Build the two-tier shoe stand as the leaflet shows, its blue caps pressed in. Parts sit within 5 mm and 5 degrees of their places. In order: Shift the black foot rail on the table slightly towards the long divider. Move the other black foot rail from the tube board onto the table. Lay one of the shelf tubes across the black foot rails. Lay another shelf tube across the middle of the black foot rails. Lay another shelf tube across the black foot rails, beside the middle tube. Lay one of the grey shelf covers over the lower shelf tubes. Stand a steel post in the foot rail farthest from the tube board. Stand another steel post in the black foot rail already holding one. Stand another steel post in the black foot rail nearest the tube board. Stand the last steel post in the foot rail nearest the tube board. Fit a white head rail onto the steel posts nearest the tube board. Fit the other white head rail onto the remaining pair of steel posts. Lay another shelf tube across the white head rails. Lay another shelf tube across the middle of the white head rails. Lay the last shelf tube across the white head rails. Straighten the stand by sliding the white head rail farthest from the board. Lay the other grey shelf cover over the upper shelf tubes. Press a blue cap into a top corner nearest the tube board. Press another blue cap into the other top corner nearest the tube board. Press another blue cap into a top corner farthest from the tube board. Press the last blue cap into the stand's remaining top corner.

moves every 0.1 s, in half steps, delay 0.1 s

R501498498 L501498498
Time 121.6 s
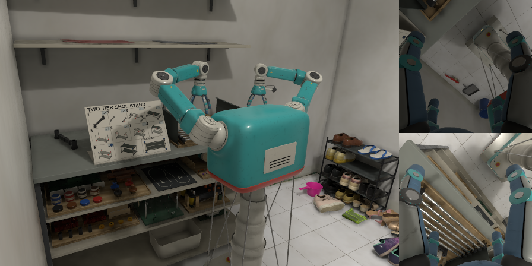C520 R587608675500600500419500442126t500427623i572500623m500572623r428500623e659568668 L503605636500600500582501557126t500573623i573500623m500427623r427500623e459562579

E510500
E534500
E567500
E598500
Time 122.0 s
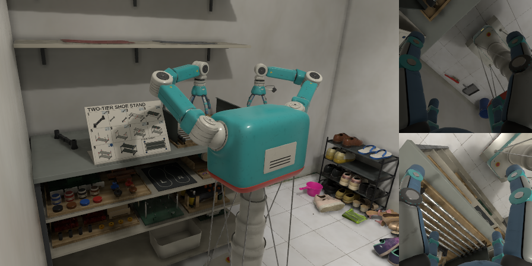C520 R587608675500600500419500442126t500427623i572500623m500572623r428500623e658568668 L503605636500600500582501557126t500573623i573500623m500427623r427500623e459562579

E620500
E627500
E617500
L501496499 E591500
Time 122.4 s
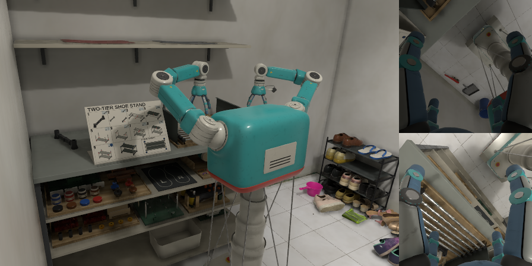C520 R587608675500600500419500442126t500427623i572500623m500572623r428500623e658568668 L503605636500600500582501557126t500573623i573500623m500427623r427500623e459562579

E555500
hold
hold
hold
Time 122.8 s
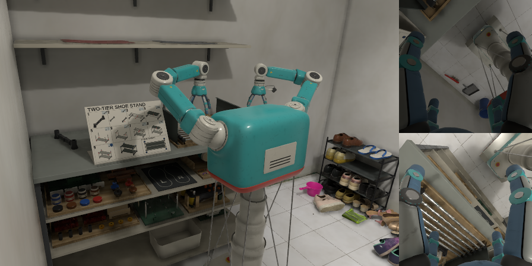C520 R587608675500600500419500442126t500427623i572500623m500572623r428500623e658568668 L503604636500600500582501557126t500573623i573500623m500427623r427500623e459562579

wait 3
E499501
E486505
E463514
E432526
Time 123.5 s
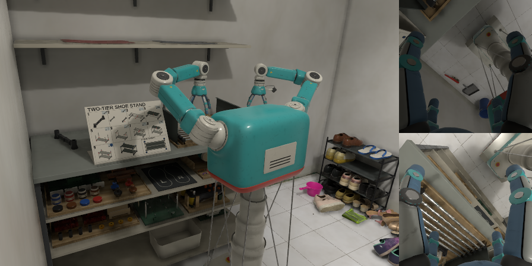C520 R587608675500600500419500442126t500427623i572500623m500572623r428500623e658568668 L503604636500600500582501557126t500573623i573500623m500427623r427500623e459562579

E402538
E375548
E356556
E344561
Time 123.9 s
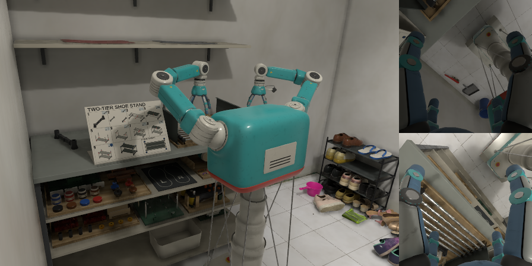C520 R587608675500600500419500442126t500427623i572500623m500572623r428500623e658568668 L503604636500600500582501557126t500573623i573500623m500427623r427500623e459562579

E341562
E347559
E361553
E384545
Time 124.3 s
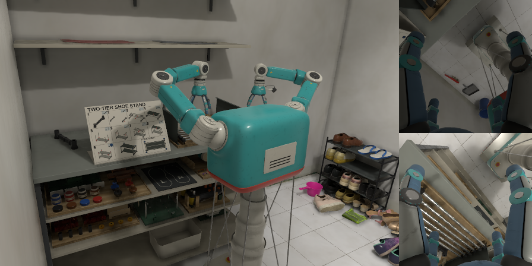C520 R587608675500600500419500442126t500427623i572500623m500572623r428500623e658568668 L503604636500600500582501557126t500573623i573500623m500427623r427500623e459562579

E413534
E447521
hold
hold
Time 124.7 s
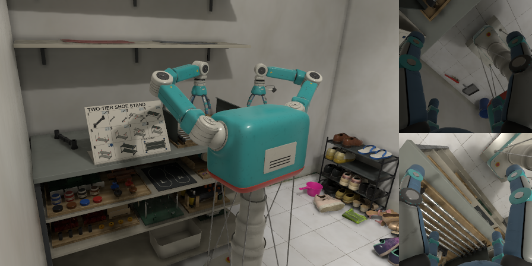C520 R587608675500600500419500442126t500427623i572500623m500572623r428500623e658568668 L503604636500600500582501557126t500573623i573500623m500427623r427500623e459562579

hold
hold
hold
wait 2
R502490499e499500503 L502490499e499500503
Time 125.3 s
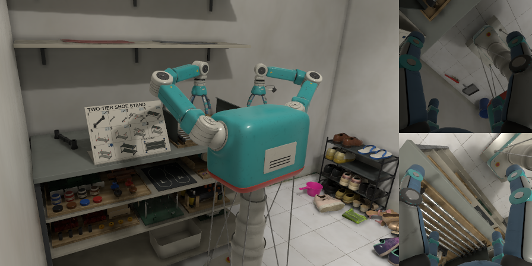C520 R587608675500600500419500442126t500427623i572500623m500572623r428500623e658568668 L503604636500600500582501557126t500573623i573500623m500427623r427500623e459562579

R501476497e499496507 L501476497e497492503
R501460497e498484510 L501462497e497480503
R501450497e495474509 L501450497e500470504
R501442497e494470507 L502442499e503464503
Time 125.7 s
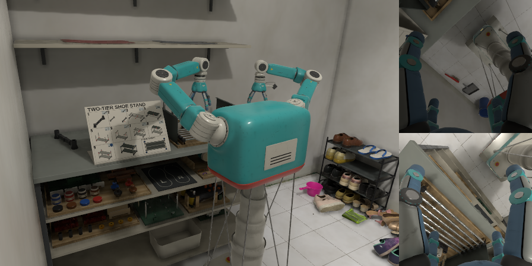C520 R587602675500600500419500442126t500427623i572500623m500572623r428500623e658566669 L503598636500600500582500557126t500573623i573500623m500427623r427500623e459560580

R502450499e494472507 L502450499e503466503
R502458499e496472506 L501458497e501468502
R500458500e496470506 L502458499e501468502
R499456498e496470506 L500456500e501466502
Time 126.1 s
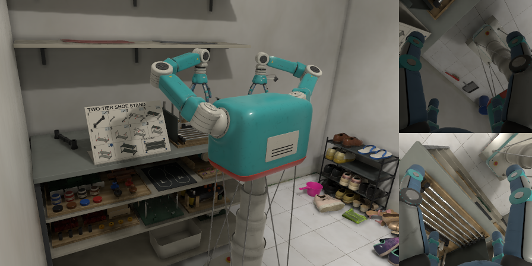C520 R588593675500600500419500442126t500427623i572500623m500572623r428500623e657560671 L503589636500600500582501557126t500573623i573500623m500427623r427500623e460552580

R501460497e496472506 L499460498e499468503
R502470499e498476505 L501470497e497474503
Re498492505 L502486499e497490503
R499496498 Le499502503
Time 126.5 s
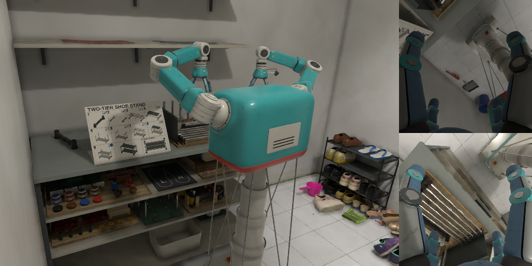C520 R587584675500600500419500442126t500427623i572500623m500572623r428500623e657553672 L503581636500600500582500557126t500573623i573500623m500427623r427500623e460545581

hold
hold
L501494497
R502496499500498500500t500503500i497500500m500497500r503500500 L503496497
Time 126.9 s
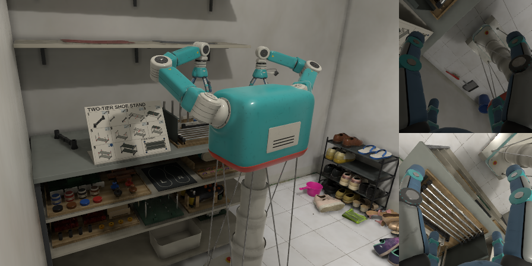C520 R587585675500600500419500442126t500427623i572500623m500572623r428500623e656554673 L503581636500600500582500557126t500573623i573500623m500427623r427500623e459545581

R490504502500490500500t500512500i489500500m500489500r511500500e491498504 L509508491494500492500e497502497
R476512505500478500500i488500500m500488500r512500500e480496509 L517522483486500484500e493506494
R466516507500468500500t500510499i489500499m500490499r510500499e471502513 L521534475481500478500e488520499
R460518510500464500500t500507499i490500499m500490499r510500499 L526540470478500473500e483538501
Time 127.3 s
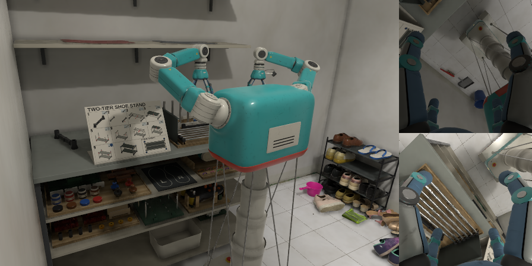C520 R584587676500600500426500433109t500439623i561500624m500561624r439500624e654553673 L505584634508599493582498557126t500573623i573500623m500427623r427500623e459546581

R459520510500462500500t500506500i489500500m500489500r511500500 L528540469478500471500
R459522512500462500500t500505500i488500500m500488500r512500500 L529538471478500471500
R459522510500462500500t500505500i488500500m500488500r512500500 L528536469478500471500
R459522510502462499500t500507500i488500500m500488500r512500500 L528530469478500471500
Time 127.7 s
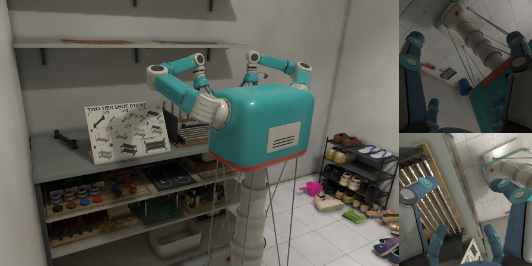C520 R576591678500600500445500416092t500445623i550500623m500550623r450500623e646556678 L511593628526594478581491558126t500573623i573500623m500427623r427500623e455555581

R460520510503462501500t500508500i488500500m500488500r512500500 L525524469478500471500
R460520510501462502500t500509500i488500500m500488500r512500500 L525522469478500471500
R466516507500468500500t500509500i488500500m500488500r512500500 L525520469478500471500
R474512506500476500500t500512500i495500500m500495500r505500500 L525516469478498471500
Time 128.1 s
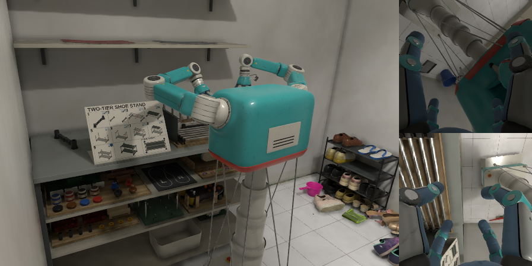C520 R566596681500600500472500404069t500454623i536500623m500537623r463500623e637560681 L517599621546581463578483560126t500573623i573500623m500427623r427500623e452567581

R486506502500486500500t500512500i495500500m500495500r505500500 L523512469478498471500
Rt500512500m500497500r503500500 L521510470478500471500
Rt500506498i487500496m500487496r513500496 L520506471478498471500
Rt500502500i499500500m500498500r502500500 L516504473478498471500
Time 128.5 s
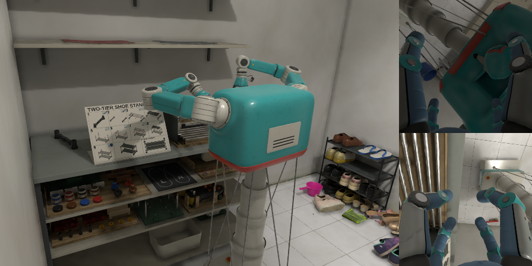C520 R562598682501600500483500401045t500470623i528500623m500529623r471500623e633562682 L523602613564558450572476565126t500573623i573500623m500427623r427500623e450578579

Rt500506499i492500498m500492498r508500498 L514502474478498471500
Rt500514495i484500493m500484493r516500493 L515498475478498471500
Rt500500501i504500501m500504501r496500501 L513496476478498471500
L509494476478498471500
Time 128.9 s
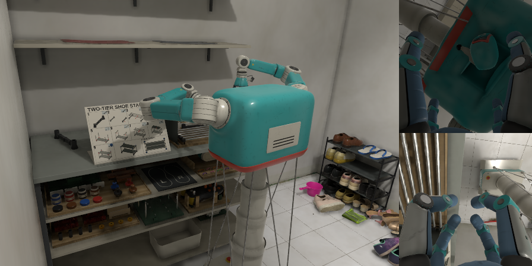C520 R563598682500600500483500401023t500480620i516500619m500516619r484500619e633562682 L526602608575533443565472570126t500573623i573500623m500427623r427500623e449589576

L505494478478498471500
L503492479478496471500
L501490482478496471500
L497490484478498471500
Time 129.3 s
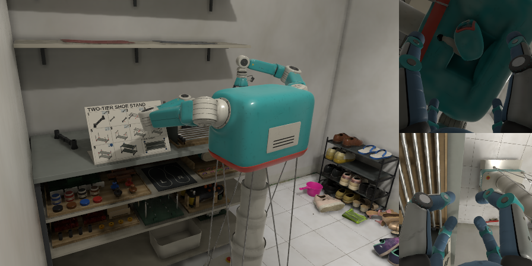C520 R563598682500600500483500401041t500472623i527500623m500527623r473500623e633562682 L527600603581505442557471577126t500573623i573500623m500427623r427500623e449600572

L496490482479498470500
L494490483479498470500
L491490485478498471500
L487490486478496471500
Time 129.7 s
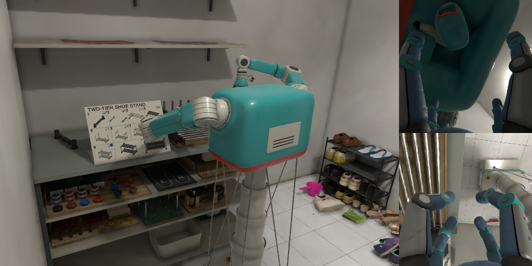C520 R563598682500600500483500401042t500472623i528500623m500527623r473500623e633562682 L526597600580477444549472582126t500573623i573500623m500427623r427500623e450611566

L484492490479496470500
L482492489479496470500
L480492490479498470500
L478494490479498470500
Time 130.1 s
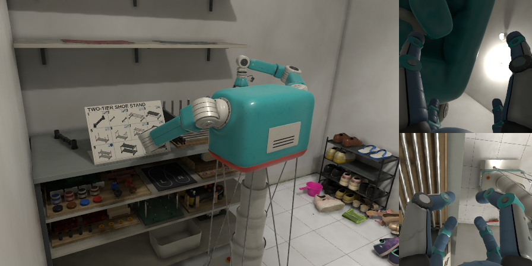C520 R563598682500600500483500401042t500472623i528500623m500527623r473500623e633562682 L522595598573451453541476588126t500573623i573500623m500427623r427500623e451620558

L476496491479496470500
L473498490481496469500
L469502490481496469500
L466504489481496469500
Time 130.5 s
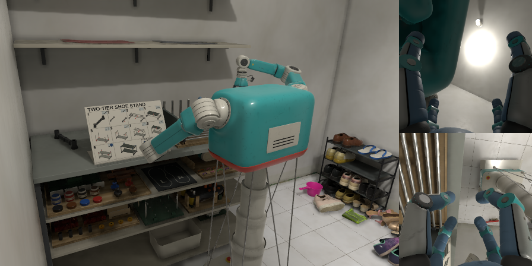C520 R563598682500600500483500401042t500472623i528500623m500527623r473500623e633562682 L515594597560429463534481592126t500573623i573500623m500427623r427500623e454629550

L464504490481496469500
L464506490481496469500
L464510488483496468500
L461512487483496468500
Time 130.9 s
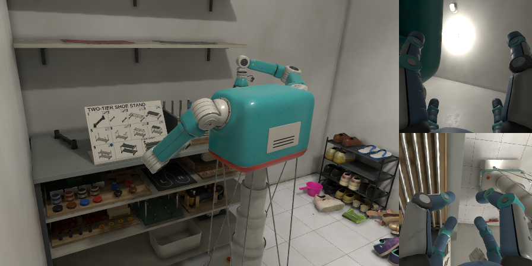C520 R563598682500600500483500401042t500472623i528500623m500527623r473500623e633562682 L508596595544414475527487595126t500573623i573500623m500427623r427500623e457636541

L460516485482496466500
L459520484482496466500
L459522484483494468500
L459522484486494469500e516514459
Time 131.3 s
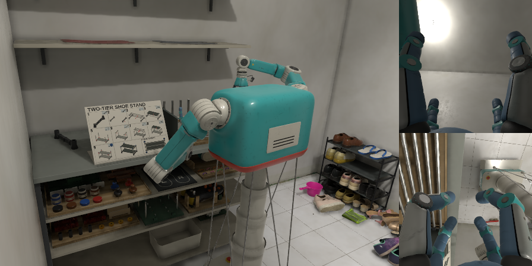C520 R563598682500600500483500401042t500472623i528500623m500527623r473500623e633562682 L498599593521403489522494597126t500573623i573500623m500427623r427500623e462642531

L465518486487496473500
L473514490491498480500
L486508493495498489500
hold
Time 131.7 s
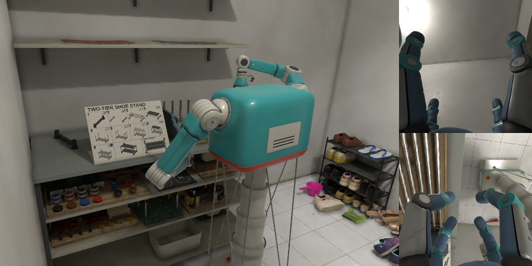C520 R563598682500600500483500401042t500472623i528500623m500527623r473500623e633562682 L489604590501400499518500598126t500573623i573500623m500427623r427500623e465644523

hold
L502496499500500500500
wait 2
R501496497 L502496499
R501494497
hold
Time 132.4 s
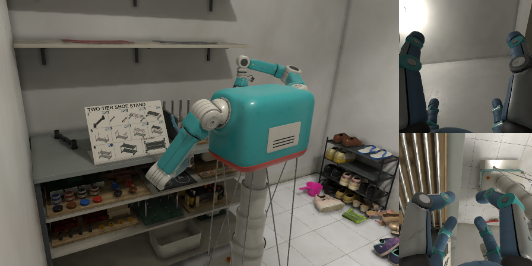C520 R563598681501600500483500401042t500472623i528500623m500527623r473500623e633562682 L489604590500400500517500598126t500573623i573500623m500427623r427500623e466644522

R502496499 L501496497
hold
hold
B500500501
B500500507
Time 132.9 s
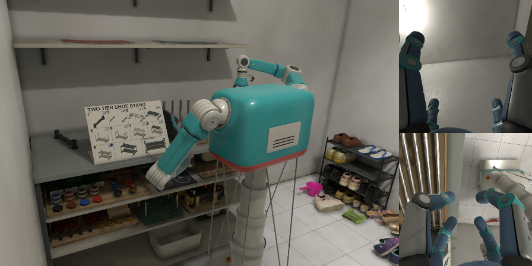C520 R563598681500600500483500401042t500472623i528500623m500527623r473500623e633562682 L489604590500400500517500598126t500573623i573500623m500427623r427500623e466644522

B501500515
B502500525
B502501533
R499498498 B502502539
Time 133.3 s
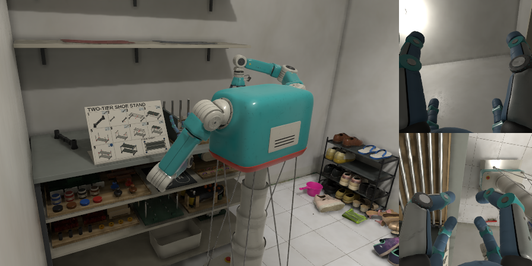C520 R557598682500600500488500401042t500472623i528500623m500527623r473500623e628562685 L488604587500400500512500599126t500573623i573500623m500427623r427500623e467644519

B503503546
R497498499 B504504553
R497498499 B505506558
L499498498 B505507561
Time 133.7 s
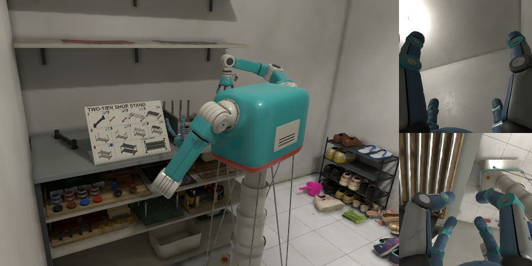C520 R538598680500600500503500400042t500472623i528500623m500527623r473500623e610562694 L484604576500400500497500600126t500573623i573500623m500427623r427500623e474644507

B505509564
R500498500 B505511568
B506514570
B507516573
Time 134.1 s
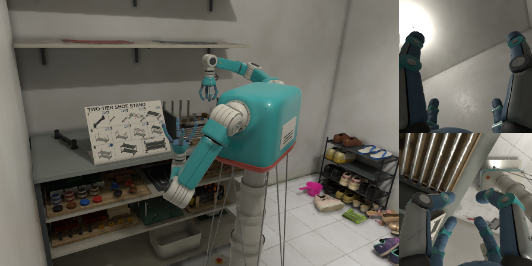C520 R513598673500600500524500403042t500472623i528500623m500527623r473500623e580562702 L483604560500400500476500597126t500573623i573500623m500427623r427500623e486644491

B508518575
B508520573
B509522569
B509525564
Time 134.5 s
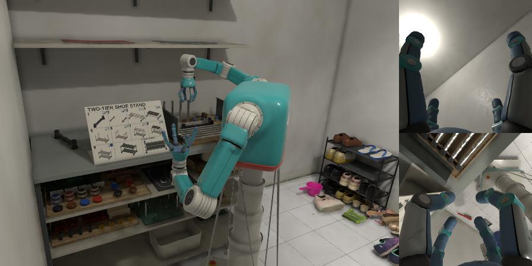C520 R487598660500600500546500411042t500472623i528500623m500527623r473500623e542562703 L484604543500400500454500589126t500573623i573500623m500427623r427500623e506644475

B508527560
B507529555
L501498498 B507531550
B506534546
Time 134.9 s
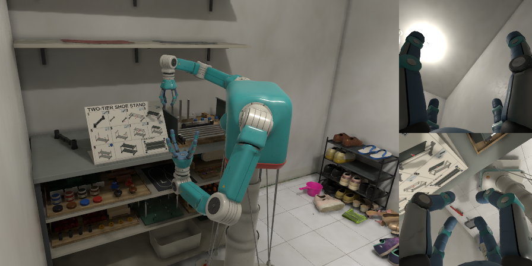C520 R460598639500600500568500427042t500472623i528500623m500527623r473500623e506562696 L489604525500400500432500574126t500573623i573500623m500427623r427500623e526644466

L498498499 B505535542
B504537536
B503539529
B502541523
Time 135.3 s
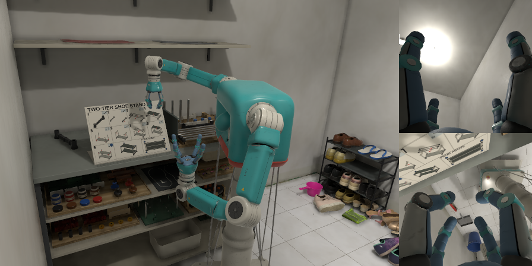C520 R447598622500600500579500439042t500472623i528500623m500527623r473500623e479562685 L493604515500400500421500561126t500573623i573500623m500427623r427500623e542644462

B502542516
R502498501 B501544508
B499545500
L503496503 B498545497
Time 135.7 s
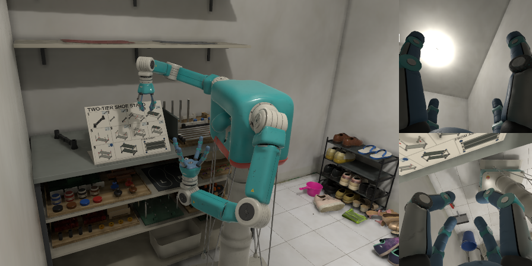C520 R438598611501600501585500447042t500472623i528500623m500527623r473500623e464562676 L495604508500400500415500553126t500573623i573500623m500427623r427500623e550644461

hold
hold
hold
hold
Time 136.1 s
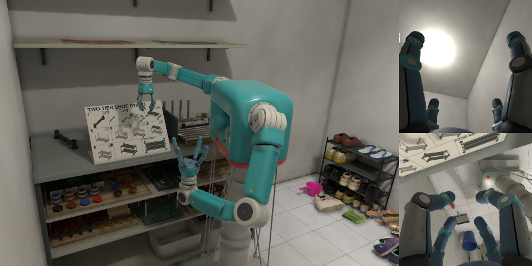C520 R438598611500600500585500447042t500472623i528500623m500527623r473500623e464562677 L495604509500400500415500553126t500573623i573500623m500427623r427500623e549644461

hold
hold
R500498500
hold
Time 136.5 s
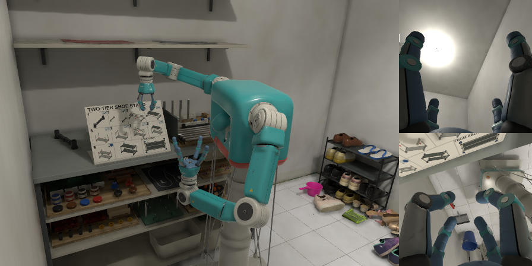C520 R439598612500600500585500447042t500472623i528500623m500527623r473500623e465562677 L495604509500400500416500554126t500573623i573500623m500427623r427500623e549644461

hold
hold
B501500500
B506500502
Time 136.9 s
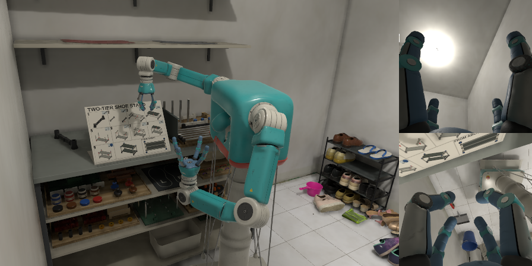C520 R439598612500600500585500447042t500472623i528500623m500527623r473500623e465562677 L495604509500400500415500553126t500573623i573500623m500427623r427500623e549644461

B512500512
B520500515
B530500504
B539500504
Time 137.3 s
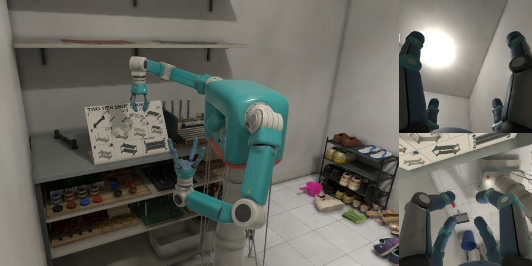C520 R429598605500600501587500450042t500472623i528500623m500527623r473500623e454562672 L490604504500400500413500550126t500573623i573500623m500427623r427500623e546644460

B548501509
B555501513
B560501514
B564501517
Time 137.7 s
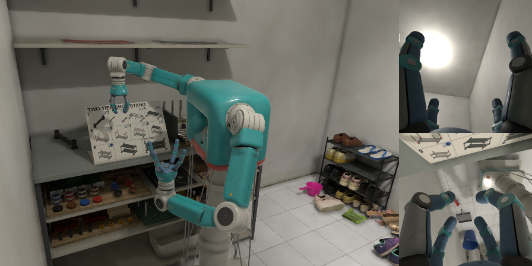C520 R406598593500600500589500455042t500472623i528500623m500527623r473500623e429562662 L471604496500400500411500546126t500573623i573500623m500427623r427500623e532644454

B566502517
B567502517
B567503515
B564503514
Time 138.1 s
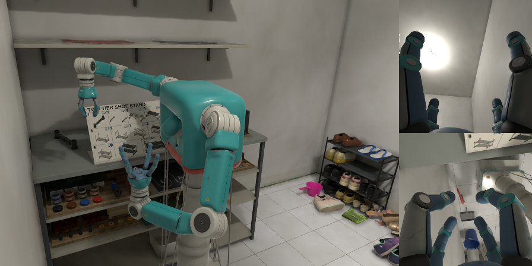C520 R380598576500600500592500461042t500472623i528500623m500527623r473500623e394562645 L452604484500400500408500539126t500573623i573500623m500427623r427500623e513644446

B560503510
B555503506
B548504503
B540504500
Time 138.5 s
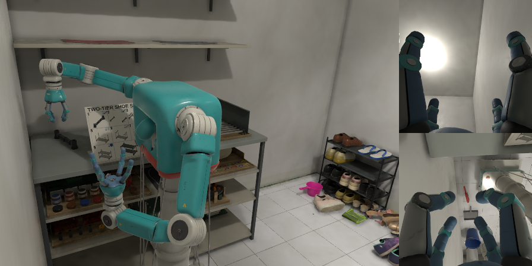C520 R353598556500600501595500469042t500472623i528500623m500527623r473500623e363562626 L433604470500400500405500532126t500573623i573500623m500427623r427500623e497644437

B532504495
B523505490
B513505488
hold
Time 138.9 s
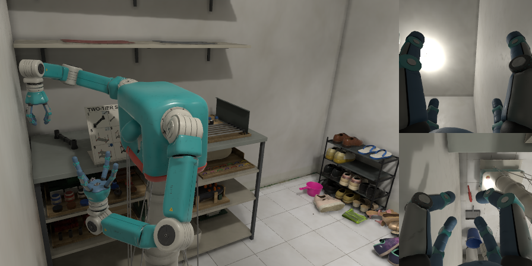C520 R339598545500600501596500472042t500472623i528500623m500527623r473500623e347562615 L421604462500400500404500528126t500573623i573500623m500427623r427500623e487644431

hold
hold
hold
hold
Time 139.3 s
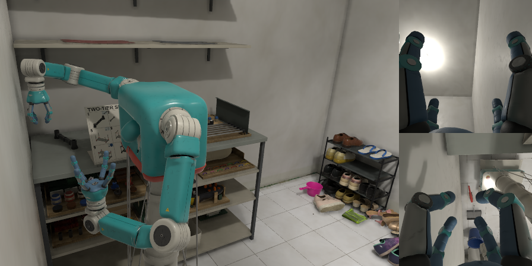C520 R339598547500600500595500470042t500472623i528500623m500527623r473500623e348562617 L420604462500400500405500530126t500573623i573500623m500427623r427500623e484644430

hold
hold
hold
hold
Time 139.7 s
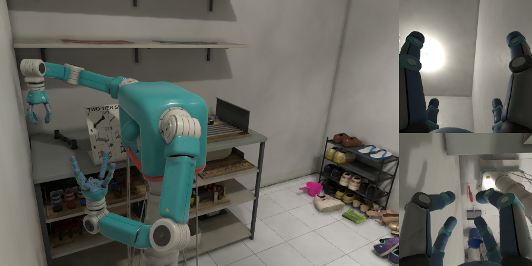C520 R339598547500600500595500470042t500472623i528500623m500527623r473500623e348562617 L420604462500400500405500530126t500573623i573500623m500427623r427500623e484644430

B500500500 E500499
E508485
E523458
E542426
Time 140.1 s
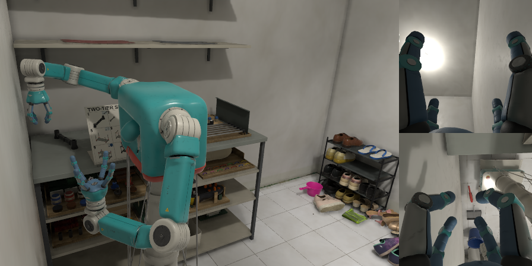C520 R339598547500600500595500470042t500472623i528500623m500527623r473500623e348562617 L420604462500400500405500530126t500573623i573500623m500427623r427500623e484644430

E555403
E557398
E548415
E530447
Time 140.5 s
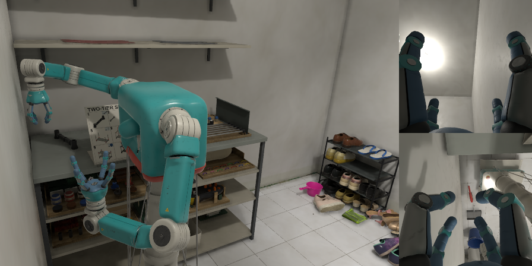C520 R339598547500600500595500470042t500472623i528500623m500527623r473500623e348562617 L420604462500400500405500530126t500573623i573500623m500427623r427500623e484644430

hold
hold
hold
hold
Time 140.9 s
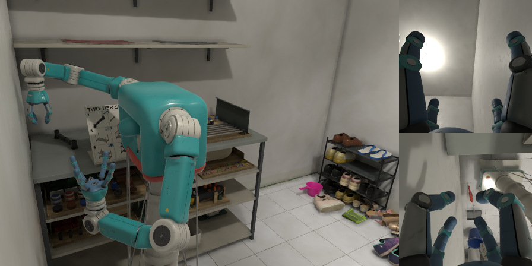C520 R339598547500600500595500470042t500472623i528500623m500527623r473500623e348562617 L420604462500400500405500530126t500573623i573500623m500427623r427500623e484644430

hold
hold
R495510522498488499500t500501500i499500500m500499500r501500500
R489524546493478496500t500505498i494500498m500494498r506500498
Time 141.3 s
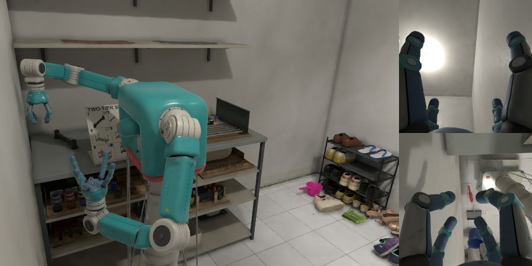C520 R339598548500600500596500471042t500472623i528500623m500527623r473500623e348562617 L420604462500400500405500530126t500573623i573500623m500427623r427500623e484644430

R484534564491470496500t500502500i498500500m500498500r502500500
R483538570489466497500t500505498i494500498m500494498r506500498
R481540571489464497500t500499501i502500501m500502501r498500501
R482540573489464497500i502500501m500502501r498500501
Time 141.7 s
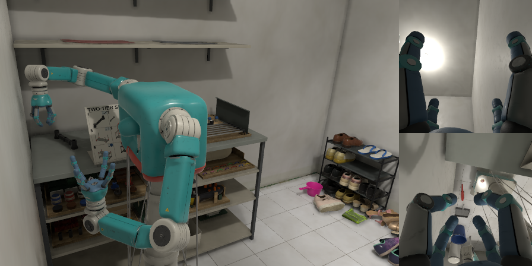C520 R335606561504600493600496494033t500476622i523500622m500523622r477500622e353565631 L420604462500400500405500530126t500573623i573500623m500427623r427500623e484644430

R482540575489464499500
R482542575489464499500
R482542573490462501500
R480542575490462503500
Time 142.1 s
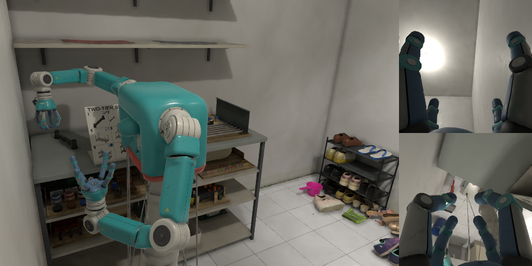C520 R331616577509599487597495522038t500475623i526500623m500526623r474500623e362567645 L420604462500400500405500530126t500573623i573500623m500427623r427500623e484644430

R481542577490462503500
R483542577492464502500
R483544577495464505500
R481544577498462507500
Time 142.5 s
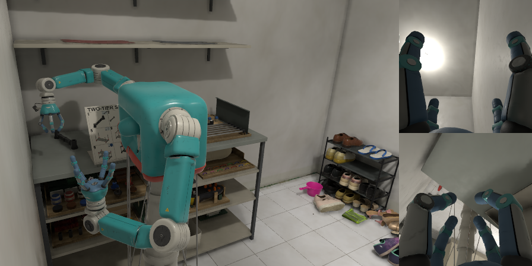C520 R327626593511598483588499548038t500474623i526500623m500526623r474500623e370566654 L420604462500400500405500530126t500573623i573500623m500427623r427500623e484644430

R479540580500462506500
R479534580502462508500
R480528582502462508500
R478524582503462505500
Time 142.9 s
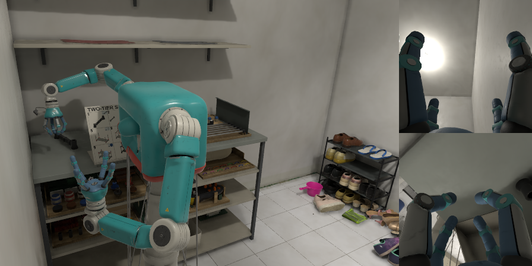C520 R322634608510598485573503568038t500474623i526500623m500526623r474500623e375565657 L420604462500400500405500530126t500573623i573500623m500427623r427500623e484644430

R477522580503462505500
R480520582502460506500
R482516581502462506500
R482514583503462505500
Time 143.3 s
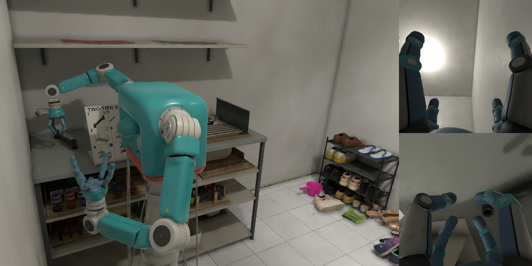C520 R317640629510599489547505588038t500474623i526500623m500526623r474500623e376566659 L420604462500400500405500530126t500573623i573500623m500427623r427500623e484644430

R484512583504462507500
R488510582504462507500
R490506581506462507500
R494506580506464509500
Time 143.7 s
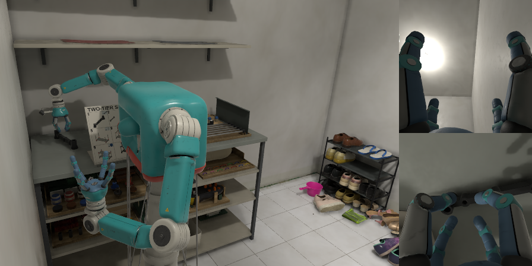C520 R313643647507600494521504598038t500474623i526500623m500526623r474500623e377567660 L420604462500400500405500530126t500573623i573500623m500427623r427500623e484644430

R495504567506470509500
R498500554506476507500
R499500537503482505500
R502500522503488503500
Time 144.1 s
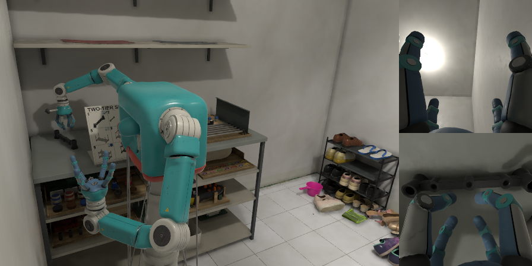C520 R312645659502600499501501600038t500474623i526500623m500526623r474500623e379566661 L420604462500400500405500530126t500573623i573500623m500427623r427500623e484644430

R502498514502494501500
R502498508501496502500
R501498504
R501498502500500500500
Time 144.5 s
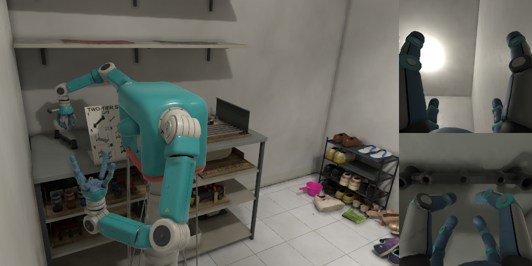C520 R312645663500600500494500600038t500474623i526500623m500526623r474500623e380566661 L420604462500400500405500530126t500573623i573500623m500427623r427500623e484644430

hold
hold
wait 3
R499498498
hold
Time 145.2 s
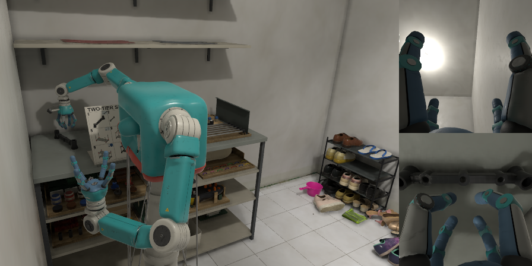C520 R311645663500600500495500600038t500474623i526500623m500526623r474500623e380566661 L420604462500400500405500530126t500573623i573500623m500427623r427500623e484644430

hold
hold
R492518484
R482540470
R483556473
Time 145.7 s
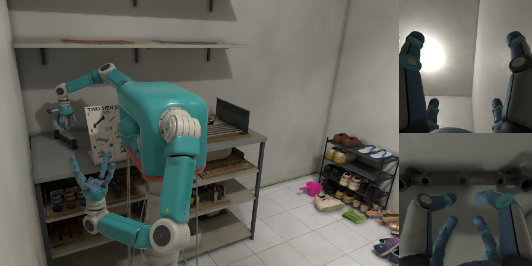C520 R311647662500600500495500600038t500474623i526500623m500526623r474500623e379568661 L420604462500400500405500530126t500573623i573500623m500427623r427500623e484644430

R491562488
R499558496
R502546499e488522493
R502526499
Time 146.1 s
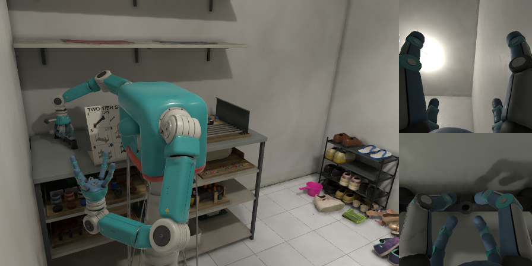C520 R308660658500600500495500600038t500474623i526500623m500526623r474500623e375577659 L420604462500400500405500530126t500573623i573500623m500427623r427500623e484644430

R500506500
hold
hold
hold
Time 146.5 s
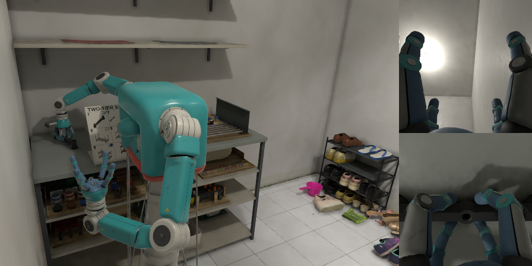C520 R308663658500600500495500600038t500474623i526500623m500526623r474500623e374578658 L420604462500400500405500530126t500573623i573500623m500427623r427500623e484644430

hold
Rt500506500i495500500m500495500r505500500
hold
Rt500506500i495500500m500495500r505500500
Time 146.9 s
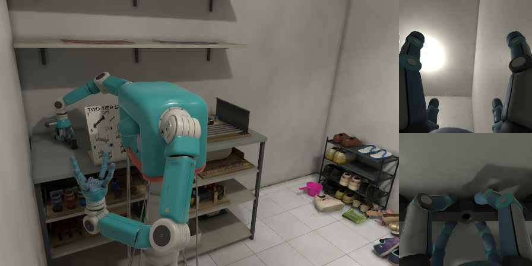C520 R308663658500600500495500600036t500476623i525500623m500525623r475500623e374578658 L420604462500400500405500530126t500573623i573500623m500427623r427500623e484644430

Rt500506500i495500500m500495500r505500500
Rt500506500i495500500m500495500r505500500
Rt500501500i495500500m500495500r503500500
Ri495500500m500500499r500500499
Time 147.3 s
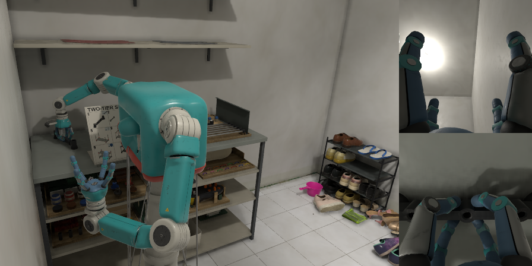C520 R308663658500600500495500600025t500482624i520500623m500520623r480500623e374578658 L420604462500400500405500530126t500573623i573500623m500427623r427500623e484644430

Rt500507497i494500497m500493497r508500497
Rt500514493i486500492m500484492r517500492
Rt500519490i478500486m500476486r525500486
Rt500518490i477500486m500475486r525500486
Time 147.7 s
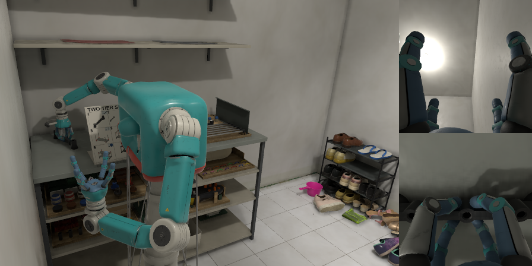C520 R308663658500600500495500600022t500483624i517500623m500519623r481500623e374578658 L420604462500400500405500530126t500573623i573500623m500427623r427500623e484644430

Ri478500487
hold
Rm500477487
hold
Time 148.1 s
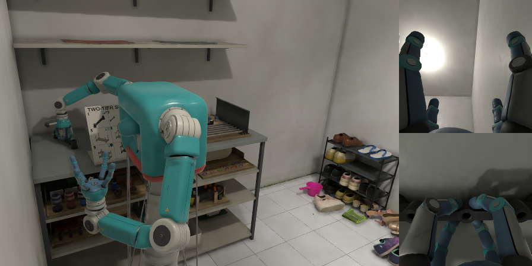C520 R308663658500600500495500600019t500485623i516500622m500518623r482500623e374578658 L420604462500400500405500530126t500573623i573500623m500427623r427500623e484644430

R499486498
R501466496500504500500
R498460486500510500500
R493474473500518500500
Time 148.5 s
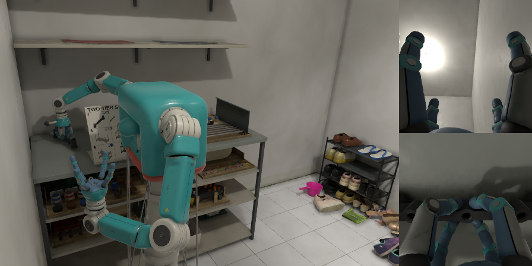C520 R308660657500600500496500600019t500485623i516500622m500518623r482500623e374576658 L420604462500400500405500530126t500573623i573500623m500427623r427500623e484644430

R489490466500526500500
R489496459500530500500
R490502461501528502500
R491510467499524502500
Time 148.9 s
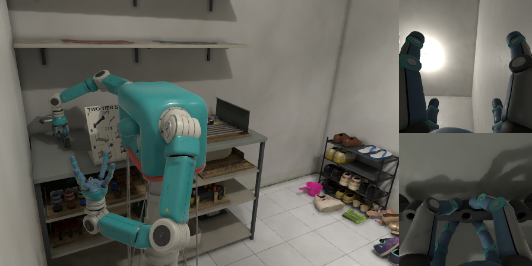C520 R306657652501600500511500599019t500485623i516500622m500518623r482500623e373576657 L420604462500400500405500530126t500573623i573500623m500427623r427500623e484644430

R496520476498518501500
R499528488
R499526498500502500500
R501512502
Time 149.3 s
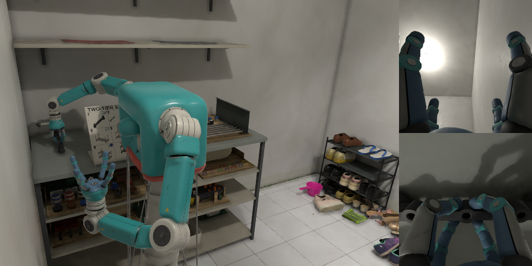C520 R305661645500600499527501596019t500485623i516500622m500518623r482500623e371579655 L420604462500400500405500530126t500573623i573500623m500427623r427500623e484644430

hold
hold
hold
Rt500513493i483500491m499482491r519500490
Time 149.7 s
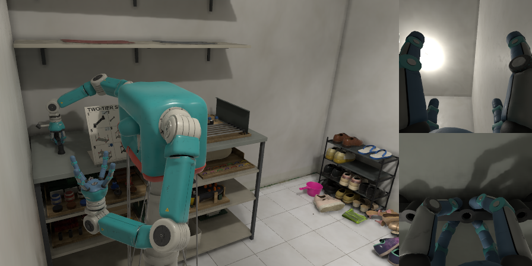C520 R305663645500600499527501596019t500485623i516500622m500518623r482500623e370580655 L420604462500400500405500530126t500573623i573500623m500427623r427500623e484644430

Rt500505498i494500497m500494497r507500497
Rt500499500i501500500m500501500r499500500
Rt500498500i502500500m500502500r498500500
Rt500497500i503500500m500503500r497500500
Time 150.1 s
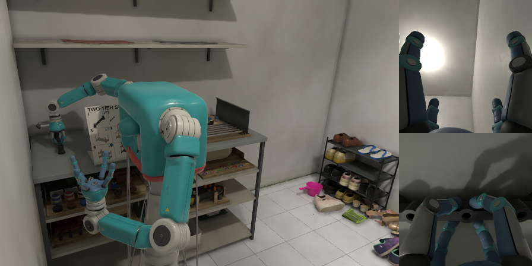C520 R305663645500600499527501596022t500484623i517500623m500519623r481500623e370580655 L420604462500400500405500530126t500573623i573500623m500427623r427500623e484644430

Rt500496500i504500500m500504500r496500500
Rt500491500i508500500m500507500r493500500
Rt500493500
Ri504500500m500503500r498500500
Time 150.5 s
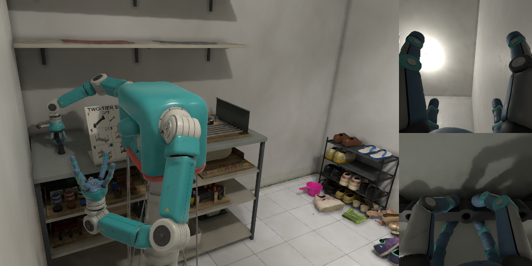C520 R305664645500600499527500596031t500478623i522500623m500523623r476500623e370580655 L420604462500400500405500530126t500573623i573500623m500427623r427500623e484644430

hold
R502494499
R500468500
R500442500500498500500
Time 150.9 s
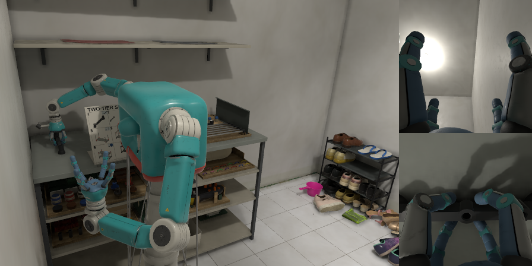C520 R305663645500600499527500596039t500474623i526500623m500526623r474500623e370580655 L420604462500400500405500530126t500573623i573500623m500427623r427500623e484644430

R501432502501490498500
R503434505500482494500
R504448507497474490500
R503460505497468490500
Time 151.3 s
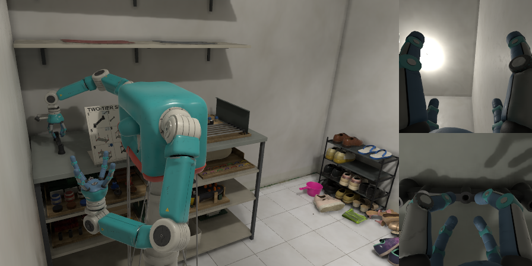C520 R305650645502600500520499598039t500474623i526500623m500526623r474500623e372574656 L420604462500400500405500530126t500573623i573500623m500427623r427500623e484644430

R502466501495468489500
R501464498491468490500
R500462492490468492500
R499456490490468492500
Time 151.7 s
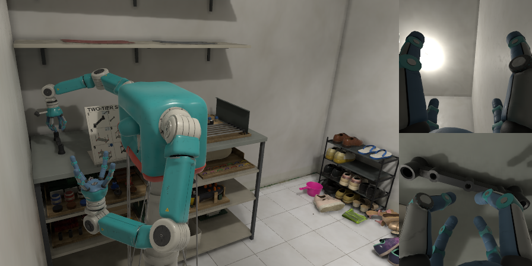C520 R306643646510599497495503600039t500474623i526500623m500526623r474500623e371572655 L420604462500400500405500530126t500573623i573500623m500427623r427500623e484644430

R498452486490468494500
R495448483491468498500
R495446481492468502500
R497444480492466502500
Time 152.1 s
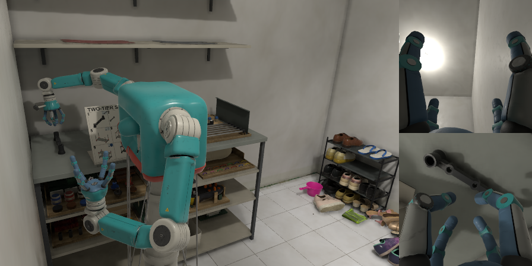C520 R305632643515599493471511595039t500474623i526500623m500526623r474500623e369571654 L420604462500400500405500530126t500573623i573500623m500427623r427500623e484644430

R497444480491466504500
R497448482489470505500
R498458484490476503500
R499468488494482502500
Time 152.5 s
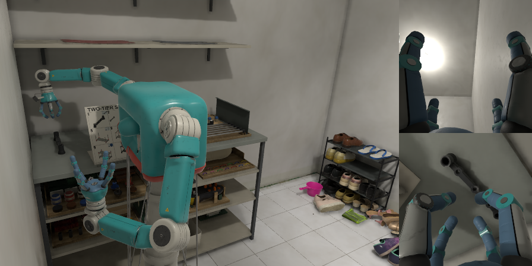C520 R304621638513599490448516584039t500474623i526500623m500526623r474500623e369567653 L420604462500400500405500530126t500573623i573500623m500427623r427500623e484644430

R498482494496490501500
hold
R502498499500500500500
hold
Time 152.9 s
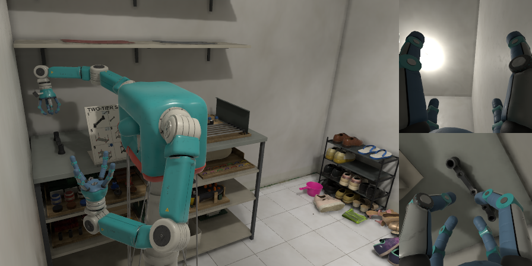C520 R304617637513598488441518578039t500474623i526500623m500526623r474500623e369567653 L420604462500400500405500530126t500573623i573500623m500427623r427500623e484644430

hold
hold
hold
R501498502
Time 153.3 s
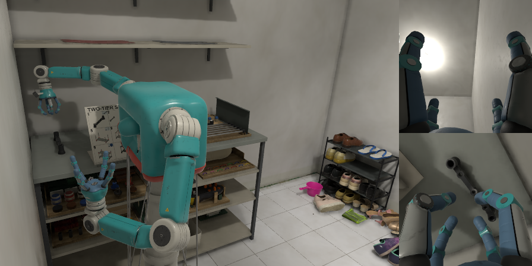C520 R304617637513598488441518579039t500474623i526500623m500526623r474500623e369567653 L420604462500400500405500530126t500573623i573500623m500427623r427500623e484644430

hold
hold
hold
B497500500
B493500500
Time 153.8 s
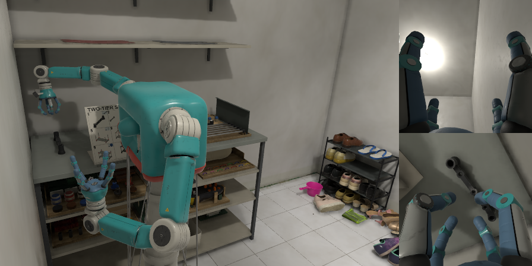C520 R304617637513598488441518579039t500474623i526500623m500526623r474500623e369567653 L420604462500400500405500530126t500573623i573500623m500427623r427500623e484644430

B488500500
B482500501
B477500501
B473500502
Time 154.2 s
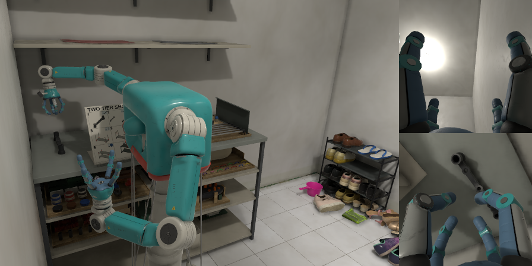C520 R309617640514598488441518579039t500474623i526500623m500526623r474500623e373567655 L426604465500400500405500530126t500573623i573500623m500427623r427500623e489644433

B468500502
B463500503
B458500503
B454500503
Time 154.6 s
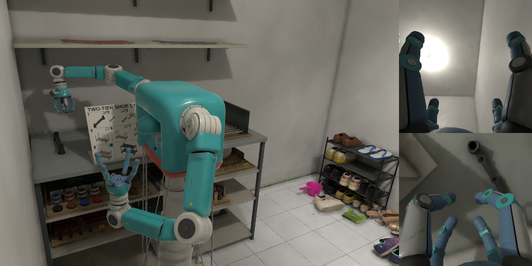C520 R322617646514598488441518578039t500474623i526500623m500526623r474500623e385567661 L439604472500400500405500530126t500573623i573500623m500427623r427500623e501644439

R505496503 B450500503
B446500504
B443500504
B439500503
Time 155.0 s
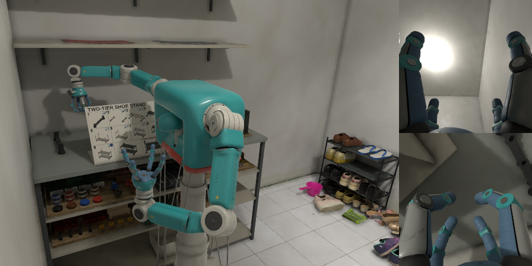C520 R342617656514598488440518578039t500474623i526500623m500526623r474500623e404567671 L460604482500400500404500529126t500573623i573500623m500427623r427500623e521644449

B437500503
B434500504
B432500504
B430500504
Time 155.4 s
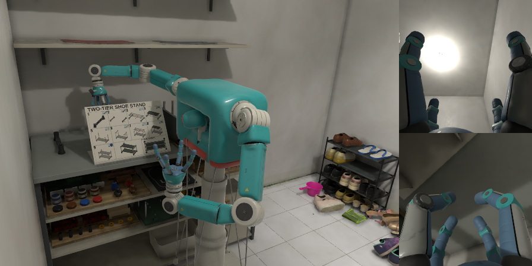C520 R366617668514598489440518578039t500474623i526500623m500526623r474500623e428567684 L485604495500400500404500529126t500573623i573500623m500427623r427500623e546644463

B428500504
B428500505
B427499505
B426499505
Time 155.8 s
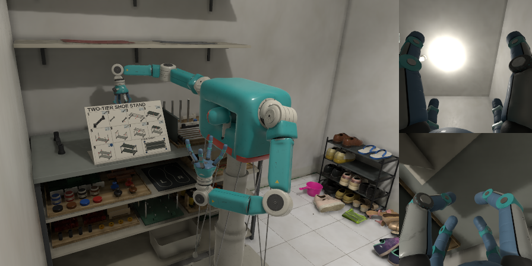C520 R391617681514598488439517577039t500474623i526500623m500526623r474500623e455567698 L510604509500400500404500528126t500573623i573500623m500427623r427500623e575644478

B427500504
B427500504
B427500505
B429500505
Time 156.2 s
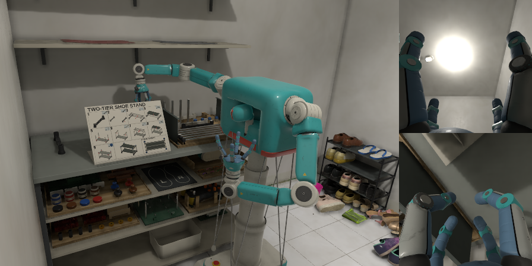C520 R422617697514598489438518577039t500474623i526500623m500526623r474500623e483567713 L543604526500400500404500528126t500573623i573500623m500427623r427500623e604644494

B430500505
B432499505
B434499505
B437500503
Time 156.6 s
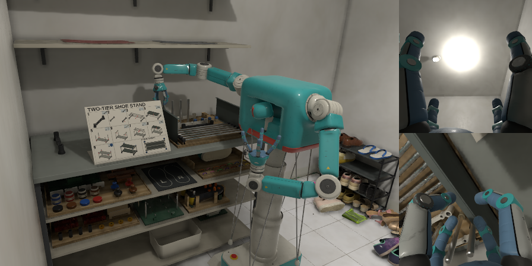C520 R444617709514598489438517576039t500474623i526500623m500526623r474500623e509567727 L567604539500400500404500527126t500573623i573500623m500427623r427500623e632644509

B440500503
B443500504
B446500504
B450500504
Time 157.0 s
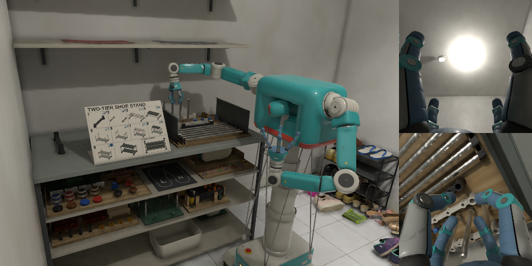C520 R470617723514598489437518576039t500474623i526500623m500526623r474500623e531567740 L593604553500400500404500526126t500573623i573500623m500427623r427500623e656644522

B455500504
B459499504
B463499505
B468500503
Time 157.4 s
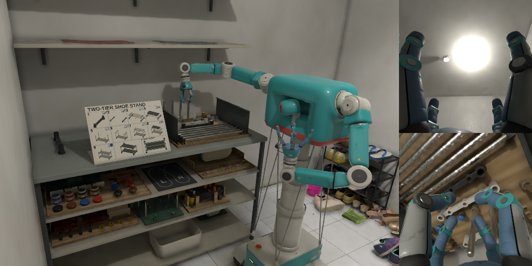C520 R484617731514598489437517576039t500474623i526500623m500526623r474500623e548567750 L608604562500400500403500526126t500573623i573500623m500427623r427500623e674644533

B473500501
B477500502
B482500502
B488500502
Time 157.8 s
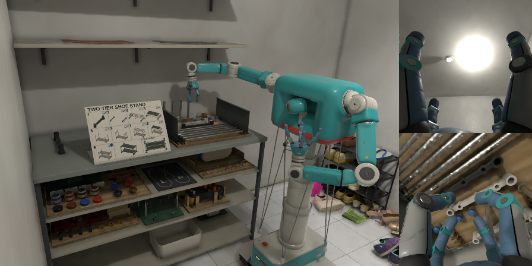C520 R495617737514598489437517575039t500474623i526500623m500526623r474500623e559567756 L620604568500400500403500525126t500573623i573500623m500427623r427500623e685644539

B493500501
hold
hold
R494514493498490498500
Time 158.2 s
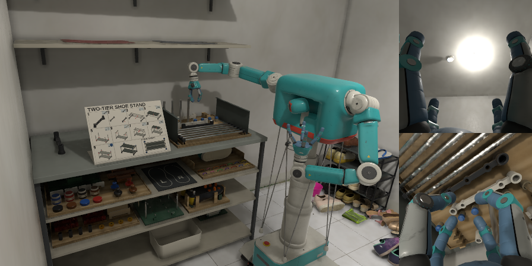C520 R498617738514598489437517575039t500474623i526500623m500526623r474500623e562567757 L623604570500400500403500525126t500573623i573500623m500427623r427500623e689644541

R493530487494480499500
R497540486490474502500
R502546491490468502500
R508548498489466504500
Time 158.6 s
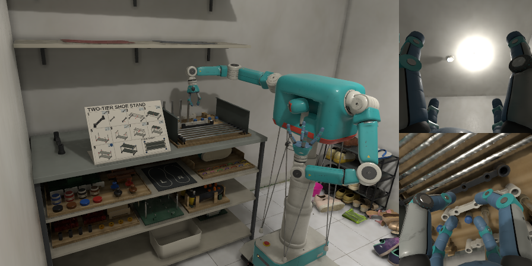C520 R497624735516598486426521563039t500474623i526500623m500526623r474500623e560570756 L623604570500400500403500525126t500573623i573500623m500427623r427500623e689644541

R511552504489468506500
R513552512490470510500
R513552514490470510500
R511542512491476508500
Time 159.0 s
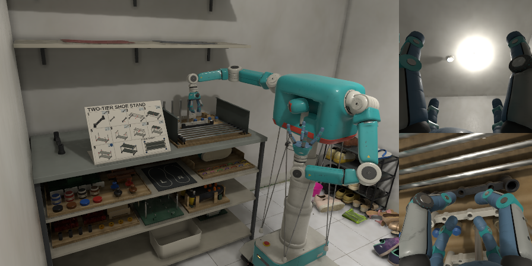C520 R499636736514597482411521542039t500474623i526500623m500526623r474500623e562573758 L623604570500400500403500525126t500573623i573500623m500427623r427500623e689644541

R508532509493482507500
R505522505497488505500
R503514505499492504500
R503508504498494502500
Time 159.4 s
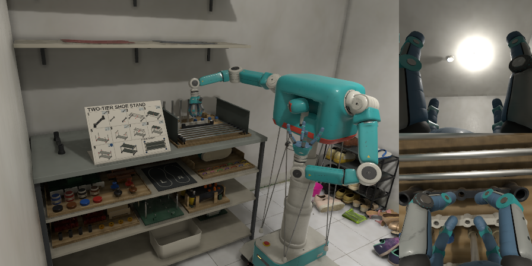C520 R500643738512597479406518529039t500474623i526500623m500526623r474500623e564575760 L623604570500400500403500525126t500573623i573500623m500427623r427500623e689644541

R503502504
R502500502
hold
hold
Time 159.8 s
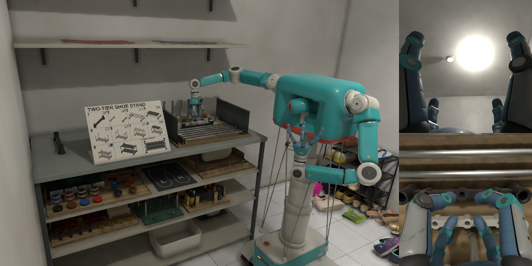C520 R500644738512597479405517527039t500474623i526500623m500526623r474500623e564576761 L623604570500400500403500525126t500573623i573500623m500427623r427500623e689644541

R506510499507498505500
R512526498514496509500
R514546497512496508500
R511558494507498505500
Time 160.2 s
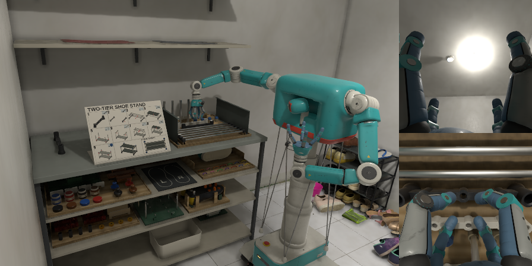C520 R501647738509598484405513527039t500474623i526500623m500526623r474500623e565575762 L623604570500400500403500525126t500573623i573500623m500427623r427500623e689644541

R507558493
R505548495
R504526497
R502506500
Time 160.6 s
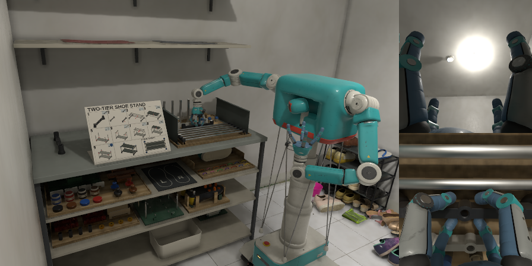C520 R503661737507599487404510527039t500474623i526500623m500526623r474500623e565580761 L623604570500400500403500525126t500573623i573500623m500427623r427500623e689644541

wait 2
Rt500505499i497500500m500496500r504500500
Rt500506499i496500500r505500500
Rt500505500m500496500
Rt500504500i496500500m500496500r505500500
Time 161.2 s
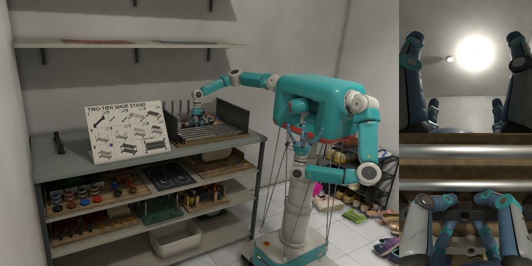C520 R503661737507599487404510527035t500476623i525500623m500525623r476500623e564581761 L623604570500400500403500525126t500573623i573500623m500427623r427500623e689644541

Rt500504500i496500500m500496500r505500500
Rt500504500i496500500m500496500r505500500
Rt500499500i496500500m500495500r501500500
Ri496500500m500500499r500500499
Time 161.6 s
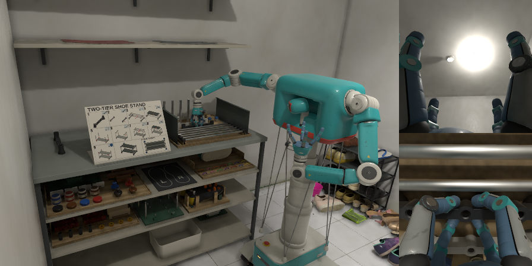C520 R503661737507599487404510527026t500481623i520500623m500521623r480500624e564581761 L623604570500400500403500525126t500573623i573500623m500427623r427500623e689644541

Rt500504498i496500498m500495498r507500497
Rt500512495i488500494m500487494r516500493
Rt500517492i479500488m500477488r524500487
Rt500517492i478500487m500476487r525500486
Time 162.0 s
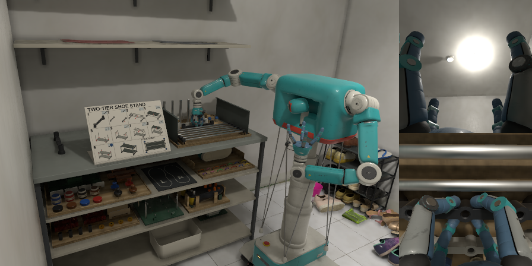C520 R503661737507599487404510527023t500482623i518500622m500519623r482500623e564581761 L623604570500400500403500525126t500573623i573500623m500427623r427500623e689644541

Rm500477487
hold
hold
R500468500
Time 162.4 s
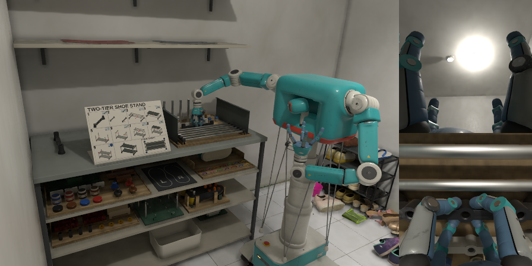C520 R503661737507599487404510527021t500483622i517500622m500518622r483500623e564581761 L623604570500400500403500525126t500573623i573500623m500427623r427500623e689644541

R500438500
R493416497500506498500
R487410495499514494500
R478420490498524492500
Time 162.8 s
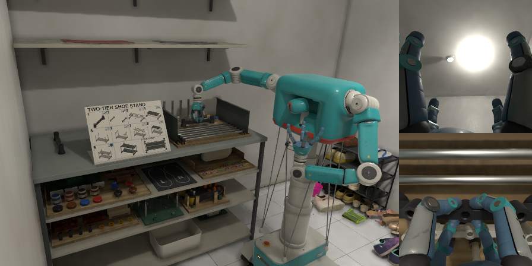C520 R503652737507599487404510527021t500483622i516500622m500518622r483500623e565575762 L623604570500400500403500525126t500573623i573500623m500427623r427500623e689644541

R473436487500532490500
R472444483500534492500i480501489r524501485
R476442482503534495500
R481438486505536497500
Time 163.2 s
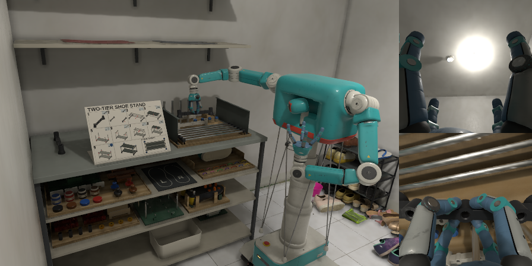C520 R497635734511598485414517548021t500483622i516500622m500517622r483500623e561574758 L623604570500400500403500525126t500573623i573500623m500427623r427500623e689644541

R485436487505536497500
R487434488506534499500
R492436489506532501500
R496446493505528503500
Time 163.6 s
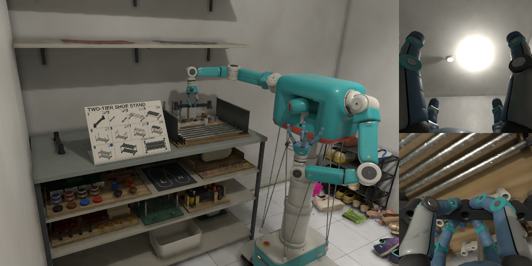C520 R493622731509599487430516569020t500483622i516500622m500517622r483500623e559571755 L623604570500400500403500525126t500573623i573500623m500427623r427500623e689644541

R499460494503522504500
R500478498
R500490500500502500500i480501490r525501485
Ri481501490r525501485
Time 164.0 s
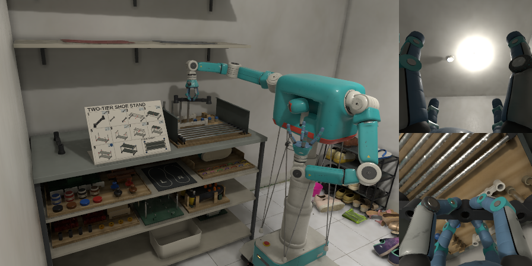C520 R492613729506599488442513580020t500483622i516500622m500517622r483500623e559567754 L623604570500400500403500525126t500573623i573500623m500427623r427500623e689644541

R502498500i481501490r525501485
R502498498i481501490r525501485
Ri481501490r525501485 B502500499
Ri481501490r525501485 B507500499
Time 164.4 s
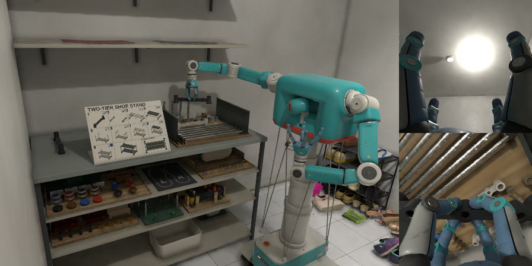C520 R492613729506599488442513580020t500483622i516500622m500517622r483500623e559568754 L623604570500400500403500525126t500573623i573500623m500427623r427500623e689644541

Ri481501490m501477487r525501485 B513500499
Ri481502490m501477487r525501485 B519500498
Ri481502490m501477487r525502485 B524500498
Ri481502490r525502485 B529500497
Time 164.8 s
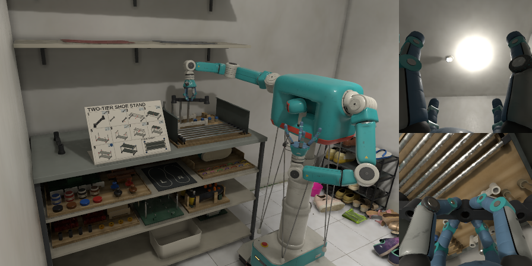C520 R489613727506599488442513580020t500483622i516500622m500517622r483500623e554568751 L619604568500400500403500525126t500573623i573500623m500427623r427500623e684644538

Ri481502490r525502485 B534500497
Ri481502490r525502485 B539500496
Rt500516491i481502490m501477486r525502484 B544500495
Ri481502490m501477486r525502484 B549499494
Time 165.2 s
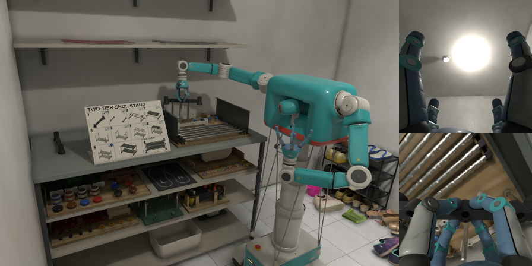C520 R477613720506599488442513580020t500483622i517500622m500517623r483500623e541568744 L608604561500400500403500525126t500573623i573500623m500427623r427500623e671644531

Ri481502490m501477486r525502484 B553499495
Ri481502490m501477486r525502484 B556499497
Ri481502490m501477486r525502484 B559499497
Ri481502490m501477486r525502484 B563499497
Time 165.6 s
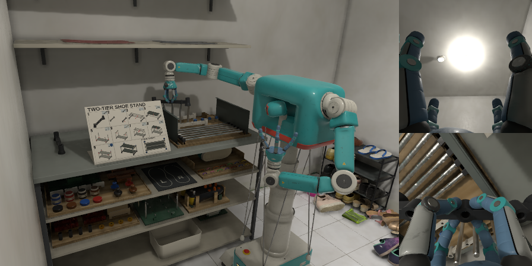C520 R458613711506599488443513581020t500484622i516500622m500517622r483500623e523568734 L587604550500400500403500526126t500573623i573500623m500427623r427500623e650644519

Ri481502490m501477486r525502484 B565499498
Ri481502490m501477486r525502484 B567499499
Ri481502490m501477486r525502484 B570499500
R500498500i481502490m501477486r525502484 B571499500
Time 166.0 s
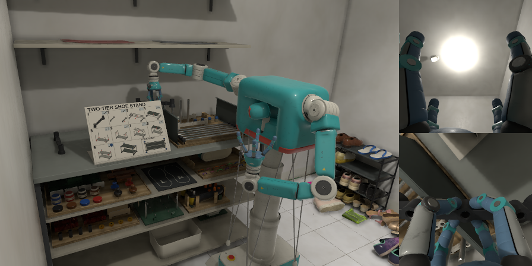C520 R432613697506599488444513582020t500484622i516500622m500517622r483500623e499568721 L559604535500400500404500528126t500573623i573500623m500427623r427500623e624644504

Ri482502490m501477486r525502484 B573499499
Ri482502490m501477486r525502484 B573498499
Ri482502490m501477486r525502484 B574498500
Ri482503490m501477486r525502484 B572499502
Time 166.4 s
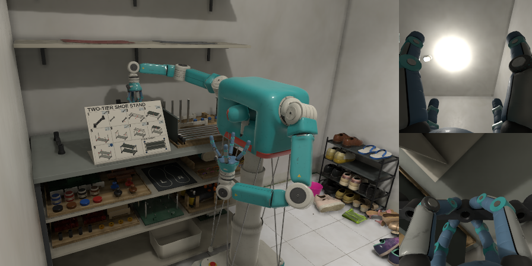C520 R405613684506599488445513582020t500484622i517500622m500517622r483500623e473568707 L529604520500400500404500529126t500573623i573500623m500427623r427500623e594644488

Ri482503491m501477486r525502484 B572499502
Ri482503491m501477486r525502484 B572499501
Ri482503491m501477486r525503484 B570499501
Ri482503491m501477486r525503484 B568499501
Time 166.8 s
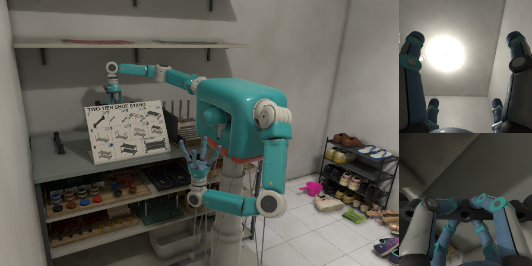C520 R377613670506599488445513583020t500484622i517500622m500517622r483500623e445568692 L501604505500400500404500530126t500573623i573500623m500427623r427500623e565644473

Ri482503491m501477486r525503484 B566499502
Ri482503491m502477486r525503484 B564499503
Ri482503491m502477486r525503484 B560499503
Ri482503491m502477486r525503484 B556499504
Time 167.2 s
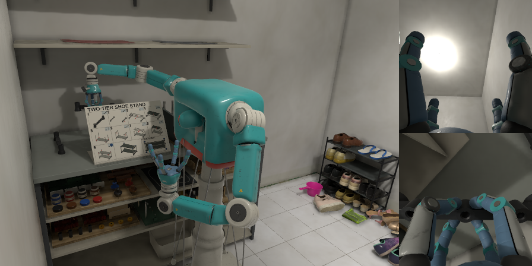C520 R356613660505599488446513583020t500484622i517500622m500517622r483500623e421568680 L477604493500400500405500531126t500573623i573500623m500427623r427500623e538644459

Ri482503491m502477486r525503484 B553500505
Ri482503491m502477486r525503484 B550500506
Ri482503491m502477486r525503484 B545500506
Ri482503491m502477486r525503484 B540500505
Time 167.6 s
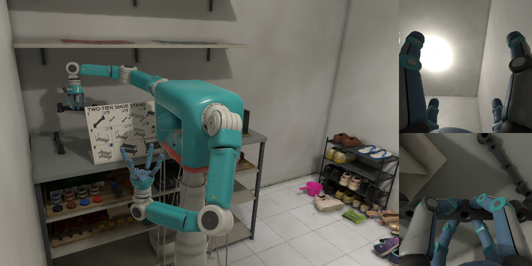C520 R332613649505599488447513584020t500484622i517500622m500517622r483500623e400568669 L452604481500400500405500531126t500573623i573500623m500427623r427500623e516644448

Ri482503491m502477486r525503484 B535500505
Ri482503491m502477486r525503484 B530500506
Ri482503491m502477486r525503484 B525500506
Ri482503492m502477486r525503484 B520500506
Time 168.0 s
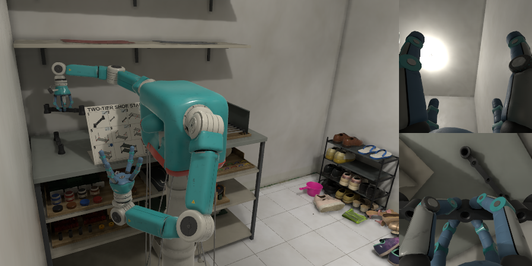C520 R318613642505599488447513584020t500484622i517500622m500517622r483500623e387568663 L438604474500400500405500532126t500573623i573500623m500427623r427500623e501644441

Ri482503491m502477485r525503483 B515500505
Ri482503491m502477486r525503484 B509500505
Ri482503491m502477486r525503484
Ri482503491m502477486r525503484
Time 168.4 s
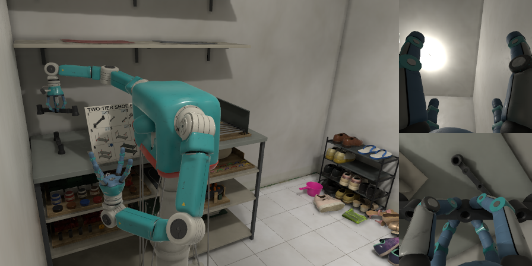C520 R311613638506599488447513584020t500484622i517500622m500517622r483500623e380568659 L431604471500400500405500531126t500573623i573500623m500427623r427500623e496644438

Ri482504491m502477486r525503484
Ri482504491m502477486r525503484
Ri482504491m502477486r525503484
Ri482504491m502477486r525503484
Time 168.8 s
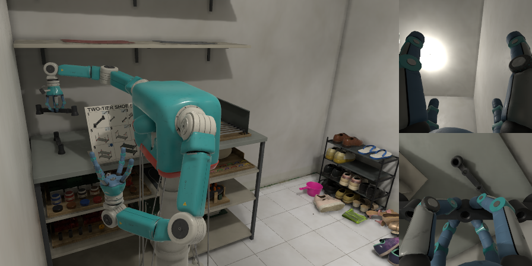C520 R311613638505599488447513584020t500484622i517500622m500517622r483500623e379568659 L432604471500400500405500531126t500573623i573500623m500427623r427500623e496644438

Ri482504491m502477486r525503484
Ri482504491m502477486r525503484
Ri482504491m502477486r525503484
Ri482504491m502477486r525503484
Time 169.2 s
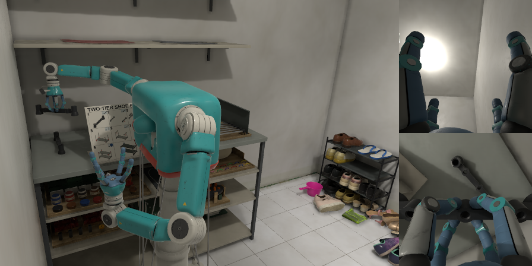C520 R311613638505599488447513584020t500484622i517500622m500517622r483500623e379568659 L432604471500400500405500531126t500573623i573500623m500427623r427500623e496644438

R501498502500502500500t500515492i482504491m502477486r525503484
R501506504502510499500i482504491m502477486r525503484
R498516509504520501500i482504491m502477486r525503484
R497526513504526501500i482504491m502477486r525503484
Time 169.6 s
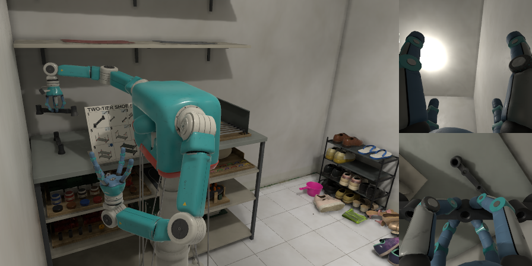C520 R311614638505599488449513585020t500483622i517500622m500517622r483500623e379568659 L432604471500400500405500531126t500573623i573500623m500427623r427500623e496644438

R498530515504532501500i482504491m502477486r525503484
R496532516504534501500i482504491m502477486r525503484
R496532516505534503500i482504491m502476486r525503484
R496534518503534503500i482504491m502476486r525503484
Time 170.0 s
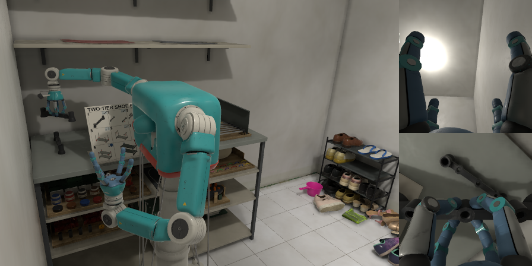C520 R310620641503600490467510594020t500483622i517500622m500517622r483500623e380569660 L432604471500400500405500531126t500573623i573500623m500427623r427500623e496644438

R498534517503534503500i482504491m502476486r525504484
R500534516501534504500i482504491m502476485r525504484
R503534518501532504500i482504491m502476485r525504484
R505532519501532504500i482504491m502476485r525504484
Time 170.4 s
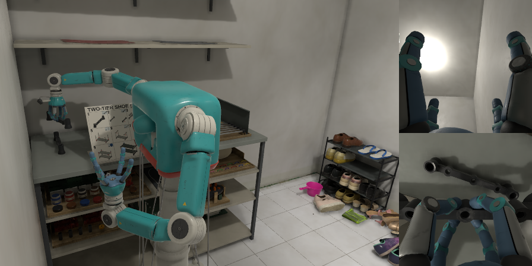C520 R309629644498600493496507600020t500483622i517500622m500517622r483500623e382571662 L432604471500400500405500531126t500573623i573500623m500427623r427500623e496644438

R508528516502532501500i482504491m502476485r525504484
R509520512504526501500i482504491m502476485r525504484
R508514508504518501500i482504491m502476485r525504484
R506508507502512499500i482504491m502476485r525504484
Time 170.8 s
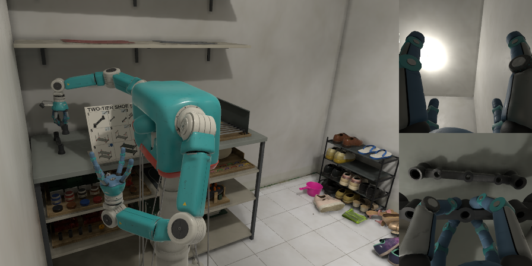C520 R310635648496600495517506598020t500483622i517500622m500517622r483500623e383572663 L432604471500400500405500531126t500573623i573500623m500427623r427500623e496644438

R503504505500508500500i482504491m503476485r525504484
R503502503500506500500i482504491m503476485r525504484
Ri482504491m503476485r525504484
Ri482504491m503476485r525504484
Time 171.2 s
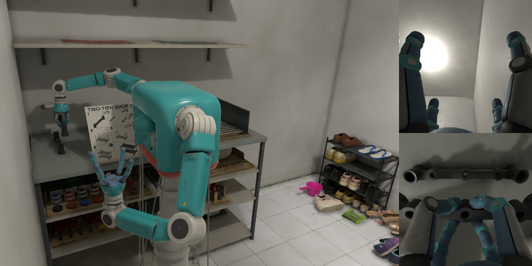C520 R311638649496600497526504596020t500483622i517500622m500517622r483500623e384572664 L432604471500400500405500531126t500573623i573500623m500427623r427500623e496644438

Ri482504491m503476485r525504484
Ri482504491m503476485r525504484
Ri482504491m503476485r525504484
Ri482504491m503476485r525504484
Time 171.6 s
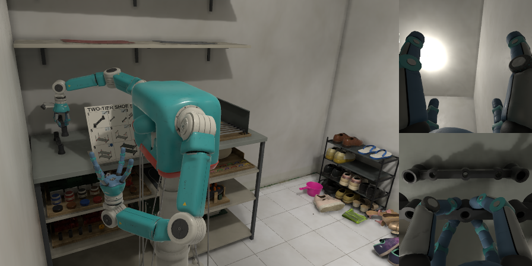C520 R311638649496600497526504596020t500483622i517500622m500517622r483500623e384572664 L432604471500400500405500531126t500573623i573500623m500427623r427500623e496644438

Ri482504491m503476485r525504484 B495500500
Ri482504491m503476485r525504484 B487500501
Ri482504491m503476485r525504484 B479500502
Ri482504491m503476485r525504484 B470500503
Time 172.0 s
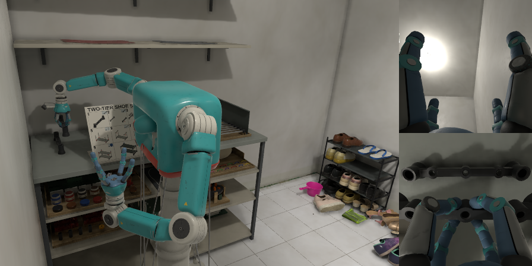C520 R313638650496600497526504596020t500483622i517500622m500517622r483500623e386572665 L434604472500400500405500531126t500573623i573500623m500427623r427500623e499644439

Ri482504491m503476485r525504484 B461500504
Ri482504491m503476485r525504484 B454500506
Ri482504491m503476485r525504484 B448499507
Ri482504491m503476484r525504483 B442499508
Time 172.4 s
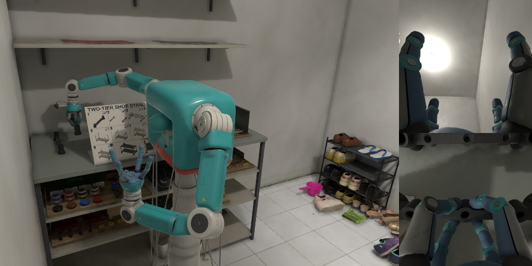C520 R326638656496600497526504596020t500483622i517500622m500517622r483500623e401572673 L447604478500400500405500531126t500573623i573500623m500427623r427500623e513644447

Rt501515492i482504491m503476484r525504483 B437499507
Rt501515492i482504491m503476484r525504483 B434499507
Rt501515492i482504491m503476485r525504484 B433500507
Rt501515492i482504491m503476485r525504484 B431500507
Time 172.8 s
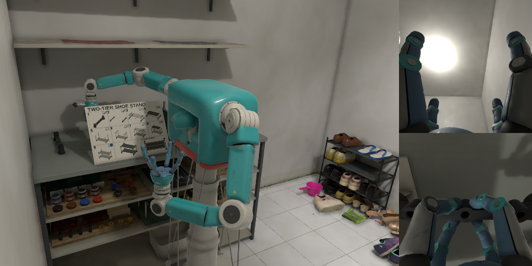C520 R347638666496600497525504597020t500483622i517500622m500517622r483500623e423572684 L471604490500400500404500529126t500573623i573500623m500427623r427500623e539644460

Rt501515492i482504491m503476485r525504484 B431499508
Rt501515492i482504491m503476485r525504484 B434500508
Rt501515492i482504491m503476485r525504484 B437500506
Rt501515492i482504491m503476484r525504483 B441500507
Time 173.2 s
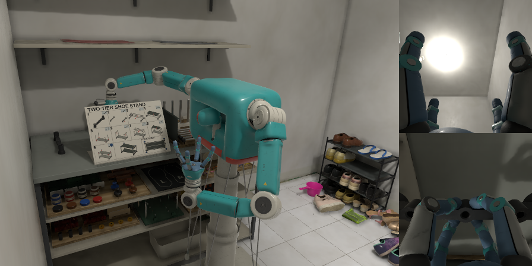C520 R376638680496600497523504597020t500483622i517500622m500517622r483500623e448572697 L502604505500400500404500528126t500573623i573500623m500427623r427500623e567644475

Rt501515492i482504491m503476484r525504484 B446500508
Rt501515492i482504491m503476484r525504484 B452500508
Rt501515492i482504491m503476485r525504484 B460500507
Rt501515492i482504491m503476485r525504484 B468500507
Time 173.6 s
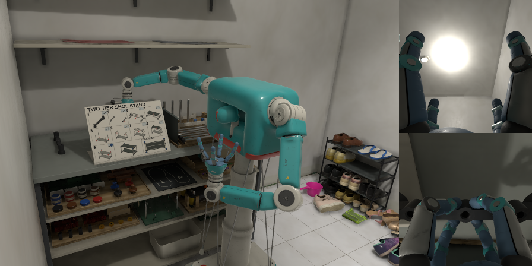C520 R396638690496600496523504597020t500483622i517500622m500517622r483500623e468572708 L523604517500400500404500527126t500573623i573500623m500427623r427500623e588644487

Rt501515492i482504491m503476484r525504484 B477500507
Rt501515492i482504491m503476484r525504484 B486500506
Rt501515492i482504491m503476484r525504484
Rt501515492i482504491m503476485r525504484
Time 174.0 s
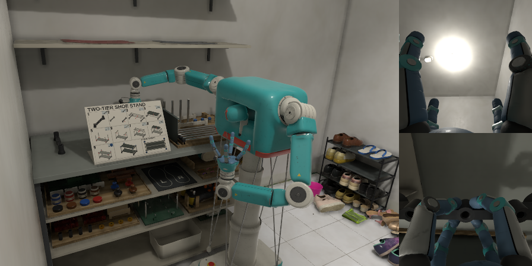C520 R404638694496600496522505598020t500483622i517500622m500517622r483500623e476572712 L534604522500400500404500526126t500573623i573500623m500427623r427500623e599644492

Rt501515492i482504491m503476485r525504484
Rt501515492i482504491m503476484r525504484
Rt501515492i482504491m503476484r525504484
Rt501515492i482504491m503476484r525504484
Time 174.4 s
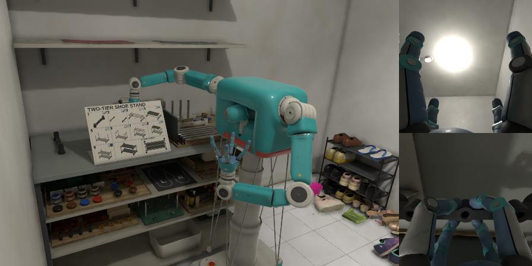C520 R404638693496600496521504598020t500483622i517500622m500517622r483500623e476572712 L534604522500400500403500526126t500573623i573500623m500427623r427500623e599644492

Rt501515492i482504490m503476484r525504483
Rt501515492i482504490m503476484r525504483
Rt501514492i482504491m503476485r525504484
Rt501514492i483504492m503476485r525504484
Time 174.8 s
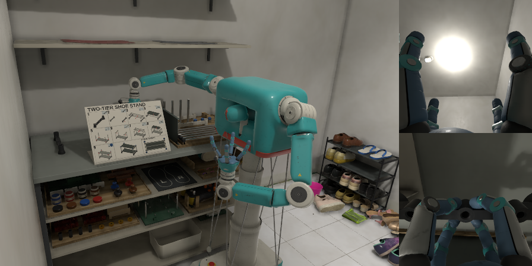C520 R404638693496600496521504598020t500483622i517500622m500517622r483500623e475572712 L534604522500400500403500526126t500573623i573500623m500427623r427500623e599644492

R500502502t501514492i483504492m504476485r525504484
R496524511t501515492i482504491m503475484r525504484
R490548522500502500500t501514492i481504490m504475484r525504483
R488568529500504500500t501514492i481504490m504475484r525504483
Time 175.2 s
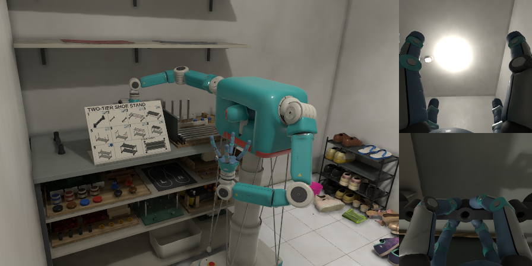C520 R403640694496600496521504598020t500483622i517500622m500517622r483500623e475573711 L534604521500400500403500526126t500573623i573500623m500427623r427500623e599644492

R486576532502504500500i482504491m504476485r525504484
R489568525t501514493i482504492m504476485r525504484
R493558516502502500500t501514493i482504491m504475484r525504484
R497540507t501514493i481504491m504475484r525504484
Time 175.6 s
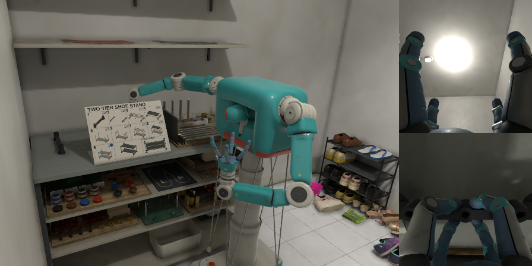C520 R400656700496600497524504597020t500483622i517500622m500517622r483500623e472583708 L534604522500400500403500526126t500573623i573500623m500427623r427500623e599644492

R500526502i482504491m504475484r525504484
R502510502t501515492i482504491m504476484r525504484
Rt501514492i482504491m504476484r525504484
Rt501514493i482504491m504476484r525504484
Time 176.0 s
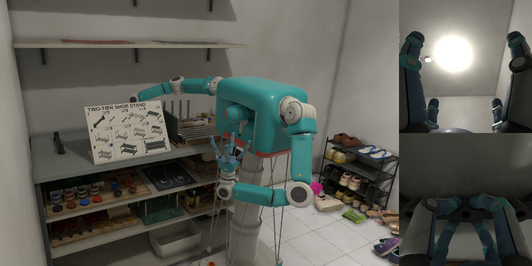C520 R400663701497600497525504597020t500483622i517500622m500517622r483500623e470587706 L534604522500400500403500526126t500573623i573500623m500427623r427500623e599644492

Rt501514493i482504491m504476485r525504484
Rt501510495i487503494m502482490r518502490
Rt500503499i496501499m501495498r506501498
Rt500499500i501500500m500501500r499500500
Rt500498500i502500500m500502500r498500500
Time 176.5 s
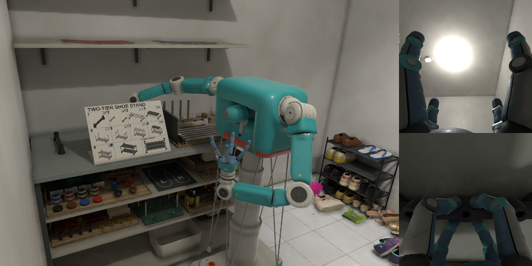C520 R400663701496600497525504597021t500483622i517500623m500517623r483500623e471587706 L534604522500400500403500526126t500573623i573500623m500427623r427500623e599644492

Rt500497500i503500500m500503500r497500500
Rt500497500i503500500
hold
Rr499500499
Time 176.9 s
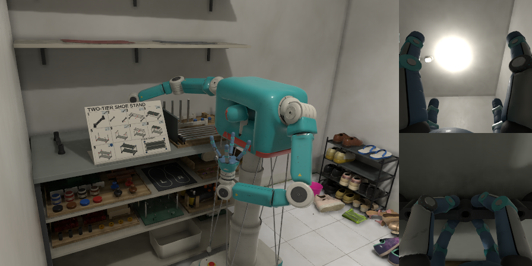C520 R400663701496600497525504597027t500480623i520500623m500520623r480500623e471587706 L534604522500400500403500526126t500573623i573500623m500427623r427500623e599644492

R500492500i502500500m500501500r498500500
R500466500t500499500r498500500
R501438496m500502500
R506422482500498498500t500499500
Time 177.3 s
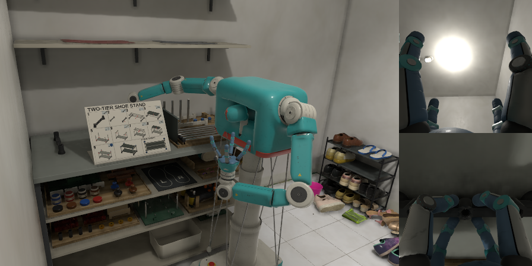C520 R399660701496600497525503597030t500478623i522500623m500522623r478500623e471586707 L534604522500400500403500526126t500573623i573500623m500427623r427500623e599644492

R509418467501494496500
R512420450503488493500
R518422439502484491500
R525424435503484493500
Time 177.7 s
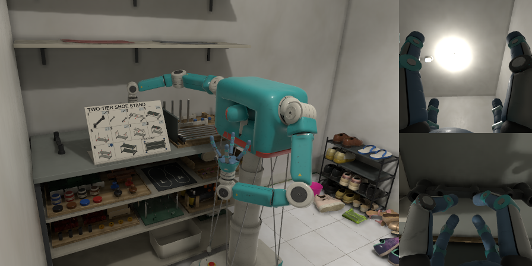C520 R401645696498600498521502598032t500478623i523500623m500523623r477500623e472577708 L534604522500400500403500526126t500573623i573500623m500427623r427500623e599644492

R531428434502488498500
R533432434504492497500
R533434434505492495500
R525446444505494495500
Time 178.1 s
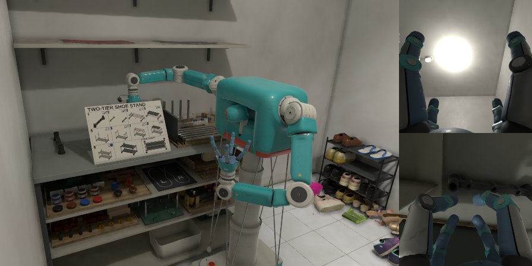C520 R408628680502600501510498600032t500477623i523500623m500523623r477500623e473570709 L534604522500400500403500526126t500573623i573500623m500427623r427500623e599644492

R518462459503498495500
R510480479
hold
hold
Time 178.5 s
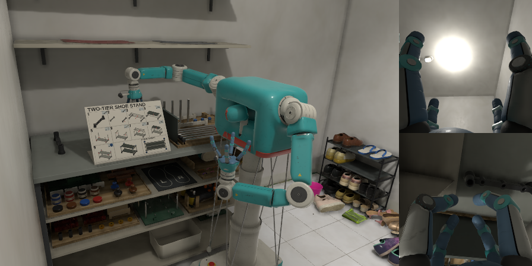C520 R412619671505600505507495600032t500477623i523500623m500523623r477500623e471568707 L534604522500400500403500526126t500573623i573500623m500427623r427500623e599644492

hold
B498500500
B493500500
B486500500
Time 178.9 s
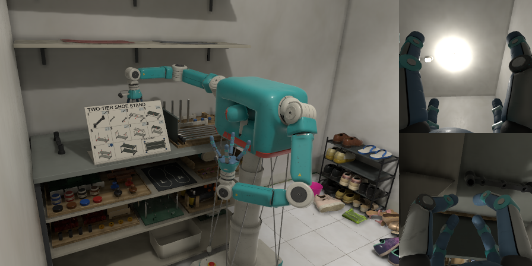C520 R412619671505600504507495600032t500477623i523500623m500523623r477500623e472568707 L534604522500400500403500526126t500573623i573500623m500427623r427500623e599644492

B478500502
B471499503
B465499504
B458499504
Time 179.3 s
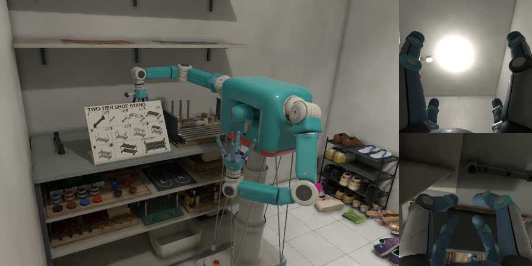C520 R421619677505600504508495600032t500477623i523500623m500523623r477500623e481568712 L541604527500400500404500527126t500573623i573500623m500427623r427500623e607644497

B452499504
B447499502
B443499501
R502496502 B439499500
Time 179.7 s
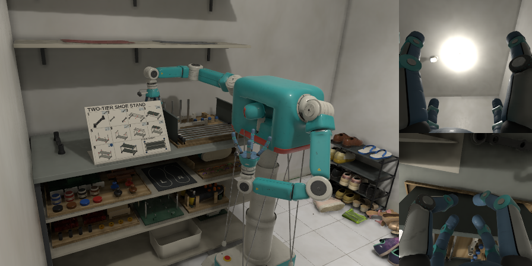C520 R439619687505600504508495600032t500477623i523500623m500523623r477500623e498568722 L559604537500400500404500526126t500573623i573500623m500427623r427500623e625644507

B435499500
B432499499
B430499498
B430499498
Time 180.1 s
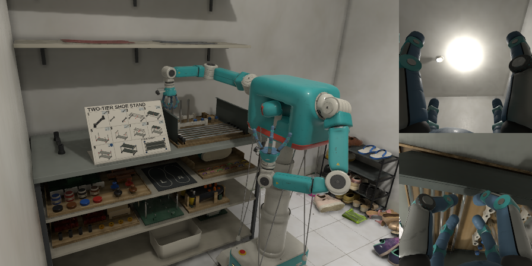C520 R463619700505600504508495600032t500477623i523500623m500523623r477500623e523568736 L584604550500400500404500526126t500573623i573500623m500427623r427500623e650644521

B429499497
B429499496
B431500496
B433500495
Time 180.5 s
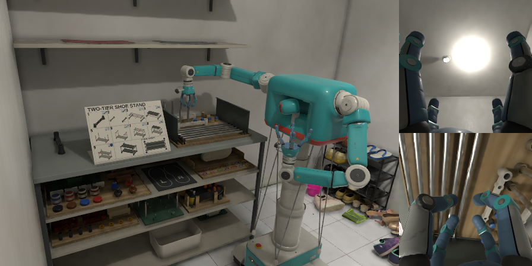C520 R490619716505600504508495600032t500477623i523500623m500523623r477500623e550568752 L611604566500400500404500526126t500573623i573500623m500427623r427500623e677644537

B435500495
B438500495
B443500496
B448500496
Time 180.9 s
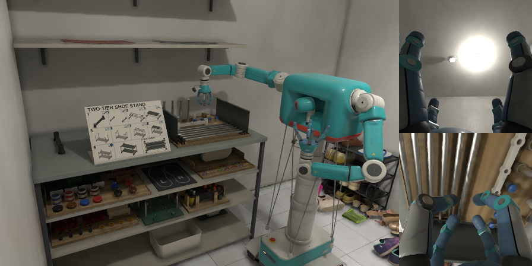C520 R513619729505600504508495600032t500477623i523500623m500523623r477500623e576568766 L633604579500400500404500527126t500573623i573500623m500427623r427500623e701644551

B452500496
B459500497
B465500497
B471500497
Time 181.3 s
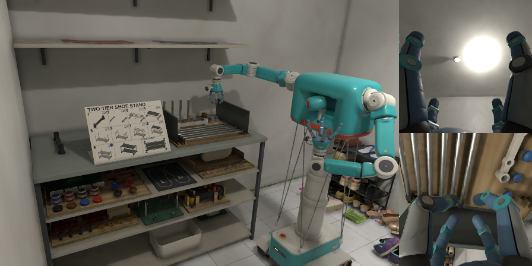C520 R535619742505600504508495600032t500477623i523500623m500523623r477500623e594568777 L655604591500400500404500527126t500573623i573500623m500427623r427500623e719644561

B479500497
B486500497
B493500497
hold
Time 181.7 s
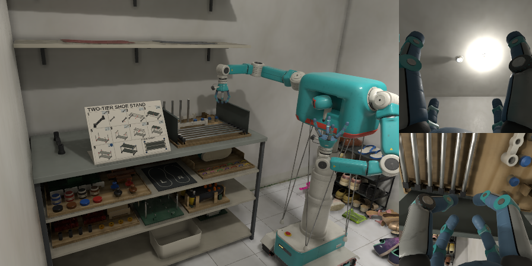C520 R543619747505600504509495600032t500477623i523500623m500523623r477500623e603568782 L663604596500400500404500527126t500573623i573500623m500427623r427500623e728644565

hold
hold
hold
hold
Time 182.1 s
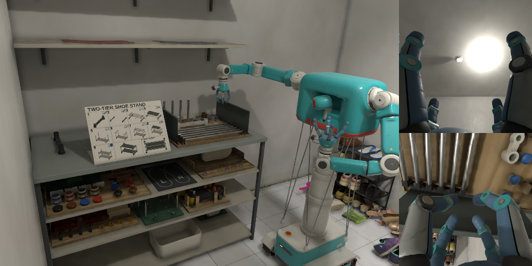C520 R544619748505600504509495599032t500477623i523500623m500523623r477500623e604568783 L663604596500400500404500528126t500573623i573500623m500427623r427500623e728644566

hold
R515506476497496503500
R531516450495490503500
R541524431496488499500
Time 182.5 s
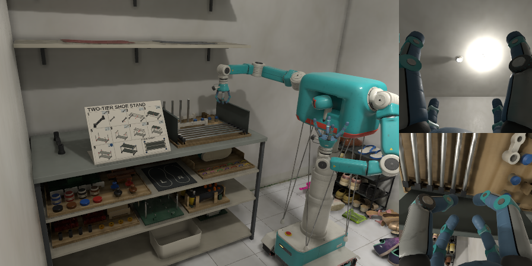C520 R545620746504600503508496600032t500477623i523500623m500523623r477500623e604568783 L663604596500400500404500528126t500573623i573500623m500427623r427500623e728644566

R545528422499490496500
R548530417503492495500
R551530418503494497500
R551528420500496500500
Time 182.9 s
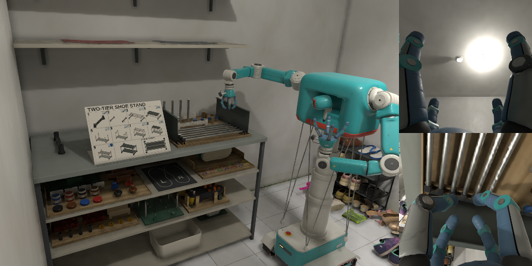C520 R555626729506600503500497600032t500477623i523500623m500523623r477500623e602571781 L663604596500400500404500528126t500573623i573500623m500427623r427500623e728644566

R550526425497498505500
R543520439496498507500
R532514453496498507500
R521508468495500505500
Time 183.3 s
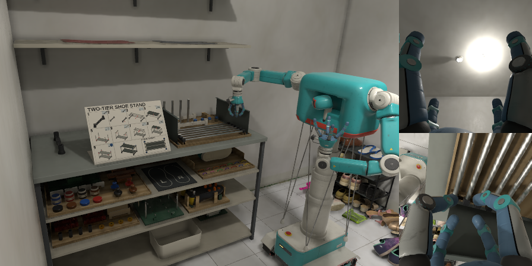C520 R565632713503600503498498600032t500477623i523500623m500523623r477500623e598576776 L663604596500400500404500528126t500573623i573500623m500427623r427500623e728644566

R514506480497500503500
R509502488
R506500492
R503498497498500500500
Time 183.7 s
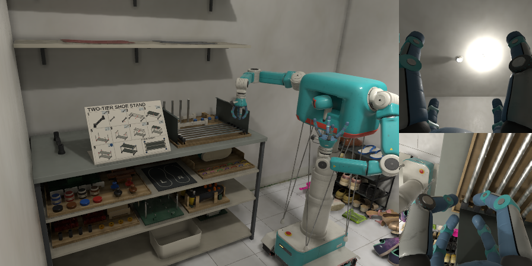C520 R569634708500600500498500600032t500477623i523500623m500523623r477500623e597578775 L663604596500400500404500528126t500573623i573500623m500427623r427500623e728644566

hold
hold
R473508490500506502500
R444518478500512502500
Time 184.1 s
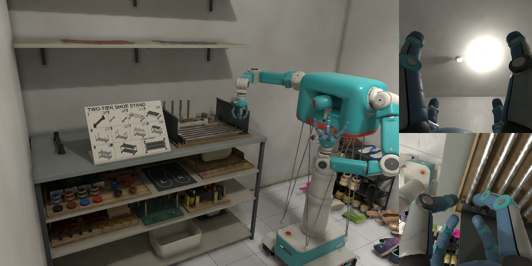C520 R569634708500600499498501600032t500477623i523500623m500523623r477500623e597578775 L663604596500400500404500528126t500573623i573500623m500427623r427500623e728644566

R423524469502516500500
R412526467502520500500
R410528466500522502500
R410530466500522502500
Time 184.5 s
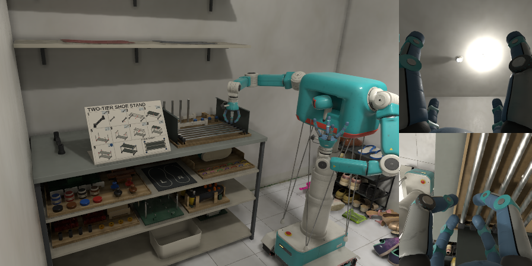C520 R553640701500600500510500600032t500477623i523500623m500523623r477500623e591584763 L663604596500400500404500528126t500573623i573500623m500427623r427500623e728644566

R412530467500520502500
R421532469500518502500
R446542480500512502500
R471552490
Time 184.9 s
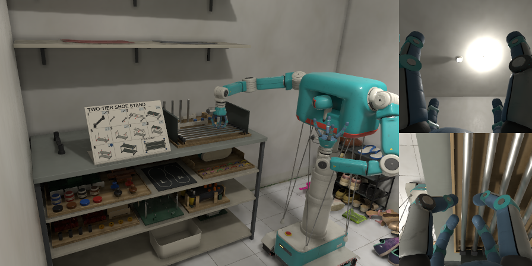C520 R536646695501600500524499597032t500477623i523500623m500523623r477500623e586590745 L663604596500400500404500528126t500573623i573500623m500427623r427500623e728644566

R489554498
R498546500
R502524500
R502506500499502502500
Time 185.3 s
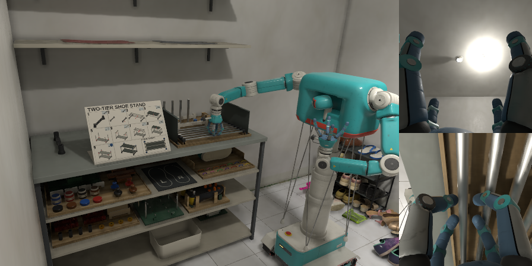C520 R531658692501600501527499596032t500477623i523500623m500523623r477500623e586595738 L663604596500400500404500528126t500573623i573500623m500427623r427500623e728644566

hold
R500496502
Rt500503500i496500500m500496500r504500500
Rt500504500r505500500
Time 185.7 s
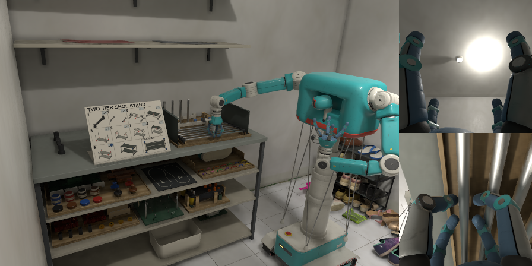C520 R531660692500600500528500596032t500477623i523500623m500523623r477500623e586595738 L663604596500400500404500528126t500573623i573500623m500427623r427500623e728644566

Ri495500500m500495500r505500500
Rt500504500i495500500m500495500r505500500
Rt500504500i495500500m500495500r506500500
Ri499500500m500495500r501500500
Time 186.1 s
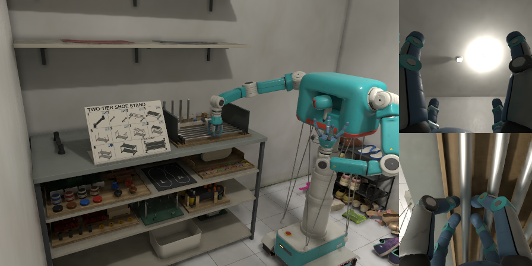C520 R530660692500600500528500596025t500481623i519500623m500519623r481500623e586595738 L663604596500400500404500528126t500573623i573500623m500427623r427500623e728644566

Rt500503498i493500497m500493497r508500496
Rt500508495i486500492m500486492r515500491
Rt500512493i480500488m500481488r520500488
Ri482500490
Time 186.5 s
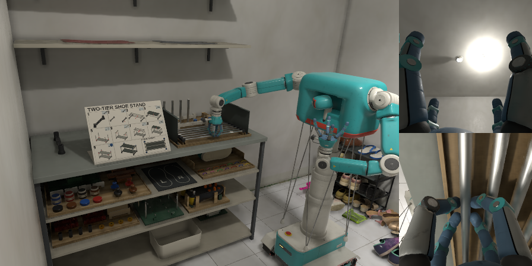C520 R530660692500600500528500596019t500483622i516500623m500516623r484500623e586595738 L663604596500400500404500528126t500573623i573500623m500427623r427500623e728644566

Rm500483491r518500491
hold
hold
hold
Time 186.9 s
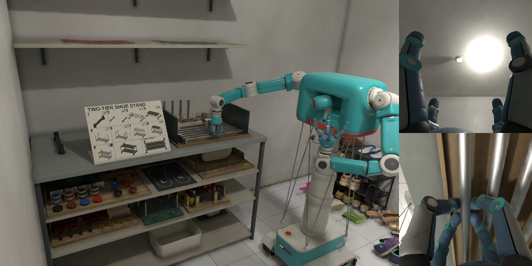C520 R530660692500600500528500596018t500484622i515500622m500515622r485500622e586595738 L663604596500400500404500528126t500573623i573500623m500427623r427500623e728644566

hold
hold
R502494501
hold
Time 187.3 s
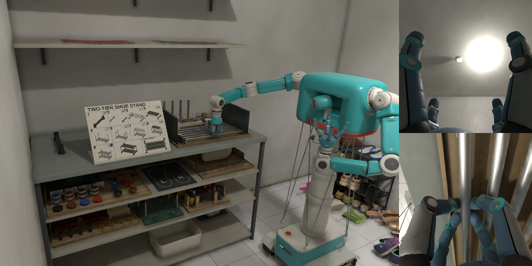C520 R530660692500600500528500596018t500484622i515500622m500515622r485500623e586595738 L663604596500400500404500528126t500573623i573500623m500427623r427500623e728644566

hold
R502498500
hold
R502494501
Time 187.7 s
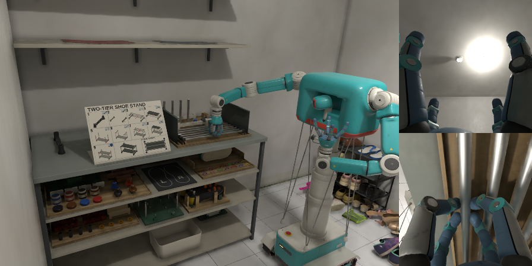C520 R531660692500600500528500596018t500484622i515500622m500515622r485500623e586595738 L663604596500400500404500528126t500573623i573500623m500427623r427500623e728644566

R505492503
R502490501
R498490499
R500488498
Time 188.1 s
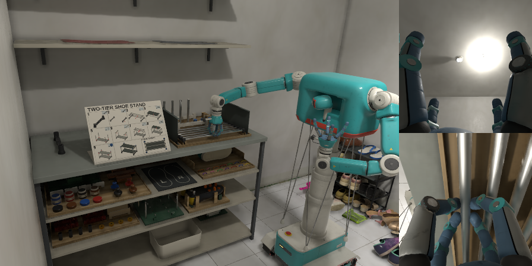C520 R531659692500600500528500596018t500484622i515500622m500515622r485500623e586595739 L663604596500400500404500528126t500573623i573500623m500427623r427500623e728644566

R504488501
R505488503
R500490500i484499492m500483490r518499490
R498490499
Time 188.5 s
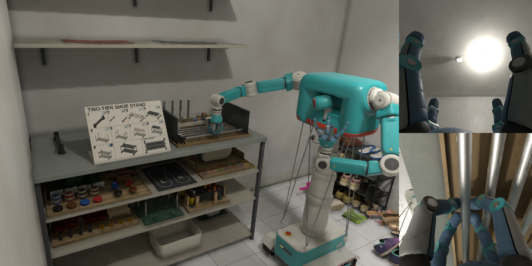C520 R531657692500600500528500596018t500484622i515500622m500515622r485500623e586594739 L663604596500400500404500528126t500573623i573500623m500427623r427500623e728644566

R502488500
R505488503
R503486503
R500486500
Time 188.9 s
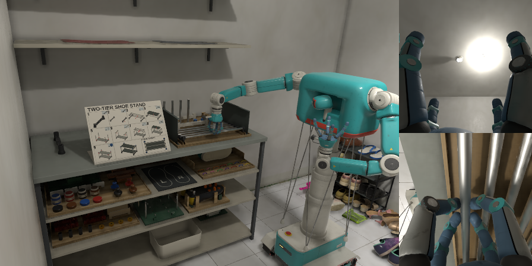C520 R531656692500600500528500596018t500484622i515500622m500515622r485500623e585593739 L663604596500400500404500528126t500573623i573500623m500427623r427500623e728644566

R500488498
R502492500
hold
hold
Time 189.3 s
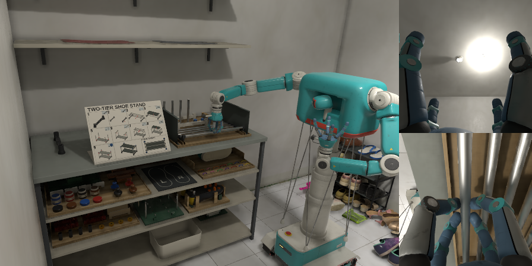C520 R531654692500600500528500596018t500484622i515500622m500515622r485500623e585593739 L663604596500400500404500528126t500573623i573500623m500427623r427500623e728644566

R502492500
R503470495
R509446486
R521438468
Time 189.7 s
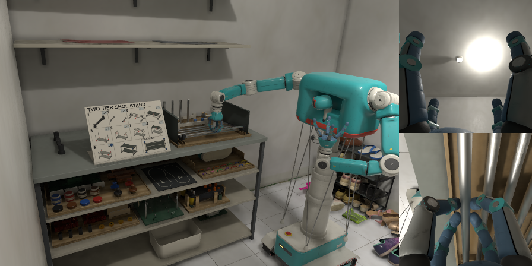C520 R531652691500600500528500596018t500484622i515500622m500515622r485500623e585591740 L663604596500400500404500528126t500573623i573500623m500427623r427500623e728644566

R532440453495502497500
R541434472486504493500
R544424504479506490500
R545418537482508492500
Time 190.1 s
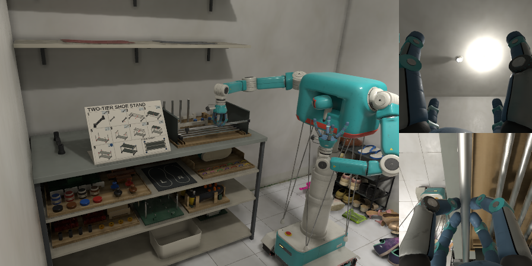C520 R537638684502600495529504596018t500484622i515500622m500515622r485500623e584586741 L663604596500400500404500528126t500573623i573500623m500427623r427500623e728644566

R542418556488508494500
R533426570496508499500
R521436583499504504500
R504452596497500505500
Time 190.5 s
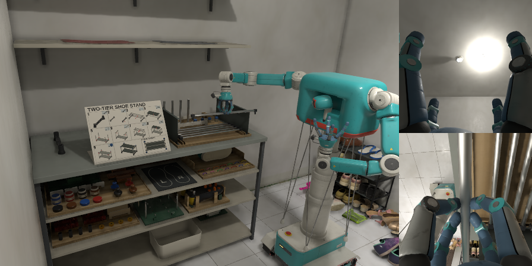C520 R546621695504599486535511593018t500484622i515500622m500515622r485500623e588579758 L663604596500400500404500528126t500573623i573500623m500427623r427500623e728644566

R489466601495498505500
R481476605493498504500
R477480606492498502500
R477482606492500500500i484499492r518499490
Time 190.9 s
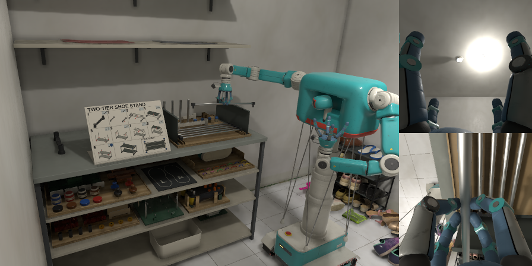C520 R544614717500599483534516593018t500484622i515500622m500515622r485500623e597573774 L663604596500400500404500528126t500573623i573500623m500427623r427500623e728644566

R478482602494502499500i484499492r518499490
R483484584498502499500i484499492r518499490
R488488562498502499500i484499492r518499490
R494494534i484499492r518499490
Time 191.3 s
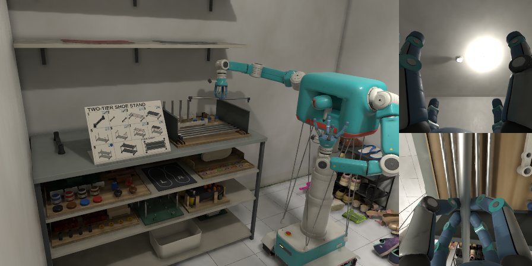C520 R539610738501598478534520592018t500484622i515500622m500515622r485500623e603570781 L663604596500400500404500528126t500573623i573500623m500427623r427500623e728644566

R499496513i484499492r518499490
Ri484499492r518499490
Ri484499492r518499490
Ri484498492r518499490
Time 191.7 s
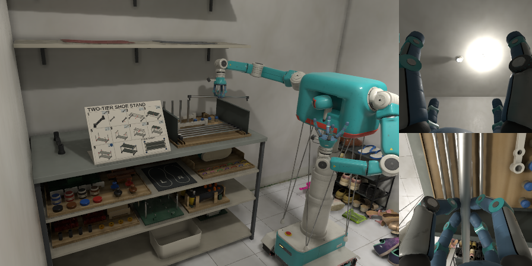C520 R538610742501597477535521591018t500484622i515500622m500515622r485500623e604569782 L663604596500400500404500528126t500573623i573500623m500427623r427500623e728644566

Ri484498492r518498490 B502500500
Ri484498491r518498490 B507500500
Ri484498491r518498490 B512500500
Ri484498491r518498490 B517500500
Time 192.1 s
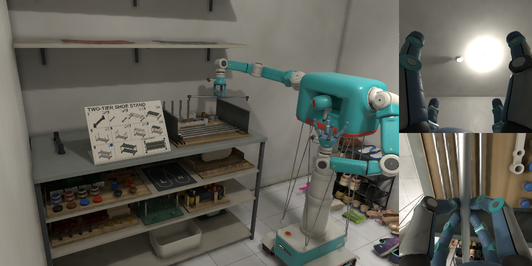C520 R537610742501597477535521591018t500484622i515500622m500515622r485500623e602569782 L662604596500400500404500528126t500573623i573500623m500427623r427500623e726644565

Ri484498491r518498489 B523500500
Ri484498491r518498489 B528500502
Ri484498492r518498490 B533500504
Ri484498491r518498490 B537500504
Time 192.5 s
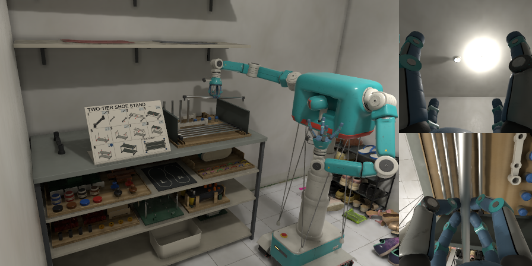C520 R529610738501597477535521591018t500484622i515500622m500515622r485500622e594569777 L653604591500400500404500528126t500573623i573500623m500427623r427500623e717644560

Ri484498491r518498490 B541500504
Ri484498491r518498490 B546500504
Ri484498491r518498490 B550501505
Ri484498491r518498490 B555501505
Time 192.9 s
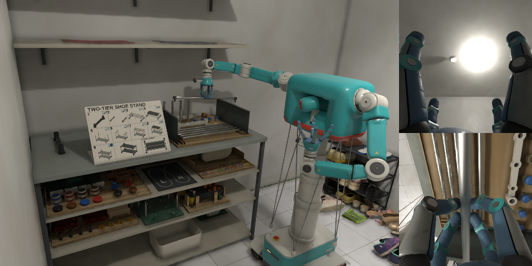C520 R513610729501597477535521591018t500484622i515500622m500515622r485500622e579569769 L637604582500400500404500528126t500573623i573500623m500427623r427500623e701644551

Ri484498491r518498490 B558501505
Ri484498491r518498490 B560501505
Ri484498491r518498490 B564501505
Ri484498491r518498490 B566502504
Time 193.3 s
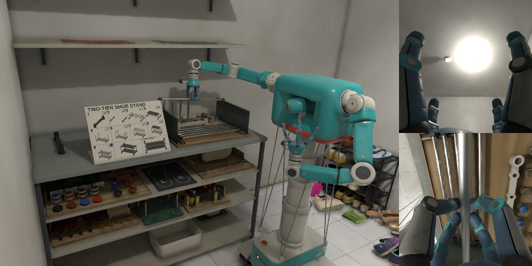C520 R490610717501597477535521591018t500484622i515500622m500515622r485500622e556569757 L615604570500400500404500528126t500573623i573500623m500427623r427500623e679644539

Ri484498491r518498490 B568502504
Ri484498491r518498490 B570502502
Ri484498491r518498490 B571502500
Ri484498491r518498490 B572502499
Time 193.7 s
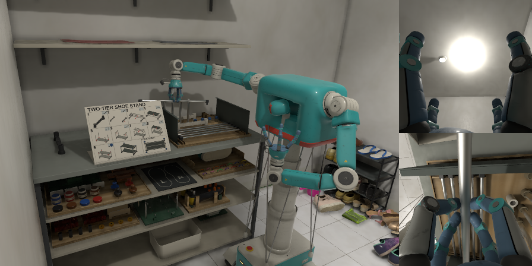C520 R463610700501597477534521592018t500484622i515500622m500515622r485500622e528569741 L589604555500400500404500527126t500573623i573500623m500427623r427500623e654644525

Ri484498491r518498490 B573502497
Ri484498491r518498490 B574502497
Ri484498491r518498490 B573501496
Ri484498491r518498490 B573501496
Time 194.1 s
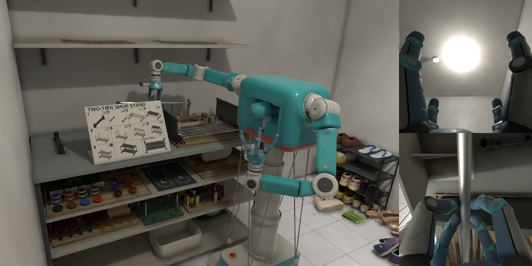C520 R438610686501597477534521592018t500484622i515500622m500515622r485500622e500569725 L565604541500400500404500526126t500573623i573500623m500427623r427500623e627644510

Ri484498491r518498490 B572501496
Ri484498491r518498490 B571501496
Ri484498491r518498490 B569500497
Ri484498491r518498490 B568500497
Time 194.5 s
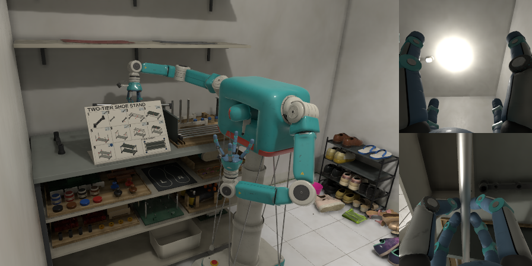C520 R410610670501597477534521592018t500484622i515500622m500515622r485500622e472569709 L537604525500400500404500526126t500573623i573500623m500427623r427500623e599644494

Ri484498491r517498490 B566500497
Ri484498491r517498490 B562500497
Ri484498492r517498491 B560500497
Ri484498492r518498491 B556500498
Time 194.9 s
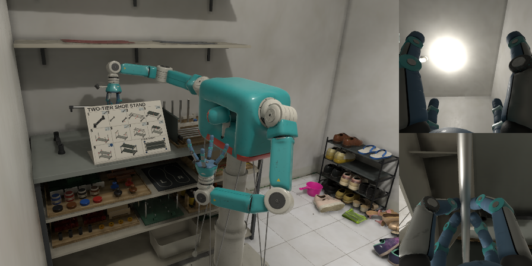C520 R384610655501597477534521592018t500484622i515500622m500515622r485500622e447569694 L511604511500400500404500526126t500573623i573500623m500427623r427500623e574644479

Ri484497492r518498491 B553500498
Ri484497491r518497490 B549500498
Ri484497491r518497490 B545500498
Ri484497491r518497490 B541499498
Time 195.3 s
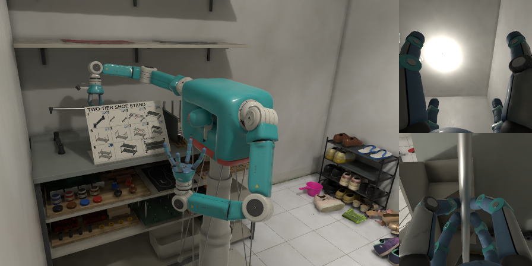C520 R361610641501597478534521592018t500484622i515500622m500515622r485500622e426569683 L488604497500400500404500526126t500573623i573500623m500427623r427500623e554644468

Ri484497491r518497490 B536499498
Ri484497491r518497490 B531499499
Ri484497491r518497490 B526499499
Ri484497491r518497490 B521499499
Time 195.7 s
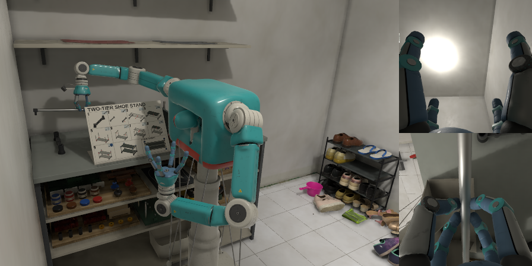C520 R347610634501597478534521592018t500484622i515500622m500515622r485500622e412569675 L474604489500400500404500526126t500573623i573500623m500427623r427500623e539644460

Ri484497491r518497490 B517499499
Ri484497491r518497490 B512499500
Ri484497491r518497490 B506499500
Ri484497491r518497490
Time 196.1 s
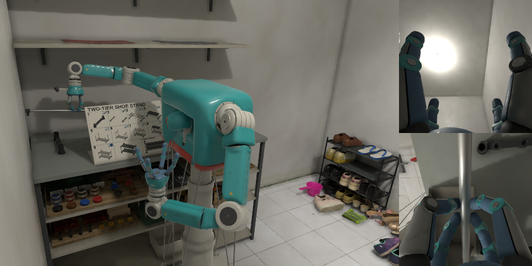C520 R340610630501597478534521592018t500484622i515500622m500515622r485500622e406569671 L467604485500400500404500527126t500573623i573500623m500427623r427500623e532644456

Ri484497491r518497490
Ri484497491m499483490r518497490
Ri484497491m499483490r518497490
Ri484497491m499483490r518497490
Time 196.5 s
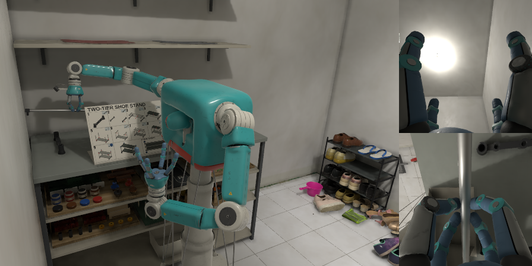C520 R340610630501597477534521592018t500484622i515500622m500515622r485500622e405569671 L467604485500400500404500527126t500573623i573500623m500427623r427500623e532644455

Ri484497491m499483490r518497490
Ri484497491m499483490r518497490
Ri484497491m499483490r518497490
Ri484497491m499483490r518497490
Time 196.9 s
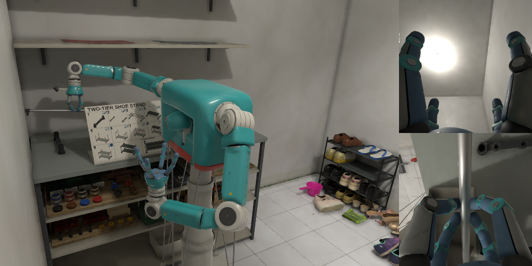C520 R340610630501597477534521592018t500484622i515500622m500515622r485500622e406569671 L467604485500400500404500527126t500573623i573500623m500427623r427500623e532644455

Ri484497491m499483490r518497490
R495500515499500504500i484497491m499483490r518497490 B500500500
R482508539496500509500i484497491m499483490r518497490
R471516562495498515500i484497491m499483490r518497490
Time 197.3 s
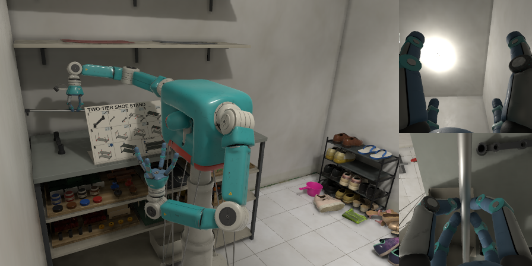C520 R340610630501597477534521592018t500484622i515500622m500515622r485500622e406569671 L467604485500400500404500527126t500573623i573500623m500427623r427500623e532644456

R461524574496498521500i484497491m499483490r518497490
R456530577500498527500i484497491m499483490r518497490
R454534578502498528500i484497491m499483490r518497490
R457540575503498530500i484497491m499483490r518497490
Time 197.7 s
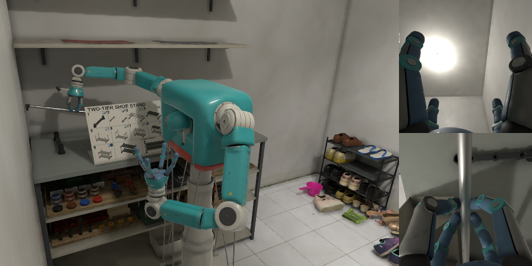C520 R331616646486596474529529591018t500484622i515500622m500515622r485500622e409570675 L467604485500400500404500527126t500573623i573500623m500427623r427500623e532644456

R460544570503498530500i484497491m499483490r518497490
R468540560503498524500i484497491m499483490r518497490
R479534546502500518500i484497491m499483490r518497490
R488526529501500512500i484497491m499483490r518497490
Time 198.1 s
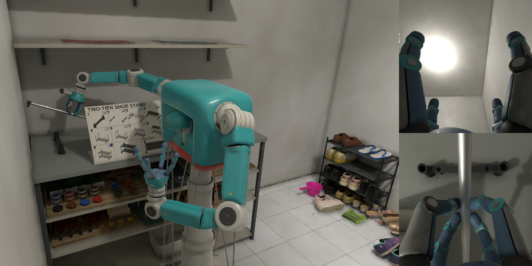C520 R321625661467591475521533592018t500484622i515500622m500515622r485500622e412573678 L467604485500400500404500527126t500573623i573500623m500427623r427500623e532644455

R494516520502498508500i484497491m499483490r518497490
R497508513501500506500i484497491m499483490r518497490
R498504509501500504500i484497491m499483490r518497490
R499502504i484497491m499483490r518497490
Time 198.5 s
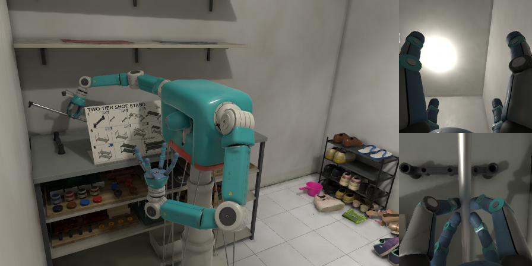C520 R319630666460588476519534592018t500484622i515500622m500515622r485500622e413576678 L467604485500400500404500527126t500573623i573500623m500427623r427500623e532644455

Ri484497491m499483490r518497490
Ri484497491m499483490r518497490
Ri484497491m499483490r518497490
R502496502i484497491m499483490r518497490
R510502510503500495500i484497491m499483490r518497490
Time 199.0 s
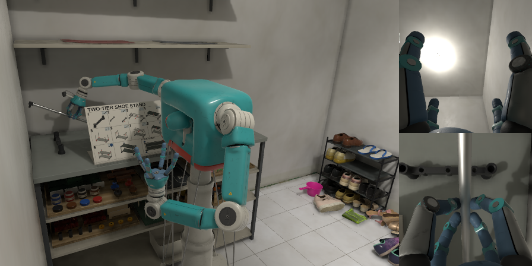C520 R319631666460588476518534592018t500484622i515500622m500515622r485500622e412576678 L467604485500400500404500527126t500573623i573500623m500427623r427500623e532644456

R528514523508500488500i484497491m499483490r518497490
R545526537512500479500i484497492m499483491r518497490
R555532547517502474500i484497492m499483491r518497490
R559534553518502471500i484497492m499483491r518497490
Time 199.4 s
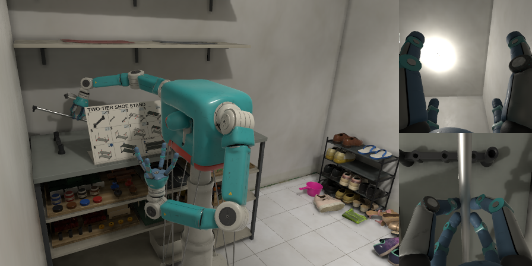C520 R323634670465592479520529594018t500484622i515500622m500515622r485500622e413576679 L467604485500400500404500527126t500573623i573500623m500427623r427500623e532644456

R559536553518502469500i484497491m499483490r518497490
R556536551516502470500i484497491m499483490r518497490
R554536548516500472500i484497491m499483490r518497490
R540536534512500481500i484497491m499483490r518497490
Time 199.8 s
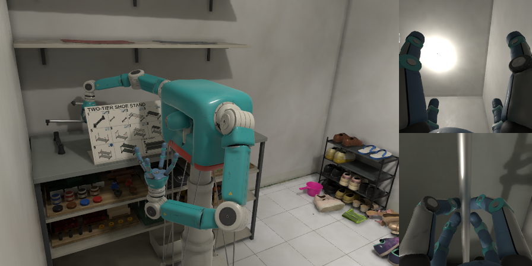C520 R337643683489599494526509596018t500484622i515500622m500515622r485500622e414576680 L467604485500400500404500527126t500573623i573500623m500427623r427500623e532644456

R522532518506500490500i484496491m499483490r518497490
R510526506503500495500i484496491m499483490r518497490
R502516502i484496491m499483490r518497490
R500508500i484496491m499483490r518496490
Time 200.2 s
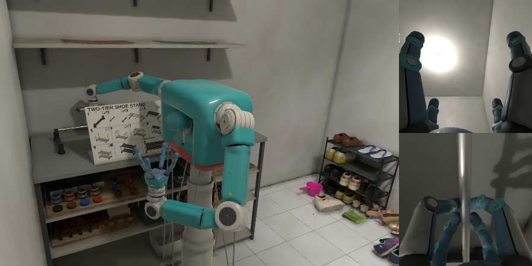C520 R343651688499600500526500596018t500484622i515500622m500515622r485500622e413579679 L467604485500400500404500527126t500573623i573500623m500427623r427500623e532644456

Ri484496491m499483490r518496490
Ri484496491m499483490r518496490
Ri484496491m499483490r518496490
Ri484496491m499483490r518496490
Rt500511494i484496491m499483490r518496490
Ri484496491m499483490r518496490
R500498500i484496491m499483490r518496490
Ri484496492m499483491r518496490
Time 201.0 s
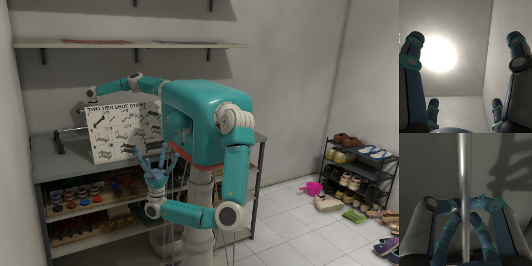C520 R343653688499600500526500596018t500484622i515500622m500515622r485500622e413580679 L467604485500400500404500527126t500573623i573500623m500427623r427500623e532644456

Ri484496492m499483491r518496490
Ri484496492m499483491r518496490
Ri484496491m499483490r518496490
R500498500500500502500i484496491m499483490r518496490
R500502502506500507500i484496491m499483490r518496490
R502504502512500510500i484496492m499483491r518496490
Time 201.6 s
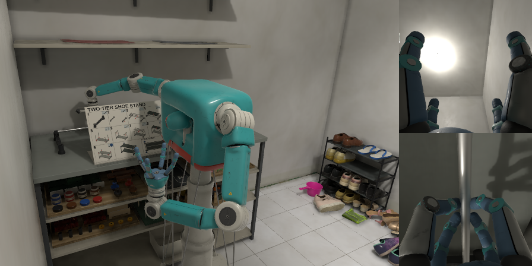C520 R343653688499600500526500596018t500484622i515500622m500515622r485500622e413580679 L467604485500400500404500527126t500573623i573500623m500427623r427500623e532644456

R502506502i484496492m499483491r518496490
R502508500503500503500i484496492m499483491r518496490
R500510500i484496491m499483490r518496490
R500508502i484496491m499483490r518496490
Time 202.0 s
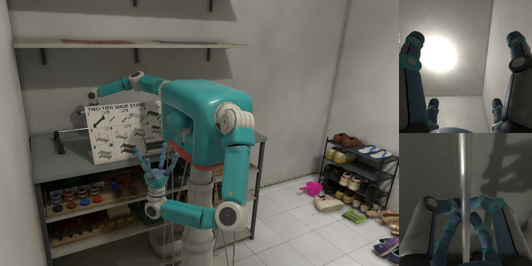C520 R343654688494600506527496596018t500484622i515500622m500515622r485500622e415579681 L467604485500400500404500527126t500573623i573500623m500427623r427500623e532644456

R502508500i484496491m499483490r518496490
R502508500i484496492m499483491r518496490
R500510500i484496491m499483490r518496490
R500510500i484496491m499483490r518496490
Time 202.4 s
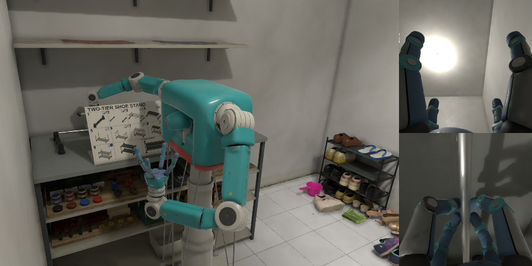C520 R343657688494600506527496596018t500484621i515500622m500515622r485500622e415580681 L467604485500400500404500527126t500573623i573500623m500427623r427500623e532644456

R500508500i484496492m499483491r518496490
Ri484496492m499483491r518496490
Ri484496491m499483490r517496490
Ri484496491m499483490r517496490
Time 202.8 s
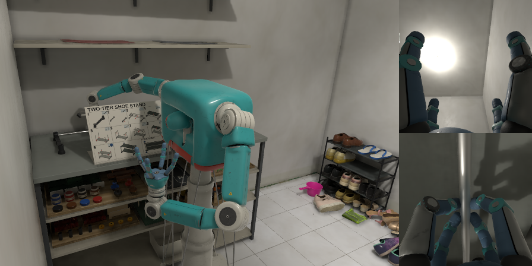C520 R343659688493600506527496596018t500484621i515500622m500515622r485500622e414581680 L467604485500400500404500527126t500573623i573500623m500427623r427500623e532644456

Ri484496491m499483490r517496490
R502502500t500509496i487497494m499486493r514498493
Rt500503499i495499498m500495498r506499498
Rt500499500i501500500m500501500r499500500
Rt500498500i502500500m500502500r498500500
Rt500497500i503500500m500503500r497500500
Rt500497500i503500500r497500500
Rm500502500
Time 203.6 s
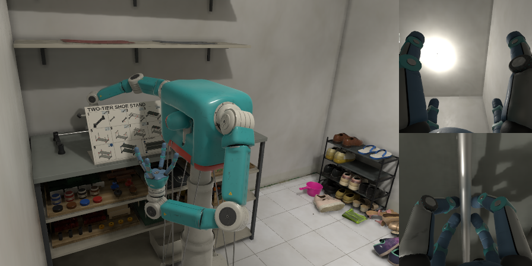C520 R343660688494600506527496596024t500481622i518500623m500519623r482500622e414581680 L467604485500400500404500527126t500573623i573500623m500427623r427500623e532644456

Ri503500500m500503500r497500500
R500494502t500498500i503500500m500503500r497500500
R502470500t500498501
R503440493t500498501r498500501
R495430479503502495500i501500501m500501501
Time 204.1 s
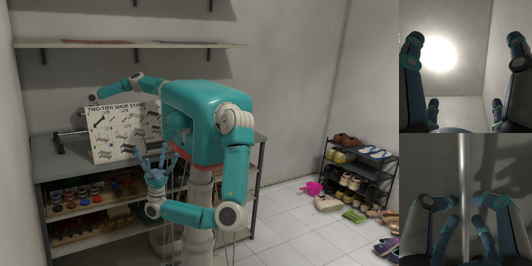C520 R343657688494600506527496596030t500478622i522500623m500522623r478500622e415580681 L467604485500400500404500527126t500573623i573500623m500427623r427500623e532644456

R487436460508506490500
R480448437509508486500
R480452418505508487500
R491448414496502493500
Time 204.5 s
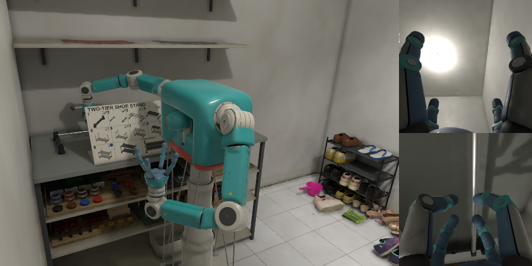C520 R341644679500599511529490595032t500477623i523500623m500523623r477500623e412576678 L467604485500400500404500527126t500573623i573500623m500427623r427500623e532644455

R506444417489498498500
R518442422488494501500
R524442421490488500500
R527446420493488497500
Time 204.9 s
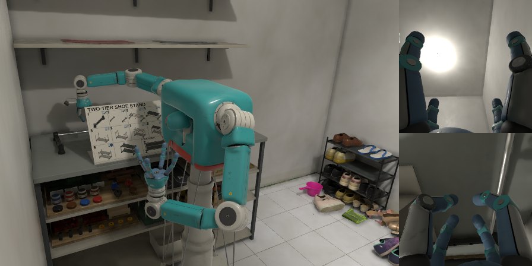C520 R341632661503600506528493596032t500477623i523500623m500523624r477500623e410573676 L467604485500400500404500527126t500573623i573500623m500427623r427500623e532644456

R529450420497488495500
R526460433497492497500
R521468448496496499500
R512480473498498498500
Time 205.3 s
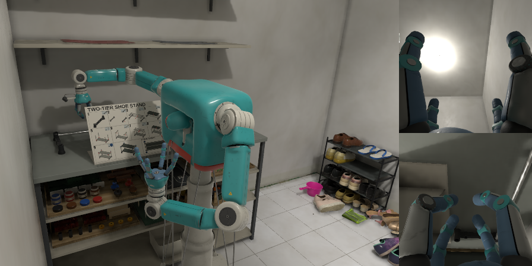C520 R348621643505600503519496598032t500477623i523500623m500523624r477500623e410569675 L467604485500400500404500527126t500573623i573500623m500427623r427500623e532644456

hold
hold
hold
hold
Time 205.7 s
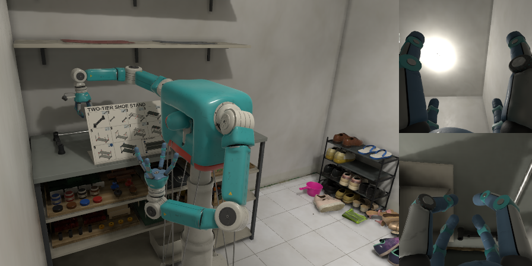C520 R349619641505600503518496598032t500477623i523500623m500523624r477500623e409569675 L467604485500400500404500527126t500573623i573500623m500427623r427500623e532644455

hold
B499500500
B496500500
B490500500
B485500500
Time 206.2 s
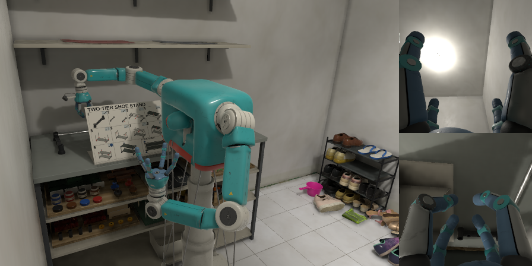C520 R349619641506600503518496598032t500477623i523500623m500523624r477500623e410569675 L468604486500400500404500527126t500573623i573500623m500427623r427500623e533644456

B480500499
B474500499
B469500499
B464500498
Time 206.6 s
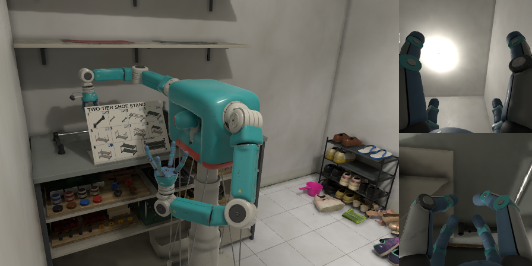C520 R358619646506600503518496598032t500477623i523500623m500523624r477500623e418569679 L476604491500400500404500527126t500573623i573500623m500427623r427500623e540644460

B459500498
B455500497
B451500497
B447500497
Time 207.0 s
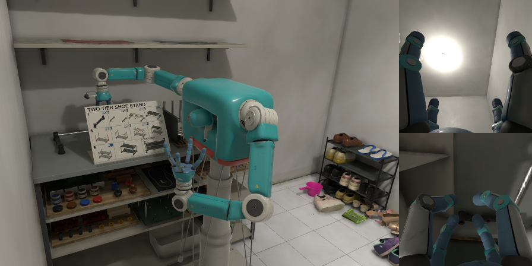C520 R375619656506600503519496598032t500477623i523500623m500523624r477500623e433569688 L493604500500400500404500527126t500573623i573500623m500427623r427500623e556644469

B443500497
B440500497
B437500497
B434500497
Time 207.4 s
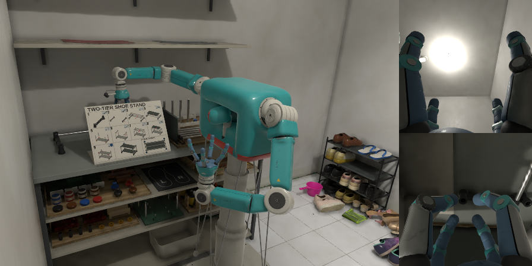C520 R395619667505600503519496598032t500477623i523500623m500523624r477500623e455569701 L512604511500400500404500527126t500573623i573500623m500427623r427500623e577644481

B432500497
B430500497
R502498500 B428500497
B428501497
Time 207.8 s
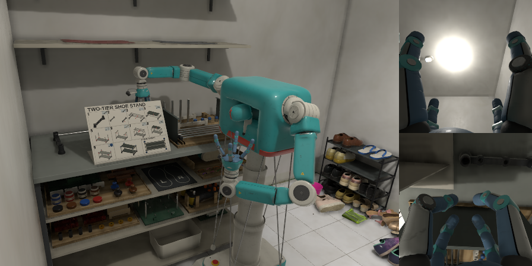C520 R421619682505600503519496598032t500477623i523500623m500523624r477500623e482569716 L538604526500400500404500528126t500573623i573500623m500427623r427500623e603644495

B427501496
B427500498
B427500498
B427500498
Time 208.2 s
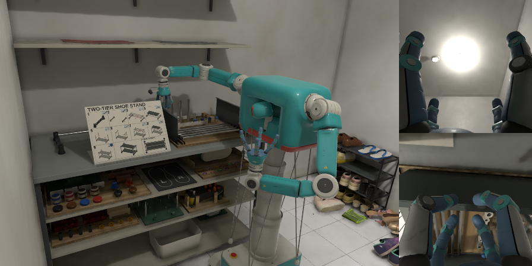C520 R450619699505600503520496598032t500477623i523500623m500523624r477500623e511569732 L566604541500400500404500528126t500573623i573500623m500427623r427500623e630644510

B429500497
B430500497
B432500497
B434500497
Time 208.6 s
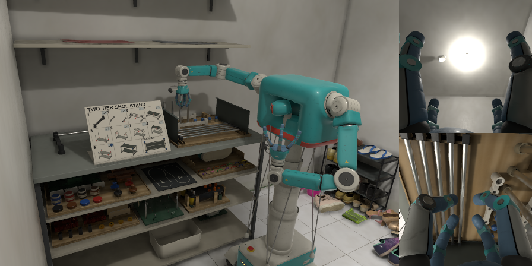C520 R482619716505600503520496598032t500477623i523500623m500523624r477500623e539569747 L596604558500400500404500529126t500573623i573500623m500427623r427500623e658644525

B437500497
B439501496
B443501496
B447500498
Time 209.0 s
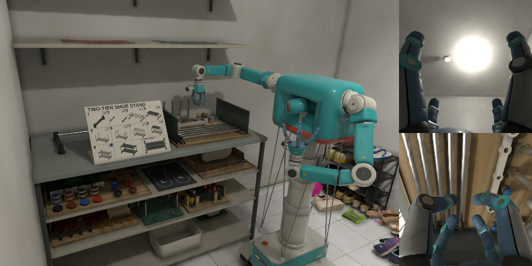C520 R507619730505600503521496598032t500477623i523500623m500523624r477500623e565569761 L620604572500400500404500530126t500573623i573500623m500427623r427500623e682644539

B451500499
B454500498
B459500498
B464500498
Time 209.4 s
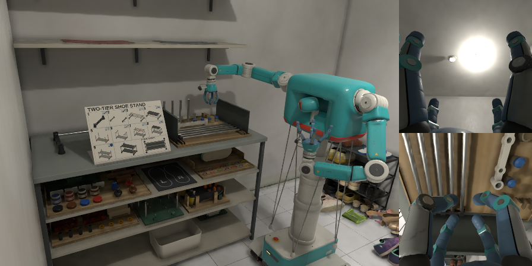C520 R526619740505600503521496598032t500477623i523500623m500523624r477500623e585569772 L639604582500400500404500530126t500573623i573500623m500427623r427500623e701644549

B469500498
B474500498
B479500498
B485500498
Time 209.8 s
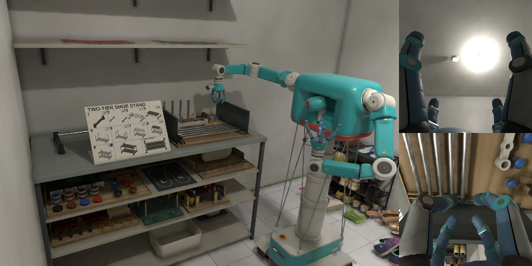C520 R537619747505600502521496598032t500477623i523500623m500523624r477500623e598569778 L650604588500400500405500530126t500573623i573500623m500427623r427500623e714644555

B490500498
hold
hold
hold
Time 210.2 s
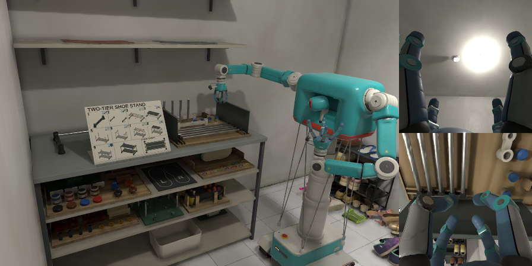C520 R541619749505600502522496598032t500477623i523500623m500523624r477500623e602569781 L653604589500400500405500530126t500573623i573500623m500427623r427500623e717644557

hold
hold
R514510474501496504500
R525524444503492505500
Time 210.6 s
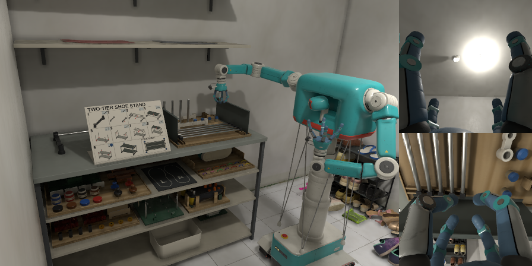C520 R541620748505600503522496598032t500477623i523500623m500523624r477500623e602569781 L653604589500400500405500530126t500573623i573500623m500427623r427500623e717644557

R539532428503488505500
R550536421503486505500
R558536421499488504500
R562532426494492501500
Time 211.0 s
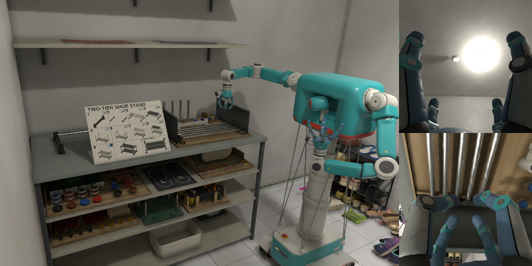C520 R548626735501600506514494599032t500477623i523500623m500523624r477500623e602571781 L653604589500400500405500530126t500573623i573500623m500427623r427500623e717644557

R555526440494496500500
R544518454494500500500
R531512467
R520506480
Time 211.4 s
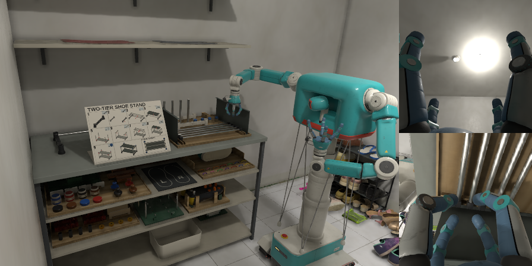C520 R561633720500600502511499599032t500477623i523500623m500523624r477500623e601574780 L653604589500400500405500530126t500573623i573500623m500427623r427500623e717644557

R512504489498500501500
R509502494
hold
hold
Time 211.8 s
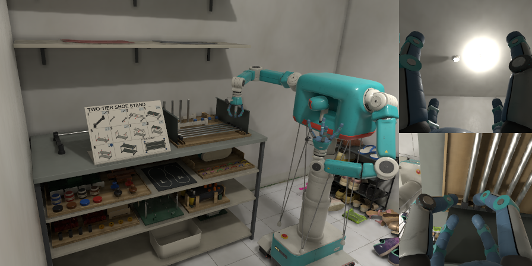C520 R563634718500600501511499599032t500477623i523500623m500523624r477500623e600575780 L653604589500400500405500530126t500573623i573500623m500427623r427500623e717644557

hold
R474506488500504500500
R446516475500508500500
R425526464500510500500
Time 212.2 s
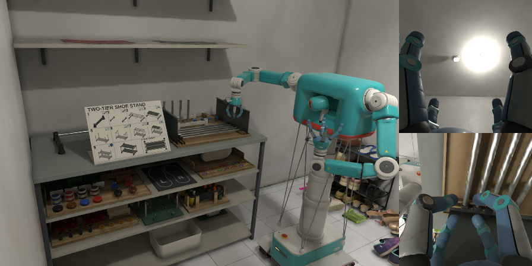C520 R560635716500600500513500599032t500477623i523500623m500523624r477500623e599577778 L653604590500400500405500530126t500573623i573500623m500427623r427500623e717644557

R415528460501510502500
R413528458501510502500
R415528458501510502500
R417530459501512502500
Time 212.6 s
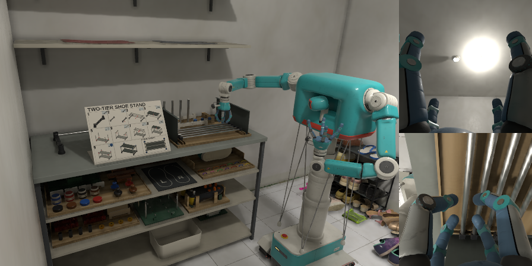C520 R541642707500600500521500598032t500477623i523500623m500523624r477500623e589587764 L653604589500400500405500530126t500573623i573500623m500427623r427500623e717644557

R425534464501510502500
R448544476501506502500
R472552489
R489554499
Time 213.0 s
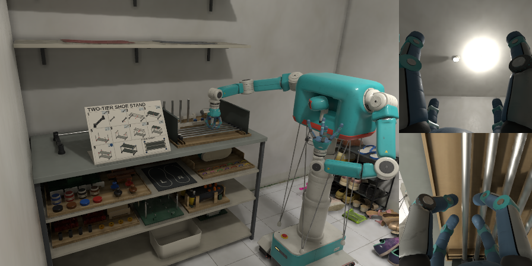C520 R527651700500600501527499596032t500477623i523500623m500523624r477500623e582593748 L653604589500400500405500530126t500573623i573500623m500427623r427500623e717644557

R499546502
R502526501
hold
hold
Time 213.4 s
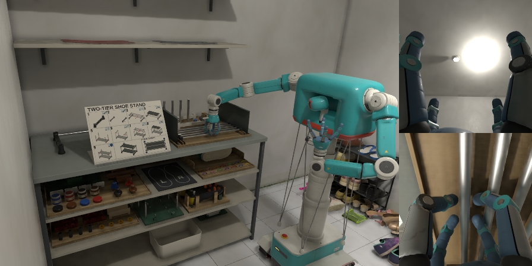C520 R526660700500600500527500596032t500477623i523500623m500523624r477500623e582597744 L653604589500400500405500530126t500573623i573500623m500427623r427500623e717644557

hold
hold
hold
Rt500504501i494500500m500494500r506500500
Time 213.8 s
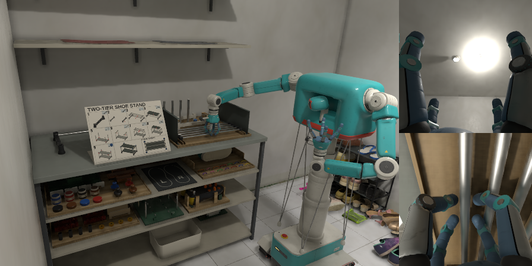C520 R526660700500600500527500596032t500477623i523500623m500523624r477500623e582597745 L653604589500400500405500530126t500573623i573500623m500427623r427500623e717644557

hold
Rt500505500i494500500m500494500r506500500
Rt500506499i494500499m500494499r506500499
Rt500506499i499500499r501500499
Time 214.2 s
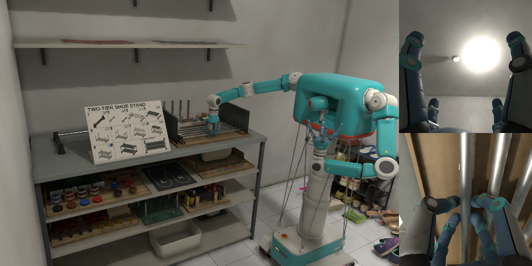C520 R526660700500600500527500596023t500482624i518500624m500518624r482500624e582597745 L653604589500400500405500530126t500573623i573500623m500427623r427500623e717644557

Rt500504498i493500497m500493497r507500497
Rt500508496i486500493m500486493r514500493
Rt500513493i479500489m500480488r521500489
Rt500513493i480500489m500480489
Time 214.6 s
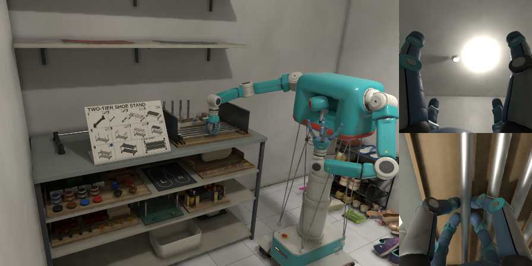C520 R526660700500600500527500596018t500484623i516500623m500516623r484500623e582597745 L653604589500400500405500530126t500573623i573500623m500427623r427500623e717644557

hold
hold
R502496501
R504494501
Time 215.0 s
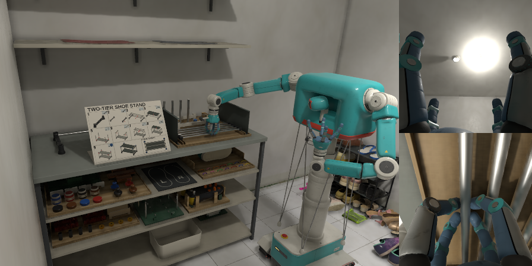C520 R526660700500600500527500596017t500485623i515500623m500515623r484500623e582597745 L653604589500400500405500530126t500573623i573500623m500427623r427500623e717644557

R502490501
R498490500
R496488499
R502488500
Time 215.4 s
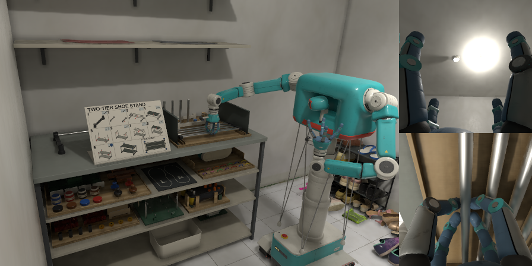C520 R526659700500600500527500596017t500485623i515500623m500515623r484500623e582597745 L653604589500400500405500530126t500573623i573500623m500427623r427500623e717644557

R504488501
R502490501
R498490499500502500500
R498488499
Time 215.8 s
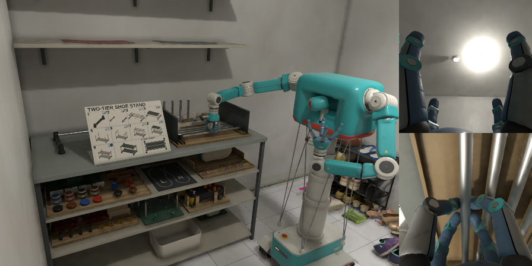C520 R526657700500600500527500596017t500485623i515500623m500515623r485500623e582596745 L653604589500400500405500530126t500573623i573500623m500427623r427500623e717644557

R502488501
R502486501
R502488501
R502488500
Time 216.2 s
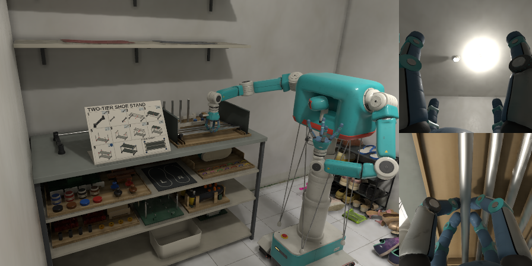C520 R526655700500600500528500596017t500485623i515500623m500515623r485500623e582595745 L653604589500400500405500530126t500573623i573500623m500427623r427500623e717644557

R500490500
hold
hold
hold
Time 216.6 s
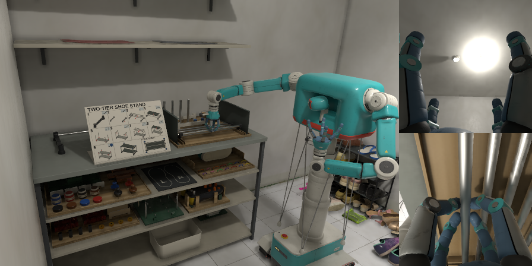C520 R526654700500600500528500596017t500485623i515500623m500515623r485500623e582594745 L653604589500400500405500530126t500573623i573500623m500427623r427500623e717644557

hold
hold
R504498501
hold
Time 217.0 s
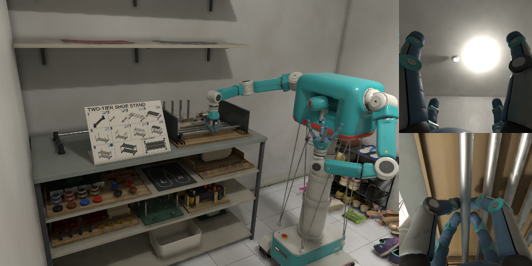C520 R526654699500600501528500596017t500485623i515500623m500515623r485500623e582594745 L653604589500400500405500530126t500573623i573500623m500427623r427500623e717644557

hold
R502492500
R505472495
R509452485
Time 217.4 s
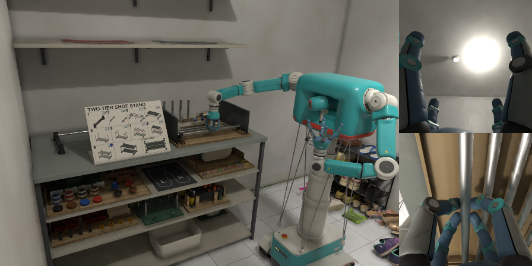C520 R527653699500600501528499596017t500485623i515500623m500515623r485500623e582594746 L653604589500400500405500530126t500573623i573500623m500427623r427500623e717644557

R520454466
R531464444
R539470434
R540468440499502502500
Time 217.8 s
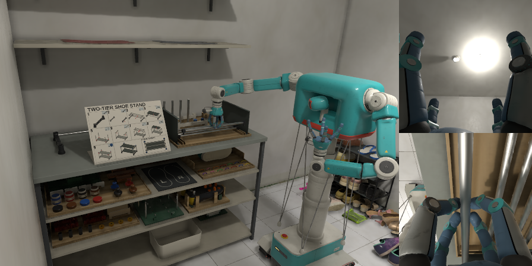C520 R532645690500600501527499596017t500485623i515500623m500515623r485500623e581591744 L653604589500400500405500530126t500573623i573500623m500427623r427500623e717644557

R538454470498510507500
R533436502496518509500
R527424532491520504500
R518420553486520495500
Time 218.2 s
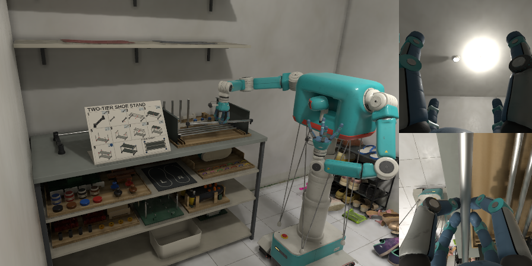C520 R539634686495600499536503593017t500485623i515500623m500515623r485500623e581588746 L653604589500400500405500530126t500573623i573500623m500427623r427500623e717644557

R509420568484516488500
R501426576483510484500
R492438583484504488500
R486448588486498495500
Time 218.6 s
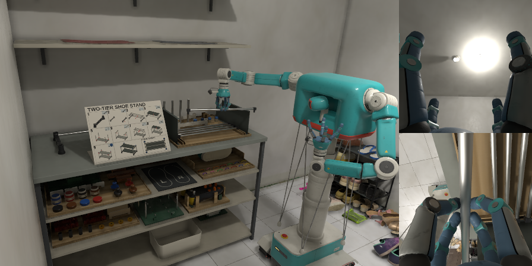C520 R541619699501599489545509589017t500485623i515500623m500515623r485500623e585580759 L653604589500400500405500530126t500573623i573500623m500427623r427500623e717644557

R479462594491492506500
R471474596493486514500
R465476596493486514500
R463472588493488512500
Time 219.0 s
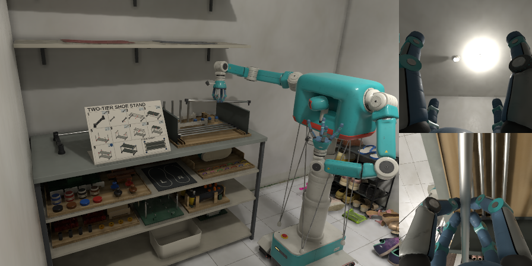C520 R535611721498598480538519590017t500485623i515500623m500515623r485500623e593575771 L653604589500400500405500530126t500573623i573500623m500427623r427500623e717644557

R468470570491490506500
R478474551492494502500
R488484526
R498494509498500500500
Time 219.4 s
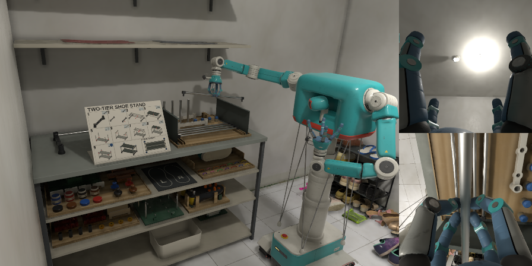C520 R528606734496597474532526591017t500485623i515500623m500515623r485500623e596572774 L653604589500400500405500530126t500573623i573500623m500427623r427500623e717644557

hold
hold
R500496500
B502500500
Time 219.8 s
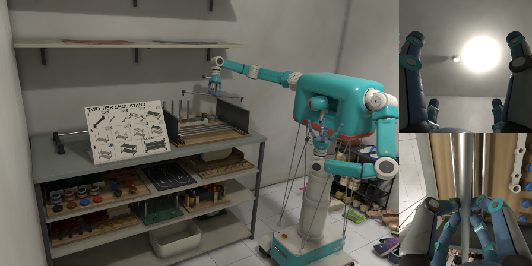C520 R528605735496596473532527591017t500485623i515500623m500515623r485500623e596572775 L653604589500400500405500530126t500573623i573500623m500427623r427500623e717644557

B508500500
B514500500
B519500501
B524500501
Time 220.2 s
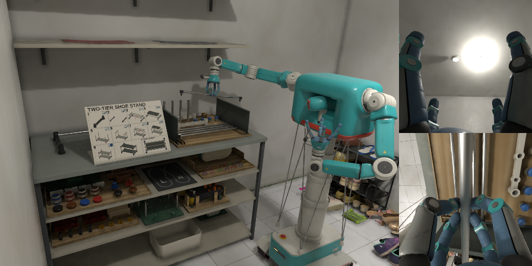C520 R525605734496596473532527591017t500485623i515500623m500515623r485500623e593572773 L650604588500400500405500530126t500573623i573500623m500427623r427500623e714644556

B530500502
B535500503
B540500503
B545500504
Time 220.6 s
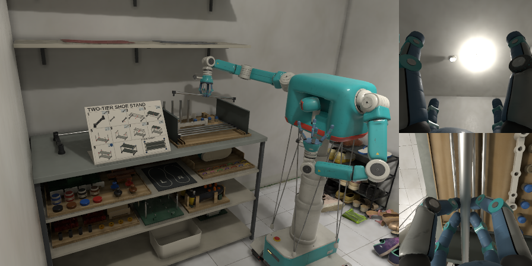C520 R512605727496596473532526591017t500485623i515500623m500515623r485500623e581572767 L637604581500400500405500530126t500573623i573500623m500427623r427500623e703644550

B549501505
B554501506
B558501505
B561501505
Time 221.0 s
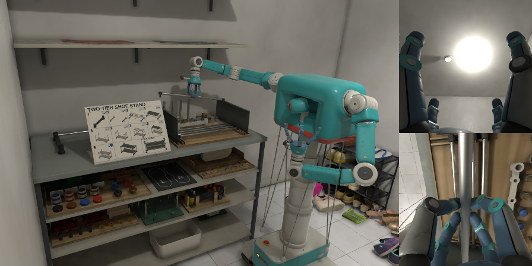C520 R491605715496596473532526591017t500485623i515500623m500515623r485500623e562572756 L617604570500400500404500530126t500573623i573500623m500427623r427500623e684644540

B563502505
B566502504
B569502502
B571502500
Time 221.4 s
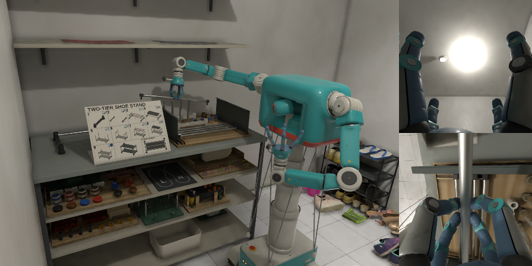C520 R468605701496596473530526592017t500485623i515500623m500515623r485500623e535572742 L597604558500400500404500528126t500573623i573500623m500427623r427500623e661644527

B571502500
B572502499
B573502498
B573501498
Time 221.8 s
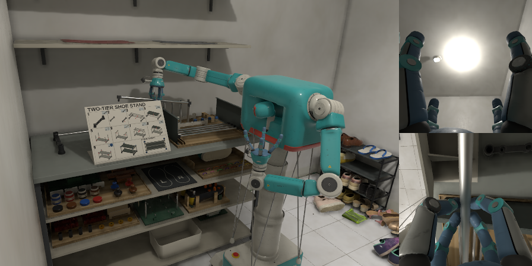C520 R436605682497596473529526592017t500485623i515500623m500515623r485500623e506572725 L566604540500400500404500527126t500573623i573500623m500427623r427500623e635644513

B573501498
B572501499
B570501499
B569501498
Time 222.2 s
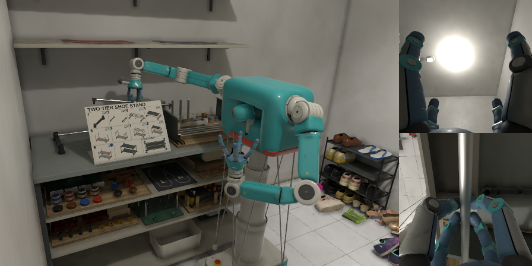C520 R407605664497596473528526592017t500485623i515500623m500515623r485500623e478572709 L539604524500400500403500526126t500573623i573500623m500427623r427500623e608644497

B567501498
B564501497
B560501496
B557501495
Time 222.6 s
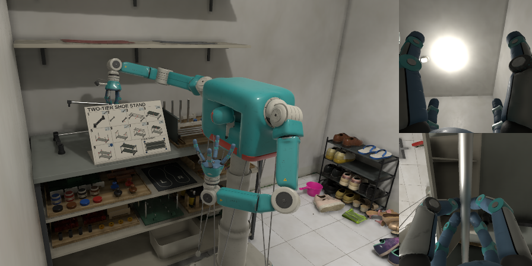C520 R382606648497596473527526593017t500485623i515500623m500515623r485500623e451572693 L515604509500400500403500525126t500573623i573500623m500427623r427500623e584644483

B553500495
B549500494
B545500494
Rt500513493i482501491m499482491 B540500495
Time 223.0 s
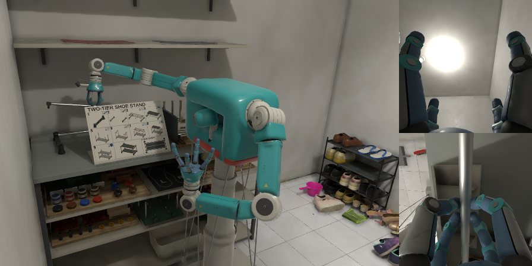C520 R362605636497596473527526593017t500485623i515500623m500515623r485500623e430572680 L496604498500400500403500524126t500573623i573500623m500427623r427500623e564644471

B535500495
B530500495
B524500494
B519500494
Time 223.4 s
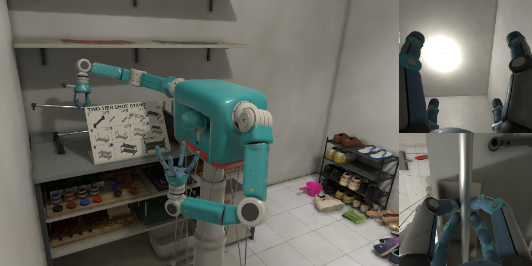C520 R349605627497596473526526593017t500485623i515500623m500515623r485500623e416572672 L483604490500400500403500524126t500573623i573500623m500427623r427500623e551644463

B513500495
B507500495
hold
hold
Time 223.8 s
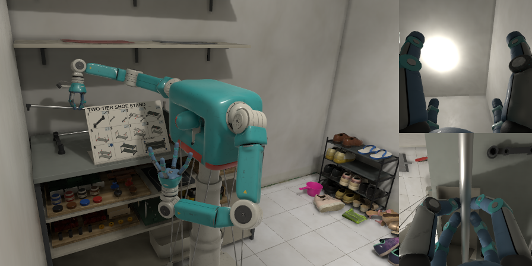C520 R345605626497596473527526593017t500485623i515500623m500515623r485500623e411572669 L478604488500400500403500525126t500573623i573500623m500427623r427500623e545644459

hold
hold
R482506524507500503500 L500498500
R464516552511498506500
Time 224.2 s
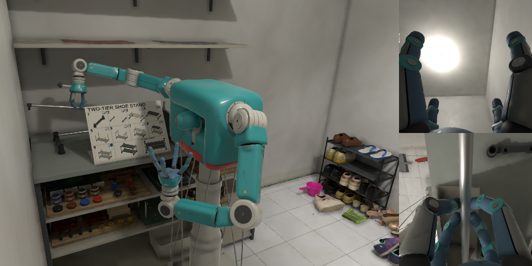C520 R345606627497596474527526593017t500485623i515500623m500515623r485500623e411572669 L479604488500400500403500525126t500573623i573500623m500427623r427500623e544644459

R455526570509496513500
R451534579506494521500
R449538584502496530500
R450540577500500533500i482501490m499482490r518501490
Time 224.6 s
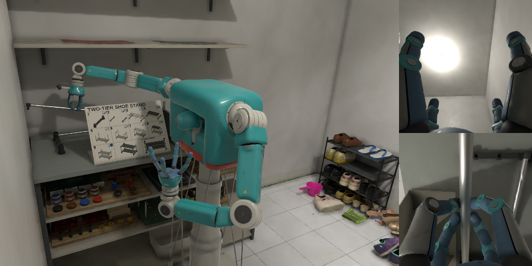C520 R334613643486597479521524595017t500485623i515500623m500515623r485500623e411573669 L479604488500400500403500525126t500573623i573500623m500427623r427500623e545644459

R458536566500504529500
R466528552500504520500
R476518535501504514500
R486512521500504510500
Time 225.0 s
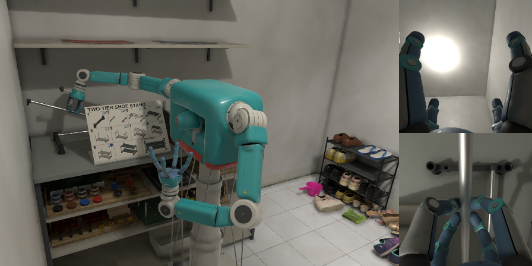C520 R325620656468592479519528594017t500485623i515500623m500515623r485500623e414576673 L479604488500400500403500525126t500573623i573500623m500427623r427500623e545644459

R493504514
R496500509
R498500502500500502500
hold
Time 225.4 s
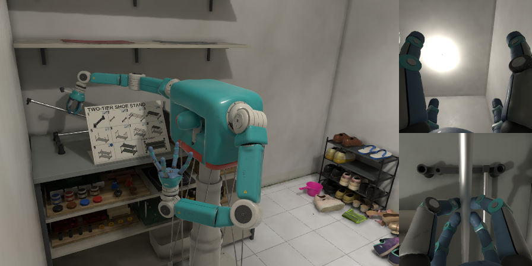C520 R322622658464591479519529594017t500485623i515500623m500515623r485500623e414578673 L479604488500400500403500525126t500573623i573500623m500427623r427500623e545644459

R502496502
hold
hold
hold
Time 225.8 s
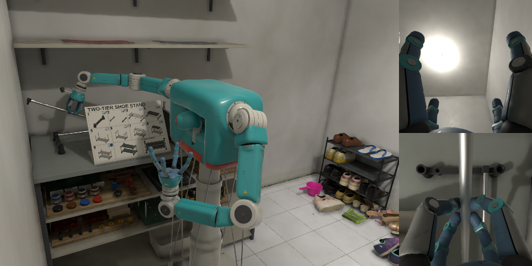C520 R323622658463591480519529594017t500485623i515500623m500515623r485500623e414578673 L479604488500400500403500525126t500573623i573500623m500427623r427500623e545644459

hold
R500496498
hold
hold
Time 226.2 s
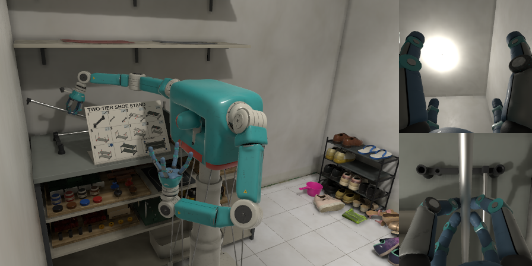C520 R322622658463591480519529594017t500485623i515500623m500515623r485500623e414578673 L479604488500400500403500525126t500573623i573500623m500427623r427500623e545644459

hold
R523516512505500493500
R546536524509500484500
R561550531512500477500
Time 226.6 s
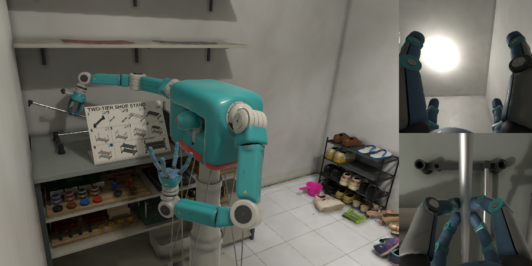C520 R326625660467593482520526595017t500485623i515500623m500515623r485500623e415578674 L479604488500400500403500525126t500573623i573500623m500427623r427500623e545644459

R568556533513500475500
R570558535515500474500
R570560535515502474500
R568560533515502474500
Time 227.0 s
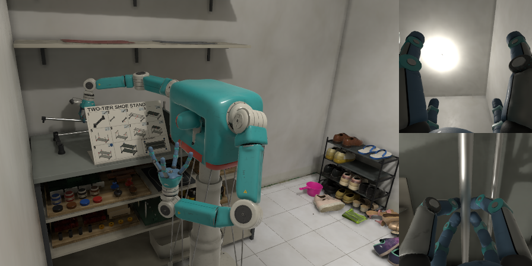C520 R340638667485599492524511596017t500485623i515500623m500515623r485500623e420577679 L479604488500400500403500525126t500573623i573500623m500427623r427500623e545644459

R561556529512500477500
R538548519507500486500
R516536509503500493500
R504524501502498498500
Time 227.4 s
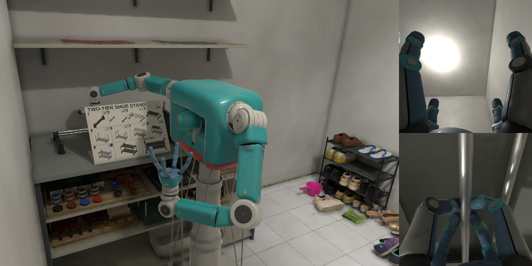C520 R351649672498600500525501597017t500485623i515500623m500515623r485500623e422579681 L479604488500400500403500525126t500573623i573500623m500427623r427500623e545644459

R502512500i482501490m499481489r518501490
R502502500
hold
R500498500
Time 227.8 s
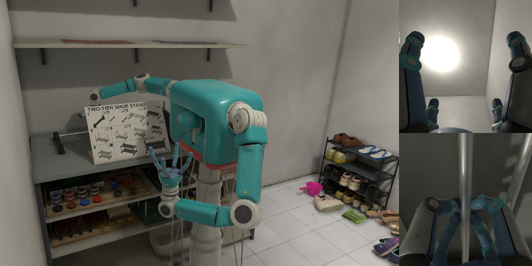C520 R352653673499600501524500597017t500485623i515500623m500515623r485500623e422581681 L479604488500400500403500525126t500573623i573500623m500427623r427500623e545644459

hold
hold
R500500500
R502506500
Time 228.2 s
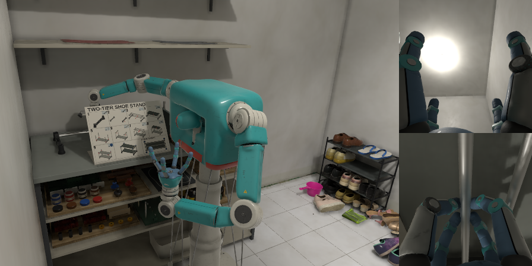C520 R351654673499600501524500597017t500485623i515500623m500515623r485500623e422581681 L479604488500400500403500525126t500573623i573500623m500427623r427500623e545644459

R502510500
R502510500
R500510500
R500510500498500498500
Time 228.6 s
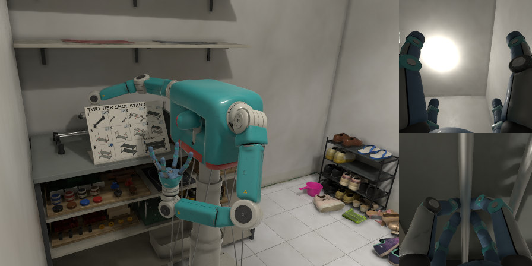C520 R352656672499600501524500597016t500485623i515500623m500515623r485500623e422582681 L479604488500400500403500525126t500573623i573500623m500427623r427500623e545644459

R500508500i482501490m499482489r518501490
R502510500500498500500
R500498500500500500500i483501490m499482490r518501491
Ri483501490m499482490r517501491
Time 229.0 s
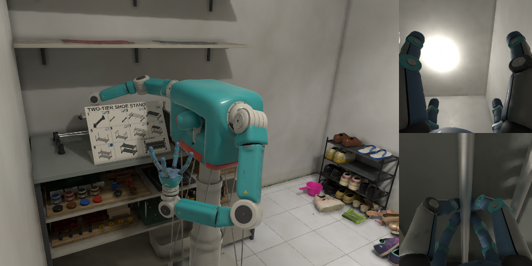C520 R352657672499600500524500597016t500485622i514500622m500514622r485500622e421583680 L479604488500400500403500525126t500573623i573500623m500427623r427500623e545644459

Ri483501490m499482490r517501491
Ri483501491m499482490r517501491
Ri483501491m499482490r517501491
Ri483501490m499482490r517501490
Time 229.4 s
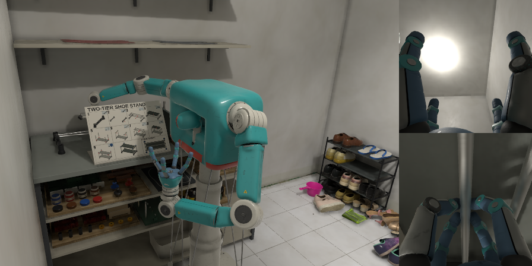C520 R351657672499600500525501597016t500485622i514500622m500514622r485500622e421583680 L479604488500400500403500525126t500573623i573500623m500427623r427500623e545644459

Ri483501490m499482490r517501490
R500502500i483501490m499482490r517501490
R500506500i483501490m499482490r517501491
R500498500i483501491m499482490r517501491
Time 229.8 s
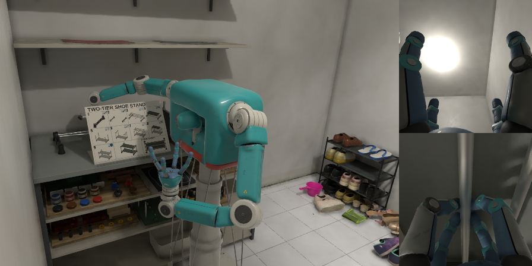C520 R351657672499600500525501597016t500485622i514500622m500514622r485500622e421583680 L479604488500400500403500525126t500573623i573500623m500427623r427500623e545644459

Ri483501491m499482490r517501491
R500498500i483501491m499482490r517501491
Ri483501491m499482490r517501491
Ri483501490m499482490r517501491
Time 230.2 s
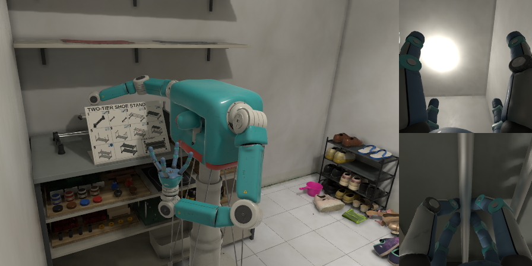C520 R351657672499600500525501597016t500485622i514500622m500515622r485500622e421583680 L479604488500400500403500525126t500573623i573500623m500427623r427500623e545644459

Ri483501490m499482490r517501491
Ri483501490m499482490r517501491
R502502500i483501491m499482490r517501491
R502506500i483502491m499482490r517502491
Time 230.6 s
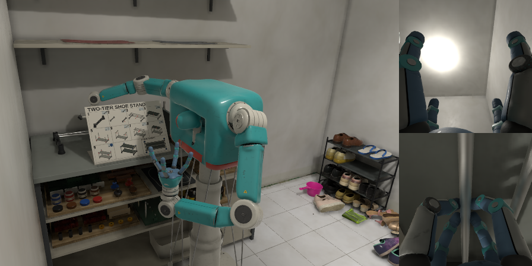C520 R351657672499600500525501597016t500485622i514500622m500514622r485500622e421583680 L479604488500400500403500525126t500573623i573500623m500427623r427500623e545644459

R502510500i483502491m499482490r517502491
R500498500i483502491m499482490r517502491
Ri483502491m499482490r517502491
Ri483502491m499482490r517502491
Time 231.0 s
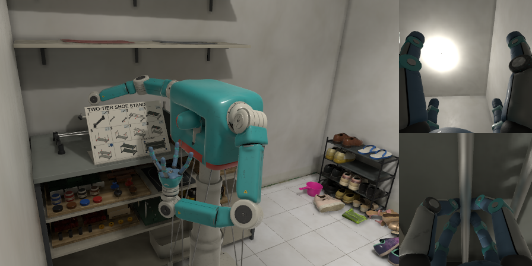C520 R351657672499600500525501597016t500485622i514500622m500514622r485500622e421584680 L479604488500400500403500525126t500573623i573500623m500427623r427500623e545644459

Ri483502491m499482490r517502491
R502498502i483502491m499482490r517502491
Ri483502490m499482490r517502491
R502500500i483502490m499482490r517502491
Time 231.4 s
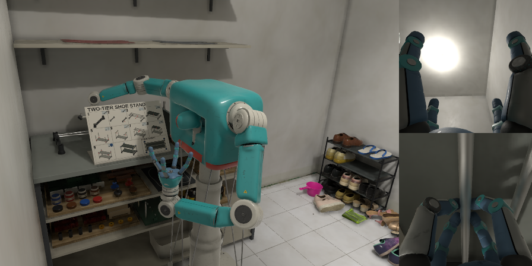C520 R351657672499600500525501597016t500485622i514500622m500514622r485500622e421583680 L479604488500400500403500525126t500573623i573500623m500427623r427500623e545644459

R502504500i483502491m499482490r517502491
R502508500i483502491m499482490r517502491
R500498500i483502491m499482490r517502491
Ri483502491m499482490r517502491
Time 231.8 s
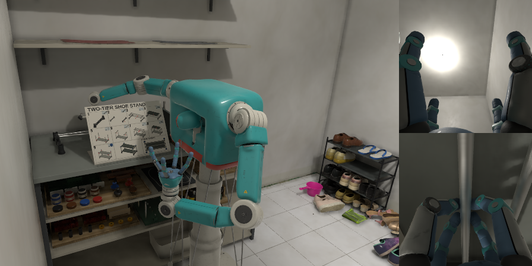C520 R351657672499600500525501597015t500485622i514500622m500514622r485500622e421584680 L479604488500400500403500525126t500573623i573500623m500427623r427500623e545644459

Ri483502491m499482490r517502491
Ri483502491m499482490r517502491
Ri483502491m499482490r517502491
Ri483502491m499482490r517502491
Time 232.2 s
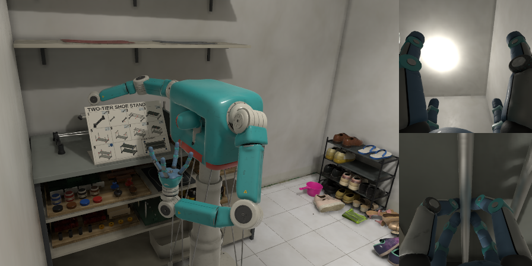C520 R351657672499600500525501597016t500485622i514500622m500514622r485500622e421584680 L479604488500400500403500525126t500573623i573500623m500427623r427500623e545644459

R502498502i483502491m499482490r517502491
R502500502i483502491m499482490r517502491
R502504502i483502491m498482490r517502491
R500508502i483502491m498482490r517502491
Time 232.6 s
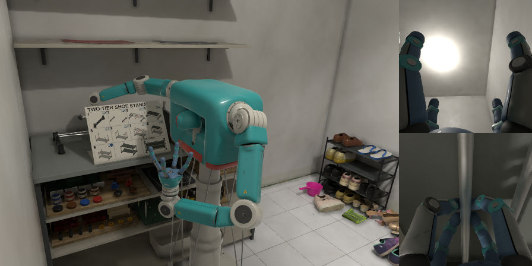C520 R351657672499600500525501597015t500485622i514500622m500514622r485500622e421583680 L479604488500400500403500525126t500573623i573500623m500427623r427500623e545644459

R500498500i483502491m498482490r517502491
Ri483502491m498483490r517502491
Ri483502491m498482490r517502491
Ri483502491m498482490r517502491
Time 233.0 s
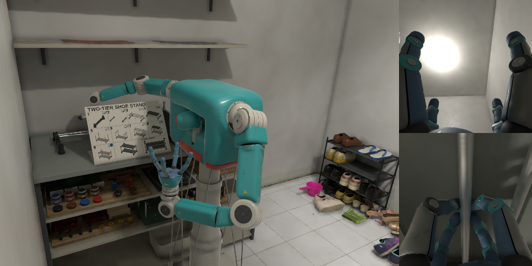C520 R351657672499600500525500597015t500485622i514500622m500514622r485500622e421583680 L479604488500400500403500525126t500573623i573500623m500427623r427500623e545644459

Ri483502491m498482490r517502491
Ri483502491m498482490r517502491
Ri483502491m498483490r517502491
R502500502i483502491m498482490r517502491
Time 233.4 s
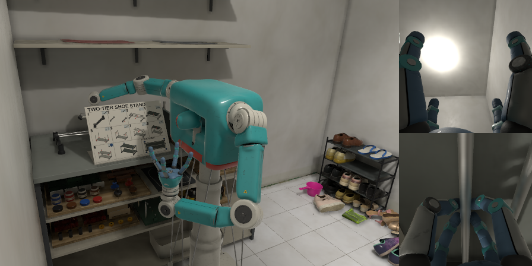C520 R351657672499600500525500597015t500485622i514500622m500514622r485500622e421584680 L479604488500400500403500525126t500573623i573500623m500427623r427500623e545644459

R502504502i483502491m498482491r517502492
R500508502i483502491m498483491r517502492
R500498500i483502491m498483491r517502492
Ri483502491m498483490r517502491
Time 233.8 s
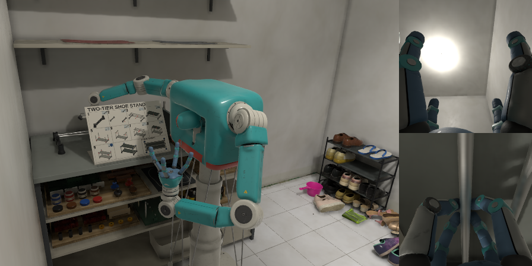C520 R351658672499600500525500597007t500489620i510500620m500510620r490500621e421584680 L479604488500400500403500525126t500573623i573500623m500427623r427500623e545644459

Rt500505498i490500494m500489494r511500494
hold
Ri490500494
Rt500506497i489500494m500488494
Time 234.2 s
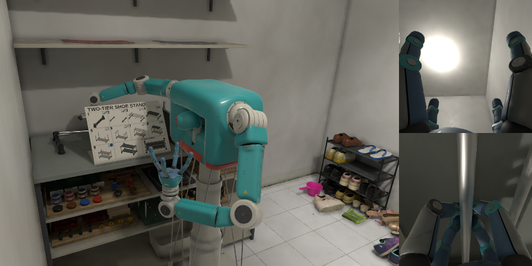C520 R351657672499600500525501597001t500492619i506500619m500507619r494500619e421584680 L479604488500400500403500525126t500573623i573500623m500427623r427500623e545644459

Rr511500493
R502498502m500488493
R502504502t500493504i502500504m500501504r498500504
R502508502
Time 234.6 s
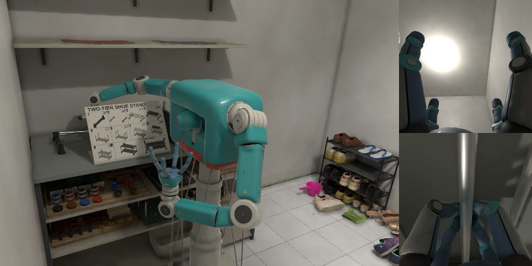C520 R351658672499600500525501597001t500492620i506500619m500507620r494500620e421584680 L479604488500400500403500525126t500573623i573500623m500427623r427500623e545644459

R502508500i500500503m500499502r500500503
Ri496500501m500495500r499500501
R500500500t500499500i495500500m500497499
R500498502t500504498i495500497m500494497r506500497
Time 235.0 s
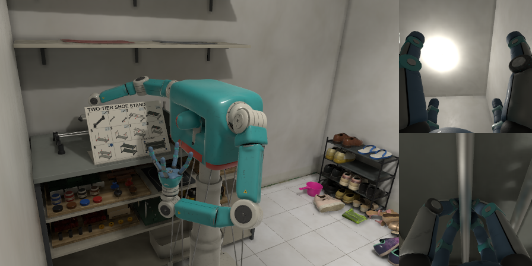C520 R351659672499600500525501597009t500486623i508500624m500508624r491500624e421585680 L479604488500400500403500525126t500573623i573500623m500427623r427500623e545644459

Rt500503500i497500499m500495499r504500499
Rt500505500i496500499m500495499r504500499
Rt500504501i498500500m500498499r501500500
R502500500t500502500i496500498m500495498r503500499
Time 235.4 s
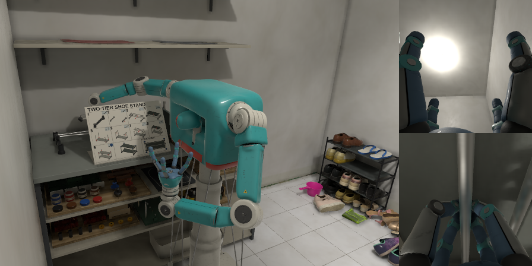C520 R351660672499600500525501597005t500489623i507500625m500508625r492500624e421585680 L479604488500400500403500525126t500573623i573500623m500427623r427500623e545644459

R500504500t500505497i488500494m500487493r510500495
R502506500t500510493i481500488m500480488r517500489
R502504500t500512492i478500485m500476484r521500486
R502504502t500507495i483500489m500481488r515500490
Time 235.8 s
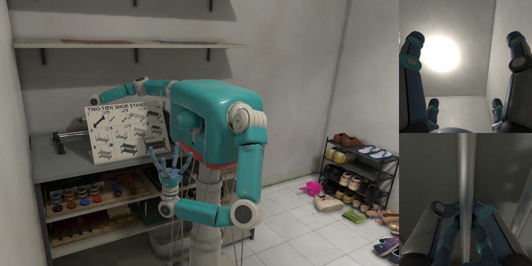C520 R351661672499600500525501597001t500492622i505500624m500506624r494500623e421585680 L479604488500400500403500525126t500573623i573500623m500427623r427500623e545644459

R500504502t500503498i489500494m500487493r509500495
R500502500
Rt500505498i487500493m500485492r511500494
Rt500499501i497500499m500496498r501500500
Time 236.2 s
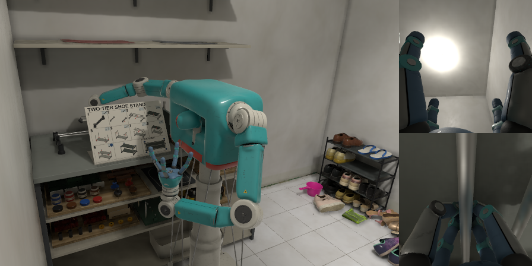C520 R351662672499600500525501597001t500492622i506500624m500507625r494500623e421586679 L479604488500400500403500525126t500573623i573500623m500427623r427500623e545644459

Rt500503501r503500500
Rt500499501i502500499m500501498r498500500
Rt500491500i512500498m500511498r489500499
Rt500482499i520500498m500518498r481500499
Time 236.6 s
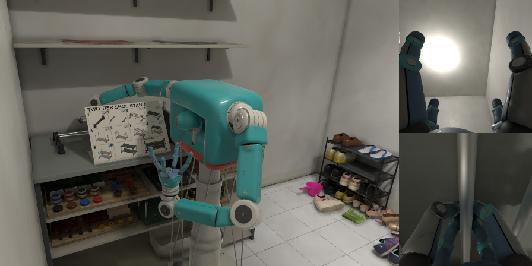C520 R351662672499600500525501597005t500490624i508500624m500509625r492500624e421586679 L479604488500400500403500525126t500573623i573500623m500427623r427500623e545644459

hold
Rm500512500
Rt500497500
hold
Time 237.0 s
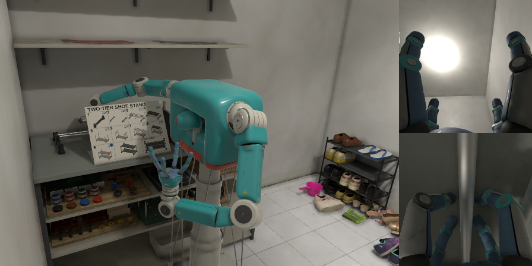C520 R351662672499600500525501597036t500474623i525500623m500524623r476500623e421586679 L479604488500400500403500525126t500573623i573500623m500427623r427500623e545644459

Rm500501500
hold
hold
hold
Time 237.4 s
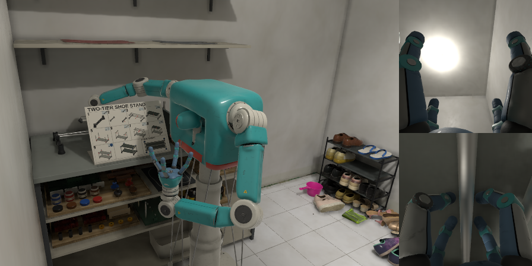C520 R351662672499600500525501597040t500473623i527500623m500527623r474500623e421586679 L479604488500400500403500525126t500573623i573500623m500427623r427500623e545644459

hold
hold
R500482500
R502464500
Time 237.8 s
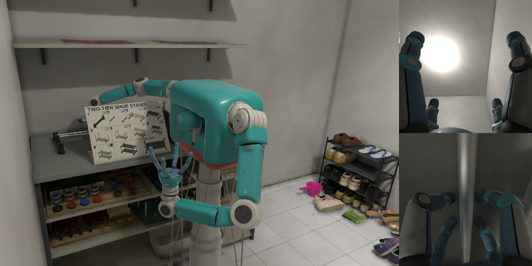C520 R351662672499600500525501597040t500473623i527500623m500527623r474500623e421586679 L479604488500400500403500525126t500573623i573500623m500427623r427500623e545644459

R502452500
R500452498
R487454486495500507500
R471458469491500514500
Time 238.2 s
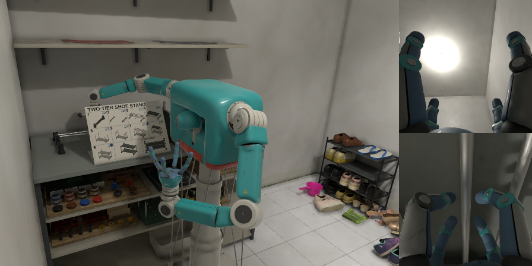C520 R351652672499600499524501597040t500473623i527500623m500527623r474500623e421581681 L479604488500400500403500525126t500573623i573500623m500427623r427500623e545644459

R458462455487500519500
R450464445486500523500
R447466441487500525500
R447466441485500525500
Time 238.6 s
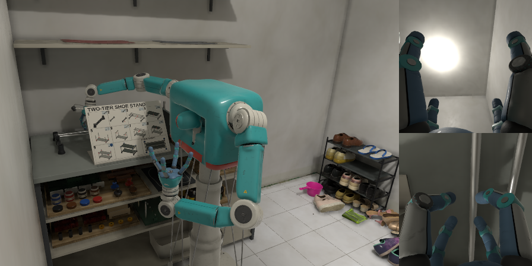C520 R341644661483598490523514596040t500473623i527500623m500527623r474500623e421579680 L479604488500400500403500525126t500573623i573500623m500427623r427500623e545644459

R447466441485500525500
R448466443485500525500
R458472453488500521500
R471480467491500516500
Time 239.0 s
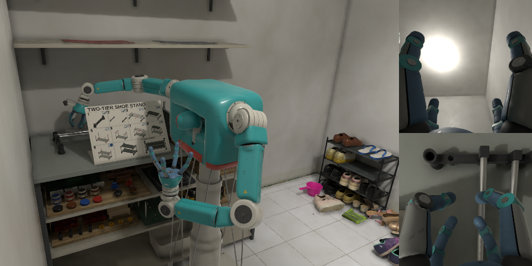C520 R329637648466592479520529594040t500473623i527500623m500527623r474500623e418581677 L479604488500400500403500525126t500573623i573500623m500427623r427500623e545644459

R482486481496500509500
R489490488497500505500
hold
hold
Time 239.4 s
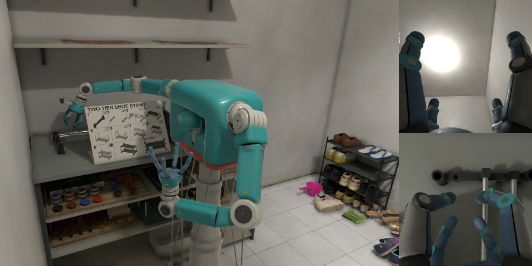C520 R325634644460588476518533593040t500473623i527500623m500527623r474500623e417582676 L479604488500400500403500525126t500573623i573500623m500427623r427500623e545644459

hold
hold
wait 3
R521504522505500493500t500502500i498500500m500499500r501500500
R540510545511500484500t500504499i495500499m500494498r506500498
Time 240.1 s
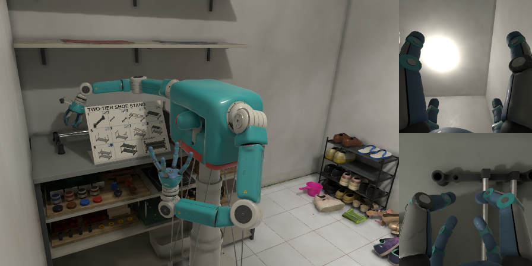C520 R326635644461589476518533593040t500473623i527500623m500527623r474500623e417582676 L479604488500400500403500525126t500573623i573500623m500427623r427500623e545644459

R551512559514500477500t500503500i498500500m500497500r503500500
R556514566515500473500t500503499i496500499m500495499r505500499
R558514568515502473500t500508497i489500496m500489496r511500496
R558516566517502472500t500501500i498500500m500498500r502500500
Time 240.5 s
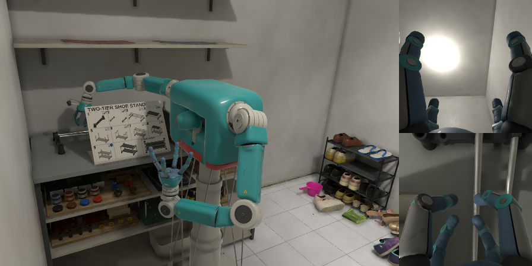C520 R337638658477596486523519596031t500478622i523500622m500522622r478500622e420579679 L479604488500400500403500525126t500573623i573500623m500427623r427500623e545644459

R553522561515500475500t500504499i494500498m500494498r507500498
R543532551512500479500t500496502i505500502m500506502r494500502
R527542531507500486500m500505502r494500502
R511548514505500493500i505500502
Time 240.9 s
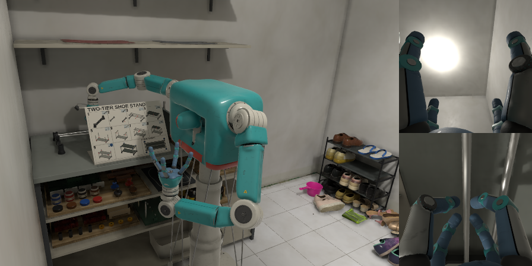C520 R347644669493600496525506597023t500481622i518500621m500518621r483500621e422577681 L479604488500400500403500525126t500573623i573500623m500427623r427500623e545644459

R503546504m500503501
R500536500i501500501
R500522500
R500512500
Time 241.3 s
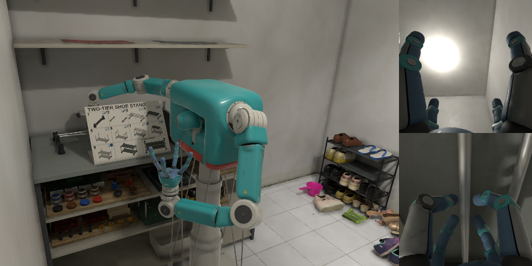C520 R349655671496600498525503597032t500477623i523500623m500523623r477500623e421582680 L479604488500400500403500525126t500573623i573500623m500427623r427500623e545644459

hold
hold
hold
Rt500505500i495500500m500495500r505500500
hold
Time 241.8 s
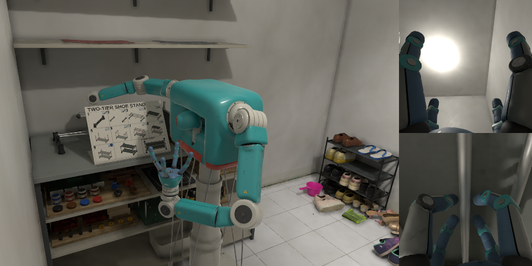C520 R349656671496600498525503597032t500477623i523500623m500523623r477500623e420584679 L479604488500400500403500525126t500573623i573500623m500427623r427500623e545644459

Rt500505500i495500500m500495500r505500500
Rt500505500i494500500m500495500r505500500
Rt500505500i494500500m500495500r505500500
Rt500499500i499500500m500499500r506500500
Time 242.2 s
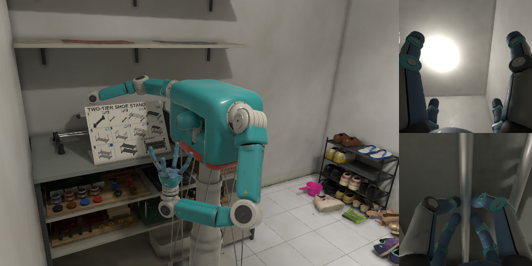C520 R348656671496600498525503597022t500483623i518500624m500518624r482500624e420584679 L479604488500400500403500525126t500573623i573500623m500427623r427500623e545644459

Rt500505497i492500496m500493496r507500496
Rt500510494i485500491m500485492r514500492
Rt500514493i479500488m500480489r519500488
Rm500482490
hold
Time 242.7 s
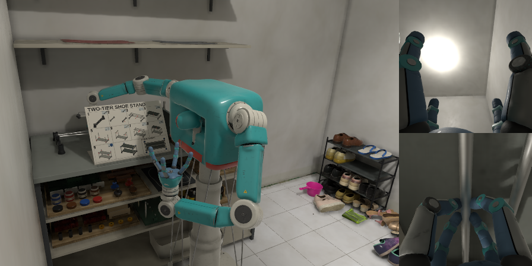C520 R348656671496600498525503597016t500485622i515500622m500515622r485500622e420584679 L479604488500400500403500525126t500573623i573500623m500427623r427500623e545644459

Ri482500490r517500490
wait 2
R502498502
hold
R502500502
R504500501
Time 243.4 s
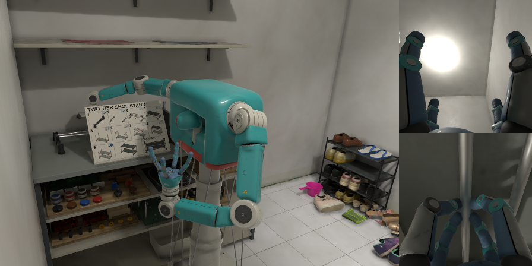C520 R349656671496600498525503597016t500486622i515500622m500515622r485500622e421583680 L479604488500400500403500525126t500573623i573500623m500427623r427500623e545644459

R504500501500500498500
R502500502502500498500
R500502500
R500502500502500498500
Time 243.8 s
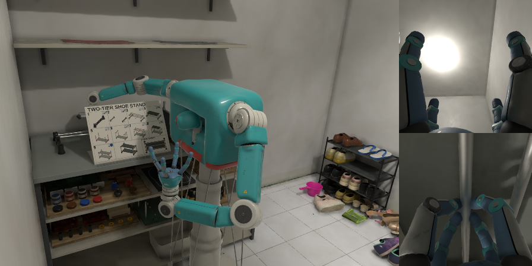C520 R349656671497600498525503597016t500485622i515500622m500515622r485500622e420584679 L479604488500400500403500525126t500573623i573500623m500427623r427500623e545644459

R500502500
R500504500502498498500
R500504500
hold
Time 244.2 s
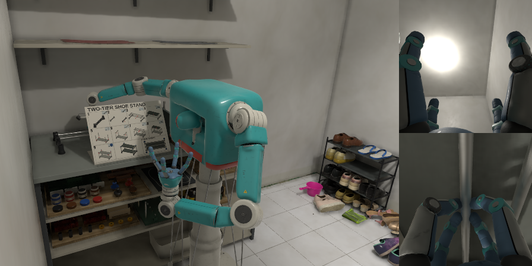C520 R349658671498600499525501597016t500486622i515500622m500515622r485500622e419585678 L479604488500400500403500525126t500573623i573500623m500427623r427500623e545644459

hold
Rt500509496i486500493m500487494r513500494
Rt500503499i495500498m500495498r505500498
Rt500499500i501500500m500501500r499500500
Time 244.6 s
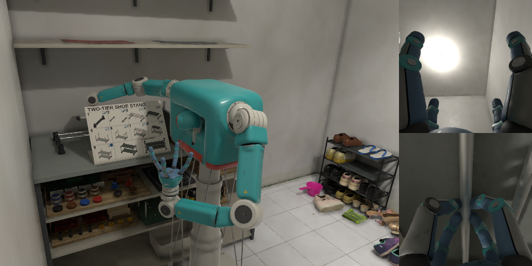C520 R349658671499600499525501597016t500485622i515500623m500515622r485500622e419585678 L479604488500400500403500525126t500573623i573500623m500427623r427500623e545644459

Rt500498500i502500500m500502500r498500500
Rt500497500i503500500m500503500r497500500
Rt500496500i504500500m500504500r496500500
Rt500494500i505500500m500505500r494500500
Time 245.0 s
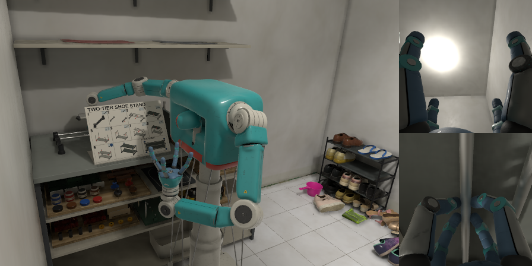C520 R349658671499600499525501597022t500483623i518500623m500518623r483500623e419585678 L479604488500400500403500525126t500573623i573500623m500427623r427500623e545644459

Ri505500500m500505500
Ri503500500m500503500
Ri501500500
R502492500
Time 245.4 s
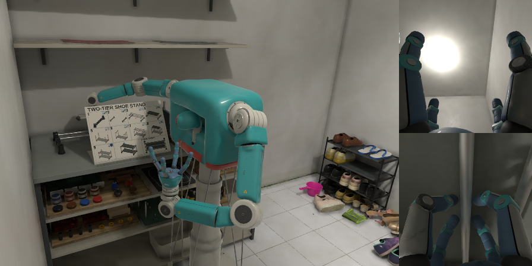C520 R349658671499600499525501597032t500477623i523500623m500523623r477500623e419586678 L479604488500400500403500525126t500573623i573500623m500427623r427500623e545644459

R502464500
R502432498
R505416476500498500500
R511414453499496496500
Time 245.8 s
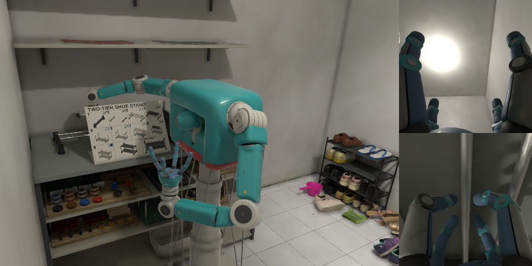C520 R349653671499600500525501597033t500477623i523500623m500523623r477500623e420581679 L479604488500400500403500525126t500573623i573500623m500427623r427500623e545644459

R515418434501496494500
R519424423500498492500
R520426418496498491500
R521430420495500493500
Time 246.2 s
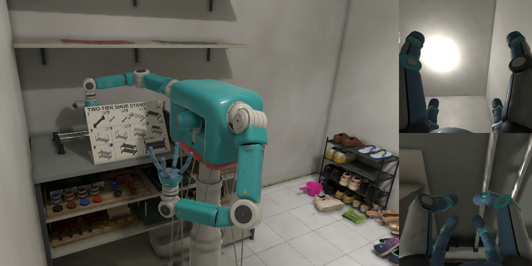C520 R352635660502600500522499598033t500477623i523500623m500523623r477500623e420573679 L479604488500400500403500525126t500573623i573500623m500427623r427500623e545644459

R517442433497502496500
R515454450498504498500
R509474472
hold
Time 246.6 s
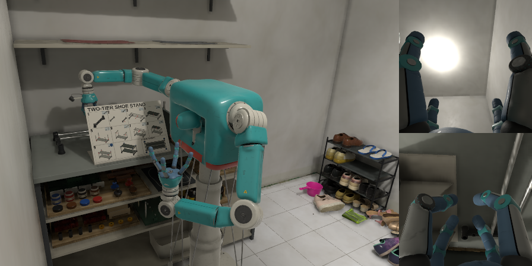C520 R356621643506600498523501597033t500477623i523500623m500523623r477500623e418571677 L479604488500400500403500525126t500573623i573500623m500427623r427500623e545644459

R502498500500500500500
hold
hold
hold
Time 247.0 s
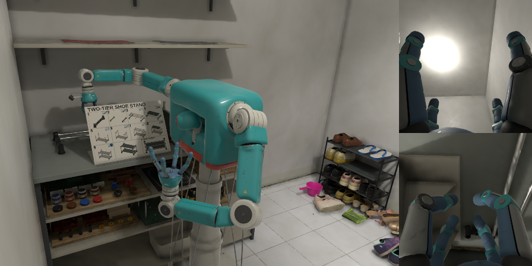C520 R357620642506600498523501597033t500477623i523500623m500523623r477500623e418571677 L479604488500400500403500525126t500573623i573500623m500427623r427500623e545644459

B497500500
B492500500
B487500500
B481500498
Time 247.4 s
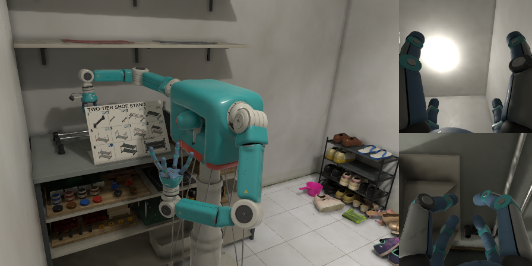C520 R357620642506600498523501597033t500477623i523500623m500523623r477500623e419571677 L480604488500400500403500525126t500573623i573500623m500427623r427500623e546644460

B476501496
B471501494
B465501494
B460501494
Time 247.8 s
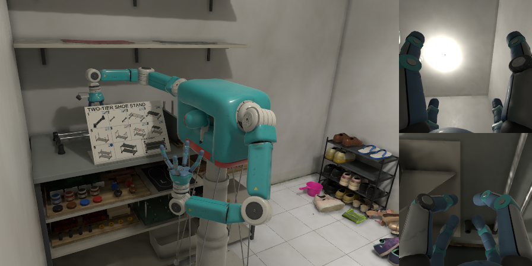C520 R365620646506600498522501597033t500477623i523500623m500523623r477500623e427571682 L488604493500400500403500524126t500573623i573500623m500427623r427500623e556644466

B456501494
B452502493
B447502493
B444502496
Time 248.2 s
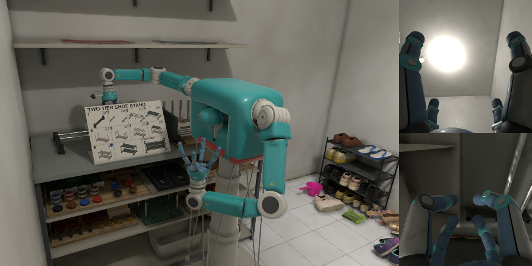C520 R380620655506600498523501597033t500477623i523500623m500523623r477500623e444571692 L503604502500400500403500524126t500573623i573500623m500427623r427500623e572644476

B440502497
B437502497
B434501498
B431501500
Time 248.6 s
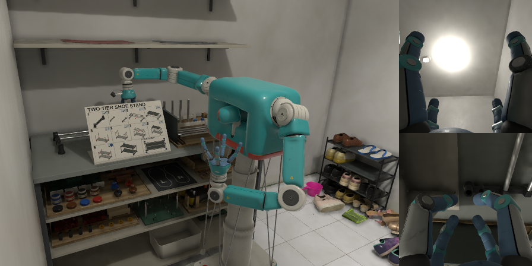C520 R403620670506600498524501597033t500477623i523500623m500523623r477500623e468571707 L525604515500400500403500525126t500573623i573500623m500427623r427500623e593644488

B430501500
B429501499
B428501499
B427501500
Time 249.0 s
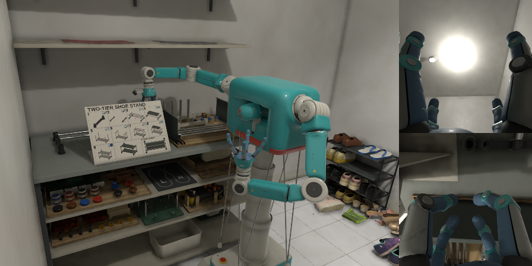C520 R430620686506600498524501597033t500477623i523500623m500523623r477500623e495571722 L551604531500400500403500526126t500573623i573500623m500427623r427500623e620644504

B427500501
B427500501
B428500500
B429500500
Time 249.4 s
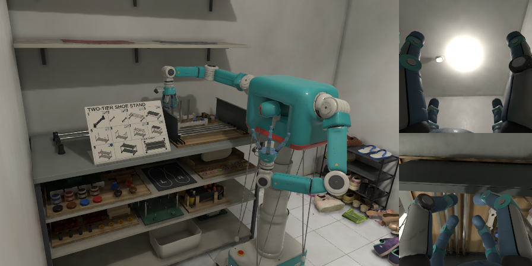C520 R459620703506600498524501597033t500477623i523500623m500523623r477500623e523571739 L579604547500400500403500526126t500573623i573500623m500427623r427500623e647644520

B431500499
B432500499
B435500499
B438500498
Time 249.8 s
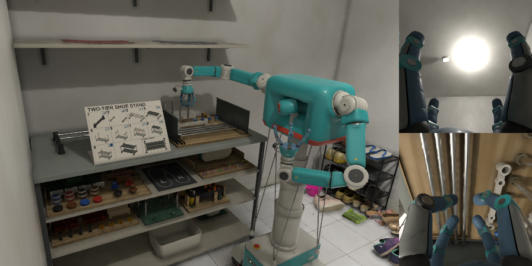C520 R485620718506600498524501597033t500477623i523500623m500523623r477500623e550571754 L606604563500400500403500526126t500573623i573500623m500427623r427500623e674644535

B441500498
B444500498
B449500498
B453500498
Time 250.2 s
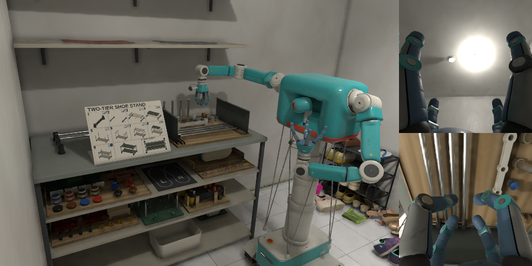C520 R512620734506600498525501597033t500477623i523500623m500523623r477500623e573571767 L632604578500400500404500526126t500573623i573500623m500427623r427500623e697644548

B457500498
B461500499
B466500499
B472500499
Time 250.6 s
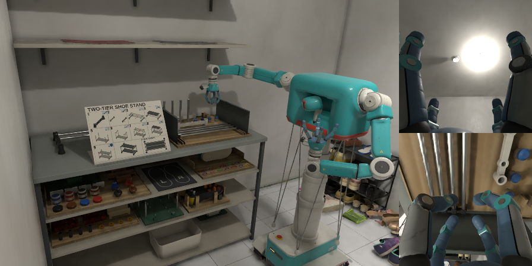C520 R529620744506600498525501597033t500477623i523500623m500523623r477500623e590571777 L648604587500400500404500527126t500573623i573500623m500427623r427500623e713644558

B477500499
B483500499
B488500500
B494500500
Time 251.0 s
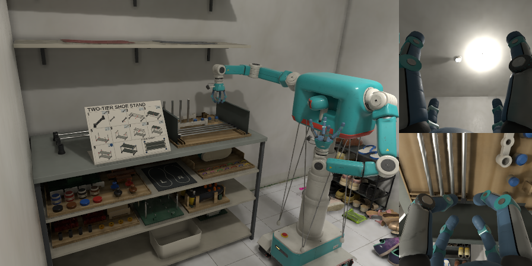C520 R538620749506600498525501597033t500477623i523500623m500523623r477500623e600571783 L657604593500400500404500527126t500573623i573500623m500427623r427500623e722644563

hold
hold
hold
hold
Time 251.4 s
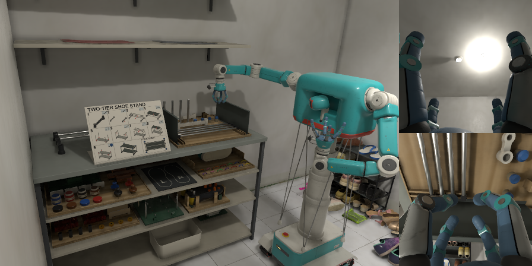C520 R539620750506600498525501597033t500477623i523500623m500523623r477500623e601571783 L658604593500400500404500527126t500573623i573500623m500427623r427500623e723644563

R517510482
R530524461500498502500
R541532446504498501500
R550534438508500500500
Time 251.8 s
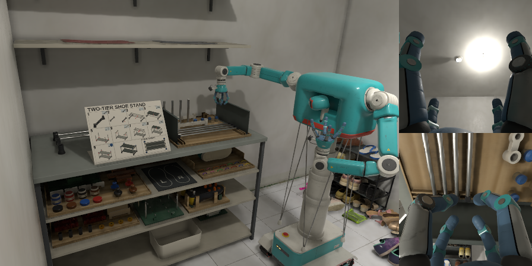C520 R542623745505600498524501597033t500477623i523500623m500523623r477500623e602571784 L658604593500400500404500527126t500573623i573500623m500427623r427500623e723644563

R552536437507498503500
R547532445503498505500
R540524456499498506500
R530516469497500505500
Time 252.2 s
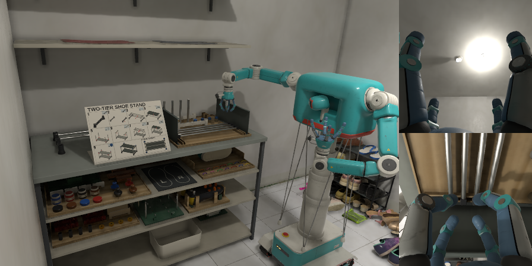C520 R553631733503600503524496597033t500477623i523500623m500523623r477500623e601573784 L658604593500400500404500527126t500573623i573500623m500427623r427500623e723644563

R518510480497500503500
R512506487496500501500
R508504492
R507502496498498500500
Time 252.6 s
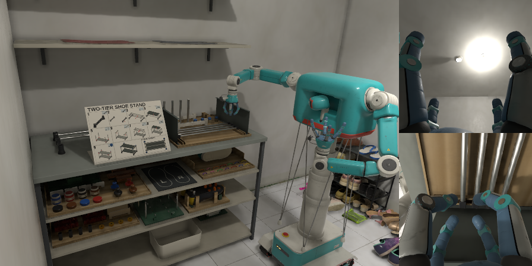C520 R557633728500600501523499597033t500477623i523500623m500523623r477500623e601574784 L658604593500400500404500527126t500573623i573500623m500427623r427500623e723644563

hold
hold
R500496500
hold
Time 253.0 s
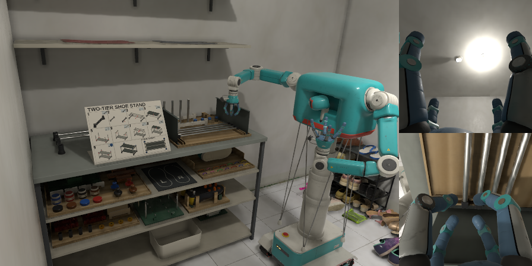C520 R558634727500600500523500597033t500477623i523500623m500523623r477500623e602574784 L658604593500400500404500527126t500573623i573500623m500427623r427500623e723644563

hold
hold
R475506487
R448516470500502500500
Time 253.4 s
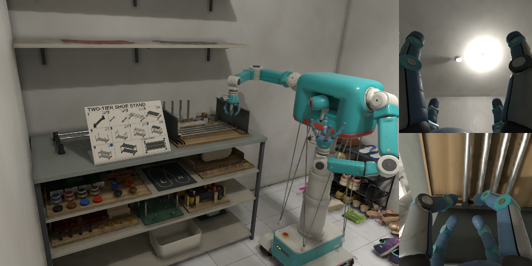C520 R558634727500600500523500597033t500477623i523500623m500523623r477500623e602574784 L658604593500400500404500527126t500573623i573500623m500427623r427500623e723644563

R428524461
R418526455500502502500
R416526453500504502500
R416526455500504502500
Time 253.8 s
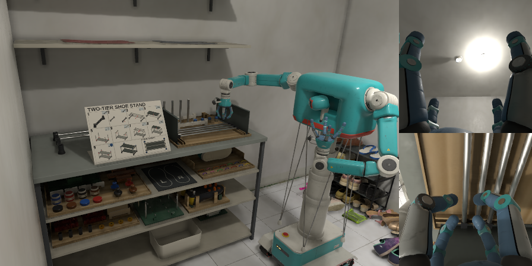C520 R543639719501600500524500597033t500477623i523500623m500523623r477500623e592585773 L658604593500400500404500527126t500573623i573500623m500427623r427500623e723644563

R419530457500504502500
R426532461
R449542474
R473552488
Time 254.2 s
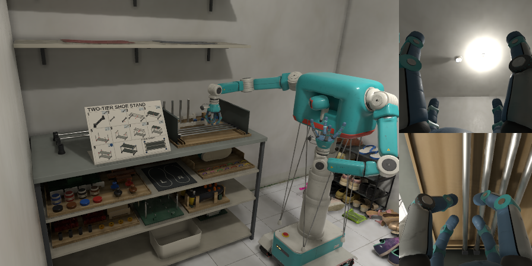C520 R528645710501600500527500596033t500477623i523500623m500523623r477500623e583592753 L658604593500400500404500527126t500573623i573500623m500427623r427500623e723644563

R491554498
R498544500
R500524500500500502500
R502506502
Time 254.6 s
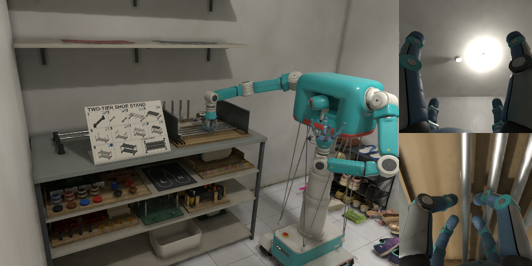C520 R522658707501600500527500596033t500477623i523500623m500523623r477500623e582597747 L658604593500400500404500527126t500573623i573500623m500427623r427500623e723644563

hold
hold
Rt500503500i496500500m500497500r503500500
Rt500504500m500496500r504500500
Ri495500500
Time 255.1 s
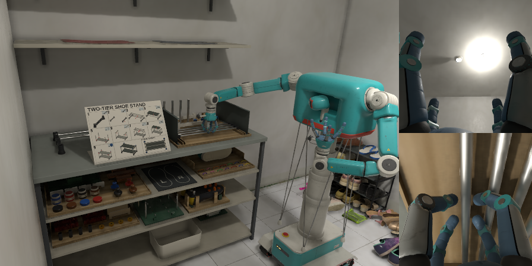C520 R522659707500600500527500596033t500477623i523500623m500523623r477500623e582597747 L658604593500400500404500527126t500573623i573500623m500427623r427500623e723644563

Rt500504500i495500500m500496500r504500500
Rt500504500i495500500m500496500r504500500
Rt500504500i495500500m500496500r504500500
Rt500504500i499500500m500496500r504500500
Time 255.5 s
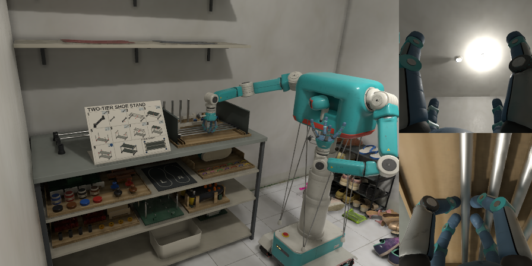C520 R522659707500600500527500596022t500483623i517500623m500518623r482500623e582597747 L658604593500400500404500527126t500573623i573500623m500427623r427500623e723644563

Rt500499500m500496500r499500500
Rt500502499i495500498m500497499r503500499
Rt500507496i486500494m500490495r511500495
Rt500513494i480500490m500484491r518500491
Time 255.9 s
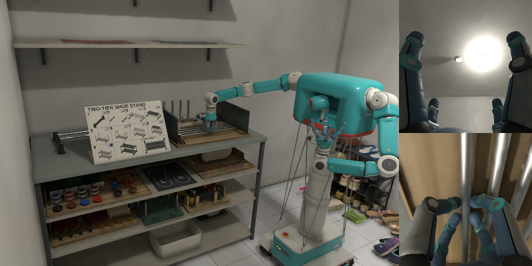C520 R522659707500600500527500596019t500483623i517500624m500516623r483500623e582597747 L658604593500400500404500527126t500573623i573500623m500427623r427500623e723644563

Rt500513494i481500490m500484491r518500490
Rt500510495
Rt500511494i481500489m500483490r518500490
hold
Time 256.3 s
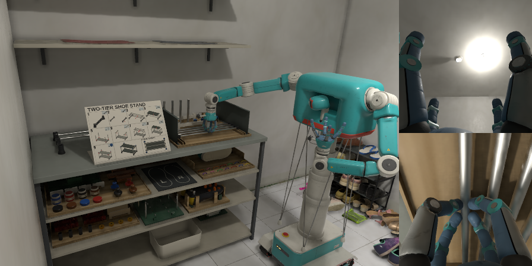C520 R522659707500600500527500596014t500487622i514500623m500514622r485500623e582597747 L658604593500400500404500527126t500573623i573500623m500427623r427500623e723644563

hold
hold
R503496503
R502494502
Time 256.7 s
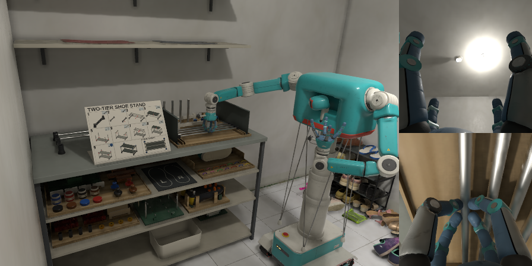C520 R522659707500600500527500596014t500487622i514500623m500514622r485500623e582597747 L658604593500400500404500527126t500573623i573500623m500427623r427500623e723644563

R498490500
R498488498
R502488500
R506490501
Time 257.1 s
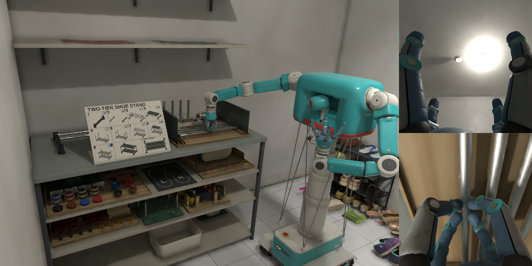C520 R522658707500600500527500596014t500487622i514500623m500514622r485500623e582596747 L658604593500400500404500527126t500573623i573500623m500427623r427500623e723644563

R502488502
R498488498
R500488498
R502488502
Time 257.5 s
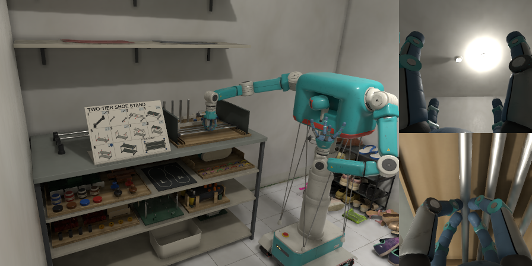C520 R522656707500600500527500596014t500487622i514500623m500514622r485500623e582596747 L658604593500400500404500527126t500573623i573500623m500427623r427500623e723644563

R503488503
R502486502
R502486500
hold
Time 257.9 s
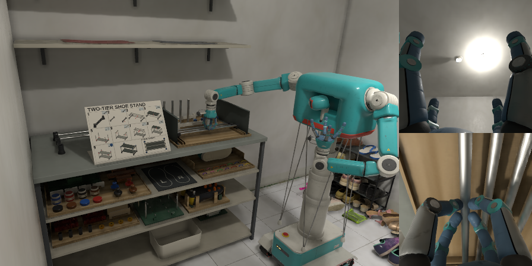C520 R522654707500600500527500596014t500487622i514500623m500514622r485500623e582595748 L658604593500400500404500527126t500573623i573500623m500427623r427500623e723644563

hold
R502492500
R505472493
R510452481500502500500
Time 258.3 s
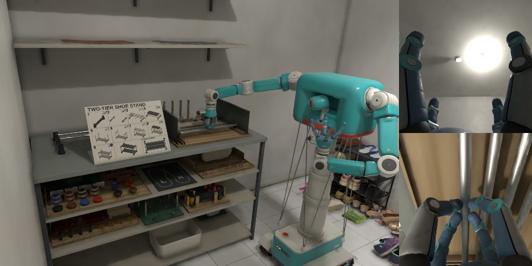C520 R522653707500600500527500596014t500487622i514500623m500514622r485500623e582594748 L658604593500400500404500527126t500573623i573500623m500427623r427500623e723644563

R524456460
R536470439
R541480427
R541480425
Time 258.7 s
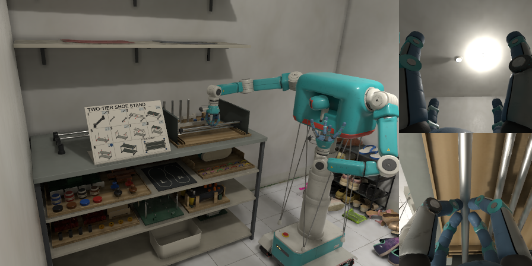C520 R527645698500600500528500596014t500487622i514500623m500514622r485500623e581592747 L658604593500400500404500527126t500573623i573500623m500427623r427500623e723644563

R534474433500500502500
R523464446502498508500
R499444467504496518500
R475420489504494526500
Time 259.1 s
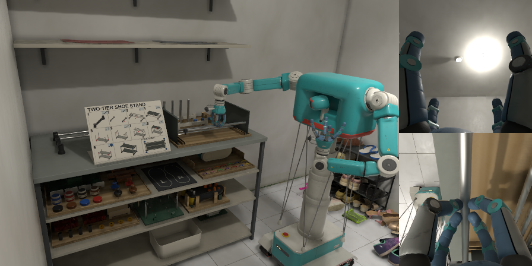C520 R534640684497600501527500596014t500487622i514500623m500514622r485500623e579591741 L658604593500400500404500527126t500573623i573500623m500427623r427500623e723644563

R463416518499490525500
R462424543498488521500
R468430567502492520500
R475432579507500521500
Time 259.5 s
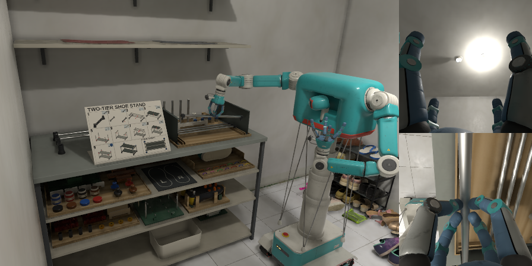C520 R526623687479598501521503598014t500487622i514500623m500514622r485500623e579582745 L658604593500400500404500527126t500573623i573500623m500427623r427500623e723644563

R480434584509504523500
R484434585509504521500
R489434588506502517500
R496436585503498512500
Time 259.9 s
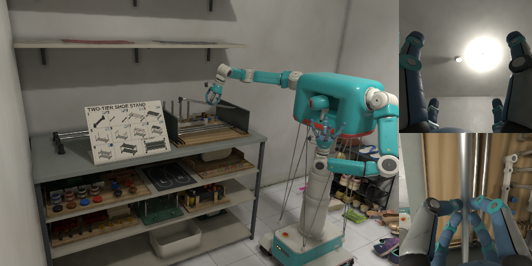C520 R521609705463593507521501598014t500487622i514500623m500514622r485500623e583575758 L658604593500400500404500527126t500573623i573500623m500427623r427500623e723644563

R501446571501496504500
R506458554498494498500
R505476530497496497500
R502490510500498498500
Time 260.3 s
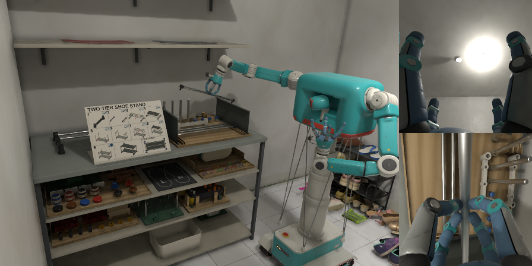C520 R520599719459591507519501598014t500487622i514500623m500514622r485500623e589568769 L658604593500400500404500527126t500573623i573500623m500427623r427500623e723644563

hold
hold
hold
B503500500
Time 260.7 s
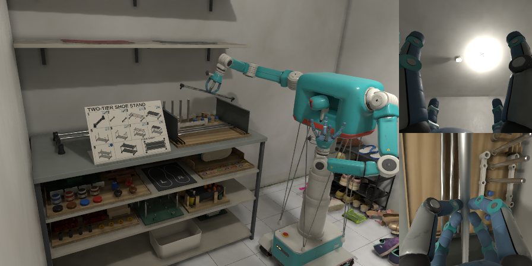C520 R520597721460591506517502598014t500487622i514500623m500514622r485500623e590568769 L658604593500400500404500527126t500573623i573500623m500427623r427500623e723644563

B508500500
B514500500
B520500500
B526500500
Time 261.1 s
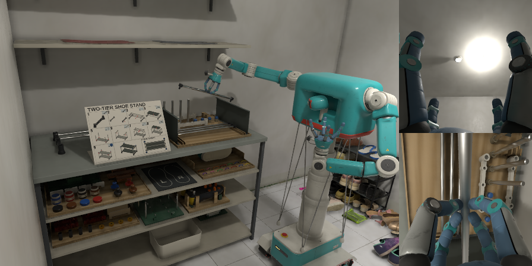C520 R518597720460591506518502598014t500487622i514500623m500514622r485500623e587568768 L656604592500400500404500527126t500573623i573500623m500427623r427500623e720644562

B531500500
B536500500
B541500500
R500498500 B547500499
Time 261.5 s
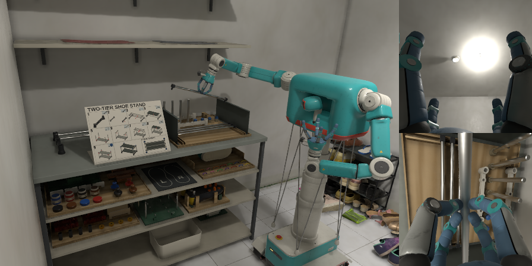C520 R506597713460591506518502598014t500487622i514500623m500514622r485500623e575568761 L644604585500400500404500527126t500573623i573500623m500427623r427500623e709644555

B552500499
B556500499
B559500499
B562500499
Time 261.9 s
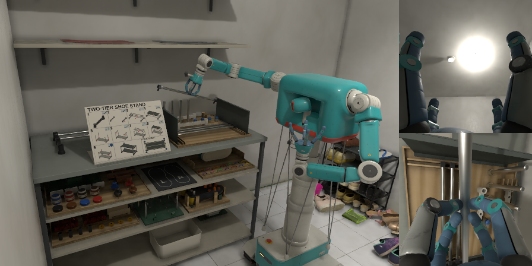C520 R489597704460591506518502598014t500487622i514500623m500514622r485500623e556568750 L627604576500400500404500527126t500573623i573500623m500427623r427500623e689644544

B566500499
B568500499
B569500499
B571500498
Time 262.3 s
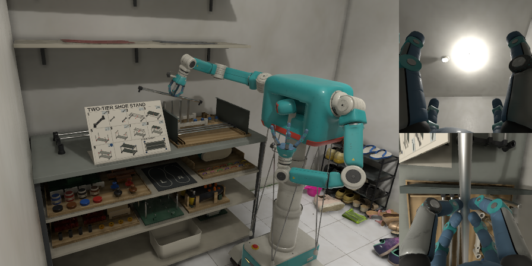C520 R461597688460591506518502598014t500487622i514500623m500514622r485500623e531568736 L599604560500400500404500527126t500573623i573500623m500427623r427500623e664644530

B572499498
B573499498
B573499501
B572499502
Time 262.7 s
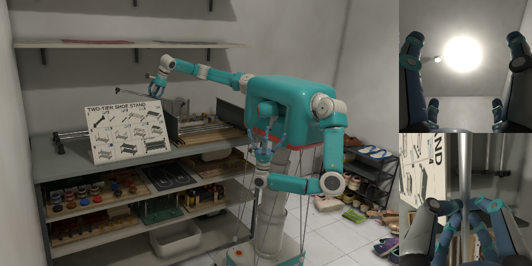C520 R434597673460591506518501598014t500487622i514500623m500514622r485500623e504568721 L571604544500400500404500527126t500573623i573500623m500427623r427500623e636644514

B571500502
B570500501
B568500501
B565500501
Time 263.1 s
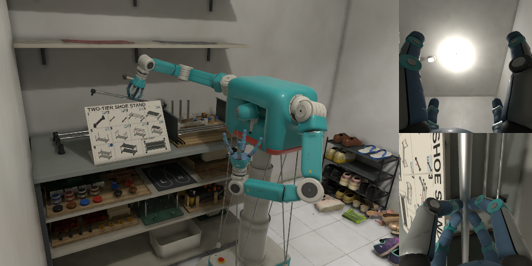C520 R406597658460591506518502598014t500487622i514500623m500514622r485500623e476568706 L543604529500400500404500527126t500573623i573500623m500427623r427500623e608644499

B563500501
B558500501
B555500501
B551500501
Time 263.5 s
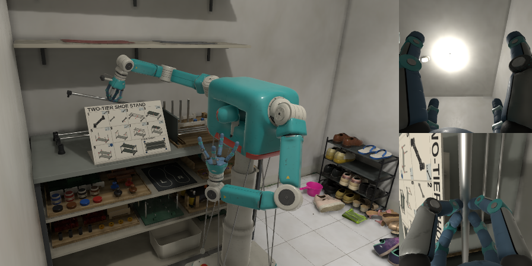C520 R382597645460591506518501598014t500487622i514500623m500514622r485500623e452568692 L519604516500400500404500527126t500573623i573500623m500427623r427500623e584644486

B546500501
B542500501
B536500501
B531500501
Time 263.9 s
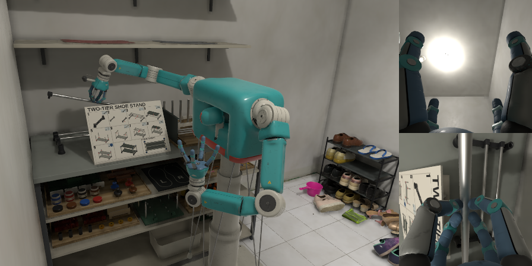C520 R364597635460591506518501598014t500487622i514500623m500514622r485500623e434568682 L501604506500400500404500527126t500573623i573500623m500427623r427500623e566644475

B526500500
B520500500
B514500500
B508500500
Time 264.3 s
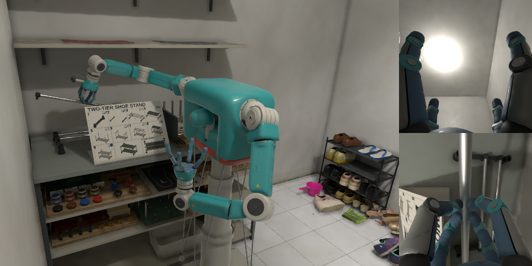C520 R354597629460591506518501598014t500487622i514500623m500514622r485500623e424568676 L491604500500400500404500527126t500573623i573500623m500427623r427500623e556644470

hold
hold
R489520517495496505500
R472546531490492510500
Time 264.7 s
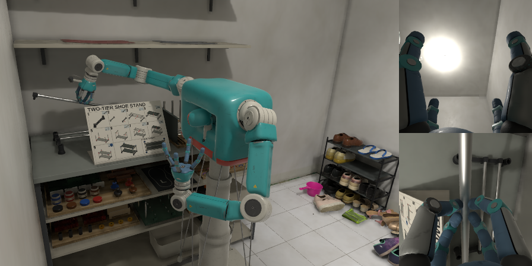C520 R352597628460591506518501598014t500487622i514500623m500514622r485500623e422568675 L489604499500400500404500527126t500573623i573500623m500427623r427500623e554644469

R458560542484498510500
R449566548479504507500
R449572544476506501500
R454574539472504496500
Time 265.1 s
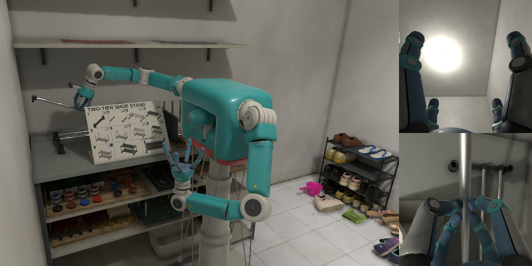C520 R343610636454589495517514598014t500487622i514500623m500514622r485500623e425572681 L489604499500400500404500527126t500573623i573500623m500427623r427500623e554644469

R462564533476500495500
R473548527483498496500
R485530516489498498500
R492520510492498500500
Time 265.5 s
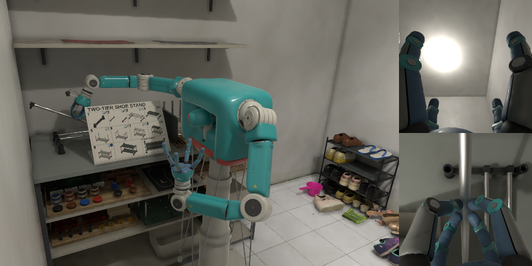C520 R335623642457588481519529594014t500487622i514500623m500514622r485500623e425580680 L489604499500400500404500527126t500573623i573500623m500427623r427500623e554644469

R495512505
R497506505498500500500
hold
hold
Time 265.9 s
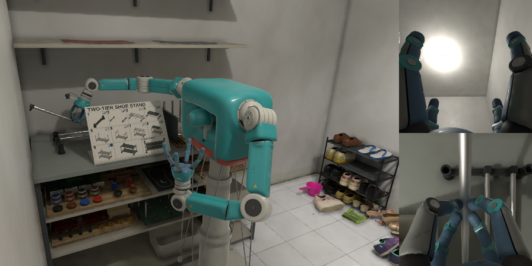C520 R333628644458587476518534592014t500487622i514500623m500514622r485500623e424582679 L489604499500400500404500527126t500573623i573500623m500427623r427500623e554644469

hold
hold
hold
R500496500
hold
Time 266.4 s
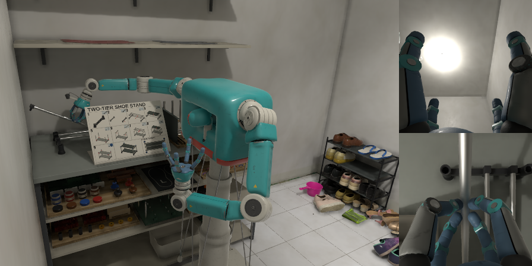C520 R333628644458587476518534592014t500487622i514500623m500514622r485500623e424582679 L489604499500400500404500527126t500573623i573500623m500427623r427500623e554644469

hold
R502496500
hold
R505498503500500498500
R521510512504500491500
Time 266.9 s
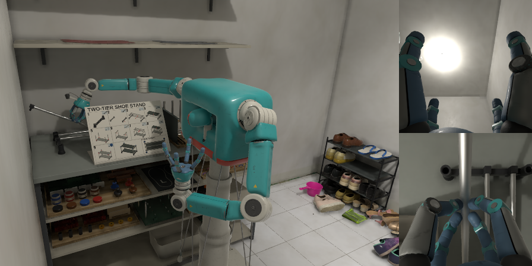C520 R333628644458587476518534592014t500487622i514500623m500514622r485500623e424582679 L489604499500400500404500527126t500573623i573500623m500427623r427500623e554644469

R542522521510500481500
R560532527515500474500
R569538532516500472500
R569540534516500470500
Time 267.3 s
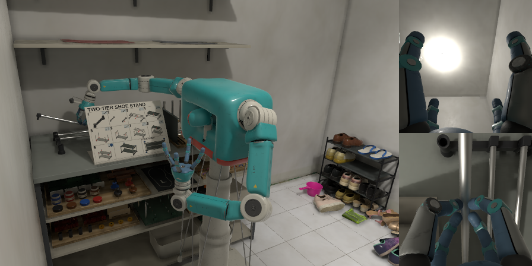C520 R343634649472594483522523595014t500487622i514500623m500514622r485500623e426581681 L489604499500400500404500527126t500573623i573500623m500427623r427500623e554644469

R569542534518500469500
R566540530516500472500
R560542527515500474500
R537536518508500482500
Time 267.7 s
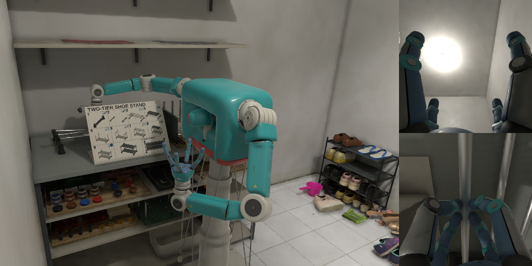C520 R358644656493600496525506597014t500487622i514500623m500514622r485500623e428581684 L489604499500400500404500527126t500573623i573500623m500427623r427500623e554644469

R518532508504500491500
R507522503
R502512500
R500504500
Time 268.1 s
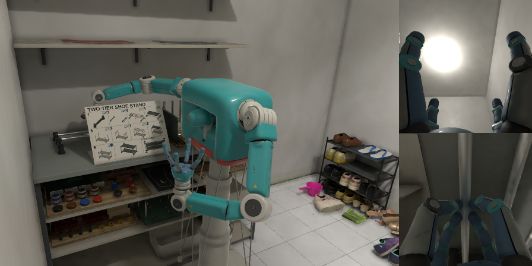C520 R362651658499600499525501597014t500487622i514500623m500514622r485500623e428584684 L489604499500400500404500527126t500573623i573500623m500427623r427500623e554644469

hold
hold
hold
R500498500
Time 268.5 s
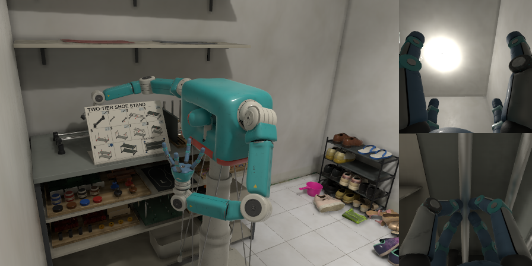C520 R361652658499600499525501597014t500487622i514500623m500514622r485500623e428584684 L489604499500400500404500527126t500573623i573500623m500427623r427500623e554644469

R500504502
R500508502
R502508502
R502508500
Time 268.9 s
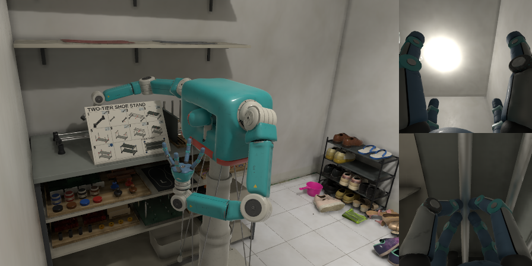C520 R361653658499600499525502597014t500487622i514500623m500514622r485500623e428585684 L489604499500400500404500527126t500573623i573500623m500427623r427500623e554644469

R502510500
R500510502500498500500
R500508502
R502508502498498502500
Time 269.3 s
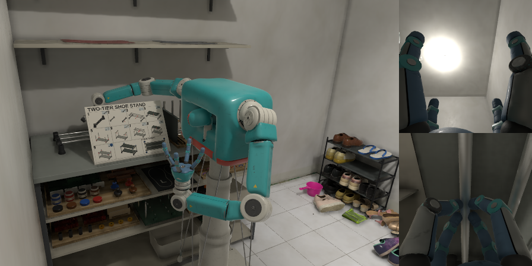C520 R361656658500600499525501597014t500487622i514500623m500514622r485500623e428586683 L489604499500400500404500527126t500573623i573500623m500427623r427500623e554644469

R502508502498496502500
R500496500500500500500
hold
R500498500
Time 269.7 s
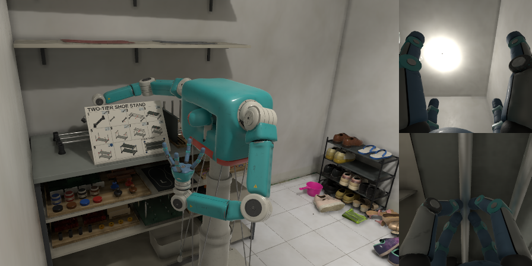C520 R361657658499600498525502597014t500487622i514500623m500514622r485500623e428586684 L489604499500400500404500527126t500573623i573500623m500427623r427500623e554644469

R502498502500498500500
hold
R500498500
hold
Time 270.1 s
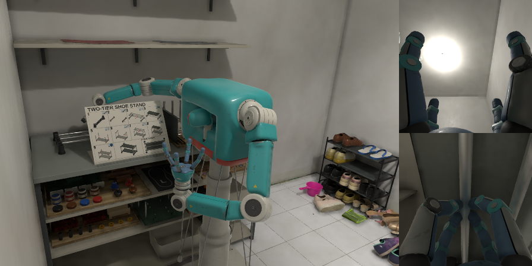C520 R361657658499600498524502597014t500487622i514500623m500514622r485500623e428586684 L489604499500400500404500527126t500573623i573500623m500427623r427500623e554644469

hold
R500498500500498500500
hold
hold
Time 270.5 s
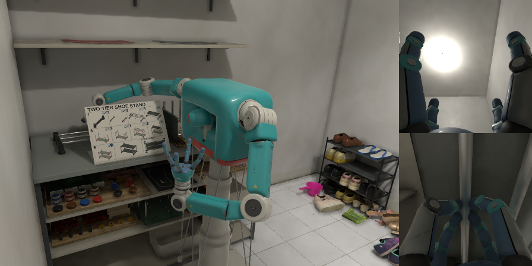C520 R361657658499600498524502597014t500487622i514500623m500514622r485500623e428587684 L489604499500400500404500527126t500573623i573500623m500427623r427500623e554644469

R500498500500496500500
hold
hold
hold
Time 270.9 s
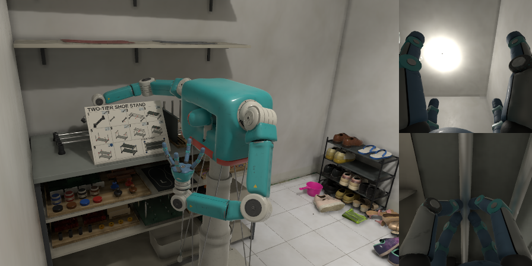C520 R361657658498600498523502597014t500487622i514500623m500514622r485500623e428587684 L489604499500400500404500527126t500573623i573500623m500427623r427500623e554644469

Rt500508496i485500491m500487493r515500492
Rt500498499i497500496m500498497r504500497
Rt500489501i510500500m500510501r491500500
Rt500486502i513500501m500513502r488500501
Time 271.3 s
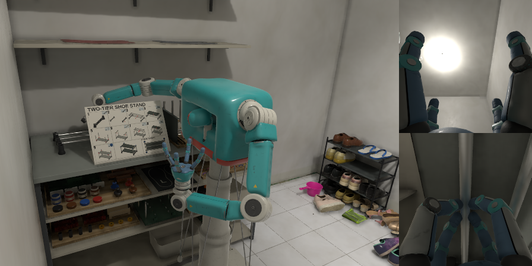C520 R361657658499600498523502597016t500485621i515500622m500515622r484500622e428587684 L489604499500400500404500527126t500573623i573500623m500427623r427500623e554644469

Rt500487502i515500502m500514502r486500502
Rt500494501i508500501m500508501r492500501
Rm500503500r497500500
hold
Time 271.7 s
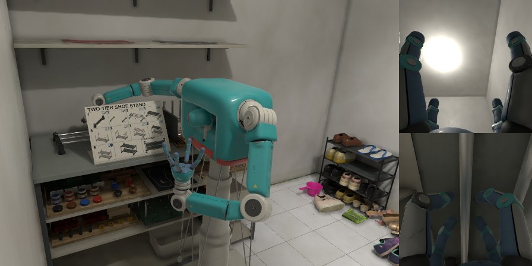C520 R361657658499600498522502597042t500472623i528500623m500527623r472500623e428587684 L489604499500400500404500527126t500573623i573500623m500427623r427500623e554644469

R502478502
R502446502
R504432501500510500500
R506438499500522498500
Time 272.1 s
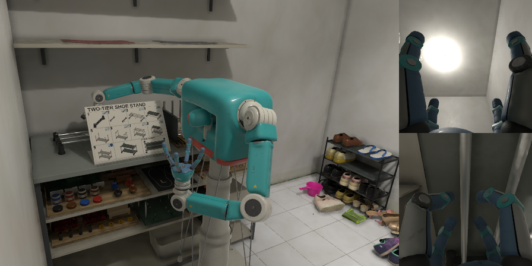C520 R361650658498600498523502597043t500472624i528500623m500528623r472500623e429584685 L489604499500400500404500527126t500573623i573500623m500427623r427500623e554644469

R505450497500530498500
R505462497500536498500
R505472497500538500500
R503474497500536500500
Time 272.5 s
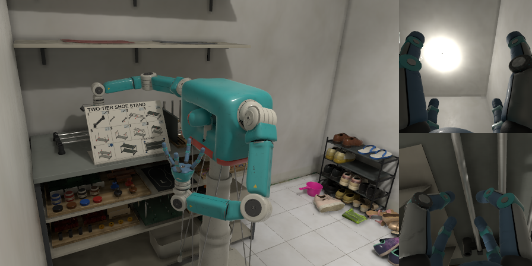C520 R362640657500600499546501589043t500472624i528500623m500528623r472500623e429579686 L489604499500400500404500527126t500573623i573500623m500427623r427500623e554644469

R502474498500536500500
R502474498500538502500
R502474498501538504500
R502472498499536504500
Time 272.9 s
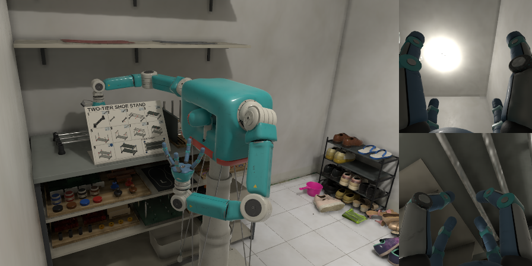C520 R363635657499600499569502572043t500472624i528500623m500528623r472500623e430576686 L489604499500400500404500527126t500573623i573500623m500427623r427500623e554644469

R500470500498536502500
R498470500498538502500
R500468498496538501500
R502468500496536499500
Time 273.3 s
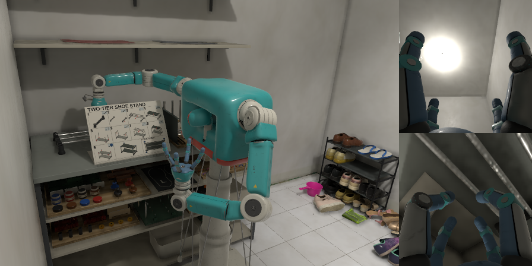C520 R362629657496600499586504550043t500472624i528500623m500528623r472500623e430574687 L489604499500400500404500527126t500573623i573500623m500427623r427500623e554644469

R502468500497536497500
R502468498499536496500
R503468497499536496500
R503466497500536498500
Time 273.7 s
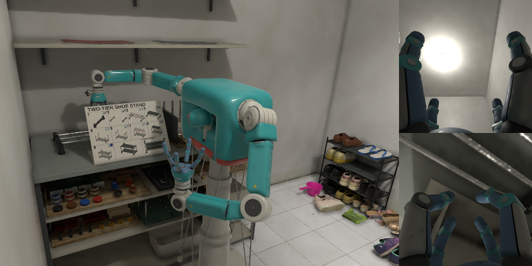C520 R363622656499600498597502525043t500472624i528500623m500528623r472500623e430572686 L489604499500400500404500527126t500573623i573500623m500427623r427500623e554644469

R503466497502538498500
R505468497502538498500
R505470495502536498500
R503466493502536500500
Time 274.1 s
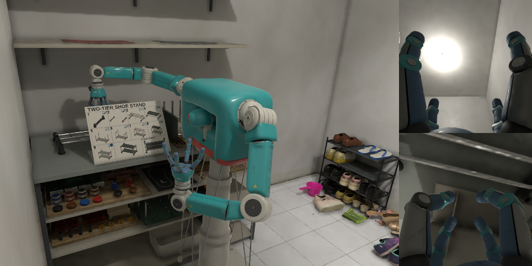C520 R363616655500600499600500496043t500472624i528500623m500528623r472500623e430570685 L489604499500400500404500527126t500573623i573500623m500427623r427500623e554644469

R503472495500532500500
R503478495500526500500
R502484498500516500500
R502492500500506500500
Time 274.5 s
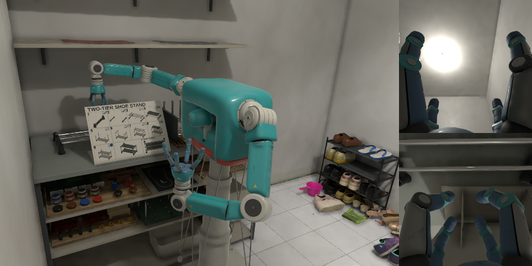C520 R364610654500600499597500474043t500472624i528500623m500528623r472500623e429568685 L489604499500400500404500527126t500573623i573500623m500427623r427500623e554644469

hold
hold
hold
B497500500
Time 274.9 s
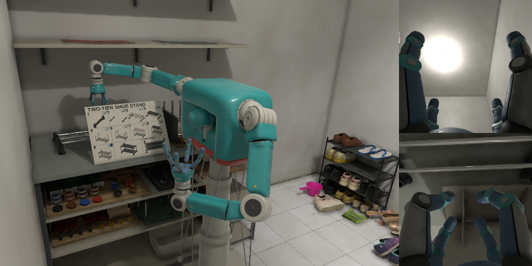C520 R364610654500600499596499473043t500472624i528500623m500528623r472500623e429568685 L489604499500400500404500527126t500573623i573500623m500427623r427500623e554644469

B490500500
B481500500
B472500500
B463500500
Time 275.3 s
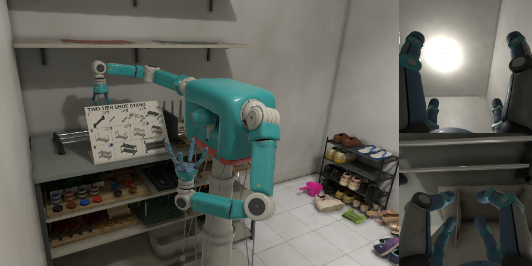C520 R367610656501600499596499473043t500472624i528500623m500528623r472500623e433568687 L493604501500400500404500527126t500573623i573500623m500427623r427500623e558644471

B455500500
B448500499
B442500499
B437500499
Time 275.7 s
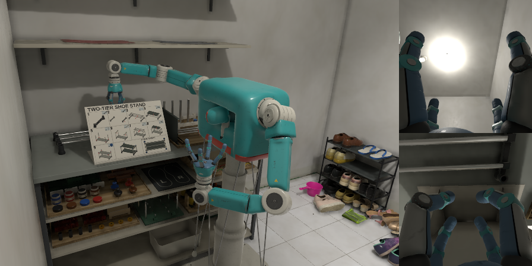C520 R387610668501600499596499473043t500472624i528500623m500528623r472500623e450568696 L512604512500400500404500528126t500573623i573500623m500427623r427500623e575644480

B434500498
B433500498
B433500498
B433500498
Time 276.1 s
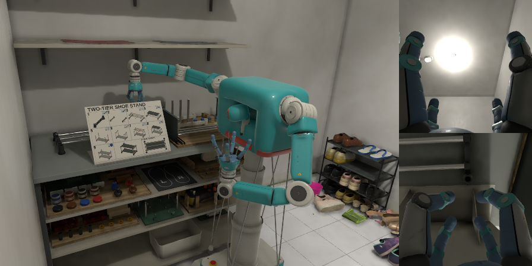C520 R413610682500600499596499473043t500472624i528500623m500528623r472500623e475568710 L538604526500400500404500528126t500573623i573500623m500427623r427500623e600644494

B436500498
B441500498
B446500498
B452500498
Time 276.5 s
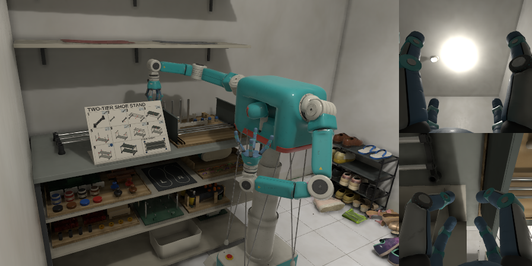C520 R438610696500600499596500472043t500472624i528500623m500528623r472500623e500568724 L562604540500400500404500528126t500573623i573500623m500427623r427500623e624644507

B460500498
B469500499
B478500499
B488500499
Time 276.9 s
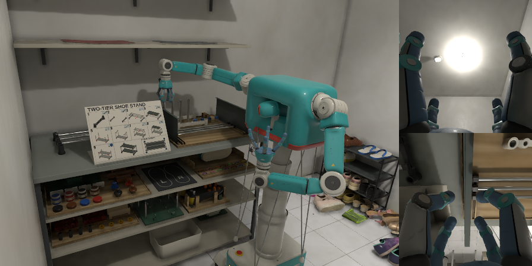C520 R452610704500600499596500472043t500472624i528500623m500528623r472500623e516568733 L576604548500400500404500528126t500573623i573500623m500427623r427500623e639644516

hold
hold
hold
hold
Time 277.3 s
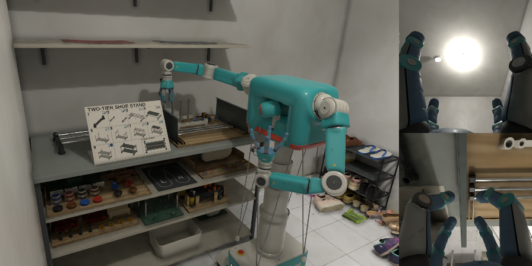C520 R453610705500600499596499472043t500472624i528500623m500528623r472500623e519568735 L577604548500400500404500529126t500573623i573500623m500427623r427500623e642644517

hold
hold
hold
hold
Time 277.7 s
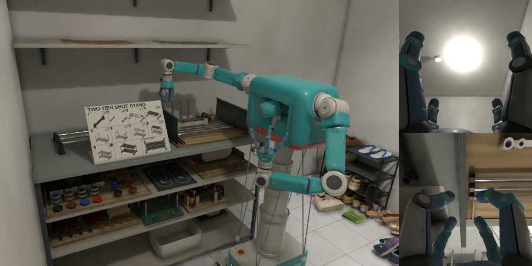C520 R454610705500600499596499472043t500472624i528500623m500528623r472500623e519568735 L577604548500400500404500529126t500573623i573500623m500427623r427500623e642644517

hold
R489516507496500509500
R480538511492498518500
R486562510493498514500
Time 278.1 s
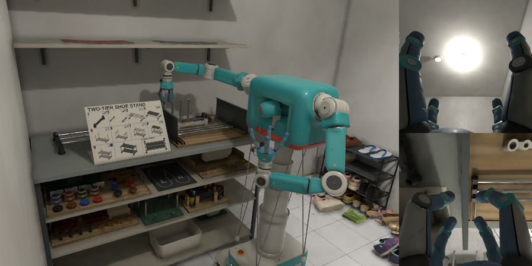C520 R452613706496600497596503472042t500472624i528500623m500528623r472500623e520568735 L577604548500400500404500529126t500573623i573500623m500427623r427500623e642644517

R495574505
R496568499
R495552497
R500528498500500502500
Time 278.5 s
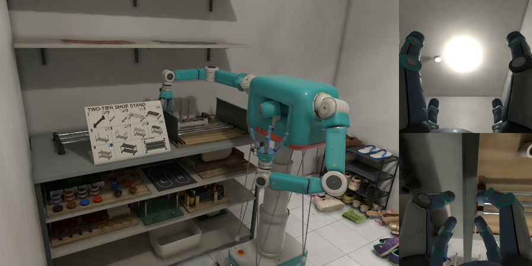C520 R450628706492600495596506472042t500472624i528500623m500528623r472500623e521572737 L577604548500400500404500529126t500573623i573500623m500427623r427500623e642644517

R502506501
hold
hold
Rt500505500i495500500m500495500r504500500
Rt500506500i494500500r505500500
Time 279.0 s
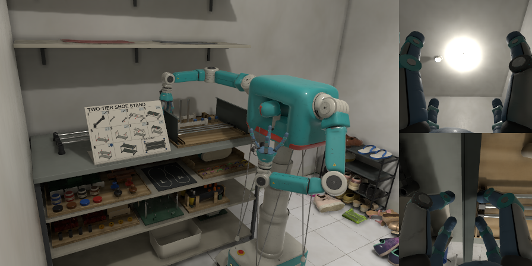C520 R450630706491599495596507472042t500472624i528500623m500528623r472500623e521574737 L577604548500400500404500529126t500573623i573500623m500427623r427500623e642644517

Rt500506500i494500500m500495500r505500500
Rt500506500i494500500m500494500r505500500
Rt500506500i494500500m500494500r505500500
Rt500506500i494500500m500494500r505500500
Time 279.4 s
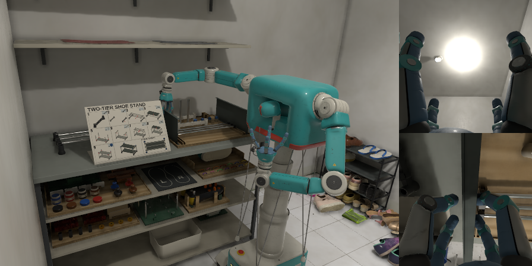C520 R450630706491599495596507472030t500479624i522500624m500522623r477500623e521574737 L577604548500400500404500529126t500573623i573500623m500427623r427500623e642644517

Rt500506500i494500500m500494500r505500500
Rt500506500i494500500m500494500r505500500
Rt500506500i494500500m500494500r505500500
Rt500506499i493500499m500494499r506500499
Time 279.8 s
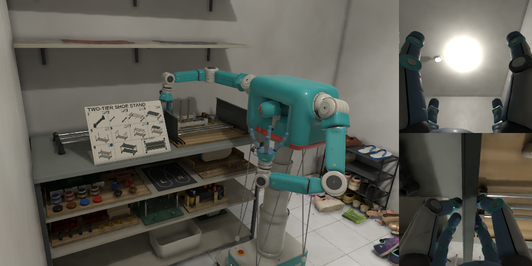C520 R450630706491599495596507472016t500486624i515500624m500515624r483500623e521574737 L577604548500400500404500529126t500573623i573500623m500427623r427500623e642644517

Rt500506499i493500499m500494499r506500499
Rt500501499i499500499m500499499r505500500
Rr504500500
Rt500507496i490500495m500492496r506500496
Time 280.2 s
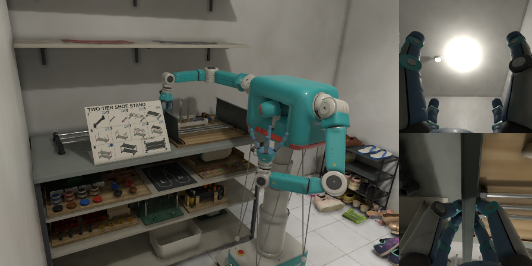C520 R450630706491599495596507472007t500490624i511500624m500511623r488500623e521574737 L577604548500400500404500529126t500573623i573500623m500427623r427500623e642644517

Rt500518489i475500484m500476485r521500485
Rt500527481i464500471m500466472r531500473
Rt500528478i464500467m500465468r534500469
Ri465500468m500466469r533500470
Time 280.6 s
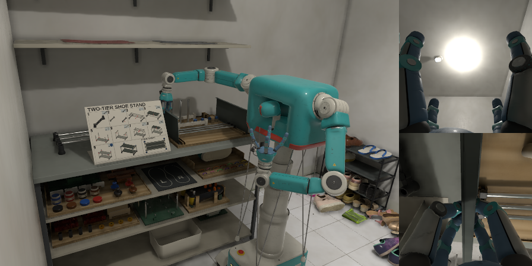C520 R450630706491599495596507472002t500492623i508500622m500508622r491500621e521574737 L577604548500400500404500529126t500573623i573500623m500427623r427500623e642644517

hold
hold
R500474500496500507500
R502450501493500512500
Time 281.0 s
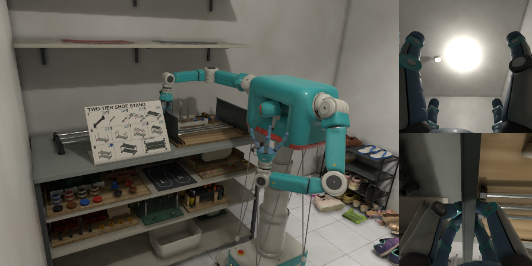C520 R450630706491599495596507472002t500492623i508500622m500508621r492500621e521574737 L577604548500400500404500529126t500573623i573500623m500427623r427500623e642644517

R504428501494500510500
R505420497
R513428478493494496500
R527446457487490489500
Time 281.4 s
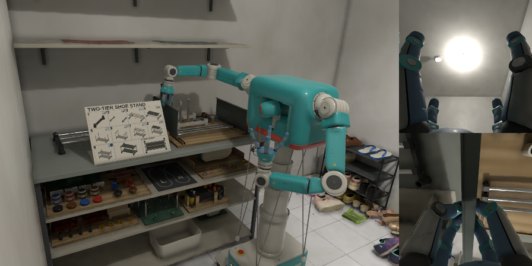C520 R450617706485598491595512472002t500492623i508500622m500508621r492500621e524568740 L577604548500400500404500529126t500573623i573500623m500427623r427500623e642644517

R540460437480486484500
R550470424475482481500
R553474419473482482500
R555476419471484482500
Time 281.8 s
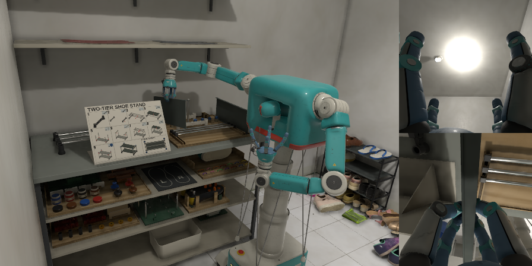C520 R458607693497597477598498482002t500492623i508500622m500508621r492500621e523567739 L577604548500400500404500529126t500573623i573500623m500427623r427500623e642644517

R557474422469484483500
R560468424468484485500
R560462426466486488500
R563458427467488490500
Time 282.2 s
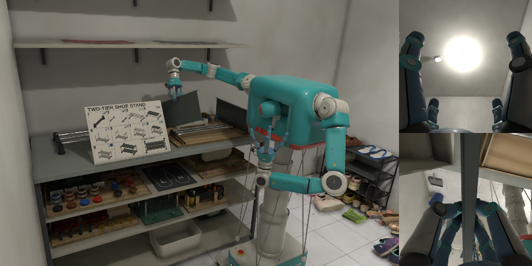C520 R471602675513589456599484496002t500492623i508500622m500508621r492500621e523567739 L577604548500400500404500529126t500573623i573500623m500427623r427500623e642644517

R561452430465488492500
R559452430466486494500i466499469r532499470
R555452427466484496500
R548456427466484496500
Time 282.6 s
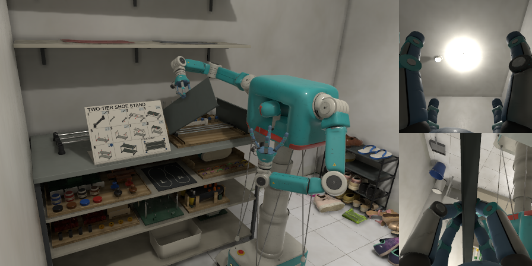C520 R485592659524574437597478511002t500492623i508500622m500508621r492500621e525567740 L577604548500400500404500529126t500573623i573500623m500427623r427500623e642644517

R542456426465484500500
R536456428466482506500
R532456427468482512500
R528456427471484515500
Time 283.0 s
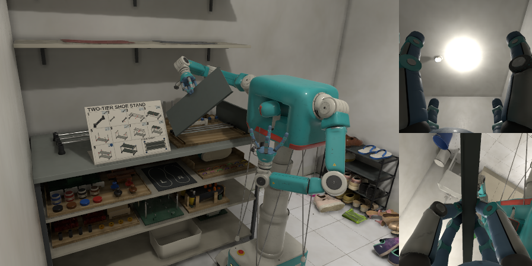C520 R495582642533557425594484529002t500492623i508500622m500508621r492500621e521572737 L577604548500400500404500528126t500573623i573500623m500427623r427500623e642644517

R523462441477488514500
R516470457482492511500t500527478i466499470r532499470
R509482479489496507500
R505492495
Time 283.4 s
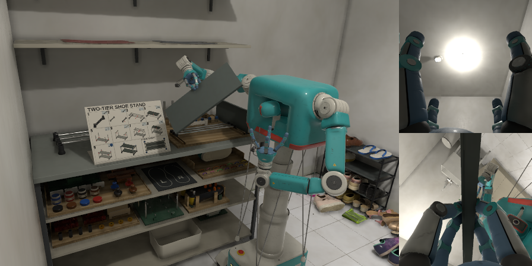C520 R500574629536546419592499540002t500492623i508500622m500508621r492500621e515577730 L577604548500400500404500528126t500573623i573500623m500427623r427500623e642644517

Ri466499470m500467470r533499470
Ri466499470r533499470
Ri466499470r533499470
R500498500i466499470r533499470
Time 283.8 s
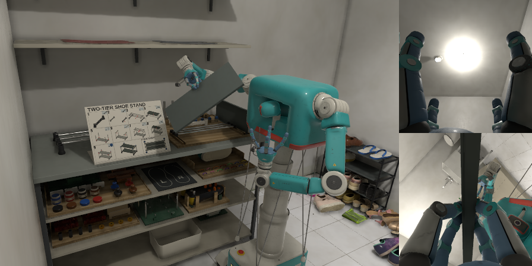C520 R500573628535545418592501540002t500492623i508500622m500508621r492500621e515578730 L577604548500400500404500528126t500573623i573500623m500427623r427500623e642644517

Ri466499470r533499470 B504500500
Ri466499470r533499470 B517500501
Rt500528477i466499470r533499470 B532500503
Ri466499470r533499470 B540500504
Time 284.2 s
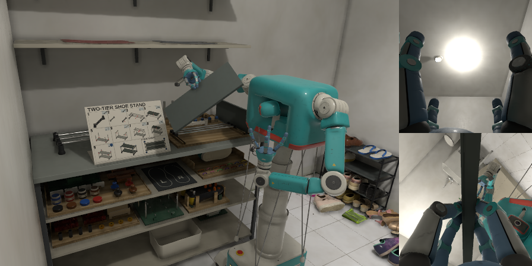C520 R499573628535545418592501540002t500492623i508500622m500508621r492500621e511578728 L575603547501400501404500528126t500573623i573500623m500427623r427500623e639644516

Ri466498470r533499470 B542500506
R505496503i466498470r533498469 B536501506
Ri466498470r533498469 B522501505
Ri466498470m501467470r533498469
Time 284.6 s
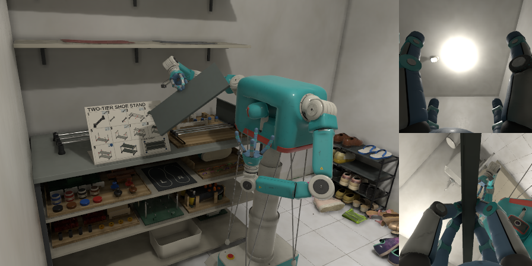C520 R482574617537545419591500541002t500492623i508500622m500508621r492500621e495578719 L559604538500400500404500527126t500573623i573500623m500427623r427500623e625644508

Ri466498470m501467470r533498469
Ri466498470m501467470r533498469
Ri466498470m501467470r533498469
Ri466498470m501467470r533498469
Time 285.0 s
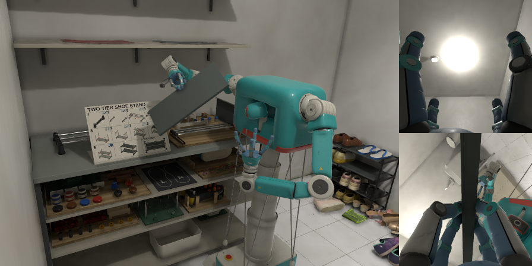C520 R481573616537545419591501542002t500492623i508500622m500508621r492500621e493578718 L559604537500400500404500527126t500573623i573500623m500427623r427500623e624644507

Ri466498470m501467470r533498469
Ri466498470m501467470r533498469
Ri466498470m501467470r533498469
Ri466498471m501467470r533498469
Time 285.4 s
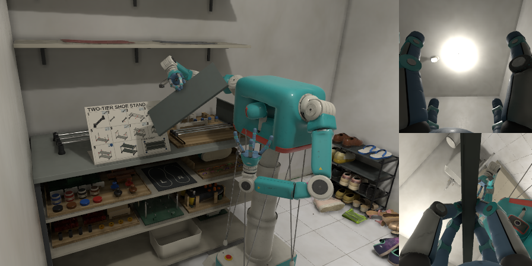C520 R481574616537545419591501542002t500492623i508500622m500508621r492500621e493578718 L559604537500400500404500527126t500573623i573500623m500427623r427500623e624644507

Ri466498471m501467470r533498469
R502494489494498501500i466498471m501467470r533498469 L495496503500494500500 B500500500
R497490468487494505500i466498471m501467470r533498469 L482496504500484500500
R490490445479490509500i466498471m501467470r533498469 L468494505500474500500
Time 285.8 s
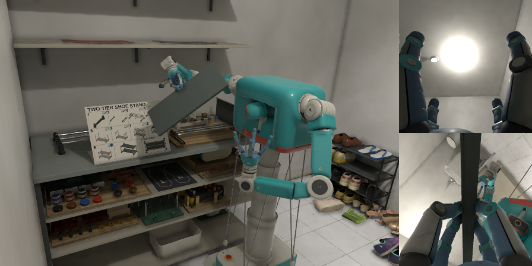C520 R481574616537545419591501542002t500492623i508500622m500508621r492500621e493578717 L558604537500400500404500526126t500573623i573500623m500427623r427500623e623644508

R488490429474488510500i466498471m501467470r533498469 L458494505500468500500
R489492423470490511500i466498471m501467470r533498469 L457492508500464500500
R490494420468490511500i467498471m501467470r533498469 L457492508500464500500
R497498421468492513500i467498471m501467470r533498469 L459492507500464500500
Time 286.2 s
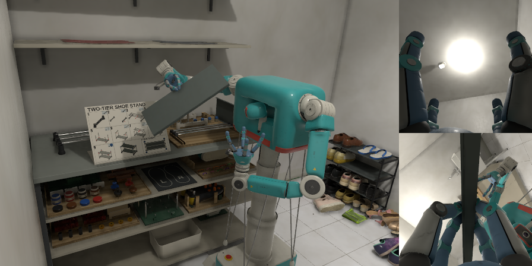C520 R478571603541533415587514547002t500492623i508500622m500508621r492500621e486587704 L551603538500400500400500506126t500573623i573500623m500427623r427500623e617647513

R503504423469494515500i467498471m501467470r533498469 L457494508498464500500
R514508427469496515500i467498471m501467470r533498469 L457492508498464500500
R524514433469498515500i467498471m501467471r533498469 L459492507500464500500
R536516439469500517500i467498471m501467471r533498469 L459492507500464500500
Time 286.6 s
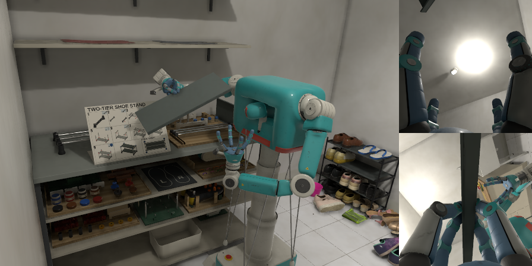C520 R478572584543514411581537545002t500492623i508500622m500508621r492500621e483597689 L539602540500400501403500475126t500573623i573500623m500427623r427500623e609649519

R545518443469500517500i467498471m501467471r533498469 L457492508500464500500e460496523
R551518445469502517500i467498471m501467471r533498469 L457492510500464500500e458494522
R555520451471504517500i467498471m501467471r533498469 L457492508500464500500
R554516459475504516500i467498471m501467471r533498469 L459492507500466500500
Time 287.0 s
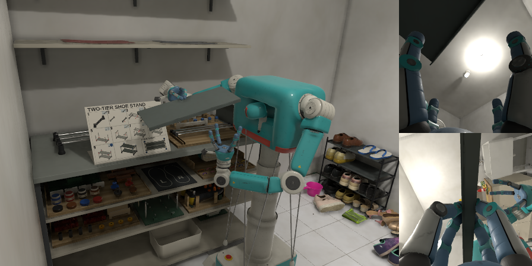C520 R487576570542498409575556534002t500492623i508500622m500508621r492500621e485609680 L530601542500400500414500449126t500573623i573500623m500427623r427500623e600648525

R544510470480502513500i467498471m501467471r533498469 L459492509500466500500
R534508478486502509500i467497471m501467471r533498469 L457492508500464500500
R524504487489502507500i467497471m501467471r533498469 L457492508500464500500
R517502492493502504500t500528476i467497471m501467471r533498469 L457492508500464500500
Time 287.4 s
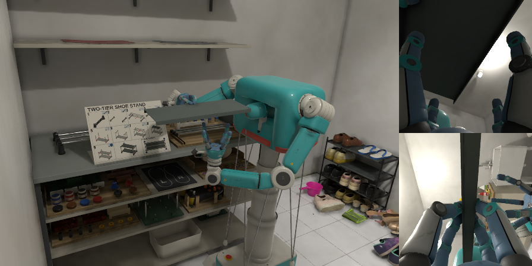C520 R496579563540488409570568522002t500492623i508500622m500508621r492500621e489618674 L520599543500400500431500428126t500573623i573500623m500427623r427500623e591646531

R511500495496500501500i467497471m501467471r533498469 L457492508500464500500
R508498498498500500500i467497471m501467471r533498469 L461492507500468500500
Ri467497471m501467471r533498469 L469494507500472500500
Ri467497471m501467471r533498469 L479494505500480500500
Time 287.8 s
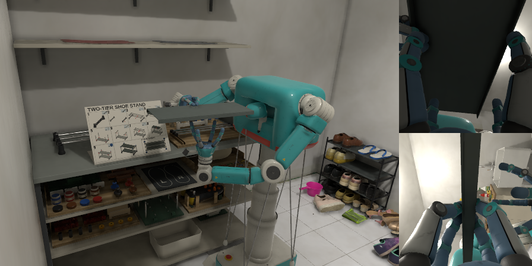C520 R498579561540485410569570519002t500492622i508500622m500508621r492500621e491620673 L510598545500400500452500412126t500573623i573500623m500427623r427500623e582641536

Ri467497471m501467471r533498469 L486494503500486500500
Ri467497471m501467471r533498469 L492496502500492500500
Ri467497471m501467471r533497469 L495496503500496500500
Ri467497471m501467471r533497469 L497496503500496500500
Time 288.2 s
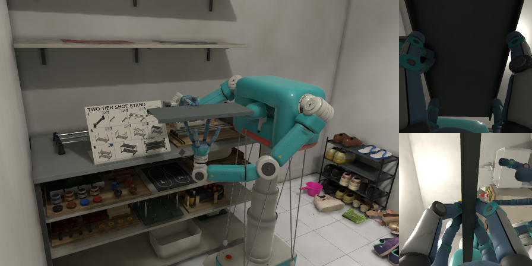C520 R498580561540485409569570519002t500492622i508500622m500508621r492500621e491620673 L506598545500400500463500407126t500573623i573500623m500427623r427500623e577639538

Ri467497471m501467471r533497469 L500496500500498500500
Ri467497471m501467471r533497469 L502498500
Ri467497471m501467471r533497469
Ri467497471m501467471r533497469
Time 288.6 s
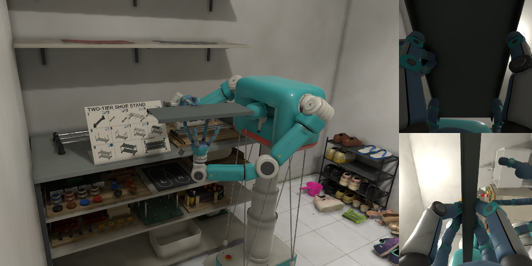C520 R498580562540485409569570519002t500492622i508500622m500508621r492500621e491620673 L505598545500400500465500406126t500573623i573500623m500427623r427500623e577638539

R502508502i467497471m501467471r533497469
R506530501i467497471m501467471r533497469
R509546502i467497471m501467471r533497469
R509550502i467497471m501467471r533497469
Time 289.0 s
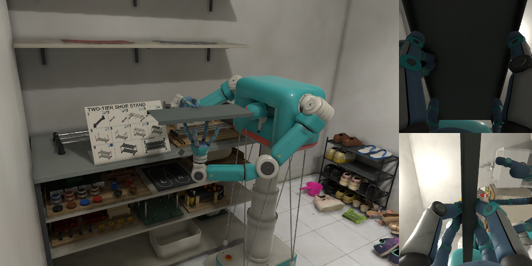C520 R499583561540485409569570519002t500492622i508500622m500508621r492500621e492622673 L505598545500400500465500406126t500573623i573500623m500427623r427500623e577638539

R507542503i467497471m501467471r533497469
R504532501i467497472m501467472r533497469
R502520502i467497472m501467472r533497469
Ri467497472m501468472r533497469
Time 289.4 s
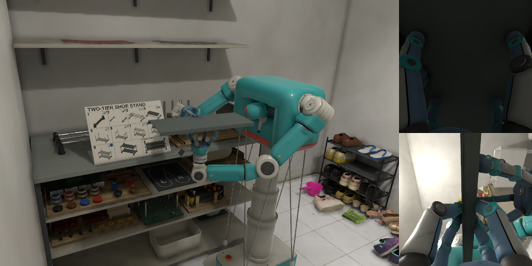C520 R500592562540485409569570519002t500492622i508500622m500508622r492500621e497628674 L505598545500400500465500406126t500573623i573500623m500427623r427500623e577638539

Ri467497472m501468472r533497469
Ri467497472m501468472r533497469
Ri467497472m501468472r533497469
R502498502502500500500t500516490i481498488m501481488r519498487
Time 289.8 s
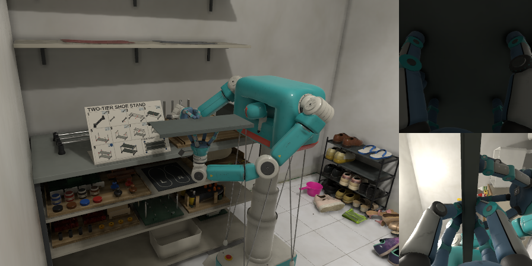C520 R500594562540485409569570519002t500492622i508500622m500508622r492500621e498629674 L505598545500400500465500406126t500573623i573500623m500427623r427500623e577638539

Rt500501500i499500500m500499500r501500500
Rt500499500i501500500m500501500r499500500
Rt500497500i502500500m500503500r498500500
R502498500500500500500t500497499i503500499m500503499r497500499
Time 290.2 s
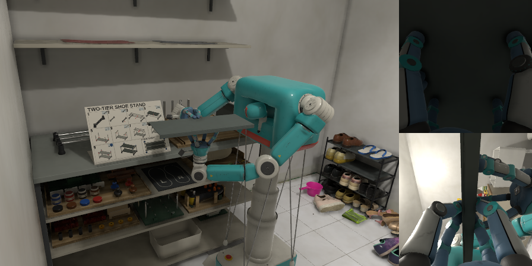C520 R500594562539485409570569519005t500491623i510500623m500509622r490500622e497629674 L505598545500400500465500406126t500573623i573500623m500427623r427500623e577638539

Rt500492500i508500500m500508500r492500500
Rt500481500i519500500m500519501r480500501
R500496502t500482500i518500501r479500501
Rt500489500r488500501
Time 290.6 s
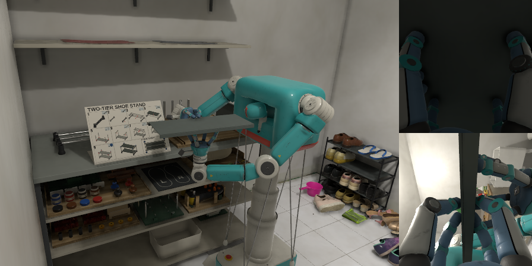C520 R500594562539485409570569519023t500481623i517500622m500517622r482500622e497629674 L505598545500400500465500406126t500573623i573500623m500427623r427500623e577638539

Ri506500500
Ri502500500
hold
hold
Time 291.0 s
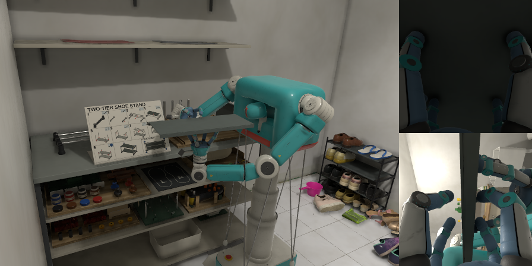C520 R500594562540485409570569519046t500470623i530500623m500529623r470500623e497629674 L505598545500400500465500406126t500573623i573500623m500427623r427500623e577638539

hold
hold
hold
hold
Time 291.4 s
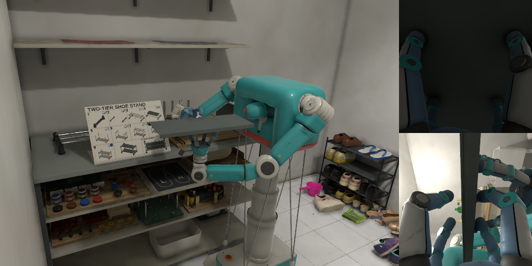C520 R500594562540485409570569519046t500470623i530500623m500530623r470500623e497629674 L505598545500400500465500406126t500573623i573500623m500427623r427500623e577638539

hold
hold
hold
hold
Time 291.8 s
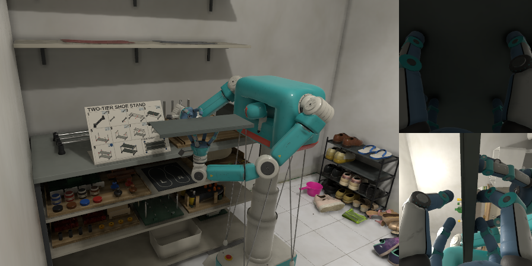C520 R500594562540485409570569519046t500470623i530500623m500530623r470500623e497629674 L505598545500400500465500406126t500573623i573500623m500427623r427500623e577638539

R501498504502500502500
R501498504505500503500
R500498502505500505500
R500498502505500503500
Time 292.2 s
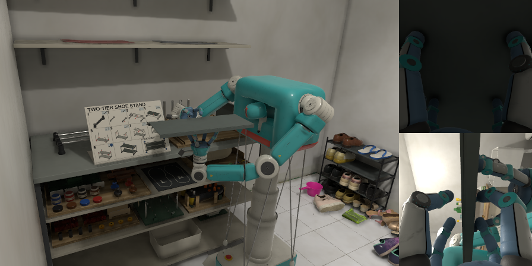C520 R499594562540487409569570520046t500470623i530500623m500530623r470500623e496628675 L505598545500400500465500406126t500573623i573500623m500427623r427500623e577638539

R500498502505500503500
R500498502507500503500
R501498504507500503500
R503496503505500503500
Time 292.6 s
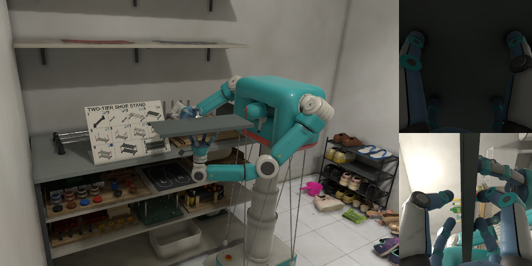C520 R499594562540492409567570523046t500470623i530500623m500530623r470500623e494625676 L505598545500400500465500406126t500573623i573500623m500427623r427500623e577638539

R502496502505498503500
R500498502505498503500
R500498502505500503500
R499498506505500503500
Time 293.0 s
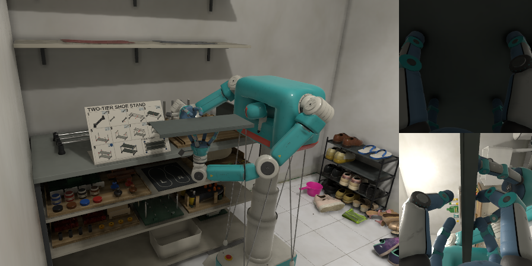C520 R499594562541496409566571526046t500470623i530500623m500530623r470500623e492622677 L505598545500400500465500406126t500573623i573500623m500427623r427500623e577638539

R497496513504500501500
R489496531501500504500 L500496502500506500500
R477496561498500509500 L500498502500518500500
R469496583493500516500 L502498502500528500500
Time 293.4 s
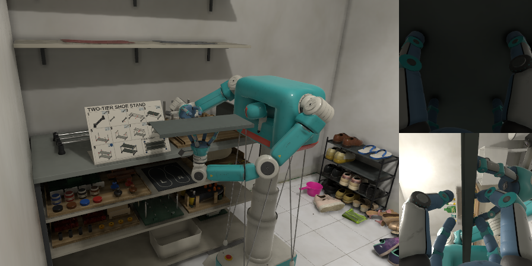C520 R498594564541500409564571529046t500470623i530500623m500530623r470500623e492621680 L505598545500400500464500407126t500573623i573500623m500427623r427500623e577638539

R467494589489500525500 L502498502500534500500
R467492589487500532500 L502496500500536500500
R467492591485500534500 L502496500500536500500
R469494591485500534500e531514546 L502496502500536500500
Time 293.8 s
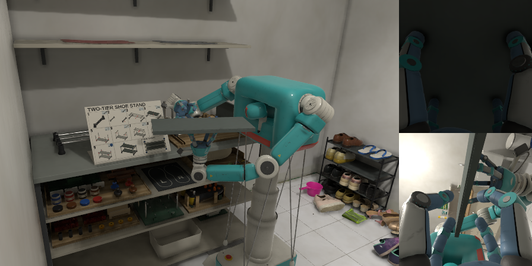C520 R490594584540501408550583523046t500470623i530500623m500530623r470500623e496622694 L505598545500400500442500419126t500573623i573500623m500427623r427500623e576638537

R470494587485498536500 L502496502500536500500
R475494571485498536500 L502496500500538500500
R482494549485500534500 L500498500500538500500
R490496529485500534500 L500498502500536500500
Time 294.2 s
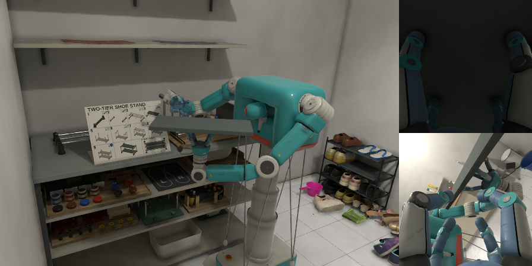C520 R484593603540501408526596513046t500470623i530500623m500530623r470500623e502624703 L505598545500400500421500438126t500573623i573500623m500427623r427500623e576637536

R497496513485500534500 L502496502500536500500e497494486
R499496504485500534500 L502496500500536500500
R501498504485500534500 L502496500500538500500
R501498504485500534500 L502496502500538500500
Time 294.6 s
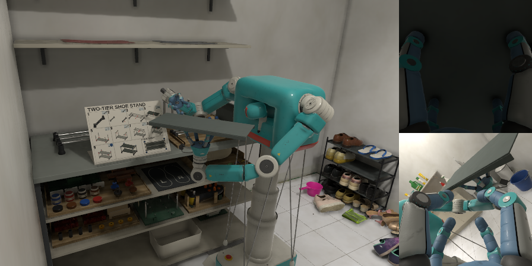C520 R482593607539501408500600501046t500470623i530500623m500530623r470500623e504626703 L505598545500400500407500463126t500573623i573500623m500427623r427500623e575636533

R501496504485500534500 L502496502500536500500
R501496504485500534500 L502498500500536500500
R501498504485500534500 L502498500500536500500
R501498504485500536500 L500496502500536500500
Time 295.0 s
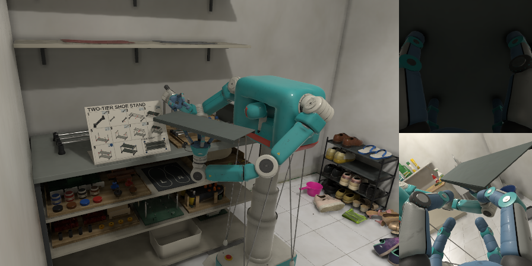C520 R482593608538501408474596490046t500470623i530500623m500530623r470500623e505629701 L505598545500400500400500491126t500573623i573500623m500427623r427500623e575635532

R501496504485500536500 L500496502500536500500
R501496504485500534500 L502496500500536500500
R501498504485500534500 L502496500500538500500
R501498504488500529500 L502496502500534500500
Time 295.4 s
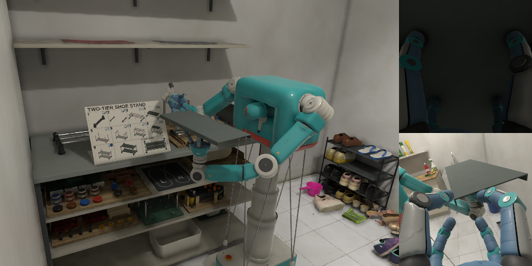C520 R481593608538500407449584480046t500470623i530500623m500530623r470500623e506631699 L505598545500400500402500518126t500573623i573500623m500427623r427500623e575634531

R500496502491500525500 L502496502500526500500
R500496502493500516500 L502496502500516500500
hold
R502498502 L502498500500502500500
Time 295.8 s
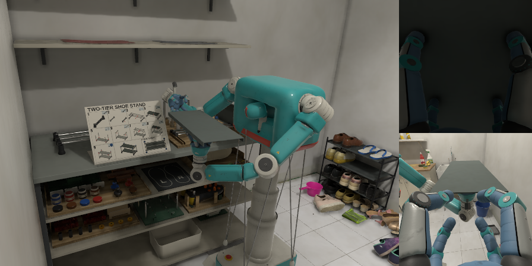C520 R481593609538500407435571474046t500470623i530500623m500530623r470500623e507633697 L505598545500400500408500538126t500573623i573500623m500427623r427500623e574634530

R502498502500500500500
hold
hold
R509500477498500500500t500505500i495500500m500495500r505500500
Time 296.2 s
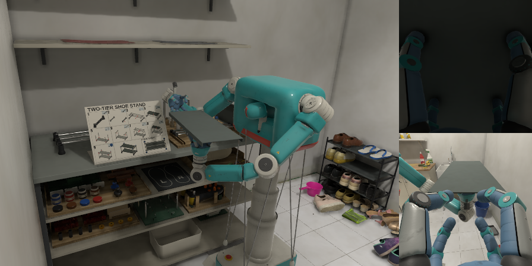C520 R481593609538500407435571474046t500470623i530500623m500530623r470500623e507633697 L505598545500400500408500539126t500573623i573500623m500427623r427500623e574634530

R518502451
R524502435498502500500t500505500
R528502430498502500500t500505500i495500500m500495500r505500500
R529500436t500503499i497500499m500496499r503500499
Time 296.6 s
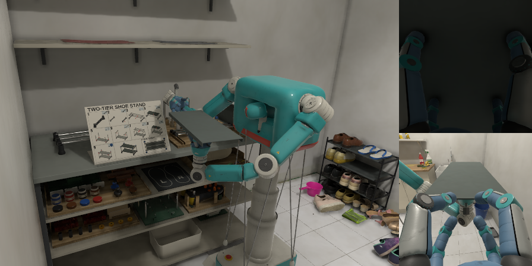C520 R484594600537499407434570473037t500475623i526500623m500525623r474500623e506634692 L505598545500400500408500539126t500573623i573500623m500427623r427500623e574634530

R526498443t500511496i485500494m500484494r515500494
R522496450t500503499i496500499m500496499r504500499
R518496461t500508497i489500496m500489496r511500496 L500496502
R512496479t500495502i506500503m500506503r495500503
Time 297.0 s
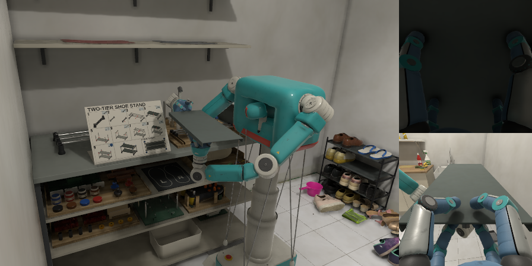C520 R489594587537498407434570473019t500483621i516500620m500515620r483500620e505635685 L505598545500400500408500539126t500573623i573500623m500427623r427500623e574634530

R505498495t500495502i506500503
Rm500508503
hold
Rt500503500i497500500m500497500r503500500
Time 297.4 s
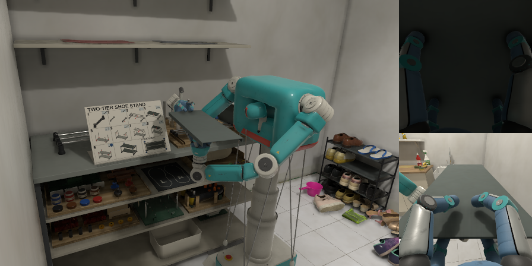C520 R490594584537498407434570473026t500479623i520500622m500519622r481500622e504635683 L505598545500400500408500539126t500573623i573500623m500427623r427500623e574634530

Rt500504500i495500500m500496500r504500500
Rt500504500m500496500r504500500
Rt500504500i495500500m500496500r504500500
Rt500504500i495500500m500496500r504500500
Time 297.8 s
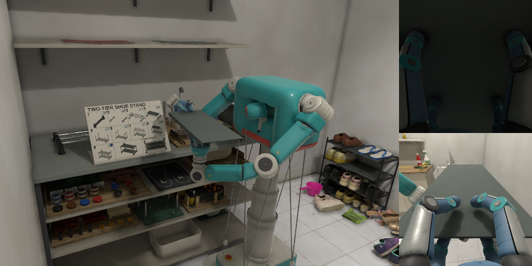C520 R490594584537498407434570473022t500482623i518500623m500518623r482500623e504635683 L505598545500400500408500539126t500573623i573500623m500427623r427500623e574634530

Rt500504500i495500500m500495500r504500500
Rt500504500i495500500m500495500r504500500
Rt500504500i495500500m500495500r505500500
Rt500504500i495500500m500495500r505500500
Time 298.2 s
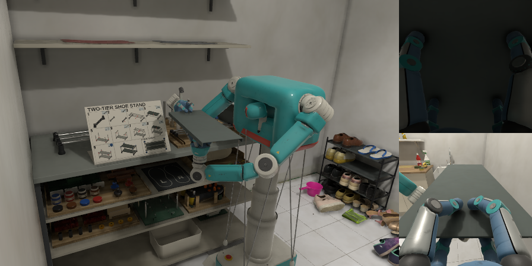C520 R490594584537498407434570473014t500486623i513500623m500514623r486500623e504635683 L505598545500400500408500539126t500573623i573500623m500427623r427500623e574634530

Rt500504500i494500500m500495500r505500500
Rt500504501i499500500m500499500r505500500
Rt500505498i491500495m500491496r508500496
Rt500515489i476500482m500476483r523500483
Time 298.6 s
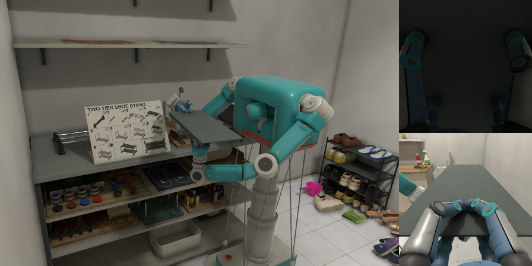C520 R490594584537498407434570473006t500490624i509500625m500510624r490500624e504635683 L505598545500400500408500539126t500573623i573500623m500427623r427500623e574634530

Rt500524480i465500468m500465469r534500469
Rt500525479i463500464m500464465r535500466
Ri464500465m500465466
Rt500523481
Ri464500466
hold
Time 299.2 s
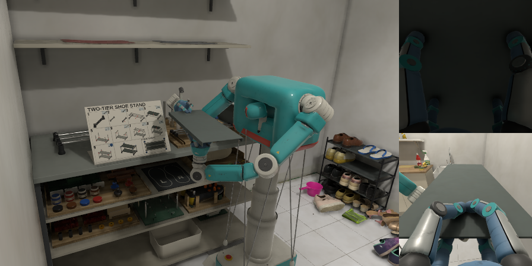C520 R490594584537499407434570473001t500493621i507500622m500508622r493500622e504635683 L505598545500400500408500539126t500573623i573500623m500427623r427500623e574634530

R502492502
R502468502
R499444506500502502500
R492430528507512505500e470464521
R486426556512520508500
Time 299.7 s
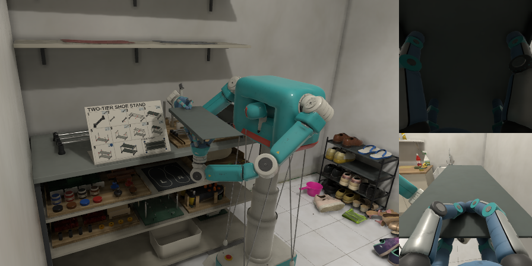C520 R490590584537499407434570473001t500493621i507500622m500508622r493500622e501632683 L505598545500400500408500539126t500573623i573500623m500427623r427500623e574634530

R482426576513526511500
R480432584515528511500 L502502502
R476438587515528511500 L506524501
R475442590515528511500 L514544499
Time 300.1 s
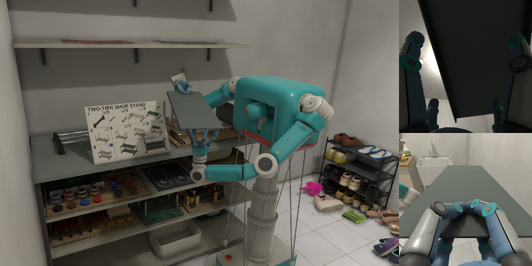C520 R487575597521510403426567491001t500493621i507500622m500508622r493500622e495619697 L505598545500400500408500539126t500573623i573500623m500427623r427500623e574633530

R476448594513528513500 L536540496500498500500
R476454594511528514500 L564524492500496500500e558536467
R474460594507524515500e527474556 L586510489500494500500e583542451
R472466596504522518500e531492546 L597502487500494500500e596542452
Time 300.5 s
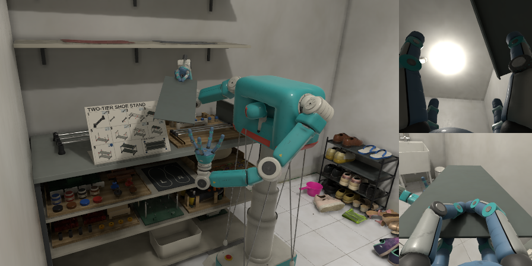C520 R479563619495524403421558518001t500493621i507500622m500508622r493500622e497606714 L513607544500400500407500537126t500573623i573500623m500427623r427500623e581638528

R468478597500522520500e537512539 L601500486500494500500e599536457
R464488598499520523500e539528530 L604500487500492502500e598528462
R460500597495520524500e543546517 L604498487500492502500e597520468
R455512594491522523500 L597498487498494500500
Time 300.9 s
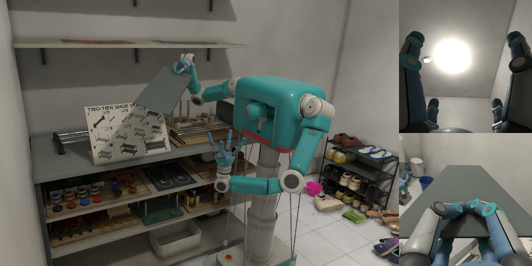C520 R472559641475523406417546533001t500493621i507500622m500508622r493500622e505608723 L535608541500400500405500532126t500573623i573500623m500427623r427500623e602646519

R452522589488524521500 L581498488498496500500
R447528584490526519500 L564500492500496502500
R444534578489528513500 L544500494
R439540575485530507500 L530498495500498500500
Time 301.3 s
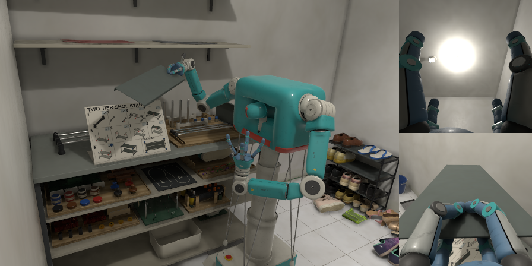C520 R461563661456511411418535545001t500493621i507500622m500508622r493500622e515620723 L553608538500400500404500528126t500573623i573500623m500427623r427500623e620648514

R435544568484532503500 L520498496
R434544562485534499500 L512498497
R431546558487534495500e517534476 L506498499
R430548554486532491500e508528474
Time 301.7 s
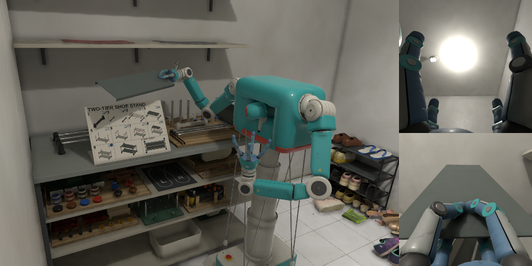C520 R446573676436501424430539560001t500493621i507500622m500508622r493500622e522630720 L557608537500400500404500527126t500573623i573500623m500427623r427500623e625648513

R427550549487530489500e501520477
R424550546489528486500e494510481
R423552542490526482500e484500485
R424552537493522477500e475492489
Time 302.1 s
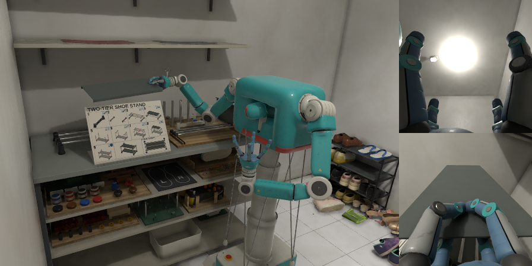C520 R429584688420501440449551569001t500493621i507500622m500508622r493500622e522634715 L558608537500400500404500527126t500573623i573500623m500427623r427500623e625648513

R423554531496518472500
R422554528497514468500
R425552523500510465500
R433548519503506467500
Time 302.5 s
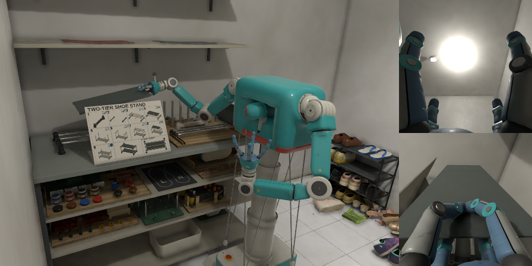C520 R411597696414517451471562573001t500493621i507500622m500508622r493500622e515630714 L558608537500400500404500528126t500573623i573500623m500427623r427500623e625648513

R445538512506502472500
R461526507505500476500
R475516506505498485500
R484510503504498491500
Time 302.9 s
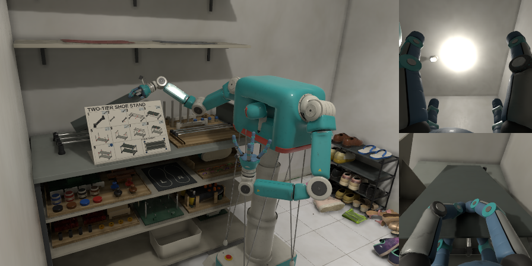C520 R398607698420537453487565575001t500493621i507500622m500508622r493500622e505619714 L557608537500400500404500528126t500573623i573500623m500427623r427500623e625648513

R492504502501500494500
R496500501
R498498500500500500500
R500496502
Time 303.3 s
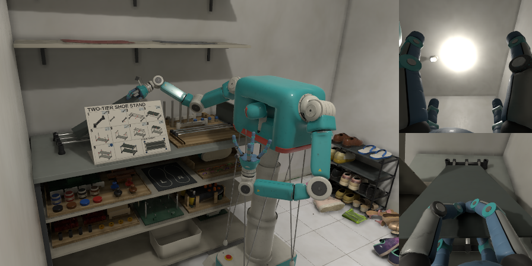C520 R396609699423543453490564576001t500493621i507500622m500508622r493500622e502616713 L558608537500400500404500528126t500573623i573500623m500427623r427500623e625648513

R502496502
hold
R500502500
R489526494497500507500
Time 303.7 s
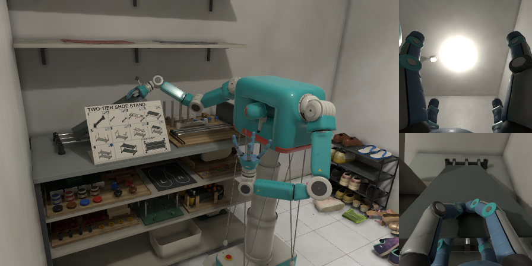C520 R396609699423543453490564576001t500493621i507500622m500508622r493500622e502616713 L558608537500400500404500528126t500573623i573500623m500427623r427500623e625648513

R477552487493502514500
R468568485492502518500e498538455
R468572485492502520500
R475566487493502516500
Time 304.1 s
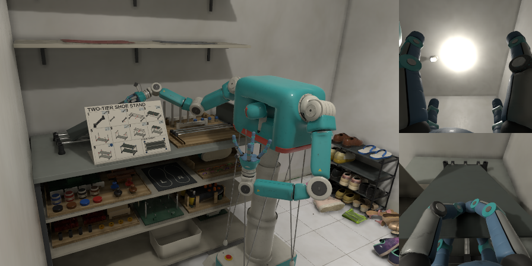C520 R391619697419535453485566574001t500493621i507500622m500508622r493500622e502621708 L558608537500400500404500528126t500573623i573500623m500427623r427500623e625648513

R484556491494500511500t501523482i465501466m501465466r534501467
R495546497499500504500i465501466m501465466r534501466
R502540502i465501466m501465466r534501466
R507546505501500496500i465501466m501465466r534501467
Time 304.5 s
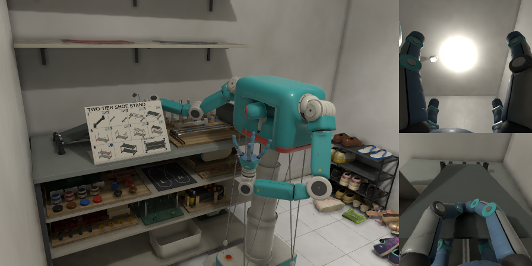C520 R386632695416526452480567572001t500493621i507500622m500508622r493500622e501624702 L557608537500400500404500528126t500573623i573500623m500427623r427500623e625648513

R510550506503500493500t501522482i465501466m501465466r534501467
R510552506506500490500t501522482i464501466m501465466r534501467
R509550504506500489500i464501466m501465466r534501467
R507546503505500487500t501522483i464501466m501464465r535501466
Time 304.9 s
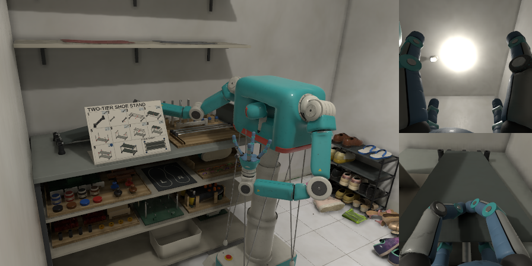C520 R388643696417530453483566573001t500494621i507500623m500508623r492500622e502625701 L558608537500400500404500528126t500573623i573500623m500427623r427500623e625648513

R507542503507500486500i464501466m501464465r535501466e492496493
R503524503t501521483i464502466m501463464r536502465
Rt501521483i464502466m501463463r536502464
Rt501521484i464502466m501462463r536502464
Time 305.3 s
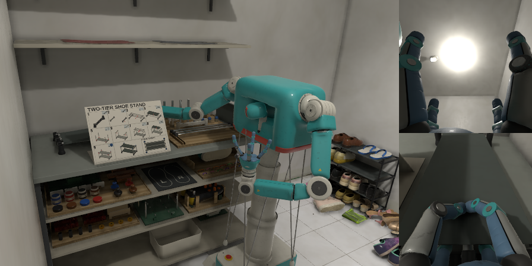C520 R389652696419537455487564575002t500494621i508500623m500509624r491500623e501625700 L558608537500400500404500528126t500573623i573500623m500427623r427500623e625648513

Rt501520484i464502466m501462463r536502464
Rt501520484i464502466m501462462r536502463
Rt501520484i464502466m501462462r536502463
R500500500t501520484i464502466m501462462r536502463
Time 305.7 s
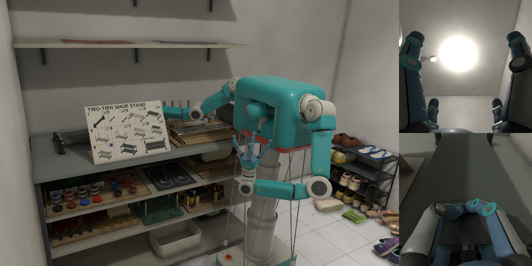C520 R389652696419537455487565575002t500494621i508500623m500509624r491500623e501625700 L558608537500400500404500528126t500573623i573500623m500427623r427500623e625648513

Rt501520485i464502466m501462462r537502463
R500500500t501520485i464502466m501462462r537502463
Rt501520485i464502466m501462462r537502463
Rt501520485i464503466m501462462r537502463
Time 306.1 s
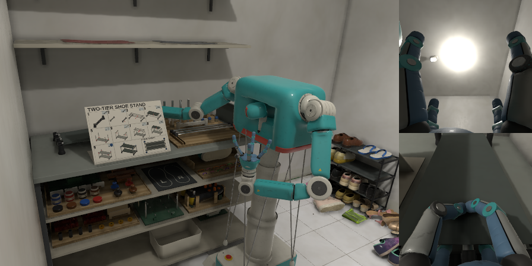C520 R389652696419536455487565575002t500494621i508500623m500509624r491500623e501625700 L558608537500400500404500528126t500573623i573500623m500427623r427500623e625648513

Rt501520485i464503466m501462461r537502462
Rt500511493i479502486m501477484r522502484
R498498500t500500499i499500500m500499500r501500500
R496498501t500498500i501500500m500501500r499500500
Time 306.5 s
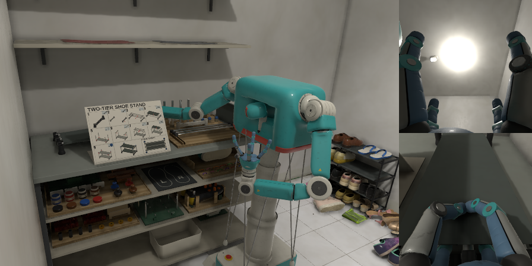C520 R389652696419536455487565575002t500494621i508500623m500510624r491500623e501625700 L558608537500400500404500528126t500573623i573500623m500427623r427500623e625648513

R496494501t500497500i503500500m500502500r498500500
R496494501501500496500t500497500i504500500m500503499r497500499
Rt500491501i509500500m500509499r491500499
R498494500503498497500t500479501i517500500m500518498r482500498
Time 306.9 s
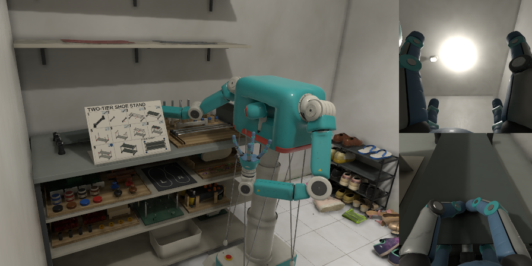C520 R388652696420539455488565575008t500491621i511500623m500512624r488500624e500624700 L558608537500400500404500528126t500573623i573500623m500427623r427500623e625648513

R498496500503498497500t500475501i522500500m500523498r477500499
R498494500502500498500t500483501m500520499r483500500
R500496500499500496500m500515499r491500501
R500496500m500509499
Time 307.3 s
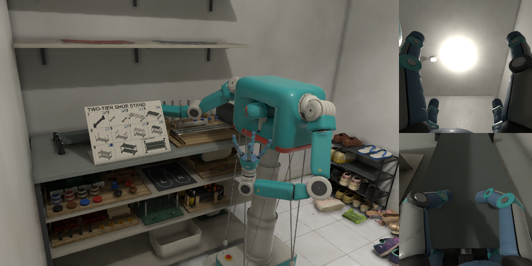C520 R387652696421541455489563576052t500467623i530500623m500533622r468500623e499622700 L558608537500400500404500528126t500573623i573500623m500427623r427500623e625648513

R500496500502500498500m500504500
R498496498503498497500m500497501
R498496498502498498500m500495501
R500496500501500496500m500495501
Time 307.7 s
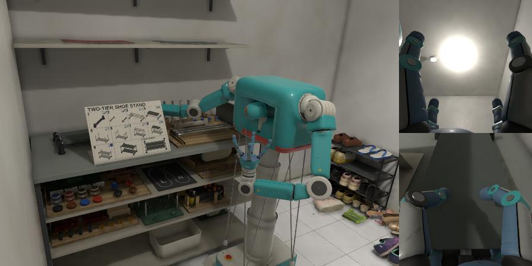C520 R387652696422543454490563577061t500465623i534500623m500540622r465500623e497621700 L558608537500400500404500528126t500573623i573500623m500427623r427500623e625648513

R500496500
R500496502501500496500m500498500
R503498503505500493500m500498500
R505498505506500490500
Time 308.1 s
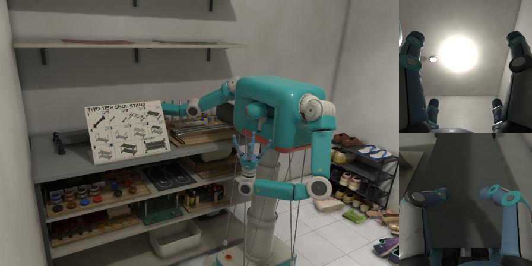C520 R387652695423545455491563577057t500465623i534500623m500536623r465500623e496619700 L558608537500400500404500528126t500573623i573500623m500427623r427500623e625648513

R507500505508500488500
R507498505508500488500m500499500
R507498503506500489500
R507498503506500490500
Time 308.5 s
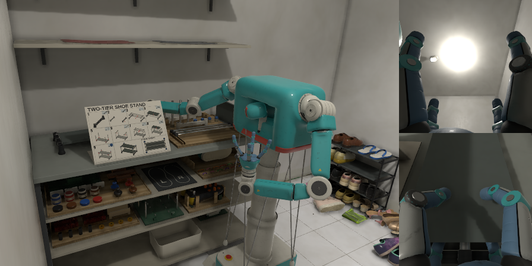C520 R388652696428554457497559581056t500465623i534500623m500535623r465500623e496618701 L558608537500400500404500528126t500573623i573500623m500427623r427500623e625648513

R505498503506500490500
R505500505508500488500
R505498505508500488500
R507498503506500489500m500500501
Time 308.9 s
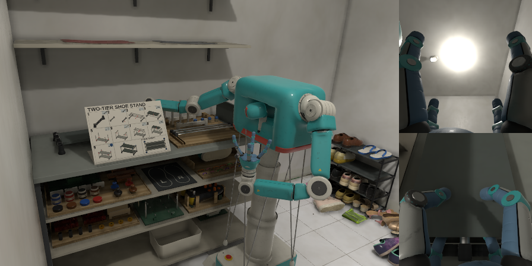C520 R389653697432561459501556583056t500465623i534500623m500534623r465500623e495616702 L558608537500400500404500528126t500573623i573500623m500427623r427500623e625648513

R507496505506500490500
R507496505508500490500
R505496505508500488500m500499500
R507498505506500489500
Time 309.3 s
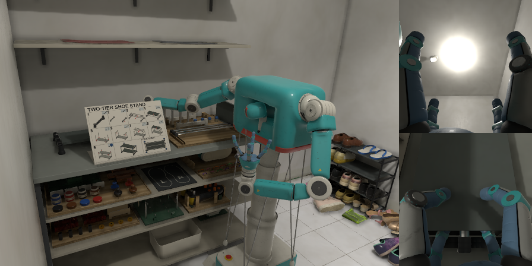C520 R390653698437569463505551586056t500465623i534500623m500535624r465500623e494613702 L558608537500400500404500528126t500573623i573500623m500427623r427500623e625648513

R511498506506500490500
R517498511506500490500m500499499
R521490514
R519488510502500498500m500500499
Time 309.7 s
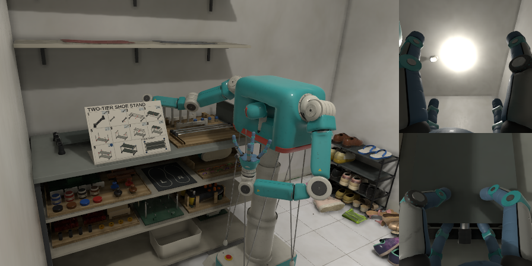C520 R392654699444576467509546588056t500465623i534500623m500534624r465500623e493611703 L558608537500400500404500528126t500573623i573500623m500427623r427500623e625648513

Rm500501500
hold
hold
R519474510t500508500i492500500m500492500r509500500e518514516
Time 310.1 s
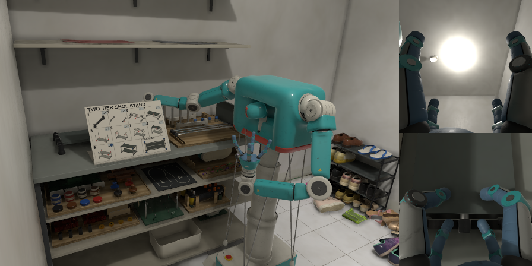C520 R395652700445577467510545589055t500465623i534500623m500534623r465500623e495613706 L558608537500400500404500528126t500573623i573500623m500427623r427500623e625648513

R539454520500500502500t500512500i488500500m500488500r512500500e539526538
R562454521502502508500t500505500i496500500m500496500r504500500e567544555
R575462516502504516500t500508497i487500496m500487496r514500495e589556558
R590468517502506520500t500503500i496500500m500496500r504500500e603558557
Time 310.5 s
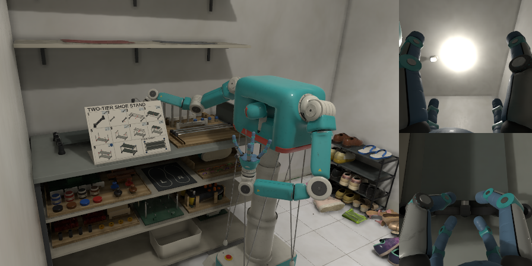C520 R400646703444576468510545589040t500474623i527500623m500527623r473500624e504618713 L558608537500400500404500528126t500573623i573500623m500427623r427500623e625648513

R598468519502504520500t500510497i486500495m500486495r515500495e609552549
R603466520503502516500t500497502i503500502m500503502r497500502e606538542
R600464525505502511500t500498501i503500501m500503501r497500501e595522538
R593460532505500503500t500497502i505500503e579502540
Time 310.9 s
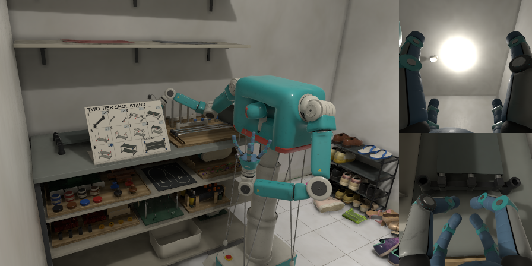C520 R423639709432568473507543590023t500480621i517500621m500517621r483500621e527629724 L558608537500400500404500527126t500573623i573500623m500427623r427500623e625648513

R590456537503498493500i502500501m500502501r497500501e561484542
R585448542504496483500e543464546
R580444546505494476500e527450547
R572438549506492470500e510438547
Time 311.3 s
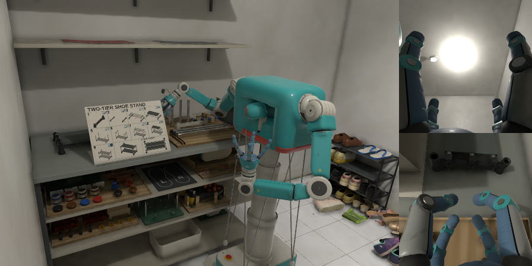C520 R442631716433570475508540591032t500477623i523500623m500522623r478500623e541627734 L558608537500400500404500528126t500573623i573500623m500427623r427500623e625648513

R567434551507492466500
R547436545511494467500
R526442535515498468500e482400539
R500454529517502467500e477380536
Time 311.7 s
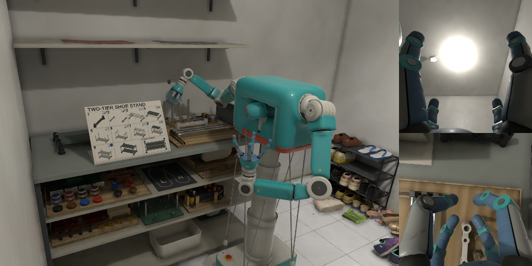C520 R458616727454586477511531594032t500477623i523500623m500523623r477500623e542611743 L558608537500400500404500528126t500573623i573500623m500427623r427500623e625648513

R479468525517506467500e461384519
R469478525517508467500e449384503
R467484528515508468500e444392490
R471488525514508470500e444410478
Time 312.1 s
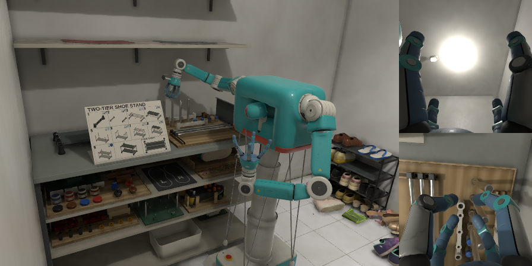C520 R457610732474596488519517597032t500477623i523500623m500523623r477500623e534586748 L558608537500400500404500528126t500573623i573500623m500427623r427500623e625648513

R476490522511506475500e453430474
R485492518508504482500e466450477
R490492512504504491500
R495496507503502495500
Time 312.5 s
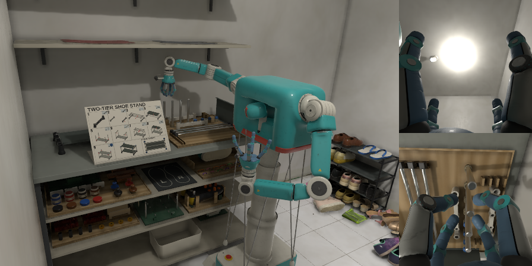C520 R451608738497600499526502597032t500477623i523500623m500523623r477500623e523569743 L557608537500400500404500528126t500573623i573500623m500427623r427500623e625648513

R497496505503500495500
hold
hold
hold
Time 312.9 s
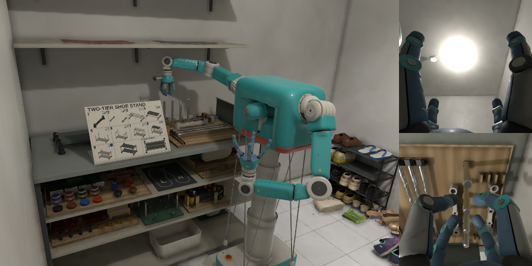C520 R450608739500600501527499596032t500477623i523500623m500523623r477500623e521565741 L558608537500400500404500528126t500573623i573500623m500427623r427500623e625648513

R487520499498502500500
R476542495497502503500
R476556495
R485562497
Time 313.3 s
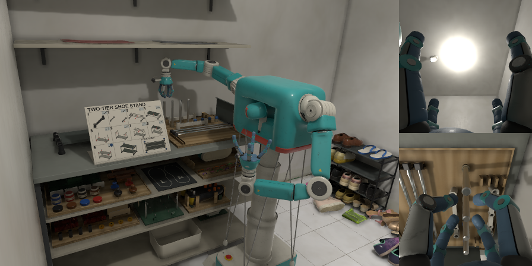C520 R447612738500600499528501596032t500477623i523500623m500523623r477500623e520564739 L558608537500400500404500528126t500573623i573500623m500427623r427500623e625648513

R494556499
R500544498
R502524500
R500506500
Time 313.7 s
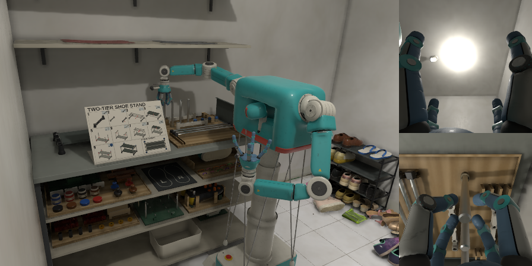C520 R445625737499600499528502596032t500477623i523500623m500523623r477500623e518568739 L558608537500400500404500528126t500573623i573500623m500427623r427500623e625648513

hold
hold
hold
hold
R502496502
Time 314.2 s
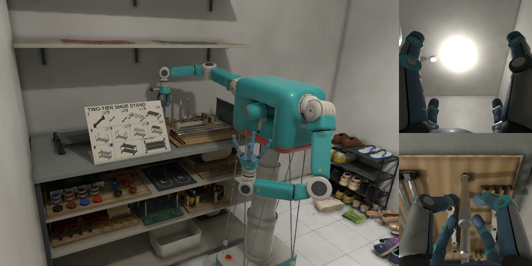C520 R445626737499600499528502596032t500477623i523500623m500523623r477500623e518568739 L558608537500400500404500528126t500573623i573500623m500427623r427500623e625648513

hold
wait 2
Rt500506500i495500500m500495500r505500500
hold
Rt500506500i495500500m500495500r505500500
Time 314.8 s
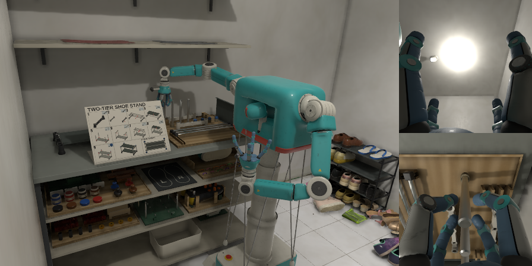C520 R445626737499600499528502596030t500479623i522500623m500522623r478500623e518568739 L558608537500400500404500528126t500573623i573500623m500427623r427500623e625648513

Rt500506500i495500500m500495500r505500500
Rt500506500i495500500m500495500r505500500
Rt500506500i495500500m500495500r505500500
Rt500506500i495500500m500494500r505500500
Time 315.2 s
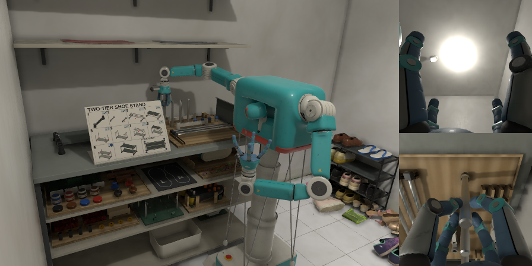C520 R445626737499600499528502596016t500487624i516500623m500516623r484500623e518568739 L558608537500400500404500528126t500573623i573500623m500427623r427500623e625648513

Rt500501500i494500500m500499500r506500500
Rt500502498i498500499m500497498r502500499
Rt500511494i487500493m500485492r513500493
Rt500519489i477500484m500474484r524500484
Rt500524484i470500477m500467476r531500476
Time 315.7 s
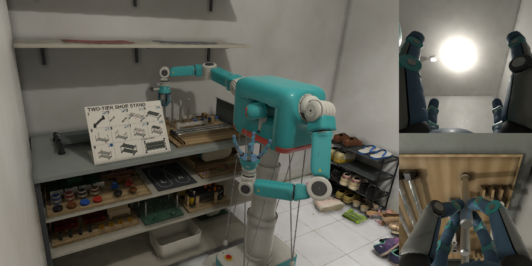C520 R445626737499600499528502596012t500489623i512500623m500515624r487500624e518568739 L558608537500400500404500528126t500573623i573500623m500427623r427500623e625648513

Rt500522485r530500477
Ri472500479
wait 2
R500466502
R502438500498500500500
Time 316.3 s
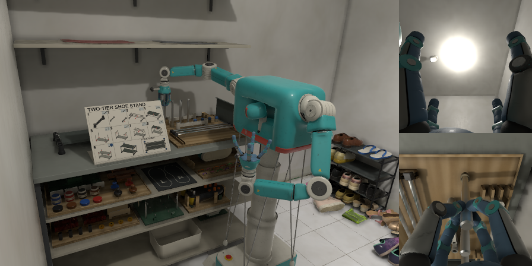C520 R445625737499600499528502596009t500491623i510500622m500514623r488500623e518568739 L558608537500400500404500528126t500573623i573500623m500427623r427500623e625648513

R498436484493500506500
R492454465490498508500
R484478438486498509500 L500498502
R477498415484498510500
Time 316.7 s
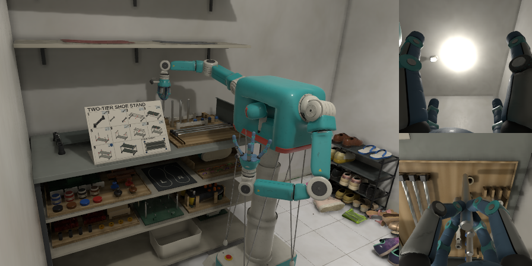C520 R444614732495600493527508596009t500491623i510500622m500514623r488500623e519563739 L558608537500400500404500528126t500573623i573500623m500427623r427500623e625648513

R483502422490498502500
R490498439501500496500
R495496448505500493500
R498496445507500492500
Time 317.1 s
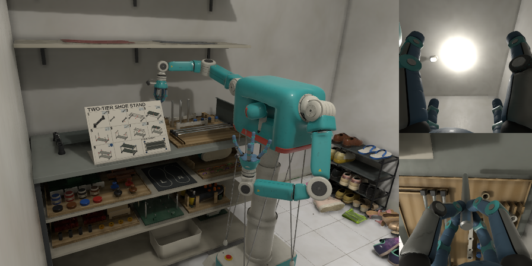C520 R441614716495599489526512596009t500491623i510500622m500514623r488500623e515563736 L558608537500400500404500528126t500573623i573500623m500427623r427500623e625648513

R511490430507500496500
R528482412506502501500
R536478420508502500500
R532482442511502495500
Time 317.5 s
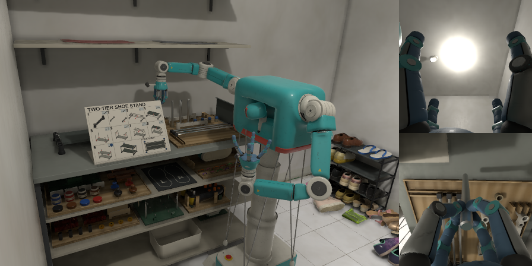C520 R445612700497600495527506596009t500491623i510500622m500514623r488500623e511567734 L558608537500400500404500528126t500573623i573500623m500427623r427500623e625648513

R517490467507502494500
Ri473501480m499467476r530501477
hold
hold
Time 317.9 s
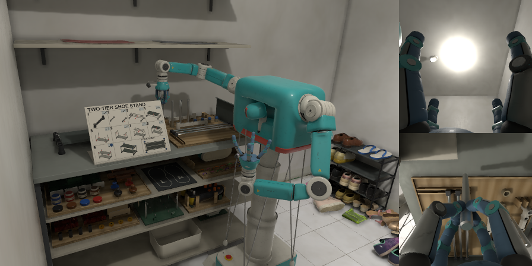C520 R448611694500600499528501596009t500491623i510500622m500514623r488500623e509568733 L557608537500400500404500528126t500573623i573500623m500427623r427500623e625648513

Ri473501480m499468477r530501477
Ri473501480m499468477r530501477 B503500500
Ri473501480m499468476r530501477 B510500500
Ri473501480m499467476r530501477 B517500500
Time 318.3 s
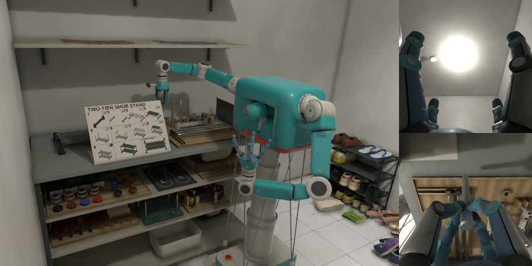C520 R447610694499600499528501596009t500491623i510500622m500514623r488500623e508568732 L557608537500400500404500528126t500573623i573500623m500427623r427500623e625648513

Ri473501480m499468476r530501477 B523500500
Ri473502480m499468476r530501476 B530500500
Ri473502480m499468476r530502476 B537500500
Ri473502480m499468476r530502476 B544500500
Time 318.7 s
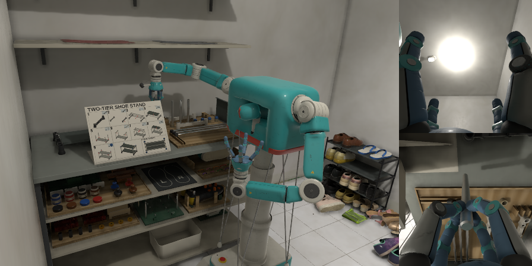C520 R439610689499600499528501596009t500491623i510500622m500514623r488500623e499568728 L549608532500400500404500528126t500573623i573500623m500427623r427500623e616648508

Ri473502480m498468476r530502477 B549500499
Ri473502480m498468476r530502477 B554500499
Rt499521486i473502480m498468476r530502477 B559500499
Rt499521486i473502480m498468476r530502477 B563500499
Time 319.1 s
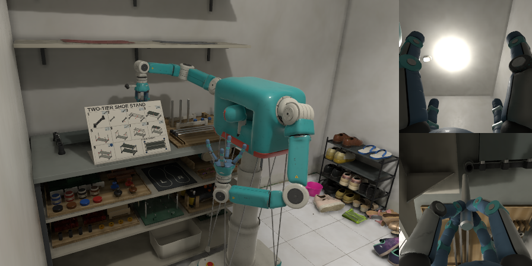C520 R417610677499600499528501596009t500491623i510500622m500514623r488500623e481568717 L527608520500400500404500528126t500573623i573500623m500427623r427500623e597648497

Rt499521486i473502480m498468476r530502477 B566500498
Rt499521486i473502480m498468476r530502477 B568500498
Rt499521486i473502480m498468476r530502476 B570500498
Rt499521486i473502480m498468476r530502476 B571499498
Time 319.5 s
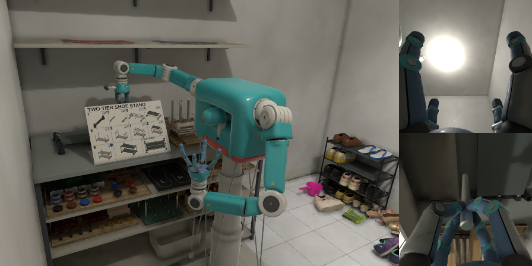C520 R391610663499600499528501596009t500491623i510500622m500514623r488500623e456568703 L501608506500400500404500528126t500573623i573500623m500427623r427500623e572648483

Rt499521486i473502480m498468476r530502476 B571499499
Rt499521486i473502480m498468476r530502476 B570499501
Rt499521486i473502480m498468476r530502476 B568500502
Rt499521486i473502480m498468476r530502476 B566500502
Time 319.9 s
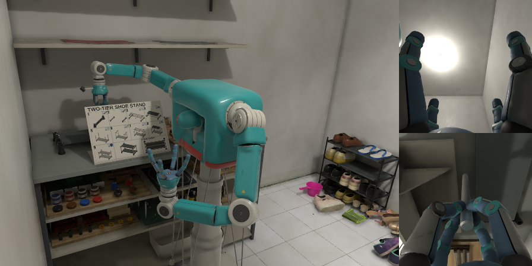C520 R368611650500600499529501596009t500491623i510500622m500514623r488500623e429568688 L476608493500400500404500528126t500573623i573500623m500427623r427500623e544648468

Rt499521486i473502480m498468476r530502476 B564500502
Rt499521486i473502480m498468476r530502476 B560500501
Rt499520486i473502480m498468476r530502476 B556500501
Rt499520486i473503480m498468476r530502476 B550500501
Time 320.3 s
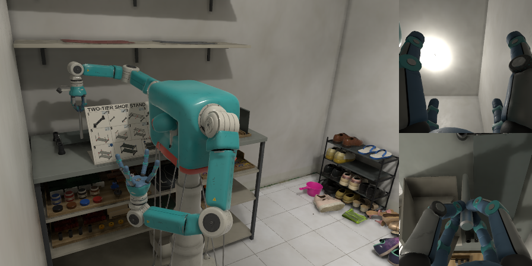C520 R343611637500600499529501596009t500491623i510500622m500514623r488500623e405568675 L452608479500400500404500528126t500573623i573500623m500427623r427500623e519648454

Rt499520486i473503480m498467475r530502476 B545500501
Rt499520486i473503480m498468476r530502476 B539500501
Rt499520486i473503480m498468476r530502476 B532500501
Rt499520487i473503481m498468476r531502476 B526500501
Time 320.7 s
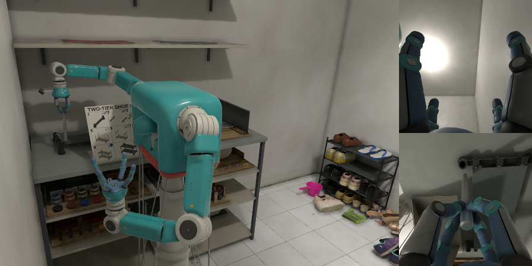C520 R324611626500600499529501596009t500491623i510500622m500514623r488500623e387568665 L432608468500400500404500528126t500573623i573500623m500427623r427500623e502648444

Rt499520487i473503481m498468476r531502476 B519500501
Rt499520487i473503481m498467476r531503476 B512500500
Rt499520487i473503481m498467476r531503476
Rt499520487i473503481m498467476r531503476
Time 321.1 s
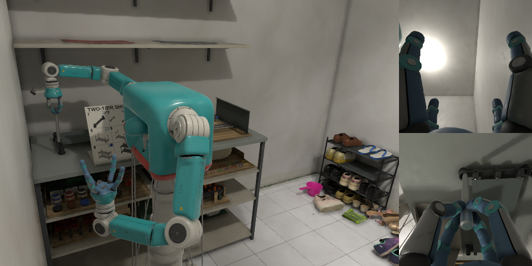C520 R318611622500600499529501596009t500491623i511500622m500514623r488500623e379568661 L426608465500400500404500528126t500573623i573500623m500427623r427500623e494648440

Rt499520486i473503480m498467475r531503475
Rt499520486i473503480m498467475r531503475
Rt499520487i473503481m498467476r531503476
Rt499520487i473503481m498467476r531503476
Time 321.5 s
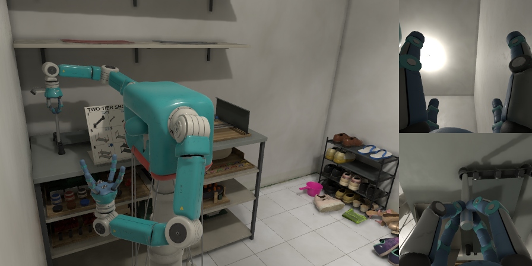C520 R318611623500600499529501596009t500491623i511500622m500514623r488500623e379568661 L426608465500400500404500528126t500573623i573500623m500427623r427500623e494648440

Rt499520487i473503481m498467476r531503476
Ri473503480m498467475r531503475
Ri474503480m498467475r531503475
Rt499520487i474503481m498467476r531503476
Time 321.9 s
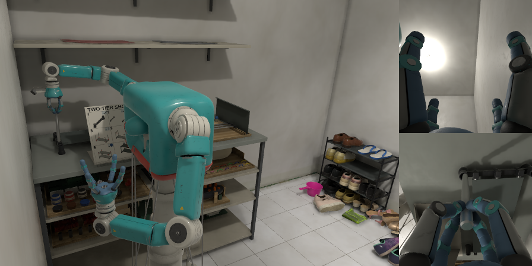C520 R318611623500600499529501596009t500491623i511500622m500514623r488500623e379568661 L427608465500400500404500528126t500573623i573500623m500427623r427500623e494648440

R502500500t499520487i474503481m498467476r531503476
R507512494502500500500t499520487i474503481m498467475r531503475
R510524490504500499500t499520487i474503481m498467475r531503475
R506524492t499520487i474503481m498467475r531503475
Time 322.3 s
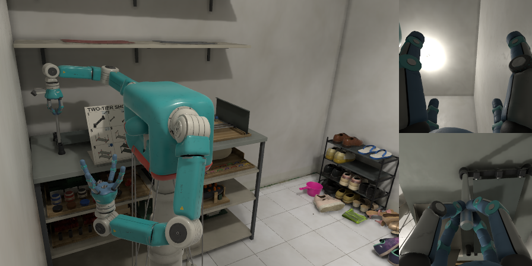C520 R319613622500600500529500596009t500491623i511500622m500514623r488500623e379568661 L427608465500400500404500528126t500573623i573500623m500427623r427500623e494648440

R503520497t499520487i474503481m498467475r531503475
R502522500t499520487i474503481m498467475r531503475
R502526500t499520487i474503481m497467475r531503475
R500528500t499520487i474503481m497467475r531503475
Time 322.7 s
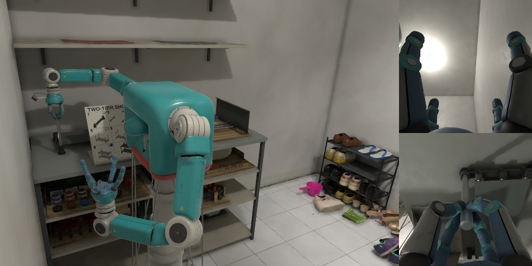C520 R319617621500600501529499596009t500491623i511500622m500514623r488500623e379570661 L427608465500400500404500528126t500573623i573500623m500427623r427500623e494648440

R500526502t499520487i474503481m497467475r531503475
R502514501t499520487i474503481m497467475r531503475
Rt499520487i474503481m497467475r531503475
Rt499519487i474503481m497467475r530503476
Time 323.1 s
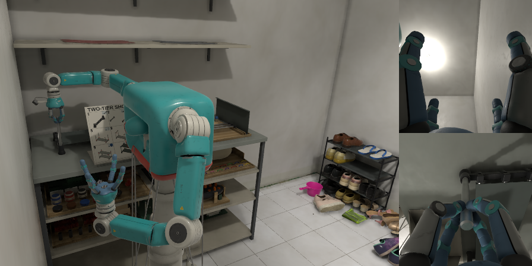C520 R319623621500600501529499596009t500491623i511500622m500514623r488500623e379572661 L427608465500400500404500528126t500573623i573500623m500427623r427500623e494648440

Rt499519487i474503481m497467475r531503476
Rt499514492i481502488m498475485r523502485
Rt500504498i494501497m499492496r507501496
Rt500499500i501500500m500501500r499500500
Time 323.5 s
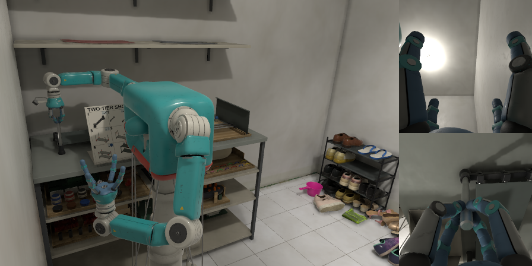C520 R319623621500600501529499596010t500491623i511500622m500514623r488500623e379572661 L427608465500400500404500528126t500573623i573500623m500427623r427500623e494648440

Rt500498500i502500500m500502500r498500500
Rt500497500i503500500m500503500r497500500
Rt500495500i504500500m500504500r496500500
Rt500489499i510500500m500509499r490500499
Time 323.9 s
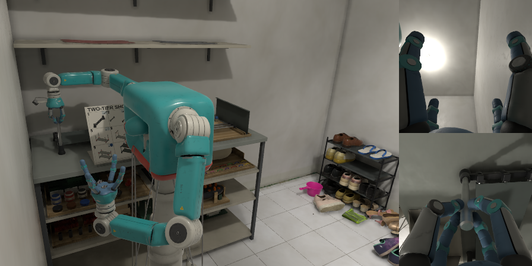C520 R319623621500600501529499596016t500487623i514500623m500517624r485500623e379572661 L427608465500400500404500528126t500573623i573500623m500427623r427500623e494648440

Rt500491500i508500500m500506500r493500500
Rt500494500m500503500
hold
R500490500
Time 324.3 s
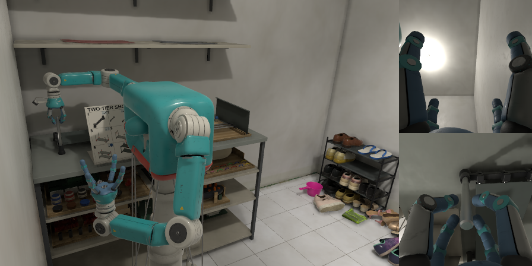C520 R319623621500600501529499596031t500478623i521500623m500523623r478500623e379572661 L427608465500400500404500528126t500573623i573500623m500427623r427500623e494648440

R500464500
R498438500
R497432505
R489446515498502500500
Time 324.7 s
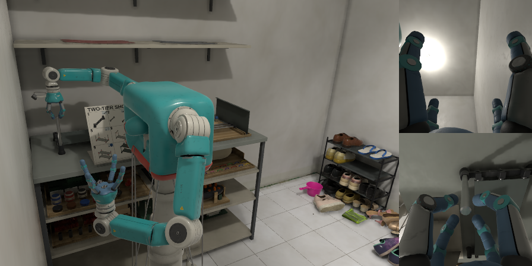C520 R319614621500600501529499596032t500478623i522500623m500523623r478500623e379570661 L427608465500400500404500528126t500573623i573500623m500427623r427500623e494648440

R469476536495504503500
R454502558495504505500
R452514577502504508500
R457510588508504508500
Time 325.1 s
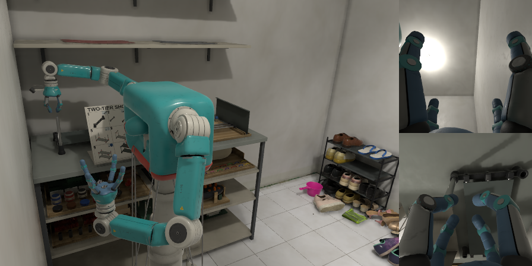C520 R311611631497600498531503595032t500478623i522500623m500523623r478500623e379569660 L427608465500400500404500528126t500573623i573500623m500427623r427500623e494648440

R466494594515500505500
R476480592520496499500
R485476577519494502500
R492480555515496503500
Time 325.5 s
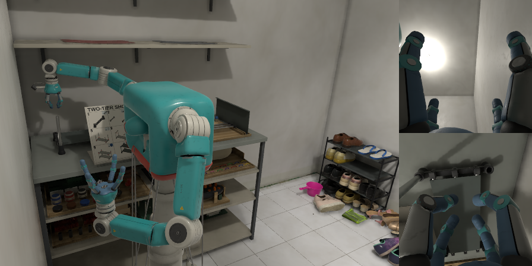C520 R304610650495599509530493595032t500478623i522500623m500523623r478500623e377569659 L427608465500400500404500528126t500573623i573500623m500427623r427500623e494648440

R499486531509498502500
hold
hold
hold
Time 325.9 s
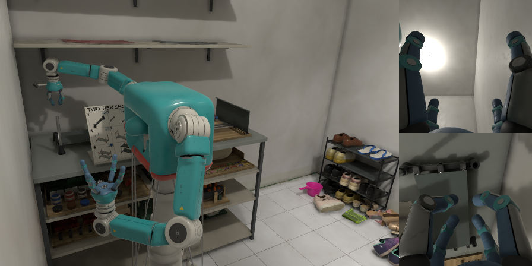C520 R303608656493599514529488595032t500478623i522500623m500523623r478500623e378568659 L427608465500400500404500528126t500573623i573500623m500427623r427500623e494648440

hold
hold
hold
B498500501
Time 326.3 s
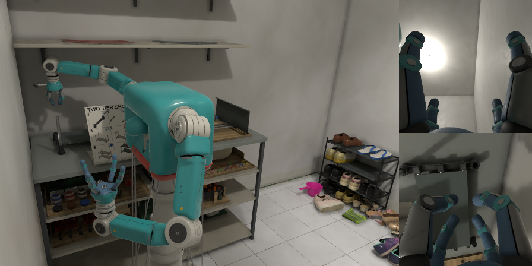C520 R303608656493599514529488595032t500478623i522500623m500523623r478500623e378568660 L427608465500400500404500528126t500573623i573500623m500427623r427500623e494648440

B494500501
R502496501 B488500501
B482500501
B476500501
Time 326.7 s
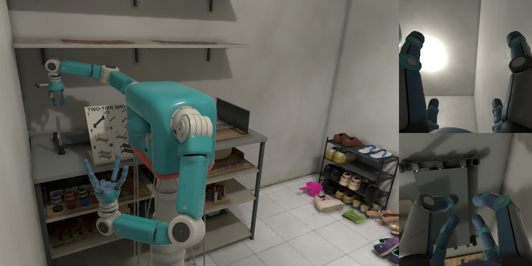C520 R306608657493599514529488595032t500478623i522500623m500523623r478500623e380568661 L429608466500400500404500528126t500573623i573500623m500427623r427500623e496648441

B470500501
B464500502
B458500502
B454500502
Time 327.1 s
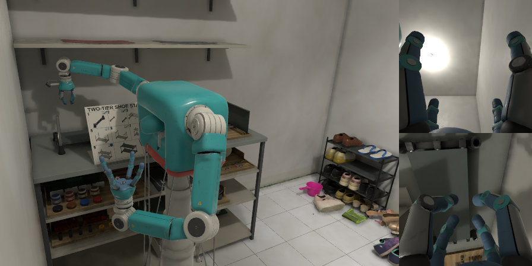C520 R319608665493599514529488595032t500478623i522500623m500523623r478500623e391568667 L442608474500400500404500528126t500573623i573500623m500427623r427500623e508648448

B449500503
B445499503
B441499503
B437500501
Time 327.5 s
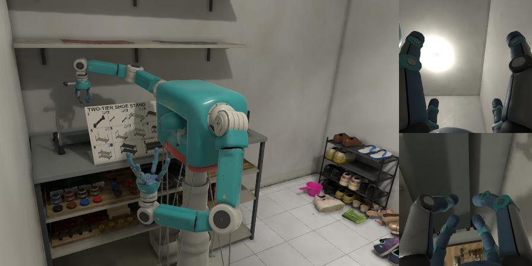C520 R338608675493599514528488595032t500478623i522500623m500523623r478500623e410568677 L463608485500400500404500528126t500573623i573500623m500427623r427500623e528648459

B434500501
B432500501
B431500502
B429500502
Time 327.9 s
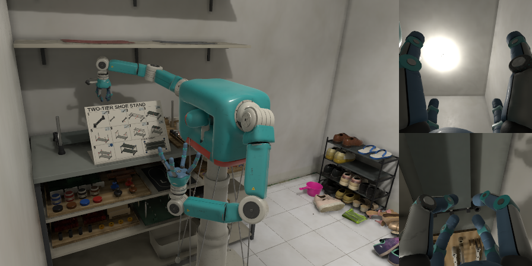C520 R364608689493599514528488595032t500478623i522500623m500523623r478500623e435568691 L489608499500400500404500528126t500573623i573500623m500427623r427500623e553648473

B428500502
B428500502
B428500502
B429500502
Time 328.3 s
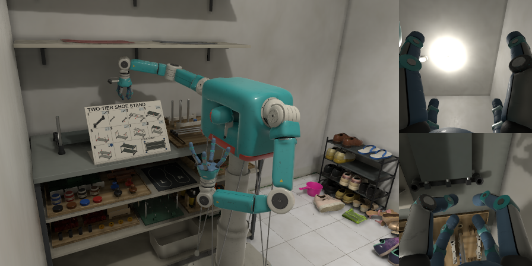C520 R391608704493599514528488595032t500478623i522500623m500523623r478500623e462568707 L517608515500400500404500527126t500573623i573500623m500427623r427500623e581648488

B430500502
B432500502
B434500502
B436500502
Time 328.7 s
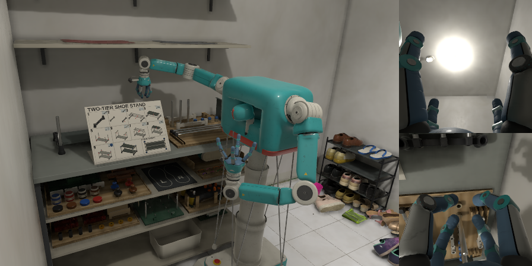C520 R415608717493599514528488595032t500478623i522500623m500523623r478500623e489568721 L540608528500400500404500527126t500573623i573500623m500427623r427500623e608648504

B440500502
B445500502
B449500502
B453500502
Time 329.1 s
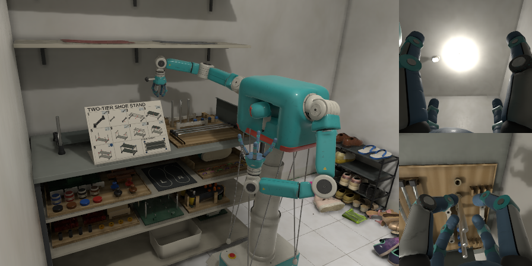C520 R440608731493599514527488595032t500478623i522500623m500523623r478500623e511568734 L566608542500400500404500527126t500573623i573500623m500427623r427500623e631648517

B458500502
B463500502
B469500502
B475500502
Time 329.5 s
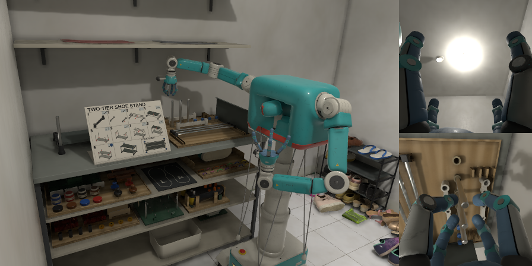C520 R455608740493599514527488596032t500478623i522500623m500523623r478500623e528568744 L582608551500400500404500527126t500573623i573500623m500427623r427500623e648648526

B480500502
B486500501
B493500501
hold
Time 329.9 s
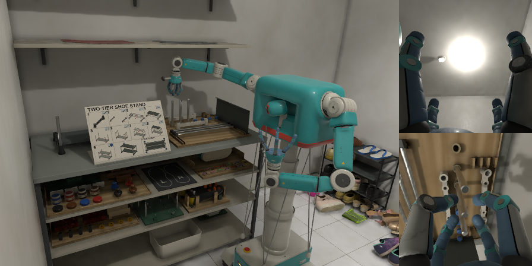C520 R462607744493599514527489596032t500478623i522500623m500523623r478500623e535568748 L589608555500400500404500526126t500573623i573500623m500427623r427500623e656648531

hold
hold
hold
hold
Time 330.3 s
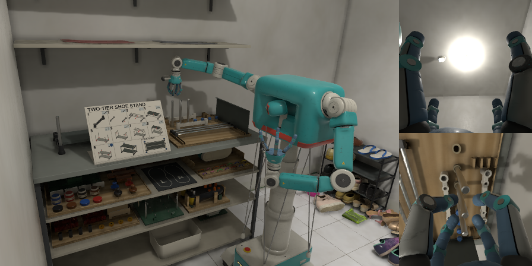C520 R461608743493599514527488596032t500478623i522500623m500523623r478500623e535568748 L589608555500400500403500526126t500573623i573500623m500427623r427500623e657648531

hold
R490522502
R484546503498500502500
R486560503
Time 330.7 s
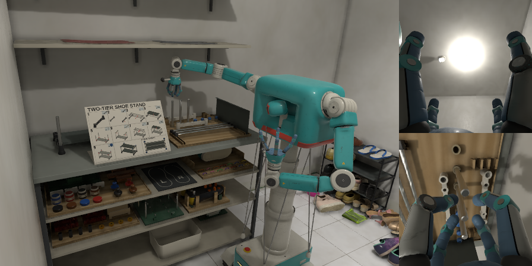C520 R460611743492599514527489596032t500478623i522500623m500523623r478500623e535569748 L589608555500400500403500526126t500573623i573500623m500427623r427500623e657648531

R491562504498502502500
R496554501
R500542500
R502524500
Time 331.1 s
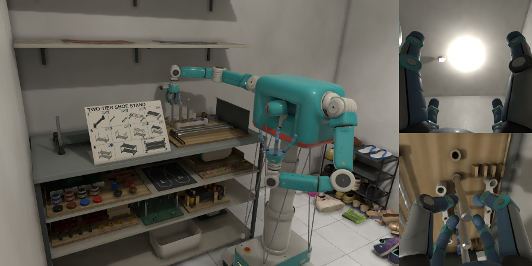C520 R458624744491599513528490595032t500478623i522500623m500523623r478500623e534574748 L589608555500400500403500526126t500573623i573500623m500427623r427500623e657648531

hold
hold
hold
hold
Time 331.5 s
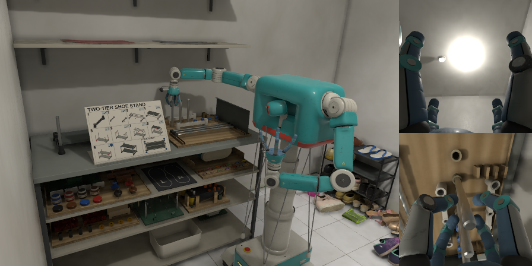C520 R458626743491599513528490595032t500478623i522500623m500523623r478500623e534575748 L589608555500400500403500526126t500573623i573500623m500427623r427500623e657648531

hold
Rt500505500i496500500m500494500r505500500
hold
Rt500505500i496500500m500494500r505500500
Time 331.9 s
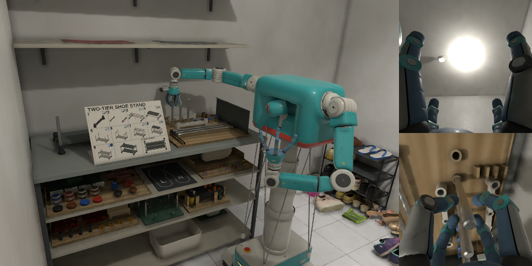C520 R458626743491599513528490595027t500480623i521500623m500521624r479500623e534575748 L589608555500400500403500526126t500573623i573500623m500427623r427500623e657648531

Rt500505500i496500500m500494499r505500500
Rt500505500i496500500m500494499r505500500
Rt500505500i495500500m500494500r505500500
Rt500505500i495500500m500495500r505500500
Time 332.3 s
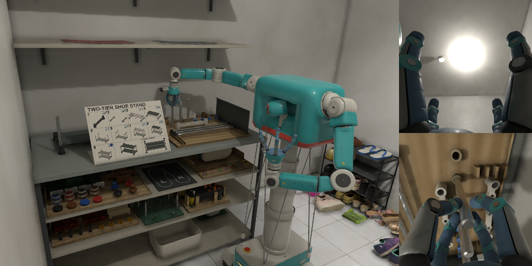C520 R458626743491599513528490595016t500485623i517500623m500514623r484500623e534575748 L589608555500400500403500526126t500573623i573500623m500427623r427500623e657648531

Rt500500499i495500500m500500499r501500500
Rt500500499i495500500m500500499
Rt500507497i494500497m500490496r509500496
Rt500516492i483500489m500478488r521500488
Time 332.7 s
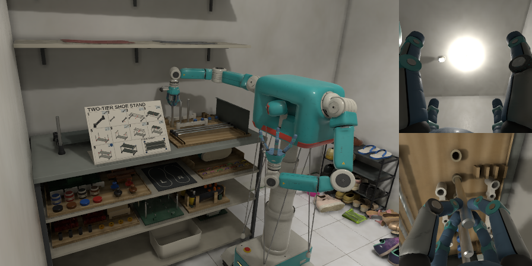C520 R458626743491599513528490595015t500486623i513500624m500514624r485500624e534575748 L589608555500400500403500526126t500573623i573500623m500427623r427500623e657648531

Rt500522487i474500480m500469479r531500478
Rt500523485i472500478m500468476r532500476
Ri473500479
hold
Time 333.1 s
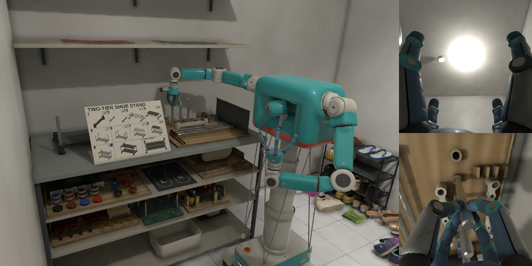C520 R458626743492599513528490595009t500489623i511500622m500512623r487500623e534575748 L589608555500400500403500526126t500573623i573500623m500427623r427500623e657648531

Rt500521486
hold
R500482500
R500456502
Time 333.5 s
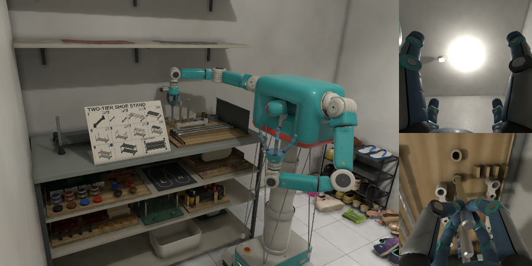C520 R458626743492599513528490595009t500489623i511500622m500512623r487500623e534575748 L589608555500400500403500526126t500573623i573500623m500427623r427500623e657648531

R501438504500498500500
R500436508
R496448527
R491468553502500498500
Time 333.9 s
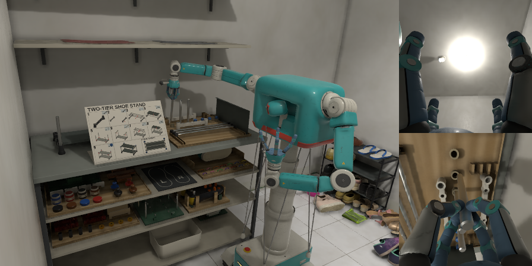C520 R458614745491599512527490596009t500489623i510500622m500512623r487500623e534571747 L589608555500400500403500526126t500573623i573500623m500427623r427500623e657648531

R489486564
R489496557500498500500i474500481m499468476
R494498538500496502500m499468476
R497498517m499468476
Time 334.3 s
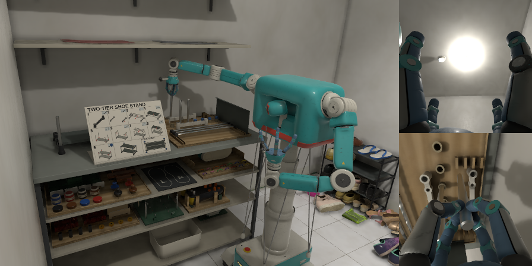C520 R455611757492599512526490596009t500489623i510500622m500512623r487500623e531571744 L589608555500400500404500526126t500573623i573500623m500427623r427500623e657648531

Rm498468476
Rm498468476
Ri474501481m498468476r532501476
Rt499521486i474501481m498468476r532501476 B501500500
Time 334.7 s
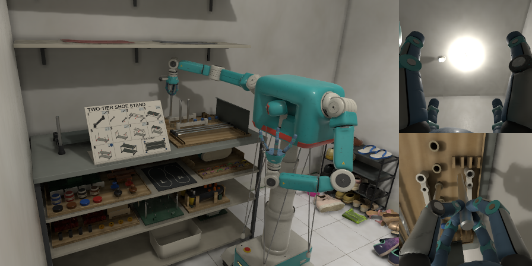C520 R455612758491599513525490596009t500489623i510500622m500512623r487500623e530571744 L589608555500400500404500526126t500573623i573500623m500427623r427500623e657648531

Rt499521486i474501481m498468476r532501476 B505500500
Rt499521486i474501481m498468476r532501476 B511500500
Rt499521486i474501481m498468476r532501476 B517500500
Rt499521486i474501481m498468476r532501476 B523500499
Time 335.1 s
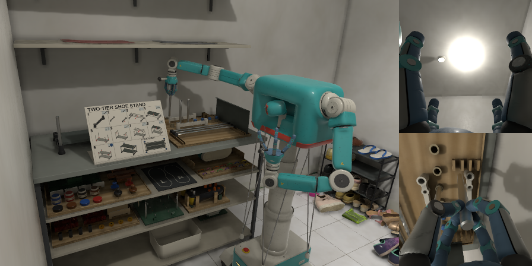C520 R452611757491599513525490596009t500489623i510500622m500512623r487500623e528571743 L586608553500400500404500526126t500573623i573500623m500427623r427500623e654648530

R500498500t499521486i474501481m498468476r532501476 B528500499
Rt499521486i474501481m498468476r532501475 B534500499
Rt499521486i474501481m498468476r532501475 B540500498
Rt499521486i474501481m497468476r532501475 B544500498
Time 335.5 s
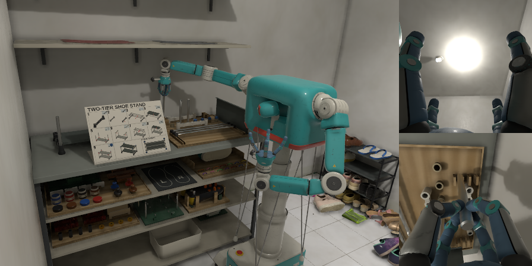C520 R440611750491599513525490596009t500489623i510500622m500512623r487500623e518571737 L574608547500400500404500526126t500573623i573500623m500427623r427500623e644648524

Rt499521486i474501481m497468476r532501475 B549500497
Rt499521486i474501481m497468476r532501475 B554500497
Rt499521486i474501481m497468476r532501475 B557499496
Rt499521486i474501481m497468476r532501475 B561499496
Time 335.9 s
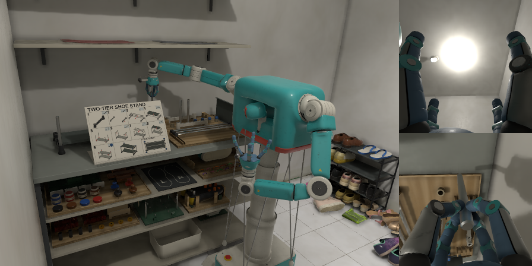C520 R421612739491599513526490596009t500489623i510500622m500512623r487500623e499571726 L555608535500400500404500526126t500573623i573500623m500427623r427500623e625648513

Rt499521486i474501481m497468476r532501475 B565499498
Rt499521486i474501481m497468476r532501475 B567499499
Rt499521486i475501481m497468476r532501475 B569499499
Rt499521486i475501482m497468476r532501475 B571499500
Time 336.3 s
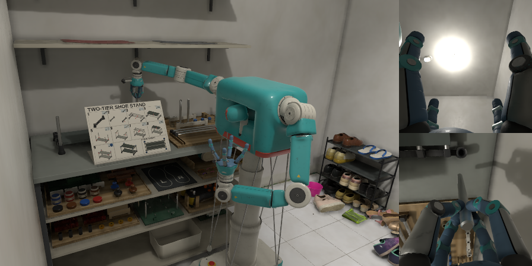C520 R397612726492599513527490596009t500489623i510500622m500512623r487500623e476571713 L529608521500400500404500527126t500573623i573500623m500427623r427500623e600648499

Rt499521486i475501482m497468476r532501475 B571499500
Rt499521486i475501482m497468476r532501475 B572499500
Rt499521486i475501482m497468476r532501475 B573499501
Rt499521486i475501482m497468476r533501475 B573499501
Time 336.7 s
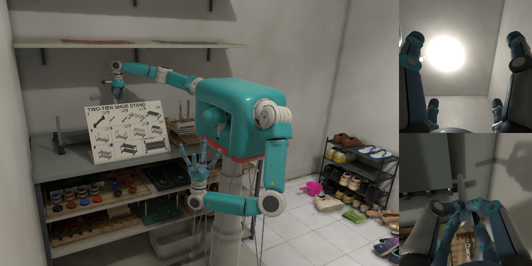C520 R371612712492599513527490596009t500489623i510500622m500512623r487500623e450571698 L501608506500400500404500528126t500573623i573500623m500427623r427500623e572648483

Rt499521486i475501482m497468476r533501474 B571499501
Rt499521486i475501482m497468476r533501474 B570499501
Rt499521486i475501482m497468476r533501474 B569499501
Rt499521486i475501482m496468476r533501474 B566499501
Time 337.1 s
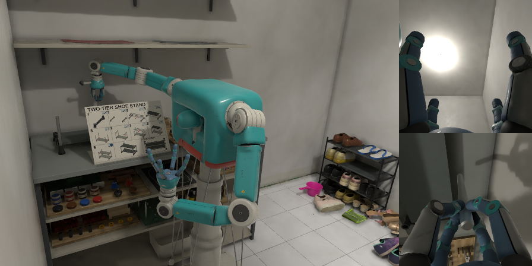C520 R344612698492599513528490596009t500489623i510500622m500512623r487500623e422571683 L473608491500400500404500528126t500573623i573500623m500427623r427500623e543648468

Rt499521486i475501482m496468476r533501474 B564500501
Rt499521486i475501482m496468476r533501474 B560500501
Rt499521486i475501482m496468476r533501474 B556500501
Rt499521486i475502482m496468476r533501474 B552500500
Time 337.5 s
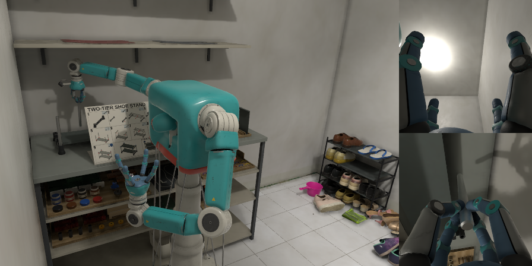C520 R320612685492599513528490596009t500489623i510500622m500512623r487500623e398571670 L448608478500400500404500529126t500573623i573500623m500427623r427500623e518648454

Rt499521486i475502482m496468476r533501474 B549500500
Rt499521486i476502483m496468476r533501474 B544500500
Rt499521486i476502483m496468476r533501474 B538500500
Rt499521487i476502483m496468476r533501474 B533500500
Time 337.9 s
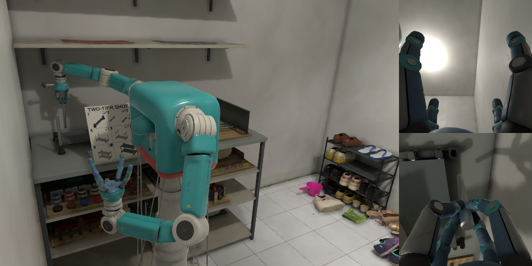C520 R302612675492599513528490595009t500489623i511500622m500512623r487500623e379571660 L430608468500400500404500529126t500573623i573500623m500427623r427500623e499648444

Rt499521487i476502483m496468476r533501474 B528500500
Rt499521487i476502483m496468476r533501474 B522500500
Rt499521486i476502483m496468476r533501473 B516500500
Rt499521486i476502483m496468476r533502473 B510500500
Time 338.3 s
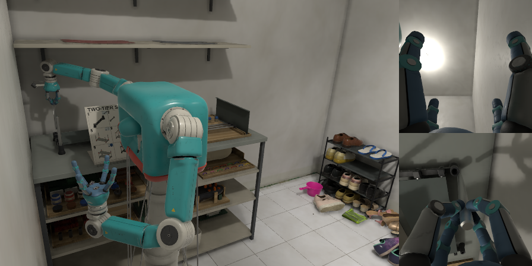C520 R293612670492599513528490595009t500489623i511500622m500512623r487500623e368571654 L421608463500400500404500529126t500573623i573500623m500427623r427500623e488648437

Rt499520486i476502483m496468476r533502473 B505500500
Rt499520486i476502483m496468476r533502474
Rt499520486i476502483m496468476r533502474
Rt499520487i476502484m496468476r533502474
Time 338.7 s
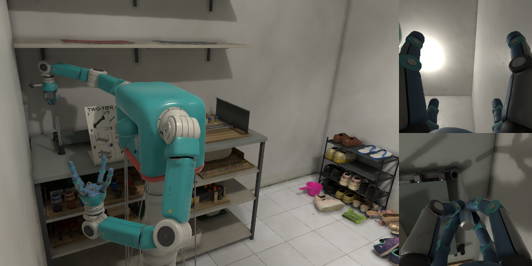C520 R290612669492599513528490595009t500489623i511500622m500512623r487500623e365571652 L418608462500400500404500529126t500573623i573500623m500427623r427500623e486648436

Rt499520487i476502484m496468476r533502474
Rt499520487i476502484m496468476r533502474
Rt499520487i476502483m496468476r533502473
Rt499520487i476502483m496468476r533502473
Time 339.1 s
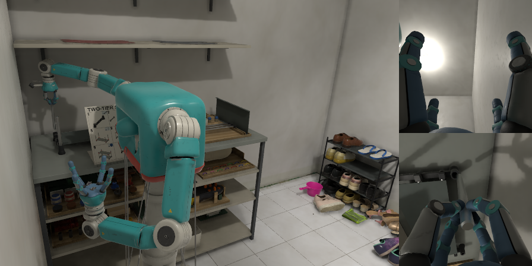C520 R290612669492599513528490595009t500489623i511500622m500512623r487500623e366571652 L419608462500400500404500529126t500573623i573500623m500427623r427500623e486648436

Rt499520487i476502484m496468476r533502474
Rt499520487i476502484m496468476r533502474
Rt498520487i476502484m496468476r533502474
R498504499497500497500t498520487i476502484m496468476r533502474
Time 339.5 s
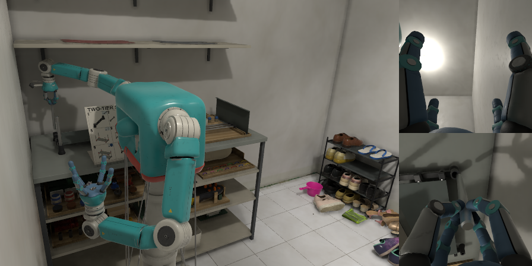C520 R290612669492599513528490595009t500489623i511500622m500512623r487500623e366571652 L419608462500400500404500529126t500573623i573500623m500427623r427500623e486648436

R496514493494500491500t498520487i476502484m496468476r533502474
R496518491t498520487i476502484m495468476r533502474
R499516496497500497500t498520487i476502483m495468475r533502473
R502516501t498520487i476502483m495468475r533502473
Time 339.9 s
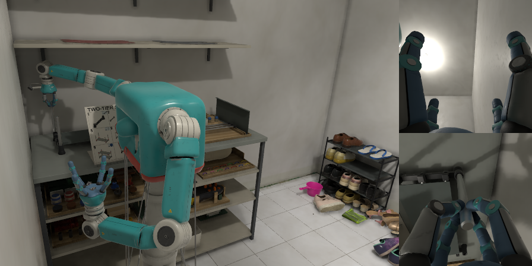C520 R289615667496599510528491596009t500489623i511500622m500512623r487500623e362573649 L418608462500400500404500529126t500573623i573500623m500427623r427500623e486648436

R502516501t498520488i477502484m495468476r533502474
R500520500t498520487i477502484m495468476r533502474
R500522500t498520487i477502484m495468476r533502473
R502524500t498520487i477502484m495468475r533502473
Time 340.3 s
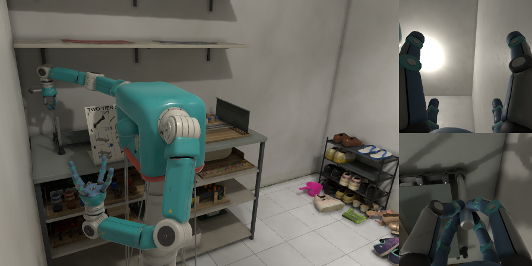C520 R290620667496600509528492596009t500489623i511500622m500512623r487500623e362575649 L419608462500400500404500529126t500573623i573500623m500427623r427500623e486648436

R502522500t498520487i477502484m495468475r533502473
R500512500t498520487i477502484m495468476r533502474
R500502500t498520487i477502484m495468476r533502474
Rt498520487i477502484m495468476r533502474
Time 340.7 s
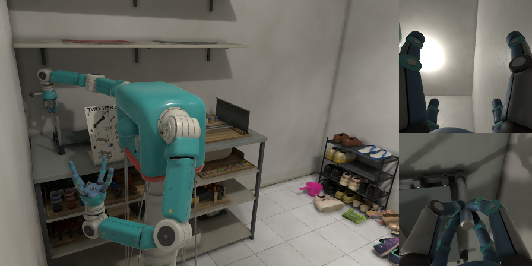C520 R290623667496600509528492596009t500489623i511500622m500512623r487500623e363577650 L419608462500400500404500529126t500573623i573500623m500427623r427500623e486648436

Rt498520487i477502484m495468476r533502474
Rt499516490i481502488m498473482r528502480
Rt500507497i492501496m498489495r512501494
Rt500499500i501500500m500501500r499500500
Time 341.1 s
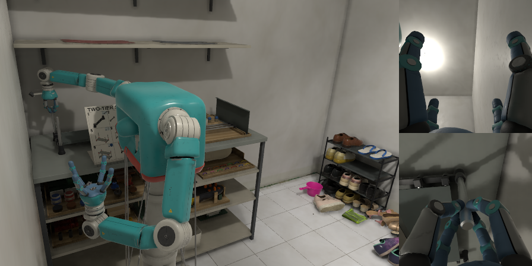C520 R290623667496600509528492596010t500489623i511500622m500512623r487500623e363577650 L419608462500400500404500529126t500573623i573500623m500427623r427500623e486648436

Rt500498500i502500500m500502500r498500500
Rt500497500i503500500m500503500r497500500
Rt500496499i504500499m500503499r497500499
Rt500490499i509500500m500509499r491500499
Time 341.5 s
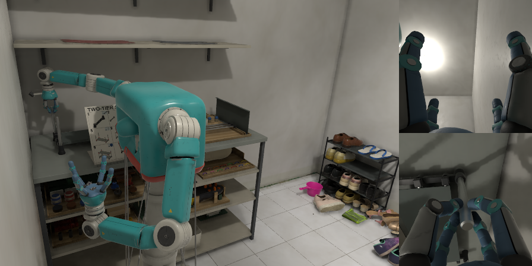C520 R290624667496600509528492596016t500486623i514500622m500515624r484500624e363577650 L419608462500400500404500529126t500573623i573500623m500427623r427500623e486648436

Rt500492500m500508500r493500500
Ri506500501m500506500
Ri503500501m500502500
R500494500
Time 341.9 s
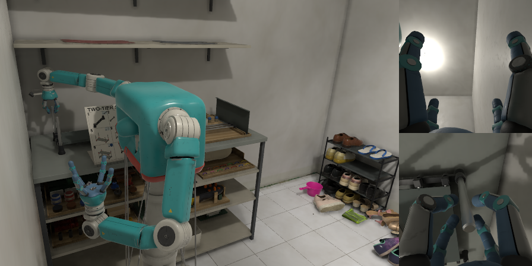C520 R290624667496600509528492596031t500478623i521500622m500522623r478500623e363577650 L419608462500400500404500529126t500573623i573500623m500427623r427500623e486648436

R501474498
R503452495
R505436495
R507436494
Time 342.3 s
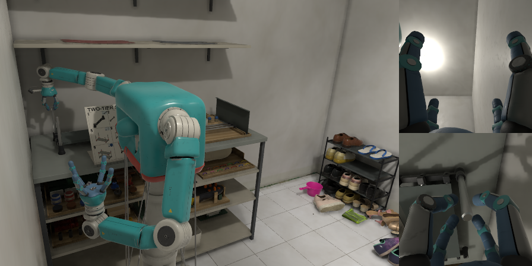C520 R290617667496600509528492596032t500477623i522500623m500523623r477500623e363575650 L419608462500400500404500529126t500573623i573500623m500427623r427500623e486648436

R519460495494500501500
R529488493490498502500
R529498483489500498500
R521494468488500495500
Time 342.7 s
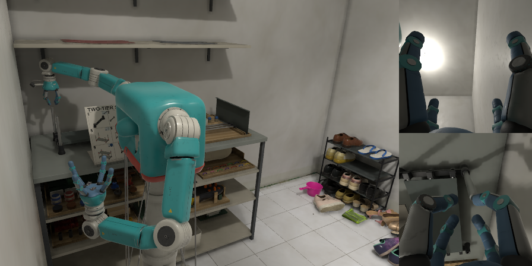C520 R293610665495600506527496596032t500477623i522500623m500523623r477500623e367570653 L419608462500400500404500529126t500573623i573500623m500427623r427500623e486648436

R513488460492502494500
R509482461497504495500
R507484476
hold
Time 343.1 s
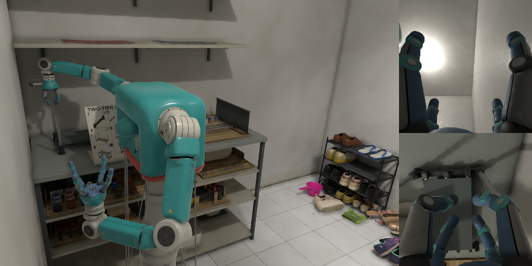C520 R297608657500600501528499596032t500477623i522500623m500523623r477500623e368569655 L419608462500400500404500529126t500573623i573500623m500427623r427500623e486648436

hold
hold
hold
hold
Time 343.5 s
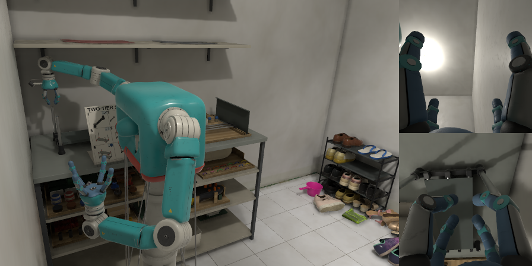C520 R297608656500600500529500596032t500477623i522500623m500523623r477500623e369569655 L419608462500400500404500529126t500573623i573500623m500427623r427500623e486648436

hold
B498500500
B493500500
B487500500
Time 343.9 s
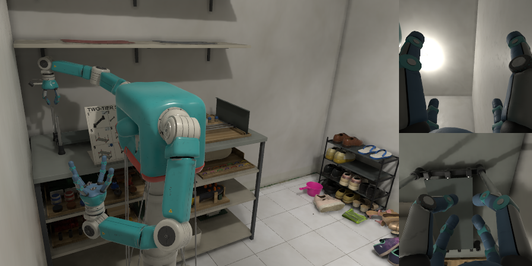C520 R298608657500600501528500596032t500477623i522500623m500523623r477500623e369569655 L419608462500400500404500529126t500573623i573500623m500427623r427500623e486648436

B481500500
B475500500
B470500501
B465500501
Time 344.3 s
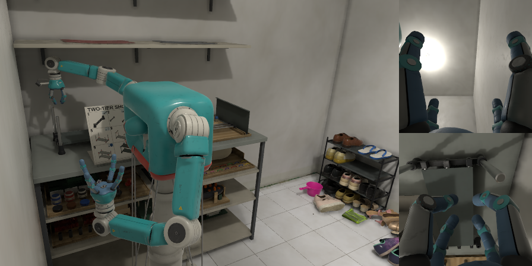C520 R305608660500600501529500596032t500477623i522500623m500523623r477500623e376569659 L426608466500400500404500529126t500573623i573500623m500427623r427500623e493648440

B460500501
B455500501
B451500501
B446500501
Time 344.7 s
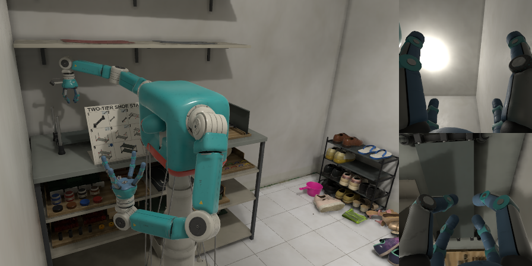C520 R322608670500600501528499596032t500477623i522500623m500523623r477500623e391569667 L444608475500400500404500529126t500573623i573500623m500427623r427500623e509648449

B442500502
B439500502
B437500501
B434500501
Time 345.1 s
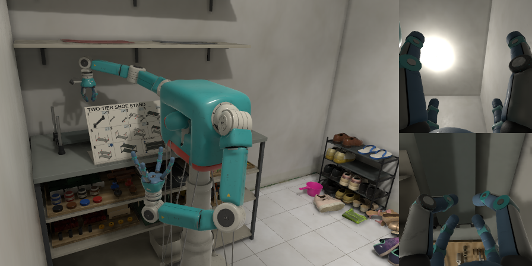C520 R345608682500600501528499596032t500477623i522500623m500523623r477500623e413569679 L467608488500400500404500529126t500573623i573500623m500427623r427500623e531648461

B431500501
B429500502
B429500502
B428500502
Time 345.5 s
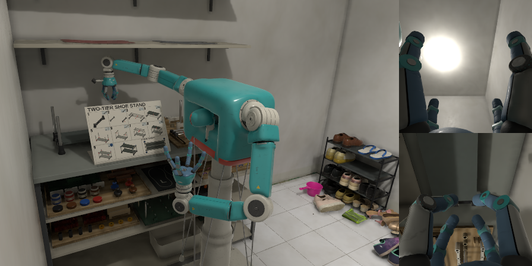C520 R371607696500600500528500596032t500477623i522500623m500523623r477500623e439569693 L494608502500400500404500528126t500573623i573500623m500427623r427500623e558648475

B427500501
B427500501
B427500501
B428500502
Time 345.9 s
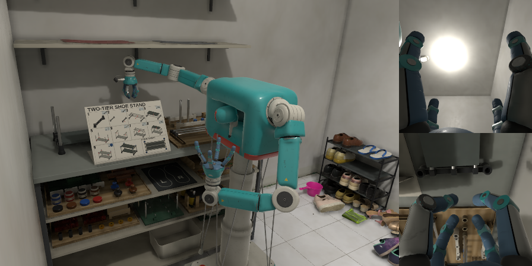C520 R399608712500600500528500596032t500477623i522500623m500523623r477500623e467569708 L522608518500400500404500528126t500573623i573500623m500427623r427500623e586648491

B430500502
B433500501
B435500501
B437500502
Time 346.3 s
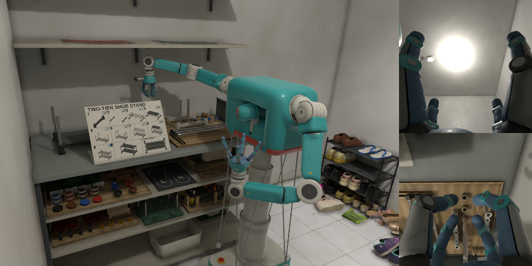C520 R423607724500600500527500596032t500477623i522500623m500523623r477500623e494569723 L546608531500400500404500528126t500573623i573500623m500427623r427500623e613648506

B441500502
B444500501
B447500501
B452500501
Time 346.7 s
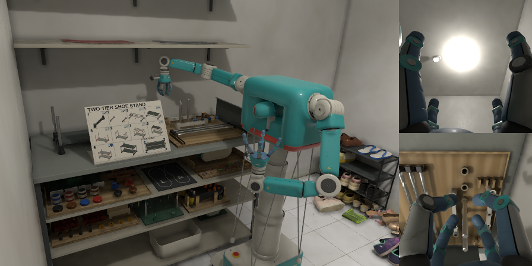C520 R445608737500600500527500596032t500477623i522500623m500523623r477500623e516569736 L569608544500400500404500528126t500573623i573500623m500427623r427500623e637648519

B457500501
B462500501
B467500501
B472500501
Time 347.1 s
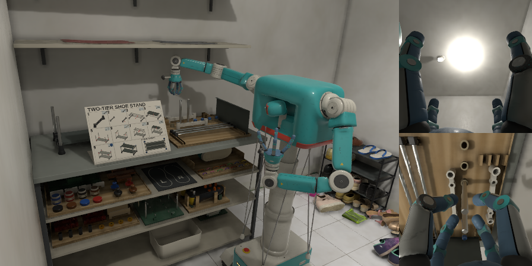C520 R464607747500600500527500596032t500477623i522500623m500523623r477500623e533569746 L588608554500400500404500528126t500573623i573500623m500427623r427500623e654648529

B477500501
B483500501
B489500501
hold
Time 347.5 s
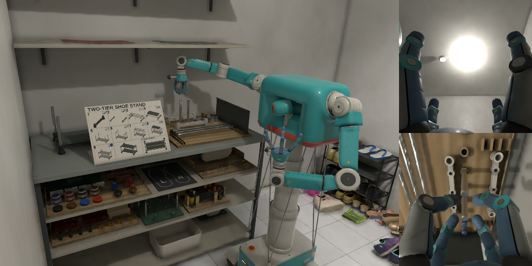C520 R472607752500600500527500596032t500477623i522500623m500523623r477500623e542569751 L596608559500400500404500527126t500573623i573500623m500427623r427500623e663648534

hold
hold
hold
hold
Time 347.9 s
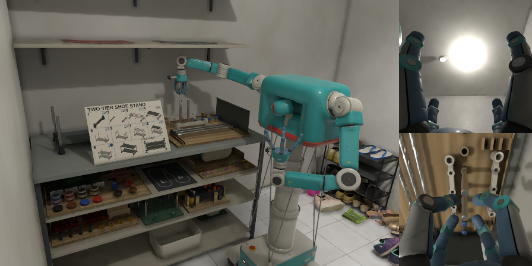C520 R472608752500600500527500596032t500477623i522500623m500523623r477500623e543569751 L596608559500400500404500527126t500573623i573500623m500427623r427500623e664648535

R500522500498500500500
R498548498496500501500
R498562498
R500560498498500502500
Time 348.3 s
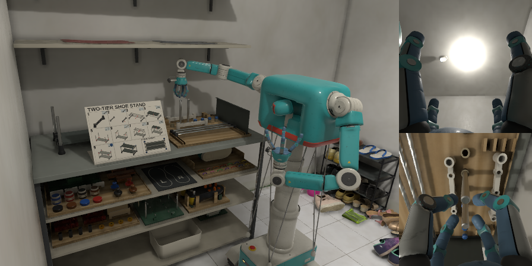C520 R472613751500600499527501596032t500477623i522500623m500523623r477500623e543571752 L596608559500400500404500527126t500573623i573500623m500427623r427500623e664648535

R502552500
R500540500
R500524500
hold
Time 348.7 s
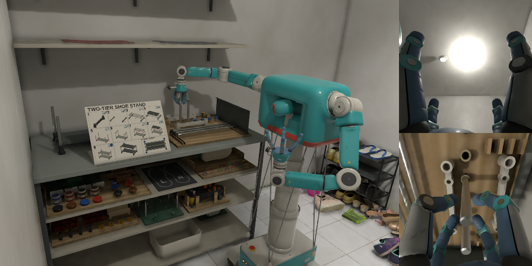C520 R471625751499600498527502596032t500477623i522500623m500523623r477500623e544574753 L596608559500400500404500527126t500573623i573500623m500427623r427500623e664648535

hold
hold
Rt500505500i496500500m500496500r504500500
Ri495500500r505500500
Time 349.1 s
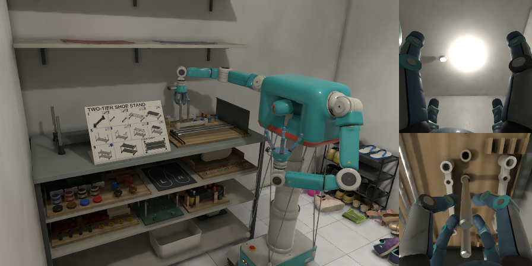C520 R471626751499600498527502596031t500478623i522500623m500522623r477500623e544575753 L596608559500400500404500527126t500573623i573500623m500427623r427500623e664648535

Rt500505500i495500500m500495500r505500500
Rt500505500i495500500m500495500r506500500
Rt500505500i495500500m500495500r506500500
Rt500505500i495500500m500495500r506500500
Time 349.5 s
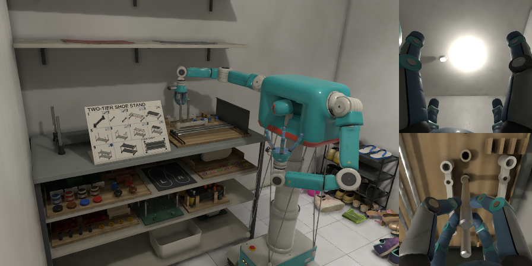C520 R471626751499600498527502596021t500483623i517500623m500518623r482500623e544575753 L596608559500400500404500527126t500573623i573500623m500427623r427500623e664648535

Rt500505500i495500500m500495500r506500500
Rt500505500i494500500m500495500r506500500
Rt500505497i493500496m500493496r507500496
Rt500512492i481500488m500481488r519500487
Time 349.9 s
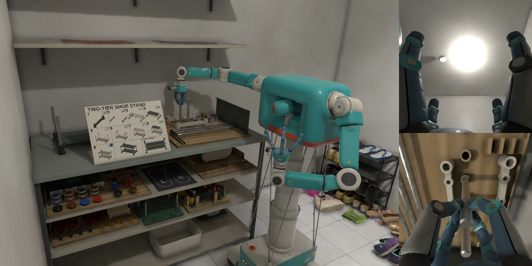C520 R471626751499600498527502596013t500488624i513500624m500514624r487500625e544575753 L596608559500400500404500527126t500573623i573500623m500427623r427500623e664648535

Rt500520486i472500479m500471479r529500478
Rt500521485i471500477m500470477r530500476
Rt500520486i471500478m500470478r529500478
Rt500519487
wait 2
R502470502
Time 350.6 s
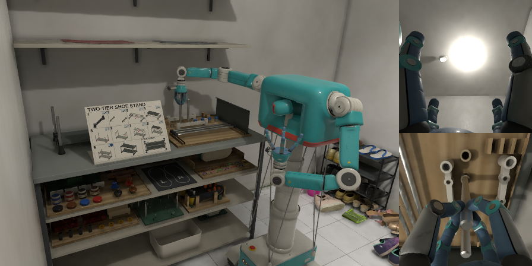C520 R471626751499600498527502596010t500490622i511500622m500513623r489500622e544575753 L596608559500400500404500527126t500573623i573500623m500427623r427500623e664648535

R502444502
R502436508
R500446518
R496470540500502500500
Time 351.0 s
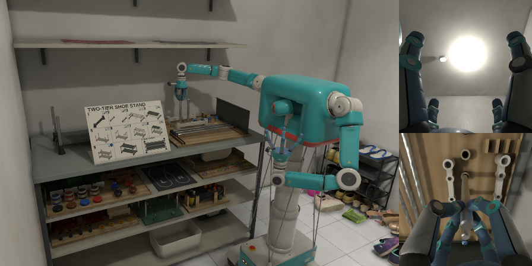C520 R471617752498600498527502596010t500490622i511500622m500513623r489500622e544571752 L596608559500400500404500527126t500573623i573500623m500427623r427500623e664648535

R497492560
R508496576504500499500
R520490584508498498500
R524484571504498499500
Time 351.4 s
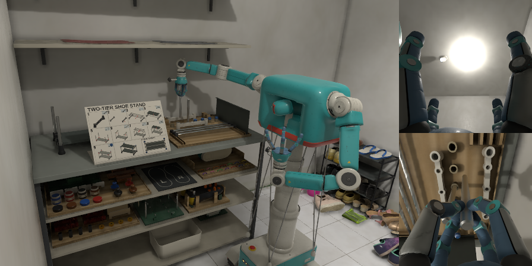C520 R471614761499600498528502596010t500490622i511500622m500513623r489500622e542571751 L596608559500400500404500527126t500573623i573500623m500427623r427500623e664648535

R521486551500500498500
R514492526
hold
R502496500500500500500
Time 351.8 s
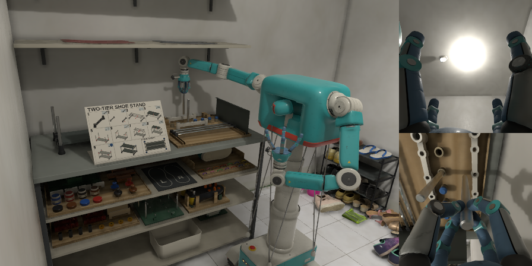C520 R475612775500600500527500596010t500490622i511500622m500513623r489500622e543569751 L596608559500400500404500527126t500573623i573500623m500427623r427500623e664648535

hold
R500498500
B504500500
B513500500
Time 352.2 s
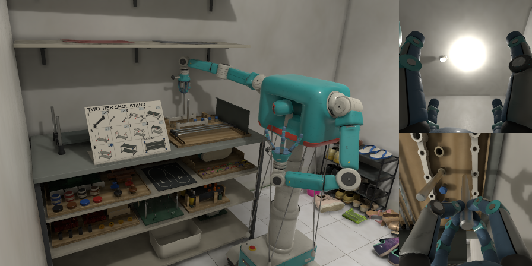C520 R475612775500600500527500596010t500490622i511500622m500513623r489500622e543569751 L596608559500400500404500527126t500573623i573500623m500427623r427500623e664648535

B523500500
Ri471501478m500470477r529501478 B532500500
Ri471501478r529501478 B540500500
Ri471501478r529501478 B547500500
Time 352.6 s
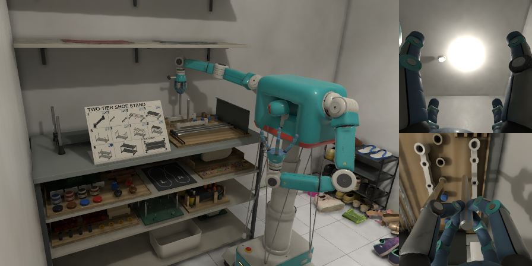C520 R467612770500600500527500596010t500490622i511500622m500513623r489500622e534569746 L588608554500400500404500527126t500573623i573500623m500427623r427500623e656648530

Ri471501478r529501478 B554500500
Ri471501478r529501478 B560500501
Ri471502478r529502478 B564500501
Ri471502478r529502478 B567500501
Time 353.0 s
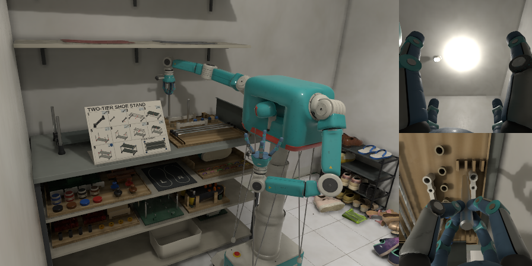C520 R450612761500600500527500596010t500490622i511500622m500513623r489500622e514569735 L571608545500400500404500527126t500573623i573500623m500427623r427500623e636648518

Ri471502478r529502479 B568500501
Ri471502478r529502479 B568500501
Ri471502478r529502479 B566500501
Ri471502478r529502479 B564500501
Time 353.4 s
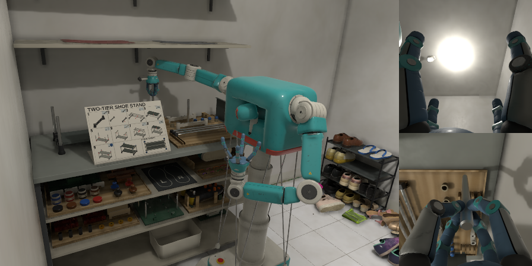C520 R421612744500600500527500596010t500490622i511500622m500513623r489500623e488569720 L542608528500400500404500527126t500573623i573500623m500427623r427500623e610648504

Ri471502478r529502479 B560500501
Ri471502478r529502479 B553500501
Rt500518488i471502478r529502479 B547500501
Ri471502478r529502479 B539501500
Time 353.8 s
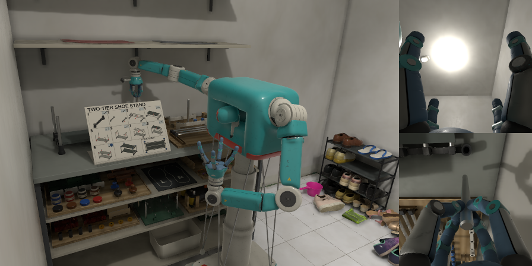C520 R397612731500600500527500596010t500490622i511500622m500513623r489500623e465569707 L519608515500400500404500527126t500573623i573500623m500427623r427500623e587648491

Ri471502478r529502479 B531501500
Ri471502478r529502479 B522501498
Ri471502478r529502479 B512501497
Ri471502478r529502479
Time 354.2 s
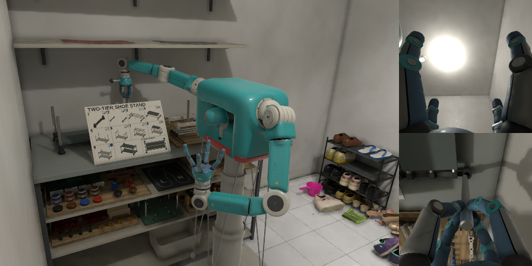C520 R385612723500600500526500597010t500490622i511500622m500513623r489500623e452569699 L508608508500400500404500526126t500573623i573500623m500427623r427500623e576648484

Ri471502478r529502479
Ri471502478r529502479
Ri471502478r529502479
Ri471502478r529502479
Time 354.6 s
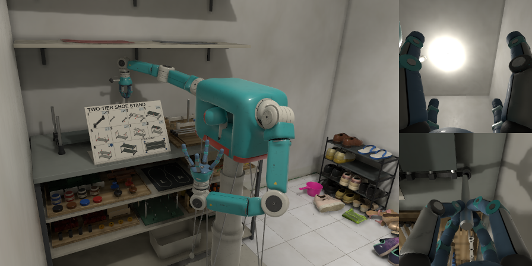C520 R385612723500600500527500596010t500490622i511500622m500513623r489500623e452569699 L507608508500400500404500527126t500573623i573500623m500427623r427500623e574648484

Ri471502478r529502479
Ri471502478r529502479
Ri471502478r529503479
Ri471503478r528503479
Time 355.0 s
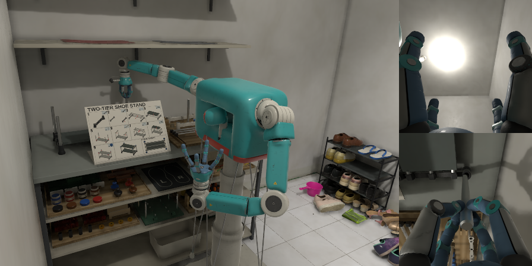C520 R385612723500600500527500596010t500490622i511500622m500513623r489500623e452569699 L507608508500400500404500527126t500573623i573500623m500427623r427500623e574648484

Ri471503478r528503479
R500502502i471503478r529503479
R497514505i471503478r529503479
R495524505502500500500i471503478r528503479
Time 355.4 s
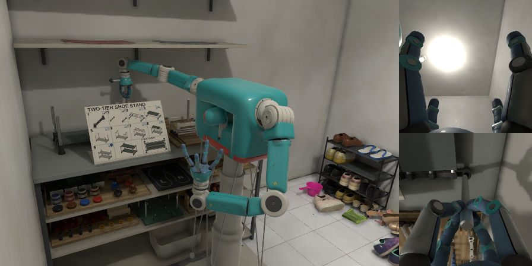C520 R385612723500600500527500596010t500490622i511500622m500513623r489500623e452569699 L507608508500400500404500527126t500573623i573500623m500427623r427500623e574648484

R497522503i471503478m500469476r528503479
R500518500i471503478r528503479
R502522500i471503478r528503479
R502526502i471503478m500470477r528503479
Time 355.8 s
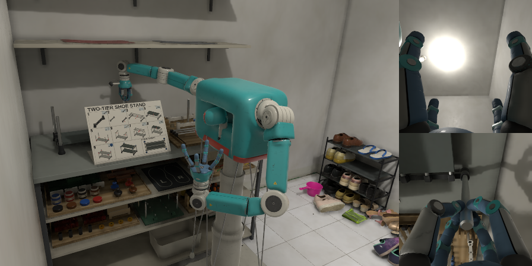C520 R384617724500600501527499596010t500490622i511500622m500513622r489500623e452572699 L507608508500400500404500527126t500573623i573500623m500427623r427500623e574648484

R500528500i471503478r528503479
R500522500i471503478r528503479
Ri471503478m500469476r528503479
Ri471503478r528503479
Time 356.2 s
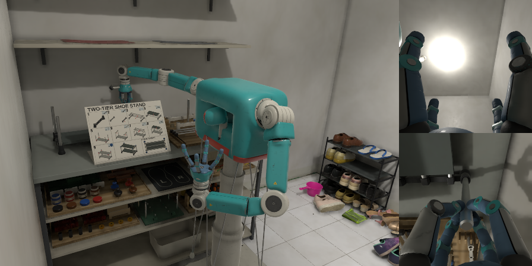C520 R384623724500600501527499596010t500490622i511500622m500513622r489500623e452574700 L507608508500400500404500527126t500573623i573500623m500427623r427500623e574648484

Ri471503478m500470477r528503479
Ri471503478r528503479
Rt500510494i483502490m500481489r517502490
Rt500501499i498500499m500498499r502500499
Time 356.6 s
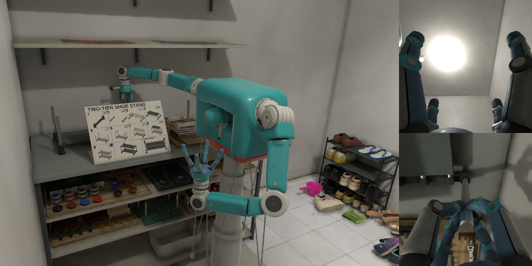C520 R384624724500600501527499596010t500490622i511500622m500513622r489500623e452574700 L507608508500400500404500527126t500573623i573500623m500427623r427500623e574648484

Rt500499500i501500500m500501500r499500500
Rt500498500i502500500m500502500r498500500
Rt500497500i503500500m500503500r497500500
Rt500493500i507500500m500507500r493500500
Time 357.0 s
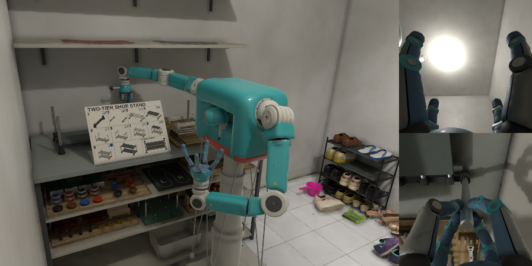C520 R384623724500600501527499596014t500488623i514500623m500515623r486500623e452574700 L507608508500400500404500527126t500573623i573500623m500427623r427500623e574648484

Rt500491500i508500500m500508500r491500500
Rm500505500r493500500
hold
hold
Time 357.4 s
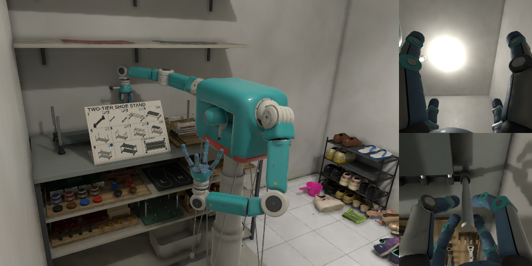C520 R384623724500600501527499596029t500479623i521500623m500522623r479500623e452574700 L507608508500400500404500527126t500573623i573500623m500427623r427500623e574648484

R502486500
R502460500
R500438498
R499434494
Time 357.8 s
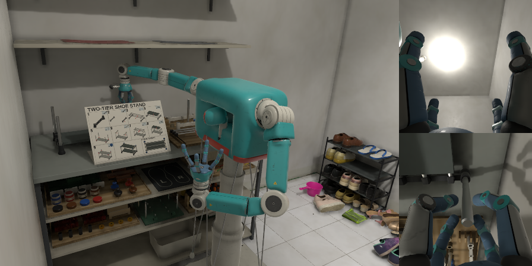C520 R384620724500600501527499596031t500478623i522500623m500522623r477500623e452573700 L507608508500400500404500527126t500573623i573500623m500427623r427500623e574648484

R495446478
R488470454502500500500
R485490430502504500500
R488502415500506500500
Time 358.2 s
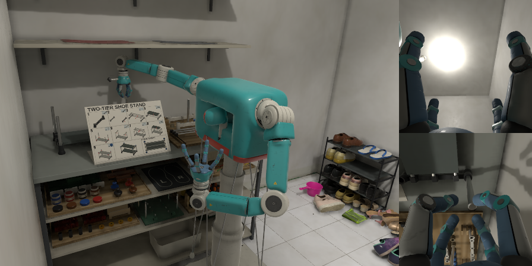C520 R382609719500600502527498596031t500478623i522500623m500522623r477500623e451569698 L507608508500400500404500527126t500573623i573500623m500427623r427500623e574648484

R493500420498504500500
R498488435496498501500
R501484457496496501500
R502490481496496501500
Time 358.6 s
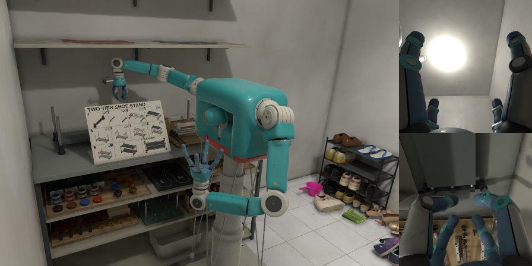C520 R381608702500600502529498596031t500478623i522500623m500522623r477500623e452569699 L507608508500400500404500527126t500573623i573500623m500427623r427500623e574648484

hold
R500498502
hold
hold
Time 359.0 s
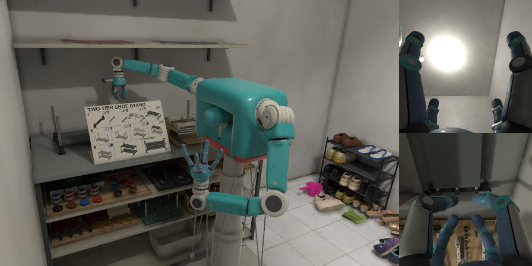C520 R381607699500600500527500596031t500478623i522500623m500522623r477500623e452568699 L507608508500400500404500527126t500573623i573500623m500427623r427500623e574648484

hold
B499500500
B493500500
B485500500
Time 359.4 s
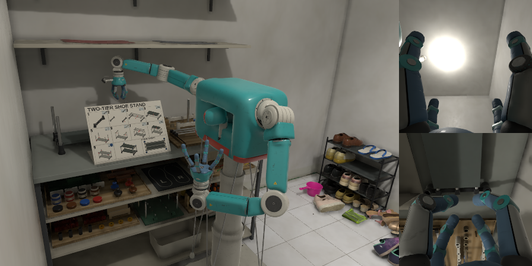C520 R381607699500600500527500596031t500478623i522500623m500522623r477500623e452568699 L507608508500400500404500527126t500573623i573500623m500427623r427500623e574648484

B477500502
B470499505
B462499506
B455498506
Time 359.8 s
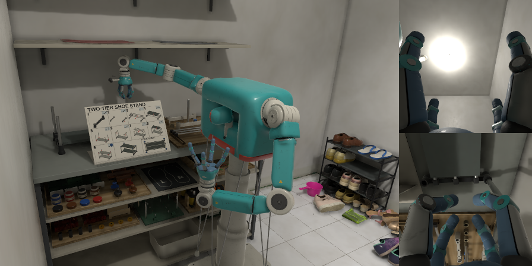C520 R391607706500600500528500596031t500478623i522500623m500522623r477500623e462568705 L514608513500400500404500528126t500573623i573500623m500427623r427500623e582648488

B449498506
B443498504
B438498503
B435498502
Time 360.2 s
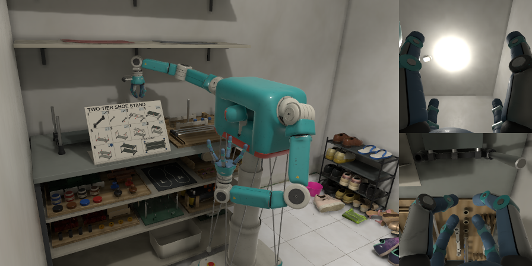C520 R407607714500600500528500596031t500478623i522500623m500522623r477500623e481568715 L531608522500400500404500528126t500573623i573500623m500427623r427500623e602648499

B433498501
B431498501
B430498499
B430499498
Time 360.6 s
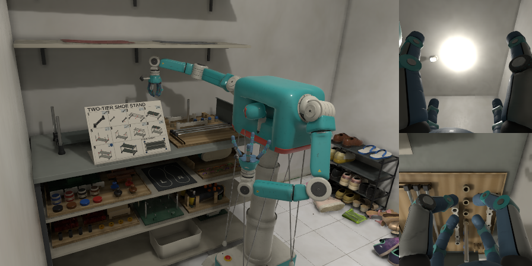C520 R434607729500600500527500596031t500478623i522500623m500522623r477500623e506568729 L560608538500400500404500527126t500573623i573500623m500427623r427500623e628648514

B432499497
B435499497
B438499496
B442500496
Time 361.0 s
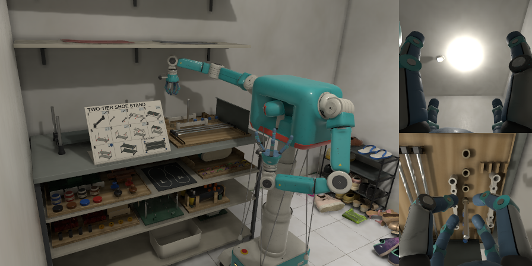C520 R458607743500600500527500596031t500478623i522500623m500522623r477500623e532568744 L584608551500400500404500527126t500573623i573500623m500427623r427500623e654648528

B448500496
B453500496
B460500496
B468500496
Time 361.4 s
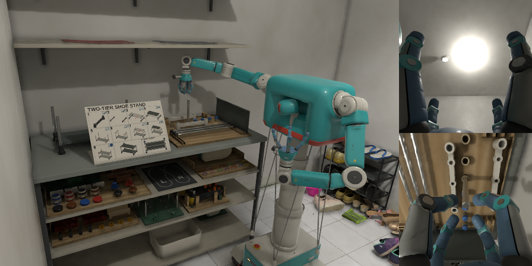C520 R479607755500600500527500596031t500478623i522500623m500522623r477500623e552568756 L605608563500400500404500527126t500573623i573500623m500427623r427500623e674648540

B476500497
B484500497
B492500497
hold
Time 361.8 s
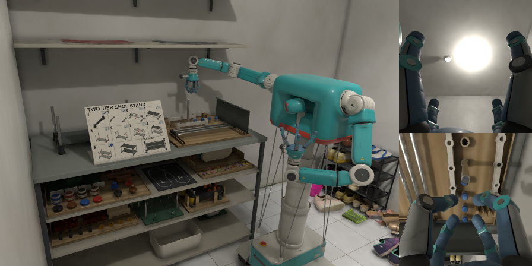C520 R491607762500600500527500596031t500478623i522500623m500522623r477500623e562568761 L616608570500400500404500527126t500573623i573500623m500427623r427500623e684648546

hold
hold
hold
hold
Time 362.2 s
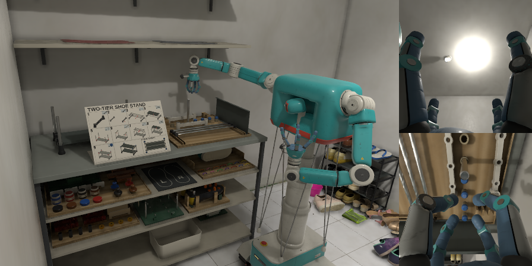C520 R492607763500600500528500596031t500478623i522500623m500522623r477500623e563568762 L616608570500400500404500528126t500573623i573500623m500427623r427500623e684648546

hold
R483518487
R466540477498498502500
R462558478
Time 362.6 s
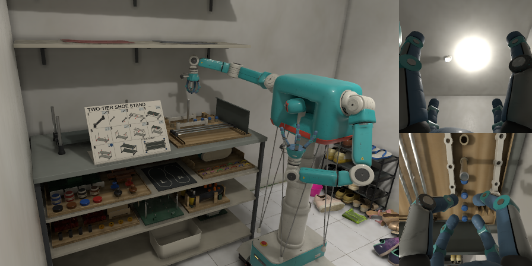C520 R492608763500600500528500596031t500478623i522500623m500522623r477500623e562570761 L616608570500400500404500528126t500573623i573500623m500427623r427500623e684648546

R472562484
R488558492
R498548498
R500528500
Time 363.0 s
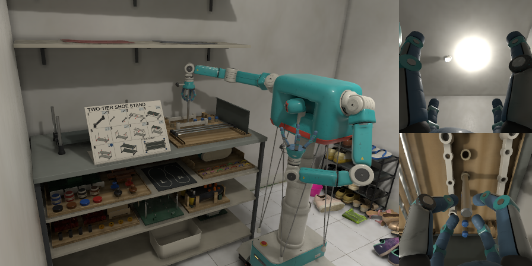C520 R484622758499600499527501596031t500478623i522500623m500522623r477500623e557577757 L616608570500400500404500528126t500573623i573500623m500427623r427500623e684648546

hold
R502498500
hold
Rt500503501i496500500m500496500r504500500
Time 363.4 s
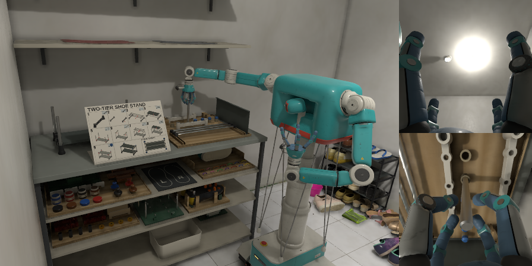C520 R484626758499600499527501596031t500478623i522500623m500522623r477500623e557578757 L616608570500400500404500528126t500573623i573500623m500427623r427500623e684648546

Rt500504501i495500500m500495500r505500500
Rt500504500i495500500m500495500r505500500
Rt500506500i495500500m500495500r505500500
Rt500505500i495500500m500495500r505500500
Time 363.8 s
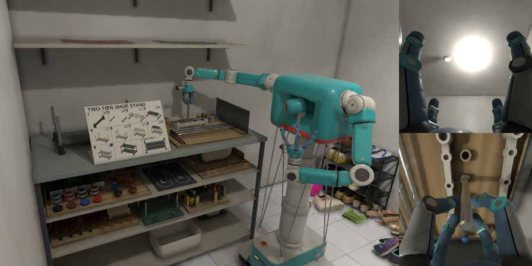C520 R484626758499600499527501596024t500481623i518500623m500519623r481500623e557578757 L616608570500400500404500528126t500573623i573500623m500427623r427500623e684648546

Rt500505500i495500500m500495500r505500500
Rt500505500i495500500m500495500r505500500
Rt500505500i495500500m500494500r506500500
Rt500502499i498500499m500497499r503500499
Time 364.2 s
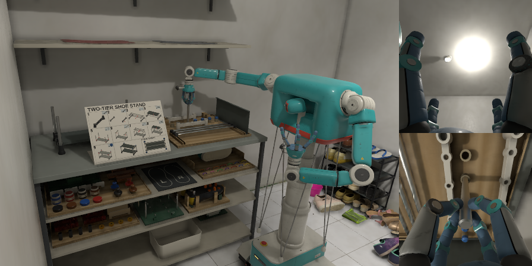C520 R484626758499600499527501596014t500487624i514500624m500514624r486500624e557578757 L616608570500400500404500528126t500573623i573500623m500427623r427500623e684648546

Rt500509494i486500492m500485491r514500492
Rt500517488i475500483m500475482r525500483
Rt500522485i470500477m500469476r530500476
Rt500521486m500470477r529500477
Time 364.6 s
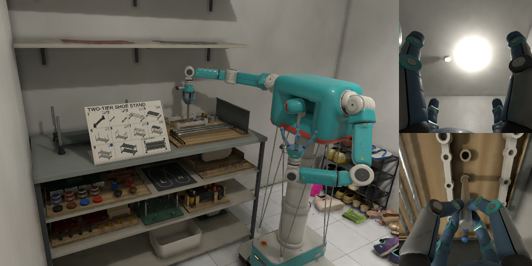C520 R484626758499600499527501596011t500488623i512500623m500513623r488500623e557578757 L616608570500400500404500528126t500573623i573500623m500427623r427500623e684648546

Rr529500478
Ri472500479
hold
hold
R502464502
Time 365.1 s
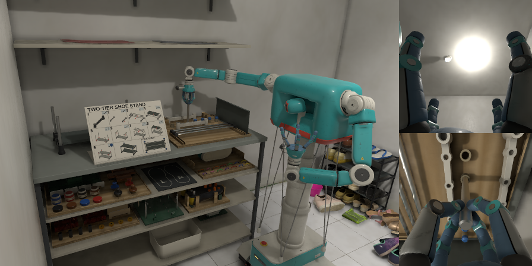C520 R484626758499600499527501596010t500489622i511500622m500512623r488500623e557578757 L616608570500400500404500528126t500573623i573500623m500427623r427500623e684648546

R504434499
R511434485503498505500
R518450463506494509500
R529470436506492509500
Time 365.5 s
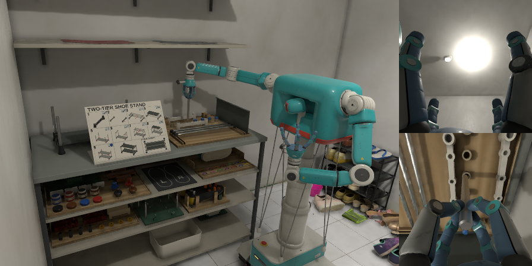C520 R486615756496600501526500597009t500489622i511500622m500512623r488500623e558574758 L616608570500400500404500528126t500573623i573500623m500427623r427500623e684648546

R539488411505494505500
R547496401499502496500
R551494407492510490500
R545492424492508490500
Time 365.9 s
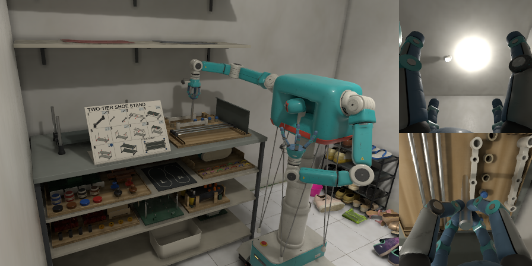C520 R495612737496600503525499597009t500489622i511500622m500512623r488500623e564570763 L616608570500400500404500528126t500573623i573500623m500427623r427500623e684648546

R537492445
R522494468497500497500
hold
hold
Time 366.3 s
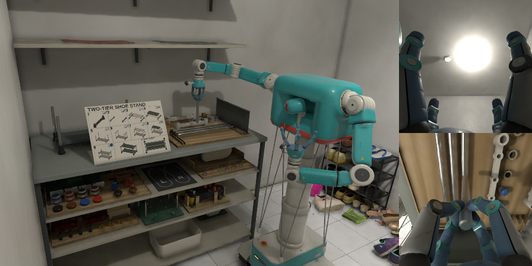C520 R501611727500600500527500596009t500489622i511500622m500512623r488500623e564569763 L616608570500400500404500528126t500573623i573500623m500427623r427500623e684648546

hold
hold
B504500500
B513500500
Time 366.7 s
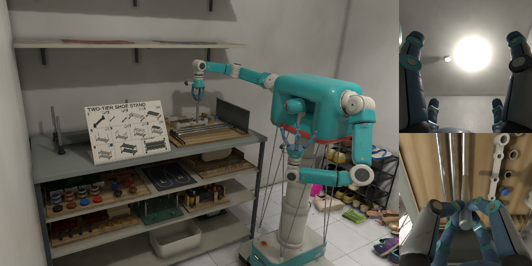C520 R501611727500600500527500596009t500489622i511500622m500512623r488500623e563569762 L616608570500400500404500528126t500573623i573500623m500427623r427500623e684648546

B523500500
B531500501
B539500502
B548500502
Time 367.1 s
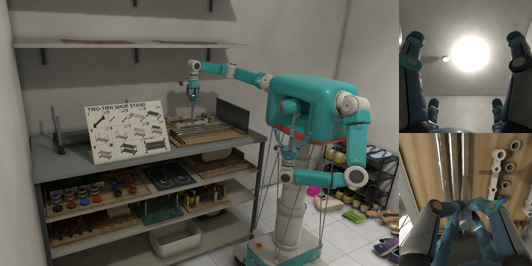C520 R493611723500600500527500596009t500489622i511500622m500512623r488500623e555569758 L608608566500400500404500528126t500573623i573500623m500427623r427500623e675648541

B555500502
B559500502
B563501502
B567501502
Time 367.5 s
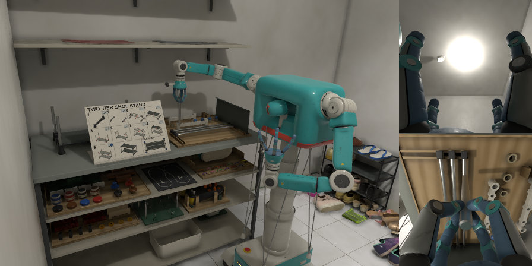C520 R473611711500600500527500596009t500489622i511500622m500512623r488500623e535569747 L587608554500400500404500528126t500573623i573500623m500427623r427500623e655648530

B569501502
B568501502
B566501502
B564501501
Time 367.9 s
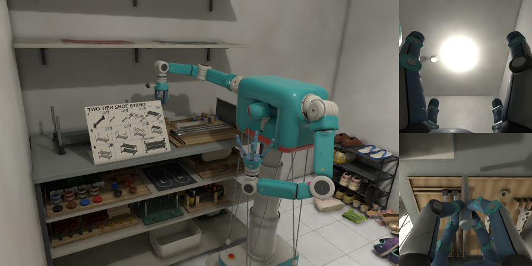C520 R443612694500600500527500596009t500489622i511500622m500512623r488500623e509569732 L558608538500400500404500528126t500573623i573500623m500427623r427500623e629648515

B559501501
B554501500
B548501499
B540501498
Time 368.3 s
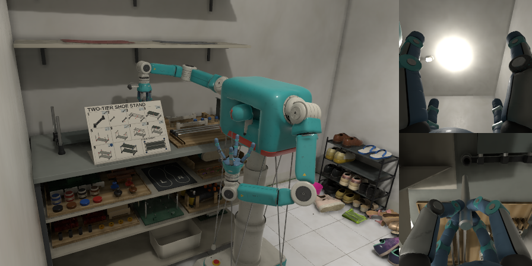C520 R421612681500600500526500597009t500489622i511500622m500512623r488500623e485569719 L537608525500400500404500527126t500573623i573500623m500427623r427500623e607648503

B531501498
B523501498
B513501498
hold
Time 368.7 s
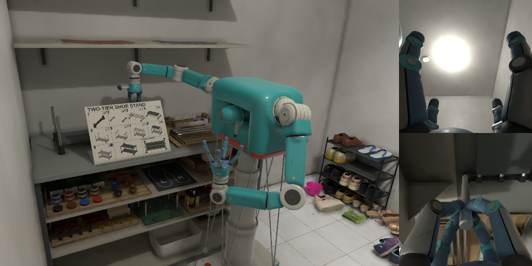C520 R410612675500600500526500597009t500489622i511500622m500512623r488500623e473569711 L527608519500400500404500527126t500573623i573500623m500427623r427500623e594648496

hold
hold
hold
R510506508 B500500500
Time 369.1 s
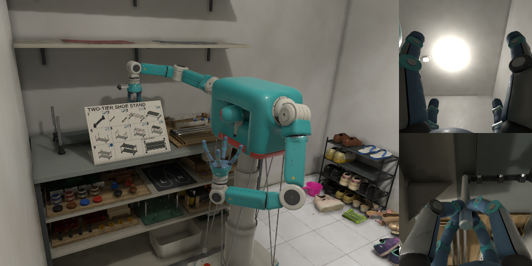C520 R410611675500600500526500597009t500489622i511500622m500512623r488500623e472569711 L526608519500400500404500527126t500573623i573500623m500427623r427500623e593648495

R522514518
R520516518500500502500
R510516510
R503516503
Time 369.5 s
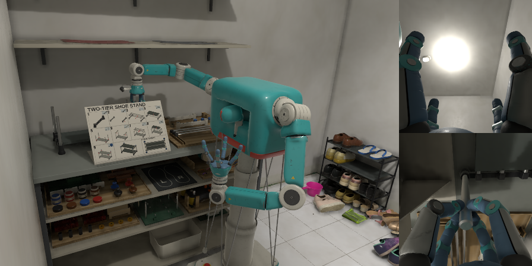C520 R413615678500600500526500596009t500489622i511500622m500512623r488500623e476566714 L526608519500400500404500527126t500573623i573500623m500427623r427500623e593648495

R500518500
R502520500
R502522500
R500524500
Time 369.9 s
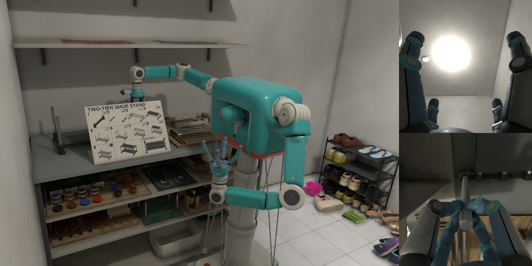C520 R413620678500600500526500596009t500489622i511500622m500512623r488500623e476567714 L526608519500400500404500527126t500573623i573500623m500427623r427500623e593648495

R500524500
R502514500
Rt500519487i472501479r529501478
hold
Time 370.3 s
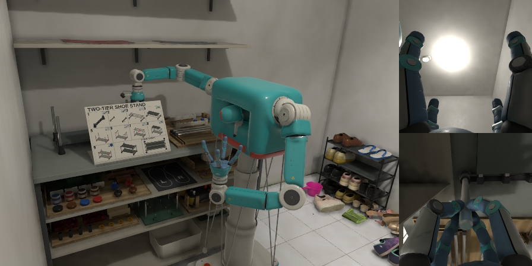C520 R413623678499600500526500596009t500489622i511500622m500512623r488500623e476569714 L526608519500400500404500527126t500573623i573500623m500427623r427500623e593648495

hold
R500498500
hold
hold
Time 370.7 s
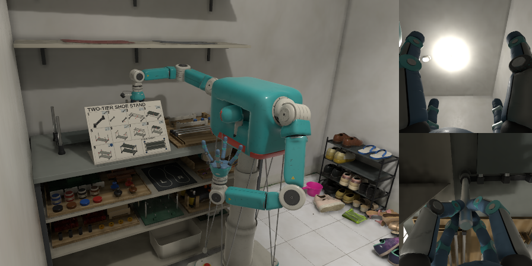C520 R413623678500600500526500596009t500489622i511500622m500512623r488500623e476569714 L526608519500400500404500527126t500573623i573500623m500427623r427500623e593648495

hold
hold
hold
hold
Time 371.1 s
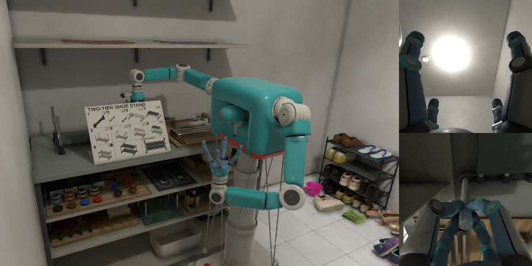C520 R413623678500600500526500596009t500489622i511500622m500512623r488500623e476569714 L526608519500400500404500527126t500573623i573500623m500427623r427500623e593648495

hold
Rt500514492i479501487m500477485r522501486
Rt500504498i493500497m500493497r507500497
Rt500499500i501500500m500501500r499500500
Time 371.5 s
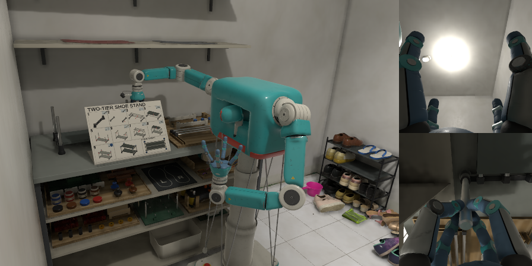C520 R413623677500600500526500596010t500489622i511500623m500512623r488500623e476569714 L526608519500400500404500527126t500573623i573500623m500427623r427500623e593648495

Rt500498500i502500500m500502500r498500500
Rt500497499i503500499m500503499r497500499
Rt500496500i504500500m500504500r496500500
Rt500488500i512500500m500512500r488500500
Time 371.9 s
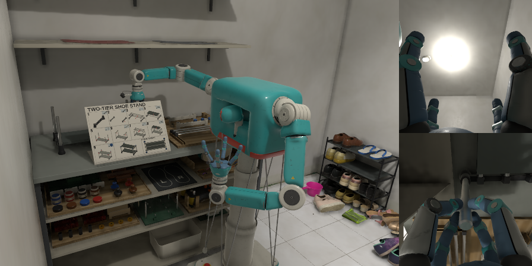C520 R413623677500600500526500596016t500486622i514500622m500515623r485500623e476569714 L526608519500400500404500527126t500573623i573500623m500427623r427500623e593648495

Rm500510500r490500500
hold
Rm500503500r497500500
R500490500
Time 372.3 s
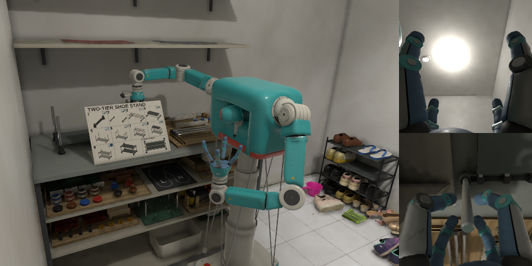C520 R413623677500600500526500596037t500475623i525500623m500525623r475500623e476569714 L526608519500400500404500527126t500573623i573500623m500427623r427500623e593648495

R502462500
R500436500
R497430503498506502500
R490440508498516502500
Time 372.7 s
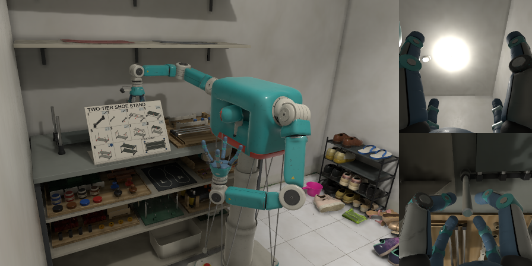C520 R413614677499600500527500596037t500474623i526500623m500525623r475500623e476567714 L526608519500400500404500527126t500573623i573500623m500427623r427500623e593648495

R479464515500526502500
R471488519500534502500
R467500519499536504500
R467506519499538504500
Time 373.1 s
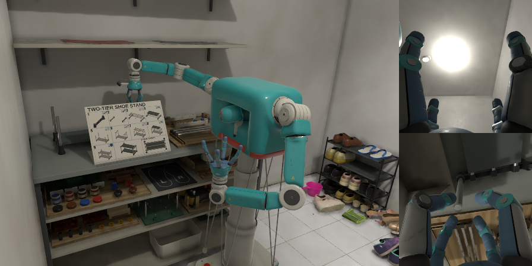C520 R408608680497600499546502589037t500474623i526500623m500525623r475500623e474567712 L526608519500400500404500527126t500573623i573500623m500427623r427500623e593648495

R469510519497538505500
R469516519497538505500
R471522517497536503500
R475526516497536503500
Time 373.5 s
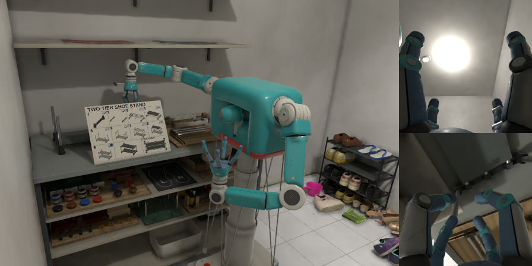C520 R400612684494600498570505572037t500474623i526500623m500525623r475500623e471570710 L526608519500400500404500527126t500573623i573500623m500427623r427500623e593648495

R479530515497538503500
R485536518496538501500
R494540520498538500500
R502540520500538500500
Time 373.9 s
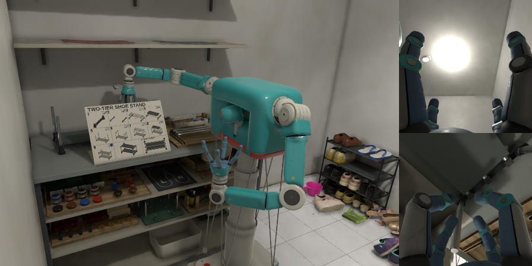C520 R396618687493600497585507552037t500474623i526500623m500525623r475500623e469574709 L526608519500400500404500527126t500573623i573500623m500427623r427500623e593648495

R509538521502536500500
R513536524502536500500
R520536524502538498500
R527536523502538498500
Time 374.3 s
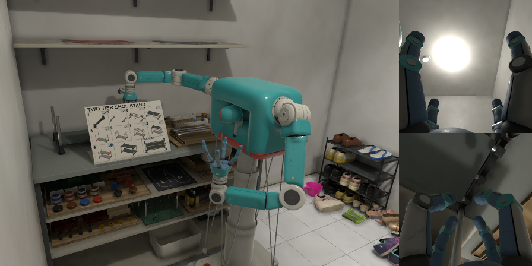C520 R398628693494600500597506522037t500474623i526500623m500525623r475500623e471576711 L526608519500400500404500527126t500573623i573500623m500427623r427500623e593648495

R534536523500536498500
R538534524500538498500
R542532526499538496500
R546530523497536497500
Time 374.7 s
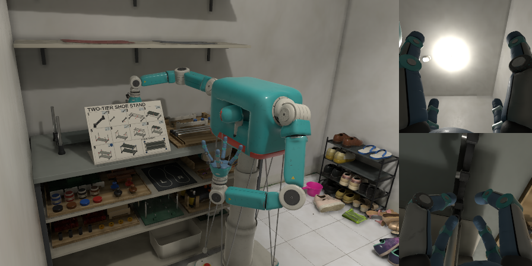C520 R405637698497600501600503493037t500474623i526500623m500525623r475500623e476574715 L526608519500400500404500527126t500573623i573500623m500427623r427500623e593648495

R541524520497530497500
R532518514497520497500
R516508507498510498500
hold
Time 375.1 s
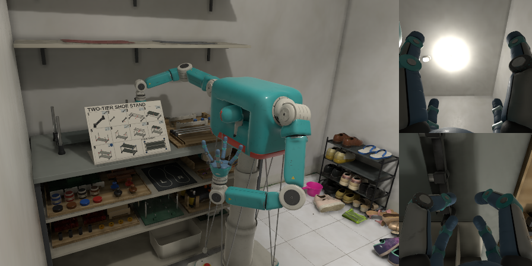C520 R413642701499600500597501474038t500474623i526500623m500525623r475500623e481569718 L526608519500400500404500527126t500573623i573500623m500427623r427500623e593648495

hold
hold
R500498500 B497500499
B490500499
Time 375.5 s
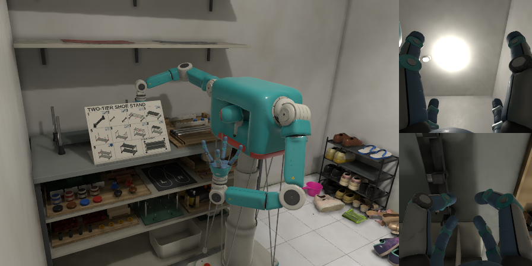C520 R413642701500600500596500473038t500474623i526500623m500525623r475500623e481568718 L526608519500400500404500527126t500573623i573500623m500427623r427500623e593648495

B480500499
B470500499
B461500499
B452500499
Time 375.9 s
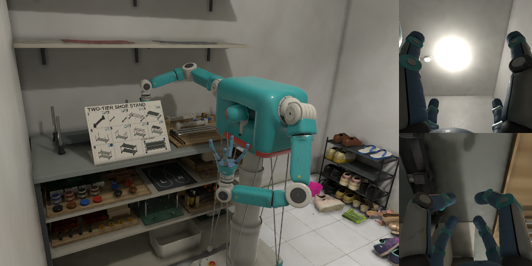C520 R422643706500600500596500473038t500474623i526500623m500525623r475500623e488568722 L535608524500400500404500527126t500573623i573500623m500427623r427500623e601648499

B445500498
B440500498
B436500498
B433500498
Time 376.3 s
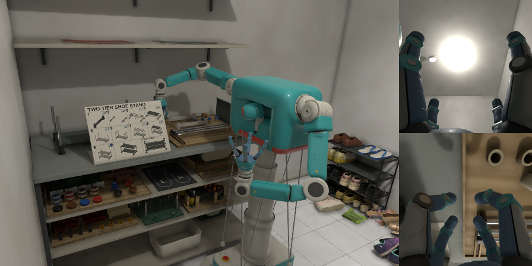C520 R444643719500600500596500473038t500474623i526500623m500525623r475500623e509568734 L556608536500400500404500527126t500573623i573500623m500427623r427500623e621648511

B433501498
B434501498
B436500500
B441500500
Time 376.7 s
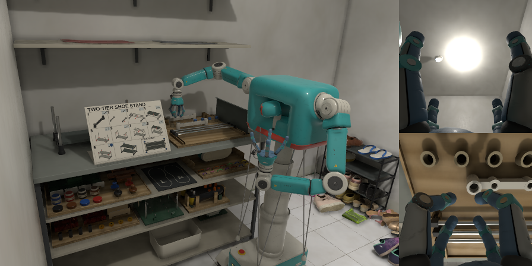C520 R470643734500600500596500472038t500474623i526500623m500525623r475500623e535568749 L582608551500400500404500528126t500573623i573500623m500427623r427500623e646648525

B447500500
B454500500
B462500500
B471500500
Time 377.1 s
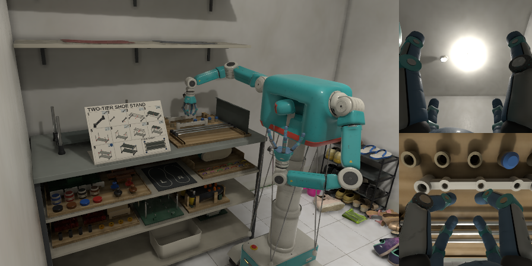C520 R490642745499600499596500472038t500474623i526500623m500525623r475500623e555568760 L601608562500400500404500528126t500573623i573500623m500427623r427500623e666648536

B482500500
B492500500
hold
hold
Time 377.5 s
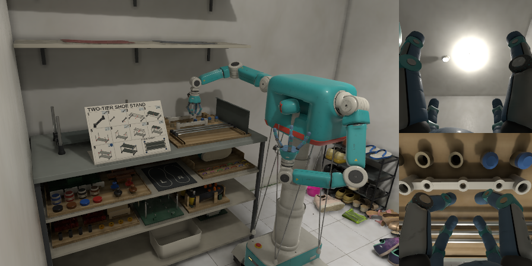C520 R495642748499600499596500472038t500474623i526500623m500525623r475500623e563568765 L607608565500400500404500528126t500573623i573500623m500427623r427500623e674648541

hold
R494522508
R487546513502498500500
R488562511
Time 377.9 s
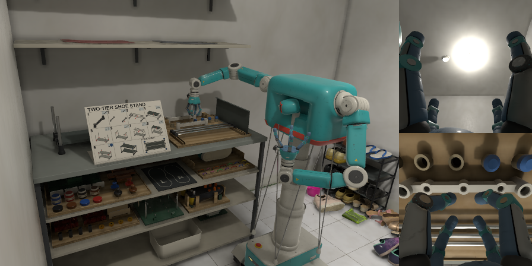C520 R494646749500600500596500473038t500474623i526500623m500525623r475500623e563570765 L607608565500400500404500528126t500573623i573500623m500427623r427500623e674648541

R495560505
R500554500500500500500
R500544500
R500526500
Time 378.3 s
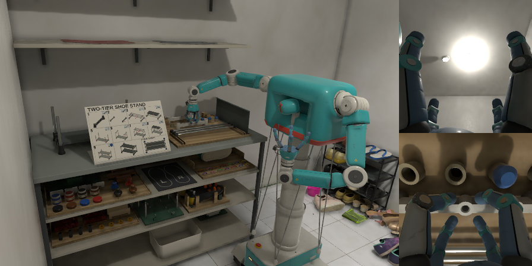C520 R493658750500600500596500473038t500474623i526500623m500525623r475500623e560581763 L607608565500400500404500528126t500573623i573500623m500427623r427500623e674648541

hold
hold
hold
hold
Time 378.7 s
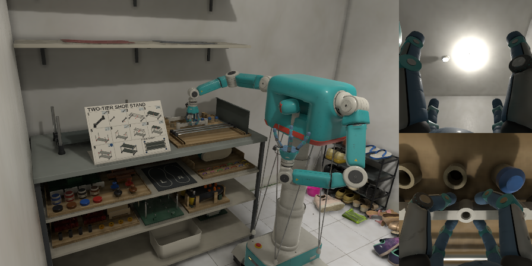C520 R493661750500600500596500473038t500474623i526500623m500525623r475500623e560583763 L607608565500400500404500528126t500573623i573500623m500427623r427500623e674648541

Rt500504500i496500500m500496500r504500500
hold
Ri496500500m500496500r504500500
Rt500504500i496500500m500496500r504500500
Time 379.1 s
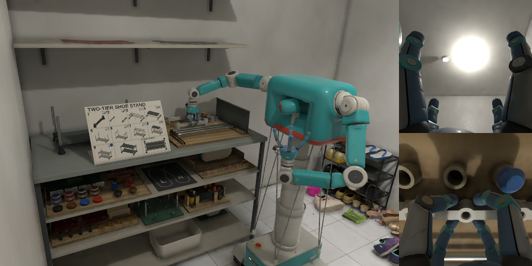C520 R493661750500600500596500473031t500478623i523500623m500522623r478500623e560583763 L607608565500400500404500528126t500573623i573500623m500427623r427500623e674648541

Ri496500500m500496500r504500500
Rt500504500i496500500m500496500r504500500
Rt500502500i496500500m500495500r505500500
Rt500502499i496500498m500496498r504500498
Rt500508496i487500494m500487494r513500494
Rt500514492i479500488m500480488r521500488
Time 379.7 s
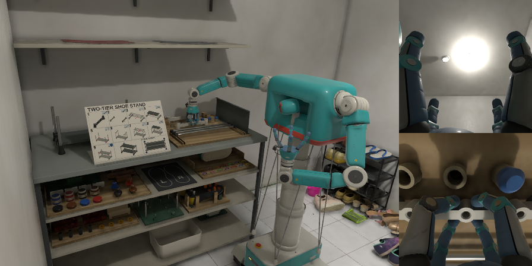C520 R493661750500600500596500473024t500481623i519500623m500518623r482500623e560583763 L607608565500400500404500528126t500573623i573500623m500427623r427500623e674648541

Rt500516492i477500487m500478487r522500487
hold
Rt500514493i479500488
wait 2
R502466500
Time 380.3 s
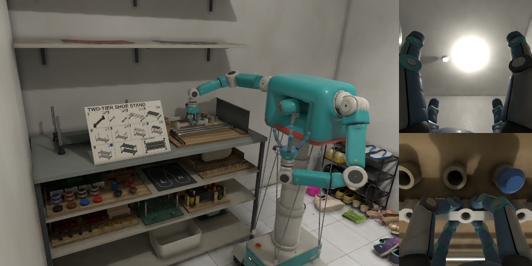C520 R493661750500600500596500473020t500483622i517500622m500517622r484500622e560583763 L607608565500400500404500528126t500573623i573500623m500427623r427500623e674648541

R500434498500498500500
R489426496502492498500
R479436488503482493500
R470452484502474489500
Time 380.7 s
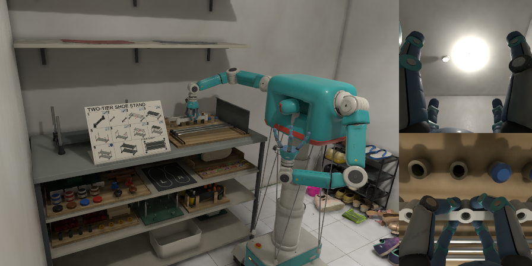C520 R492652750500600501597500474020t500483622i517500622m500517622r484500622e560578763 L607608565500400500404500528126t500573623i573500623m500427623r427500623e674648541

R465466481502468489500
R465474481502464489500
R465476483502462491500
R468474485500462492500
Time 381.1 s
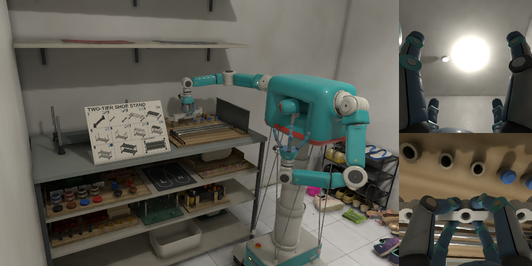C520 R486643746507600503600494495020t500483622i517500622m500517622r484500622e552582756 L607608565500400500404500528126t500573623i573500623m500427623r427500623e674648541

R472470486499462494500
R477466489495462497500
R482464494494464499500
R487462497494464501500
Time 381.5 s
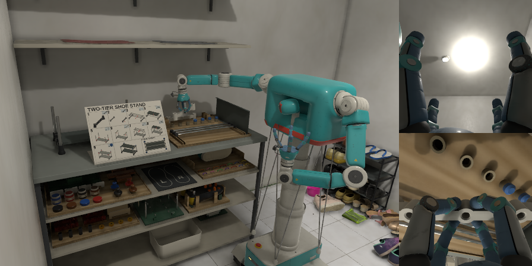C520 R478637743511599504595488528020t500483622i517500622m500517622r484500622e545583748 L606608565500400500404500528126t500573623i573500623m500427623r427500623e674648541

R492458502493462504500
R497454507493462506500
R500454510495464505500
R505454513495464503500
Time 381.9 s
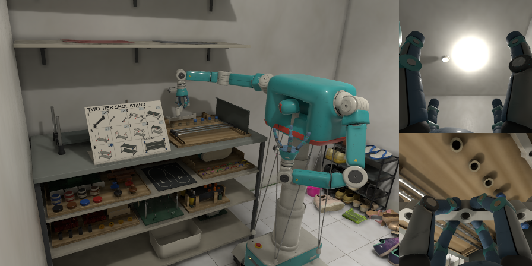C520 R476628743507600502584493554020t500483622i517500622m500517622r484500622e544579748 L606608565500400500404500528126t500573623i573500623m500427623r427500623e674648541

R507456515497462503500
R509458514498462502500
R512458510498462502500
R512458506497462503500
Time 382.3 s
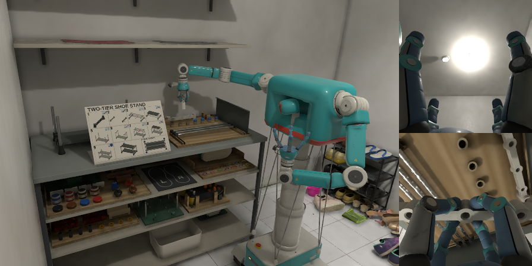C520 R477620746504600501568496573020t500483622i517500622m500517622r484500622e547574751 L606608565500400500404500528126t500573623i573500623m500427623r427500623e674648541

R514460507498462502500
R513462505498464502500
R513462503498464502500
R511468502498470502500
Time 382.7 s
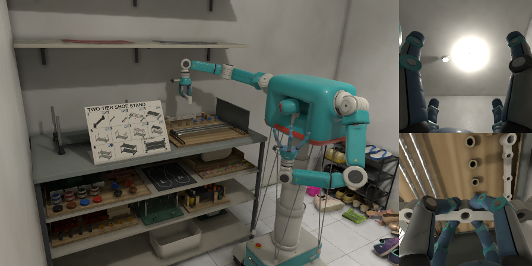C520 R480611747501600501541499591020t500483622i517500622m500517622r484500622e550570754 L607608565500400500404500528126t500573623i573500623m500427623r427500623e674648541

R508476500498478500500
R504486501498488500500
hold
hold
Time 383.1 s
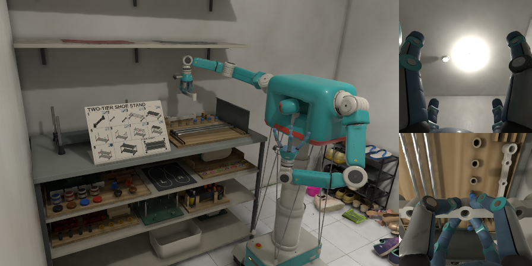C520 R481606747500600500524500597020t500483622i517500622m500517622r484500622e552567755 L607608565500400500404500528126t500573623i573500623m500427623r427500623e674648541

R502496500500500500500
hold
B502500500
B509500500
B519500500
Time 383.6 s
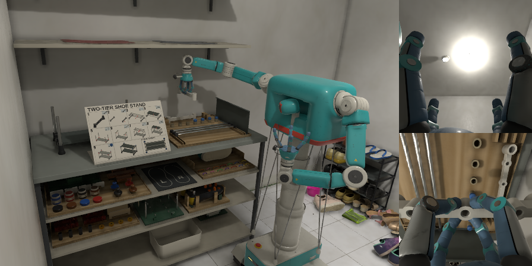C520 R481606747500600500524501597020t500483622i517500622m500517622r484500622e552567755 L606608565500400500404500528126t500573623i573500623m500427623r427500623e674648540

B530500500
B539500500
R498500498 B547500500
B554500500
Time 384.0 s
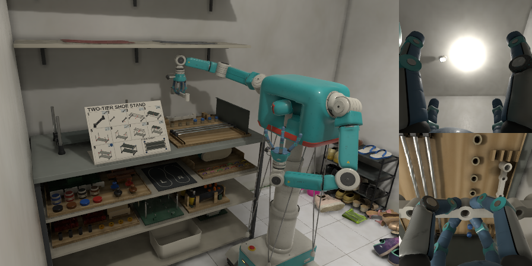C520 R468606740500600500524500597020t500483622i517500622m500517622r484500622e541567749 L593608558500400500404500528126t500573623i573500623m500427623r427500623e663648534

B560500500
B564500500
B566500500
B566500499
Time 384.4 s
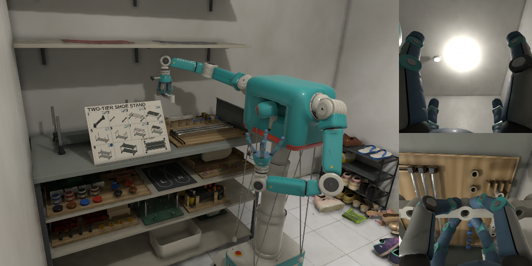C520 R444606726500600500524500597020t500483622i517500622m500517622r484500622e518567736 L570608544500400500404500528126t500573623i573500623m500427623r427500623e640648522

B565500499
B562500499
B557500499
B550500499
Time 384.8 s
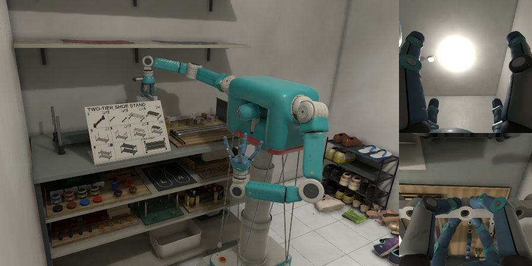C520 R423606714500600500524500597020t500483622i517500622m500517622r484500622e493567723 L548608532500400500404500528126t500573623i573500623m500427623r427500623e616648508

B542500499
B533500499
B523500499
B513500499
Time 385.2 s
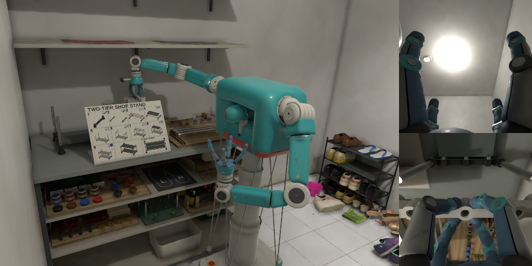C520 R406606705500600500524500597020t500483622i517500622m500517622r484500622e477567713 L531608523500400500404500528126t500573623i573500623m500427623r427500623e599648499

hold
hold
R502496502
hold
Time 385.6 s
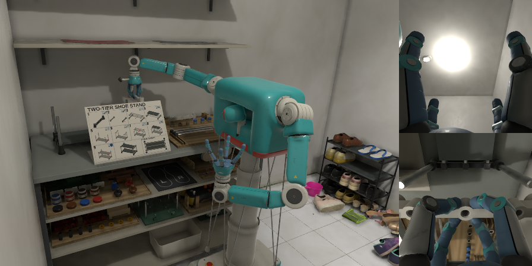C520 R404606704500600500524500597020t500483622i517500622m500517622r484500622e474567712 L529608522500400500404500528126t500573623i573500623m500427623r427500623e596648497

hold
hold
hold
hold
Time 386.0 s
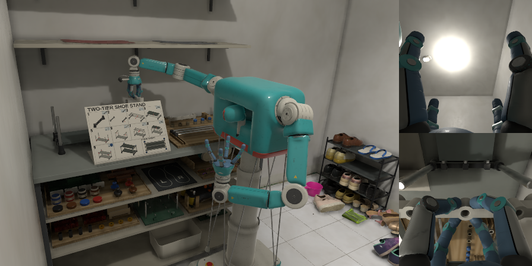C520 R404606704500600500524500597020t500483622i517500622m500517622r484500622e474567712 L529608522500400500404500528126t500573623i573500623m500427623r427500623e596648497

hold
R486502493502500500500
R475506487
R477510487502498500500
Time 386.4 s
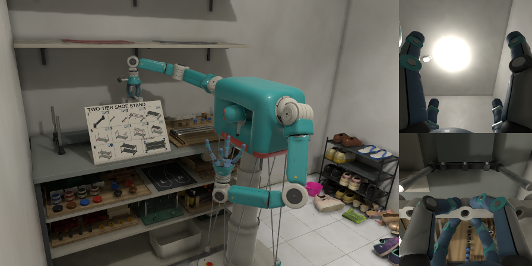C520 R403606703500600500524500597020t500483622i517500622m500517622r484500622e473568711 L529608522500400500404500528126t500573623i573500623m500427623r427500623e596648497

R488510494
R498506498
hold
hold
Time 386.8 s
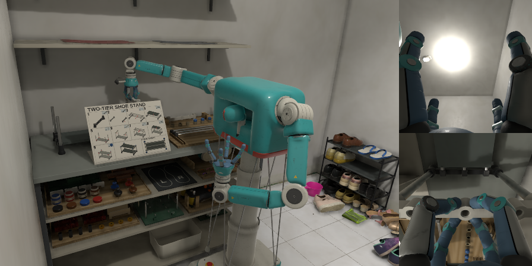C520 R399609702500600501523499597020t500483622i517500622m500517622r484500622e470570708 L529608522500400500404500528126t500573623i573500623m500427623r427500623e596648497

hold
hold
R502500502
R502506500
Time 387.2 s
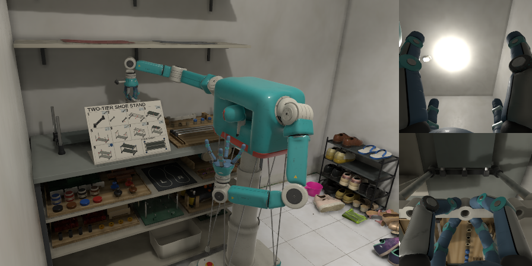C520 R399609701500600501523499597020t500483622i517500622m500517622r484500622e470570708 L529608522500400500404500528126t500573623i573500623m500427623r427500623e596648497

R502508500
R500508500
R500508502
R502510502
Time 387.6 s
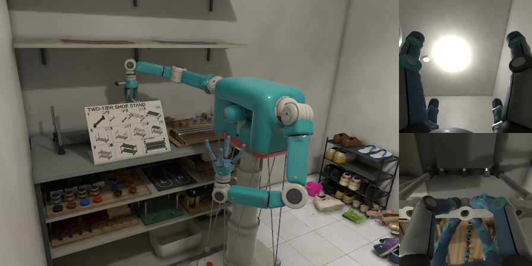C520 R399611701500600501523499597020t500483622i517500622m500517622r484500622e470571708 L529608522500400500404500528126t500573623i573500623m500427623r427500623e596648497

R502508500
R500508500
R500508500
R502508500
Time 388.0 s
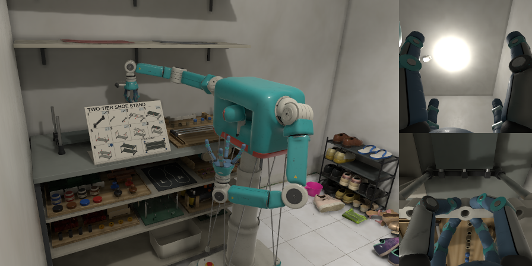C520 R399614701500600501523499597020t500483622i517500622m500517622r484500622e470572708 L529608522500400500404500528126t500573623i573500623m500427623r427500623e596648497

R502508500
R502508502
hold
hold
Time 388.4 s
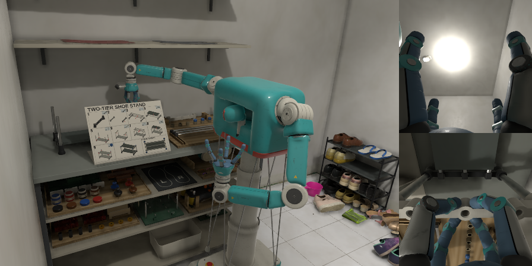C520 R399616701500600501523499597020t500483622i517500622m500517622r484500622e471573709 L529608522500400500404500528126t500573623i573500623m500427623r427500623e596648497

hold
Rt500507497i489500495m500489495r511500495
Rt500499500i499500500m500499500r501500500
Rt500498500i501500500m500501500r499500500
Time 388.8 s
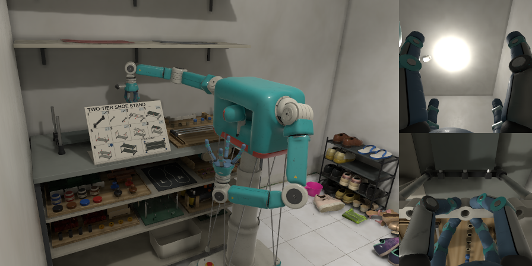C520 R399616701500600501523499597020t500483622i517500622m500517622r483500622e471573709 L529608522500400500404500528126t500573623i573500623m500427623r427500623e596648497

Rt500497500i503500500m500503500r497500500
Rt500497500i504500500m500504500r496500500
Rt500495500i505500500m500506500r494500500
Rt500494500i506500500m500506500r493500500
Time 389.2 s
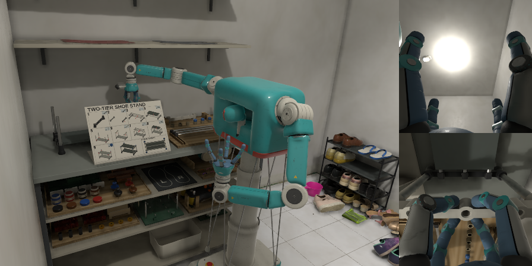C520 R399616701500600501523499597028t500479622i521500622m500520622r480500622e471573709 L529608522500400500404500528126t500573623i573500623m500427623r427500623e596648497

Rt500497501i504500501m500504501r495500501
R500482500
R500456500t500500501
R502448510502504500500
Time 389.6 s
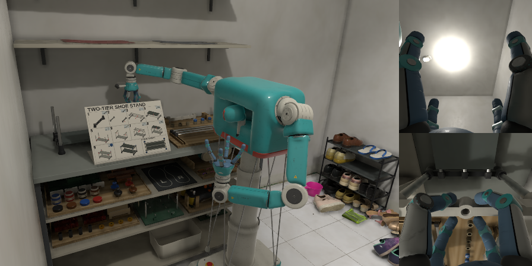C520 R399614701500600501523499597037t500475623i526500623m500525623r474500623e470572709 L529608522500400500404500528126t500573623i573500623m500427623r427500623e596648497

R508460527506512499500
R512484544508520500500
R516504560511528502500
R517518568513532501500
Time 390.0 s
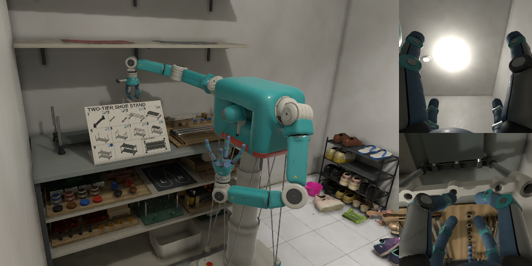C520 R401608709501600506534495594037t500475623i526500623m500525623r474500623e471569709 L529608522500400500404500528126t500573623i573500623m500427623r427500623e596648497

R516526570513534501500
R515530566513534503500
R515532564513534503500
R514534560513532503500
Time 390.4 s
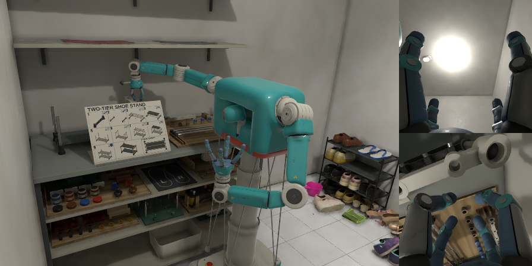C520 R404614724502599515557487581037t500475623i526500623m500525623r474500623e475569712 L529608522500400500404500528126t500573623i573500623m500427623r427500623e596648497

R510538553513532505500
R506542544514532507500
R502544534512532508500
R497544523510532510500
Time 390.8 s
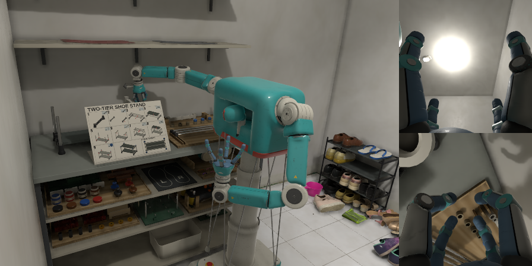C520 R406624735503597524576482563037t500475623i526500623m500525623r474500623e476571714 L529608522500400500404500528126t500573623i573500623m500427623r427500623e596648497

R494542510509532512500
R492538502508530517500
R491534498504530520500
R493528495502530520500
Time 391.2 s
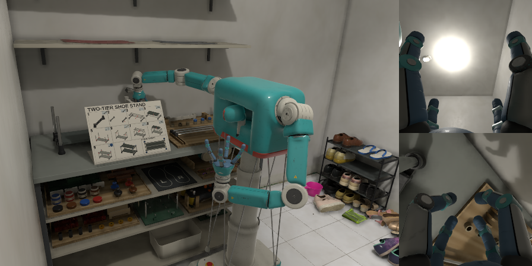C520 R404633737500596529590488541037t500475623i526500623m500525623r474500623e476575714 L529608522500400500404500528126t500573623i573500623m500427623r427500623e596648497

R494526493501530520500
R494522493501528522500
R494520491501528522500
R495520489499528523500
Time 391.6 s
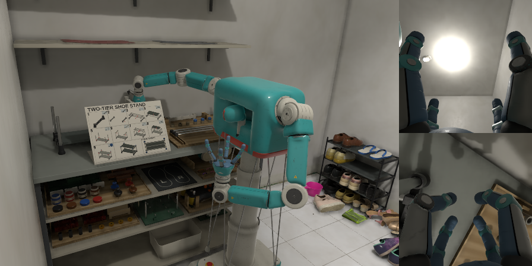C520 R402639735492595531598502520037t500475623i526500623m500525623r474500623e478576716 L529608522500400500404500528126t500573623i573500623m500427623r427500623e596648497

R497520488499528523500
R499518488499526525500
R498518484499526525500
R500516484501524520500
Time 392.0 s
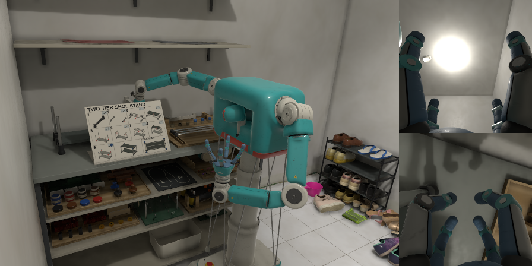C520 R401644733482593533598520499037t500475623i526500623m500525623r474500623e481575718 L529608522500400500404500528126t500573623i573500623m500427623r427500623e596648497

R499512488502520516500
R501506494501512512500
R502502498
hold
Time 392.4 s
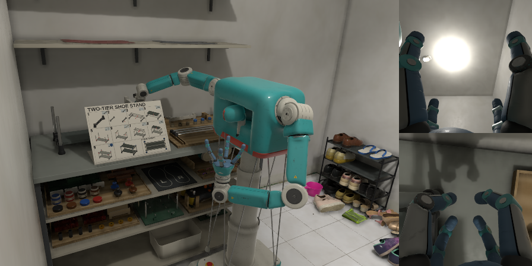C520 R401647730476590536594530487037t500475623i526500623m500525623r474500623e482575719 L529608522500400500404500528126t500573623i573500623m500427623r427500623e596648497

hold
hold
B498500500
B490500500
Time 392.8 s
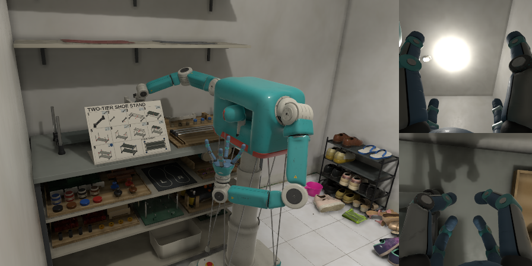C520 R401647730476590536594530487037t500475623i526500623m500525623r474500623e482575719 L529608522500400500404500528126t500573623i573500623m500427623r427500623e596648497

B480500500
B470500500
B461500500
B453500500
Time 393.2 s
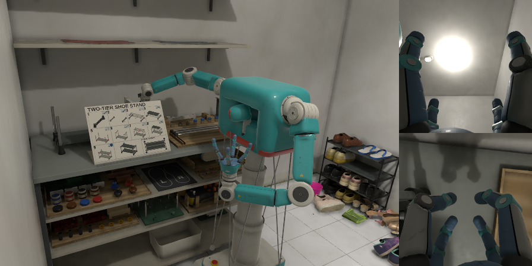C520 R408647734476590536594530487037t500475623i526500623m500525623r474500623e489575723 L536608526500400500404500528126t500573623i573500623m500427623r427500623e604648501

B445500499
B439500499
B436500499
B434500499
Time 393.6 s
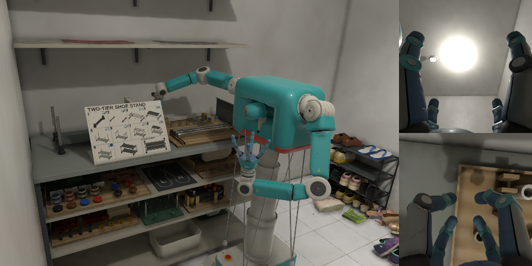C520 R432647747476590536594530487037t500475623i526500623m500525623r474500623e510575735 L560608539500400500404500528126t500573623i573500623m500427623r427500623e624648513

B434500499
B436500498
B440500498
B445500498
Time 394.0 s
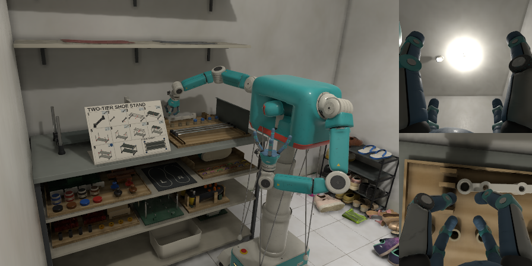C520 R457647761476590536594530487037t500475623i526500623m500525623r474500623e535575749 L585608553500400500404500528126t500573623i573500623m500427623r427500623e649648527

B451501498
B460501498
B470500500
B479500500
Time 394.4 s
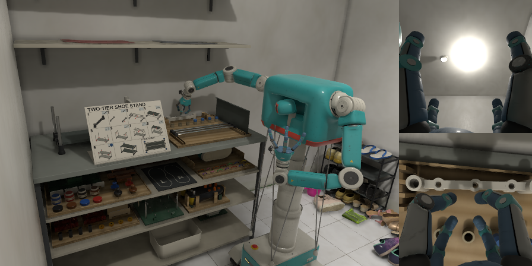C520 R474647771476590536594530486037t500475623i526500623m500525623r474500623e554575760 L600608562500400500404500528126t500573623i573500623m500427623r427500623e667648537

hold
hold
hold
hold
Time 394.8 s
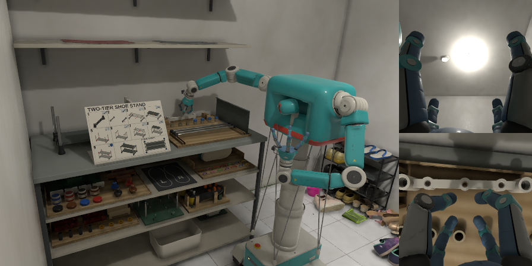C520 R478647773476590536594530487037t500475623i526500623m500525623r474500623e559575762 L604608564500400500404500528126t500573623i573500623m500427623r427500623e672648539

hold
R490506519493502496500
R477520534486504491500
R477540532486502493500
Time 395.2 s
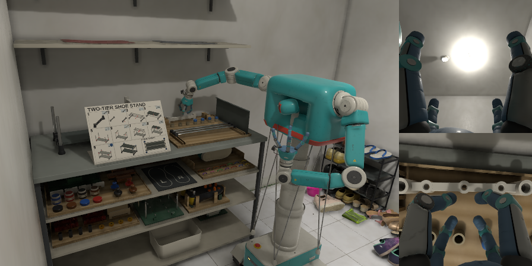C520 R476648776479592533595527484037t500475623i526500623m500525623r474500623e558577762 L605608564500400500404500528126t500573623i573500623m500427623r427500623e672648539

R484552526
R488552521
R491542516500500500500
R496524509
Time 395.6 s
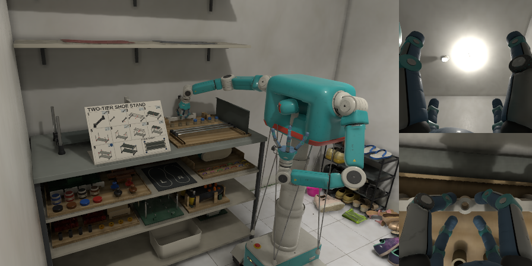C520 R472659781481594529595524483037t500475623i526500623m500525623r474500623e552589756 L605608564500400500404500528126t500573623i573500623m500427623r427500623e672648539

hold
hold
hold
hold
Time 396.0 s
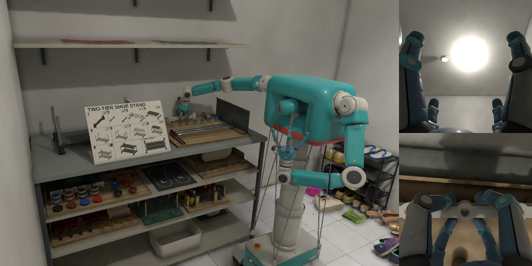C520 R472661782481594528595524483037t500475623i526500623m500525623r474500623e551591754 L605608564500400500404500528126t500573623i573500623m500427623r427500623e672648539

hold
Rt500505500i495500500m500495500r506500500
hold
Rt500505500i494500500m500494500r506500500
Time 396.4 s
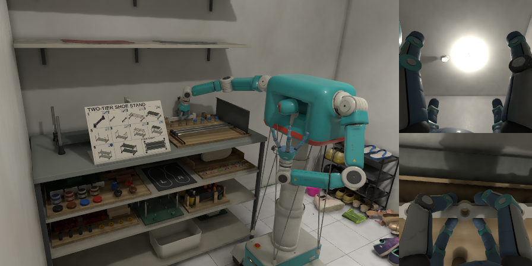C520 R472661782481594528595524483033t500477623i524500623m500523623r476500624e551591754 L605608564500400500404500528126t500573623i573500623m500427623r427500623e672648539

Rt500505500i494500500m500494500r506500500
Rt500501500i494500500m500499500r501500500
Rt500505498i494500497m500493497r507500497
Rt500511495i485500492m500484492r516500492
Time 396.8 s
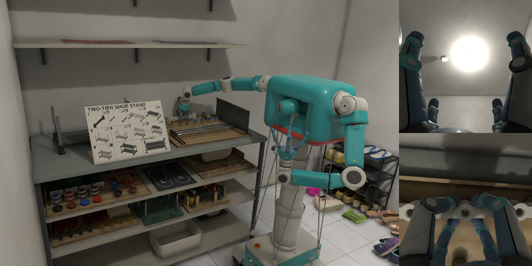C520 R472661782481594529595524482027t500480624i520500624m500520624r479500624e551591754 L605608564500400500404500528126t500573623i573500623m500427623r427500623e672648539

Rt500516491i478500486m500476486r524500486
Rt500515491i478500487m500476486r524500486
Rt500514492i480500489
Rt500513493
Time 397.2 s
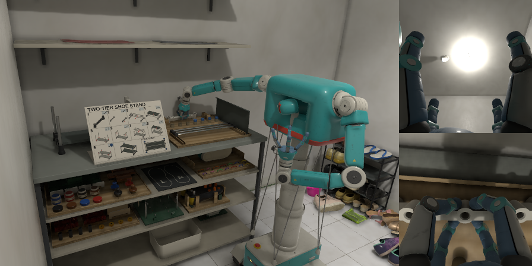C520 R472661782481594528595524482021t500484622i516500621m500518623r482500623e551591754 L605608564500400500404500528126t500573623i573500623m500427623r427500623e672648539

hold
hold
hold
hold
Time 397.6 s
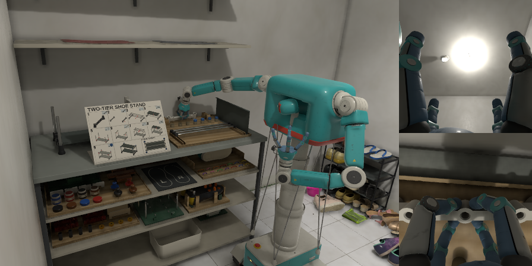C520 R472661782481594528595524482021t500484621i516500621m500518623r482500623e551591754 L605608564500400500404500528126t500573623i573500623m500427623r427500623e672648539

R500500502
hold
hold
R500478502i481501490m499476486r523501486
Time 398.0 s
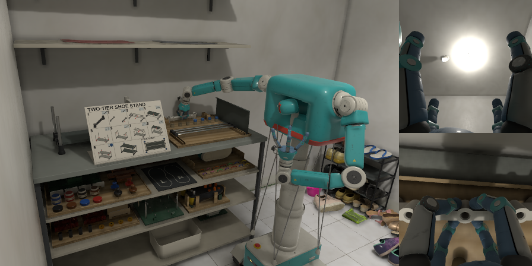C520 R472661782481594528595524482021t500484621i516500621m500518623r482500623e551591754 L605608564500400500404500528126t500573623i573500623m500427623r427500623e672648539

R500456502
R500444502500502500500
R503444495500500500500
R502444475503492497500
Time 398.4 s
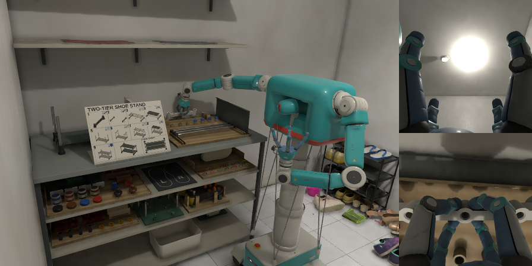C520 R472654782481594529595524482021t500484621i516500621m500518623r482500623e552587756 L605608564500400500404500528126t500573623i573500623m500427623r427500623e672648539

R504444454508484492500t500512494i482501491m499476486r523501486
R505450431512476489500i482501491m499476486r523501486
R505458417513472487500i482501491m499476486r523501486
R504462409511470485500i481501491m499476486r523501486
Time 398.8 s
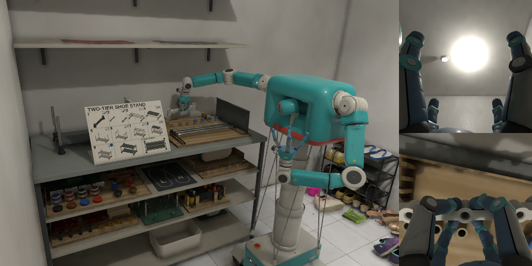C520 R473642771483593533598519498021t500484622i516500621m500518623r482500623e553579758 L605608564500400500404500528126t500573623i573500623m500427623r427500623e672648539

R499460408507470484500i481501491m498477486r523501486
R492452414496472484500i481501490m498477485r523501486
R486448423485474487500i481501490m498477486r523501486
R489448437478476493500i481501490m498477486r523501486
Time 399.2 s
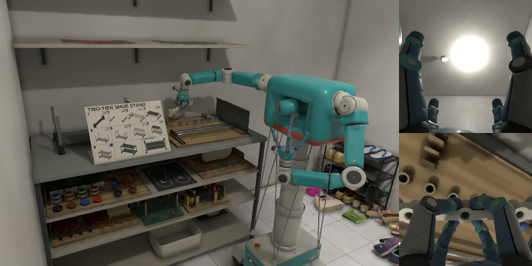C520 R472632751486594531598508520021t500484622i516500622m500518623r482500623e550576755 L604608564500400500404500528126t500573623i573500623m500427623r427500623e672648539

R496452448477474497500i481502490m498477485r523501486
R505456450484470500500i481502490m498477485r523501486
R510460446488466503500i481502490m498476485r523502486
R511460448493466504500i481502490m498477486r523502486
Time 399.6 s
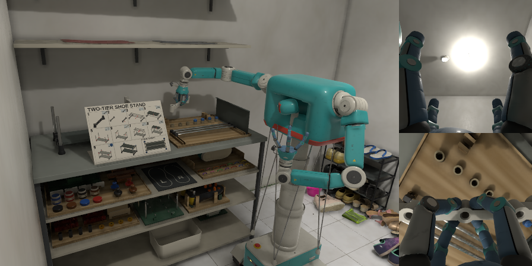C520 R472622738483597514591511540021t500484622i516500622m500518623r482500623e549574754 L604608564500400500404500528126t500573623i573500623m500427623r427500623e672648539

R508456453497464503500i481502490m498477485r523502486
R503448460497464503500i481502490m498477485r523502486
R499444467496466501500i481502490m498476485r523502485
R495448477498470500500i481502490m498476485r523502485
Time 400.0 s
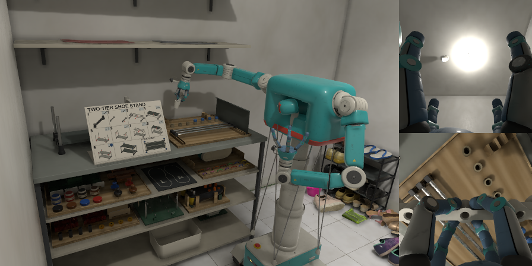C520 R473612728478597505577514562021t500484622i516500622m500518623r482500623e551570755 L604608564500400500404500528126t500573623i573500623m500427623r427500623e672648539

R494458485498478500500i481502490m498476485r523502485
R496474493i481502490m498476485r523502486
R500490498500498498500i481502490m498476485r523502486
Ri482502490m498476485r523502485
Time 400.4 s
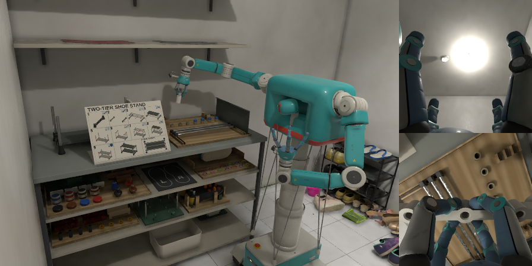C520 R472605725477597501568515572021t500484622i516500622m500518623r482500622e549568753 L604608564500400500404500528126t500573623i573500623m500427623r427500623e672648539

Ri482502490m498476485r523502485
Ri482502490m498476485r523502485
Ri482502490m498476485r523502485 B502500500
Ri482502490m498476485r523502485 B508500500
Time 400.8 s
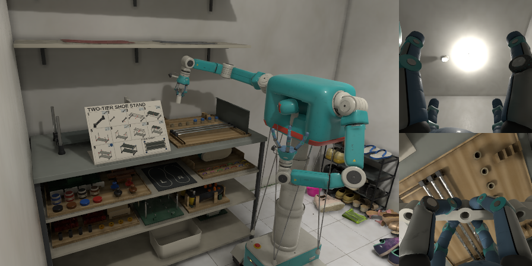C520 R472605725478597501568514572020t500484622i516500622m500518623r482500622e549569753 L604608564500400500404500528126t500573623i573500623m500427623r427500623e672648539

Ri482502491m498476485r523502486 B514500500
Ri482502491m497476485r523502486 B520500500
Ri482502491m497476485r523502486 B526500500
Ri482502491m497476485r523502486 B531500500
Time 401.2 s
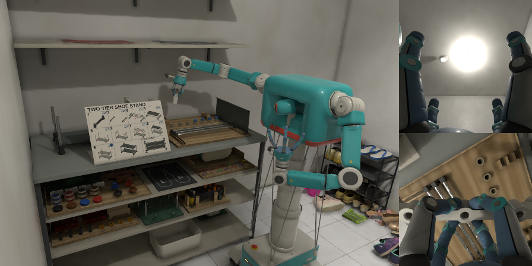C520 R467605723478597501568515572021t500484622i516500622m500518623r483500622e544569750 L599608562500400500404500528126t500573623i573500623m500427623r427500623e667648536

Ri482502491m497476485r524502486 B537500500
Ri482502491m497476485r524502486 B542500500
Ri482502490m497476484r524502485 B547500501
Ri482502491m497476485r524502485 B552500501
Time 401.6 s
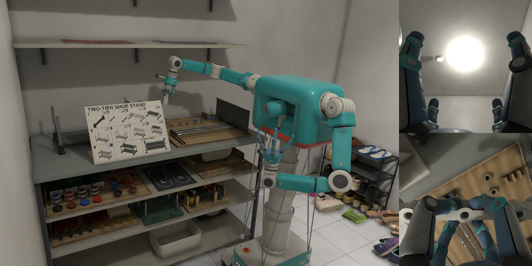C520 R451605714478597501568515572021t500483622i516500622m500518623r483500623e530569742 L583608553500400500404500528126t500573623i573500623m500427623r427500623e653648529

Ri482502491m497476485r524502485 B555500501
Ri482502491m497476485r524502485 B559500501
Rt499512495i482502491m497476485r524502485 B563500501
Ri482502491m497476485r524502485 B566500501
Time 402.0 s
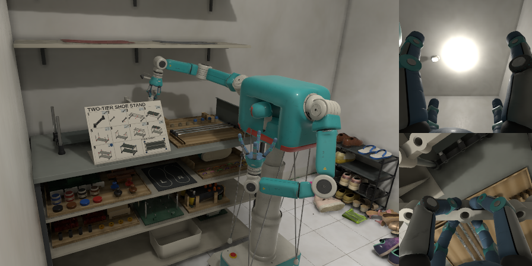C520 R429605702478597501568515572021t500483622i517500622m500517622r483500623e509569731 L561608541500400500404500528126t500573623i573500623m500427623r427500623e632648517

Ri482502491m497476484r524502485 B567500501
Ri482502491m497476484r524502485 B570500501
Rt499512494i482502491m497476484r524502485 B571500501
Ri482502491m497476484r524502485 B573500501
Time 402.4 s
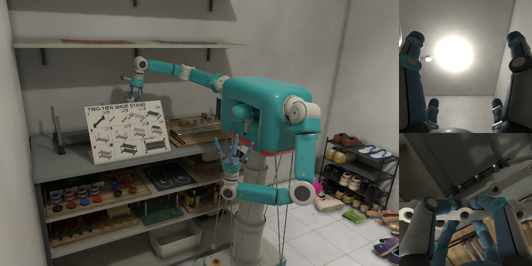C520 R402605687478597501568515572021t500483622i517500622m500517622r483500623e482569716 L535608526500400500404500528126t500573623i573500623m500427623r427500623e605648503

Ri482502491m497476484r524502485 B573501501
Ri482502491m497476484r524502485 B572501501
Ri482502491m497476484r524502484 B572501499
Ri482502491m497476484r524502484 B571501498
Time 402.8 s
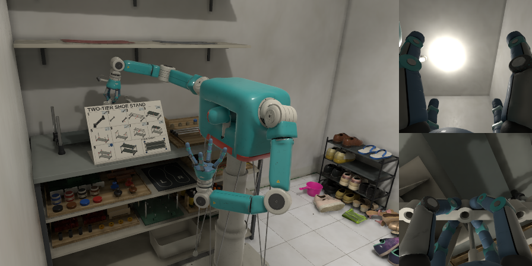C520 R376606672478598501567514572021t500483622i517500622m500517622r483500623e454569700 L510608512500400500404500528126t500573623i573500623m500427623r427500623e578648487

Ri482502491m497476484r524502484 B569500498
Ri482503491m497476484r524502484 B567500498
Ri483503491m497476484r524502484 B564500498
Ri483503491m497476484r524502484 B562500498
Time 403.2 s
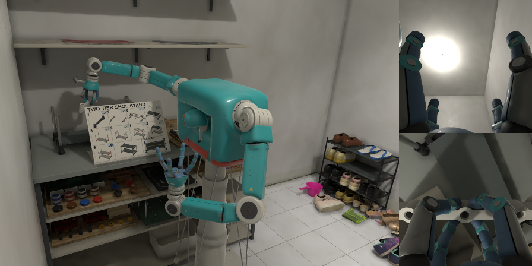C520 R347606655478597501567514572021t500483622i517500622m500517622r483500622e427569685 L480608495500400500404500528126t500573623i573500623m500427623r427500623e551648472

Ri483503491m497476484r524502484 B558500498
Ri483503491m497476484r524502484 B554500498
Ri483503491m497476484r524502484 B550500498
Ri483503491m497476484r524502484 B545500499
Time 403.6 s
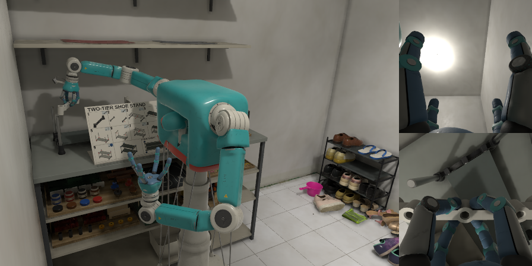C520 R327606644478597501567514572021t500483622i517500622m500517622r483500622e404569672 L461608484500400500404500528126t500573623i573500623m500427623r427500623e529648460

Ri483503491m497476484r524502484 B540500499
Ri483503491m497476484r524502484 B535500499
Ri483503491m497476484r524502484 B530500499
Rt499512494i483503492m497476484r524502484 B524500499
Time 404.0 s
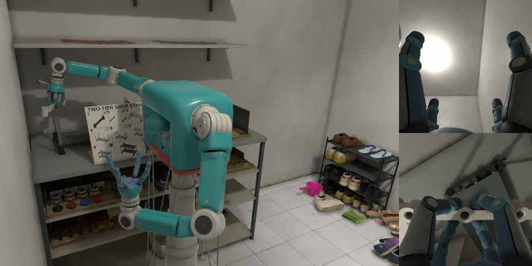C520 R310606635478598501568514572021t500483622i517500622m500517622r483500622e388569663 L444608474500400500404500528126t500573623i573500623m500427623r427500623e513648451

Rt499512494i483503492m497476484r524502484 B518500499
Rt499512494i483503492m497476484r524502484 B512500499
Ri483503491m497476484r524502484 B506500499
Ri483503491m497476484r524502484
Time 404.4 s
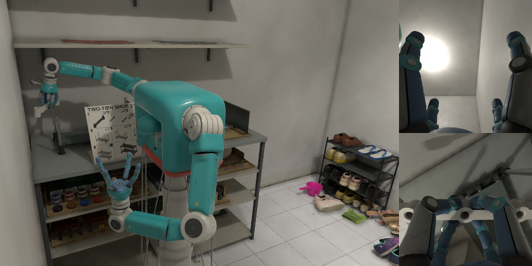C520 R304606631478598501568514572020t500483622i517500622m500517622r483500622e381569660 L437608471500400500404500528126t500573623i573500623m500427623r427500623e505648447

Ri483503491m497476484r524502484
Rt499512494i483503492m497476484r524502484
Rt499512494i483503492m497476484r524502484
Rt499512494i483503492m497476484r524502484
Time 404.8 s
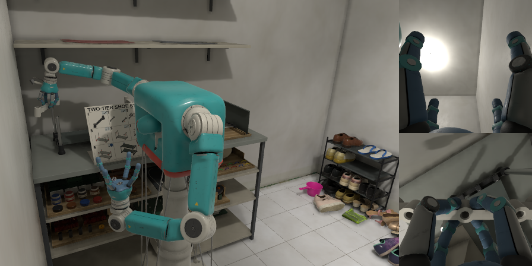C520 R304605632478597501568514572020t500483622i517500622m500517622r483500622e381569659 L437608471500400500404500528126t500573623i573500623m500427623r427500623e505648446

Rt499512494i483503492m497476484r524502484
Rt499512494i483503492m497476484r524502484
Rt499512494i483503492m497476484r524502484
Rt499512494i483503492m497476484r524502484
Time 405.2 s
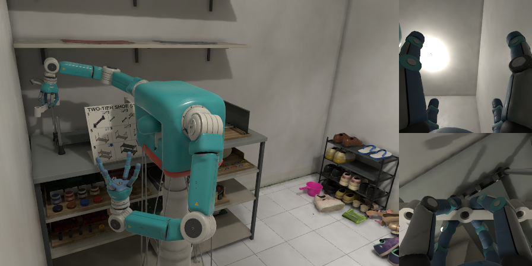C520 R304605632478597501568514572020t500483622i517500622m500517622r483500622e381569659 L438608471500400500404500528126t500573623i573500623m500427623r427500623e505648446

Rt499512494i483503492m497476484r524502484
R503498503500494500500t499512494i483503492m497476484r524502484
R504500507502486498500t499512494i483503492m497476484r524502484
R510502510501478496500t499512494i483503492m497476484r524502484
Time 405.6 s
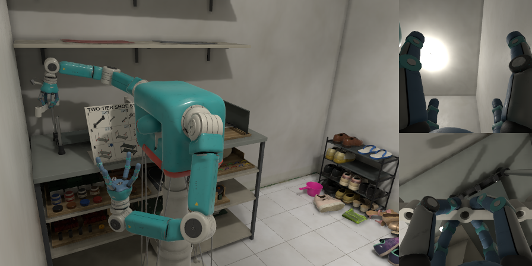C520 R304606632478597501566514573020t500483622i517500622m500517622r483500622e381569660 L437608471500400500404500528126t500573623i573500623m500427623r427500623e505648446

R519504510502472491500t499512494i483503492m497476484r524502484
R525502521501470487500t499512494i483503492m497476484r524502484
R530500534500472482500t499512494i483503492m497476484r524502484
R523498546500472484500t499512494i483503492m497476484r524502484
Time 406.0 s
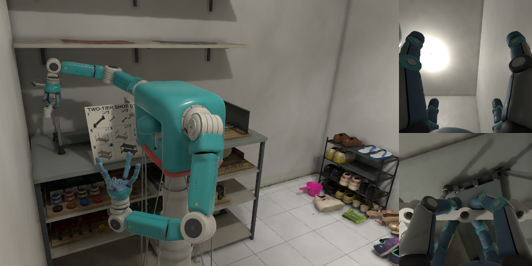C520 R309607636486599498549509587020t500483622i517500622m500517622r483500622e383568661 L437608471500400500404500528126t500573623i573500623m500427623r427500623e505648446

R509498549502470489500t499512494i483503492m497476484r524502484
R501496541503474493500t499512494i483503492m497476484r524502484
R499496531501478496500t499512494i483503492m497476484r524502484
R497496521502484498500t499512494i483503492m497476484r524502484
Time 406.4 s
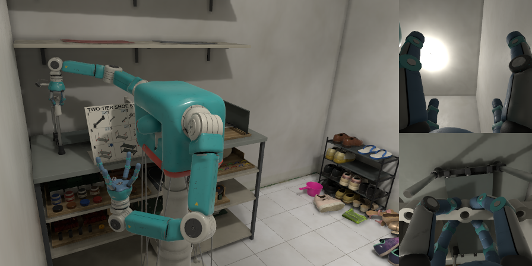C520 R311607645494600497531505595020t500483622i517500622m500517622r483500622e384567662 L437608471500400500404500528126t500573623i573500623m500427623r427500623e505648446

R497496513502490500500t499512494i483503492m497476484r524502484
R498496509t499512494i483503492m497476484r524502484
R499496506500496500500t499512494i483503492m497476484r524502484
R501498504t499512494i483503492m497476484r524502484
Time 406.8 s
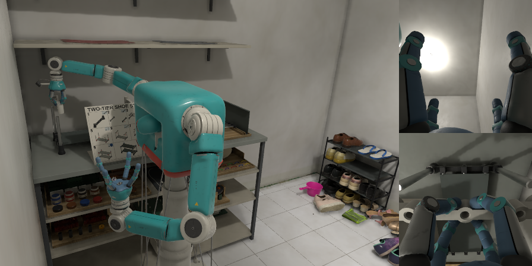C520 R310607648495600497524504597020t500483622i517500622m500517622r483500622e383567661 L437608471500400500404500528126t500573623i573500623m500427623r427500623e505648446

Rt499512494i483503492m497476484r524502484
Rt499512494i483503492m497476484r524502484
Rt499512494i483503492m497476484r524502484
Rt499512494i483503492m497476484r524502484
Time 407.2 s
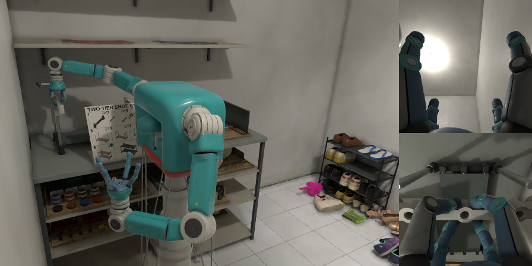C520 R310607648495600497523504597020t500483622i517500622m500517622r483500622e383568661 L437608471500400500404500528126t500573623i573500623m500427623r427500623e505648446

Rt499512494i483503492m497476484r524502484
R498498498500500502500t499512494i483503492m497476484r525502484
R485500489t499512494i483503492m497476484r525502484
R475506481500500502500t499512494i483503492m497476484r525502484
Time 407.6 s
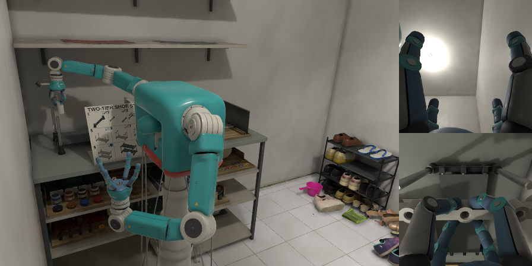C520 R309607648494600497523504597020t500483622i517500622m500517622r483500622e383568661 L438608471500400500404500528126t500573623i573500623m500427623r427500623e505648446

R478510483t499512494i483503492m497476484r525502484
R488510492t499512494i483503492m497476484r525502484
R498504498500500502500t499512494i483503492m497476484r525502484
Rt499512494i483503492m497476484r525502484
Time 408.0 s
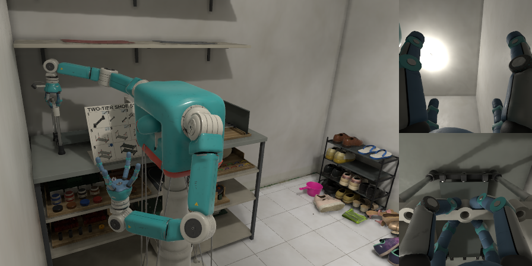C520 R305609645494600498523504597020t500483622i517500622m500517622r483500622e379570657 L437608471500400500404500528126t500573623i573500623m500427623r427500623e505648446

Rt499512494i483503492m497476484r525502484
Rt499512494i483503492m497476484r525502484
Rt499512494i483503492m497476484r525502484
Rt499512494i483503492m497476484r525502484
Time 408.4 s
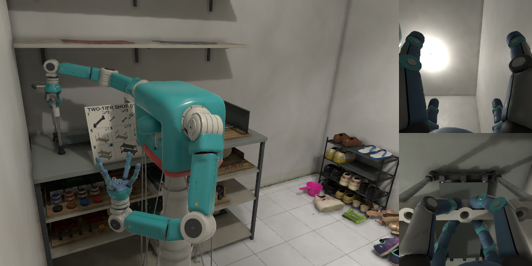C520 R305610645493600498523504597020t500483622i517500622m500517622r483500622e379570658 L437608471500400500404500528126t500573623i573500623m500427623r427500623e505648446

Rt499512494i483503492m497476484r525502484
R502496500t499512494i483503492m497476484r525502484
Rt499512494i483503492m497476484r525502484
Rt499512494i483503492m497476484r525502484
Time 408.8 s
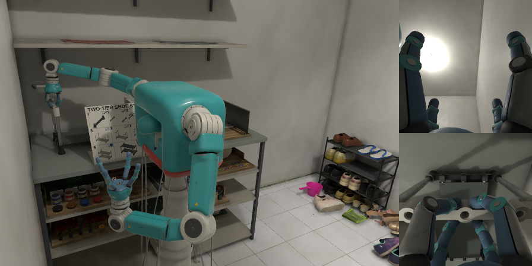C520 R305609645493600498523504597020t500483622i517500622m500517622r483500622e379570658 L437608471500400500404500528126t500573623i573500623m500427623r427500623e505648446

Rt499512494i483503492m497476484r525502484
Rt499512494i483503492m497476484r525502484
R500500500t499512494i483503492m497476484r525502484
R500504502t499512494i483503492m497476484r525502484
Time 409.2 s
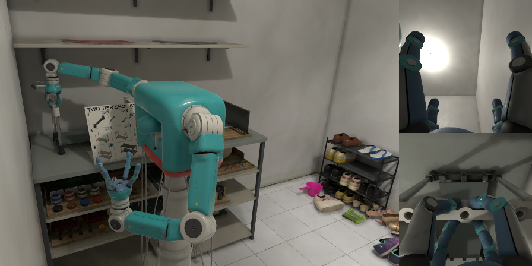C520 R305609645493600498523504597020t500483622i517500622m500517622r483500622e379570658 L438608471500400500404500528126t500573623i573500623m500427623r427500623e505648446

R502508502i483503492m497476484r525502483
R502508502i483503492m497476484r525502483
R502508500i483503492m497476484r525502483
R500508500i483503492m497476484r525502483
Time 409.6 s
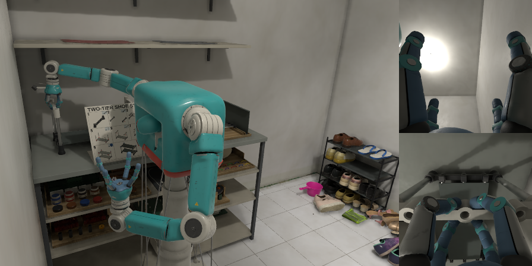C520 R305612645493600498523504597020t500483622i517500622m500517622r483500622e379571658 L438608471500400500404500528126t500573623i573500623m500427623r427500623e505648446

R500508502i483503492m497476484r525502483
R500510502t499512494i483503492m497476484r525502484
R502508500i483503492m497476484r525502483
R502508500500500498500i484503492m497476484r525502483
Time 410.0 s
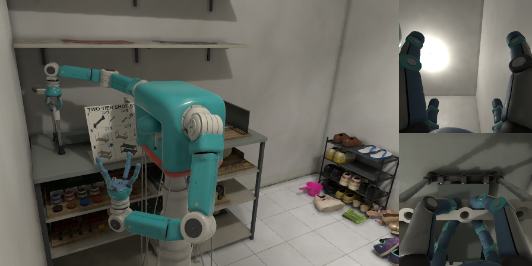C520 R305614645493600498523504597020t500483622i517500622m500517622r483500622e379572658 L438608471500400500404500528126t500573623i573500623m500427623r427500623e505648446

R502508502i484503492m497476484r525502483
R500510502i484503492m497476484r525502483
R500508502i484503492m497476484r525502483
Ri484503492m497476484r525502483
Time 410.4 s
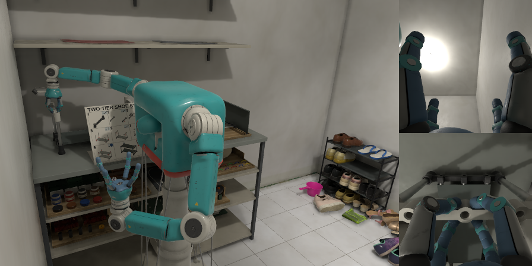C520 R305617645494600497523504597020t500483622i517500622m500517622r483500622e379573658 L438608471500400500404500528126t500573623i573500623m500427623r427500623e505648446

Ri484503492m497476484r524502484
Ri484503492m497476484r524502484
Rt499512494i484503493m497476485r525502484
Rt500508496i489502496m498483491r517502491
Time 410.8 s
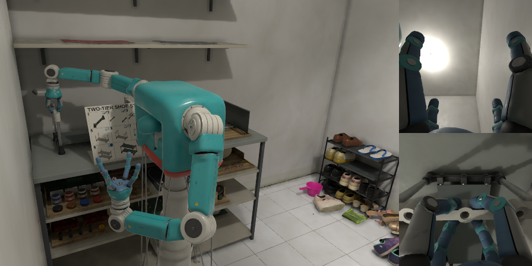C520 R305617645494600497523504597020t500483622i517500622m500517622r483500622e379573658 L438608471500400500404500528126t500573623i573500623m500427623r427500623e505648446

Rt500502499i497500499m499496498r504500498
Rt500499500i501500500m500501500r499500500
Rt500498500i502500500m500502500r498500500
Rt500497500i503500500m500503500r497500500
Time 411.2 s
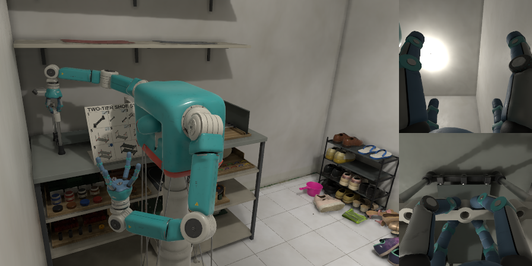C520 R305617645494600497523504597023t500482622i518500622m500519623r481500623e379573658 L438608471500400500404500528126t500573623i573500623m500427623r427500623e505648446

hold
hold
R502498500t500499500
R502490500i501500500r499500500
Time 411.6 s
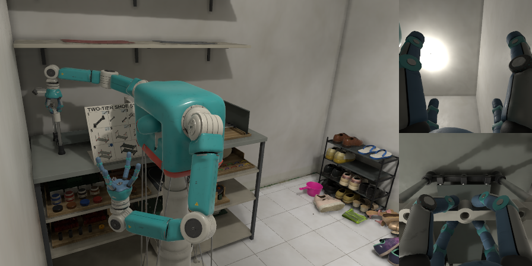C520 R305617645494600497523504597028t500479622i521500622m500521623r479500623e379573658 L438608471500400500404500528126t500573623i573500623m500427623r427500623e505648446

R500464500t500498500i502500500m500501500r499500500
R503446495r499500500
R512450479502500502500t500499501
R521462458503498505500t500499501i501500501m500501501
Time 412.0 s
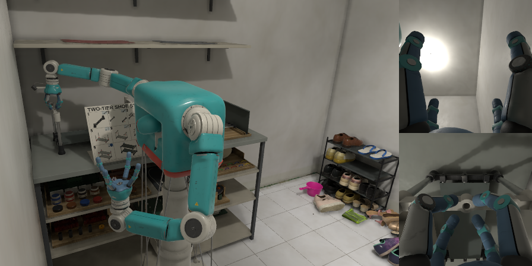C520 R305610644493600498523504597031t500478622i522500622m500522623r478500623e379571657 L438608471500400500404500528126t500573623i573500623m500427623r427500623e505648446

R531476436506498507500
R539488419506496507500r499500500
R544494412506496507500
R546498412506496507500
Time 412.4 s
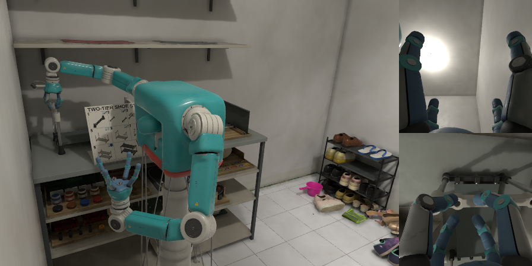C520 R313606629488599502521500598032t500477623i523500623m500523624r477500623e382568660 L438608471500400500404500528126t500573623i573500623m500427623r427500623e505648446

R543500410506496507500
R543502410505496505500
R546506412499496504500
R546508416493498504500
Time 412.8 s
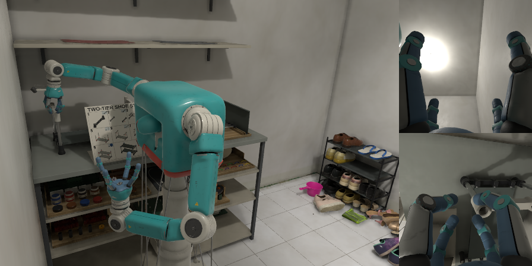C520 R322606609483598506518497598032t500477623i523500623m500523624r477500623e380569659 L438608471500400500404500528126t500573623i573500623m500427623r427500623e505648446

R549512417489502507500
R544514422492504510500
R535512437497498507500
R525508455503494503500
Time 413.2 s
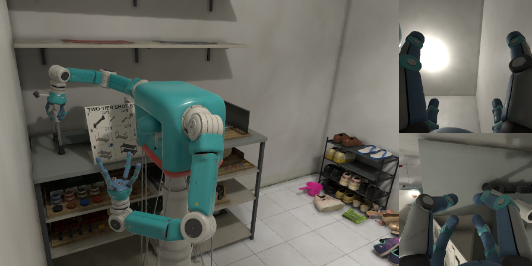C520 R331609594478598501519503598032t500477623i523500623m500523624r477500623e377572655 L438608471500400500404500528126t500573623i573500623m500427623r427500623e505648446

R512504479
R503500495
hold
hold
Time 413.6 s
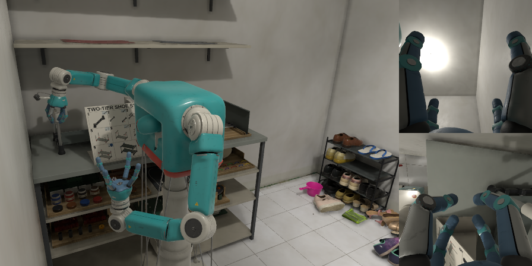C520 R334610588476597502517502599032t500477623i523500623m500523624r477500623e374574652 L438608471500400500404500528126t500573623i573500623m500427623r427500623e505648446

hold
B497500499
B493500499
B488500499
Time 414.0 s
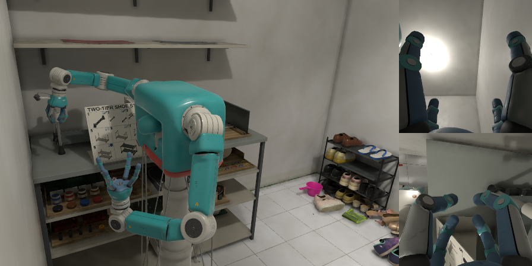C520 R335611588477597502517502599032t500477623i523500623m500523624r477500623e375574652 L438608471500400500404500528126t500573623i573500623m500427623r427500623e506648447

R504496501 B484500499
B479500499
B475500499
B471500499
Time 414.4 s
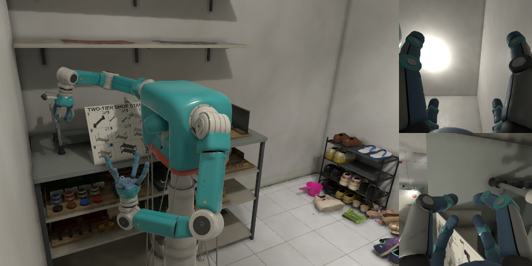C520 R342611592477597502517502599032t500477623i523500623m500523624r477500623e381574656 L445608475500400500404500528126t500573623i573500623m500427623r427500623e512648450

B466500499
B462500499
B458500499
B454500499
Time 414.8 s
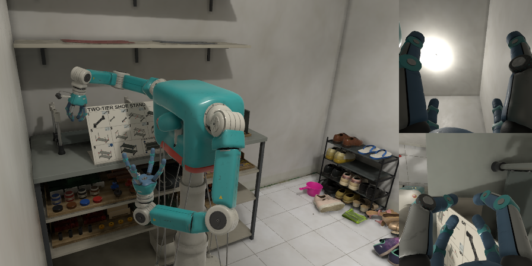C520 R355610600477597502517502599032t500477623i523500623m500523624r477500623e393574663 L459608483500400500404500528126t500573623i573500623m500427623r427500623e524648457

B451500499
B448500499
B445500499
B441500499
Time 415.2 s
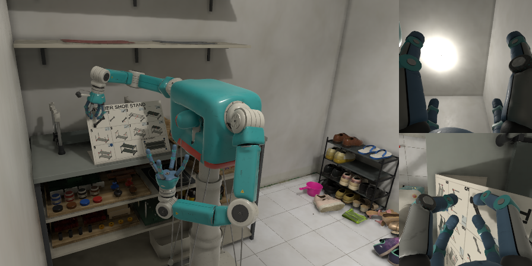C520 R375611610477597502517502599032t500477623i523500623m500523624r477500623e412574673 L478608494500400500404500528126t500573623i573500623m500427623r427500623e543648468

B439500499
B437500499
B434501499
B431501499
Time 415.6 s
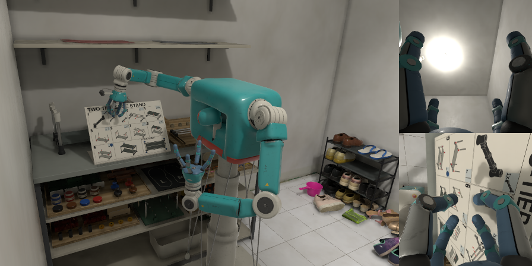C520 R399611624477597502517502599032t500477623i523500623m500523624r477500623e436574686 L502608507500400500404500528126t500573623i573500623m500427623r427500623e566648481

B430500500
B429500501
B428500501
B426500501
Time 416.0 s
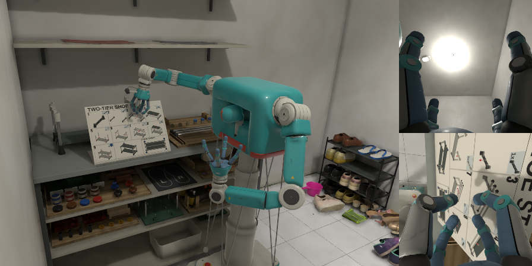C520 R423610637477597502517502599032t500477623i523500623m500523624r477500623e463574702 L526608520500400500404500528126t500573623i573500623m500427623r427500623e593648495

B425500501
B426500500
B427500500
B426500500
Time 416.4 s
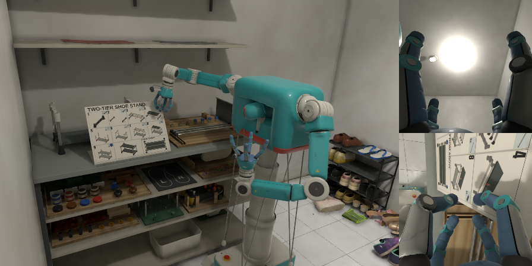C520 R455610655477597502517502599032t500477623i523500623m500523624r477500623e491574717 L558608538500400500404500528126t500573623i573500623m500427623r427500623e622648511

B426500500
B427500500
B429500500
B429500500
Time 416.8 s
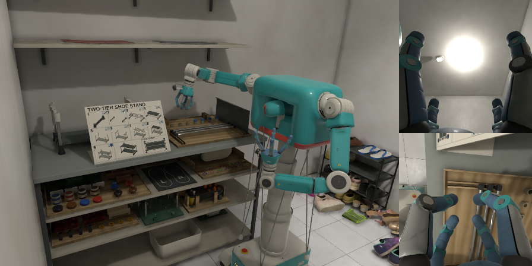C520 R480610669476597502517502599032t500477623i523500623m500523624r477500623e520574733 L583608552500400500404500528126t500573623i573500623m500427623r427500623e650648527

B431500500
B433500500
B436500500
B438500500
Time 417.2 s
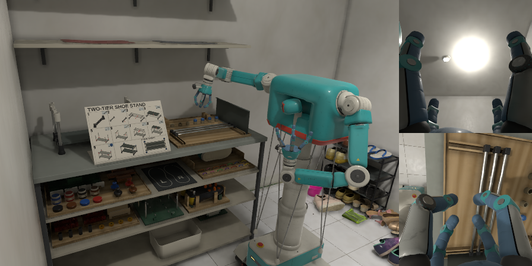C520 R510610686476597502517502599032t500477623i523500623m500523624r477500623e547574748 L613608569500400500404500528126t500573623i573500623m500427623r427500623e677648542

B440500500
B443500500
B446500500
B449500500
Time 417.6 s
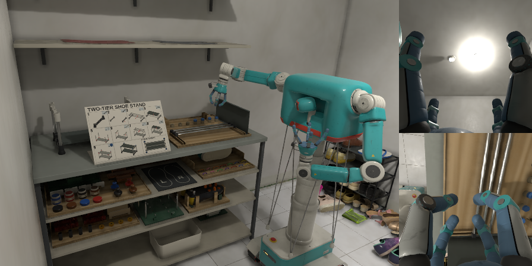C520 R530610697477597502517502599032t500477623i523500623m500523624r477500623e570574761 L633608580500400500404500528126t500573623i573500623m500427623r427500623e700648555

B453500500
B457500500
B461500500
B465500500
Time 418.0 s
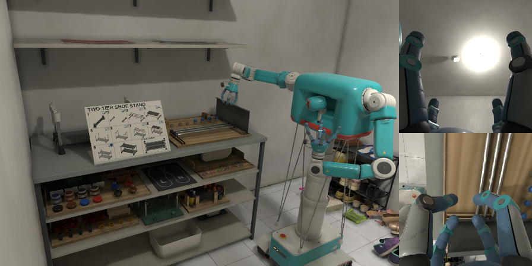C520 R550610708477597502517502599032t500477623i523500623m500523624r477500623e588574771 L653608591500400500404500528126t500573623i573500623m500427623r427500623e719648565

B469500500
B473500500
B477500500
B481500500
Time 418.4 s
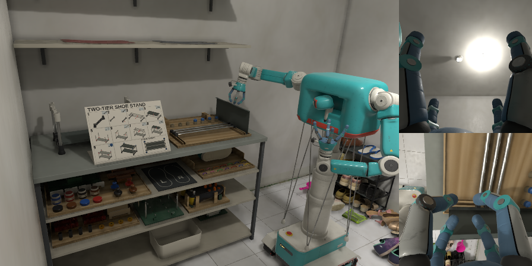C520 R562610714477597502517502599032t500477623i523500623m500523624r477500623e601574778 L665608597500400500404500528126t500573623i573500623m500427623r427500623e731648572

B486500500
B491500500
B496500500
hold
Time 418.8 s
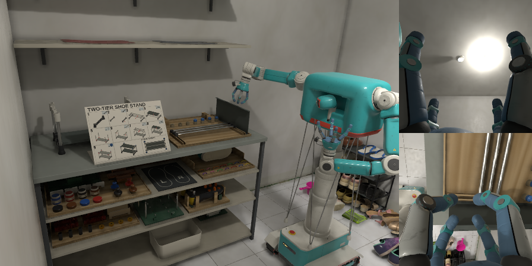C520 R567610717476597502517502599032t500477623i523500623m500523624r477500623e606574781 L670608600500400500404500528126t500573623i573500623m500427623r427500623e736648575

hold
hold
R498502500502500500500
R482524494511496502500
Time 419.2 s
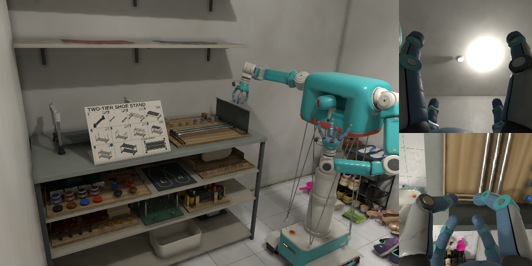C520 R566610717477597502517502599032t500477623i523500623m500523624r477500623e607574781 L669608600500400500404500528126t500573623i573500623m500427623r427500623e737648575

R465552490521492501500
R464574494528492506500
R474582504531492509500
R491572512528492506500
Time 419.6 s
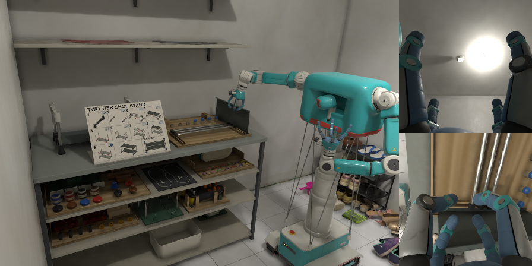C520 R559624716474595517512486598032t500477623i523500623m500523624r477500623e602580774 L669608600500400500404500528126t500573623i573500623m500427623r427500623e737648575

R504558516523492503500
R509540512515494501500
R508524508508496500500
R505512505506496501500
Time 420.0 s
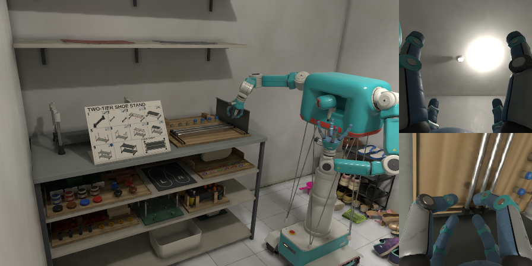C520 R559635718471591529508472596032t500477623i523500623m500523624r477500623e601586771 L669608600500400500404500528126t500573623i573500623m500427623r427500623e737648575

R503506503504498499500
hold
R500498502500500500500
R502498502
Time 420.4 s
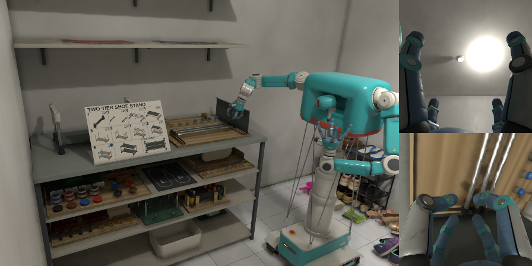C520 R560637719471590531507470595032t500477623i523500623m500523624r477500623e601587771 L669608600500400500404500528126t500573623i573500623m500427623r427500623e737648575

hold
R496498499
R472506492500506500500
R443514486502510500500
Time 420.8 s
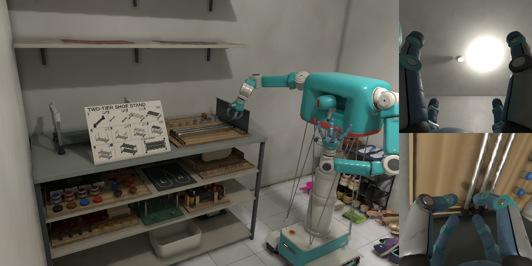C520 R559637719471590531507470595032t500477623i523500623m500523624r477500623e601587771 L669608600500400500404500528126t500573623i573500623m500427623r427500623e737648575

R422520481502514502500
R409522478500518502500
R404522477498518502500
R406522476498516502500
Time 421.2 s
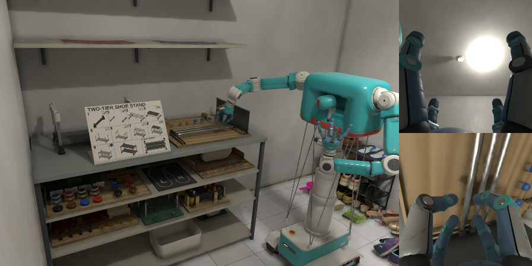C520 R541643715475590535519469593032t500477623i523500623m500523624r477500623e596591758 L669608600500400500404500528126t500573623i573500623m500427623r427500623e737648575

R417520480500516502500
R429518486500514502500
R441524493498510502500
R459538507
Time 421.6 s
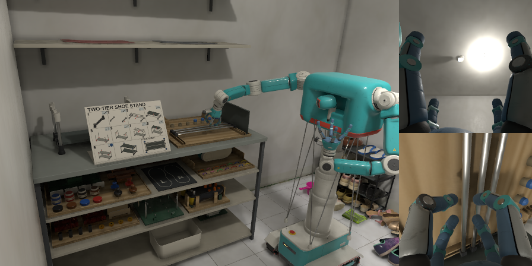C520 R525648711479590537528469591032t500477623i523500623m500523624r477500623e592592737 L669608600500400500404500528126t500573623i573500623m500427623r427500623e737648575

R473546516500502502500
R482544519
R491530514
R497512507
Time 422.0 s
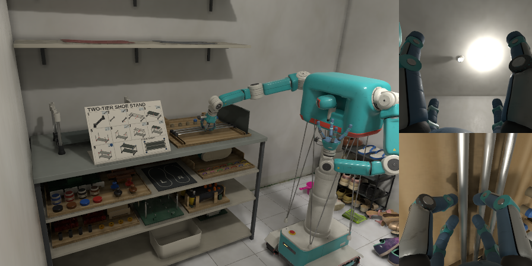C520 R518658713480590538531469590032t500477623i523500623m500523624r477500623e593595723 L669608600500400500404500528126t500573623i573500623m500427623r427500623e737648575

hold
hold
hold
Rt500505500i494500500m500494500r504500501
hold
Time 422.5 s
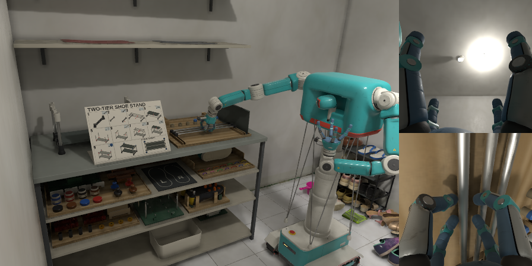C520 R518660714480590538531469590032t500477623i523500623m500523624r477500623e593596722 L669608600500400500404500528126t500573623i573500623m500427623r427500623e737648575

Rt500505500i494500500m500494500r505500500
Rt500506500i494500500m500494500r506500500
Rt500505500i494500500m500494500r506500500
Rt500506500i494500500m500493500r506500500
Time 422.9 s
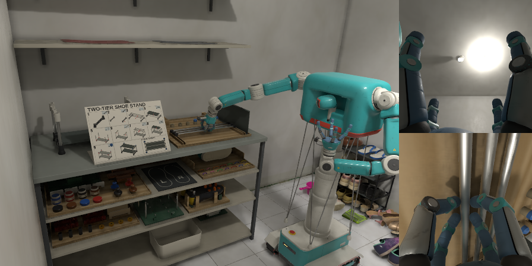C520 R518660714480590538531469590022t500482623i517500624m500517624r481500624e593596722 L669608600500400500404500528126t500573623i573500623m500427623r427500623e737648575

Rt500502499i498500499m500497499r503500499
Rt500506497i491500495m500490495r509500496
Rt500506496i490500494m500489494r509500495
Ri489500495m500489494r510500495
Rt500506497i488500494m500488494r511500494
Rt500507496i487500493m500487492r513500493
Rt500508496i486500493m500486492r514500493
Rt500507496i487500493m500487492r513500493
Rt500501498i495500496m500495496r505500496
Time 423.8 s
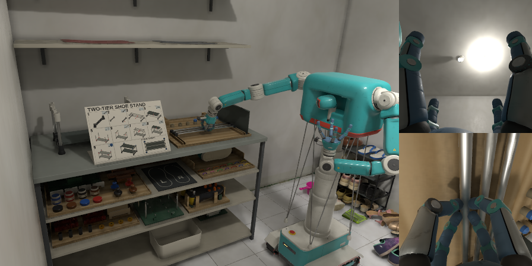C520 R518660714480590538531469590014t500487622i514500624m500514624r485500624e593596722 L669608600500400500404500528126t500573623i573500623m500427623r427500623e737648575

Rt500494500i504500499m500505499r497500499
Rt500491501i508500500m500509500r493500500
Rt500491501i509500500m500510500r492500500
Rt500495501m500506501r494500501
Ri503500500
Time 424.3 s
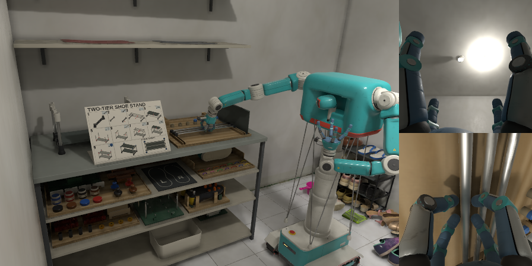C520 R518660714480590538531469590030t500478623i521500623m500522623r479500623e593596722 L669608600500400500404500528126t500573623i573500623m500427623r427500623e737648575

Rr499500500
R500498502
R501500504
R501502504
R501502504498500500500
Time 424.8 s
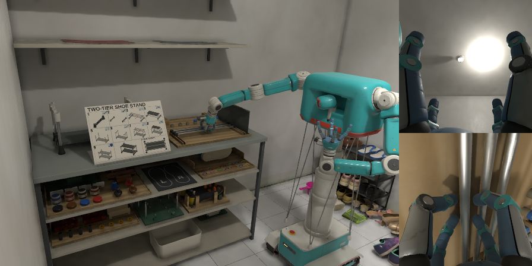C520 R517660714480590538531469590033t500477623i523500623m500523624r477500623e594596722 L669608600500400500404500528126t500573623i573500623m500427623r427500623e737648575

R500502502
hold
hold
hold
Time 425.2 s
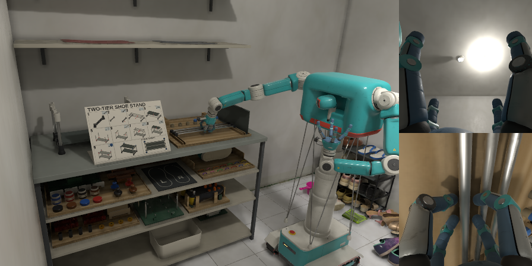C520 R517661715480591537531470590033t500477623i523500623m500523624r477500623e594596722 L669608600500400500404500528126t500573623i573500623m500427623r427500623e737648575

Rt500504499i498500500m500495499r503500500
Rt500506499i496500500m500494499r504500500
Rt500505500m500494500r504500500
Rt500504500i496500500m500495500r505500500
Rt500504500i496500500m500495500r505500500
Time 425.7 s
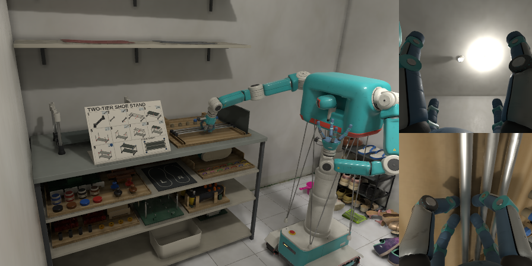C520 R517661714480591537531470590025t500481623i521500623m500519623r479500623e594596721 L669608600500400500404500528126t500573623i573500623m500427623r427500623e737648575

Rt500499500i496500500m500500499r505500500
Ri498500500m500500499r500500499
Rt500505498i494500497m500491496r507500497
Rt500511495i486500493m500483492r514500492
Rt500515493i481500489m500478489r520500489
Rm500480489
Ri484500491m500481490
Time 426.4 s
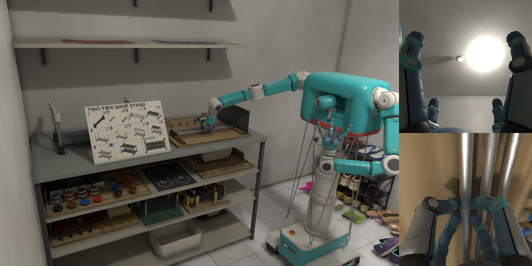C520 R517661714480591537531470590017t500484622i515500622m500515622r484500622e594596722 L669608600500400500404500528126t500573623i573500623m500427623r427500623e737648575

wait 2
R502496502
R505494503
R503492503
R498490502
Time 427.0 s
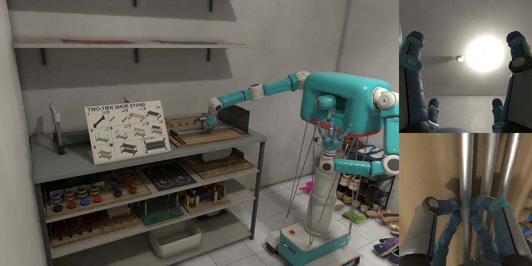C520 R517661714480591537531470590016t500485622i515500622m500515623r485500622e593596723 L669608600500400500404500528126t500573623i573500623m500427623r427500623e737648575

R498488498
R502488498
R505488503
R503490503
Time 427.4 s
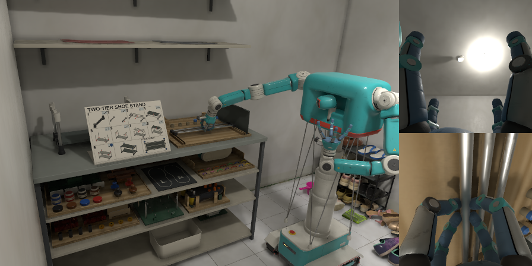C520 R517659714480591537531470590016t500485622i515500622m500515623r485500622e593595723 L669608600500400500404500528126t500573623i573500623m500427623r427500623e737648575

R500490500
R500488498
R502488500
R505488503i485500492m500480489r517500491
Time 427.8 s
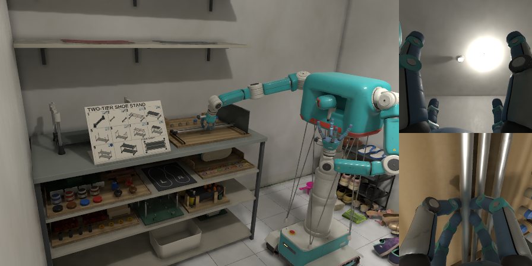C520 R517658714480591537531470590016t500485622i515500622m500515623r485500622e593595724 L669608600500400500404500528126t500573623i573500623m500427623r427500623e737648575

R503486503
R500486500
hold
R502494500
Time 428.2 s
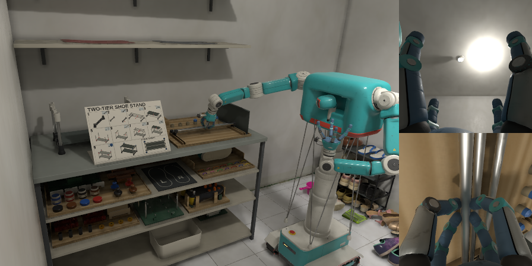C520 R517656715480591537531470590016t500485622i515500622m500515623r485500622e593594726 L669608600500400500404500528126t500573623i573500623m500427623r427500623e737648575

hold
hold
R502468500
R500436500
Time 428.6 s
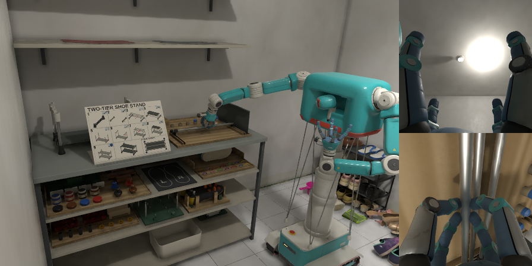C520 R517655715480591537531470590016t500485622i515500622m500515623r485500622e592594726 L669608600500400500404500528126t500573623i573500623m500427623r427500623e737648575

R498414502497494507500
R499404504496486511500
R495400507497482513500
R491400506497480515500e502466555
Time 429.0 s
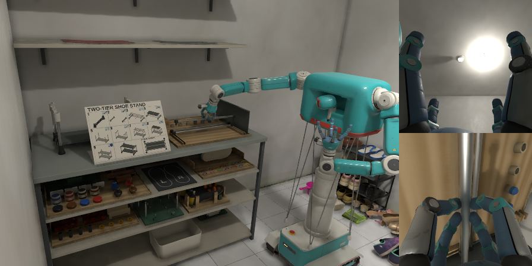C520 R517641714475590535529472592016t500485622i515500622m500515623r485500622e591587737 L669608600500400500404500528126t500573623i573500623m500427623r427500623e737648575

R487402507502484518500
R485404514506488519500
R487406525508492517500i486500493m500480488
R492408539507494513500
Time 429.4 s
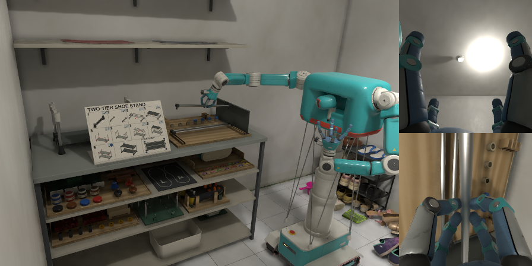C520 R513617717458585531519475595016t500485622i515500622m500515623r485500622e591578746 L669608600500400500404500528126t500573623i573500623m500427623r427500623e737648575

R499416549506492509500
R503422557504490507500
R504440552503490505500
R501456541503490505500
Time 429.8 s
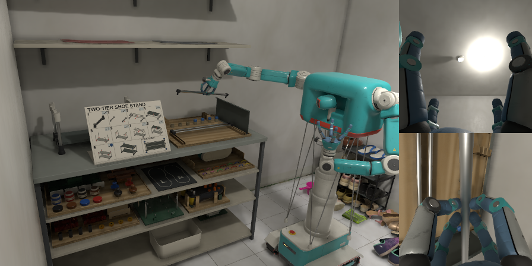C520 R512599727449580532516472595016t500485622i515500622m500515623r485500622e594570756 L669608600500400500404500528126t500573623i573500623m500427623r427500623e737648575

R501476520
hold
R502496500
hold
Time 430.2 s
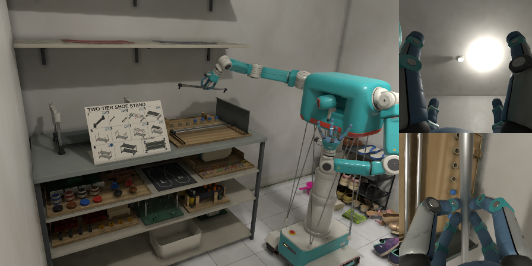C520 R512593732445578531512471595016t500485622i515500622m500515623r485500622e596568761 L669608600500400500404500528126t500573623i573500623m500427623r427500623e737648575

hold
B503500500
B508500500
B513500500
B519500500
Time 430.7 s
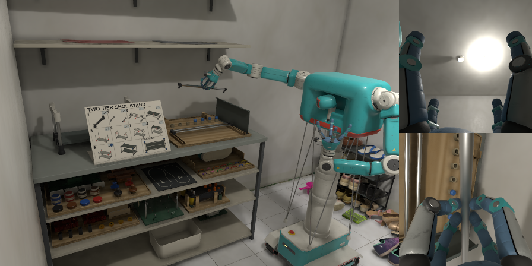C520 R511593732445578531512471595016t500485622i515500622m500515623r485500622e594568760 L669608600500400500404500528126t500573623i573500623m500427623r427500623e735648574

B525500500
B531500499
B536500499
B541500499
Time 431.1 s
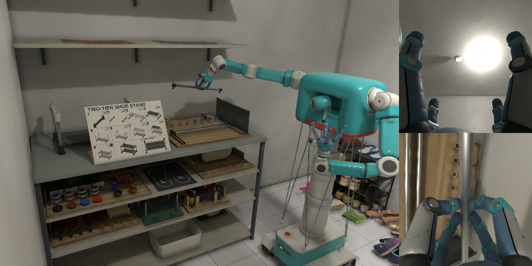C520 R501593726445578531512471595016t500485622i515500622m500515623r485500622e585568755 L659608594500400500404500528126t500573623i573500623m500427623r427500623e726648569

B546500499
Ri487501494m500479487r517501491 B551500498
B554500498
B558500498
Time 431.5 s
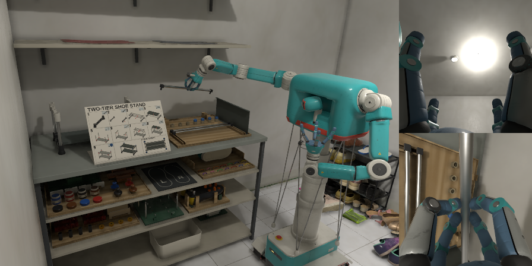C520 R484593717445578531512471595016t500485622i515500622m500515623r485500622e567568745 L641608584500400500404500528126t500573623i573500623m500427623r427500623e708648559

B562500498
B565499498
B567499498
B569499500
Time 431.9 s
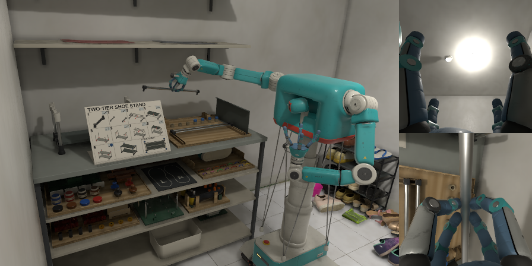C520 R460593705446578532513471595016t500485622i515500622m500514622r485500622e544568733 L617608571500400500404500529126t500573623i573500623m500427623r427500623e684648546

B570499501
B572499501
B573499501
B573500501
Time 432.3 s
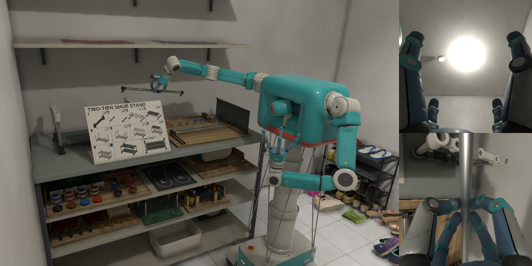C520 R437593693446578532513471595016t500485622i515500622m500514622r485500622e517568718 L593608559500400500404500529126t500573623i573500623m500427623r427500623e656648531

B573500502
R502496501 B572500502
B571500501
B569500501
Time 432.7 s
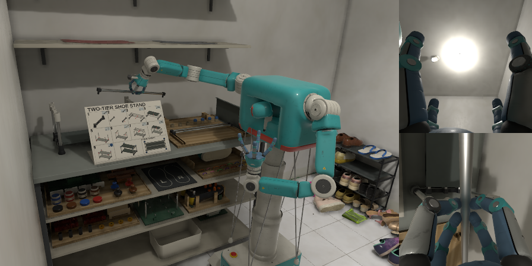C520 R405593676446578532514471595016t500485622i515500622m500514622r485500622e489568703 L561608542500400500404500529126t500573623i573500623m500427623r427500623e628648516

B567500500
B564500500
B561500500
B558500499
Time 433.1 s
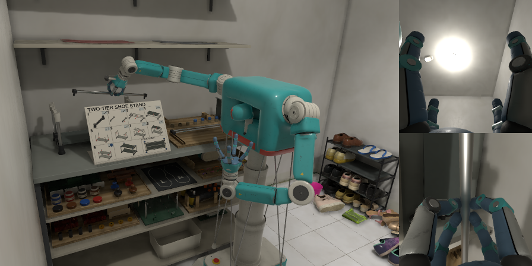C520 R379593662446578532513471595016t500485622i515500622m500514622r485500622e463568689 L534608527500400500404500529126t500573623i573500623m500427623r427500623e602648502

B554500499
B550500499
B545500499
B541500498
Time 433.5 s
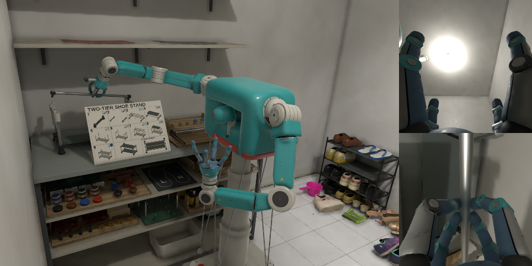C520 R357593650446578532513471595016t500485622i515500622m500514622r485500622e442568678 L513608516500400500404500529126t500573623i573500623m500427623r427500623e580648490

B536500498
B530500499
B525500499
B520500500
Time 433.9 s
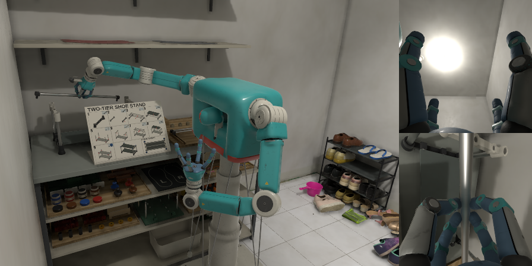C520 R345593644446578532514470595016t500485622i515500622m500514622r485500622e428568671 L500608509500400500405500530126t500573623i573500623m500427623r427500623e566648483

B514500500
B508500500
hold
hold
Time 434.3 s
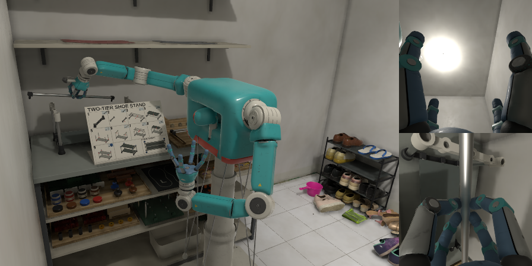C520 R338593640446578532514470595016t500485622i515500622m500514622r485500622e422568668 L493608505500400500405500530126t500573623i573500623m500427623r427500623e560648480

hold
hold
hold
hold
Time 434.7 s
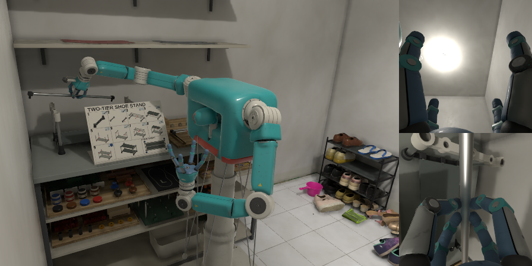C520 R338593640446578532514471595016t500485622i515500622m500514622r485500622e422568668 L493608505500400500405500530126t500573623i573500623m500427623r427500623e560648480

R485502524490500502500
R464508546482500502500
R449510560477498506500
R447506559474496511500
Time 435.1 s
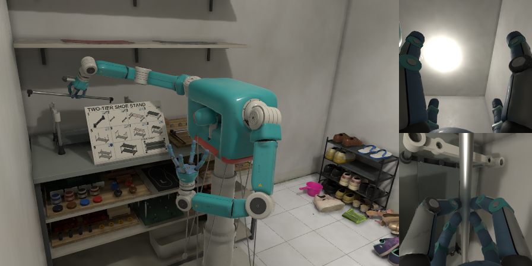C520 R334594645445579527514477596016t500485622i515500622m500514622r485500622e423569669 L493608506500400500405500530126t500573623i573500623m500427623r427500623e560648480

R456502548477498508500
R469498532483500504500t500513493i487501494m500478486r516501492
R478494518486500501500
R486494512492500500500
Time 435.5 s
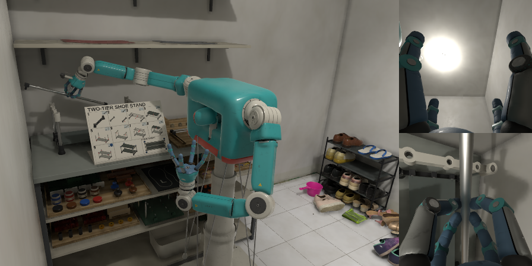C520 R324596655441580512514495599016t500485622i515500622m500514622r485500622e423570669 L493608506500400500405500530126t500573623i573500623m500427623r427500623e560648480

R492496508496500499500
R495496505
R499496502498500500500
hold
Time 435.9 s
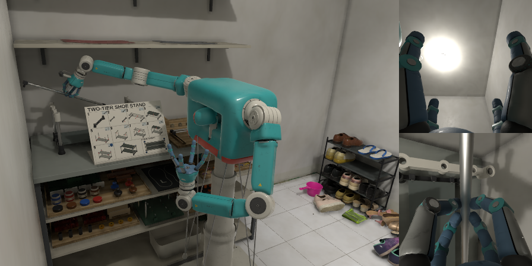C520 R321596657442581508513499599016t500485622i515500622m500514622r485500622e421569666 L493608506500400500405500530126t500573623i573500623m500427623r427500623e560648480

hold
R502496501
R505496505502500500500
R518500524504504493500
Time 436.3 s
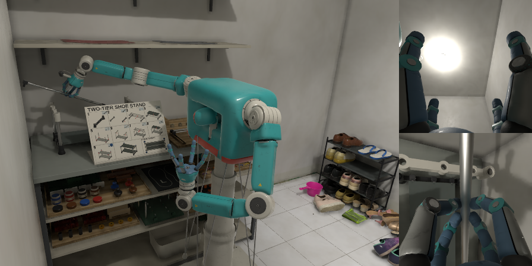C520 R321596657442581508513500599016t500485622i515500622m500514622r485500622e421569666 L493608506500400500405500530126t500573623i573500623m500427623r427500623e560648480

R534502545509510485500
R548504562511514479500i488501494r517501491
R555508571515514476500
R556510575516514473500
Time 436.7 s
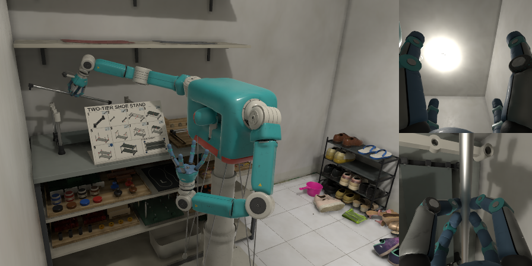C520 R326597664448584515518494598016t500485622i515500622m500514622r485500622e423568670 L493608506500400500405500530126t500573623i573500623m500427623r427500623e560648480

R556510575514514474500
R552510568513514476500
R543514555512512481500i488501494r516501491
R527520535507506488500
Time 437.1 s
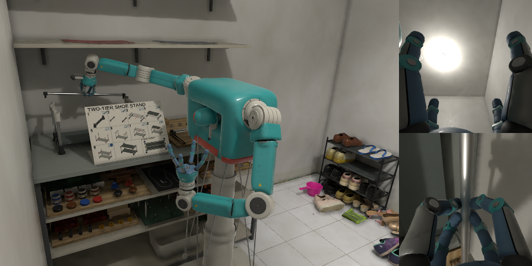C520 R339600682470590530526477594016t500485622i515500622m500514622r485500622e426567675 L493608506500400500405500530126t500573623i573500623m500427623r427500623e560648480

R512524516503502495500
R503518505
R500510500
hold
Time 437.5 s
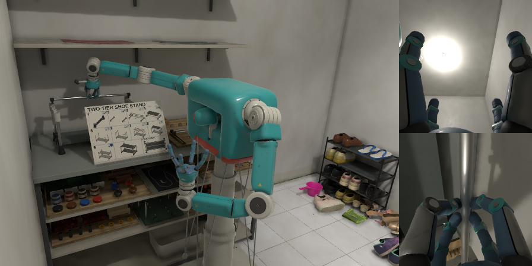C520 R343605687476591534527472592016t500485622i515500622m500514622r485500622e427569677 L493608506500400500405500530126t500573623i573500623m500427623r427500623e560648480

hold
hold
R502500501i488501495r516501492
R502504501502500500500i488501495r516501492
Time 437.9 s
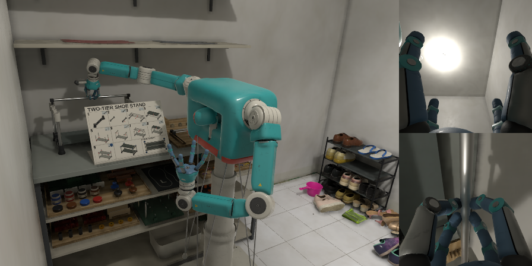C520 R343606687476591534527472592016t500485622i515500622m500514622r485500622e427569677 L493608506500400500405500530126t500573623i573500623m500427623r427500623e560648480

R500506502i488501494r516501492
R498508500i487501494r517501491
R500508500500498500500i487501494r517501491
R500508500i487501494r516501492
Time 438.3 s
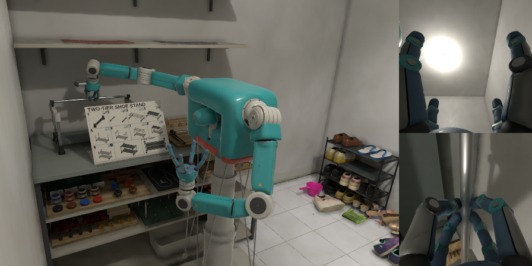C520 R343608687476591535527471592016t500485622i515500623m500514622r485500622e427570677 L493608506500400500405500530126t500573623i573500623m500427623r427500623e560648480

R500508502i487501494r516501492
R500508502i487501494r516501491
R502508500i487501494r517501491
R502508500i487501494r517501491
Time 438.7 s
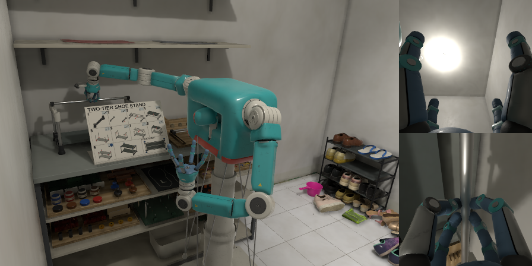C520 R342611687476591535526471592016t500485622i515500623m500514622r485500622e427571678 L493608506500400500405500530126t500573623i573500623m500427623r427500623e560648480

R502508501i487501494r516501492
R500506500i487501494r516501492
Ri487501494r516501492
Ri487501494r516501492
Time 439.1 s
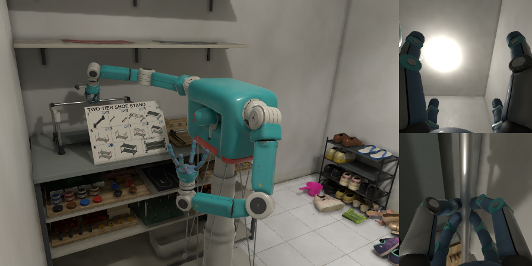C520 R342612687476591535527472592016t500485622i515500623m500514622r485500622e427572678 L493608506500400500405500530126t500573623i573500623m500427623r427500623e560648480

R500502502i487501494r516501492
R500498502i487502494r516501492
Ri487502493r516501491
Ri487502493r516502491
Ri487502493r516502491
Ri487502494r516502492
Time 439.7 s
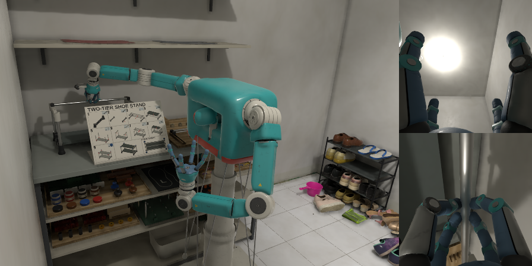C520 R342612687476591535526471592016t500485622i515500623m500515622r485500622e427571678 L493608506500400500405500530126t500573623i573500623m500427623r427500623e560648480

Ri487502494r516502492
Rt500507497i493501497m500487493r509501496
Rt500501500i499500500m500499500r501500500
Rt500499500i501500500m500501500r499500500
Rt500497500i502500500m500502500r498500500
Rt500496499i503500499m500503499r497500499
Rt500495500i505500500m500505500r495500500
Rt500495500i506500500m500506500r494500500
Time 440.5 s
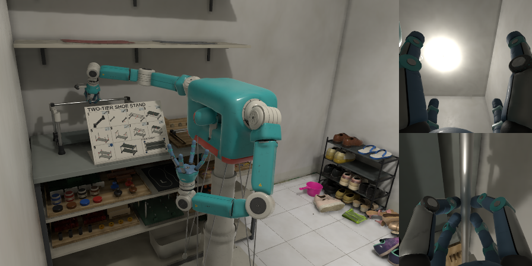C520 R342612687476591535526471592022t500482622i518500623m500518623r482500623e427571678 L493608506500400500405500530126t500573623i573500623m500427623r427500623e560648480

Rr495500501
R505486495i502500500
R511460485m500501500r499500500
R519446477502498500500
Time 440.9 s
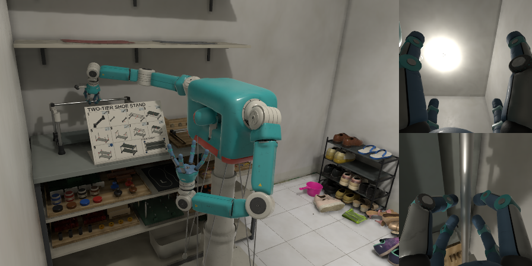C520 R342611686476591535526471592032t500477622i523500623m500523623r477500623e427571678 L493608506500400500405500530126t500573623i573500623m500427623r427500623e560648480

R528452470504496501500
R538474464505498503500
R556500453505500505500
R564516449506498507500
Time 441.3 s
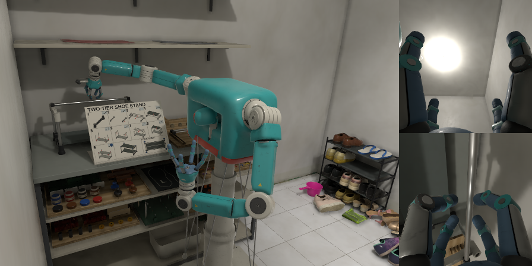C520 R348602680474589537525469592033t500477622i523500623m500523623r477500623e430567682 L493608506500400500405500530126t500573623i573500623m500427623r427500623e560648480

R555516455506496509500
R538510470506496507500
R517504485
R505500497
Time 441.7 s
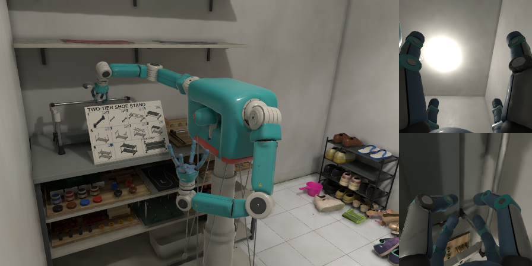C520 R360606671468585541525466591033t500477622i523500623m500523623r477500623e436566690 L493608506500400500405500530126t500573623i573500623m500427623r427500623e560648480

hold
hold
B499500500
B495500500
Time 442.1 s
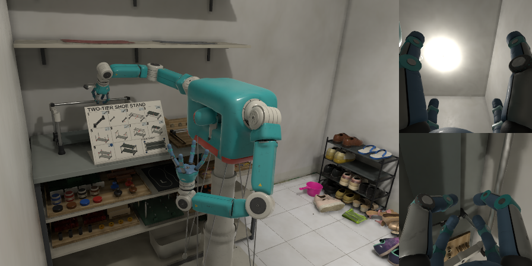C520 R360606670468585541525466590033t500477622i523500623m500523623r477500623e436566690 L493608506500400500405500530126t500573623i573500623m500427623r427500623e560648480

B489500500
B483500500
B477500501
R502496501 B471500501
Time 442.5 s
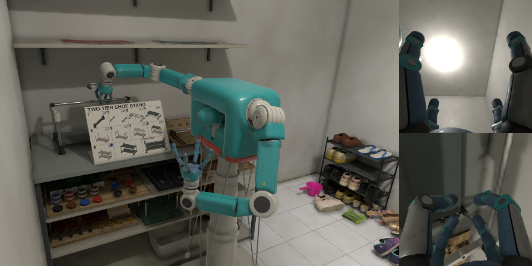C520 R365606673468585541525466591033t500477622i523500623m500523623r477500623e440566692 L498608508500400500405500530126t500573623i573500623m500427623r427500623e564648482

B465500501
B459500502
B454500502
B450500502
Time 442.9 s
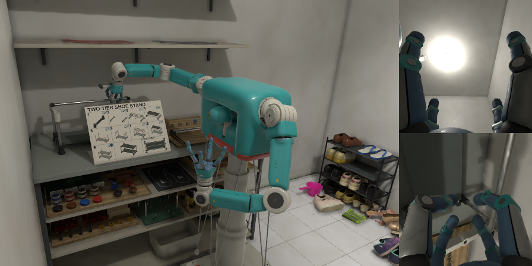C520 R377606679468585541525466591033t500477622i523500623m500523623r477500623e454566699 L510608515500400500405500530126t500573623i573500623m500427623r427500623e578648489

B446500503
B441500503
B437500502
B435500502
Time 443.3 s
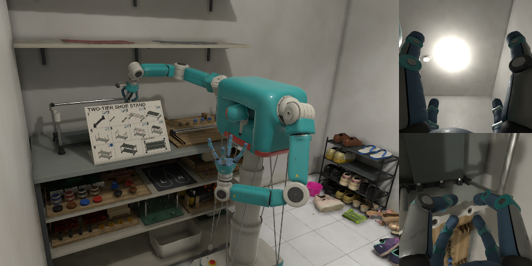C520 R401606691468585541524465591033t500477622i523500623m500523623r477500623e474566710 L535608527499400500404501529126t500573623i573500623m500427623r427500623e599648500

B433500502
B430500503
B428500503
B428500502
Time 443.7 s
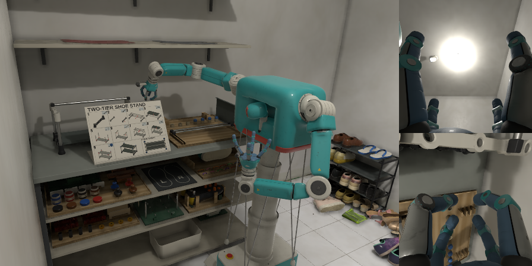C520 R427606705468585541524465591033t500477622i523500623m500523623r477500623e500566724 L561608542499400500404501529126t500573623i573500623m500427623r427500623e626648515

B428500502
B427500503
B429500502
B429500502
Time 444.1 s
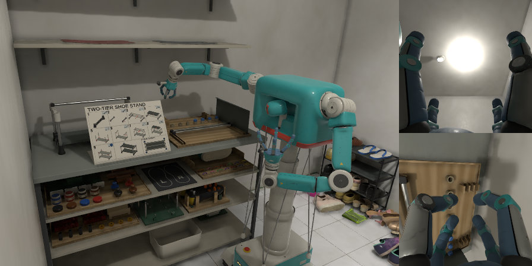C520 R455606720468585541524466591033t500477622i523500623m500523623r477500623e527566739 L590608557500400500404500528126t500573623i573500623m500427623r427500623e654648530

B431500503
B434500503
B437500503
B441500503
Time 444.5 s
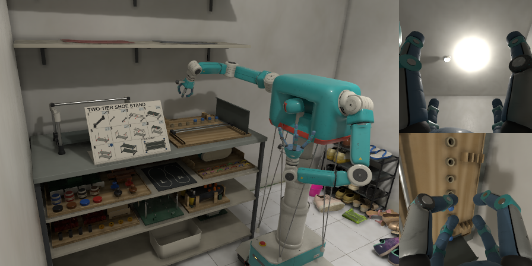C520 R481606734468585541523466591033t500477622i523500623m500523623r477500623e554566753 L617608572500400500404500528126t500573623i573500623m500427623r427500623e681648545

B443500503
B448500503
B453500503
B457500503
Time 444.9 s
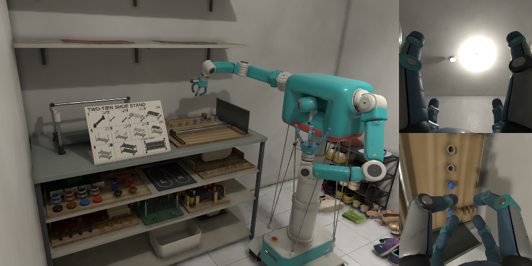C520 R502606745467585540523466591033t500477622i523500623m500523623r477500623e575566765 L638608583500400500404500528126t500573623i573500623m500427623r427500623e703648557

B463500503
B469500502
B474500502
B480500503
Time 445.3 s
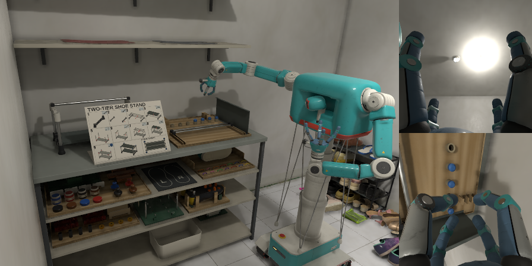C520 R514606752467585540523466591033t500477622i523500623m500523623r477500623e589566773 L651608590500400500404500528126t500573623i573500623m500427623r427500623e718648565

B487500503
B493500502
hold
hold
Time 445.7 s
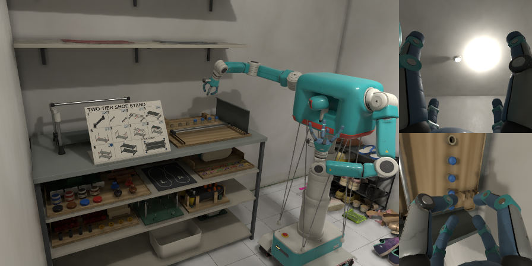C520 R519606754467585540523466591033t500477622i523500623m500523623r477500623e594566776 L656608593500400500404500527126t500573623i573500623m500427623r427500623e724648569

hold
hold
hold
R524516489498500498500
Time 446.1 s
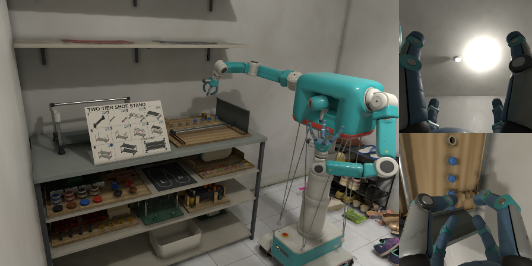C520 R519606754467585540522466591033t500477622i523500623m500523623r477500623e594566776 L656608593500400500404500527126t500573623i573500623m500427623r427500623e724648569

R550534475495500497500
R566546465495500497500
R571554458495500495500
R571560452495500495500
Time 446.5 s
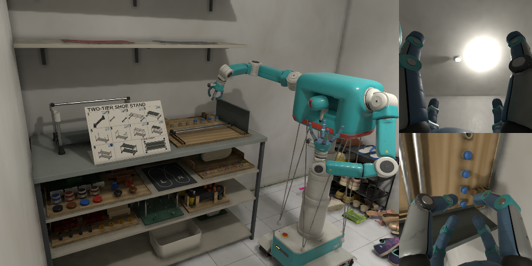C520 R530614748469587538522468592033t500477622i523500623m500523623r477500623e597566779 L656608593500400500404500527126t500573623i573500623m500427623r427500623e724648569

R569560452495500495500
R569560452497500495500
R565558451497500495500
R554548457497500495500
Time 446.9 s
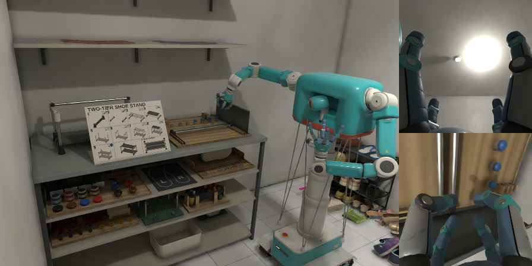C520 R545628737472589536520469593033t500477622i523500623m500523623r477500623e598569780 L656608593500400500404500527126t500573623i573500623m500427623r427500623e724648569

R542536468
R530524479499500496500
R519514486
R512508491
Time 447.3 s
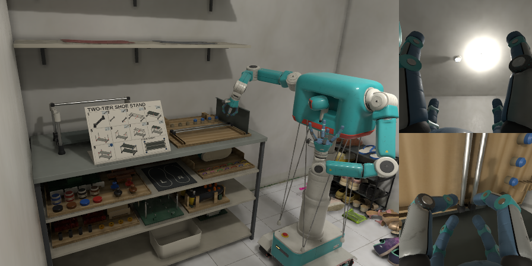C520 R553635731474590534520470593033t500477622i523500623m500523623r477500623e595574778 L656608593500400500404500527126t500573623i573500623m500427623r427500623e724648569

R507504496
R504500499
hold
hold
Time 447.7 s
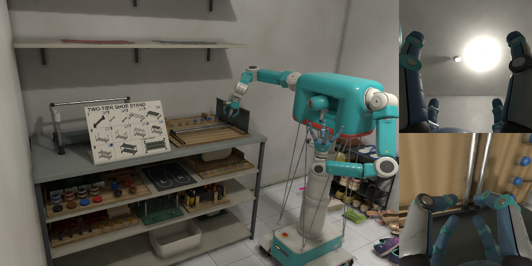C520 R555637730475590534520470593033t500477622i523500623m500523623r477500623e595575778 L656608593500400500404500527126t500573623i573500623m500427623r427500623e724648569

R474506491500502500500
R443514482500506500500
R421522474500508500500
R412526472500508502500
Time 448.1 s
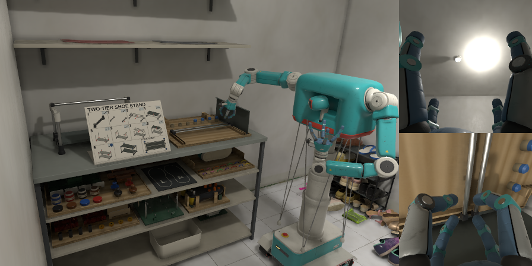C520 R549639728476591535522470593033t500477622i523500623m500523623r477500623e592578774 L656608593500400500404500527126t500573623i573500623m500427623r427500623e724648569

R408526471500508502500
R408526473500508502500
R412528474500506502500
R420530479500506502500
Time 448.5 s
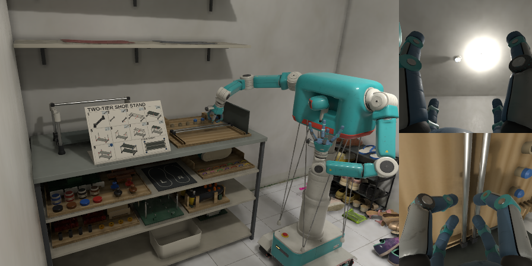C520 R526646721479591537528470591033t500477622i523500623m500523623r477500623e584587759 L656608593500400500404500527126t500573623i573500623m500427623r427500623e724648569

R441538494
R463546510
R480546519
R490540519
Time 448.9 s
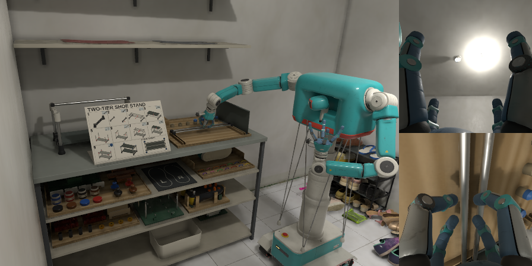C520 R515654720480591537531470590033t500477622i523500623m500523623r477500623e580592747 L656608593500400500404500527126t500573623i573500623m500427623r427500623e724648569

R496522511500502500500
R499506504
hold
hold
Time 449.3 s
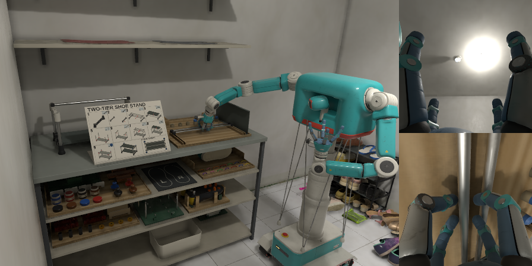C520 R514660722480591537531470590033t500477622i523500623m500523623r477500623e580595745 L656608593500400500404500527126t500573623i573500623m500427623r427500623e724648569

Rt500503500i497500500m500496500r503500500
Ri496500500r504500500
Rt500503500i496500500m500495500
Rt500504500i496500500m500495500r504500500
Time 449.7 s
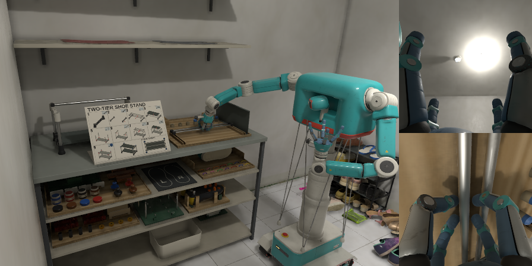C520 R514660722480591537531470590029t500479623i521500623m500521623r478500623e580595745 L656608593500400500404500527126t500573623i573500623m500427623r427500623e724648569

Ri496500500m500495500r504500500
Rt500504500i496500500m500495500r504500500
Rt500499500i495500500m500500499r505500500
Rt500502499i496500498m500495498r504500498
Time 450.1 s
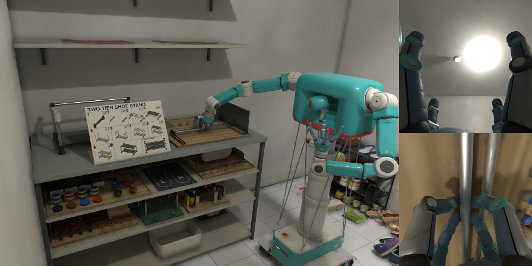C520 R514660722480591537531470590021t500482623i518500623m500517624r482500623e580595745 L656608593500400500404500527126t500573623i573500623m500427623r427500623e724648569

Rt500507496i489500494m500487493r511500494
Rt500513494i483500490m500481490r518500490
Rt500512494i483500490m500481490r518500490
Ri484500491
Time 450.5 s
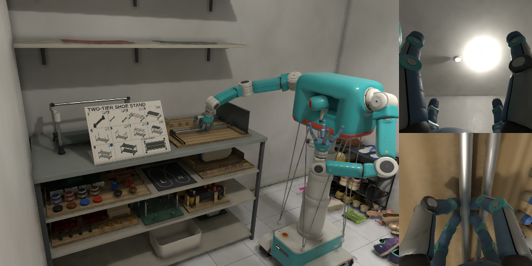C520 R514660722480591537531470590018t500484622i515500622m500515622r484500622e580595745 L656608593500400500404500527126t500573623i573500623m500427623r427500623e724648569

Rm500483491
hold
Ri485500492
hold
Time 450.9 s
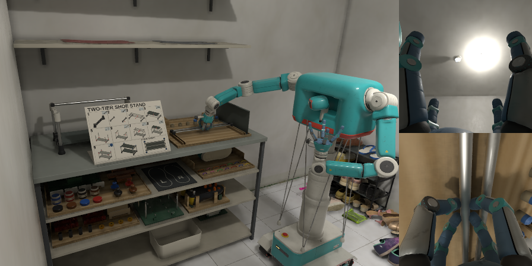C520 R514660722480591537531470590017t500484622i515500622m500514622r484500622e580595745 L656608593500400500404500527126t500573623i573500623m500427623r427500623e724648569

R502494502
R504492501
R500490500
R498490498
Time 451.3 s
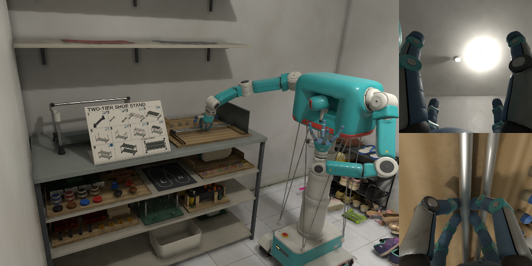C520 R514660722480591537531470590017t500484622i515500622m500514622r484500622e580595746 L656608593500400500404500527126t500573623i573500623m500427623r427500623e724648569

R500490498
R504488501
R504488501
R500490500
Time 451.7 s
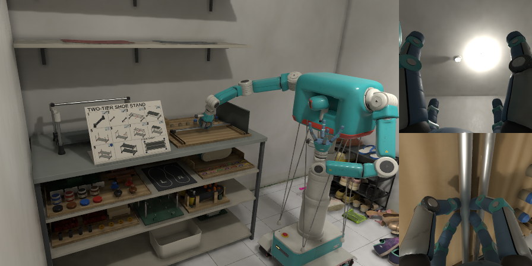C520 R514658722480591537531470590017t500484622i515500622m500514622r484500622e580594746 L656608593500400500404500527126t500573623i573500623m500427623r427500623e724648569

R496488499
R500488500
R504488501
R503488503
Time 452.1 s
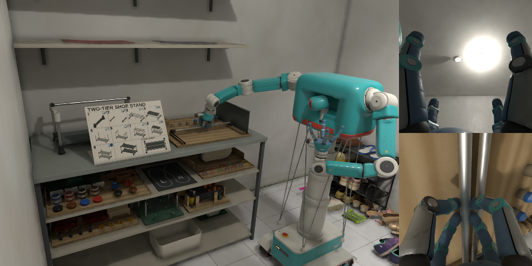C520 R514656722480591537531470590017t500484622i514500622m500514622r484500622e580593746 L656608593500400500404500527126t500573623i573500623m500427623r427500623e724648569

R500488502
R500488500
hold
R502496500
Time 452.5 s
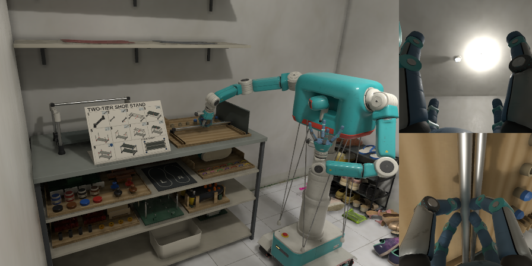C520 R513654722480591537531470590017t500484622i514500622m500514622r484500622e580592747 L656608593500400500404500527126t500573623i573500623m500427623r427500623e724648569

hold
hold
hold
R500464498
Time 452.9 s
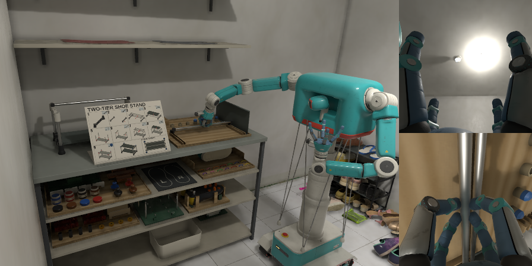C520 R514654722480591537531470590017t500484622i514500622m500514622r484500622e580592747 L656608593500400500404500527126t500573623i573500623m500427623r427500623e724648569

R493428495498498502500
R475406489497494507500
R462402484496490511500i486499493m499483491r517499490
R457400483497486515500i486499493m499483491r517499490
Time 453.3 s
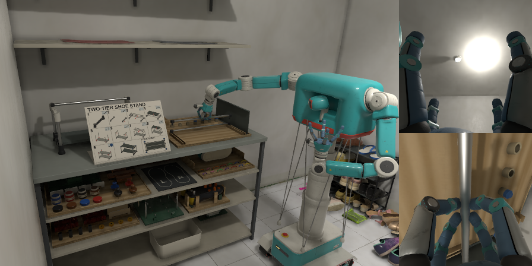C520 R511642721477590536530471591017t500484622i514500622m500514622r484500622e579587747 L656608593500400500404500527126t500573623i573500623m500427623r427500623e724648569

R460396486498486517500i486499493m499483491r517499490
R472392496500488516500i485499493m499483491r517499491
R484390503499488513500i485499493m499483491r517499491
R490390512500484508500i485499492m499483490r517499490
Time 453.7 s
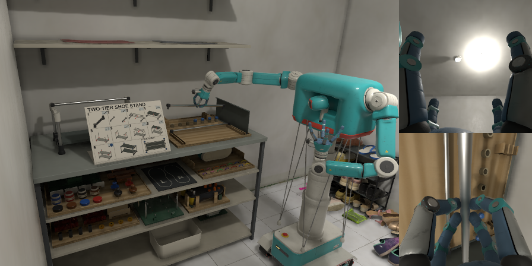C520 R502617718462587531523476594017t500484622i515500622m500514622r484500622e578577747 L656608593500400500404500527126t500573623i573500623m500427623r427500623e724648569

R496394519499482504500t500511494i485499492m499483491r517499490
R499410525501484504500i485499492m498483491r517499490
R503432524501486506500i485499492m498483491r517499491
R503464514i485499492m498483491r517499491
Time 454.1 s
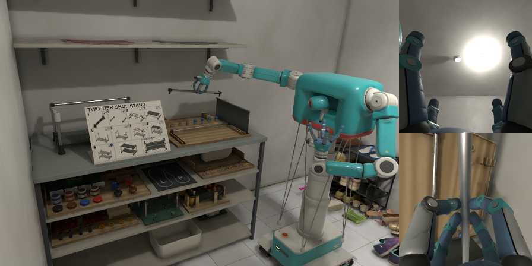C520 R500596722454585526512477597017t500484622i514500622m500514622r484500622e580567751 L656608593500400500404500527126t500573623i573500623m500427623r427500623e724648569

Ri485499492m498483491r517499491
Ri485499492m498483491r517499491
R502496500i485499492m498483491r517499491
Ri485499492m498483491r517499491
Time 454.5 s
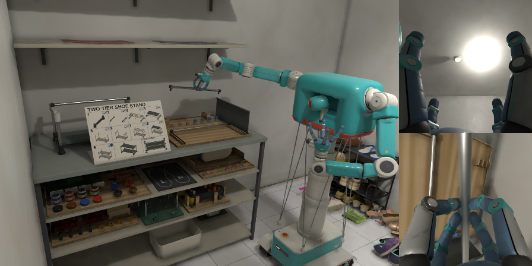C520 R500594723453585525510477597017t500484622i514500622m500514622r484500622e581566753 L656608593500400500404500527126t500573623i573500623m500427623r427500623e724648569

Ri485499492m498483491r517499491 B503500500
Ri485499492m498483491r517499491 B508500500
Ri485499492m498483491r517499491 B514500500
R498500498i485499492m498483491r517499491 B521500499
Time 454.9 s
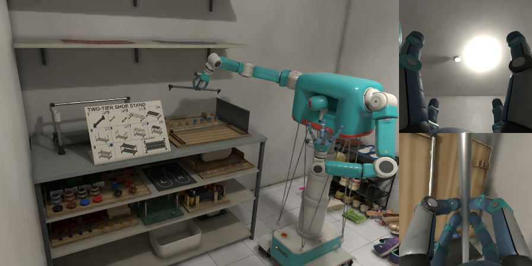C520 R499593722453585525511477597017t500484622i514500622m500514622r484500622e580566753 L654608592500400500404500527126t500573623i573500623m500427623r427500623e722648568

Ri485499492m498483491r517499491 B527500499
Ri485498492m498483491r517499491 B533500499
Ri485498492m498483491r517498491 B539500498
Ri485498492m498483491r517498491 B543500497
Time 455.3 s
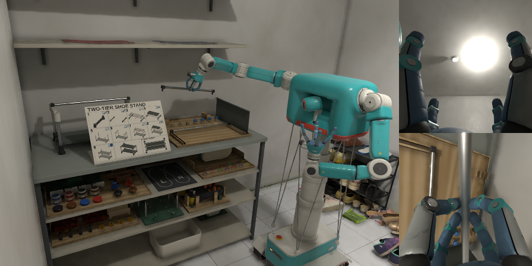C520 R487593715453585525510477597017t500484622i514500622m500514622r484500622e570566747 L643608585500400500404500527126t500573623i573500623m500427623r427500623e712648562

Ri485498492m498483491r517498491 B548500497
Ri485498492m498483491r517498491 B553500496
Ri485498492m498483491r517498491 B557499495
Ri485498492m498483491r517498491 B561499495
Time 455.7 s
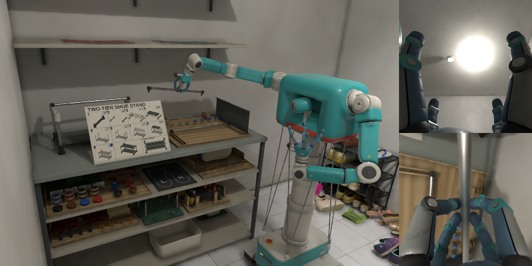C520 R471593706453585525510477597017t500484622i514500622m500514622r484500622e551566736 L627608576500400500404500527126t500573623i573500623m500427623r427500623e694648552

Ri485498492m498483491r517498491 B565499496
Ri485498492m498483491r517498491 B567499496
Ri485498492m498483491r517498491 B569498496
Ri485498492m498483491r517498491 B570498496
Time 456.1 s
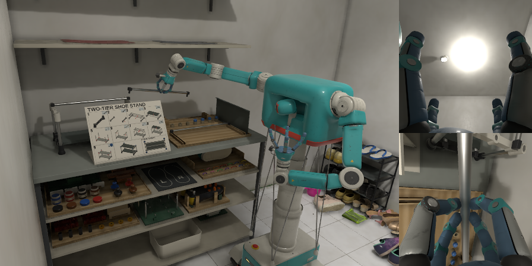C520 R443594692453585526512477597017t500484622i514500622m500514622r484500622e527566723 L597608560500400500404500528126t500573623i573500623m500427623r427500623e669648538

Ri485498492m498483491r517498491 B573498499
Ri485498492m498483491r517498491 B572498501
Ri485498492m498483491r517498491 B572498501
Ri485498492m498483491r517498491 B572498502
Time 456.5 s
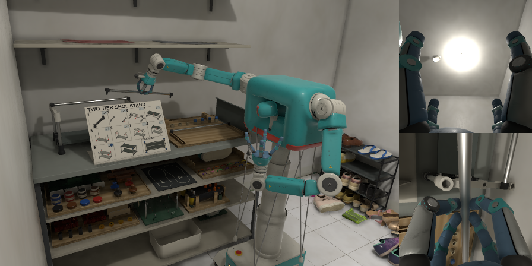C520 R420594681454585526513477597017t500484622i514500622m500514622r484500622e501566710 L572608548500400500404500530126t500573623i573500623m500427623r427500623e639648522

Ri485498492m498483491r517498491 B571499503
Ri485498492m498483491r517498491 B569499503
Ri485498492m498483491r517498491 B567499503
Ri485498492m498483491r517498491 B564499502
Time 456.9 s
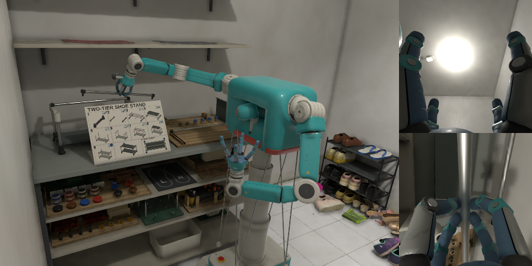C520 R389594666454585526513477596017t500484622i514500622m500514622r484500622e474566696 L541608531500400500405500530126t500573623i573500623m500427623r427500623e611648507

Ri485498492m498483491r517498491 B561499502
Ri485498492m498483491r517498491 B557499502
Ri485498492m498483491r517498491 B552499503
Ri485498492m498483491r517498491 B549499504
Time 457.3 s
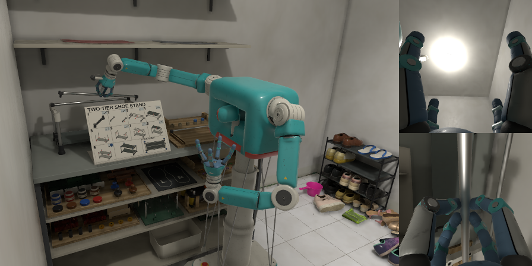C520 R366594655454585527514477596017t500484622i514500622m500514622r484500622e451566684 L517608519500400500405500531126t500573623i573500623m500427623r427500623e587648494

Ri485498492m497483491r517498491 B544499505
Ri485498492m497483491r517498491 B538500505
Ri485498492m497483491r517498491 B532500506
Ri485498492m497483491r517498491 B527500506
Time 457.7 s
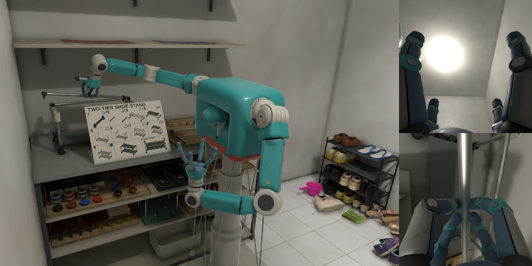C520 R350594648454585527515477596017t500484622i514500622m500514622r484500622e434566676 L500608511500400500405500531126t500573623i573500623m500427623r427500623e569648485

Ri485498492m497483491r517498491 B521500506
Ri485498492m497483491r517498491 B514500506
Ri485498492m497483491r517498491 B508500506
Ri485498492m497483491r517498491
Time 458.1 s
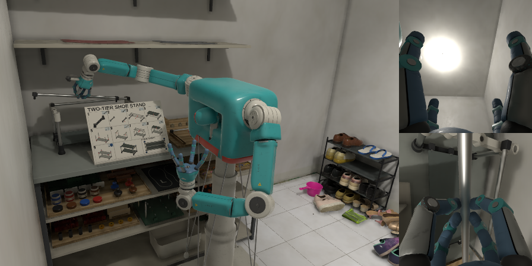C520 R342594643454585527514477596017t500484622i514500622m500514622r484500622e425566671 L493608507500400500405500531126t500573623i573500623m500427623r427500623e560648481

Ri485498492m497483491r517498491
Ri485498492m497483491r517498491
Ri485498492m497483491r517498491
Ri485498492m497483491r517498491
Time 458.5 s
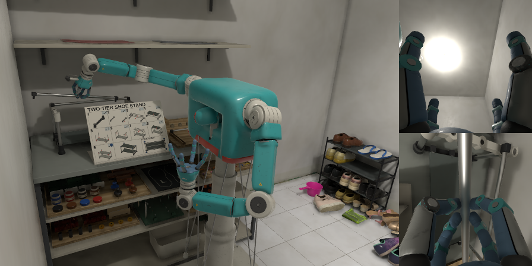C520 R342594642454585527514477596017t500484622i514500622m500514622r484500622e424566670 L494608507500400500405500530126t500573623i573500623m500427623r427500623e561648481

Ri485498492m497483491r517498491
Ri485498492m497483491r517498491
Ri485498492m497483491r517498491
Ri485498492m497483491r517498491
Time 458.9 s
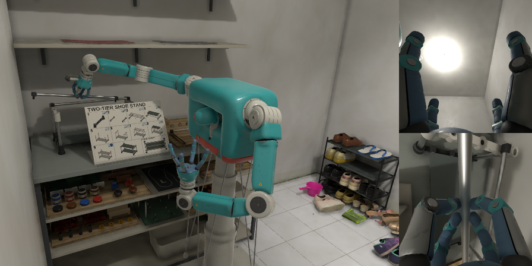C520 R342594642454585527514477596017t500484622i514500622m500514622r484500622e424566670 L494608507500400500405500530126t500573623i573500623m500427623r427500623e561648481

Ri485498492m497483491r518498491
R494496501499498502500i485498492m497483491r518498490
R479498505492496508500i485498492m497483491r518498490
R465498507485496512500i485498492m497483491r518498490
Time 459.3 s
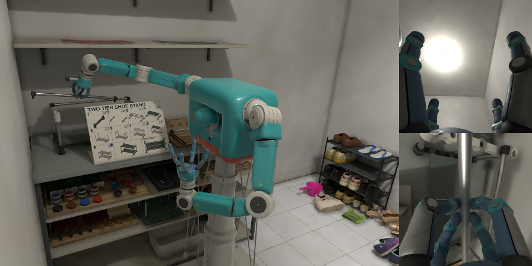C520 R341593642452584525513479597017t500484622i514500622m500515622r485500622e424566670 L494608507500400500405500530126t500573623i573500623m500427623r427500623e561648481

R459498508481498513500i485498492m497483491r518498490
R461498508481498513500i485498492m497483491r518498490
R470498505484500510500i485498492m497483491r518498490
R481496505489500507500i485498492m497483491r518498490
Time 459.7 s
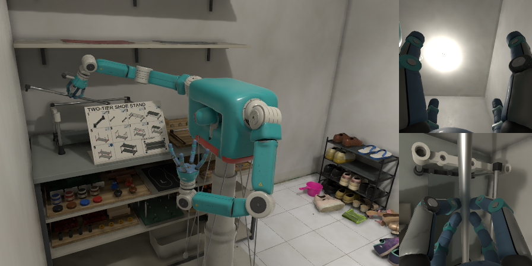C520 R333594643445582514513492599017t500484622i515500622m500515622r485500622e424567670 L494608507500400500405500530126t500573623i573500623m500427623r427500623e561648481

R488496503493500506500i485498492m497483491r518498490
R494498501495500505500i485498492m497483491r518498490
R497498503i485498492m497483491r518498490
Ri485498492m497483491r518498490
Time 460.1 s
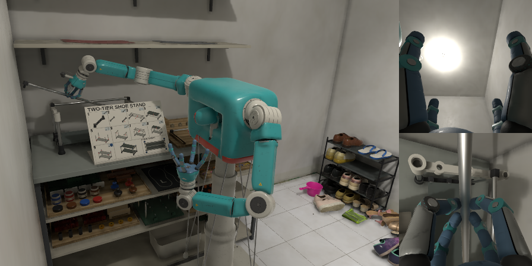C520 R329594644441580508513499599017t500484622i515500622m500515622r485500622e424568670 L494608507500400500405500530126t500573623i573500623m500427623r427500623e561648481

R500496500498500500500i485498492m497483491r518498490
Ri485498492m497483491r518498490
Ri485498492m497483491r518498490
Ri485498492m497483491r518498490
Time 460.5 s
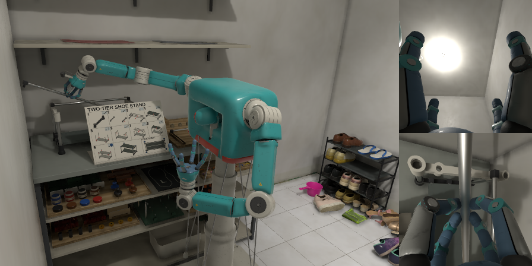C520 R329594644441580508513500599017t500484622i515500622m500515622r485500622e424568670 L494608507500400500405500530126t500573623i573500623m500427623r427500623e561648481

R508498508501502498500i485498492m497483491r518498490
R525502527506506490500i485498492m497483491r518498490
R541508547510510483500i485498492m497483491r518498490
R553510563513514478500i485498492m497483491r518498490
R557512570514516474500i485498492m497483491r518498490
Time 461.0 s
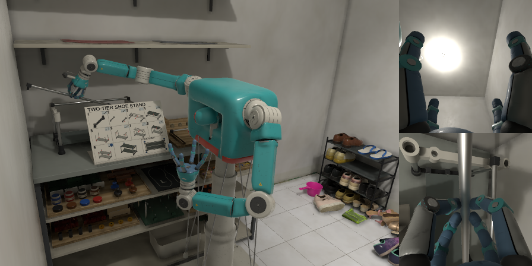C520 R332595648445583512516496599017t500484622i515500622m500515622r485500622e425568673 L494608507500400500405500530126t500573623i573500623m500427623r427500623e561648481

R557512570516516473500i485498492m497483491r518498490
R556514568516516473500i485498492m497484491r518498490
R553516563514514476500i485498492m497484491r518498490
R542518551512510481500i485498492m497483491r518498490
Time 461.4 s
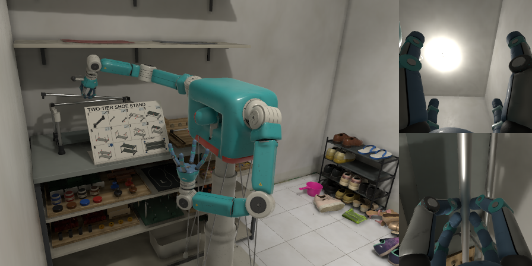C520 R346599665467590529526479594017t500484622i515500622m500515622r485500622e428566679 L494608507500400500405500530126t500573623i573500623m500427623r427500623e561648481

R523522527505506488500i485498492m497483491r518498490
R509524510i485498492m497484491r518498490
R502518501t499511495i485498492m497484491r518498490
R502508501t499511495i485498492m497484491r518498490
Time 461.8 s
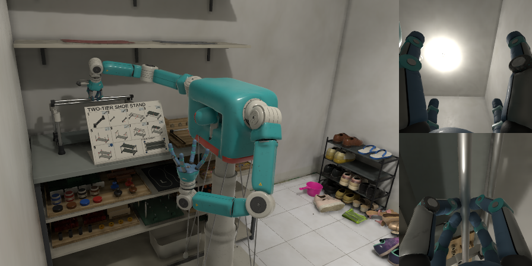C520 R352604672477591535528471592017t500484622i515500622m500515622r485500622e430567682 L494608507500400500405500530126t500573623i573500623m500427623r427500623e561648481

Rt499511495i485498492m497484491r518498490
R502498500i485498492m497484491r518498490
Rt499511494i485498491m497484491r518498489
Rt499511494i485498491m497484491r518498489
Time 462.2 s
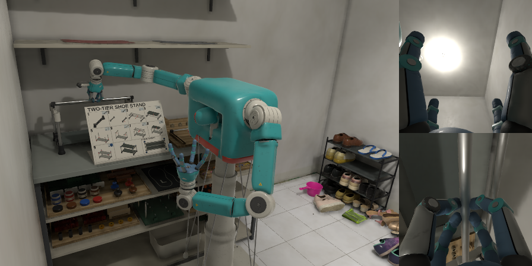C520 R352606672477591535528472592017t500484622i515500622m500515622r485500622e430567683 L494608507500400500405500530126t500573623i573500623m500427623r427500623e561648481

R500498500t499511494i485498492m497484491r518498490
R500502502502500500500t499511494i485498492m497484491r518498490
R500506502t499511494i485498492m497483491r518498490
R502508501t499511494i485498492m497483491r518498490
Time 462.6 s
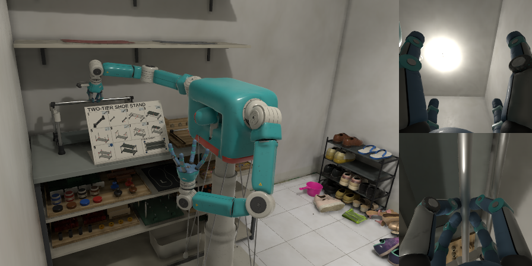C520 R352607672477591536528471591017t500485622i515500622m500515622r485500622e430568682 L494608507500400500405500530126t500573623i573500623m500427623r427500623e561648481

R502508501t499511494i485498492m497484491r518498490
R500508502t499511494i485498492m497484491r518498490
R500508500t499511494i485498492m497483491r518498490
R502510500t499511494i485498492m497483491r518498490
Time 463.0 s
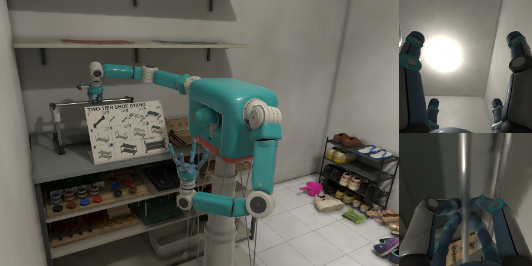C520 R352609673477591536528471591016t500485622i515500622m500515622r485500622e430569683 L494608507500400500405500530126t500573623i573500623m500427623r427500623e561648481

R502508500t499511494i485498492m497483491r518498490
R502508501t499511494i485498492m497483491r518498490
R502508501t499511494i485498492m497483491r518498490
Rt499511494i485498492m497483491r518498490
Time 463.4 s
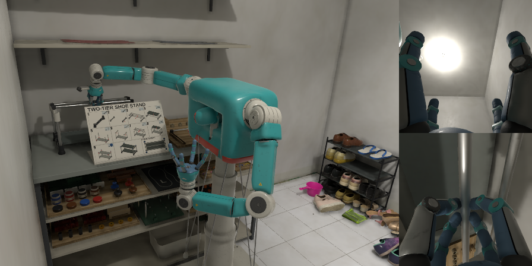C520 R352611672477591536528471591016t500485622i515500622m500515622r485500622e430570683 L494608507500400500405500530126t500573623i573500623m500427623r427500623e561648481

R500502500i485498492m497483491r517498490
Ri485498492m497483491r517498490
Ri485498492m497483491r517498490
R500498500i485498492m497483491r517498491
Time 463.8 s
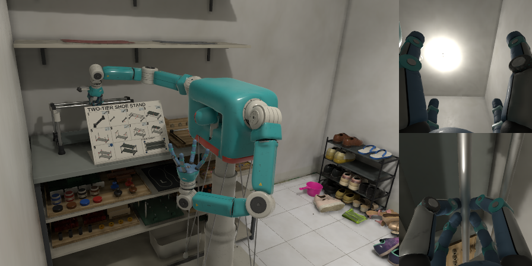C520 R352612672477590536528471591016t500485622i515500622m500515622r485500622e430570683 L494608507500400500405500530126t500573623i573500623m500427623r427500623e561648481

Ri485498492m497483491r517498491
Ri485498492m497483491r517498491
R502498501i485498491m497483490r517498490
Rt499511494i485498491m497483490r517498490
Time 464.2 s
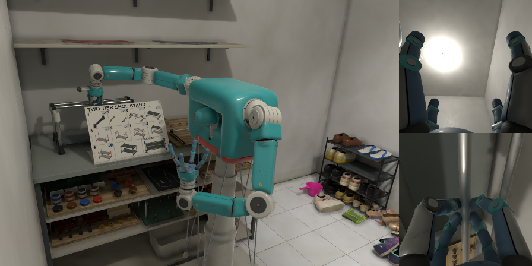C520 R352612672477591536528471591016t500485622i515500622m500515622r485500622e430570683 L494608507500400500405500530126t500573623i573500623m500427623r427500623e561648481

R500498500i485498492m497483491r517498491
Ri485498492m497483491r517498491
Ri485498492m497483491r517498491
Ri485498492m497483491r517498491
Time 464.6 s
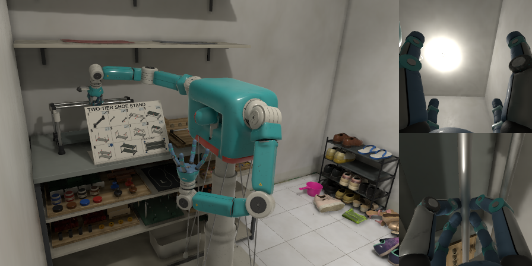C520 R352612672477591536528471591016t500485622i515500622m500515622r485500622e430570683 L494608507500400500405500530126t500573623i573500623m500427623r427500623e561648481

Rt499509496i488498494m497486493r514498493
Rt500503499i495499498m499495498r506499498
Rt500499500i501500500m500501500r499500500
Rt500498500i502500500m500502500r498500500
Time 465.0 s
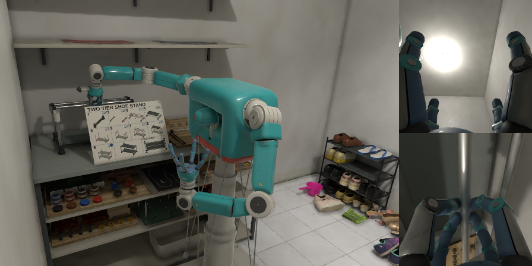C520 R352612672477591536528471591017t500484622i515500622m500515623r485500622e430570683 L494608507500400500405500530126t500573623i573500623m500427623r427500623e560648481

Rt500497500i503500500m500503500r497500500
Rt500496500i503500500m500503500r497500500
Ri503500500r497500500
Rm500502500
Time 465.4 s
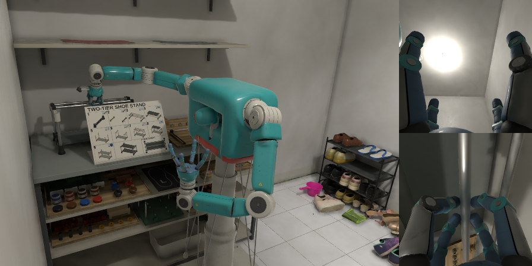C520 R352612672477591536528471591024t500481622i518500622m500518623r481500622e430570683 L494608507500400500405500530126t500573623i573500623m500427623r427500623e560648481

Ri502500500m500503500
Rt500499500i502500500m500503500r498500500
R502494500i502500501r498500501
R508472492t500498501i502500501m500502500r498500501
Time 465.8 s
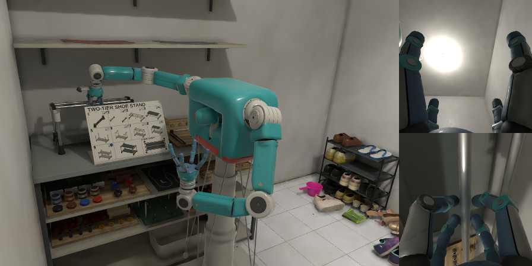C520 R352612672477591536528471591029t500479622i521500622m500521623r479500622e430570683 L494608507500400500405500530126t500573623i573500623m500427623r427500623e560648481

R516448482
R521452478499500504500i501500500r499500500
R526472479497502505500
R535496483494504501500
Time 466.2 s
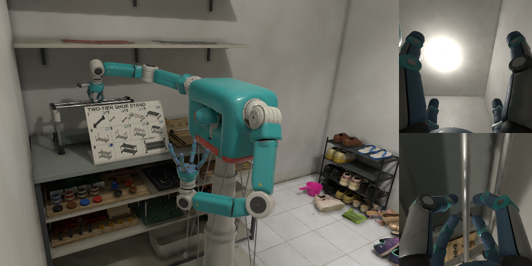C520 R355604669476590536528471591032t500477623i522500623m500523623r478500623e431567683 L494608507500400500405500530126t500573623i573500623m500427623r427500623e560648481

R541512483494506500500
R529510491496506499500
R511502495
R502498500
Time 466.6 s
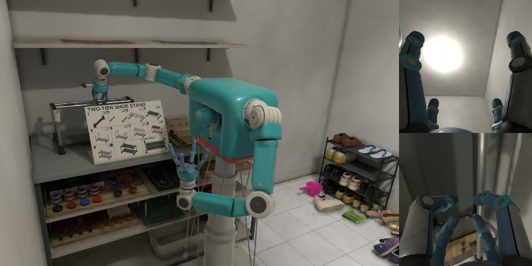C520 R361605666477591534532474591033t500477623i523500623m500523623r477500623e434566688 L494608507500400500405500530126t500573623i573500623m500427623r427500623e560648481

hold
hold
B497500500
B492500500
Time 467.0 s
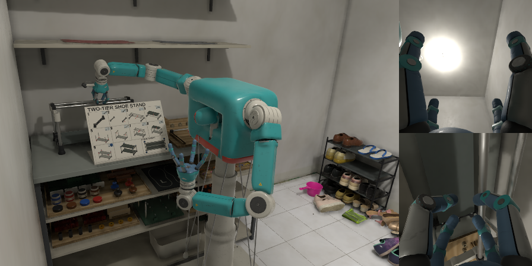C520 R362605666477591533532475591033t500477623i523500623m500523623r477500623e434566688 L494608507500400500405500530126t500573623i573500623m500427623r427500623e560648481

B486500502
B481499504
B475499506
B469499507
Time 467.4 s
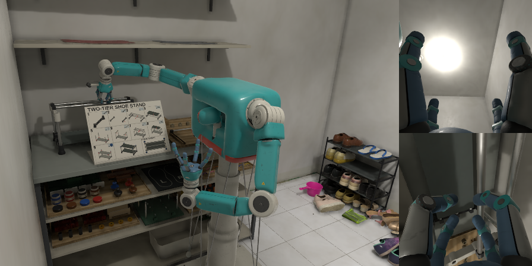C520 R368605670478591534533475591033t500477623i523500623m500523623r477500623e441566691 L498608510500400500405500531126t500573623i573500623m500427623r427500623e565648483

B463499507
B458498507
B453498507
B448498505
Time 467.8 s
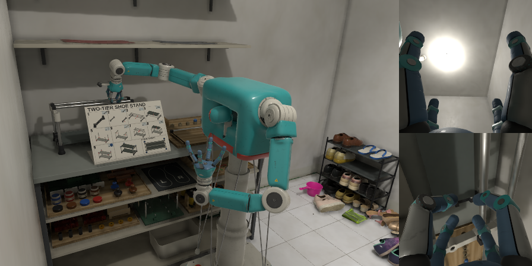C520 R381605676478591534533475591033t500477623i523500623m500523623r477500623e454566698 L512608517500400500405500531126t500573623i573500623m500427623r427500623e579648490

B444498504
B440498504
B437499503
B434499501
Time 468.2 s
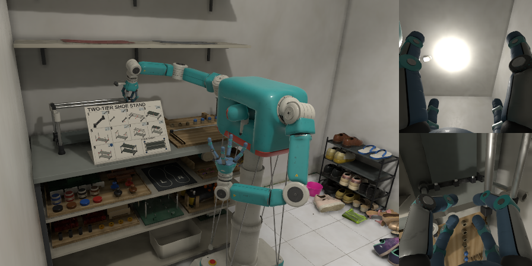C520 R402605686477591533532475591033t500477623i523500623m500523623r477500623e475566708 L535608528500400500405500530126t500573623i573500623m500427623r427500623e602648502

B433499501
B431499501
B428499501
B427499501
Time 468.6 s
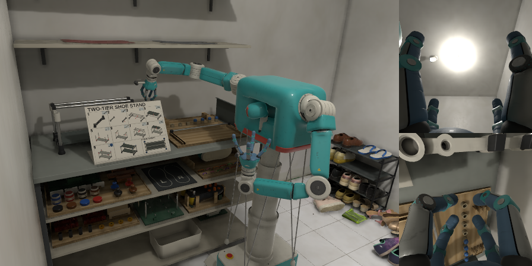C520 R428606699477591533531474591033t500477623i523500623m500523623r477500623e500566722 L561608542499400500404501529126t500573623i573500623m500427623r427500623e628648516

B427499500
B428500500
B429500500
B430500500
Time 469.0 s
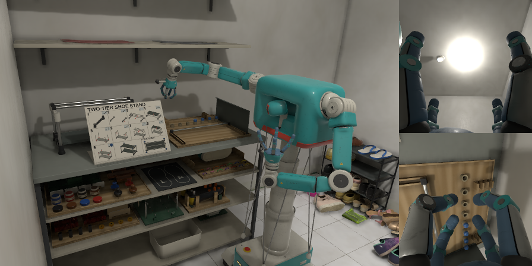C520 R453605712477591533531475592033t500477623i523500623m500523623r477500623e528566737 L587608555500400500404500529126t500573623i573500623m500427623r427500623e657648532

B432500501
B433500501
B436500501
B439500502
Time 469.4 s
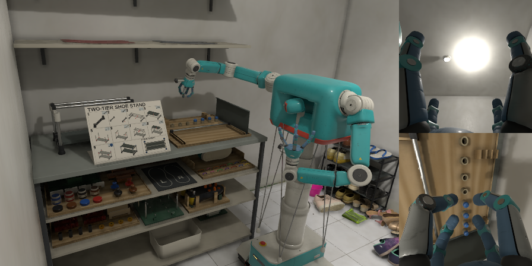C520 R483605728477591533531475592033t500477623i523500623m500523623r477500623e555566751 L617608572500400500404500529126t500573623i573500623m500427623r427500623e684648546

B443499502
B447500502
B452500500
B456500499
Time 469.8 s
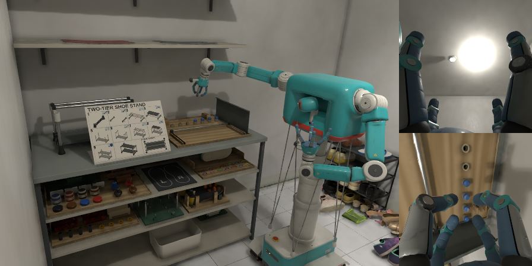C520 R505605739477591533530475592033t500477623i523500623m500523623r477500623e576566763 L639608584500400500404500528126t500573623i573500623m500427623r427500623e707648559

B461500500
B467500500
B473500500
B478500500
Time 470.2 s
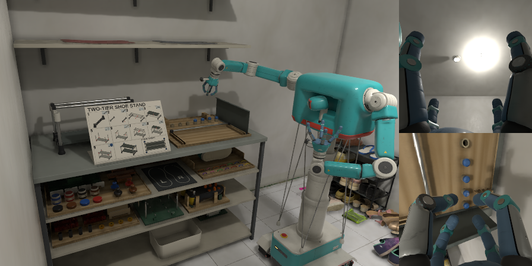C520 R520605748476591533530475592033t500477623i523500623m500523623r477500623e592566771 L655608592500400500404500529126t500573623i573500623m500427623r427500623e722648567

B484500500
B490500500
hold
hold
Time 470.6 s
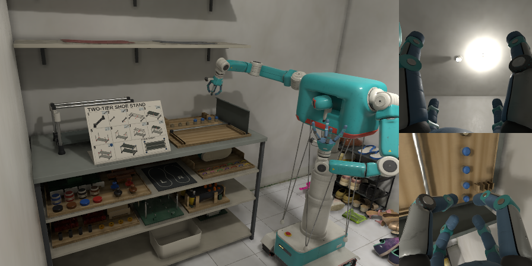C520 R526605751476591533530475592033t500477623i523500623m500523623r477500623e598566775 L661608596500400500404500528126t500573623i573500623m500427623r427500623e729648570

hold
hold
hold
R514522491500498500500
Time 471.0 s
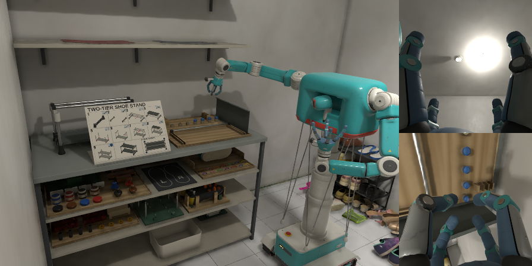C520 R527605752477591533530475592033t500477623i523500623m500523623r477500623e598566775 L661608596500400500404500528126t500573623i573500623m500427623r427500623e729648571

R528550479
R543568474501498498500
R553574473503498495500
R558574476500500492500
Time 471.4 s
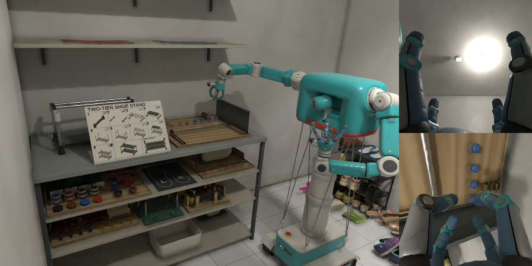C520 R532615748477591533529474592033t500477623i523500623m500523623r477500623e600568777 L661608596500400500404500528126t500573623i573500623m500427623r427500623e729648571

R559570480496502493500
R552556486494504493500
R541540492493504496500
R527526494495502497500
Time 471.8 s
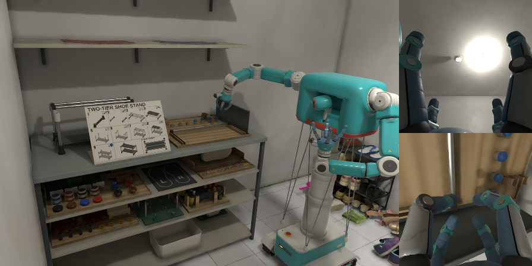C520 R543629743481593533528473592033t500477623i523500623m500523623r477500623e602572780 L661608596500400500404500528126t500573623i573500623m500427623r427500623e729648571

R518518496497502497500
R510510498
R506506499498500500500
hold
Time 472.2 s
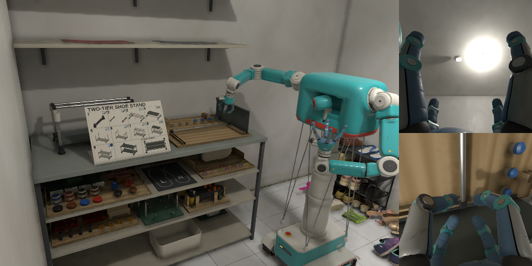C520 R549635742484594530530475592033t500477623i523500623m500523623r477500623e603572781 L661608596500400500404500528126t500573623i573500623m500427623r427500623e729648571

R502498501
hold
hold
R474506487
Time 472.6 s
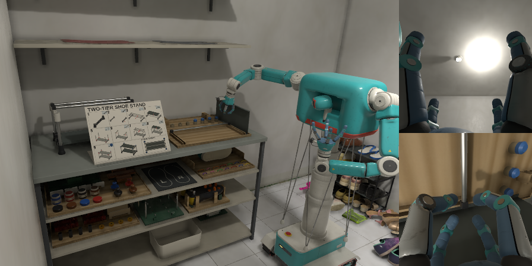C520 R549636742484594530530476592033t500477623i523500623m500523623r477500623e603572782 L661608596500400500404500528126t500573623i573500623m500427623r427500623e729648571

R445516476
R424524466
R413524463
R411526461
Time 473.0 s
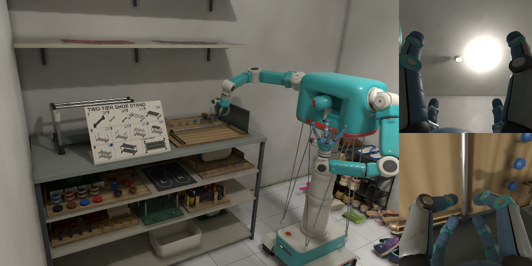C520 R538639737484594529530476592033t500477623i523500623m500523623r477500623e597579774 L661608596500400500404500528126t500573623i573500623m500427623r427500623e729648571

R411526463
R416526466
R421528469
R443538485
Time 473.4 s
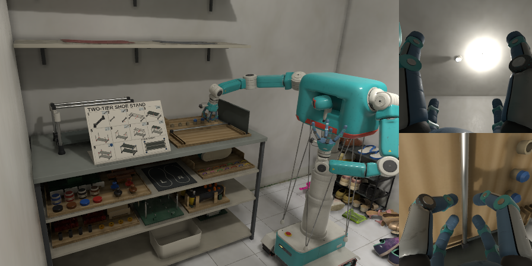C520 R521645730485594529530476592033t500477623i523500623m500523623r477500623e587586754 L661608596500400500404500528126t500573623i573500623m500427623r427500623e729648571

R464548502
R480548513
R489542513
R496526509
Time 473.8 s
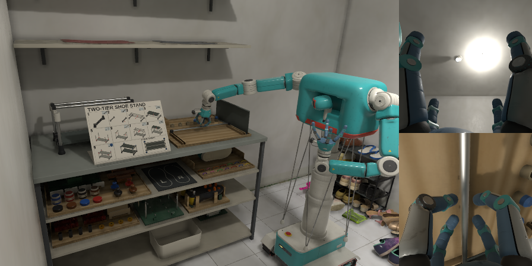C520 R510655728485595529530476592033t500477623i523500623m500523623r477500623e585592738 L661608596500400500404500528126t500573623i573500623m500427623r427500623e729648571

hold
hold
hold
Rt500503500i497500500m500497500r503500500
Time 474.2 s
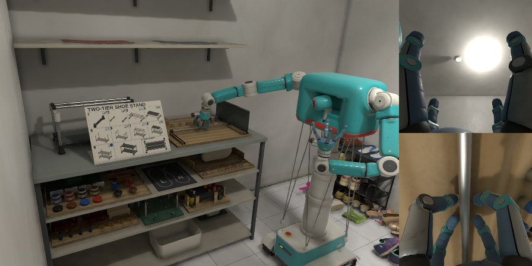C520 R509660729485595529530477593033t500477623i523500623m500523623r477500623e585594736 L661608596500400500404500528126t500573623i573500623m500427623r427500623e729648570

Rt500505500i495500500m500495500r505500500
Rt500505500i495500500
Rt500505500i495500500m500495500r505500500
Rt500505500i495500500m500495500r505500500
Rt500505500i495500500m500495500r505500500
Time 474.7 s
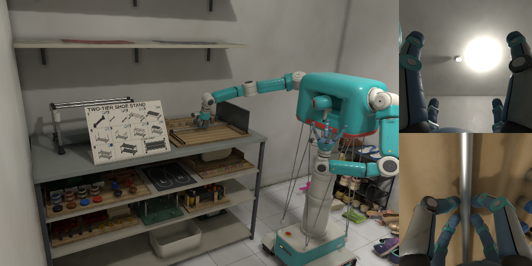C520 R509660729485595529530477593023t500482623i518500623m500519623r482500623e585594736 L661608596500400500404500528126t500573623i573500623m500427623r427500623e729648571

Rt500501499i498500499m500499499r501500499
Rt500506497i491500496m500492496r508500496
Rt500511494i484500491m500485492r515500492
Rt500514492i480500488m500481489r519500489
Rr517500491
Rt500511494r517500490
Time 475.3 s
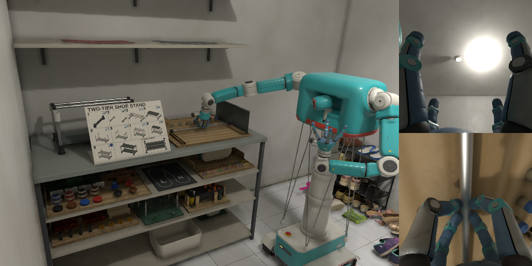C520 R509660729485595529530477593014t500487622i515500623m500515622r485500622e585594736 L661608596500400500404500528126t500573623i573500623m500427623r427500623e729648571

hold
Rm500482490
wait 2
R502496501
R505494503
R500490502
R498488500
R500488498
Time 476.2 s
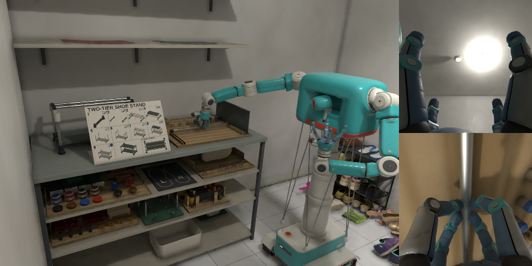C520 R509660729485595529530477593014t500487621i515500623m500515622r486500622e585593737 L661608596500400500404500528126t500573623i573500623m500427623r427500623e729648570

R502490501
R504488501
R502488500t500509496i481501489r518501490
R498488499
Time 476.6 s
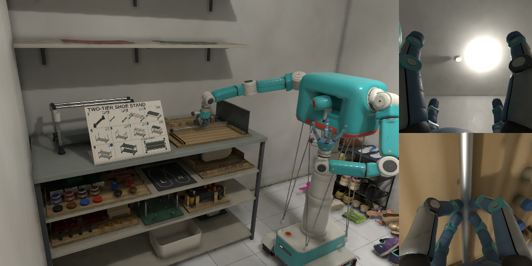C520 R509658729485594529530476592014t500487622i515500623m500515622r485500622e585593738 L661608596500400500404500528126t500573623i573500623m500427623r427500623e729648570

R500490498
R504488501
R504486501
R500486502
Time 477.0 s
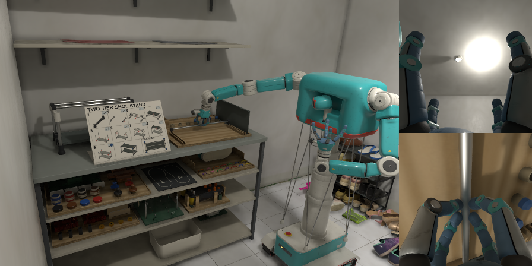C520 R509656729485594529530476593014t500487622i515500623m500515622r486500622e585592738 L661608596500400500404500528126t500573623i573500623m500427623r427500623e729648570

R500488500
hold
Rt500510495i482501489r518501490
Ri482501489r518501490
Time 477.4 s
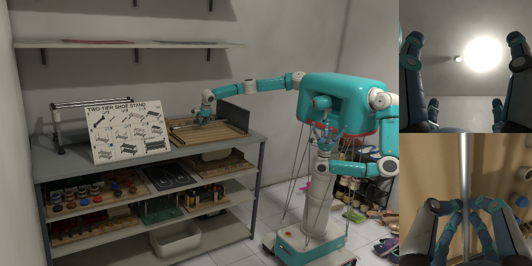C520 R509654729485594529530477593014t500487622i515500623m500515622r486500622e584591738 L661608596500400500404500528126t500573623i573500623m500427623r427500623e729648571

Ri482501489r518501490
R502480501i481501489r518501490
R502450501498498500500i481501489r518501490
R502422500496494507500i481501489r518501490
R503404497495490515500i482502489r518502490
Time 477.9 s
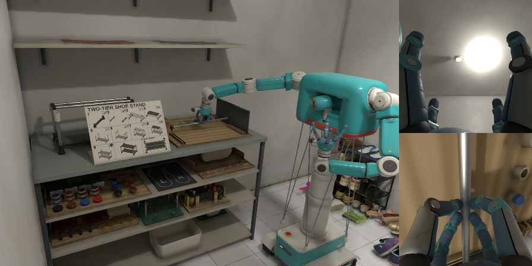C520 R509650729484595528529477593014t500487622i514500623m500515622r485500622e584588741 L661608596500400500404500528126t500573623i573500623m500427623r427500623e729648571

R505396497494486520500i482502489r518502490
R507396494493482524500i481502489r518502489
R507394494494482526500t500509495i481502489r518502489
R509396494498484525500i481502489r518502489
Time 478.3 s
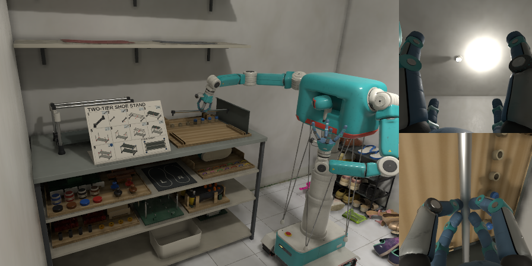C520 R509628728467592522522485596014t500487622i514500623m500515622r485500622e588578756 L661608596500400500404500528126t500573623i573500623m500427623r427500623e729648571

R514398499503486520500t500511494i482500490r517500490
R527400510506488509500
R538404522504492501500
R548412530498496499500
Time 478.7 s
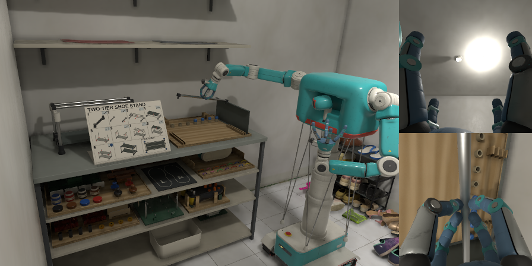C520 R512608728453586519514487598015t500487622i514500623m500515622r485500622e592569766 L661608596500400500404500528126t500573623i573500623m500427623r427500623e729648571

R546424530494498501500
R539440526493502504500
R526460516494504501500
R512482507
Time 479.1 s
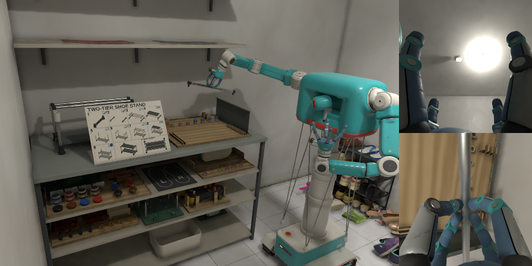C520 R522589734451586515512489599014t500487622i514500623m500515622r485500622e599561775 L661608596500400500404500528126t500573623i573500623m500427623r427500623e729648571

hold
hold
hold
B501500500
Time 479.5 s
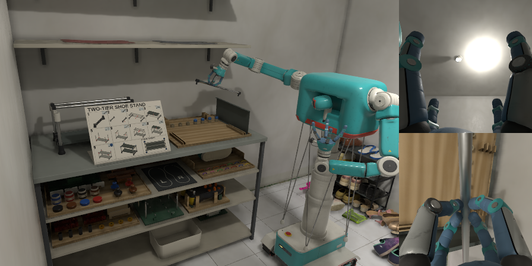C520 R523587735451586515513490599014t500487622i514500623m500515623r485500622e600560776 L661608596500400500404500528126t500573623i573500623m500427623r427500623e729648571

B504500500
B510500500
B516500500
B521500500
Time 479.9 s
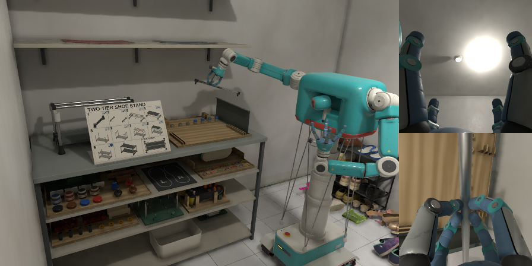C520 R521587734451586515513490599014t500487622i514500623m500515623r485500622e598560775 L659608594500400500404500528126t500573623i573500623m500427623r427500623e727648569

B526500500
B531500500
B536500500
B541500500
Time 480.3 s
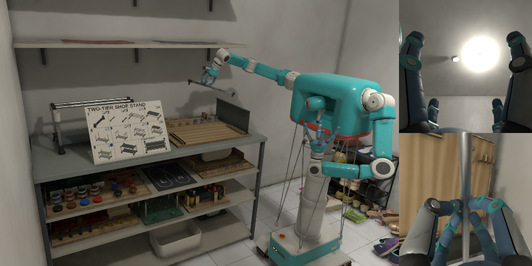C520 R510587728451586515513490599014t500487622i514500623m500515623r485500622e588560769 L648608588500400500404500528126t500573623i573500623m500427623r427500623e717648564

B546500501
B550500501
B554500501
B558500501
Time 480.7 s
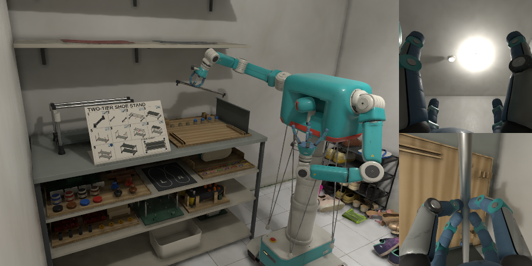C520 R492587718451586515513490599014t500487622i514500623m500515623r485500622e571560760 L630608578500400500404500528126t500573623i573500623m500427623r427500623e699648554

B561500501
B563500501
B566500501
B569500502
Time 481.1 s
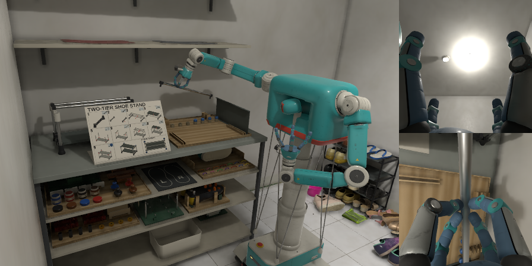C520 R471587706451586515513490599014t500487622i514500623m500515623r485500622e548560747 L609608567500400500404500528126t500573623i573500623m500427623r427500623e676648542

B571501502
B571501502
B572501499
B573500498
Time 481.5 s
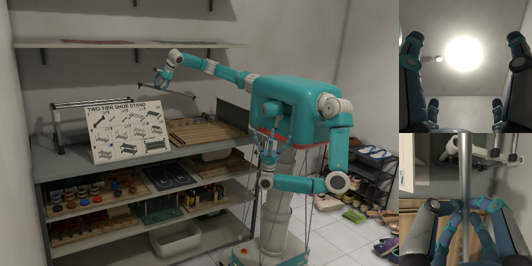C520 R439587688451586515512490599014t500487622i514500623m500515623r485500622e520560731 L578608549500400500404500528126t500573623i573500623m500427623r427500623e650648527

B573500498
B573500498
B572500499
B571500499
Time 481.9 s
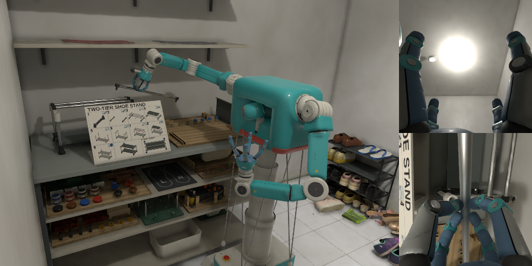C520 R411587672451586515512490599014t500487622i514500623m500515623r485500622e491560715 L550608534500400500404500528126t500573623i573500623m500427623r427500623e621648511

B569500499
B568500499
B566500499
B563500499
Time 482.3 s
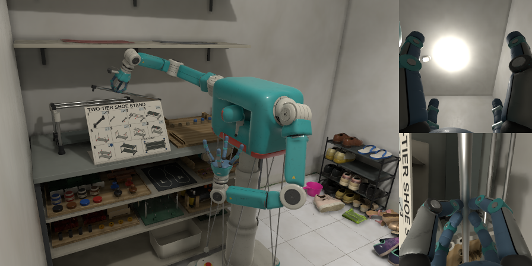C520 R385587658451586515512490599014t500487622i514500623m500515623r485500622e464560700 L524608519500400500404500528126t500573623i573500623m500427623r427500623e594648496

B560500499
B556500500
B552500500
B548500500
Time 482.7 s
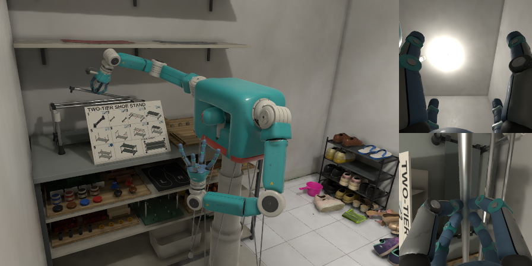C520 R362587645451586515512490599014t500487622i514500623m500515623r485500622e441560687 L501608506500400500404500528126t500573623i573500623m500427623r427500623e571648483

B544500500
B540500500
B536500500
B531500500
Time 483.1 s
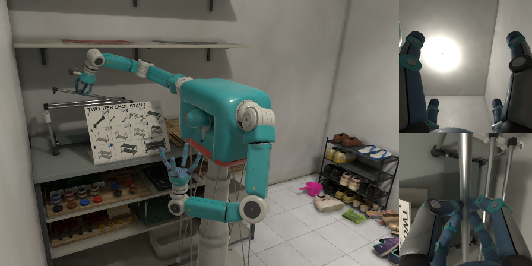C520 R346587636451586515513490599014t500487622i515500623m500515622r485500622e424560678 L485608497500400500404500528126t500573623i573500623m500427623r427500623e554648473

R500496500500498502500 B525500500
B519500500
B514500500
B509500500
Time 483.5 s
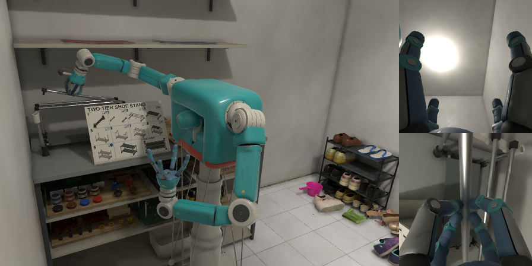C520 R336587631451586515513490599014t500487622i515500623m500515622r485500622e414560672 L476608492500400500404500528126t500573623i573500623m500427623r427500623e544648468

hold
hold
hold
R502496500500500500500
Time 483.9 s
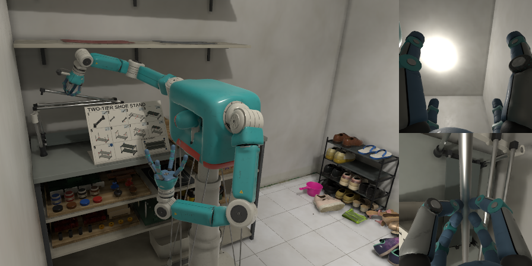C520 R335587630451586515513490599014t500487622i515500623m500515622r485500622e412560671 L475608491500400500404500528126t500573623i573500623m500427623r427500623e542648467

R500498500
hold
hold
hold
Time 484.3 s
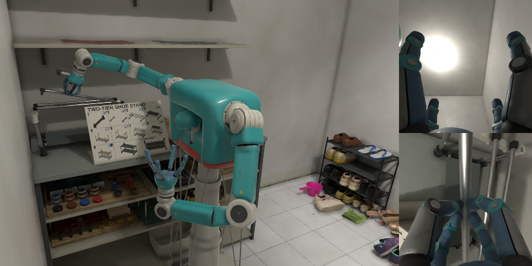C520 R335587630451586515513490599014t500487622i515500623m500515622r485500622e412560671 L475608491500400500404500528126t500573623i573500623m500427623r427500623e542648467

R502508510493500506500
R504518518486500509500
R503518524482500510500
R499516523481498508500
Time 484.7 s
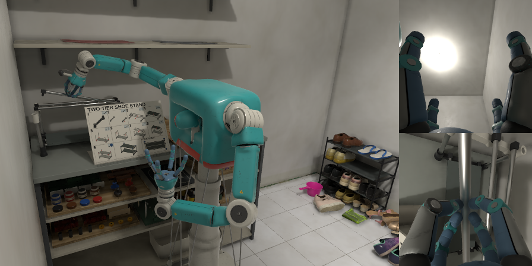C520 R336590633447585509514497599014t500487622i515500623m500515622r485500622e415560675 L475608491500400500404500528126t500573623i573500623m500427623r427500623e542648467

R495510515485498505500
R496506509490500502500
R499502506494502501500t500505497i489500493
R501500504i492500495
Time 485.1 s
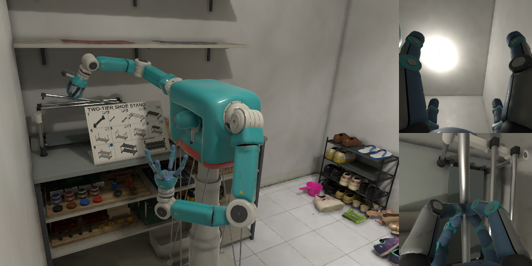C520 R335593635445583501513508599008t500493619i506500618m500515622r485500623e420560680 L474608491500400500404500528126t500573623i573500623m500427623r427500623e542648467

hold
R500498502500500498500
hold
R502498500
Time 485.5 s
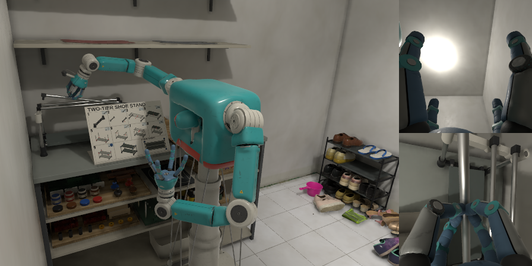C520 R335593636445583500514509599008t500493619i506500618m500515622r485500623e420560680 L474608491500400500404500528126t500573623i573500623m500427623r427500623e542648467

R502498500
R497504503502502500500
R491512506505504497500
R487516507507506496500
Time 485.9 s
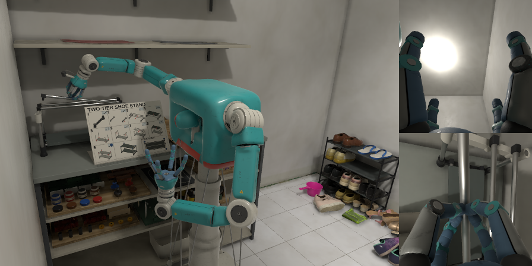C520 R334594636445584502515508599008t500493619i506500618m500515622r485500623e420560680 L475608491500400500404500528126t500573623i573500623m500427623r427500623e542648467

R487516507507506496500
R490514508507506494500
R489514507507506494500
R490514508507506496500
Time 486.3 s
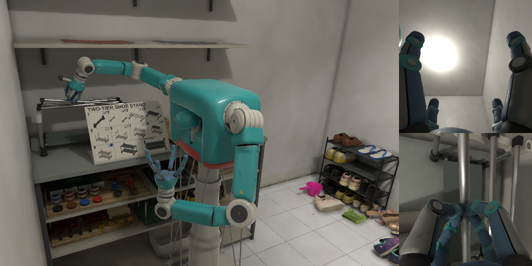C520 R331598637448585508519503598008t500493619i506500618m500515622r485500623e416562677 L475608491500400500404500528126t500573623i573500623m500427623r427500623e542648467

R490516508505506497500
R490514510505506497500
R490514510507506496500
R492514508507506496500
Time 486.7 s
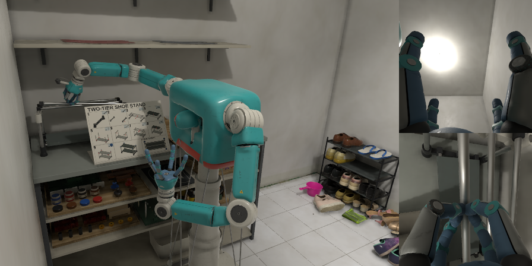C520 R328602640452586515524497597008t500493619i506500618m500515622r485500623e413565674 L475608491500400500404500528126t500573623i573500623m500427623r427500623e542648467

R492512508505506497500
R494510508505504497500
R497506505
hold
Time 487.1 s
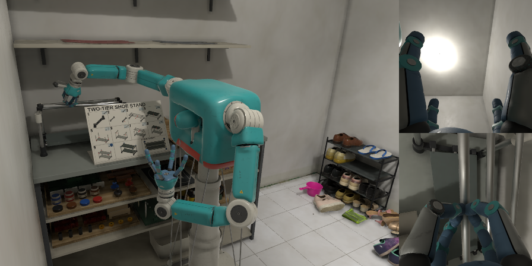C520 R327605641455587520527492596008t500493619i506500618m500515622r485500623e411567671 L474608491500400500404500528126t500573623i573500623m500427623r427500623e542648467

hold
hold
R500500500
R500504500502500498500
R500506500503500495500
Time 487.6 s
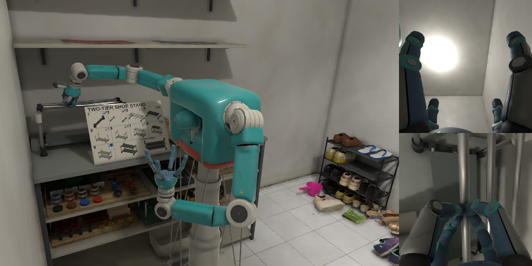C520 R326606641455587520527491596008t500493619i506500618m500514622r485500623e411567671 L475608491500400500404500528126t500573623i573500623m500427623r427500623e542648467

R500508500
R500508498502500498500
R500508498502500498500
R500508498502500498500
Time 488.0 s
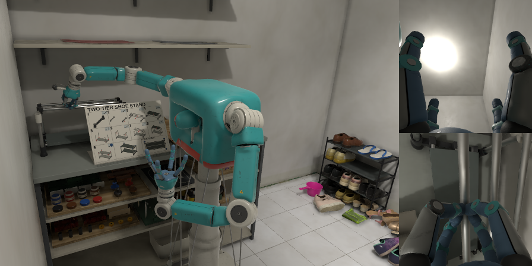C520 R326609641457588522527489596008t500493619i506500618m500514622r485500623e409568669 L475608491500400500404500528126t500573623i573500623m500427623r427500623e542648467

R500508500501500496500
R500506500
R502496500500500500500
hold
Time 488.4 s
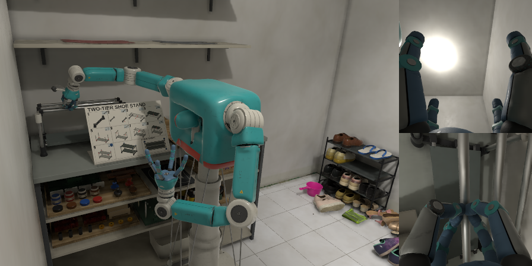C520 R326610641459588522527488596008t500493619i506500618m500515622r485500623e408569668 L475608491500400500404500528126t500573623i573500623m500427623r427500623e542648467

hold
hold
hold
hold
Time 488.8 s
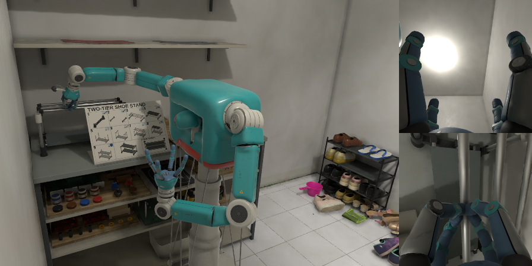C520 R326610641459588522527488596008t500493619i506500618m500515622r485500623e409569668 L475608491500400500404500528126t500573623i573500623m500427623r427500623e542648467

R500498502t500503498m500483490
Rt500498500i499500498m500489493r512500493
Rt500489503i510500503m500501498r500500498
Rt500483504i518500504m500510500r491500500
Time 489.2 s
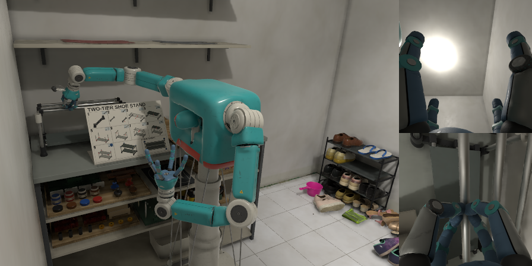C520 R326610641459588522527488596010t500492619i506500618m500515622r485500622e409569668 L475608491500400500404500528126t500573623i573500623m500427623r427500623e542648467

Rt500485504i518500505m500511502r489500501
Rt500491502m500510502
Rm500505501r495500501
Rm500501500
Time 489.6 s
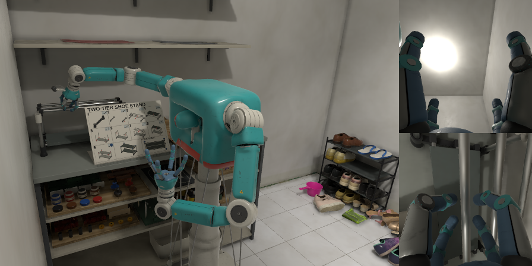C520 R326610641459588522527488596036t500475623i524500623m500525623r475500623e409569668 L475608491500400500404500528126t500573623i573500623m500427623r427500623e542648467

R504494499
R515484503500500498500
R530476507501502494500
R550480522501504485500
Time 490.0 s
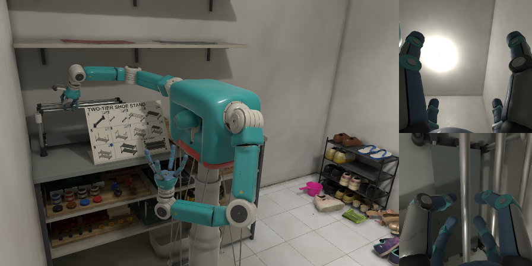C520 R328608641460589522527488596037t500475623i525500623m500525623r475500623e409568669 L474608491500400500404500528126t500573623i573500623m500427623r427500623e542648467

R565490534501506477500
R569498544503508475500
R565502543503508477500
R544512533500506484500
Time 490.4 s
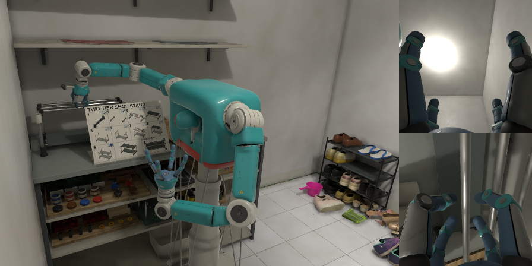C520 R342607649476593526528482594037t500475623i525500623m500525623r475500623e414564675 L475608491500400500404500528126t500573623i573500623m500427623r427500623e542648467

R521522522500502490500
R505522513
R499514506
R500506502
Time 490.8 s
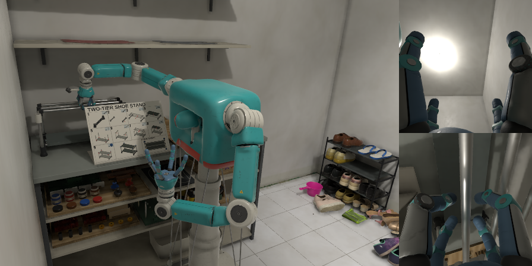C520 R346611653482595526529479594037t500475623i525500623m500525623r475500623e417564678 L474608491500400500404500528126t500573623i573500623m500427623r427500623e542648467

hold
hold
hold
Rt500505500i494500500m500495500r505500500
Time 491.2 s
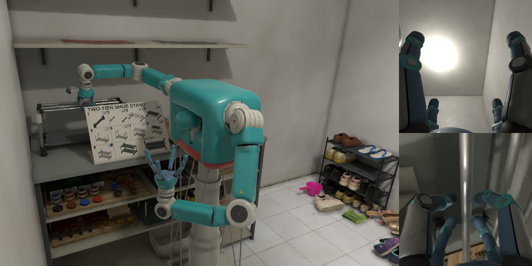C520 R346612653482595526529479594037t500475623i525500623m500525623r475500623e417564678 L475608491500400500404500528126t500573623i573500623m500427623r427500623e542648467

hold
Rt500505500i494500500m500495500r505500500
Rt500505500i494500500m500495500r505500500
Rt500505500i494500500m500495500r505500500
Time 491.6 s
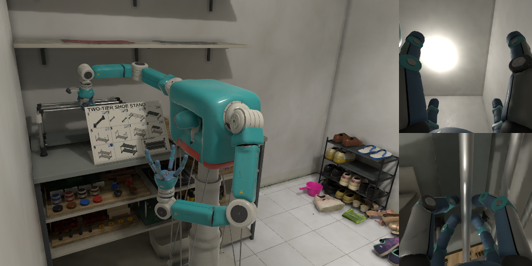C520 R346612653482595526529479594027t500480623i520500624m500521623r479500623e417564678 L475608491500400500404500528126t500573623i573500623m500427623r427500623e542648467

Rt500505500i494500500m500495500r505500500
Rt500501500i499500499m500494500r506500500
Rt500502499i496500498m500497499r502500499
Rt500508496i488500494m500490495r509500495
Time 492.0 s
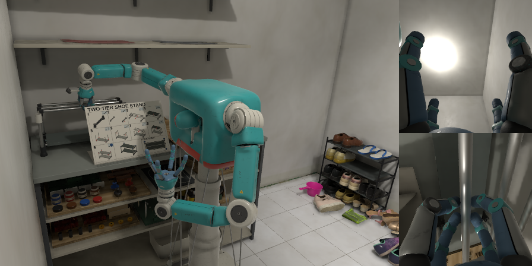C520 R346612653482595526529480594021t500483624i518500624m500517624r483500624e417564678 L475608491500400500404500528126t500573623i573500623m500427623r427500623e542648467

Rt500513493i481500490m500484490r516500491
Rt500515492i478500488m500480488r520500489
Rm500482490r519500490
Ri480500489r518500490
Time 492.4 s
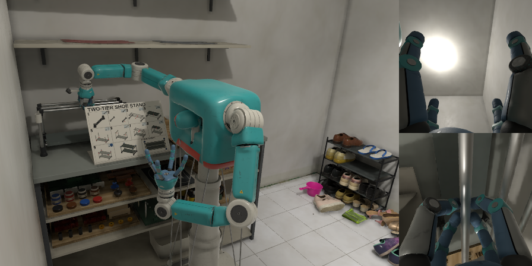C520 R346612653482595526529480594017t500485623i515500623m500515622r485500622e417564678 L475608491500400500404500528126t500573623i573500623m500427623r427500623e542648467

hold
hold
R500486502
R500478500500500502500
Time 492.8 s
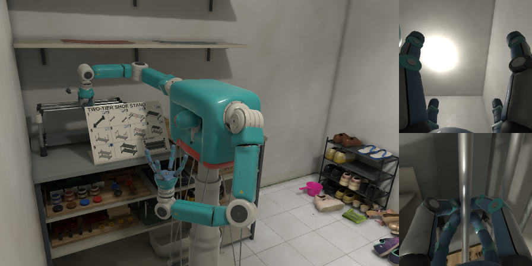C520 R346612653482595526529479594016t500485623i515500623m500515622r485500622e417564678 L475608491500400500404500528126t500573623i573500623m500427623r427500623e542648467

R500474498
R499476494
R495484489498500500500
R494492483
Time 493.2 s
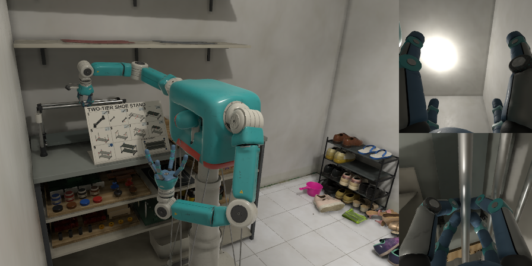C520 R346608653481595526529480594016t500485623i515500623m500515622r485500622e417563677 L475608491500400500404500528126t500573623i573500623m500427623r427500623e542648467

R495496485
R495496487500500502500
hold
hold
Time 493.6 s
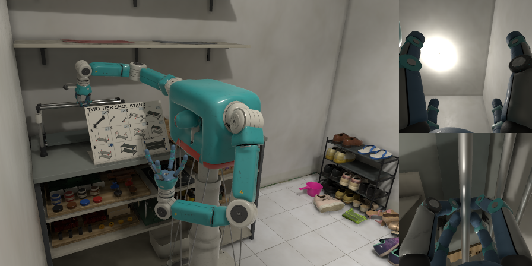C520 R344607649481595526529480594016t500485623i515500623m500515622r485500622e415564675 L474608491500400500404500528126t500573623i573500623m500427623r427500623e542648467

hold
R495498497
R492498494
R495496495
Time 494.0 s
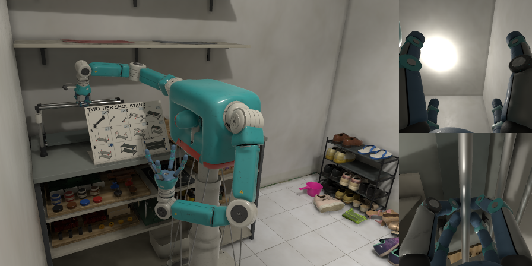C520 R343607649480595526529481594016t500485623i515500623m500515622r485500622e414564675 L475608491500400500404500528126t500573623i573500623m500427623r427500623e542648467

hold
Ri481499489r518499490
Ri481499489r518499490
R502498500i481499490r518499490
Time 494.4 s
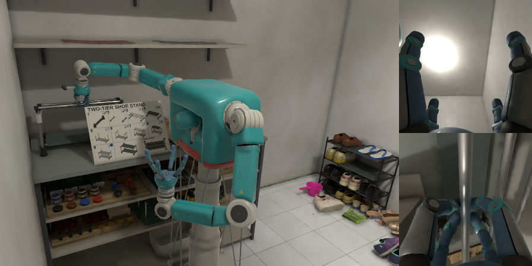C520 R343607648481595526529480594016t500485623i515500623m500515622r485500622e413564674 L475608491500400500404500528126t500573623i573500623m500427623r427500623e542648467

R502502502i481499490r518499490
R505506503i481499490r518499490
R505508505i480499489r518499490
R507506505i480499489r518499490
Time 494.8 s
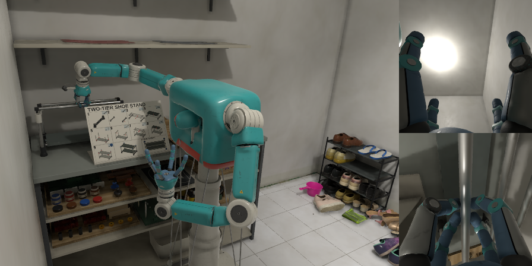C520 R343608648480595526529481594016t500485623i515500623m500515622r485500622e414565674 L475608491500400500404500528126t500573623i573500623m500427623r427500623e542648467

R507506503i480498489r517498490
R500498500i481498489r517498490
R498496502500500500500i481498490m501483491r517498491
Ri481498490m501483491r517498491
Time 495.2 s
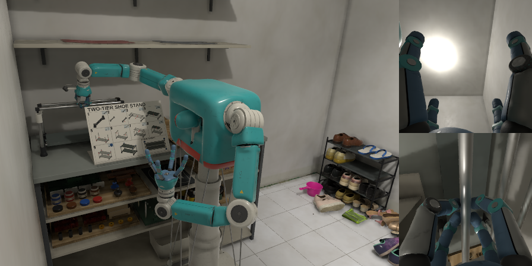C520 R343609649480595526529481594016t500485622i515500623m500515622r485500622e414565675 L475608491500400500404500528126t500573623i573500623m500427623r427500623e542648467

Ri481498489m501483490r517498491
Ri481498489m501483490r517498490
Ri481498489m501483490r517498490
Ri481498490m501483491r517498491
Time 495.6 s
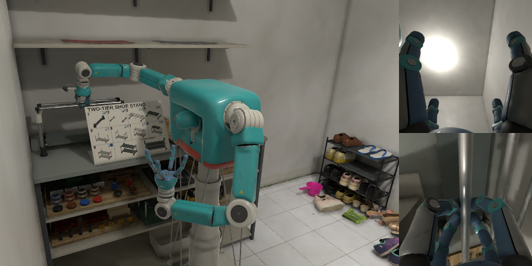C520 R343609649480595526529481594016t500485622i515500623m500515622r485500622e414565675 L475608491500400500404500528126t500573623i573500623m500427623r427500623e542648467

Ri481498490m501483491r517498491
R504500501i481498490m501483491r517498491
R504506501i481498490m501483491r517498491
R502510502i481498489m501483490r517498490
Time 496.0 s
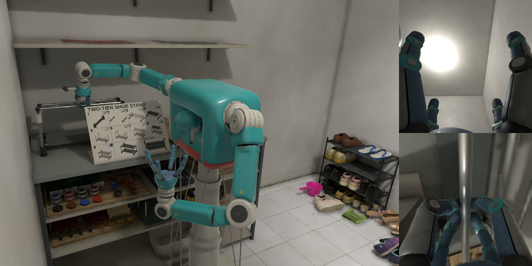C520 R344609649480595526529481594016t500485622i515500623m500515622r485500622e415565675 L475608491500400500404500528126t500573623i573500623m500427623r427500623e542648467

R502510502i481498489m501483490r517498490
R502508500i481498490m501483491r517498491
R502506500i481498490m501483491r517498491
R502506500i481498490m501483491r517498491
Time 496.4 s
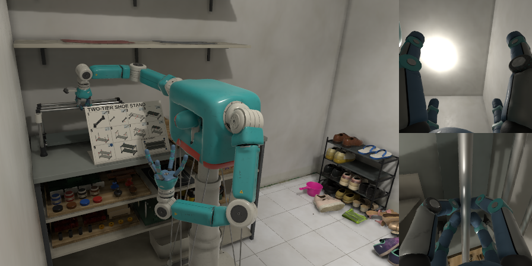C520 R344612649480595526529481594016t500485622i515500623m500515622r485500622e415565676 L475608491500400500404500528126t500573623i573500623m500427623r427500623e542648467

Ri481498490m501483491r517498491
Ri481498490m501483491r517498491
R500500500i481498490m501483491r517498491
Ri481498490m502483491r517498491
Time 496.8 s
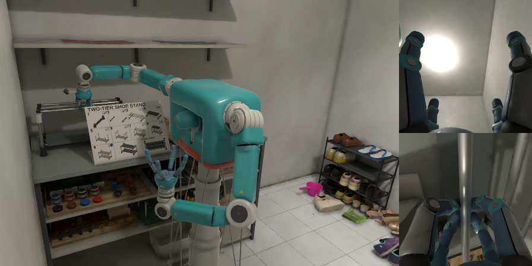C520 R344613649480595526529481594016t500485622i515500623m500515622r485500622e415565676 L475608491500400500404500528126t500573623i573500623m500427623r427500623e542648467

Ri481498490m502483491r517498491
Ri481498490m502483491r517498491
R502498502i481498490m502483491r517498491
R507498505i481498490m502483491r517498491
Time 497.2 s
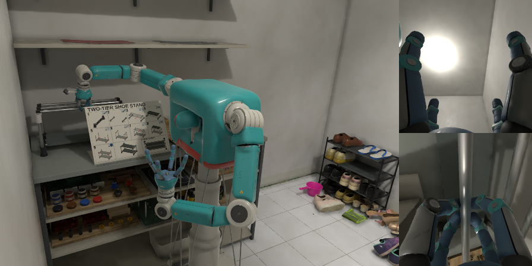C520 R344613649480595526529481594016t500485622i515500623m500515622r485500622e415566676 L475608491500400500404500528126t500573623i573500623m500427623r427500623e542648467

R514500509i481498490m502483491r517498491
R519500510i481498490m502483491r517498491
R521500512i480498489m502483491r517498491
R524500517i481498490m502483491r517498491
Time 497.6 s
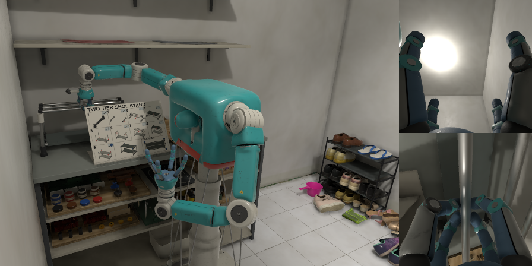C520 R347613650480594526529481594016t500485622i515500623m500515622r486500622e417564678 L475608491500400500404500528126t500573623i573500623m500427623r427500623e542648467

R529500518i481498490m502483491r517498491
R531500520i481498490m502483491r517498491
R531500520i480498489m502483491r516498491
R529500518i481498489m502483491r516498491
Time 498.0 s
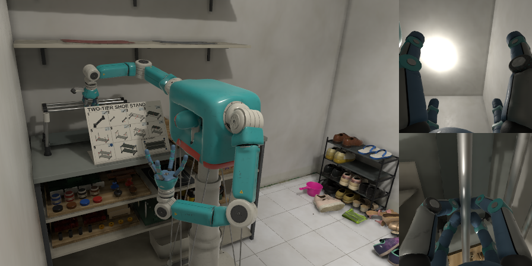C520 R352612654480594526529480594016t500485622i515500623m500515622r486500622e422561682 L475608491500400500404500528126t500573623i573500623m500427623r427500623e542648467

R529500518i481498489m502483491r516498491
R531500520i481498489m502483491r516498491
R531500520i481498490m502483491r516498491
R528500516i481498490m502483491r516498491
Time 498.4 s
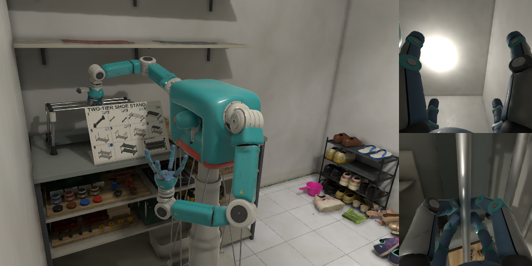C520 R358612657480594526529480594016t500485623i514500623m500515622r486500622e427557685 L475608491500400500404500528126t500573623i573500623m500427623r427500623e542648467

R524500515i481498490m502483491r516498491
R519500512i481497490m502483491r516497492
R514500509i481497490m502483491r516497492
Ri481497490m502483491r516497492
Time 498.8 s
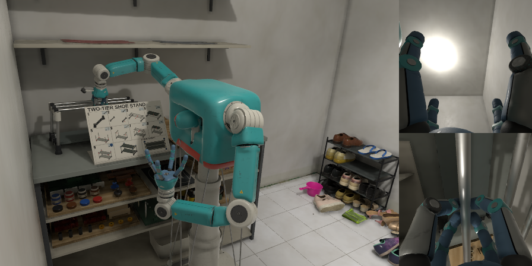C520 R363613660480594526528480594016t500485623i514500623m500515622r486500622e432554687 L475608491500400500404500528126t500573623i573500623m500427623r427500623e542648467

Ri481497489m502483491r516497491
Ri481497489m502483491r516497491
Ri481497489m502483491r516497491
R500500502i481497489m502483491r516497491
R493500497500500500500i481497489m502483491r516497491
R488498492500498500500i481497489m502483491r516497491
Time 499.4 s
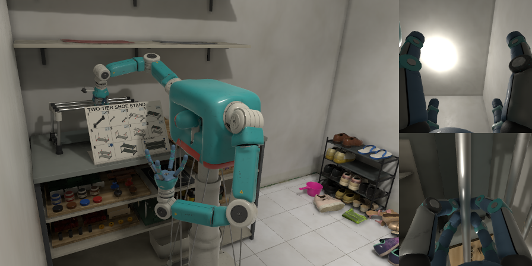C520 R363613660480594526528480594016t500485622i514500623m500515622r486500622e433553688 L475608491500400500404500528126t500573623i573500623m500427623r427500623e542648467

R484498491i481497490m502483491r516497492
R486498491i481497490m502483491r516497492
R490496494i481497490m502484491r516497492
R493496497i481497489m502484491r516497491
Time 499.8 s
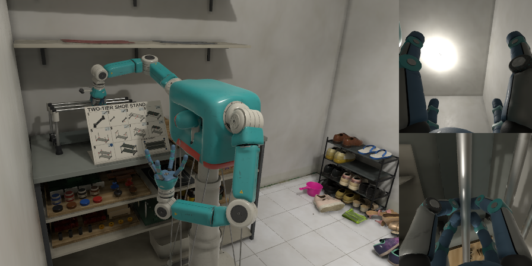C520 R360613658480595526527480594016t500485622i514500623m500515622r486500622e430556687 L475608491500400500404500528126t500573623i573500623m500427623r427500623e542648467

Ri481497489m502484491r516497491
Ri481497489m502484491r516497491
Ri481497489m502484491r516497491
Ri481497489m502484491r516497491
Ri481497489m502484491r516497491
R495498497500498500500i481497489m502484491r516497491
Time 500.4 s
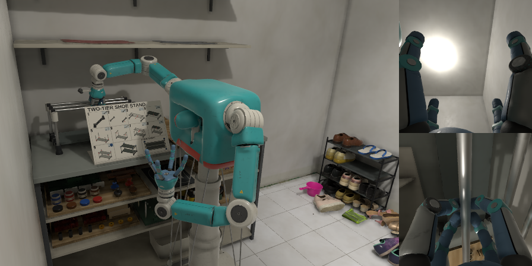C520 R359613658480594526528480594016t500485622i514500623m500515622r486500622e429556686 L475608491500400500404500528126t500573623i573500623m500427623r427500623e542648467

R488498492i481497489m502484491r516497491
R486496491i481497489m502484491r516497491
R488496492i481497489m502484491r516497491
R490498494500498500500i481497490m502484492r516497492
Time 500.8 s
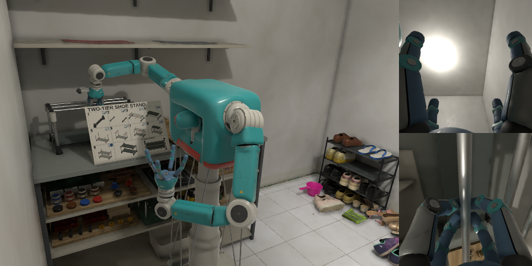C520 R357613657480595526527480594016t500485622i514500623m500515622r486500622e427558685 L475608491500400500404500528126t500573623i573500623m500427623r427500623e542648467

R490498494i481497490m502484492r515497492
R492498494i481497490m502484492r515497492
R495498495i481497489m502484492r515497492
R498496498t500508496m500488493r512500494
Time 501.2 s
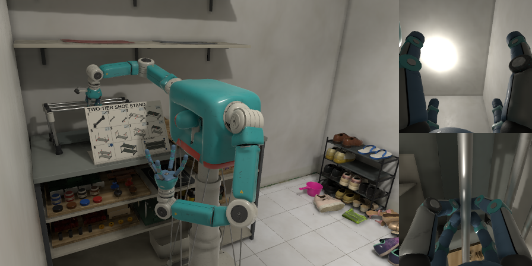C520 R355613655480595525526480595005t500491620i508500621m500509620r491500619e425559684 L475608491500400500404500528126t500573623i573500623m500427623r427500623e542648467

Ri489500493
Rt500492504i503500504m500503504r495500505
Ri502500504r497500504
Ri500500503m500501503r499500503
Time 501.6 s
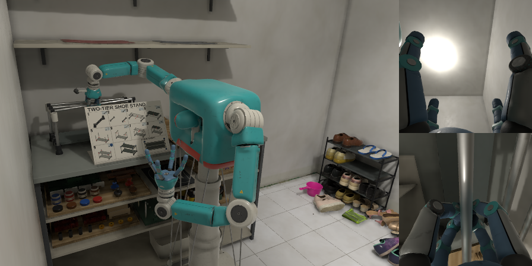C520 R354613655479595525526480595003t500491620i507500620m500508620r493500620e424560684 L475608491500400500404500528126t500573623i573500623m500427623r427500623e542648467

Ri501500501m500497501r503500501
Rm500496500r499500500
Rm500495500
R500498502500498500500m500494499
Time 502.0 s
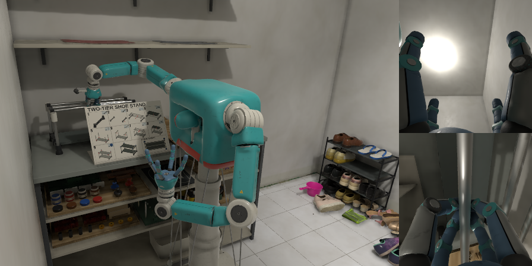C520 R354613655479595525526480595011t500485623i509500624m500509623r491500624e424560684 L475608491500400500404500528126t500573623i573500623m500427623r427500623e542648467

R501496504t500505498i491500496m500493496r509500497
R501496504500498500500t500510495i484500491m500487491r516500492
Rt500513493i479500486m500482486r521500487
R498496502i481500487
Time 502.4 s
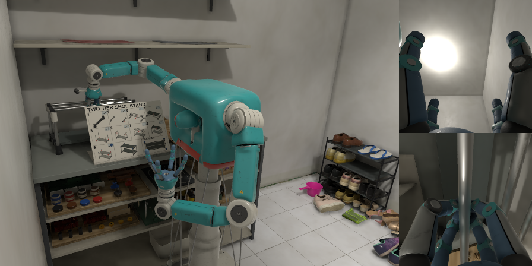C520 R354613655479595525525480595003t500489621i507500623m500505623r493500622e425559684 L475608491500400500404500528126t500573623i573500623m500427623r427500623e542648467

R498496502500498500500i481500488m500482488
R500496502
Rt500493503i502500501m500498501r501500501
Rr502500502
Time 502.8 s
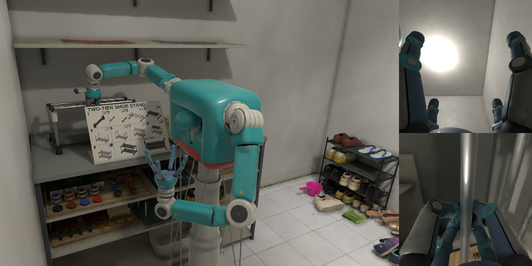C520 R354613656479595525524480595000t500492620i506500622m500505622r494500622e425559684 L475608491500400500404500528126t500573623i573500623m500427623r427500623e542648467

Rr503500501
Rt500499501i496500498m500495498r504500498
Rt500506497i488500493m500488492r512500492
Rt500500501i498500500m500497499r502500499
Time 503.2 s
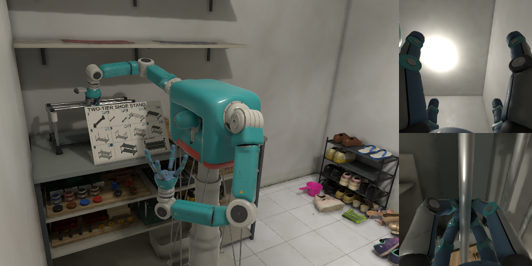C520 R354613656479595525524480595008t500486622i509500624m500507625r492500625e425559684 L475608491500400500404500528126t500573623i573500623m500427623r427500623e542648467

Rt500503501i499500500m500497499
Rt500501500i494500497m500491496r508500496
R502500502t500507496i485500491m500483490r517500490
R502504502t500511493i480500487m500478485r522500485
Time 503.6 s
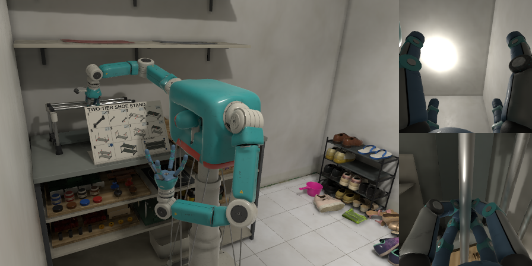C520 R354613656479595525524480595005t500488623i508500624m500506624r492500624e425559684 L475608491500400500404500528126t500573623i573500623m500427623r427500623e542648467

R500504502t500509494m500478485
R500506500t500509495i481500488m500477485r521500486
R502506500t500508496
R502506500
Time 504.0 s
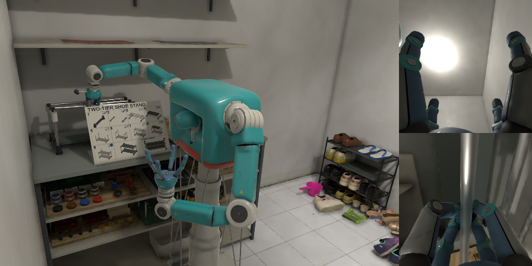C520 R354614656479595525524480595000t500492620i506500622m500506624r495500623e425560684 L475608491500400500404500528126t500573623i573500623m500427623r427500623e542648467

R500506502
R500504502m500477484
hold
R502498500t500508495
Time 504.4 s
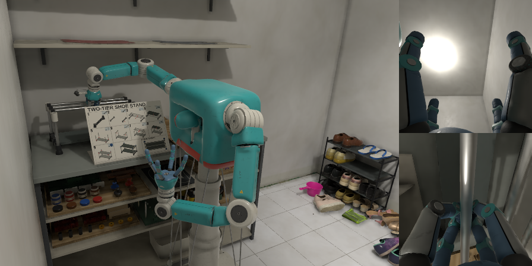C520 R354616656479595525524480595000t500492621i506500622m500506624r495500623e425560684 L475608491500400500404500528126t500573623i573500623m500427623r427500623e542648467

hold
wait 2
Rt500504497i489500493m500486492r512500493
Rt500501500i499500500m500499500r501500500
Rt500499500i501500500m500501500r499500500
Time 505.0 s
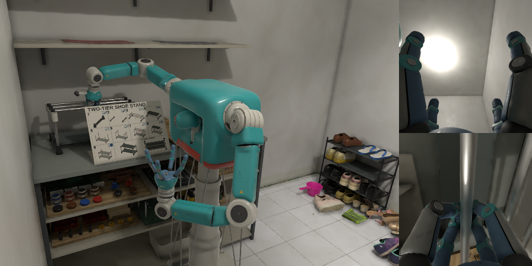C520 R354616656479595525524480595000t500492620i506500622m500506624r494500623e425560684 L475608491500400500404500528126t500573623i573500623m500427623r427500623e542648467

Rt500498500i502500500m500502500r498500500
Rt500491501i510500500m500512499r490500499
Rt500481502i518500500m500519498r482500499
Ri517500500r483500499
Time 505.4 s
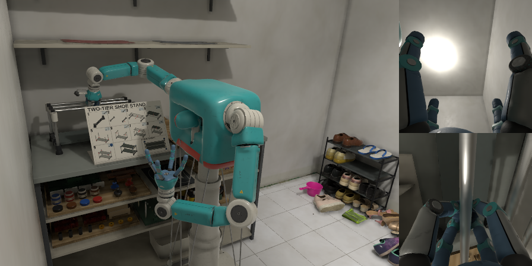C520 R354616656479595525524480595008t500488621i510500623m500510625r490500624e425560684 L475608491500400500404500528126t500573623i573500623m500427623r427500623e542648467

Rt500491501r488500500
hold
Rm500502500
R503484497
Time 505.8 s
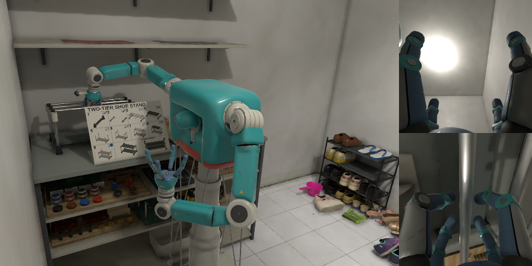C520 R354616656479595525524480595039t500473623i525500623m500526623r475500623e425560684 L475608491500400500404500528126t500573623i573500623m500427623r427500623e542648467

R510458490
R516436482498500500500
R517430476
R511448469493500495500
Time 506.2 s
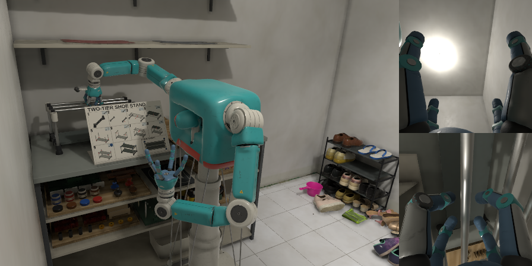C520 R356608654479595524524481595040t500473623i526500623m500527623r474500623e426558684 L475608491500400500404500528126t500573623i573500623m500427623r427500623e542648467

R501480459485502489500
R492506457480506482500
R483516461477508479500
R477516472475508481500
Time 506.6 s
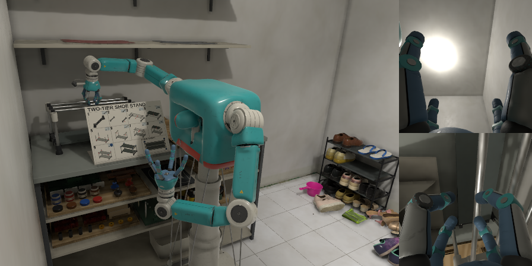C520 R357603645487598515524488596040t500473623i526500623m500527623r474500623e421560681 L475608491500400500404500528126t500573623i573500623m500427623r427500623e542648467

R480512484478504484500
R488506492485502489500
hold
hold
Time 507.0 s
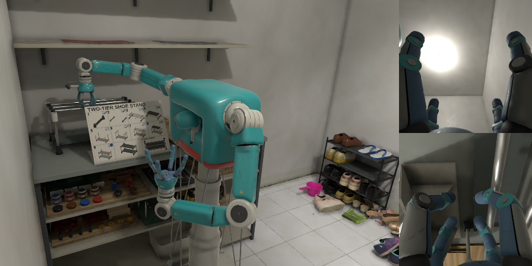C520 R353606641500600500527500596040t500473623i526500623m500527623r474500623e415564676 L475608491500400500404500528126t500573623i573500623m500427623r427500623e542648467

R502498502
hold
hold
hold
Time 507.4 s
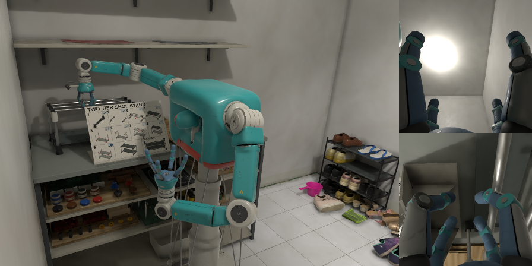C520 R353606641500600500527500596040t500473623i526500623m500527623r474500623e415565676 L475608491500400500404500528126t500573623i573500623m500427623r427500623e542648467

B508500500
B522500500
B536500501
B546500501
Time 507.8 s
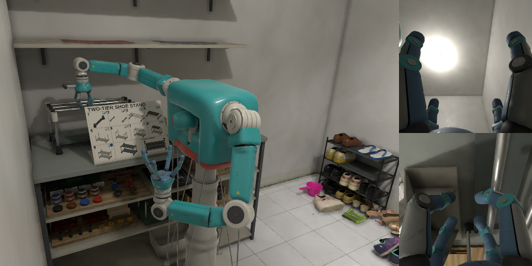C520 R348606638499600500527500596040t500473623i526500623m500527623r474500623e411564674 L469608489500400500404500528126t500573623i573500623m500427623r427500623e538648464

B550500501
B548500501
B540500502
B526500502
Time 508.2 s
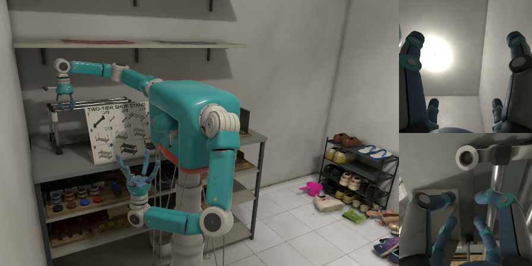C520 R328606627500600500527500596040t500473623i526500623m500527623r474500623e393565664 L450608478500400500404500528126t500573623i573500623m500427623r427500623e520648454

hold
hold
hold
hold
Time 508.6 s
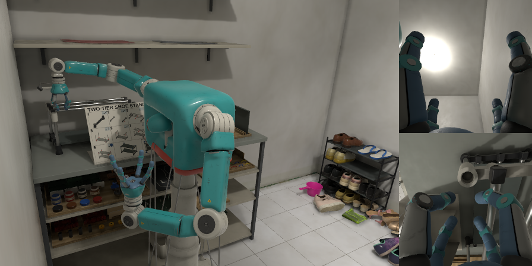C520 R325606625500600500527500596040t500473623i527500623m500527623r474500623e387564660 L447608476500400500404500528126t500573623i573500623m500427623r427500623e515648451

hold
hold
hold
hold
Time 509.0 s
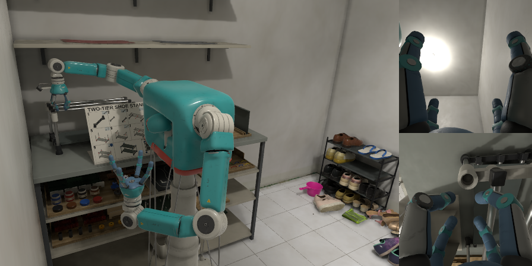C520 R325606625500600500527500596040t500473623i527500623m500527623r474500623e387565660 L447608476500400500404500528126t500573623i573500623m500427623r427500623e514648451

hold
R484500491
R467502483
R461508480
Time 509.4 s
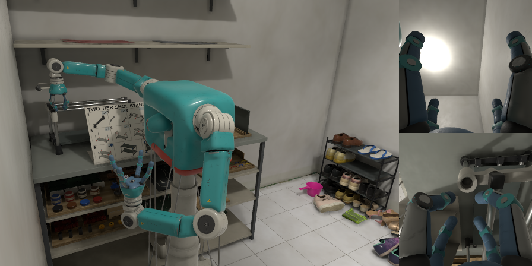C520 R322606623500600500527500596040t500473623i527500623m500527623r474500623e386565659 L447608476500400500404500528126t500573623i573500623m500427623r427500623e515648451

R465514483
R480518492
R494522499
R500520500
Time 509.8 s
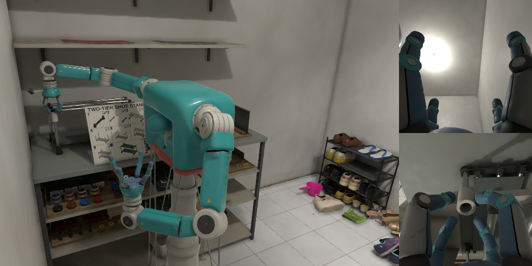C520 R316610621500600500527500596040t500473623i527500623m500527623r474500623e380569652 L447608476500400500404500528126t500573623i573500623m500427623r427500623e515648451

R502514500
hold
hold
hold
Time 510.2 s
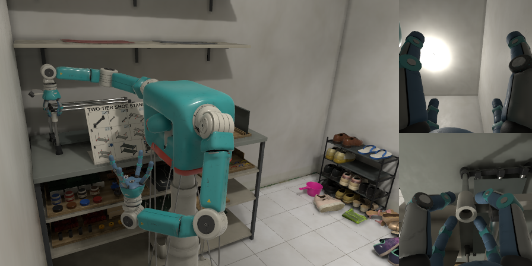C520 R316613620500600500527500596040t500473623i527500623m500527623r474500623e381570653 L447608476500400500404500528126t500573623i573500623m500427623r427500623e515648451

Rt500505500i495500500m500495500r505500500
hold
Rt500505500i495500500m500494500r505500500
Rt500505500i495500500m500494500r505500500
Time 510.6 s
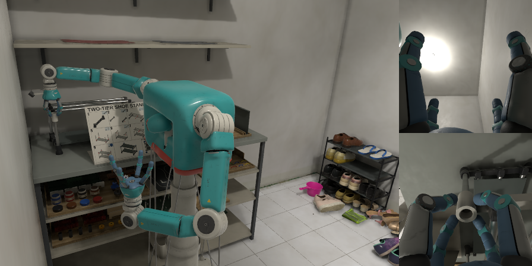C520 R316613620500600500527500596032t500477623i523500623m500523623r477500623e381570653 L447608476500400500404500527126t500573623i573500623m500427623r427500623e515648451

Rt500505500i495500500m500494500r505500500
Rt500505500i495500500m500494500r505500500
Rt500501500i495500500m500499500r506500500
Rt500507497i491500496m500490495r509500496
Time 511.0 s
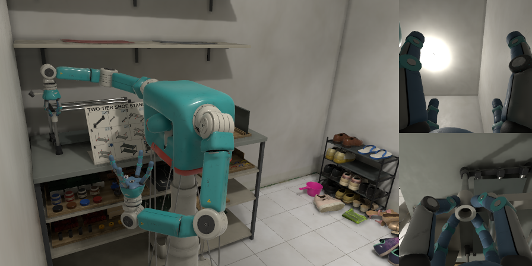C520 R316613620500600500527500596025t500481624i519500624m500519624r481500624e381570653 L447608476500400500404500528126t500573623i573500623m500427623r427500623e515648451

Rt500518490i476500485m500474484r524500485
Rt500527482i465500472m500463471r536500472
Rt500528480i463500469m500461468r537500469
Rt500527481m500462469
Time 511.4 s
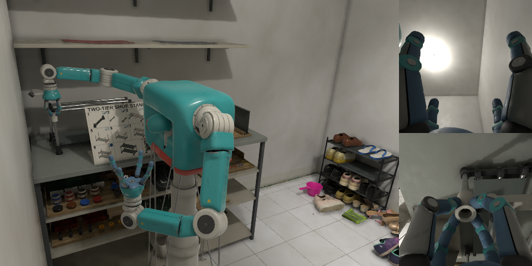C520 R316613620500600500527500596021t500483622i517500623m500518623r483500623e381570653 L447608476500400500404500527126t500573623i573500623m500427623r427500623e515648451

Ri464500470
Rt500526482
hold
R502498500
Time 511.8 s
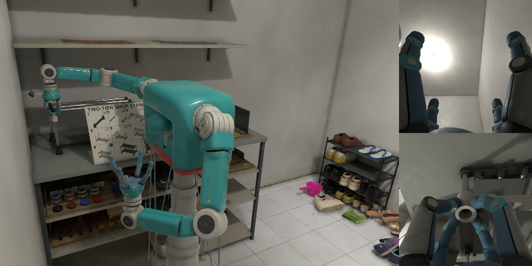C520 R316613620500600500527500596020t500484622i517500622m500518623r483500622e381570653 L447608476500400500404500527126t500573623i573500623m500427623r427500623e515648451

R505498495
R507496492
R508496492
R508496490
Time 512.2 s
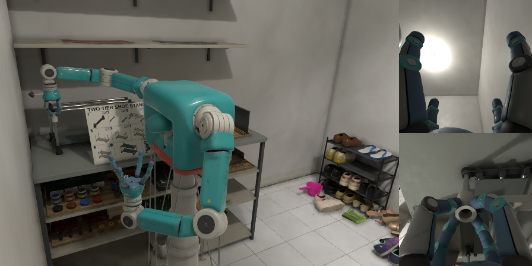C520 R317613619500600500527500596020t500484622i517500622m500518623r483500622e381570653 L447608476500400500404500527126t500573623i573500623m500427623r427500623e515648451

R508496490
R508496490
R508496492
R508496492
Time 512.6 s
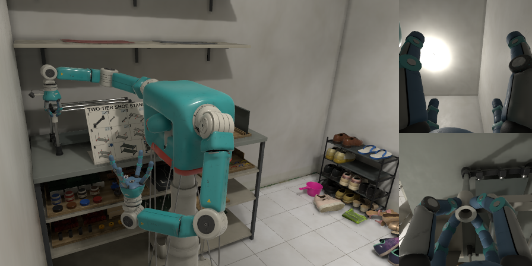C520 R318613617500600500527500596020t500484622i517500622m500518623r483500622e381570653 L447608476500400500404500527126t500573623i573500623m500427623r427500623e515648451

R506498490
R507498492
R507496492
hold
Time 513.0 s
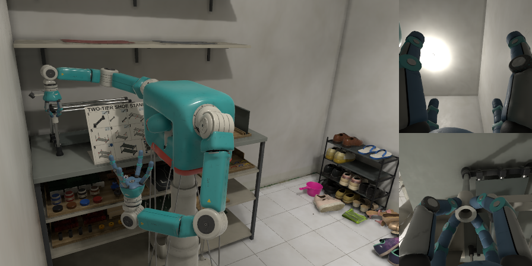C520 R319613615500600500527500596020t500484622i517500622m500518623r483500622e381570653 L447608476500400500404500527126t500573623i573500623m500427623r427500623e515648451

R500496502
R499496506
R497496507
hold
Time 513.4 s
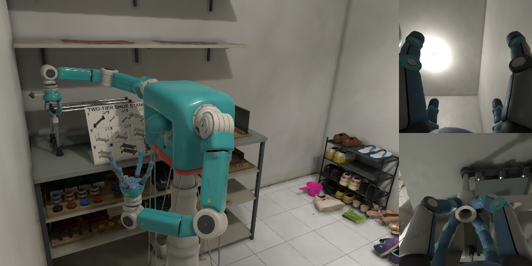C520 R319613616500600500527500596020t500484622i517500622m500518623r483500622e381570653 L447608476500400500404500527126t500573623i573500623m500427623r427500623e515648451

R500498502
hold
hold
hold
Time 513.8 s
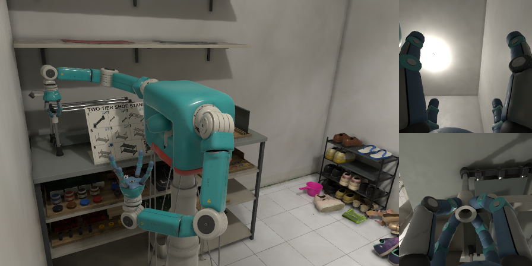C520 R319613616500600500527500596020t500484622i517500622m500518623r483500622e381570653 L447608476500400500404500527126t500573623i573500623m500427623r427500623e515648451

Rt500514493i479501488m500478488r521501488 L504482501
Rt500499500i499500500m500499500r501500500 L504470501500498500500
Rt500499500i501500500m500501500r499500500 L504478501
Rt500498500i502500500m500502500r498500500
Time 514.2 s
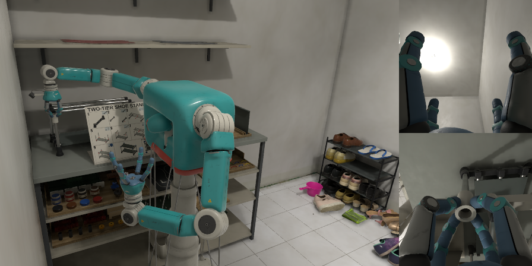C520 R319613616500600500527500596022t500482623i518500623m500518623r482500623e381570653 L448605476500400500404500527126t500573623i573500623m500427623r427500623e515648451

Rt500497499i503500499m500503499r497500499
Rt500492500i508500500m500508500r492500500
Rt500492500i508500500m500508500r492500500
Rm500506500
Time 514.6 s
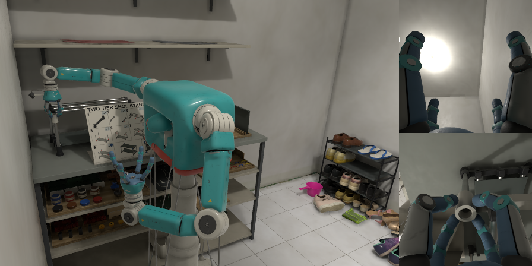C520 R319613616500600500527500596034t500476623i523500623m500524623r477500623e381570653 L448604476500400500404500527126t500573623i573500623m500427623r427500623e516648451

Rm500502500
R500492502
R502472500502500502500
R503448497507500503500
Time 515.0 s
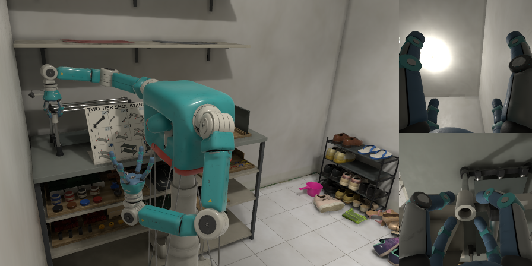C520 R319612616500600500527500596042t500472623i528500623m500528623r472500623e381570653 L448604476500400500404500527126t500573623i573500623m500427623r427500623e516648451

R505440495511498506500
R508450490514494509500
R520472477510484510500
R531496464506474507500
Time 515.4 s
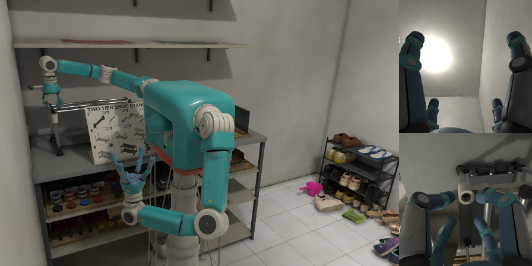C520 R320601614494599508524493597042t500472623i528500623m500527623r472500623e380566651 L448604476500400500404500527126t500573623i573500623m500427623r427500623e516648451

R539512456503468505500
R541520454503464503500
R541522454502462502500
R539520456502462502500
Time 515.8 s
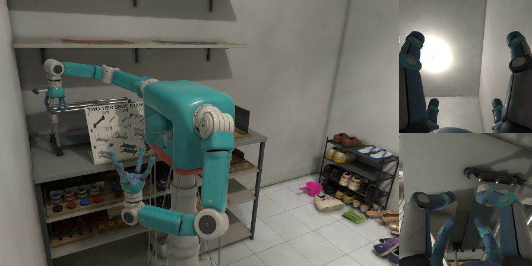C520 R328605605488599509499491600042t500472623i528500623m500527623r472500623e382566654 L448604476500400500404500527126t500573623i573500623m500427623r427500623e516648451

R536512461502464500500
R533502466499464496500
R527488474498464492500
R520478479498464492500
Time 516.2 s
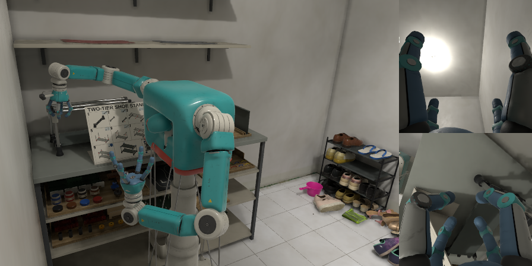C520 R336607597487599506471490595042t500472623i528500623m500527623r472500623e382567654 L448604476500400500404500527126t500573623i573500623m500427623r427500623e516648451

R509476484497462495500
R500478490497464497500
R495482495498470498500
R493486497498478500500
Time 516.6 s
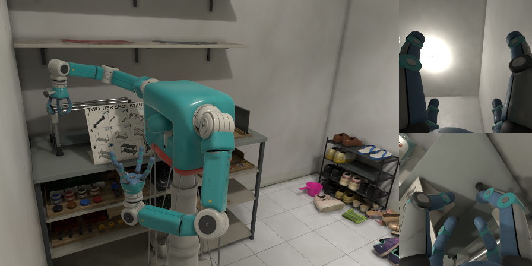C520 R337602593489599501446493584042t500472623i528500623m500527623r472500623e381566653 L448604476500400500404500527126t500573623i573500623m500427623r427500623e516648451

R496490501500488500500
hold
hold
hold
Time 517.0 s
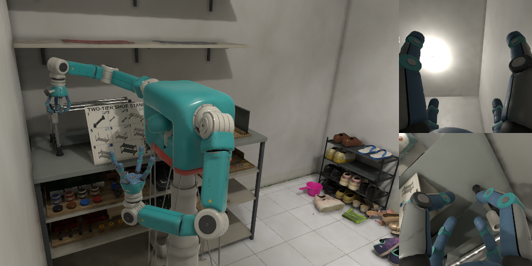C520 R336601593489599500439493579042t500472623i528500623m500527623r472500623e381566652 L448604476500400500404500527126t500573623i573500623m500427623r427500623e516648451

hold
B496500499
B491500499
B487500499
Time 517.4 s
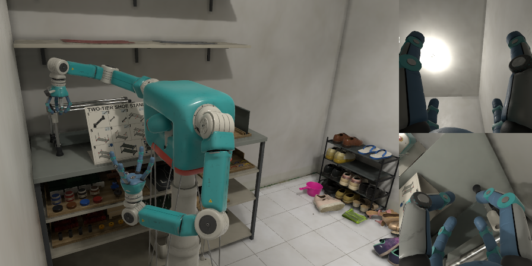C520 R337601593489599500440493579042t500472623i528500623m500527623r472500623e381566652 L448604476499400500404501527126t500573623i573500623m500427623r427500623e516648451

B483500499
B479500500
B474500500
B470500500
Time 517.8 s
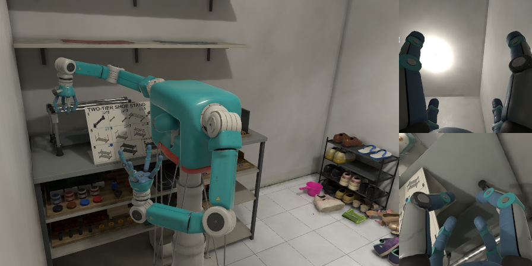C520 R343601597489599500440493580042t500472623i528500623m500527623r472500623e388566656 L454604480499400500404500527126t500573623i573500623m500427623r427500623e522648455

B466500501
B462500501
B458500501
B454500501
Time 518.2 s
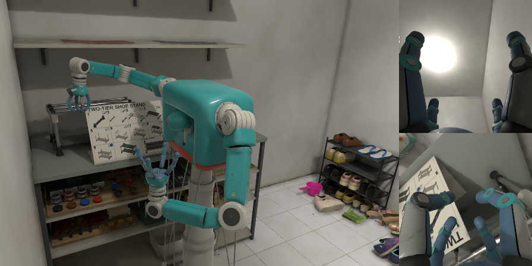C520 R358601606489599500440493580042t500472623i528500623m500527623r472500623e401566664 L469604488500400500404500527126t500573623i573500623m500427623r427500623e535648462

B451500500
B448500500
B444500500
B442500500
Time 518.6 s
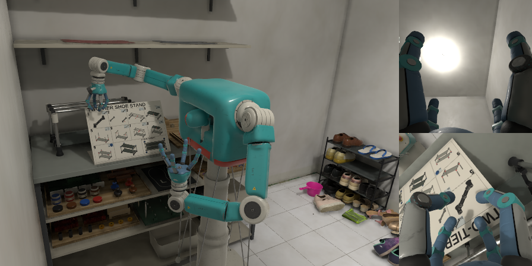C520 R375601615489599500440493580042t500472623i528500623m500527623r472500623e420566674 L486604498500400500404500527126t500573623i573500623m500427623r427500623e554648472

B439500500
B436500499
B434500499
B432500499
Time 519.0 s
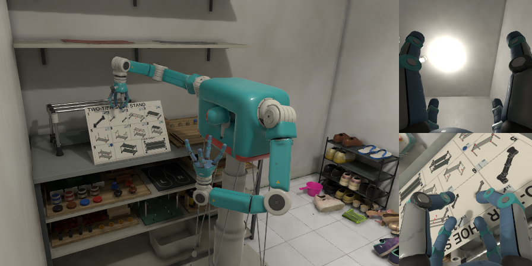C520 R402601630489599500440493580042t500472623i528500623m500527623r472500623e443566687 L513604513500400500404500527126t500573623i573500623m500427623r427500623e577648485

B431500499
B429500499
B428500498
B427500498
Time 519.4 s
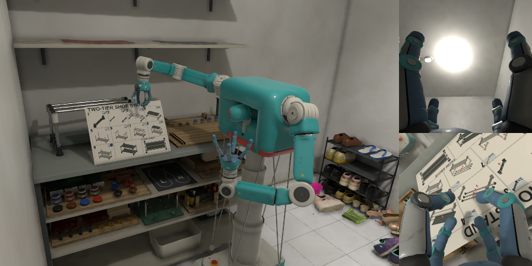C520 R425601644489599500440493580042t500472623i528500623m500527623r472500623e470566702 L536604526500400500404500527126t500573623i573500623m500427623r427500623e604648500

B426500499
B426500499
B425500499
B426500499
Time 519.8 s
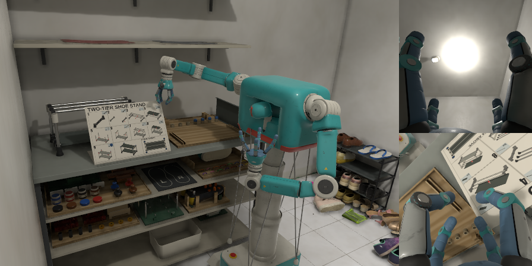C520 R458601662489599500440493580042t500472623i528500623m500527623r472500623e499566718 L568604544500400500404500527126t500573623i573500623m500427623r427500623e632648516

B426500499
B426500499
B428500499
B429500499
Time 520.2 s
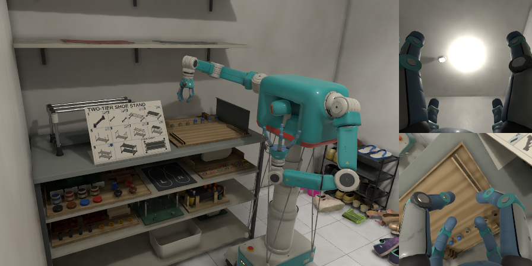C520 R483601676489599500440493580042t500472623i528500623m500527623r472500623e528566734 L593604558500400500404500527126t500573623i573500623m500427623r427500623e661648532

B430500498
B431500498
B434500499
B437500499
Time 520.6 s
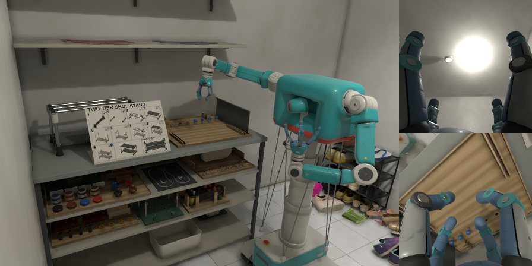C520 R514601693489599500441493580042t500472623i528500623m500527623r472500623e555566750 L624604575500400500404500528126t500573623i573500623m500427623r427500623e688648547

B439500499
B441500499
B444500499
B447500499
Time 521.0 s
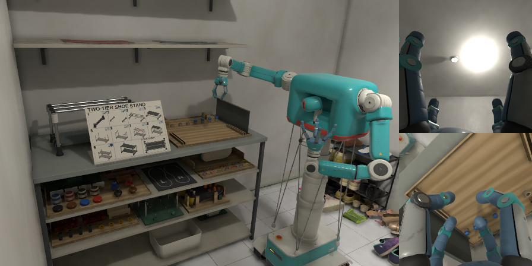C520 R537601706489599500441493580042t500472623i528500623m500527623r472500623e579566763 L647604587500400500404500528126t500573623i573500623m500427623r427500623e712648560

B451500499
B454500499
B458500499
B461500500
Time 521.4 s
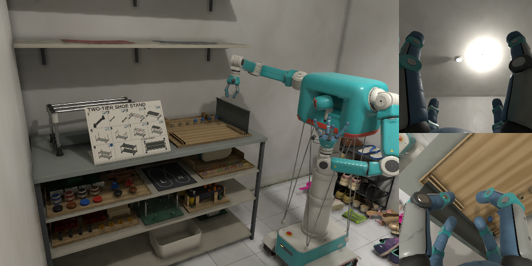C520 R556601717489599500441493580042t500472623i528500623m500527623r472500623e599566774 L665604598500400500404500528126t500573623i573500623m500427623r427500623e731648570

B465500500
B469500500
B473500500
B478500500
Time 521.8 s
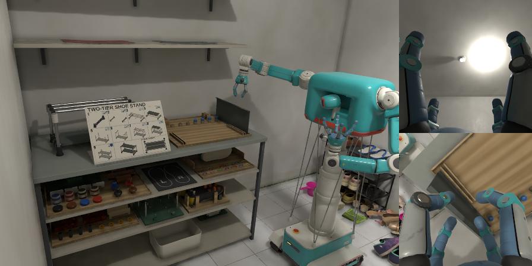C520 R569601724489599500441493580042t500472623i528500623m500527623r472500623e613566781 L679604605500400500404500528126t500573623i573500623m500427623r427500623e745648578

B483500499
B487500499
B491500499
B495500500
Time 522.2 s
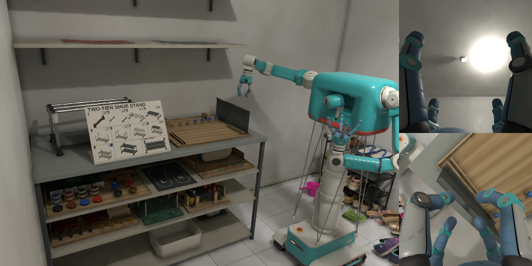C520 R575601727489599500441493580042t500472623i528500623m500527623r472500623e620566785 L685604608500400500404500528126t500573623i573500623m500427623r427500623e752648582

hold
hold
hold
hold
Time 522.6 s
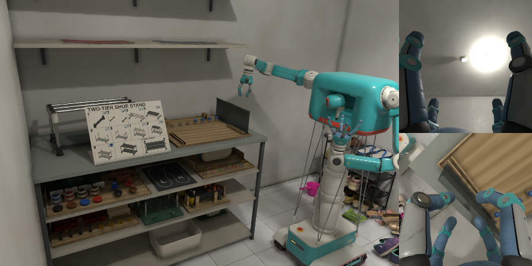C520 R576601727489599500441493580042t500472623i528500623m500527623r472500623e621566786 L685604608500400500404500528126t500573623i573500623m500427623r427500623e753648582

R501498504500498500500
R491502523503490497500
R481508548505478495500
R475514566507470494500
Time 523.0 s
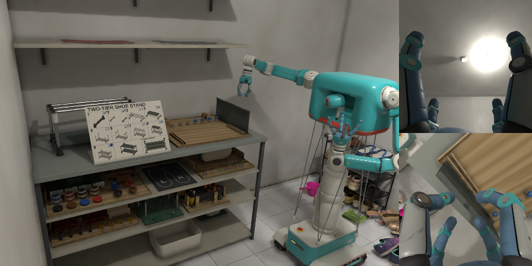C520 R574602731490600502436493577042t500472623i528500623m500527623r472500623e621566786 L685604608500400500404500528126t500573623i573500623m500427623r427500623e753648582

R471516575506466492500
R468514580502464491500
R467514584500464492500
R471512585499464494500
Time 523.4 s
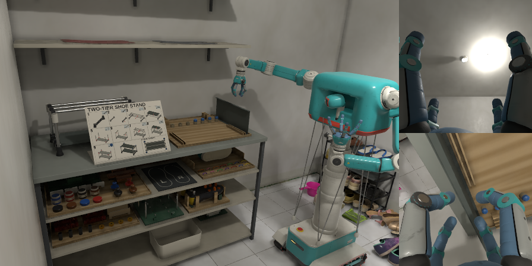C520 R568605745495600503420495560042t500472623i528500623m500527623r472500623e625566790 L685604608500400500404500528126t500573623i573500623m500427623r427500623e753648582

R474512582499464494500
R480510571499468496500
R484508553500474498500
R490506537500482498500
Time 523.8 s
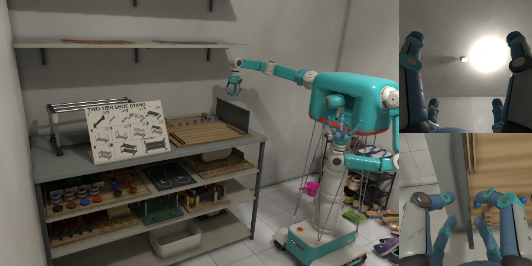C520 R562609763499600500407499536042t500472623i528500623m500527623r472500623e627566794 L685604608500400500404500528126t500573623i573500623m500427623r427500623e753648582

R493502524502490500500
R495500515502494500500
R498498509500496500500
hold
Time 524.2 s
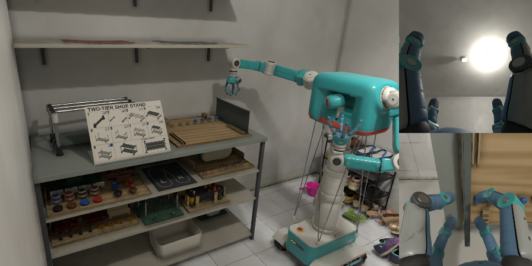C520 R560610768500600501404500528042t500472623i528500623m500527623r472500623e627567794 L685604608500400500404500528126t500573623i573500623m500427623r427500623e753648582

hold
hold
R504510493504500493500
R507522486506498484500
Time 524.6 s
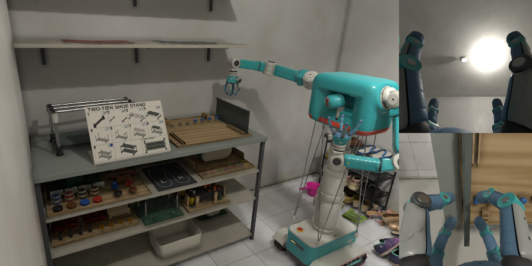C520 R560610769500600501404500528042t500472623i528500623m500527623r472500623e627567794 L685604608500400500404500528126t500573623i573500623m500427623r427500623e753648582

R505538486506498484500
R506552490505500488500
R505558497502500493500
R502556500
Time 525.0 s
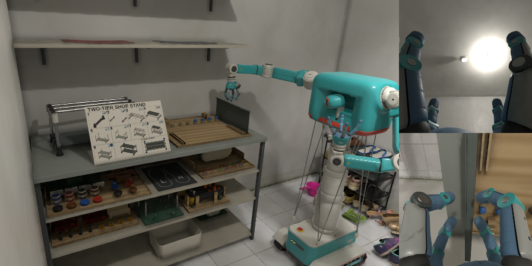C520 R562620766511599505404509527042t500472623i528500623m500527623r472500623e623571790 L685604608500400500404500528126t500573623i573500623m500427623r427500623e753648582

R504548501
R507536502
R505518503
hold
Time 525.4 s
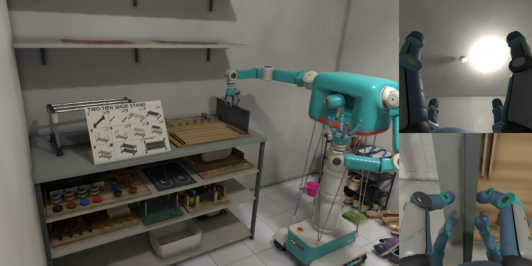C520 R562630766511599505404510527042t500472623i528500623m500527623r472500623e624575790 L685604608500400500404500528126t500573623i573500623m500427623r427500623e753648582

hold
hold
Rt500504500i496500500m500495500r505500500
hold
Ri496500500m500495500
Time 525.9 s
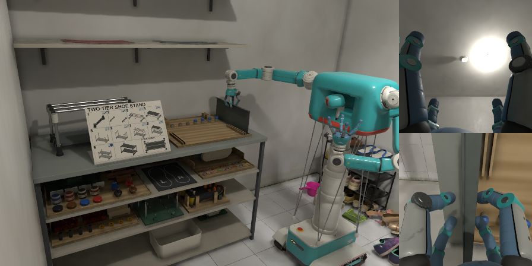C520 R562630766511599505404510527038t500474623i526500623m500526623r474500623e624575790 L685604608500400500404500528126t500573623i573500623m500427623r427500623e753648582

Rt500504500i496500500m500495500r505500500
Ri496500500m500495500r505500500
Rt500504500i496500500m500495500r505500500
Rt500504500i496500500m500495500r505500500
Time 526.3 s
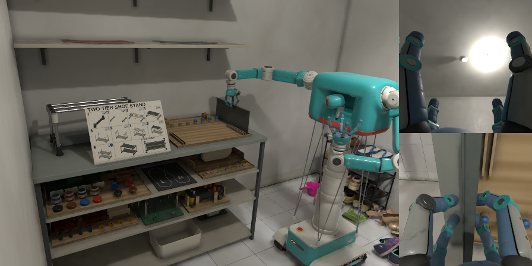C520 R562630766511599505404510527029t500478623i522500623m500521623r479500623e624575790 L685604608500400500404500528126t500573623i573500623m500427623r427500623e753648582

Rt500504500i496500500m500495500r505500500
Rt500504500i495500500m500495500r505500500
Rt500504500i495500500m500495500r505500500
Rt500504501i495500500m500494500r505500500
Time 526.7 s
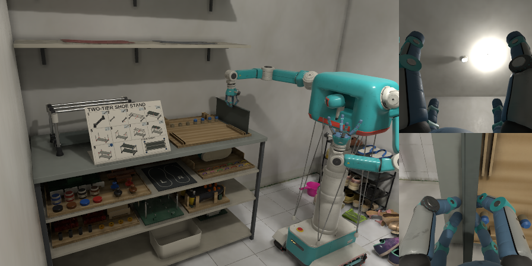C520 R562630766511599505404510527018t500483623i517500623m500514623r485500623e624575790 L685604608500400500404500528126t500573623i573500623m500427623r427500623e753648582

Rt500504501i495500500m500494500r505500500
Rt500505500i495500500m500494500r506500500
Rt500506499i495500500m500499499r501500499
Rt500504500i495500500r500500499
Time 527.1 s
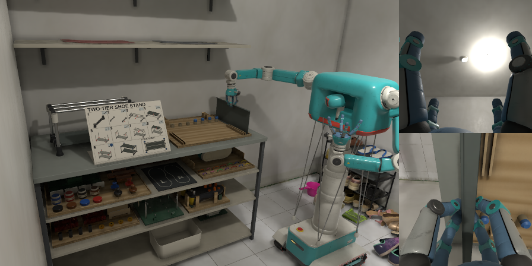C520 R562630766511599505404510527009t500488624i512500623m500510625r489500624e624575790 L685604608500400500404500528126t500573623i573500623m500427623r427500623e753648582

Rt500502499i498500499m500495498r504500498
Rt500511493i484500490m500480489r521500489
Rt500521484i471500476m500467475r533500475
Rt500527478i465500467m500462465r538500465
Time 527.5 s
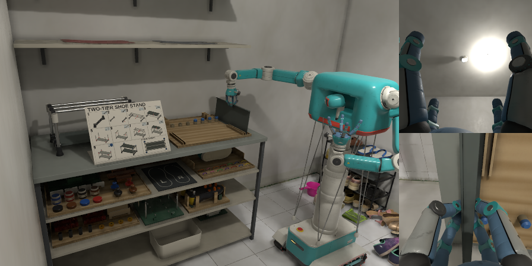C520 R562630766511599505404510527004t500491623i508500622m500508623r491500623e624575790 L685604608500400500404500528126t500573623i573500623m500427623r427500623e753648582

Ri466500468m500463465
Rt500525480
Ri467500470m500464466
hold
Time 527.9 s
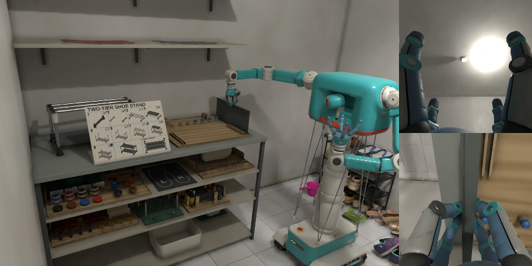C520 R562630766511599505404510527002t500492622i507500621m500507622r492500623e624575790 L685604608500400500404500528126t500573623i573500623m500427623r427500623e753648582

hold
R500466502
R502434500
R503422497
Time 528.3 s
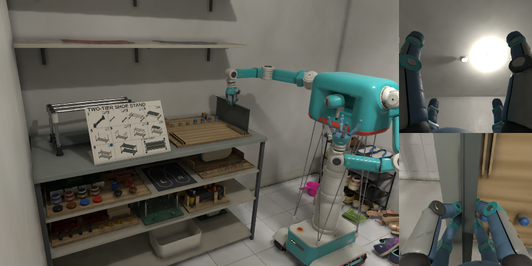C520 R562626766511599505404509527002t500492622i507500621m500507623r492500623e624574790 L685604608500400500404500528126t500573623i573500623m500427623r427500623e753648582

R508424492496504499500
R519440475489514498500
R531462458483522498500
R538478446478526495500
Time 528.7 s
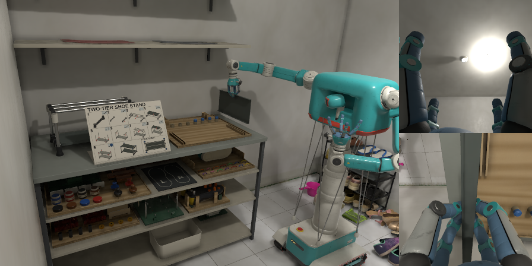C520 R565612762512599499406512533002t500492622i507500621m500507623r492500623e624569791 L685604608500400500404500528126t500573623i573500623m500427623r427500623e753648582

R541482441478528493500
R543484438477528491500
R541482439477528489500
R540478437478528487500
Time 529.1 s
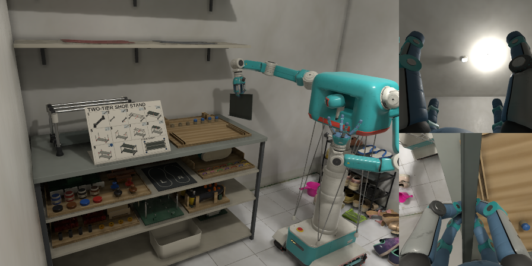C520 R573609750515597482415522547002t500492622i507500621m500507623r492500623e628567795 L685604608500400500404500528126t500573623i573500623m500427623r427500623e753648582

R540474435480528484500
R537468432481528482500
R536458428481526480500
R533448424483526479500e494492491
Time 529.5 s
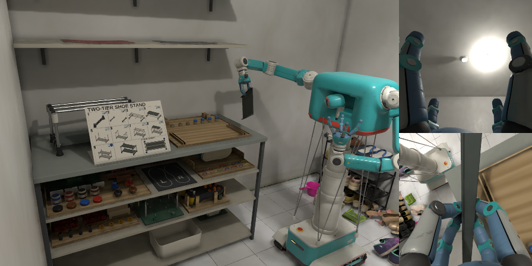C520 R583602734522590462432542560002t500492622i507500621m500507623r492500623e629567796 L685604608500400500404500528126t500573623i573500623m500427623r427500623e753648582

R533442424484526477500
R534442426482524477500
R534446426482524476500
R534450428482522476500
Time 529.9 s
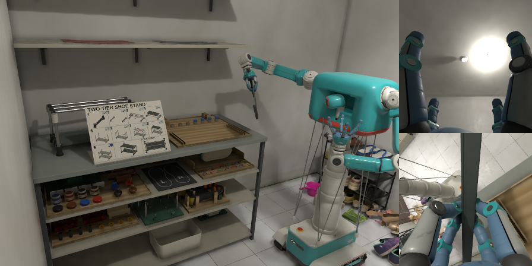C520 R591590717528580447453559565002t500492622i507500621m500507623r492500623e627565793 L685604608500400500404500528126t500573623i573500623m500427623r427500623e753648582

R535454430482520476500m499464467
R537456430481520474500
R539458431479518474500
R539460431479516474500m499464467
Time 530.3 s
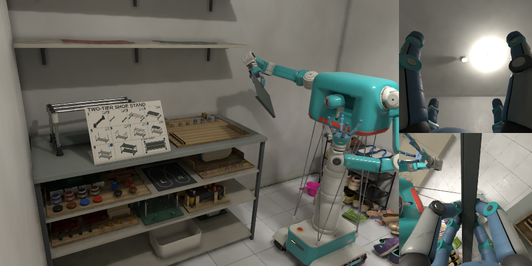C520 R599580701533566433476575562002t500492622i507500621m500507623r492500623e625566791 L685604608500400500404500528126t500573623i573500623m500427623r427500623e753648582

R540462433481514472500m499464467
R532468445484512475500m499464467e491504490
R524476461488508482500m499464467e497500497
R514484480492504492500m499464467
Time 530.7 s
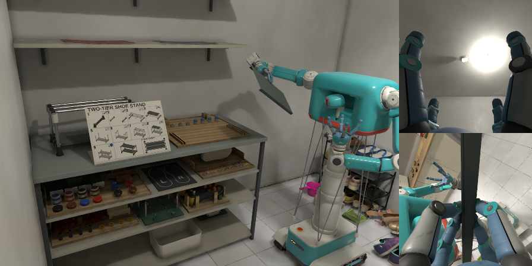C520 R606574688537551423495584554002t500492622i507500621m500507623r492500623e622568788 L685604608500400500404500528126t500573623i573500623m500427623r427500623e753648582

Rm499464467
Rt499525479m498464467
Rt499525479m498464467
Rt499525479m498464467
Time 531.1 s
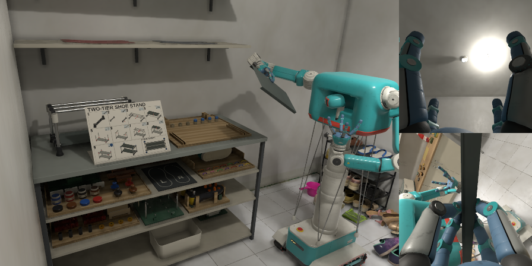C520 R607572685538547420500586551002t500492622i507500621m500507623r492500623e622568788 L685604608500400500404500528126t500573623i573500623m500427623r427500623e753648582

R502498500t499525480m498464467
Rt499525480m498464467 B501500500
Rt499525480m498464467 B506500500
Rt499525480m498464467 B514500500
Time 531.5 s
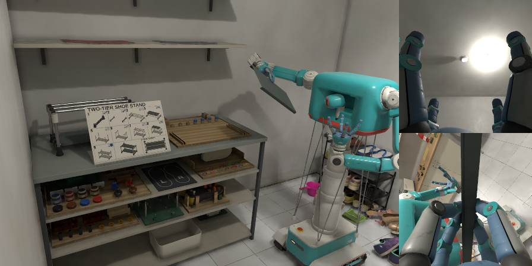C520 R607572685538547420500586551002t500492622i507500621m500507623r492500623e622568788 L685604608500400500404500528126t500573623i573500623m500427623r427500623e753648582

Rt499525480m498464467r537500465 B521500500
R496500499t499525480m498464467 B528500501
Rt499525480m498464467 B535500501
Rt499525480m498464467 B541500501
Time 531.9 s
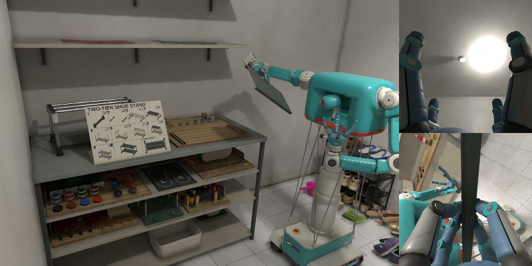C520 R598572680538547420499586551002t500492622i507500621m500507623r492500623e614568783 L676604603500400500404500528126t500573623i573500623m500427623r427500623e745648578

Rt499525480m498464467 B547500502
Rt499525479m498464467 B552500502
Rt499525479m498464467 B557500502
Rt499525479m498464467 B561500502
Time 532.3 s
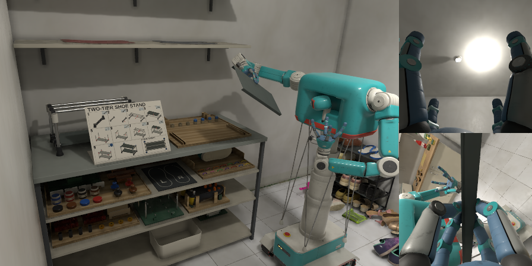C520 R579572670538547421499586551002t500492622i507500621m500507623r492500623e596568774 L657604593500400500404500528126t500573623i573500623m500427623r427500623e727648568

Rt499525479m498464467 B564501502
Rt499525479m498464467 B568501502
Rt499525479m498464467 B570501500
Rt499525479m498464467 B571501499
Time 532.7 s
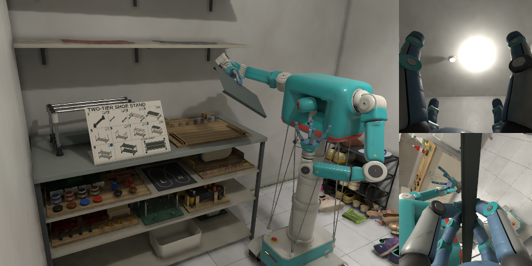C520 R553572655538548421499586551002t500492622i507500621m500507623r492500623e570568759 L632604578500400500404500527126t500573623i573500623m500427623r427500623e703648555

Rt499525479m498464467 B571500499
Rt499525479m498464467 B570500499
Rt499525479m498464467 B569500499
Rt499525479m498464467 B568500499
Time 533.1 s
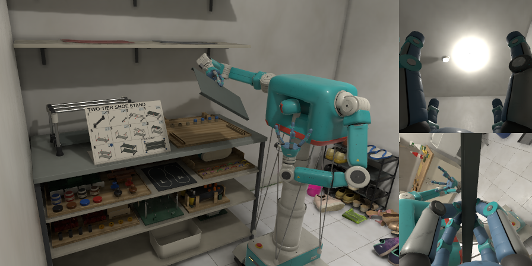C520 R529572641539548421499586551002t500492622i507500621m500507623r492500623e543568744 L608604565500400500404500527126t500573623i573500623m500427623r427500623e676648540

Rt499525479m498464467r537500464 B564500500
Rt499525479m498464467 B560500500
Rt499525479m498464467 B557500501
Rt499525479m498464467 B553500501
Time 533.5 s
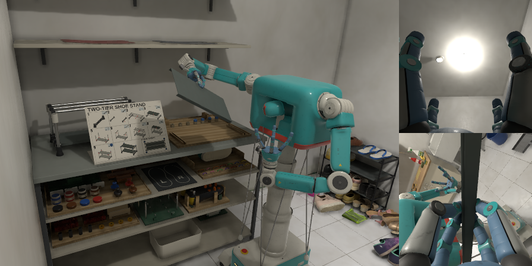C520 R502572626539548421499586551002t500492622i507500621m500507623r492500623e518568730 L580604550500400500404500527126t500573623i573500623m500427623r427500623e651648526

Rt499525479m498464467 B547500501
Rt499525479m498464467 B541500501
Rt499525479m497464467 B535500501
Rt499525479m497464467 B528500501
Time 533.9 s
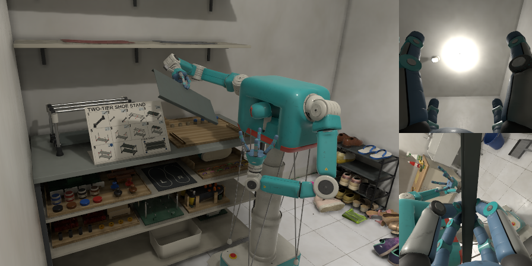C520 R486572617539547421499586551002t500492622i507500621m500507623r492500623e500568719 L565604541500400500404500527126t500573623i573500623m500427623r427500623e633648516

Rt499525480i468500471m497464468 B521501501
Rt499525480m497465468 B513501501
Rt499525480m497465468 B506501500
Rt499525480m497465468
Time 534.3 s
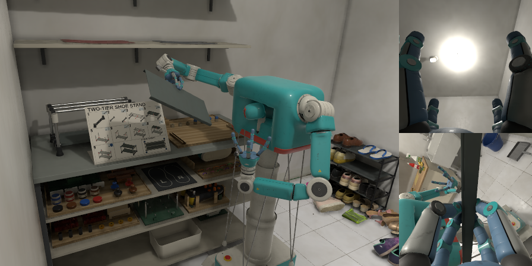C520 R477572611539547421499586551002t500492622i508500621m500507623r492500623e491568714 L556604536500400500404500526126t500573623i573500623m500427623r427500623e625648511

Rt499525480m497465468
Rt499525480m497465468
Rt499525480m497465468
Rt499525480m497465468
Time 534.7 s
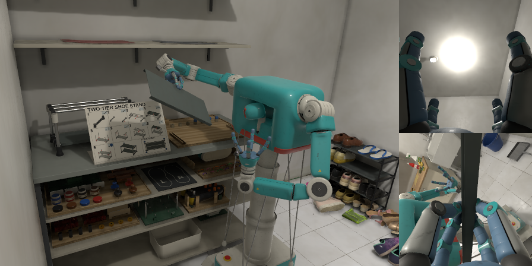C520 R477572611539548421499586551002t500492622i508500621m500507623r492500623e490568714 L556604536500400500404500526126t500573623i573500623m500427623r427500623e624648511

Rt499525479m497465468
Rt499525479m497465468
Rt499525479m497465468
Rt499525480m497465468
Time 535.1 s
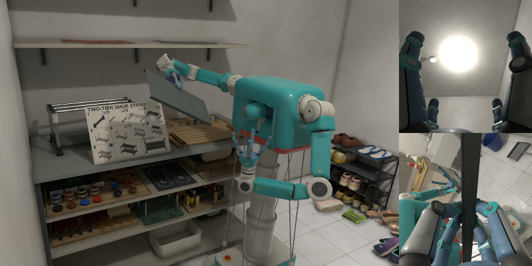C520 R477572612539547421499586551002t500492622i508500621m500507623r492500623e490568714 L556604536500400500404500526126t500573623i573500623m500427623r427500623e624648511

R502498500t499525480m497465468 B500500500
R506498480496502491500t499525480m497465468 L490496502500492500500
R512500454492506481500t499525480m497465468 L477496505500480500500
R516502433490508474500t499525480m497465468 L466494505500470500500
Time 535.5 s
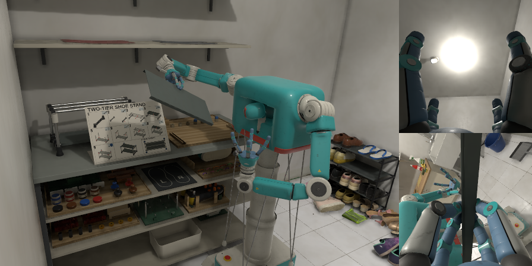C520 R478572610540545420501587550002t500492622i508500621m500507623r492500623e490569713 L556604536500400500403500524126t500573623i573500623m500427623r427500623e624648511

R519502420487508468500t499525480m497465468 L460492505500466500500
R521502411484510467500t499525480m497465468 L458492505500464500500
R524502407484510467500t499525480m497465468 L457492508500464500500
R526504406482510467500t499525480m497465468 L457492508498464500500
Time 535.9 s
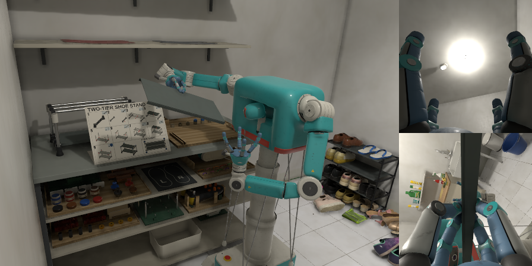C520 R482572593543528414524588541002t500492622i508500621m500507623r492500623e484576704 L547603537500400500400500500126t500573623i573500623m500427623r427500623e617650517

R531506407482510467500t499525480m497465468 L459492507500464500500
R536512410484508467500t499525480i468501472m497465468 L459492507500464500500
R541516415484504467500t499525480m497465468 L457492508500464500500
R540520430487502470500t499525479m497465468 L456492506500464500500
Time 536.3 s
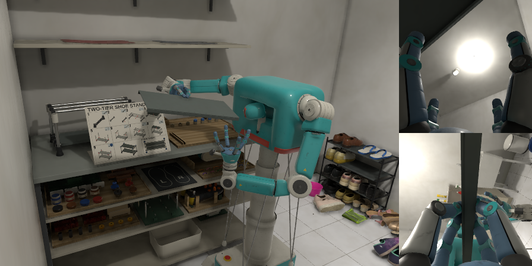C520 R489574570542504409552581528002t500492622i508500621m500507623r492500623e479586690 L536602539500400500405500469126t500573623i573500623m500427623r427500623e608651524

R536520451491502475500t499525479m497465468 L456492506500464500500
R530516471494500481500t499525479m497465468 L459492507500464500500
R521512483497500488500t499525479m497465468r537501463 L459492509500466500500
R512506491499500494500t499525479m497465468 L459492507500464500500
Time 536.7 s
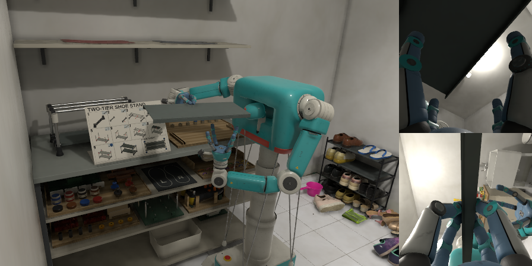C520 R496578560541491409566572523002t500492622i508500621m500507623r492500623e479597679 L526601540500400500417500444126t500573623i573500623m500427623r427500623e599650530

R509502496499500496500t499525479m497465468 L458492505500464500500e458486515
Rt499525479m497465468 L457490508500464500500
R504498501t499525479m497465468 L459490507500464500500
Rt499525479m497465468 L459492507500464500500
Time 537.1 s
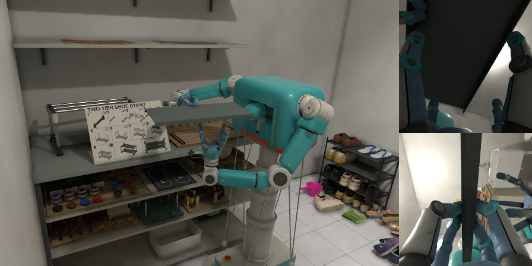C520 R497579559541490409567570522002t500492622i508500621m500507623r492500623e479599678 L518599541500400500433500426126t500573623i573500623m500427623r427500623e590647534

Rt499525479m497465468 L459492507500466500500
Rt499525479m497465468 L464492506500470500500
Rt499525479m497465468 L470494505500474500500
Rt499525479i469501472m497465468 L480494502500482500500
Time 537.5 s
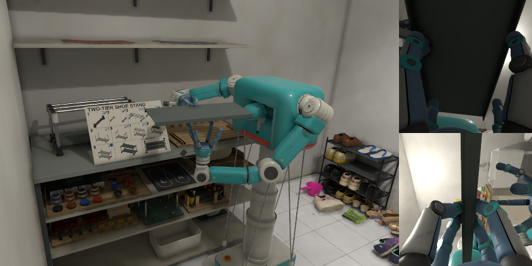C520 R497579559541490409567570522002t500492622i508500621m500507623r492500623e479599678 L508598543500400500456500410126t500573623i573500623m500427623r427500623e580642538

Rt499525479i469501472m497465468 L488494503500488500500
Rt499525479i469501472m497465468 L492496502500492498500
Rt499525479i469501472m497465468 L496496501500496500500
Rt499525479m497465468 L498496500500498500500
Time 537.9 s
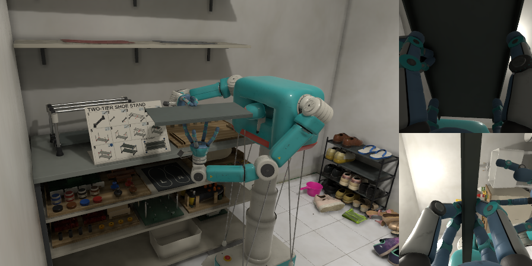C520 R497579559541490409567570522002t500492622i508500621m500507623r492500623e479599678 L505598543500400500464500407126t500573623i573500623m500427623r427500623e577640540

Rt499525479m497465468
Rt499525480i469501473m497465469 L502498502
Rt499525480i469501473m497465469
Rt499525480i469501473m497465469
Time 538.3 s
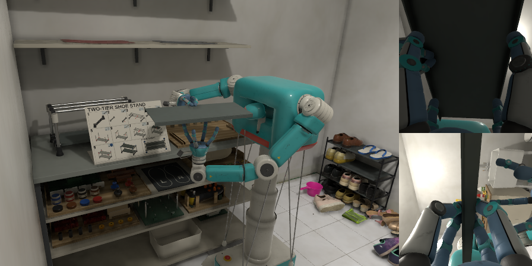C520 R497579559541490409567570522002t500492622i508500621m500507623r492500623e479599678 L504598543500400500465501406126t500573623i573500623m500427623r427500623e576640540

Rt499525479i469501473m496465468
R502506502498500498500t499525479i469501473m496465468
R504526501496500499500t499525480i469501473m496465469
R507544503494500499500t498525480i469501473m496465469
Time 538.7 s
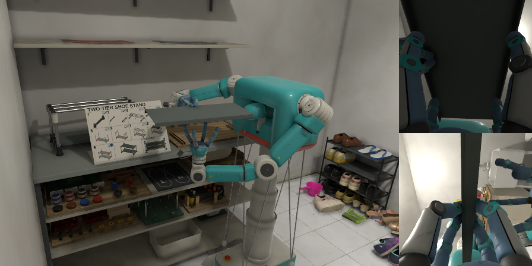C520 R497581559541489409568570522002t500492622i508500621m500507623r492500623e480600678 L504598543500400500465501406126t500573623i573500623m500427623r427500623e576640540

R509552502492500500500t498525480i469501473m496465469
R509546502494500499500t498525479i469501473m496465468
R506534501t498525479i469501473m496465468
R504524501t498525479i469501473m496465468
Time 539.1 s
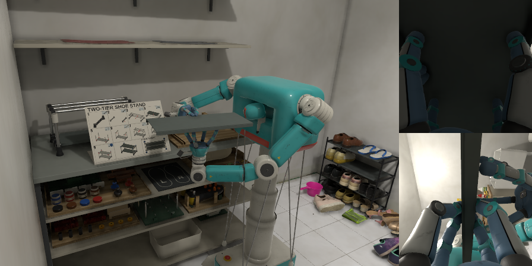C520 R498591559540485410568571518002t500492622i508500621m500507623r492500623e485612678 L504598543500400500465501406126t500573623i573500623m500427623r427500623e576640540

Rt498525479i469501473m496465468
Rt498525479i469501473m496465468
Rt498525479i469501473m496465468
Rt498525479i469501473m496465468
Rt499516489i479501486m498476484r526501481
Rt500503498i496500498m499495498r505500497
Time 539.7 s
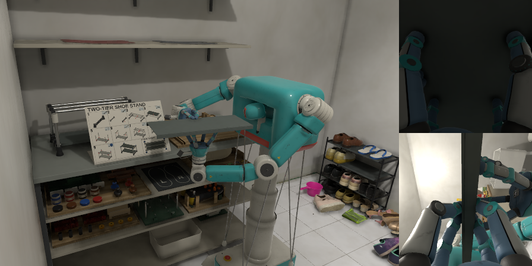C520 R498593559540484410568571518002t500492622i508500621m500507623r492500623e486615678 L504598543500400500465500406126t500573623i573500623m500427623r427500623e576640540

Rt500499500i501500500m500501500r499500500
Rt500498500i502500500m500502500r498500500
Rt500497500i503500500m500503500r497500500
Rt500494500i506500500m500508500r493500500
Rt500483500i517500500m500518499r483500499 Lr501500500
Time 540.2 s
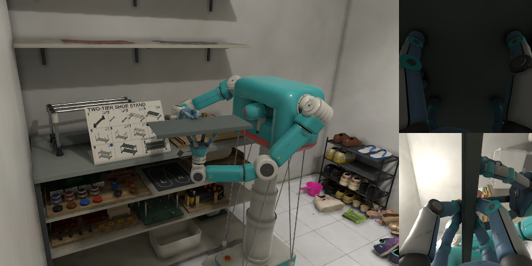C520 R498593559540484410568571518008t500488622i510500622m500510623r489500623e486615678 L504598543500400500465501406126t500573623i573500623m500427623r427500623e576640540

Rt500481501i519500501m500520500r478500499
Rt500488500i514500501m500514500r486500500
Rt500496500r494500500
Rm500502500
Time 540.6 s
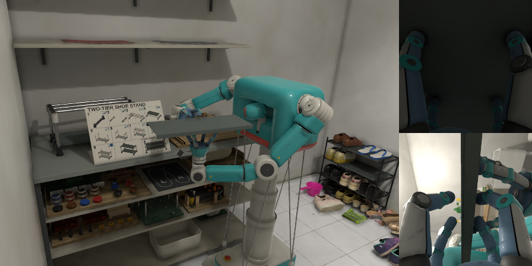C520 R498594559540485410568571518044t500471623i527500623m500528623r470500623e486615678 L504598543500400500465500406126t500573623i573500623m500427623r428500623e576640540

hold
hold
hold
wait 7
R500498502502500502500
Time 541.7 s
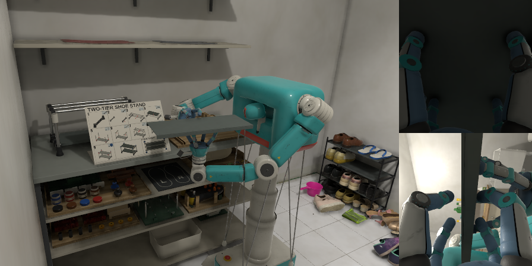C520 R498593559540485410568571518046t500470623i529500623m500530623r470500623e486615678 L504598543500400500465501406126t500573623i573500623m500427623r428500623e576640540

R500498502505500503500
R500498502507502503500
R501498504506502501500
R501496504506500501500
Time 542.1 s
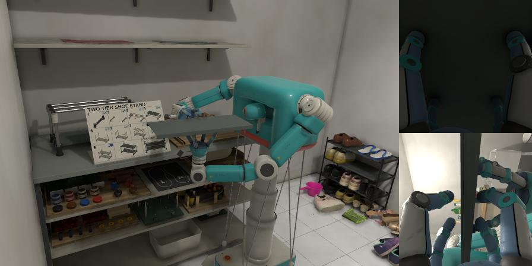C520 R498594559540488409567571520046t500470623i529500623m500530623r470500623e485612679 L504598543500400500465501406126t500573623i573500623m500427623r428500623e576640540

R500498502507500503500
R502498502505500503500
R502496502505502503500
R501496504507502503500
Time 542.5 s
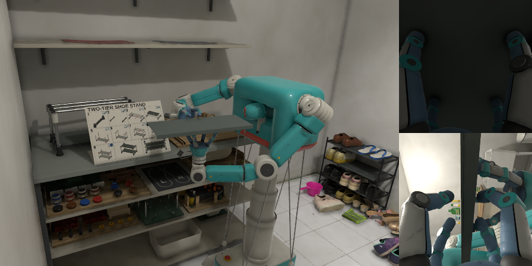C520 R498594560540493408566571523046t500470623i529500623m500530623r470500623e483608680 L504598543500400500465501406126t500573623i573500623m500427623r428500623e576640540

R501496504506500501500
R500498502506500501500
R500498502505500503500
R497496507505500503500
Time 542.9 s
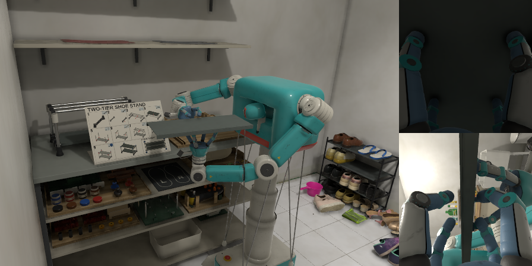C520 R498594560539498408566571526046t500470623i529500623m500530623r470500623e481603681 L504598543500400500465501406126t500573623i573500623m500427623r428500623e576640540

R493498522e499484523 L502496502500504500500
R485496551499500504500 L502498502500514500500
R476496575494500511500 L502498502500526500500
R470496588491500523500 L502498502500532500500
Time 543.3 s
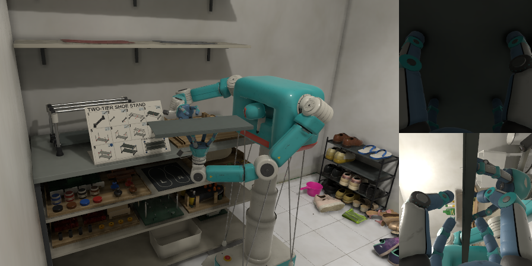C520 R495594567539500408563573527046t500470623i529500623m500530623r470500623e481600686 L504598543500400500458501409126t500573623i573500623m500427623r428500623e576639540

R469494593488500531500 L502496502500536500500
R469492593487500536500 L502496502500538500500
R469492591485500536500 L502496500500536500500
R470494588485500534500 L502496500500536500500
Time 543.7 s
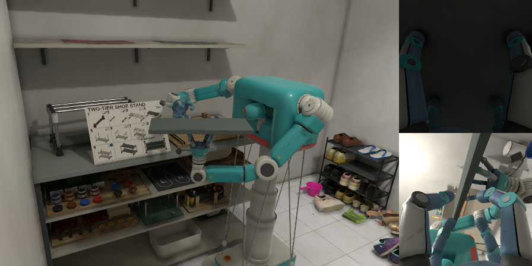C520 R488593588538501408544588519046t500470623i529500623m500530623r470500623e488603703 L504598543499400500435501424126t500573623i573500623m500427623r428500623e576639538

R474494579485500534500 L502496500500538500500
R480494560485498536500 L502496502500536500500
R488496538485498536500 L500498502500536500500
R494496518487500534500 L500498500500536500500
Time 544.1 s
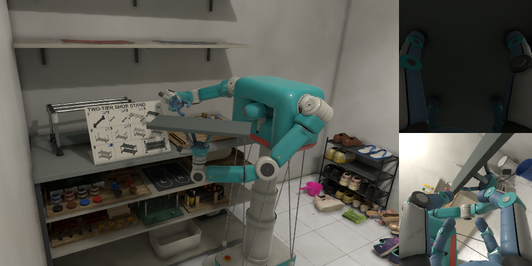C520 R483593602538501407522597510046t500470623i529500623m500530623r470500623e496605714 L504598543499400500418501442126t500573623i573500623m500427623r428500623e576639536

R497498507487500534500 L502496500500536500500
R501498504485500536500 L502496500500538500500
R503498503485500536500 L502496502500538500500
R501496504485500534500 L500498502500536500500
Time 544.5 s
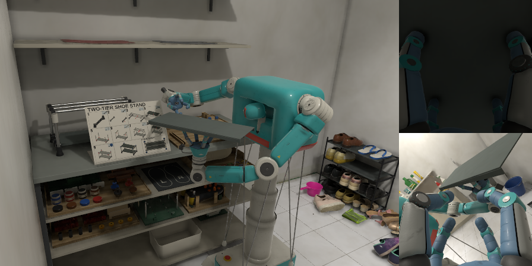C520 R481593605537501407492600498046t500470623i529500623m500530623r470500623e498609715 L504598543499400500404501471126t500573623i573500623m500427623r428500623e576638534

R501496504487500534500 L502496502500536500500e497494486
R501498504487500536500 L502496500500536500500
R502498502485500536500 L502496500500536500500
R501498504485500534500 L500498502500536500500
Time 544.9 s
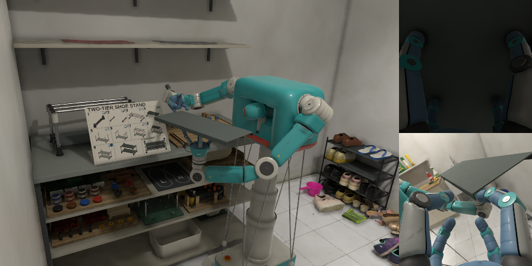C520 R481593605536501407465593487046t500470623i529500623m500530623r470500623e499613713 L504598543500400500400500499126t500573623i573500623m500427623r428500623e575637532

R501496504485500534500 L502498502500538500500
R501496504487500536500 L502496500500536500500
R501496504489500533500 L502496500500534500500
R501498504490500527500 L500496502500528500500
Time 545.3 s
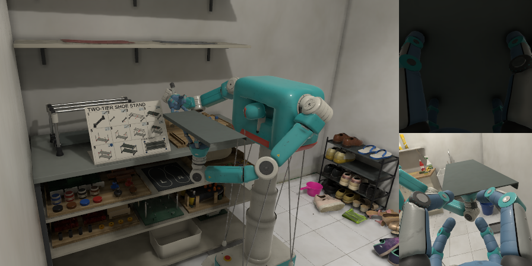C520 R481593606536501407442579478046t500470623i529500623m500530623r470500623e501617712 L504598543500400500404501527126t500573623i573500623m500427623r428500623e575636530

R500498502492500518500 L500496502500520500500
hold
R502498500498500502500
hold
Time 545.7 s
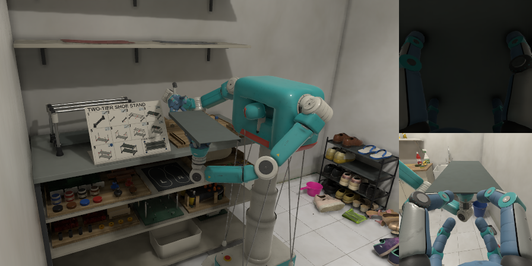C520 R481593606536500407434571475046t500470623i529500623m500530623r470500623e501619711 L504598543500400500408501539126t500573623i573500623m500427623r428500623e574636530

hold
R512500479t500504500i496500500m500495500r504500500e494500493
R523502454498500498500e489506480
R527502439496500499500t500504500i496500500e484510467
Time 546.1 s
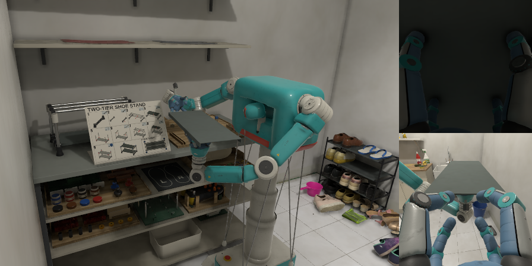C520 R482593603536499407434571474042t500472623i528500623m500528623r471500623e501619710 L504598543500400500408501538126t500573623i573500623m500427623r428500623e574636530

R529502434t500504500i496500500m500495500r504500500
R527498439t500504500i496500500r504500500
R526496443
R522496452i497500499m500497499
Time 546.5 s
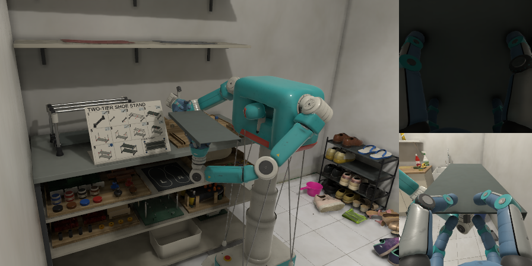C520 R487594591536498407435571473033t500477623i524500623m500523623r475500623e497621702 L504598543500400500408501538126t500573623i573500623m500427623r428500623e574636530

R516496462t500507497i489500495m500488495r510500496
R510496479t500501499i498500499m500497499r502500499
R505498495t500505498i493500497m500493497r508500497
Rt500498502i503500502m500503502r498500502
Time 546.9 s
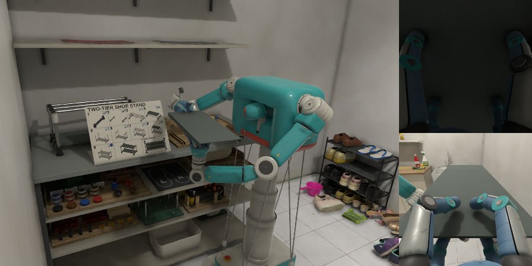C520 R491594582536498407435571473022t500481621i517500620m500516621r481500621e494620696 L504598543500400500408501538126t500573623i573500623m500427623r428500623e574636530

Rt500502499i497500499m500497499r504500499
Rt500500502i502500503m500502503r499500503
Rt500502501i500500502m500500502r501500502
Ri500500502m500499502r501500502
Rt500504501i497500501m500496501r504500501
Rt500504500i496500500m500495500r505500500
Rt500505500i495500500m500495500r506500500
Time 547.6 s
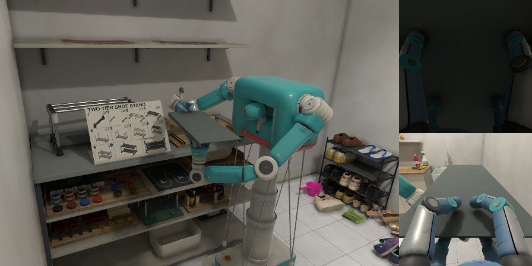C520 R491594582536498407435571473018t500484623i517500623m500515623r483500623e494620696 L504598543500400500408501538126t500573623i573500623m500427623r428500623e574636529

Rt500505500i495500500m500494500r506500500
Rt500505500i495500500m500494500r506500500
Rt500505500i495500500m500494500r506500500
Rt500500499i494500500m500499499r507500499
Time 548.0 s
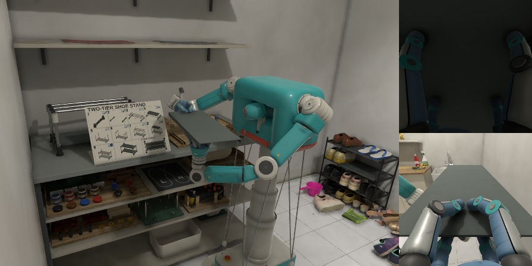C520 R491594582536498407435571473008t500489623i512500623m500510624r489500624e494620696 L504598543500400500408501538126t500573623i573500623m500427623r428500623e574636529

Rt500506497i492500496m500490495r510500495
Rt500517489i477500484m500475482r524500482
Rt500526481i466500469m500464468r535500467
Rt500527478i465500465m500463463r537500463 Lr499500500
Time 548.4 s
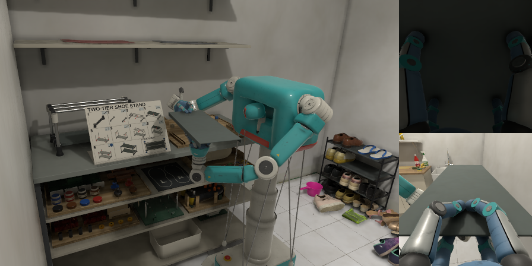C520 R491594582536498407435571473003t500491623i508500623m500508623r493500624e494620696 L504598543500400500408501538126t500573623i573500623m500427623r428500623e574636530

Rt500526479i466500466m500463464r536500464
hold
Rt500525480m500464465
R502496500498500500500
Lr501500500
hold
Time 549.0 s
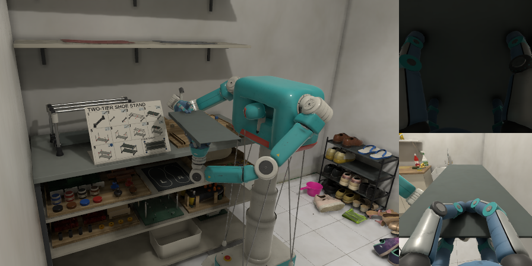C520 R491594582536498407434570473001t500493622i508500622m500507623r493500623e494620696 L504598543500400500408501538126t500573623i573500623m500427623r427500623e574636530

R500494502
R500472502493500497500
R497448505487502495500
R481446527491510496500
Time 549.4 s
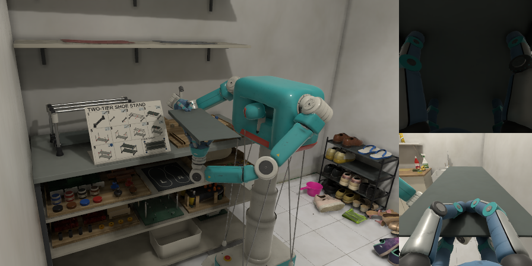C520 R490590583535494407435570471001t500493622i508500622m500507623r493500623e494620695 L504598543500400500408501538126t500573623i573500623m500427623r428500623e574636529

R463458553497518497500
R448468573502524498500
R440476581503526497500 L504502501
R437482586503526497500 L506524501
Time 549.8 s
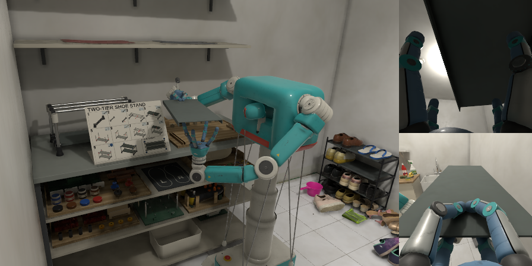C520 R481582595521493403433572480001t500493622i508500622m500507623r493500623e495616705 L504598543500400500408501538126t500573623i573500623m500427623r428500623e574636529

R437486586502528498500 L514544499
R435486586503528497500 L538540496500498500500
R436488584503526497500 L564524492500496500500
R438490583504526499500 L585510487500494500500e586544461
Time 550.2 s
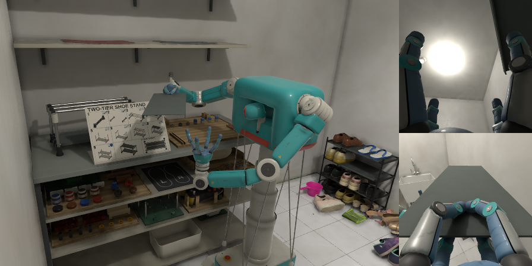C520 R466579613501496400432573497001t500493622i508500622m500507623r493500623e503610719 L510606542499400500407501537126t500573623i573500623m500427623r428500623e577638530

R437490586506526499500 L597502487500494500500e597540456
R435490586506526499500 L602500488500494500500
R437492586506526499500 L601500486500494500500
R437494586506526499500 L601500486498494502500
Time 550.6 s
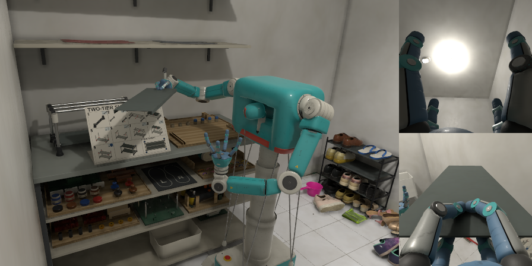C520 R453578629484500401434574511001t500493622i508500622m500507623r493500623e509605729 L528607539499400500406501533126t500573623i573500623m500427623r428500623e598647522

R435494584504526499500 L597500487498492502500
R435496584504526499500e516480519 L581500488
R435496584504528499500 L564498492500496502500
R434494582502530500500 L544498494
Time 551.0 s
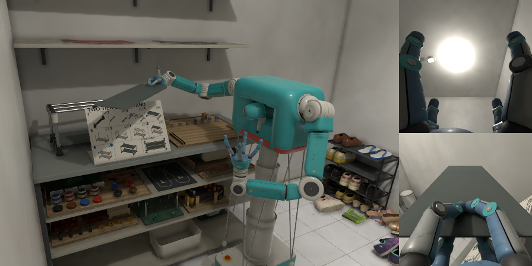C520 R436578650462505408439574529001t500493622i508500622m500507623r493500623e514600734 L550608536499400500404501528126t500573623i573500623m500427623r428500623e618650517

R436494582502530500500 L530498496500498500500
R434496582502530500500 L520498496
R434496582502530500500 L512498497
R434496582504530499500 L506498501
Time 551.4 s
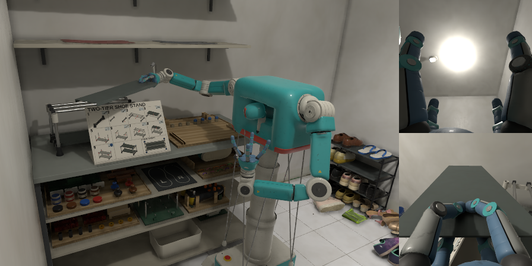C520 R421577669443508418448574543001t500493622i508500622m500507623r493500623e515596736 L556608535499400500404501527126t500573623i573500623m500427623r428500623e626650516

R434496580506530499500
R434498580507530496500
R435496578509528496500
R443496568507524496500
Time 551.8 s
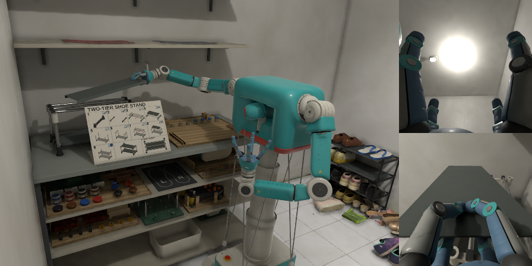C520 R405578687426513434461572557001t500493622i508500622m500507623r493500623e513590736 L557608535499400500404501527126t500573623i573500623m500427623r428500623e626650516

R455498555507518496500
R470498539505512497500
R481496525502508500500 L502498500
R489496515502506500500
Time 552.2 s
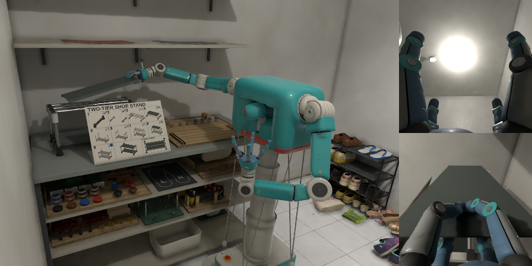C520 R396578697420518443471570565001t500493622i508500622m500507623r493500623e509585733 L556608535499400500404501527126t500573623i573500623m500427623r428500623e626650516

R494498510
R499496504500502502500
hold
Rt500524481i465500465r536500463
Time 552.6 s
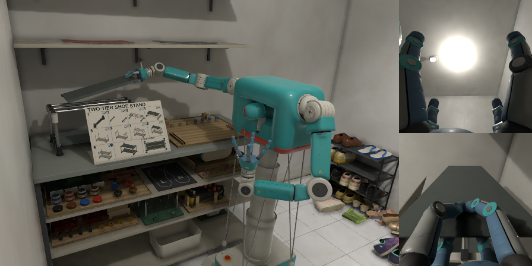C520 R394578699418519446472570566001t500493622i508500622m500507623r493500623e508584733 L557608535499400500404501527126t500573623i573500623m500427623r428500623e626650516

hold
hold
hold
R482506485502500500500
R463518471503502497500
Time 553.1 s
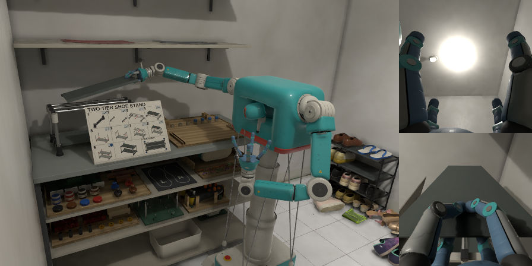C520 R394578699418519446472570566001t500493622i508500622m500507623r493500623e508584733 L557608535499400500404501527126t500573623i573500623m500427623r428500623e626650516

R451524464503502495500
R453526465503500497500
R472526477503500497500
R490528492
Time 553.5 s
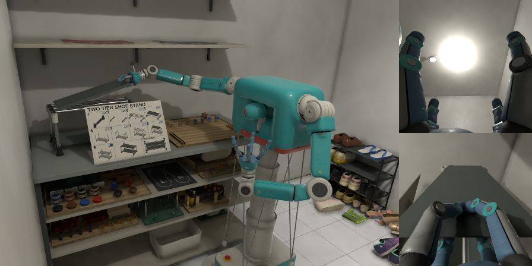C520 R384584691419524447475568568001t500493622i508500622m500507623r493500623e499586724 L556608535499400500404501527126t500573623i573500623m500427623r428500623e626650516

R502532502502500500500
R507540505502500498500
R509544504503500495500
R509546504505500493500
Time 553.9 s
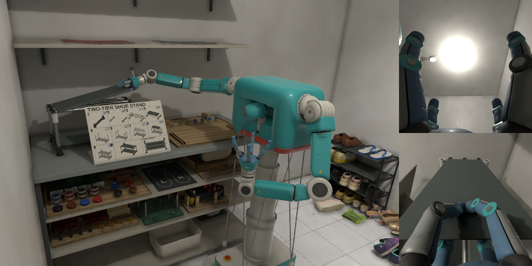C520 R384592691419526447476568570000t500493622i508500622m500507623r493500623e498589723 L557608535499400500404501527126t500573623i573500623m500427623r428500623e626650516

R509544504506500490500
R507542505506500489500
R505540503506500489500
R505536503506500489500
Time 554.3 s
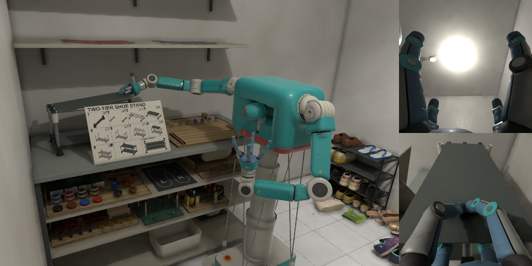C520 R385602692420532449480566572001t500493622i508500622m500508624r493500623e500592724 L557608535499400500404501527126t500573623i573500623m500427623r428500623e626650516

R502520502t500523483i464501465m500462464r537501462
R502506502503500495500
hold
hold
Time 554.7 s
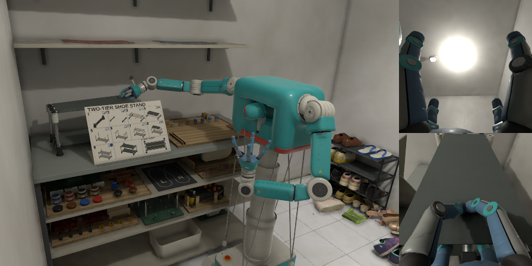C520 R386606692421535449482566573002t500493621i508500622m500508624r492500624e500593724 L557608535499400500404501527126t500573623i573500623m500427623r428500623e626650516

Rt500522483i464501465m500462462r538501461
hold
R500500500
Rt500522484i464501465r538501461
Ri464501465r538501461
Ri464501465r538501461
Ri464501465r538501460
Ri464502465r538501460
Rt500512493i479501485m500477484r523501483
R500498500502500498500t500500499i499500500m500499500r501500500
Rt500498500i501500500m500501500r499500500
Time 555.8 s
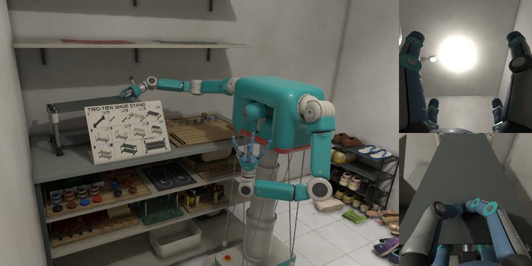C520 R386607692421535449482566573002t500493622i508500622m500509624r492500624e500593724 L557608535499400500404501527126t500573623i573500623m500427623r428500623e626650516

R498494500503500495500t500497500i503500500m500502500r498500500
Rt500497500i504500500m500504499r497500499
R498494500501500496500t500491501i509500500m500510499r490500499
R500494502501500496500t500480501i516500501m500519498r481500498
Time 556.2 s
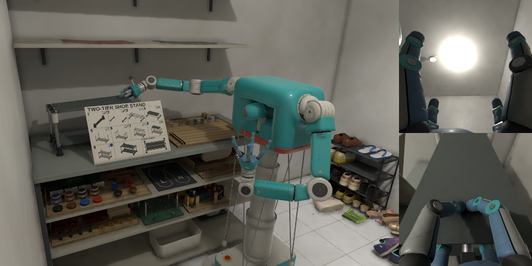C520 R385607692422538450483565574009t500489622i512500622m500512624r488500624e499592723 L557608535499400500404501527126t500573623i573500623m500427623r428500623e626650516

R500492500502500498500t500475500i522500500m500525498r475500498
R500494500502500498500t500484501m500519499r483500500
R500494500501500496500t500493500i511500500m500513499
R498494500501500496500m500508499
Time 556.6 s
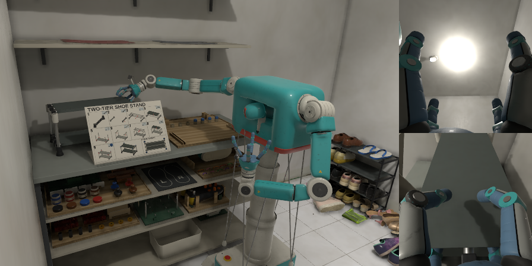C520 R385606692423540450485564575055t500466623i532500623m500535623r467500623e498590723 L557608535499400500404501527126t500573623i573500623m500427623r428500623e626650516

R498494500502500498500m500503500
R500496500503500497500m500498501
R500496500m500496501
R500494500502498498500m500496501r501500500
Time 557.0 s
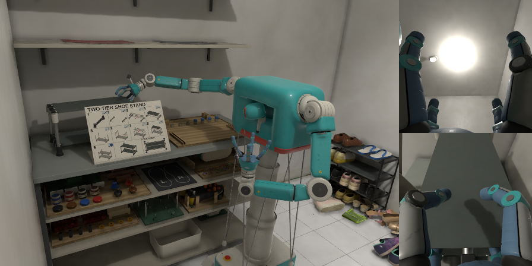C520 R384606692424543451487563576059t500466623i534500623m500538623r465500623e497589722 L557608535499400500404501527126t500573623i573500623m500427623r428500623e626650516

R500494500501498496500
R500496502503500493500m500498500
R503498503505500493500m500498500
R505498503506500490500m500498500
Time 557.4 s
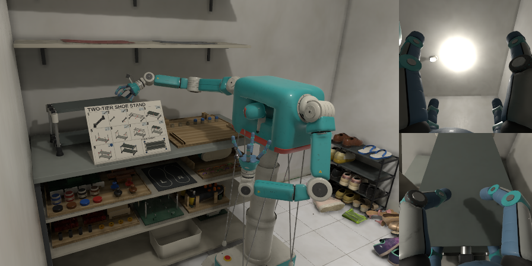C520 R384606692426546451488563577056t500466623i534500623m500536623r465500623e496588721 L557608535499400500404501527126t500573623i573500623m500427623r428500623e626650516

R507498505508500490500
R507496505508500490500
R507498505508500488500
R505498505506500489500
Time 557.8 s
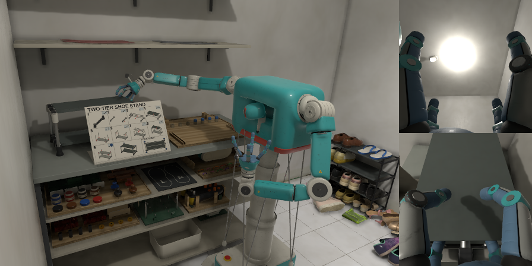C520 R385606693430555454493559580055t500466623i535500623m500534623r466500623e495585720 L557608535499400500404501527126t500573623i573500623m500427623r428500623e626650516

R505498503506500490500
R507498503508500490500
R507498505508502490500
R507498505508502488500
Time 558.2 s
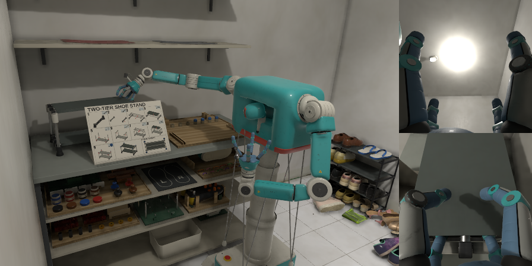C520 R387607693435563457498555584055t500466623i535500623m500534623r466500623e493582718 L557608535499400500404501527126t500573623i573500623m500427623r428500623e626650516

R507496505506500489500
R505496503506500490500
R505498505508500490500m500501500
R510498506508500488500
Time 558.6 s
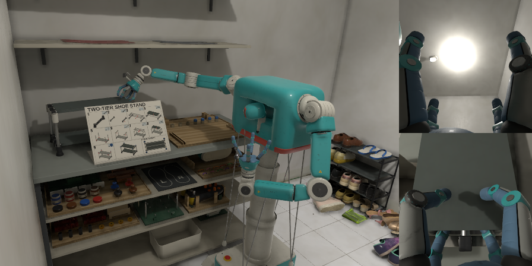C520 R388607694440569460502551586055t500466623i535500623m500534623r466500623e492580716 L557608535499400500404501527126t500573623i573500623m500427623r428500623e626650516

R512498508506500489500
R516496509507500492500
R521490512505500495500
R519488512
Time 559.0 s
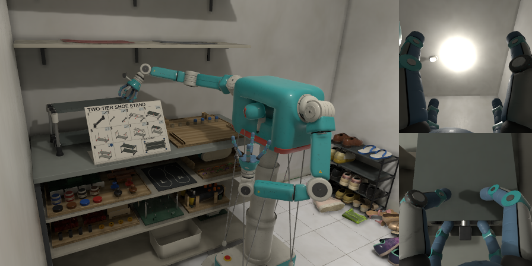C520 R390607696446576464506546589056t500466623i535500623m500535623r466500623e491578716 L557608535499400500404501527126t500573623i573500623m500427623r428500623e626650516

hold
hold
hold
R517474513t500504500i495500500m500495500r505500500
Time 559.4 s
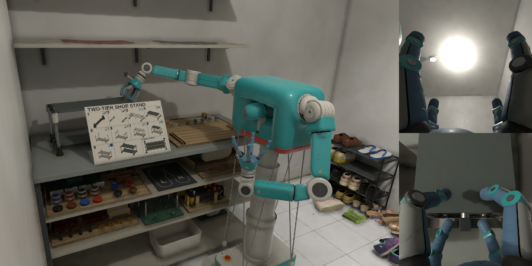C520 R392606697446576465506545589056t500466623i535500623m500535623r466500623e492577718 L557608535499400500404501527126t500573623i573500623m500427623r428500623e626650516

R536456525500500498500
R548472532502500491500t500504500m500495500r505500500
R551504536504500483500t500504500i495500500m500495500r505500500
R552540542507500474500t500504500i495500500m500495500r504500500
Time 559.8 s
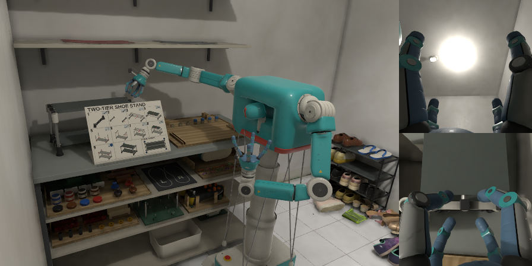C520 R400601703450579466508544590047t500470623i530500623m500530623r470500623e497573723 L557608535500400500404501527126t500573623i573500623m500427623r428500623e626650516

R555566545510500469500t500502500i496500499m500496499r504500499
R560576548514502468500t500510497i485500495m500484494r516500494
R560574548518504469500t500502500i496500499m500495499r505500499
R559572546522504469500t500508497i489500496m500488496r512500496
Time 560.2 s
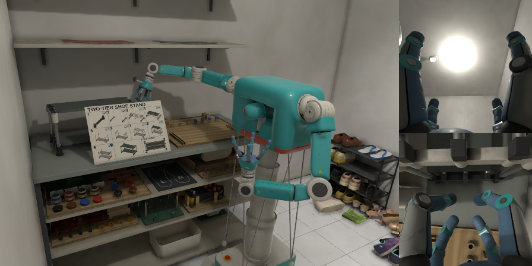C520 R413616713469591474518533593029t500477622i520500621m500520621r480500621e501572727 L557608535499400500404501527126t500573623i573500623m500427623r428500623e626650516

R559572546522502471500t500496502i506500503m500507503r493500503
R562570548522502471500
R562568548523504472500i508500503r491500503
R552556540520504477500
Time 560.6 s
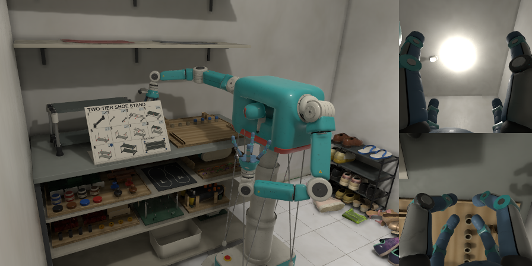C520 R424631722487598488524515596032t500476623i522500622m500522622r479500622e504573729 L557608535499400500404501527126t500573623i573500623m500427623r428500623e626650516

R539540530515504482500
R522520516508502490500
R509506504
hold
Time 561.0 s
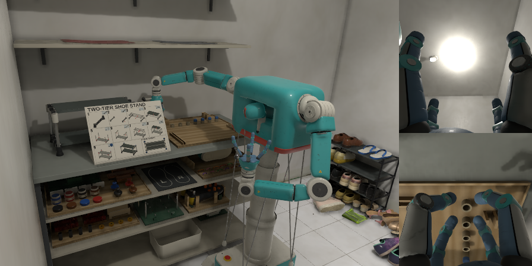C520 R433641729500600500527500596038t500474623i525500623m500525623r475500623e505575730 L557608535499400500404501527126t500573623i573500623m500427623r428500623e626650516

hold
hold
hold
R500496500
hold
R500496500
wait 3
B498500500
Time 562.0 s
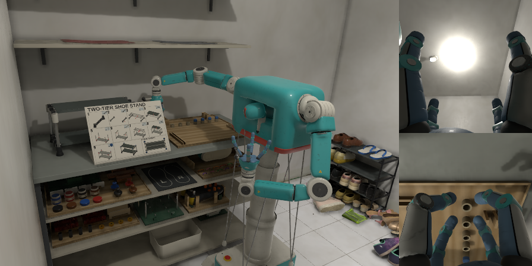C520 R433640729500600500527500596038t500474623i526500623m500525623r475500623e505575730 L557608535499400500404501527126t500573623i573500623m500427623r428500623e626650516

B492500500
B484500500
B476500500
B468500500
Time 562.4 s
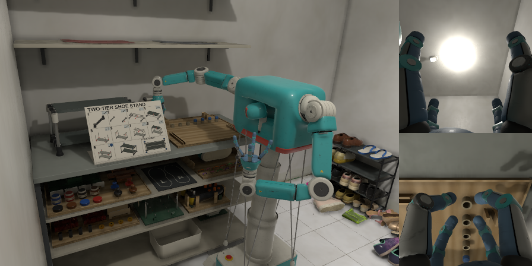C520 R435641730501600500527500596038t500474623i526500623m500525623r475500623e508575732 L558608536499400500404501527126t500573623i573500623m500427623r428500623e630650518

B461500500
B454500500
B447500499
B442500499
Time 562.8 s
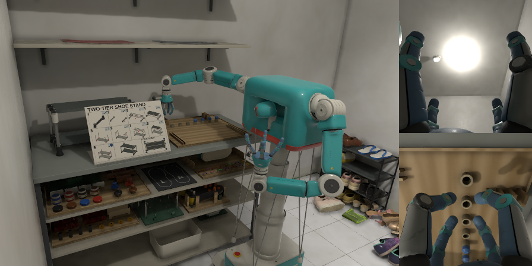C520 R448641737500600500527500596038t500474623i526500623m500525623r475500623e523575740 L572608544499400500404501527126t500573623i573500623m500427623r428500623e644650526

B438500499
B434500499
B432500499
B430500499
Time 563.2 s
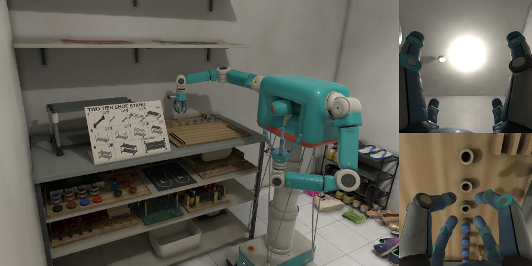C520 R475641752500600500527500596038t500474623i526500623m500525623r475500623e546575754 L598608559499400500404501527126t500573623i573500623m500427623r428500623e668650540

B430500499
B431500499
B433500498
B436501498
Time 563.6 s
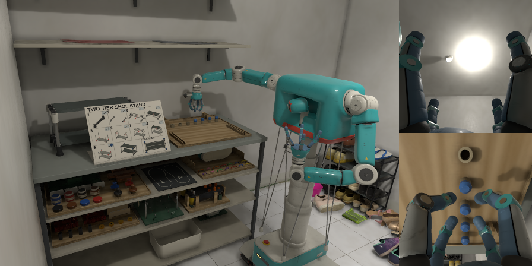C520 R502640768500600500527500596038t500474623i526500623m500525623r475500623e573575769 L625608574499400500404501527126t500573623i573500623m500427623r428500623e695650555

B440501499
B446500501
B452500501
B457500501
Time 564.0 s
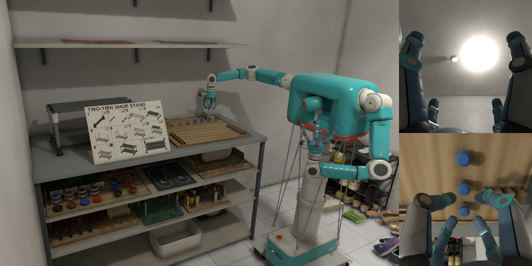C520 R526640782500600499528500596038t500474623i526500623m500525623r475500623e597575782 L648608587500400500404500528126t500573623i573500623m500427623r428500623e717650568

B464500501
B473500501
B481500501
B489500501
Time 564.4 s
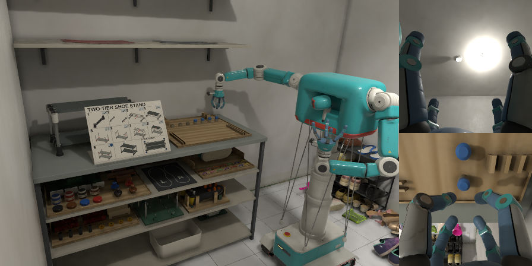C520 R540640789500600499528501596038t500474623i526500623m500525623r475500623e611575790 L662608595500400500404500528126t500573623i573500623m500427623r428500623e731650575

hold
hold
hold
hold
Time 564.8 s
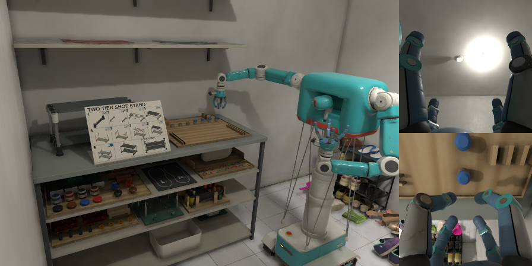C520 R542640790500600500528500596038t500474623i526500623m500525623r475500623e613575791 L664608596499400500404501528126t500573623i573500623m500427623r428500623e734650577

hold
R490522492 B500500500
R480548482
R478564483500498500500
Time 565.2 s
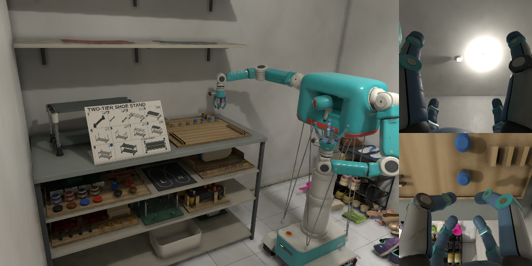C520 R541641790500600500528500596038t500474623i526500623m500525623r475500623e612576791 L664608596499400500404501528126t500573623i573500623m500427623r428500623e734650577

R483566487
R492558494
R500546498
R500524502
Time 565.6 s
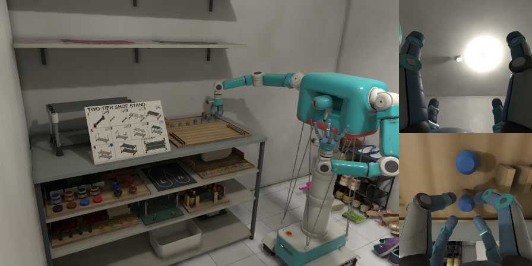C520 R537656787501600499527501596038t500474623i526500623m500525623r475500623e607586786 L664608596499400500404501528126t500573623i573500623m500427623r428500623e734650577

R500506502
hold
R502498500
hold
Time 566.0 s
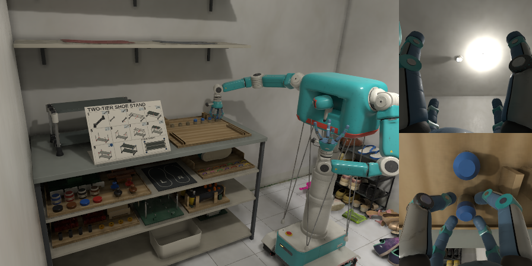C520 R537660787500600499527500596038t500474623i526500623m500525623r475500623e607588785 L664608596499400500404501528126t500573623i573500623m500427623r428500623e734650577

hold
Rt500506500i495500500m500495500r505500500
hold
Rt500506500i495500500m500495500r505500500
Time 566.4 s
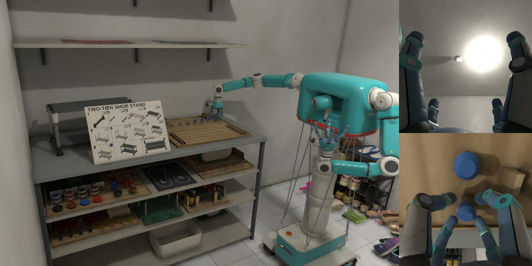C520 R537660787500600499527500596038t500474623i525500623m500525623r475500623e607588785 L664608596499400500404501528126t500573623i573500623m500427623r428500623e734650577

Rt500506500i495500500m500495500r506500500
Rt500505500i495500500m500495500r505500500
Rt500506500i495500500m500499500r506500500
Rt500502499i498500499m500498499r502500499
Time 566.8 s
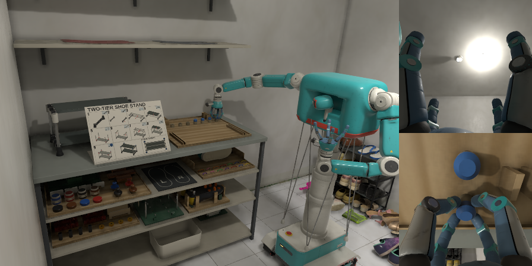C520 R537660787500600499527500596025t500482624i520500623m500520624r480500624e607588785 L664608596499400500404501528126t500573623i573500623m500427623r428500623e734650577

Rt500512493i483500491m500481490r518500490
Rt500522485i470500479m500467478r531500478
Rt500529479i462500469m500460468r539500468
Rt500527480i463500470r538500469
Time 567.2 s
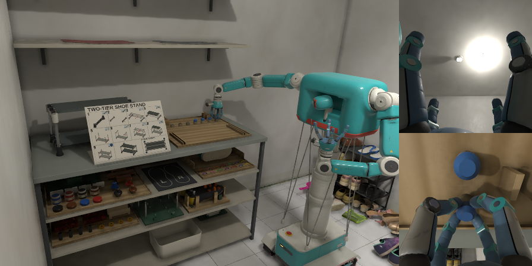C520 R537660787500600499527500596021t500485623i517500622m500519623r483500623e607588785 L664608596499400500404501528126t500573623i573500623m500427623r428500623e734650577

Rt500526482i464500472
Rt500521487i471500480m500466477r532500478
Rt500518489i474500483m500469480r529500481
hold
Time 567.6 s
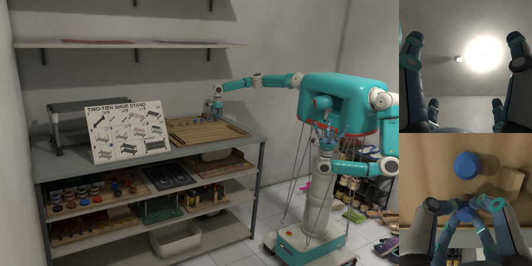C520 R537660787500600499527500596020t500486622i516500622m500519623r483500623e607588785 L664608596499400500404501528126t500573623i573500623m500427623r428500623e734650577

R500480500t500519489i474501483
R500448500
R502420510500502498500
R503406524500506492500
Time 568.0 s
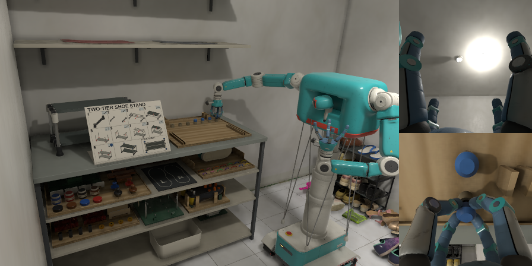C520 R537655787500600499527500596020t500485622i516500622m500519623r483500623e608585786 L664608596499400500404501528126t500573623i573500623m500427623r428500623e734650577

R504402536501504494500
R506404546500498502500
R511404551499496506500
R516406552497498503500
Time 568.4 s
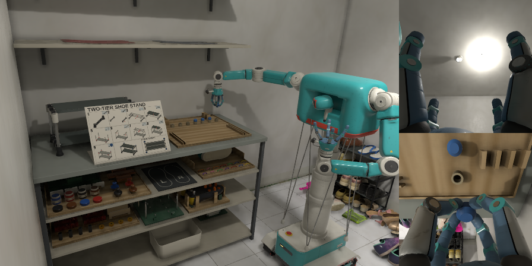C520 R537635794502600500529499596020t500485622i516500622m500519623r483500623e608576788 L664608596499400500404501528126t500573623i573500623m500427623r428500623e734650577

R515406550496498499500i474501483m499469480r530501480
R513408548i474501483m499469480r530501480
R512418544i474501483m499469480r530501480
R512434536500500502500i474502484m499469480r529501481
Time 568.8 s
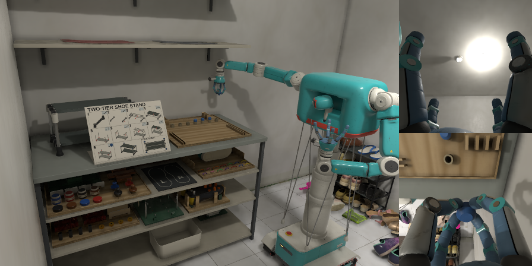C520 R540615805501600498527502596020t500485622i516500622m500519623r483500623e609568788 L664608596499400500404501528126t500573623i573500623m500427623r428500623e734650577

R510458524502498502500i474502484m499469480r529502481
R505480511i474502484m499469480r530502481
Ri474502483m499469480r529502481
Ri473502483m499469480r529502481
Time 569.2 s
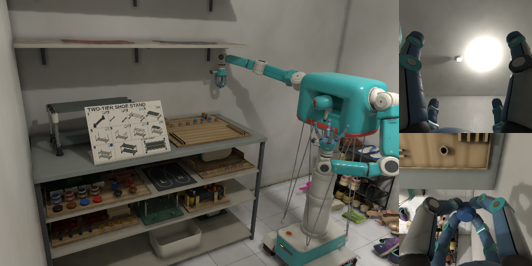C520 R542605811501600499526501597020t500485622i516500622m500519623r483500623e608565786 L664608596499400500404501528126t500573623i573500623m500427623r428500623e734650577

Ri474502483m499469480r530502481
Ri474502483m499469480r530502481 B501500500
Ri474502483m499469480r530502480 B506500500
Ri474502483m499469480r530502480 B512500500
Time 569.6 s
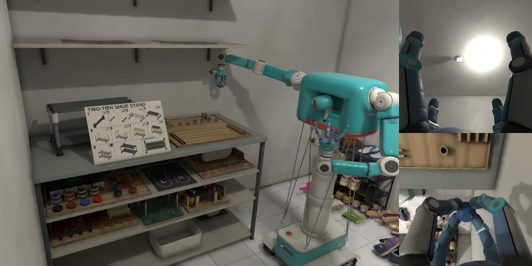C520 R542605811501600499526501597020t500485622i516500622m500519623r483500623e608565786 L664608596499400500404501528126t500573623i573500623m500427623r428500623e733650577

Ri474502483m499469480r530502480 B518500500
Ri474502483m499469480r530502480 B524500499
R500498500i474502483m499469480r530502480 B530500499
Ri474502483m499469480r530502480 B536500499
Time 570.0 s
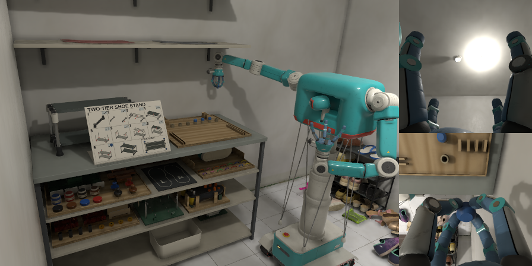C520 R535605807501600499526501597020t500485622i516500622m500519623r483500623e601565782 L657608592499400500404501528126t500573623i573500623m500427623r428500623e727650573

Ri474503483m499469480r530502480 B541500499
Ri474503483m498469480r530503480 B547500498
Ri474503483m498469480r530503480 B552500498
Ri474503483m498469480r530503480 B556500498
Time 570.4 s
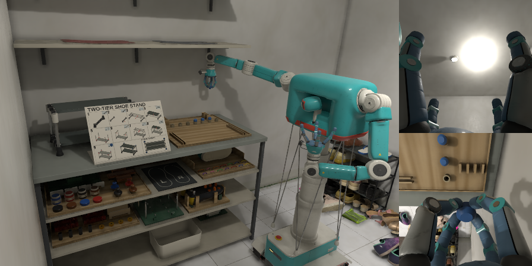C520 R520605798500600499526501597020t500485622i516500622m500519623r483500623e586565773 L641608584499400500404501528126t500573623i573500623m500427623r428500623e711650564

Ri474503483m498469480r530503480 B560500497
Ri474503483m498469480r530503480 B563499497
Ri474503483m498469480r530503480 B566499498
Ri474503483m498468479r530503480 B569499500
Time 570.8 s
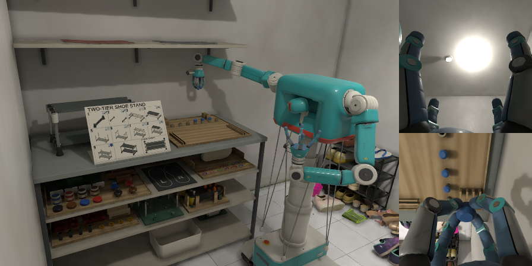C520 R497605786501600499527501596020t500485622i516500622m500519623r483500623e564565761 L618608571499400500404501528126t500573623i573500623m500427623r428500623e688650551

Ri474503483m498468479r530503480 B570499501
Ri474503483m498468479r530503480 B571499501
Ri474503483m498468479r530503480 B573499501
Ri474503483m498468479r530503480 B573500501
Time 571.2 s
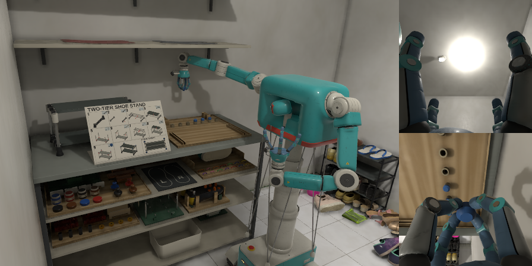C520 R471605772501600499527501596020t500485622i516500622m500519623r483500623e537565747 L591608556499400500404501529126t500573623i573500623m500427623r428500623e660650536

Ri474503484m498468479r530503480 B571500501
Rt500519489i474503484m498468479r530503480 B570500501
Ri474503484m498468479r530503480 B569500500
Ri474503484m498468479r530503480 B567500500
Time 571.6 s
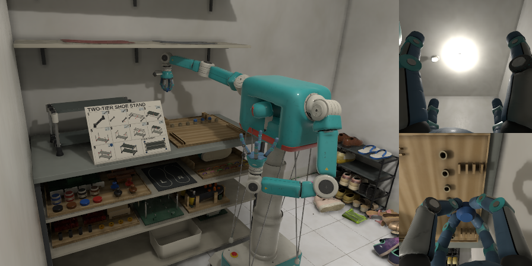C520 R447605759501600499527501596020t500485622i516500622m500519623r483500623e510565732 L566608543499400500404501529126t500573623i573500623m500427623r428500623e632650521

Ri474503484m498468479r530503480 B564500500
Ri474503484m498468479r530503480 B561500499
Ri474503484m498468479r530503480 B558500499
Ri474503484m498468479r530503480 B553500499
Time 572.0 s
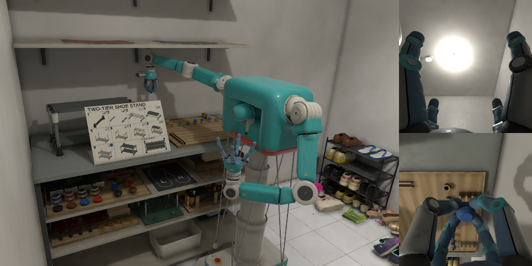C520 R421605745501600499527501596020t500485622i516500622m500519623r483500623e484565718 L540608529499400500404501529126t500573623i573500623m500427623r428500623e607650507

Ri474504484m498468479r530503480 B548500499
Ri474504484m498468479r530503480 B543500499
Rt499518489i474504483m498468478r530503479 B538500499
Ri474504483m498468478r530503479 B533499499
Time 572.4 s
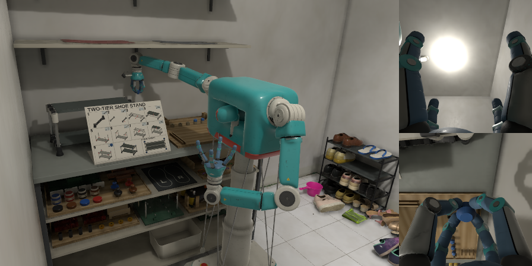C520 R400605734501600499527501596020t500485622i516500622m500519623r483500623e466565708 L518608517499400500404501529126t500573623i573500623m500427623r428500623e588650497

Ri474504484m498468478r530503479 B527499499
Ri474504484m498468478r530503479 B520499502
Ri474504484m498468478r530504479 B514499503
Ri474504484m498468479r530504480 B508499503
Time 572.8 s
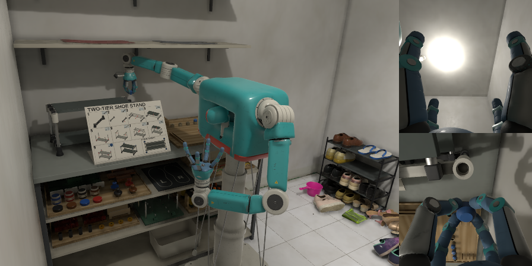C520 R390605729501600499528501596020t500485622i516500622m500519623r483500623e456565703 L507608512499400500405501530126t500573623i573500623m500427623r428500623e577650491

Ri474504484m498468478r530504479
Rt499518490i474504484m498468478r530504479
Ri474504484m498468478r530504479
Ri474504484m498467478r530504479
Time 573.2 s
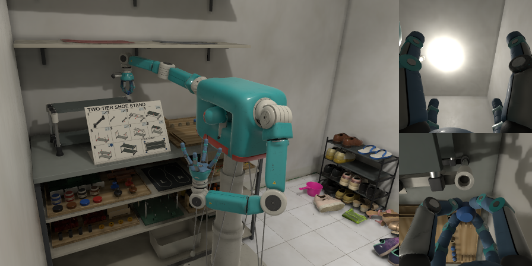C520 R387605727501600499527501596020t500485622i516500622m500519623r483500623e453565701 L505608510499400500404501529126t500573623i573500623m500427623r428500623e575650490

Ri474504484m498467478r530504479
Ri474504484m498467478r530504479
Ri474504484m498467478r530504479
Ri474504484m498467478r531504479
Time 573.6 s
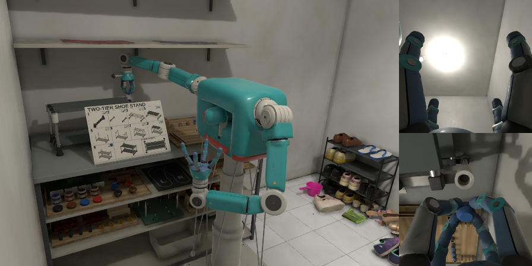C520 R387605727501600499527501596021t500485623i516500622m500519623r483500623e453565701 L506608511499400500404501529126t500573623i573500623m500427623r428500623e575650490

Rt499518490i474504484m498467478r531504479
Rt499518490i474504484m498467478r531504479
R495498497t499518490i474504484m498467478r531504479
R481500488t499518490i475504484m498467478r531504479
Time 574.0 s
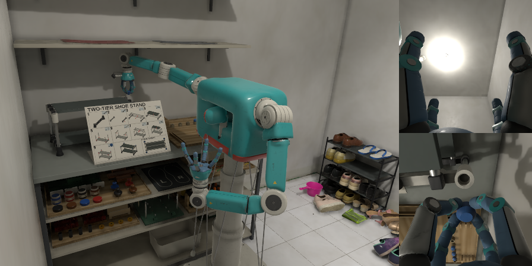C520 R387605727501600499527501596021t500485623i516500622m500519623r483500623e453565701 L506608511499400500404501529126t500573623i573500623m500427623r428500623e575650490

R471504480t499518490i475504484m498467478r531504479
R466504477501500498500t499518490i475504484m498467478r531504479
R475504481t499518490i475504484m498467478r531504479
R486508485t499519489i473504483m498466476r532504477
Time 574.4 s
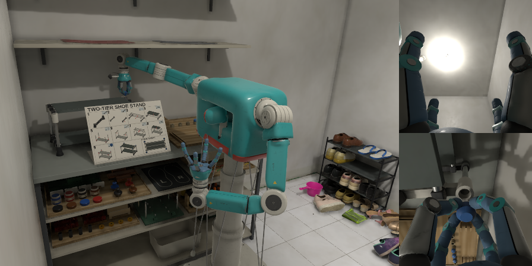C520 R382606724501600499528501596021t500485623i516500622m500519623r483500623e445565692 L506608511499400500404501529126t500573623i573500623m500427623r428500623e575650490

R498514499t499519489i473504483m498466476r532504477
R500516502t499519489i473504483m498466476r532504477
R500510502t499519489i473504483m498466476r532504477
Rt499519489i473504483m498466476r532504477
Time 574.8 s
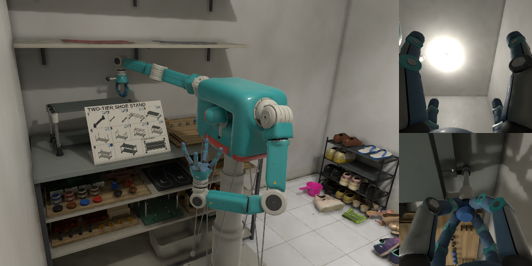C520 R380609722502600499528500596020t500485623i516500622m500519623r483500623e443567690 L506608511499400500404501529126t500573623i573500623m500427623r428500623e575650490

Rt499519489i473504483m498466476r532504477
Rt499519489i473504483m498466476r532504477
Rt499519489i473504483m498466476r532504477
R500502500t499519489i473504483m498466476r532504477
R500508500t499519489i473504483m498466476r532504477
R500512500t499519489i473504483m498465476r532504477
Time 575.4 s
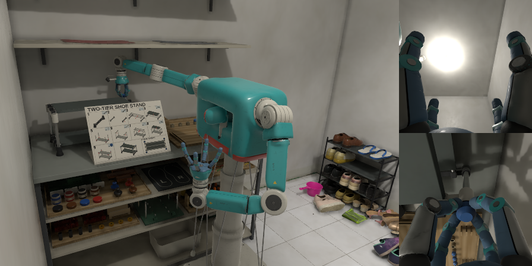C520 R380610722501600499528500596020t500485623i516500622m500519623r483500623e443567690 L506608511499400500404501529126t500573623i573500623m500427623r428500623e575650490

R500518502t499521487i470504479m498463472r535504473
R498524500t499524484i467504475m498460467r538504469
R496530501t500527481i464500471m500461470r537500470
R496532501
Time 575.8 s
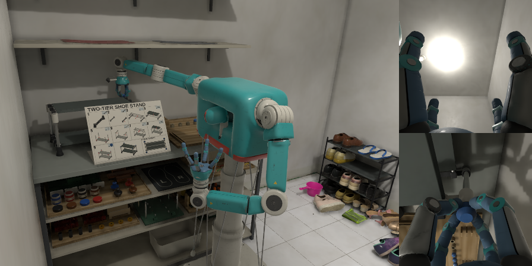C520 R380611722501600499528500596020t500485622i516500622m500519622r483500622e444568692 L506608510500400500404500529126t500573623i573500623m500427623r428500623e575650490

R497532503
hold
hold
R496528501
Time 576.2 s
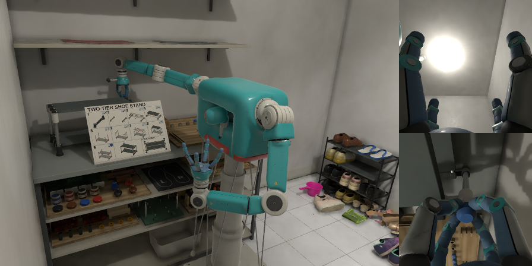C520 R380611722500600500528500596020t500486622i515500621m500519622r483500622e445569693 L507608510500400500404500529126t500573623i573500623m500427623r428500623e575650490

R496516501
R496504501
R498496500
R500492500
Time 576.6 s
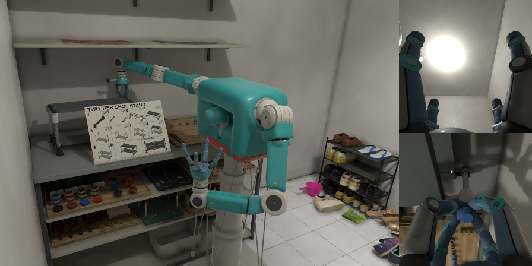C520 R380611722501600500528500596020t500486622i515500622m500519622r483500622e444568691 L506608511499400500404501529126t500573623i573500623m500427623r428500623e575650490

hold
hold
Rt500522486i469500478m500466476r533500477
R502496500t500519489i473500483m500469481r529500482
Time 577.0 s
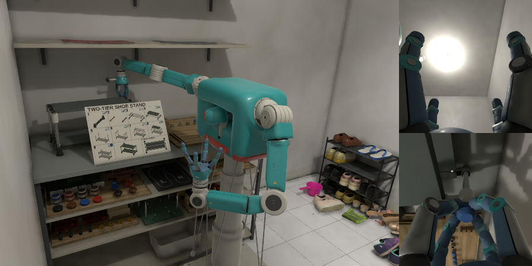C520 R380610722501600499528500596020t500486622i516500622m500519623r483500622e443567690 L506608511499400500404501529126t500573623i573500623m500427623r428500623e575650490

Rr529500481
Ri473500482
hold
Rt500511494i483500491m500481491r518500491
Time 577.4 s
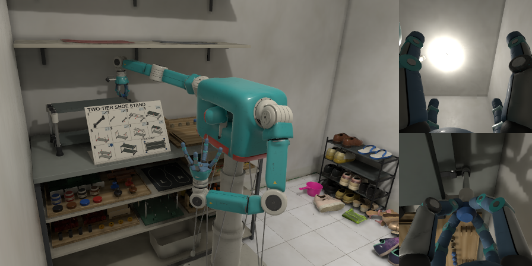C520 R380610722502600499528500596020t500485622i516500622m500519623r483500623e443567690 L506608511499400500404501529126t500573623i573500623m500427623r428500623e575650490

Rt500501499i498500499m500498499r502500499
Rt500499500i501500500m500501500r499500500
Rt500498500i502500500m500502500r498500500
Rt500497500i503500500m500503500r497500500
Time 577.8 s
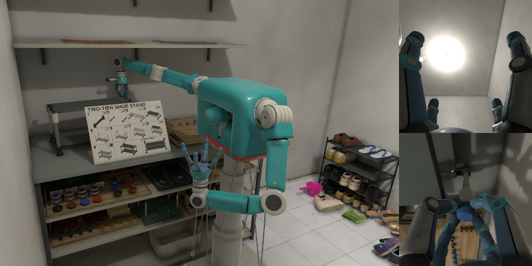C520 R380610722502600499528500596024t500484623i518500623m500521624r481500623e443567690 L506608511499400500404501529126t500573623i573500623m500427623r428500623e575650490

Rt500492500i506500500m500506500r494500500
Ri507500500m500505499
Rt500494500i505500500m500502499
hold
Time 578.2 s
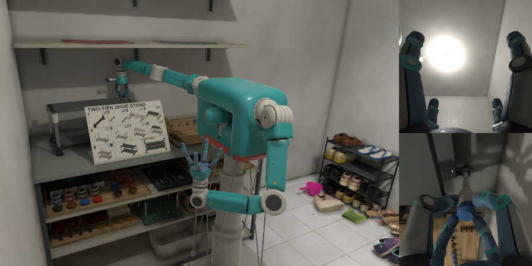C520 R380610722501600499528500596033t500478623i522500623m500525624r477500623e443567690 L506608511499400500404501529126t500573623i573500623m500427623r428500623e575650490

Rm500499500
R502490501502500501500
R502472500505500503500
R502464501512500505500
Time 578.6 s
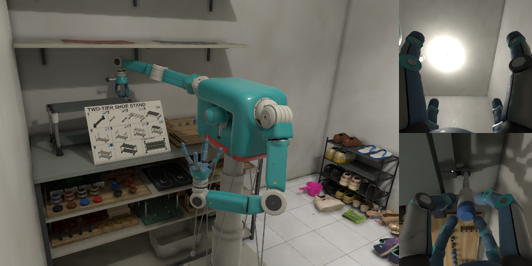C520 R380610722501600499528500596038t500474623i525500623m500526623r474500623e444567691 L506608511499400500404501529126t500573623i573500623m500427623r428500623e575650490

R502472500519500512500
R501482498524500515500
R503484497526500514500
R503486495526498514500
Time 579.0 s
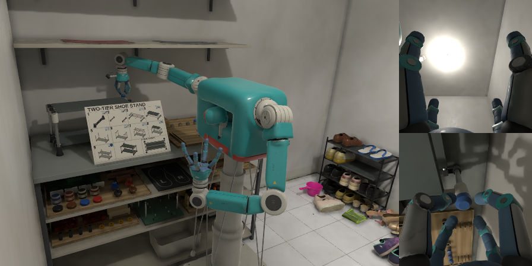C520 R380604722494599514528489595038t500474623i525500623m500526623r474500623e453565701 L506608511499400500404501529126t500573623i573500623m500427623r428500623e575650490

R501486496527498516500
R499484494524500515500
R491480488520498514500
R479486480518496514500
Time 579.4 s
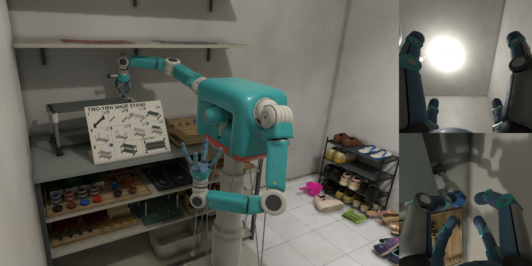C520 R380601722483593533530473591038t500474623i525500623m500526623r474500623e461559707 L506608511499400500404501529126t500573623i573500623m500427623r428500623e575650490

R464506472521494518500
R462514470516492515500
R475500475506492507500
R495492481494494501500
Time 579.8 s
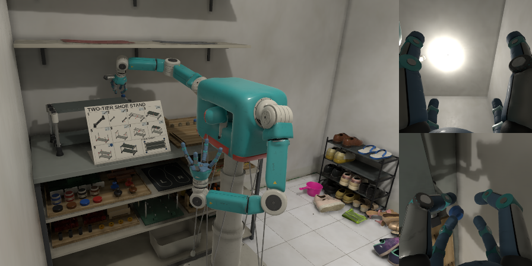C520 R374601717472586544530465589038t500474623i525500623m500526623r474500623e460561706 L506608511499400500404501529126t500573623i573500623m500427623r428500623e575650490

R513500487485496499500
R517508494485498499500
hold
hold
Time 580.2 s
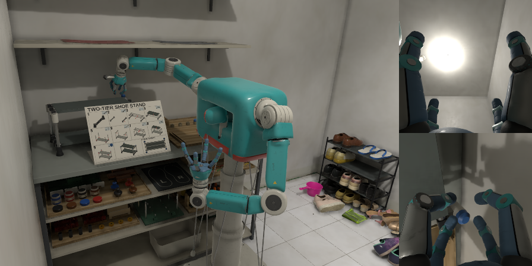C520 R374601713469587538528470591038t500474623i525500623m500526623r474500623e462559707 L506608511499400500404501529126t500573623i573500623m500427623r428500623e575650490

R502498500
hold
hold
hold
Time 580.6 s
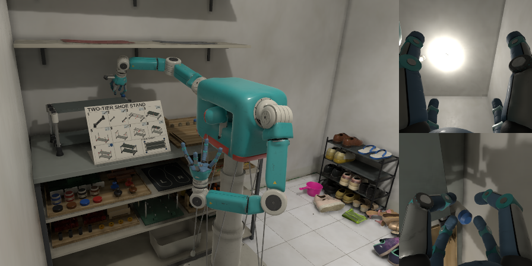C520 R374602713469588536527472592038t500474623i525500623m500526623r474500623e462559707 L506608511499400500404501529126t500573623i573500623m500427623r428500623e575650490

hold
B497500500
B491500500
B484500500
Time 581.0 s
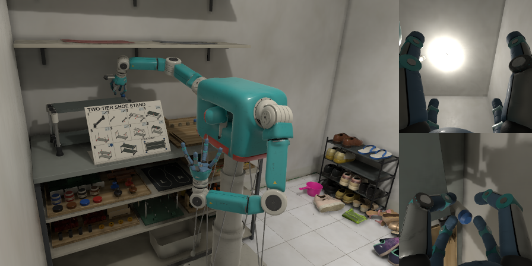C520 R374602713469588536527471592038t500474623i525500623m500526623r474500623e462559707 L506608511499400500404501529126t500573623i573500623m500427623r428500623e576650491

B477500499
B470501497
B464501495
B458501495
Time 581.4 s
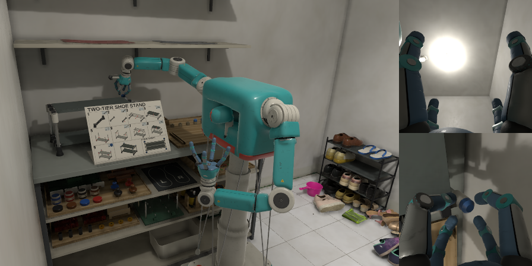C520 R380602715469588536527471592038t500474623i525500623m500526623r474500623e470559711 L514608514499400500404501528126t500573623i573500623m500427623r428500623e585650496

B452501495
B447502495
B442502495
B439502496
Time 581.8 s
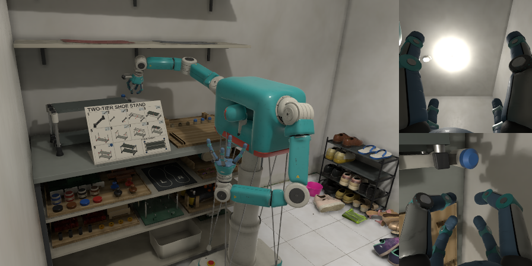C520 R397602725469588536527471592038t500474623i525500623m500526623r474500623e488559721 L531608524499400500404501528126t500573623i573500623m500427623r428500623e603650506

B435502497
B433502498
B430501499
B429501500
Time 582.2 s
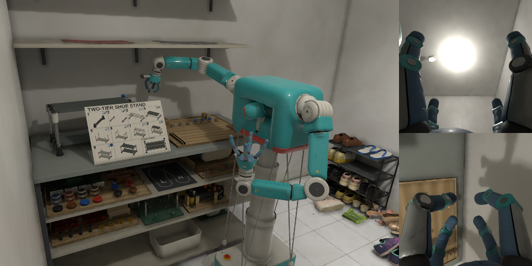C520 R426602741470588537527471592038t500474623i525500623m500526623r474500623e514559736 L558608539499400500404501529126t500573623i573500623m500427623r428500623e627650519

B428501500
B429501500
B430501500
B432501500
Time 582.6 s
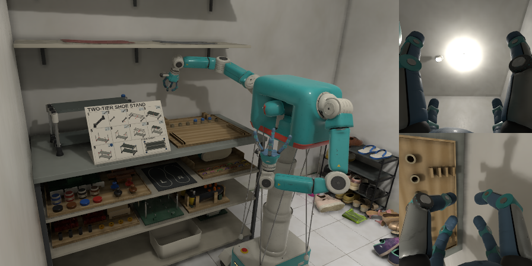C520 R455602757470588537528471592038t500474623i525500623m500526623r474500623e542559750 L586608554499400500404501529126t500573623i573500623m500427623r428500623e655650534

B434501501
B437501501
B441501501
B445501501
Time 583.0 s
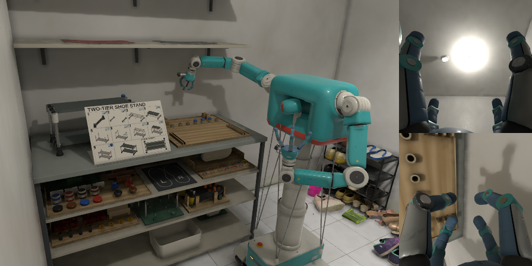C520 R481602771470588537528472592038t500474623i525500623m500526623r474500623e568559764 L612608568499400500405501530126t500573623i573500623m500427623r428500623e681650547

B450500501
B455500502
B461500502
B467500502
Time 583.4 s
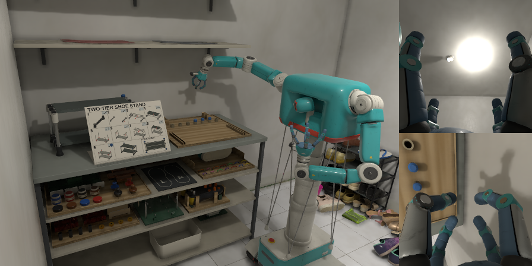C520 R501602782470588537528472592038t500474623i525500623m500526623r474500623e588559775 L631608579499400500405501530126t500573623i573500623m500427623r428500623e700650558

B473500502
B481500502
B488500502
hold
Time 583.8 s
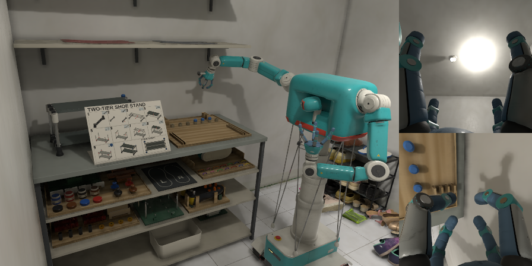C520 R512601787469588537528472592038t500474623i525500623m500526623r474500623e599559781 L642608584500400500405501530126t500573623i573500623m500427623r428500623e711650563

hold
hold
hold
hold
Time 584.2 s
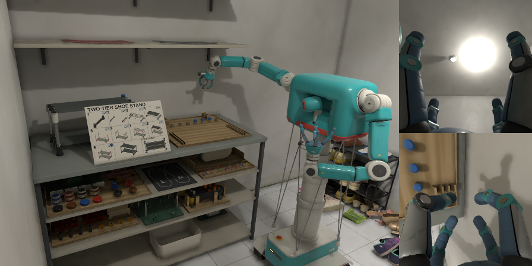C520 R512602787470588537528471592038t500474623i525500623m500526623r474500623e600559781 L643608584499400500404501529126t500573623i573500623m500427623r428500623e712650564

hold
hold
R507530494494500493500
R514564488486502485500
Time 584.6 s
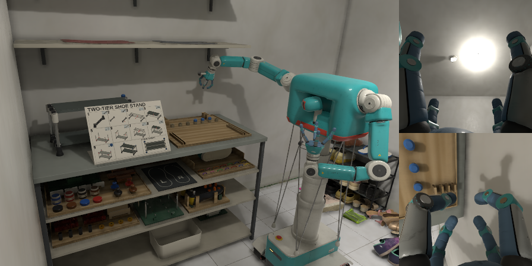C520 R512602787470588537528471592038t500474623i525500623m500526623r474500623e600559781 L643608584499400500404501529126t500573623i573500623m500427623r428500623e712650564

R519586485481504480500
R523596484476506479500
R532596488472506478500
R540588494472506478500
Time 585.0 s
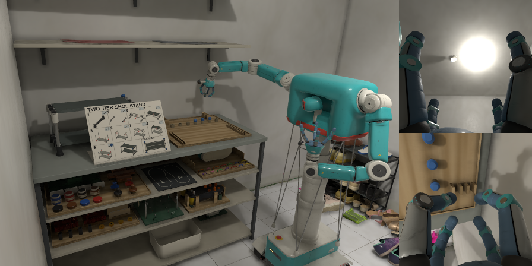C520 R515617784481594527527479594038t500474623i525500623m500526623r474500623e597565780 L643608585499400500404501529126t500573623i573500623m500427623r428500623e712650564

R540572496475504483500
R536556497479500489500
R529534499484500492500
R519520502488500495500
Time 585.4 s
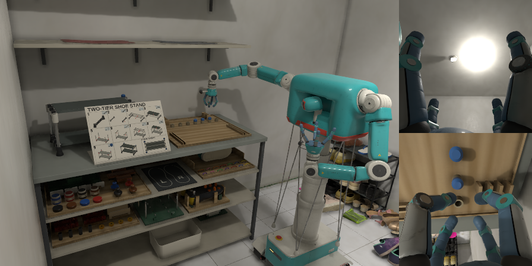C520 R525637782497600506527495596038t500474623i525500623m500526623r474500623e598569782 L643608585499400500404501529126t500573623i573500623m500427623r428500623e712650564

R511512501
R506506501498500499500
hold
R502500500
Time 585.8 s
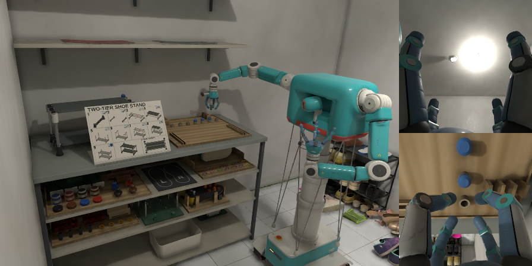C520 R527640782499600500527500596038t500474623i525500623m500526623r474500623e598570782 L643608585499400500404501529126t500573623i573500623m500427623r428500623e712650564

hold
hold
hold
hold
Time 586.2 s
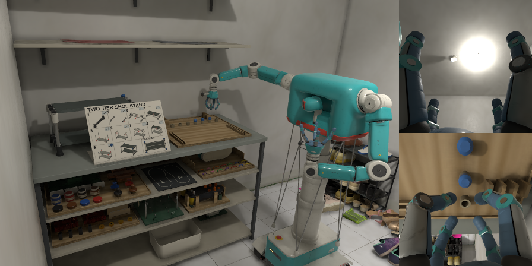C520 R528641782500600500527500596038t500474623i525500623m500526623r474500623e598570782 L643608585499400500404501529126t500573623i573500623m500427623r428500623e712650564

hold
R502496501
hold
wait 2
R490524494
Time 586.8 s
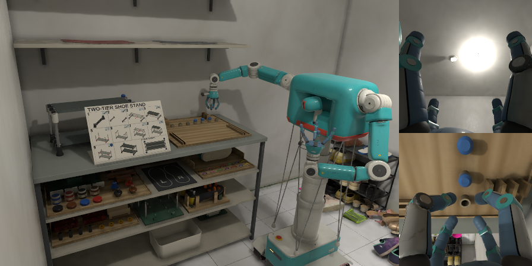C520 R528641782500600500527500596038t500474623i525500623m500526623r474500623e599569782 L643608585499400500404501529126t500573623i573500623m500427623r428500623e712650564

R481550490
R481566488
R485566491500498500500
R495558495
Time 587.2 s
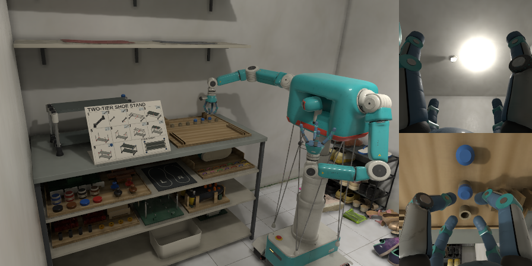C520 R525650780500600500528500596038t500474623i525500623m500526623r474500623e595577780 L643608585499400500404501529126t500573623i573500623m500427623r428500623e712650564

R500546498
R500524502
R500506502
hold
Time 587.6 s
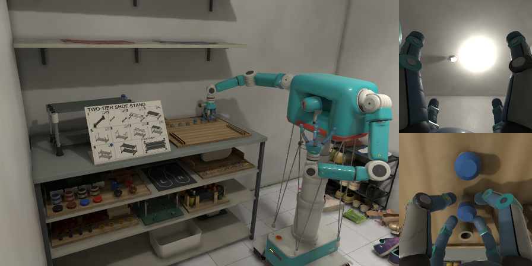C520 R524660779500600500527500596038t500474623i525500623m500526623r474500623e593584778 L643608585499400500404501529126t500573623i573500623m500427623r428500623e712650564

hold
Rt500503500i497500500m500496500r505500499
Rt500504500i496500500r506500499
Rt500504500m500495500
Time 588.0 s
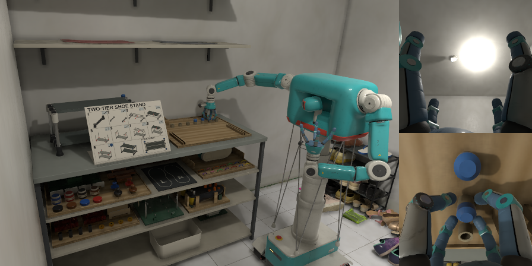C520 R524661779500600500527500596038t500474623i525500623m500526623r474500623e593584778 L643608585499400500404501529126t500573623i573500623m500427623r428500623e712650564

Rt500504500i496500500m500495500r505500500
Rt500504500i496500500m500495500r504500500
Rt500504500i496500500m500498500r504500500
Rt500504500i496500500m500501500r499500500
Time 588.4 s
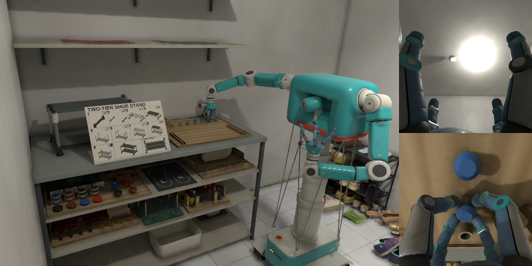C520 R524660779500600500527500596027t500480623i520500623m500520623r481500623e593584778 L643608585499400500404501529126t500573623i573500623m500427623r428500623e712650564

Rt500504500i496500500
Rt500505498i492500497m500489496r510500496
Rt500514492i479500488m500473486r526500486
Rt500519488i472500481m500467479r531500481
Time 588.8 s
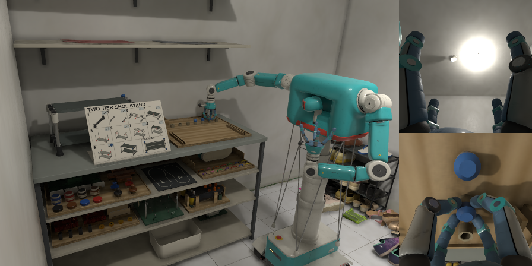C520 R524660779500600500527500596024t500484623i518500623m500521623r481500623e593584778 L643608584499400500404501529126t500573623i573500623m500427623r428500623e712650564

Rm500469480r529500482
Rt500517489i474500483
hold
hold
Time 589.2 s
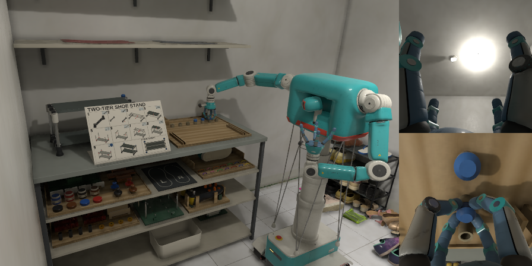C520 R524660779500600500527500596020t500485622i516500622m500519623r482500623e593584778 L643608585499400500404501529126t500573623i573500623m500427623r428500623e712650564

R502466500i475501484
R501434496500502498500
R495416481499502494500
R490414461496504491500
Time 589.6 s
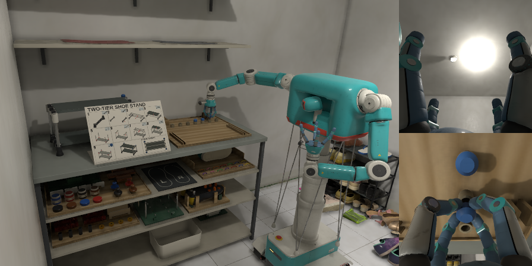C520 R524654779500600500527500596020t500485622i516500622m500519623r482500623e594580779 L643608585499400500404501529126t500573623i573500623m500427623r428500623e712650564

R487416446495506489500
R489420437494506491500t500516490i475501484r529501482
R493424432494504493500i475501484r529501482
R497424431i475502484r529501482
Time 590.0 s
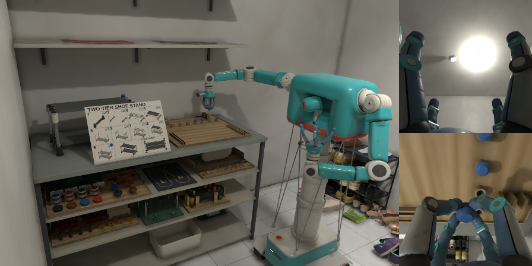C520 R522636768507600497530501595020t500485622i516500622m500519623r482500623e590575776 L643608584499400500404501529126t500573623i573500623m500427623r428500623e712650564

R503424429502500500500i475502484r529501482
R508424432505498503500i475502484r529502482
R514424433505498505500i475502484r529502482
R520426437504498507500i475502484r529502482
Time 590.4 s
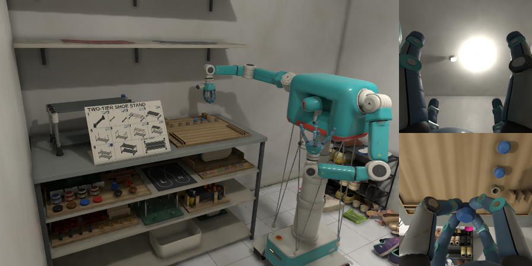C520 R522619753508600498530500595020t500485622i516500622m500519623r482500623e588570773 L643608584499400500404501529126t500573623i573500623m500427623r428500623e712650564

R520438448500498510500i475502484r529502482
R516452463497498511500i475502484r529502482
R510474481i475502484r529502482
Ri475502484r529502482
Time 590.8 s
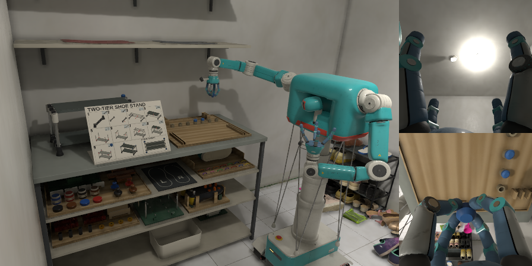C520 R526606742501600499529501596020t500485621i516500622m500519623r482500623e589565774 L643608584499400500404501529126t500573623i573500623m500427623r428500623e712650564

Ri475503484r529502482
Ri475503484r529502482
Rt500516491i475503484r529503482
Ri475503484r529503482 B504500500
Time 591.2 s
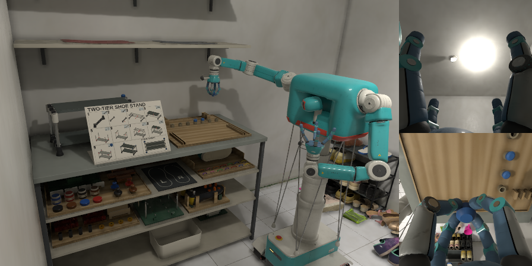C520 R526605741500600499529501596020t500485621i516500622m500519623r482500623e590565774 L643608584499400500404501529126t500573623i573500623m500427623r428500623e712650564

R500498500i475503484m500469479r529503481 B511500500
Ri475503483r529503481 B520500500
Ri475503483r529503481 B528500501
Ri475503484r529503481 B535500501
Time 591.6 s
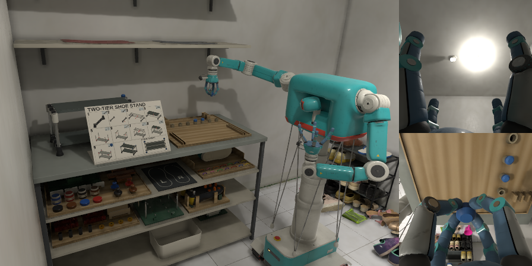C520 R524605739500600498529502596020t500485622i516500622m500519623r482500623e585565772 L640608583500400500404501529126t500573623i573500623m500427623r428500623e708650562

Ri475503484r529503481 B542500501
Ri475503484r529503481 B549500500
Ri475504484r529503481 B556500500
Ri475504484r529503481 B560500501
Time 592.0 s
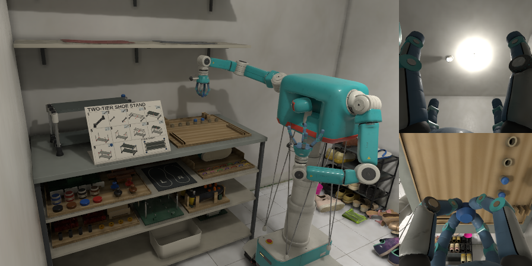C520 R509605731500600498528502596020t500485622i516500622m500519623r482500623e569565763 L626608575500400500404500529126t500573623i573500623m500427623r428500623e692650553

Ri475504484r529503481 B564500501
Ri475504484r529504481 B567500501
Ri475504484r529504481 B569500501
Ri475504484r529504481 B569500501
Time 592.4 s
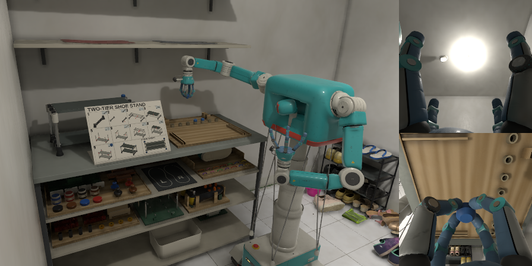C520 R481605716500600498528501596020t500485622i516500622m500519623r482500623e544565749 L598608560499400500404501529126t500573623i573500623m500427623r428500623e668650540

Ri475504484r529504481 B569500501
Ri475504484r529504481 B569500501
Ri475504485m500468479r529504481 B566500501
Ri475504485r529504481 B562500501
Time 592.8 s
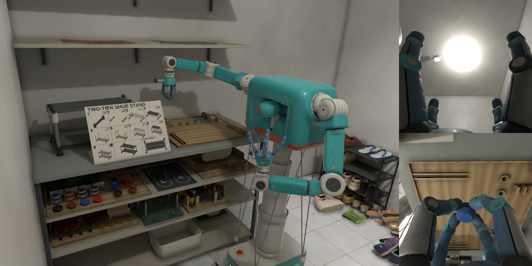C520 R454605701500600499528501596020t500485622i516500622m500519623r482500623e517565735 L572608546499400500404501529126t500573623i573500623m500427623r428500623e641650526

Ri475504485r529504481 B559500500
Ri475504484r529504481 B553501500
Ri475504484r529504481 B547501500
Ri475504484r529504480 B540501499
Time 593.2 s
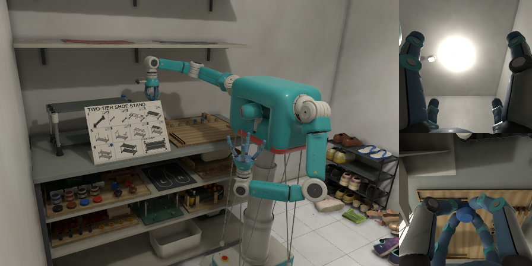C520 R430605688500600499527501596020t500485622i516500622m500519623r482500623e493565722 L549608533499400500404501528126t500573623i573500623m500427623r428500623e619650513

Rt500515491i475504484m500468478r529504480 B533501497
Ri475504484r529504481 B526501497
Ri475504484r529504481 B517501497
Ri475504484r529504481 B509501498
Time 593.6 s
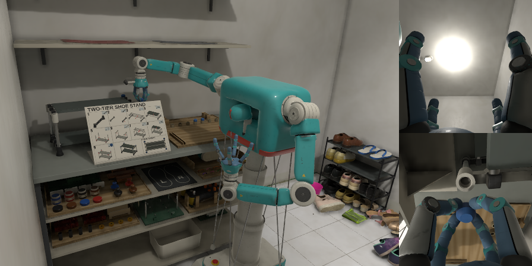C520 R417605680500600499527501596020t500485622i516500622m500519623r482500622e480565714 L536608526499400500404501528126t500573623i573500623m500427623r428500623e606650506

Ri475504484r529504481
Ri475505484r529504481
Ri475505484r529504481
Ri475505484r529504481
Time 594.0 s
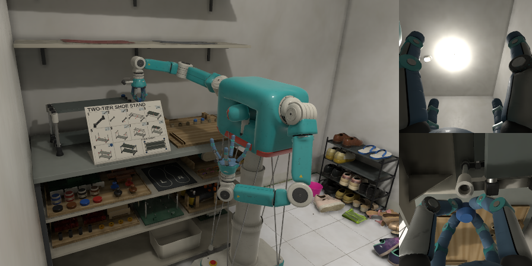C520 R415605680500600499528501596020t500485622i516500622m500519623r482500622e478565714 L534608525499400500404501528126t500573623i573500623m500427623r428500623e604650505

Ri475505485r529504481
Ri475505485r529504481
Ri475505485r529504481
Ri475505484r529504481
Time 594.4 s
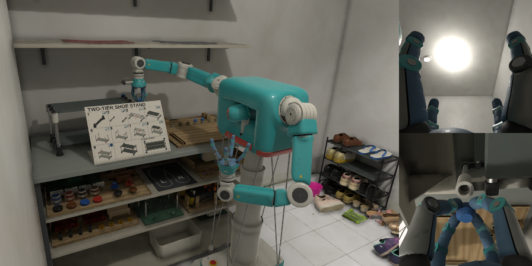C520 R415605680500600499528501596020t500485622i516500622m500519623r482500622e478565714 L534608525499400500404501528126t500573623i573500623m500427623r428500623e604650505

Rt500515492i475505484r529505481
Ri475505484m500467477r529505481 B500500500
R492500494i475505484r529505481
R477502483502500500500i475505484r529505480
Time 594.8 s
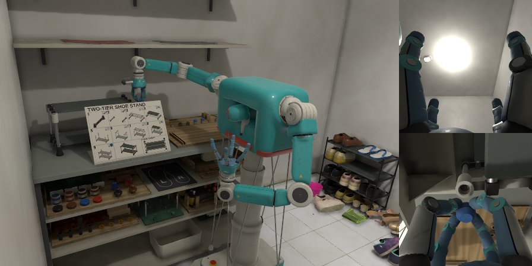C520 R415605680500600499528501596021t500485622i516500622m500519623r482500622e478565714 L534608525499400500404501528126t500573623i573500623m500427623r428500623e604650505

R476508483i475505484r529505480
R485514489502500501500i475505484r529505480
R495514497i475505484r529505480
R500514500i475505484r529505481
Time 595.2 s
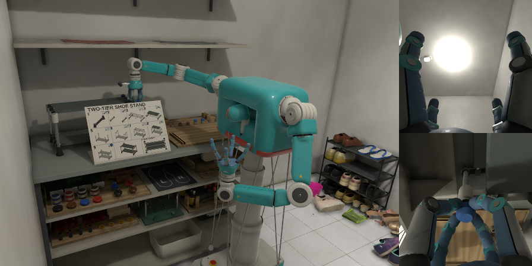C520 R411607676500600500528500596021t500485622i516500622m500519623r482500622e474568710 L534608525499400500404501528126t500573623i573500623m500427623r428500623e604650505

R500510500i475505484r529505481
R500504500i475505484r529505481
Ri475505484r529505481
Ri475505484r529505481
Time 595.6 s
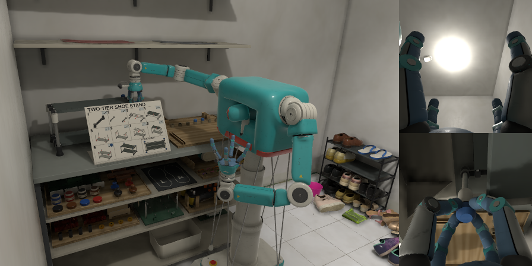C520 R411610676500600500528500596021t500485622i516500622m500519623r482500622e474569710 L534608525499400500404501528126t500573623i573500623m500427623r428500623e604650505

Ri475505484r529505481
Ri475505484r529505481
R502502500i475505484r529505481
R502508501i475505485r529505481
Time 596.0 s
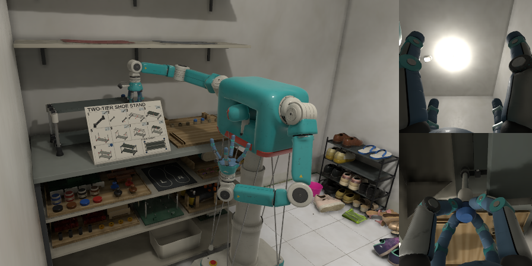C520 R411610676500600500528500596021t500485622i516500622m500519623r482500622e474569710 L534608525499400500404501528126t500573623i573500623m500427623r428500623e604650505

R500514502t500516491i474505483m500466475r531505479
R500520502t500519489i470505479m500463471r534505475
R500526502t500521486i468505475m500461467r536504471
R500532502t500525482i466500472m500462471r537500471
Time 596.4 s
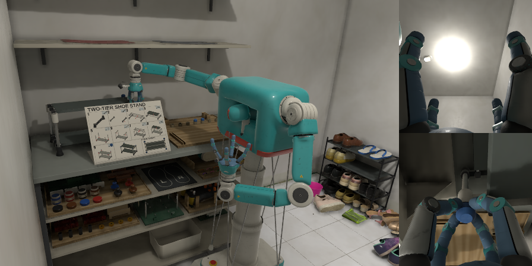C520 R411610676499600500528501596020t500485622i516500622m500518622r483500622e474569710 L534608525500400500404500528126t500573623i573500623m500427623r428500623e604650505

R500534502i466500473
Rt500524483
R499534502
hold
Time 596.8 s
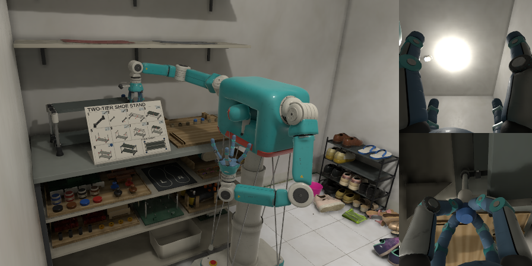C520 R411611676498600500528501596020t500485621i515500621m500519622r483500622e475569710 L535608524500400500404500528126t500573623i573500623m500427623r428500623e604650505

R499526502
R499514502
R499504502
R500496500
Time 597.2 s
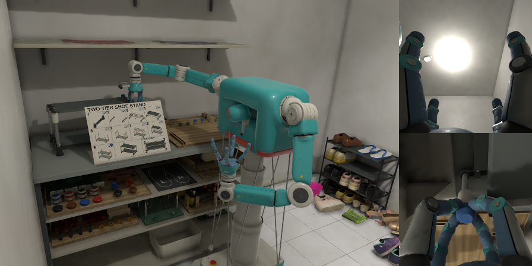C520 R411611676498600500528501596020t500485621i515500621m500519622r483500622e474569710 L535608525500400500404500528126t500573623i573500623m500427623r428500623e604650505

R502494500
Rt500521486i470500477m500465475r534500476
Rt500519488i473500481m500468479r531500480
Rt500517490i476500484m500471482r528500483
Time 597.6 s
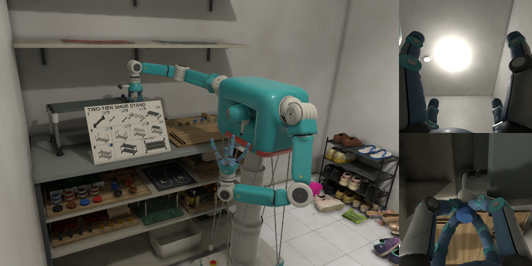C520 R411610676500600500528500596020t500485621i514500621m500519622r483500622e474569710 L534608525499400500404501528126t500573623i573500623m500427623r428500623e604650505

Rr528500482
hold
Rt500513493i482500489m500478488r521500488
Rt500504498i494500497m500493497r507500497
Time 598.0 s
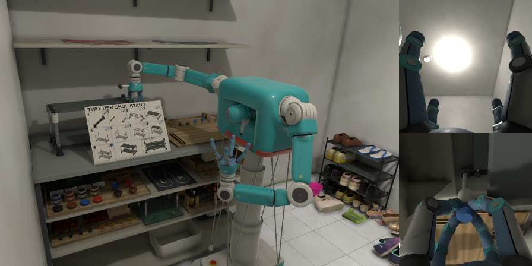C520 R411610676500600500528500596020t500485622i514500622m500519623r483500622e474569710 L534608525499400500404501528126t500573623i573500623m500427623r428500623e604650505

Rt500499500i501500500m500501500r499500500
Rt500498500i502500500m500502500r498500500
Rt500497500i503500500m500502500r498500500
Rt500496500i504500500m500503500r497500500
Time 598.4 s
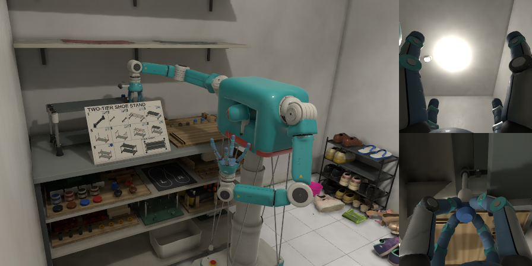C520 R411610676500600500528500596025t500483622i517500622m500521623r480500623e474569710 L534608525499400500404501528126t500573623i573500623m500427623r428500623e604650505

Rt500494501i507500501m500505500r495500500
Rt500494501m500503500
hold
hold
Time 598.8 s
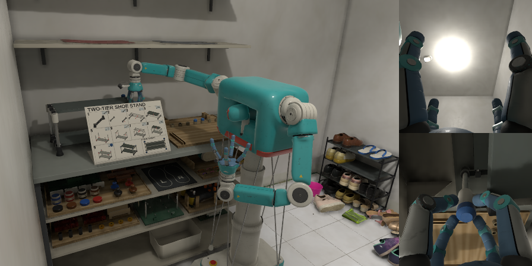C520 R411610676500600500528500596035t500477623i523500623m500525623r476500623e474569710 L534608525499400500404501528126t500573623i573500623m500427623r428500623e604650505

R500492502t500499500i502500500
R500474502502500501500t500499500
R502460500507500504500i501500500
R501462498514500509500
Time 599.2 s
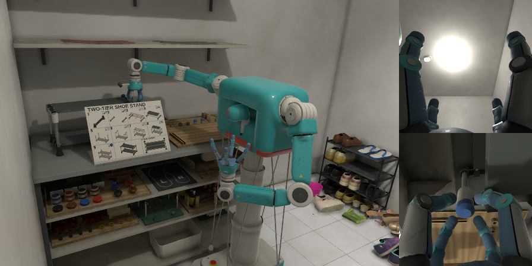C520 R411607677499600501528499596037t500475623i526500623m500525623r475500623e474568709 L534608525499400500404501528126t500573623i573500623m500427623r428500623e604650505

R503470497521500511500
R503470497521500511500
R504468501519500512500
R507478513519500512500
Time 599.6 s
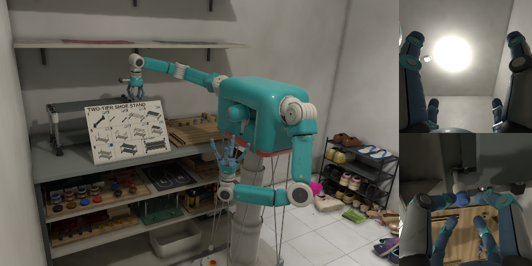C520 R411600676490598516528488595038t500474623i526500623m500525623r475500623e474566708 L534608525499400500404501528126t500573623i573500623m500427623r428500623e604650505

R510490526521498511500
R508506550522498505500
R499520568518500498500
R490526578507502484500
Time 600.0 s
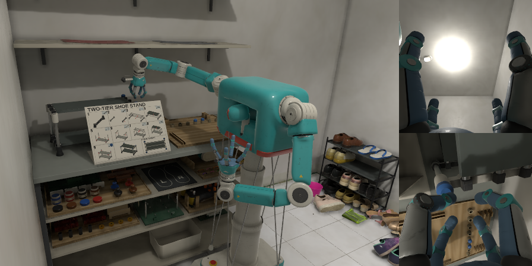C520 R412599685484594531528475592038t500474623i526500623m500525623r474500623e476563711 L534608525499400500404501528126t500573623i573500623m500427623r428500623e604650505

R484528582496504474500
R488540581488504474500
R495548575485504481500
R498542562491502490500
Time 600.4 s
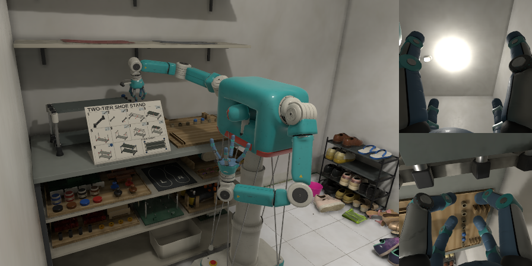C520 R409607700500596528526473593038t500474623i526500623m500525623r474500623e476565712 L534608525499400500404501528126t500573623i573500623m500427623r428500623e604650505

R500530545497500497500
R501514520
R501500506
hold
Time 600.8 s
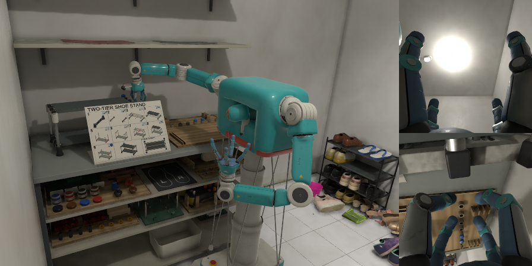C520 R409614709505597524526476594038t500474623i526500623m500525623r474500623e477567713 L534608525499400500404501528126t500573623i573500623m500427623r428500623e604650505

hold
R500498500
hold
B498500500
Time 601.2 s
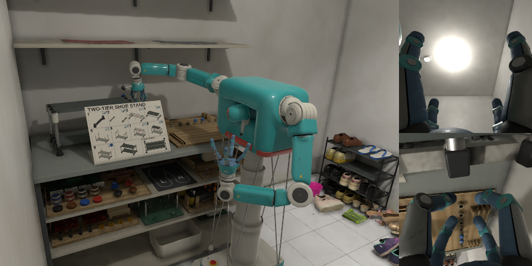C520 R409614710504597524526476593038t500474623i526500623m500525623r474500623e477567713 L534608525499400500404501528126t500573623i573500623m500427623r428500623e604650505

B492500500
B484500500
B476500500
B468500501
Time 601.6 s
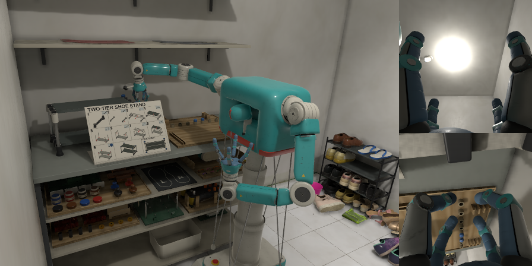C520 R412614711505597524526475593038t500474623i526500623m500525623r474500623e481567715 L537608526499400500404501528126t500573623i573500623m500427623r428500623e607650507

B460500501
B453500501
B448500502
B443500502
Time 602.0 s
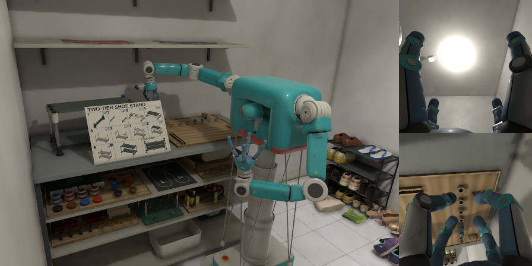C520 R427614719505597524526475593038t500474623i526500623m500525623r474500623e496567723 L552608535499400500404501528126t500573623i573500623m500427623r428500623e622650515

B438500502
B434499503
B433499503
B431500502
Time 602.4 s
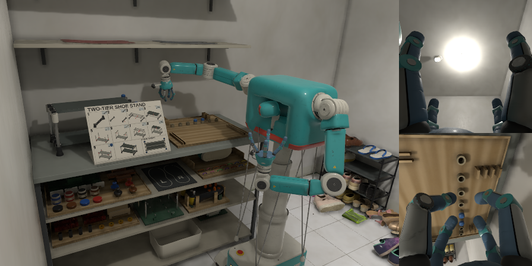C520 R453614733504597524526476594038t500474623i526500623m500525623r474500623e519567735 L579608549499400500404501528126t500573623i573500623m500427623r428500623e646650528

B430500501
B430500501
B433500502
R500498500 B436500502
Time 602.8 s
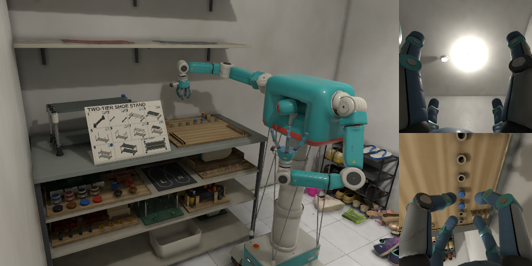C520 R477614747504597524526476594038t500474623i526500623m500525623r474500623e545567750 L603608562499400500404501528126t500573623i573500623m500427623r428500623e673650543

B438499502
B442499502
B449500501
B455500500
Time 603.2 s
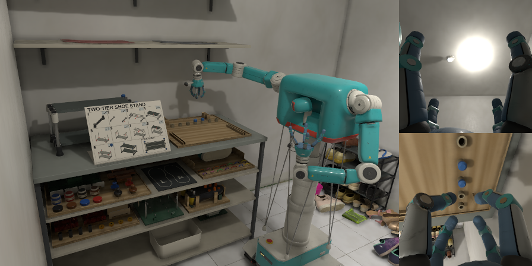C520 R503614760504597524525476594038t500474623i526500623m500525623r474500623e568567763 L630608577500400500404501527126t500573623i573500623m500427623r428500623e697650556

B461500500
B469500500
B477500501
B485500501
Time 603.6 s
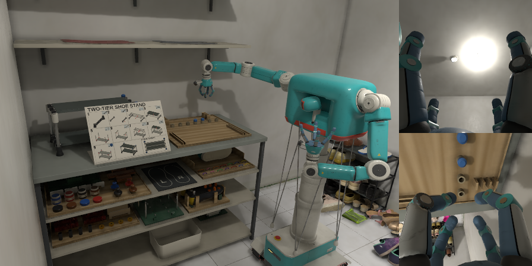C520 R517614768504597524525476594038t500474623i526500623m500525623r474500623e584567771 L644608585500400500404501527126t500573623i573500623m500427623r428500623e712650565

B493500501
hold
hold
hold
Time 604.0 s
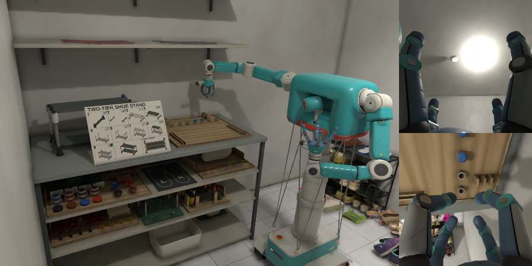C520 R519614769504597524525476594038t500474623i526500623m500525623r474500623e587567773 L646608586499400500404501527126t500573623i573500623m500427623r428500623e716650567

hold
hold
hold
hold
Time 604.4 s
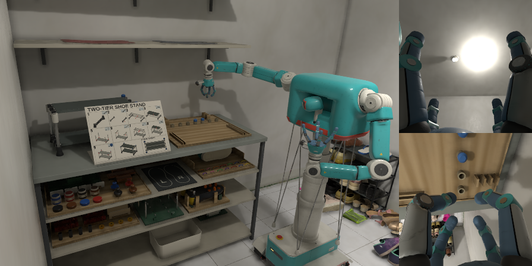C520 R519614769504597524525476594038t500474623i526500623m500525623r474500623e587567773 L646608586499400500404501527126t500573623i573500623m500427623r428500623e716650567

hold
R499526506
R494558511498500500500
R492580512490500502500
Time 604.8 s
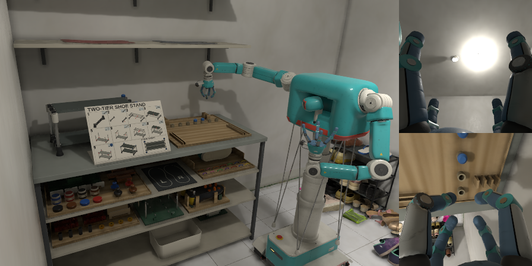C520 R518618770504597524525476594038t500474623i526500623m500525623r474500623e587568773 L646608586499400500404501527126t500573623i573500623m500427623r428500623e716650567

R492584510483500506500
R494570510484500510500
R498554509488500513500
R499536506494500511500
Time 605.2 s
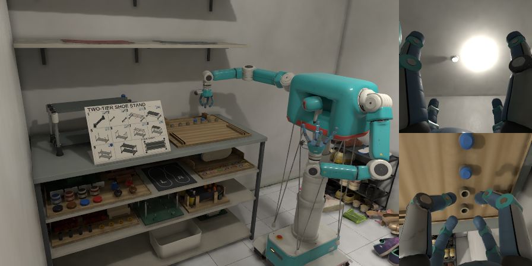C520 R516635771499599514526487596038t500474623i526500623m500525623r474500623e588574775 L646608586499400500404501527126t500573623i573500623m500427623r428500623e716650567

R499520504495502507500
R501512504497502505500
R501508504
hold
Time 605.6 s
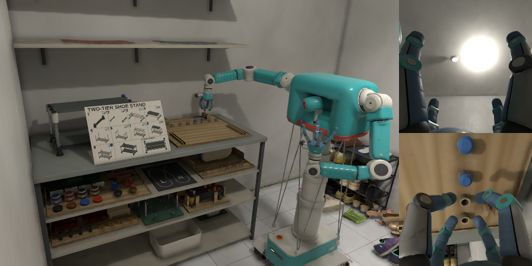C520 R516640772495599511528491596038t500474623i526500623m500525623r474500623e590575777 L646608586499400500404501527126t500573623i573500623m500427623r428500623e716650567

hold
hold
R490522500
R477548499
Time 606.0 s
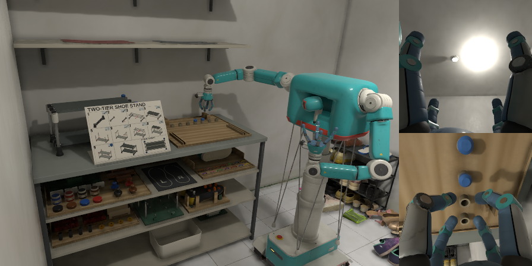C520 R516641772494599511528491596038t500474623i526500623m500525623r474500623e590575777 L646608586499400500404501527126t500573623i573500623m500427623r428500623e716650567

R475564499
R482566500500498502500
R492558500
R498544500
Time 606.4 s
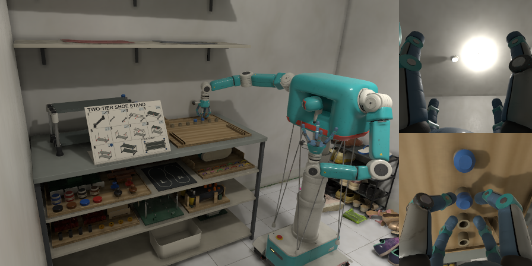C520 R511656772494599510527492596038t500474623i526500623m500525623r474500623e585584772 L646608586499400500404501527126t500573623i573500623m500427623r428500623e716650567

R500524500
hold
hold
hold
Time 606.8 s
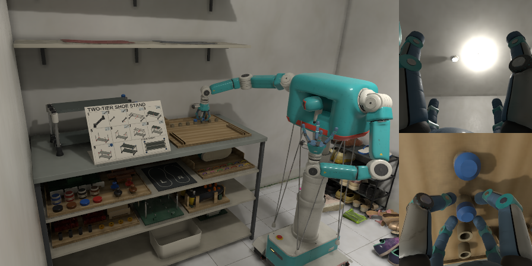C520 R511660772494599511527492596038t500474623i526500623m500525623r474500623e584588770 L646608586499400500404501527126t500573623i573500623m500427623r428500623e716650567

Rt500505500i495500500m500495500r504500500
hold
Rt500505500m500495500r504500500
Rt500505500i495500500m500495500r505500500
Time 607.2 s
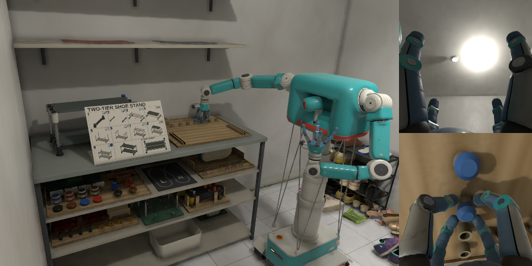C520 R511660772494599511527492596031t500478623i523500623m500523623r477500623e584588770 L646608586499400500404501527126t500573623i573500623m500427623r428500623e716650567

Rt500505500i495500500m500495500
Rt500505500i495500500m500499500r505500500
Rt500500499i495500500r499500500
Rt500506497i491500496m500489495r509500496
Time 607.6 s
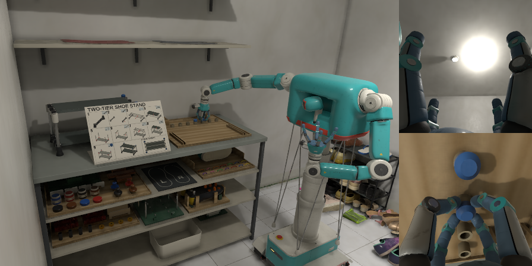C520 R511660772494599511527492596024t500482624i518500623m500520624r480500623e584588770 L646608586499400500404501527126t500573623i573500623m500427623r428500623e716650567

Rt500517491i477500486m500473485r524500486
Rt500522488i472500481m500468480r530500481
Rt500520488
hold
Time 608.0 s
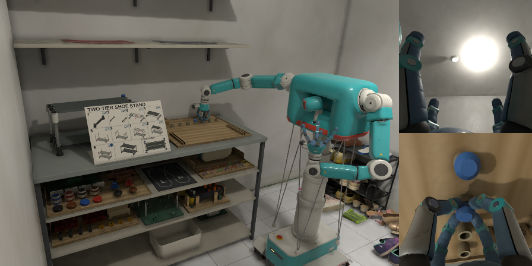C520 R511660772494599511527492596020t500484622i515500622m500518623r481500623e584588770 L646608586499400500404501527126t500573623i573500623m500427623r428500623e716650567

hold
R500466502
R500432502502498500500
R502410508511494495500
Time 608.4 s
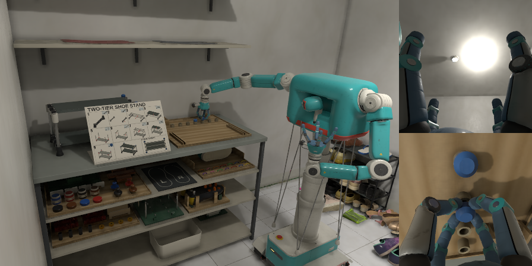C520 R511656772494599511527491596020t500485622i515500622m500518623r481500623e584587771 L646608586499400500404501527126t500573623i573500623m500427623r428500623e716650567

R503402516521488491500
R503398522523482493500
R504400526521476495500
R503398530519476494500
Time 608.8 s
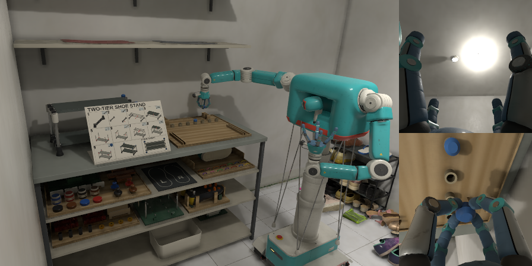C520 R511637775496597523518478596020t500485622i515500622m500518623r481500623e585577772 L646608586499400500404501527126t500573623i573500623m500427623r428500623e716650567

R501398533516480490500
R505400532514484491500
R509404533515486493500
R510420528511488495500
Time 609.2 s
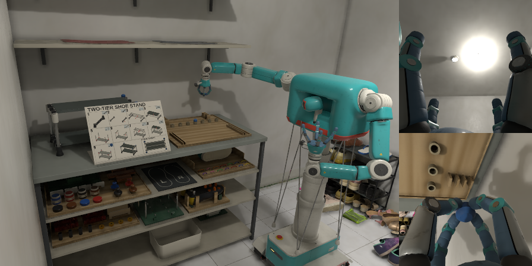C520 R512613783497593536499464593020t500485622i515500622m500518623r481500623e585568772 L646608586499400500404501527126t500573623i573500623m500427623r428500623e716650567

R509438521508490500500i474501483m499470480r529501481
R504466509i474501483m499470480r529501481
Ri474501483m499470481r529501481
Ri474501483m498470481r529501481
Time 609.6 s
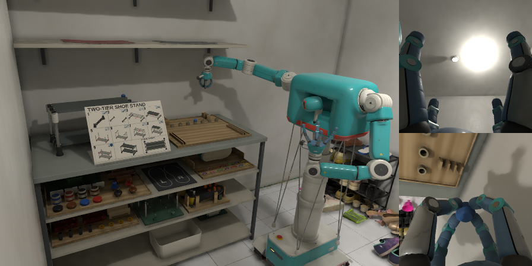C520 R513602787495591540494459591020t500485622i515500622m500518623r481500622e587563773 L646608586499400500404501527126t500573623i573500623m500427623r428500623e716650567

Ri474501483m498470481r529501481
Ri475501483m498470481r529501481
Ri475501483m498470481r529501481
Ri475501483m498470480r529501481 B501500500
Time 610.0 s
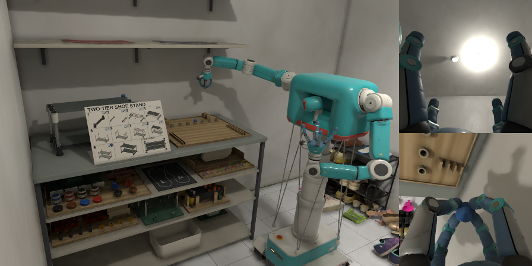C520 R513602787495591540494459591020t500485622i515500622m500518623r481500622e587564773 L646608586499400500404501527126t500573623i573500623m500427623r428500623e716650567

Ri475501484m498470481r529501481 B504500500
Ri475501484m498470481r529501481 B509500500
Ri475501484m498470481r529501481 B514500500
Ri475501484m498470481r529501481 B518500501
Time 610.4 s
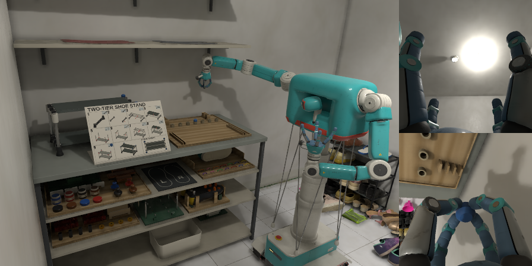C520 R511602786495591540494459591020t500485622i515500622m500518623r481500622e585564772 L644608585500400500404501527126t500573623i573500623m500427623r428500623e714650566

Ri475501484m498470481r529501481 B523500501
Ri475502484m498470481r529501481 B528500501
Ri475502484m497470481r529502481 B532500501
Ri475502484m497470481r529502481 B536500501
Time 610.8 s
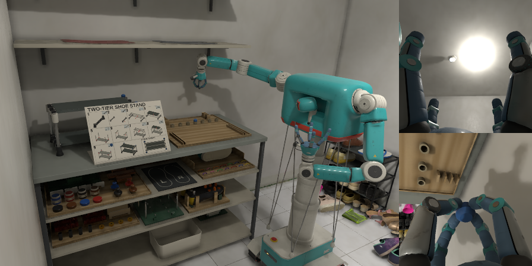C520 R503602781495591540494459591020t500485622i515500622m500518623r481500622e577564767 L636608580499400500404501527126t500573623i573500623m500427623r428500623e705650561

Ri475502484m497470481r529502481 B540500502
Ri475502484m497470481r529502481 B545500502
Ri475502484m497470481r529502481 B548500502
Ri475502484m497470481r529502481 B552500502
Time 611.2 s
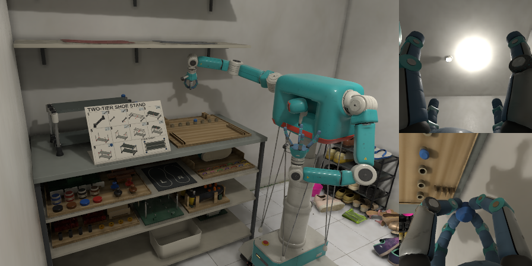C520 R487602772495591540494459591020t500485622i515500622m500518623r481500622e561564758 L620608571499400500404501527126t500573623i573500623m500427623r428500623e690650552

Rt499518489i475502484m497470480r530502481 B555501502
Rt499518489i475502484m497470480r530502481 B558501501
Rt499518489i475502484m497470480r530502480 B562501499
Rt499518489i475502484m497470480r530502480 B564501498
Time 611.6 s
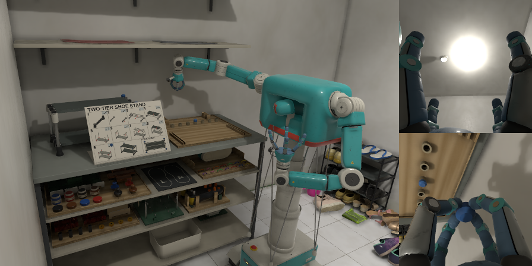C520 R462602757494591540493459591020t500485622i515500622m500518623r482500622e539564745 L597608557499400500403501526126t500573623i573500623m500427623r428500623e670650541

Rt499518489i475502484m497470480r530502480 B566500499
Rt499518489i475502484m497470480r530502480 B568500499
Rt499518489i475502484m497470480r530502480 B570500500
Rt499518489i475502484m497470480r530502480 B571500500
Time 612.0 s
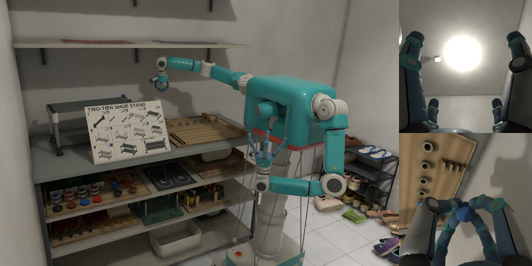C520 R436602742494591540493459591020t500485622i515500622m500518623r482500622e514564731 L571608542499400500403501526126t500573623i573500623m500427623r428500623e645650526

Rt499518489i475502484m497469480r530502480 B573500501
Rt499518489i475502484m497469480r530502480 B574500501
Rt499518489i475502484m497469480r530502480 B574501502
Rt499518489i476502484m497469480r530502480 B574501502
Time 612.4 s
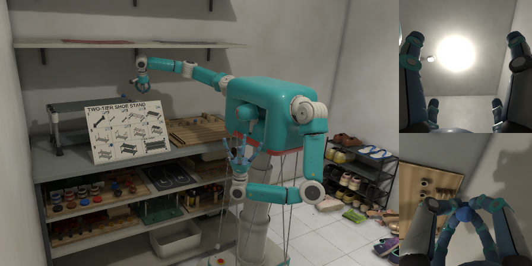C520 R408602726494591540493459591020t500485622i515500622m500518623r482500622e486564715 L543608526499400500403501526126t500573623i573500623m500427623r428500623e617650510

Rt499518489i476502485m497469480r530502480 B573501500
Rt499518489i476502485m496469480r530502480 B573501499
Rt499518489i476502485m496469480r530502480 B573501499
Rt499518489i476502485m496469480r530502480 B572500499
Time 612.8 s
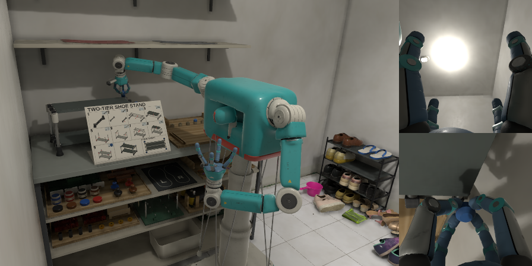C520 R382602710494591540492459591020t500485622i515500622m500518623r482500622e457564697 L520608511499400500403501525126t500573623i573500623m500427623r428500623e590650494

Ri476502485m496469480r530502480 B571500499
Rt499518489i476502485m496469480r530502479 B569500499
Rt499518489i476502485m496469480r531502479 B566500499
Rt499518489i476502485m496469480r531502479 B564500499
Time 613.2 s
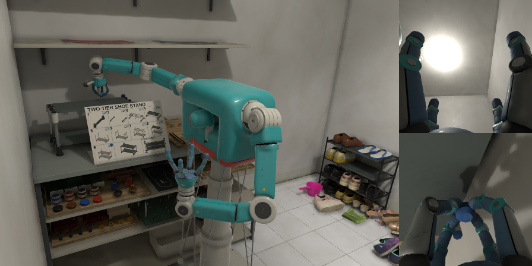C520 R355602693494591540492459591020t500485622i515500622m500518623r482500622e430564681 L493608495499400500403501525126t500573623i573500623m500427623r428500623e563650478

Rt499518490i476502485m496469480r530502480 B562500500
Rt499518489i476502485m496469479r531502479 B559500500
Rt499518489i476502485m496469479r531502479 B556500500
Rt499518489i476502485m496469479r531502479 B552500500
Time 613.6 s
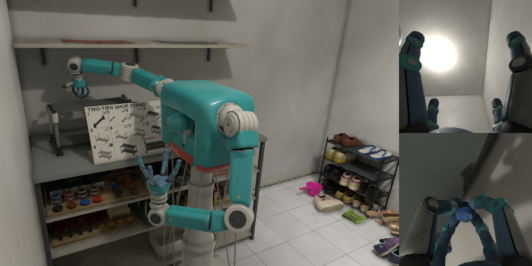C520 R331602679494591540492459591020t500485622i515500622m500518623r482500622e406564667 L469608481499400500403501525126t500573623i573500623m500427623r428500623e540650464

Rt499518489i476503485m496469479r531502479 B549500500
Rt499518489i476503485m496469479r531502479 B545500500
Rt499518489i476503485m496469479r531502479 B542500500
Rt499518489i476503485m496469479r531502479 B538500500
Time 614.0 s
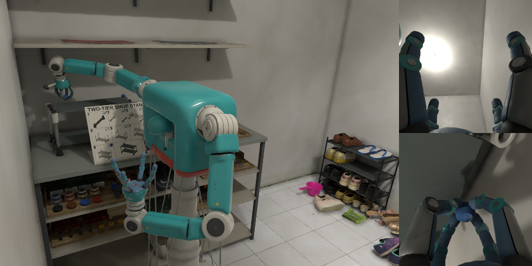C520 R312602667494591540491459591020t500485622i515500622m500518623r482500622e387564655 L451608470499400500403501524126t500573623i573500623m500427623r428500623e521650453

Rt499518490i476503486m496469480r531502479 B533500500
Rt499518490i476503486m496469480r531502479 B528500500
Rt499518489i476503485m496469479r531502478 B524500500
Rt499519489i475503484m496468478r532502478 B520500500
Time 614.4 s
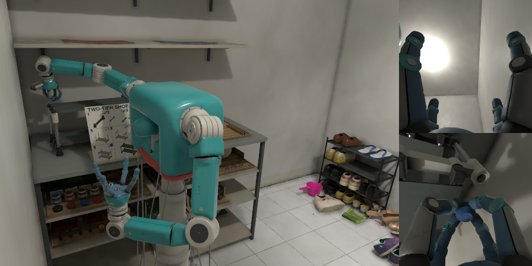C520 R298602659494591540491459591020t500484622i516500622m500518623r482500622e374564647 L437608461499400500403501524126t500573623i573500623m500427623r428500623e508650445

Rt499519489i475503484m496468478r532502478 B515500500
Rt499520488i474503483m496467477r533502476 B510500500
Rt499520487i473503482m496466476r533502475 B506500500
Rt499520487i473503482m496466475r534502475
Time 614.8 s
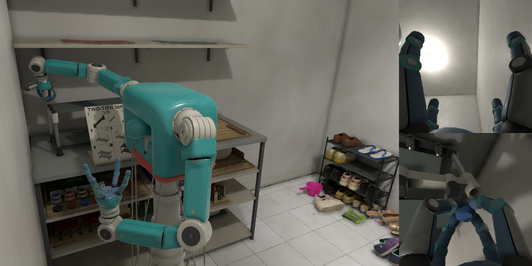C520 R293602656494591540491459591020t500484622i516500622m500518623r482500622e368564644 L432608458499400500403501524126t500573623i573500623m500427623r428500623e502650442

Rt499521487i472503481m496465475r534502474
Rt499521487i472503481m496465474r535502474
Rt499522486i471503480m496464473r535502473
Rt499522486i471503479m496463472r536502472
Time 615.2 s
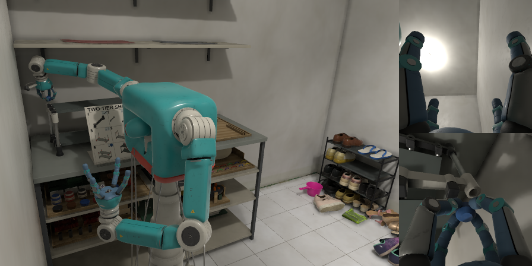C520 R293602656494591540491459591020t500485622i516500622m500518623r482500622e368564644 L432608458499400500403501524126t500573623i573500623m500427623r428500623e502650441

Rt499523485i470503478m496463471r537502471
Rt499523485i469503478m496462471r537502470
Rt499523484i469503477m496462469r538502469
Rt499524484i469503477m496461469r538502469
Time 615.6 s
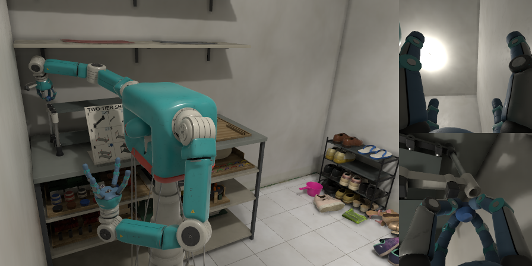C520 R293602656494591540491459591020t500485622i515500622m500518623r482500622e368564644 L432608458499400500403501524126t500573623i573500623m500427623r428500623e502650441

Rt499524484i468503476m496461468r538502468
R499502516496498501500t499525483i467503475m496460467r539502467
R494510544493494503500t499524483i468503475m496460467r539502467
R492516565487488505500t499524483i468503475m496461468r539502467
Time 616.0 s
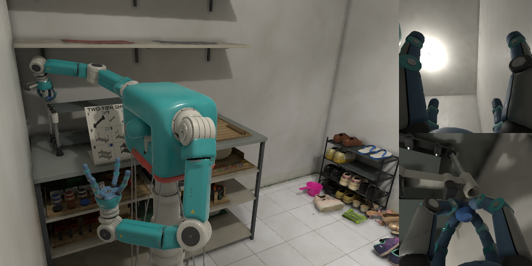C520 R292603658493592538490461592020t500485622i515500622m500518623r482500622e368564644 L432608458499400500403501524126t500573623i573500623m500427623r428500623e502650441

R492518573480484504500t499524483i468503475m496461468r539502467
R497512560478482502500t499524483i468503475m496461468r539502467
R503502528476480501500t499524483i468503475m496461468r539502467
R507492505477484498500t499524484i468503476m496461468r539502467
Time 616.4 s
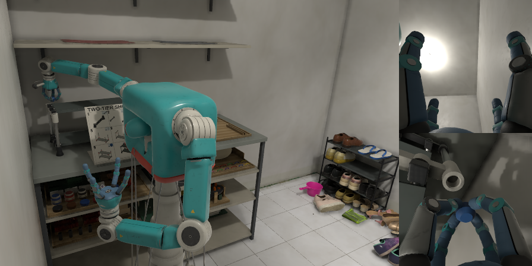C520 R291607671487596523480475595020t500485622i515500622m500518623r482500622e368565645 L432608458499400500403501524126t500573623i573500623m500427623r428500623e502650441

R508490490481490497500t499524484i468503476m496461468r539502467
R508492486485496497500t499524484i468503476m496461468r539502467
R506492491489498496500t499524484i468503476m496461468r539502467
R503494493493500497500t499524484i468503476m496461468r539502467
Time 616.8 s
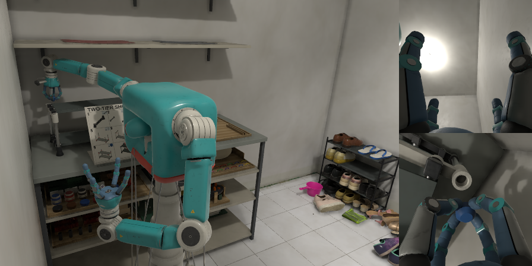C520 R292606669488599509473488596020t500485622i515500622m500518623r482500622e367565644 L432608458499400500403501524126t500573623i573500623m500427623r428500623e502650441

R501496496496500499500t499524484i468503476m496461468r539503467
R502496498t499524484i468503476m496461468r539503467
Rt499524484i468503476m496461468r539503467
Rt499524484i468503476m496461468r539503467
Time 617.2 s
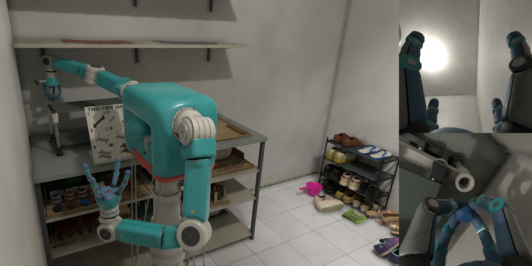C520 R292605668489599506472492596020t500485622i515500622m500518623r482500622e366565642 L432608458499400500403501524126t500573623i573500623m500427623r428500623e502650441

Rt499524484i468503476m496461468r539503467
Rt499524484i468503476m496461468r539503467
R494500491t499524484i468503476m496461468r539503467
R483502475t499524484i468503476m496461468r539503467
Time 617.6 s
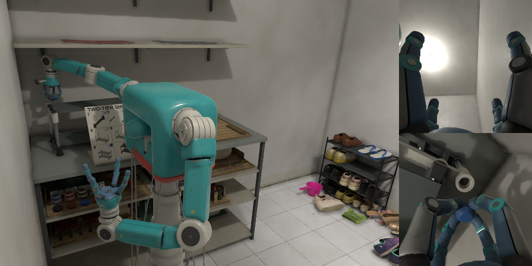C520 R292605668489599506473491596020t500485622i515500622m500518623r482500622e366565642 L432608458499400500403501524126t500573623i573500623m500427623r428500623e502650441

R478508468t499524484i468503476m496461468r539503467
R483514475t499524484i468503476m496461468r539503467
R491516487t499524484i468503476m496461468r539503467
R497516496t499524484i469503476m496461468r539503467
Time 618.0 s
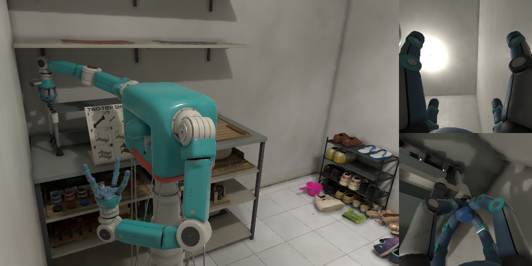C520 R288608662489599506473491596020t500485622i515500622m500518623r482500622e363566638 L432608458499400500403501524126t500573623i573500623m500427623r428500623e502650441

R500512500t499524485i469503477m496461468r539503467
Rt499524485i469503477m496461468r539503467
Rt499524485i469503477m496461468r539503467
Rt499524484i469503477m496460467r539503467
Rt499524484i469503477m496460467r539503467
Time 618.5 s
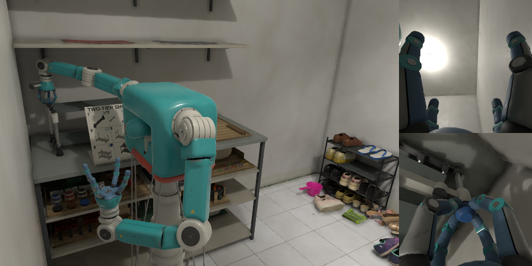C520 R288610662489599506473491596020t500485622i515500622m500518623r482500622e363567639 L432608458499400500403501524126t500573623i573500623m500427623r428500623e502650441

Rt499524484i469503477m496461467r539503467
R502502500t499524484i469504477m496461468r539503467
R502508500t499524484i469504477m496461468r539503467
R500512502t499524484i469504477m496461468r538503468
R498520502t499523484i469504477m495461469r538503469
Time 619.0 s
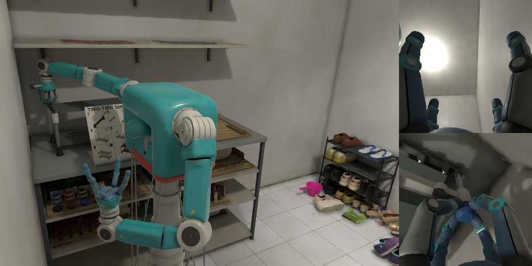C520 R288610661489599506473491596020t500485622i515500622m500518623r482500622e363568639 L432608458500400500403500524126t500573623i573500623m500427623r428500623e502650441

R498526500t499523485i469504477m495461469r537503470
R498532500t500526481i465500471r536500472
R496536501
hold
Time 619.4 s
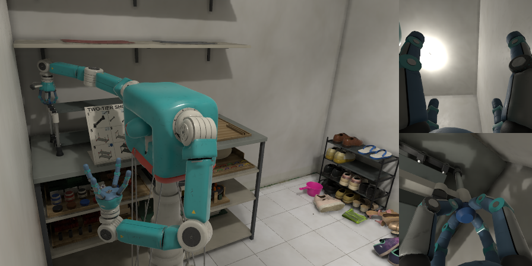C520 R289611662488599506473491596019t500485622i515500622m500518623r482500621e364568640 L432608458500400500403500524126t500573623i573500623m500427623r428500623e502650441

hold
hold
R492528500
R492516500
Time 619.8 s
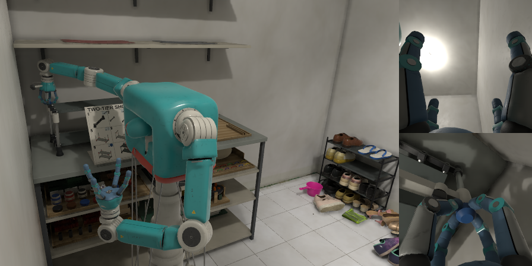C520 R289611662488599506473491596019t500486621i515500621m500518623r483500621e364568640 L432608458500400500403500524126t500573623i573500623m500427623r428500623e502650441

R492506500
R494498501
R498494500
hold
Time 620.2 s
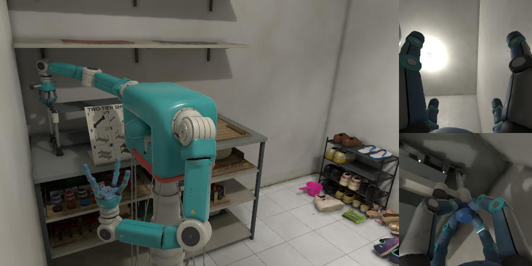C520 R288611662490599506473492596019t500486621i515500621m500518623r483500622e363568639 L432608458499400500403501524126t500573623i573500623m500427623r428500623e502650441

Rt500520487i472500480m500467477r530500479
Rt500518490i475500484m500470481r527500483
hold
Rt500510495i486500493m500483492r515500493
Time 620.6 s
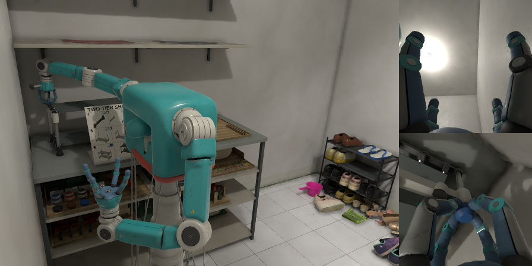C520 R288611662489599506473492596020t500485622i515500622m500519623r483500622e363568639 L432608458499400500403501524126t500573623i573500623m500427623r428500623e502650441

Rt500500499i499500500m500499500r500500499
Rt500499500i501500500m500501500r498500500
Rt500498499i502500499m500502499r498500499
Rt500498499i502500499m500502499r498500499
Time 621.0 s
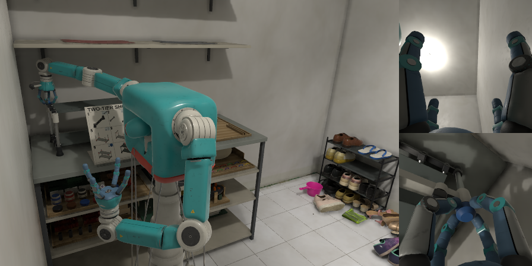C520 R288610661489599506473491596024t500483622i517500623m500521624r480500622e363568639 L432608458499400500403501524126t500573623i573500623m500427623r428500623e502650441

hold
Rr499500500
Rr501500500
R500490502505500503500t500498501i502500500r500500501
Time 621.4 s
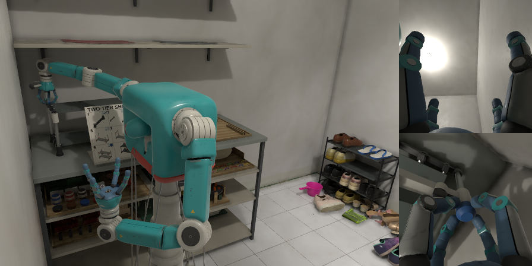C520 R288610662489599506473491596028t500481621i519500622m500522623r478500622e363568639 L432608458499400500403501524126t500573623i573500623m500427623r428500623e502650441

R500476500514500508500t500497502i503500501m500501500r499500501
R502470498521500512500i503500501
R504476497525500514500t500498501
R504480497525500516500i502500500
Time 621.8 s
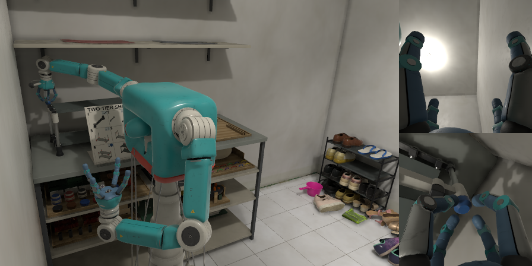C520 R288606662482597517474478594031t500479623i521500623m500523623r478500622e368565644 L432608458499400500403501524126t500573623i573500623m500427623r428500623e502650441

R502482498525500516500t500499500
R503478504523500512500t500499500i501500500
R505472515519504504500
R508476533520510500500
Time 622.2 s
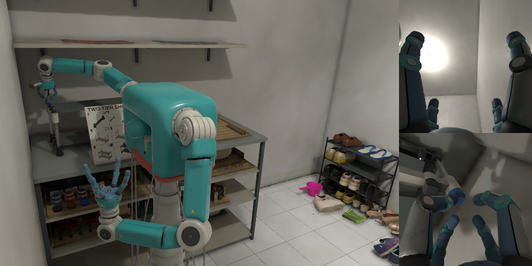C520 R288602662473590535477459588032t500477623i523500623m500523623r478500623e374561650 L432608458499400500403501524126t500573623i573500623m500427623r428500623e502650441

R512494553524516497500
R512504555524520497500
R509504539515522501500
R510496519506520501500
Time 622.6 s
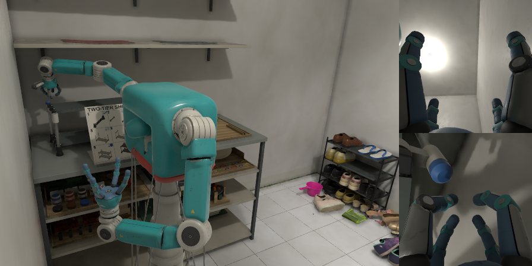C520 R291601673480583552488445583033t500477623i523500623m500523623r478500623e374561649 L432608458499400500403501524126t500573623i573500623m500427623r428500623e502650441

R515490501500518498500
R513490495496512499500
hold
R502496500500502500500
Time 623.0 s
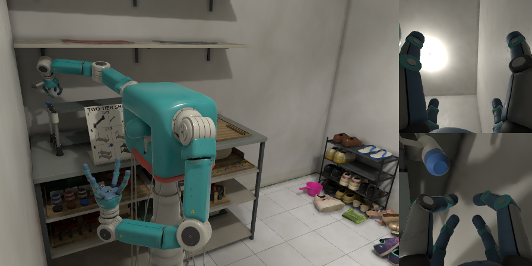C520 R293599674486583554497446584033t500477623i523500623m500523623r478500623e373562648 L432608458499400500403501524126t500573623i573500623m500427623r428500623e502650441

hold
hold
B499500500
B495500500
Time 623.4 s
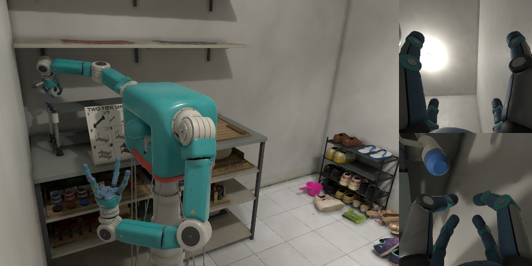C520 R293599674487583554497445584033t500477623i523500623m500523623r478500623e372562648 L432608458499400500403501524126t500573623i573500623m500427623r428500623e502650441

B490500500
R505496503 B485500500
B480500499
B475500499
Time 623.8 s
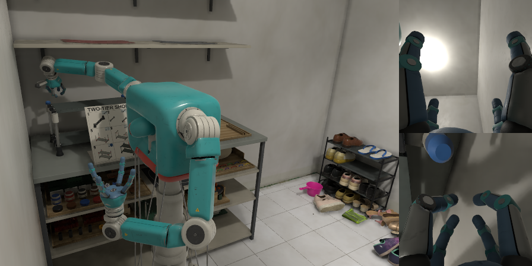C520 R297599676487583554497445584033t500477623i523500623m500523623r478500623e376562650 L435608460499400500403501524126t500573623i573500623m500427623r428500623e506650444

B470500499
B465500498
B459500498
B455500497
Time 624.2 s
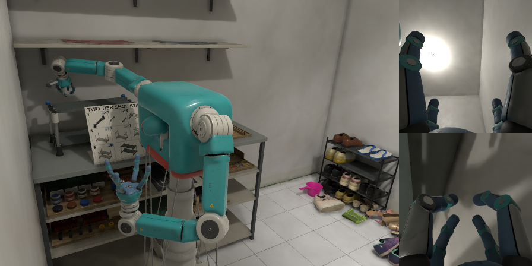C520 R310599684487583554497445584033t500477623i523500623m500523623r478500623e387562657 L448608468499400500403501524126t500573623i573500623m500427623r428500623e517650450

B452500497
B448500497
B444500497
B440500497
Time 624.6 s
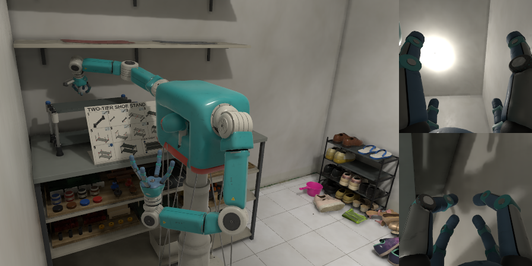C520 R329599696487583554498445584033t500477623i523500623m500523623r478500623e406562668 L467608480499400500403501525126t500573623i573500623m500427623r428500623e535650461

B438500498
B435500498
B432500497
B431500497
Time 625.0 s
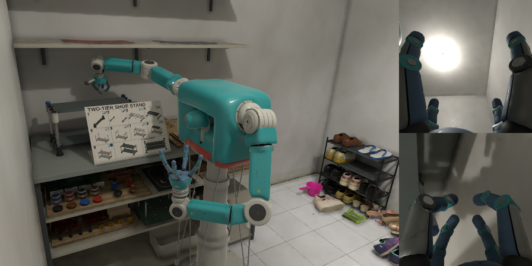C520 R351599709487583554498445584033t500477623i523500623m500523623r478500623e430562683 L487608492499400500403501525126t500573623i573500623m500427623r428500623e558650475

B429500498
B428500497
B428500497
B426500497
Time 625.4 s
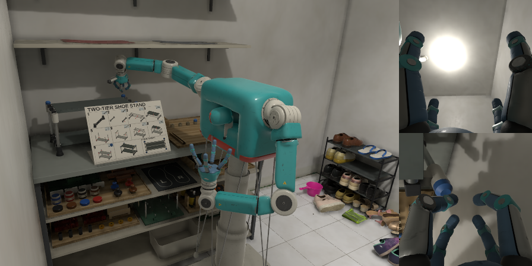C520 R382599728487583554499445584033t500477623i523500623m500523623r478500623e458562699 L517608510499400500403501526126t500573623i573500623m500427623r428500623e584650490

B426500497
B427500497
B428500497
B429500497
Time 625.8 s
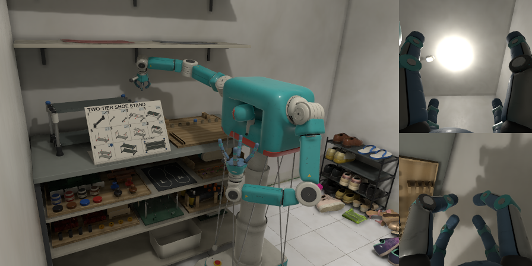C520 R411599745488583554499445584033t500477623i523500623m500523623r478500623e486562716 L545608527499400500403501526126t500573623i573500623m500427623r428500623e612650507

B431500497
B433500496
B435501496
B437501496
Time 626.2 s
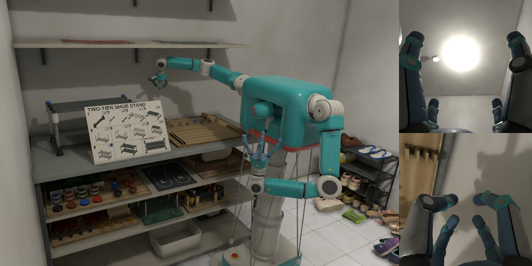C520 R435599759488583554499445584033t500477623i523500623m500523623r478500623e513562731 L568608540499400500404501527126t500573623i573500623m500427623r428500623e638650522

B440500498
B443500499
B447500498
B451500498
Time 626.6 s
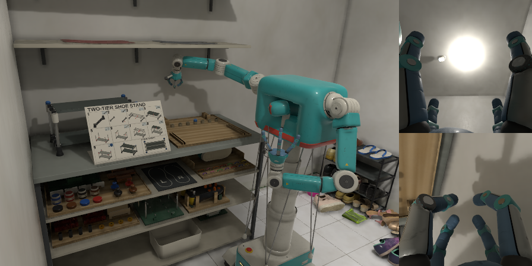C520 R462599774488583554500445584033t500477623i523500623m500523623r478500623e537562745 L594608555500400500404501527126t500573623i573500623m500427623r428500623e661650535

B455500497
B459500497
B464500497
B469500498
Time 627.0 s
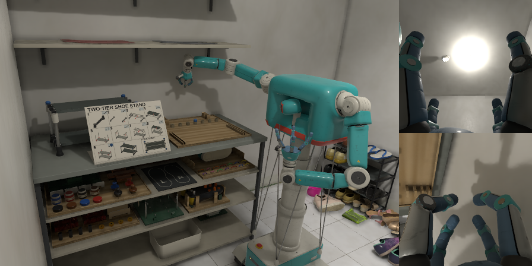C520 R479599784488583554500445584033t500477623i523500623m500523623r478500623e555562755 L610608565499400500404501527126t500573623i573500623m500427623r428500623e678650545

B474500498
B479500497
B484500497
B489500498
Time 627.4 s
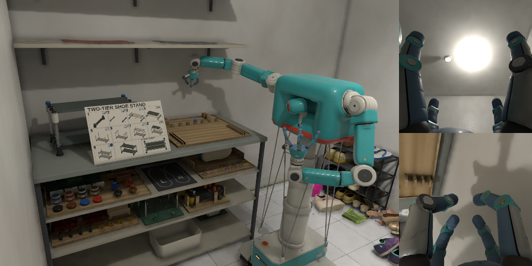C520 R488599790488583554500445584033t500477623i523500623m500523623r478500623e566562761 L619608570499400500404501528126t500573623i573500623m500427623r428500623e688650550

B494500499
hold
hold
hold
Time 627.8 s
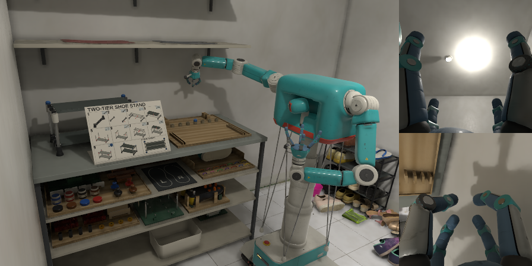C520 R490599791489583554500445584033t500477623i523500623m500523623r478500623e569562763 L621608571499400500404501528126t500573623i573500623m500427623r428500623e691650552

hold
hold
hold
R502502498498500500500
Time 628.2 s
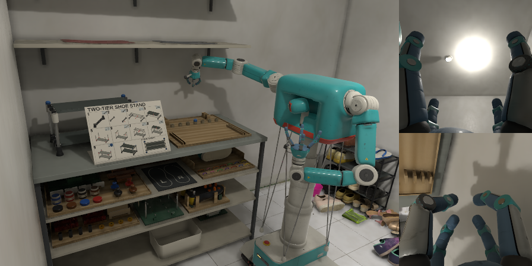C520 R491599791489583554500445584033t500477623i523500623m500523623r478500623e569562763 L621608571499400500404501528126t500573623i573500623m500427623r428500623e691650552

R510522490489506498500
R520546481481510496500
R522566470472514496500
R523574464469518497500
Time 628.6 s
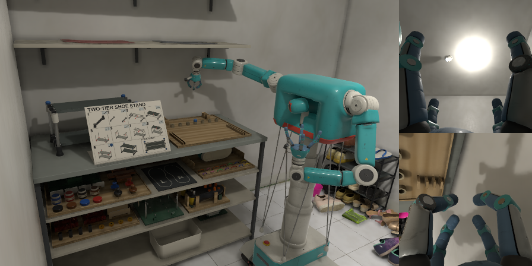C520 R493607788493588546504454589033t500477623i523500623m500523623r478500623e570563764 L621608571499400500404501528126t500573623i573500623m500427623r428500623e691650552

R521576458469518497500
R518576455467518499500
R516578453467518499500
R516574455467516501500
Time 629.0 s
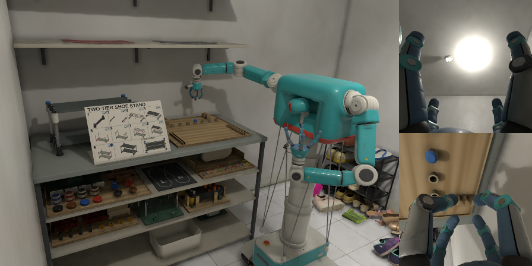C520 R497622779499596526514474595033t500477623i523500623m500523623r478500623e570566765 L621608571499400500404501528126t500573623i573500623m500427623r428500623e691650552

R515562460472514502500
R513548466478510501500
R509534477484506502500
R505522485490504502500
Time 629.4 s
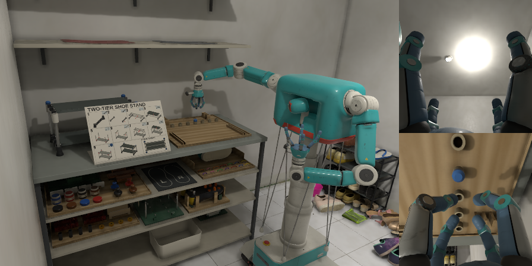C520 R501638769500600504525496597033t500477623i523500623m500523623r478500623e571569767 L621608571499400500404501528126t500573623i573500623m500427623r428500623e691650552

R504512491494502501500
R503506495
R502502498498500500500
hold
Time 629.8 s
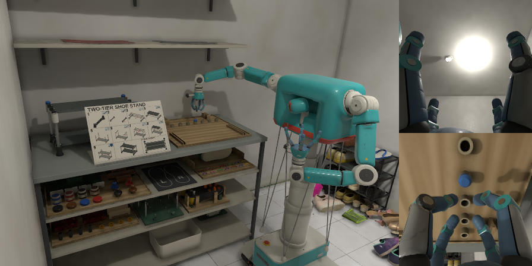C520 R501641767500600500527500596033t500477623i523500623m500523623r478500623e572570767 L621608571499400500404501528126t500573623i573500623m500427623r428500623e691650552

hold
hold
R491522498t500497500i503500500m500502500r497500500
R484548491
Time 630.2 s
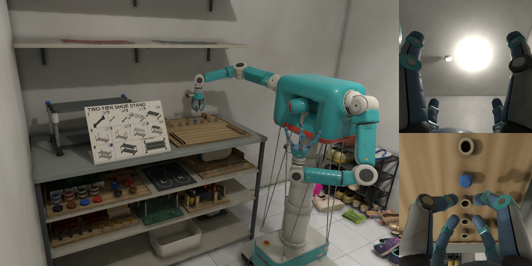C520 R501641767500600500527500596033t500477623i523500623m500523623r478500623e572570767 L621608571499400500404501528126t500573623i573500623m500427623r428500623e691650552

R481564490m500502500
R487566495
R495558497
R500544500
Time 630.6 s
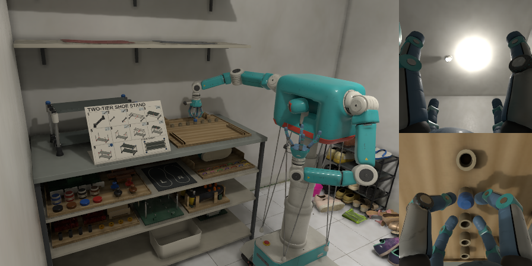C520 R498654765500600500527500596038t500474623i525500623m500525623r475500623e568579764 L621608571499400500404501528126t500573623i573500623m500427623r428500623e691650552

R500524502
hold
hold
hold
Rt500505500i496500500m500495500r504500500
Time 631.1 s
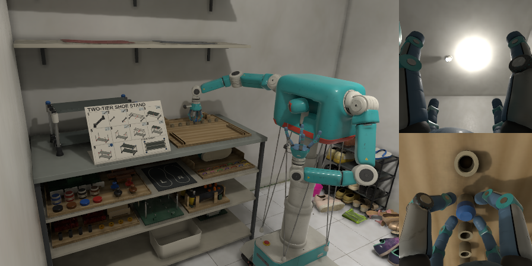C520 R498660765500600500527500596038t500474623i526500623m500526623r475500623e566583763 L621608571499400500404501528126t500573623i573500623m500427623r428500623e691650552

hold
Rt500505500m500495500
Rt500505500i496500500m500495500r504500500
Rt500505500i496500500m500495500r504500500
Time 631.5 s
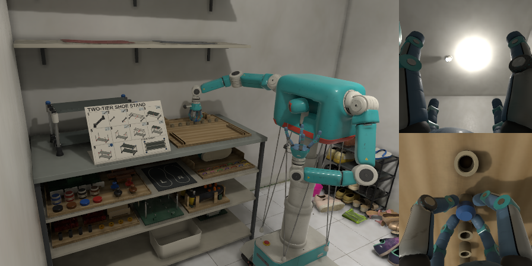C520 R498660765500600500527500596028t500479623i522500623m500521623r478500623e567583763 L621608571499400500404501528126t500573623i573500623m500427623r428500623e691650552

Rt500505500i496500500m500495500
Rt500499500i496500501m500500499r504500501
Rt500499499i496500500m500500499r499500500
Rt500507497i493500497m500490496r507500497
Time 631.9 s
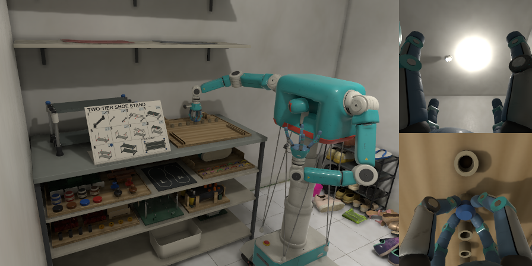C520 R498660765500600500527500596024t500482624i519500623m500519624r480500623e567583763 L621608571499400500404501528126t500573623i573500623m500427623r428500623e691650552

Rt500519490i478500486m500474486r523500486
Rt500527483i466500474m500463473r535500474
Rt500529480i464500471m500461469r538500470
Ri466500473
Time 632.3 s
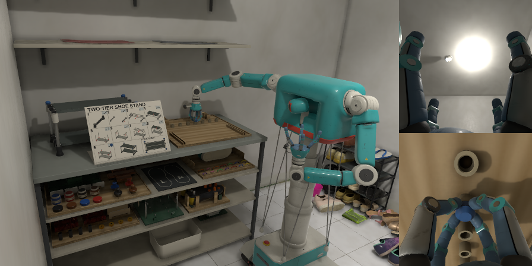C520 R498660765500600500527500596020t500484622i516500622m500518623r482500622e567583763 L621608571499400500404501528126t500573623i573500623m500427623r428500623e691650552

Rt500527481m500461468
hold
hold
R502464498
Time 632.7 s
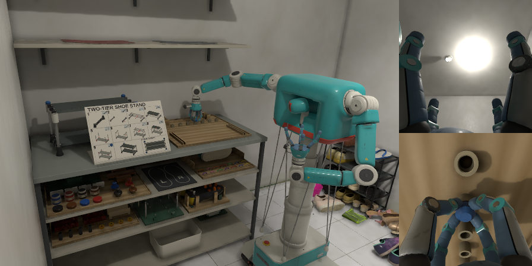C520 R498660765500600500527500596020t500485622i515500621m500518623r482500622e567583763 L621608571499400500404501528126t500573623i573500623m500427623r428500623e691650552

R501428494500500498500
R498408474503500493500
R495406450504500489500
R493410436504500491500
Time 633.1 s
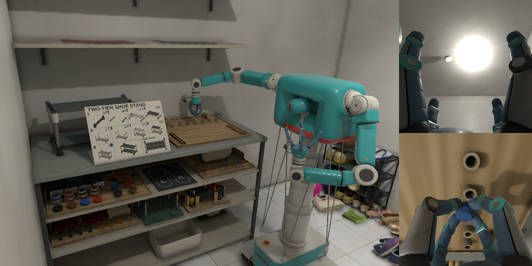C520 R497645761503600501527498596020t500485622i515500621m500518623r482500622e567577763 L621608571500400500404501528126t500573623i573500623m500427623r428500623e691650552

R496414429505500493500
R504416427501500496500
R507420424496498501500i467501474
R513424421492498502500
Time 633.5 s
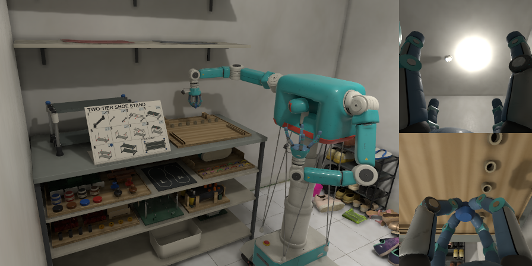C520 R497626746507600503526495596020t500485622i515500621m500518623r482500622e564571760 L621608571499400500404501528126t500573623i573500623m500427623r428500623e691650552

R520426417490500502500
R522426417493502506500
R521428421498504509500
R518438434500504508500i467501475m499460467r537501471
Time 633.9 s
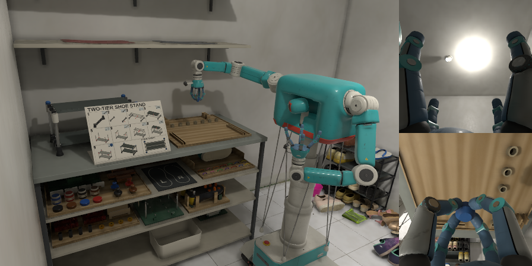C520 R501610728503600499526500596020t500485622i515500621m500518623r482500622e565566760 L621608571499400500404501528126t500573623i573500623m500427623r428500623e691650552

R514452452499502506500
R508474473i467501475m499460467r537501471
R502490491i467501475m499460467r537501471
R500498500500500500500i467501475m499460467r537501471
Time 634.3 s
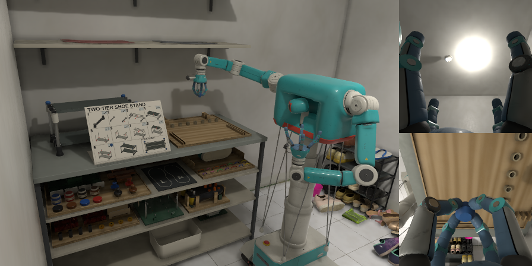C520 R504602719499600499528501596020t500485622i515500622m500518623r482500622e564563758 L621608571499400500404501528126t500573623i573500623m500427623r428500623e691650552

R500498502i467501475m499460467r537501471
Ri467502475m499460467r537501471
Ri468502475m499460467r537502471 B503500500
Ri468502476m499460467r537502471 B508500500
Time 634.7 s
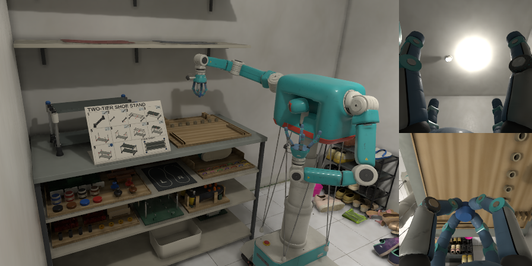C520 R504602719499600499528501596020t500485622i515500622m500518623r482500622e564564758 L621608571499400500404501528126t500573623i573500623m500427623r428500623e691650552

Ri468502476m499460467r537502471 B513500500
Ri468502476m499460467r537502471 B519500500
Ri468502476m499460467r537502471 B525500501
Ri468502476m499460467r537502471 B531500501
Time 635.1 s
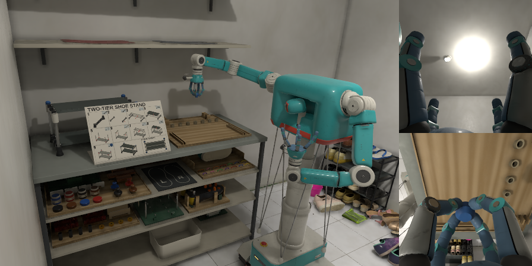C520 R499602716499600499528501596020t500485622i515500622m500518623r482500622e559564756 L616608568499400500404501528126t500573623i573500623m500427623r428500623e686650549

Ri468502476m499460467r537502471 B536500501
Ri468502476m499460466r537502471 B541500501
Ri468502476m499460466r537502471 B545500502
Ri468502476m499460466r537502471 B550500502
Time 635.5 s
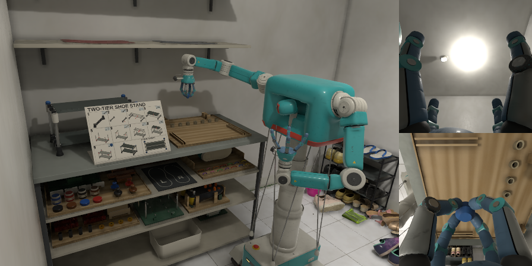C520 R483602708499600499528501596020t500485622i515500622m500518623r482500622e545564748 L600608560499400500404501528126t500573623i573500623m500427623r428500623e672650541

Ri468502477m499460467r537502471 B554500502
Ri468502477m499460467r537502471 B557500503
Ri468502477m499460466r537502471 B561501503
Ri468503476m499460466r537502471 B565501503
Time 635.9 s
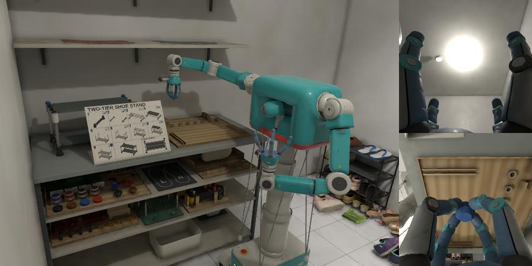C520 R464602697499600499528501596020t500485622i515500622m500518623r482500622e524564737 L582608549499400500404501528126t500573623i573500623m500427623r428500623e652650530

Ri468503476m499460466r537502471 B567501502
Ri468503477m499460466r537502471 B569501501
Ri468503477m498460466r537502471 B571501501
Ri468503477m498460466r537502471 B572501500
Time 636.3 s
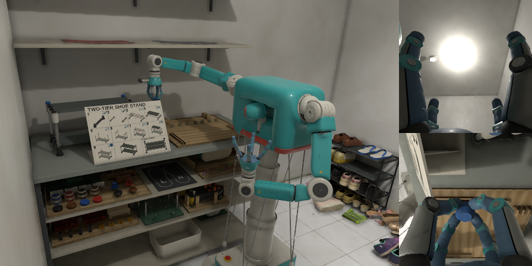C520 R434602679499600499527501596020t500485622i515500622m500518623r482500622e498564721 L554608533499400500404501527126t500573623i573500623m500427623r428500623e627650516

Ri468503477m498460466r537502471 B572501499
Ri468503477m498460466r537502471 B572501499
Ri468503477m498460466r537503471 B572501499
Ri468503477m498460466r537503471 B573501499
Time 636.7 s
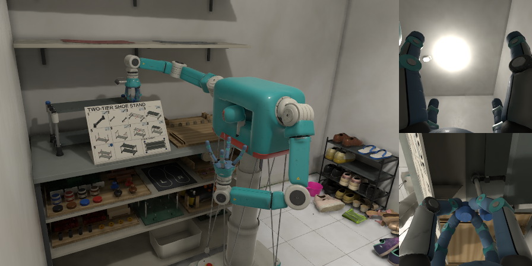C520 R406602663499600499526501597020t500485622i515500622m500518623r482500622e469564705 L526608517499400500404501526126t500573623i573500623m500427623r428500623e600650500

Ri468503477m498460465r537503470 B571501499
Ri469503477m498460465r537503470 B570501499
Ri469503477m498460465r537503470 B567500499
Ri469503477m498460465r537503470 B565500498
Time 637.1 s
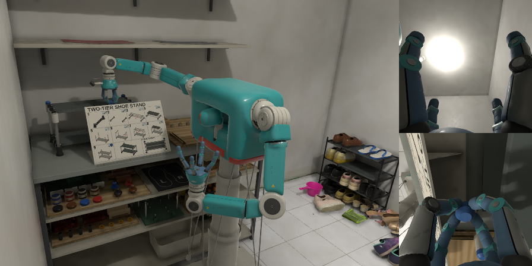C520 R379602646499600499526501597020t500485622i515500622m500518623r482500622e442564689 L499608501499400500403501526126t500573623i573500623m500427623r428500623e573650485

Ri469503477m498460465r537503470 B562500499
Ri469503477m498460465r537503470 B558500499
Ri469503477m498460465r537503470 B555500499
Ri469503478m498460465r537503470 B552500500
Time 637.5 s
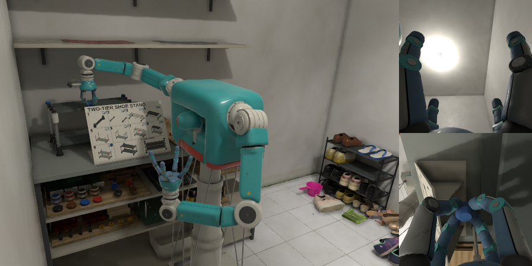C520 R356602633499600499526501597020t500485622i515500622m500518623r482500622e418564675 L476608487499400500403501526126t500573623i573500623m500427623r428500623e549650471

Ri469503478m498460465r537503470 B546500500
Ri469503478m498460465r538503470 B541500500
Ri469503478m498460465r538503470 B537500500
Ri469503478m498460465r538503470 B532500501
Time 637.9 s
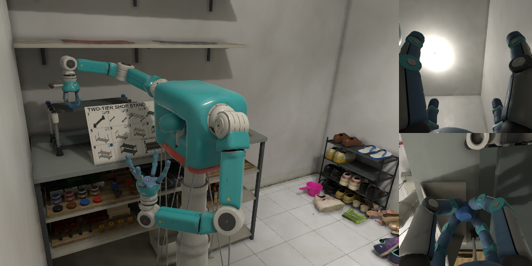C520 R340602624499600499526501597020t500485622i515500622m500518623r482500622e400564665 L461608478499400500403501526126t500573623i573500623m500427623r428500623e531650460

Ri469503478m498460465r537503470 B527500501
Ri469503478m498460465r537503470 B521500501
Ri469503478m498460465r538503470 B515500501
Ri469504478m498460465r538503470 B509500501
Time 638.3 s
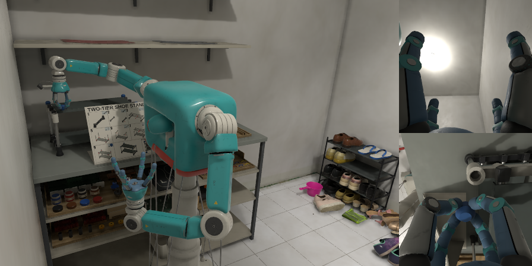C520 R329602618499600499526501597020t500485622i515500622m500518623r482500622e389564659 L449608472499400500403501526126t500573623i573500623m500427623r428500623e520650454

Ri469504479m498460465r538503470
Rt499527481i469504479m498460465r538503470
Rt499527481i469504478m498460464r538503470
Rt499527481i469504478m498460464r538503470
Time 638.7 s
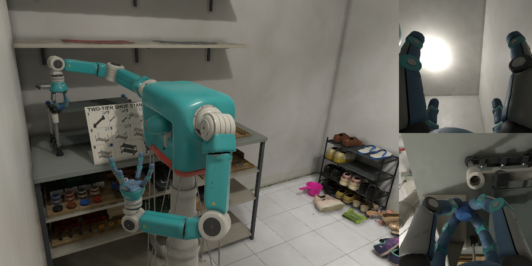C520 R328602617499600499526501597020t500485622i515500622m500518623r482500622e387564657 L448608471499400500403501526126t500573623i573500623m500427623r428500623e518650453

Rt499527481i469504478m498460464r538503470
Ri469504479m498460465r538503470
Ri469504479m498460465r538503470
Rt499527481i469504478m498460464r538503470
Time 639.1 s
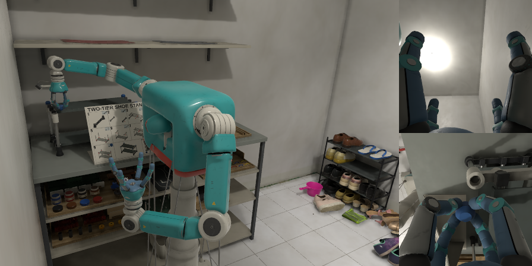C520 R328602617499600499526501597020t500485622i515500622m500518623r482500622e387564657 L448608471499400500403501526126t500573623i573500623m500427623r428500623e518650453

Rt499527481i469504478m498460464r538503470
Ri470504479m498460465r538503470
R498498500i470504479m498460465r538503470 B500500500
R485504499i470504479m498460465r538503470
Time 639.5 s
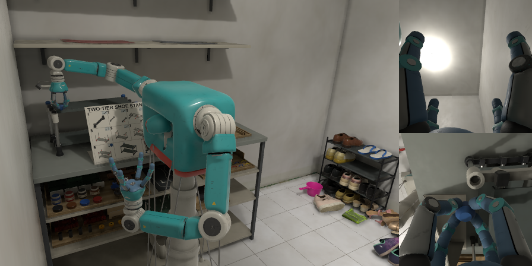C520 R328602617499600499526501597020t500485622i515500622m500518623r482500622e387564657 L448608471499400500403501526126t500573623i573500623m500427623r428500623e518650453

R471512498i470504479m498460464r538503470
R463514498502500500500i470504479m498460464r538503470
R465514499i470504479m498460464r538503470
R478516501i470504479m498460464r538503470
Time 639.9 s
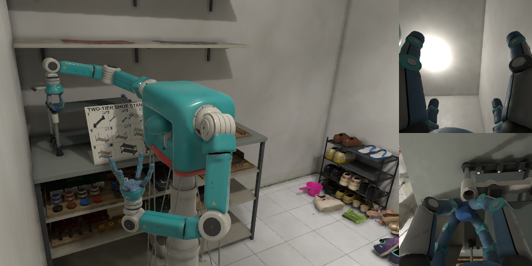C520 R321605616500600500526501597020t500485622i515500622m500518623r482500622e383566654 L448608471499400500403501526126t500573623i573500623m500427623r428500623e518650453

R492516502i470504479m498460464r538504470
R498514500i470504479m498460464r538504470
R500512500i470504479m498460464r538504470
Rt499526482i470504479m498460464r538504470
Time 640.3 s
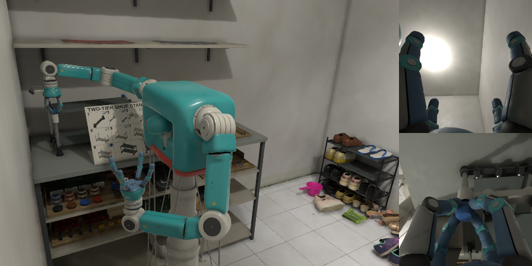C520 R319608616499600500526501597020t500485622i515500622m500518623r482500622e382568652 L448608471499400500403501526126t500573623i573500623m500427623r428500623e518650453

R502500502t499526482i470504479m498460464r538504470
Rt499526482i470504479m498460464r538504470
Rt499526482i470504480m498460464r538504470
R500500500t499526482i470504480m498460464r538504470
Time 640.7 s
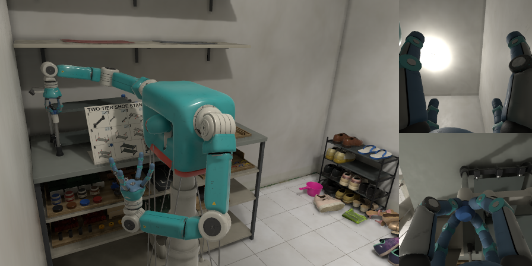C520 R319610617499600500526501597020t500485622i515500622m500518622r482500622e382569652 L448608471499400500403501526126t500573623i573500623m500427623r428500623e518650453

R500504500t499526482i470504480m498460464r538504470
R502510502t499526482i470504480m498460464r538504470
R502516502t499526482i470505480m498460464r538504470
R500524502t499526482i470505480m498460464r538504470
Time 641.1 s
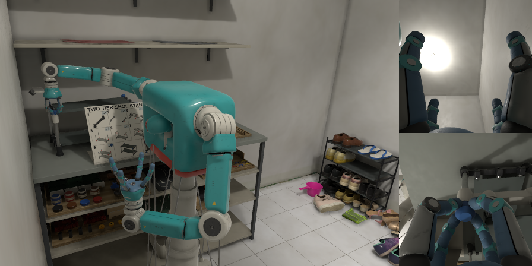C520 R319610616499600499526501597019t500485622i515500622m500518622r482500622e382569652 L449608471500400500403500526126t500573623i573500623m500427623r428500623e518650453

R500530502t499526482i470505480m498460464r537504471
R500534502t500527481i466500471m500462470
R498534502
R498534502
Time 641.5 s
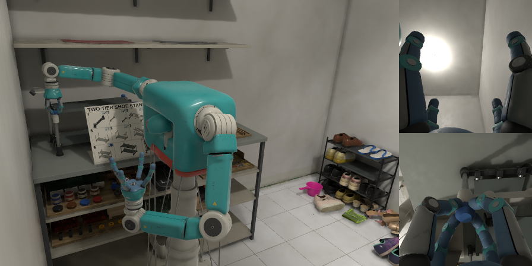C520 R319610616498600499526502597019t500485622i515500622m500518622r482500622e382569652 L449608471500400500403500526126t500573623i573500623m500427623r428500623e518650453

hold
R500532502
R500522502
R498510502
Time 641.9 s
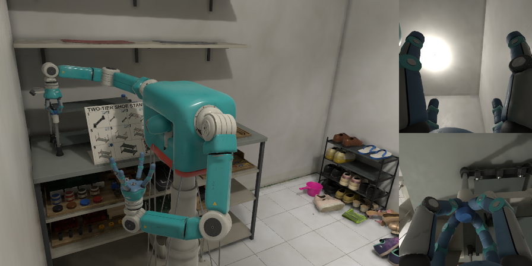C520 R320610616498600499526501597019t500485622i515500621m500518622r482500622e382569652 L449608471500400500403500526126t500573623i573500623m500427623r428500623e518650453

R498502500
R500496500
R502496502
hold
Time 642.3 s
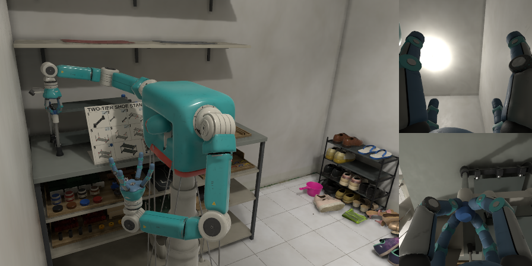C520 R319610616500600500526500597019t500485622i515500621m500518622r482500622e382569652 L448608471499400500403501526126t500573623i573500623m500427623r428500623e518650453

hold
R500496500
hold
R498496502
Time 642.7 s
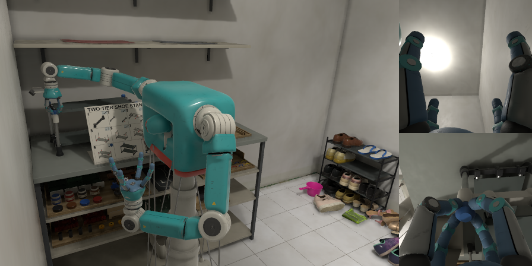C520 R319610616500600500526501597019t500485622i515500621m500518622r482500622e382569652 L448608471499400500403501526126t500573623i573500623m500427623r428500623e518650453

R497496507
R497496507
R499496506
R502496502
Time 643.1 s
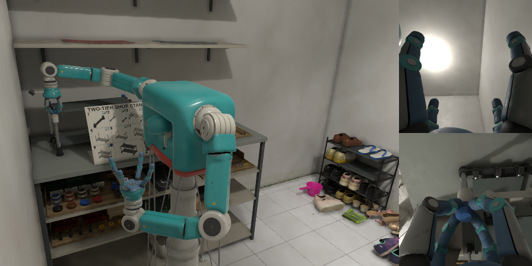C520 R318610617500600500526501597019t500485622i515500621m500518622r482500622e382569652 L448608471499400500403501526126t500573623i573500623m500427623r428500623e518650453

R504496497
R503496495
R503496495
hold
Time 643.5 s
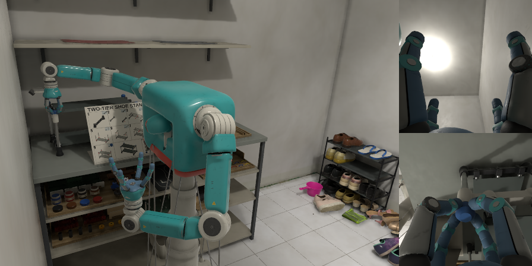C520 R319610617500600500526501597019t500485622i515500621m500518622r482500622e382569652 L448608471499400500403501526126t500573623i573500623m500427623r428500623e518650453

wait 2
R501498504
R497498507
R496496509
R497496507
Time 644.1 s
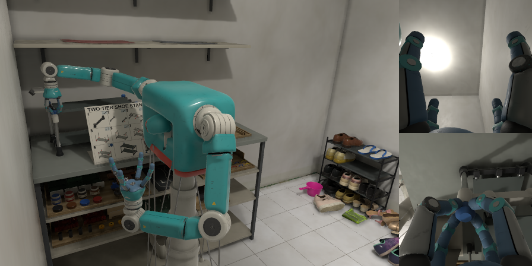C520 R319610617500600500526501597019t500485622i515500621m500518622r482500622e382569652 L448608471499400500403501526126t500573623i573500623m500427623r428500623e518650453

Ri467500473m500461469
R502496500
R505496495
R507496494
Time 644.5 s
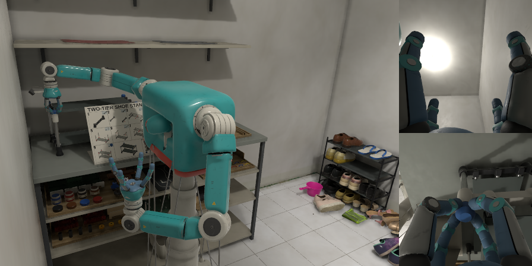C520 R318610618500600500526501597019t500485622i515500621m500518622r482500622e382569652 L448608471499400500403501526126t500573623i573500623m500427623r428500623e518650453

R505496495
R505496495
hold
hold
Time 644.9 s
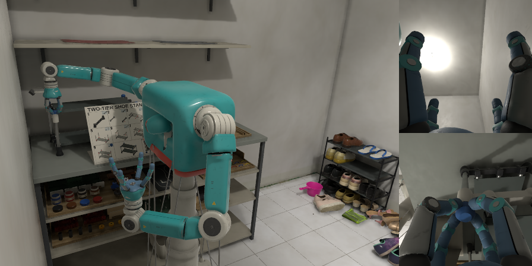C520 R319610617500600500526501597019t500485622i515500621m500518622r482500622e382569652 L448608471499400500403501526126t500573623i573500623m500427623r428500623e518650453

hold
hold
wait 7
Rt500523485i470500478m500465475r533500477
Rt500510495i486500493m500483492r516500493
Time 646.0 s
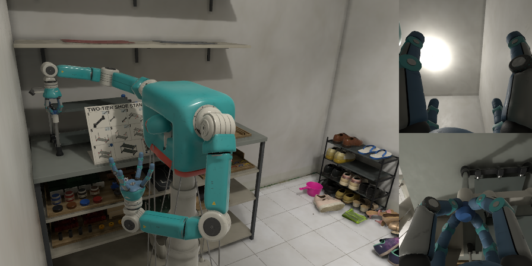C520 R319610616500600500526501597020t500485622i515500621m500518622r482500622e382569652 L448608471499400500403501526126t500573623i573500623m500427623r428500623e518650453

Rt500499500i501500500m500500501r500500501
Rt500498500i501500500m500501500r499500500
Rt500498499i502500499m500502499r498500499
Rt500497499i503500499m500503499r497500499
Rt500493500i507500500m500507499r493500499
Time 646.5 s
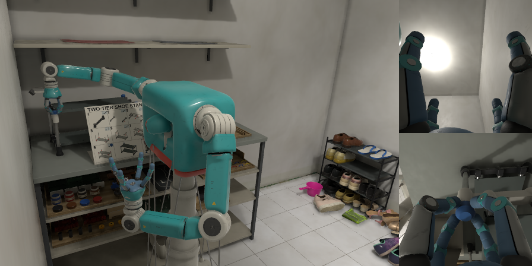C520 R319610616499600500526501597026t500481622i518500622m500521623r479500623e382569652 L448608471499400500403501526126t500573623i573500623m500427623r428500623e518650453

Rt500493501i508500501m500506500r493500500
Rr496500500
Rr499500501
hold
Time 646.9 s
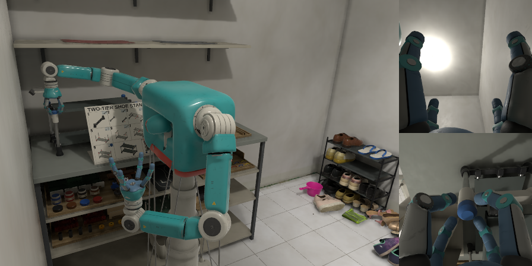C520 R319610616499600500526501597038t500475623i525500623m500526623r473500622e382569652 L448608471499400500403501526126t500573623i573500623m500427623r428500623e518650453

R502478500502500502500t500499500
R502456500507500505500
R505446495512500508500
R507448486513500512500
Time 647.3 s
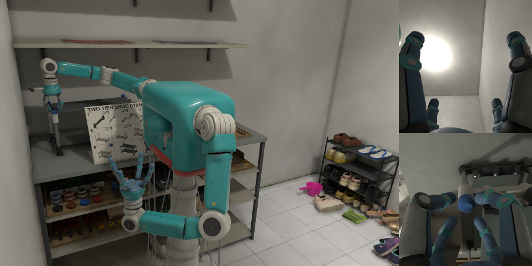C520 R319604616497600503526498597039t500474623i526500623m500527623r473500623e382567651 L448608471499400500403501526126t500573623i573500623m500427623r428500623e518650453

R517464464506498517500
R530482439499496525500
R537492425492496528500
R539494420485496528500
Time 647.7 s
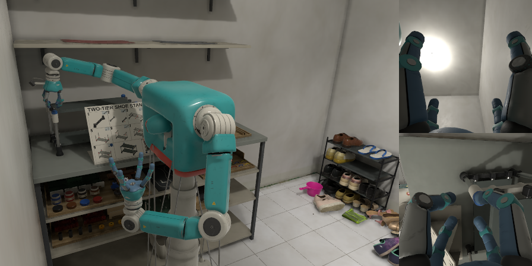C520 R324598607481598506525499597040t500474623i526500623m500527623r473500623e383564652 L448608471499400500403501526126t500573623i573500623m500427623r428500623e518650453

R527478435480500521500
R509454457473502510500
R505446474475500505500
R511450483481498506500
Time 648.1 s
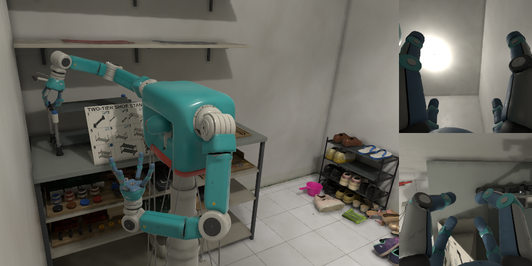C520 R328591594469595490524518596040t500474623i526500623m500527623r473500623e385563655 L448608471499400500403501526126t500573623i573500623m500427623r428500623e518650453

R512460489487498507500
R511474494491498506500
R507484496495498503500
R506490499496498501500
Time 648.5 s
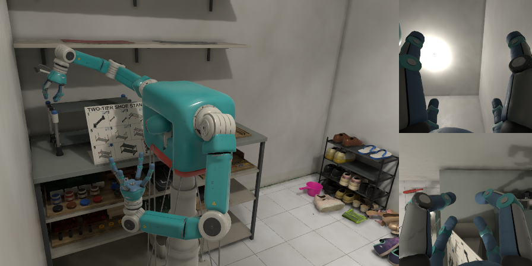C520 R330584591465592482521527594040t500474623i526500623m500527623r473500623e388560657 L448608471499400500403501526126t500573623i573500623m500427623r428500623e518650453

hold
hold
hold
hold
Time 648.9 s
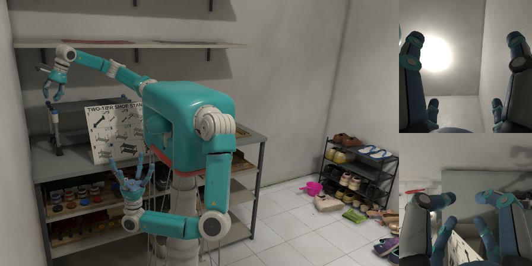C520 R331583591465592480521528594040t500474623i526500623m500527623r473500623e388560657 L448608471499400500403501526126t500573623i573500623m500427623r428500623e518650453

hold
hold
hold
hold
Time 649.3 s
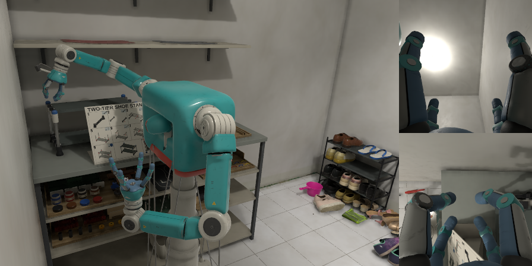C520 R331584591465592480521528594040t500474623i526500623m500527623r473500623e388560657 L448608471499400500403501526126t500573623i573500623m500427623r428500623e518650453

hold
hold
hold
hold
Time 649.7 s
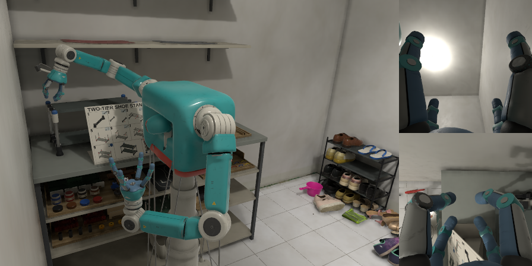C520 R331584591465592480521528594040t500474623i526500623m500527623r473500623e388560657 L448608471499400500403501526126t500573623i573500623m500427623r428500623e518650453

hold
hold
hold
hold
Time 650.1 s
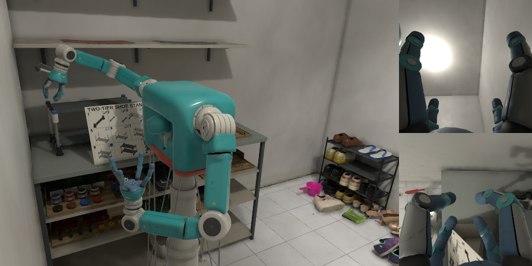C520 R331584591465592480521528594040t500474623i526500623m500527623r473500623e388560657 L448608471499400500403501526126t500573623i573500623m500427623r428500623e518650453

done
